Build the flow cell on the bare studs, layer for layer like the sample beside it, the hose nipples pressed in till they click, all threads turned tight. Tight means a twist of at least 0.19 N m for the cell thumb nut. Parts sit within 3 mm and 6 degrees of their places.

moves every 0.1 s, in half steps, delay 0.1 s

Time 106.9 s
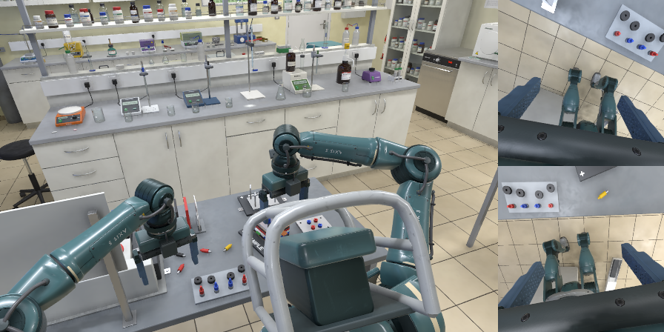C530 R518637420499600500587501549110e592596408 L449649383500600501588500548110e410607320

hold
R500494500 L500494500
R500480500e500482500 L500480500e500482500
R500464500e500464500 L500464500e500464500
R500454500e500456500 L500454500e500454500
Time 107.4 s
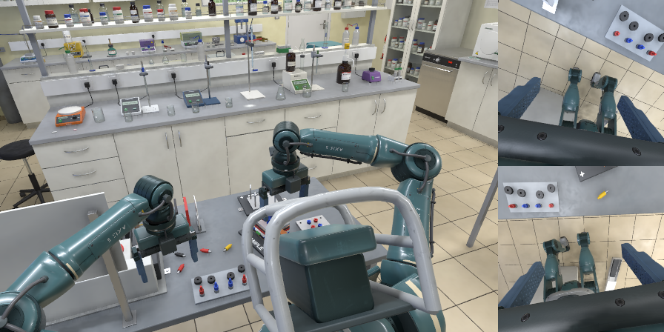C530 R518634420499600500587501549110e592595408 L449645384500600501588500548110e410605320

R500450500e498456498 L500452500e502456500
R500454500e498458498 L500454500e502458500
R500466500e500462500 L500464500e500462500
R500480500e502468504 L500478500e496468500
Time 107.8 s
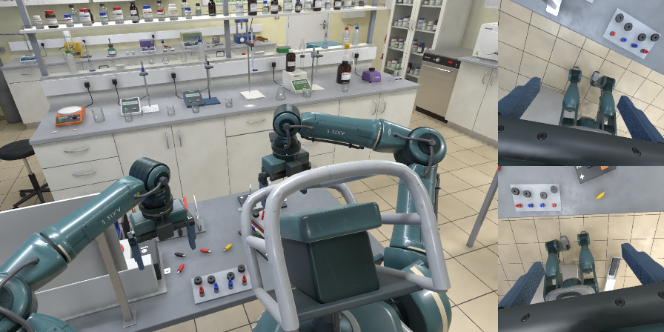C530 R518624420499600500587501549110e592585408 L449635383500600501588500548110e410596320

hold
hold
hold
hold
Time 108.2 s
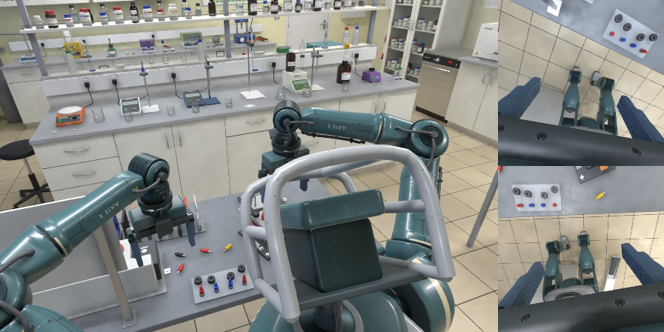C530 R518622420499600500587501549110e592581409 L449634383500600500588500548110e410592320

hold
B500500499
B500500495
B501499488
B502498482
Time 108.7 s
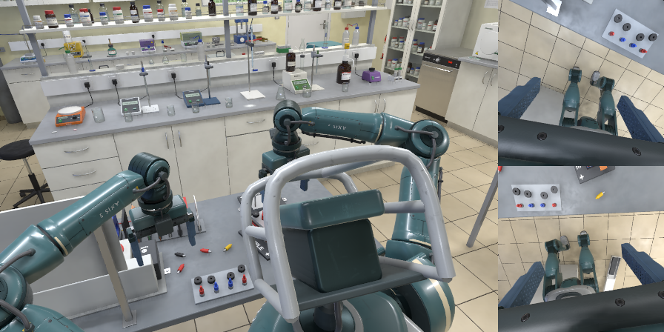C530 R518622420499600500588501548110e593581408 L449633384500600501588500547110e410592321

B502498476
B502498470
B503497464
B504497458
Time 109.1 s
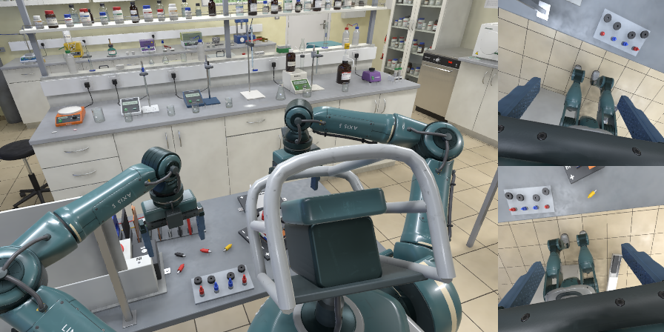C530 R526622422499600500591501542110e599581405 L455633390500600501591500541110e411592330

B504496453
B504496448
B504495443
B505495438
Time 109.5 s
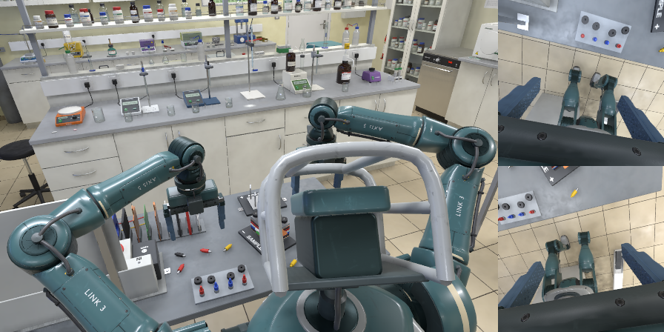C530 R541622423499600500596501529110e612581396 L466634402500600500596500528110e415592349

B505495435
B505494431
B506494428
B506494424
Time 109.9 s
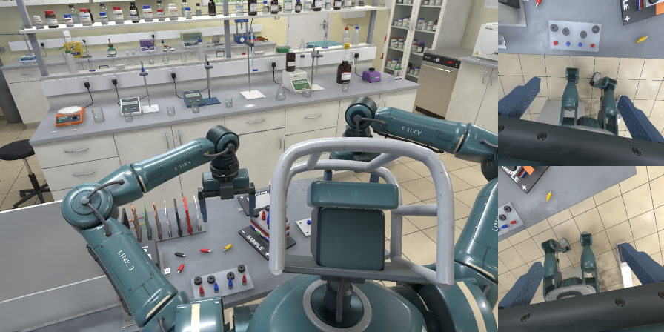C530 R563622421499600500600501510110e627581381 L485634416500600500600500509110e424592373

B506494422
B506493420
B507493417
B507493416
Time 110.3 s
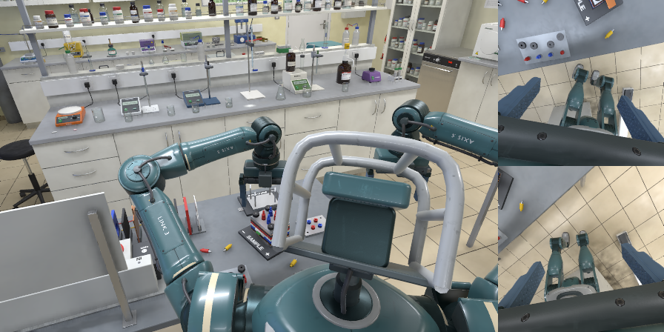C530 R588622414499600500599501486110e641581360 L511633426500600500599500485110e442592400

B506493415
B506493415
L500500498 B506493416
B507493416
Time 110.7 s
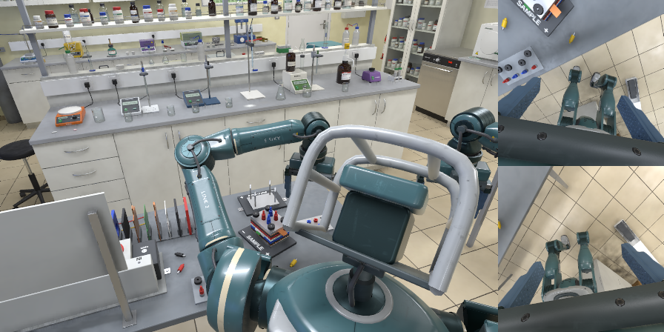C530 R613622399499600501592501461110e650581333 L542633431500600500592500460110e468592423

B507493417
B506493418
B506493420
B506494422
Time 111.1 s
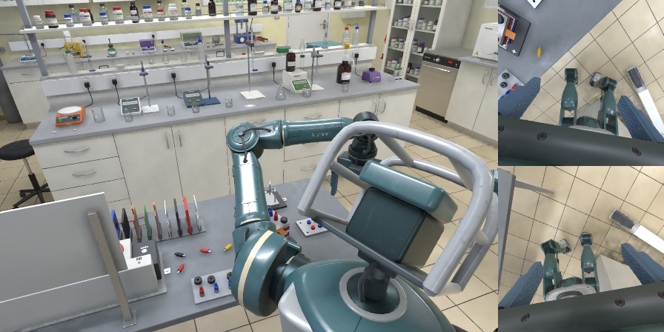C530 R633622379499600501579501439110e652581306 L572634428500600500579500438110e499592439

B506494425
B506494427
B505494432
B505495435
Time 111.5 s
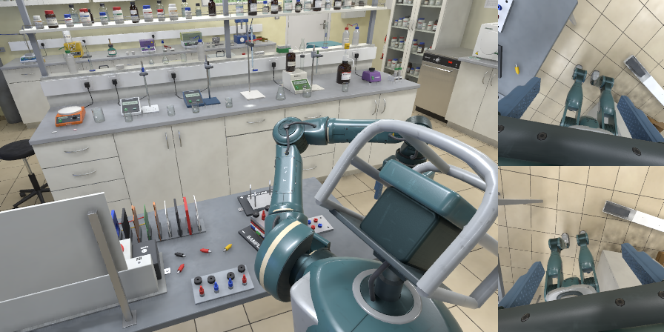C530 R646622356500600501563501422110e647581281 L598634418500600500562500422110e529592446

B505495439
B505495443
B504496448
B503496453
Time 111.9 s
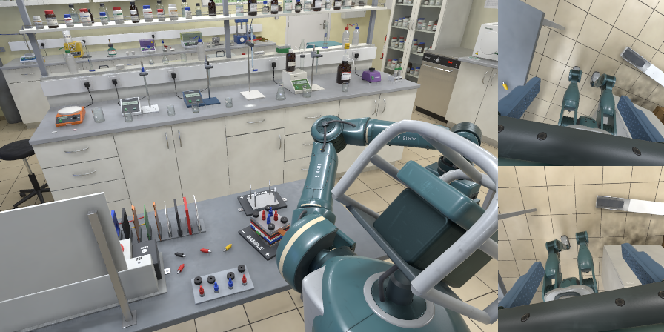C530 R652622337500600501547501412110e640581262 L617634406500600500547500412110e554592446

B503497459
B503497464
B503498470
B502498476
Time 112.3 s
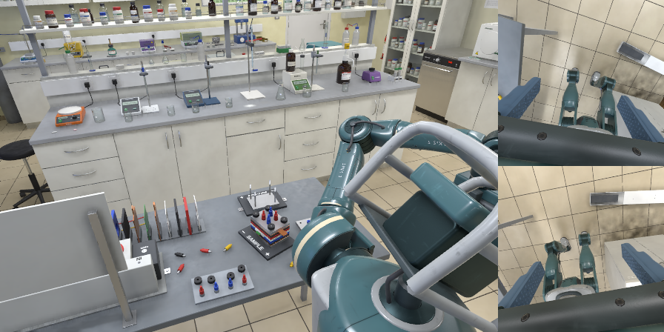C530 R654622322500600501536501407110e632581250 L628634396500600500535500406110e571592444

B501499482
B501499489
B501499495
hold
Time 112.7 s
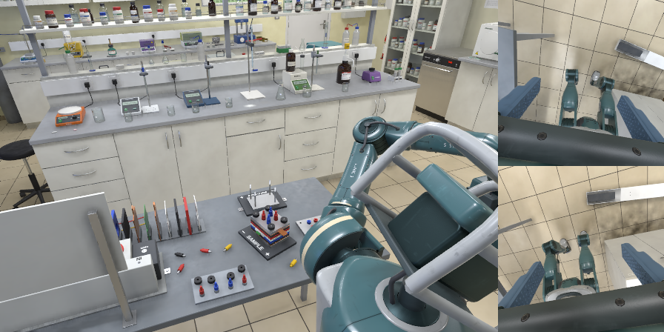C530 R655622316500600501530501405110e629581246 L633634391500600500529500404110e579592442

hold
hold
B501500500
B506502500
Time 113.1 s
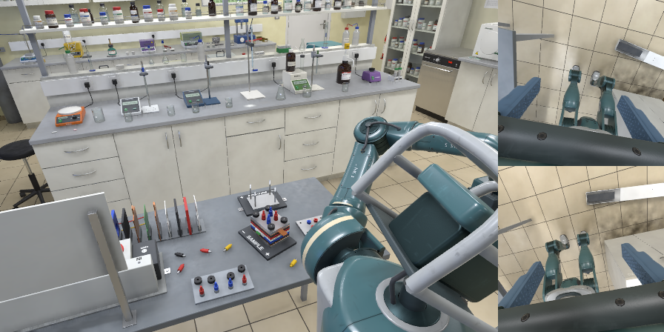C530 R655622316500600501530501405110e629581245 L633634391501600500529500404110e579592442

B514504500
B524506500
B533508501
B541511501
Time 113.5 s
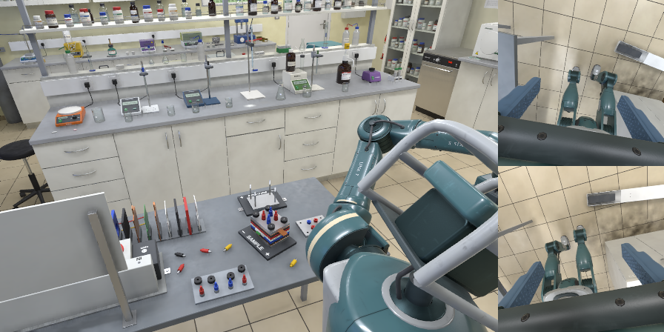C530 R659622319500600501530501405110e634581248 L638633394501600500529500404110e584592445

B548513501
B553514501
B558515501
B562516501
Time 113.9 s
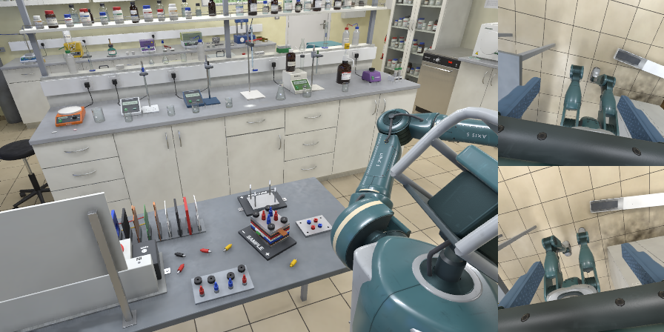C530 R677622330500600501530501405110e652581260 L655633405501600500530500404110e601592456

B565518502
B567518502
B567518502
B565517501
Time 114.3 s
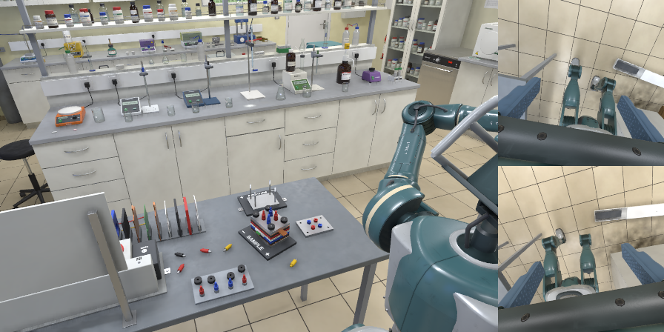C530 R702622346500600501531501405110e677581276 L680634421501600500530500405110e625592472

B562516501
B559516501
B554515502
B548513501
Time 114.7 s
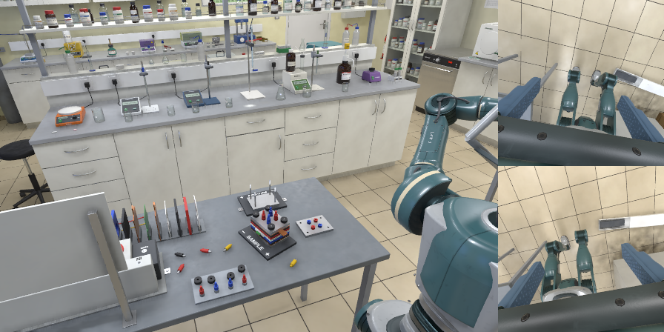C530 R726622362500600501531501405110e701581291 L704634437500600500530500405110e649592487

B541510501
B532508501
B524506501
B515504500
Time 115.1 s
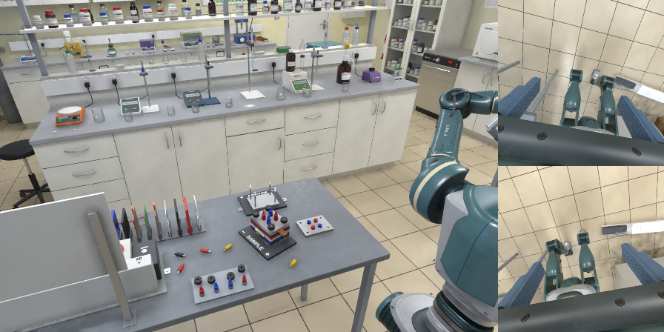C530 R743622373500600501532501405110e717581302 L720634448500600500531500405110e664592498

B507502500
B504501503
B507500509
B513501516
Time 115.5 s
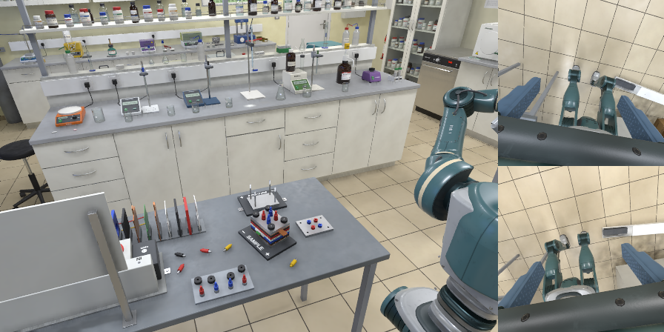C530 R746622376500600501532501405110e721581305 L723634450500600500531500405110e668592500

B520501523
B526502529
B532503535
B537503542
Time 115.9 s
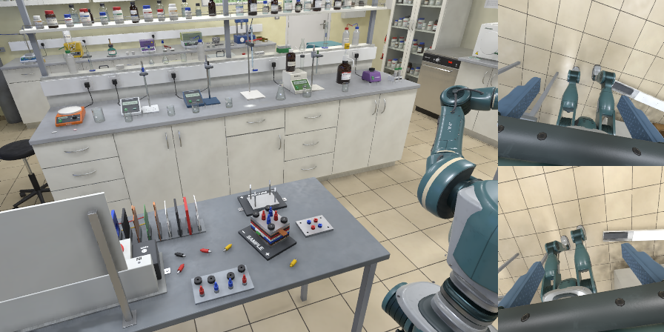C530 R754622385500600501538501408110e734581313 L726633458501600500537500407110e668592505

B541504548
B546505553
B550505557
B555505563
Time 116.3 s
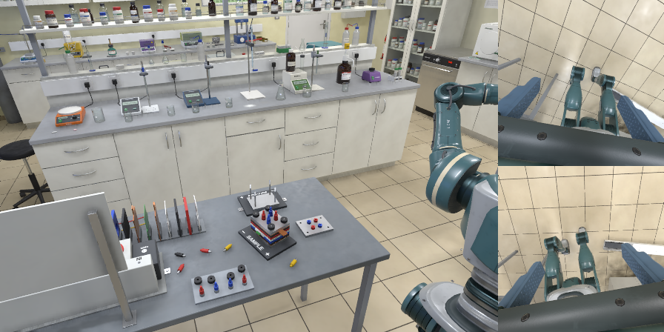C530 R769622409500600501551501414110e759581335 L730633477501600500550500413110e666592515

B559506568
B562507571
B565508575
B566509577
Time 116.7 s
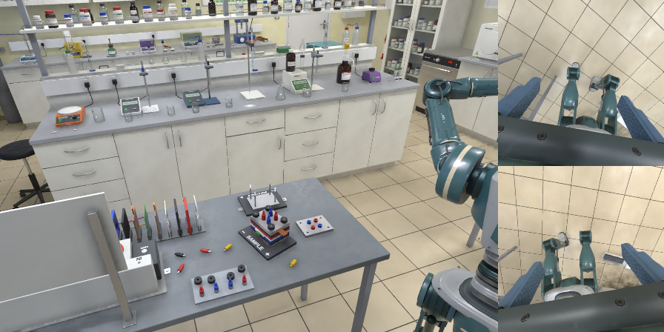C530 R784622446500600501567501426110e790581371 L733633505501600500567500425110e662592529

B569509581
B570509582
B572509583
B572509583
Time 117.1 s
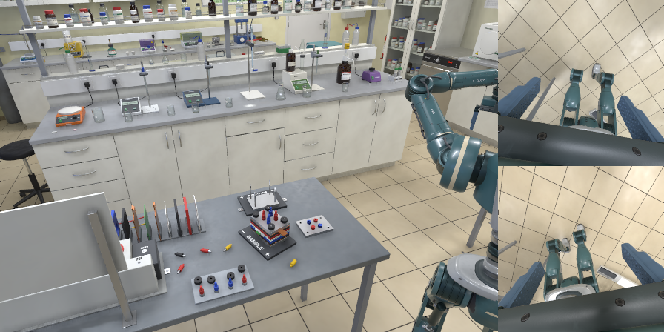C530 R792622493499600501583501444110e815581421 L728634538501600500583500444110e653592544

B573509585
B573509585
B573509584
B570509581
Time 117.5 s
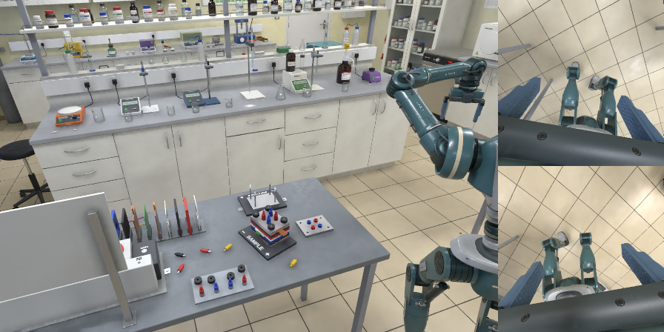C530 R788622542499600500595501467110e828581480 L714633570501600500594500467110e641592557

B568509578
B566508577
B563507573
B561507570
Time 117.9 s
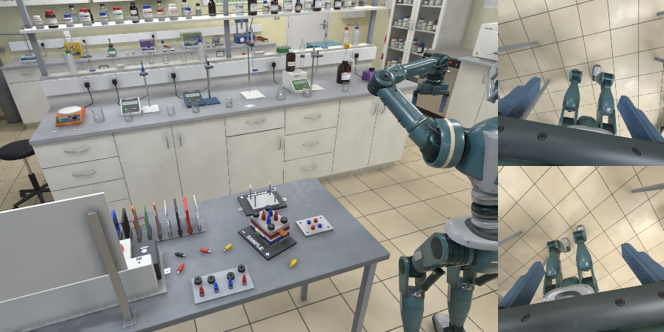C530 R772622587499600500600501491110e826581536 L694634596501600500600499490110e626592566

B556506565
B553506562
B548505557
B544504551
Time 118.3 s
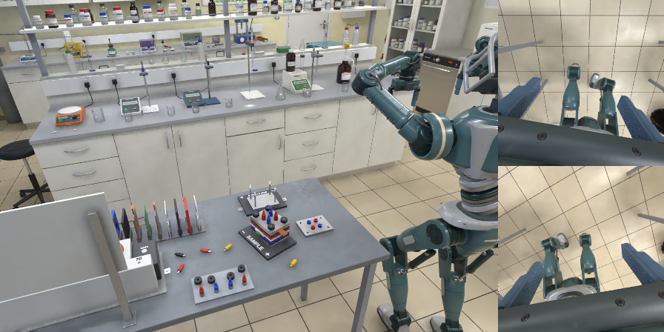C530 R751622621499600500599501511110e815581582 L673634614500600500599500510110e612592570

B539503544
B534503539
B529503534
B523502527
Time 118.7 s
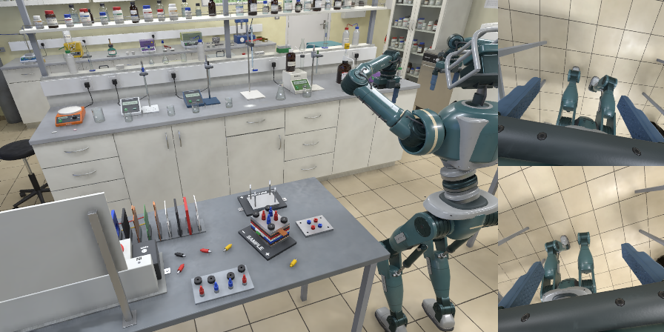C530 R732622641499600500597501525110e801581612 L656634623500600500597500524110e603592572

B517501519
B511500513
B505500506
B503500503
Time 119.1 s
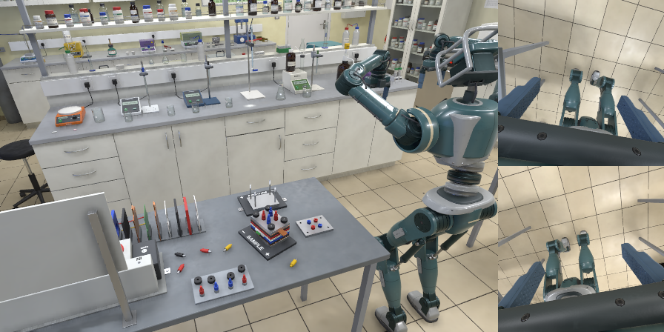C530 R723622650499600500595501531110e793581624 L648634627500600500595500531110e598592572

B505499504
B510498508
B516498513
B521498517
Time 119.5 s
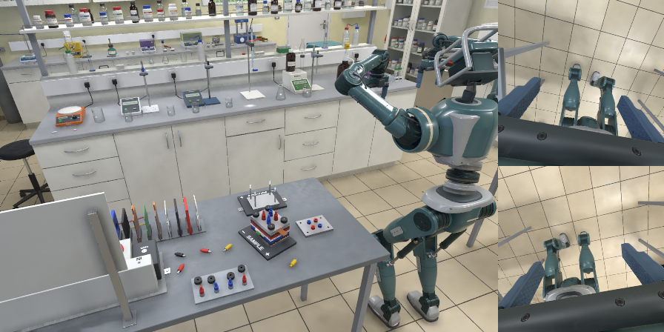C530 R721622652499600500594501533110e792581628 L647633628500600501595500532110e597592573

B526497521
B530496525
B534496529
B538496532
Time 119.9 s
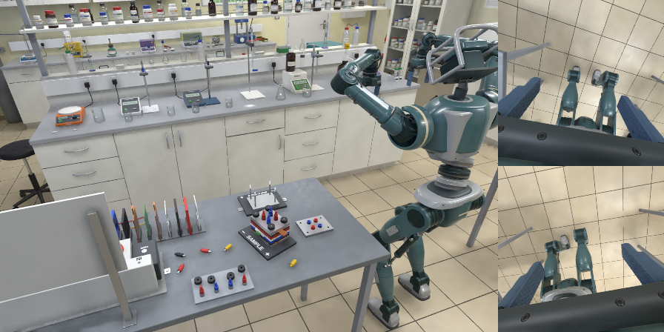C530 R712622663499600500592501539110e784581643 L639633634500600501593500538110e593592576

B543495535
B547495539
B550495542
B554494545
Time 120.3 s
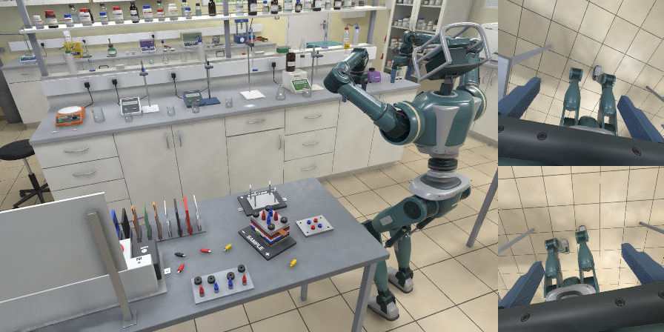C530 R696622680499600500588501548110e770581668 L626633644500600501588500547110e587592581

B558494547
B560494549
B562494552
B565494555
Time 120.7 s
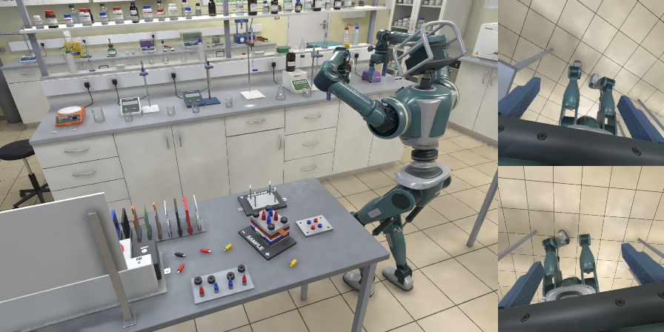C530 R670622701499600500580501560110e745581699 L607634655500600501580500559110e577592587

B568494556
B570494558
B571494559
B573493561
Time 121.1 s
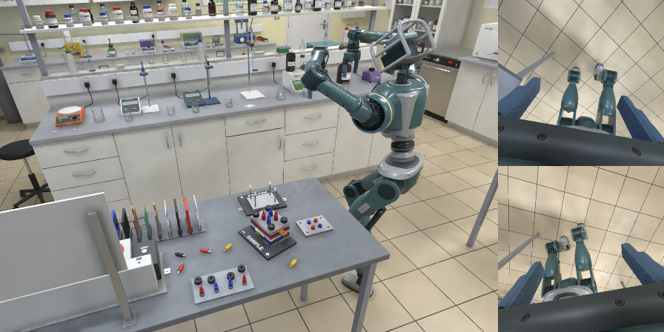C530 R637622720499600499568501573110e711581731 L582634664500600501569500572110e564592592

B573493560
B573494561
B575494562
B574494562
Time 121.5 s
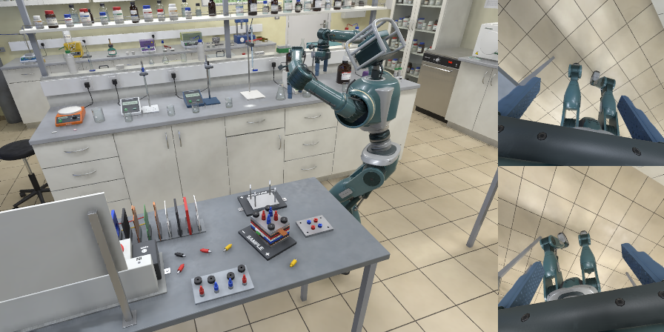C530 R598622734499600499554501584110e668581759 L555633669500600501555500584110e550592594

B573493560
B573493560
B572494559
B570494559
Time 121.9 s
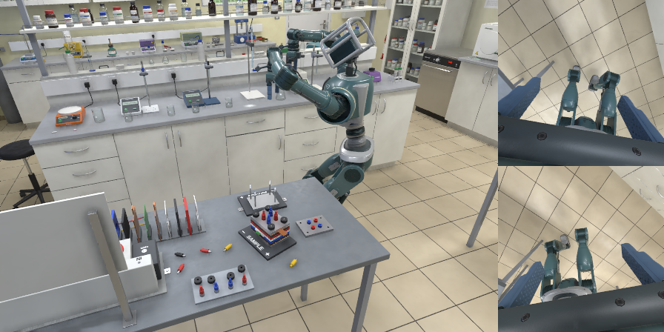C530 R556622740499600499537501593110e621581778 L526633668500600501538500593110e535592595

B568494557
B566494555
B564494553
B561494551
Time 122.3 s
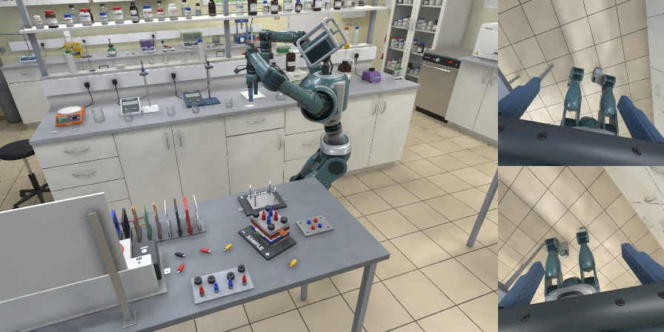C530 R517622739500600499520501598110e574581787 L499634663500600501521500598110e521592592

B558494548
B555494546
B552494543
B549495541
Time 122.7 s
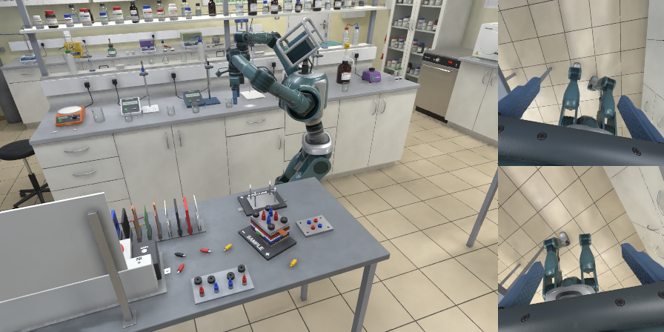C530 R484622733500600499505501600110e533581789 L477634655500600500506500600110e510592588

B544495537
B540495534
B536496530
B532497526
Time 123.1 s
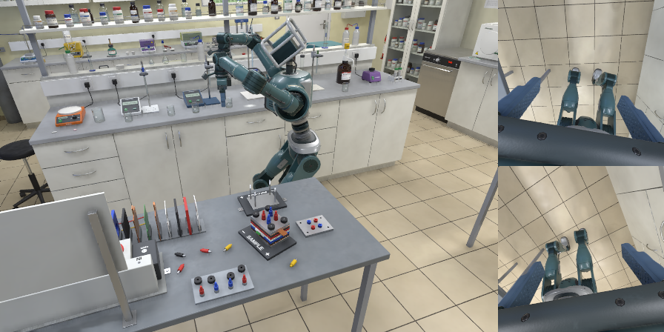C530 R459622724500600499494501600110e501581786 L462634646500600500495500600110e502592584

B528497523
B523497519
B517497514
B513498510
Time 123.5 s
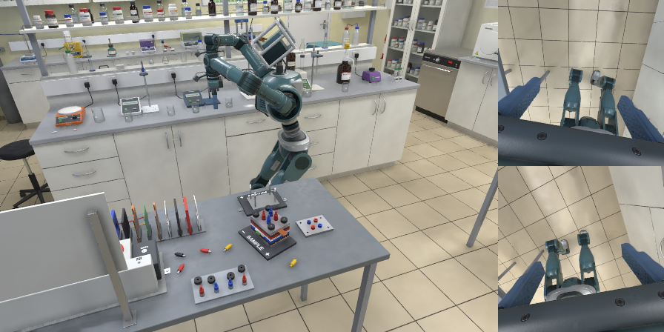C530 R444622718500600499487501599110e482581782 L453634640500600500488500599110e497592581

B508499507
hold
hold
hold
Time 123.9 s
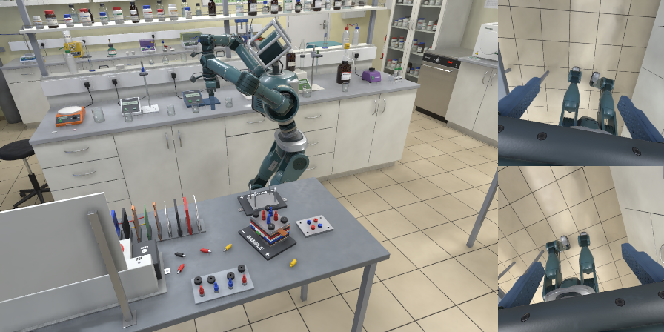C530 R439622715500600499484501599110e476581781 L450634638500600500485500599110e496592580

hold
hold
hold
hold
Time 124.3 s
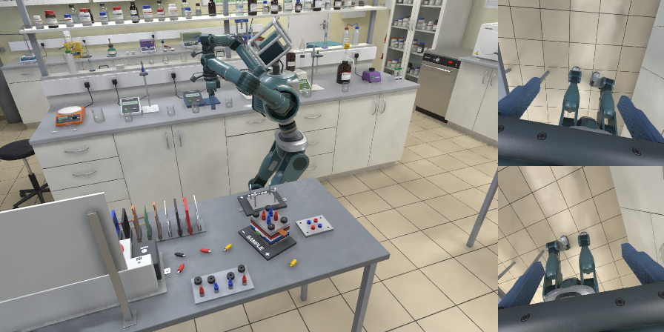C530 R440622716500600499485501599110e476581781 L450634638500600500485500599110e496592580

hold
B502499503
B505498509
B509497515
B512496522
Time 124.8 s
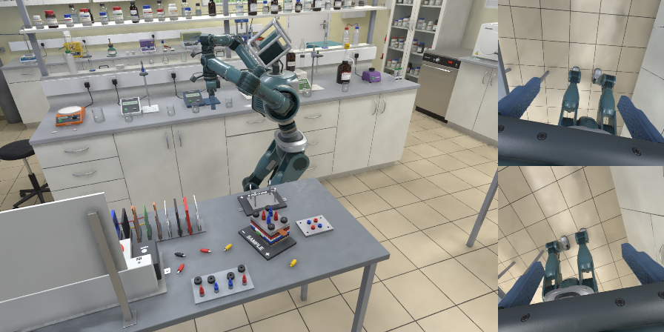C530 R439622715500600499483501599110e474581781 L450633637499600500484500599110e496592579

B516495528
B519495533
B523494539
B526492545
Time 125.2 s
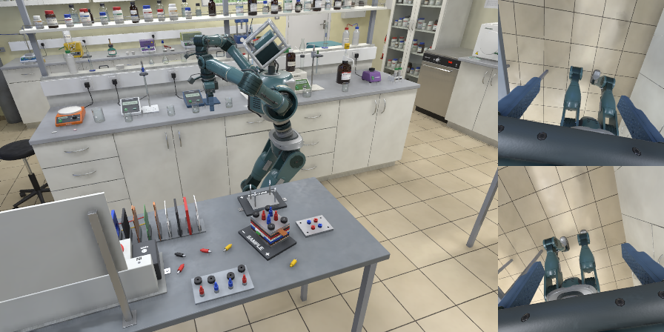C530 R430622707500600499476501597110e461581776 L448633631499600500476500597110e498592577

B529491550
B532491555
B534491560
B536490563
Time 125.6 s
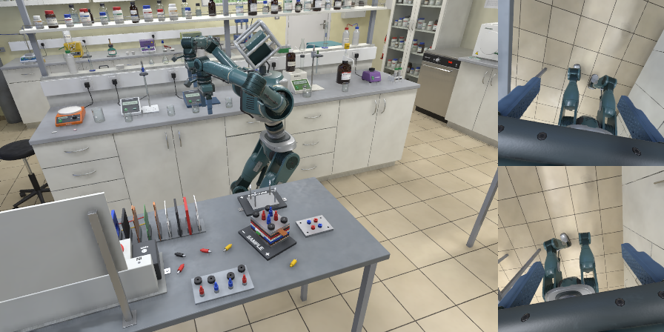C530 R416622692500600499461501592110e435581764 L444633619499600500462500593110e503592573

B540489568
B542489571
B543489574
B544489577
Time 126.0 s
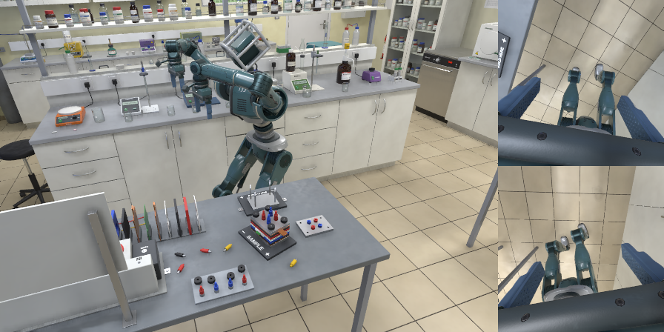C530 R400622667500600499443501582110e405581742 L443633602499600500444500583110e510592569

B546488580
B547488581
B549487584
B549488584
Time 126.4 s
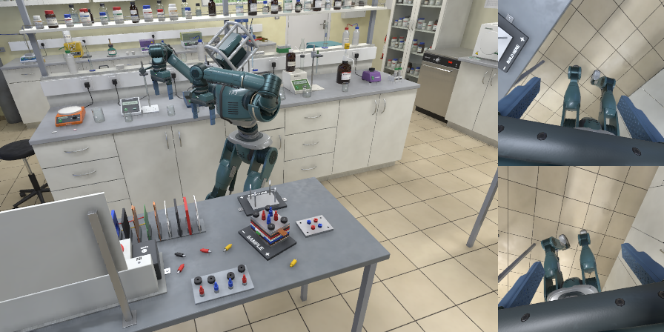C530 R389622635500600499425501566110e375581709 L446633582499600500426500567110e519592566

B549488585
B549488584
B549487584
B549487584
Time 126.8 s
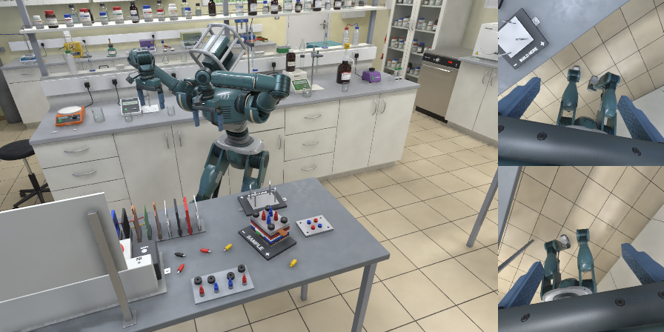C530 R386622599501600500411501545110e354581667 L454634562499600500411500546110e529592565

B547488582
B547488581
B545489578
B543489575
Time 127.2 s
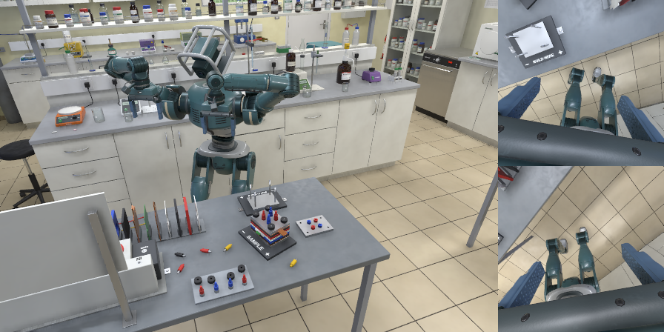C530 R391622564501600500402501521110e343581622 L467634546499600500402500522110e538592567

B542489572
B540489569
B537490565
B534490559
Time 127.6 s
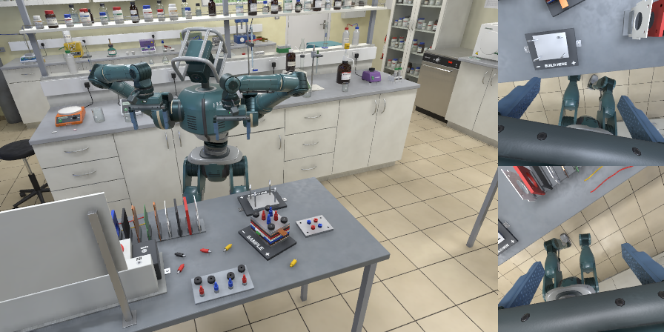C530 R403622535501600500400501499110e344581581 L482634534500600500400500500110e546592571

B532491555
B529492550
B526492546
B523493540
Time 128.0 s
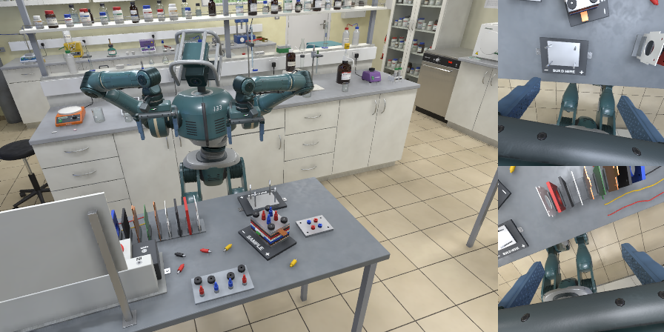C530 R417622516501600500402501482110e351581551 L494634528500600500401500483110e552592575

B520494534
B516495528
B512496522
B509497516
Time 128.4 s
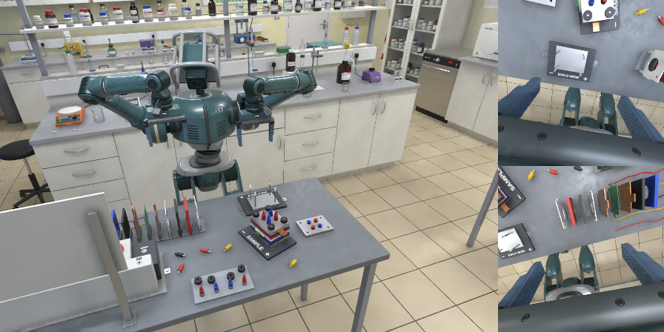C530 R427622504501600500404501472110e357581532 L503634524500600500404500473110e555592578

B506498510
hold
hold
hold
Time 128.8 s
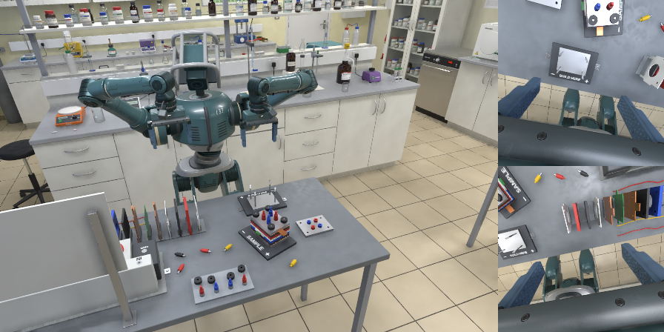C530 R431622501501600500405501469110e360581526 L505634524500600500405500469110e556592579

hold
hold
R491512495500500500460 L500502500500494500500
R481524490500500500460 L500506504500488500500
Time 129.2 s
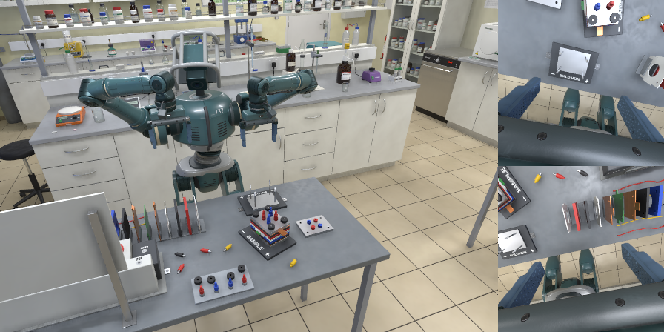C530 R430622501501600500405501469110e360581526 L505634524500600499405500470110e555592579

R466542483500502500460 L500510504500478500500
R456558476500502500460 L503514506500468500500
R447568473500502500460e456538498 L503518508500458500500
R443574471500504500460e454540500 L505522510500448500500
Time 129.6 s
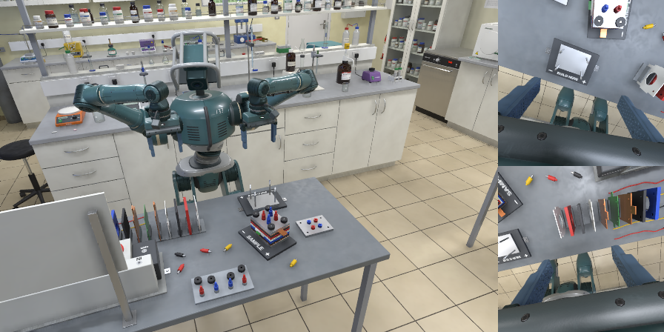C530 R424631497501600500405501470080e353587525 L505636525500600499411500455110e556592580

R445574473500504502460e458544498 L505526512500438500500
R449578473500502502463e462546498 L506530516500428500500
R460580478e468542499 L506534516500420500500e504492520
R468582483500502500500e473546493 L506536516500416500500e502490520
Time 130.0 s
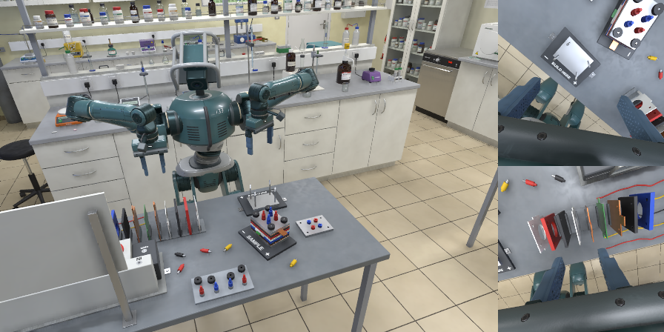C530 R412648491500600500404500472044e344596525 L506641527500600499440500420110e557591583

R479580488e479550488 L506534516500420500500e504494516
R487576493 L506532516500426500500e503496514
R494560497 L505534514500436500500e503498510
R498540500 L503540512500448500500e503502506
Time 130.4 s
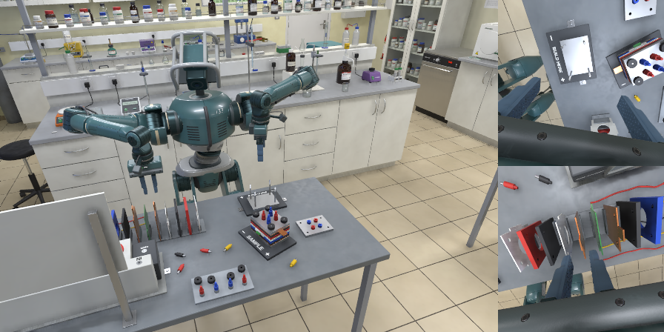C530 R407665488500600500404500473025e339606523 L508649531500600500496500400110e558590586

R500520500 L503560508500460500500e504510496
L503580506500470500500e505516485
L500588504500482500500e506522479
L500584502500492500500e504524476
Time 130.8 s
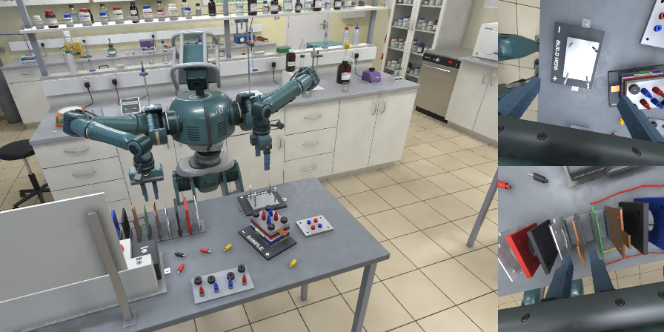C530 R406671488500600500404500473025e339607522 L508662533500600500528500404110e559591586

R500500500 L500566500
L500544500e506522483
L500520502e507518491
L500506500
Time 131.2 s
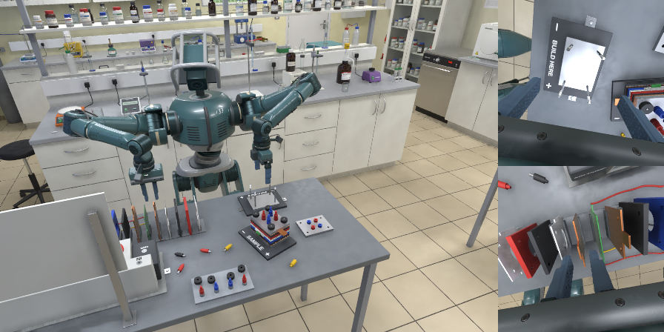C530 R406671488500600500404500473025e339608522 L508676533500600500532500405110e560596581

L500500500
hold
R500502500
R502510500
R504522498
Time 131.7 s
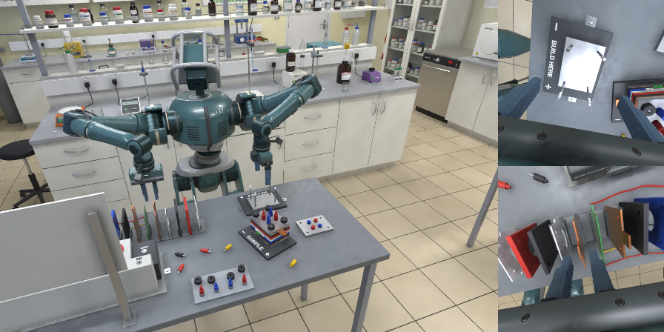C530 R406671488500600500404500473025e339608522 L508677533500600500531500405110e560598581

R504534498e501520490
R502540498e497528490
R500538500e497524492
R500528500
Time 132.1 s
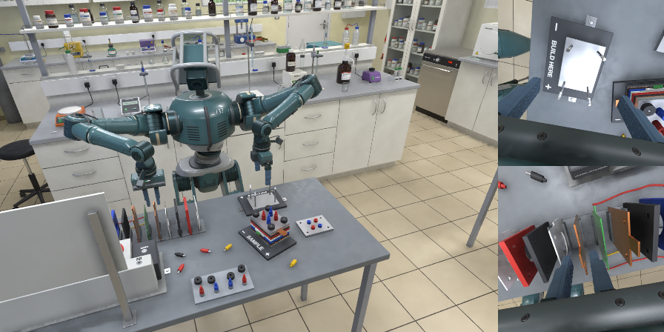C530 R407678488500600500404500473025e339611520 L508677533500600500531500405110e560598581

R500514500
hold
R500500500
R500500500500500500476
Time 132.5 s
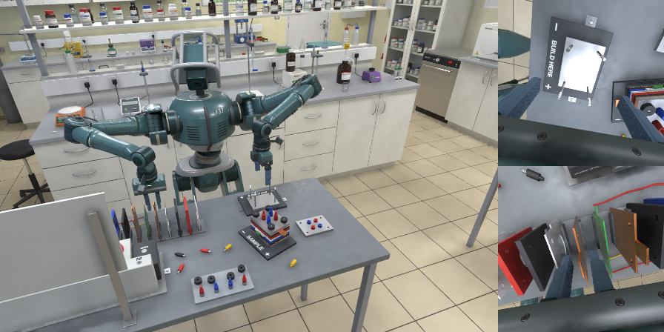C530 R407681488500600500404500473025e339613520 L508677533500600500531500405110e560597581

hold
hold
hold
hold
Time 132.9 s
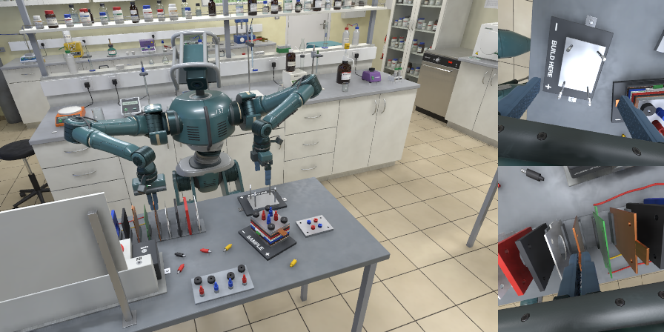C530 R407681488500600500404500473003e339613520 L508677533500600500531500405110e560597581

hold
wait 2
R500484500 L489494491499500506500
R500466500 L476484480497500512500
R500444500 L461472470494502523500
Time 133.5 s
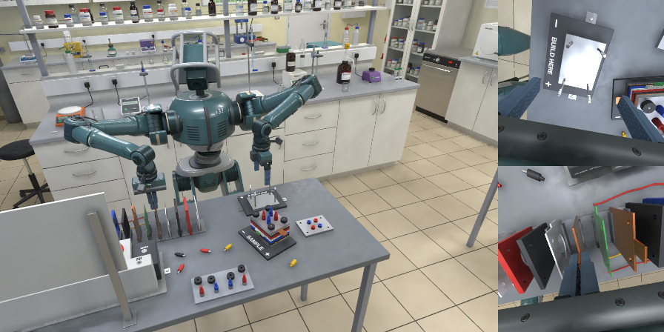C530 R407679488500600500404500473003e339613520 L507676531497600499531500405110e561598581

R500426500 L448464459491504529500
R500408500e501470512 L439458452489504533500
R500400500e503464514 L435454450489502535500
R500398500e507464511 L433454450490502537500
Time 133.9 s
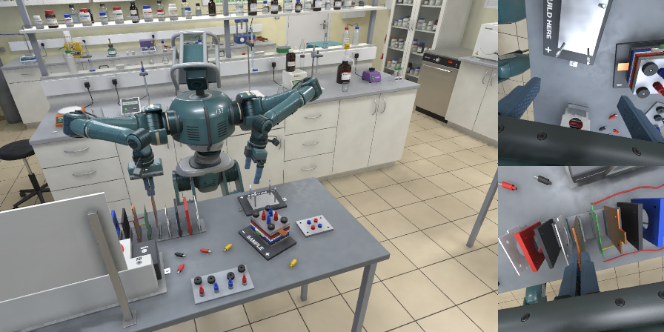C530 R407662488500600500404500473003e339608522 L495668522476597493529500404110e561600579

R504400500500500498500e511466509 L435454448490504537500
R516412502501500492500e513472505 L435452448490504537500
R533434507504500483500e512480501 L435452450489502535500
R553466511508502475500e508494495 L437452452489502535500
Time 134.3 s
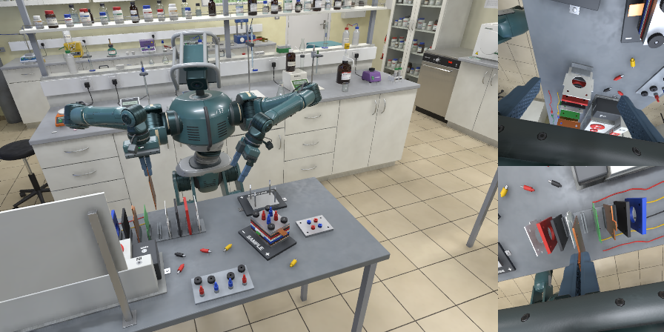C530 R409642488504600501404505473003e341601524 L481657511450586487526501404110e560604574

R566496514507502469500e503508492 L443456455489502533500
R570510515509500467500e501516490 L458468464492502525500
R572510515509500465500e499518490 L472478477496502517500
R570508513509502465500e499520490 L485488489497500508500
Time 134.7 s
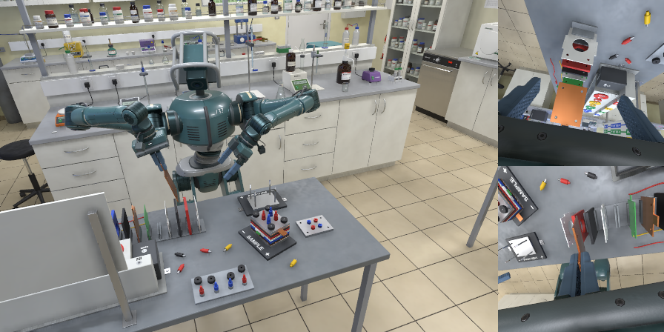C530 R423641491527596508408528474003e342602522 L470649502433573483524500403110e558608567

R570506515509502465500e501520490
R570506515509502465500e501520490
R570506515511502465500e503520488
R566506514511500467500e501522488
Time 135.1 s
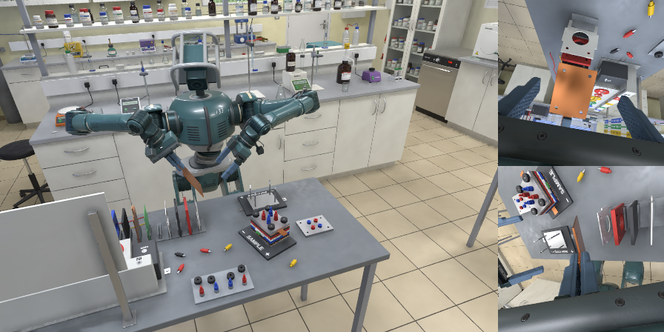C530 R439643495551585513418553478003e343606520 L469648502432571482525500403110e557609567

R559504512507500469500e505520487
R547504510506502475500
R531502507504502483500
R515500505
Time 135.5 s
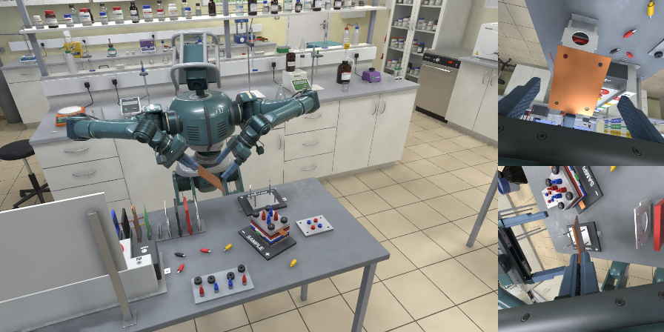C530 R450644497567573517430569482003e344610517 L469648502432571482525500403110e557609567

hold
R500498500500500498500
hold
L498500500
L490508499
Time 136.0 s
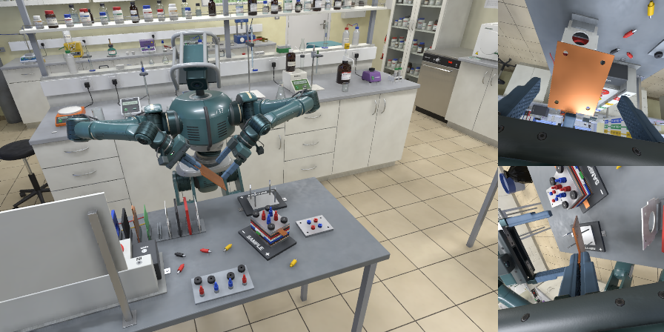C530 R451644497568571517431570483003e344611517 L469648502432571482525500403110e557609567

L480516500498500502500
L470524499498502502500
L468526497498502502500
L471524495
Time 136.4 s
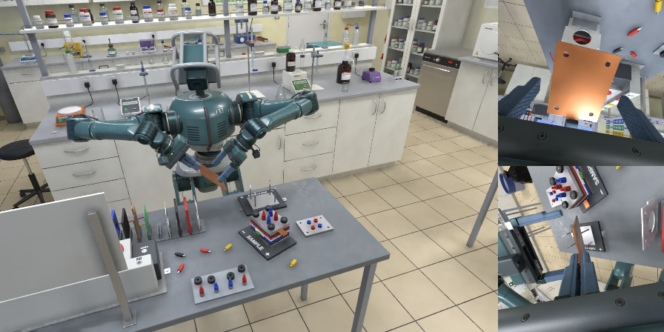C530 R451644497568571517431570483003e344611517 L464652501431570482524499403110e556610564

L480518496
L490510499
hold
L500500500
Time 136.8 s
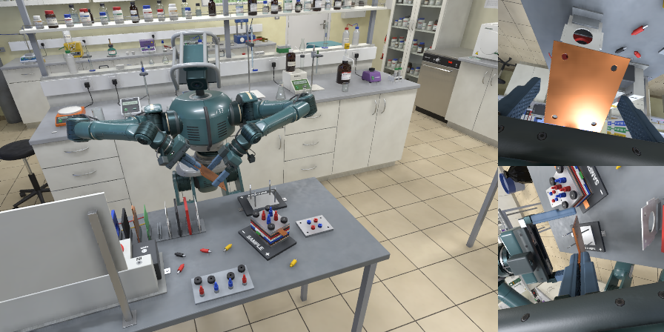C530 R451644497568571517431570483003e344611517 L460655501430569482524499403110e554611561

L500500500500500500468
L500500500
hold
hold
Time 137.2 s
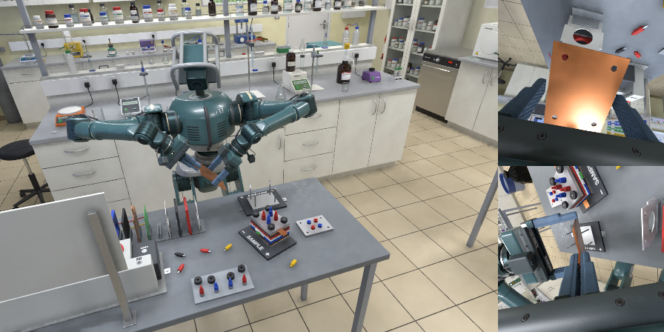C530 R451644497568571517431570483003e344611517 L460655501430570482524499403091e554611561

R500498500500500498500
hold
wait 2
R500500500500500500522
hold
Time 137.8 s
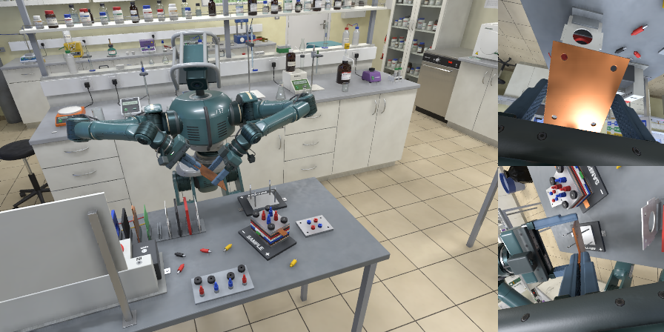C530 R451644497568571517431570483004e344611517 L460655501430570482524499403089e554611561

hold
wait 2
R500500500
hold
hold
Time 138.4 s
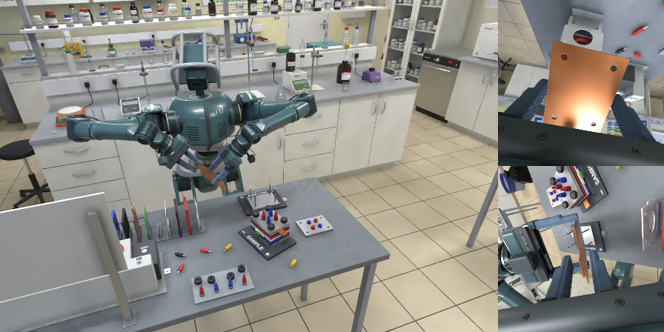C530 R451644497568571517431570483025e344611517 L460656501430570482524499403089e554611561

R494494499 L506502501
R484484498 L514512503
R469476493498500502505 L521518506504494502500
R455476490497500510500 L523518510510486501500e514494519
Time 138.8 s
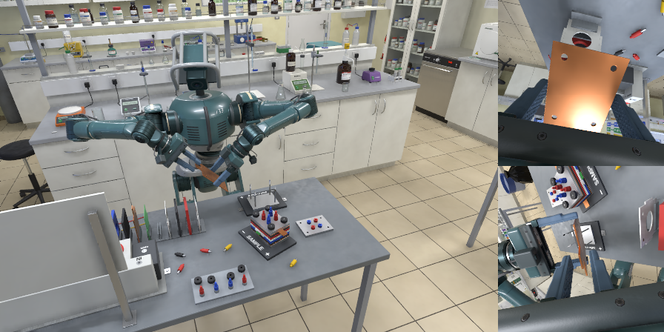C530 R449641497568571517431570482025e343611517 L462658501430570482524500403089e555612562

R451492491496498518500 L525516512516478498500e510480521
R459522494493498529500 L523512514522468498500e504468522
R469544495491498535500 L526510516530460497500
R474550497491500535500 L530510517536452497500
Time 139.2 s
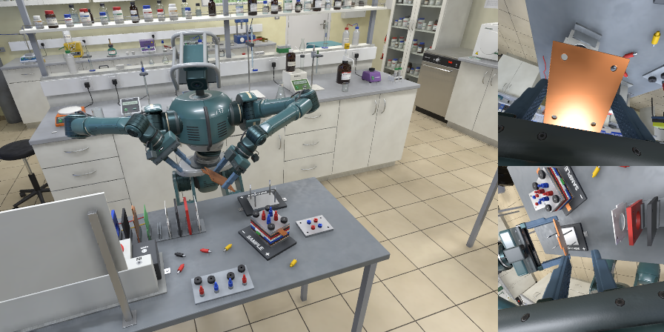C530 R439643495555582514421557479030e341609520 L467661504435573479543513411089e556608566

R472552497491500535500e518480494 L534512523542442496500
R468554497489498535500e520478494 L537514527548434495500
R470558497489498535500e521482492 L541516530552430495500
R470562497489500535500 L543518532554426495500
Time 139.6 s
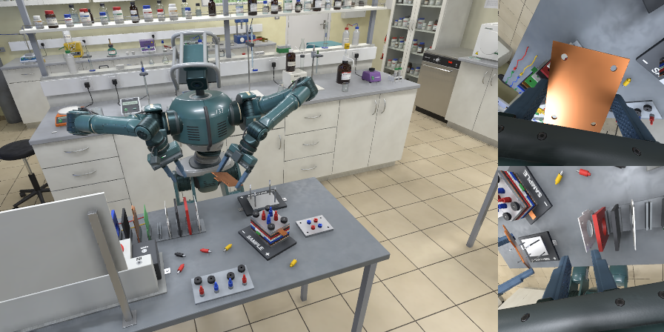C530 R433654494532594508409533475030e345605518 L475664509447582478577535447089e554597571

R470562497491500535500 L543518532554422495500e482460518
R472560497491498533500 L543518534554422495500e501492512
R478552496493498527500 L545520534548420495500e519516512
R484536498496500518500 L545522530538414494500e528524515
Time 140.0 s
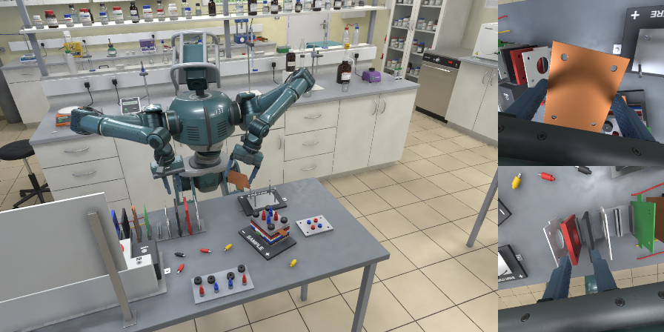C530 R427668493507600502404507473030e351603515 L484669516461591486590541514089e552590575

R490520499497500512500 L545524530531410491500e528524515
L543526532527410487500e523520514
L543524530523410488500e519518512
L543524530521410488500e515518509
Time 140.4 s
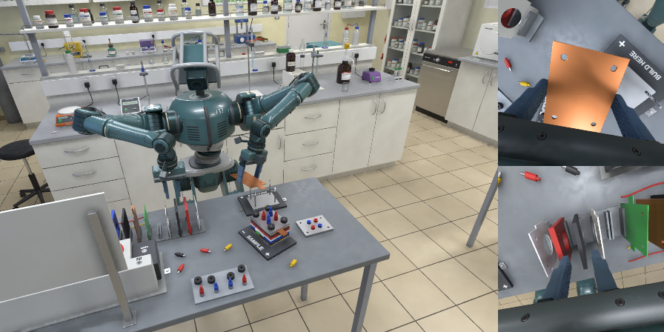C530 R425672493500600500404500472030e354602514 L494674523477596487562525574089e557595578

L543524528521414488500e508510503
L539520526519422488500e506510499
L533518525517432490500e504506500
L526514524513442493500
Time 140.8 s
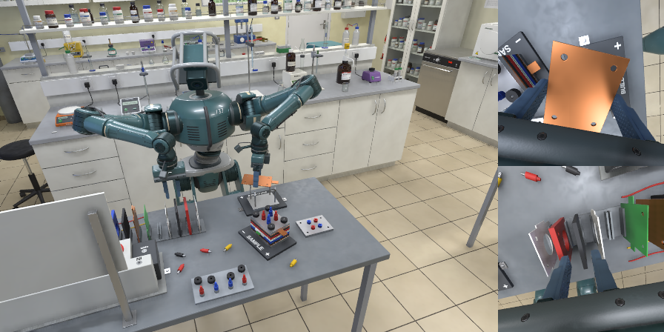C530 R425672493500600500404500472030e354602514 L503679529493599492508509599089e560598579

L522512520511452493500
L517510514509462493500
L513514509508472495500
L507522505504484498500
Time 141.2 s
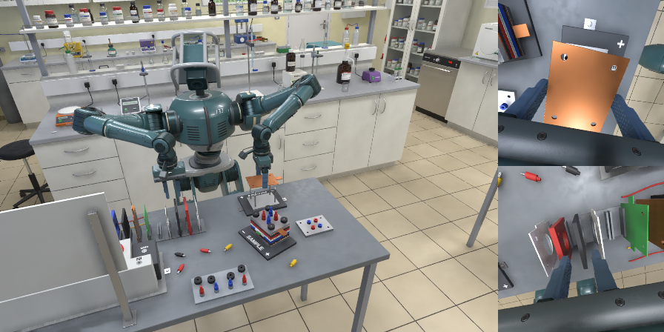C530 R425672493500600500404500472030e354602514 L508683532499600498475501597089e559597579

L502522504502492500500
hold
hold
hold
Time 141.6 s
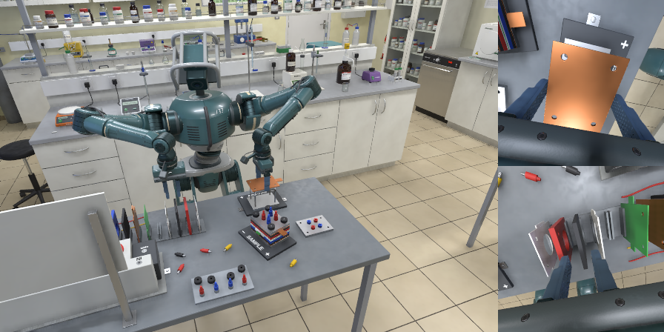C530 R425672493500600500404500472030e354602514 L508686533500600500469500595089e559598577

hold
hold
hold
L500496500
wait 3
R500510502 L498506502
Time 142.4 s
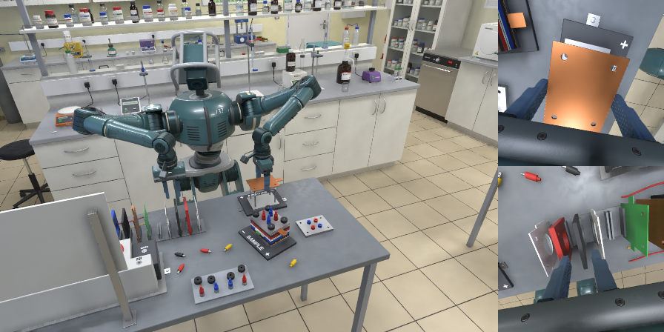C530 R425672493500600500404500472030e354602514 L508686533500600500470500595089e559598578

R500524502 L498514502500500498500
R500540502 L500516502
R500550502 L500512500
R502552502 L500512502
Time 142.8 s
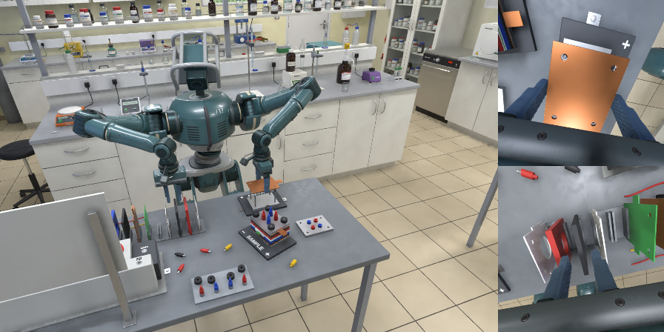C530 R425678493500600500404500473030e354604513 L508689533501600500470500595089e559599576

R502548500 L500510502e504512496
R500538500 L500506500e506512497
R500526500
R498514500
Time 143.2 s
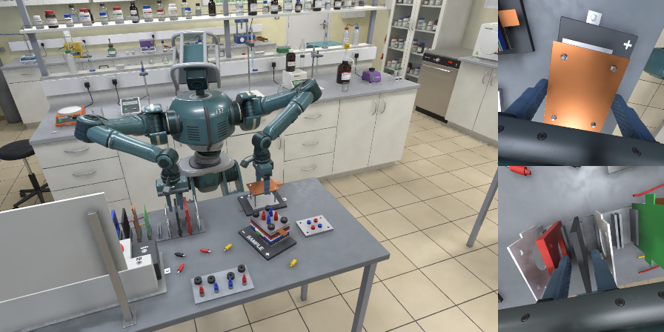C530 R425688494500600500404500472030e356608510 L508691533501600500470500595089e559601575

hold
R500500500
R500498500500500498470
hold
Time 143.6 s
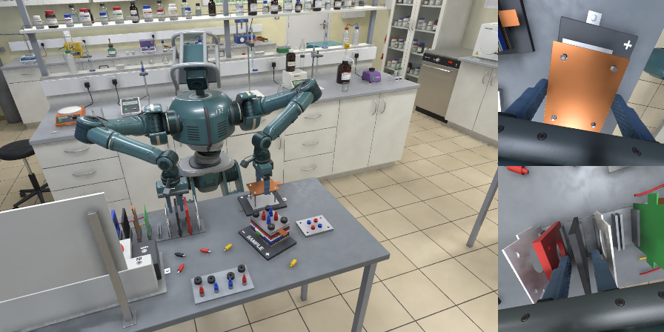C530 R425689494500600500404500472030e356609510 L508691533501600500470500595089e559601575

R500500500
hold
hold
hold
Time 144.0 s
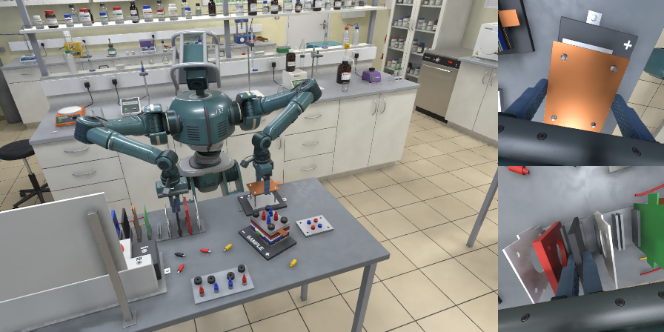C530 R425689494500600500404501473008e355609510 L508691533501600500470500595089e559601575

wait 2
L500508500
L500516500e506518495
Re504494502 L500518500e510526495
L500516500e508522495
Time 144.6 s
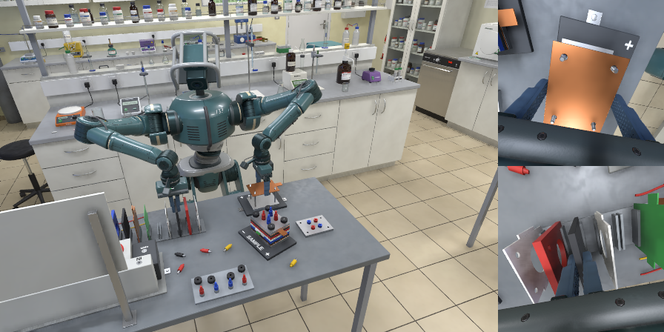C530 R425689494501600500404501472008e355609510 L508693533501600500470500595089e560603575

L500510500e504512498
hold
hold
hold
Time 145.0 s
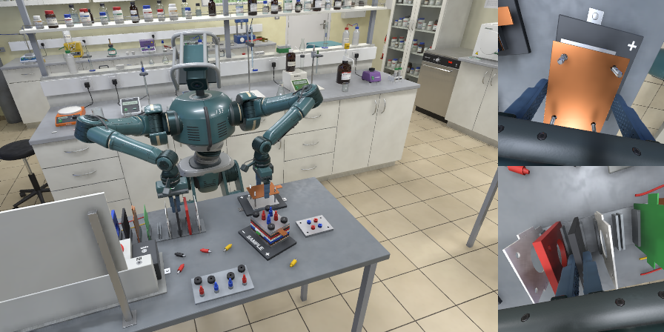C530 R425689493500600500404500472008e356608510 L508695533501600500470500595089e561606574

R500484500 L500512500e506518495
R500466500 L500530500e511538493
R500446500 L500542500e513550491
R500426500 L500546500e511550491
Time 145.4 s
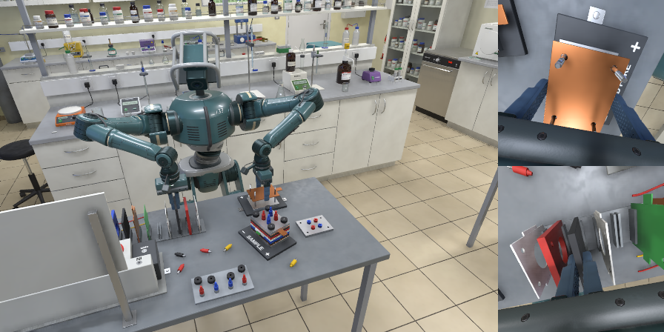C530 R425684493501600500404501472008e355607511 L508700533501600500470500595089e562610573

R500410500 L500536502e507538493
R500402500 L500524502500500500521e506528497
R500398500 L500510500
R502400500
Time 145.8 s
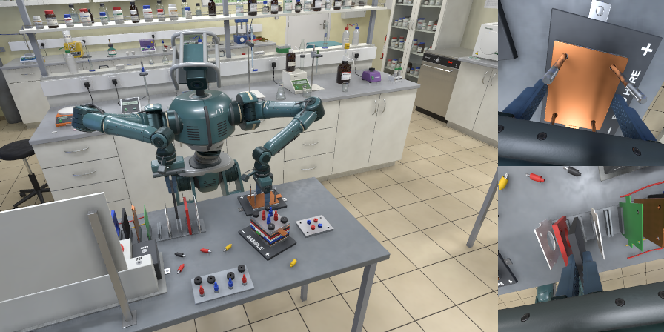C530 R425664493501600500404501473008e353601515 L508707533501600500470500595096e564619571

R512412503501502494500
R525434506504502483500
R537464506507500473500e492502505
R545492506509500469500e488514499 L500498500
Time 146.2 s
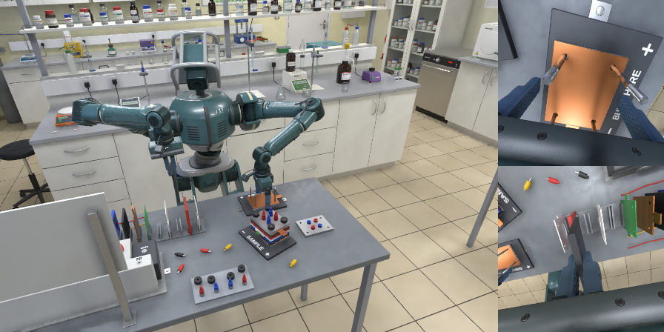C530 R429647494509600502404509473008e353596518 L508707533501600500470500595110e564619571

R549506507509502467500e487524495 L500486500
R549508507509502465500e485528493 L500468500
R549506509509500465500e485528493 L500442500
R549504509509500465500e487528493 L500418500
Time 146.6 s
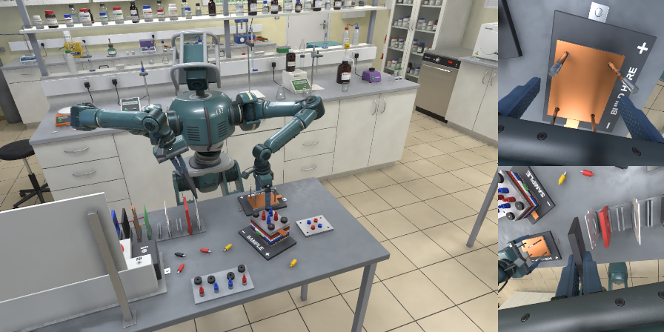C530 R440648496534594509409535476008e350601517 L508702533501600500470500595110e564618573

R547502508509502465500e489532493 L500406498500504500500
R547502508511502465500e489532493 L496404496498508500500
R545502508509500467500 L489430491494522503500
R541500508507500469500 L482458484491540507500
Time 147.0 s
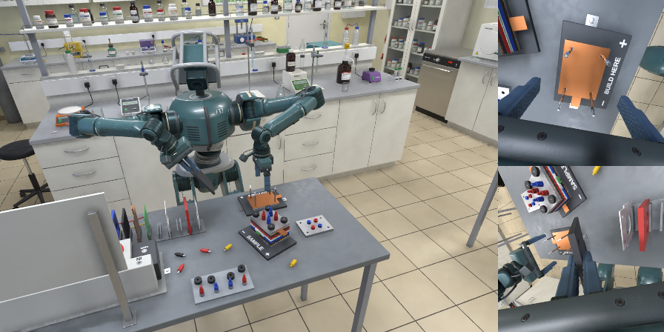C530 R450649497557581515421559480008e348607515 L508682533500600498474502597110e565609578

R531500505506500477500 L478476480489554509500
R520500502505502485500 L472478477487562509500
R510500501501500492500 L467476473483572510500
L463472469481582512500
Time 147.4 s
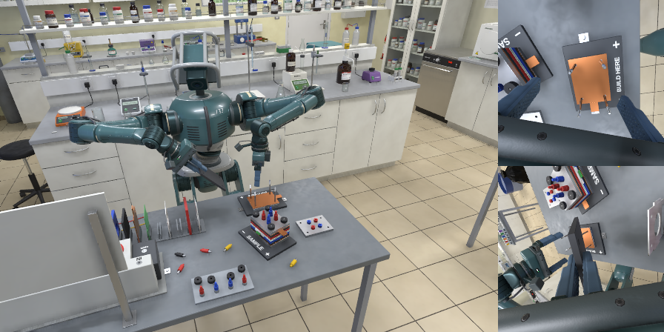C530 R456649498568571517431570483008e347612514 L502676528492599491516510598110e565609579

L459468468479590512500e499510492
L459468470477592512500e497508490
L459468470477592512500
L457466470475592512500
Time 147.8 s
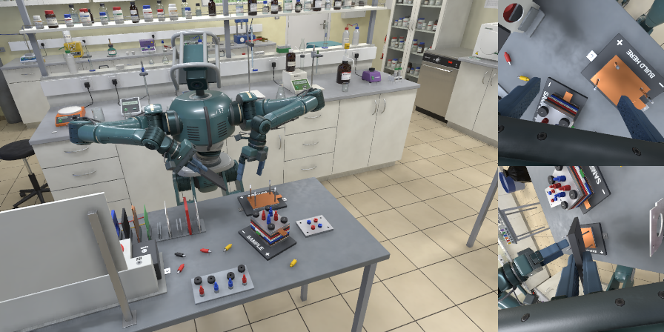C530 R456649498568571517431571482008e347612514 L494669521475596486571528564110e565611578

L459466470469588509500
L459466468461586508500
L461466468452584507500
L461466468446580505500
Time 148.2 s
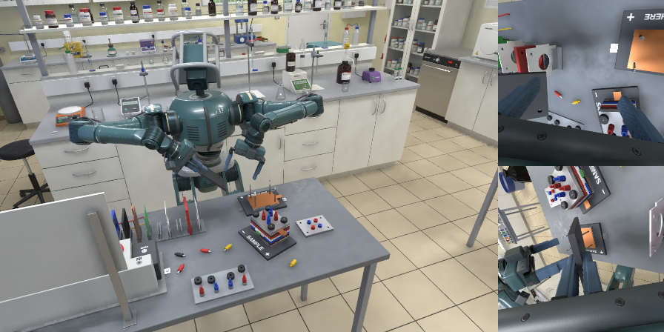C530 R456649498568571517431571482008e347612514 L484662515459590485591541499110e564616573

L459466468444578505500e495516486
L459468470446574505500
L463468471450570505500
R500498500 L467472475456564504500
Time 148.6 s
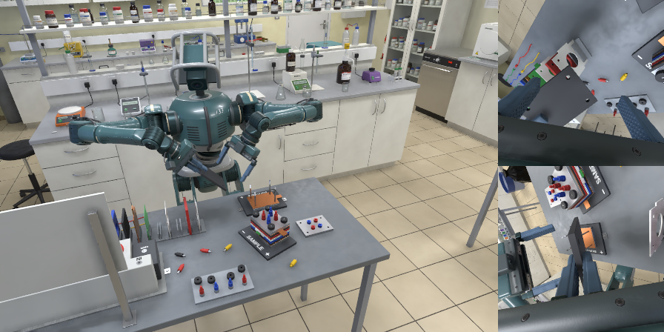C530 R456649498568571517431570482008e347613514 L476654508445580478570530436110e563620569

L472476479460556504500
L476480484466546503500
L481482488474536502500
L485486491480528502500
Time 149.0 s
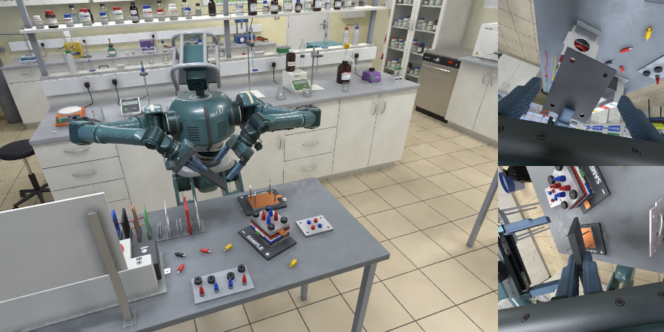C530 R456649498568571517431570482008e347612514 L470649504435573480538509408110e560625565

L489492493484520502500
L493496495490514501500
hold
hold
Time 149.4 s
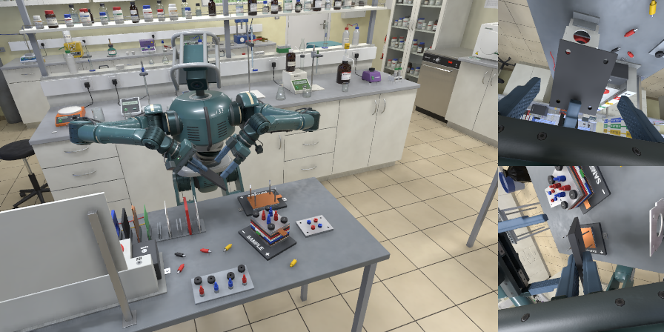C530 R456649498568571517431570482008e347612514 L468647502431571482525500403110e558627562

L500500502500500500500
hold
L498500500
L490508499
L482518498498500500500
L475526494
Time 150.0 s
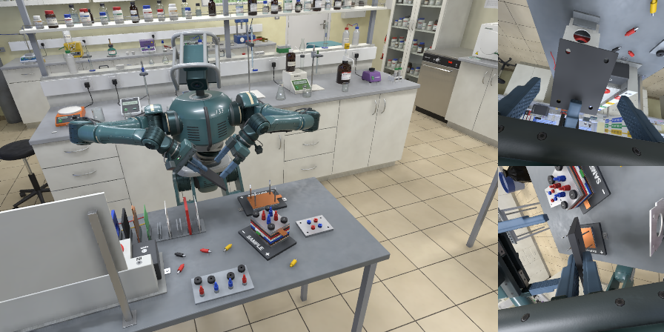C530 R456649498568571517431570482008e347612514 L467648502431570483525500403110e558628561

L471528493498500502500
L475526494
L482518496
L490508499
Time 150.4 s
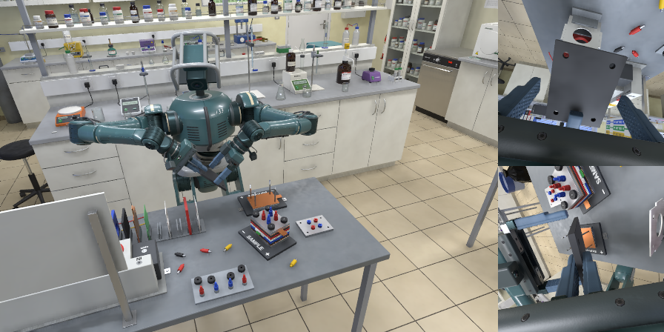C530 R456649498568571517431570482008e347612514 L461654501431570482524499403110e556630559

hold
L500500500
L502500500500500500468
hold
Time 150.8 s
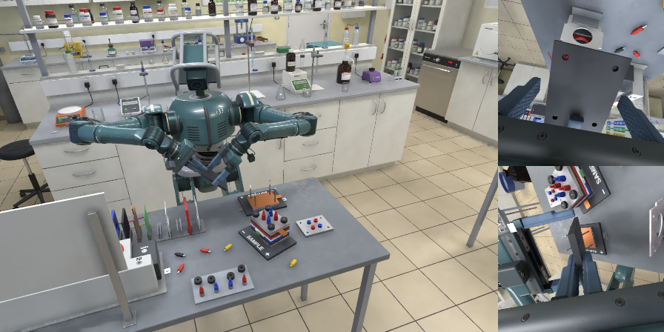C530 R456649498568571517431570482008e347612514 L460655501431570482525499403110e555631558

L500500500
hold
hold
hold
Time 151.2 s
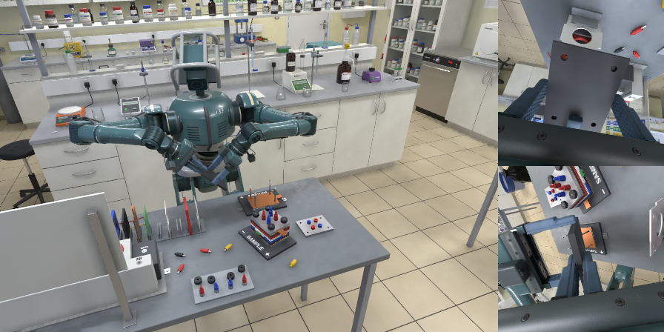C530 R456649498568571517431570482008e347612514 L460655500431570482525499403089e555631558

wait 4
L500502502
hold
hold
hold
R500498498500502500522
hold
hold
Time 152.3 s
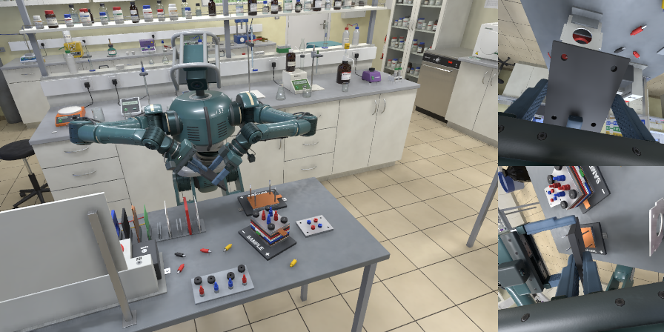C530 R456649499568571517431570482009e347612514 L460655501430569482525499403089e555631558

hold
hold
hold
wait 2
R494494501 L504504502
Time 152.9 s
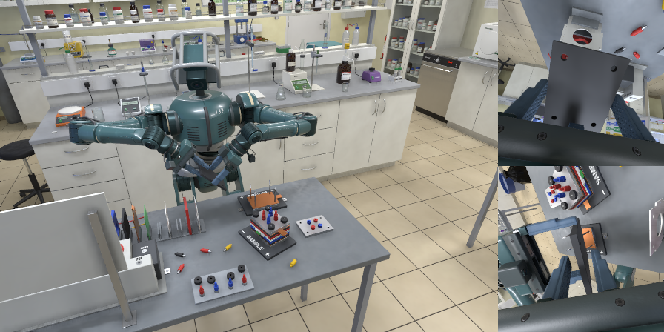C530 R456649498568571517431570482030e347612514 L460655501431570482524499403089e555631558

R482482498 L515514505
R461474492500498502500 L531524513501500494500e518498520
R436472484499498506500 L549528527504500483500
R414486478495500515503 L567532544507500471500
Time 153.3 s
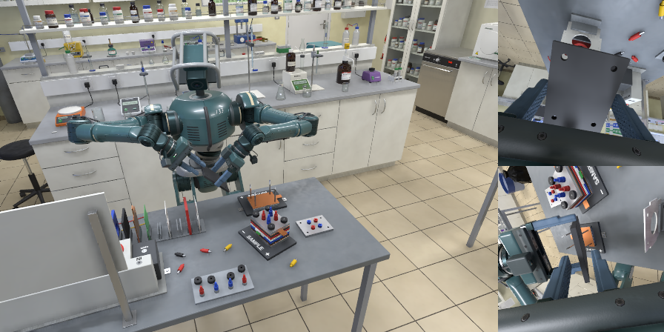C530 R452645497568571517431570482030e344612516 L464658502432571482525499403089e557631560

R399512476494500525500 L580536557510500461500
R393530474493498531500e467506531 L589538564514498454500
R389538475491498533500e469506531 L593542565514496454500
R391538474491500533500e471510529 L593546563514496454500
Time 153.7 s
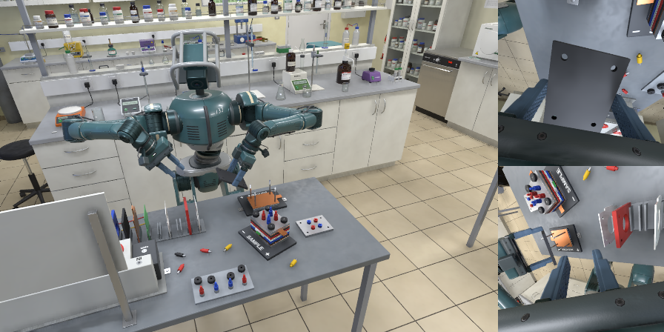C530 R431647492556582514421558479033e336614523 L480666513453588487525499403089e563626568

R391540474493500531500 L591548564516496454500
R393542474493498531500 L586548560514494456500e513488527
R393546474491498533500 L580544555512494461500e510486525
R395546474491500531500 L560540542509496469500e508498515
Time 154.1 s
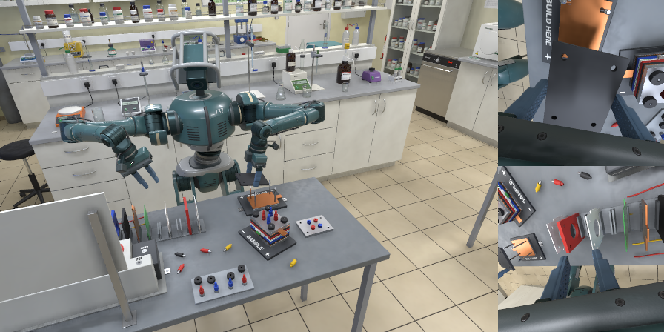C530 R407655487536593510410537476033e330617529 L499677527485599496529500404089e567623576

R395550474493500531500 L535540525506498481500e505510506
R397550476493500531500 L513530511e502508502
R401548477493498529500 Le500504500
R420538482494498523500 L500502500
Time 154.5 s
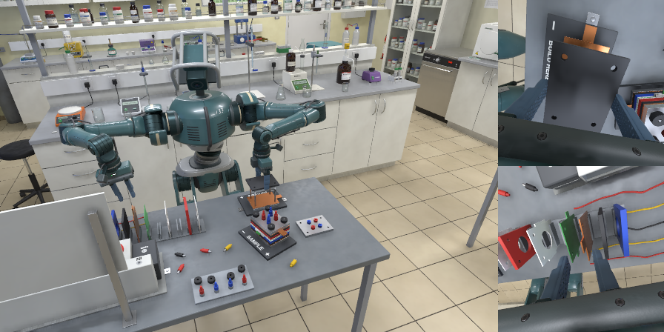C530 R384666481514599504405514474033e325622534 L508685533500600500531500405089e568624578

R442528485496500517500
R465516491497500512500
R485506495 L500498500
hold
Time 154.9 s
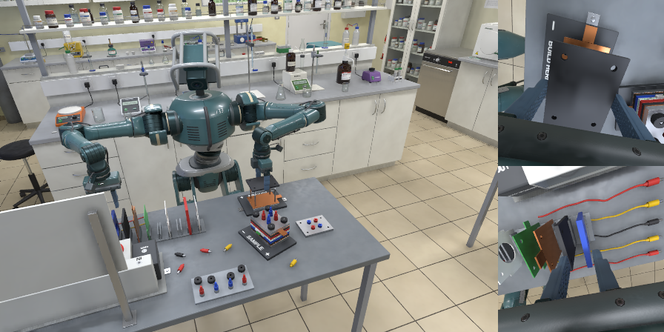C530 R371672478501600501404501473033e323625536 L508685533500600500531500405089e568624578

hold
hold
R500510500 L500508502500500498500
R498522500 L500516502
R498538498 L498520502
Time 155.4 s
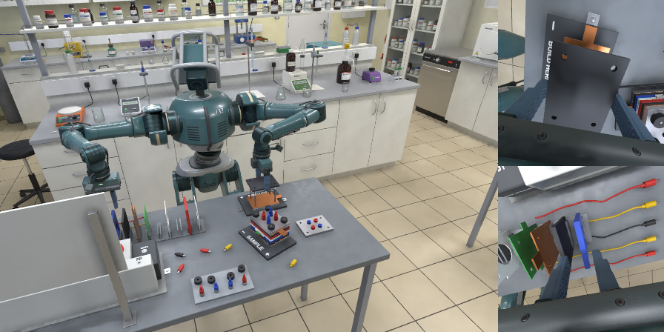C530 R371673478500600500404500473033e323625536 L508686533500600500531500405089e568625578

R498548498 L498518500
R498550498 L500516500
R498546500 L500514500
R500538500
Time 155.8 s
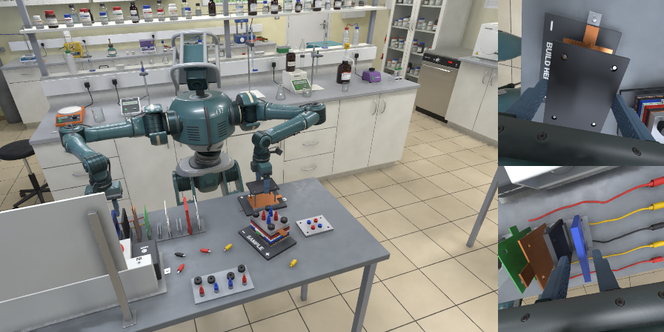C530 R370682477500600501404500473033e323627536 L508690533500600500531500405089e568626577

R500528500 L500502500
R500514500
hold
hold
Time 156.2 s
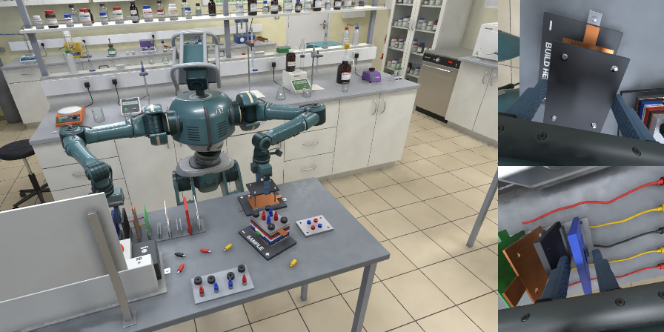C530 R370689477500600500404500473033e323628536 L508691533500600500531500405089e568627577

R500500500500500500467
hold
hold
hold
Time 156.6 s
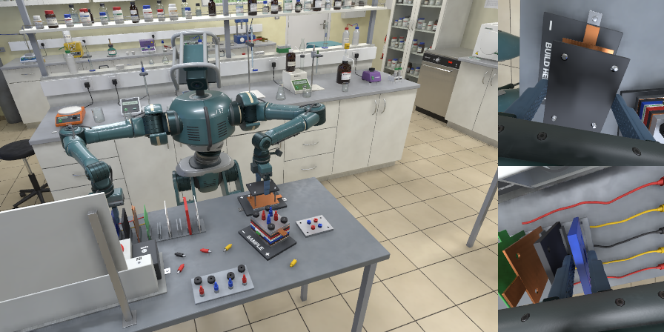C530 R370689477500600500404500473016e323628536 L508691533500600500531500405089e568627577

hold
hold
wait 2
L500506500
L500512500
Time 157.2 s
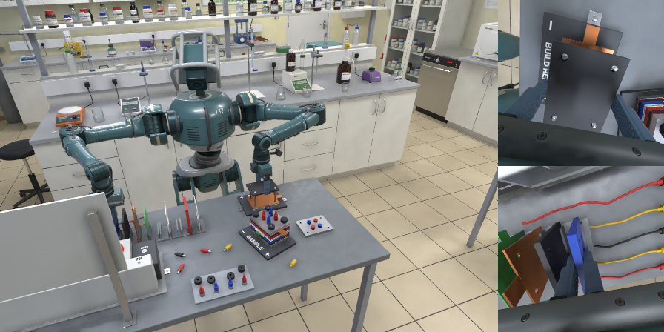C530 R370689477500600500404500473010e323628536 L508691533500600500531500405089e568627577

L500516500
L500514500
L500512500
hold
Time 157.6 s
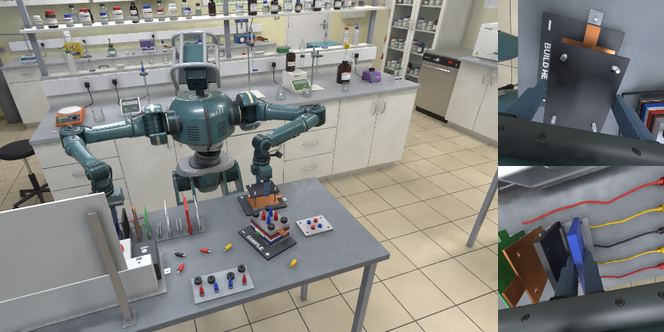C530 R370688478500600500404500473010e323628536 L508693533500600501531501405089e568628577

hold
L500504500
L500496500
L500494500
L500496500
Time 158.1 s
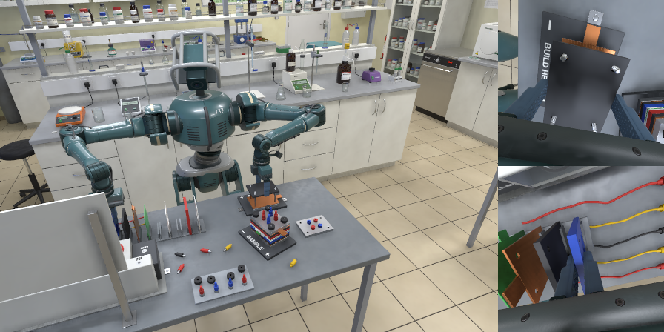C530 R370689478500600501404500473010e323628536 L508693533500600500531500405089e568628577

L500506500
L500514500
hold
L500512500
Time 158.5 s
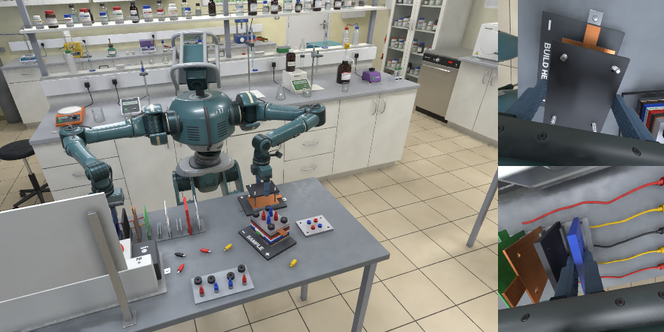C530 R370688478500600500404500473010e323628536 L508693533500600500531500405089e568628577

hold
hold
L502502502
L502496502
L502494500
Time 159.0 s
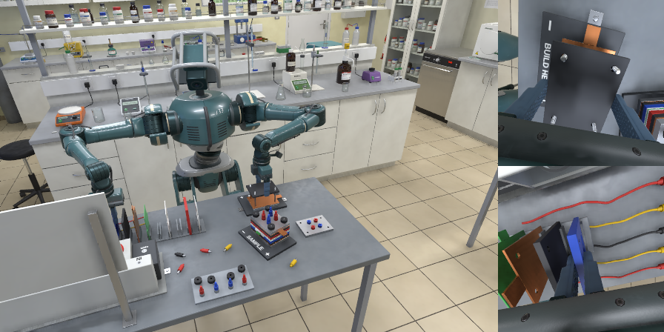C530 R370689477500600501404500473010e323628536 L508693533500600500531500405089e568628577

L500496500
L500506500
L500514500
L500510500
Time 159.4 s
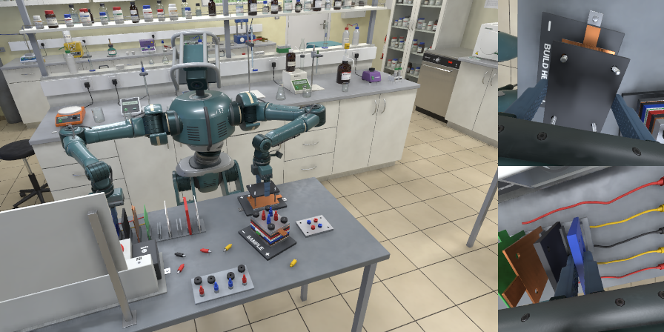C530 R370689477500600500404500473010e323628536 L509694534500600500531500405089e568628578

hold
hold
R500482500 L500514500
R500462500 L500530500
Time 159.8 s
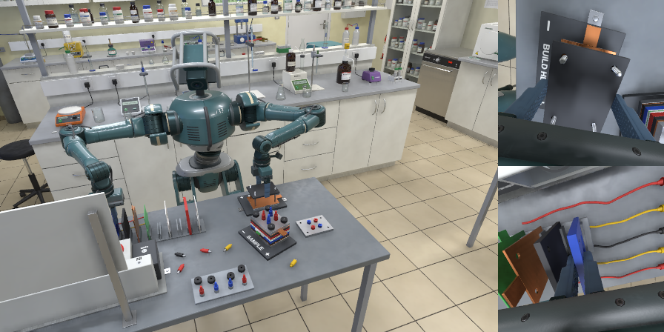C530 R370688478500600501404500473010e323628536 L508695533500600500531500405089e568629577

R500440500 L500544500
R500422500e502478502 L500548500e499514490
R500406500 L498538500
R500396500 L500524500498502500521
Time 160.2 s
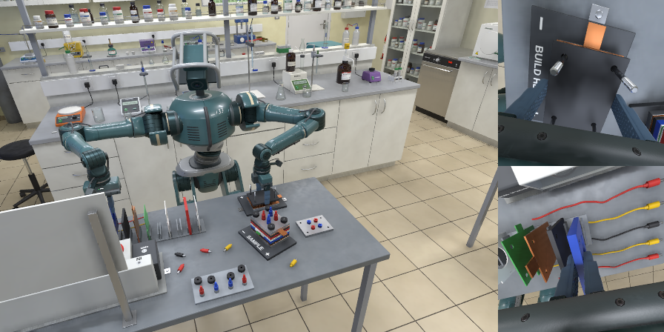C530 R370674477500600500404500473010e323626536 L509704533501600500531500405089e568632576

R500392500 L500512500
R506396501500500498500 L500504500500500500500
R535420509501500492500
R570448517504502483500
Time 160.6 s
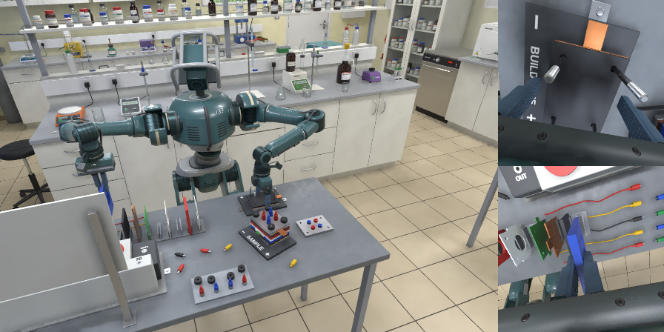C530 R371651478502600500404502473010e325620535 L508707533500600500530500405110e568634576

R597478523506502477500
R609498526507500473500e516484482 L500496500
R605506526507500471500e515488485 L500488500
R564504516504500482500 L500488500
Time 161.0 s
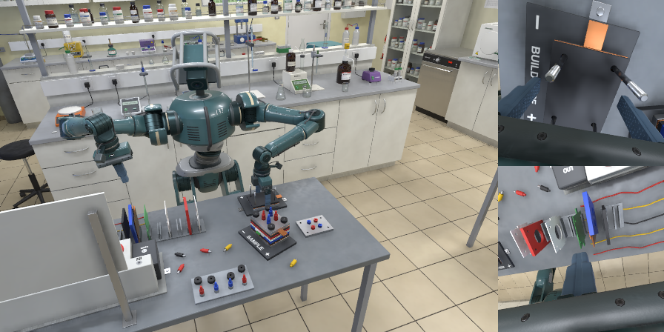C530 R392647483518598505405519474000e329615530 L508706533500600500530500405110e568634576

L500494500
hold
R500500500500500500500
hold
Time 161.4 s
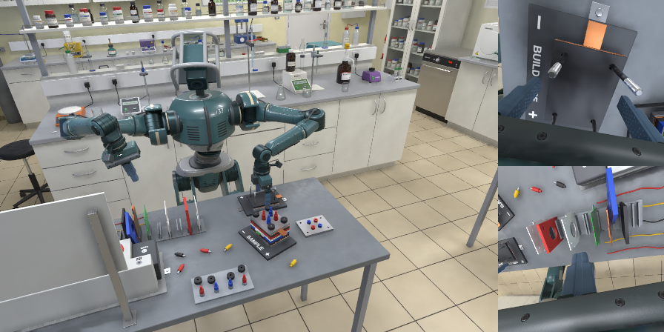C530 R398647484524597506407524474000e330614529 L508705533500600500530500405110e568633576

hold
hold
R495510492504500502532
R490522481508500501500
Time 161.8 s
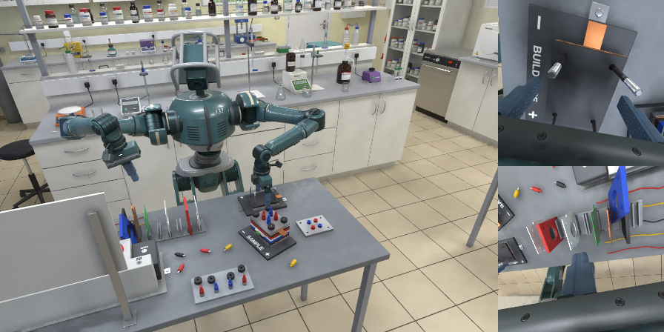C530 R398647484523597506407524474000e330614529 L508705533500600500530500405110e568633576

R483534469514500503500
R478546460518500504500
R475550454521498506500
R473554452521498506500
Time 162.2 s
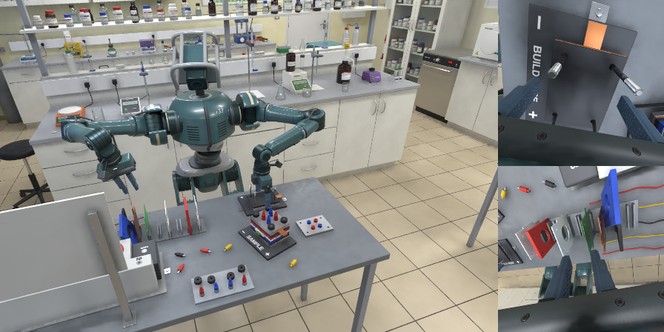C530 R394655477521596518406525477032e333615525 L508705533500600500530500405110e568633576

R473554452521500506500
R473552452521500506500
R475550452520500504500
R478548456518500504500
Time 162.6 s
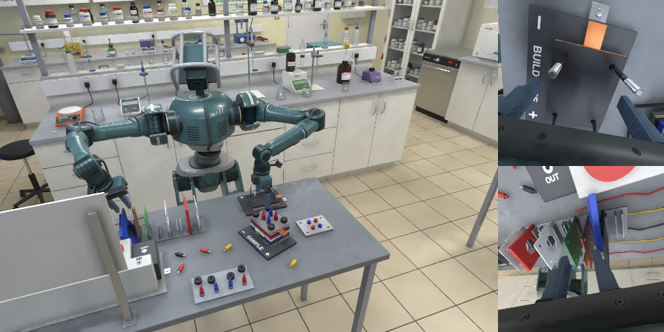C530 R388667467517593533405524480032e342617516 L508705533500600500530500405110e568633576

R483538466515500505500
R488524477510500503500
R493510489
R498504496
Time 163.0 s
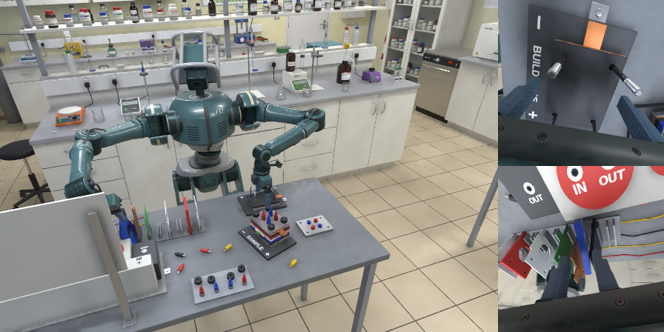C530 R385674460515589543405524482032e352621508 L508705533500600500530500405110e568633576

hold
hold
R500512502e498496502
R501524508498502502500
R501532514
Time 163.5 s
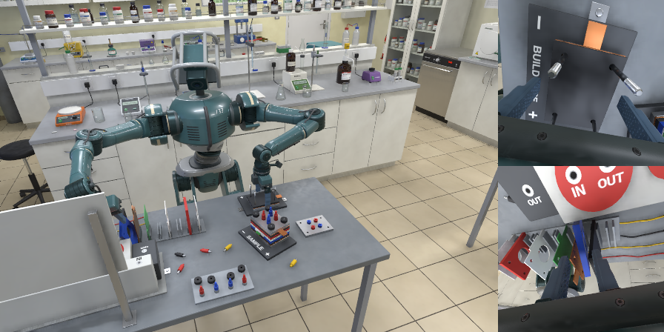C530 R385676460515589543405524482032e353621508 L508705533500600500530500405110e568633576

R504536516
R505534514
R505526512
R503514508
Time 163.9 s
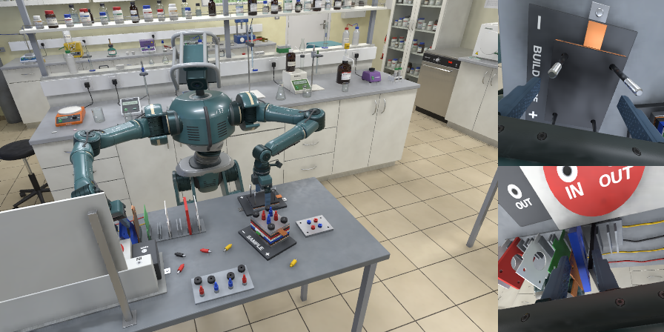C530 R385683463514590542404523483032e350623510 L508705533500600500530500405110e568633576

hold
hold
R500500500500500500468
hold
hold
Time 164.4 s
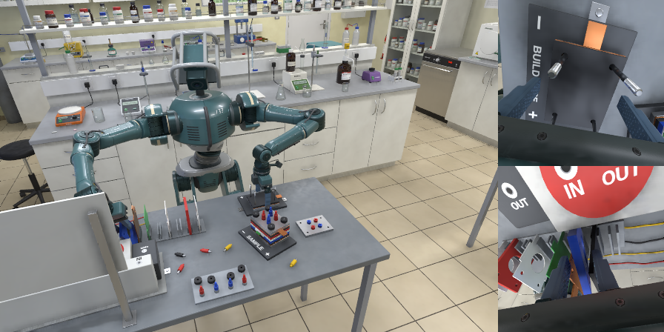C530 R386685464514590542404523483032e349623510 L508705533500600500530500405110e568633576

hold
hold
hold
hold
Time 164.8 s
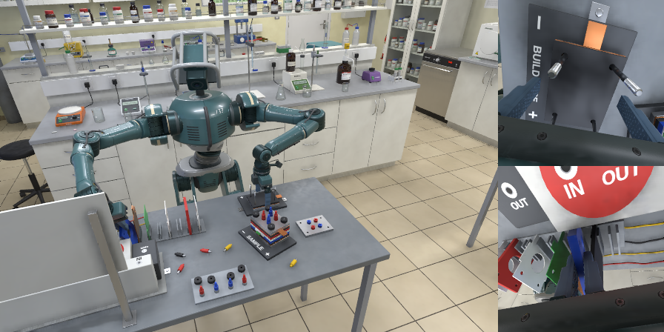C530 R386685464514590542404523483010e349623510 L508705533500600500530500405110e568633576

hold
R498486500498502500500 L500484500
R494470501494502499500 L500464500
R490454503488502497500 L500436500
R488442505482504496500 L500414498
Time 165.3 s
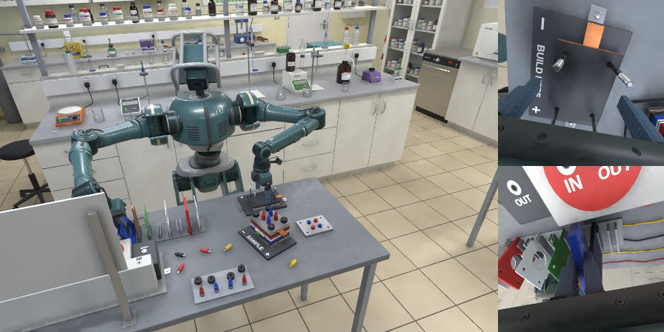C530 R385680464515591539404523483010e347622511 L508699533500600500530500405110e568631577

R484432506473506495500 L491402493498500504500
R483424508469508495500 L481402486497500510500
R481418508473508495500e456482548 L461420470496500520500e493470491
R482412504477506494500e468482539 L441438455493502531500e488482483
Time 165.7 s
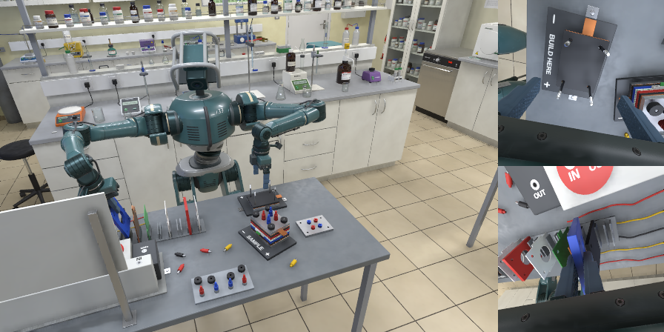C530 R381665466520596519404523483010e337619521 L505679531495600498530500405110e568624578

R488410505482504496500e479484530 L433448448489504535500
R501414510485502493500e488486519 L431448448490502537500
R540446522493500489500e493490513 L433448448490502537500
R578482535500498484500 L433448448490502537500
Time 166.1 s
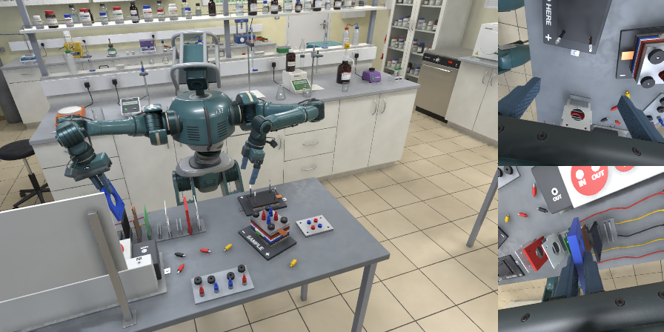C530 R380646467525597505405526483010e331615527 L491667520469595491528501404110e566622574

R596502539504498482500 L433448448490502537500
R600506541504498480500 L433446448489502535500
R600506541504498480500 L435446452489502535500
R600506541506498479500 L439450456489502533500
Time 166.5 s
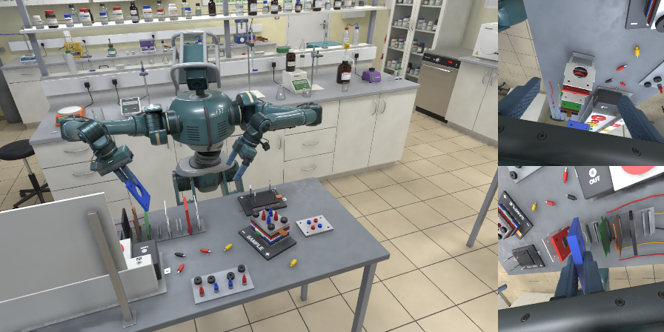C530 R401646476538592508409538482010e332615527 L476655509445582486526501403110e562624567

R600506541506498479500e515492487 L454462464492502525500
R598506539504496480500 L470476477496502517500
R598504539504496480500 L487488489497500508500
R598504539504498480500
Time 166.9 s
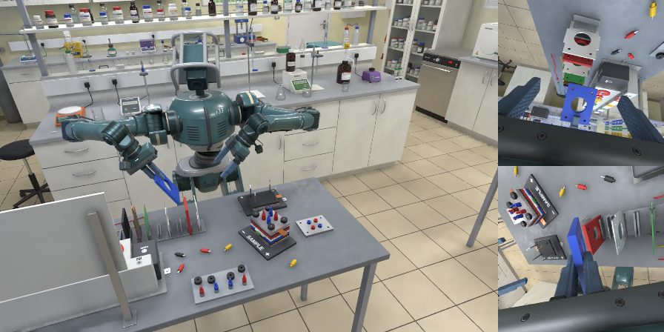C530 R422647485551585512417552482010e335614524 L467648502432571483524500403110e558626562

R598506541504498480500
R598504539504498480500e530492475
R594504537504498482500e534490475
R584504534504498483500e534494475
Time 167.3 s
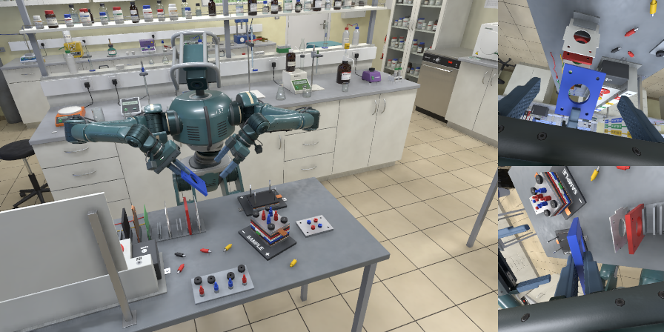C530 R443648493562577515425564482010e340613519 L467647502432571482525500403110e558627562

R565504526503498486500
R544502516501498490500
R521500508501500494500
hold
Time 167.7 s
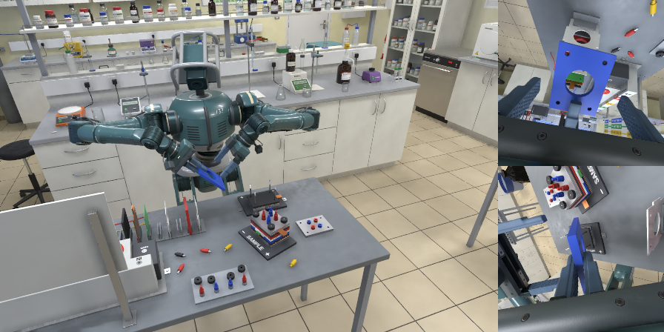C530 R456649499568571518431570483010e347613514 L467648502432571482525500403110e558627562

R500500500
hold
L498502500
L490508499
L482516498500502502500
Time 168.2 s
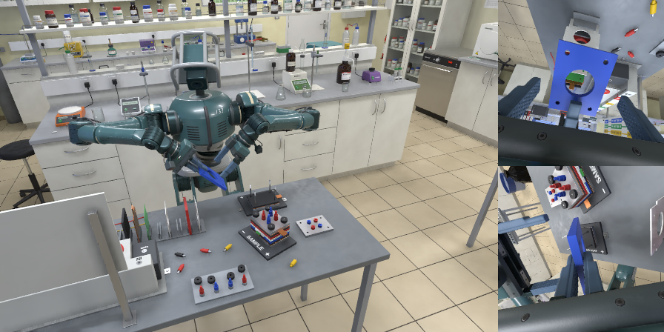C530 R456649499569570518432571483010e347613514 L467648502432571482525500403110e558627562

L475522494
L471528493498502500500
L473526495
L482518498
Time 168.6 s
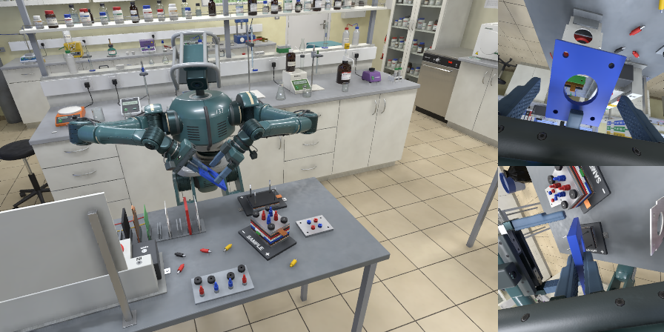C530 R456649499569571518432571483010e347613514 L461653501431570483523499403110e556629559

L490508499
hold
hold
L502500500500500500468
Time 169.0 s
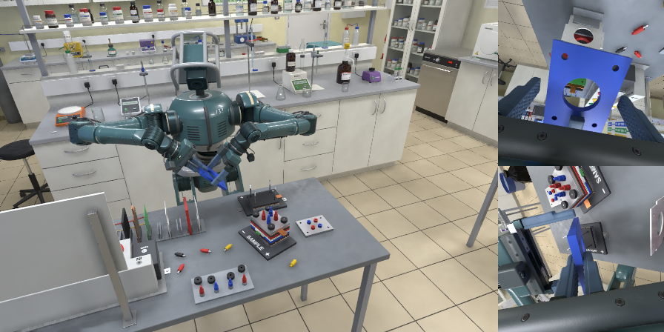C530 R456649499569571518432571483010e347613514 L459655501431570483523499403110e555629557

hold
hold
hold
hold
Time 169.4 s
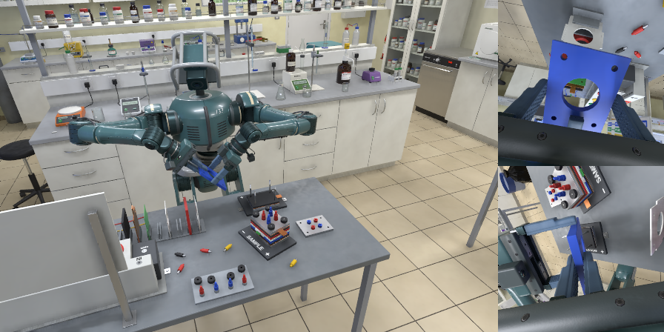C530 R456649499569571518432571483010e347613514 L460655501431570483523499403089e555630558

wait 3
R500500500500500500523
hold
hold
R500500500
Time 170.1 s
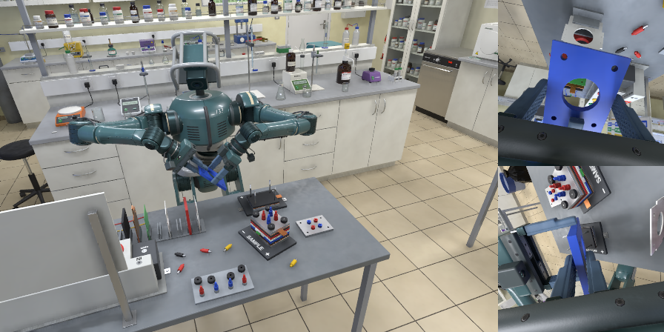C530 R456649499569570518432571483020e347613514 L460655501431570483523499403089e555630558

hold
hold
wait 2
R494494499 L506504501
R483484496 L515514505
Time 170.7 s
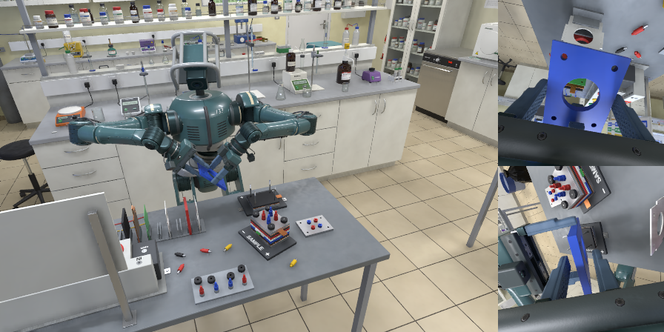C530 R456649499569571518432571483033e347613514 L460655501431570483523499403089e555630558

R471474493498500504492 L532524515501500494500e518500520
R459472492497500510500 L549530529504500483500e525488530
R463488494494500521500 L567532544507500471500
R478516498493498529500 L582538554510500461500
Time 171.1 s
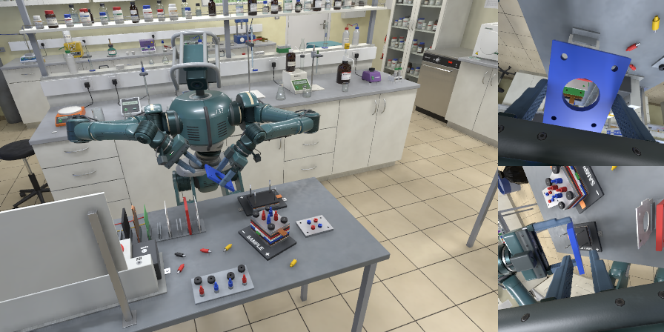C530 R449644497565574516428567482025e344612516 L468660505437576484524499403089e558629562

R490536501491498533500e531468491 L592540561514498456500
R494542501491500535500e537466488 L595542563514496454500
R492544503489500535500e541468488 L593546565514496454500
R490548503489498535500 L591550564514494454500
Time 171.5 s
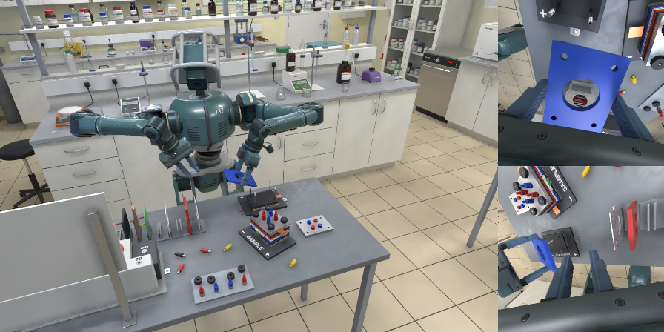C530 R447651497544589512414546478025e349606515 L488669519465593491525500403089e564624571

R490552501491498535500 L586550560512494457500
R490554501491500535500 L580546555510494461500
R490554501491500535500 L560544542509496469500e508498515
R490552501491498533500 L535540525506498483500e503502506
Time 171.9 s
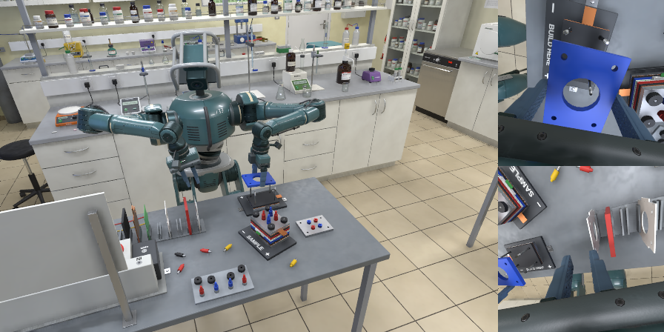C530 R444663498519598505405520474025e359601512 L505680531494600498530500405089e568623578

R492544499493498527500 L515528511503500492500
R494532501494500519500 L504514502
R498518500495500511500
R498506500498500504500
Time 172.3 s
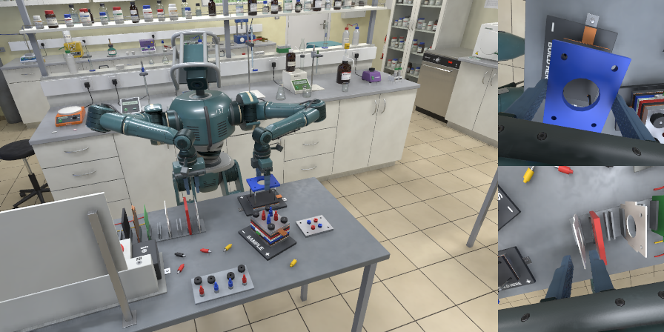C530 R443671498501600500404501473025e369599509 L509685533500600500530500405089e568623578

hold
R500500500
hold
R502506502 L500504500
R502516504 L498510502
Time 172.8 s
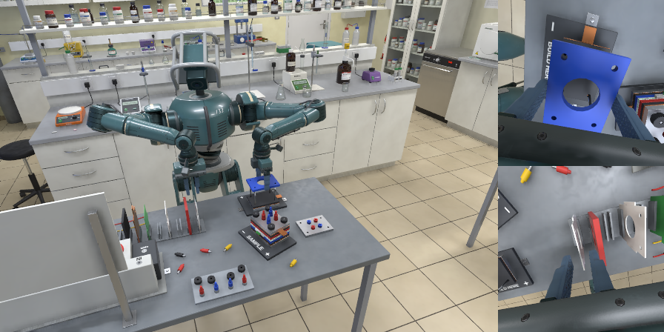C530 R443672498500600500404500473025e370598509 L508685533500600500530500405089e568623578

R502532504e510506495 L498514502
R504546504e513510493 L500516500
R504552504500498500500 L500518500
R502550502 L500522500
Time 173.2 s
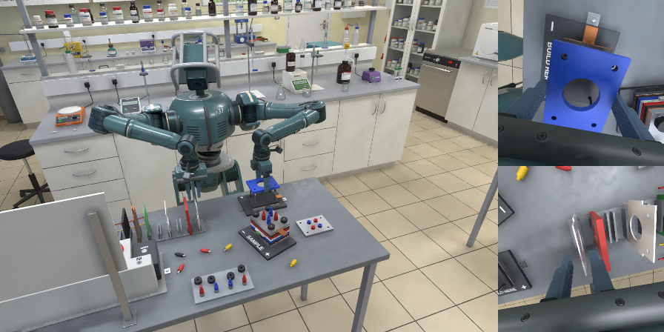C530 R444678499500600500404500473025e372600508 L508688533500600500530500405089e568625578

R500544500 L500526500
R500532500 L500526500
R500520502 L500518500
R500508500
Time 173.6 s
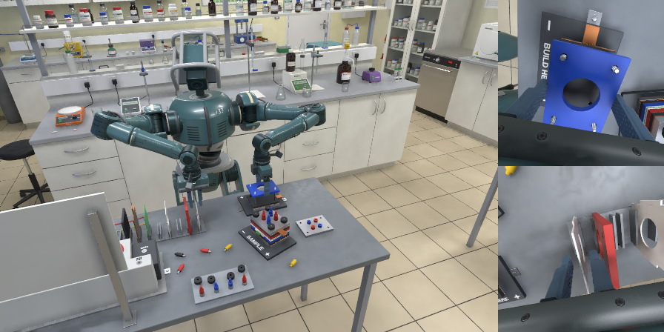C530 R444688499500600500404500472025e374604505 L508693533500600500530500405089e568627577

R500502500 L500502500
hold
R500500500500500500476
hold
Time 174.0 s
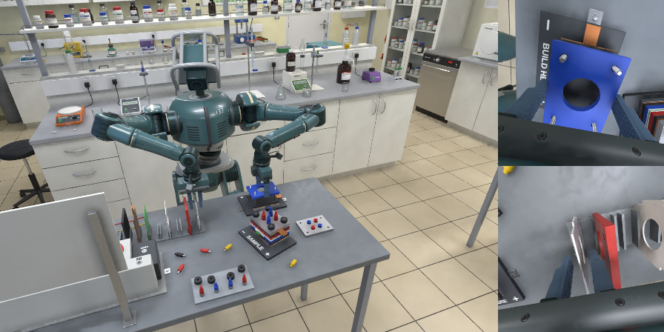C530 R444689499500600500404500472025e374605505 L508695533500600500530500405089e568628577

hold
hold
hold
hold
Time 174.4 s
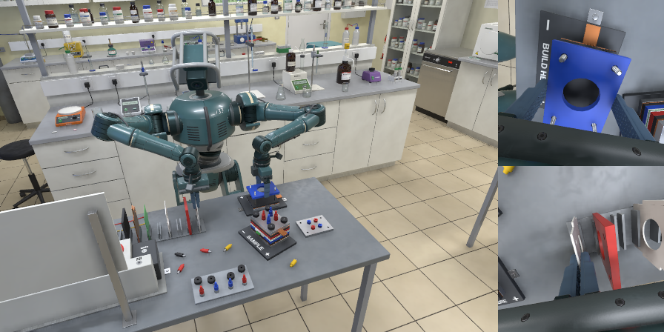C530 R444689499500600500404500472002e374605505 L508695533500600500530500405089e568628577

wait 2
R500484500 L500512500
R500466500 L500526500
R500446500 L500536502
R500428500e488466517 L498540500
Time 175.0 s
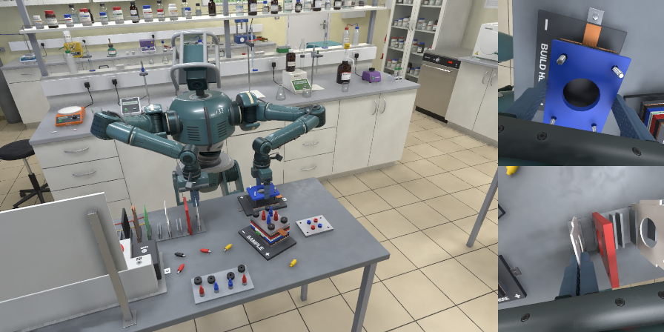C530 R444685499500600500404500472002e373603506 L508697533500600500530500405089e568629577

R500412500e488460521 L498532500
R500404500e488462523 L500520500500500498521
R500398500e490464525 L500510500
R500400500500500498500e492468523 L500504502500500500500
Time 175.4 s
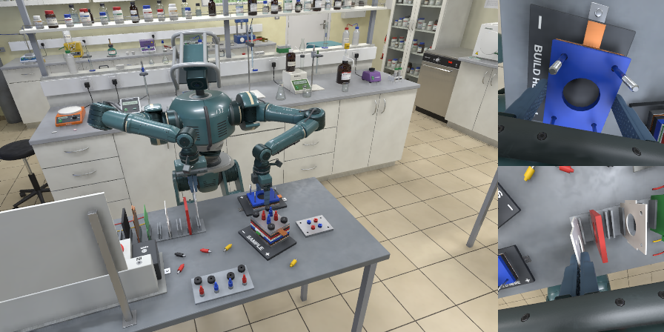C530 R444667499500600500404500472002e371596510 L508704533501600500530500405093e568632576

R504414500501500492500e486480517
R510434501504502483500e479492512
R514466501508502475500e470510505
R520492498509502469500 L500496500
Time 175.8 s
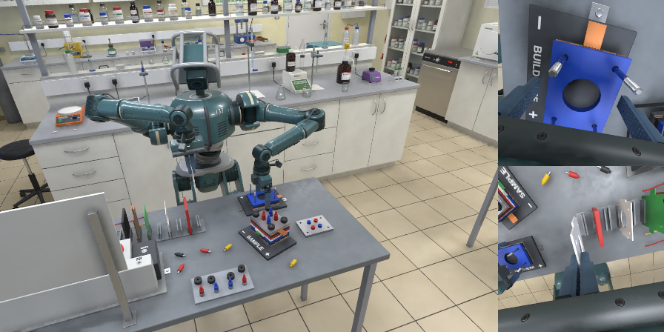C530 R445648499506600501404507473002e367591514 L508705533501600500530500405110e568633576

R520506500511500467500 L500482500
R520506500509500465500 L500464498
R520506500509502465500 L500440498e501466506
R520506500511502465500e462538500 L498416498
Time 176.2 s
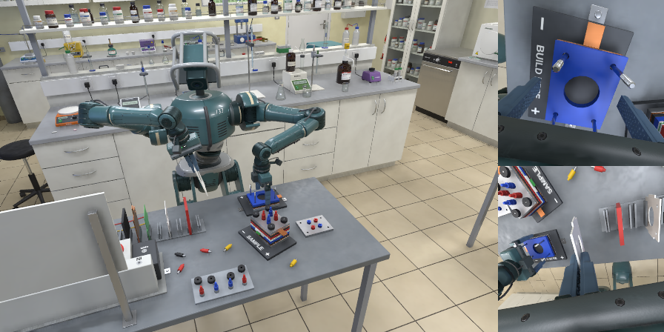C530 R449648499530595508409532475002e359598513 L508701533501600500530500405110e568631576

R518504500511500465500 L489404493498500504500
R518502500509500465500 L478404484497500512500
R518502500509502469500 L461422470494500523500
R516502498507502471500 L441438455491502531500
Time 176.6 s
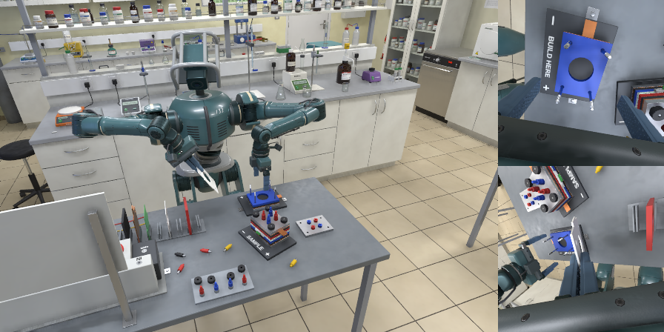C530 R453649499555583514420556479002e351607513 L506681532496600499530500405110e568622578

R512502499506502477500 L433446450491504535500
R506500499504500483500 L431448448492504537500
L433448448490502537500
L435448448489502535500
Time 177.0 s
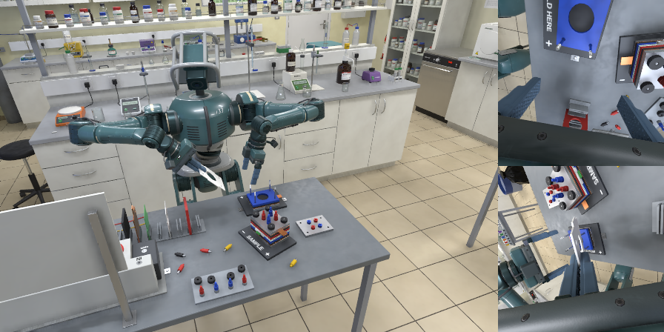C530 R456649498568571517431570483002e347613514 L492668521472596493528501404110e565621573

L433448450489502535500
L433446450489502535500
L437446452489502535500e484506475
R502500500 L443450455491502533500
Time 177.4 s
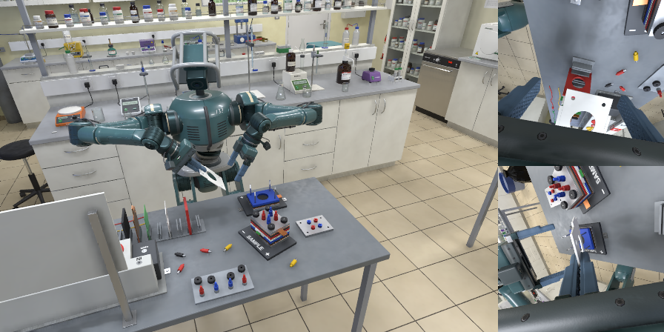C530 R456649498568571517431571483002e347614514 L478656510448584486526501403110e562624567

L455462466492502525500
L470476479494500517500
L487488489497500508500
hold
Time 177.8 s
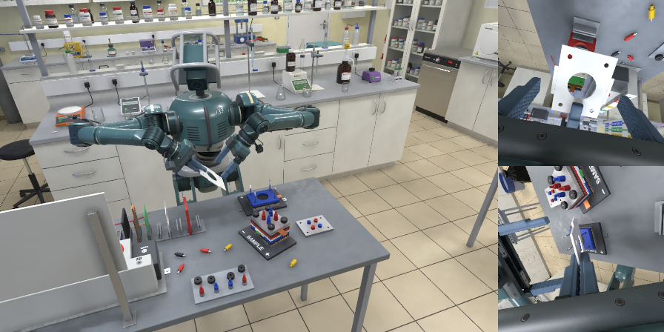C530 R456649498568571518431571483002e347614514 L468648503433572483525500403110e559625563

L500500500
hold
L498502500
L492508499500500502500
L483516496
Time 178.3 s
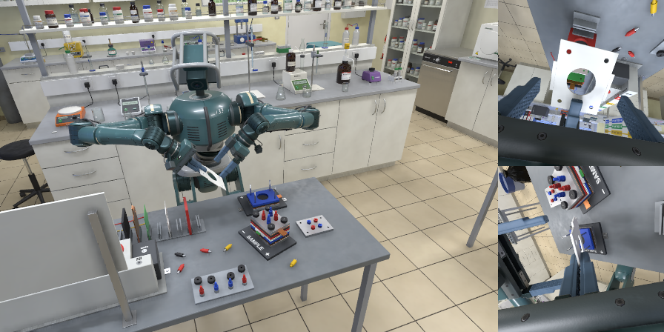C530 R456649498568571517431571483002e347614514 L467647502432571483525500403110e558625562

L475526494498500502500
L473530493
L475526494
L482518496
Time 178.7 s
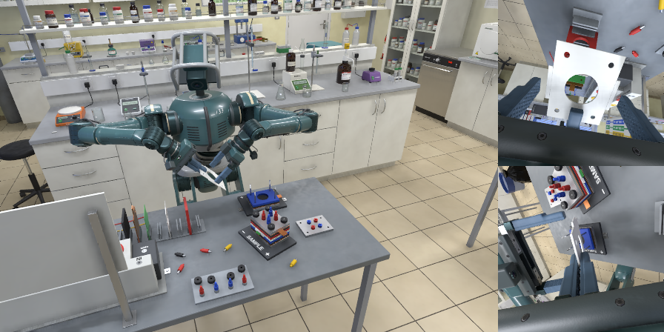C530 R456649498568571517431571483002e347614514 L462653501431570482524500403110e556628560

L492510497
hold
hold
L500498500500500500487
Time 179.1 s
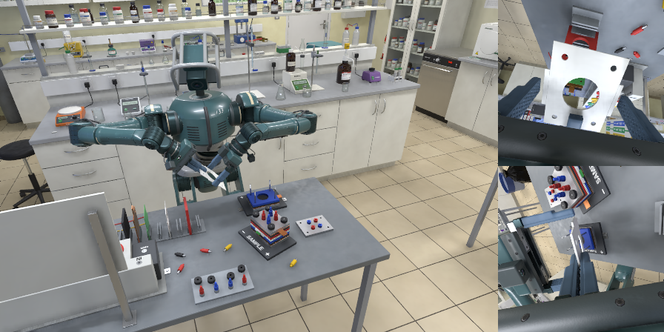C530 R456649498568571518431571483002e347614514 L460655500431570482525500403110e555629558

hold
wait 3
L500500502500500500495
hold
hold
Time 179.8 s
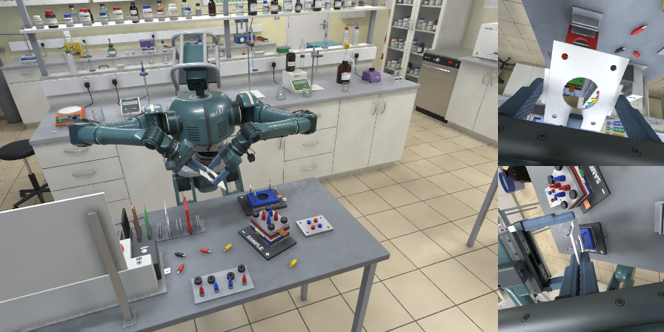C530 R456649498568571518431571482002e347614514 L460655501431570482525500403101e555628558

L500500500
R500500500500502500522
hold
hold
hold
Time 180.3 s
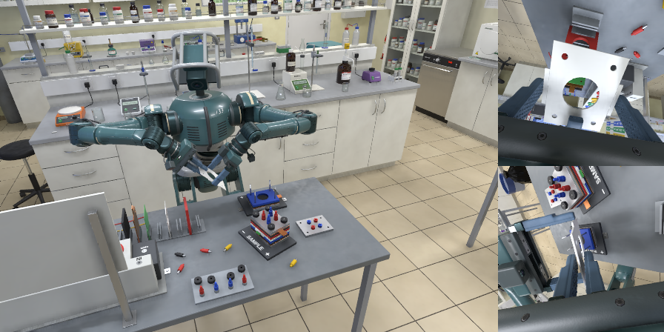C530 R456649498568571517431571483016e347614514 L460655501431570482525500403101e555629558

hold
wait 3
R498498498 L500502500
R488488497 L508510503
R475478494e485492513 L521520508500500498500
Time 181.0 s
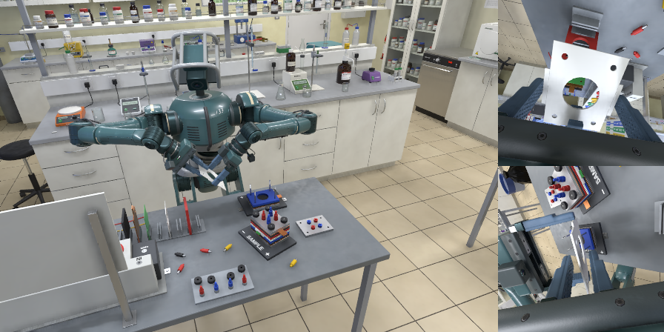C530 R455648498568571517431571483024e347614514 L460655501431570482525500403101e555629558

R453472488499498506500 L538528518503500490500
R432476484497498514500 L555532533506500479500
R422502483494500523500 L564532542509498471500
R422528483491498531500 L569532548509498467500
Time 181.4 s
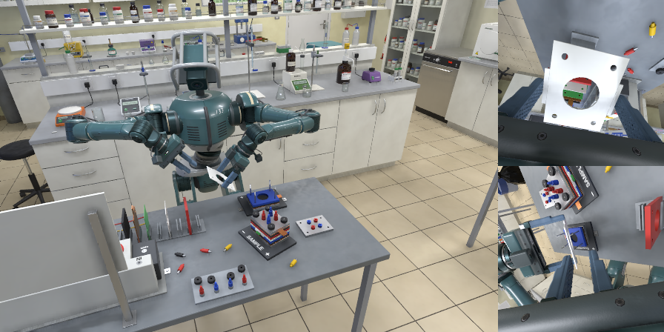C530 R444643496563576516427565482024e342613518 L470661506438577484525500403101e559629563

R420542482491498535500e485494515 L571534551511498465500
R420544482490498537500 L571534549511498465500
R418548482490498537500 L571536549510496463500e515474529
R418552482492500537500 L571538551510496463500
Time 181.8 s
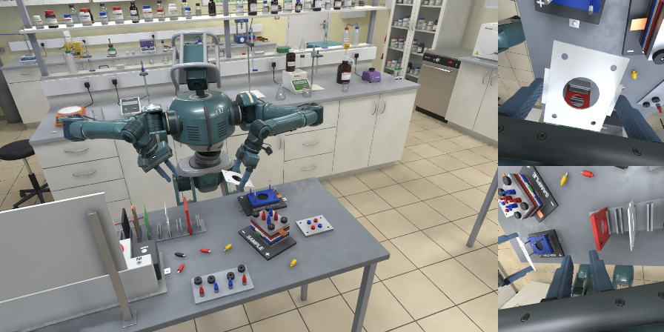C530 R426652492541590511413543476024e338612521 L485669517461591489527500404101e564625570

R420554482491500535500 L571540551511498465500
R420556484489498535500 L571542551513498465500
R424554483491498533500 L569542548511498467500
R428552485493500533500e493502507 L563540544509498469500
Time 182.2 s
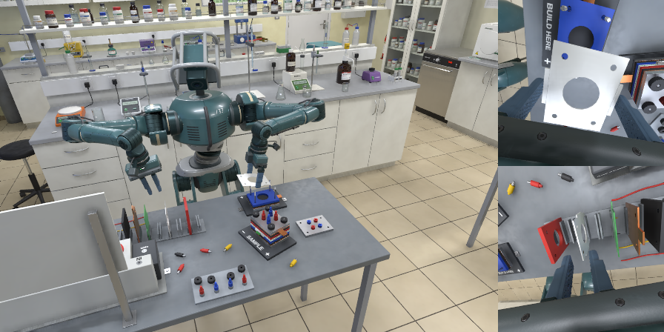C530 R409664488517599504405517473024e335615524 L501678528486599496529500404101e567622576

R447540489494500525500 L541538528506498479500
R467524493496498517500 L519532514503498490500
R482514496497498508500 L507520505502500496500
R494504499498500502500
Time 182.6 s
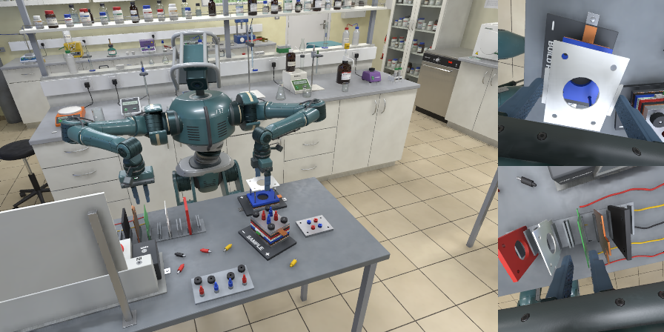C530 R398672486500600501404500472024e333616525 L508686533500600500531500405101e568623578

R500500500
hold
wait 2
R500516500 L500508500
R500536500 L500516502500500498500
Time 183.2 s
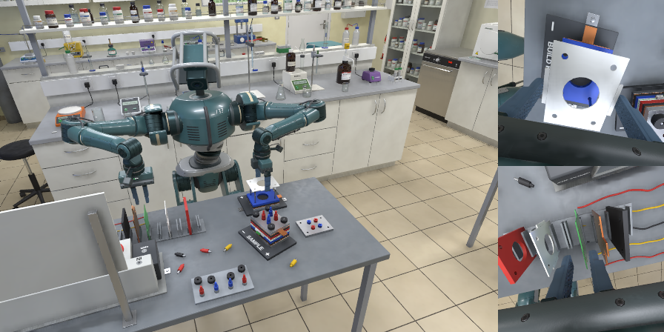C530 R398672486500600500404500473024e333616525 L508686533500600500530500405101e568624578

R498554500 L500518502
R498562498 L498516500
R500556500 L498520500
R500542500500500498476 L500524500
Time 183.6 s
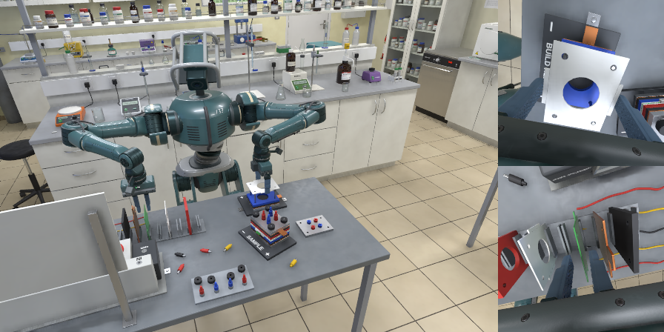C530 R398683485500600500404500473024e333619524 L508689533501600500530500405101e568625578

R500522500 L500526500e498502496
R500506500e502496500 L500524500e500502496
hold
L500504500
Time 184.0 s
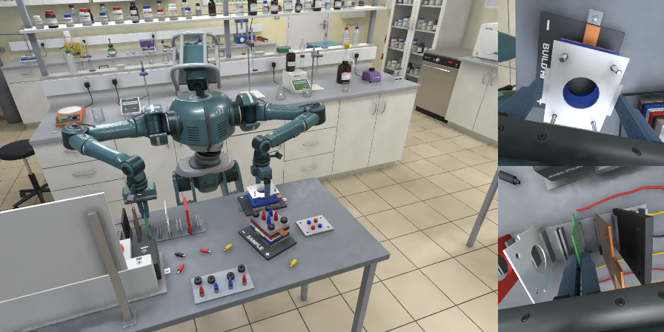C530 R398689485501600500404501473002e333621524 L508695533501600500530500405101e568627577

hold
hold
R500484500 L500508500
R500466500500500500500 L500516500
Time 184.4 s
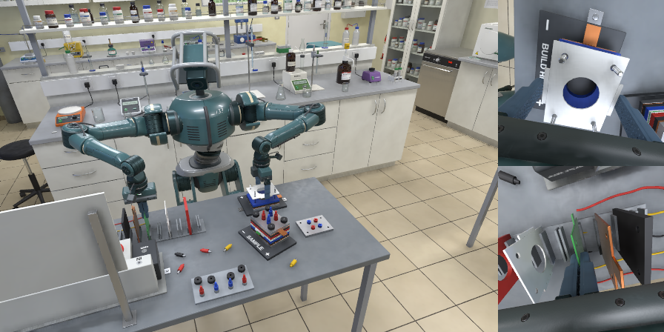C530 R398689485501600500404500473001e333620524 L508695533501600500530500405101e568627577

R500446500 L500524500
R500430500 L500526500
R500412500 L500522500
R500402500 L500514500500500500510
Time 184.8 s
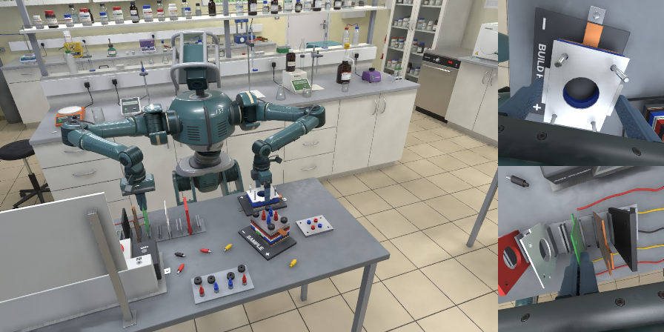C530 R398677485501600500404500473001e333618525 L508700533501600500530500405101e568629576

R500398500e509462505 L500506500
R504400502
R521414506503500494500
R543434510504500483500
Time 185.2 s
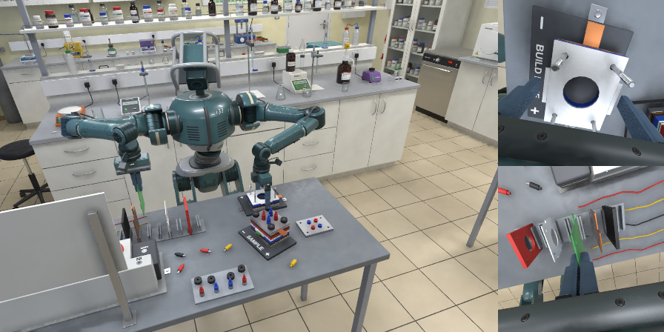C530 R398656485501600500404501473001e334611526 L508702533501600500530500405110e568630576

R568466514506502475500
R586494518509502469500 L500498500
R592506519511502465500e515502485 L502486500
R592508521509500465500e513502487 L500466500
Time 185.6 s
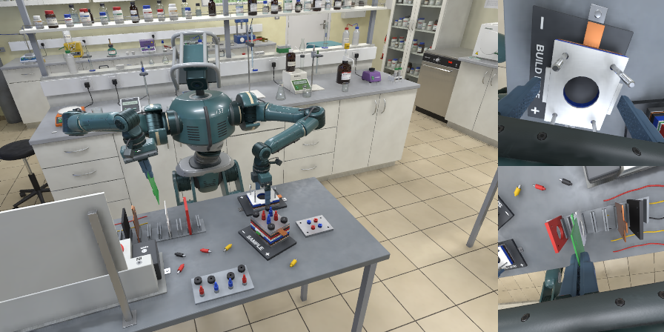C530 R412647489518598505405518474001e338608523 L508702533501600500530500405110e568630576

R590506521509500465500e513508485 L500440500
R592504521509502465500e514512483 L498422498500500502500
R592506519509502465500e516512480 L485412487499500508500
R592504519511502465500e518516478 L468410477495500515500
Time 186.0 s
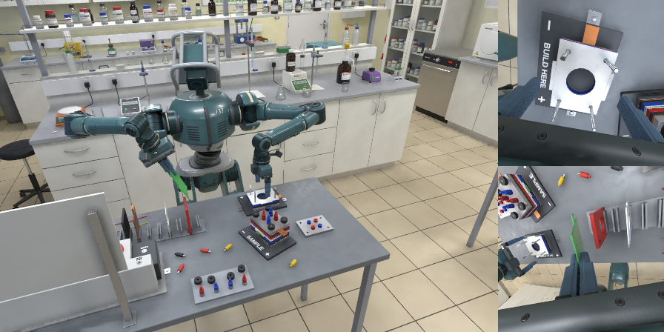C530 R432648493542590511413544477001e341609520 L508690533500600500530500405110e568625577

R586504520509500465500e518516480 L448422463494502523500
R578504519507500469500e518518480 L433436454491504531500
R562502514506502475500e515512485 L427440449489502535500
R541502508504502483500 L427440449489502535500
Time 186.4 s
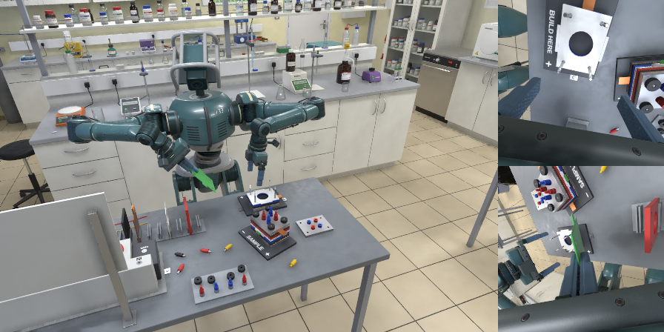C530 R451648497563576516426565481001e345612515 L498673526484599495529500404110e566620575

R518502504 L427440449491504535500
L425440447492504537500
R500500500500500498500 L427440449490502537500
L429438451489502535500
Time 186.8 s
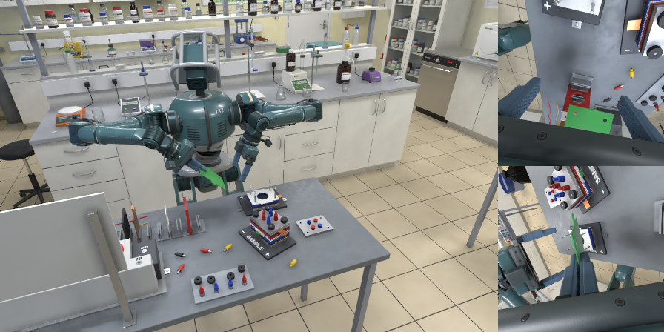C530 R456649499568571517431570483001e347613514 L482659515458590489527501404110e562620568

L431440452489502533500e475500468
L437444456491502531500
L453456466492500525500
L468472477496500517500
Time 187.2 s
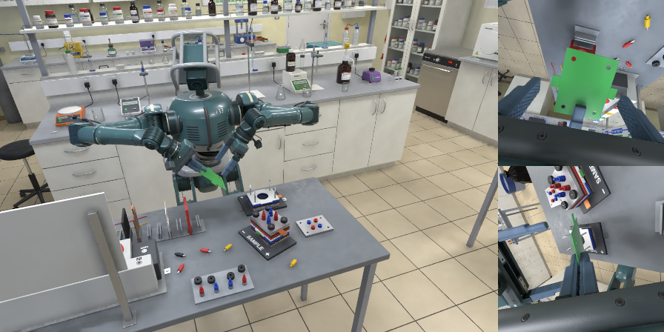C530 R456649499569571517431571483001e347614514 L467646504437576484525500403110e557621561

L485486489
L496496496498500502500
hold
hold
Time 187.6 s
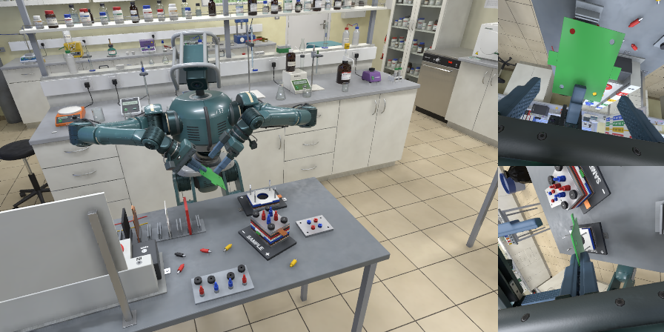C530 R456649499569571517431571483001e347614514 L462642501432571483525500403110e555622559

hold
hold
L492510499
L484518498500502502500
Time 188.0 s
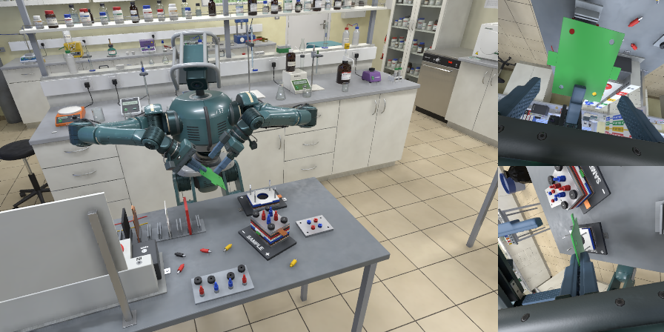C530 R456649499569571517431571483001e347614514 L462642501432571482525500403110e555622559

L476528496
L473530495
L475526494498500500500
L482520496
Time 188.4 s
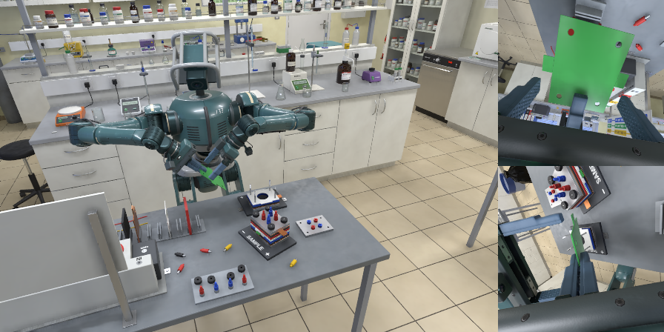C530 R456649499569571517431571483001e347614514 L457648500431570483524500403110e553624556

hold
L498502500
hold
L500500500500500500475
hold
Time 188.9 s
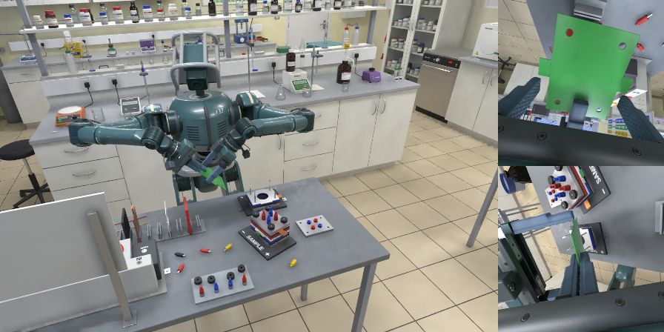C530 R456649499569571517431571483001e347614514 L455650500431570482524499403110e552625555

hold
hold
hold
hold
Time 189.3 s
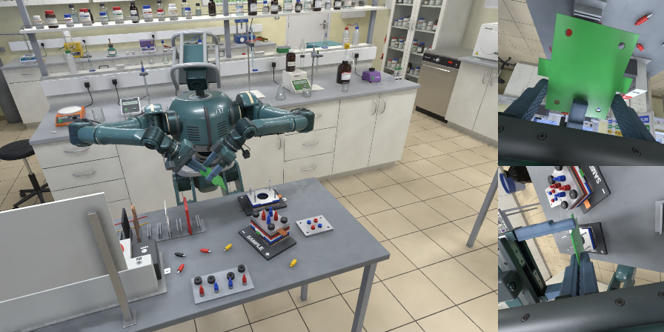C530 R456649499569571517431571483001e347614514 L455650500431570482524499403089e552625555

hold
L500500500500500500495
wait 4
R500500500500500500523
hold
hold
hold
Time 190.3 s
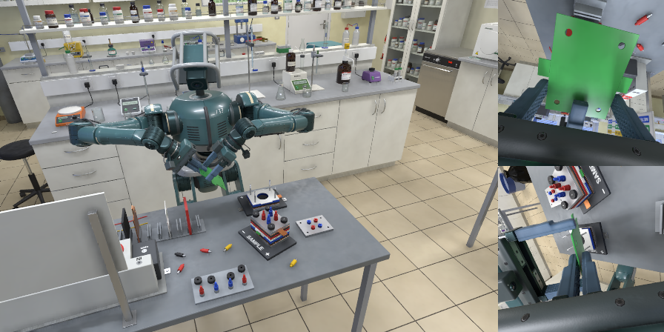C530 R456649499569571517431571483010e347614514 L455650500431570482524499403089e552625555

hold
hold
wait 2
R494494499 L504504502
R483482496 L515514505
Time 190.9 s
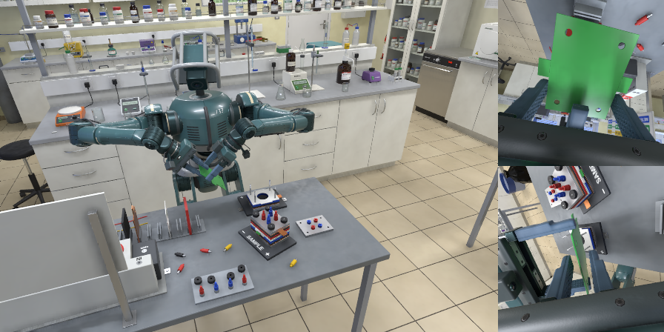C530 R456649499569571517431571483024e347614514 L455650500431570482524499403089e552625555

R467474491498500504500 L529526513501500494500
R449474487497500510500 L546534524505500485500
R439490488496498518500 L558538537508498475500
R443514489493498529500e491482513 L565540544509498469500
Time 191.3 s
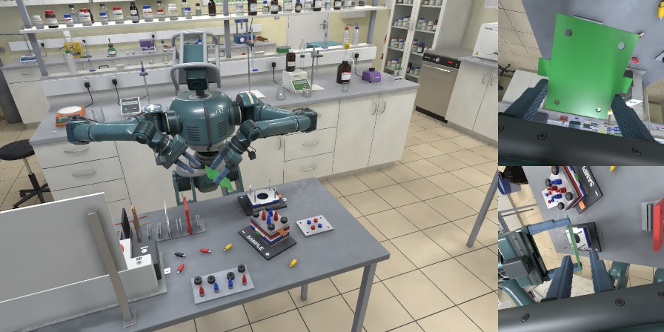C530 R447644496565574516428567482024e343613517 L463656503436575484524500403089e555626559

R449534489491498535500 L567540548511498465500
R449542491491498535500 L569540548511496465500
R449546491491500535500 L569542548511496465500
R447548491490500537500 L567544550510498463500e512478523
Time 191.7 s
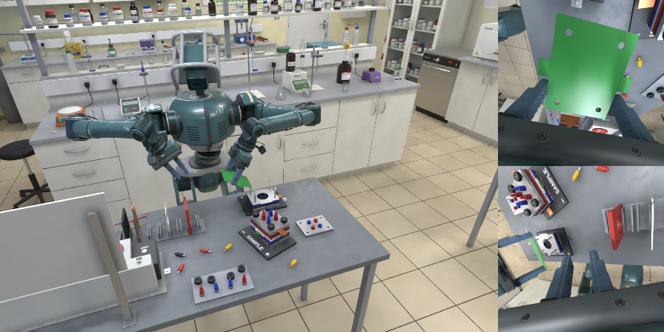C530 R436651494545589512414546477024e342611518 L478665514458590488527500404089e560622565

R449550489490498537500 L569546550510498463500e510480521
R449554489491498535500 L569548548511496465500e510490519
R449558491491498533500 L567550548511496465500e509496515
R451554491491498533500 L565548546511498467500e507500511
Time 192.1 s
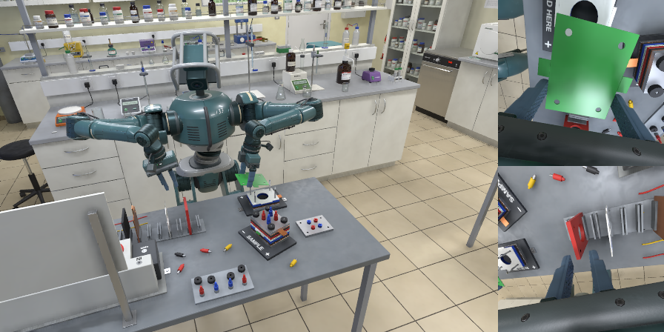C530 R424663492519598506406520474024e343610518 L493676524483598495529500404089e563619570

R459544492493500527500 L550544535508498475500e505504508
R471532495494500521500 L528540521505498485500e502508502
R484518498497500512500 L511528509503500492500
R494508499498500504500 L502514502
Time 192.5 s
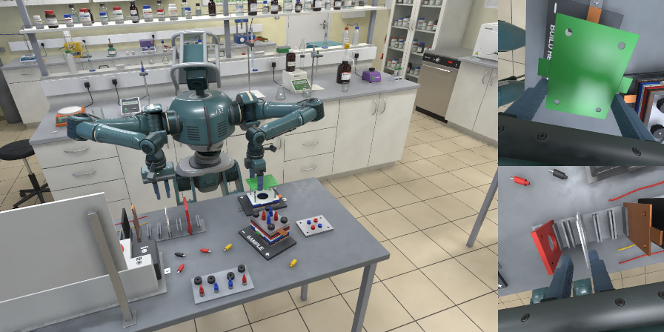C530 R416671491501600501404501473024e345609517 L502685531499600500531500405089e564620572

R498502500 L500502500500500500500
hold
hold
hold
R500510500 L500508500
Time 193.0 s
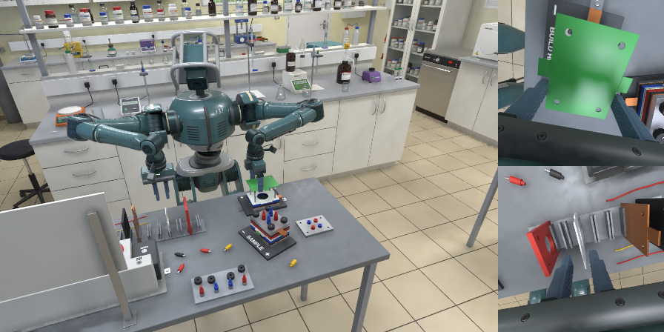C530 R416672491500600500404500473024e345609517 L502686531500600500530500405089e564620572

R502524500 L502516502
R502540500 L502518502500500498500
R502548502e503510494 L500516500
R500550502e505510493 L498520500
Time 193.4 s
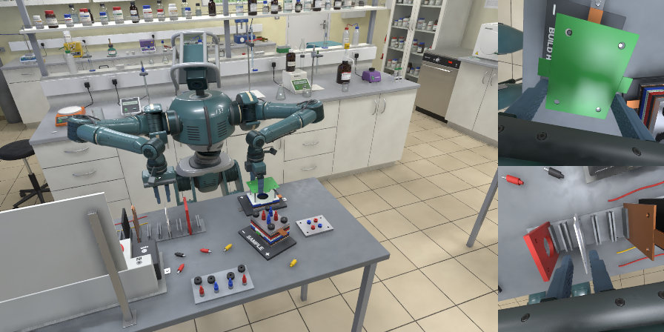C530 R416677491500600500404500473024e345611516 L502688531501600500530500405089e564622571

R500546500 L500526500
R500538500 L500526500
R500528500 L500524500
R500514500 L500514500
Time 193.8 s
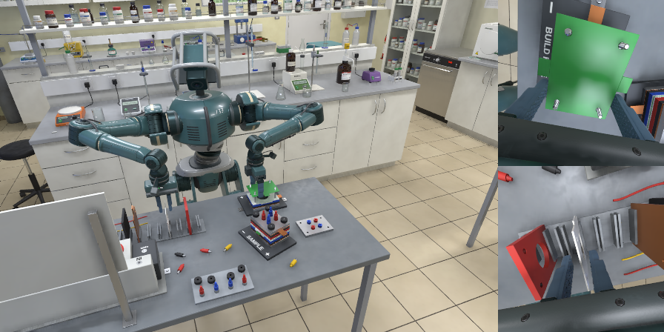C530 R416687491500600500404500473024e346614514 L502693531501600500530500405089e564624570

hold
hold
R500500500502498500476
hold
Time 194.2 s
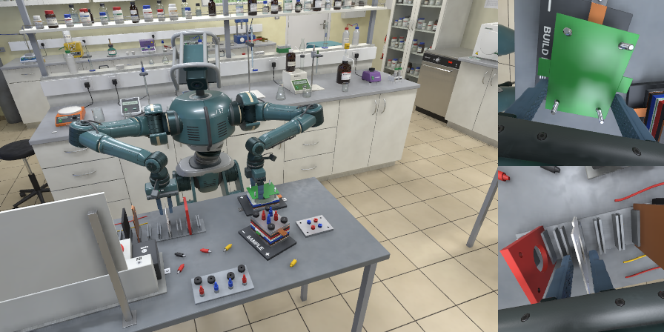C530 R416689491500600500404500472024e346615514 L502695531501600500530500405089e564625570

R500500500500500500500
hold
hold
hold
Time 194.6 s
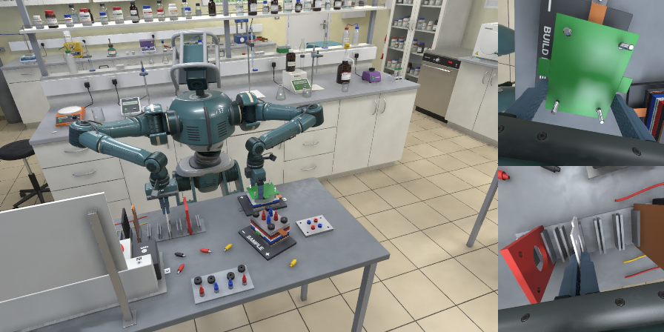C530 R416689491500600501404500472002e346615514 L502695531501600500530500405089e564625570

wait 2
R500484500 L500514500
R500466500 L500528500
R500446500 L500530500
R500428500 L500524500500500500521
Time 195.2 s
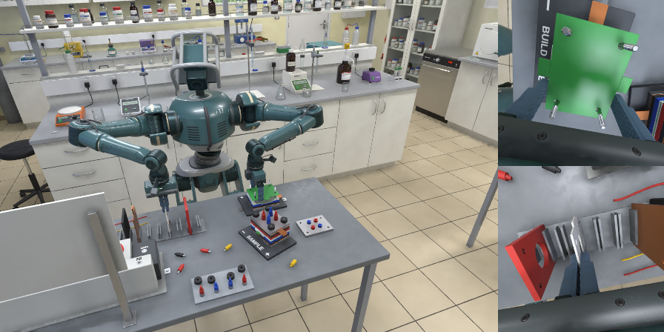C530 R416685491500600500404500472002e346614514 L502698531501600500530500405089e564627570

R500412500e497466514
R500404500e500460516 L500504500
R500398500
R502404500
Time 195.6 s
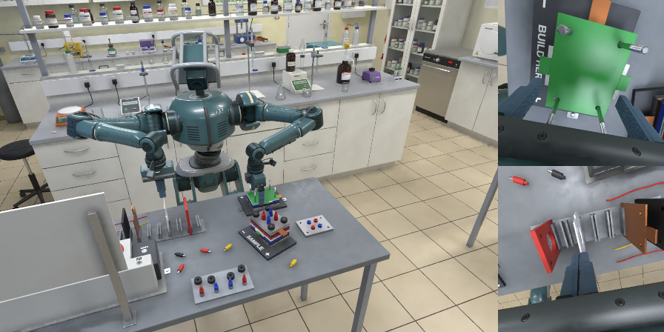C530 R416667491501600500404501472000e345607517 L502701531501600500530500405109e564628569

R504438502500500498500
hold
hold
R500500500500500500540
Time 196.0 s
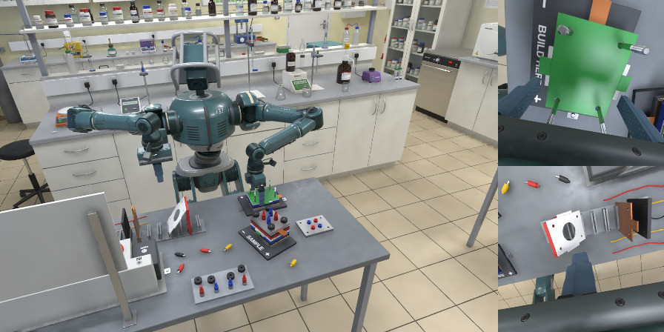C530 R417653491502600500404502472000e346603519 L502702531501600500530500405110e564628569

R502502500500506500540
R504506502500512500540
R504512502500520500540
R506516501500528500540
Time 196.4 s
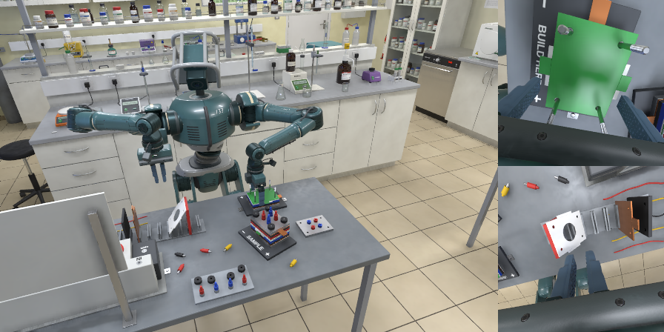C530 R417654491502600500403502476020e346603519 L502702531501600500530500405110e564628569

R510522501500540500540
R512526503500550500540
R514530503500558500540e514492495
R518534504500566500540e517490492
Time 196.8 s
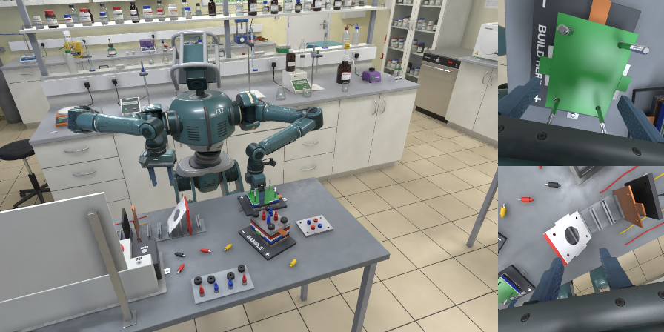C530 R419658492501600500400501505056e347603518 L502702531501600500530500405110e564628569

R520540504500576500540e519494490
R520542504500580500536e521498488
R518540504500578500500e521496490
R518536504500572500500e521494490
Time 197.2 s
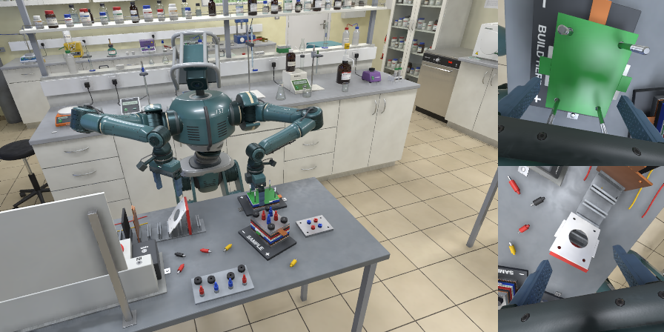C530 R423666492501600500417501556092e351602516 L502702531501600500530500405110e564628569

R517532504500564500500e521494490
R512528503500554500500
R510522501500544500500
R508518501500534500500
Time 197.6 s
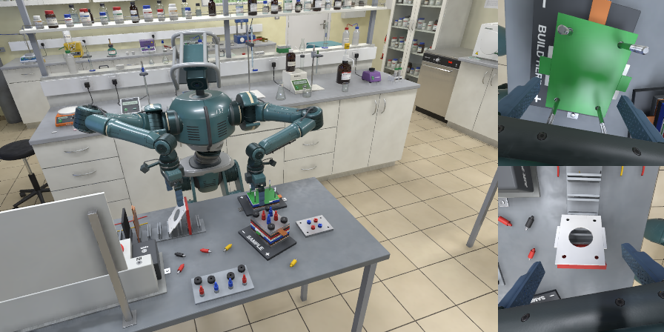C530 R427674493500600500453500588110e356601514 L502701531501600500530500405110e564628569

R506512501500524500500
R504508502500516500500
hold
hold
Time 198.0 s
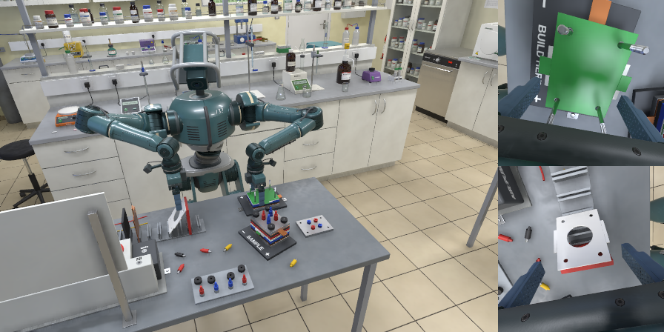C530 R428677494500600500472500596110e358601512 L502702531501600500530500405110e564628569

hold
R500512500
R500526500
R498538500
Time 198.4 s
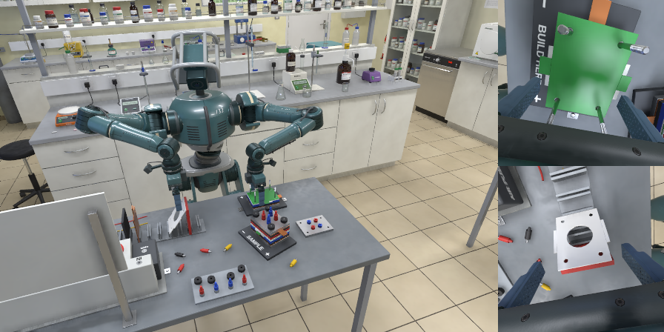C530 R428678494500600500472500596110e358601512 L502702531501600500530500405110e564628569

R498544500498500500500
R500544500e501534486
R500540500
R500532500
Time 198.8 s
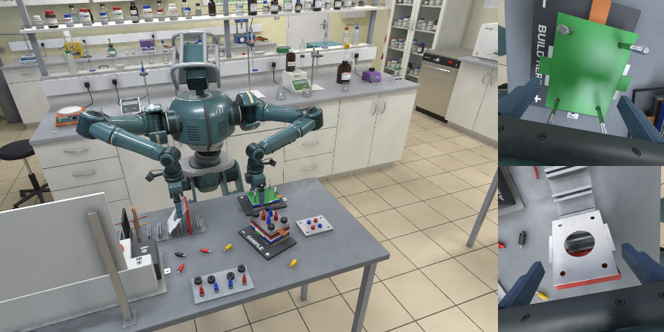C530 R428687494500600499472501596110e358606510 L502702531501600500530500405110e564628569

R500526500
R500516500
hold
hold
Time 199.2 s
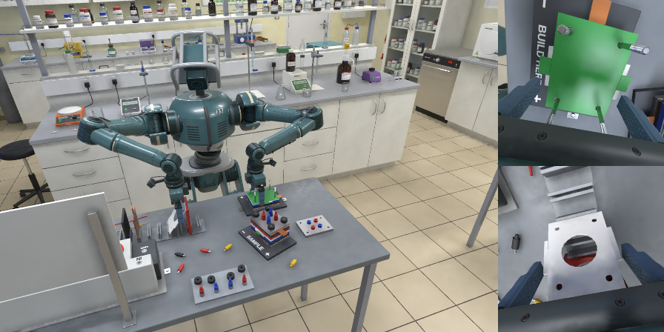C530 R428693494500600499472501596110e359609508 L502702531501600500530500405110e564628569

R500498500500500500487
hold
hold
hold
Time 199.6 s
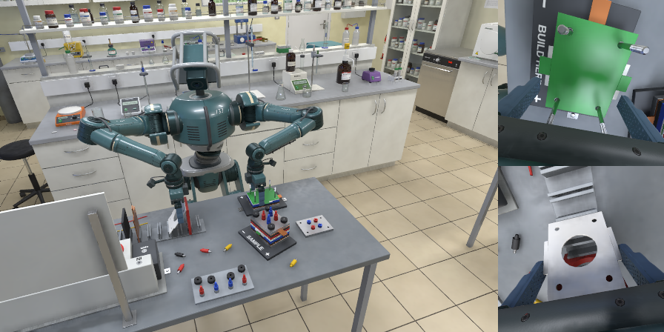C530 R428692494500600499472501596102e359609508 L502702531501600500530500405110e564628569

hold
R500500500500500500495
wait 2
R500484500 L500486500
R500464500 L500466500
R500444502 L500440500
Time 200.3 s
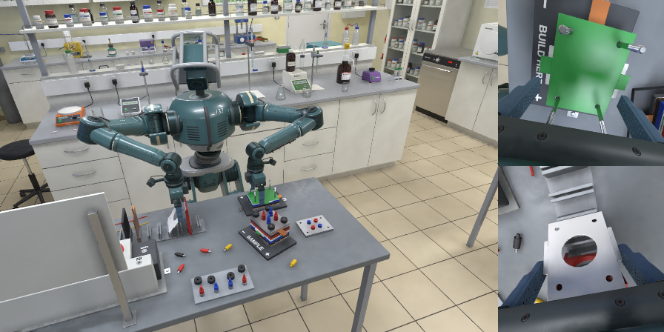C530 R428690493500600499472501596101e359609508 L502699531501600500530500405110e564628569

R500428502 L498422498498500502500
R500408500e490460523 L489412489497500508500
R502400500502500498500 L476414478496502517500
R512410503503500488500 L464428465495502527500
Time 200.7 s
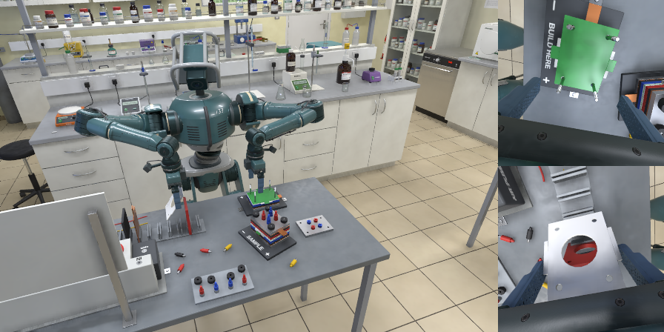C530 R428673494501600499472501596101e356603512 L500682530497600498530499405110e564622572

R520434504506500477500 L456446458491502533500
R527462505509500469500 L451454454491502535500
R533484505511502465500 L449454455491502535500e495500492
R535496505510502463500 L449452455489502535500e495500492
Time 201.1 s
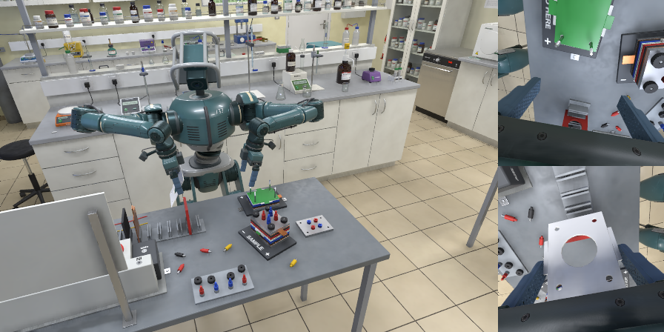C530 R433660495519598504473501596101e351602516 L491670521473596493528501404110e564621572

R533496507510500463500 L451450454489502533500e495510488
R533494507510500463500 L451450454489502535500e495516486
R533494507510500463500 L451450454489502535500
R533494507508500463500 L456452458491502533500
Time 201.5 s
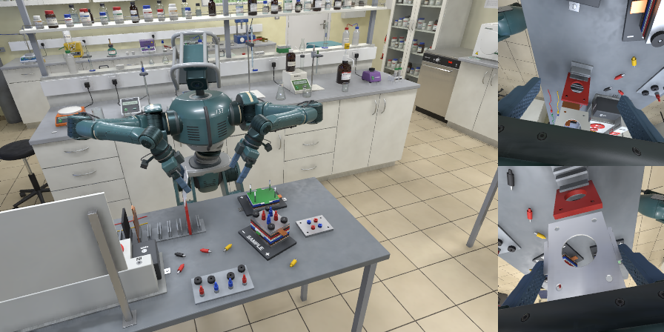C530 R440659496545589512474501596101e345609517 L480659511449585486527500404110e563622569

R533492507509500465500 L458456462491502531500
R533492507510502463500 L467466471492502525500
R531492507510502463500 L480478482495502515500
R529490507510500463500 L491488491
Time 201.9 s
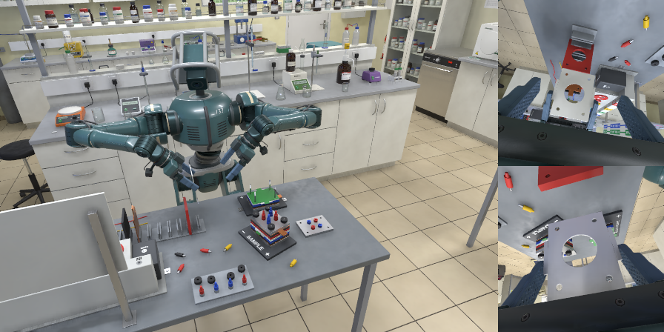C530 R447658497567572517475501597101e341616517 L472651504433572483525500403110e561626566

R529488505510500463500 L496496498498500502500
R531490505510500463500 L500500500
R531490505508500463500
R529488507508500463500
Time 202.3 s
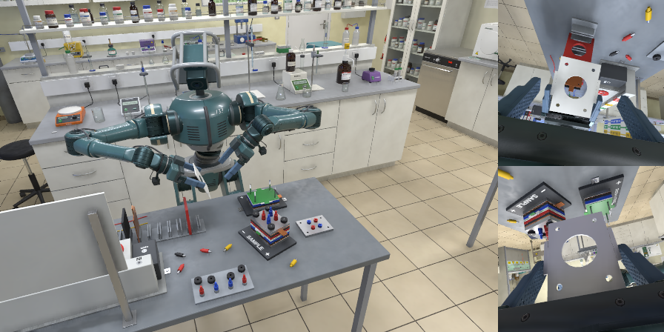C530 R454655498584549521475501597101e338625518 L471649503432571482525500403110e561626565

R527486507510500463500
R525488506511500465500
R524490504509500467500
R518492502506500475500
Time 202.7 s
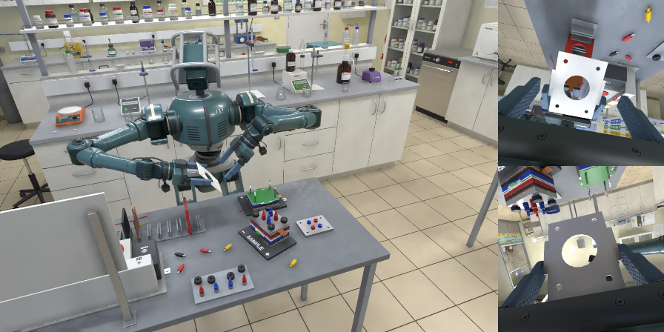C530 R459653500594524524476500597101e338634517 L471649503432571482525500403110e561626565

R512494503504500483500
R506496501
hold
R500500500500500500500
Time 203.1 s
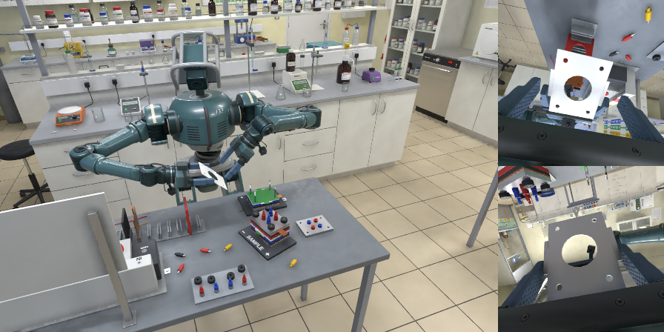C530 R462652500596513524476500597101e339640517 L471649503432571482525500403110e561626565

hold
L498502500
L490510499
L482518498
L473526495
L469530493498498502500
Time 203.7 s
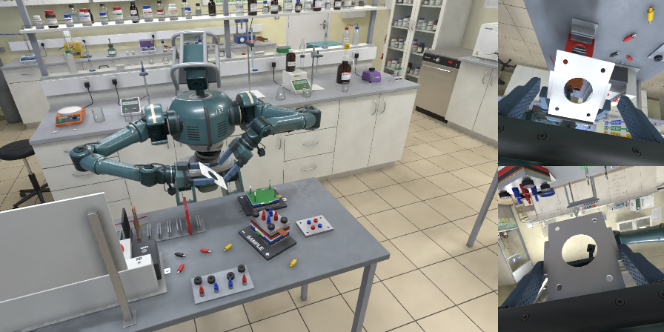C530 R462652500596513524476500597101e339640517 L469652503432571482525500403110e560627564

L473526495
L482518498
L490510499
hold
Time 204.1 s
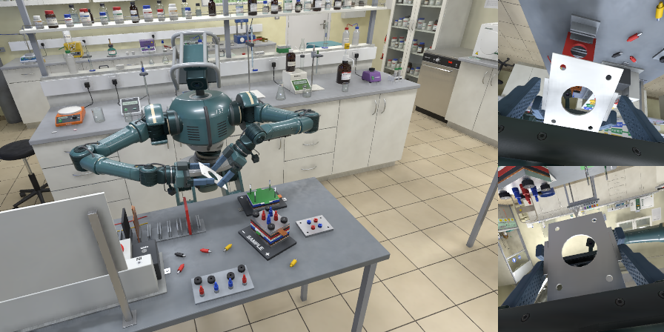C530 R462652500596513524476500597101e339640517 L464657502431570481525499403110e558629561

hold
L502498500500500500487
hold
hold
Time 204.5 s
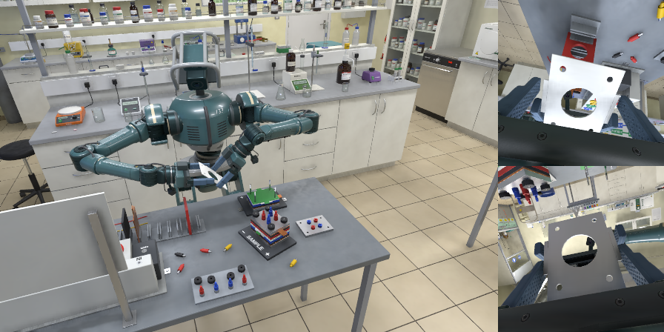C530 R462652500596513524476500597101e339640517 L463657502431570481525499403106e558629561

hold
hold
L500500500500500500495
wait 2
R498500500500500500510
Re498490500
hold
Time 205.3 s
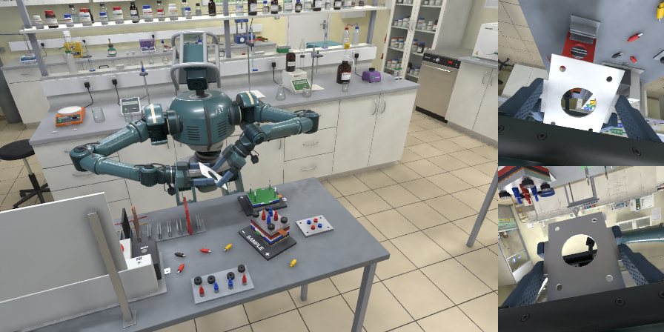C530 R462652500596513524476500597105e339640517 L463657501431570481525499403101e558629561

hold
hold
hold
R494498499 L508500501
R479496494 L520502504
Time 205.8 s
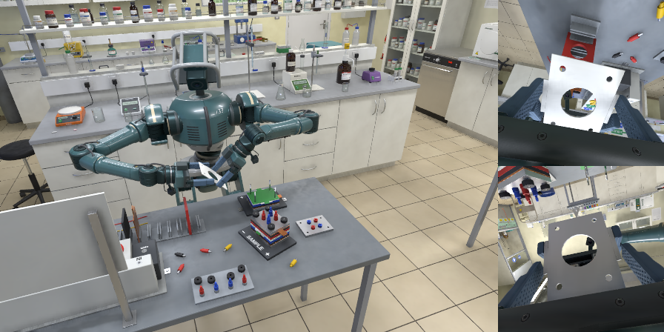C530 R461652500596513524476500597110e339639517 L463657501431570481525499403101e558629561

R461494490498500500500 L538510514501500494500
R441494488494498503500 L553518529504500483500
R445498489483492510460 L569526546507500471500e526472540
R467506495471486517460 L580534557510500461500
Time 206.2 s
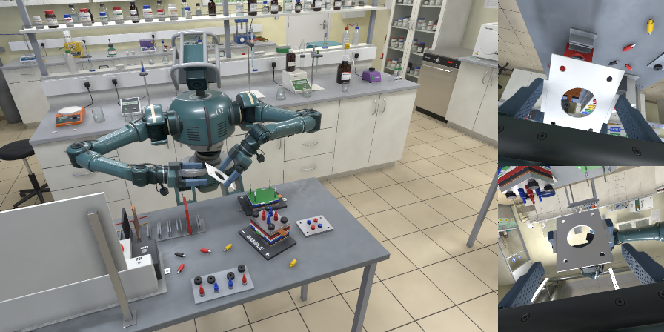C530 R453651498596514524475502597110e334638521 L471660505435574482526499403101e561629566

R486512501460482524460 L588542562514500456500
R490514501451478529460 L591548564516498454500
R488516499441474532460 L591552566516496454500
R484518498435472536460 L589552566514494454500
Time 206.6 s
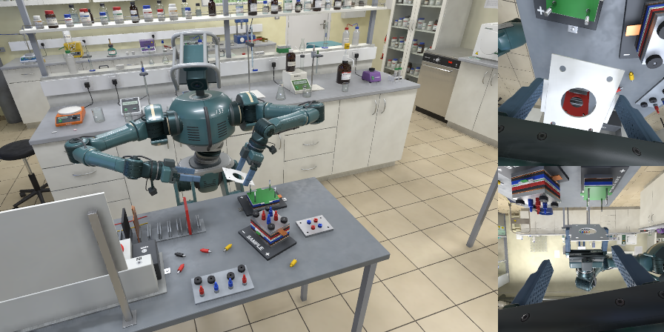C530 R448653498588537529461524589080e335634521 L489668518461591489526500403101e566623574

R482522498432466541462e524454482 L584552562514496456500e513488529
R478526498434458543500 L576550555512496461500
R476532496442450544500 L556546541509496469500
R476540496452442547500 L532542523504498482500
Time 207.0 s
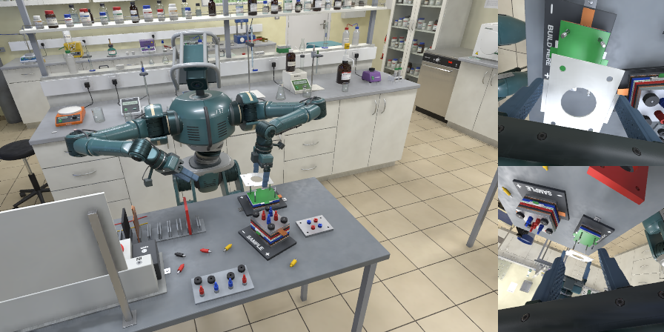C530 R444657497565573521431545556044e340625517 L507679531491600498530500405101e569622581

R478542496460442546500 L513530509
R480538498468446543500e553470471 L504514504
R480534498474452539500e548472477
R483528496477460532500
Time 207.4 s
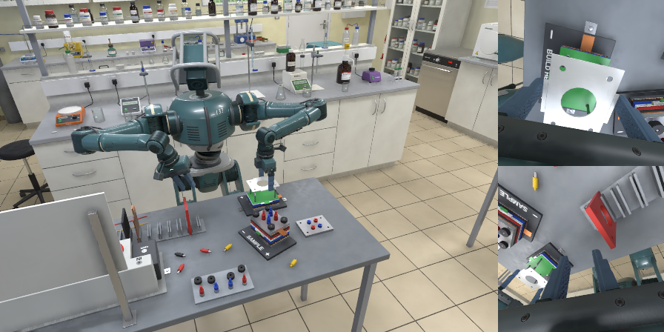C530 R439666497528595515404527508033e351619510 L512686534500600500531500405101e570623582

R487522495480468526500
R490516497484472520500
R492512499487480515500
R494510501493486511500
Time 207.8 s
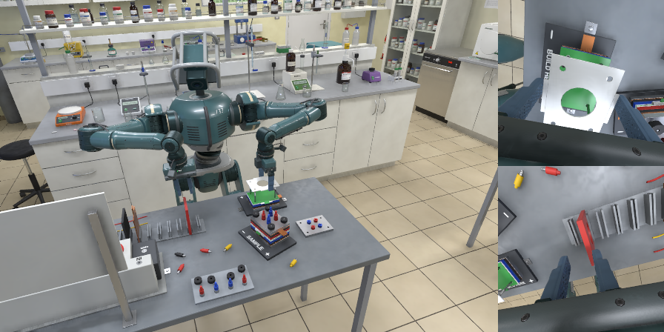C530 R436671496506600504402506479033e358616507 L512686534500600500531500405101e570624582

R498506500497492506500
hold
hold
R498510500 L500508500502500498500
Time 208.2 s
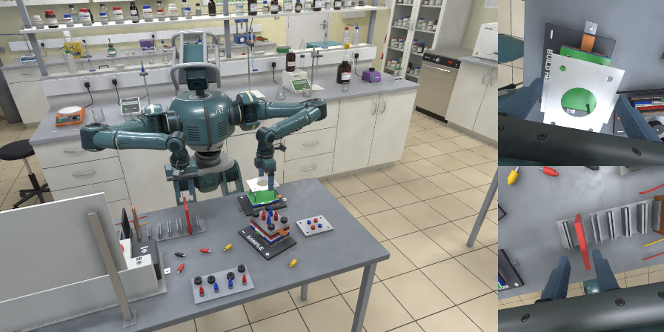C530 R436672496500600500404500472033e360615506 L512686534500600500531500405101e570624582

R498524498 L500516500
R496540498 L500518500
R496548500 L500516500
R496550500 L500520500
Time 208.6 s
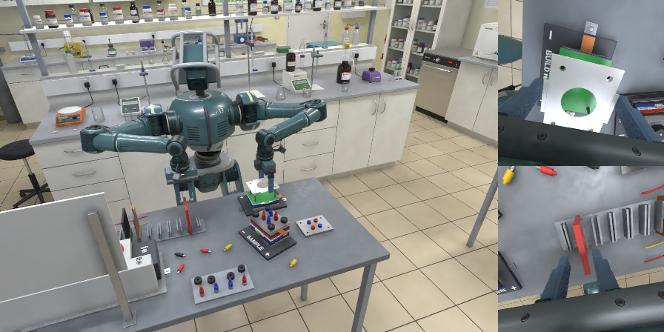C530 R435677496500600500404500472033e360617505 L512688534501600500531500405101e570624581

R498546500e498512498 L500526500
R500538500 L500526500
R502526500 L500522500498500500500
R500514500 L500514502
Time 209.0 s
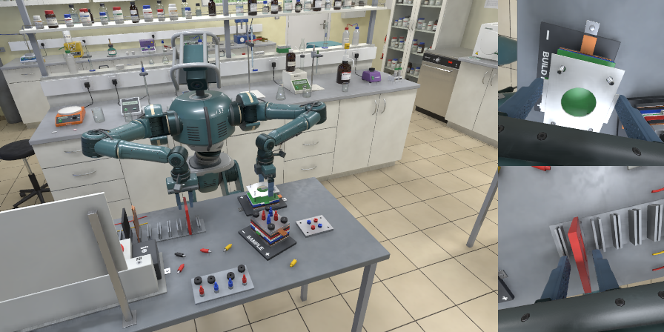C530 R434687496500600500404500472033e360621505 L512694534501600500531500405101e570627580

L500508502
hold
R500500500500500500468
R500500500
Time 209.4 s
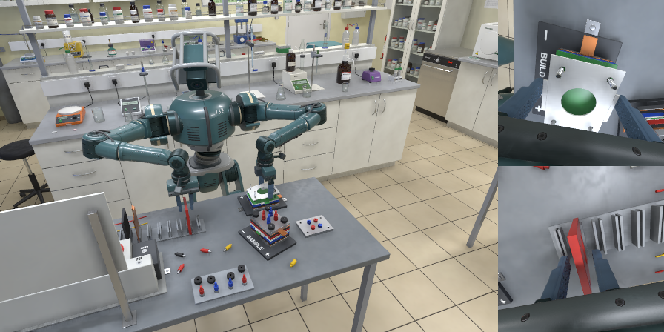C530 R435689496500600500404500472033e360622505 L512695534501600500531499405101e570628581

hold
hold
hold
hold
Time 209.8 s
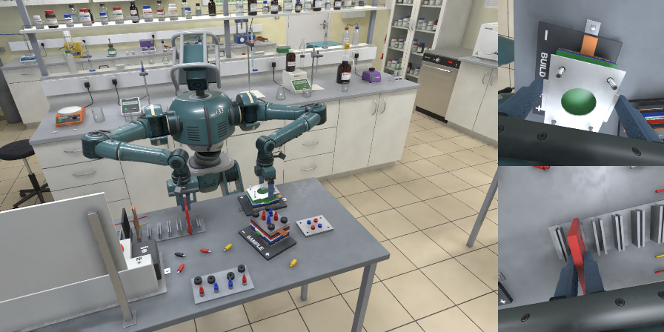C530 R435689496500600500404500472010e360622505 L512695534500600500531499405101e570628581

hold
hold
R500484500 L500512500
R500466500 L500526500
R500446500 L500528500
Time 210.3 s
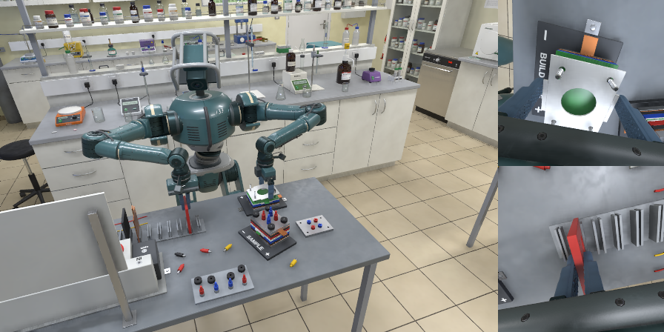C530 R435687496500600500404500472010e360621505 L512697534501600500531500405101e570628581

R500428500 L500520500500500500510
R500410500 L500512500
R500402500
R500398500e501454512
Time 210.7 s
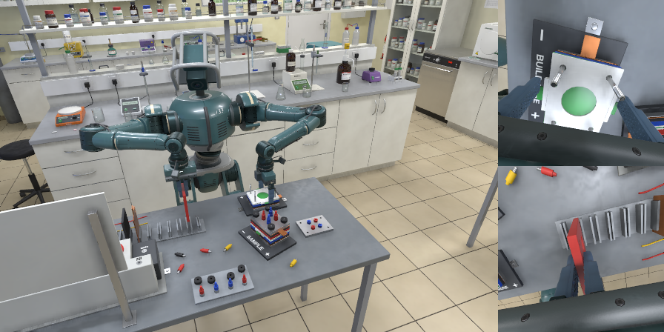C530 R435670496500600500404500472010e359616506 L512701534501600500531500405110e569630580

R502400500500500498500e503454514
R508412501501500492500
R516434502504500483500 L500498500
R526466503508502475500 L500484500
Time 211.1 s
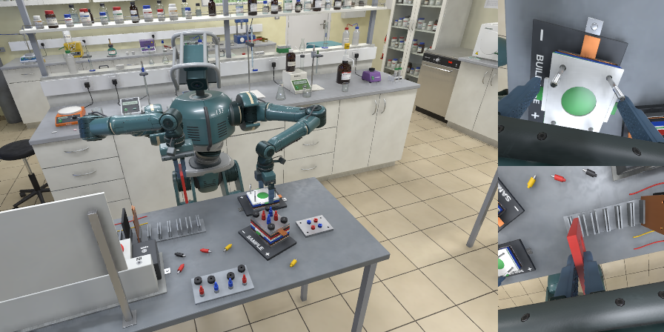C530 R436650496505600501404505472010e360607509 L512701534500600500531500405110e569630580

R532492503509502469500 L500466500
R535506505509502465500 L500442500e498468504
R535506505509502465500 L498422496500500502500
R533504505509500465500 L483414488499500508500
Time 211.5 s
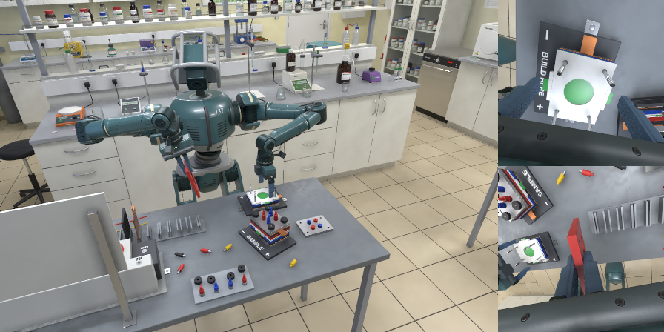C530 R443648497528596507408529475010e356610509 L512691534500600500531499405110e570627581

R535504505509500465500 L463418475496502517500
R535504505511502465500 L446430461492502525500
R535504505511502465500 L433442452491502533500
R530502503509500467500 L429450449491502535500
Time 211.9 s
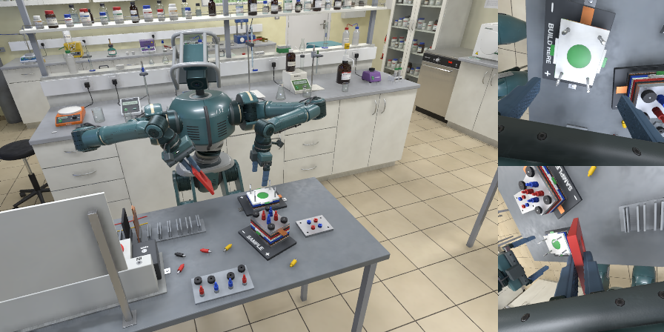C530 R450649498552585514418553479010e351617510 L503675528486599496530500405110e569621580

R528500503507500471500 L429450449489502535500e485498473
R522500502506502477500 L429448449489502535500e486494475
R514500503505502485500 L431446450489504535500e483502471
R506500501501500492500e492500505 L431446450489504535500
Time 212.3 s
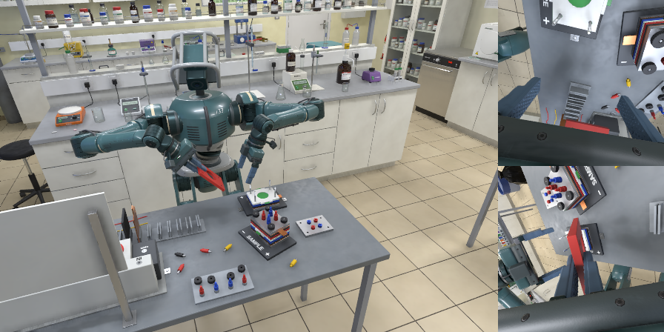C530 R456649498567572517430569483010e348624511 L487663517460591489528501404110e565620574

Re498496502 L431448450491502535500
L433448452491502533500
L440454458491502529500
L455464468492500523500
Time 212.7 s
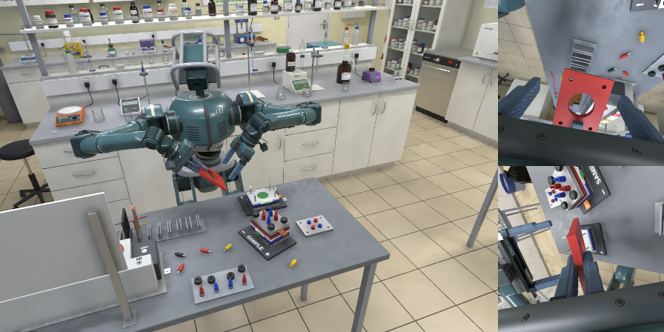C530 R456649499569571517432571482010e347624511 L473652506439578485525501403110e561622566

L470476479496500517500
L485488489497500508500
hold
hold
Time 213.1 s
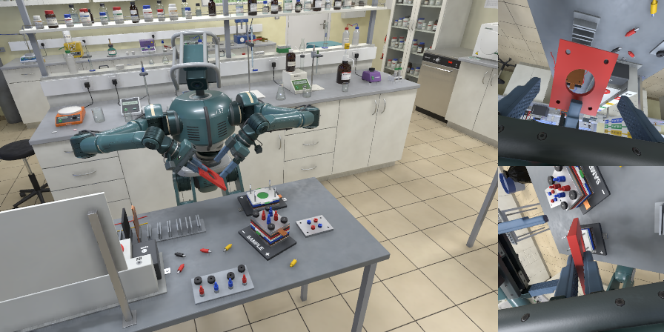C530 R456649499569571517432571482010e347624511 L467647502432571482525500403110e558624562

L500500500
L498502500
L492508499
L484518498500502502500
L475526494498502502500
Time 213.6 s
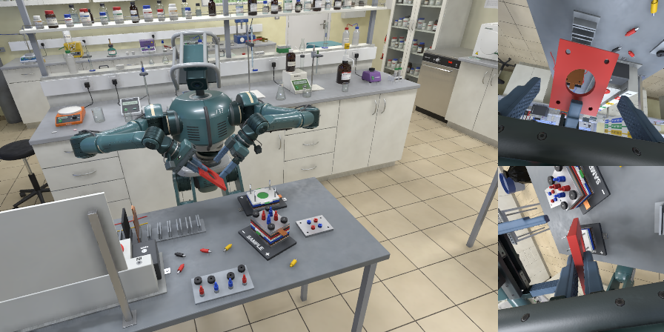C530 R456649499569571517431571482010e347624511 L466648502432571482525500403110e558624562

L471530493
L473526495
L482518496
L492508497
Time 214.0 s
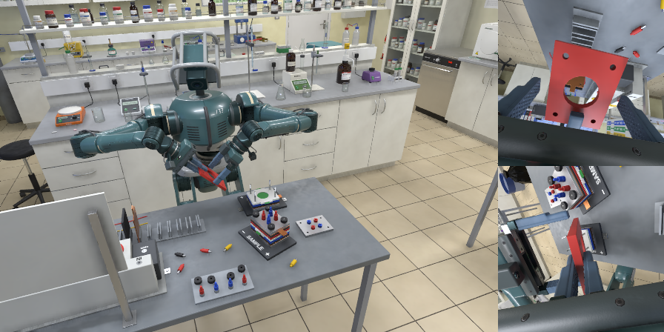C530 R456649499569571517431571482010e347624511 L461654501431570483524499403110e555627559

hold
hold
L500500500500502500468
hold
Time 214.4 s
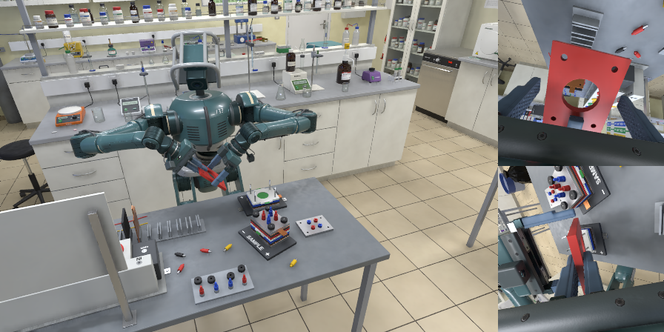C530 R456649499569571517432571482010e347624511 L460655501431570482524499403110e555627558

hold
hold
hold
hold
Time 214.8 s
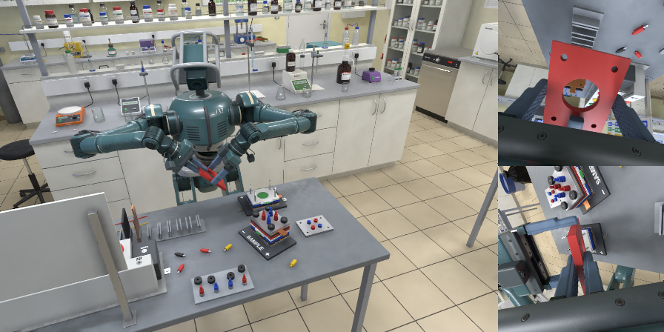C530 R456649499569571517432571482010e347624511 L460655501431570483523499403089e555628558

hold
hold
R500500500500500500523
hold
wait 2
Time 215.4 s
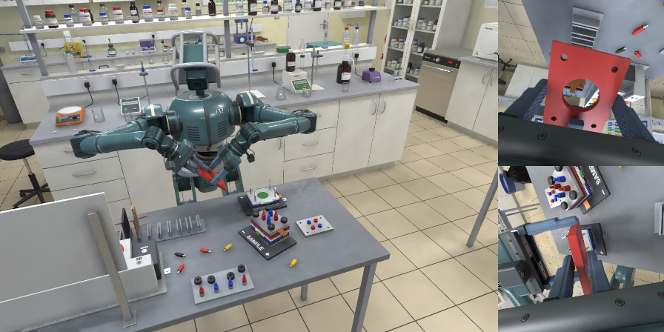C530 R456649499569571517432571482025e347624511 L460655501431570483523499403089e555628558

hold
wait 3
R494494499 L506504501
R486484497 L515514505
R467474493500500502500 L529524513501498494500
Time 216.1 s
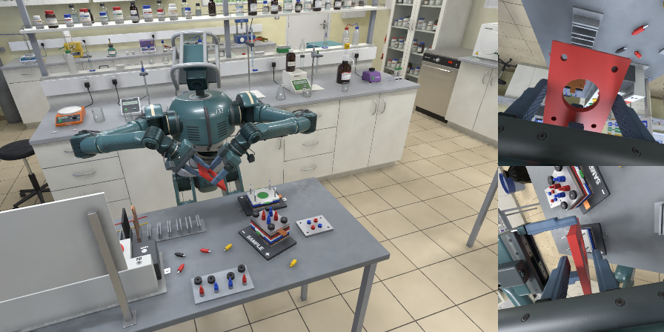C530 R455649498569571517431571482033e347624511 L460655501431570483523499403089e555628558

R445468487499500506500 L547530526505498485500
R424482481497498514497 L560530538506498477500
R410508479494498523500 L569532546509498469500e523472534
R401530477493498531500 L573532549511498465500e519468532
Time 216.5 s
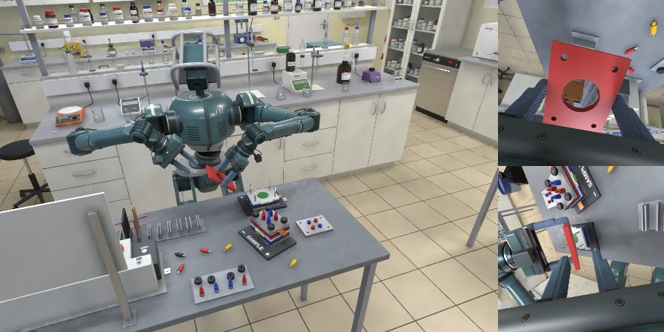C530 R444643496565574517428567482030e342623515 L469661506438577484525500403089e560628564

R401540477491500533500 L571532549511496465500e517470532
R401540475491500533500 L571534549510496463500e515478529
R399542476491498533500 L573534551510498463500e513482527
R403544477493498531500 L571536549511498465500
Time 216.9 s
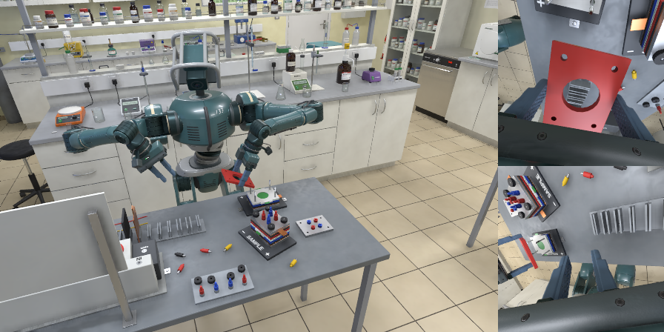C530 R423651491546588512415547477030e335624521 L485669517461591489527500404089e564622571

R405546477493498531500 L573538549511496465500
R405548477491498531500e476504526 L571540549511496465500
R408550479491500531500 L567538548511498467500
R412548480493500531500 L552538537509498473500
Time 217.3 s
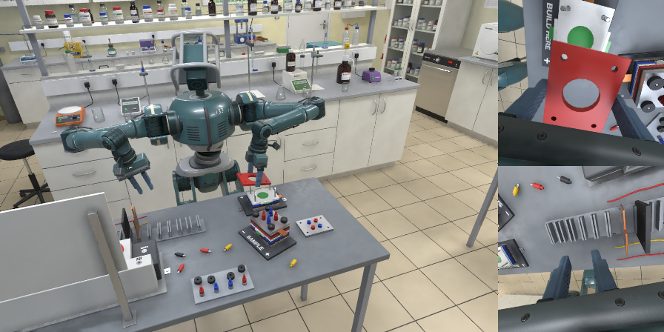C530 R402661485525597507407525474030e330626527 L501677528486599496530500404089e567620577

R416546480493500529500 L530536521505498485500
R430538483494498523500 L513528509503500494500
R451526489496498517500 L502512502
R471516493497500510500 L500502500
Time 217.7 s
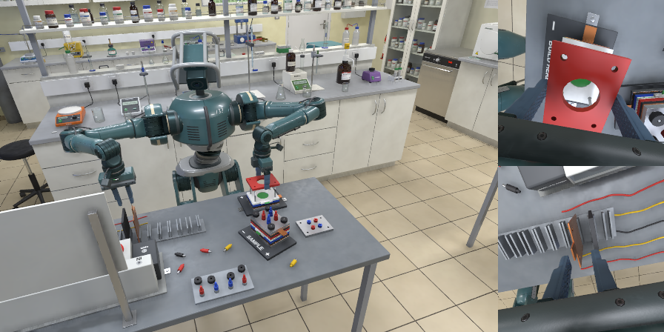C530 R384671481505600501404505472030e326628531 L508685533499600500530500405089e568621578

hold
hold
hold
hold
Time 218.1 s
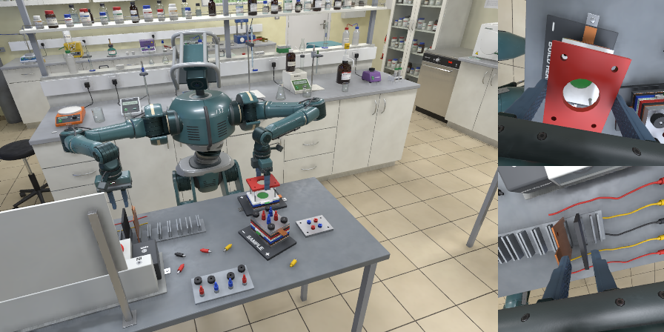C530 R380673480500600500404500472030e325629532 L508685533500600500530500405089e568621578

R500516500 L500508500
R498536498 L500514500498500498500
R498554498500502498500 L500516500
R498560498 L500516500
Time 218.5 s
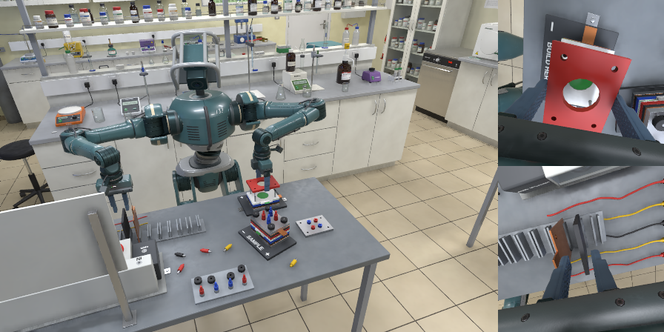C530 R380678480500600500404500472030e325629532 L508687533501600500530499405089e568622578

R498554500 L498520500
R500542500500500500471 L500526500
R500522500 L500526500
R500508500 L500524500
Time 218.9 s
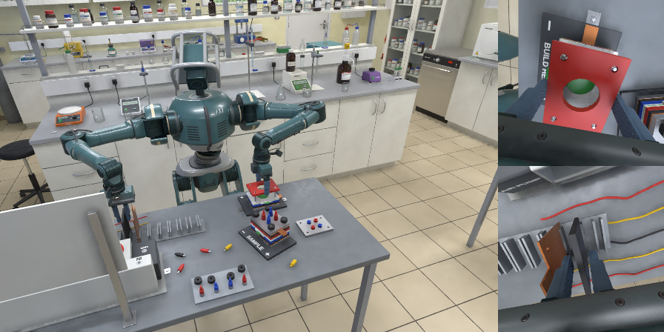C530 R379689480501600500404501473019e325632533 L508692533501600500530500405089e568624577

L500514500
hold
hold
L500502500
L500494500
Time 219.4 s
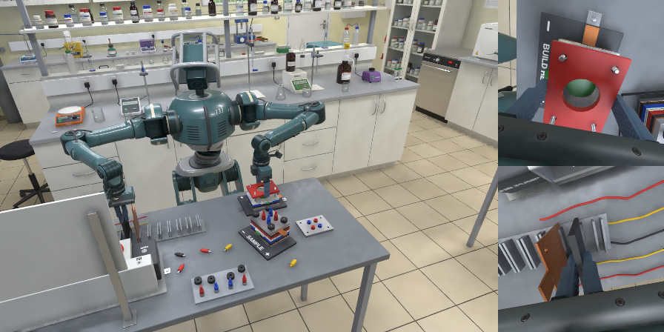C530 R379689480501600500404501473008e325632533 L508693533502600501530500405089e567625576

hold
hold
L500506500
L500512500
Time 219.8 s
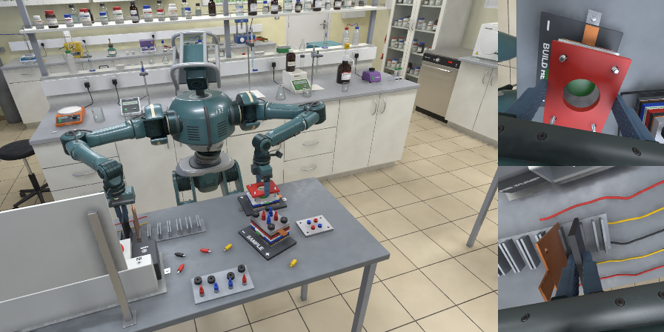C530 R379689480500600500404500473008e325632533 L508693533501600499530499405089e568625577

hold
hold
L500508500
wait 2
L500500502
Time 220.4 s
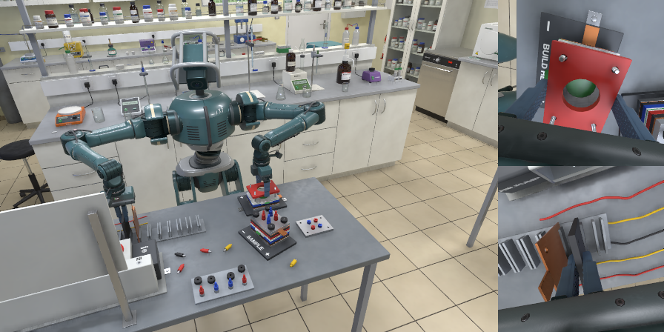C530 R379689480501600500404501473008e325632533 L508693533502600501530500405089e568625576

L500496502
L500494502
L500496500
L500504500
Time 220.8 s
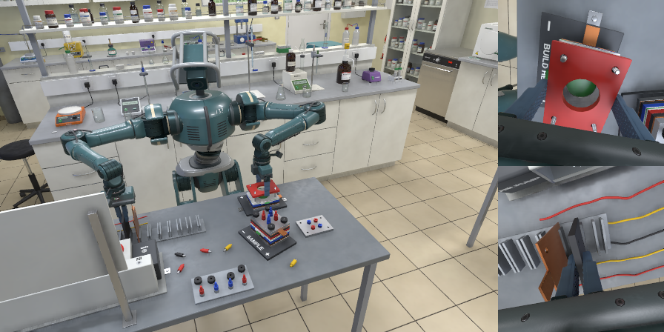C530 R379689480500600500404500473008e325632533 L508693533500600499530499405089e568625577

L500512500e498498496
hold
hold
hold
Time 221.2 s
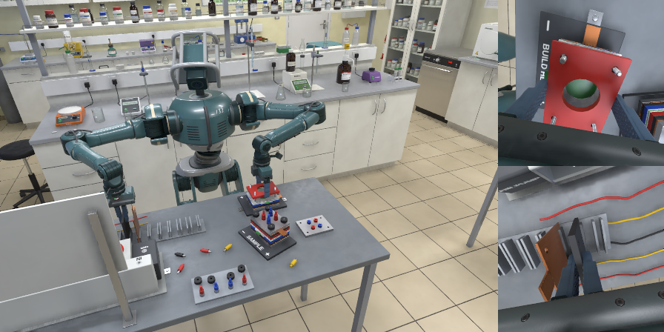C530 R379689480500600500404500473008e325632533 L508694533500600500530499405089e568625577

hold
R500484500 L502514500
R500466500 L502528500
R500446500 L500530500
R500430500 L500522500500500500521
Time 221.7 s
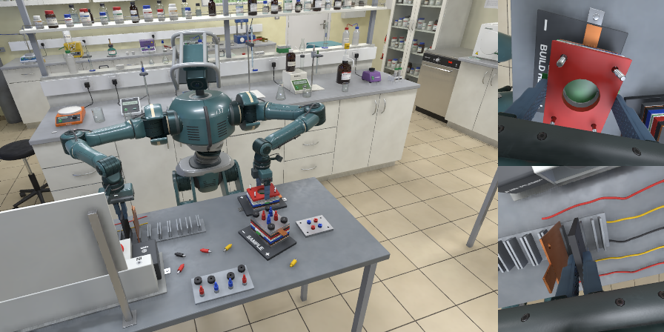C530 R379684480501600500404501473008e325631533 L509698533500600500530500405089e568627577

R500414500 L500512500
R500404500e509472491
R500400500
R504398502
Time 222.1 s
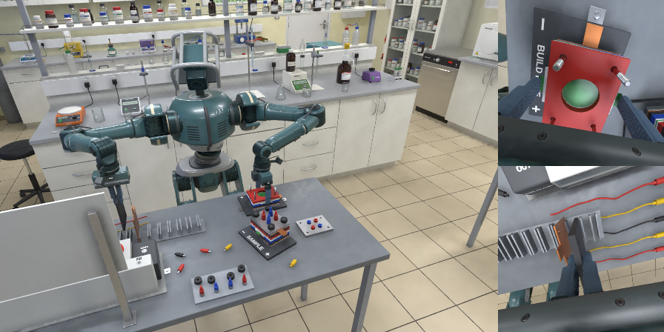C530 R379665480501600500404501473008e326628532 L509701533500600500530500405110e568628576

R521412506502500496500
R541428510503500490500 L500498500
R570460515504502480500 L500486500
R594490521507502473500 L500468500
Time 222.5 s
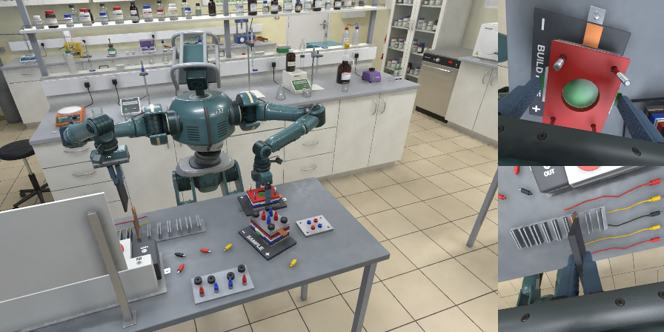C530 R386647482507600502404507473008e329622528 L509700533500600500530500405110e568628576

R605506526507500471500 L500442500
R607506526507500469500e516498482 L498422498
R605504526509500469500e516498482 L485414489499500508500
R607504524509500469500e522500478 L467414475496500517500
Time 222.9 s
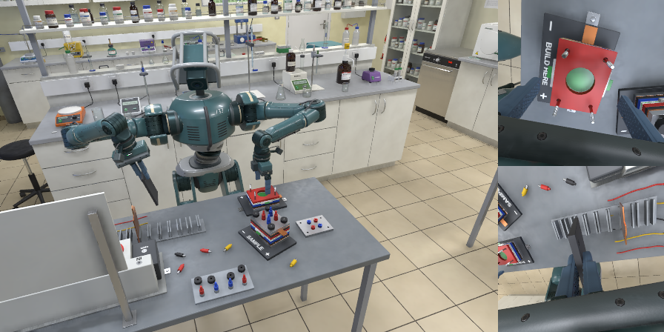C530 R408648487528596507408529475008e333621523 L508686533500600499530499405110e568623578

R607506524507502469500e522504478 L452430462494502525500
R605504524507502469500e522508478 L439444456491504531500
R605502526507500469500e526508475 L433450452489502535500
R607502526509500469500e530510473 L433450450492502537500
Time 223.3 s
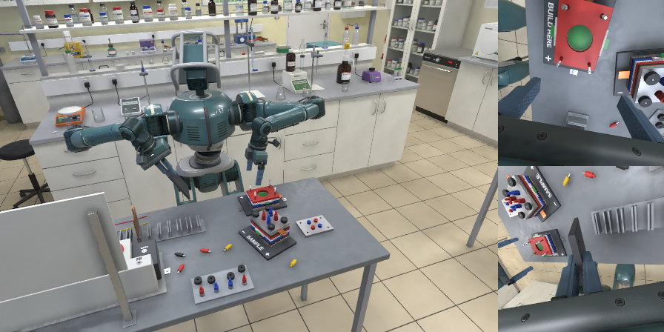C530 R431648493549587513416550478008e338622518 L497671525480598494529500404110e566619576

R601502522507502469500e530510475 L433450450491502535500
R590502519507502473500 L435448450489502535500
R568502516506500479500 L435446452489502535500
R545502512503500486500 L437448454489502535500e483506473
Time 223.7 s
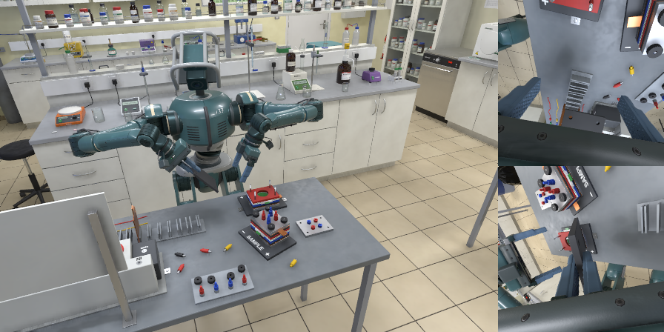C530 R452649498565574517428567482008e345624512 L482660514455588488527501404110e563620571

R523500506 L437450454489502533500
R506500501500500496500 L442454457491502531500
L457464468494502525500
L474476480495502515500
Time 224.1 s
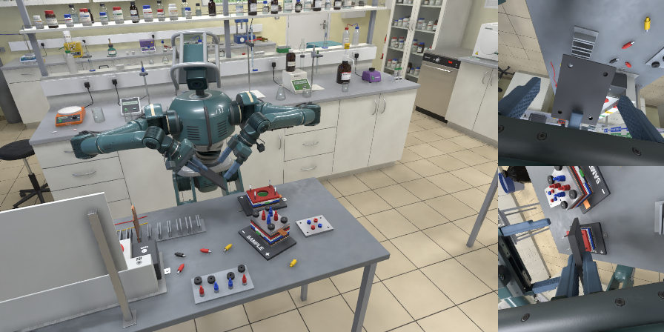C530 R456649499568571518431571482008e348625511 L470649504435574484525501403110e560622564

L487488491497500508500
L496496496
hold
hold
L492510501
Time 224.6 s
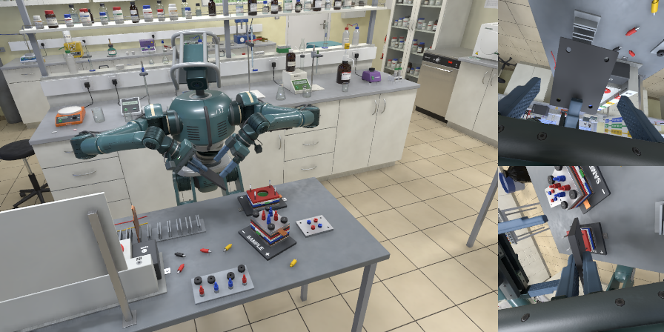C530 R456649499568571518432571482008e347625511 L467647502431570483525500403110e558624562

L484520500498500500500
L476528496
L473530493498502502500
L477526494
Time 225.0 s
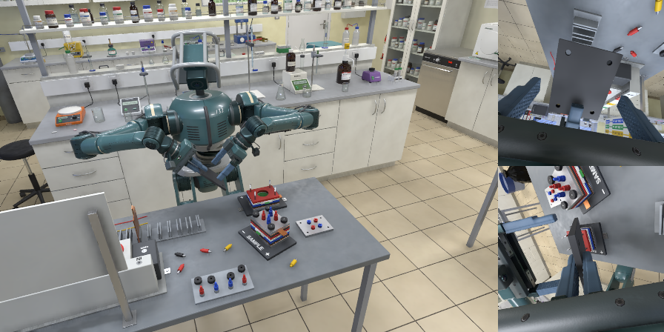C530 R456649499568571518431571482008e347625511 L464651502431570482525500403110e557625561

L483520496
L492510499
hold
hold
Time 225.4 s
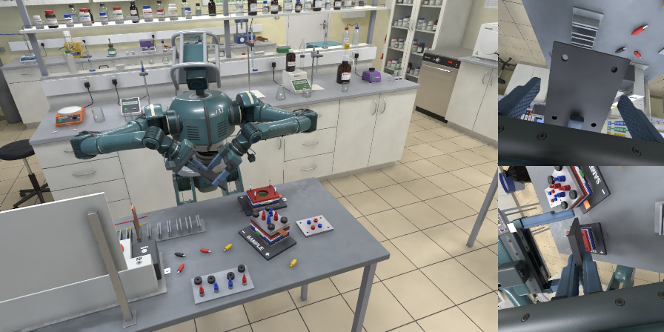C530 R456649499569571517432571482008e347625511 L460655501430570482524499403110e555627559

L500500500500500500468
hold
hold
hold
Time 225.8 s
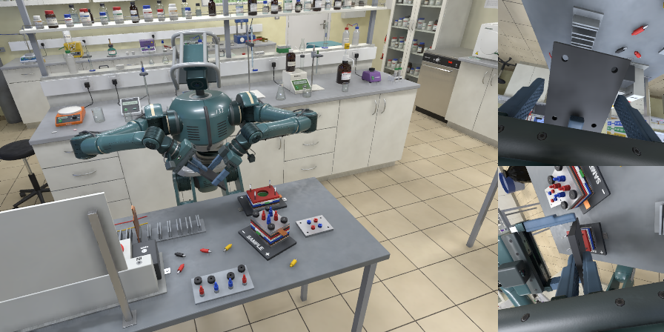C530 R456649499569571518432571482008e347625511 L460655501430570482524499403095e555627559

hold
hold
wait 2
R500500500500500500522
hold
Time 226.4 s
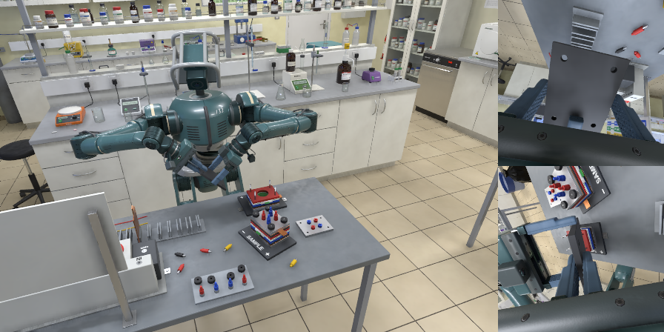C530 R456649499568571518432571482008e347625511 L460655501430570482524499403089e555627559

hold
R500500500
hold
hold
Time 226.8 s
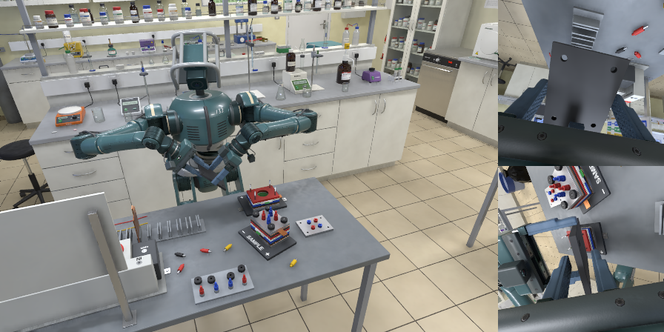C530 R456649499568571518432571482030e347625511 L460655501430570482524499403089e555627559

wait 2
R494494499 L504504502
R483482496 L515514505
R463474492498500502500 L531522513501498494500
R438472486497500508500 L551528527504500483500
R418488482496500518495 L567532544507500471500e526476536
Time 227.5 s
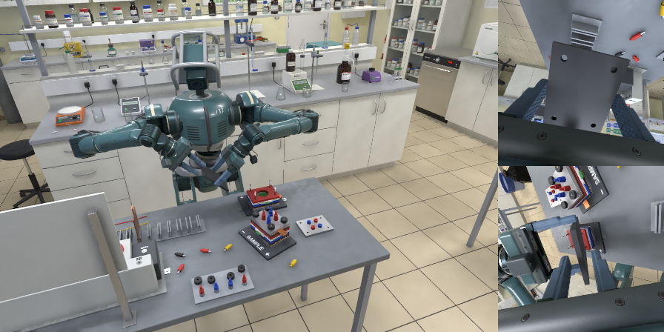C530 R452646498568571517431570482030e345624512 L463658502432571482524499403089e558628561

R410514479495500529500 L580536557510500461500e524466538
R406536479491500535500 L588538562512498455500e522468538
R403544477492498537500 L593542563514496454500e520470538
R401548477492498537500 L595546565516496454500
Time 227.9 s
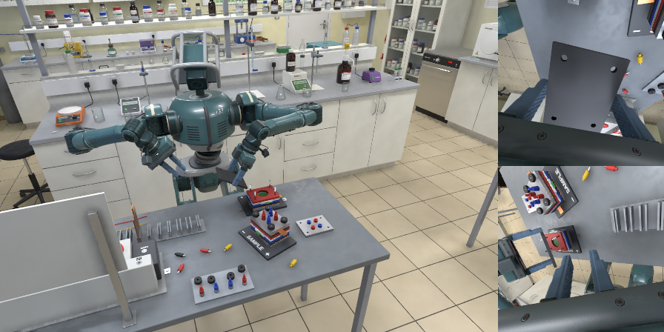C530 R433647493554583513419555479025e339623518 L480666513453587487525499403089e563623569

R403548477489500535500 L591548564516496454500
R404552479490500537500 L586548560514494456500
R404556479492498537500 L577546553510494461500
R405558477491498535500e480506522 L560544542509496469500
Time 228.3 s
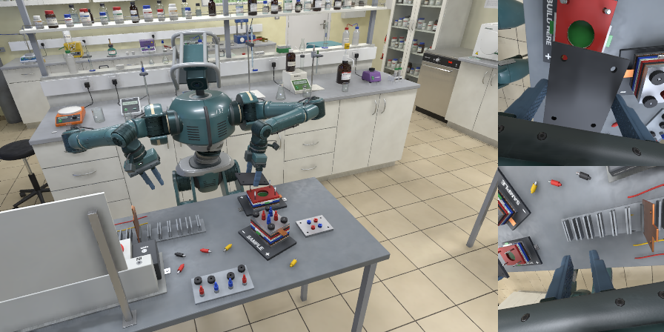C530 R412658488529595507408530475025e333625523 L499676527484599496529501404089e567620576

R412556478491500533500 L535540525506498481500
R426544483493500527500 L513528511503500492500
R447532489496500520500 L504512504
R469518493497500512500
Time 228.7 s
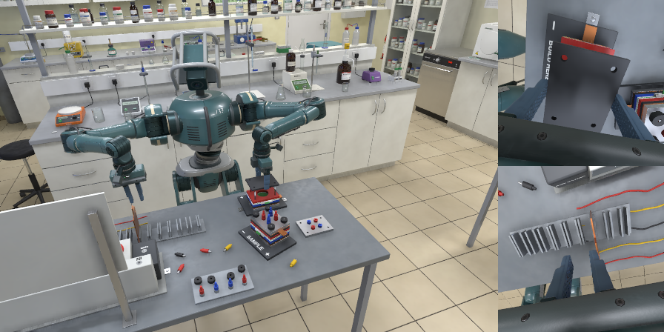C530 R393670484506600501404506474025e329627527 L508685533500600500531500405089e568621578

hold
hold
hold
hold
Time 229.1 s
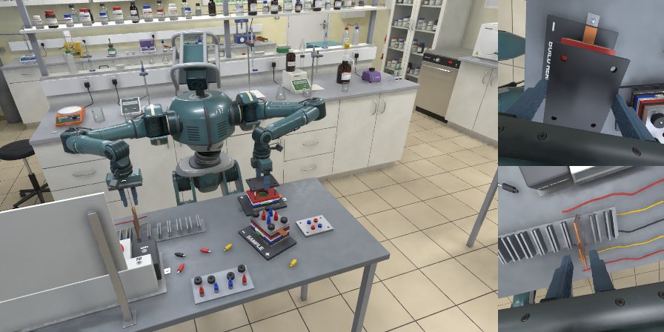C530 R389672483500600500404500474025e329628528 L508685533500600500530500405089e568621578

R500500500
L500498498
Le498494498
hold
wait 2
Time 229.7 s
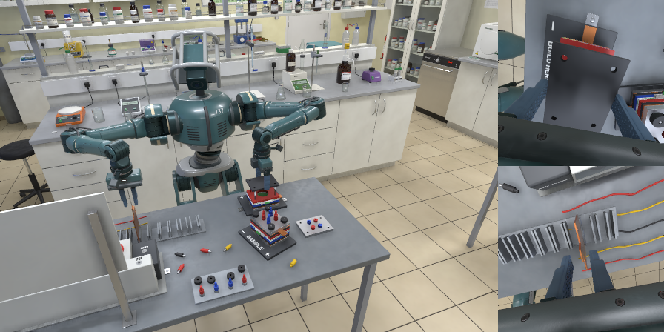C530 R389672483500600500404500474025e329627528 L508685533500600500530500405089e568621578

R500510500500498500500 L502508502
R500520500 L502514502
R500530500 L502516502
R500536500 L502516502500500498500
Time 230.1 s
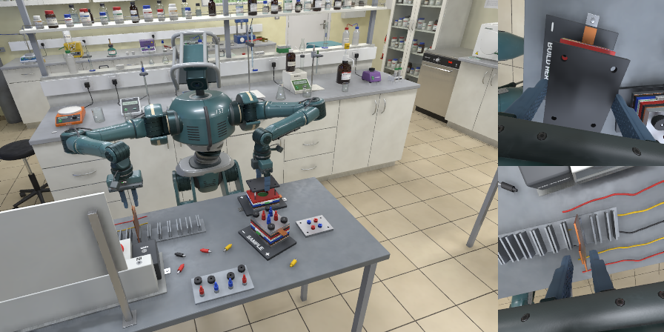C530 R389674483500600500404500473025e328628528 L509687533500600500530500405089e568621578

R500534500 L500520500
R500524500500500500475 L500524500
R500514500 L500526500
L500524500
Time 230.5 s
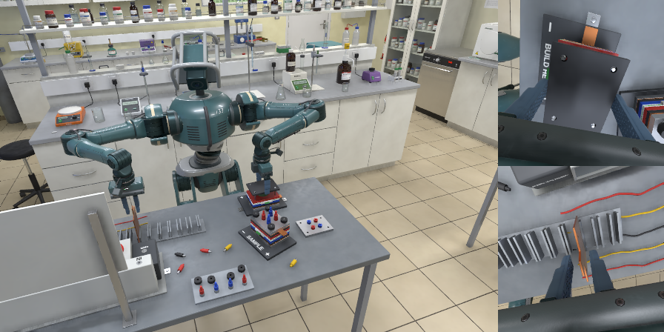C530 R389681483500600500404500473023e328630528 L509691533501600500530500405089e568623577

L500514500
hold
hold
hold
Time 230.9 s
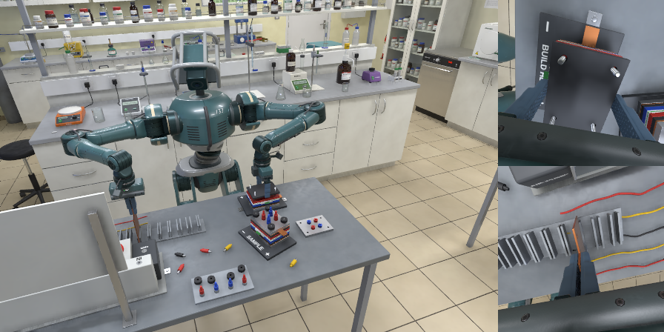C530 R389682483500600500404500473003e328630528 L509695533501600500530500405089e568625577

hold
R500484500 L500506500
R500468500 L500514500
R500446500 L500516500
R506432499500500498500 L500512500498500500521
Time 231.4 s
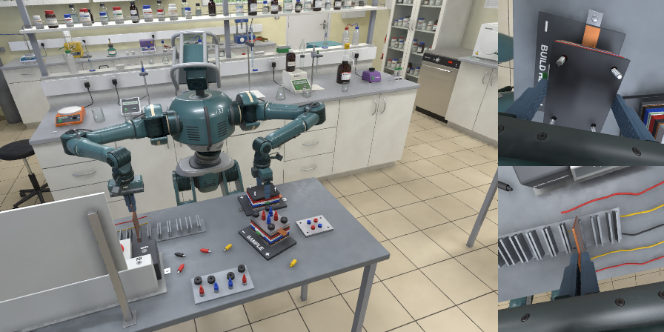C530 R389678483500600500404500473003e328629528 L509696533501600500530500405089e568626577

R533430507503500490500 L500506500
R562438514504500480500e515480485
R582452518507500473500e516482482 L500502502
R592462521509502469500e518488480
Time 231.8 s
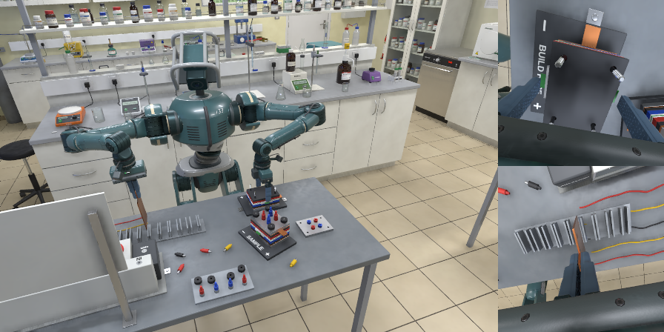C530 R398664485511599503404511473003e330626526 L509698533501600499531499405110e568627577

R597466523509502467500e518494480 L500500500
R595466523509502467500e520494480 L500498500
R597464523509500465500e520498480 L500486500
R595466523509500465500e524496480 L500468500e500480504
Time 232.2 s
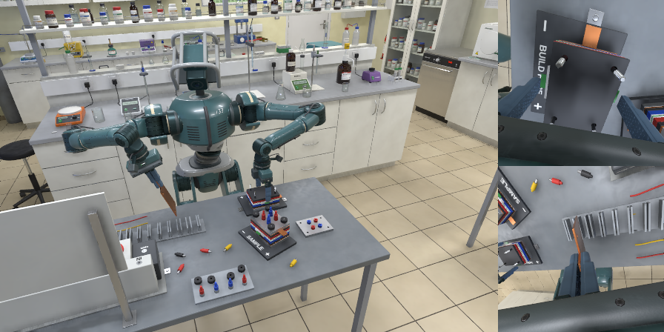C530 R419656490535593510410536476003e335624521 L509697533501600500530499405110e568627577

R595466523509502467500 L500444500e499466508
R594464521509502467500 L496426496500500502500
R590466521507502467500 L478420484499500512500
R582468518507502469500 L461424470496502520500
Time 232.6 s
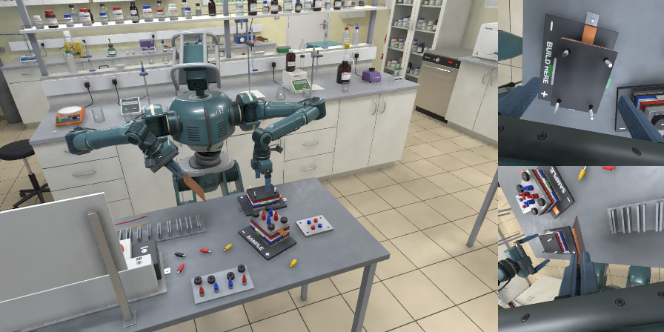C530 R439649495557581515422559480003e340623516 L508684533499600499530499405110e568621578

R560476514506500477500 L446436461493502527500
R541482508504500483500 L437446454491502533500
R520490504 L435452452489502535500
L435452452489502533500
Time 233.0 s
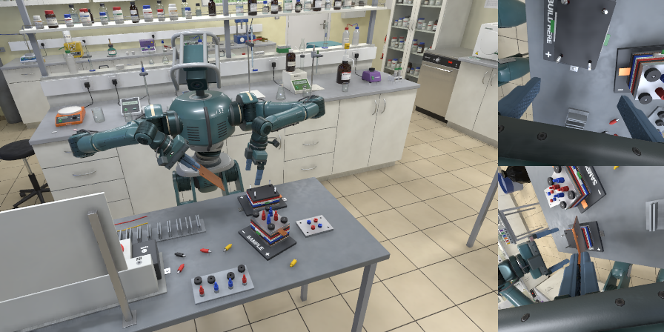C530 R451644498568571518431570483003e345625513 L496671524477597494529501404110e566618576

L435450454491502533500e488500477
R498498500500500498500 L435450454491502533500e486500475
L437450452489502535500
R500500500 L437450452489504535500
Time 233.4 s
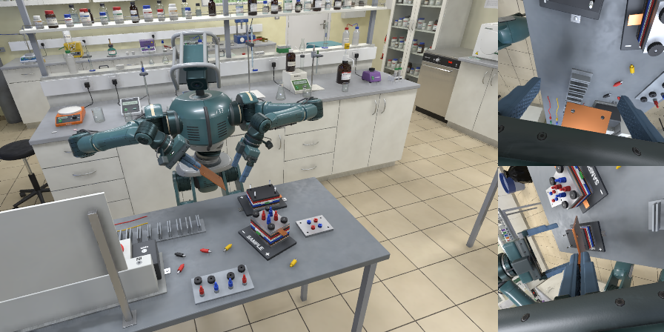C530 R451644498568571518431571483003e345624513 L482659513454588488527501404110e563619571

L441452455491502531500
L446454461491502529500
L459466470492502523500
L472478481495500515500
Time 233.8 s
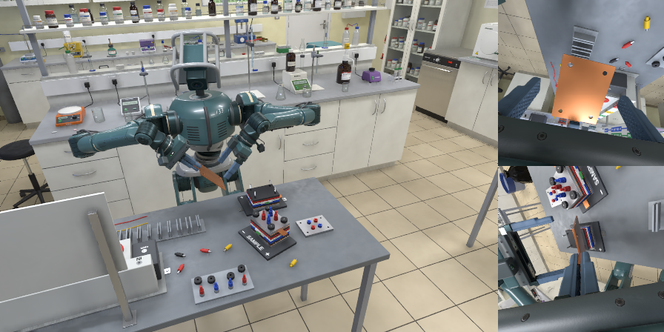C530 R451644497568571518431571483003e345625513 L469649504435574484525500403110e560622564

L487488491499500508500
L496496496
L500500500
hold
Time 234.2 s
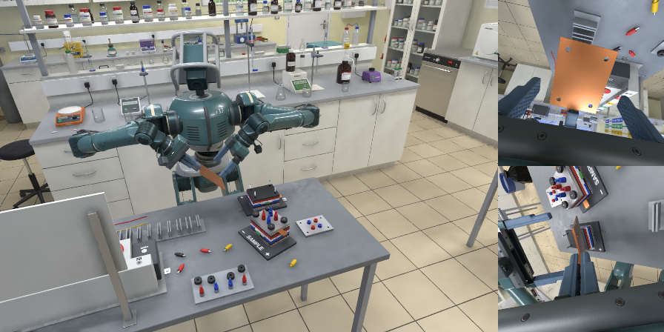C530 R451644497568571518431571483003e345625513 L467647502431571483525500403110e558623562

hold
hold
hold
L500502502
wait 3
L492508499
L483518496498500500500
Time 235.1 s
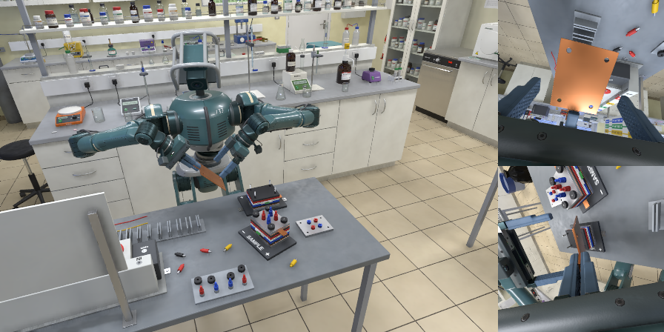C530 R451644497568571518431571483003e345625513 L467647502431571483525500403110e558623563

L475528494
L473532495498500502500
L475526494
L482518496
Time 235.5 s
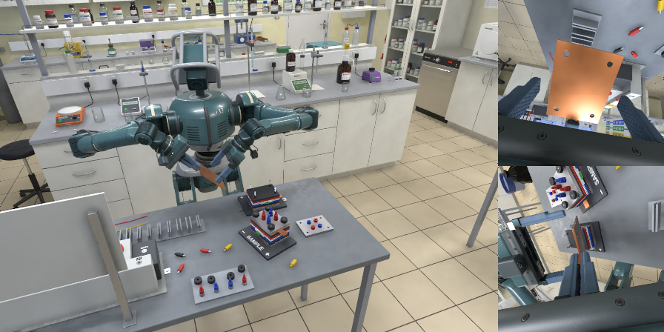C530 R451644497568571518431571483003e345625513 L462653501431570482524499403110e556626560

L492510497
hold
hold
L498500500500502500468
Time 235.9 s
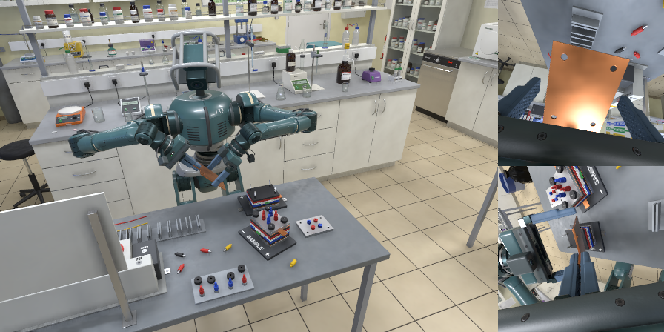C530 R451644497568571518431571483003e345625513 L460655501431570482525499403110e555627558

hold
L500500500500500500500
hold
hold
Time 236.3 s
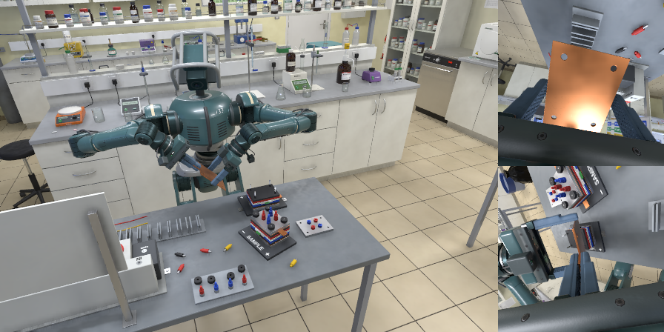C530 R451644497568571518431571482003e345625513 L460655501430570482524499403089e555627558

hold
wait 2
R500498500500500500522
hold
hold
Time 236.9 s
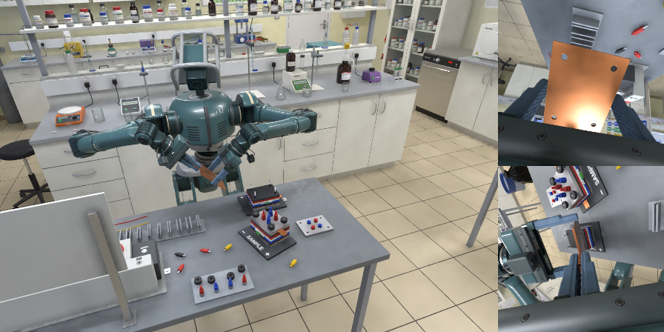C530 R451644497568571517431571482008e345625513 L460656501431570482524499403089e555627558

hold
hold
hold
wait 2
R494494499 L504502504
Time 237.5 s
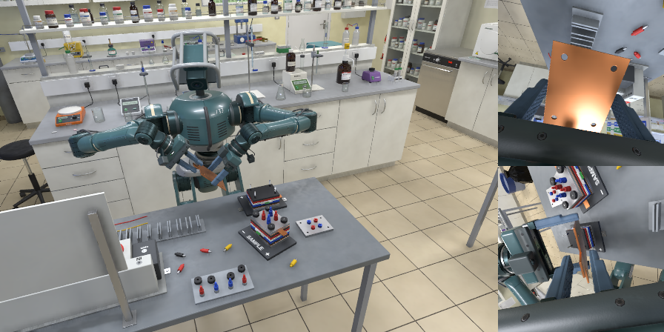C530 R451644497568571518431571482025e345625513 L460656500431570482524499403089e555627558

R484484498 L515512505
R467468493 L531522513501500494500e518498520
R451450489 L549530525505498485500
R437448488498502504500 L560530538506498475500
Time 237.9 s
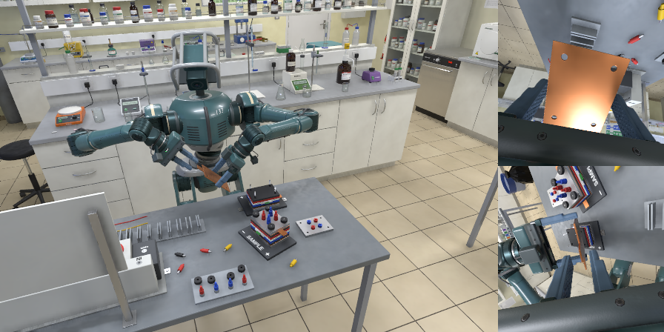C530 R446639496568571518431571483025e343624514 L464659502433572483524499403089e557627560

R427464493495502511500e469486529 L567530546509498469500
R424492499492504519500e469486531 L571530549511498465500
R430524507489506527500 L571532551511496465500
R435544512485506532500 L573534551511496465500
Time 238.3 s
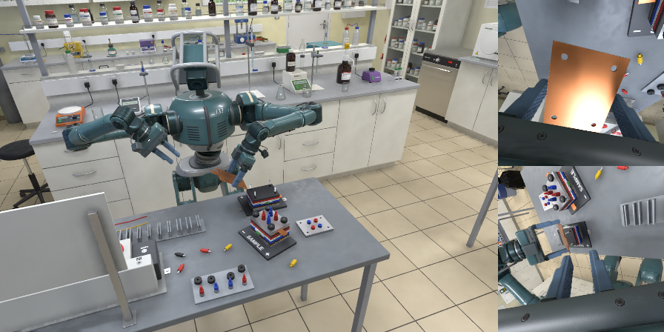C530 R430634495561578512424563481025e337621520 L479666512452587487526500403089e562623568

R435548512483506532500 L573536549511498465500
R435548512485508532500 L573536549511498465500
R433548513485508534500 L573540551510496463500e510484525
R435544512485508534500 L571540549511496465500
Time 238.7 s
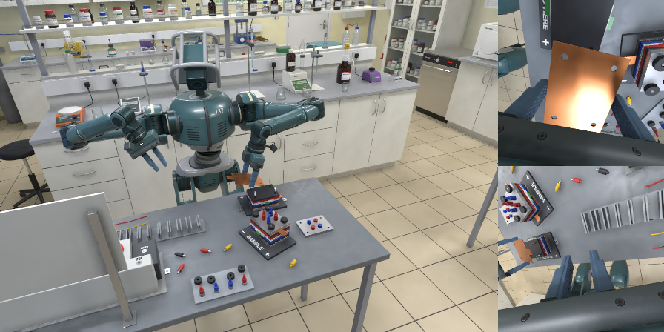C530 R416644498541591499411540480025e330623526 L495675523477597493529500404089e566620574

R435544514485506532500 L567538548511498467500
R437542512487506531500 L552536537510498475500
R439542512487506529500 L530536523505498485500
R449534511488506525500 L513528509501500494500
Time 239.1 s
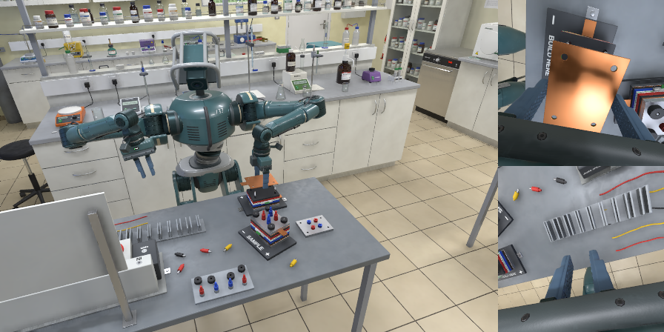C530 R402654500518598487403515481025e326625532 L508683532498600500531500405089e567619578

R463522508492504519500
R478512504495502511500 L500500500
hold
hold
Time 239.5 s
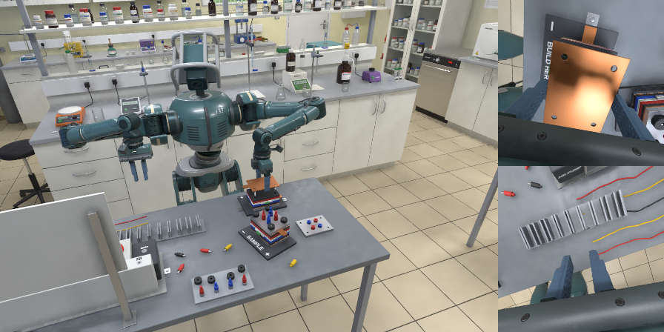C530 R395658502507598481402503483025e323627536 L508686533500600500530500405089e568621578

R500500500
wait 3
L500496500
hold
hold
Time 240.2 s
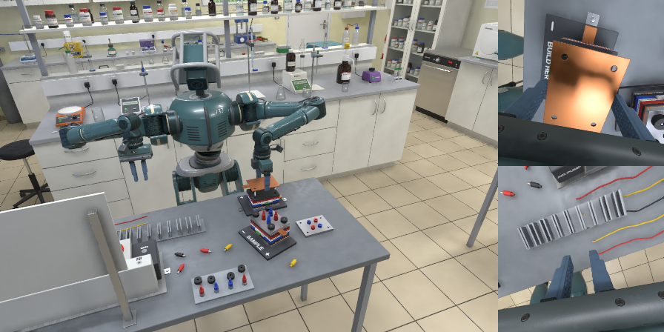C530 R395658502507598481402503483025e323627536 L508686533500600500530500405089e568621578

L500498498
hold
L498500500
L498506502500500498500
L500514502
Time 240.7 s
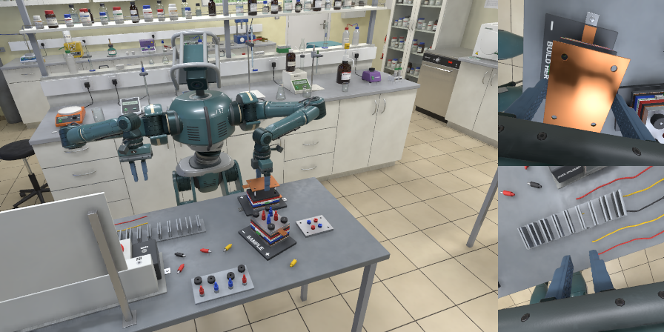C530 R395658502507598481402503483025e323627536 L508686533500600500530500405089e568620578

L500516502
L500516502
L500518502
L500524500
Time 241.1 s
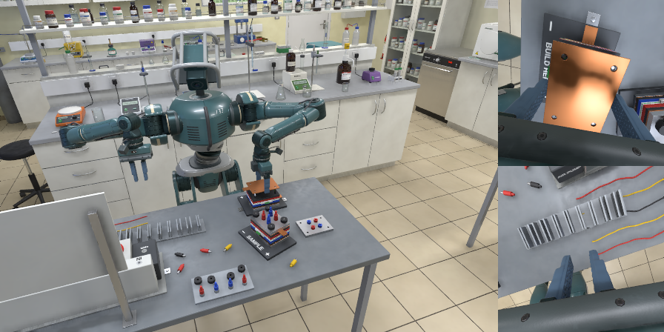C530 R395658502507598481402503483025e323627536 L508690533501600500530499405089e568622578

L500526500
L500522500e497504494
L500512500
hold
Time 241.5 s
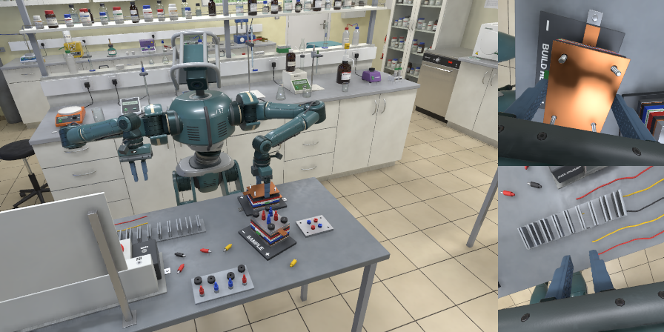C530 R395658502507598481402503483025e323627536 L509695533501600500531500405089e568624577

hold
hold
L500498500
L500500500500500500521
hold
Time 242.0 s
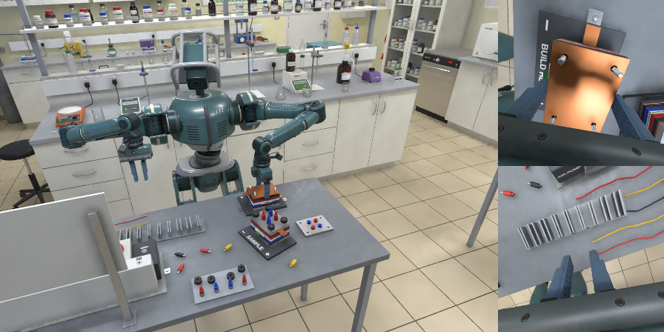C530 R395658502507598481402503483025e323627536 L509696533500600500531499405089e568624577

hold
hold
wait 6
L500498500
L500486500
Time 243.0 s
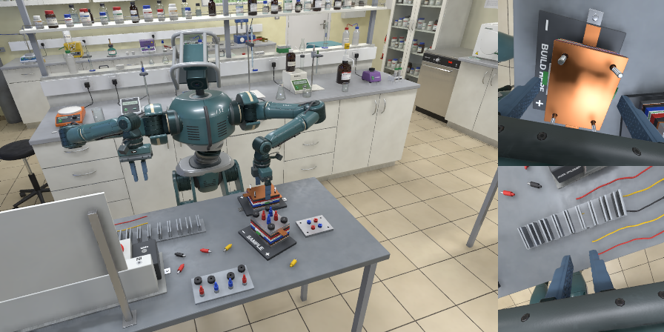C530 R395658502507598481402503483025e323627536 L509696533500600500531499405110e568624577

L500470500
L502446498
L509434491
L535448470
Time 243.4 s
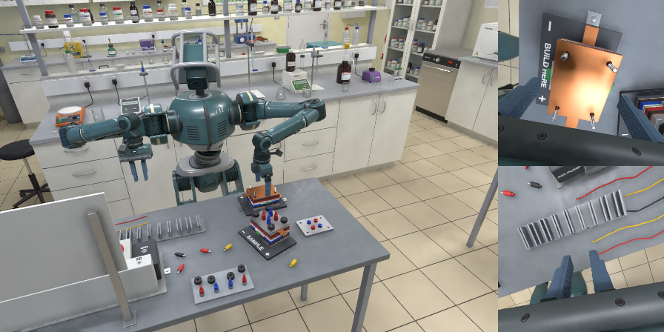C530 R395658502507598481402503483025e323627536 L509689533500600500530499405110e568621578

L561474450
L577494440
L578502438e500502502
L578504438
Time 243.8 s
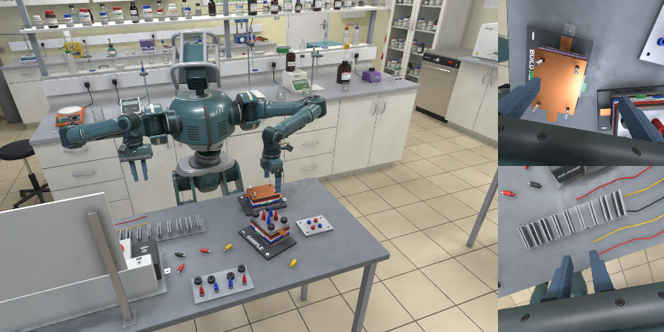C530 R395658502507598481402503483025e323627536 L520682524500600500531500405110e569620581

R500500500 L578502436
L578504438500498500500
L576506438
L576508438
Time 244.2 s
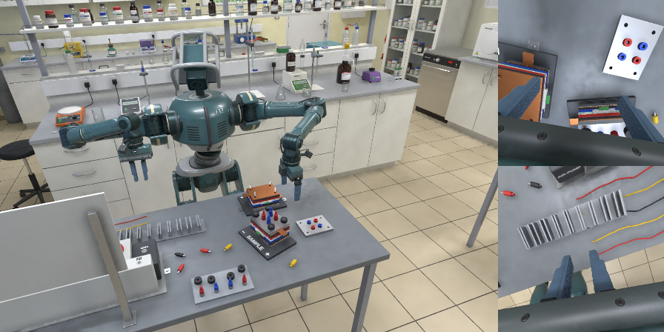C530 R395658502507598481402503483025e323627536 L537682510500600500531500405110e568621579

L573514441
L565534447
L552554457
L534570473
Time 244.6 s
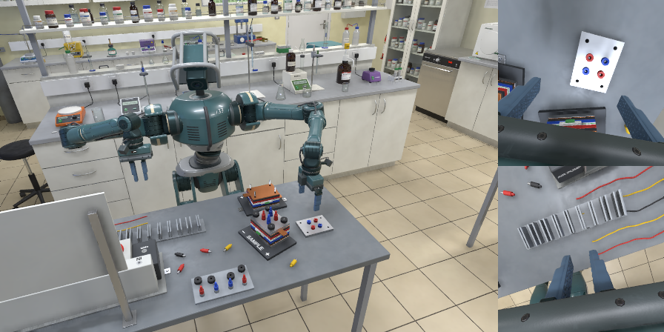C530 R395658502507598481402503483025e323627536 L553686498499600500531500405110e565625572

L515574487e490524481
L506562495e495520492
L500540498
L498520500
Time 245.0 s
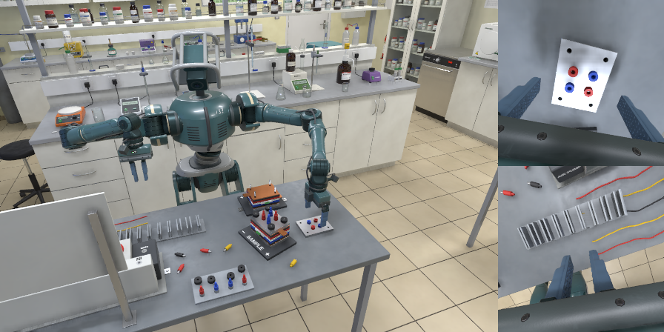C530 R395658502507598481402503483025e323627536 L558700494500600500531500405110e563630567

L500508500
L500500500
hold
L500500500500500500492
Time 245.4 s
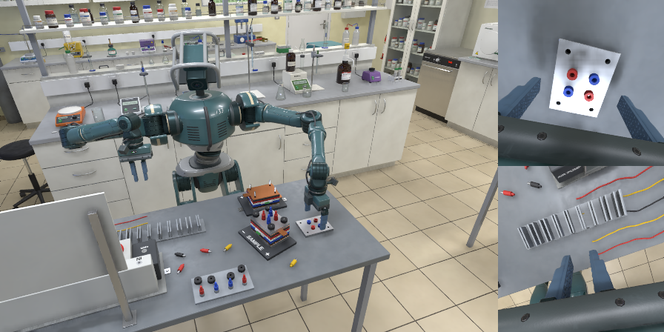C530 R395658502507598481402503483025e323627536 L558703494500600500531500405110e563632567

L500508500
L500520500
L502530502500502500500
L502534502
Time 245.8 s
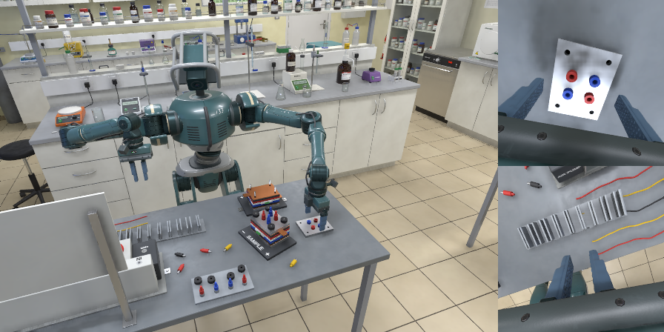C530 R395658502507598481402503483025e323627536 L558706494500600500531500405102e562633567

L500530500
L500524500
L500512500
L500504500
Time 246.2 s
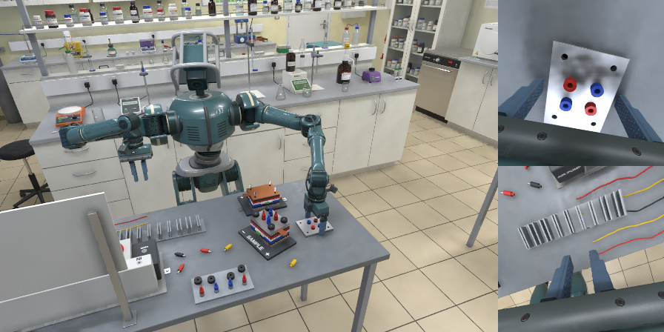C530 R395658502507598481402503483025e323627536 L558712494500600500531500405102e562636566

hold
L500500500500500500476
hold
hold
hold
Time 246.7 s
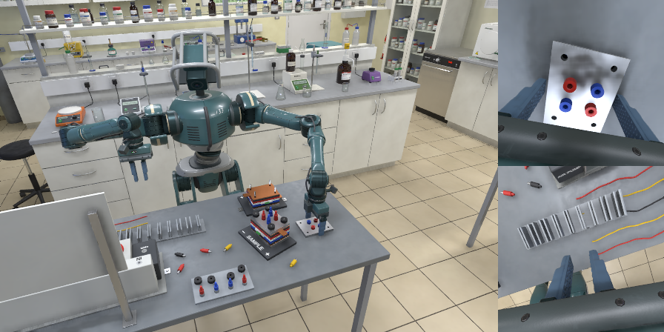C530 R395658502507598481402503483025e323627536 L558712494500600500530500405091e562636566

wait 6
L500500500
L500502500
hold
hold
L500484500
L500464500
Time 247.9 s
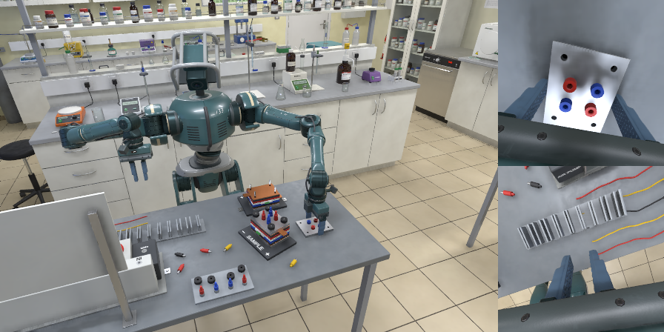C530 R395658502507598481402503483025e323627536 L558712494500600500530500405089e562636566

L500430498
L500406500
L500394500
L496392502
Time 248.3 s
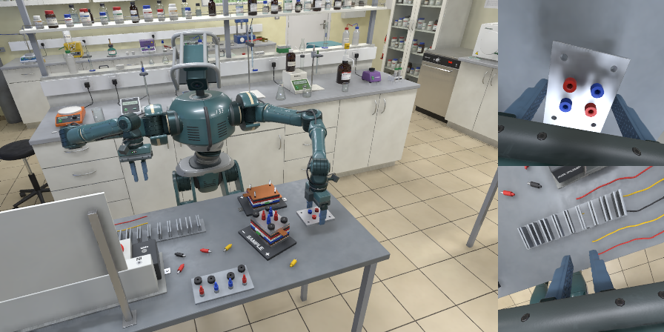C530 R395658502507598481402503483025e323627536 L558696494500600500531500405089e563631568

L479400514e503450514
L459416532
L437450550
L422478562
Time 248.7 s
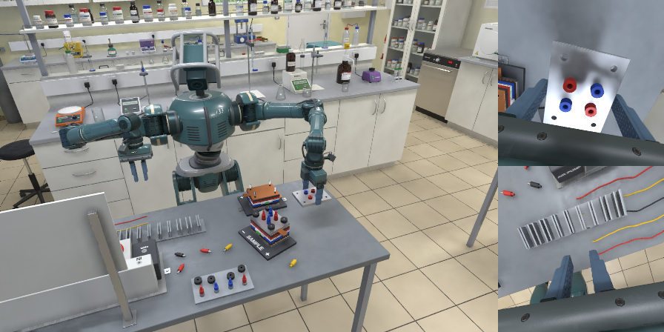C530 R395658502507598481402503483025e323627536 L552677499500600500530499405089e564621572

L416496566
L414498567
L414500567
L414498567
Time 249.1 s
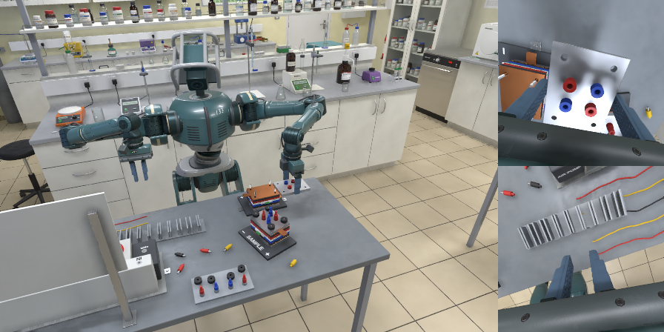C530 R395658502507598481402503483025e323627536 L533676513500600500530500405089e568619580

L414498567e501488506
L414500567e496486498
L423512558e495494490
L436524548e495500486
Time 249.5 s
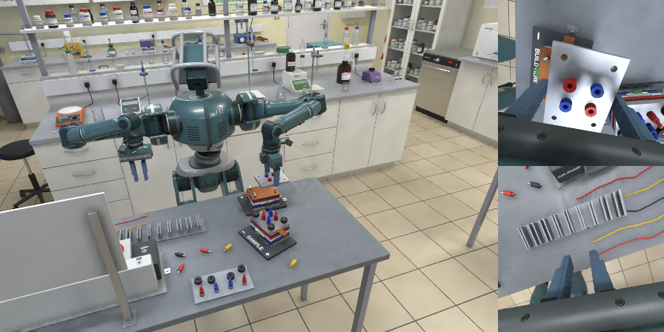C530 R395658502507598481402503483025e323627536 L515676528501600500530499405089e568617581

L460532528
L485534511
L498522502
hold
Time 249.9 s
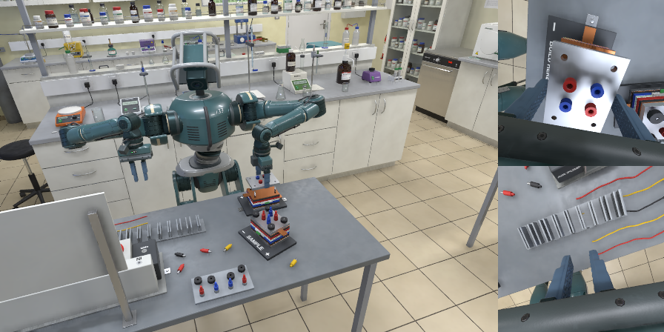C530 R395658502507598481402503483025e323627536 L508683533500600500530500405089e567618579

hold
hold
L500506500
L500516502
L500518502500500498500
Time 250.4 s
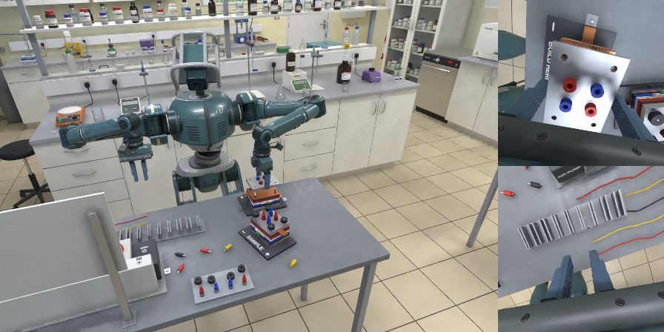C530 R395658502507598481402503483025e323627536 L509684533500600500530500405089e567619578

L500514502
L500514502
L500514500
L500514500
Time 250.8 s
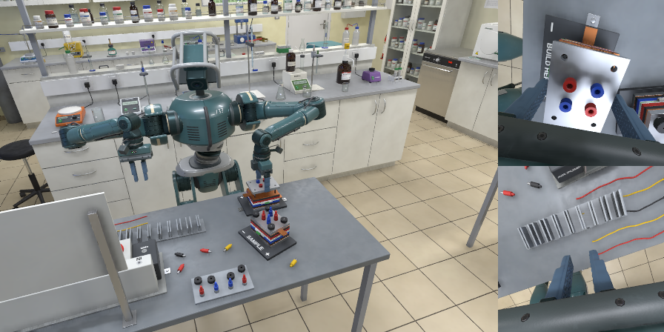C530 R395658502507598481402503483025e323627536 L509688533501600500530500405089e567621578

L498512500
hold
L500500500
hold
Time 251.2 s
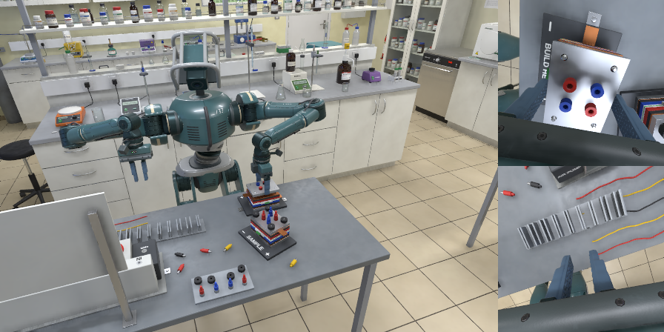C530 R395658502507598481402503483025e323627536 L508691533501600500531500405089e567622577

hold
L500506500
L500514500
L500512500
hold
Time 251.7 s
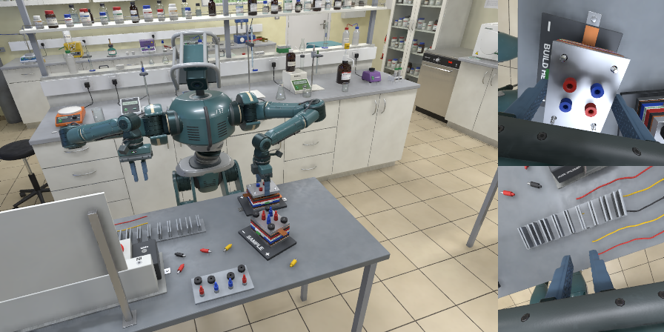C530 R395658502507598481402503483025e323627536 L509693533501600500530500405089e567623577

hold
hold
L498500500
L498506500500500500521
hold
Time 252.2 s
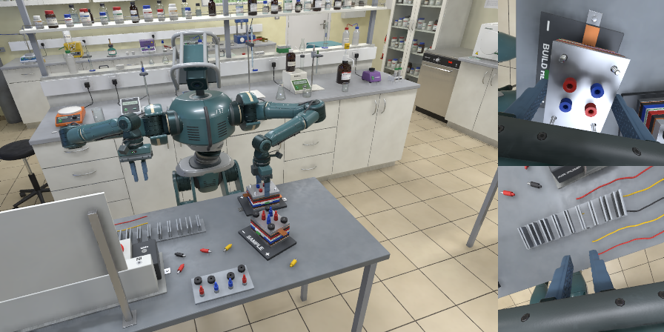C530 R395658502507598481402503483025e323627536 L508694533501600500531500405089e567623577

hold
hold
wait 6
L500498500
L500484500
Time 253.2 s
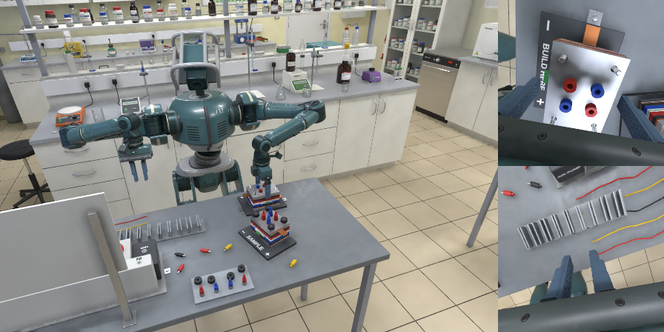C530 R395658502507598481402503483025e323627536 L508694533501600500530500405110e567624576

L502466500
L502442500e501470512
L500422500e499458514
L502406502
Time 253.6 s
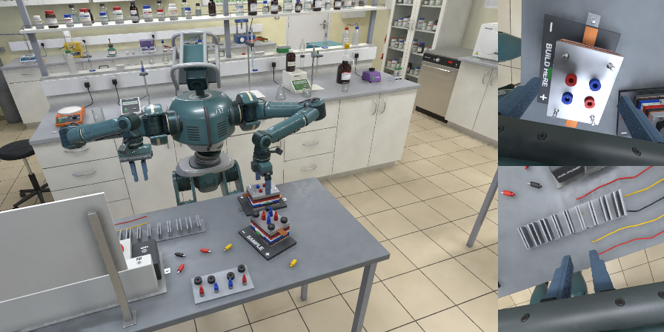C530 R395658502507598481402503483025e323627536 L509687533501600500530500405110e567620578

L509404507500500500500
L533428527498500500500
L559456551496500498500
L574478563494500499500
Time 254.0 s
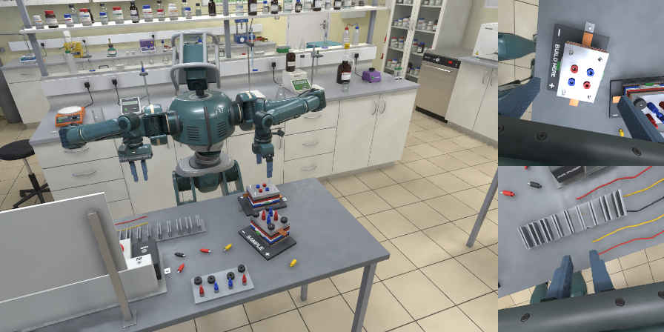C530 R395658502507598482402503483025e323627536 L512668536501600499530499405110e569613585

L579486565494500499500
L579488565494500497500
L579490567494500497500
L579490567494500497500
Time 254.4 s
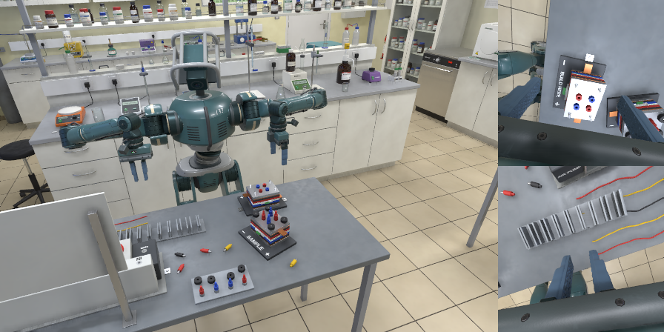C530 R395658502507598481402503483025e323627536 L528664550502600493530493405110e575621610

L579490567496500496500
L579490565496500496500
L581490567494500497500
L581490567494500497500e463564580
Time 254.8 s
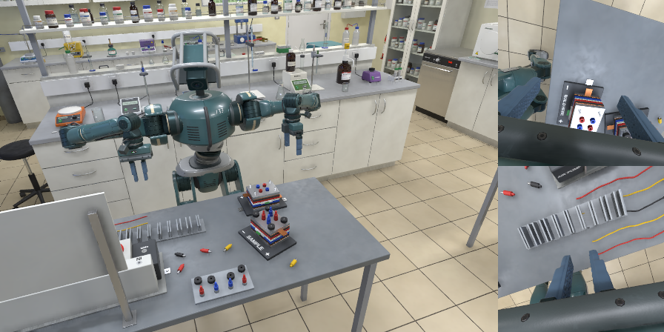C530 R395658502507598481402503483025e323627536 L545662564504599488530488405110e572633635

L581490567496500498500e459548576
L574490561496500498500e459526570
L568490558496498496500e458508566
L552492543496498496500e467498549
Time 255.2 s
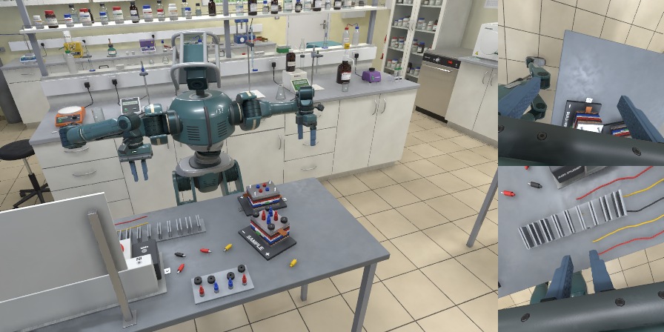C530 R395658502507598481402503483025e323627536 L562659578504599483530483406110e564643652

L537494527e477488534
L519498514
hold
hold
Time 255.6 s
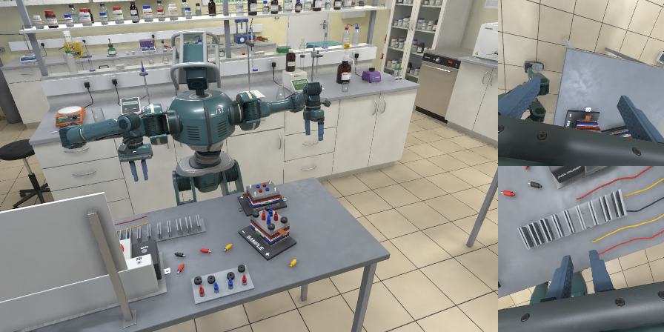C530 R395658502507598481402503483025e323627536 L570658586506598481530480407110e558642660

hold
B500500502
B499500509
B498500518
B497499527
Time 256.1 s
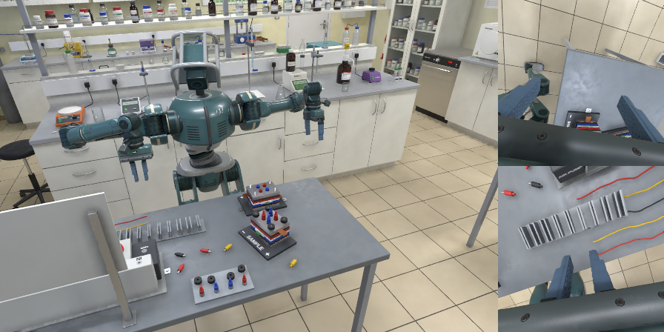C530 R396658501507598482402503482025e324627535 L571658587506598482531481407110e558642661

B496499537
B496499546
B495499553
B494498560
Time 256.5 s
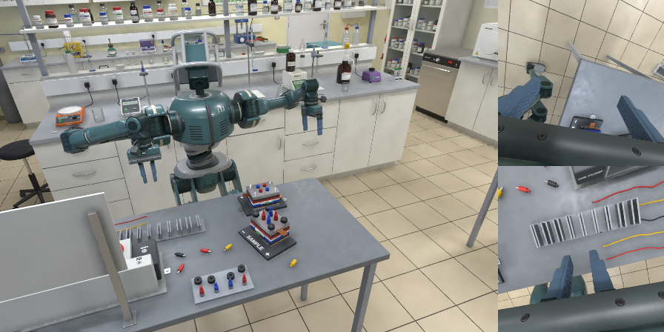C530 R406658499509598482404503472025e331627524 L571658602508598482541481411110e550642675

B493498566
B493498571
B492498576
B492498579
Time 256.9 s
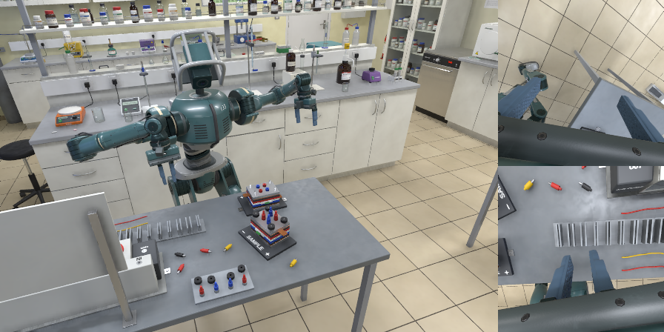C530 R426658497512598484411503454025e347627507 L567658630512598484557481420110e533642697

B492498580
B492498580
B492497581
B492497580
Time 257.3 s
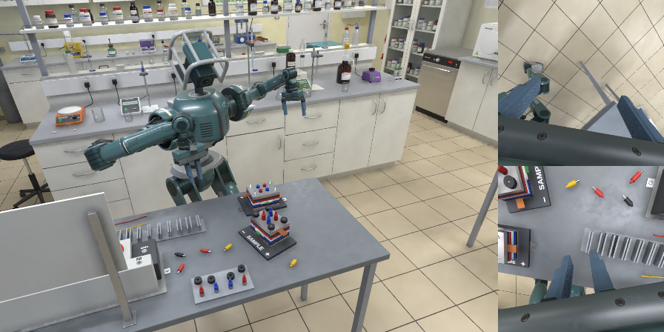C530 R450658499515598488425503434025e372627490 L556658663515598487575481436110e506642720

B493498575
B493498572
B493498567
B494499561
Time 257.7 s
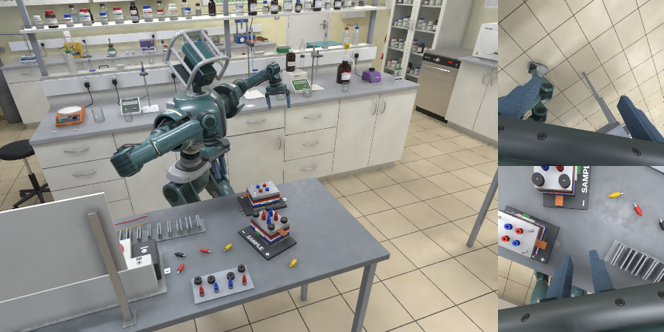C530 R473658507518598492443503418025e398627480 L537658691517598491587480456110e475642734

B495499554
B495499548
B496499539
B497499531
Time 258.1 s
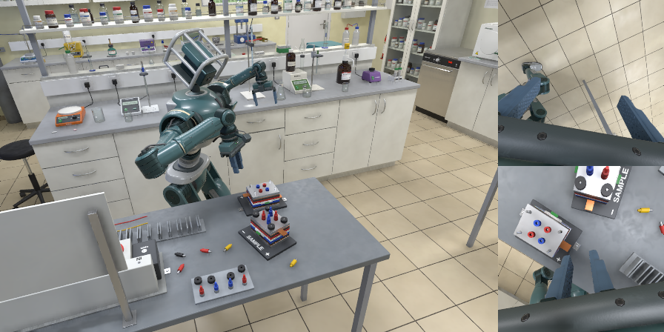C530 R487658516519598495457503410025e418627477 L520658708519598494594481471110e452642741

B498499521
B499500512
hold
hold
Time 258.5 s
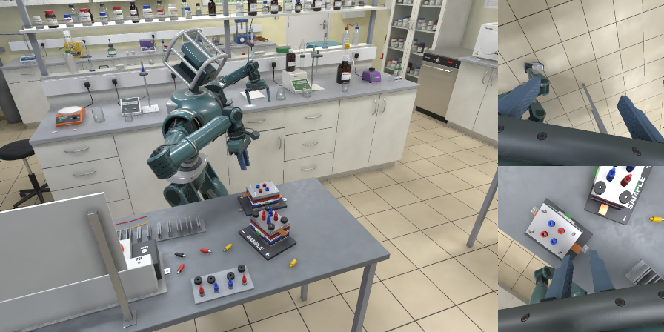C530 R493658521519598496464503407025e427627477 L512658714519598496595480478110e442642742

hold
hold
hold
R499502494500506500511
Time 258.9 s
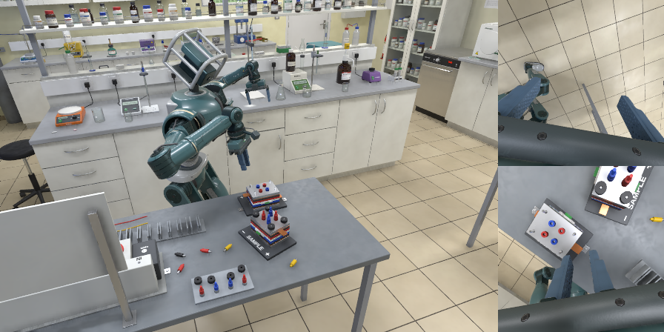C530 R493658521519598496464503407025e427627477 L512658714519598496596481478110e442642742

R498504484502512500500
R497506472502522500500
R496508462502532502500
R497512448504542502500
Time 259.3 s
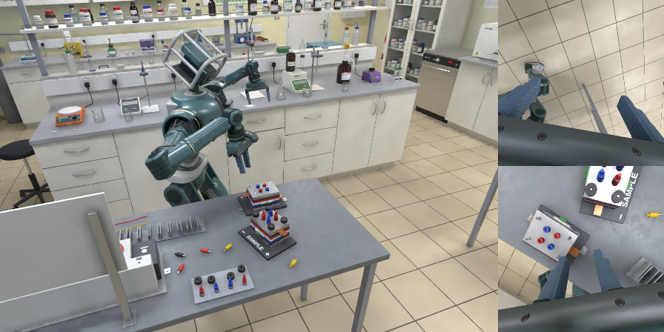C530 R493659517519598495453504412036e425628477 L512658714519598496596481478110e442642742

R496516436506552501500
R493518422506562501500
R494520412508570501500
R493522404508578501500
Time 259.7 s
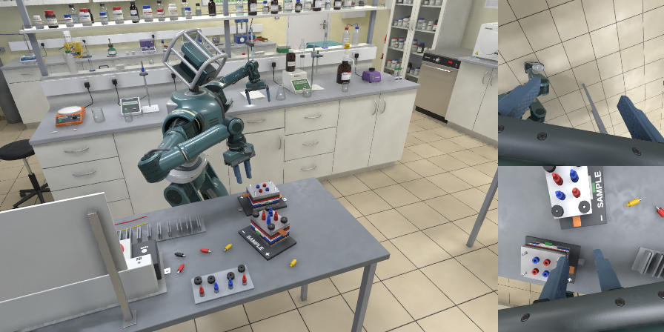C530 R491663501514599493421507439036e418630477 L512658714519598496596481478110e442642742

R492524396508584501500
R492524396508586501500
R492524394508588501500
R492524394506586501500
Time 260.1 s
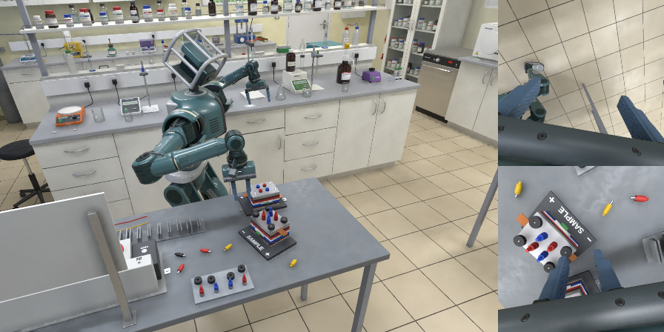C530 R490668479508599493400508499036e412632478 L512658714519598496596481478110e442642742

R492524398506584501500
R495524402508582501500
R495522406508578501500
R496520416506570501500
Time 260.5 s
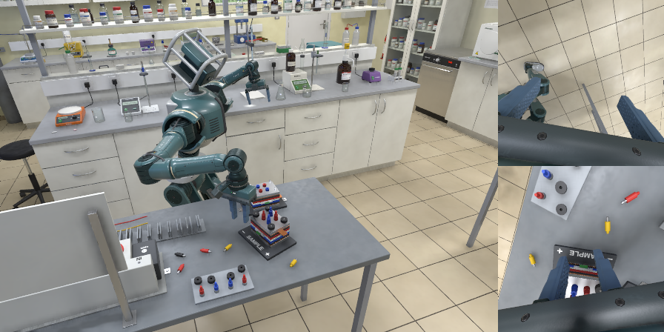C530 R488674456502600496420504559036e414632478 L512658714519598496596481478110e442642742

R497518430504560502500
R499530444504548502500
R500548456502536500500
R502568476500520500500
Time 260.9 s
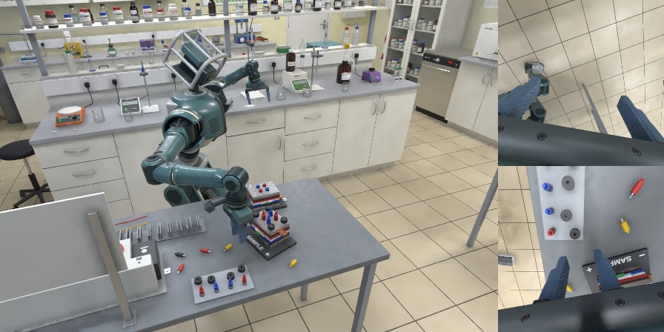C530 R487680442500600500451500587036e420632477 L512658714519598496596481478110e442642742

R501580490500508500500
R502582498
R502578500
R500562500
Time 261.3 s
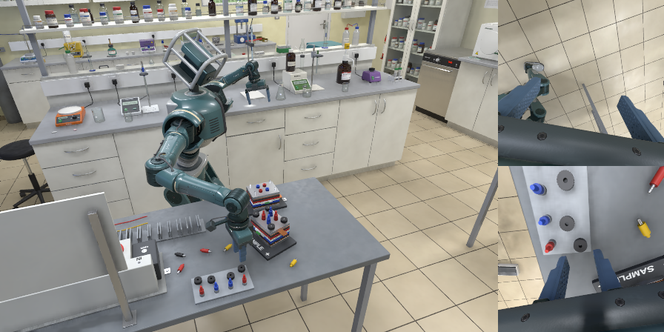C530 R487697439499600500457500590036e422634477 L512658714519598496596481478110e442642742

R500542502e506498499 Le500500502
R500522502
R502504500
hold
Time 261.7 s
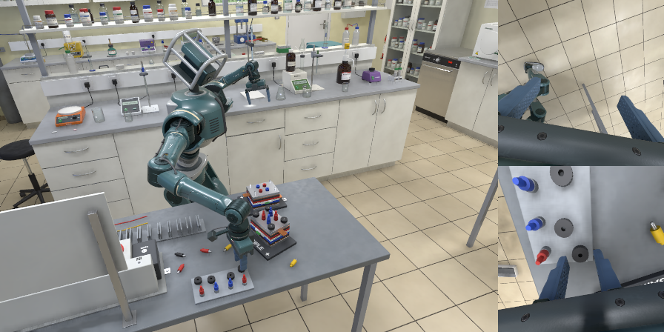C530 R487705439500600500457500590036e423634477 L512658714519598496596481478110e442642742

hold
R500510498
R502522498
R502526500
R502524500500500500475
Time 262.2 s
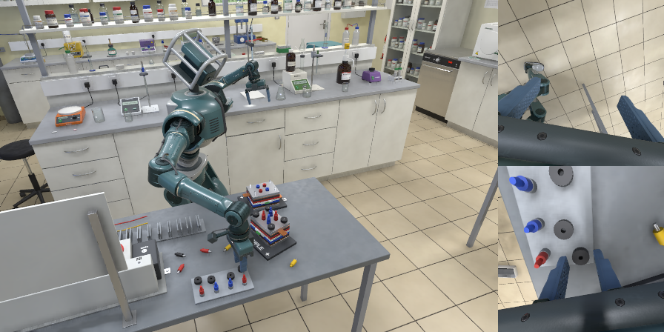C530 R487707439500600500457500590036e424635476 L512658714519598496596481478110e442642742

R500514500
R500506500
R500500500
hold
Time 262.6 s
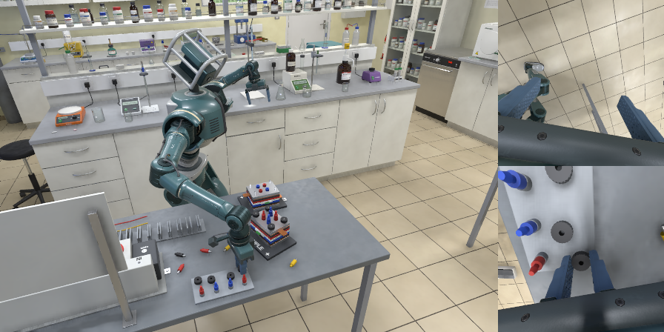C530 R487710439500600500457500590024e425635476 L512658714519598496596481478110e442642742

hold
R500484500
R500466500
R500442500
R500424500
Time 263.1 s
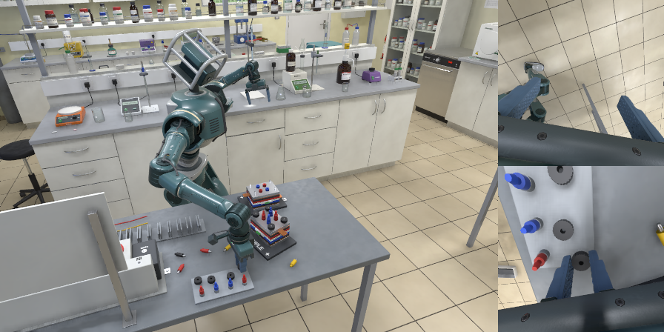C530 R487707439500600500457500590024e424635476 L512658714519598496596481478110e442642742

R500406500
R500398502500498500500
R501404512500486500500
R502416524500474500500
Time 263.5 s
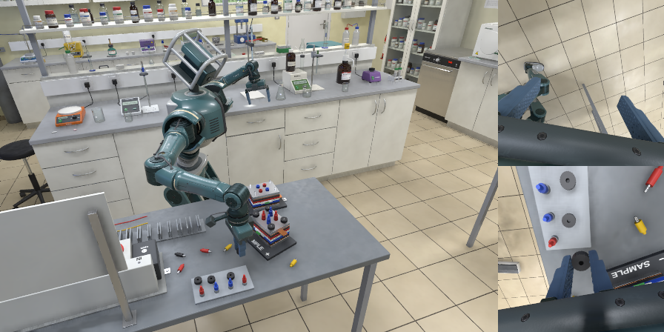C530 R487688439500600500456500590024e421633477 L512658714519598496596481478110e442642742

R506450538500460502500
R507482550500448502500
R510498559502438500500
R511502569502428500500
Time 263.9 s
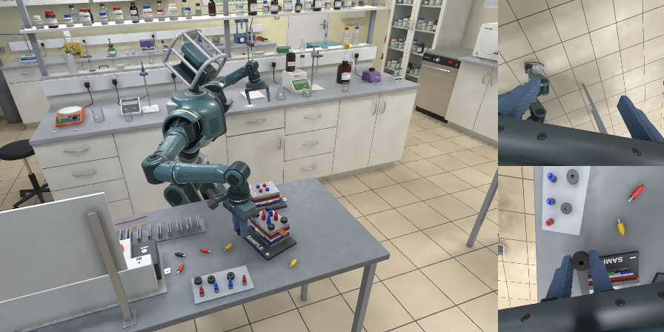C530 R489676447500600499433500574024e420632477 L512658714519598496596481478110e442642742

R512502579500416500500
R512500587500408500500
R515500591502404500500
R515500593502402502500
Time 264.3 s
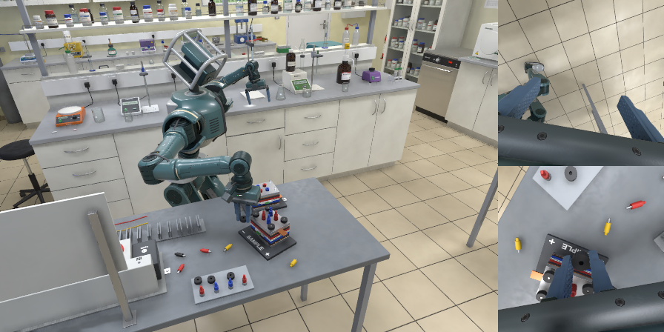C530 R491676464500600499402501521024e417632477 L512658714519598496596481478110e442642742

R515500591502402502500
R515500593502400500500
R515500595500400500500e524494500
R515500593500400500500e530490499
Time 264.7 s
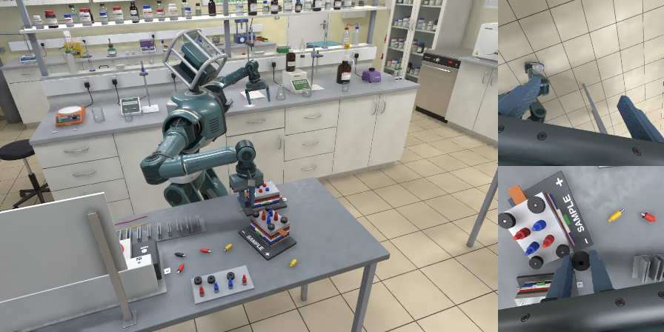C530 R494676484500600500414500449024e420632477 L512658714519598496596481478110e442642742

R515500589502404502500e536490499
R514502585502410502500e540492500 Le504504500
R513500577500416500500
R511498567500426500500
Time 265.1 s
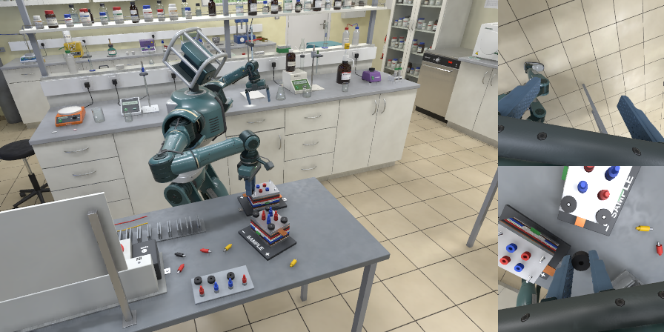C530 R497676504500600500470500405024e428630476 L512658714519598496596481478110e441642742

R508500560502438500500
R509502551502446500500
R508508541500456500500
R505516532500466500500
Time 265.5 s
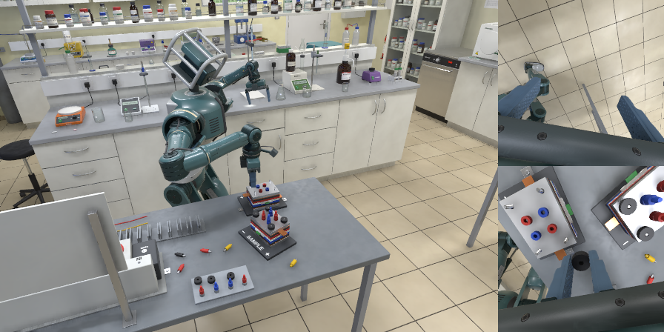C530 R499676518500600500519500402024e436629477 L512658714519598496596481478110e442642742

R502526518500480500500
R501530506500492500500
R500520502
hold
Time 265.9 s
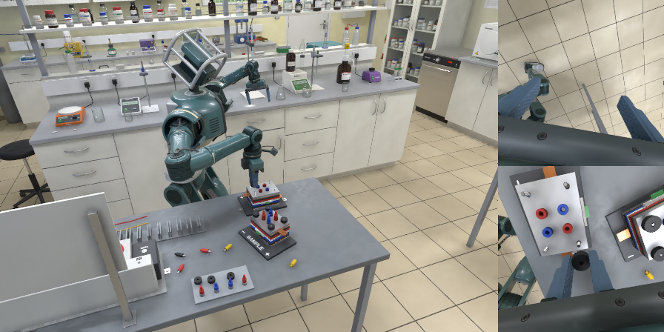C530 R500681522500600500536500407024e439630477 L512658714519598496596481478110e442642742

R500500500500500500500
hold
hold
R502504500
R502508502
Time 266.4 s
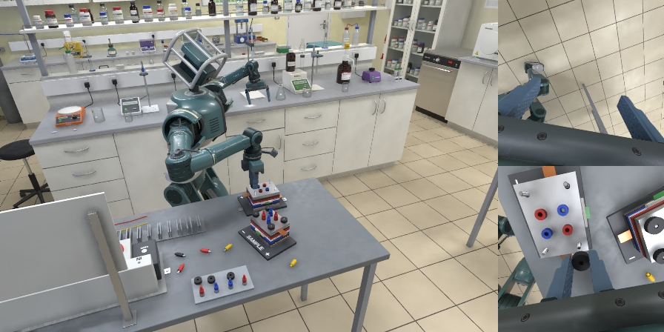C530 R500682522500600500536500407024e439631477 L512658714519598496596481478110e442642742

R502512502
R502512502
R504510502
R504510502
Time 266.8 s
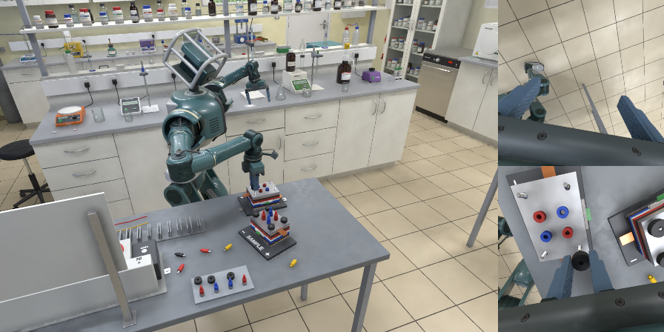C530 R501684523500600500536500407024e440631477 L512658714519598496596481478110e442642742

R502510502
R500512502e502496502
R500512502
R502510500
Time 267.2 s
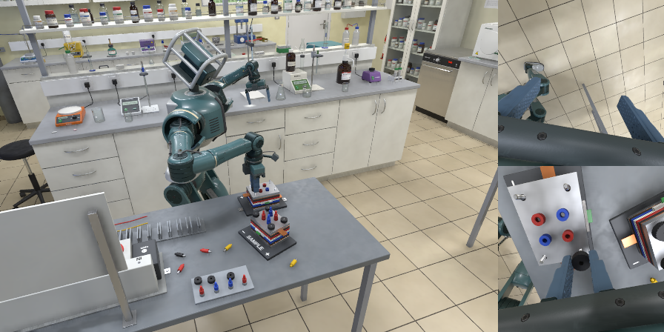C530 R501687523500600500536500407024e441631478 L512658714519598496596481478110e442642742

R500510500
R500512500
R500512500
R500512500
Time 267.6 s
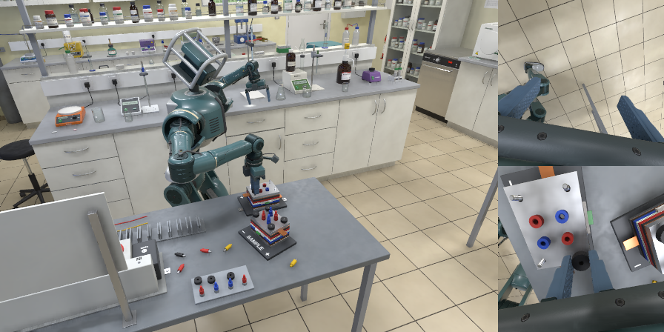C530 R501689523500600500536500407024e441632478 L512658714519598496596481478110e442642742

R500508500
hold
hold
R500502498500548500504
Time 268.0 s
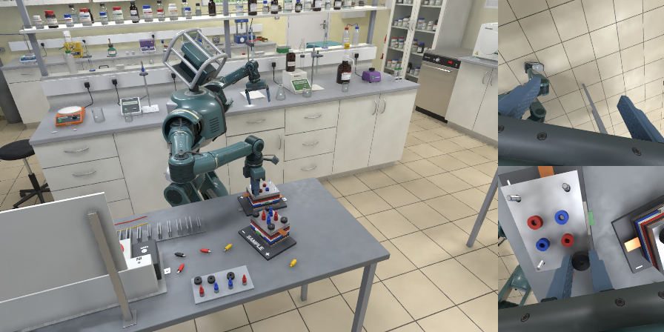C530 R501690523500600500536500407024e441632478 L512658714519598496596481478110e442642742

R500502498500598500500
R500502500500616500500
R500502500500618498500e500498500
R500502500500616498500
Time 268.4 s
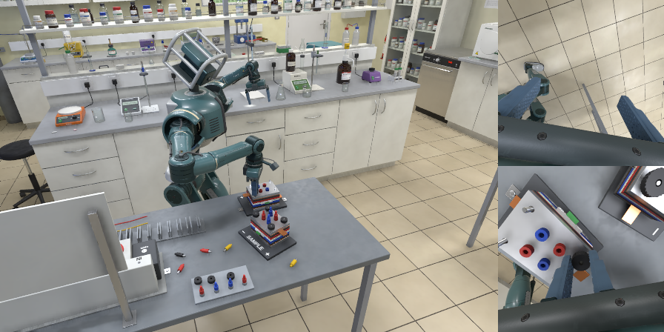C530 R501690523500600500469500405024e441633478 L512658714519598496596481478110e442642742

R500502500500616498500
R500502500500618500500
R500502500500616500500e500496500 Le502500500
R500502502500618498500
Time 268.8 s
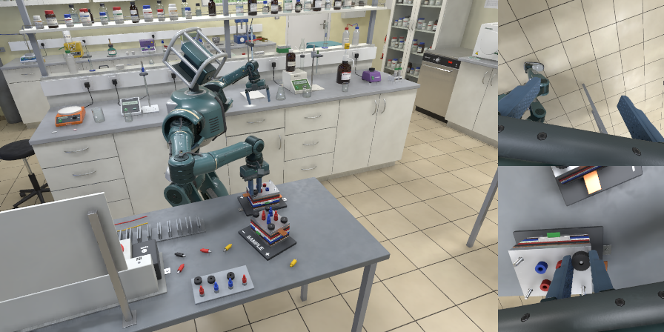C530 R501690523500600500407500463024e441633478 L512658714519598496596481478110e441642742

R502502502500618498500
R502502502500616498500
R502500502500616498500
R502500502500618498500e502496500 Le502500500
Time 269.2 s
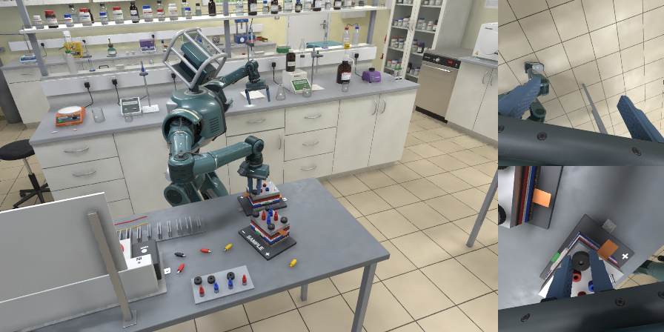C530 R501690523499600500412499547024e441633478 L512658714519598496596481478110e441642742

R502500500498618498500
R504500500498616498500
R504500500498618498500
R504500500498616498500
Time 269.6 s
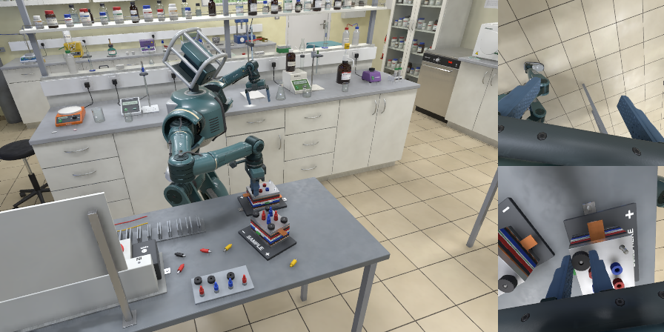C530 R501690523499600501480499598024e441632478 L512658714519598496596481478110e441642742

R504500500498616498500e500496500 Le502500500
R504500498498618498500
R504500498498618498500
R504500498496616498500
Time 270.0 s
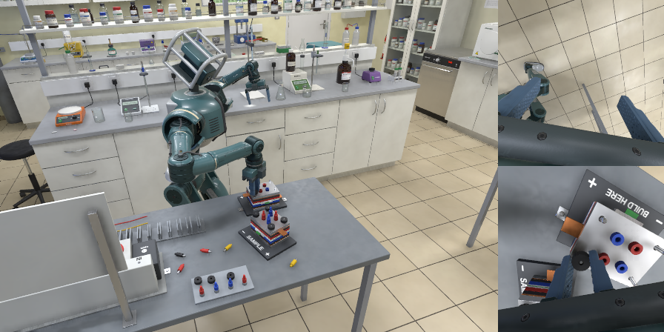C530 R501691524499600501562499578024e440632478 L512658714519598496596481478110e441642742

R504500498496616498500
R502500498498618498500e502494500 Le502500500
R502500498500618500500
R502500498500618500500
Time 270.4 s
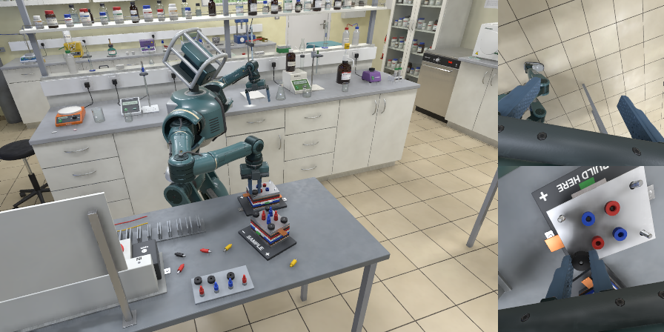C530 R501691524500600500600500503024e441633478 L512658714519598496596481478110e441642742

R502500498498610500500
R500500498498568500500
hold
R500500498500504500500
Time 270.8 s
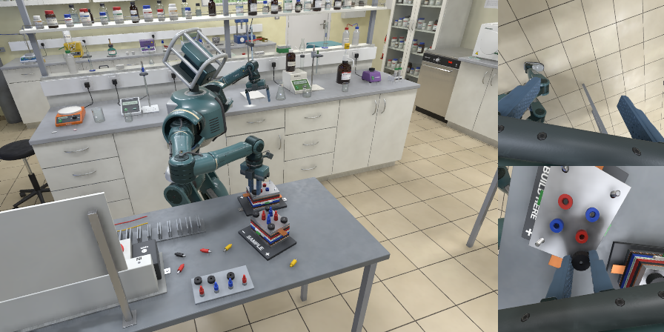C530 R501691524500600500582500443024e441633478 L512658714519598496596481478110e442642742

hold
R500500498500492500510
R500498498500450500507
R500496498500406500500
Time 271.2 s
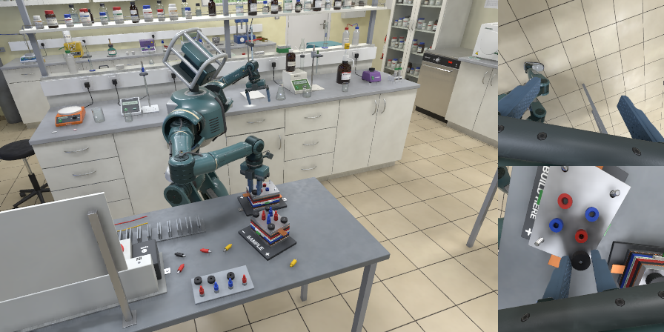C530 R501691523500600500586500449032e441633478 L512658714519598496596481478110e442642742

R500498500500386500500e500494500 Le502500500
R500500500500382500500
R500500500500382500500
R500500500500382502500
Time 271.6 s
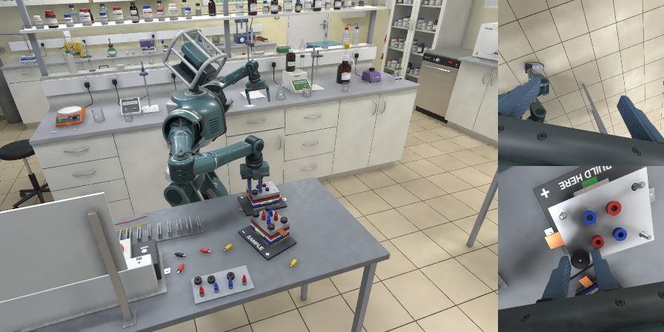C530 R501690523500600500595500530031e441632478 L512658714519598496596481478110e442642742

R500500500500382502500
R500500500500382500500e500496502
R500500500500382500500
R500500500500382500500
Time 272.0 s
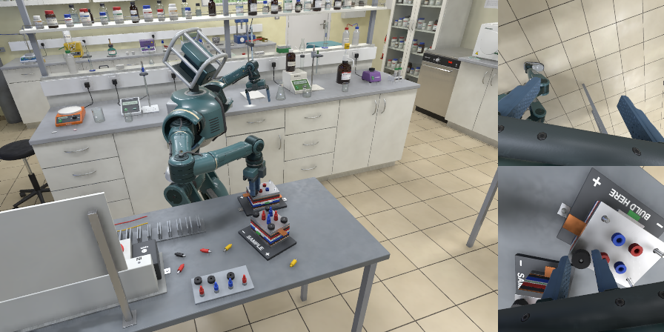C530 R501690523500600500537500593031e441633478 L512658714519598496596481478110e441642742

R500500500500382502500
R500500500500382502500
R500500502502382502500e500494500 Le502500500
R500500500502380500500
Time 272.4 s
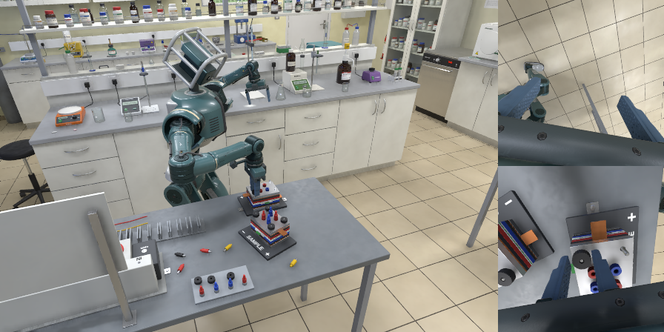C530 R501690523500600500452500588031e441633478 L512658714519598496596481478110e441642742

R502498500500382500500
R500500500500382500500
R500500500500382502500
R500500500500382502500
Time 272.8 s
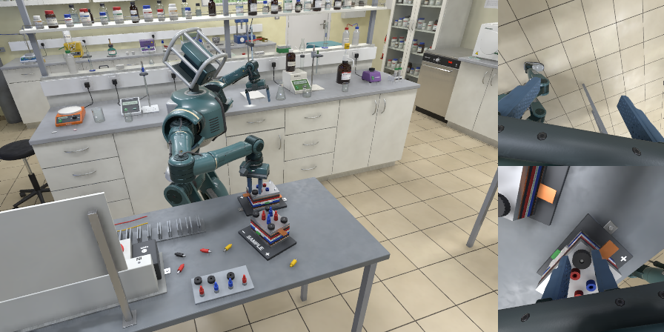C530 R501690523500600500402500518031e441632478 L512658714519598496596481478110e441642742

R500500500500380500500e500494500 Le502500500
R500500500500380500500
R500500500500384502500
R500500500500382502500
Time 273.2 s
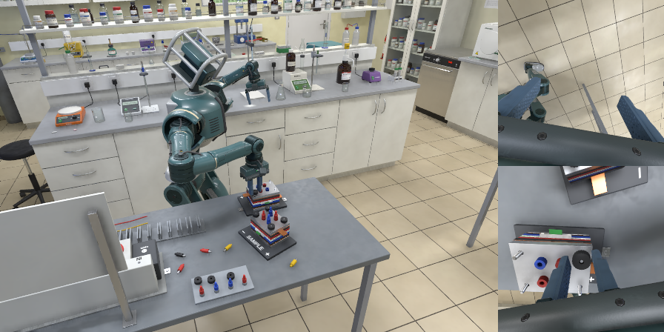C530 R501690523500600500424500435031e441632478 L512658714519598496596481478110e441642742

R500500500500382502500
R500500500500382500500
R500500500500382500500e500494500 Le502500500
R500500500500392502500
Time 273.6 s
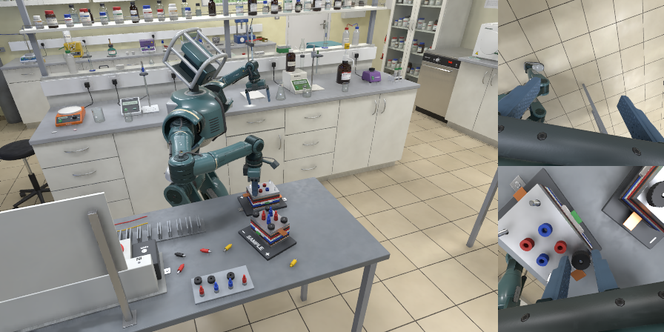C530 R501690523500600500502500400031e441633478 L512658714519598496596481478110e441642742

R500500500500432502500
R500502500500474500500
hold
hold
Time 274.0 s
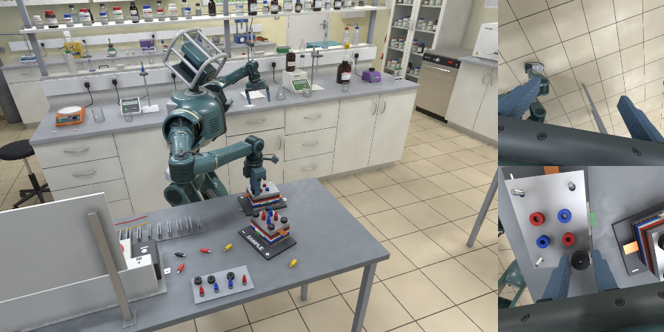C530 R501690523500600500543500410031e441632478 L512658714519598496596481478110e441642742

R500500500500550500488
R500500500500600500500
R500500500500618500500
R500500500500618498500e500496500 Le502500500
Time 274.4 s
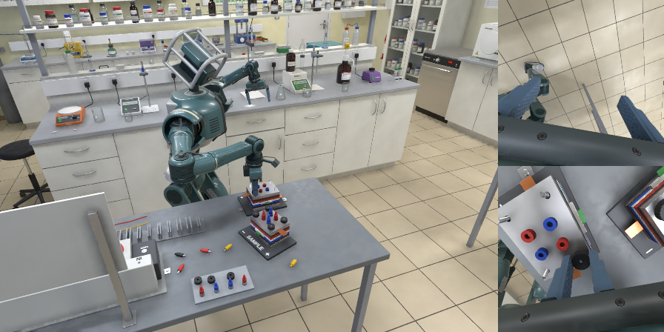C530 R501690523500600500497500400024e441633478 L512658714519598496596481478110e441642742

R500500500500618498500
R500500500500618500493
R500500500500618500504
R500500500500618498500
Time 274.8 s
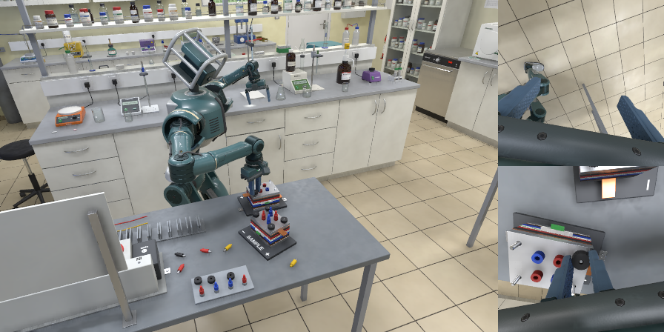C530 R501690523500600500421500439024e441632478 L512658714519598496596481478110e441642742

R502500500498618498500e502496500
R502500500500618500500 Le502502500
R502500500500618498500
R502500500500618498500e500496500 Le504504500
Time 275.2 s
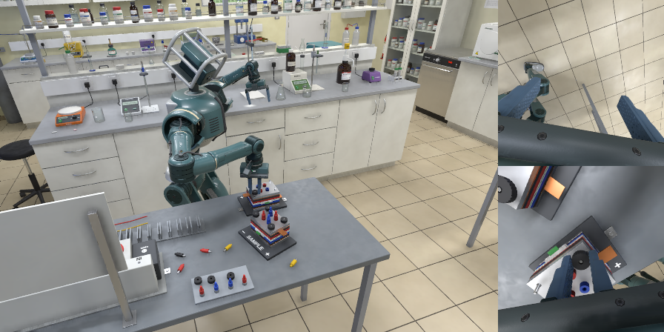C530 R501690523500600500403500523024e441632478 L511658714519598496596481478110e441642742

R502500500500616498500
R502500500500620498500
R502500500498618498500
R502500500498618498500
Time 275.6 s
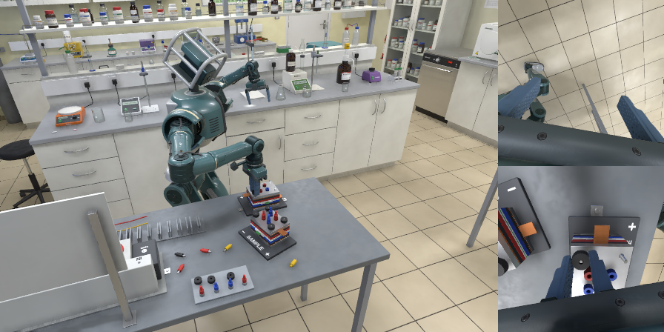C530 R501690523499600501456499590024e441632478 L512658714519598496596481478110e442642742

R502500500498618498500
R502500500498620498500e500494500 Le502500500
R502500498498618498500
R502500498498618498500
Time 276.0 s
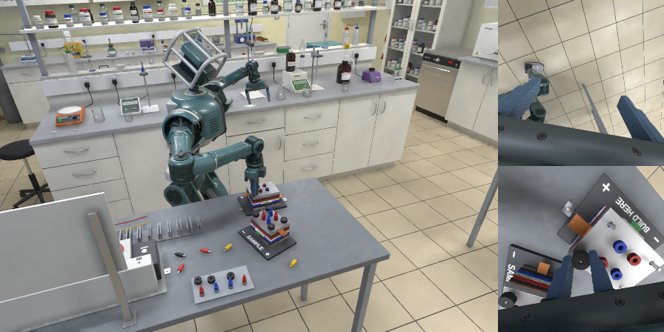C530 R501690523500600501542500591024e441632478 L512658714519598496596481478110e442643742

R502500498498618498500
R502500498498618498500
R502500498498618500500e504498500
R502500498498620500500
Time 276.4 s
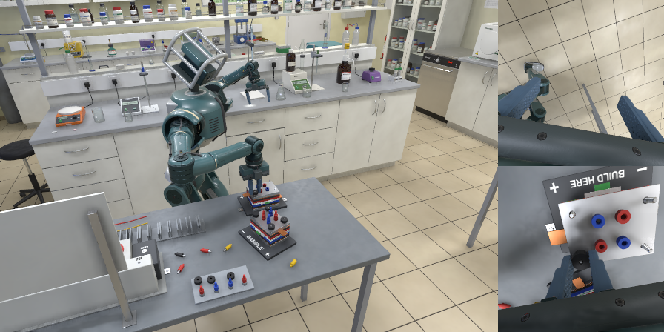C530 R501690523500600500597500525024e440633478 L512658714519598496596481478110e442643742

R502500498498618500500
R502500498500610500500
R502500498500570498500
R500500498500524500500
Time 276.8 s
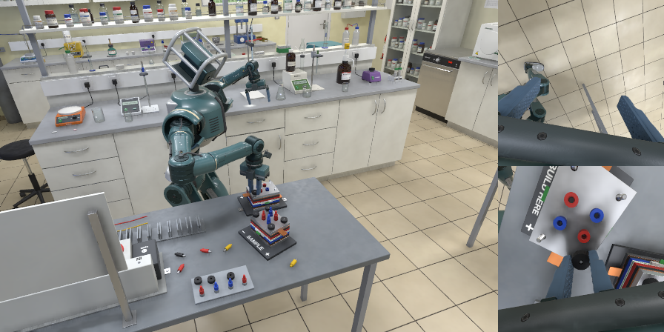C530 R501690523500600501585500447024e441633478 L512658714519598496596481478110e442642742

hold
hold
R500498498500450500510e500492500 Le502500500
R500498498500402500507
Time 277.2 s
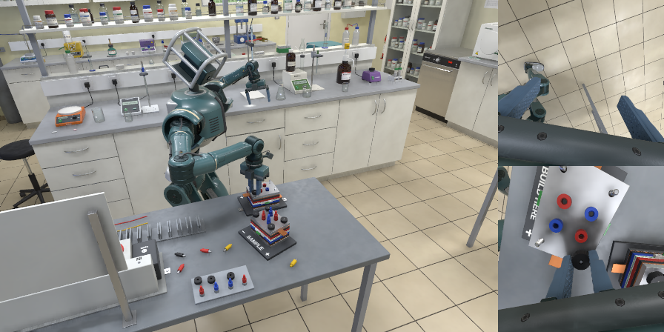C530 R501690523500600501584500446024e441633478 L512658714519598496596481478110e442642742

R500498500500382500500
R500500500500380502500
R500500500500382502500
R500500500500382500500e500496500 Le502500500
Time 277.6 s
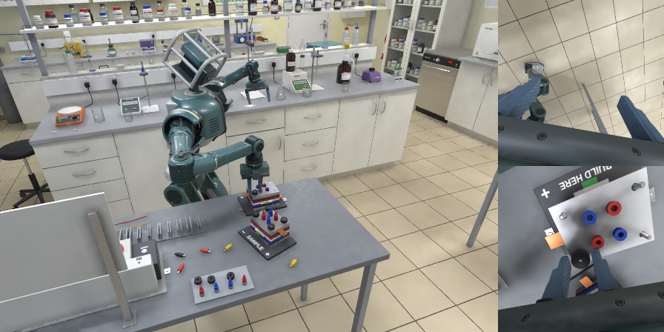C530 R501690523500600500595500530031e441633478 L512658714519598496596481478110e442642742

R500500500500382500500
R500500500500382500500
R500500500500382500500
R500500500500382500500
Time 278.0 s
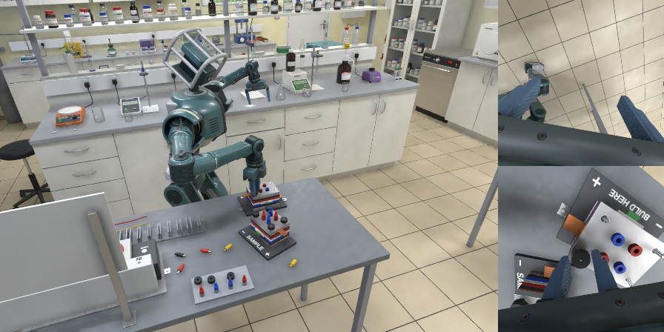C530 R501690523500600500537500593031e441633478 L512658714519598496596481478110e442642742

R500500500500382502500e502494500 Le502500500
R500500500500382502500
R500500500500382500500
R500502500500382500500
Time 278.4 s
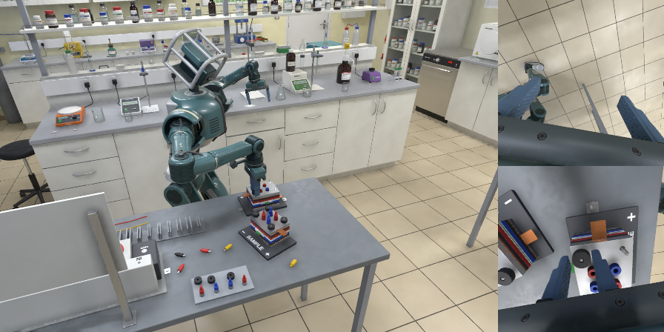C530 R501690523500600500452500587031e441632478 L512658714519598496596481478110e442643742

R500500500500382502500
R500500500500382502500e502498500
R500500500500382502500
R500500500500382500500
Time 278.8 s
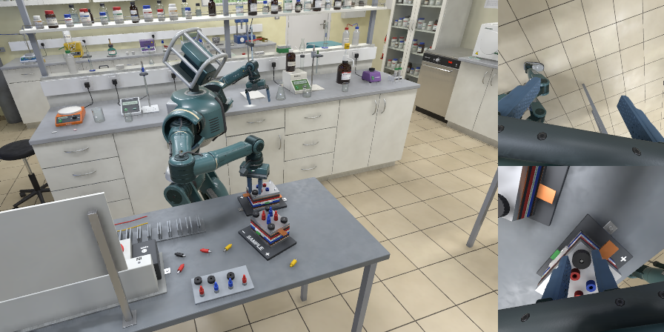C530 R501690523500600500402500519031e441633478 L512658714519598496596481478110e442642742

R500500500502382502500
R500500500502382502500e500494500 Le502500500
R500500500500380500500
R500500500500382500500
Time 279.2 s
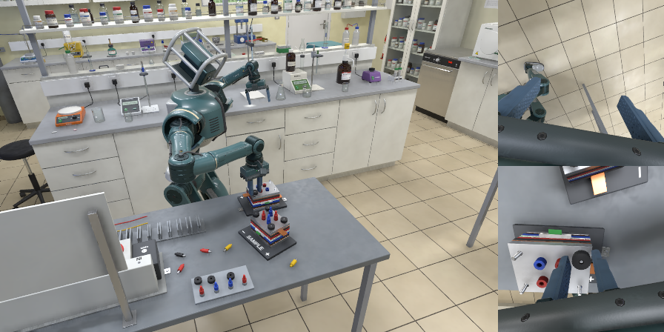C530 R501690523500600500424500435031e441632478 L512658714519598496596481478110e442642742

R500500500500384502500
R500500500500382502500
R500500500500382500500
R500500500500388500500e500494500 Le502500500
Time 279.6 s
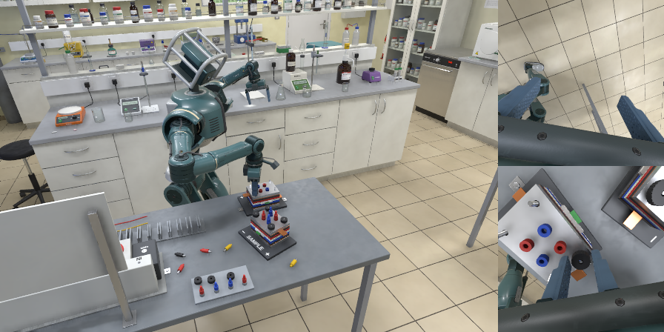C530 R501690523500600500502500400031e441633478 L512658714519598496596481478110e442642742

R500500500500432500500
R500500500500476500500
hold
hold
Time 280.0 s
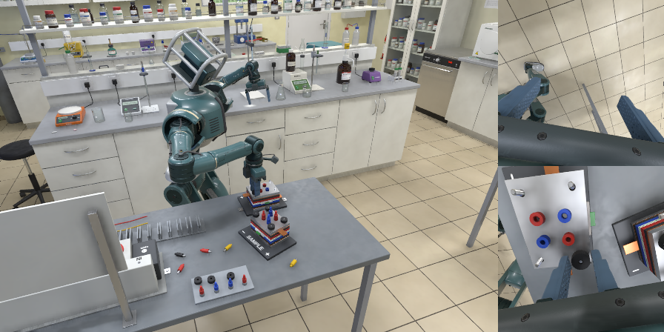C530 R501690523500600500543500410031e441632478 L512658714519598496596481478110e442642742

R500500500500550500488
R500500500500598500500
R500500500500616500500
R500500500500618500500
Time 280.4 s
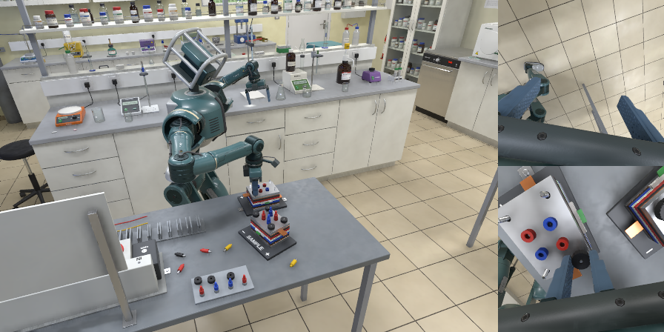C530 R501690523500600500498500400024e441632478 L512658714519598496596481478110e442642742

R500500500498620498500e502496500 Le502500500
R500500500498618498493
R502500500500616500504
R502500500500618500500
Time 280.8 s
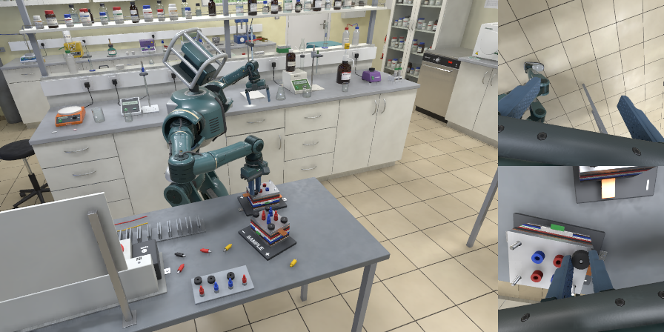C530 R501690523500600500421500439024e441632478 L512658714519598496596481478110e442642742

R502500500500618498500
R502500500500618498500e500496500
R502500500500618498500
R502500500498618498500
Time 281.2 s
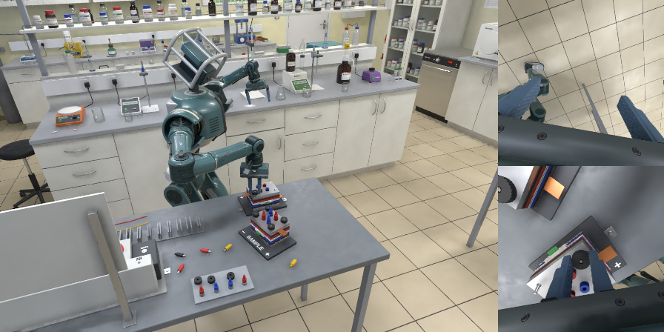C530 R501690523499600500403499523024e441633478 L512658714519598496596481478110e442642742

R502500500498618498500
R502500500498618498500
R502500500498618496500e498494500 Le500500502
R502500500498618496500
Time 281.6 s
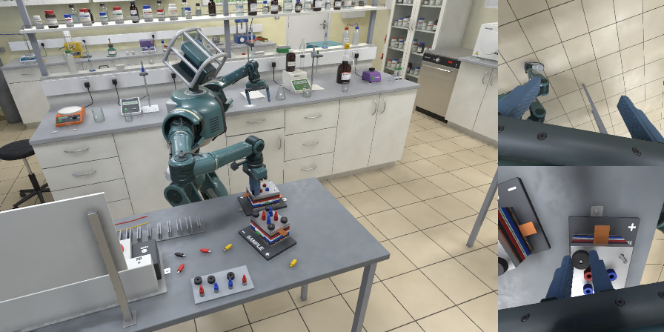C530 R501690523499600500456499590024e441633478 L512658714519598496596481478110e441642742

R502500500498618498500
R502500498500620498500
R502500498498618498500
R502500498498618498500
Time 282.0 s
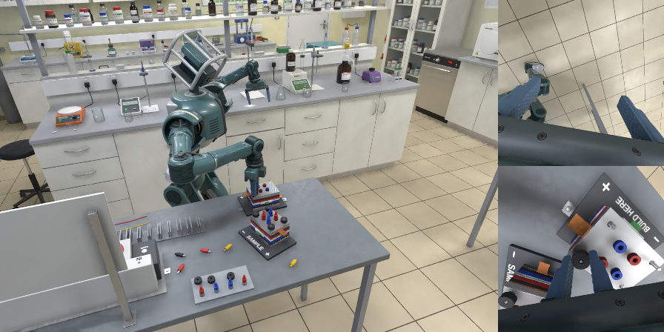C530 R501690523500600501542500591024e441633478 L512658714519598496596481478110e441642742

R502500498498618500500e502494500
R502500498500620500500 Le500506500
R502500498498618498500
R502500498498618498500
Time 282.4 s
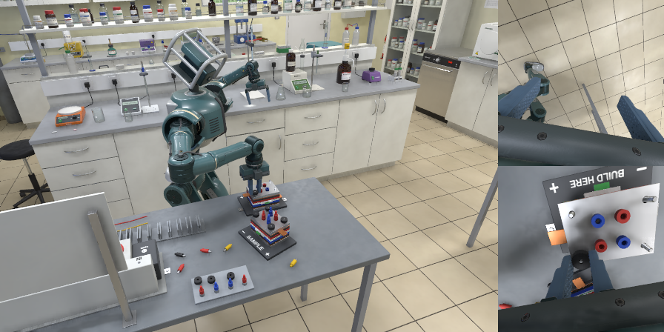C530 R501690523500600501597500525024e441632478 L512658714519598496596480478110e441642742

R502500498500620498500
R502500498500610498500e500498502
R502500498500568498500
R502500498498526500500
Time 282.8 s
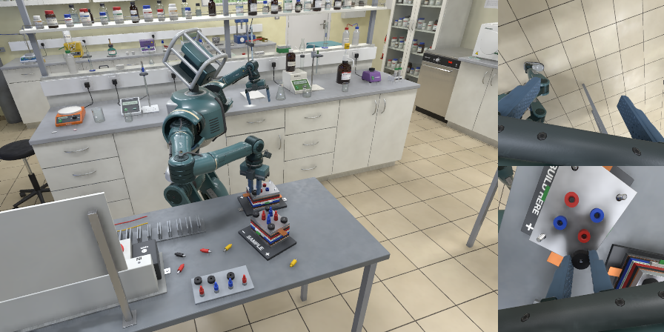C530 R501690523500600501585500447024e441633478 L512658714519598496596481478110e442642742

hold
hold
R500500498500450498510
R500498498500400500507
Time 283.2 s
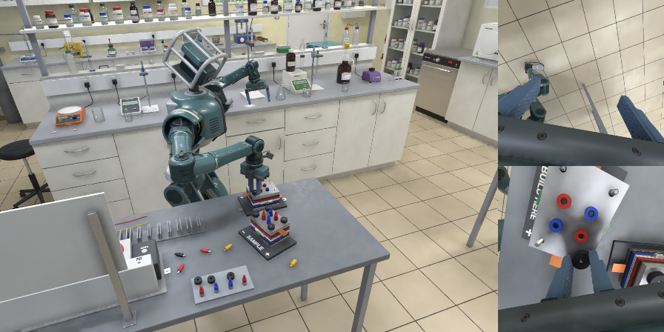C530 R501690523499600500584501446024e441633478 L512658714519598496596481478110e441642742

R502498498500382500500e500494500 Le502500500
R500500500500382500500
R500500500500382500500
R498500500500382502500
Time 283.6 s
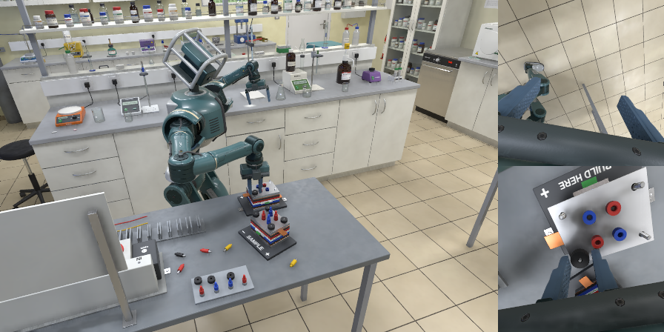C530 R501690523500600500596500529031e441632478 L512658714519598496596481478110e441642742

R500500500500380502500
R500500500500382500500
R500500500500384500500e500496498
R500500500500382500500 Le502504500
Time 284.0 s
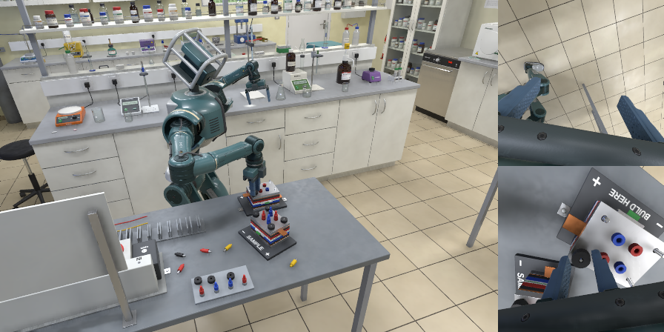C530 R501690523500600500538500593031e441633478 L512658714519598496596481478110e441642742

R502500500500382502500
R500502500500380502500e500498500
R500500500502380502500
R500500500502382500500
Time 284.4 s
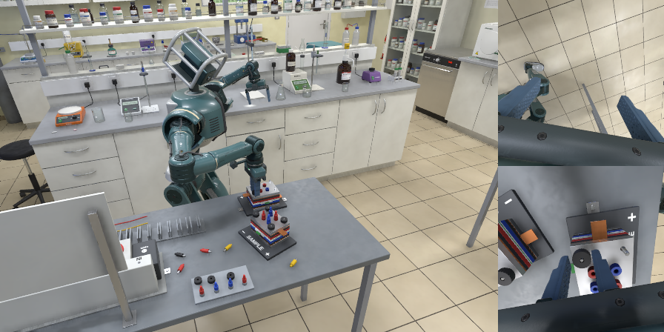C530 R501690523500600500451500587031e441633478 L512658714519598496596481478110e442642742

R500500502500384500500
R500500502500382500500
R500500500500380502500e500494500 Le502500500
R500500498500382502500
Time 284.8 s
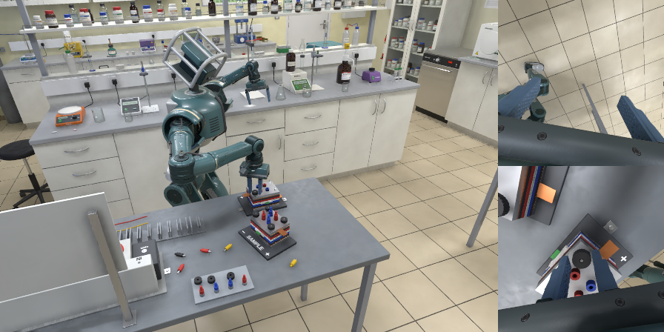C530 R501690523500600500402500519031e441633478 L512658714519598496596481478110e441642742

R500498500500380500500
R500500502500382500500
R500500500500382502500
R500500500500382502500
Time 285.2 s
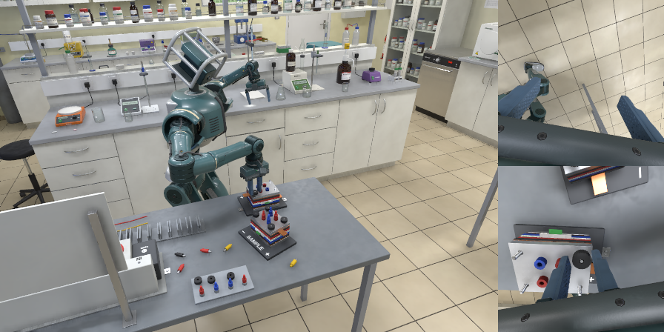C530 R501690523500600500423500436031e441632478 L512658714519598496596481478110e441642742

R500500500500380502500e500494500 Le502500500
R500500500500382500500
R500500500500384500500
R498500500500390502500
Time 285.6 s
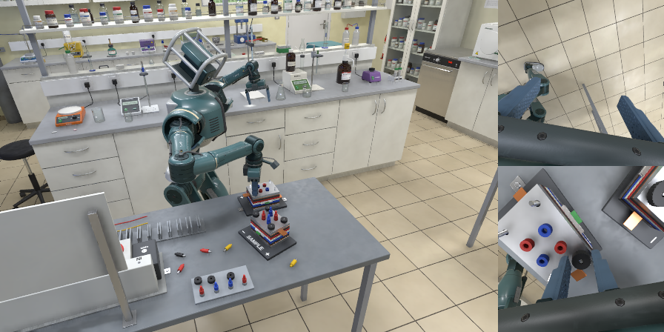C530 R501690523500600500502500400031e441632478 L512658714519598496596481478110e441642742

R500500500500432502500
R500500500500476500500
hold
R500500500500500500500
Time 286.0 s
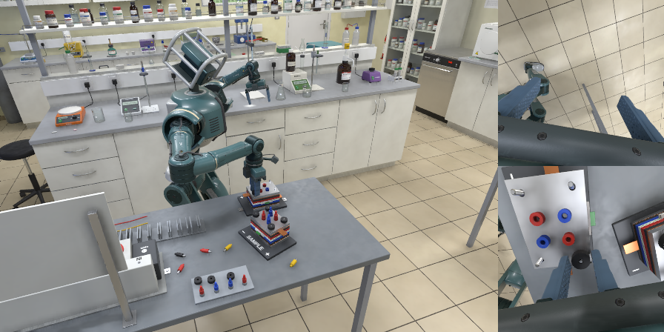C530 R501690523500600500542500409031e441633478 L512658714519598496596481478110e441642742

R500500500500508500488
R500500500500550500500
R500500500500594500500
R500500500500612500500e500494500 Le502500500
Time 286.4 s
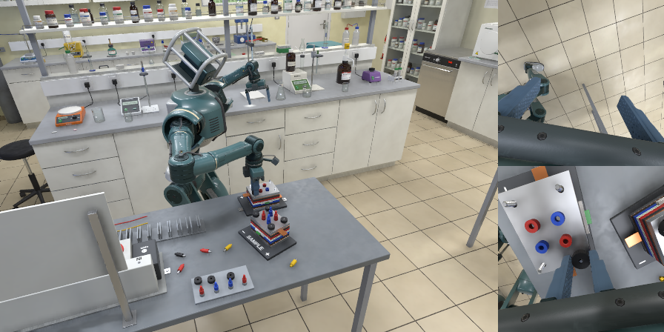C530 R501690523500600500518500402024e441633478 L512658714519598496596481478110e441642742

R500500500500618498500
R500500500500618498493
R500500500500618500504
R502502500500618500500
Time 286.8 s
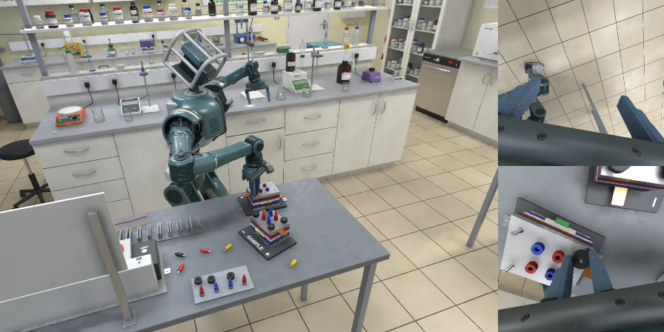C530 R501690523500600500436500423024e441632478 L512658714519598496596481478110e442642742

R502502500500618498500e502496500 Le502500500
R502502500498618498500
R502502500500618498500
R502502500500618498500
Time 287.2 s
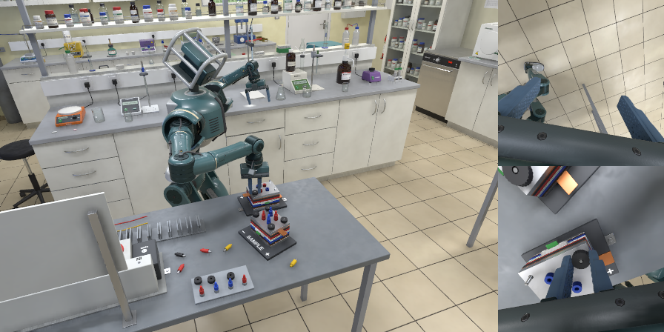C530 R501690523500600500400500500024e441632478 L512658714519598496596481478110e442642742

R502502500500618498500
R502502500500620498500e500496500 Le502500500
R502502500500620498500
R502502500498618498500
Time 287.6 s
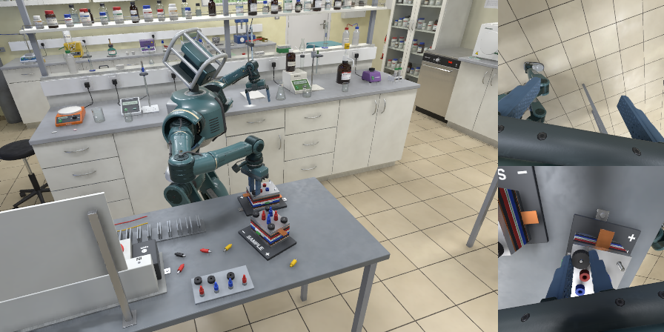C530 R501690523499600500437499578024e441632478 L512658714519598496596481478110e442642742

R502502500498618498500
R502502500498618498500
R502502500498618498500e500498498
R502502498498618498500
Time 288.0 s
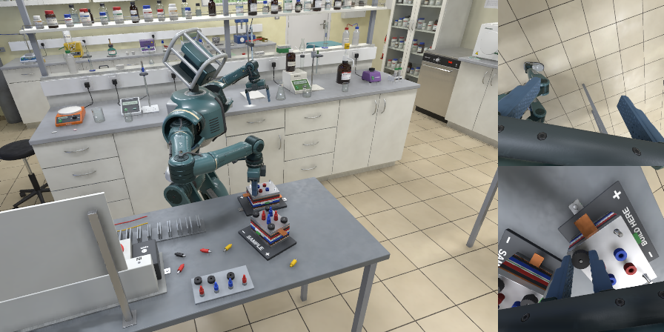C530 R501690523499600500521500598024e441633478 L512658714519598496596481478110e442642742

R502502498498618498500
R502502498498618498500
R502502498498620498500e502496500 Le502500500
R502502498500620500500
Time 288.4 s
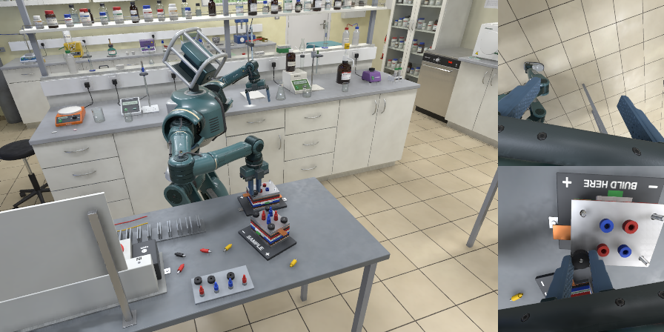C530 R501690523500600500589500546024e441633478 L512658714519598496596481478110e441642742

R502502498500618500500
R502502498498618498500
R502502498498610498500
R502502498500570500500
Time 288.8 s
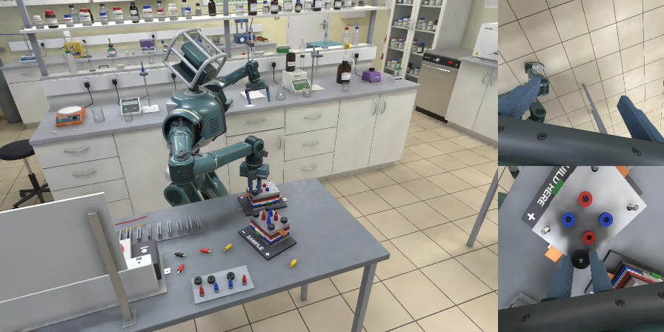C530 R501690523500600500592500461024e441633478 L512658714519598496596481478110e441642742

R502502498500524500500
hold
R500502498500500500500
R500500498500492500510
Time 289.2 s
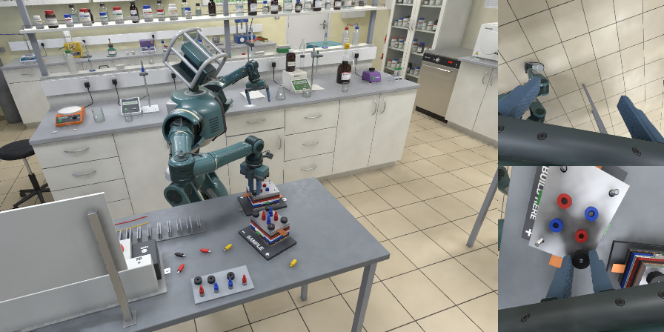C530 R501690523500600500582500443024e441633478 L512658714519598496596481478110e441642742

R500500498500450500507e500494500 Le502500500
R502500500500406500500
R500498500500386500500
R500498500500384500500
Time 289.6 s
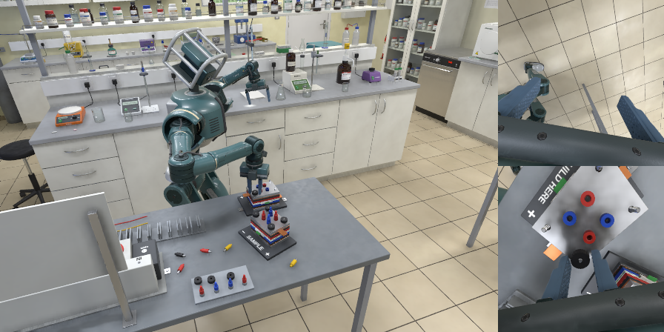C530 R501690523500600500599500486031e441633478 L512658714519598496596481478110e442642742

R500500500500384502500
R500502500500382502500e502494500 Le502500500
R500500500500380500500
R500500500500382500500
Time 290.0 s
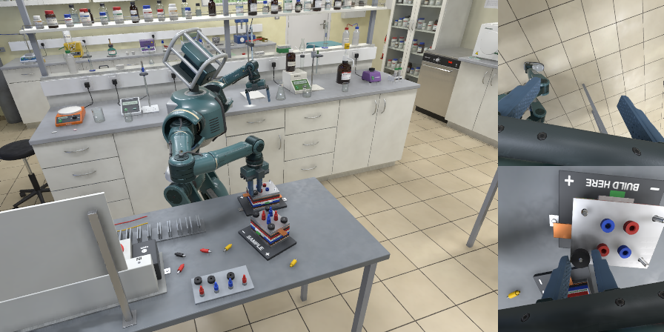C530 R501690523500600500574500568031e441632478 L512658714519598496596481478110e442642742

R500500500500382502500
R500500500500382502500
R500500500502384500500
R500500500502382500500e498494500 Le500498500
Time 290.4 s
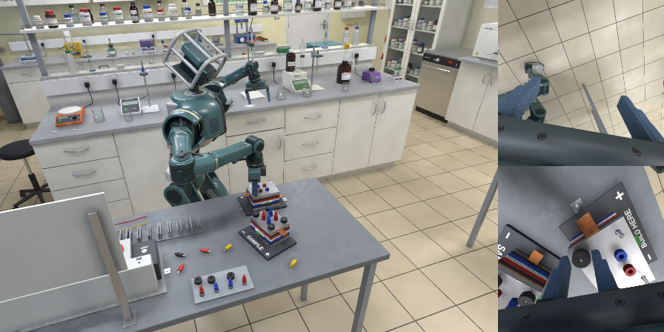C530 R501690523500600500494500600031e441633478 L512658714519598496596481478110e442642742

R500500500500382500500
R502500500500382500500
R500500500500382502500
R500500500500382502500
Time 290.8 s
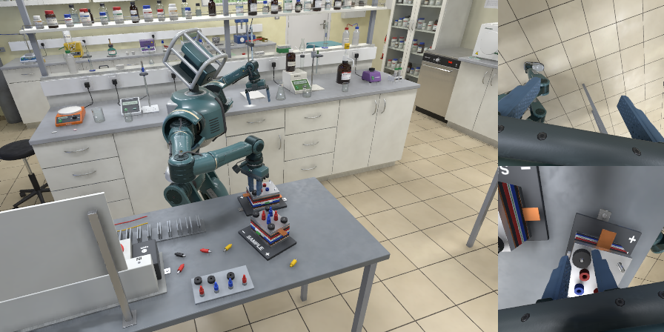C530 R501690523500600500419500559031e441632478 L512658714519598496596481478110e441642742

R500500500500382500500
R500500500500382500500e500496500
R500500500500382502500 Le502504500
R500500500500382502500
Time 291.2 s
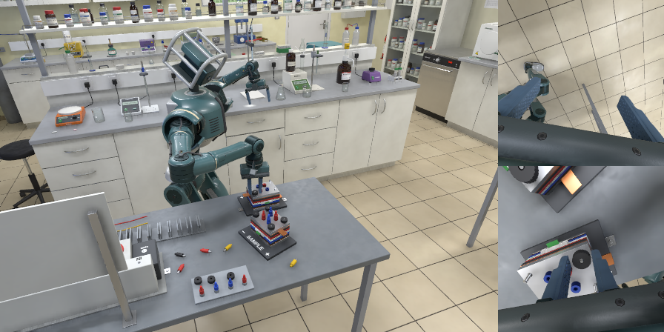C530 R501690523500600500403500474031e441633478 L512658714519598496596481478110e441642742

R500500500500380502500e498498502
R500500500500382500500
R500502500502382500500
R498502500500382502500
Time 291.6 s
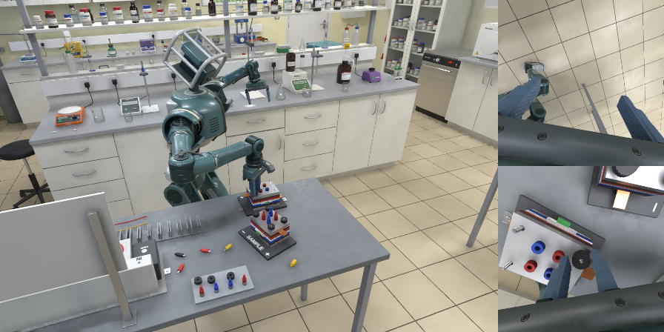C530 R501690523500600500459500409031e441632478 L512658714519598496596481478110e441642742

R500500500500382502500e502496500 Le502500500
R500498502500390500500
R500498500500432500500
R500500500500476500500
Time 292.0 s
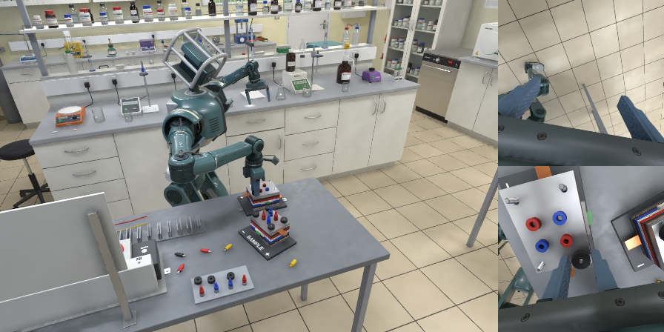C530 R501690523500600500538500408031e441632478 L512658714519598496596481478110e441642742

R500500500500496500500
R500500500
R500500500500508500485
R500500500500548500500
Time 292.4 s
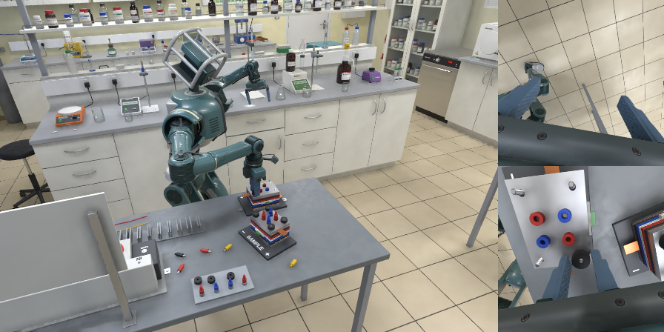C530 R501690523500600500542500409031e441632478 L512658714519598496596481478110e441642742

R500500500500592500500
R500500500500612500500
R500500500500614500500e502494500 Le502500500
R500500500500616498500
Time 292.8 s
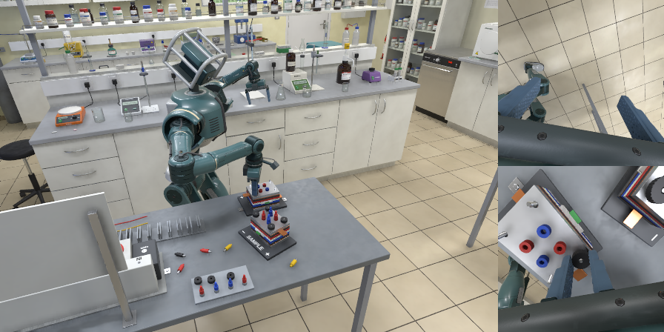C530 R501690523500600500477500403023e441633478 L512658714519598496596481478110e441642742

R500500500498618498490
R500500500500618500500
R500500500500618500500
R502500500500616500500
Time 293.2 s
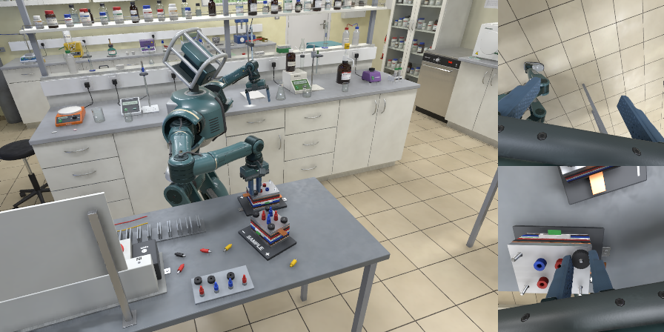C530 R501690523500600500411500455023e441633478 L512658714519598496596481478110e442642742

R502500500500614500500e502494500 Le502500500
R502500500498616498500
R502500500498612498500
R502500500500584498500
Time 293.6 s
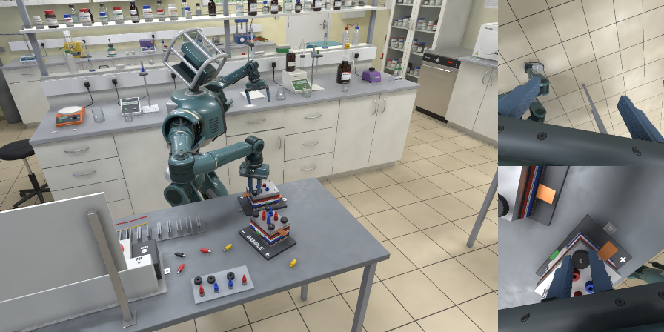C530 R501690523500600500407500537023e441632478 L512658714519598496596481478110e442642742

R502500500500558498500
R502500500500544498500
R502500500500542500500
R500500500500488500500
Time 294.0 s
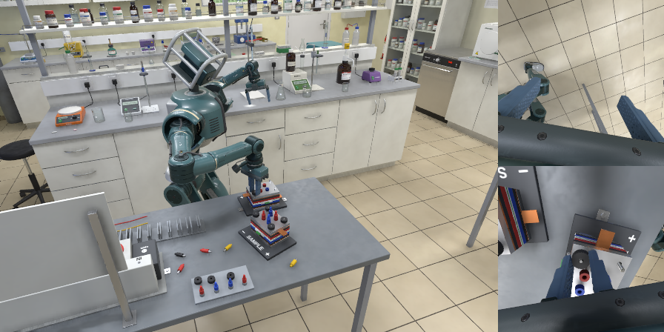C530 R501690523500600500431500572023e441633478 L512658714519598496596481478110e442642742

hold
hold
hold
hold
R502500500500522500500
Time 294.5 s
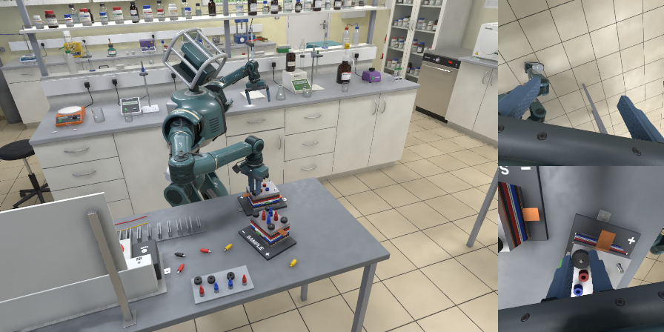C530 R501690523500600500425500567023e441633478 L512658714519598496596481478110e442642742

R502500498500542498500
R502498498500534498500
hold
hold
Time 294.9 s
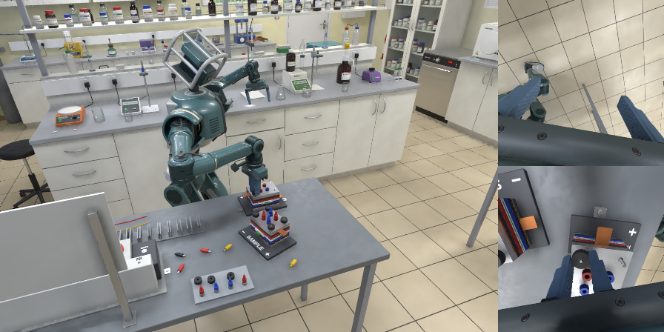C530 R501690523500600500439500579023e441633478 L512658714519598496596481478110e442642742

R502498498500502500510
R502498498500502500509
hold
hold
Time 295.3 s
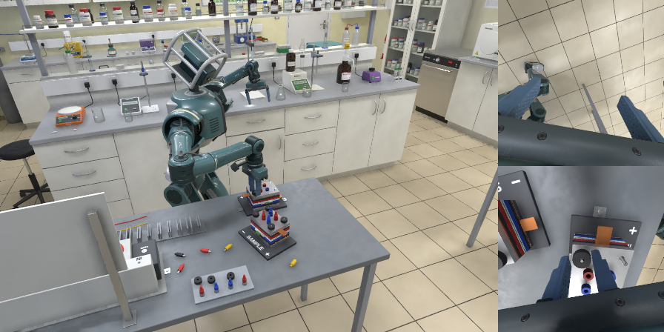C530 R501690523500600500440500580032e441633478 L512658714519598496596481478110e442642742

R500498500
R500486500
R500468498500500500504
R497446488
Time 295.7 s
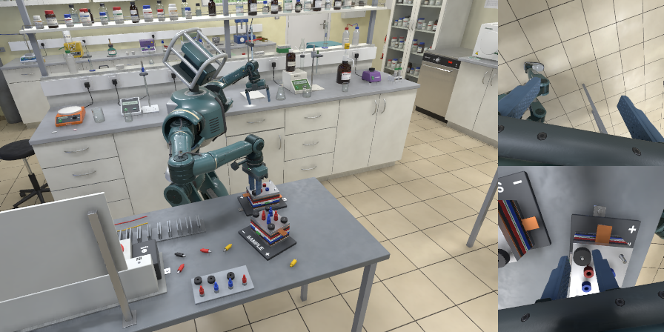C530 R501688523500600500440500580033e441633478 L512658714519598496596481478110e442642742

R491436473
R484456439500498500500
R477484410500494500500
R474500396500494500500
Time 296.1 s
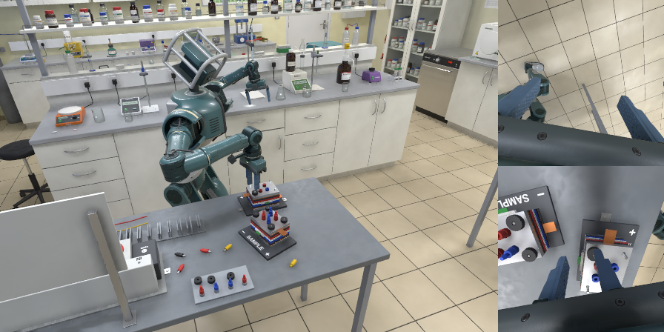C530 R499677513500600500439500579036e435631477 L512658714519598496596481478110e442642742

R474502396500496500500
R474500396498496502500
R474500398498494502500
R474500396500494500500
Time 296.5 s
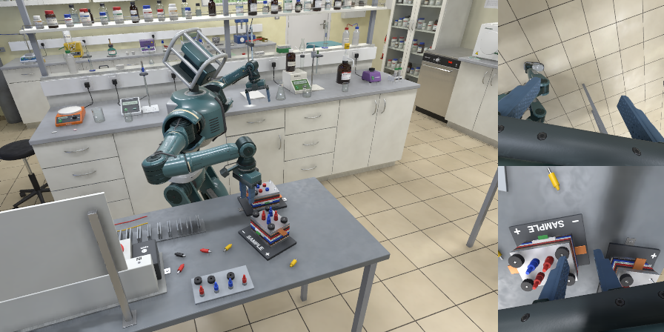C530 R493678490500600500436500577036e421632477 L512658714519598496596481478110e442642742

R474500394500494500500
R474500396500494500500
R476500396
R476500396500496500500
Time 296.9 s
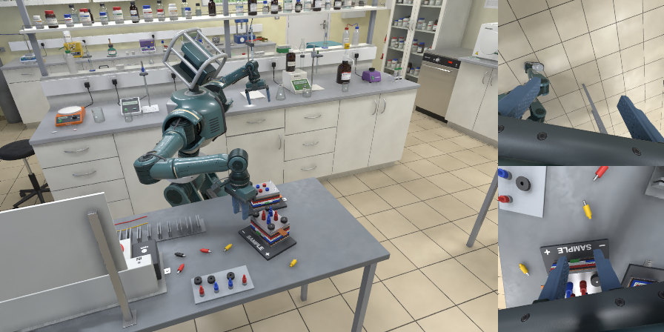C530 R487678467500600501433499574036e414632478 L512658714519598496596481478110e442642742

R474500396498494500500
R476502396498494500500
R476506398500494500500
R479526412500494500500
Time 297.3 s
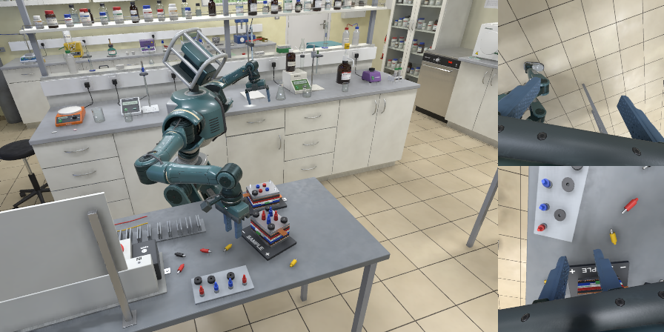C530 R482678444500600501430499572036e414632477 L512658714519598496596481478110e442642742

R485548429498494498500
R492570459
R498582484498496500500
R502584498
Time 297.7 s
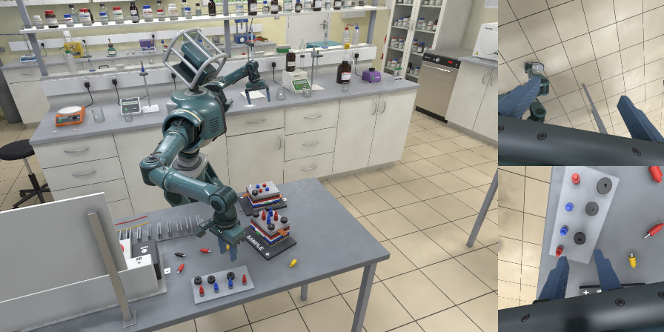C530 R478690432500600500428500569036e418633477 L512658714519598496596481478110e442642742

R502578502500498500500
R502560502
R502542500
R500522500
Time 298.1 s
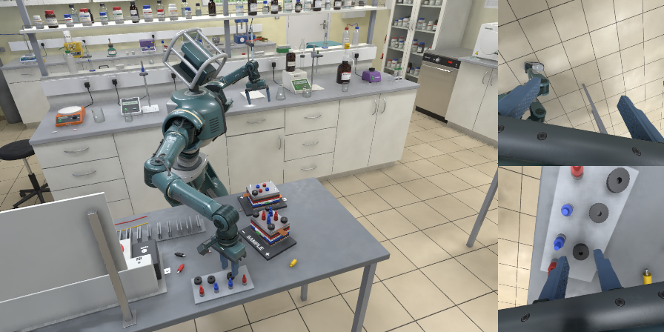C530 R479705432500600500427500568036e420635477 L512658714519598496596481478110e442642742

hold
hold
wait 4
R502498500
hold
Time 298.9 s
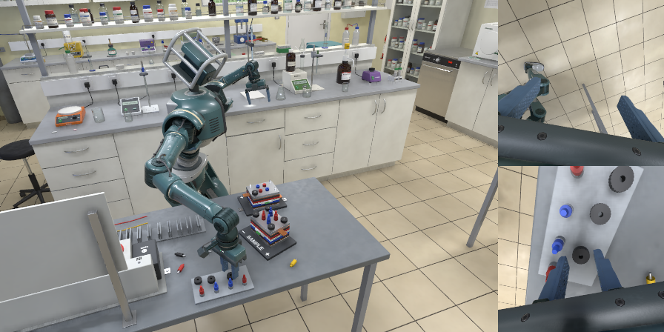C530 R479706431500600500427500568036e420636477 L512658714519598496596481478110e442642742

hold
hold
R498508500
R498516500
R498520500
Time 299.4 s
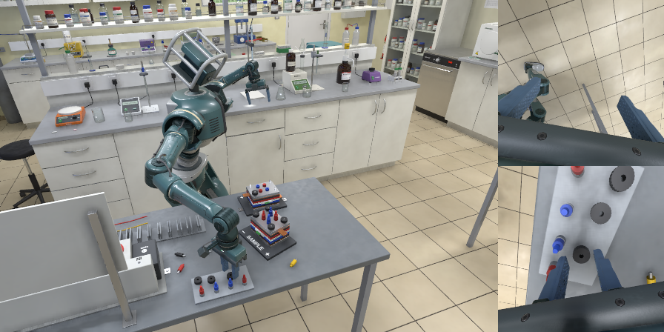C530 R479707431500600500427500568036e420636477 L512658714519598496596481478110e442642742

R500520500500500500475
R500512500
hold
hold
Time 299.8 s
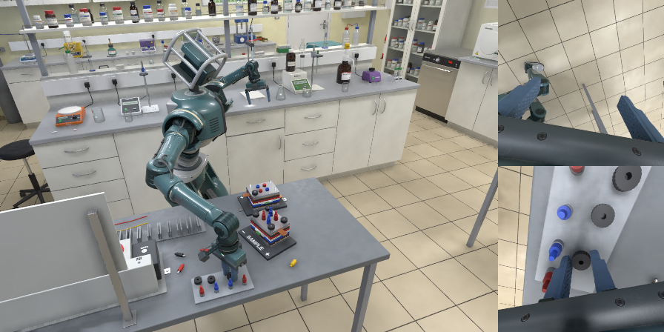C530 R479711431500600500427500568025e421636477 L512658714519598496596481478110e442642742

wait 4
R500502500
hold
hold
R500486500
R500468500
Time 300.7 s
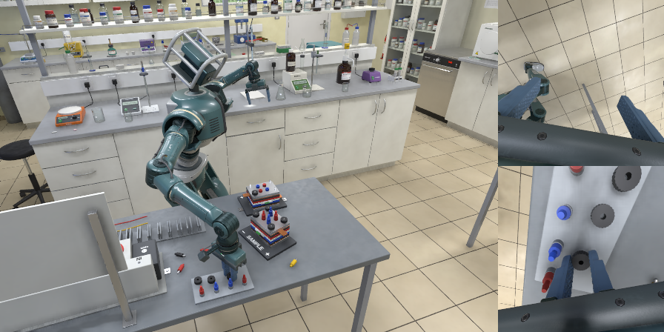C530 R478710432500600500427500568023e421636477 L512658714519598496596481478110e442642742

R500442500
R498420502
R498404502
R500398504500496500500
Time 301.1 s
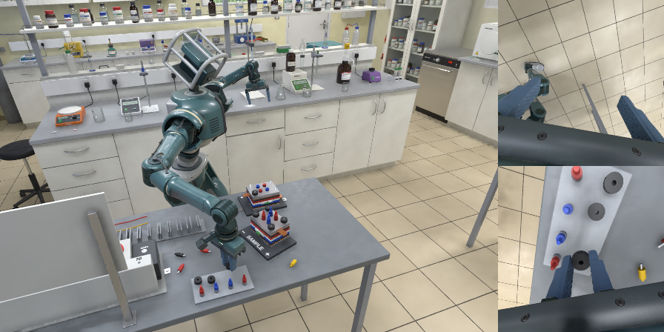C530 R478696432500600500427500568023e419634477 L512658714519598496596481478110e442642742

R506404516500486500500
R511418533500476502500
R519450552500462502500
R525482570500448500500
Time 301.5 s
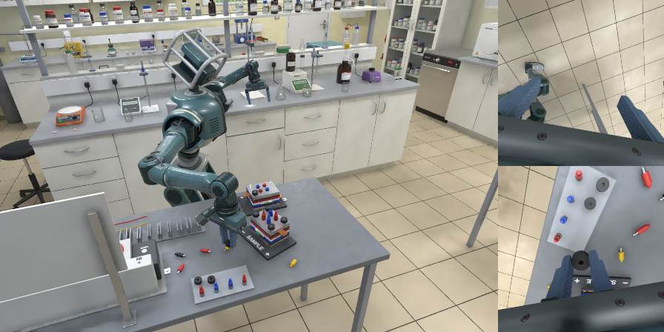C530 R480677437500600500419500558023e417632477 L512658714519598496596481478110e442642742

R530498585500438500500
R533500593502430500500
R534502599502426500500
R534502601502426500500
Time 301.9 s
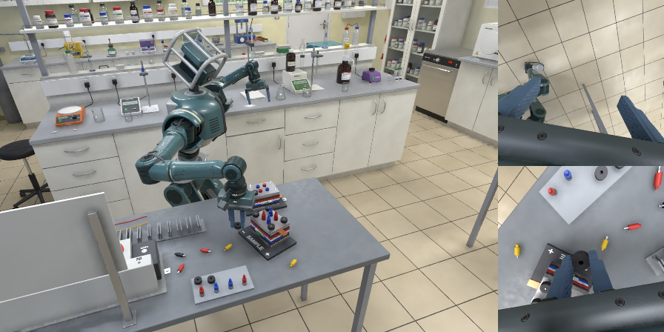C530 R487676456500600500401500513023e415632477 L512658714519598496596481478110e442642742

R536500603502424500500
R538500601500424502500
R536500599500426502500
R536500599502426500500e542498496 Le502500500
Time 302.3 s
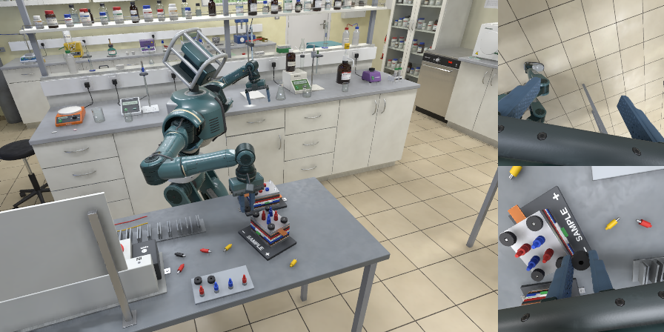C530 R495676478500600499410499457023e419633477 L512658714519598496596481478110e442642742

R536500601502426500500
R536500601500426500500
R536502601500426500500
R536500601502426500500
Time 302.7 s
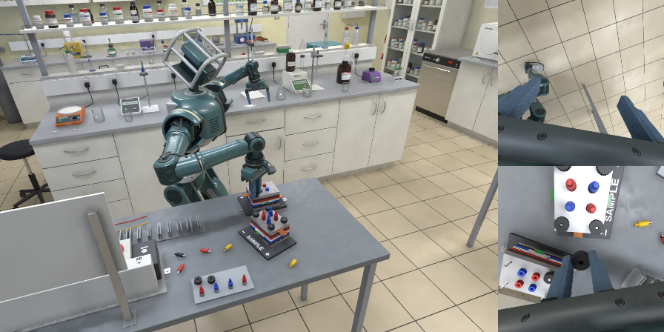C530 R502676500500600499447499415023e430633476 L512658714519598496596481478110e442642742

R536500601502424502500
R536500599500426500500e584496516
R535500597500426500500
R533498595500430500500
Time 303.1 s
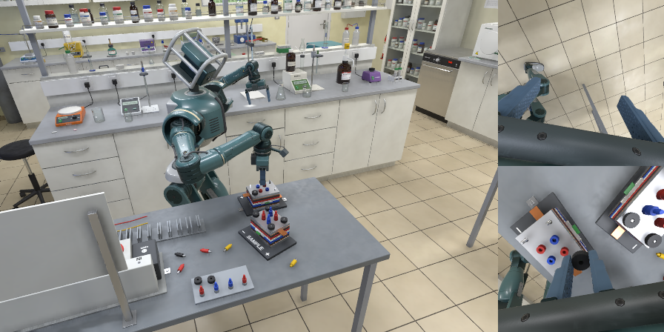C530 R510676523500600500502500400023e447634479 L512658714519598496596481478110e442642742

R530500585500438500500
R527504574500446500500
R521518556502456500500
R516532541502468500500
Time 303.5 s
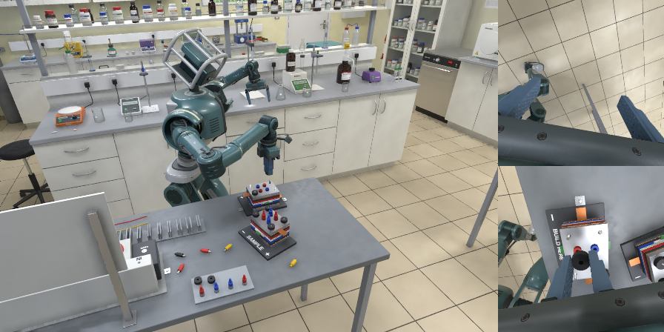C530 R516676541500600499545500411023e464634486 L512658714519598496596481478110e442643742

R508538523500484500500
R503534510500494500500
R500520502
R500508498
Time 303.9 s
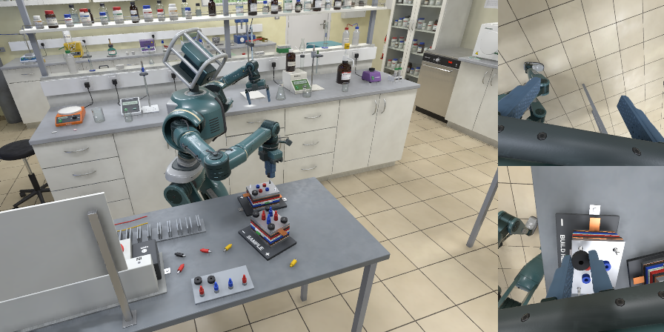C530 R518684545500600500556500417023e469637488 L512658714519598496596481478110e442643742

hold
hold
hold
R500504500
R498508502
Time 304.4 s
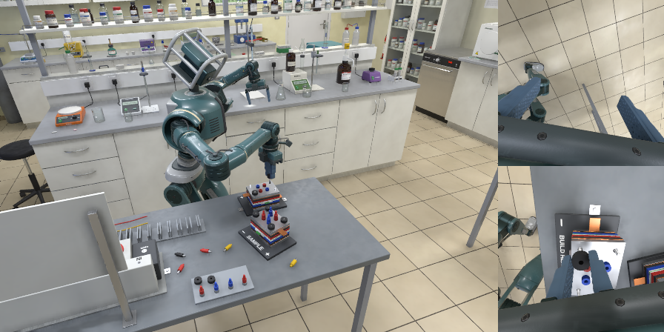C530 R518684545500600500555500417023e468638488 L512658714519598496596481478110e442643742

R498510502
R500510502
R500512500
R500512500
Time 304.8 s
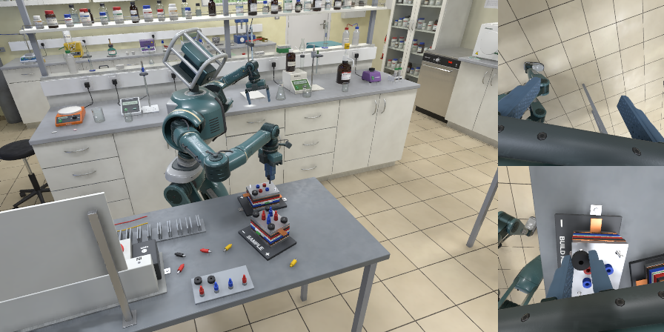C530 R518687545500600500555500417023e468638488 L512658714519598496596481478110e442643742

R500512500
R500512500
R500512500
R500510500
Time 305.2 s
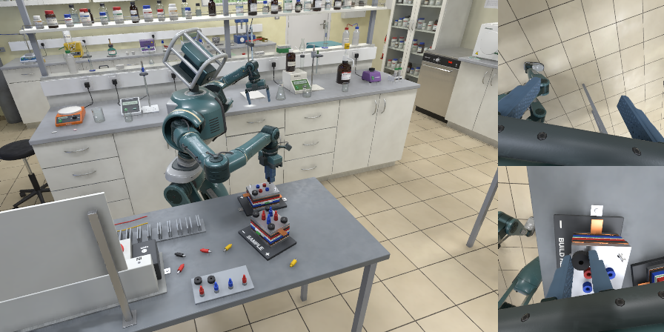C530 R518689545500600500555500417023e468640488 L512658714519598496596481478110e442643742

R500508500
R500504500
hold
hold
R500500500
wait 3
R500502500500548500504
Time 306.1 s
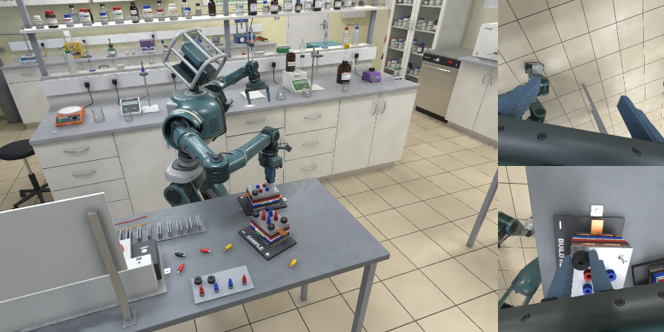C530 R518690545500600500555500417023e468640488 L512658714519598496596481478110e442643742

R500504500500598498500
R500504500500616498500
R500504502500616498500
R500504502500618500500
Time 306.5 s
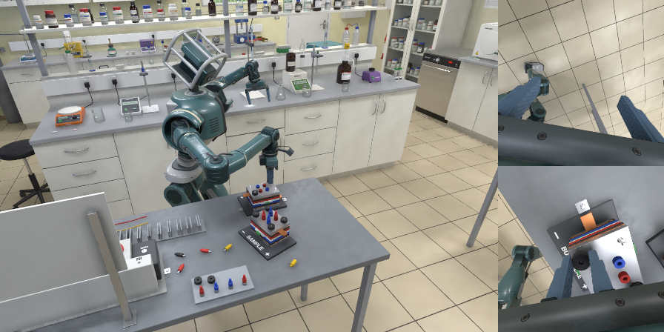C530 R518690545500600500502500400024e468641488 L512658714519598496596481478110e442643742

R500504502500618500500
R500504502500616498500e500500500
R500504502500616498500
R500504502500618498500
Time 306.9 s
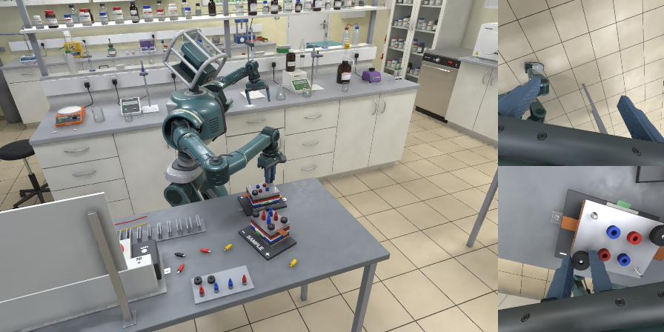C530 R518690545500600500424500435024e468642488 L512658714519598496596481478110e442643742

R500504504500618498500
R502504504500618498500
R502504504502616498500
R502504504502616498500
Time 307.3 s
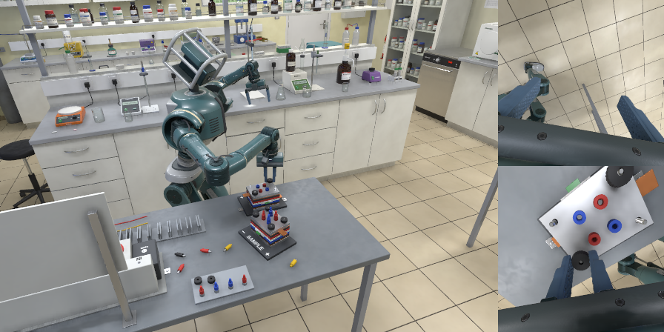C530 R517690545500600499402500517024e468643489 L512658714519598496596481478110e442643742

R502504502502618496500e498502500
R502504502500618496500
R502502502500620498500
R504502502500618498500
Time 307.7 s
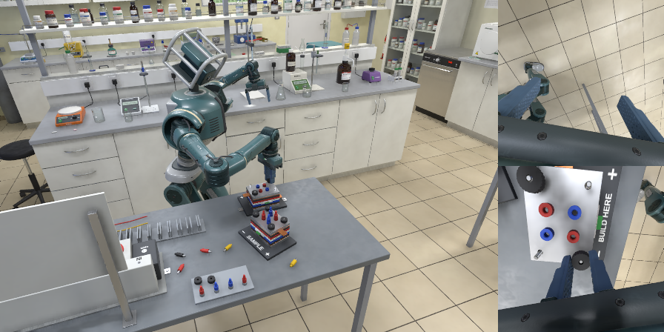C530 R517690545500600500450500587024e468644489 L512658714519598496596481478110e442642742

R504502502500618496500
R504502502500618496500
R502502500500618496500
R502502500500618498500e500500500
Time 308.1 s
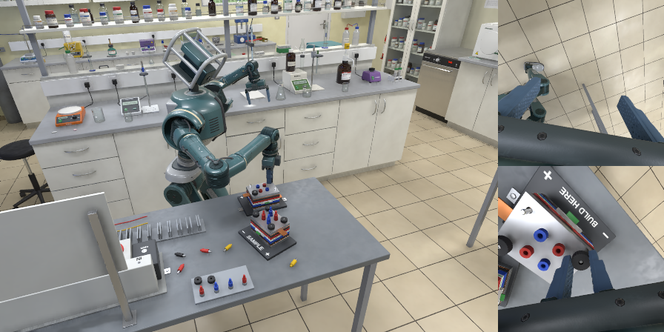C530 R517691545500600500535500594024e468646489 L511658714519598496596481478110e442642742

R502502500500618498500
R502502500500618498500
R502502500500616498500
R502502500500618498500
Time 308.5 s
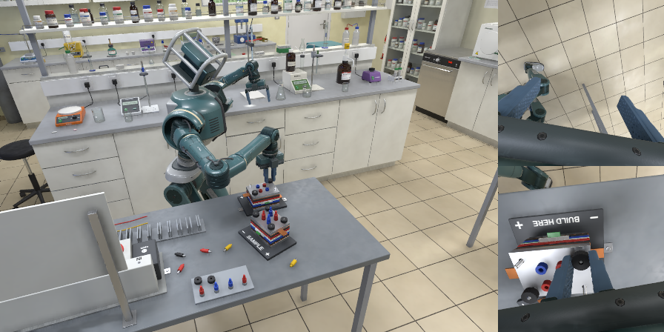C530 R517691545500600500594500533024e468646489 L512658714519598496596481478110e442642742

R502502500500610498500
R502502500500568498500
R502502500500524498500
hold
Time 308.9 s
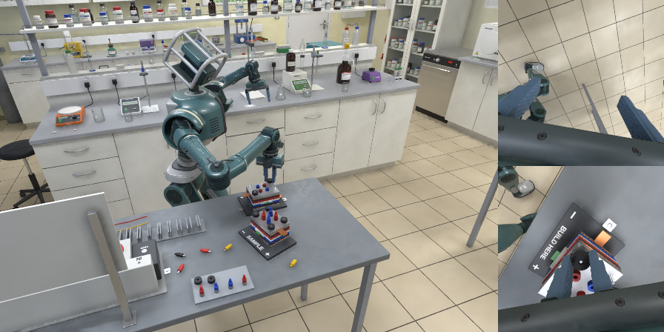C530 R517691545499600500592501462024e468648490 L512658714519598496596481478110e442642742

hold
R502500500500450500510
R502498500500400500507
R502498500500382500500e497486494
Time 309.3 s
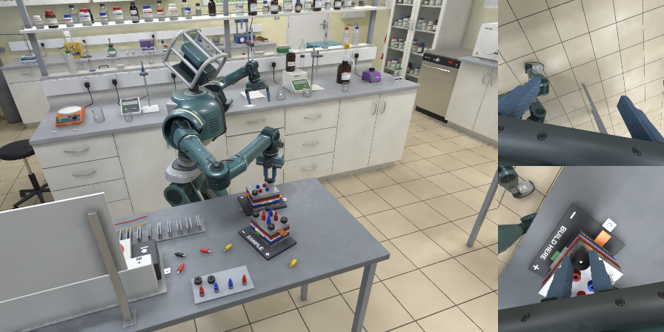C530 R517691545499600500596501473026e468648490 L512658714519598496596481478110e442642742

R500498500500384500500
R500500500500382502500
R500500500500382502500
R500500500500382502500
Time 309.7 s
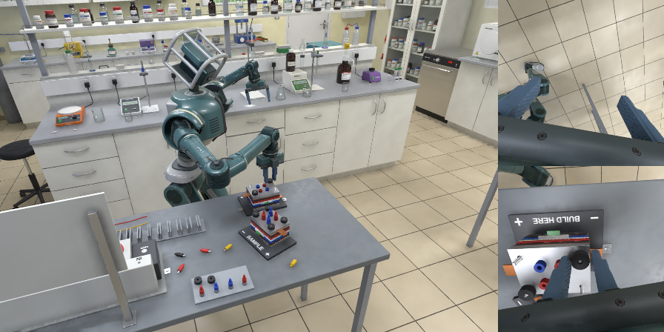C530 R518690545500600500582500557031e468646489 L512658714519598496596481478110e442643742

R500500500500382500500
R500500500500382500500
R500500500500382502500
R500500500500382502500
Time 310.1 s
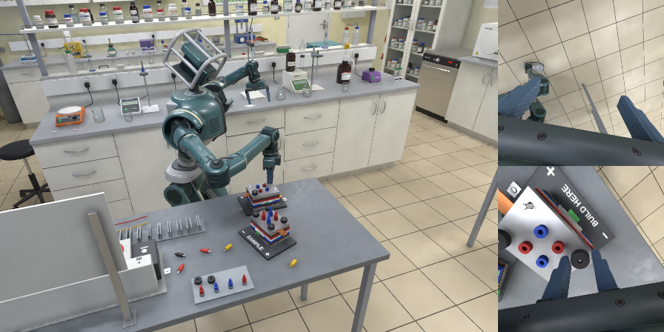C530 R518690545501600500508500600031e468645489 L512658714519598496596481478110e442643742

R500500500500382502500
R498500500500382502500e500488498
R500500500500382502500
R500500500500380500500
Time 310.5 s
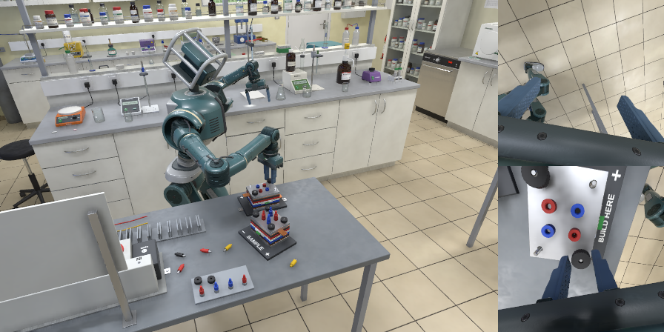C530 R518690545500600500428500569031e468644489 L512658714519598496596481478110e442643742

R500500500500382502500
R500500500500382502500
R500500502500380502500
R500500500500382502500
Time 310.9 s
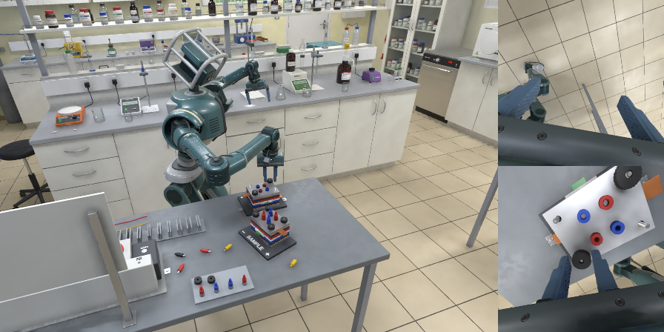C530 R518690545500600500401500487031e468643489 L512658714519598496596481478110e442642742

R500500500500382502500
R500500500500384502500
R500500500500380502500e500490498
R500500500500380500500
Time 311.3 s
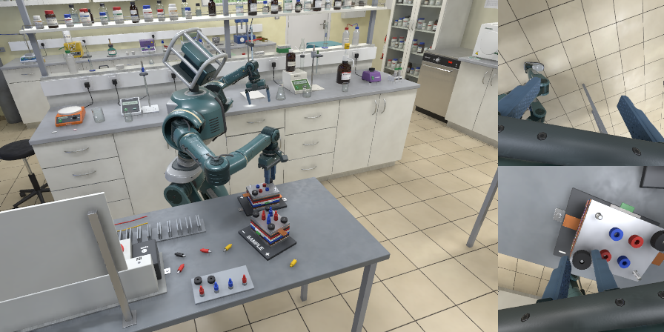C530 R518690545500600500447500415031e468642489 L512658714519598496596481478110e442643742

R500500500500382500500
R500500500500384502500
R500500500500390502500
R500500500500432502500
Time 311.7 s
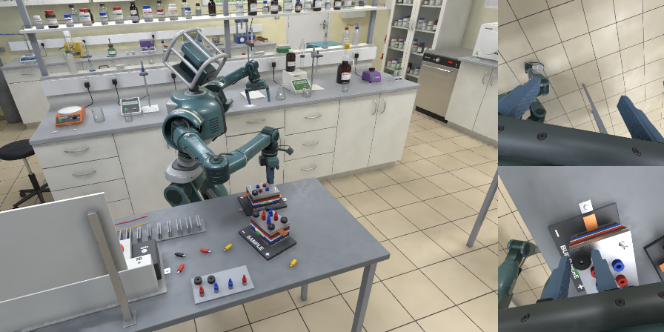C530 R518690545500600500532500405031e468641488 L512658714519598496596481478110e442643742

R500500498500476500500
hold
R500500500
R500500502500508500488
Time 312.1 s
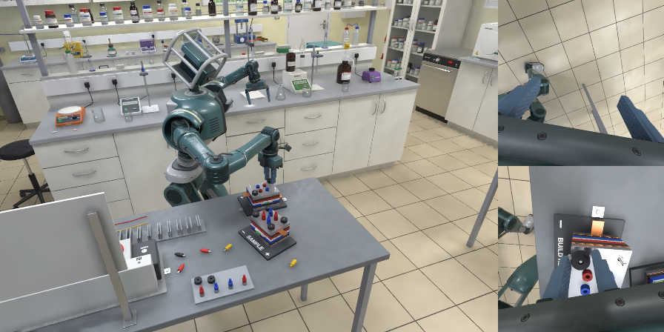C530 R518690545500600500560500420031e468641488 L512658714519598496596481478110e442643742

R500500500500550500500
R500500500500594500500
R498500500500614498500
R498500500500616498500e500496500
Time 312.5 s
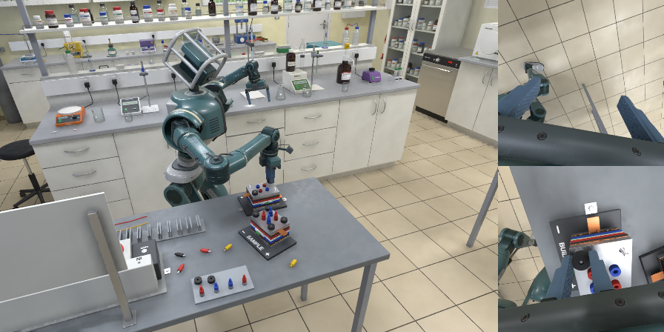C530 R518690545500600500527500404024e468641488 L512658714519598496596481478110e442643742

R498500502500618500493
R498500502500618500504
R498500502500618498500
R500500502500616498500
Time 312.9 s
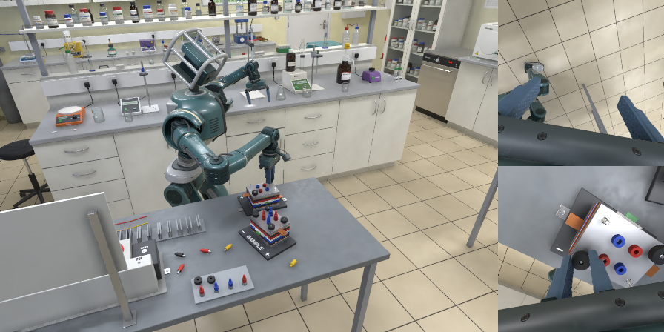C530 R518690545500600500443500418024e468641488 L512658714519598496596481478110e442643742

R500500504502620498500
R500500504502618498500
R500500504502618498500
R502500504500618498500
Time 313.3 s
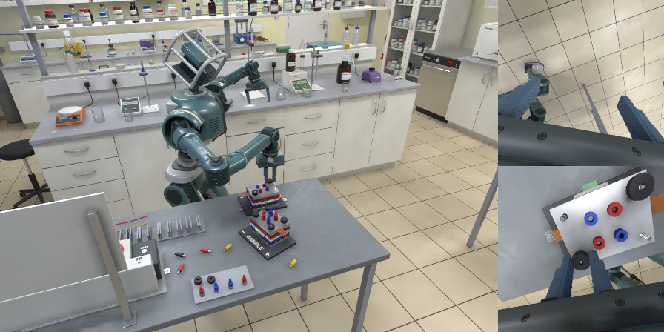C530 R517690545499600500400499492024e468643489 L512658714519598496596481478110e442643742

R502500504500618496500e500500500
R502500504500618496500
R502502504500618496500
R504502504500620496500
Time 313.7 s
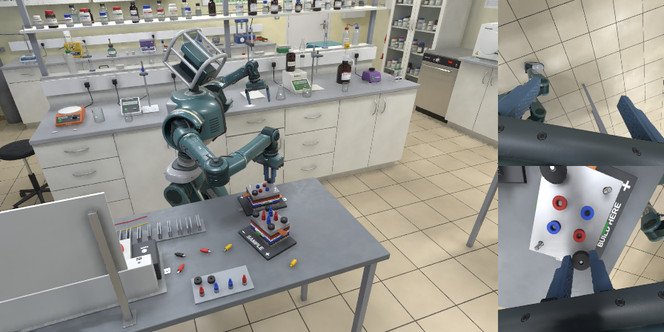C530 R517690545499600500431499572024e468644489 L512658714519598496596481478110e442643742

R504502502500618496500
R504502502500618496500
R504502502500618498500
R504502500500618498500e502500502
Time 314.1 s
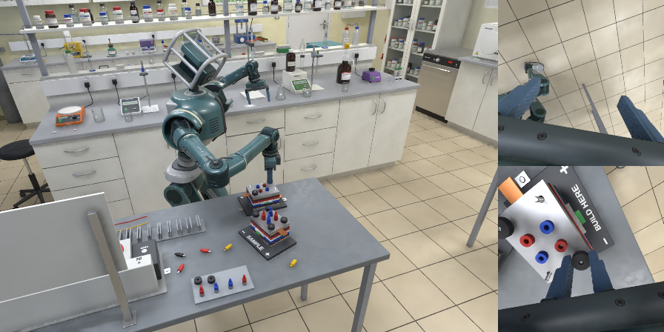C530 R517690545500600500512500599024e468645489 L512658714519598496596481478110e442643742

R504502500498620498500
R504502500498618498500
R504502500500618498500
R504502500500620498500
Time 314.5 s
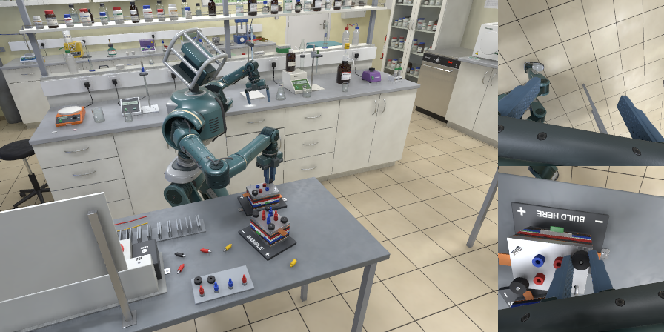C530 R517691545499600500584500554024e468646489 L512658714519598496596481478110e442643742

R502502498500620498500
R502502498500610496500
R502502498498568498500
hold
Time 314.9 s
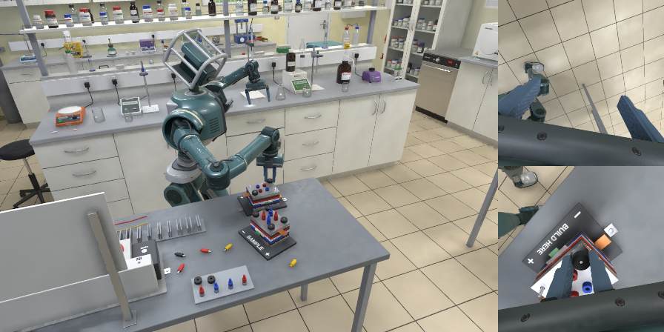C530 R517691545500600500596500471024e468648490 L512658714519598496596481478110e442643742

R502500498500504500500
hold
R500500498500492498510
R500500498500452500507
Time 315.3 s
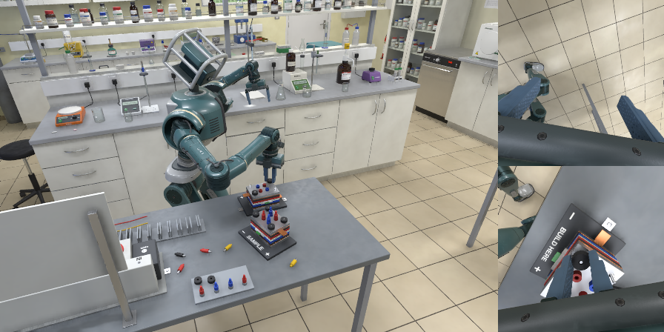C530 R517691545500600500592501460024e468648490 L512658714519598496596481478110e442643742

R500500500500406502500e502490500
R502498502500386500500
R502498500500384500500
R500500500500382502500
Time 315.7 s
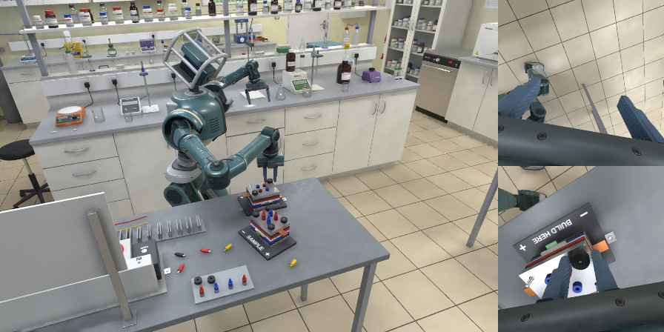C530 R518690545500600500599500517031e468647489 L512658714519598496596481478110e442642742

R500500500500380502500
R500500500500382500500
R500500500500382500500
R500500500500382500500e500488498
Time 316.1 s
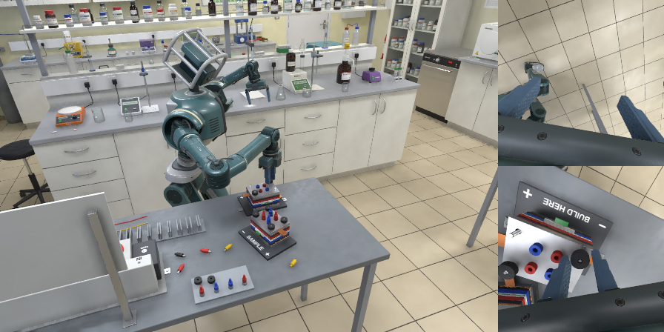C530 R518690545500600500549500587031e468646489 L512658714519598496596481478110e442642742

R500500502500380502500
R498500500500382502500
R500500500500382502500
R500500500500382500500
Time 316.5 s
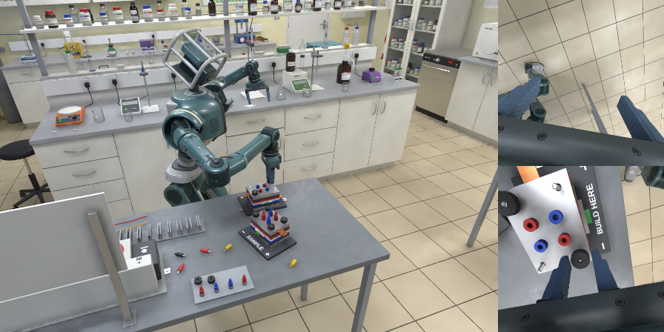C530 R518690545500600500464500593031e468644489 L512658714519598496596481478110e442643742

R500500502500380500500
R500500500500380502500
R500500500500382502500
R500500500500382502500e500490498
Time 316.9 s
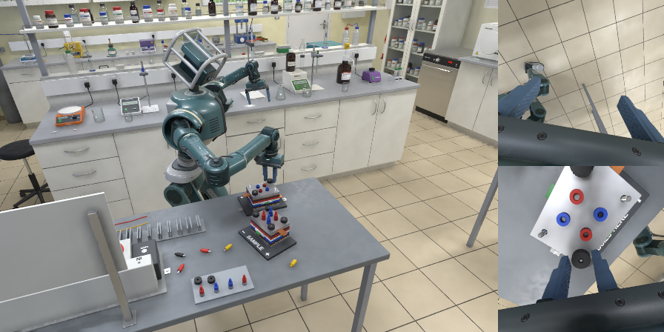C530 R518690545500600500405500531031e468644489 L512658714519598496596481478110e442643742

R500500500500382502500
R500500500500382502500
R500500500500382500500
R500500500500382500500
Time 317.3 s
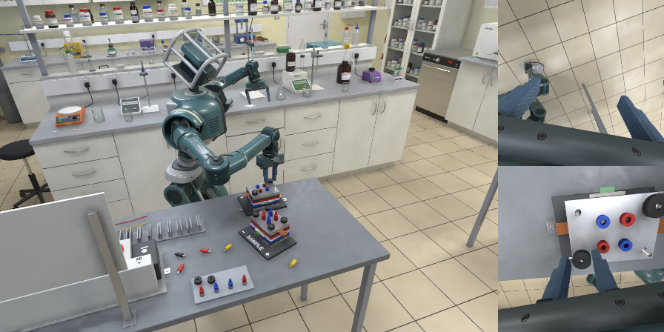C530 R518690545500600500416500446031e468642489 L512658714519598496596481478110e442642742

R498500500500382502500
R498500500500382502500
R500500500500382502500
R500500500500382502500
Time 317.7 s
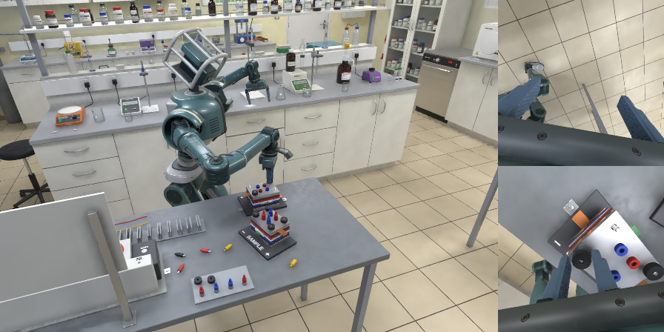C530 R517690545500600500488500401031e468642488 L512658714519598496596481478110e442642742

R500500500500390502500e500490498
R500500500500430500500
hold
R500500500500496500500
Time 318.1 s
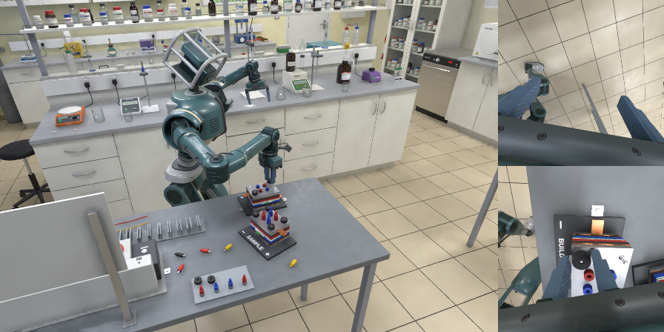C530 R517690545500600500558500418031e468640488 L512658714519598496596481478110e442642742

hold
hold
R500502500500550500488
R500502500500598498500
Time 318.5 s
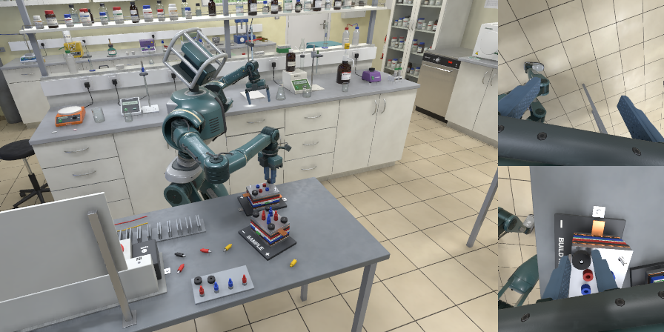C530 R517690545500600500559500420031e468640488 L512658714519598496596481478110e442642742

R500500500500616498500
R498500500500616500500
R498500502500618500500
R498500502500618498493
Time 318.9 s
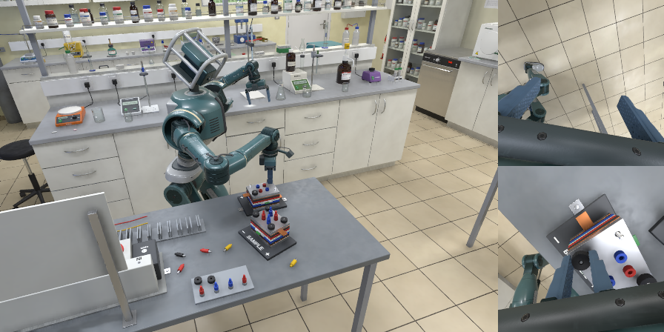C530 R518691545500600500483500401024e468642488 L512658714519598496596481478110e442642742

R500500502500618498504e502498502
R500500502500618498500
R500500504500618498500
R500500504502618498500
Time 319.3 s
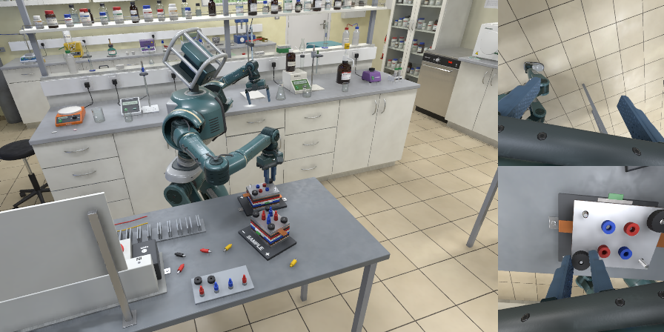C530 R518691545500600500413500450024e468642489 L512658714519598496596481478110e442642742

R500500504502618498500
R502500504502618498500
R502500504500618496500
R502500504500618496500e500502500
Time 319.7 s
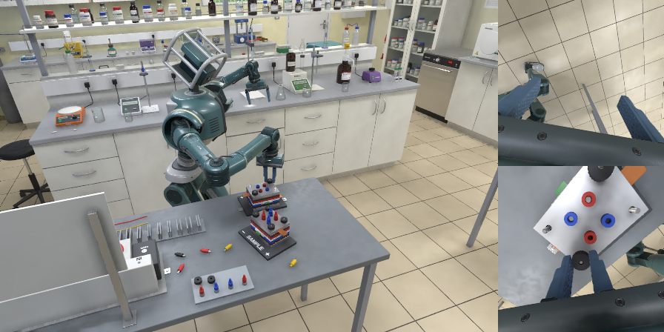C530 R517691545499600500407499536024e468644489 L512658714519598496596481478110e442642742

R502500504500618496500
R504500502502618496500
R504500502500618496500
R504500502500618496500
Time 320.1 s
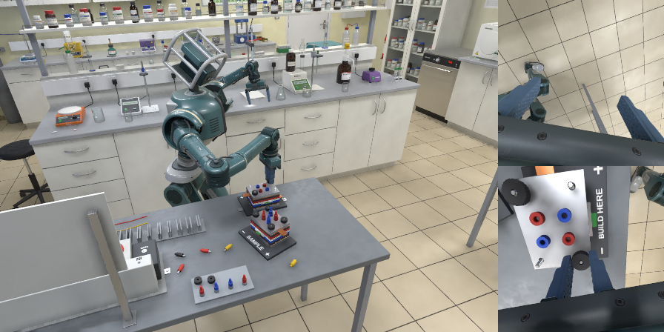C530 R517691545499600500469500595024e468645489 L512658714519598496596481478110e442642742

R504500502500618496500e500500500
R504500500500618498500
R504500500500620498500
R504500500500620498500
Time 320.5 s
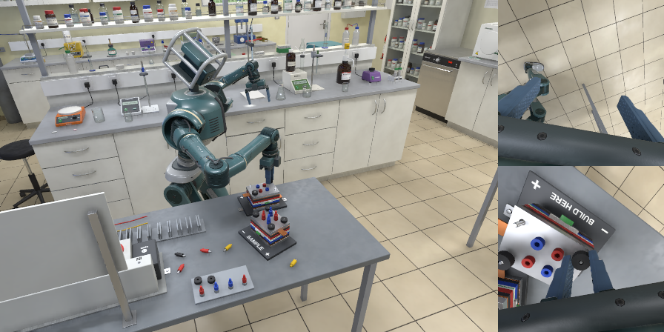C530 R517691545500600500553500585024e468645489 L512658714519598496596481478110e442642742

R504500500500618498500
R502500500498618498500
R502500500498618496500
R502500500500612496500
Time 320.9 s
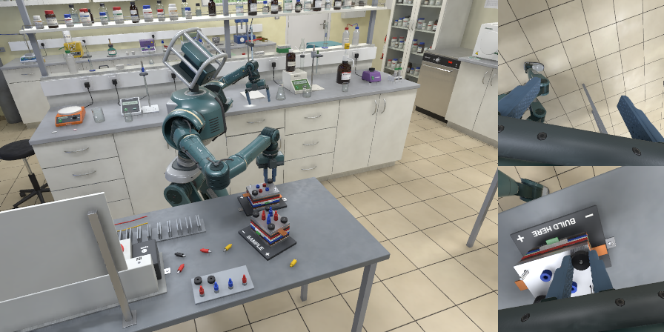C530 R517691545499600500599501513024e468647490 L512658714519598496596481478110e442642742

R502500500500568498500
R502500500500526500500
hold
hold
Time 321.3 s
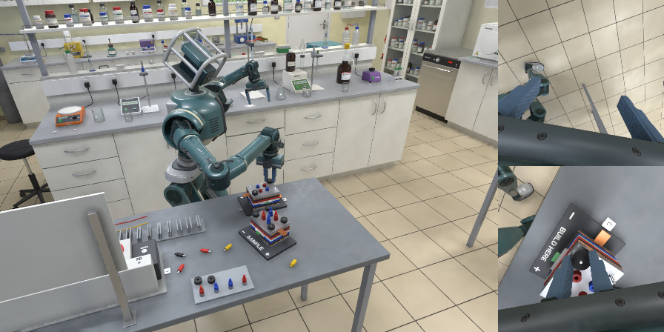C530 R517691545500600500592500460024e468648490 L512658714519598496596481478110e442642742

R500498500500450500510e500486496
R502498500500400500507
R502498498500382502500
R500500498500382502500
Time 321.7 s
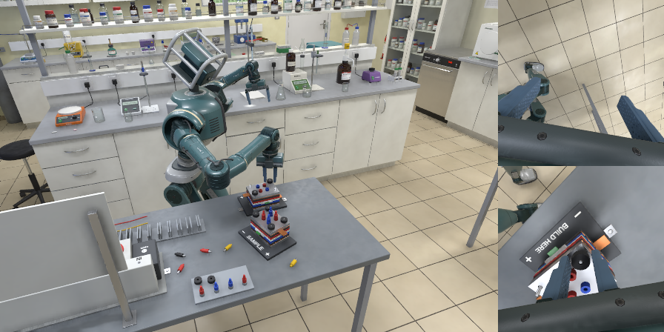C530 R518691545500600500600500495032e468647489 L512658714519598496596481478110e442643742

R500500500500380502500
R500500500500380500500
R500500500500384500500
R500500500500382502500
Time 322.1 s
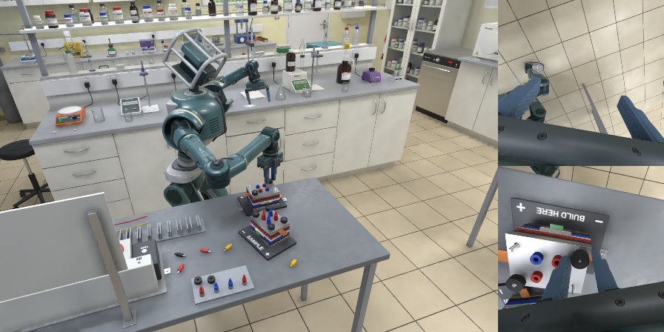C530 R518691545500600500567500574031e468646489 L512658714519598496596481478110e442643742

R500500502500382502500
R500500502500382502500
R498500500500380502500
R500500500500382502500e500490498
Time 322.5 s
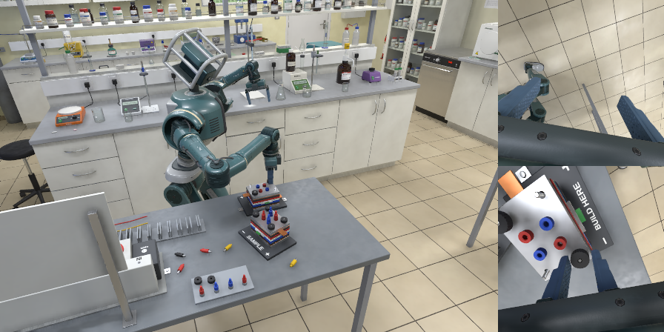C530 R518691545500600500486500599031e468645489 L512658714519598496596481478110e442643742

R500500500500382500500
R500500500500382500500
R500500500500382502500
R500500500500384502500
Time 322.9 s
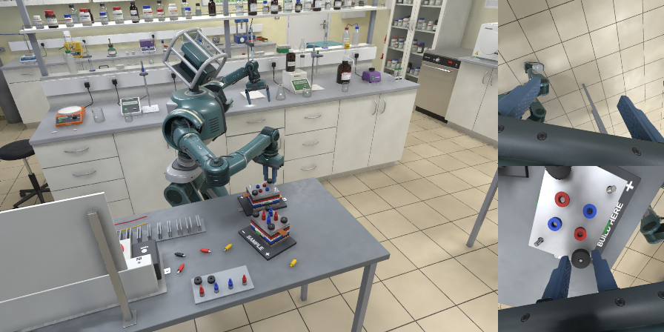C530 R518691545500600500414500551031e468643489 L512658714519598496596481478110e442642742

R500500500500382502500
R498500500500380502500
R500500500500382502500
R500500500500384500500e498490496
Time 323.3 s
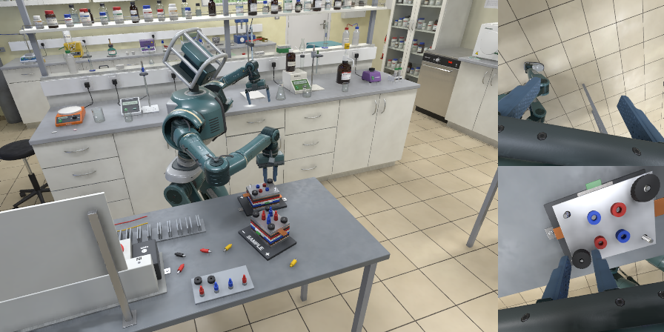C530 R518691545500600500406500465031e468643489 L512658714519598496596481478110e442642742

R500500500500382500500
R500500500500380502500
R500500498500380502500
R500500498500382502500
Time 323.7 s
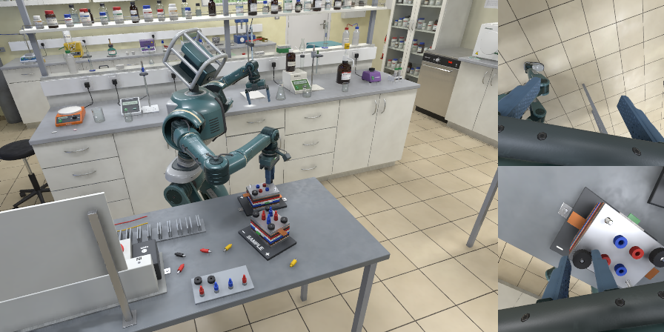C530 R518691545500600500467500406031e468642488 L512658714519598496596481478110e442643742

R500500500500382502500
R500500500500390500500
R500500500500430500500
R500500500498474500500
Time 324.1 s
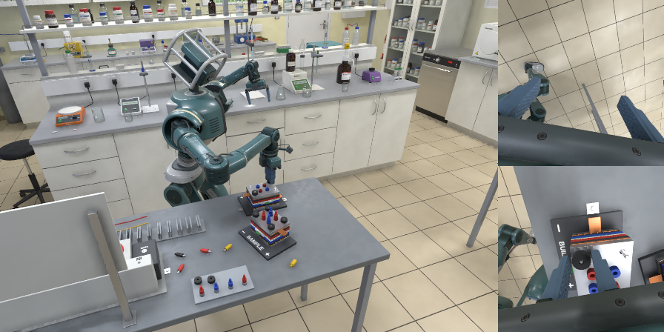C530 R518691545500600500550500413031e468641488 L512658714519598496596481478110e442643742

hold
R500500500500500500500
hold
R500500500500508500488
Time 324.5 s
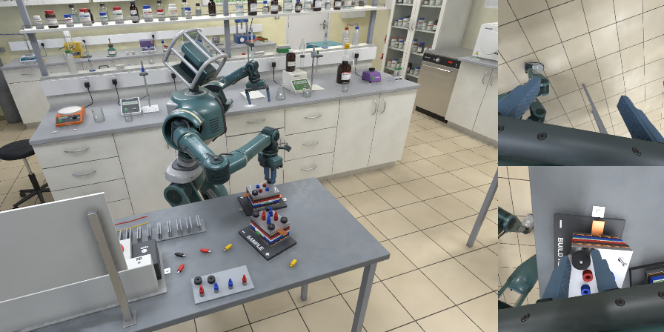C530 R518691545500600500560500420031e468641488 L512658714519598496596481478110e442643742

R500500500500550500500e502494502
R500500500500594498500
R500500500500614498500
R500500502500618498500
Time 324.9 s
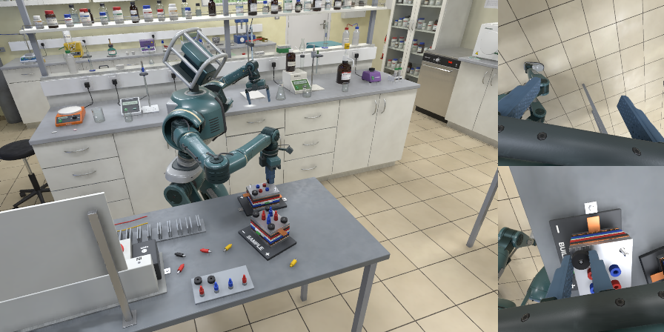C530 R517691545500600500528500404024e468641488 L512658714519598496596481478110e442642742

R500500502500618498494
R500500502500620498500
R500500502502618498500
R500500502502618498500e498500498
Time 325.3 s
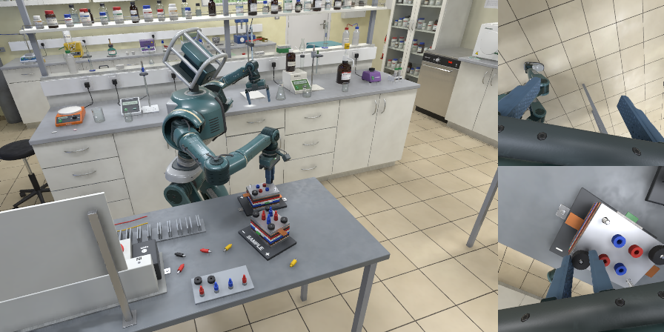C530 R517691545500600500443499418024e468642489 L512658714519598496596481478110e442642742

R500500502500618498500
R500500502500620498500
R502500502500620498500
R502500502500618496500
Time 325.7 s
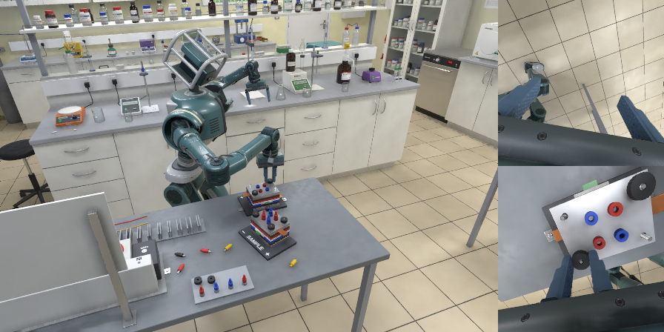C530 R517691545499600500400499492024e468643489 L512658714519598496596481478110e442643742

R502500502500618496500
R502500502500620496500
R502500502500620496500e500498500
R502500502500618496500
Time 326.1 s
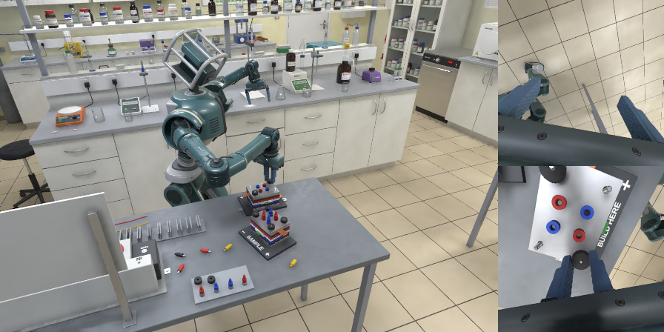C530 R517691545499600500431499572024e468644489 L512658714519598496596481478110e442643742

R502500502500616496500
R502500502500618498500
R502500502500618498500
R502500500500618498500
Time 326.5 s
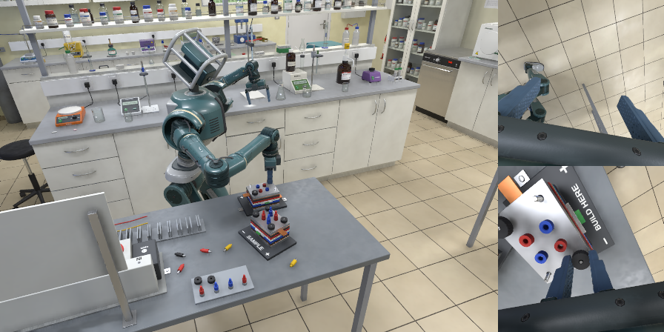C530 R517691545500600500512500599024e468645489 L512658714519598496596481478110e442643742

R502500500498618498500
R502500500498618498500
R502500500500618498500
R502500500500618498500
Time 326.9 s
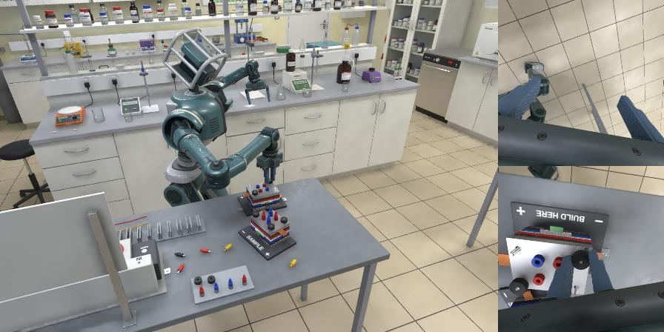C530 R517691545500600500585500553024e468647489 L512658714519598496596481478110e442643742

R502500500500620498500e500500500
R502500500500612496500
R502500500500568498500
R502500500500524498500
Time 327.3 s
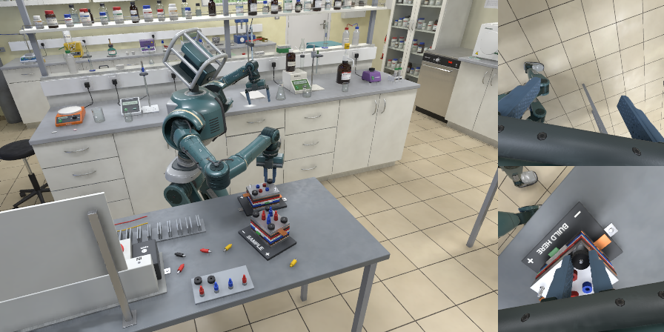C530 R517691545499600500595501470024e468647489 L512658714519598496596481478110e442643742

hold
hold
R502498500500452500510
R502498500500402500507
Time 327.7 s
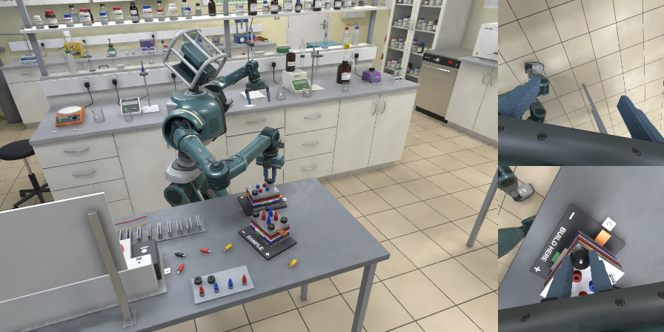C530 R517691545499600500592501460024e468648489 L512658714519598496596481478110e442643742

R500500500500382500500
R498500500500382500500
R500500500500382500500
R500500500500382502500
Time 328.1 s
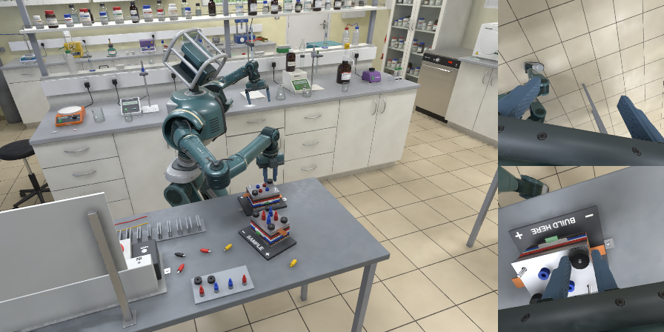C530 R518691545500600500593500538031e468647489 L512658714519598496596481478110e442643742

R500500500500382502500
R500500500500382500500e500488498
R500500500500382500500
R500500500500382500500
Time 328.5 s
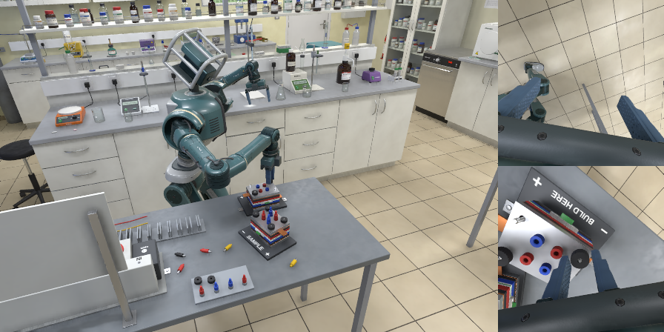C530 R518691545500600500529500596031e468645489 L512658714519598496596481478110e442643742

R500500500500384502500
R500500500500380502500
R500500502500382500500
R500500500500382500500
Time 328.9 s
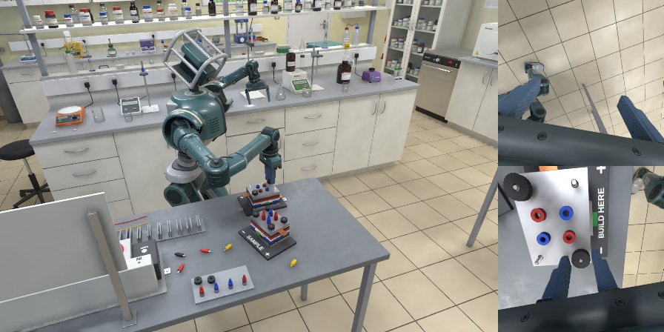C530 R518691545500600500445500583031e468644489 L512658714519598496596481478110e442643742

R500500500500382502500
R500500500500380502500e500490498
R500500500500382502500
R498500500500382500500
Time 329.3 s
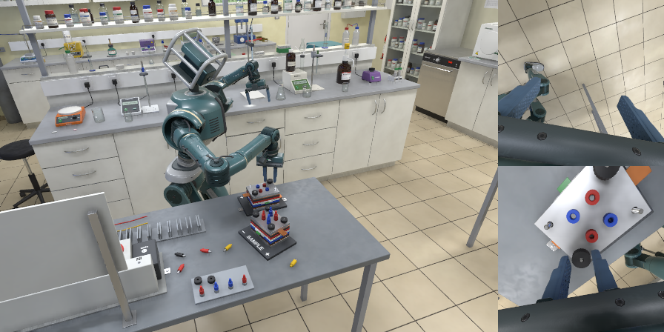C530 R518691545500600500400500509031e468643489 L512658714519598496596481478110e442643742

R500500500500382500500
R500500500500382502500
R500500500500382502500
R500500500500382502500
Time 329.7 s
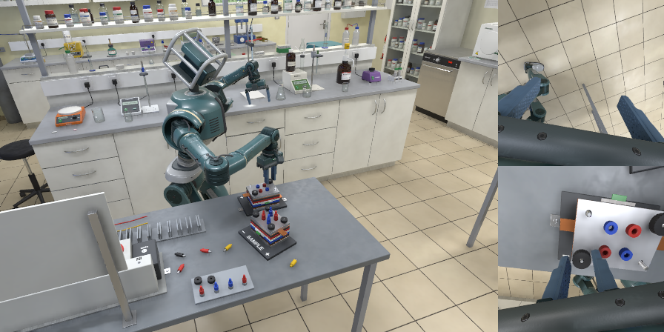C530 R518691545500600500430500429031e468642489 L512658714519598496596481478110e442643742

R500500498500382500500
R500500500500382500500e498490496
R500500500500384502500
R500500500498390502500
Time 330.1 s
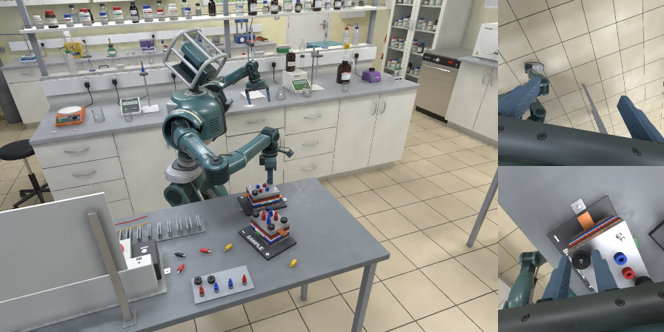C530 R518691545500600500510500401031e468641488 L512658714519598496596481478110e442643742

R500500500498430500500
R500500500500474500500
hold
hold
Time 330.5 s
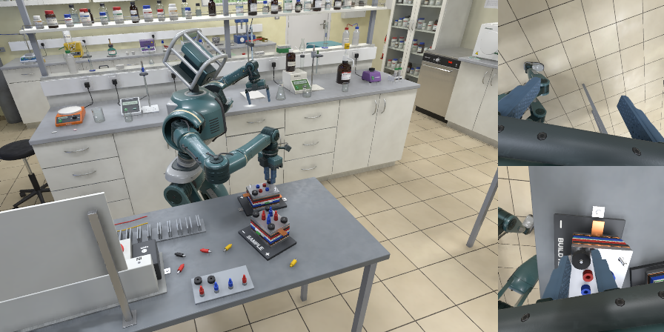C530 R518691545500600500560500420031e468641488 L512658714519598496596481478110e442643742

R500500500500550500484
R500500500500596498500
R500500500500612498500
R498500500500614500500
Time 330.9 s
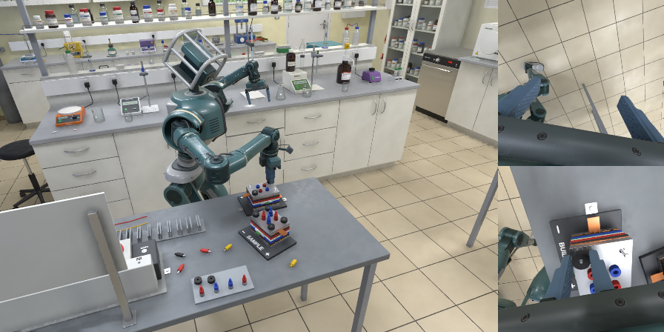C530 R518691545500600500528500404025e468641488 L512658714519598496596481478110e442643742

R498500502500616500500
R498500502500616498500e498498498
R498502502500616498500
R500502502500616498500
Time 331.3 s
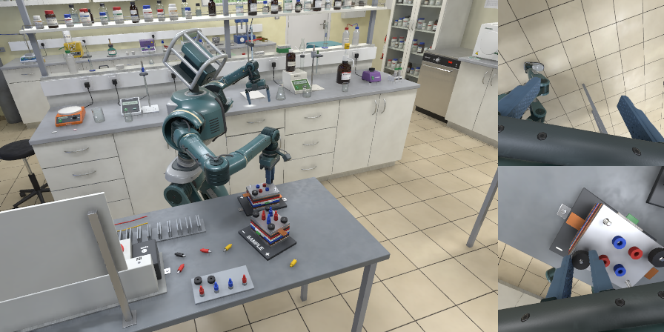C530 R518691545500600500446500416024e468642488 L512658714519598496596481478110e442643742

R500502504500616498500
R500502504502614498500
R500502504502616498500
R502502504502612498500
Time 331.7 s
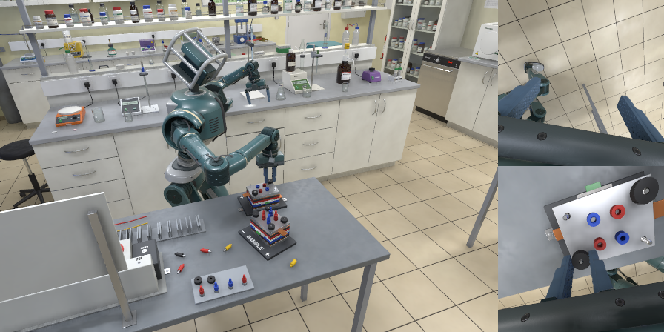C530 R517691545500600499401500486024e468643489 L512658714519598496596481478110e442643742

R502502504502584498500
R502500500500558498500e502496502
R502500500500544498500
R502500500500540500500
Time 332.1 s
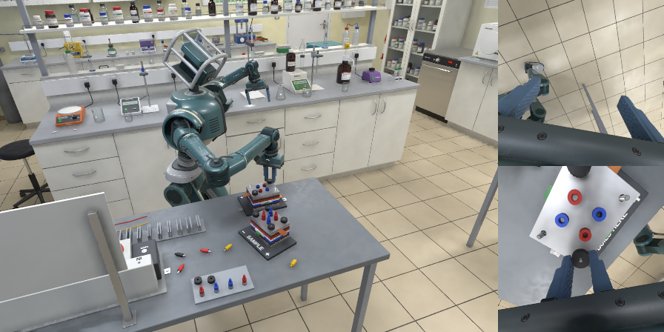C530 R517691545500600500412500547023e468644489 L512658714519598496596481478110e442643742

R500500500500540500500
R500500500500500500500
hold
hold
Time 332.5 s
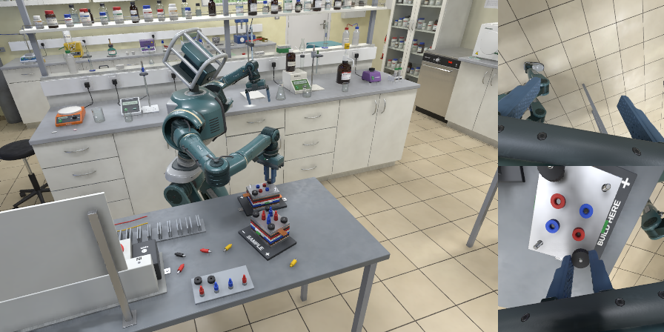C530 R518691545500600500422500563023e468644489 L512658714519598496596481478110e442643742

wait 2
R500500500500500500500
R500500500500520500500
R500500498500538498500
R500500498500530498500
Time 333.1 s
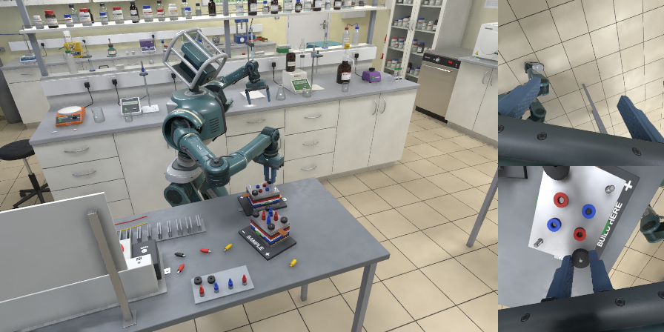C530 R518691545500600500423500564023e468644489 L512658714519598496596481478110e442643742

hold
R500500498498506500500
hold
hold
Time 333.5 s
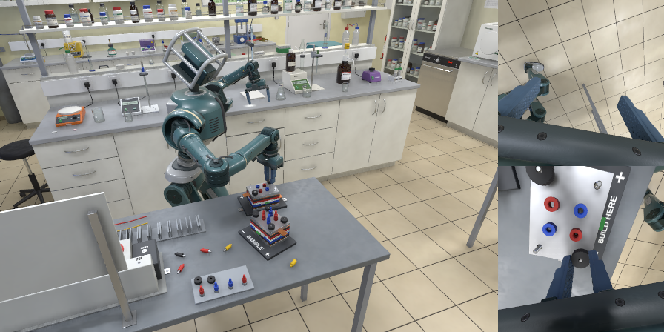C530 R518691545500600500432500573023e468644489 L512658714519598496596481478110e442643742

R500500498500534500500
R500498498500558500500
R500498498500546500500
hold
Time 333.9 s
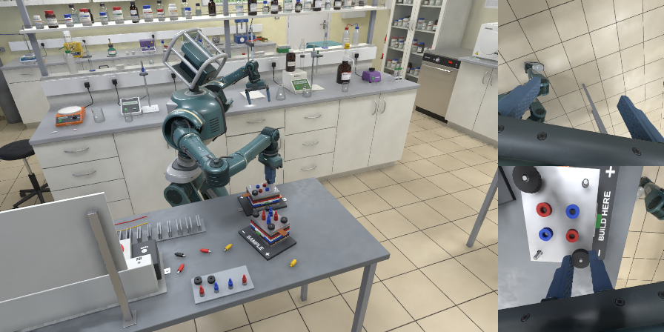C530 R518691545500600500448500585023e468644489 L512658714519598496596481478110e442643742

hold
hold
R500498500500504500510
R500498500500504500509
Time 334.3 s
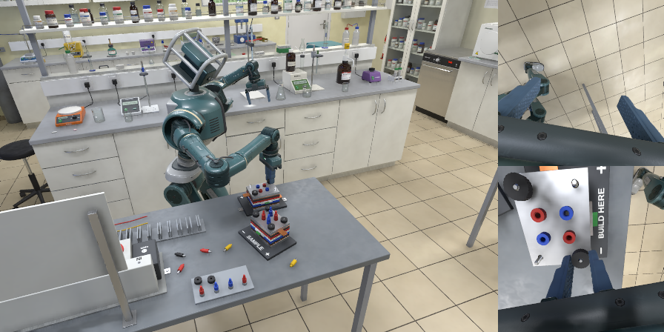C530 R518691545500600500454500589023e468644489 L512658714519598496596481478110e442643742

R500500500
hold
R500492500
R500476500
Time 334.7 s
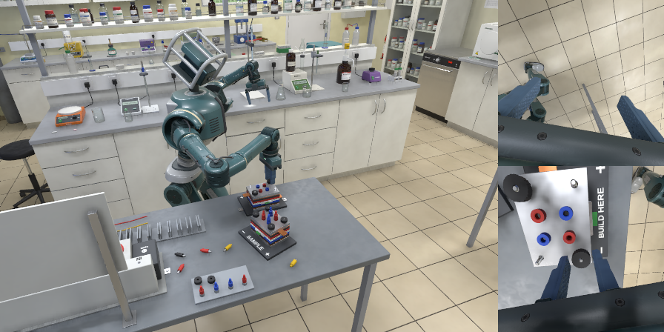C530 R518690545500600500456500590032e468644489 L512658714519598496596481478110e442643742

R497456494500500498504
R492436485500502500500
R480442462498506500500
R465470431500510500500
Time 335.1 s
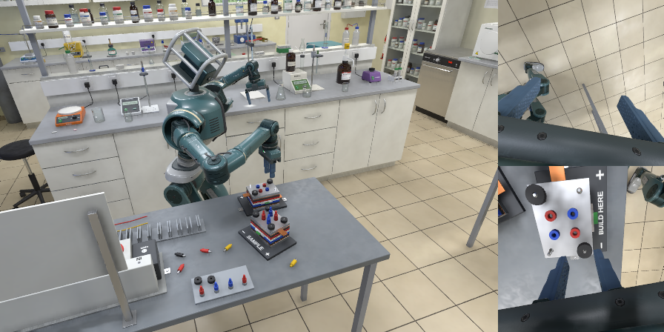C530 R517680542500600500457500590036e467641488 L512658714519598496596481478110e442643742

R455494408500512500500
R452500402500512502500
R455500406500512502500
R455500404500512500500
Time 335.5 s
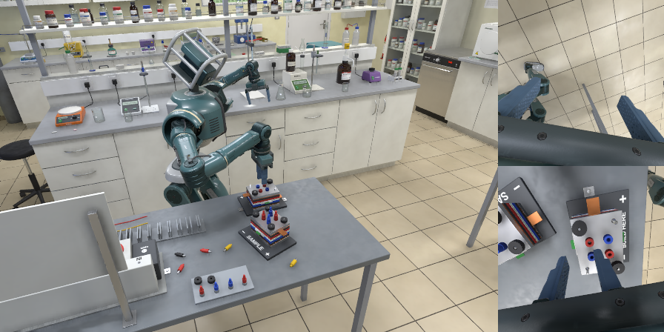C530 R507678523500600500465500594036e450638480 L512658714519598496596481478110e442643742

R455500404500512500500
R455500404500512500500
R455500404500514502500
R455500404500514502500
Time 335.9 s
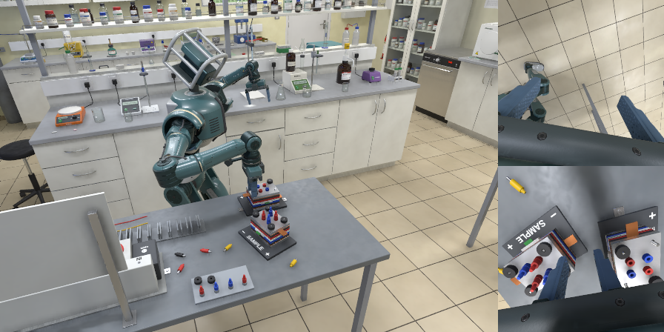C530 R497678501500600500474500597036e429635476 L512658714519598496596481478110e442643742

R455500404500512500500
R453500404498512500500
R455500404498514500500
R454500402500514500500
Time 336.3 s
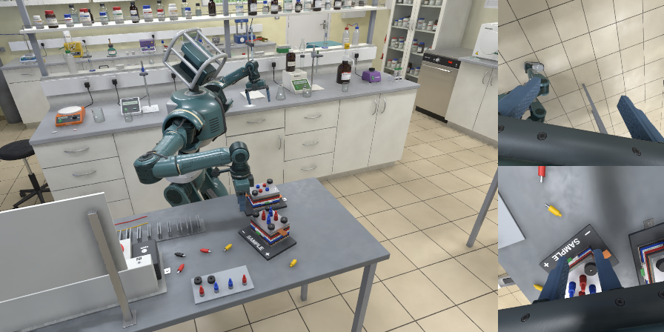C530 R487678480500600500483500599036e414632478 L512658714519598496596481478110e442643742

R454500402500512500500
R455500404500512500500e472498505
R455500404500514500500
R457500404498514500500
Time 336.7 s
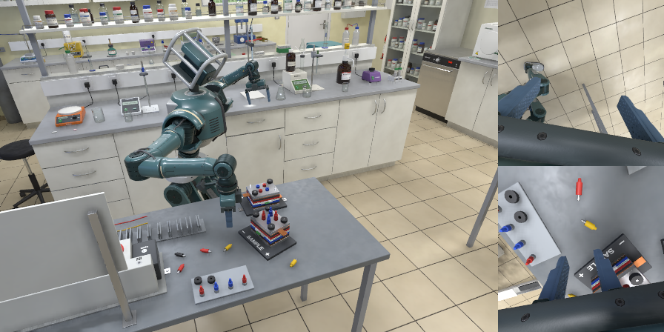C530 R477678459500600501493499600036e405630480 L512658714519598496596481478110e442643742

R454502402498512500500
R455502404500512500500
R459514411500514500500
R467538425498514500500
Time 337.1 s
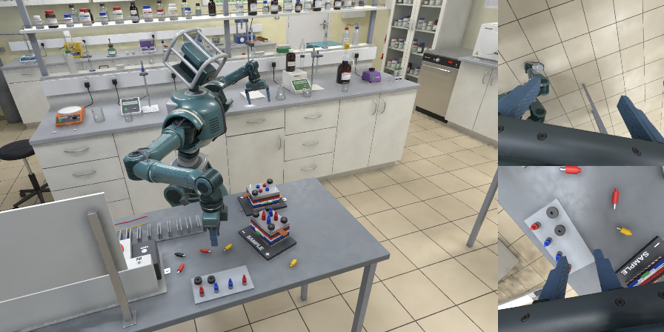C530 R467678438500600501503499600036e405630480 L512658714519598496596481478110e442643742

R477560450498514500500
R490576477498514500500
R499582494500510500500
R502582500500508500500
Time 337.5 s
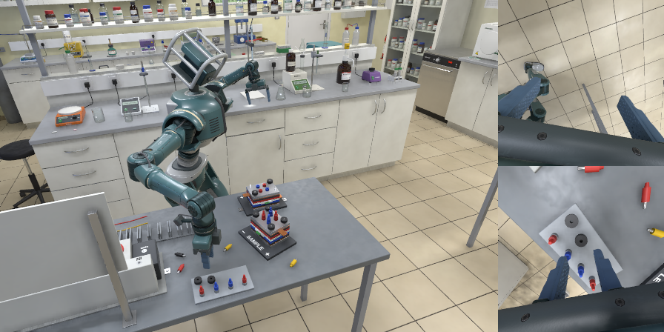C530 R463692428500600500514500599036e407630479 L512658714519598496596481478110e442643742

R502572500
R500552500
R500530502
R500512502
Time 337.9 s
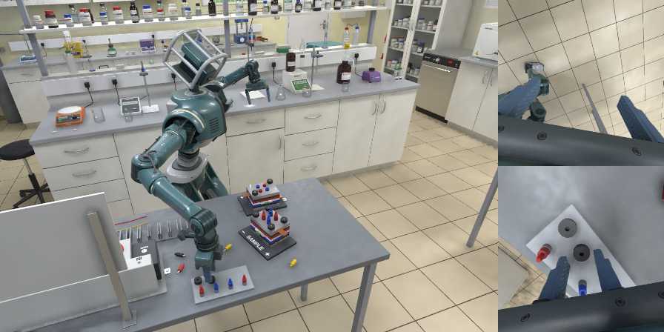C530 R463706428500600500516500599036e409632478 L512658714519598496596481478110e442643742

hold
hold
R500508500
R500516500
R500520500
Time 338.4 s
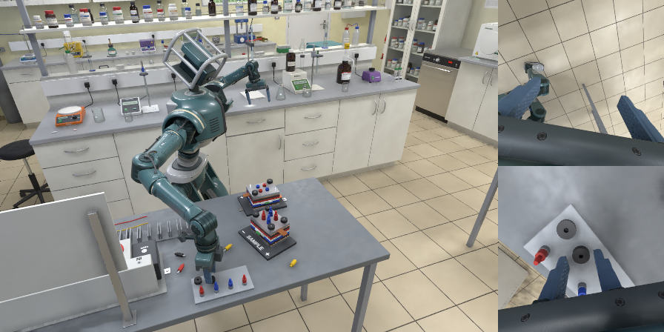C530 R463707428500600500516500599036e410632478 L512658714519598496596481478110e442643742

R500518500500502500475
hold
hold
R500500500
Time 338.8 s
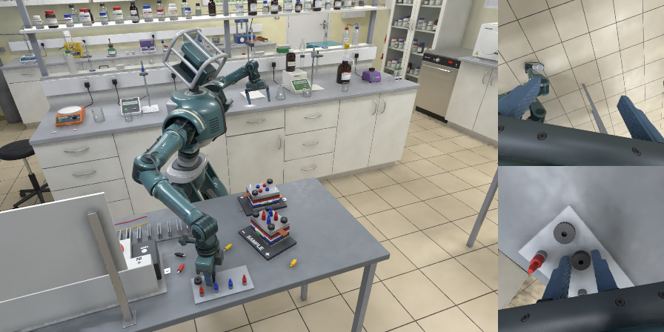C530 R463711428500600500517500599026e411633478 L512658714519598496596481478110e442643742

hold
hold
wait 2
R500484500
R500462500
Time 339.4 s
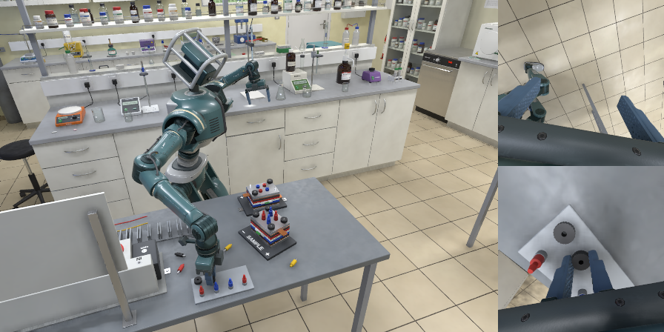C530 R463710428500600500517500599023e411633478 L512658714519598496596481478110e442643742

R500436500
R500416500
R500398500500498500500
R500394504500494500500
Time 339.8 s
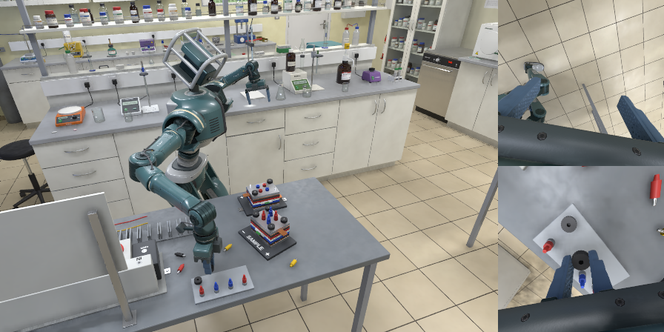C530 R463695428500600500517500599023e408631479 L512658714519598496596481478110e442643742

R508406517500482502500e494502499
R517426532500468502500e500506500
R529458547500452500500
R534488559500440500500
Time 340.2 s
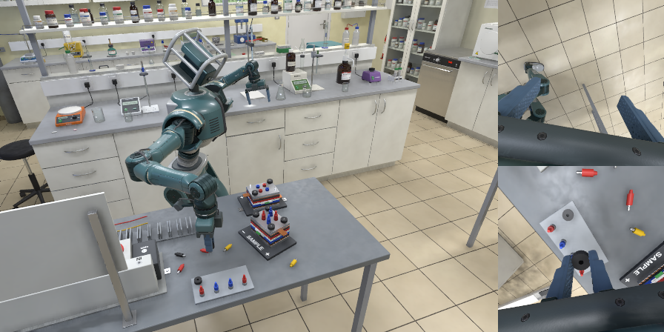C530 R466676433500600499499501600023e406630479 L512658714519598496596481478110e442643742

R541500570502426500500
R548502580502416500500
R553502587500408500500
R555500595500402500500
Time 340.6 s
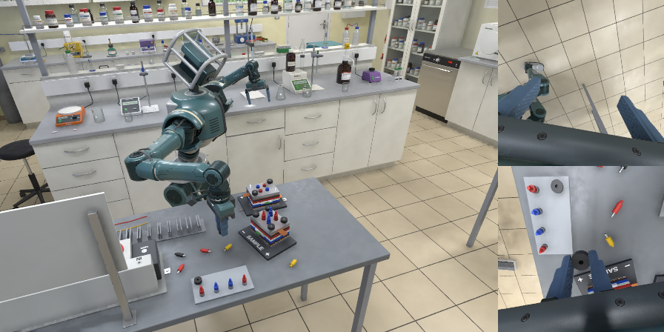C530 R475676449500600499444501583023e406630479 L512658714519598496596481478110e442643742

R558500599502398502500
R558500597502398502500
R557500595502398500500
R555500595502400500500
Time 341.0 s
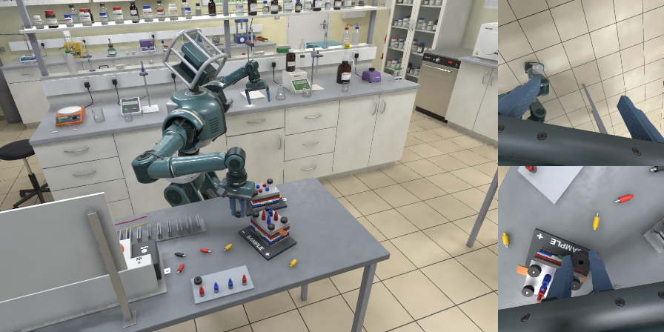C530 R488676471500600500402500521023e412631478 L512658714519598496596481478110e442643742

R558500597500398500500
R558500597500398500500e572510493
R558500597500400502500e576506497
R558500597502398500500
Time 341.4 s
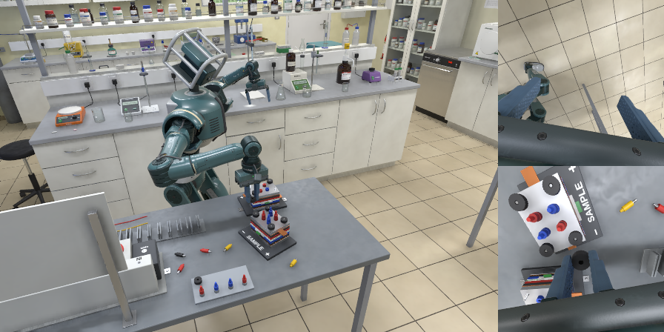C530 R500676492500600500415500447023e425634476 L512658714519598496596481478110e442642742

R555500595502400500500
R555500593500400500500
R552500585500408500500
R548500578500418500500
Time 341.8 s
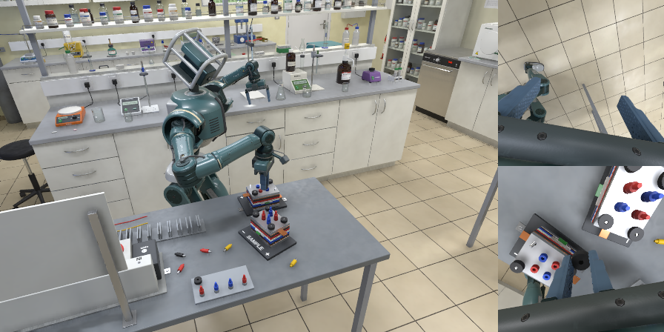C530 R512676513500600500475500403023e444637478 L512658714519598496596481478110e442643742

R541500568500430500500
R534502557500440500500
R526516544500452500500
R519532532500466500500
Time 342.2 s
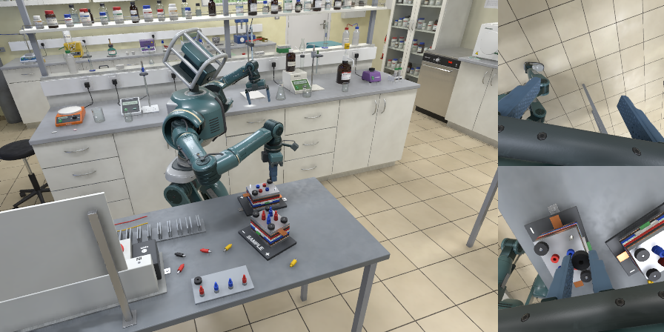C530 R520676528500600500526500403023e460638484 L512658714519598496596481478110e442643742

R512542519500480500500
R505540508500492500500
R500524502
hold
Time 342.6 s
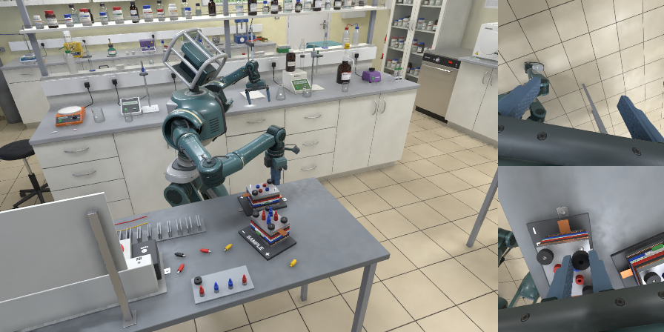C530 R522684531500600500538500407023e463642486 L512658714519598496596481478110e442643742

hold
hold
R498502498
R498506498
R498510498
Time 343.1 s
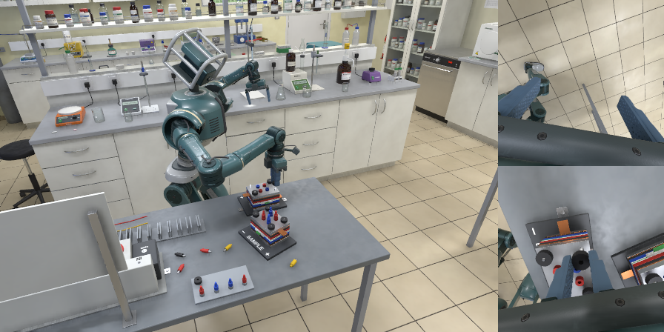C530 R522685531500600500538500407023e463642486 L512658714519598496596481478110e442643742

R498512498
R500512498
R500512500
R500510500
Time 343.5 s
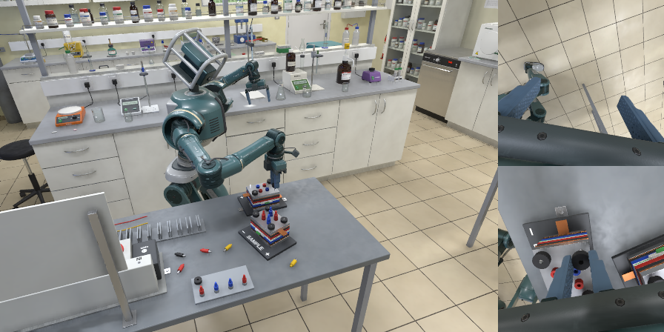C530 R522687531500600500538500407023e462643486 L512658714519598496596481478110e442643742

R500512500
R500512500
R500512500
R500508500
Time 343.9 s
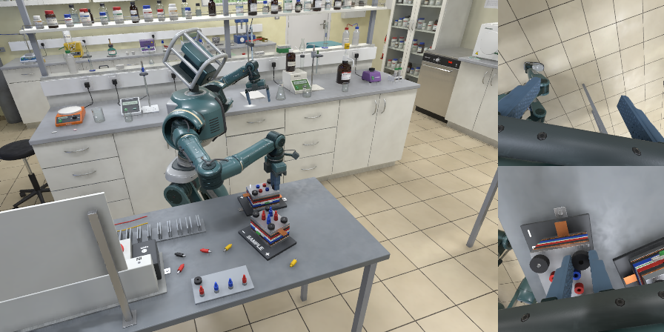C530 R522690531500600500538500407023e462644486 L512658714519598496596481478110e442643742

hold
hold
R500500500
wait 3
R500502500500548500504
R500502500500598500500
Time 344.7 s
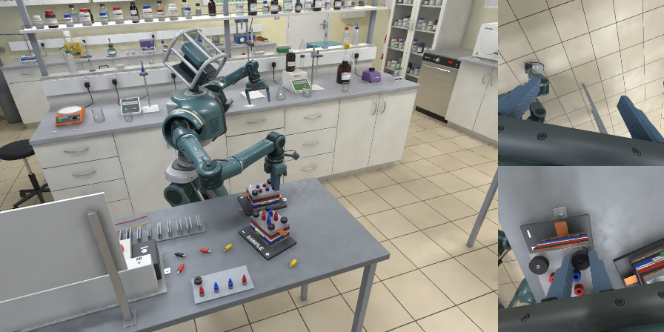C530 R522690531500600500538500407023e462644486 L512658714519598496596481478110e442643742

R500504500500614498500
R500502500500616498500
R500502500500618498500
R500502500500620498500
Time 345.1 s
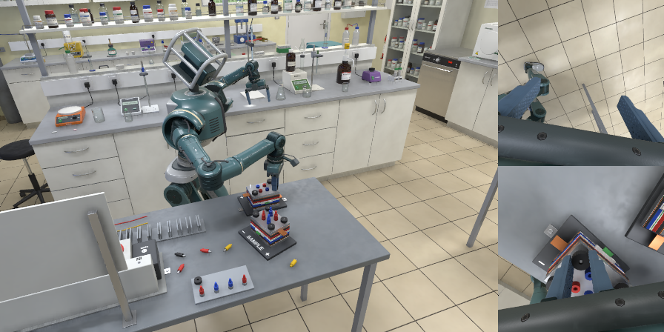C530 R522690531500600500461500408023e462645486 L512658714519598496596481478110e442643742

R500502502500618498500
R500502502500616498500
R500502502500616498500
R500502502500618498500
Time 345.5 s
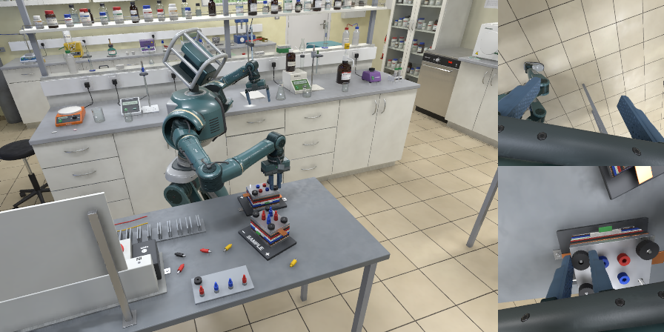C530 R522690531500600500404500472023e462647486 L512658714519598496596481478110e442643742

R502502502500618498500
R502502502500618498500
R502502502498618496500e500500500
R502502500498618496500
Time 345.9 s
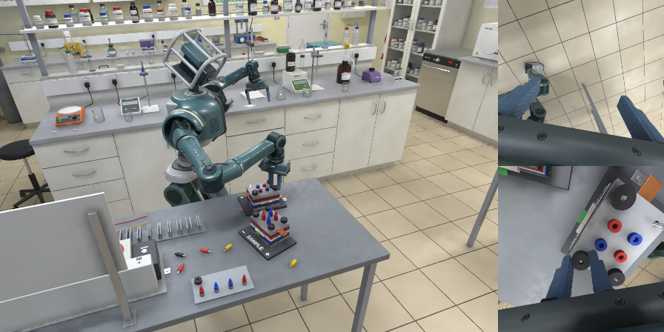C530 R522691531499600500417499556023e462649487 L512658714519598496596481478110e442643742

R502502500500618496500
R502502500500618498500
R502502500498616498500
R502502500498618498500
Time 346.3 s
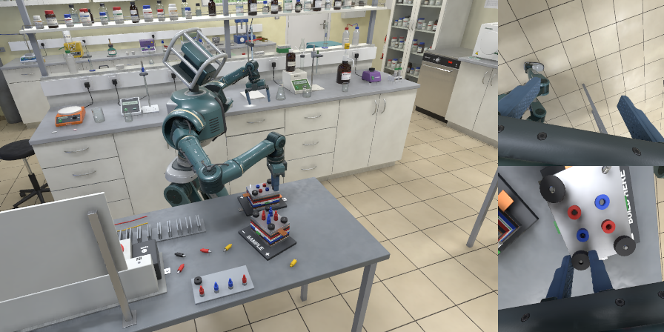C530 R522691531499600500490500600023e462649487 L512658714519598496596481478110e442643742

R502502500498618498500
R502502500498616498500
R502502498498616498500
R502502498498616498500e498492496
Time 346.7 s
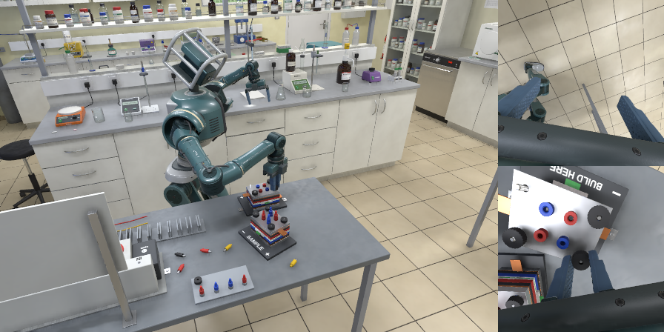C530 R522691531499600500571500571023e462651487 L512658714519598496596481478110e442643742

R502502498498618498500
R502500498498618498500e500494498
R500500498498618498500
R500500498498610498500
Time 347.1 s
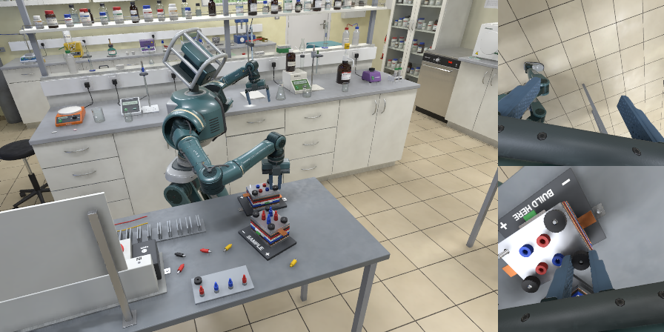C530 R522691531499600500600501491023e462651487 L512658714519598496596481478110e442643742

R500500498500570498500
R500500498500524498500
hold
hold
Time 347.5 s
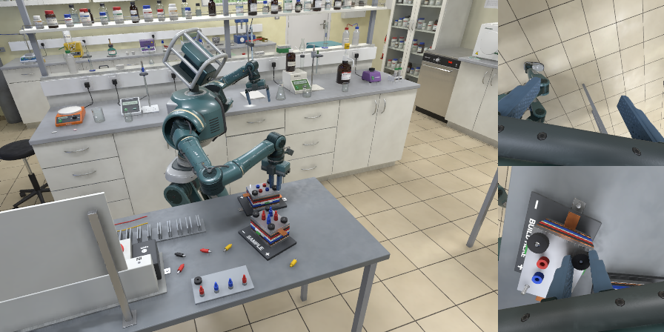C530 R522691531499600501582501442023e462651487 L512658714519598496596481478110e442643742

R500498498498450500510
R500498498500402500507
R500498500500382500500
R500498500500380500500
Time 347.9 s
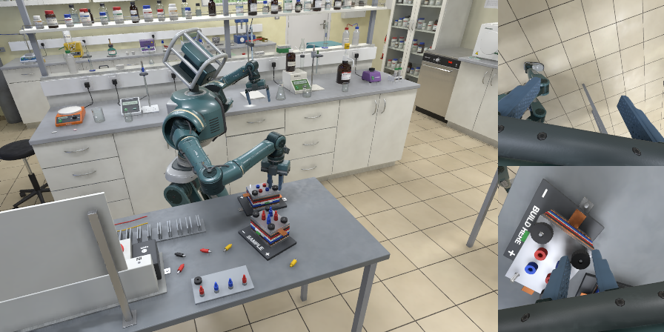C530 R522690530499600500596501474033e462651487 L512658714519598496596481478110e442643742

R502498500500380500500
R502500500500382502500
R500502500500382502500
R500500502500382500500
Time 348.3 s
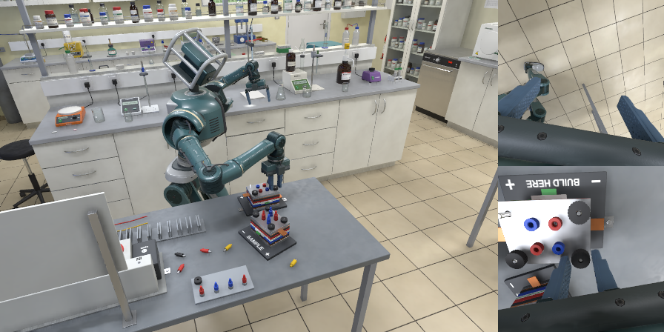C530 R522690530500600500581500559030e462649487 L512658714519598496596481478110e442643742

R500500500500382500500
R500500500500382502500
R500500500500382502500
R500500502500384500500e500490498
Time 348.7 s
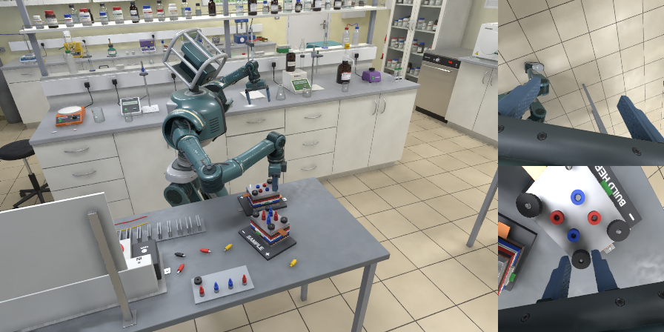C530 R522690531500600500505500600030e462648487 L512658714519598496596481478110e442643742

R500500502500382500500
R500500500500382502500
R500500500500382502500
R500500500500382502500
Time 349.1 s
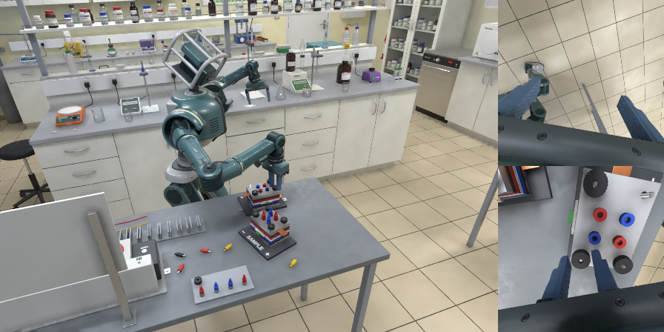C530 R522690531500600500426500568030e462646486 L512658714519598496596481478110e442643742

R500500500500382502500
R500500500500382502500
R500500500500382502500
R498500500500382502500
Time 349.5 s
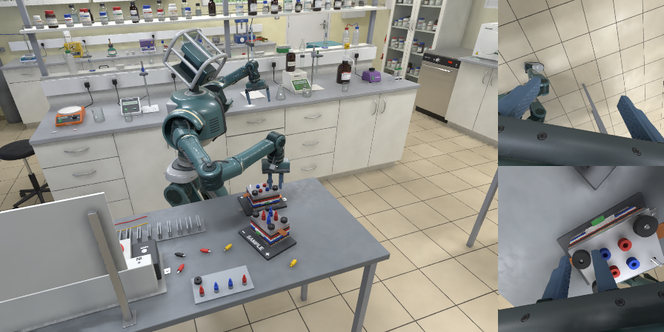C530 R522690531500600500401500486030e462646486 L512658714519598496596481478110e442643742

R498500500502382502500
R500500500502382502500e498486496
R500500498500382500500
R500500500500384500500
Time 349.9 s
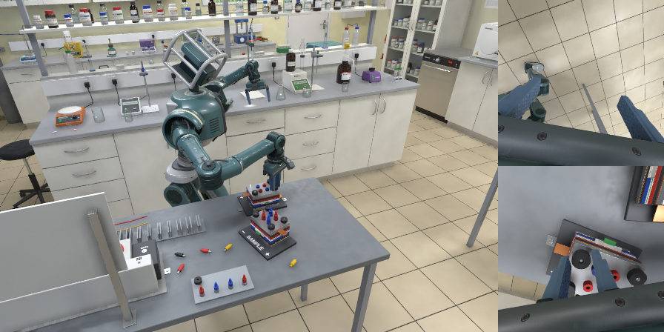C530 R522690531500600500449500414030e462644486 L512658714519598496596481478110e442643742

R500500500500382502500
R500500500500390502500
R500500500500430500500
hold
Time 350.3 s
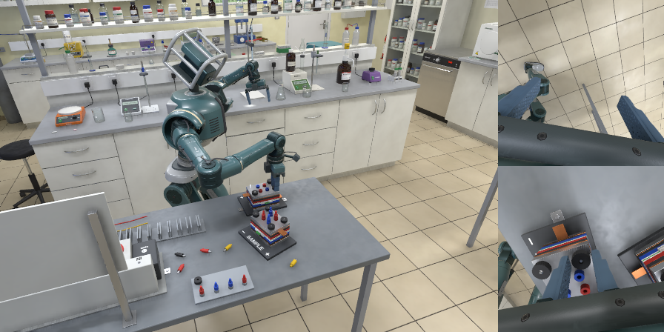C530 R522690531500600500531500405030e462643485 L512658714519598496596481478110e442643742

hold
hold
R500500500500550500488
R500500500500598500500
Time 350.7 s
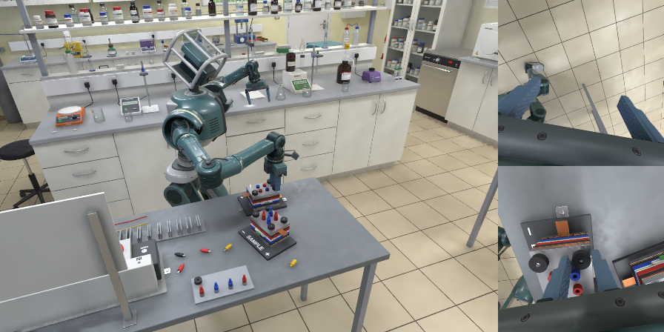C530 R522690531500600500542500409030e462643485 L512658714519598496596481478110e442643742

R500500500500616498500
R500500500500616498500
R500500500500618500500
R500500500500620500493
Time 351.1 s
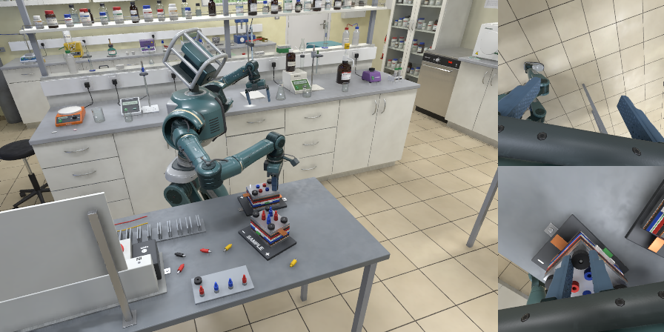C530 R522690531500600500465500406024e462644485 L512658714519598496596481478110e442643742

R500500500500618498504
R500500500500618498500
R500500500500618498500e500498500
R502500500500618498500
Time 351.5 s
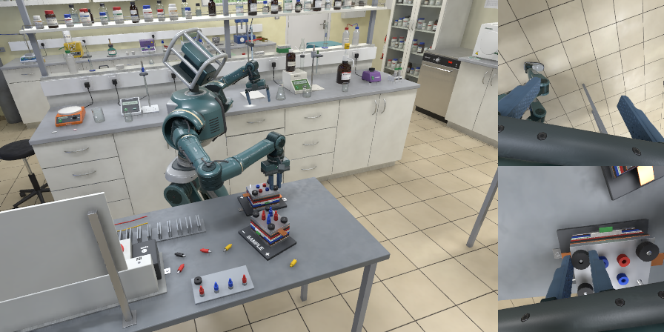C530 R522690531500600500405500469024e462646486 L512658714519598496596481478110e442643742

R502500500500620498500
R502500500500618498500
R502500500498618498500
R502500500498618498500
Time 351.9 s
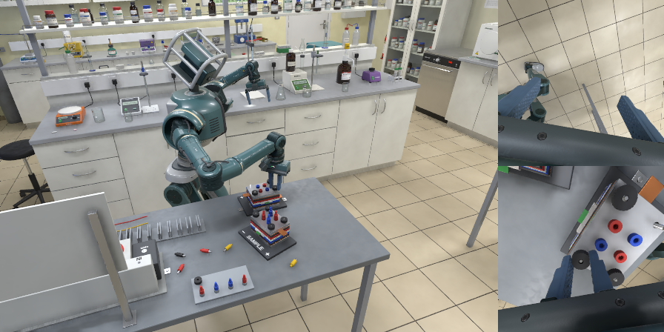C530 R522690531499600501416499554024e462646486 L512658714519598496596481478110e442643742

R502500500498620496500
R502500500498618496500
R502500500498618498500
R502500500498618498500
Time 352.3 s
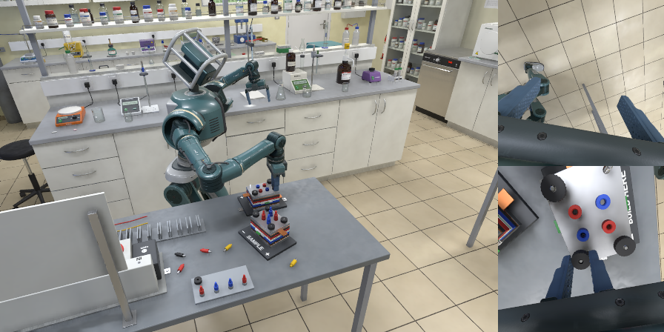C530 R522691531500600500489500599024e462648486 L512658714519598496596481478110e442643742

R502500500498618498500
R502500500498616498500e500500500
R500500500498618498500
R500500500498620498500
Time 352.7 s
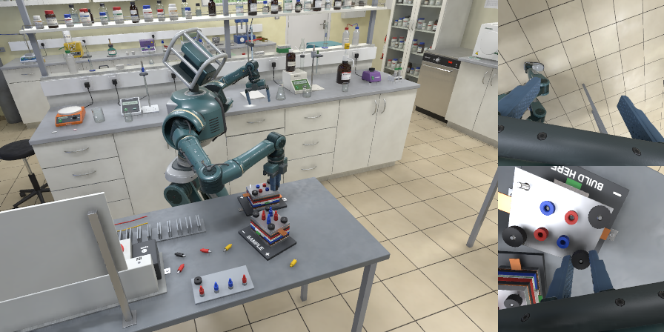C530 R522691531499600501569500572024e462649487 L512658714519598496596481478110e442642742

R500500500500620498500
R500500500500618498500
R500500500500618498500
R500500500500610498500
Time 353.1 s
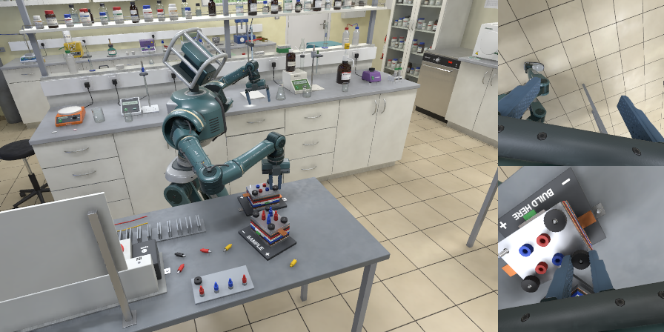C530 R522691531500600500600501492024e462650487 L512658714519598496596481478110e442642742

R500500500500568498500
R500500500500526498500
hold
hold
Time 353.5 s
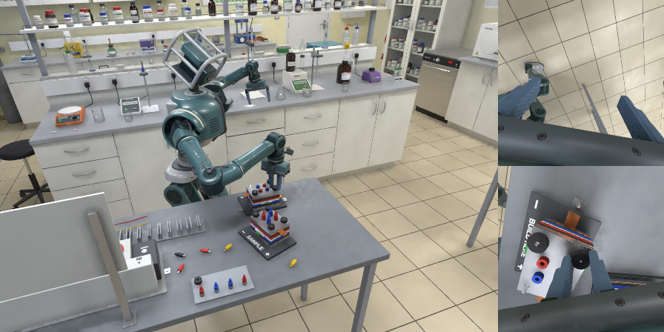C530 R522691531499600501582501442024e462652487 L512658714519598496596481478110e442642742

R500500500500450500510
R500498500500402500507
R502498500500384500500
R502500500500380500500
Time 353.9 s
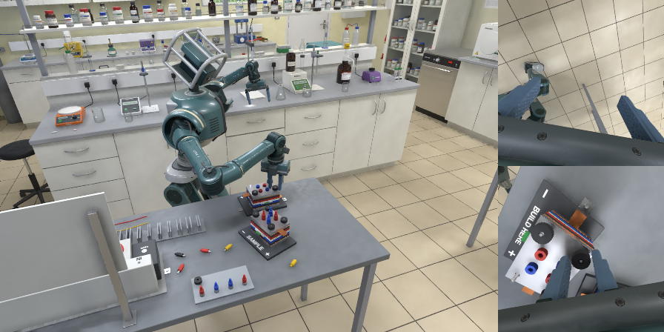C530 R522690531500600500596501474034e462651487 L512658714519598496596481478110e442642742

R500500500500380500500
R500500500500384500500
R500500500500382502500
R500500500498382502500e502488498
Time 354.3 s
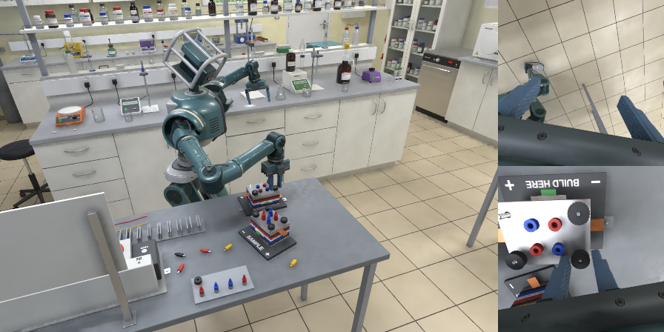C530 R522690531500600500581500558031e462650487 L512658714519598496596481478110e442642742

R500500500500382500500
R500498500500382500500
R500500500500382502500
R500500500500382502500
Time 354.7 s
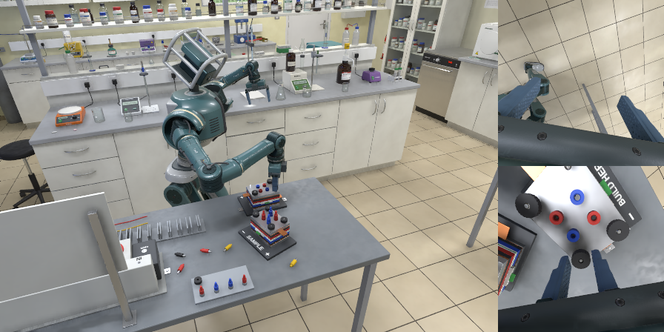C530 R522690531500600500506500600031e462648486 L512658714519598496596481478110e442642742

R500500502500382502500
R500500500500382502500
R500500500500382502500
R500500500500384500500
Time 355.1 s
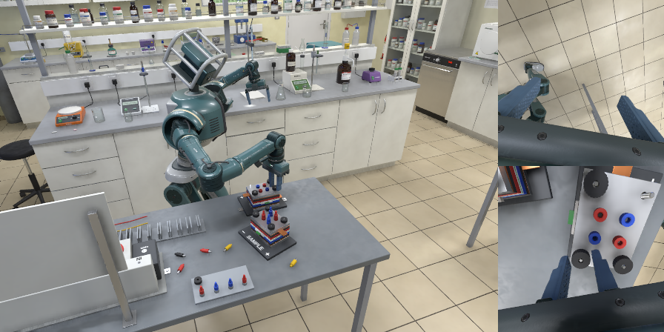C530 R522690531500600500426500567031e462647486 L512658714519598496596481478110e442642742

R500500500502382500500
R500500500500382502500
R500500500500382502500
R500500500500382502500e500490498
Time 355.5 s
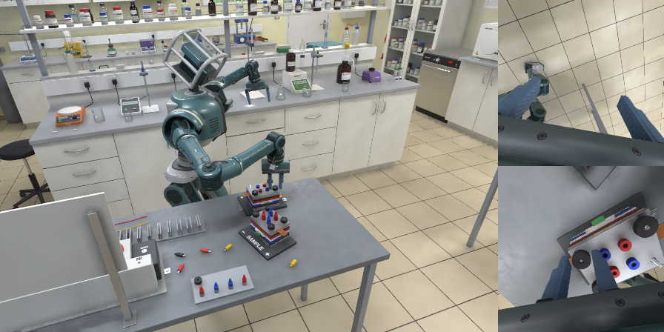C530 R522690531500600500401500486031e462646486 L512658714519598496596481478110e442642742

R498500500500382502500
R498500500500384502500
R500500500500382500500
R500500500500382500500
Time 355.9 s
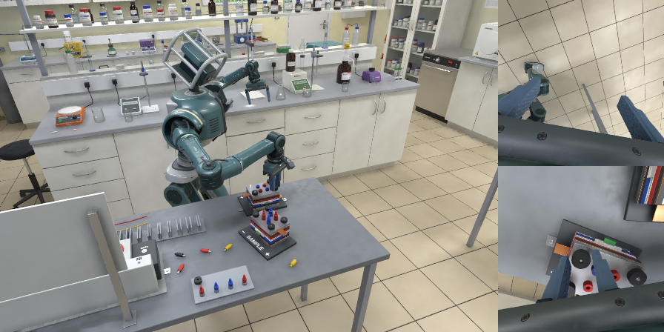C530 R522690531500600500448500414031e462644486 L512658714519598496596481478110e442642742

R500500500500382502500
R500500498500390502500
R500500498500432502500
R500500500500474500500
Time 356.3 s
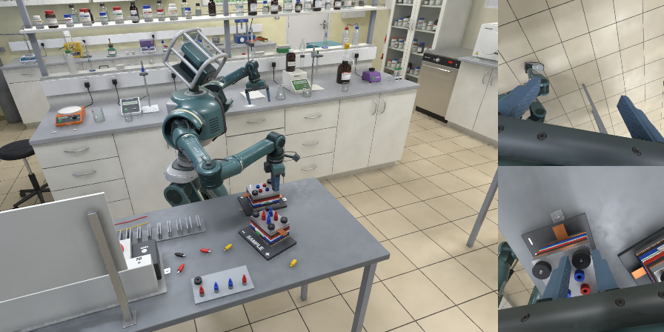C530 R522690531500600500531500405031e462644485 L512658714519598496596481478110e442642742

hold
hold
R500500500500550500488
R500500500500600500500
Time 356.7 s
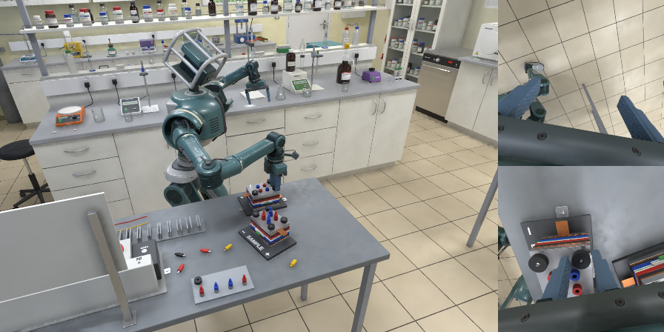C530 R522690531500600500542500409031e462643485 L512658714519598496596481478110e442642742

R500500500500618498500e500498500
R500502500500618498500
R500502500500618498500
R500502500500618500493
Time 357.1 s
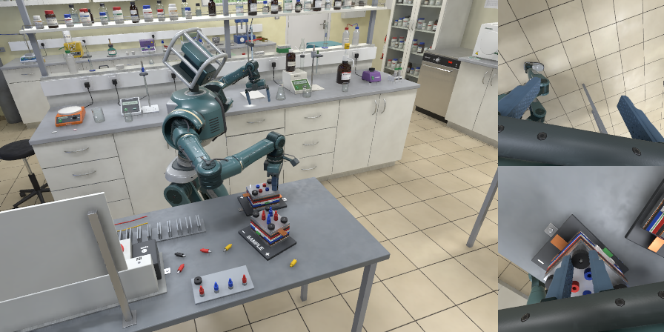C530 R522690531500600500464500407024e462644485 L512658714519598496596481478110e442642742

R500502500500620500504
R500502500500618498500
R500502500500618498500
R500502500500618498500
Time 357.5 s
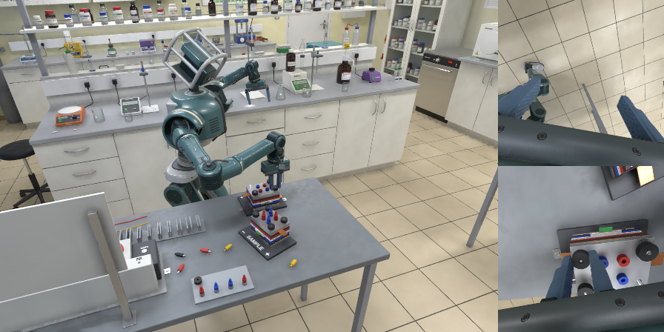C530 R522690531500600500405500469024e462645486 L512658714519598496596481478110e442642742

R502502500500620498500
R502502500500620498500
R502502500498620496500e500500500
R502502500498618496500
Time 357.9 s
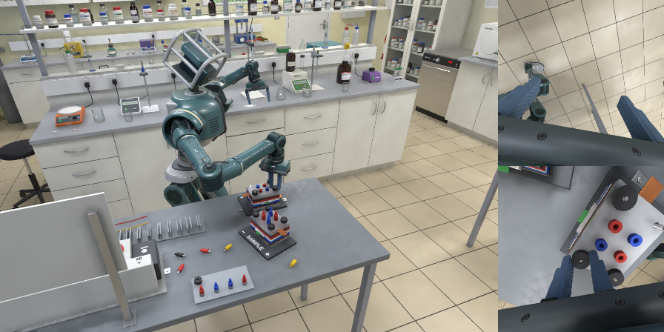C530 R522690531499600501416499554024e462647486 L512658714519598496596481478110e442642742

R502500500498618498500
R502500500500618498500
R502500500498618498500
R502500500498618498500
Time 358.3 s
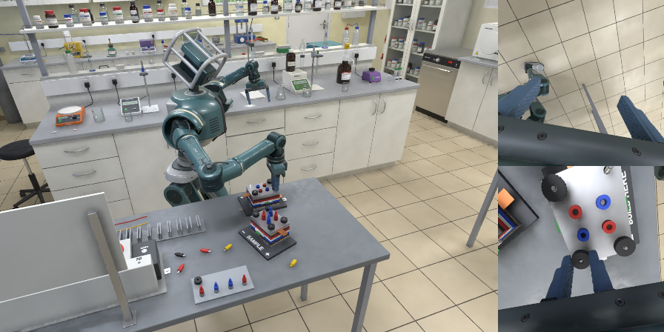C530 R522690531499600500489500599024e462647486 L512658714519598496596481478110e442642742

R502500500498618498500
R502500500498618498500
R502500500498618498500
R502500500500620498500e498500498
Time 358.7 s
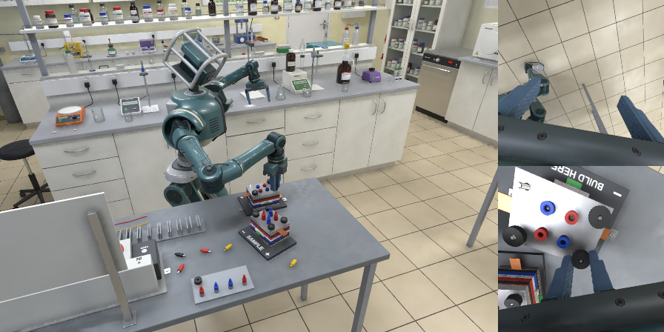C530 R522691531499600500569500572024e462649487 L512658714519598496596481478110e442642742

R500500500500620498500
R500500500500618498500
R500500500498618498500
R500500500498610496500
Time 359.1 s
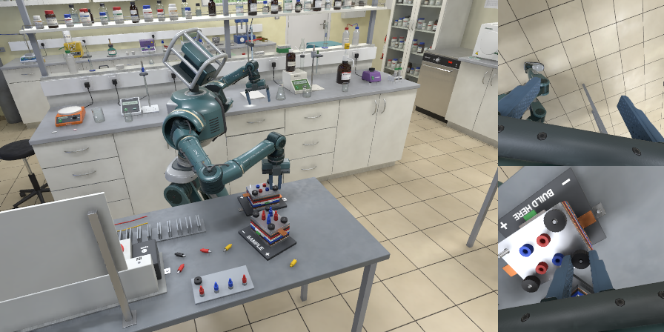C530 R522691531499600500600501491024e462650487 L512658714519598496596481478110e442643742

R500500500500570498500
hold
hold
hold
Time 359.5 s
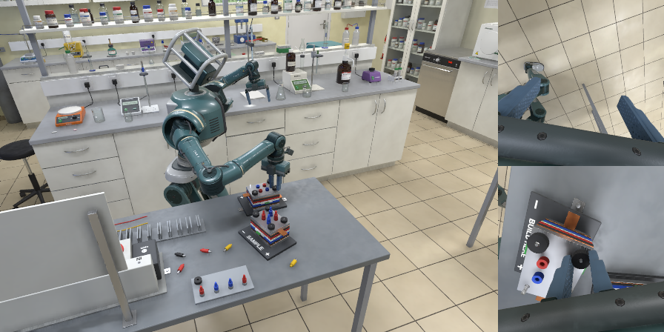C530 R522691531500600500582500442024e462651487 L512658714519598496596481478110e442643742

R500500500500450500510
R500500500500402500507
R500500500500384500500
R502498500500382502500
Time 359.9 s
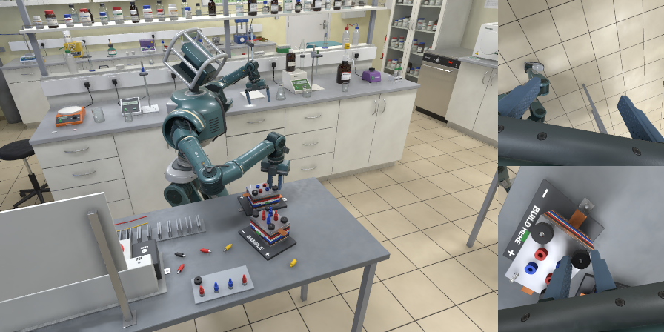C530 R522691531500600500597500474031e462651487 L512658714519598496596481478110e442643742

R502498500500382502500
R500500500500382502500
R500502498500380500500
R500500500500382500500
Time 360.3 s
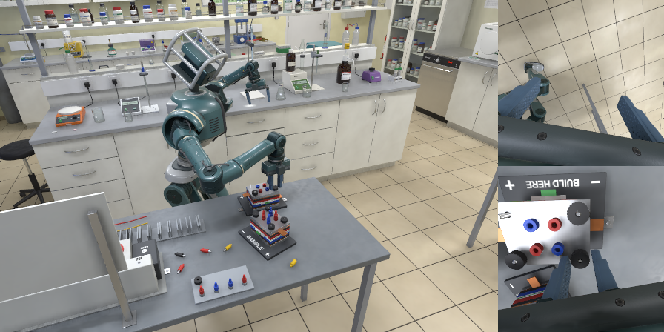C530 R522690531499600500581500559031e463649487 L512658714519598496596481478110e442643742

R500500500500382500500
R500500500500382502500
R500500500500382502500
R500500502500382502500e502486498
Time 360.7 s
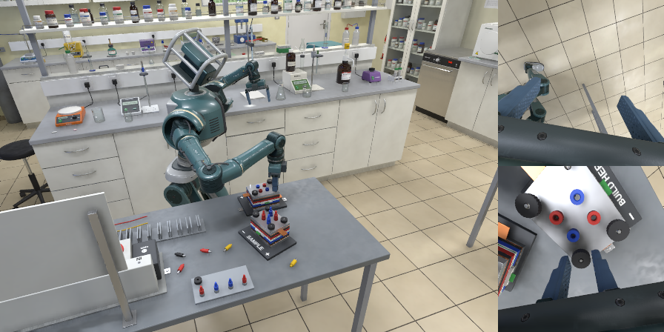C530 R522690531500600500506500600031e462648486 L512658714519598496596481478110e442643742

R500500502500380500500
R500500500500382500500
R500500500500382502500
R500500500500382502500
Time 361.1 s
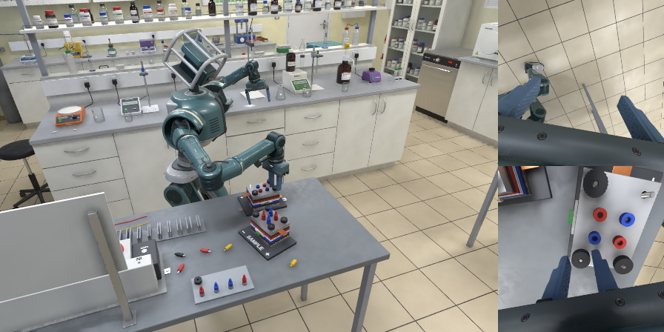C530 R522690531500600500426501568031e462646486 L512658714519598496596481478110e442643742

R500500500500380502500
R498500500500382502500
R498500500500384502500
R500500500500384502500
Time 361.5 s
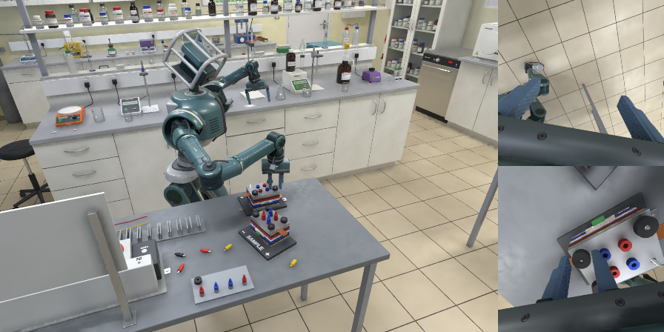C530 R522690531500600500401500485031e462645486 L512658714519598496596481478110e442643742

R500500500500382502500
R500500500500382502500
R500500500500382502500
R500500498502382502500
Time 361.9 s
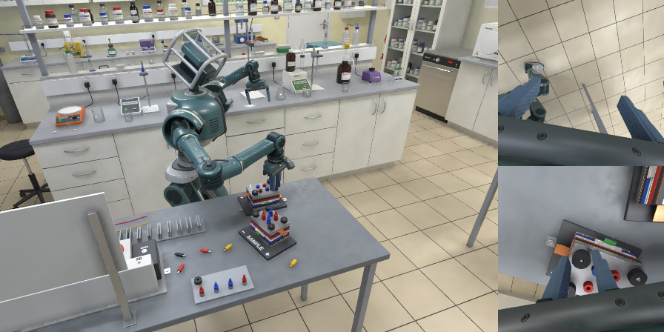C530 R522691531500600500448500414031e462644486 L512658714519598496596481478110e442643742

R500500498502382502500
R500500500500390500500e500488498
R500500500500430500500
R500500500500474500500
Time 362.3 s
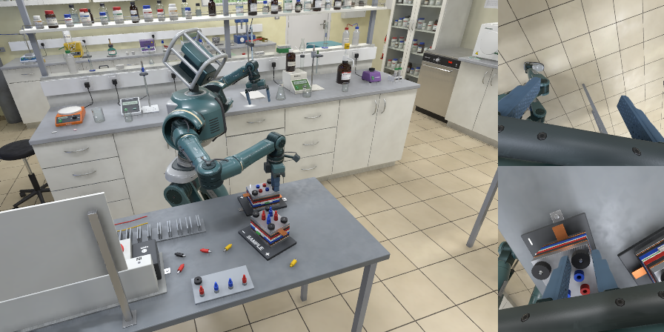C530 R522691531500600500531500405031e462643485 L512658714519598496596481478110e442643742

hold
hold
R500500500500550500488
R500500500500598500500
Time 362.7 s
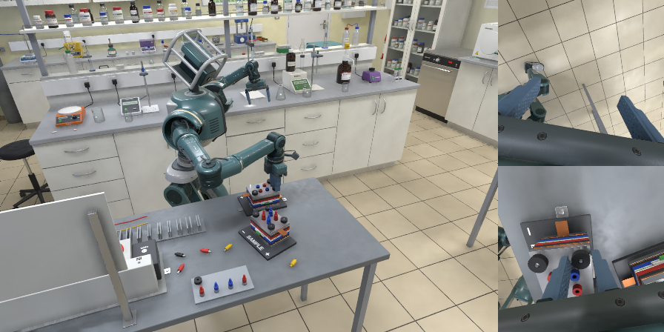C530 R522691531500600500542500409031e462643485 L512658714519598496596481478110e442643742

R500500500500618498500
R500500500500618498500
R500500500500618498500
R500500500500616500494
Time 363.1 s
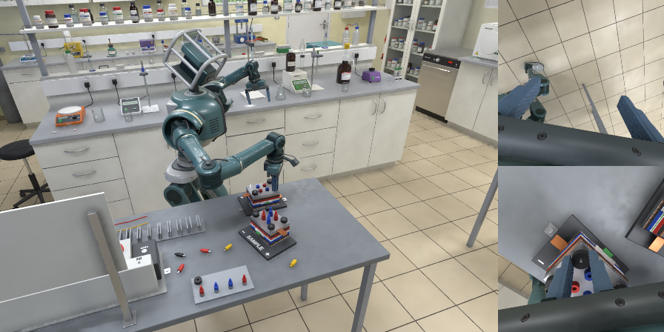C530 R522691531500600500463500407024e462644485 L512658714519598496596481478110e442643742

R500500500500618500500
R500500502500618498500
R500500502500618498500
R500500500500618498500
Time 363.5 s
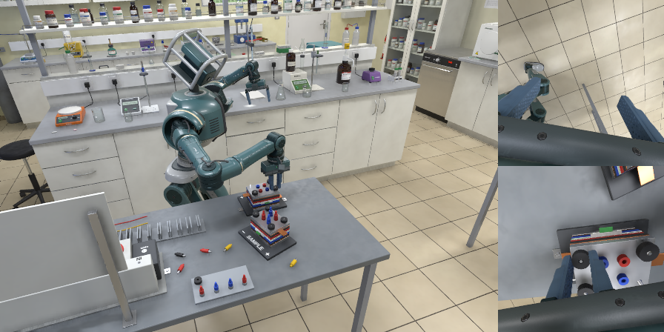C530 R522691531500600500405500469024e462645486 L512658714519598496596481478110e442643742

R502500500500620498500
R502500500500620498500
R502500500498618498500e500498500
R502500500498618498500
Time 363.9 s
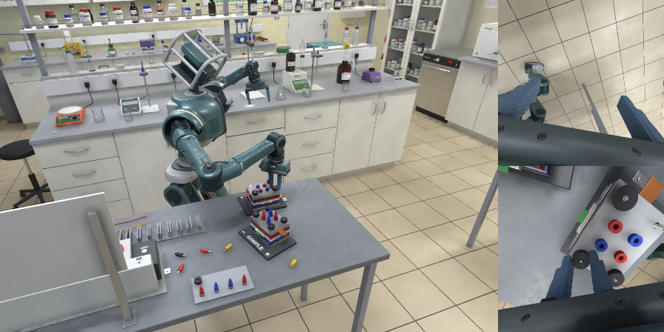C530 R522691531499600500416499554023e462647486 L512658714519598496596481478110e442643742

R502500500498618496500
R502500500498618496500
R502500500498620498500
R502500500498618498500
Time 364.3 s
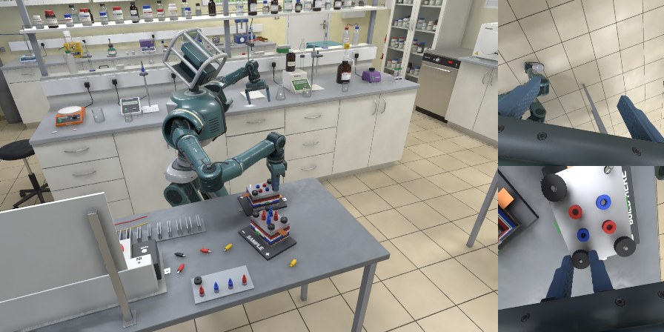C530 R522691531500600500488500599024e462647486 L512658714519598496596481478110e442642742

R502500500498618498500
R502500500498620498500
R502500500498618498500
R502500500500618498500
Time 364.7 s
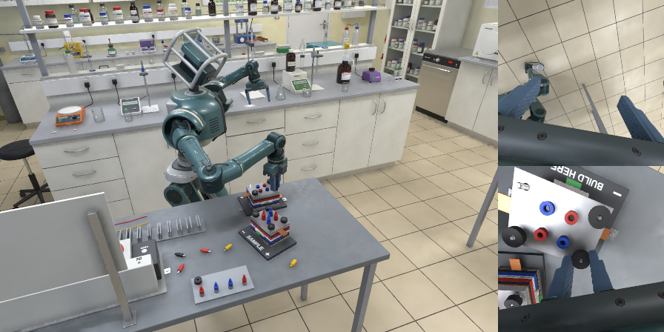C530 R522691531499600500570500572023e462649487 L512658714519598496596481478110e442642742

R500500500500618498500
R500500500500618498500e500500500
R500500500500620498500
R500500500500610498500
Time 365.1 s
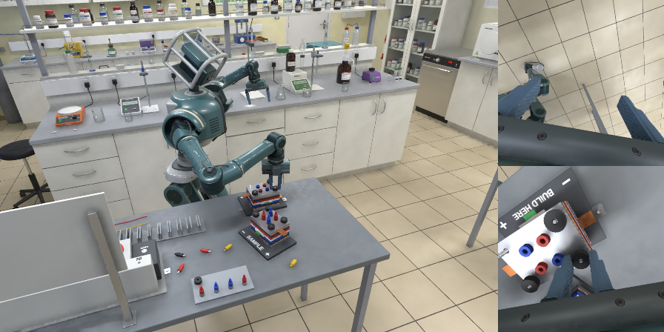C530 R522691531499600500600501492023e462650487 L512658714519598496596481478110e442643742

R500500500498570498500
hold
hold
R500500500500500498500
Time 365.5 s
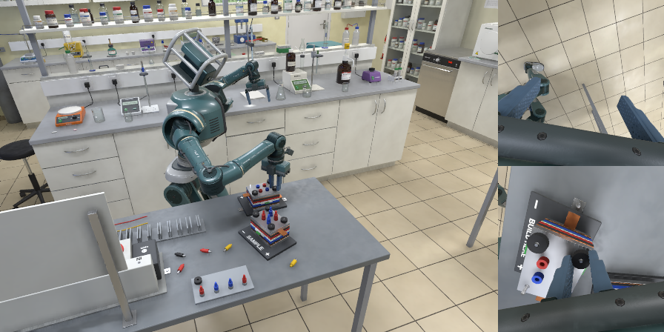C530 R522691531499600500582501442023e462651487 L512658714519598496596481478110e442643742

hold
R500500500500492500510
R500500500500450500507
R500498500500406500500
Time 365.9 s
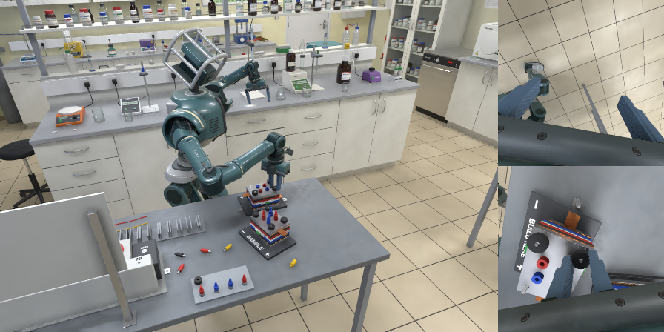C530 R522691531500600501583501444025e462651487 L512658714519598496596481478110e442643742

R500498498500388500500
R502500498500382500500
R502500500500382502500
R500500500500382502500
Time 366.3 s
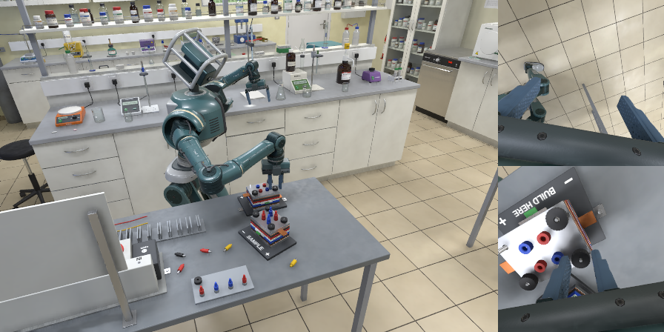C530 R522691531500600500598500518030e462650487 L512658714519598496596481478110e442643742

R500500500500382500500
R500500500500382500500
R500500500500382500500
R500500502500382500500
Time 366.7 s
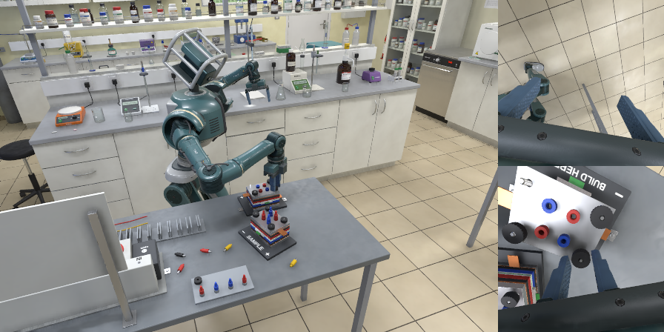C530 R522691531500600500548500587030e462649487 L512658714519598496596481478110e442643742

R500500502500382502500
R500500500500380502500
R500500500500382502500e498490496
R500500500500382500500
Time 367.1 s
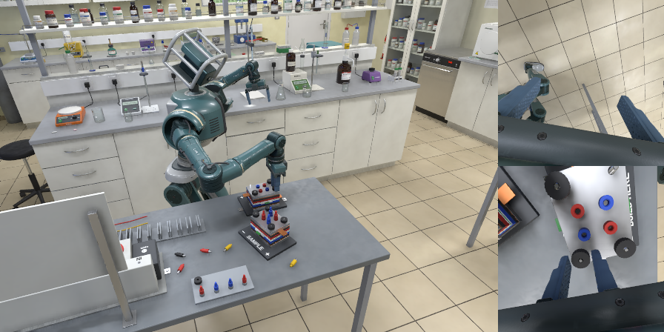C530 R522691531500600500462500593030e462648486 L512658714519598496596481478110e442643742

R500500500500382500500
R500500500500382502500
R500500500500382502500
R500500500500382502500
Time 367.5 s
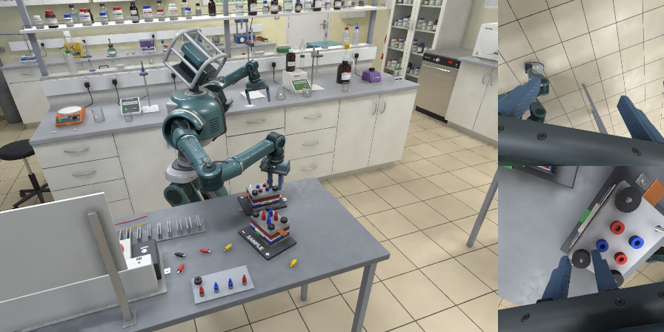C530 R522691531500600500405500530030e462646486 L512658714519598496596481478110e442643742

R498500500500382502500
R498500500500382500500
R500500500500382500500
R500500500500382502500
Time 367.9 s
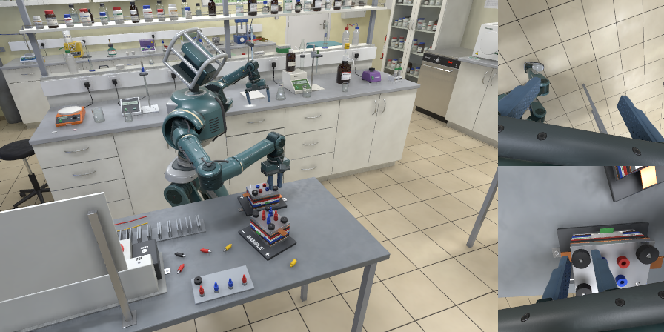C530 R522691531500600500417500445030e462645486 L512658714519598496596481478110e442643742

R500500500500382502500e500488498
R500500500500382502500
R500500500500384502500
R500500500500390502500
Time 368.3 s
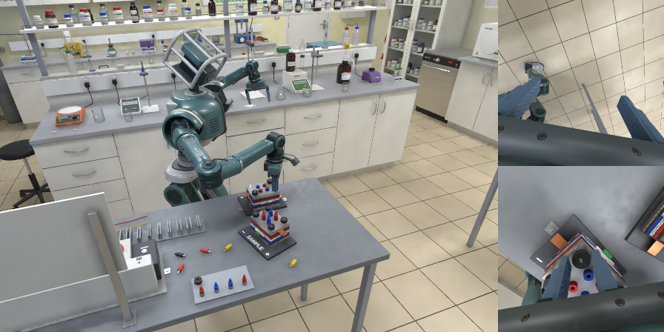C530 R522690531500600500490500400030e462643485 L512658714519598496596481478110e442642742

R500500498500432500500
R500500498500476500500
R500500500
hold
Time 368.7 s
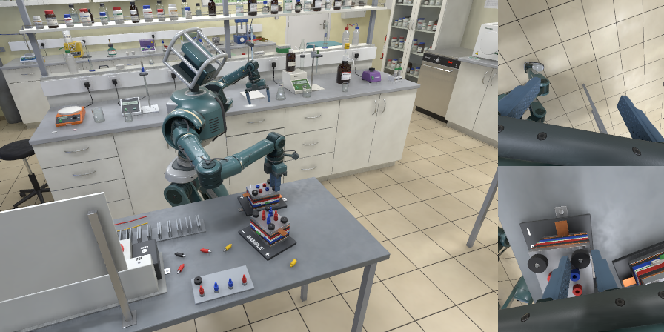C530 R522691531500600500542500409030e462643485 L512658714519598496596481478110e442642742

R500500500500508500487
R500500500500548498500
R500500500500592498500
R500500500500612500500
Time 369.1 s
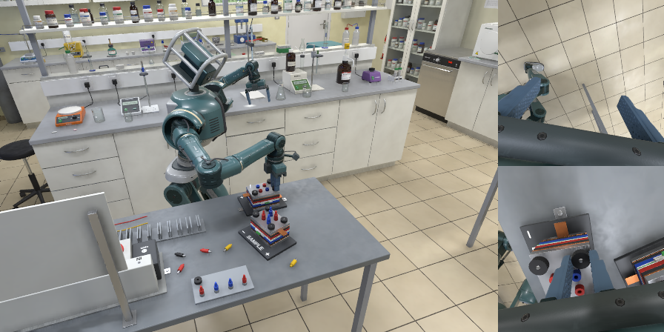C530 R522691531500600500528500404024e462643485 L512658714519598496596481478110e442642742

R500500500500610500500
R500500500500584498493
R500500500500554498504
R500500500500540500500
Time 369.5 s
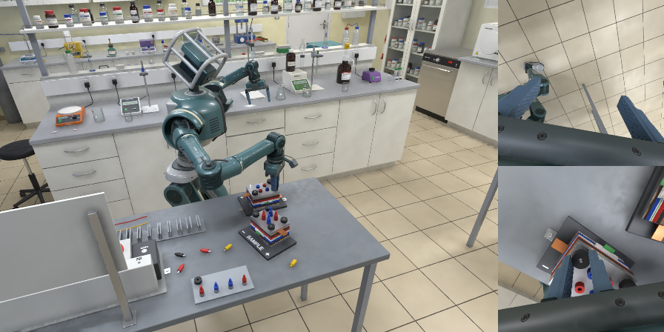C530 R522691531500600500455500411024e462644486 L512658714519598496596481478110e442642742

R500500500500538500500
R500500500500538500500
R500500500500544500500
R500500500500570498500
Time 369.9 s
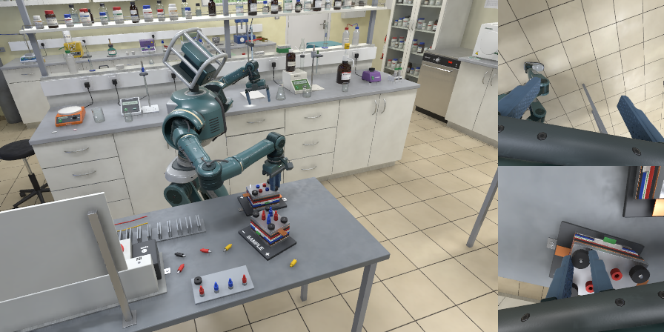C530 R522691531500600500431500428024e462645486 L512658714519598496596481478110e442642742

R500500500500598498500e500498500
R500500500500612498500
R502500500500614498500
R502500500500614498500
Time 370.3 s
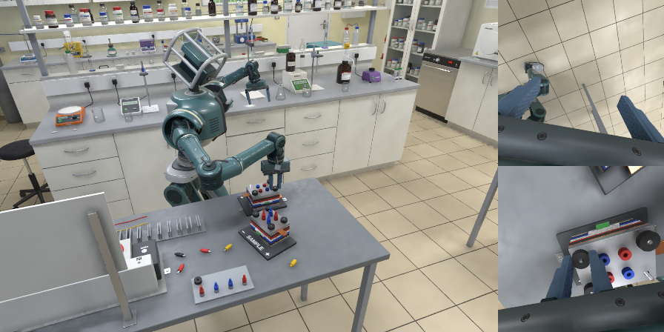C530 R522691531500600500401500486024e462645486 L512658714519598496596481478110e442642742

R502500500500610498500
R502500500500584498500
R502500500498556498500
R502500500498542498500
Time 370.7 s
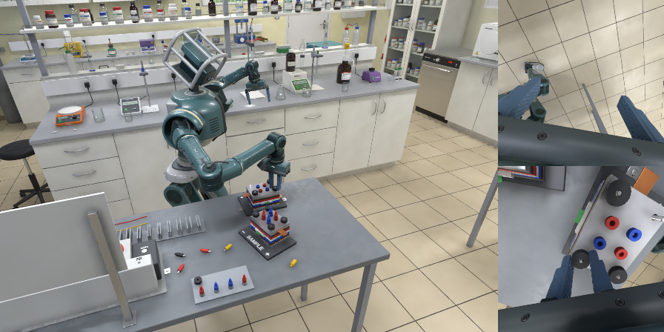C530 R522691531499600501419499558024e462646486 L512658714519598496596481478110e442642742

R502500500500538498500
R502500500500538498500
R502500500498542498500
R502500500498570498500
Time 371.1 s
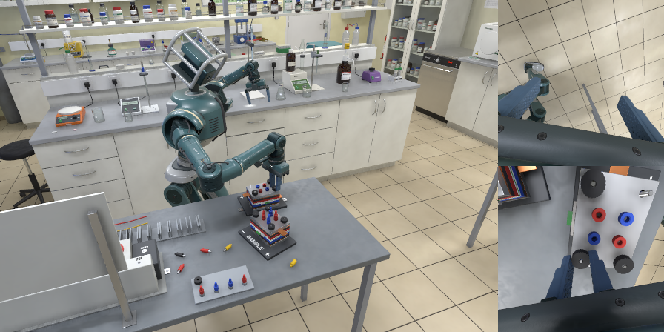C530 R522691531499600500439499580024e462647486 L512658714519598496596481478110e442642742

R500500500500484500500
hold
hold
hold
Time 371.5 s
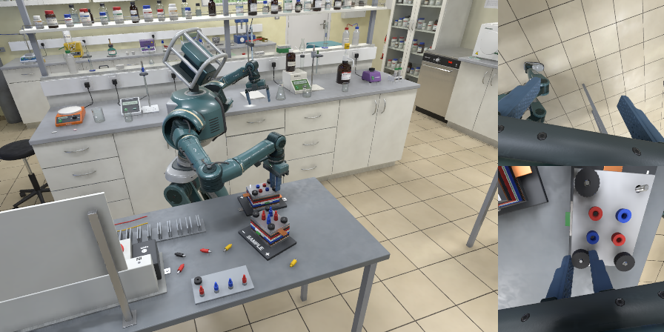C530 R522691531499600500441499581024e462647486 L512658714519598496596481478110e442642742

hold
R500500500500516500500
R500498500500530498500
R500498500500524498500
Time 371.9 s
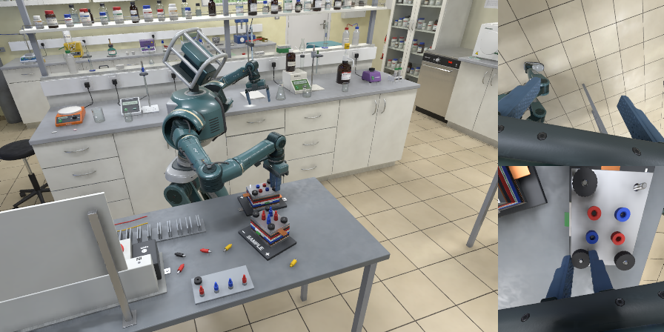C530 R522691531499600500447499585024e462647486 L512658714519598496596481478110e442642742

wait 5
R500496500
hold
hold
R500496500500518500500
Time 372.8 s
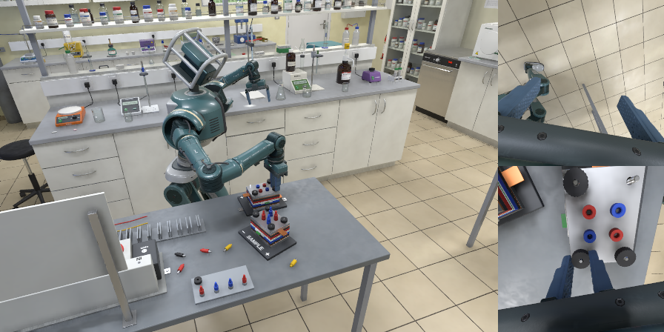C530 R522691531500600500453500588024e462647486 L512658714519598496596481478110e442642742

R500496500500534500500
R500496500500526500500
hold
hold
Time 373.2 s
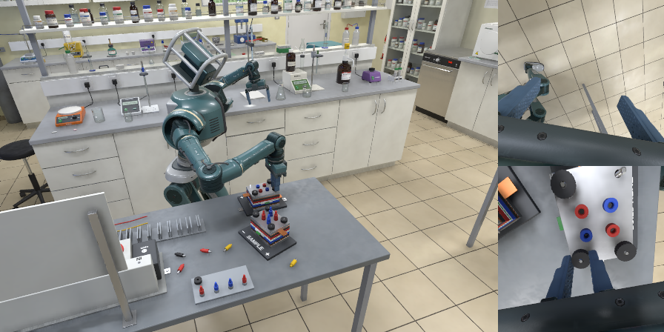C530 R522691531500600501467499594024e462648486 L512658714519598496596481478110e442642742

R500496500500502500510
R500496500500502500509
hold
hold
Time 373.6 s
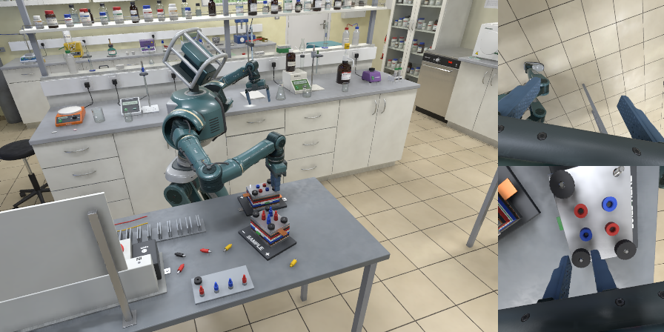C530 R522690531500600500468500595033e462648486 L512658714519598496596481478110e442642742

R500500500
R500484500
R498466498500500500504
R491444489
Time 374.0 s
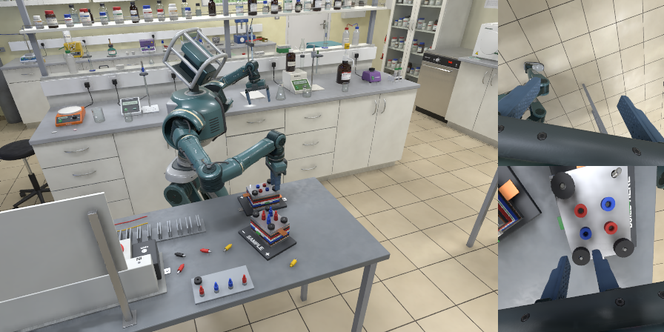C530 R522688531500600501468499595034e462647486 L512658714519598496596481478110e442642742

R479436472e478454482
R460456444500502500500e447456471
R444486419500504500500e416478466
R437500408500504500500e400486467
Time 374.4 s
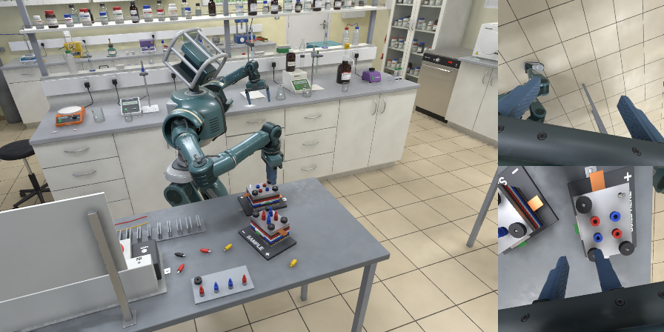C530 R516677522500600500469500595037e457640483 L512658714519598496596481478110e442642742

R437500408500504502500
R437500410500504502500
R435500408500504500500
R435502408500504500500
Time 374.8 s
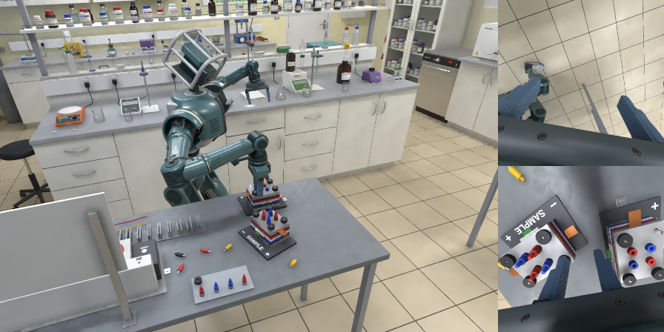C530 R502677501500600500472500596037e435637477 L512658714519598496596481478110e442643742

R437500408
R437500408500504502500
R437500408
R437500410500504500500
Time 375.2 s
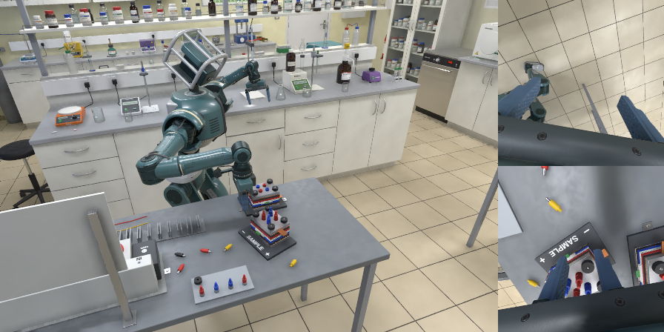C530 R488677481500600501475499597037e415633477 L512658714519598496596481478110e442643742

R437500408500504500500
R437500410500504500500
R437500408500504500500
R437500408498504500500
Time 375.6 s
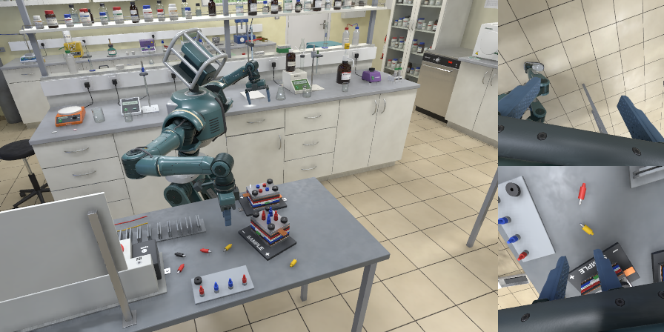C530 R475677461500600501477499597037e403629480 L512658714519598496596481478110e442643742

R439500407498504500500
R437500408500504500500
R439504411
R446522419500504500500
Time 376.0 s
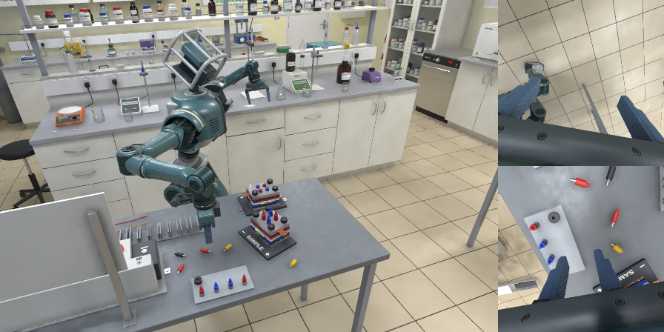C530 R461677440500600501480499598037e398626482 L512658714519598496596481478110e442643742

R455544432
R474566458498504500500
R490582483498504500500
R500586496
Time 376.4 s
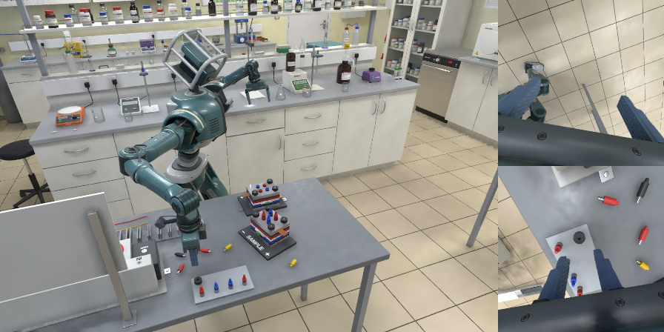C530 R452689428500600501483499599037e400627482 L512658714519598496596481478110e442643742

R500582500500502500500
R500564502
R500546502
R502522500
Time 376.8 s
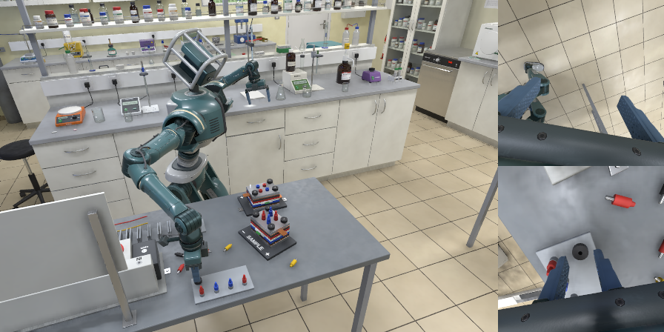C530 R452704428500600501484499599037e402628481 L512658714519598496596481478110e442643742

hold
R500500500
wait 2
R500508500
R500516500
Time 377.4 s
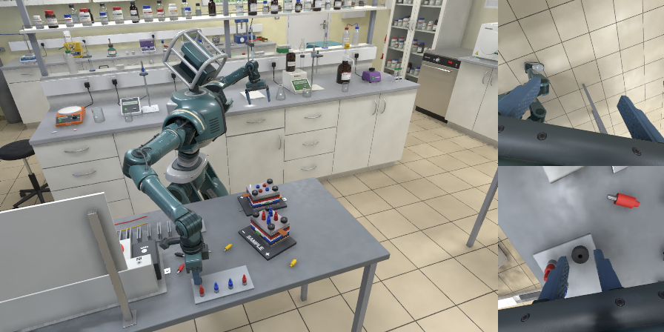C530 R452706428500600500484500599037e403628480 L512658714519598496596481478110e442643742

R500520500
R500518500500500500475
R500510500
R500504500
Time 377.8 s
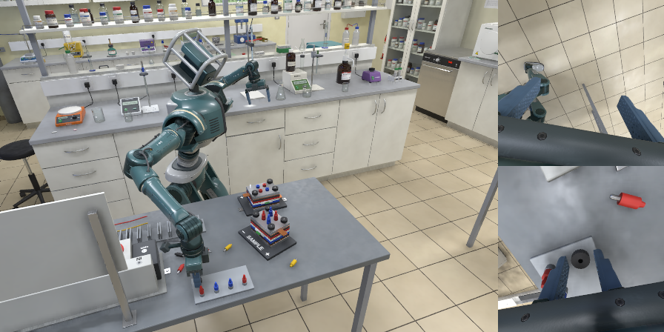C530 R452710428500600500484500599036e404629480 L512658714519598496596481478110e442643742

hold
hold
hold
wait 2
R500484500
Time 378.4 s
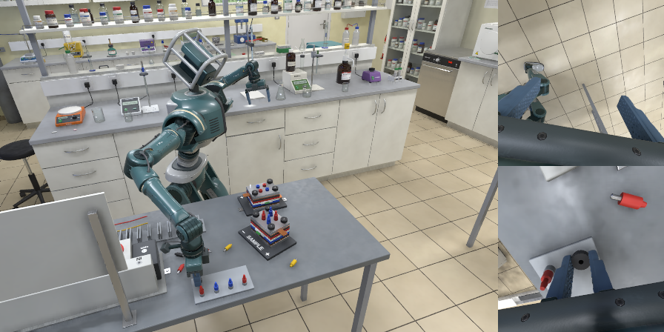C530 R452710428500600500484500599023e404629480 L512658714519598496596481478110e442643742

R500464500
R500436500
R500414500e480494506
R500398500e482498506
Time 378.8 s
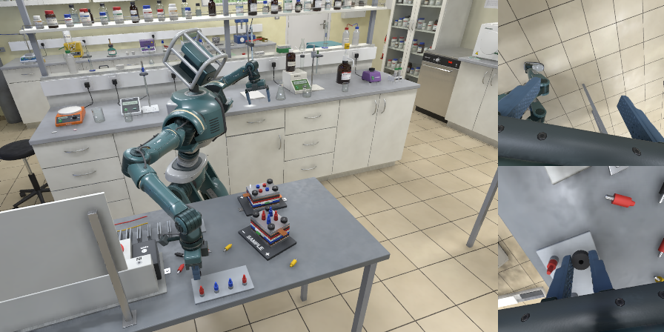C530 R452700428500600500484500599023e402628481 L512658714519598496596481478110e442643742

R500394504500496502500
R506404518500482502500
R513424535500468500500
R519458550500454500500
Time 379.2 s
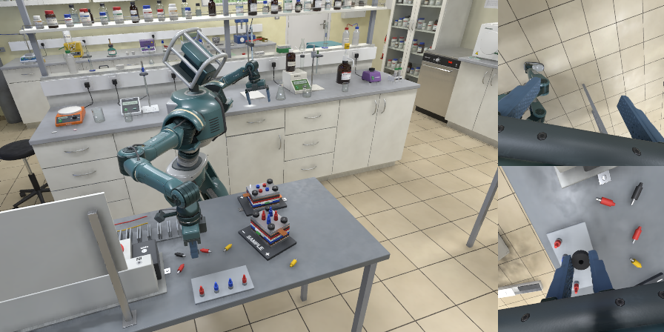C530 R453679430500600500475500597023e399627482 L512658714519598496596481478110e442642742

R524488562500440500500
R532500577502426500500
R535502587502420500500e488500505
R539500597502410500500e488504505
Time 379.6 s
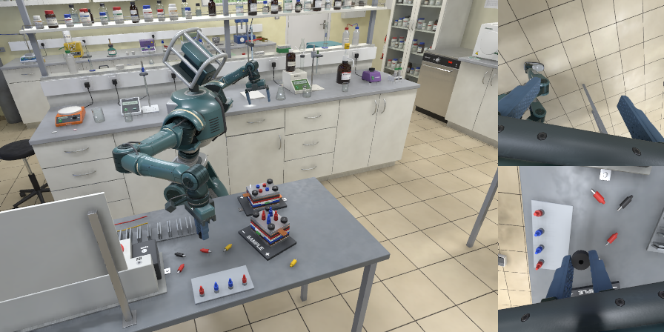C530 R459675445500600500433500574023e395625484 L512658714519598496596481478110e442642742

R540500601502404500500e500502500
R542500602502404500500e504502498
R542502604500404500500e515508492
R542502604500400500500
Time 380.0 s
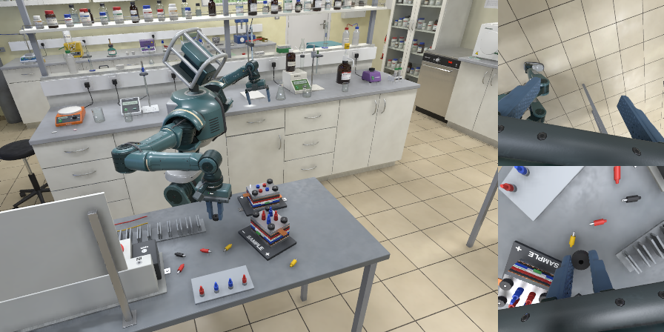C530 R468675467500600500401500512023e394625484 L512658714519598496596481478110e442642742

R542500602502402502500
R542500604502402502500
R542500602502402500500
R542500602502402500500
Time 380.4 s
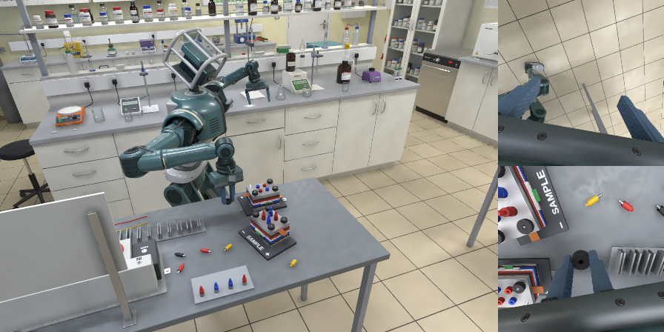C530 R477675490500600499419499441023e401628481 L512658714519598496596481478110e442642742

R544500602500402500500
R544502604500402500500
R542500600500406502500
R537500593500412502500e606518498
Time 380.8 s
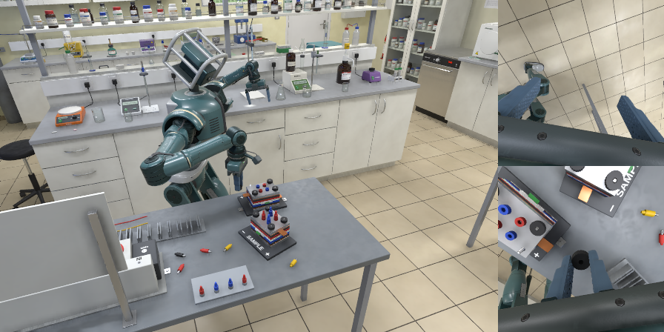C530 R486676513500600499481499402023e419633477 L512658714519598496596481478110e442642742

R536500585502418500500e597512507
R531500573502430500500
R526504564500440500500
R521516550500452500500
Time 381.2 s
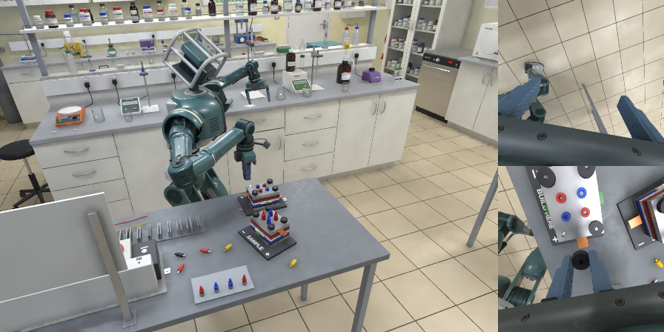C530 R494676531500600500539500408023e441637478 L512658714519598496596481478110e441642742

R516530537500466500500
R508540519502480500500
R503538508
R500522500
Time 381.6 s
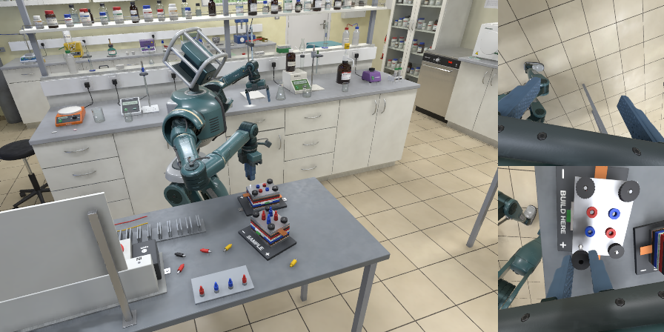C530 R496682538500600500558500419023e450641480 L512658714519598496596481478110e441642742

R500508500
hold
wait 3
R500502500
R500506500
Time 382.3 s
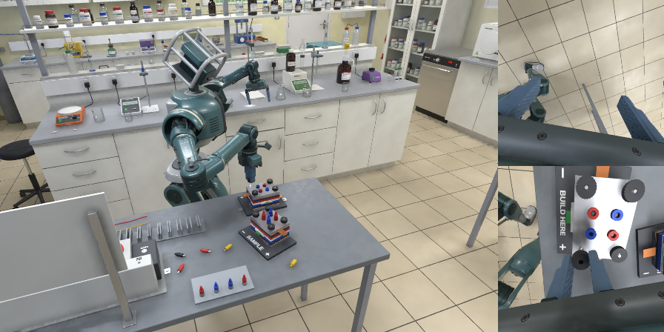C530 R496684538500600500558500418023e449642480 L512658714519598496596481478110e441642742

R498510498
R498512498
R500512500
R500510500
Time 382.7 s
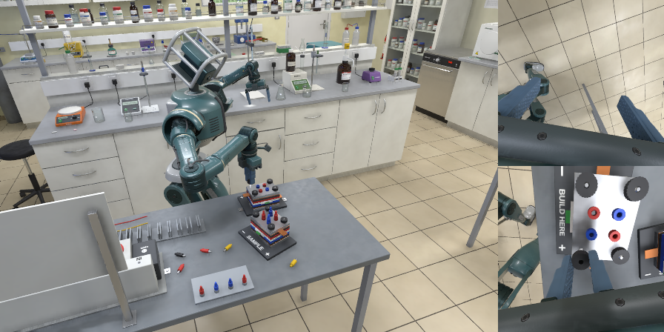C530 R496687538500600500558500418023e449643480 L512658714519598496596481478110e441642742

R500510500
R500512500
R500512500
R500510500
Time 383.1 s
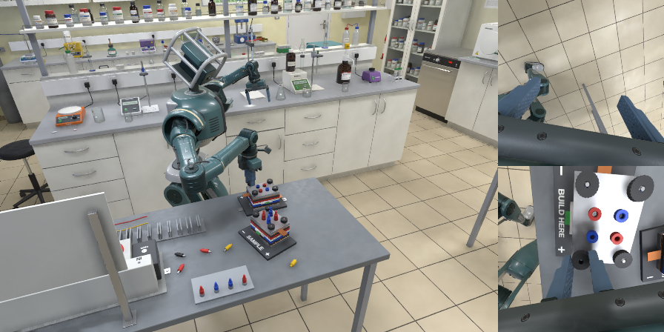C530 R496689538500600500558500418023e448644480 L512658714519598496596481478110e441642742

R500510500
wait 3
R500500500
hold
hold
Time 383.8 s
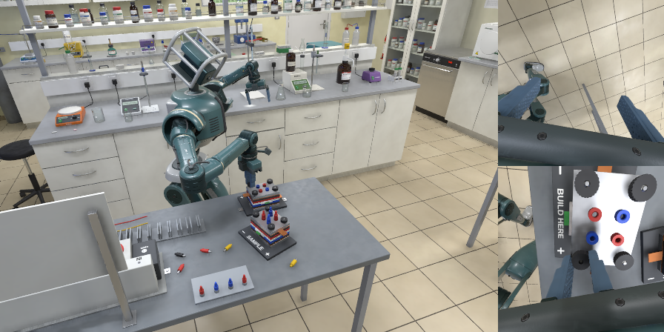C530 R496690538500600500558500418023e448644480 L512658714519598496596481478110e441642742

hold
R500502500500548500504
R500504500500596500500
R500504502500616500500
R500504502500618498500
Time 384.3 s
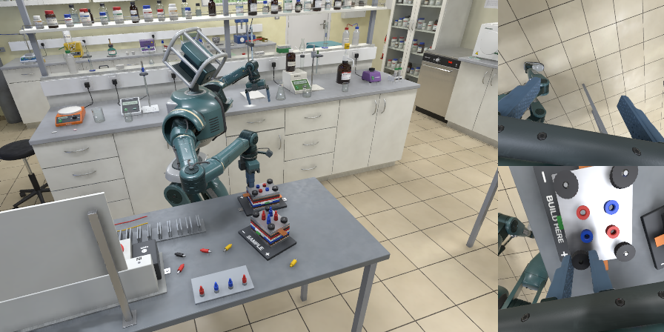C530 R496690538500600500527500404024e448645480 L512658714519598496596481478110e441642742

R500504502500618498500
R500504502500618498500
R500504502500616498500
R500504502500618498500e500502500
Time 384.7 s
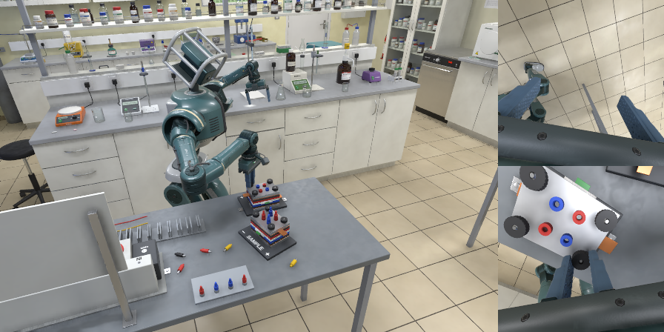C530 R496690538500600500443500418024e448646481 L512658714519598496596481478110e441642742

R500504502502618498500
R500504502502618498500
R500504502500618498500
R500504502500618498500
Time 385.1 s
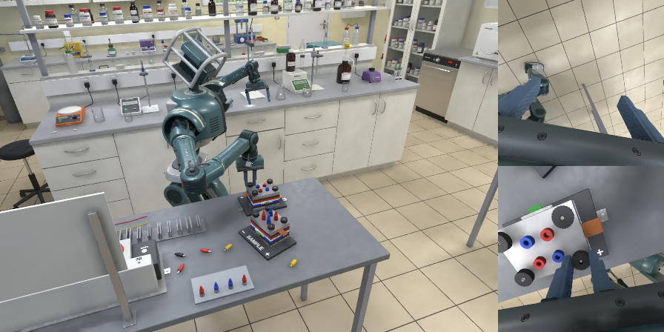C530 R496690538500600500400500492024e448647481 L512658714519598496596481478110e441642742

R500504502500618498500
R502504502500616498500e500500500
R502504502500616496500
R502504502500618496500
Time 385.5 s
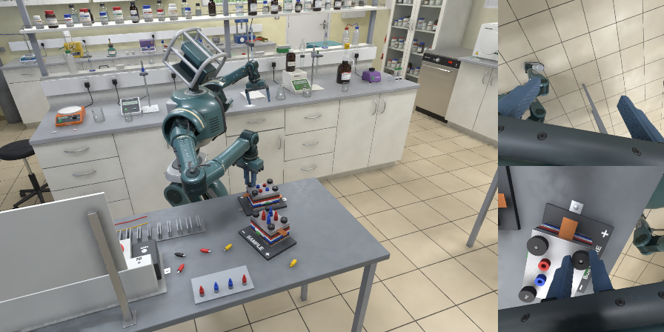C530 R496690538499600500430499571024e449647481 L512658714519598496596481478110e441642742

R502504502500620496500
R502504502500618498500
R502502502500618498500
R502502502500618498500
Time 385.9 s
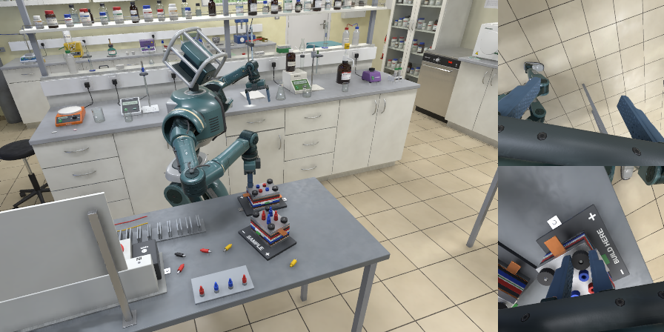C530 R496690538500600500510500599024e448648481 L512658714519598496596481478110e441642742

R502502500500616498500e500500500
R502502500500618498500
R502502500500618498500
R502502500500618496500
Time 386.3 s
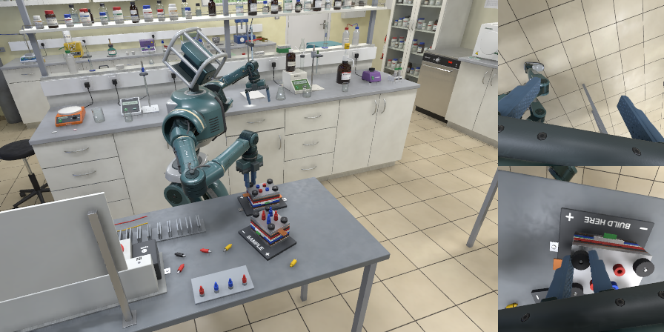C530 R496690538499600500583500555023e448649481 L512658714519598496596481478110e441642742

R502502500500618496500
R500502500500610498500
R500502500500568498500
hold
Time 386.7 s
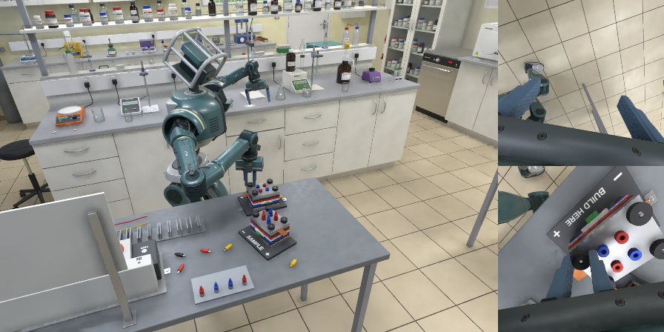C530 R496690538500600500596500473023e448650481 L512658714519598496596481478110e441642742

hold
hold
R500500500500452500510
R502498500500402500507e502490500
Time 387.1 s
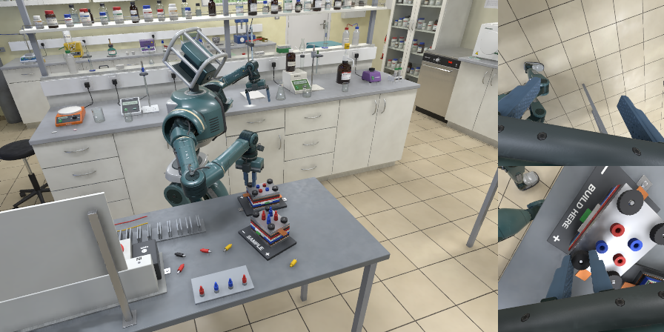C530 R496690538500600500593500463023e448650481 L512658714519598496596481478110e441642742

R502498500500382500500
R500500500500384500500
R500500500500382502500
R500500500498380502500
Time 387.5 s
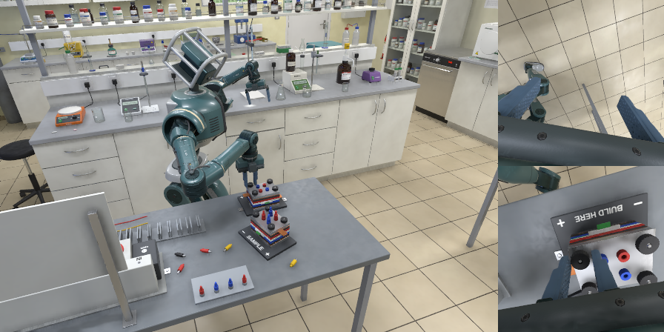C530 R496690538500600501592499540030e448649481 L512658714519598496596481478110e441642742

R500500500500380500500
R500500502500382500500
R500500500500384502500
R500500500500382502500e502492500
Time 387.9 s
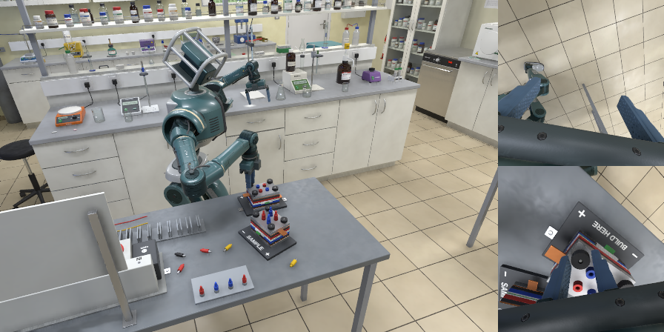C530 R496690538500600500526500596030e448649481 L512658714519598496596481478110e441642742

R500500500500382502500
R500500500500380500500
R500500500500382502500
R500500500500384502500
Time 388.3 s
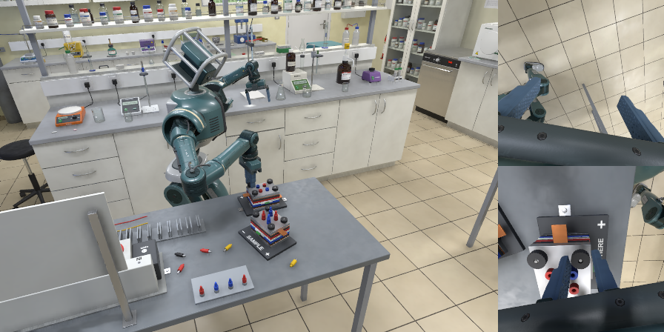C530 R496690538500600500441500581030e448648481 L512658714519598496596481478110e441642742

R500500500500384502500
R498500500500382500500e500492500
R498500500500382500500
R500500500500382502500
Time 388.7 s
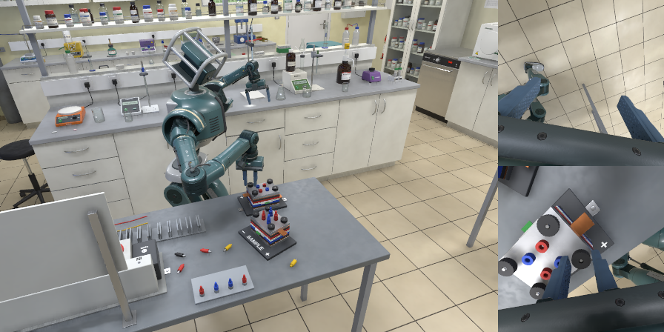C530 R496690538500600500400500506030e449647481 L512658714519598496596481478110e441642742

R500500500500382502500
R500500500500384502500
R500500500500382502500
R500500500500382502500
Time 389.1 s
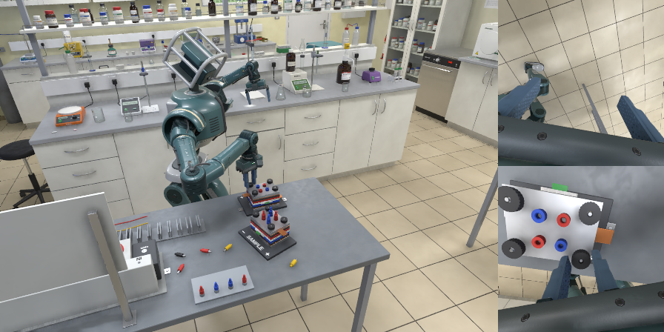C530 R496690538500600500432500427030e448646481 L512658714519598496596481478110e441642742

R500500500500382500500e498492498
R500500500500384500500
R500500500500382502500
R500500498500390502500
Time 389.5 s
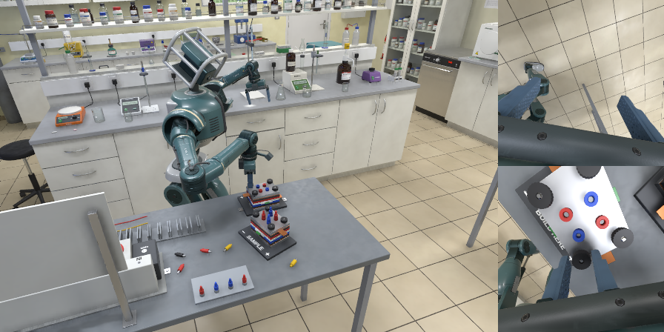C530 R496690538500600500513500401030e448645480 L512658714519598496596481478110e441642742

R500500498500430500500
R500500500
hold
hold
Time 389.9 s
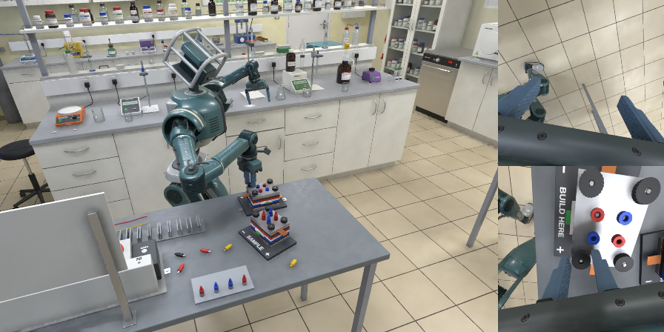C530 R496690538501600500562500421030e448645480 L512658714519598496596481478110e441642742

hold
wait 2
R500502500
hold
hold
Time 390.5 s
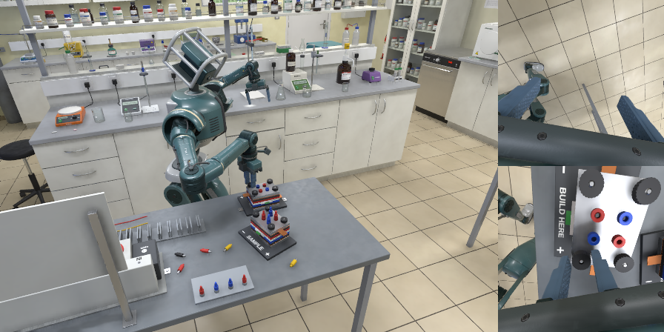C530 R496691538501600500561500421030e448645480 L512658714519598496596481478110e441642742

hold
R500500500500548500488
R500500500500598500500
R500500500500618500500e504498502
R500500502500618498500
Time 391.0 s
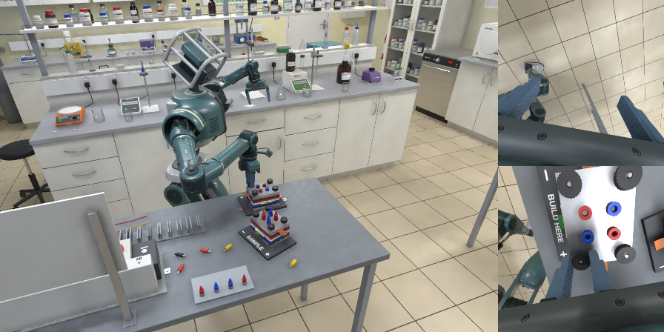C530 R496691538500600500530500405024e448646480 L512658714519598496596481478110e441642742

R500500502500618498500
R500500502500616498493
R500500502500618498504
R500500502500618498500
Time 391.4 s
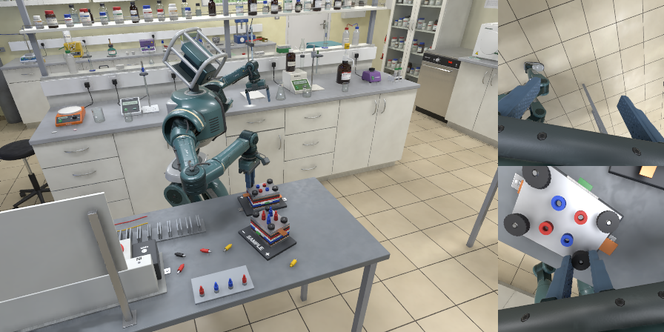C530 R496691538500600500446500416024e448646481 L512658714519598496596481478110e441642742

R500500502500618498500
R500500502502620498500
R500500502502618498500e498498500
R500500502500618498500
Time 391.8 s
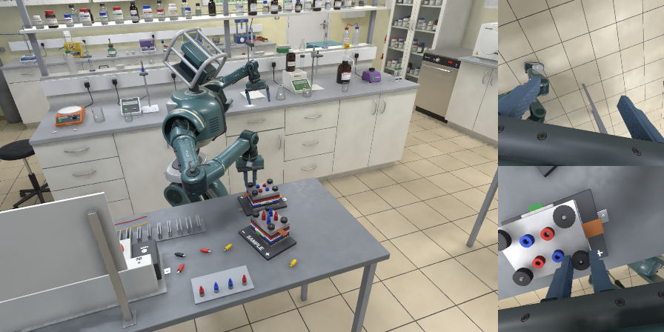C530 R496691538499600500401499489024e449647481 L512658714519598496596481478110e441642742

R502500502500620498500
R502500502500618496500
R502500502500618496500
R502500502500618496500
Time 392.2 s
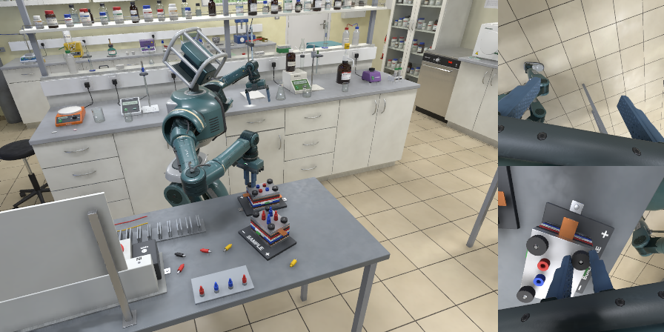C530 R496691538499600500429499570024e448648481 L512658714519598496596481478110e441642742

R502500502500618496500
R502500502500618496500e500496500
R502500502500618498500
R502500502500618498500
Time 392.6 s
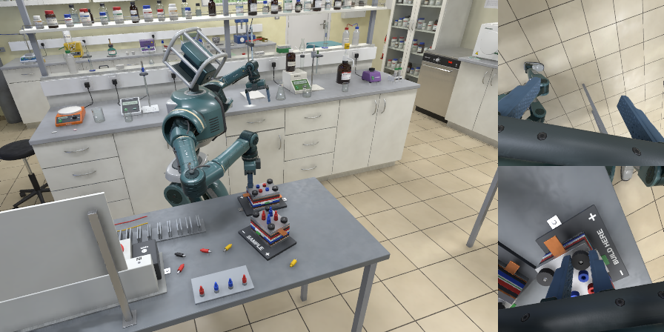C530 R496691538500600501509499600024e448648481 L512658714519598496596481478110e441642742

R502500500498620498500
R502500500500618498500
R502500500500620498500
R502500500500620498500
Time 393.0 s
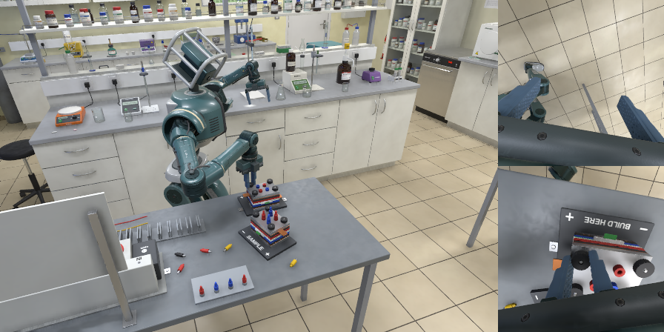C530 R496691538500600501583500556024e448649481 L512658714519598496596481478110e441642742

R502500500500618498500
R502500500500608498500
R502500500498568498500
R502500500498524498500
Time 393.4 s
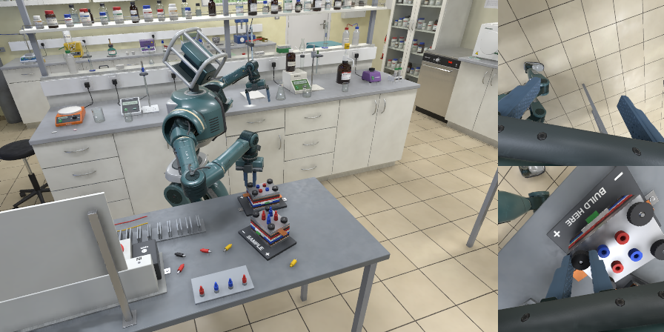C530 R496691538499600501596501473024e448651482 L512658714519598496596481478110e441642742

R502500500500504498500
hold
R502500500500492498510
R502500500500452498507
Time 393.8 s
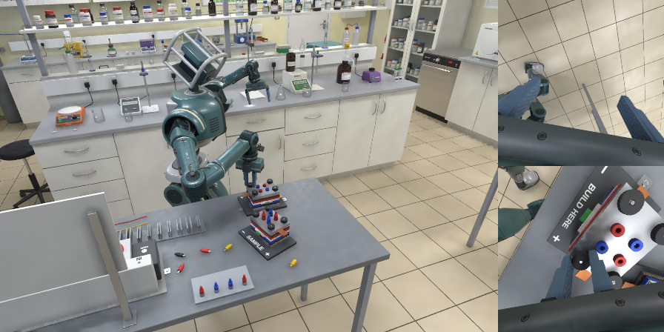C530 R496691538499600500593501463024e448651482 L512658714519598496596481478110e441642742

R502498500500406500500
R504498504502384500500e502488500
R503498514504378500500
R505498510502378500500
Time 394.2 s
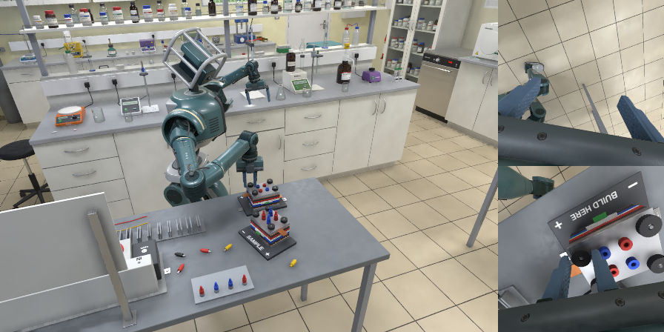C530 R496691537499600499598501518030e448650481 L512658714519598496596481478110e442642742

R499504510500378502500
R500502502500380502500
R500500498502380502500
R500500500500380502500
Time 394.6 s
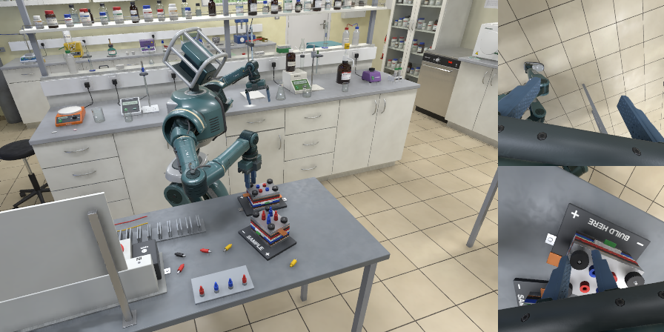C530 R496691538500600500548500588031e449649481 L512658714519598496596481478110e441642742

R500500500500384502500
R500500500500382502500
R498500500500380502500e500492498
R498500500500380500500
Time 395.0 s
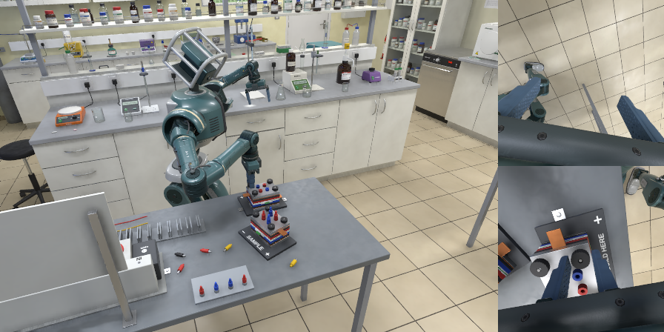C530 R496691538499600500462500592031e449648481 L512658714519598496596481478110e441642742

R500500500500380502500
R500500500500382502500
R500502502500382502500
R500500500500382502500
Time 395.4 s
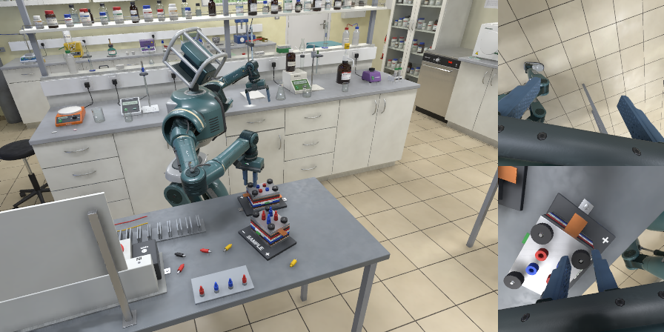C530 R496691538500600500404500528031e449647481 L512658714519598496596481478110e441642742

R498500500500380502500
R498502500500382502500e498492498
R500500500500384502500
R500500500500382502500
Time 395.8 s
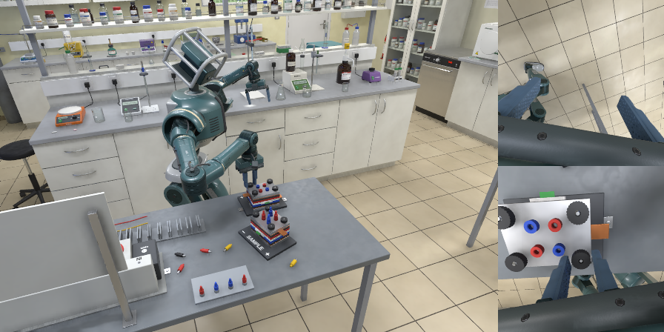C530 R496691538500600499417500444031e448646481 L512658714519598496596481478110e441642742

R500500500500380502500
R500500500500380502500
R500500500500382502500
R500500500500384502500
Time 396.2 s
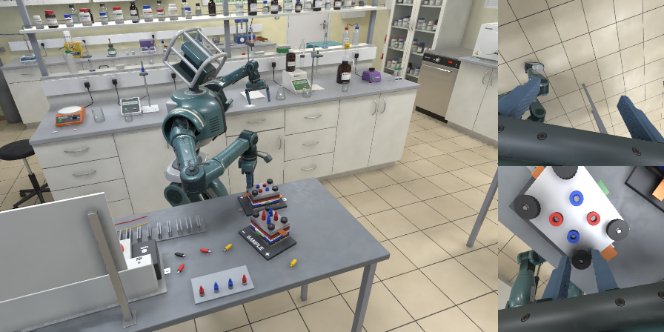C530 R496691538500600500492500400031e448646481 L512658714519598496596481478110e441642742

R500500500500390502500
R500500500500430500500
hold
hold
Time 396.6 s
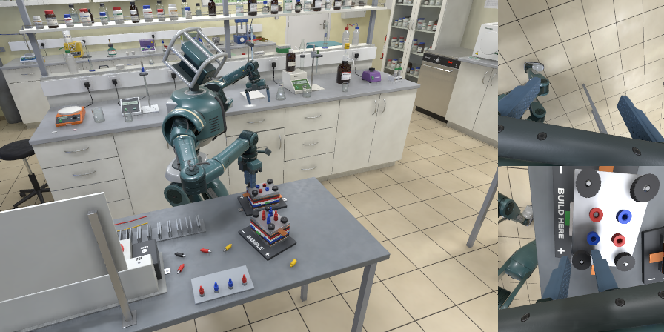C530 R496691538500600500561500420031e448646480 L512658714519598496596481478110e441642742

hold
R500500500500550500488e502494500
R500500500500598500500
R502500500500616498500
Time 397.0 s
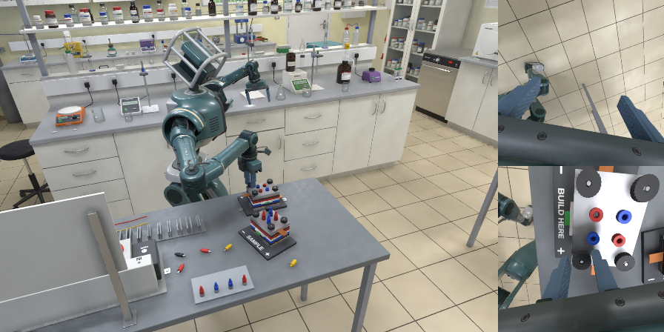C530 R496691538500600500550500413030e448645480 L512658714519598496596481478110e441642742

R500500502500616498500
R500500502500618498500
R500500502500618498494
R500500502500620498500
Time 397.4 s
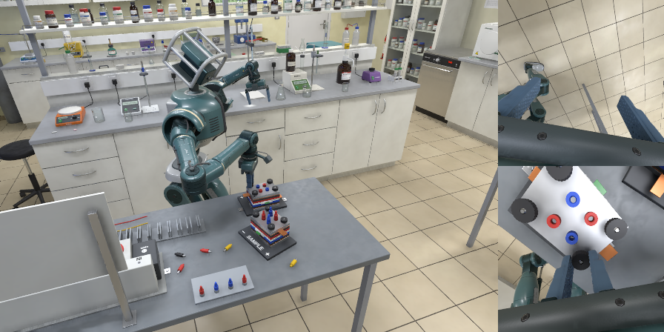C530 R496691538500600499466499406024e448646481 L512658714519598496596481478110e441642742

R500500502500620498500
R500500502502618498500e500500502
R500500502502618498500
R500500502500620496500
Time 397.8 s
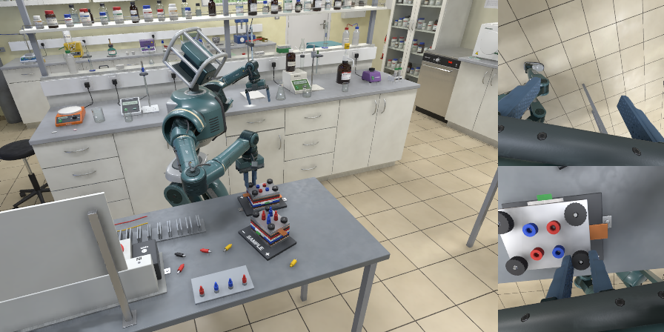C530 R496691538499600499406499467023e449647481 L512658714519598496596481478110e441642742

R500500502500618496500
R502500502500618496500
R502500502500618498500e500498498
R502500502500618496500
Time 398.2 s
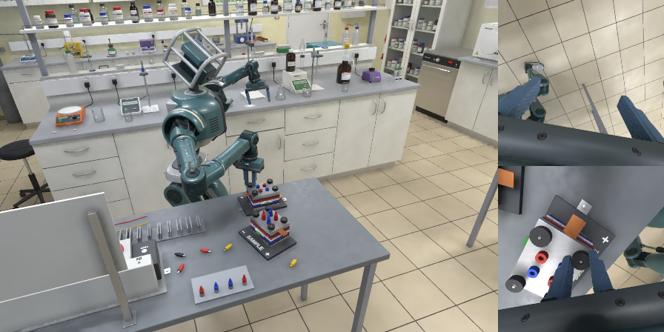C530 R496691538499600500415499552023e448648481 L512658714519598496596481478110e441642742

R502500502500616496500
R502500502500620496500
R502500502500620496500
R502500502500620496500
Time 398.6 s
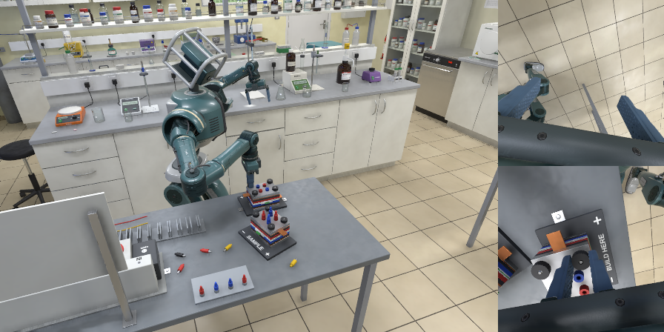C530 R496691538499600500487499599023e448648481 L512658714519598496596481478110e441642742

R502500502500616498500
R502500500500618498500
R502500500500618498500
R502500500500620498500
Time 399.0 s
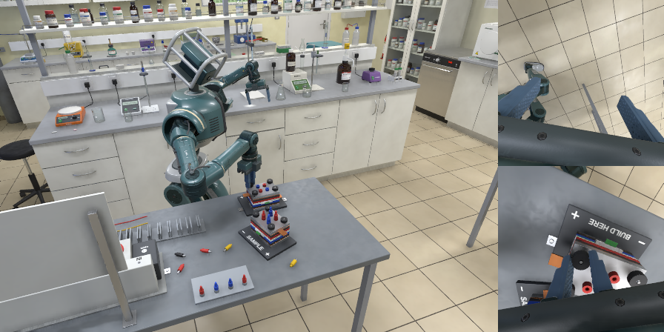C530 R496691538500600500568500573023e448649481 L512658714519598496596481478110e441642742

R502500500500618498500e500498500
R502500500500618496500
R502500500498610496500
R502500500500570498500
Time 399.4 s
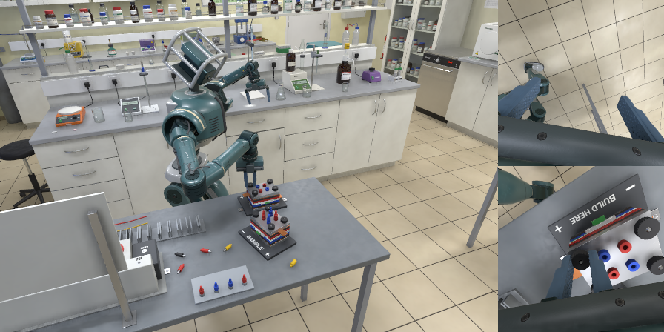C530 R496691538500600500600500493023e448650481 L512658714519598496596481478110e441642742

R500500500500524498500
hold
hold
R502500500500450500510
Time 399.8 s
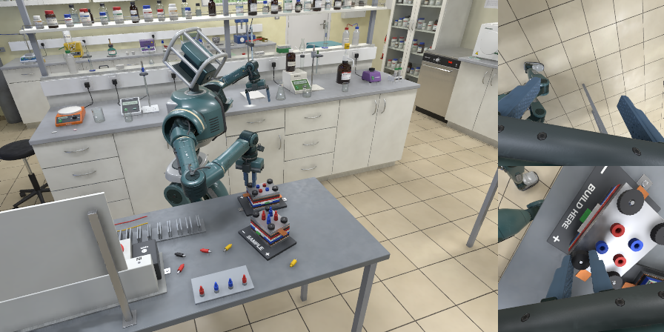C530 R496691538500600500593500463023e448650482 L512658714519598496596481478110e441642742

R502498500500402500507
R502498500500382500500
R502500504500382500500
R505500508502380500500
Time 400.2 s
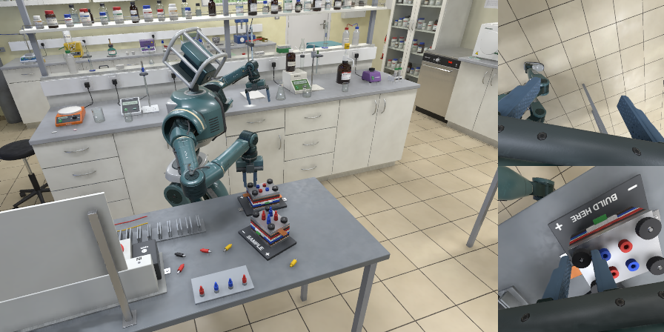C530 R496691537500600500598500518030e448650481 L512658714519598496596481478110e441642742

R501504508500378502500
R500500500500380502500e500490498
R500500498500380502500
R500500500500382502500
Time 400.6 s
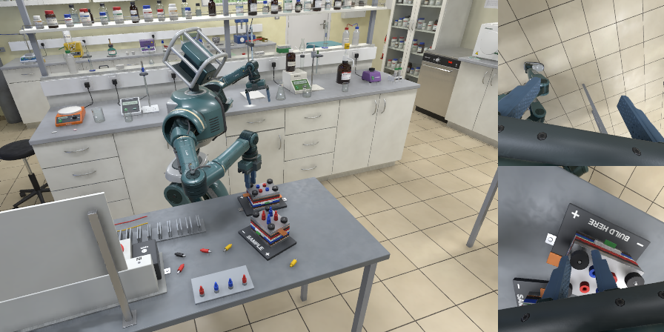C530 R496691538500600500547500588030e448649481 L512658714519598496596481478110e441642742

R500500502500382502500
R500500500500382502500
R500500500500382502500
R498500500500380502500
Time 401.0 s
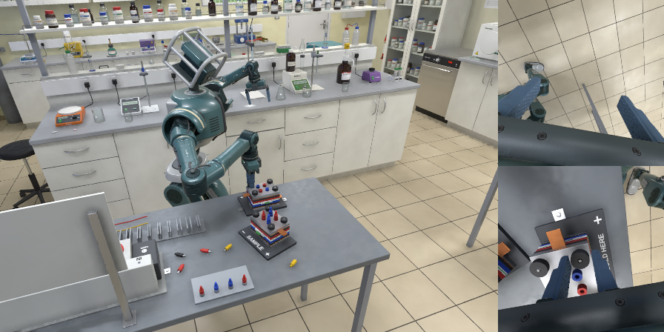C530 R496691538500600500462500592030e449648481 L512658714519598496596481478110e441642742

R498500500500382502500
R500500500500382502500
R501500506502382502500
R500502504502380502500e500490498
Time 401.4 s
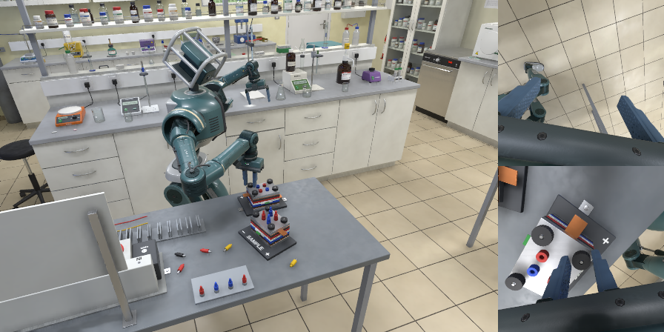C530 R496691538500600499404500529030e448648481 L512658714519598496596481478110e441642742

R500502500502382502500
R500502500500382502500
R500502502500380502500
R500500500500382502500
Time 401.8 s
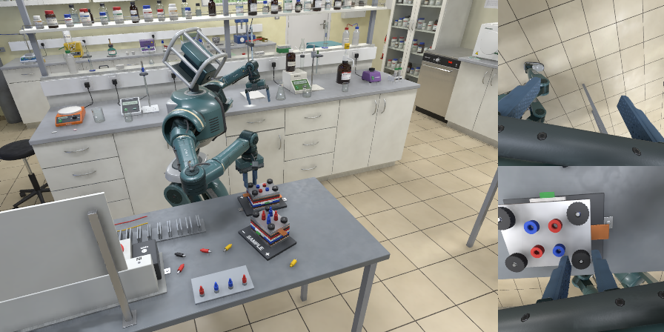C530 R496691538500600500417500444030e448646481 L512658714519598496596481478110e441642742

R500498498500382502500
R500500498500382500500
R500500500500382500500
R500500500498382502500
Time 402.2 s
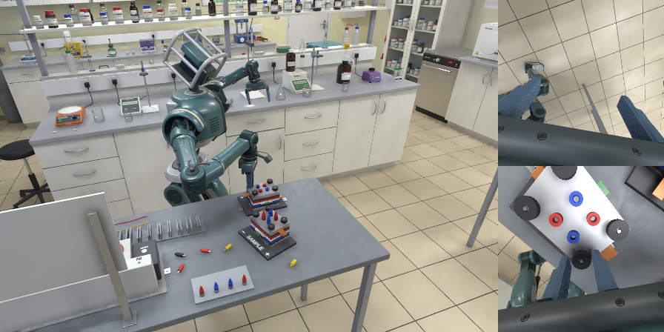C530 R496691538500600500491500400030e448646480 L512658714519598496596481478110e441642742

R500500500498390502500e502490498
R500500500500430500500
R500500500500474500500
R500500500
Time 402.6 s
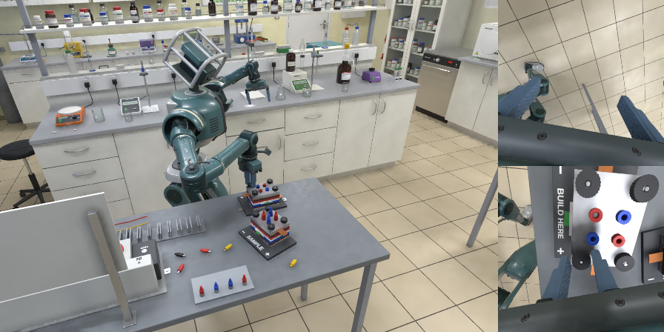C530 R496691538500600500561500420030e448644480 L512658714519598496596481478110e441642742

hold
R500500500500510500488
R500500500500550500500
R500500500500594498500
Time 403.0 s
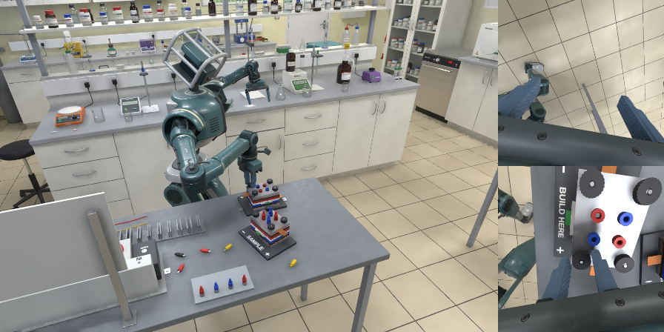C530 R496691538500600500560500420030e448645480 L512658714519598496596481478110e441642742

R500500500500614498500
R500500500500618498500
R498500502500616498493
R498500502500618498504
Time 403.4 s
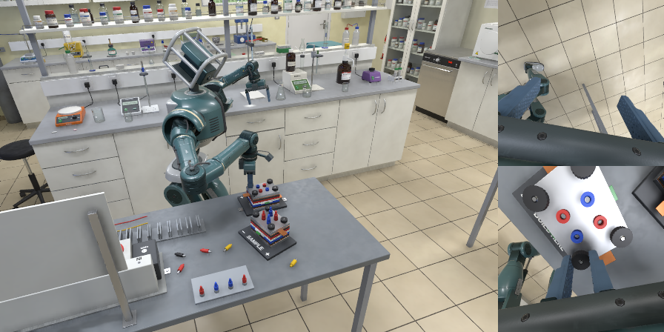C530 R496691538500600500487500401024e448646481 L512658714519598496596481478110e441642742

R500500502500618498500
R500500502502620498500
R500500502502618498500e498500500
R500500502500618498500
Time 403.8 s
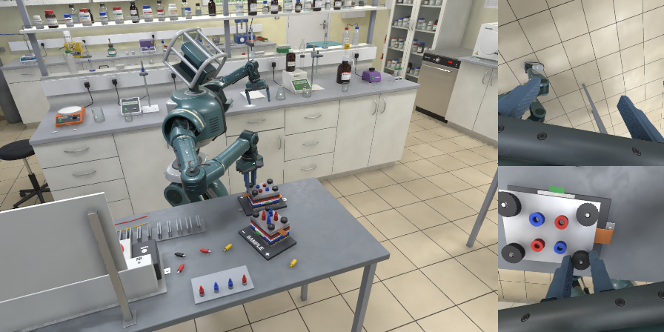C530 R496691538500600499415499447024e448647481 L512658714519598496596481478110e441642742

R500500504500618498500
R500500504500620496500
R502500504502618496500
R502500502502618496500
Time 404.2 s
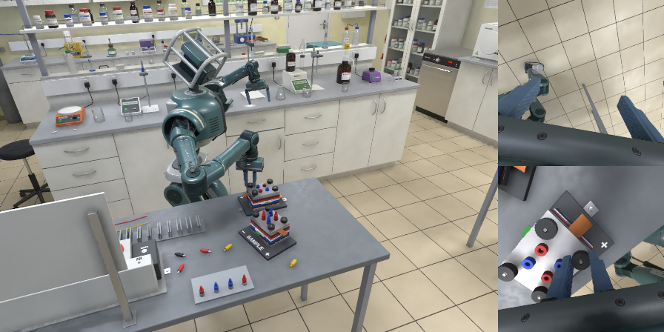C530 R496691538499600499406499533024e449648481 L512658714519598496596481478110e441642742

R502500502500618496500e498498498
R502500502500618496500
R502500502500618496500
R502500502500618498500
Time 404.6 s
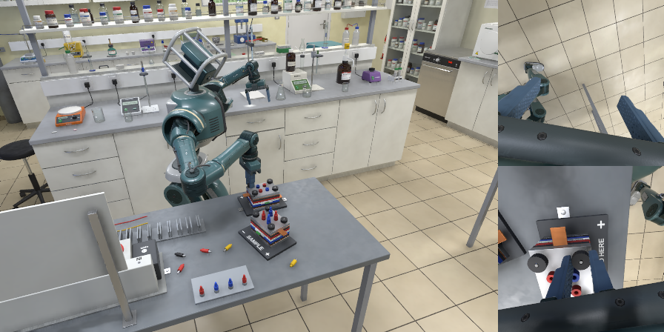C530 R496691538499600500466499594024e448648481 L512658714519598496596481478110e441642742

R502500502500616498500
R502500502500618498500
R502500500498620498500
R502500500498618498500
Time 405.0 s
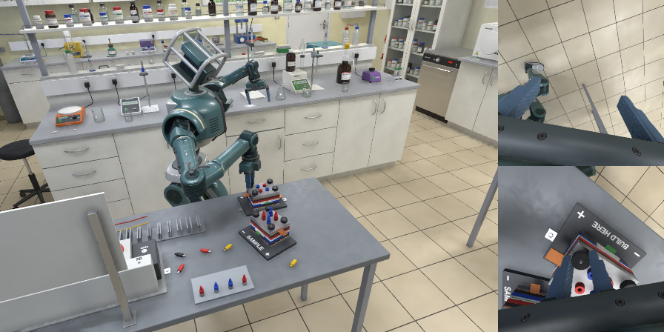C530 R496691538500600501551500586024e448649481 L512658714519598496596481478110e441642742

R502500500500618498500e500498500
R502500500500618498500
R502500500500618496500
R502500500500612496500
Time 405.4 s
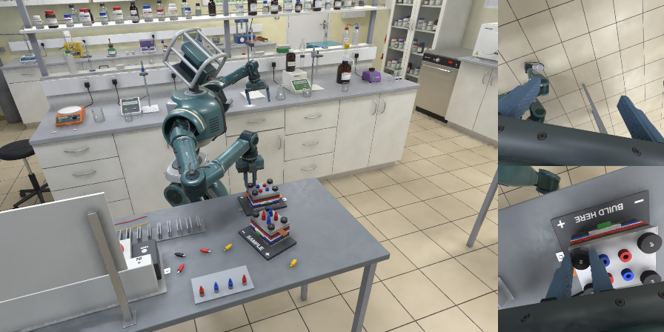C530 R496691538499600500599501516024e448650481 L512658714519598496596481478110e441642742

R502500500500570498500
R500500500500526498500
hold
hold
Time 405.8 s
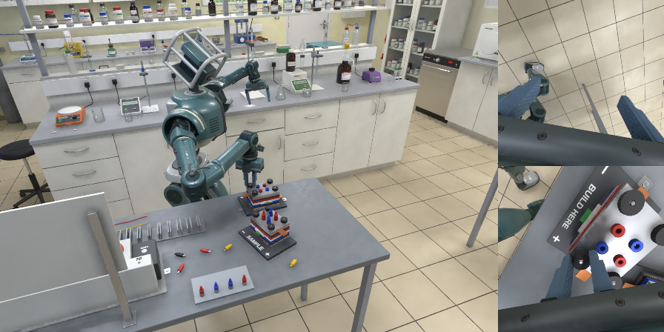C530 R496691538500600500593500463024e448651482 L512658714519598496596481478110e441642742

R502500500500450500510
R502498500500400500507
R502498500500384500500
R504498504500382500500
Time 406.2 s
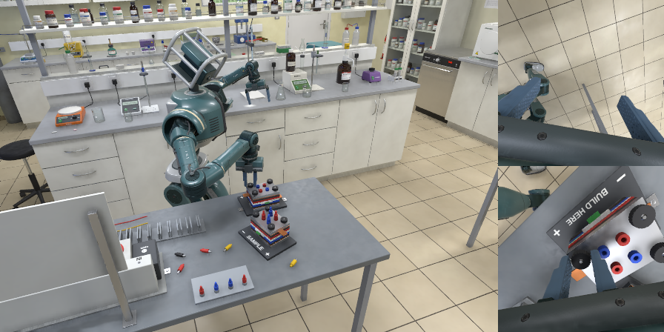C530 R496691538500600500600500497031e448650481 L512658714519598496596481478110e442642742

R505500508500380500500
R502502516502376502500e504490498
R500502502502380502500e498490498
R500500498502382502500
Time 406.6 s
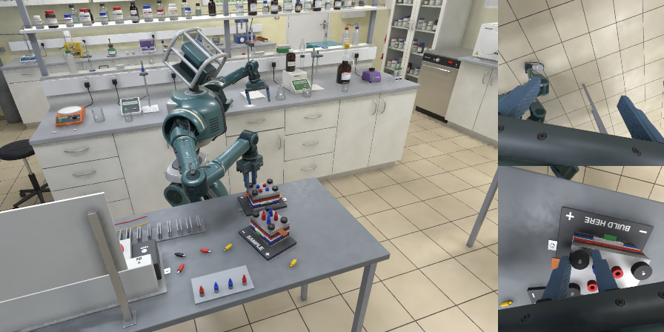C530 R496691538500600500565500576031e449649481 L512658714519598496596481478110e441642742

R498500500500380502500
R500500502500382500500
R500500500500384502500
R500500498500382502500
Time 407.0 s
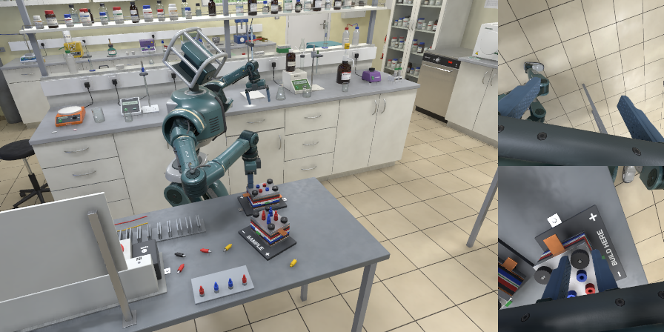C530 R496691538500600500483500598031e448648481 L512658714519598496596481478110e441642742

R500500500500382502500
R498500500500380502500
R498500500500380502500e500490498
R501500506502380502500
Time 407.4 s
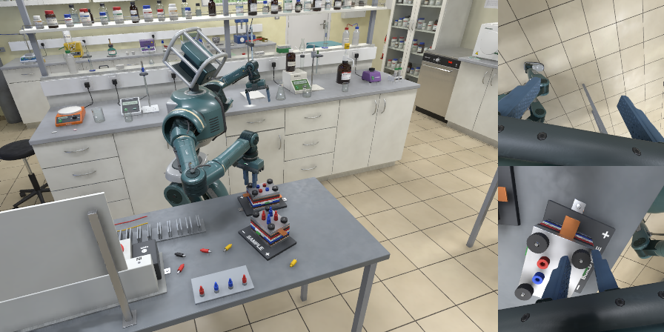C530 R496691537499600499413500549031e448648481 L512658714519598496596481478110e441642742

R502500516504378502500
R501500526506376503500
R499500528506374503500
R498500522506374503500
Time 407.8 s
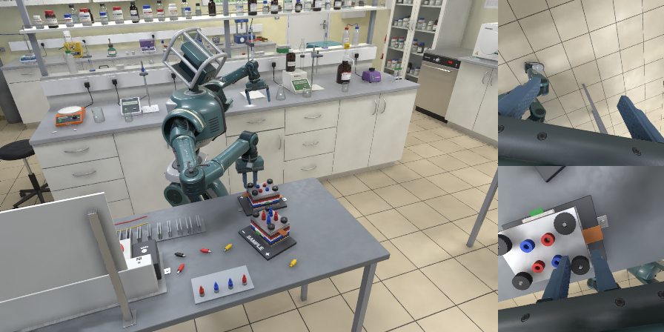C530 R496691535499600497406498466030e448646481 L512658714519598496596481478110e441642742

R492504525504370504500
R500500504502378502500
R502500496502378502500
R502500498500382502500e498490496
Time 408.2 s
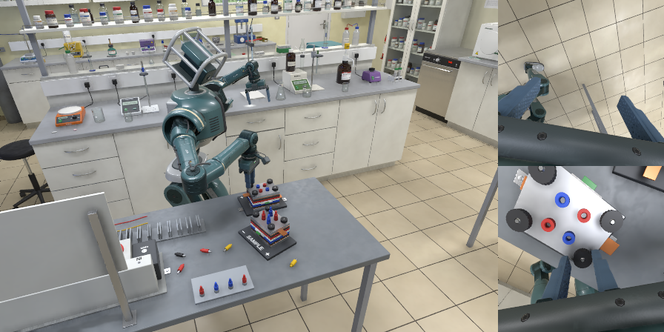C530 R496691538500600499470499405031e449646481 L512658714519598496596481478110e441642742

R500500500500382502500
R500500500500388502500
R500500500500430500500
R500500500500476500500
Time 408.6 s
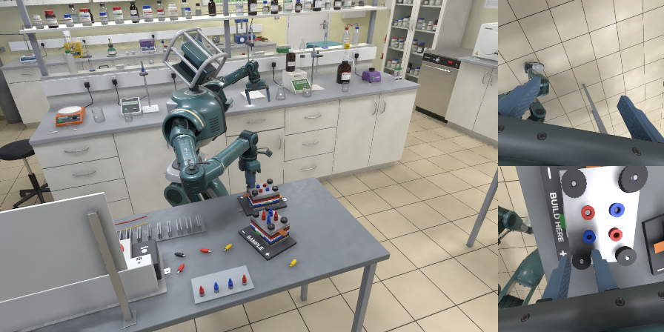C530 R496691538500600500553500415031e448645480 L512658714519598496596481478110e441642742

hold
hold
R500500500500548500487
R500500500500596498500
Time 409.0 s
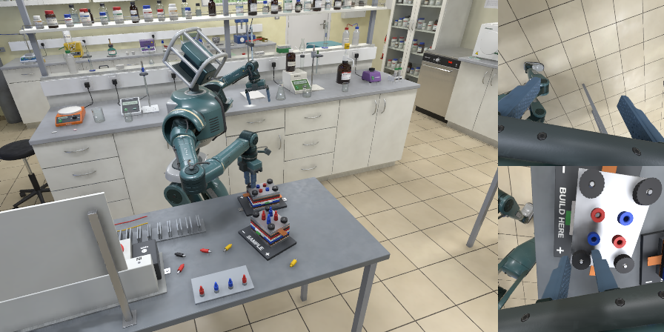C530 R496691538500600500562500421031e448645480 L512658714519598496596481478110e441642742

R500500500500612498500
R498500500500614500500
R498500502500616500500
R498500502500616498493e502500502
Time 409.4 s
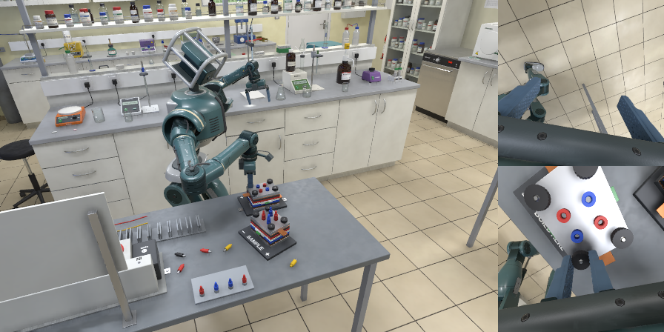C530 R496691538500600500489500401024e448646481 L512658714519598496596481478110e441642742

R498500502500614498504
R500500502500616498500
R500500502500614498500
R500500504500616498500
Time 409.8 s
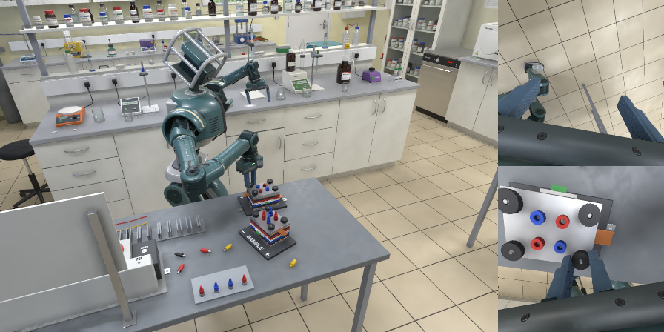C530 R496691538500600499418499443023e448647481 L512658714519598496596481478110e441642742

R500500504502614498500
R500500504502614498500e498498498
R500500504500616496500
R502500504500616496500
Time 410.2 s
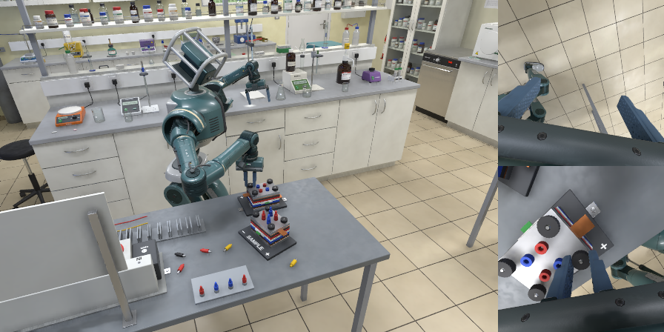C530 R496691538499600500403499526023e449647481 L512658714519598496596481478110e441642742

R502500502500614496500
R500500500500490500500
hold
hold
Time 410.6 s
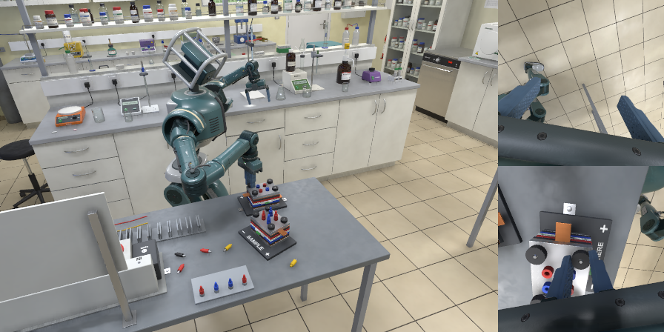C530 R496691538499600500429500570024e449648481 L512658714519598496596481478110e442642742

hold
hold
R500498500500518500500
R500498502502534498500
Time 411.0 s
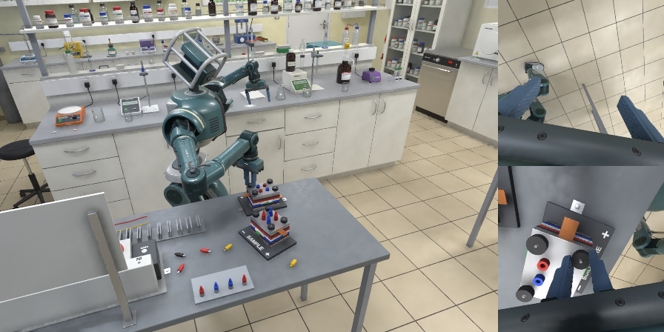C530 R496691538499600499421500561023e449648481 L512658714519598496596481478110e442642742

R500498502502528498500
hold
hold
R500498500500502500510
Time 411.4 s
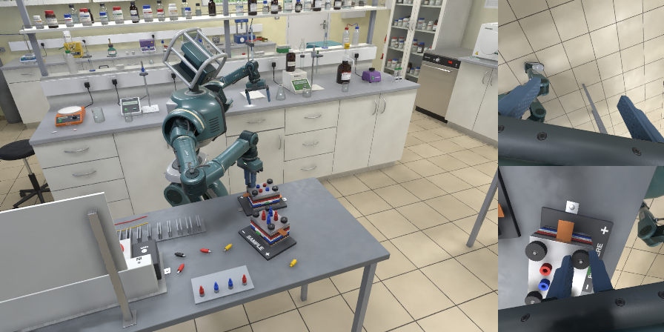C530 R496691538500600500431500573023e448648481 L512658714519598496596481478110e442642742

R500498500500502500509
hold
hold
R500498500
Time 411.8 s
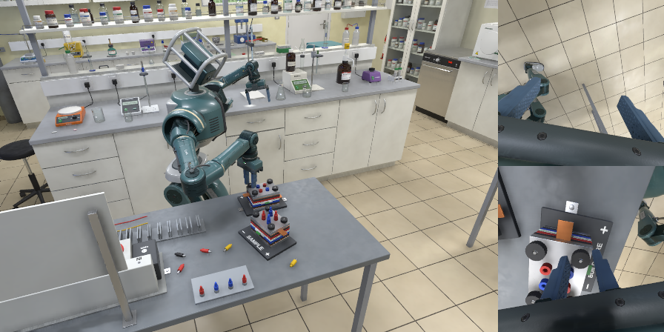C530 R496691538500600500432500573032e448648481 L512658714519598496596481478110e442642742

R500484500
R500466498500500500487
R501444486
R499434468
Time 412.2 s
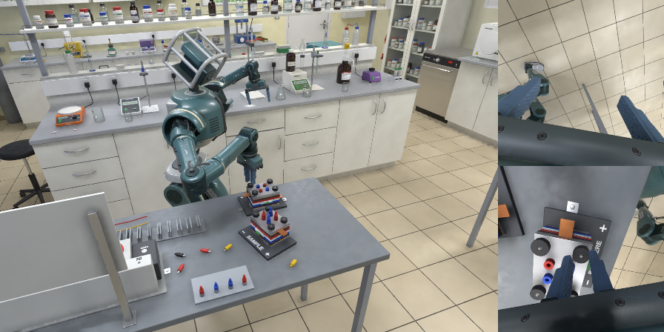C530 R496685538500600500432500573020e449647481 L512658714519598496596481478110e442642742

R496454434
R493484404
R491500390
R493500390
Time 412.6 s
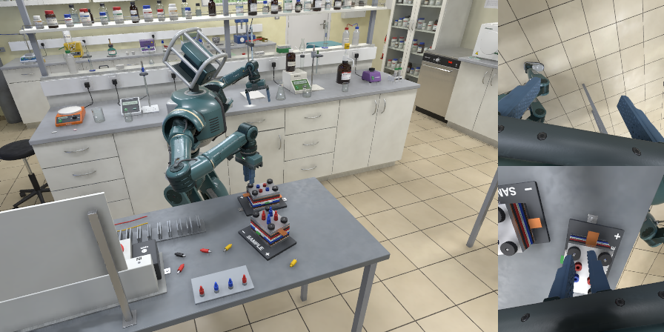C530 R495677521500600501432500573019e439641478 L512658714519598496596481478110e442642742

R494500392
R493500390
R493500388
R493500390500500502500
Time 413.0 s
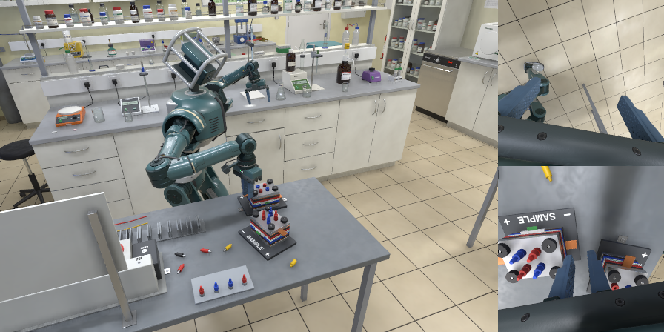C530 R494677497500600500432500573019e423636477 L512658714519598496596481478110e442642742

R493500388
R493500390
R493500390
R495500388
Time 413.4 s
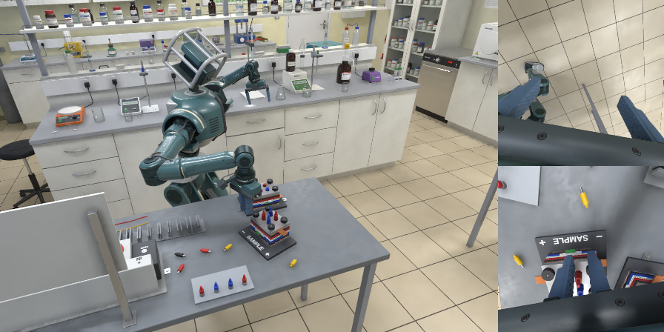C530 R492678472500600501432499573019e418633477 L512658714519598496596481478110e441642742

R495500390
R495500390
R497502390
R498508392e546508498
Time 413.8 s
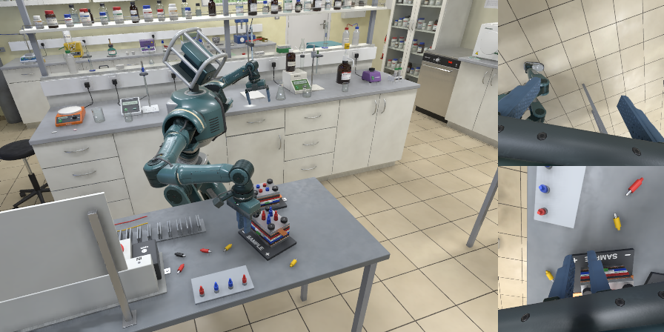C530 R491678448500600501432499574019e421635477 L512658714519598496596481478110e441642742

R497528404
R498548420
R501570446
R503578470
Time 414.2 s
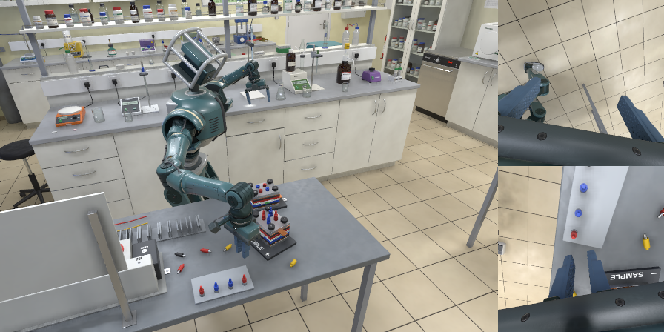C530 R490685428499600500432499574019e432637477 L512658714519598496596481478110e442642742

R503566488
R502546496500500498500
R502524500
R502508502
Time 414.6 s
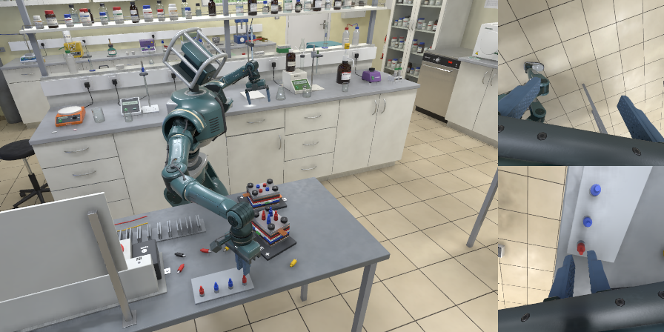C530 R490698426500600500432500574019e435641477 L512658714519598496596481478110e442642742

hold
hold
R500508500
R502520500
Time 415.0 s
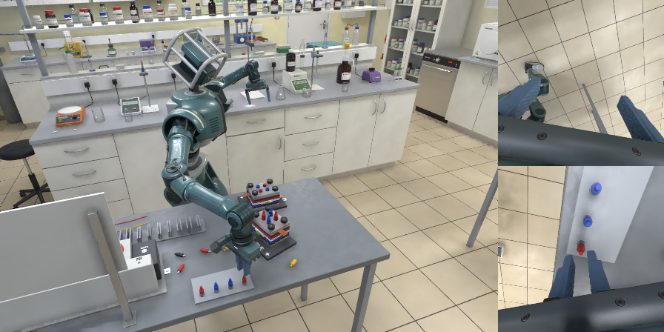C530 R490698426500600500432500573019e435641477 L512658714519598496596481478110e442642742

R502528502
R502528500
R500526500
R500520500
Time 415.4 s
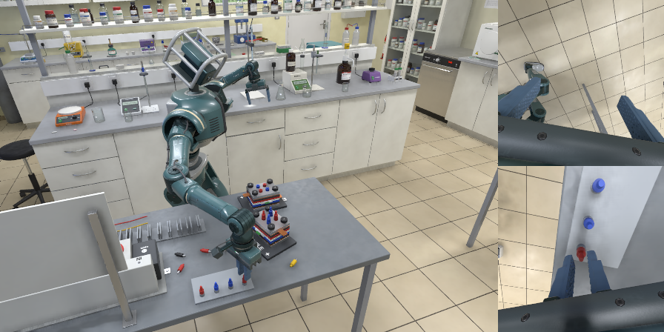C530 R490704426500600500432500573019e435643478 L512658714519598496596481478110e442642742

R500512500
hold
R500500500
R500500500500500500481
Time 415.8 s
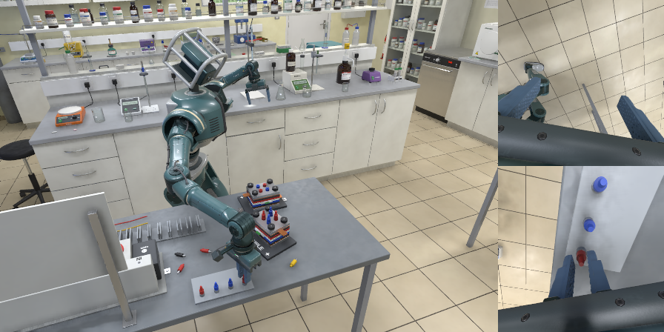C530 R490706426500600500432500573019e436644478 L512658714519598496596481478110e442642742

hold
hold
hold
hold
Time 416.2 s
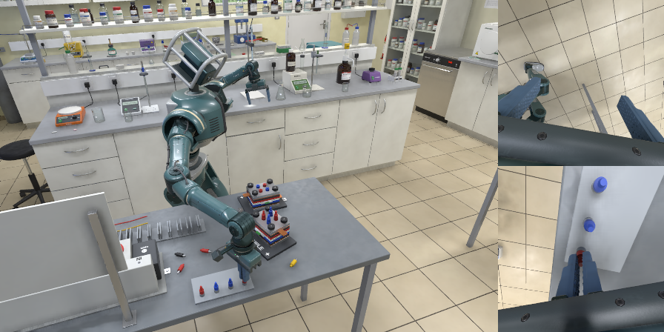C530 R490707426500600500432500574007e436644478 L512658714519598496596481478110e442642742

hold
R500482500
R500460500
R498432500
R498412500
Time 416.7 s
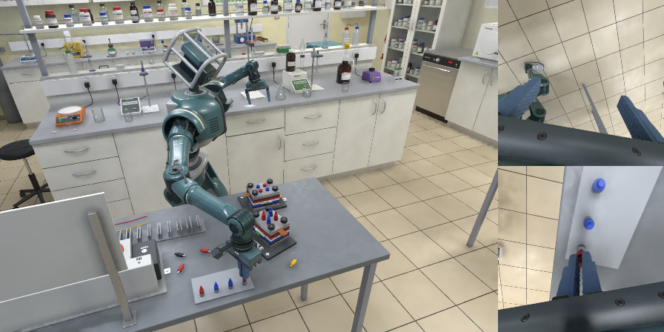C530 R490702426500600500432500573006e435643477 L512658714519598496596481478110e442642742

R500398504
R501396514
R506408542
R511430571
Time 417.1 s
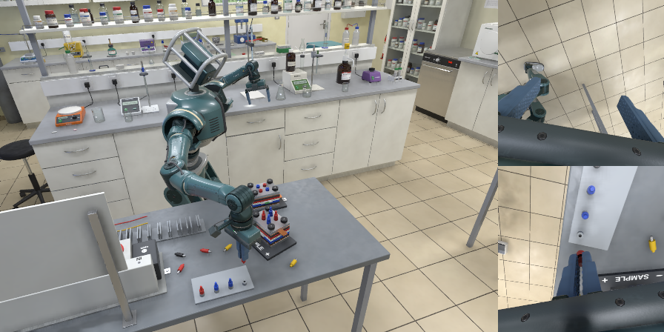C530 R490681427500600500432500573006e434637477 L512658714519598496596481478110e442642742

R515462595
R516488607
R517502613
R519504615
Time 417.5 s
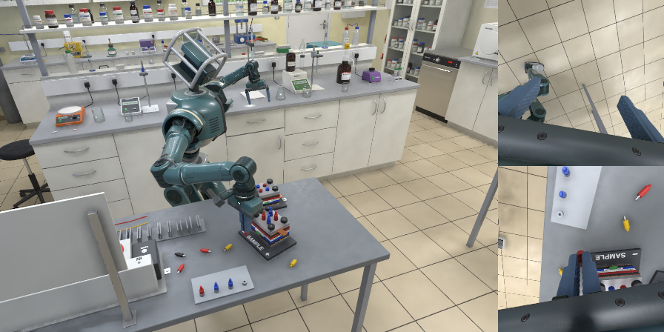C530 R493671446500600499432501573006e427635476 L512658714519598496596481478110e442642742

R519504615
R519502613500500502500
R519502613
R521504613502500500500
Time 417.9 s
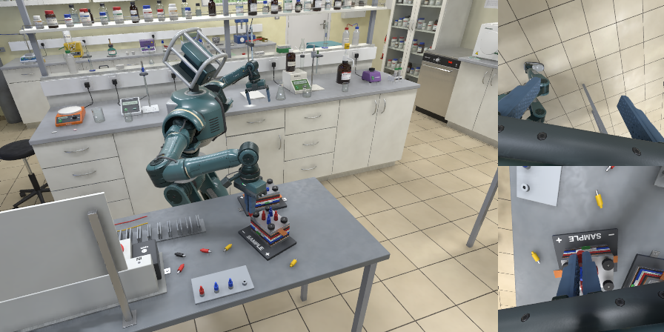C530 R497671471500600499432500573006e424635476 L512658714519598496596481478110e442642742

R519504615
R519502613
R521502611e551510503
R521500611
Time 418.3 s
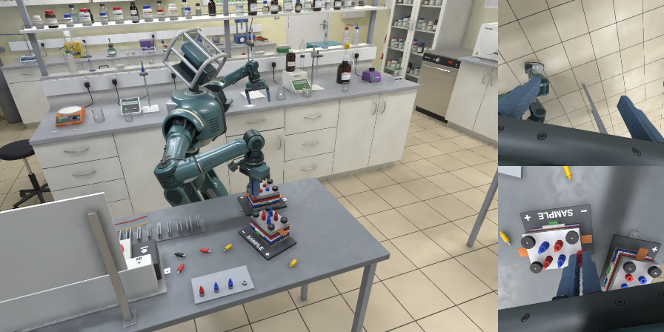C530 R501671495500600500432500573006e431638477 L512658714519598496596481478110e442642742

R519500611
R519506609500500500500e570504513
R517528593e562504516
R513546569
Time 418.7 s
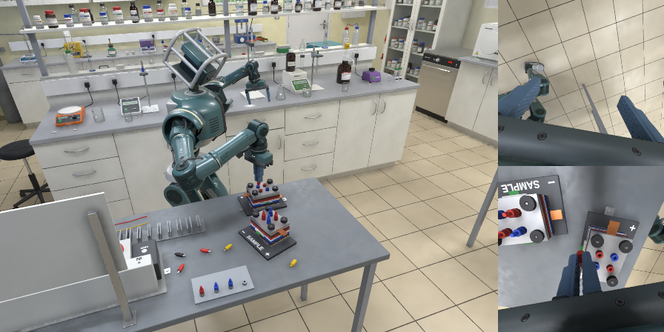C530 R505672519499600500432500573006e446639479 L512658714519598496596481478110e442642742

R506550540
R501542514
R500524502
hold
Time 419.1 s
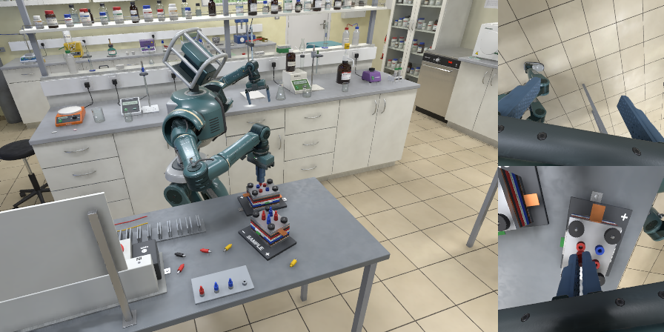C530 R507682529499600500432500573006e452643481 L512658714519598496596481478110e442642742

hold
hold
R500504500
R500510498
R500512498
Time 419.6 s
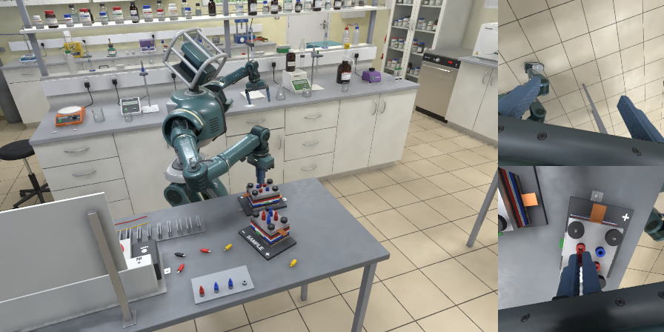C530 R507683529500600500432500573006e451643481 L512658714519598496596481478110e442642742

R500512498
R500512500
R500510500
R500510500
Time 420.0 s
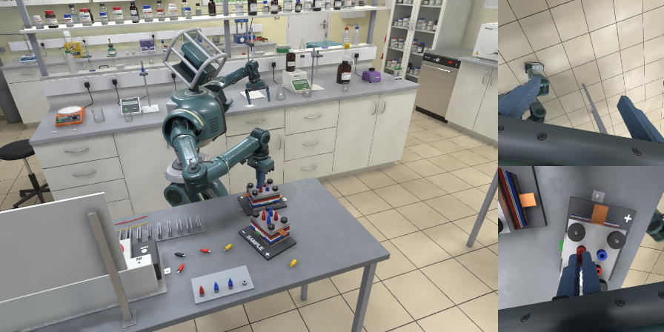C530 R507685529499600500432500573006e451644481 L512658714519598496596481478110e442642742

R500510500
hold
hold
R500508500
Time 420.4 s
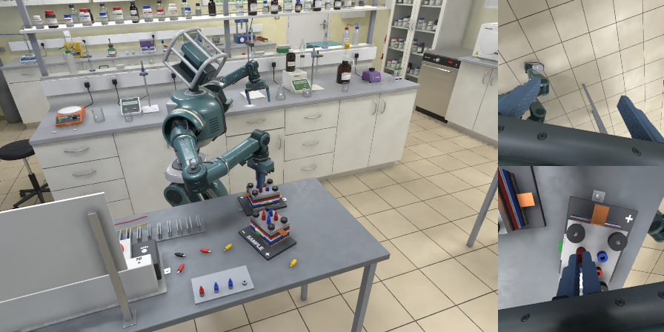C530 R507687529500600500432500573006e450645481 L512658714519598496596481478110e442642742

R500514500
R500520500
R500526500
R500532500
R500536500
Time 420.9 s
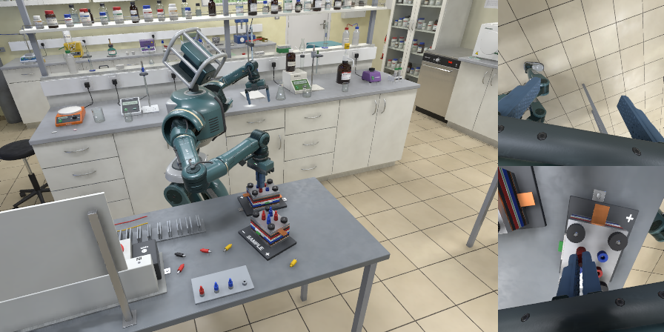C530 R507687529501600500432501574006e450645481 L511658714519598496595480478110e442642742

R498538498
hold
hold
R500524500
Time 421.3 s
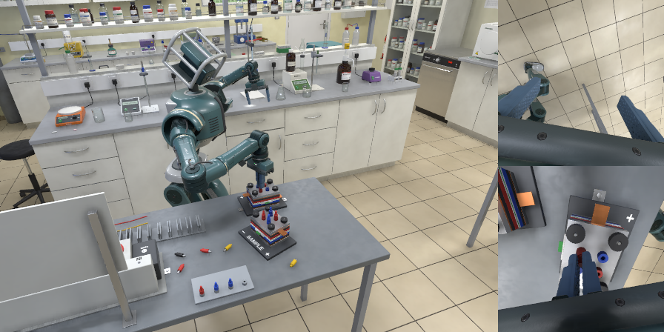C530 R507687529501600500432501574006e450645481 L511658715519598496595480478110e441642742

R500516500
R500506500
R500496500
R500494500
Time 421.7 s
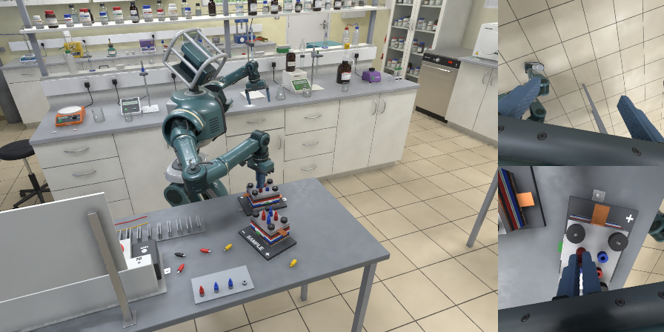C530 R507687529500600500432500573006e450645481 L512658714519598496596481478110e442643742

hold
hold
hold
R500498500500500500513
R500502500
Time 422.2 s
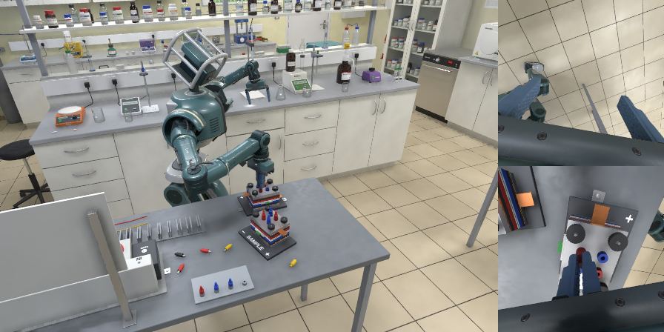C530 R507687529500600500432500573008e450645481 L512658714519598496596481478110e442642742

hold
R498502500
R498486500
R500468496
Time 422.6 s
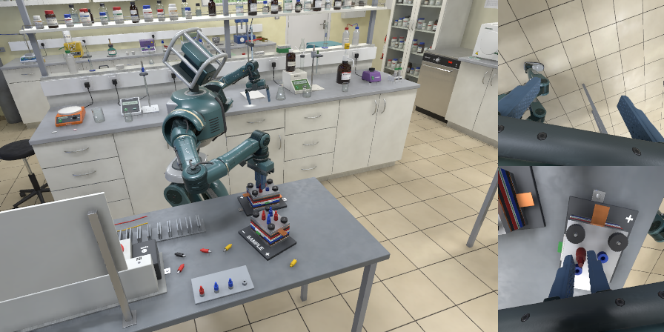C530 R507687529500600500432500573019e450645481 L512658714519598496596481478110e442642742

R496456482
R488454461
R479470432
R475490406
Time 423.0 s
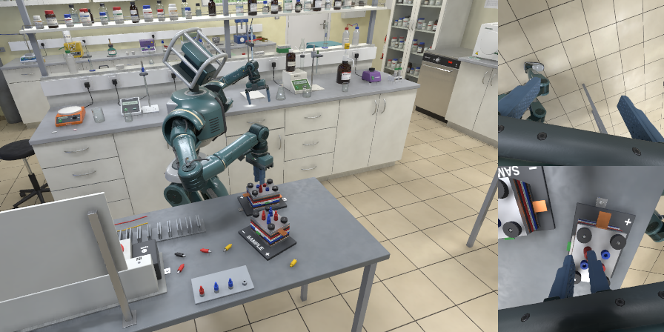C530 R505678523500600500432500573019e448642480 L512658714519598496596481478110e442642742

R472500396
R472502394
R472500396
R470500396
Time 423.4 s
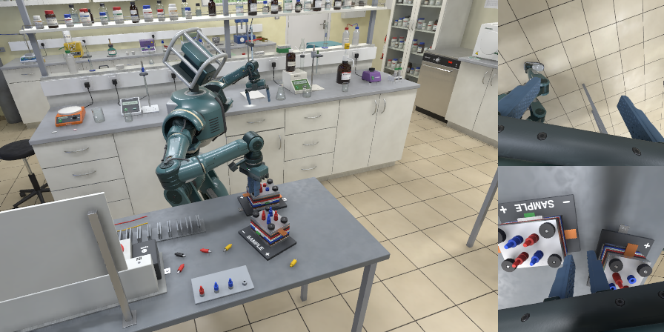C530 R499678500500600500432500573019e431637477 L512658714519598496596481478110e442642742

R472500396
R472500394500500500500
R472500394
R474500396
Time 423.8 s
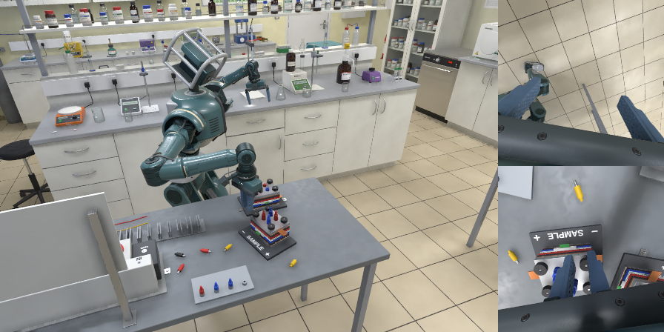C530 R493678477500600500432500574019e419634477 L512658714519598496596481478110e442642742

R474500394
R472500396
R472500394
R474500396
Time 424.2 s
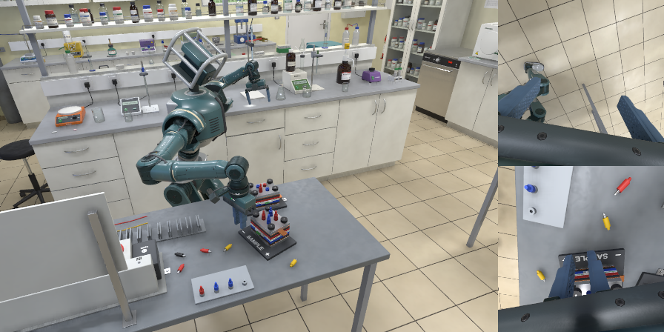C530 R487678454500600500432500573019e416632477 L512658714519598496596481478110e442642742

R474504396
R474512400500500500500
R480532414
R485554429e534512497
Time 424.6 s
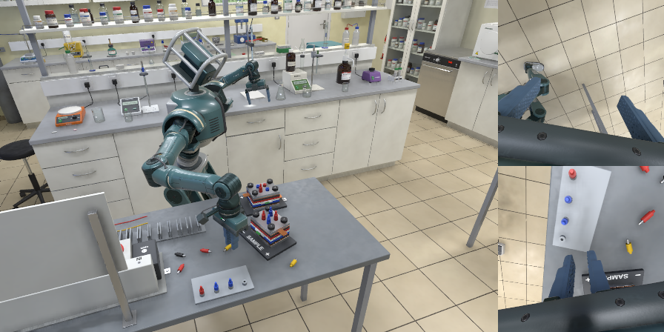C530 R481680432500600501432500574019e420634477 L512658714519598496596481478110e442642742

R492572455e524510498
R498578476
R499564490
R500546498
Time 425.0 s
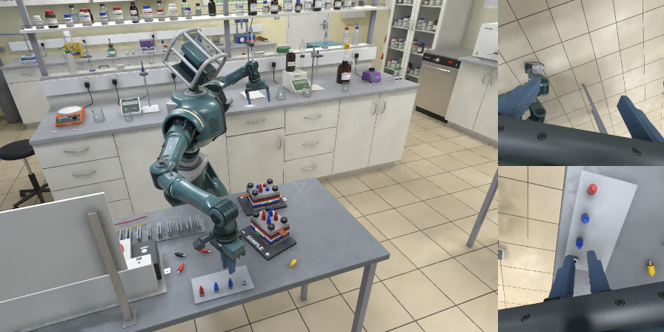C530 R479695423500600500432500574019e426637477 L512658714519598496596481478110e442642742

R502522500
hold
hold
R502514500
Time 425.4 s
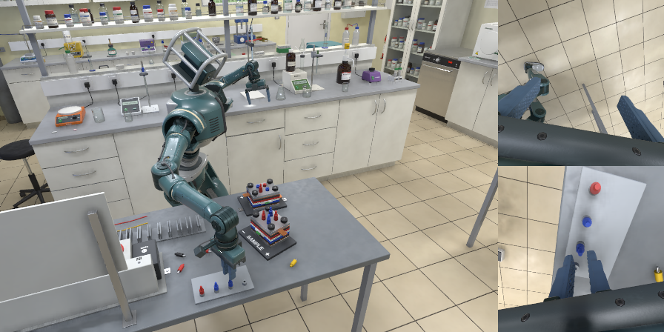C530 R479699423500600500432500574019e426638477 L512658714519598496596481478110e442642742

R502530500
R502536500
R500530498
R500518500
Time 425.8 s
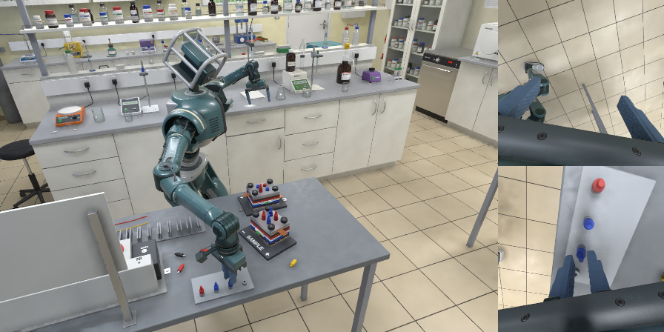C530 R479705423500600500432500574019e427640477 L512658714519598496596481478110e442642742

hold
hold
R500500500500498500481
hold
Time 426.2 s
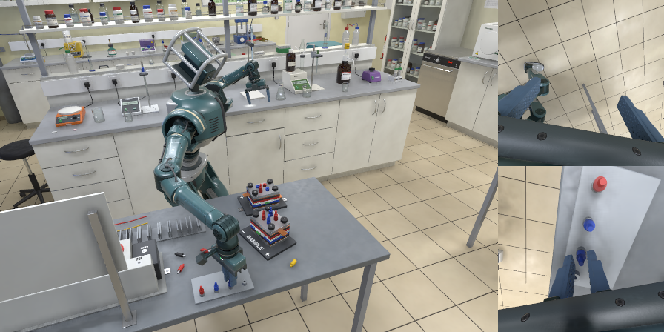C530 R479706423500600500432500573018e428640477 L512658714519598496596481478110e442642742

hold
hold
hold
hold
R500484500
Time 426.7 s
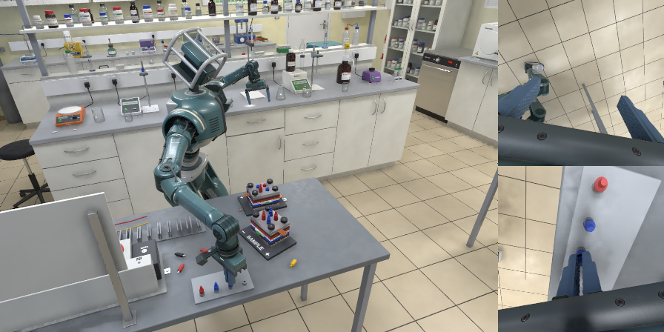C530 R479706423500600500432500573006e428640477 L512658714519598496596481478110e442642742

R500462500
R500434500
R498412502
R498398504
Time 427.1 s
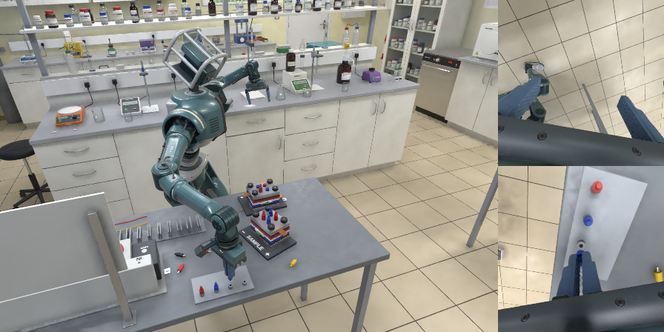C530 R479696423500600500432500573006e427638477 L512658714519598496596481478110e442642742

R503398512
R512410537
R520428566
R527460588
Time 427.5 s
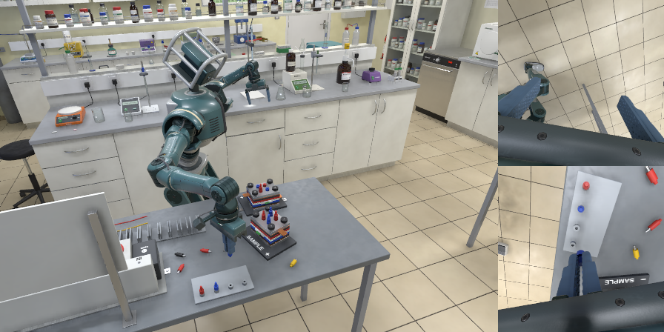C530 R481675428500600500432500573006e425634476 L512658714519598496596481478110e442642742

R532486601
R532500605
R534504607
R534504607
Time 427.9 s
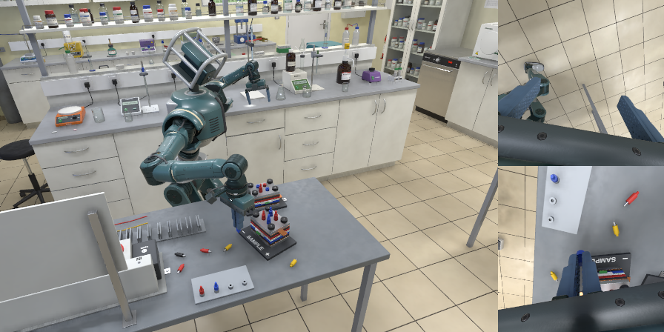C530 R488671450500600499432501573006e419633477 L512658714519598496596481478110e442642742

R537504609
R534502607
R534502607
R534502607500502500500
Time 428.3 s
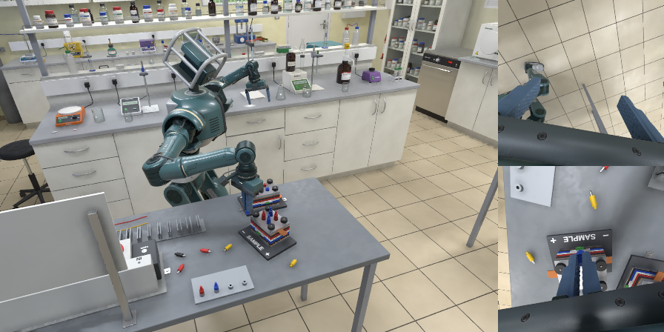C530 R495671473500600500432500573006e421634477 L512658714519598496596481478110e442642742

R534502605e546508498
R534502605e554506501
R534500605
R534500605
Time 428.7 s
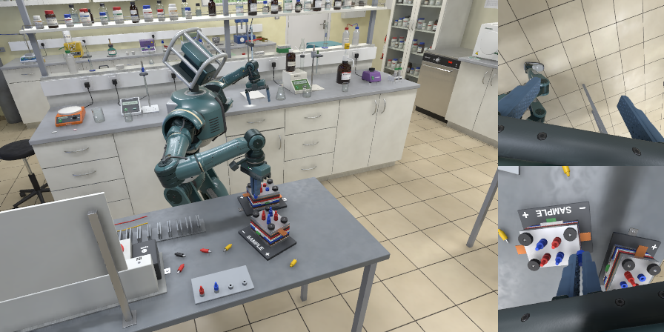C530 R503672497500600500432500574006e431636477 L512658714519598496596481478110e442642742

R534500605
R534502605
R534506601e581498522
R528526586e562496520
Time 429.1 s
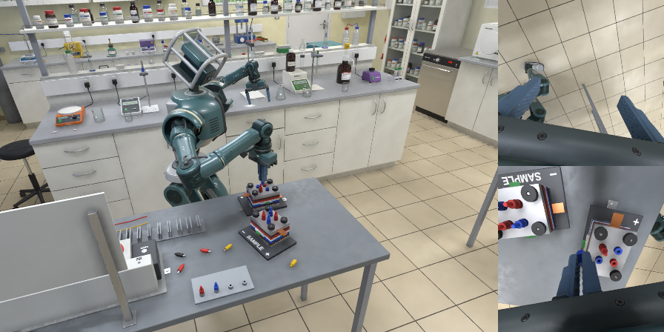C530 R510672520500600500432500573006e447639479 L512658714519598496596481478110e442642742

R522548564
R511552535
R503542512
R500522502
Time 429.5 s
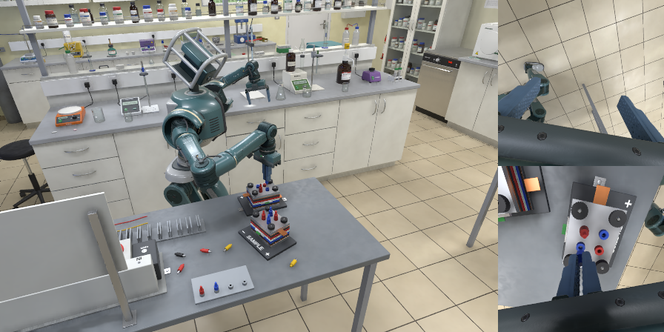C530 R514681532499600500432500574006e458640483 L512658714519598496596481478110e442642742

hold
hold
R500500498
R502504498
R502510498
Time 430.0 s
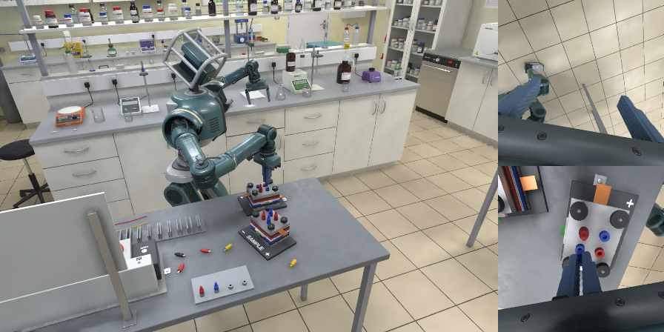C530 R514683532500600500432500574006e457642483 L512658714519598496596481478110e442642742

R502512500
R502512498
R500512500
R500512500
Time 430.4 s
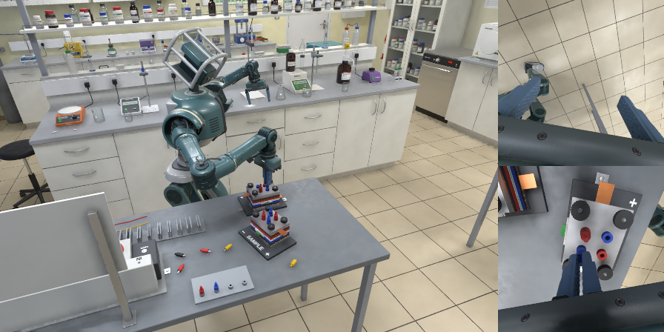C530 R514685531500600501432499574006e457642483 L512658714519598496596481478110e442642742

R500510500
R500506500
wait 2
R500508500
R500514500
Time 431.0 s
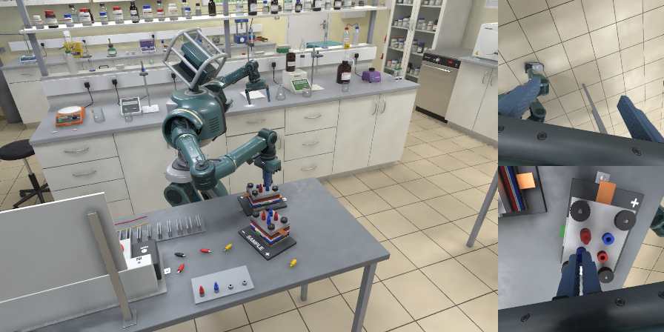C530 R514687531500600500432500574006e457643483 L512658714519598496596481478110e442642742

R500520500
R500526500
R500532500
R500536498
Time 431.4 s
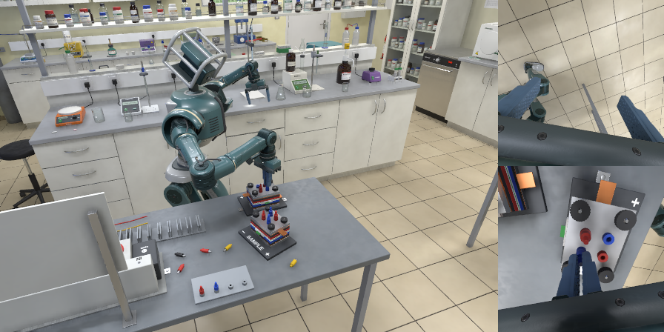C530 R514687531501600500432501574006e457643483 L511658714519598496595480478110e441642742

R498536498
R498536498
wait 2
R500524498
R498516498
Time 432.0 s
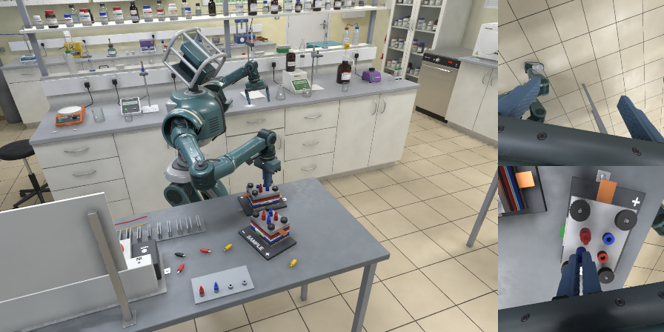C530 R514687532501600500432501574006e457643483 L511658715519598496595480478110e441642742

R498506498
R498498498
R500496498
hold
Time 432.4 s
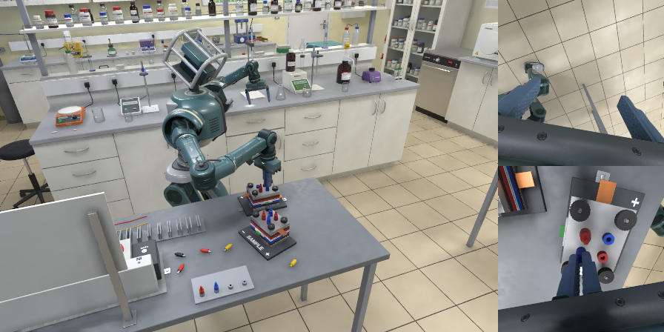C530 R514687532500600501432500574006e457643483 L512658714519598496596481478110e442642742

hold
hold
R500498498498500500513
R500502498
hold
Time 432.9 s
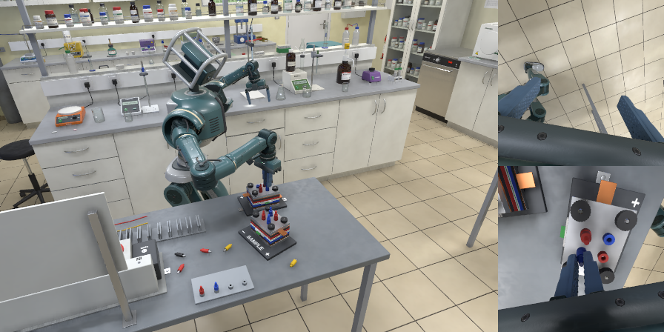C530 R514687531500600500432500574014e457643483 L512658714519598496596481478110e442642742

R500500500
R500484500
R498466498
R488456481
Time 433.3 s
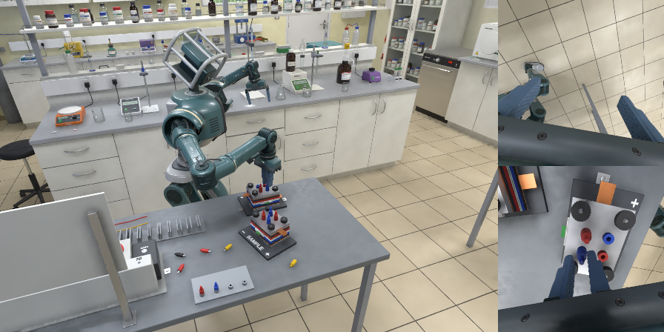C530 R514685531500600500432500574019e457643483 L512658714519598496596481478110e442642742

R478454458
R463472429
R455492408
R448500399
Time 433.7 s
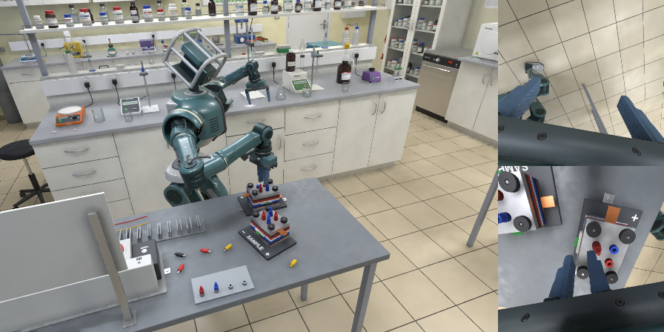C530 R508678520500600500432500574019e449639480 L512658714519598496596481478110e442642742

R448500401
R448500403500500502500
R450500400
R450500400
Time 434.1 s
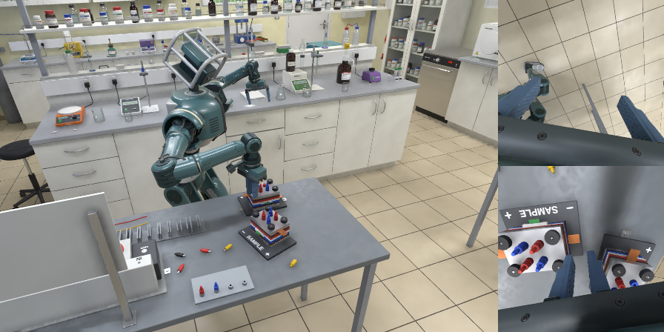C530 R497677497500600500432500574019e428635476 L512658714519598496596481478110e442642742

R450500398500500500500
R450500398
R450502400
R450502400
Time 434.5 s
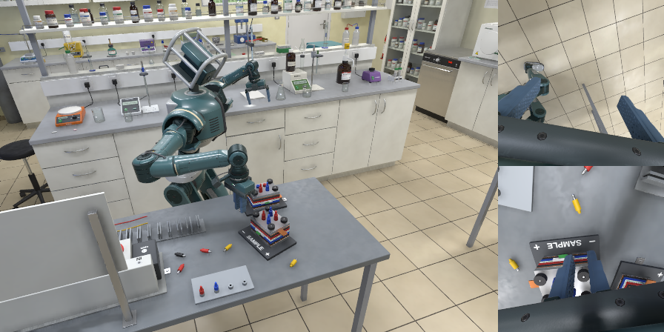C530 R486677475500600500432500574019e412631478 L512658714519598496596481478110e442642742

R448500399
R450500400500500500500
R450500400
R450500400e496506498
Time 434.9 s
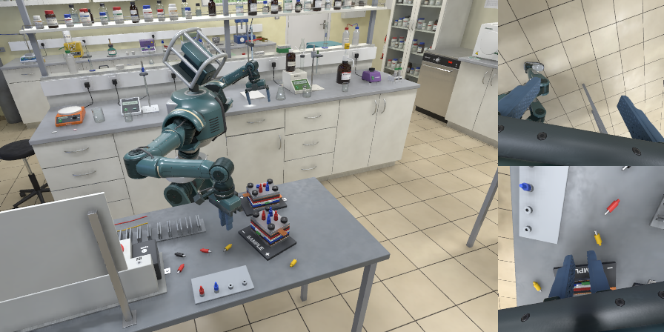C530 R475678453500600500432500574019e405628480 L512658714519598496596481478110e442642742

R450500400
R452502400500498500500
R452510402
R460530413
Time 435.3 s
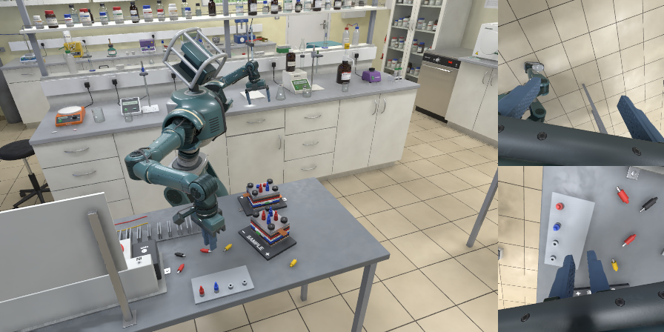C530 R464678431500600501432499573019e406629479 L512658714519598496596481478110e442642742

R465550425
R479570450
R491580473
R497568488
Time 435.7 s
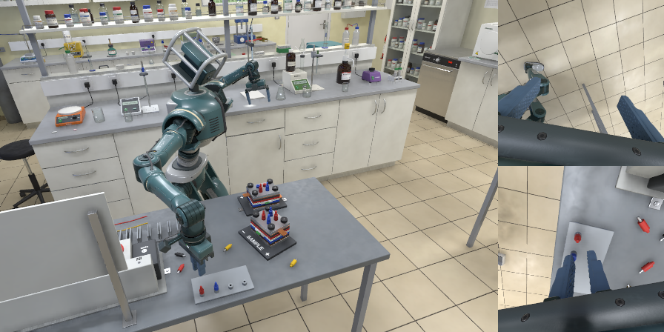C530 R457690417500600500432499573019e412632478 L512658714519598496596481478110e441642742

R500548496
R502524500
R502508502
hold
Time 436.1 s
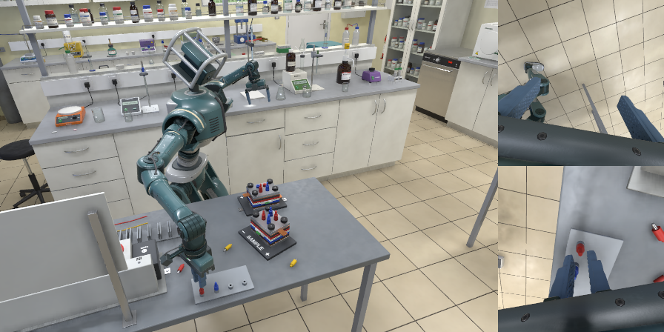C530 R457699416500600500432500573019e414633477 L512658714519598496596481478110e441642742

hold
R500514498
R500528498
R502534498
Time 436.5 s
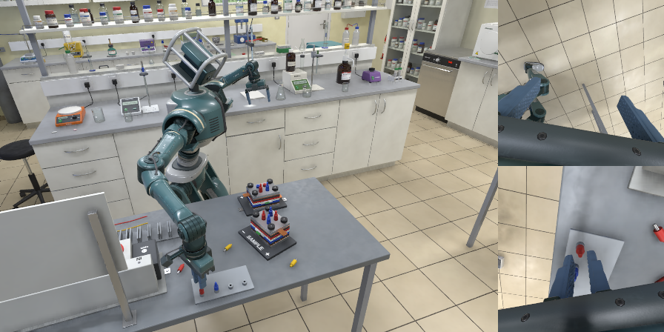C530 R457701416500600500432500573019e415633477 L512658714519598496596481478110e442642742

R502530500
R500518500
hold
R500500500
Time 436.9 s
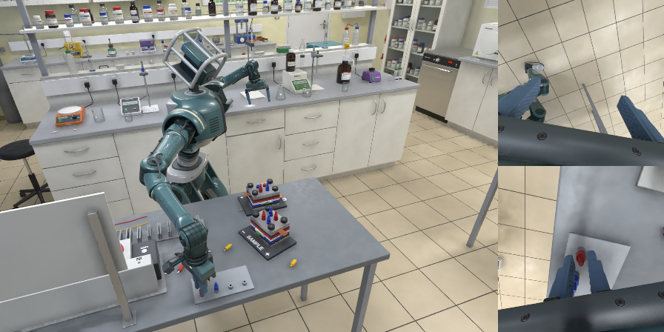C530 R457706416500600500432500573019e416635477 L512658714519598496596481478110e442642742

R500500500500500500481
R500500500
hold
hold
hold
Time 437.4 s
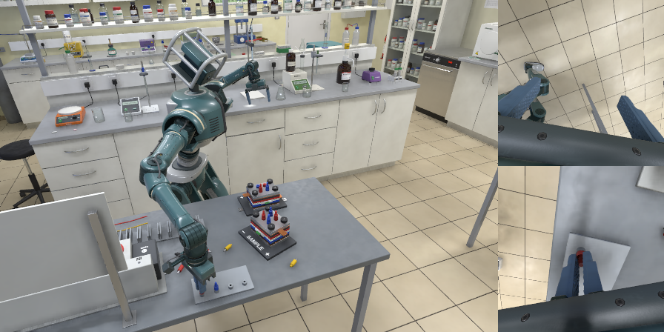C530 R457706416500600500432500573007e416635477 L512658714519598496596481478110e442642742

hold
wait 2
R500484500
R500464500
R498438500
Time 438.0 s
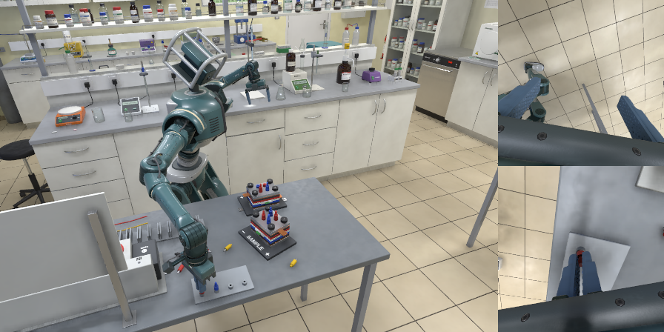C530 R457705416500600500432500573006e416634477 L512658714519598496596481478110e442642742

R498416500
R500400502
R505396510
R513408535
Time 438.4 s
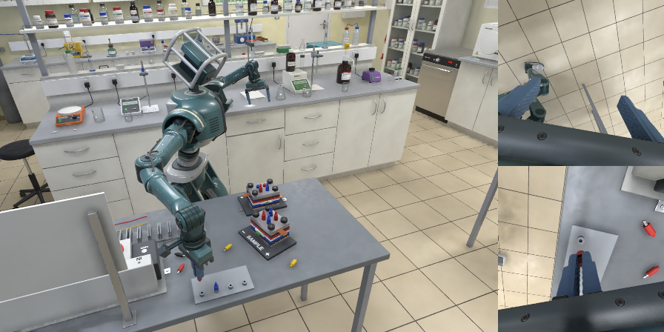C530 R457688416500600500432500573006e413632478 L512658714519598496596481478110e442642742

R524428560
R536458583
R541484596
R544500600e473496507
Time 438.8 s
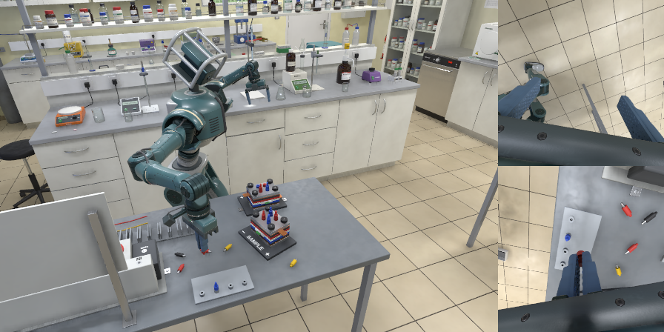C530 R462672428500600499432500573006e408629479 L512658714519598496596481478110e442642742

R544502602e484502504
R546502602e492504503
R544504602
R546504602
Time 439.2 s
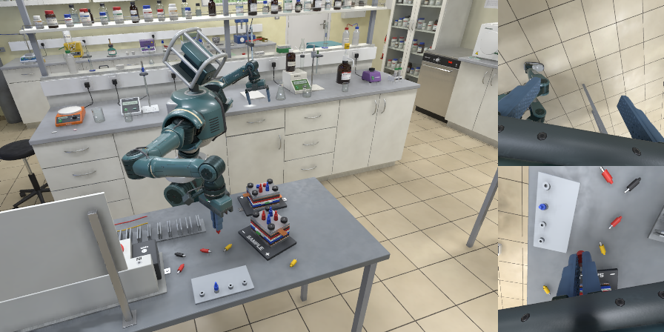C530 R472671449500600499432500573006e404629480 L512658714519598496596481478110e442642742

R546502600500500500500
R546502602
R546502602
R544502600
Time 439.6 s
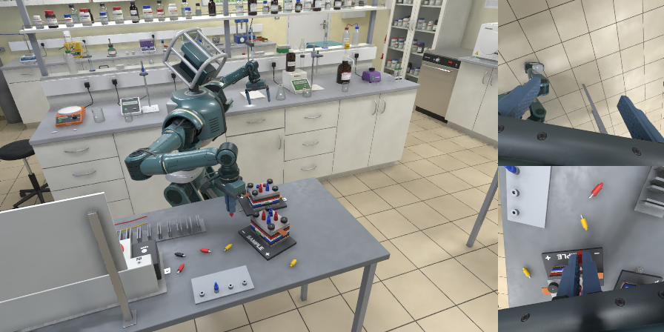C530 R481671471500600499432501573006e407630479 L512658714519598496596481478110e442642742

R544502600
R544500598
R544500598
R546500598e580512494
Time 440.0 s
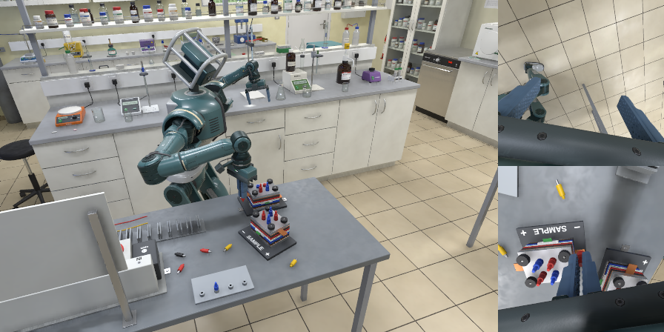C530 R491672493500600500432500573006e419633477 L512658714519598496596481478110e442642742

R546500600e589508502
R544500600
R544500598
R545502596500500498500
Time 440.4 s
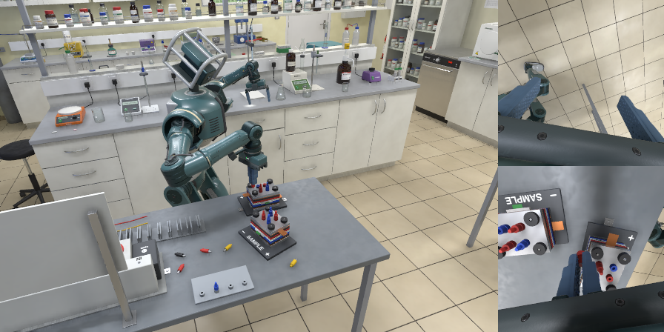C530 R500672515499600500432500573006e438635477 L512658714519598496596481478110e442642742

R543506594e595504529
R536526579e571496525
R526546560
R515550531
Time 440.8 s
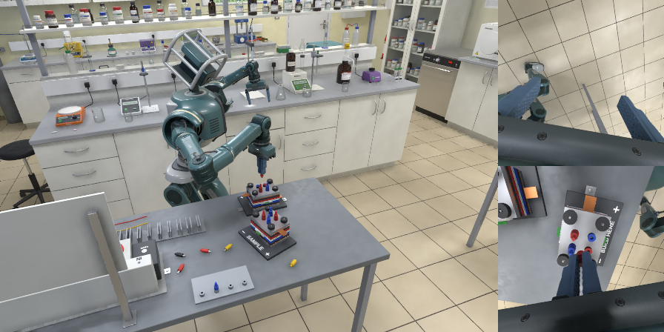C530 R509674536500600499432500573006e458637483 L512658714519598496596481478110e442643742

R505542512
R500522502
hold
R500500498
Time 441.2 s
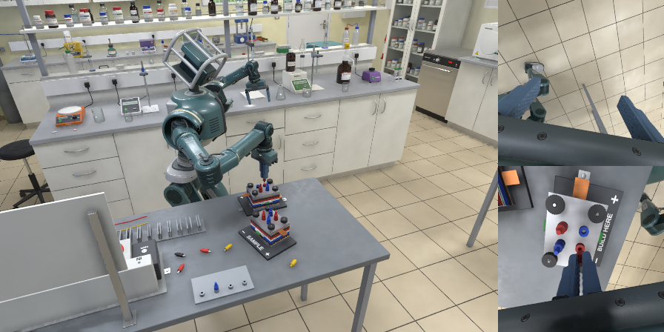C530 R511683540500600500432500573006e461640485 L512658714519598496596481478110e442642742

hold
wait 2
R500502500
R500506500
R500510498
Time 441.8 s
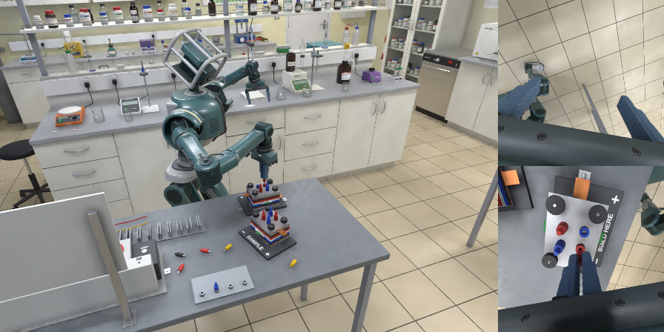C530 R511683540500600500432500573006e461640484 L512658714519598496596481478110e442642742

R502512498
R502512500
R500512500
R500512500
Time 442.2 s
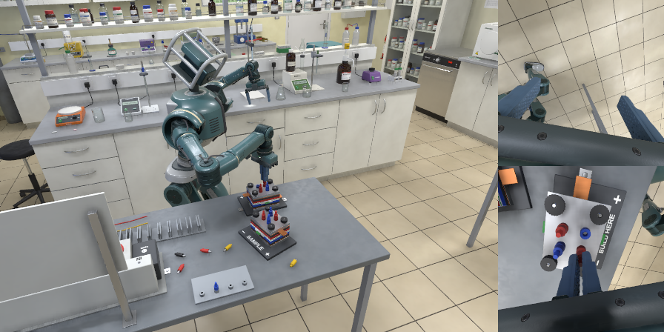C530 R511685540500600500432500573006e461641484 L512658714519598496596481478110e442642742

R500510500
hold
R500504500
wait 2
R500510500
R500516500
R500522500
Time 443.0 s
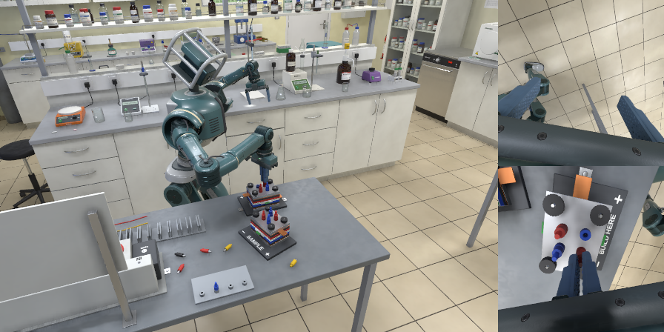C530 R511687540500600500432500573006e460641484 L512658714519598496596481478110e442642742

R500528500
R500534500
R500538500
hold
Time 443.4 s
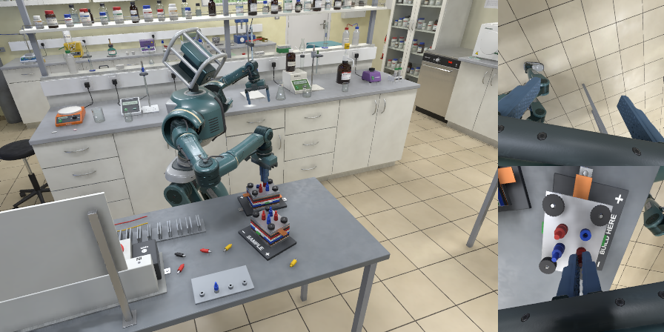C530 R511687540501600500432501573006e460642484 L511658714519598496595480478110e442642742

hold
R500528500
R500518500
R500508500
R500498500
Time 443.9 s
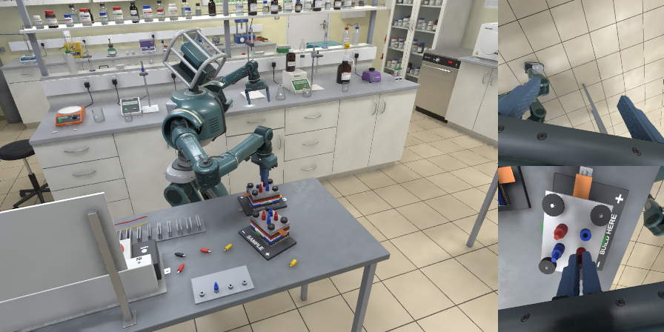C530 R511687540501600500432501573006e460642484 L511658714519598496596481478110e442643742

R500496500
hold
hold
hold
R500498500500500500513
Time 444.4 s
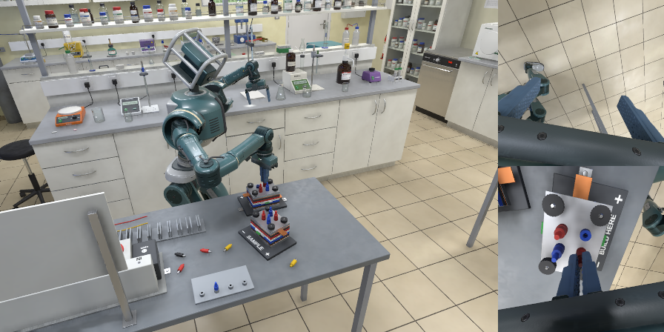C530 R511687540500600500432500573006e460642484 L512658714519598496596481478110e442643742

R500502500
hold
R500500500
R500484500
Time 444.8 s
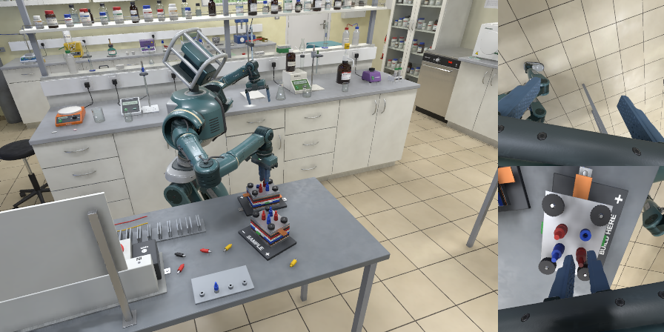C530 R511687540500600500432500573019e460642484 L512658714519598496596481478110e442642742

R498468496
R492456479
R484456455
R471472426
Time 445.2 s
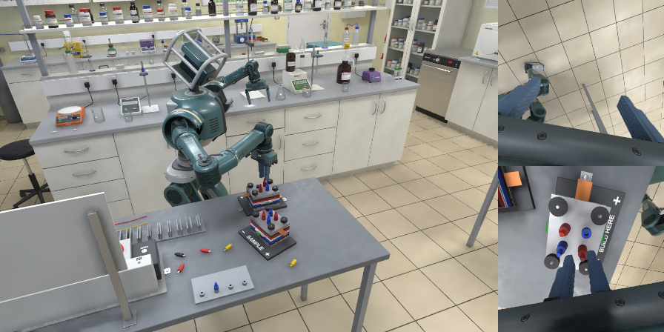C530 R511681538500600500432500573019e459639484 L512658714519598496596481478110e442642742

R463492407
R460500397500500502500
R462500395
R462500395
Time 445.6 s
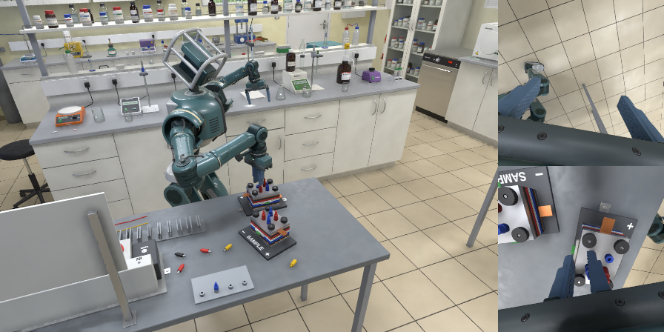C530 R504678519500600500432500573019e441637478 L512658714519598496596481478110e442642742

R462500395
R460500395
R462500397
R462500395
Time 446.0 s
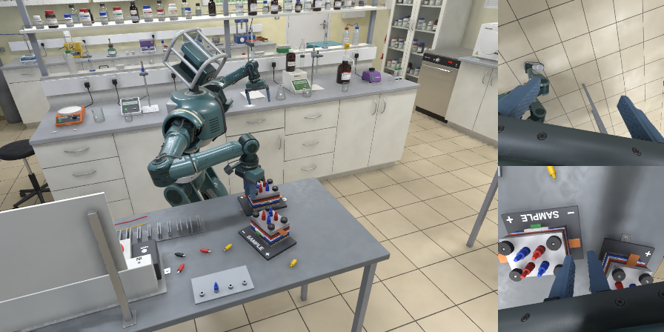C530 R495678495500600500432500573019e423634477 L512658714519598496596481478110e442642742

R462500393
R462502393500500500500
R462500393
R462500395
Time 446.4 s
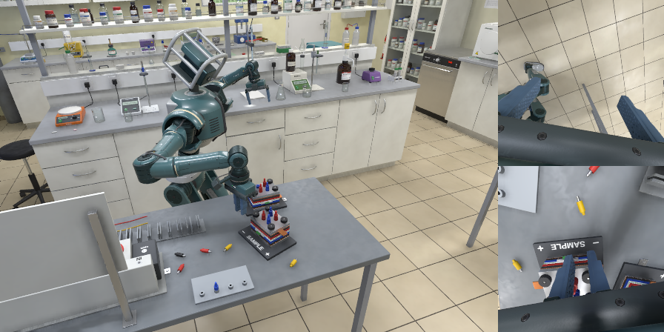C530 R487678472500600500432500573019e412631478 L512658714519598496596481478110e442642742

R462500395
R462500395
R462500395500500500500
R462502395
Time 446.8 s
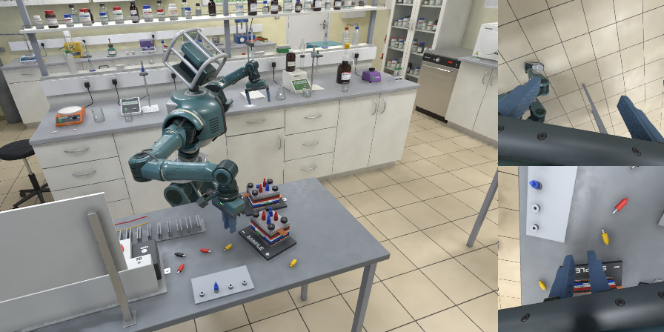C530 R478678449500600500432500573019e409630479 L512658714519598496596481478110e442642742

R466510399
R469530409
R475550424
R483570447
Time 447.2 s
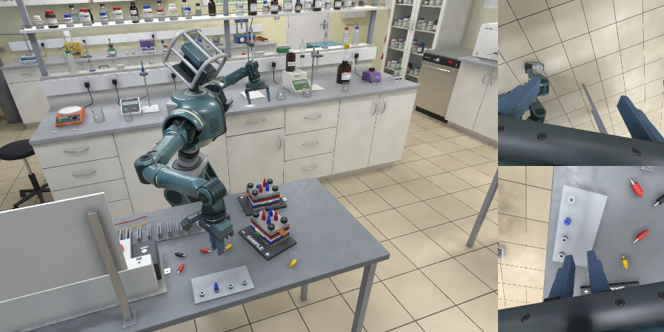C530 R470681427500600501432499573019e415632477 L512658714519598496596481478110e442642742

R493580471
R499568488
R502546498
R502524500
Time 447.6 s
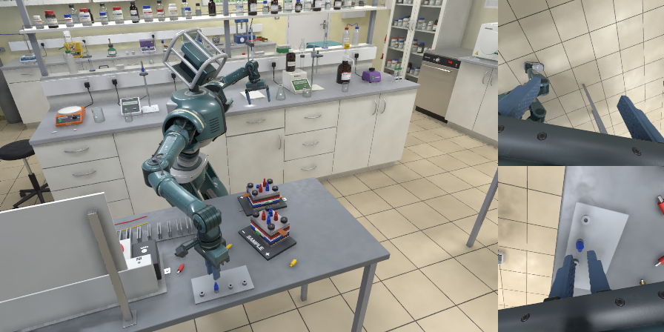C530 R467696419500600500432500573019e419635477 L512658714519598496596481478110e442643742

hold
hold
R500500502
hold
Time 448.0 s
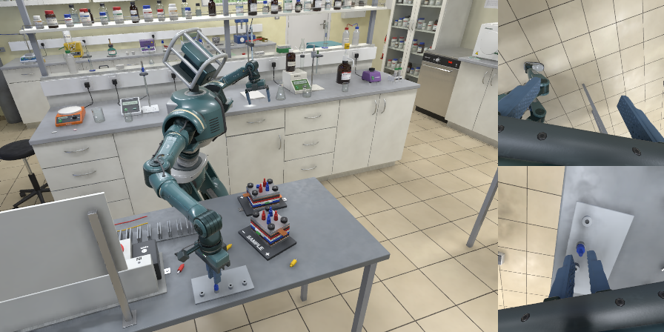C530 R468699419500600500432500573019e420636477 L512658714519598496596481478110e442642742

R500504500
R502516500
R504528500
R502532500
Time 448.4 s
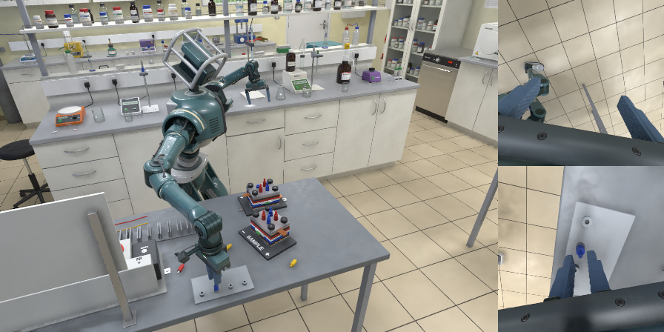C530 R468701419500600500432500573019e420636477 L512658714519598496596481478110e442642742

R500530500
R500520500
hold
hold
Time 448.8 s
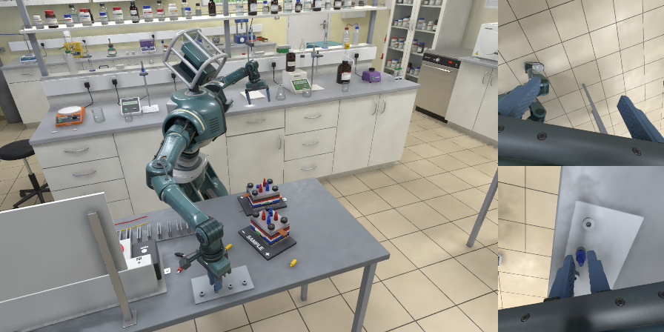C530 R468706419500600500432500573019e421638477 L512658714519598496596481478110e442642742

R500498500500500500481
hold
R500500500
hold
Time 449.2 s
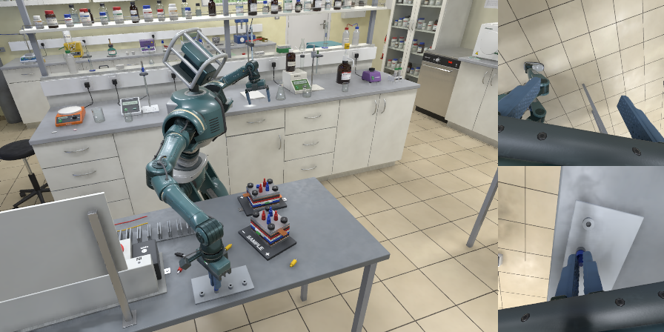C530 R468706419500600500432500573007e421638477 L512658714519598496596481478110e442642742

hold
hold
R500484500
R500464500
R500438500
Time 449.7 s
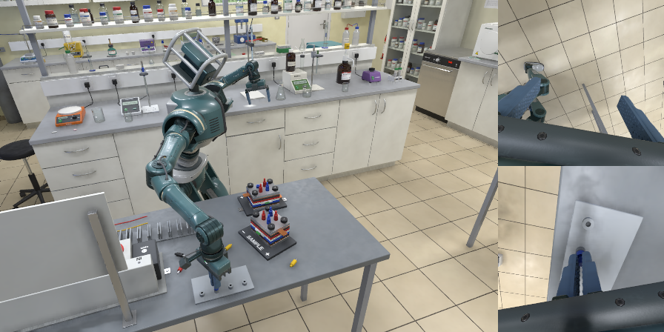C530 R468705419500600500432500573006e421637477 L512658714519598496596481478110e442642742

R500414500
R498400504
R501396512
R509410535
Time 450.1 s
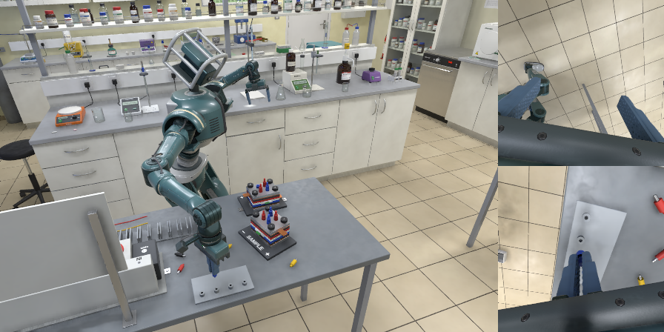C530 R468688419500600500432500573006e419634477 L512658714519598496596481478110e442642742

R520428562
R526458586
R530484600
R530500606
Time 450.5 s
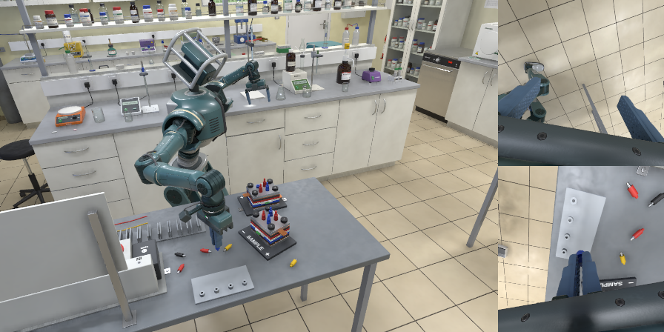C530 R472672432500600499432500573006e413631478 L512658714519598496596481478110e442642742

R532504605
R532504607
R532502607
R534502607
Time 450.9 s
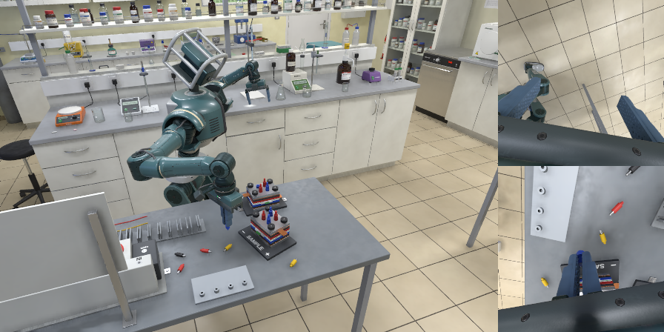C530 R479672454500600499432500573006e408629479 L512658714519598496596481478110e442642742

R534502607
R532502605
R532502603500500500500
R532502603
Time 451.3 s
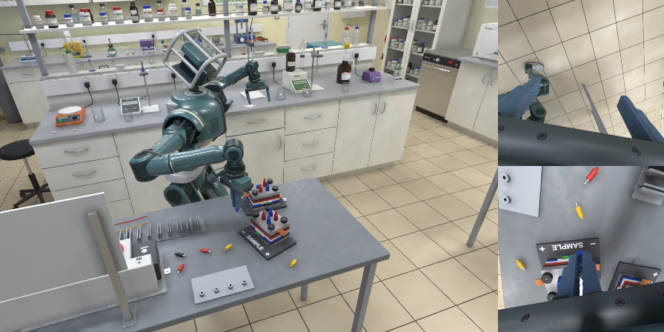C530 R486672478500600500432500573006e411630478 L512658714519598496596481478110e442642742

R534502605
R532500603e568516493
R532500603e576512497
R532500603e583514502
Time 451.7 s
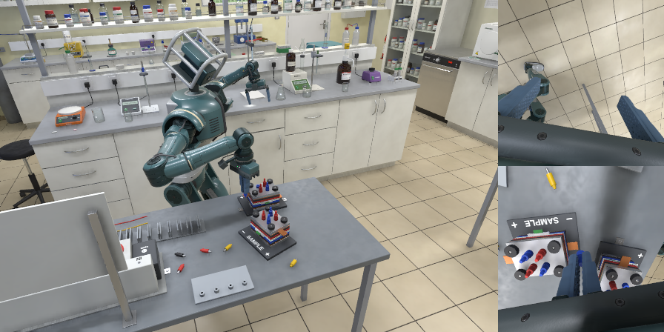C530 R493672501500600500432500573006e423634477 L512658714519598496596481478110e442642742

R534502603e591516507
R534502603
R532506599500500500500
R526528582
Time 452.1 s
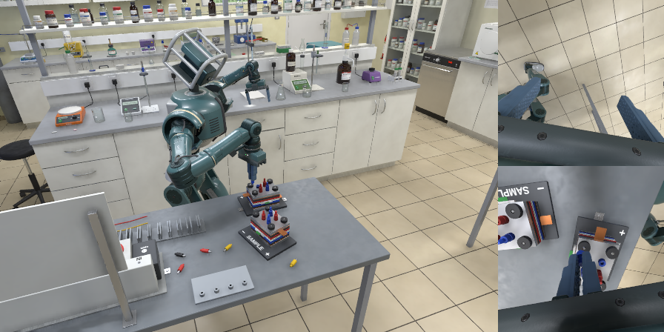C530 R500672523500600500432500573006e443638478 L512658714519598496596481478110e442643742

R520550560
R509552533
R503540512
R500522502
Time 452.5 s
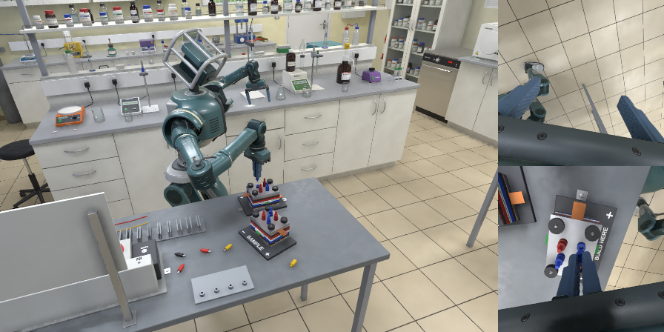C530 R504680537499600500432500573006e455642482 L512658714519598496596481478110e442643742

hold
hold
hold
R500502498
R502506498
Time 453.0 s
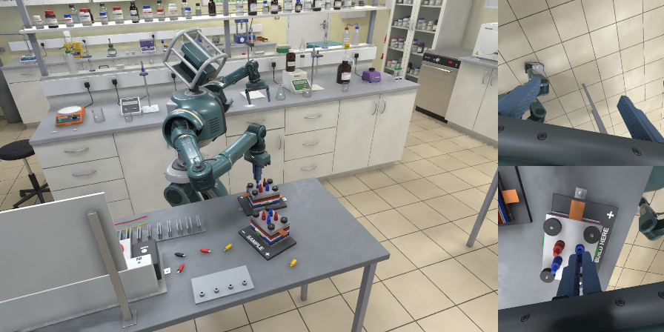C530 R504683538500600500432500573006e455644482 L512658714519598496596481478110e442643742

R502510498
R502512498
R500512498
R500510500
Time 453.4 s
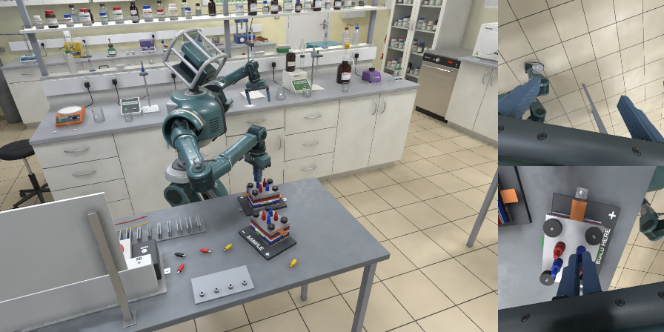C530 R504685537500600500432499573006e454644482 L512658714519598496596481478110e442643742

R500510500
R500508500
hold
hold
R500508500
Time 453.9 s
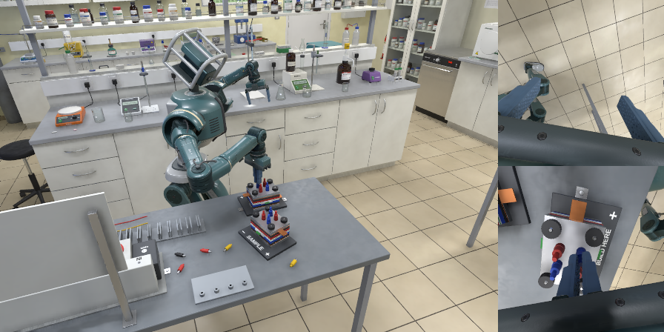C530 R504687537500600500432500573006e454645482 L512658714519598496596481478110e442643742

R500514500
R500520500
R500528500
R500534500
R500538500
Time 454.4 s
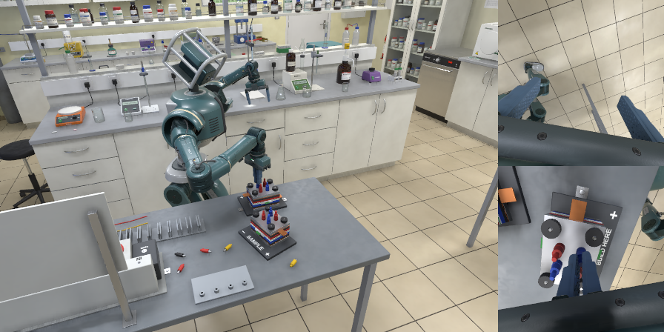C530 R504687537501600500432501573006e454645482 L511658714519598496595480478110e442642742

hold
hold
R498526498
R498516498
R498506498
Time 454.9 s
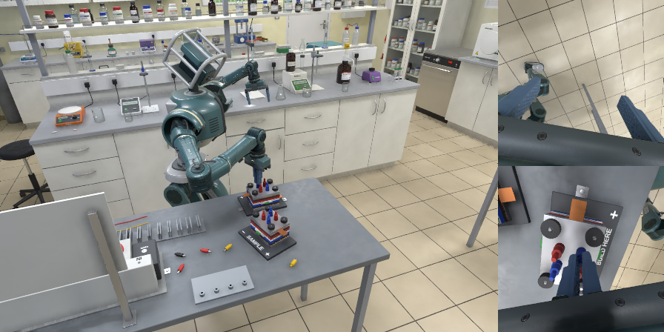C530 R504687537501600500432501573006e454645482 L511658714519598496595480478110e442643742

R498498498
hold
R500496500
hold
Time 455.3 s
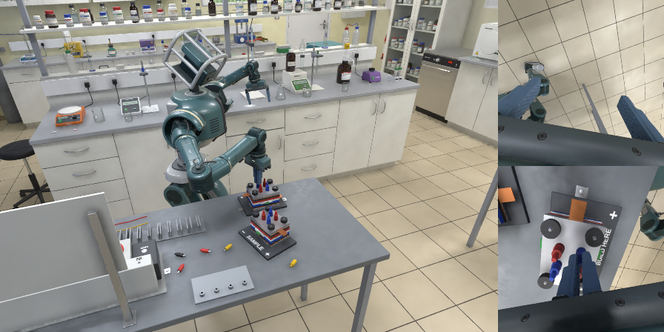C530 R504687537500600501432500573006e454645482 L512658714519598496596481478110e442643742

hold
R498498498500500500513
R500500498
hold
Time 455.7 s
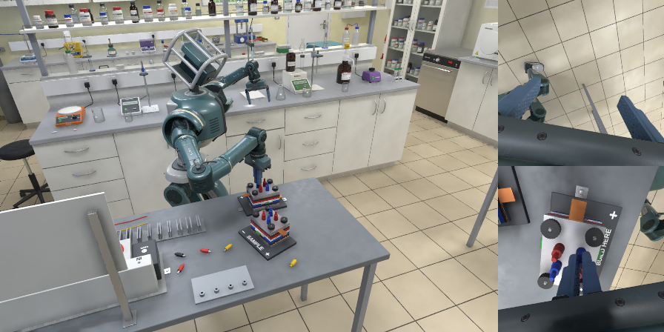C530 R504687537500600501432500573007e454645482 L512658714519598496596481478110e442643742

R500500500
R500488502
R500472502
R500452500
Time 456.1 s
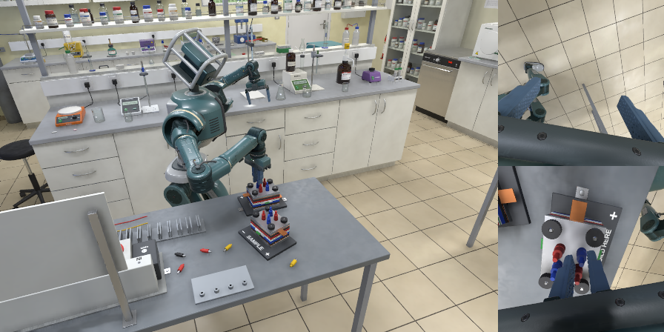C530 R504686537500600500432500573019e454645482 L512658714519598496596481478110e442643742

R498436498500500500540e510462501
R493422495500500500540e502440496
R487416485500500500540e489436491
R469430467500500500535e458452486
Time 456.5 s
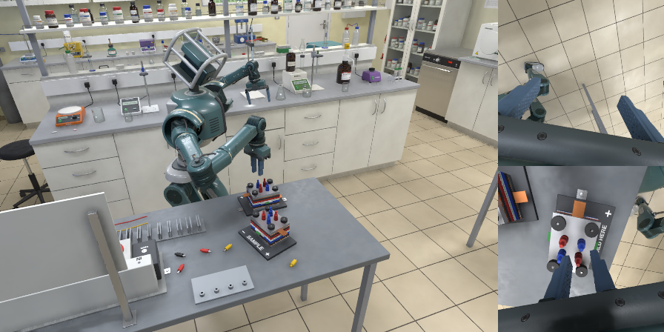C530 R504673537500600500432500573032e455637482 L512658714519598496596481478110e442642742

R451448448e432470480
R442462437
R440468436
R444472439500500502500
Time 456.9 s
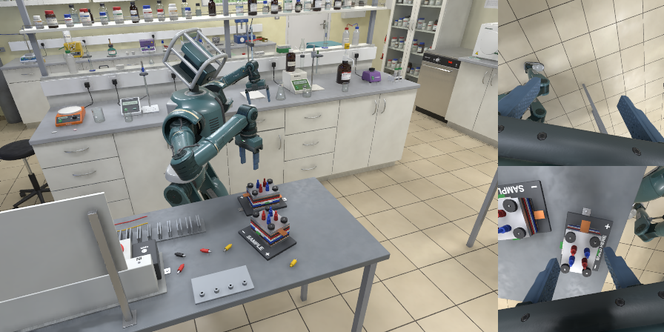C530 R495660527500600500432500573067e442630478 L512658714519598496596481478110e442643742

R448476445
R462482459
R475488474
R489494487
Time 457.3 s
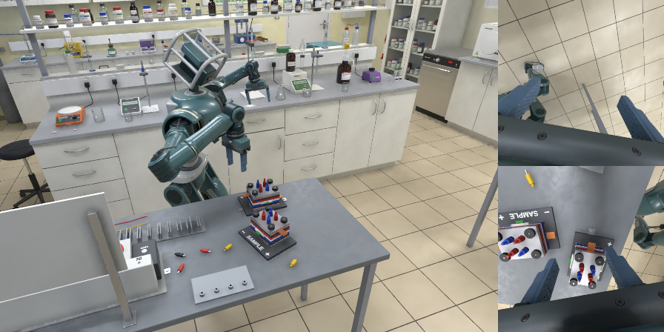C530 R484654515500600501432500573067e426630476 L512658714519598496596481478110e442643742

hold
hold
hold
hold
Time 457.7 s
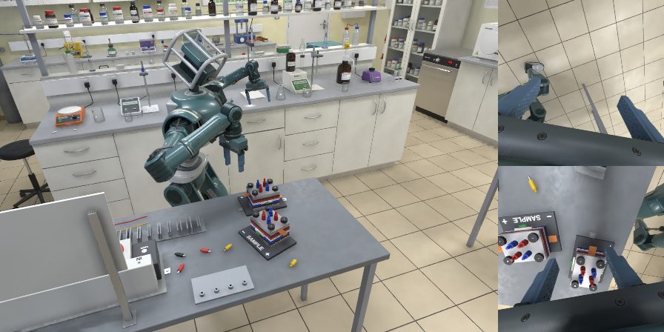C530 R482654513500600500432500573067e424630477 L512658714519598496596481478110e442643742

hold
hold
hold
hold
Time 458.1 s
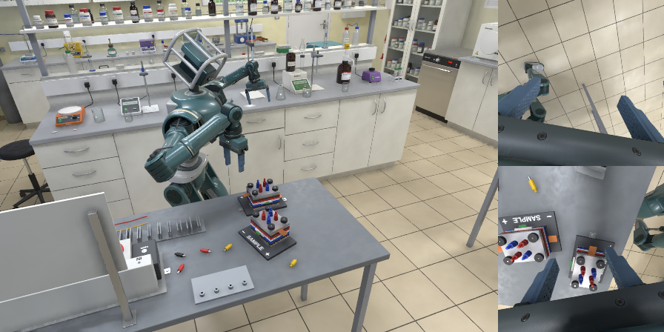C530 R482654513500600500432500573067e424630477 L512658714519598496596481478110e442643742

hold
hold
hold
hold
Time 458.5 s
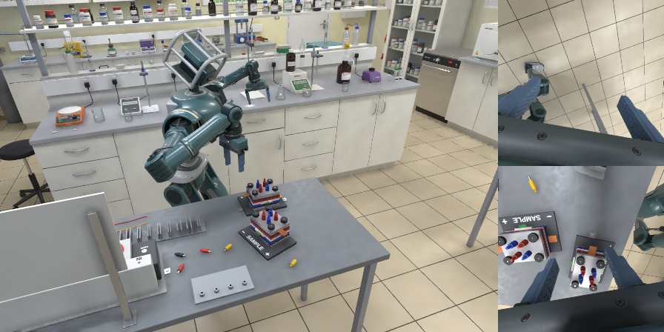C530 R482654513500600500432500573067e424630477 L512658714519598496596481478110e442643742

done
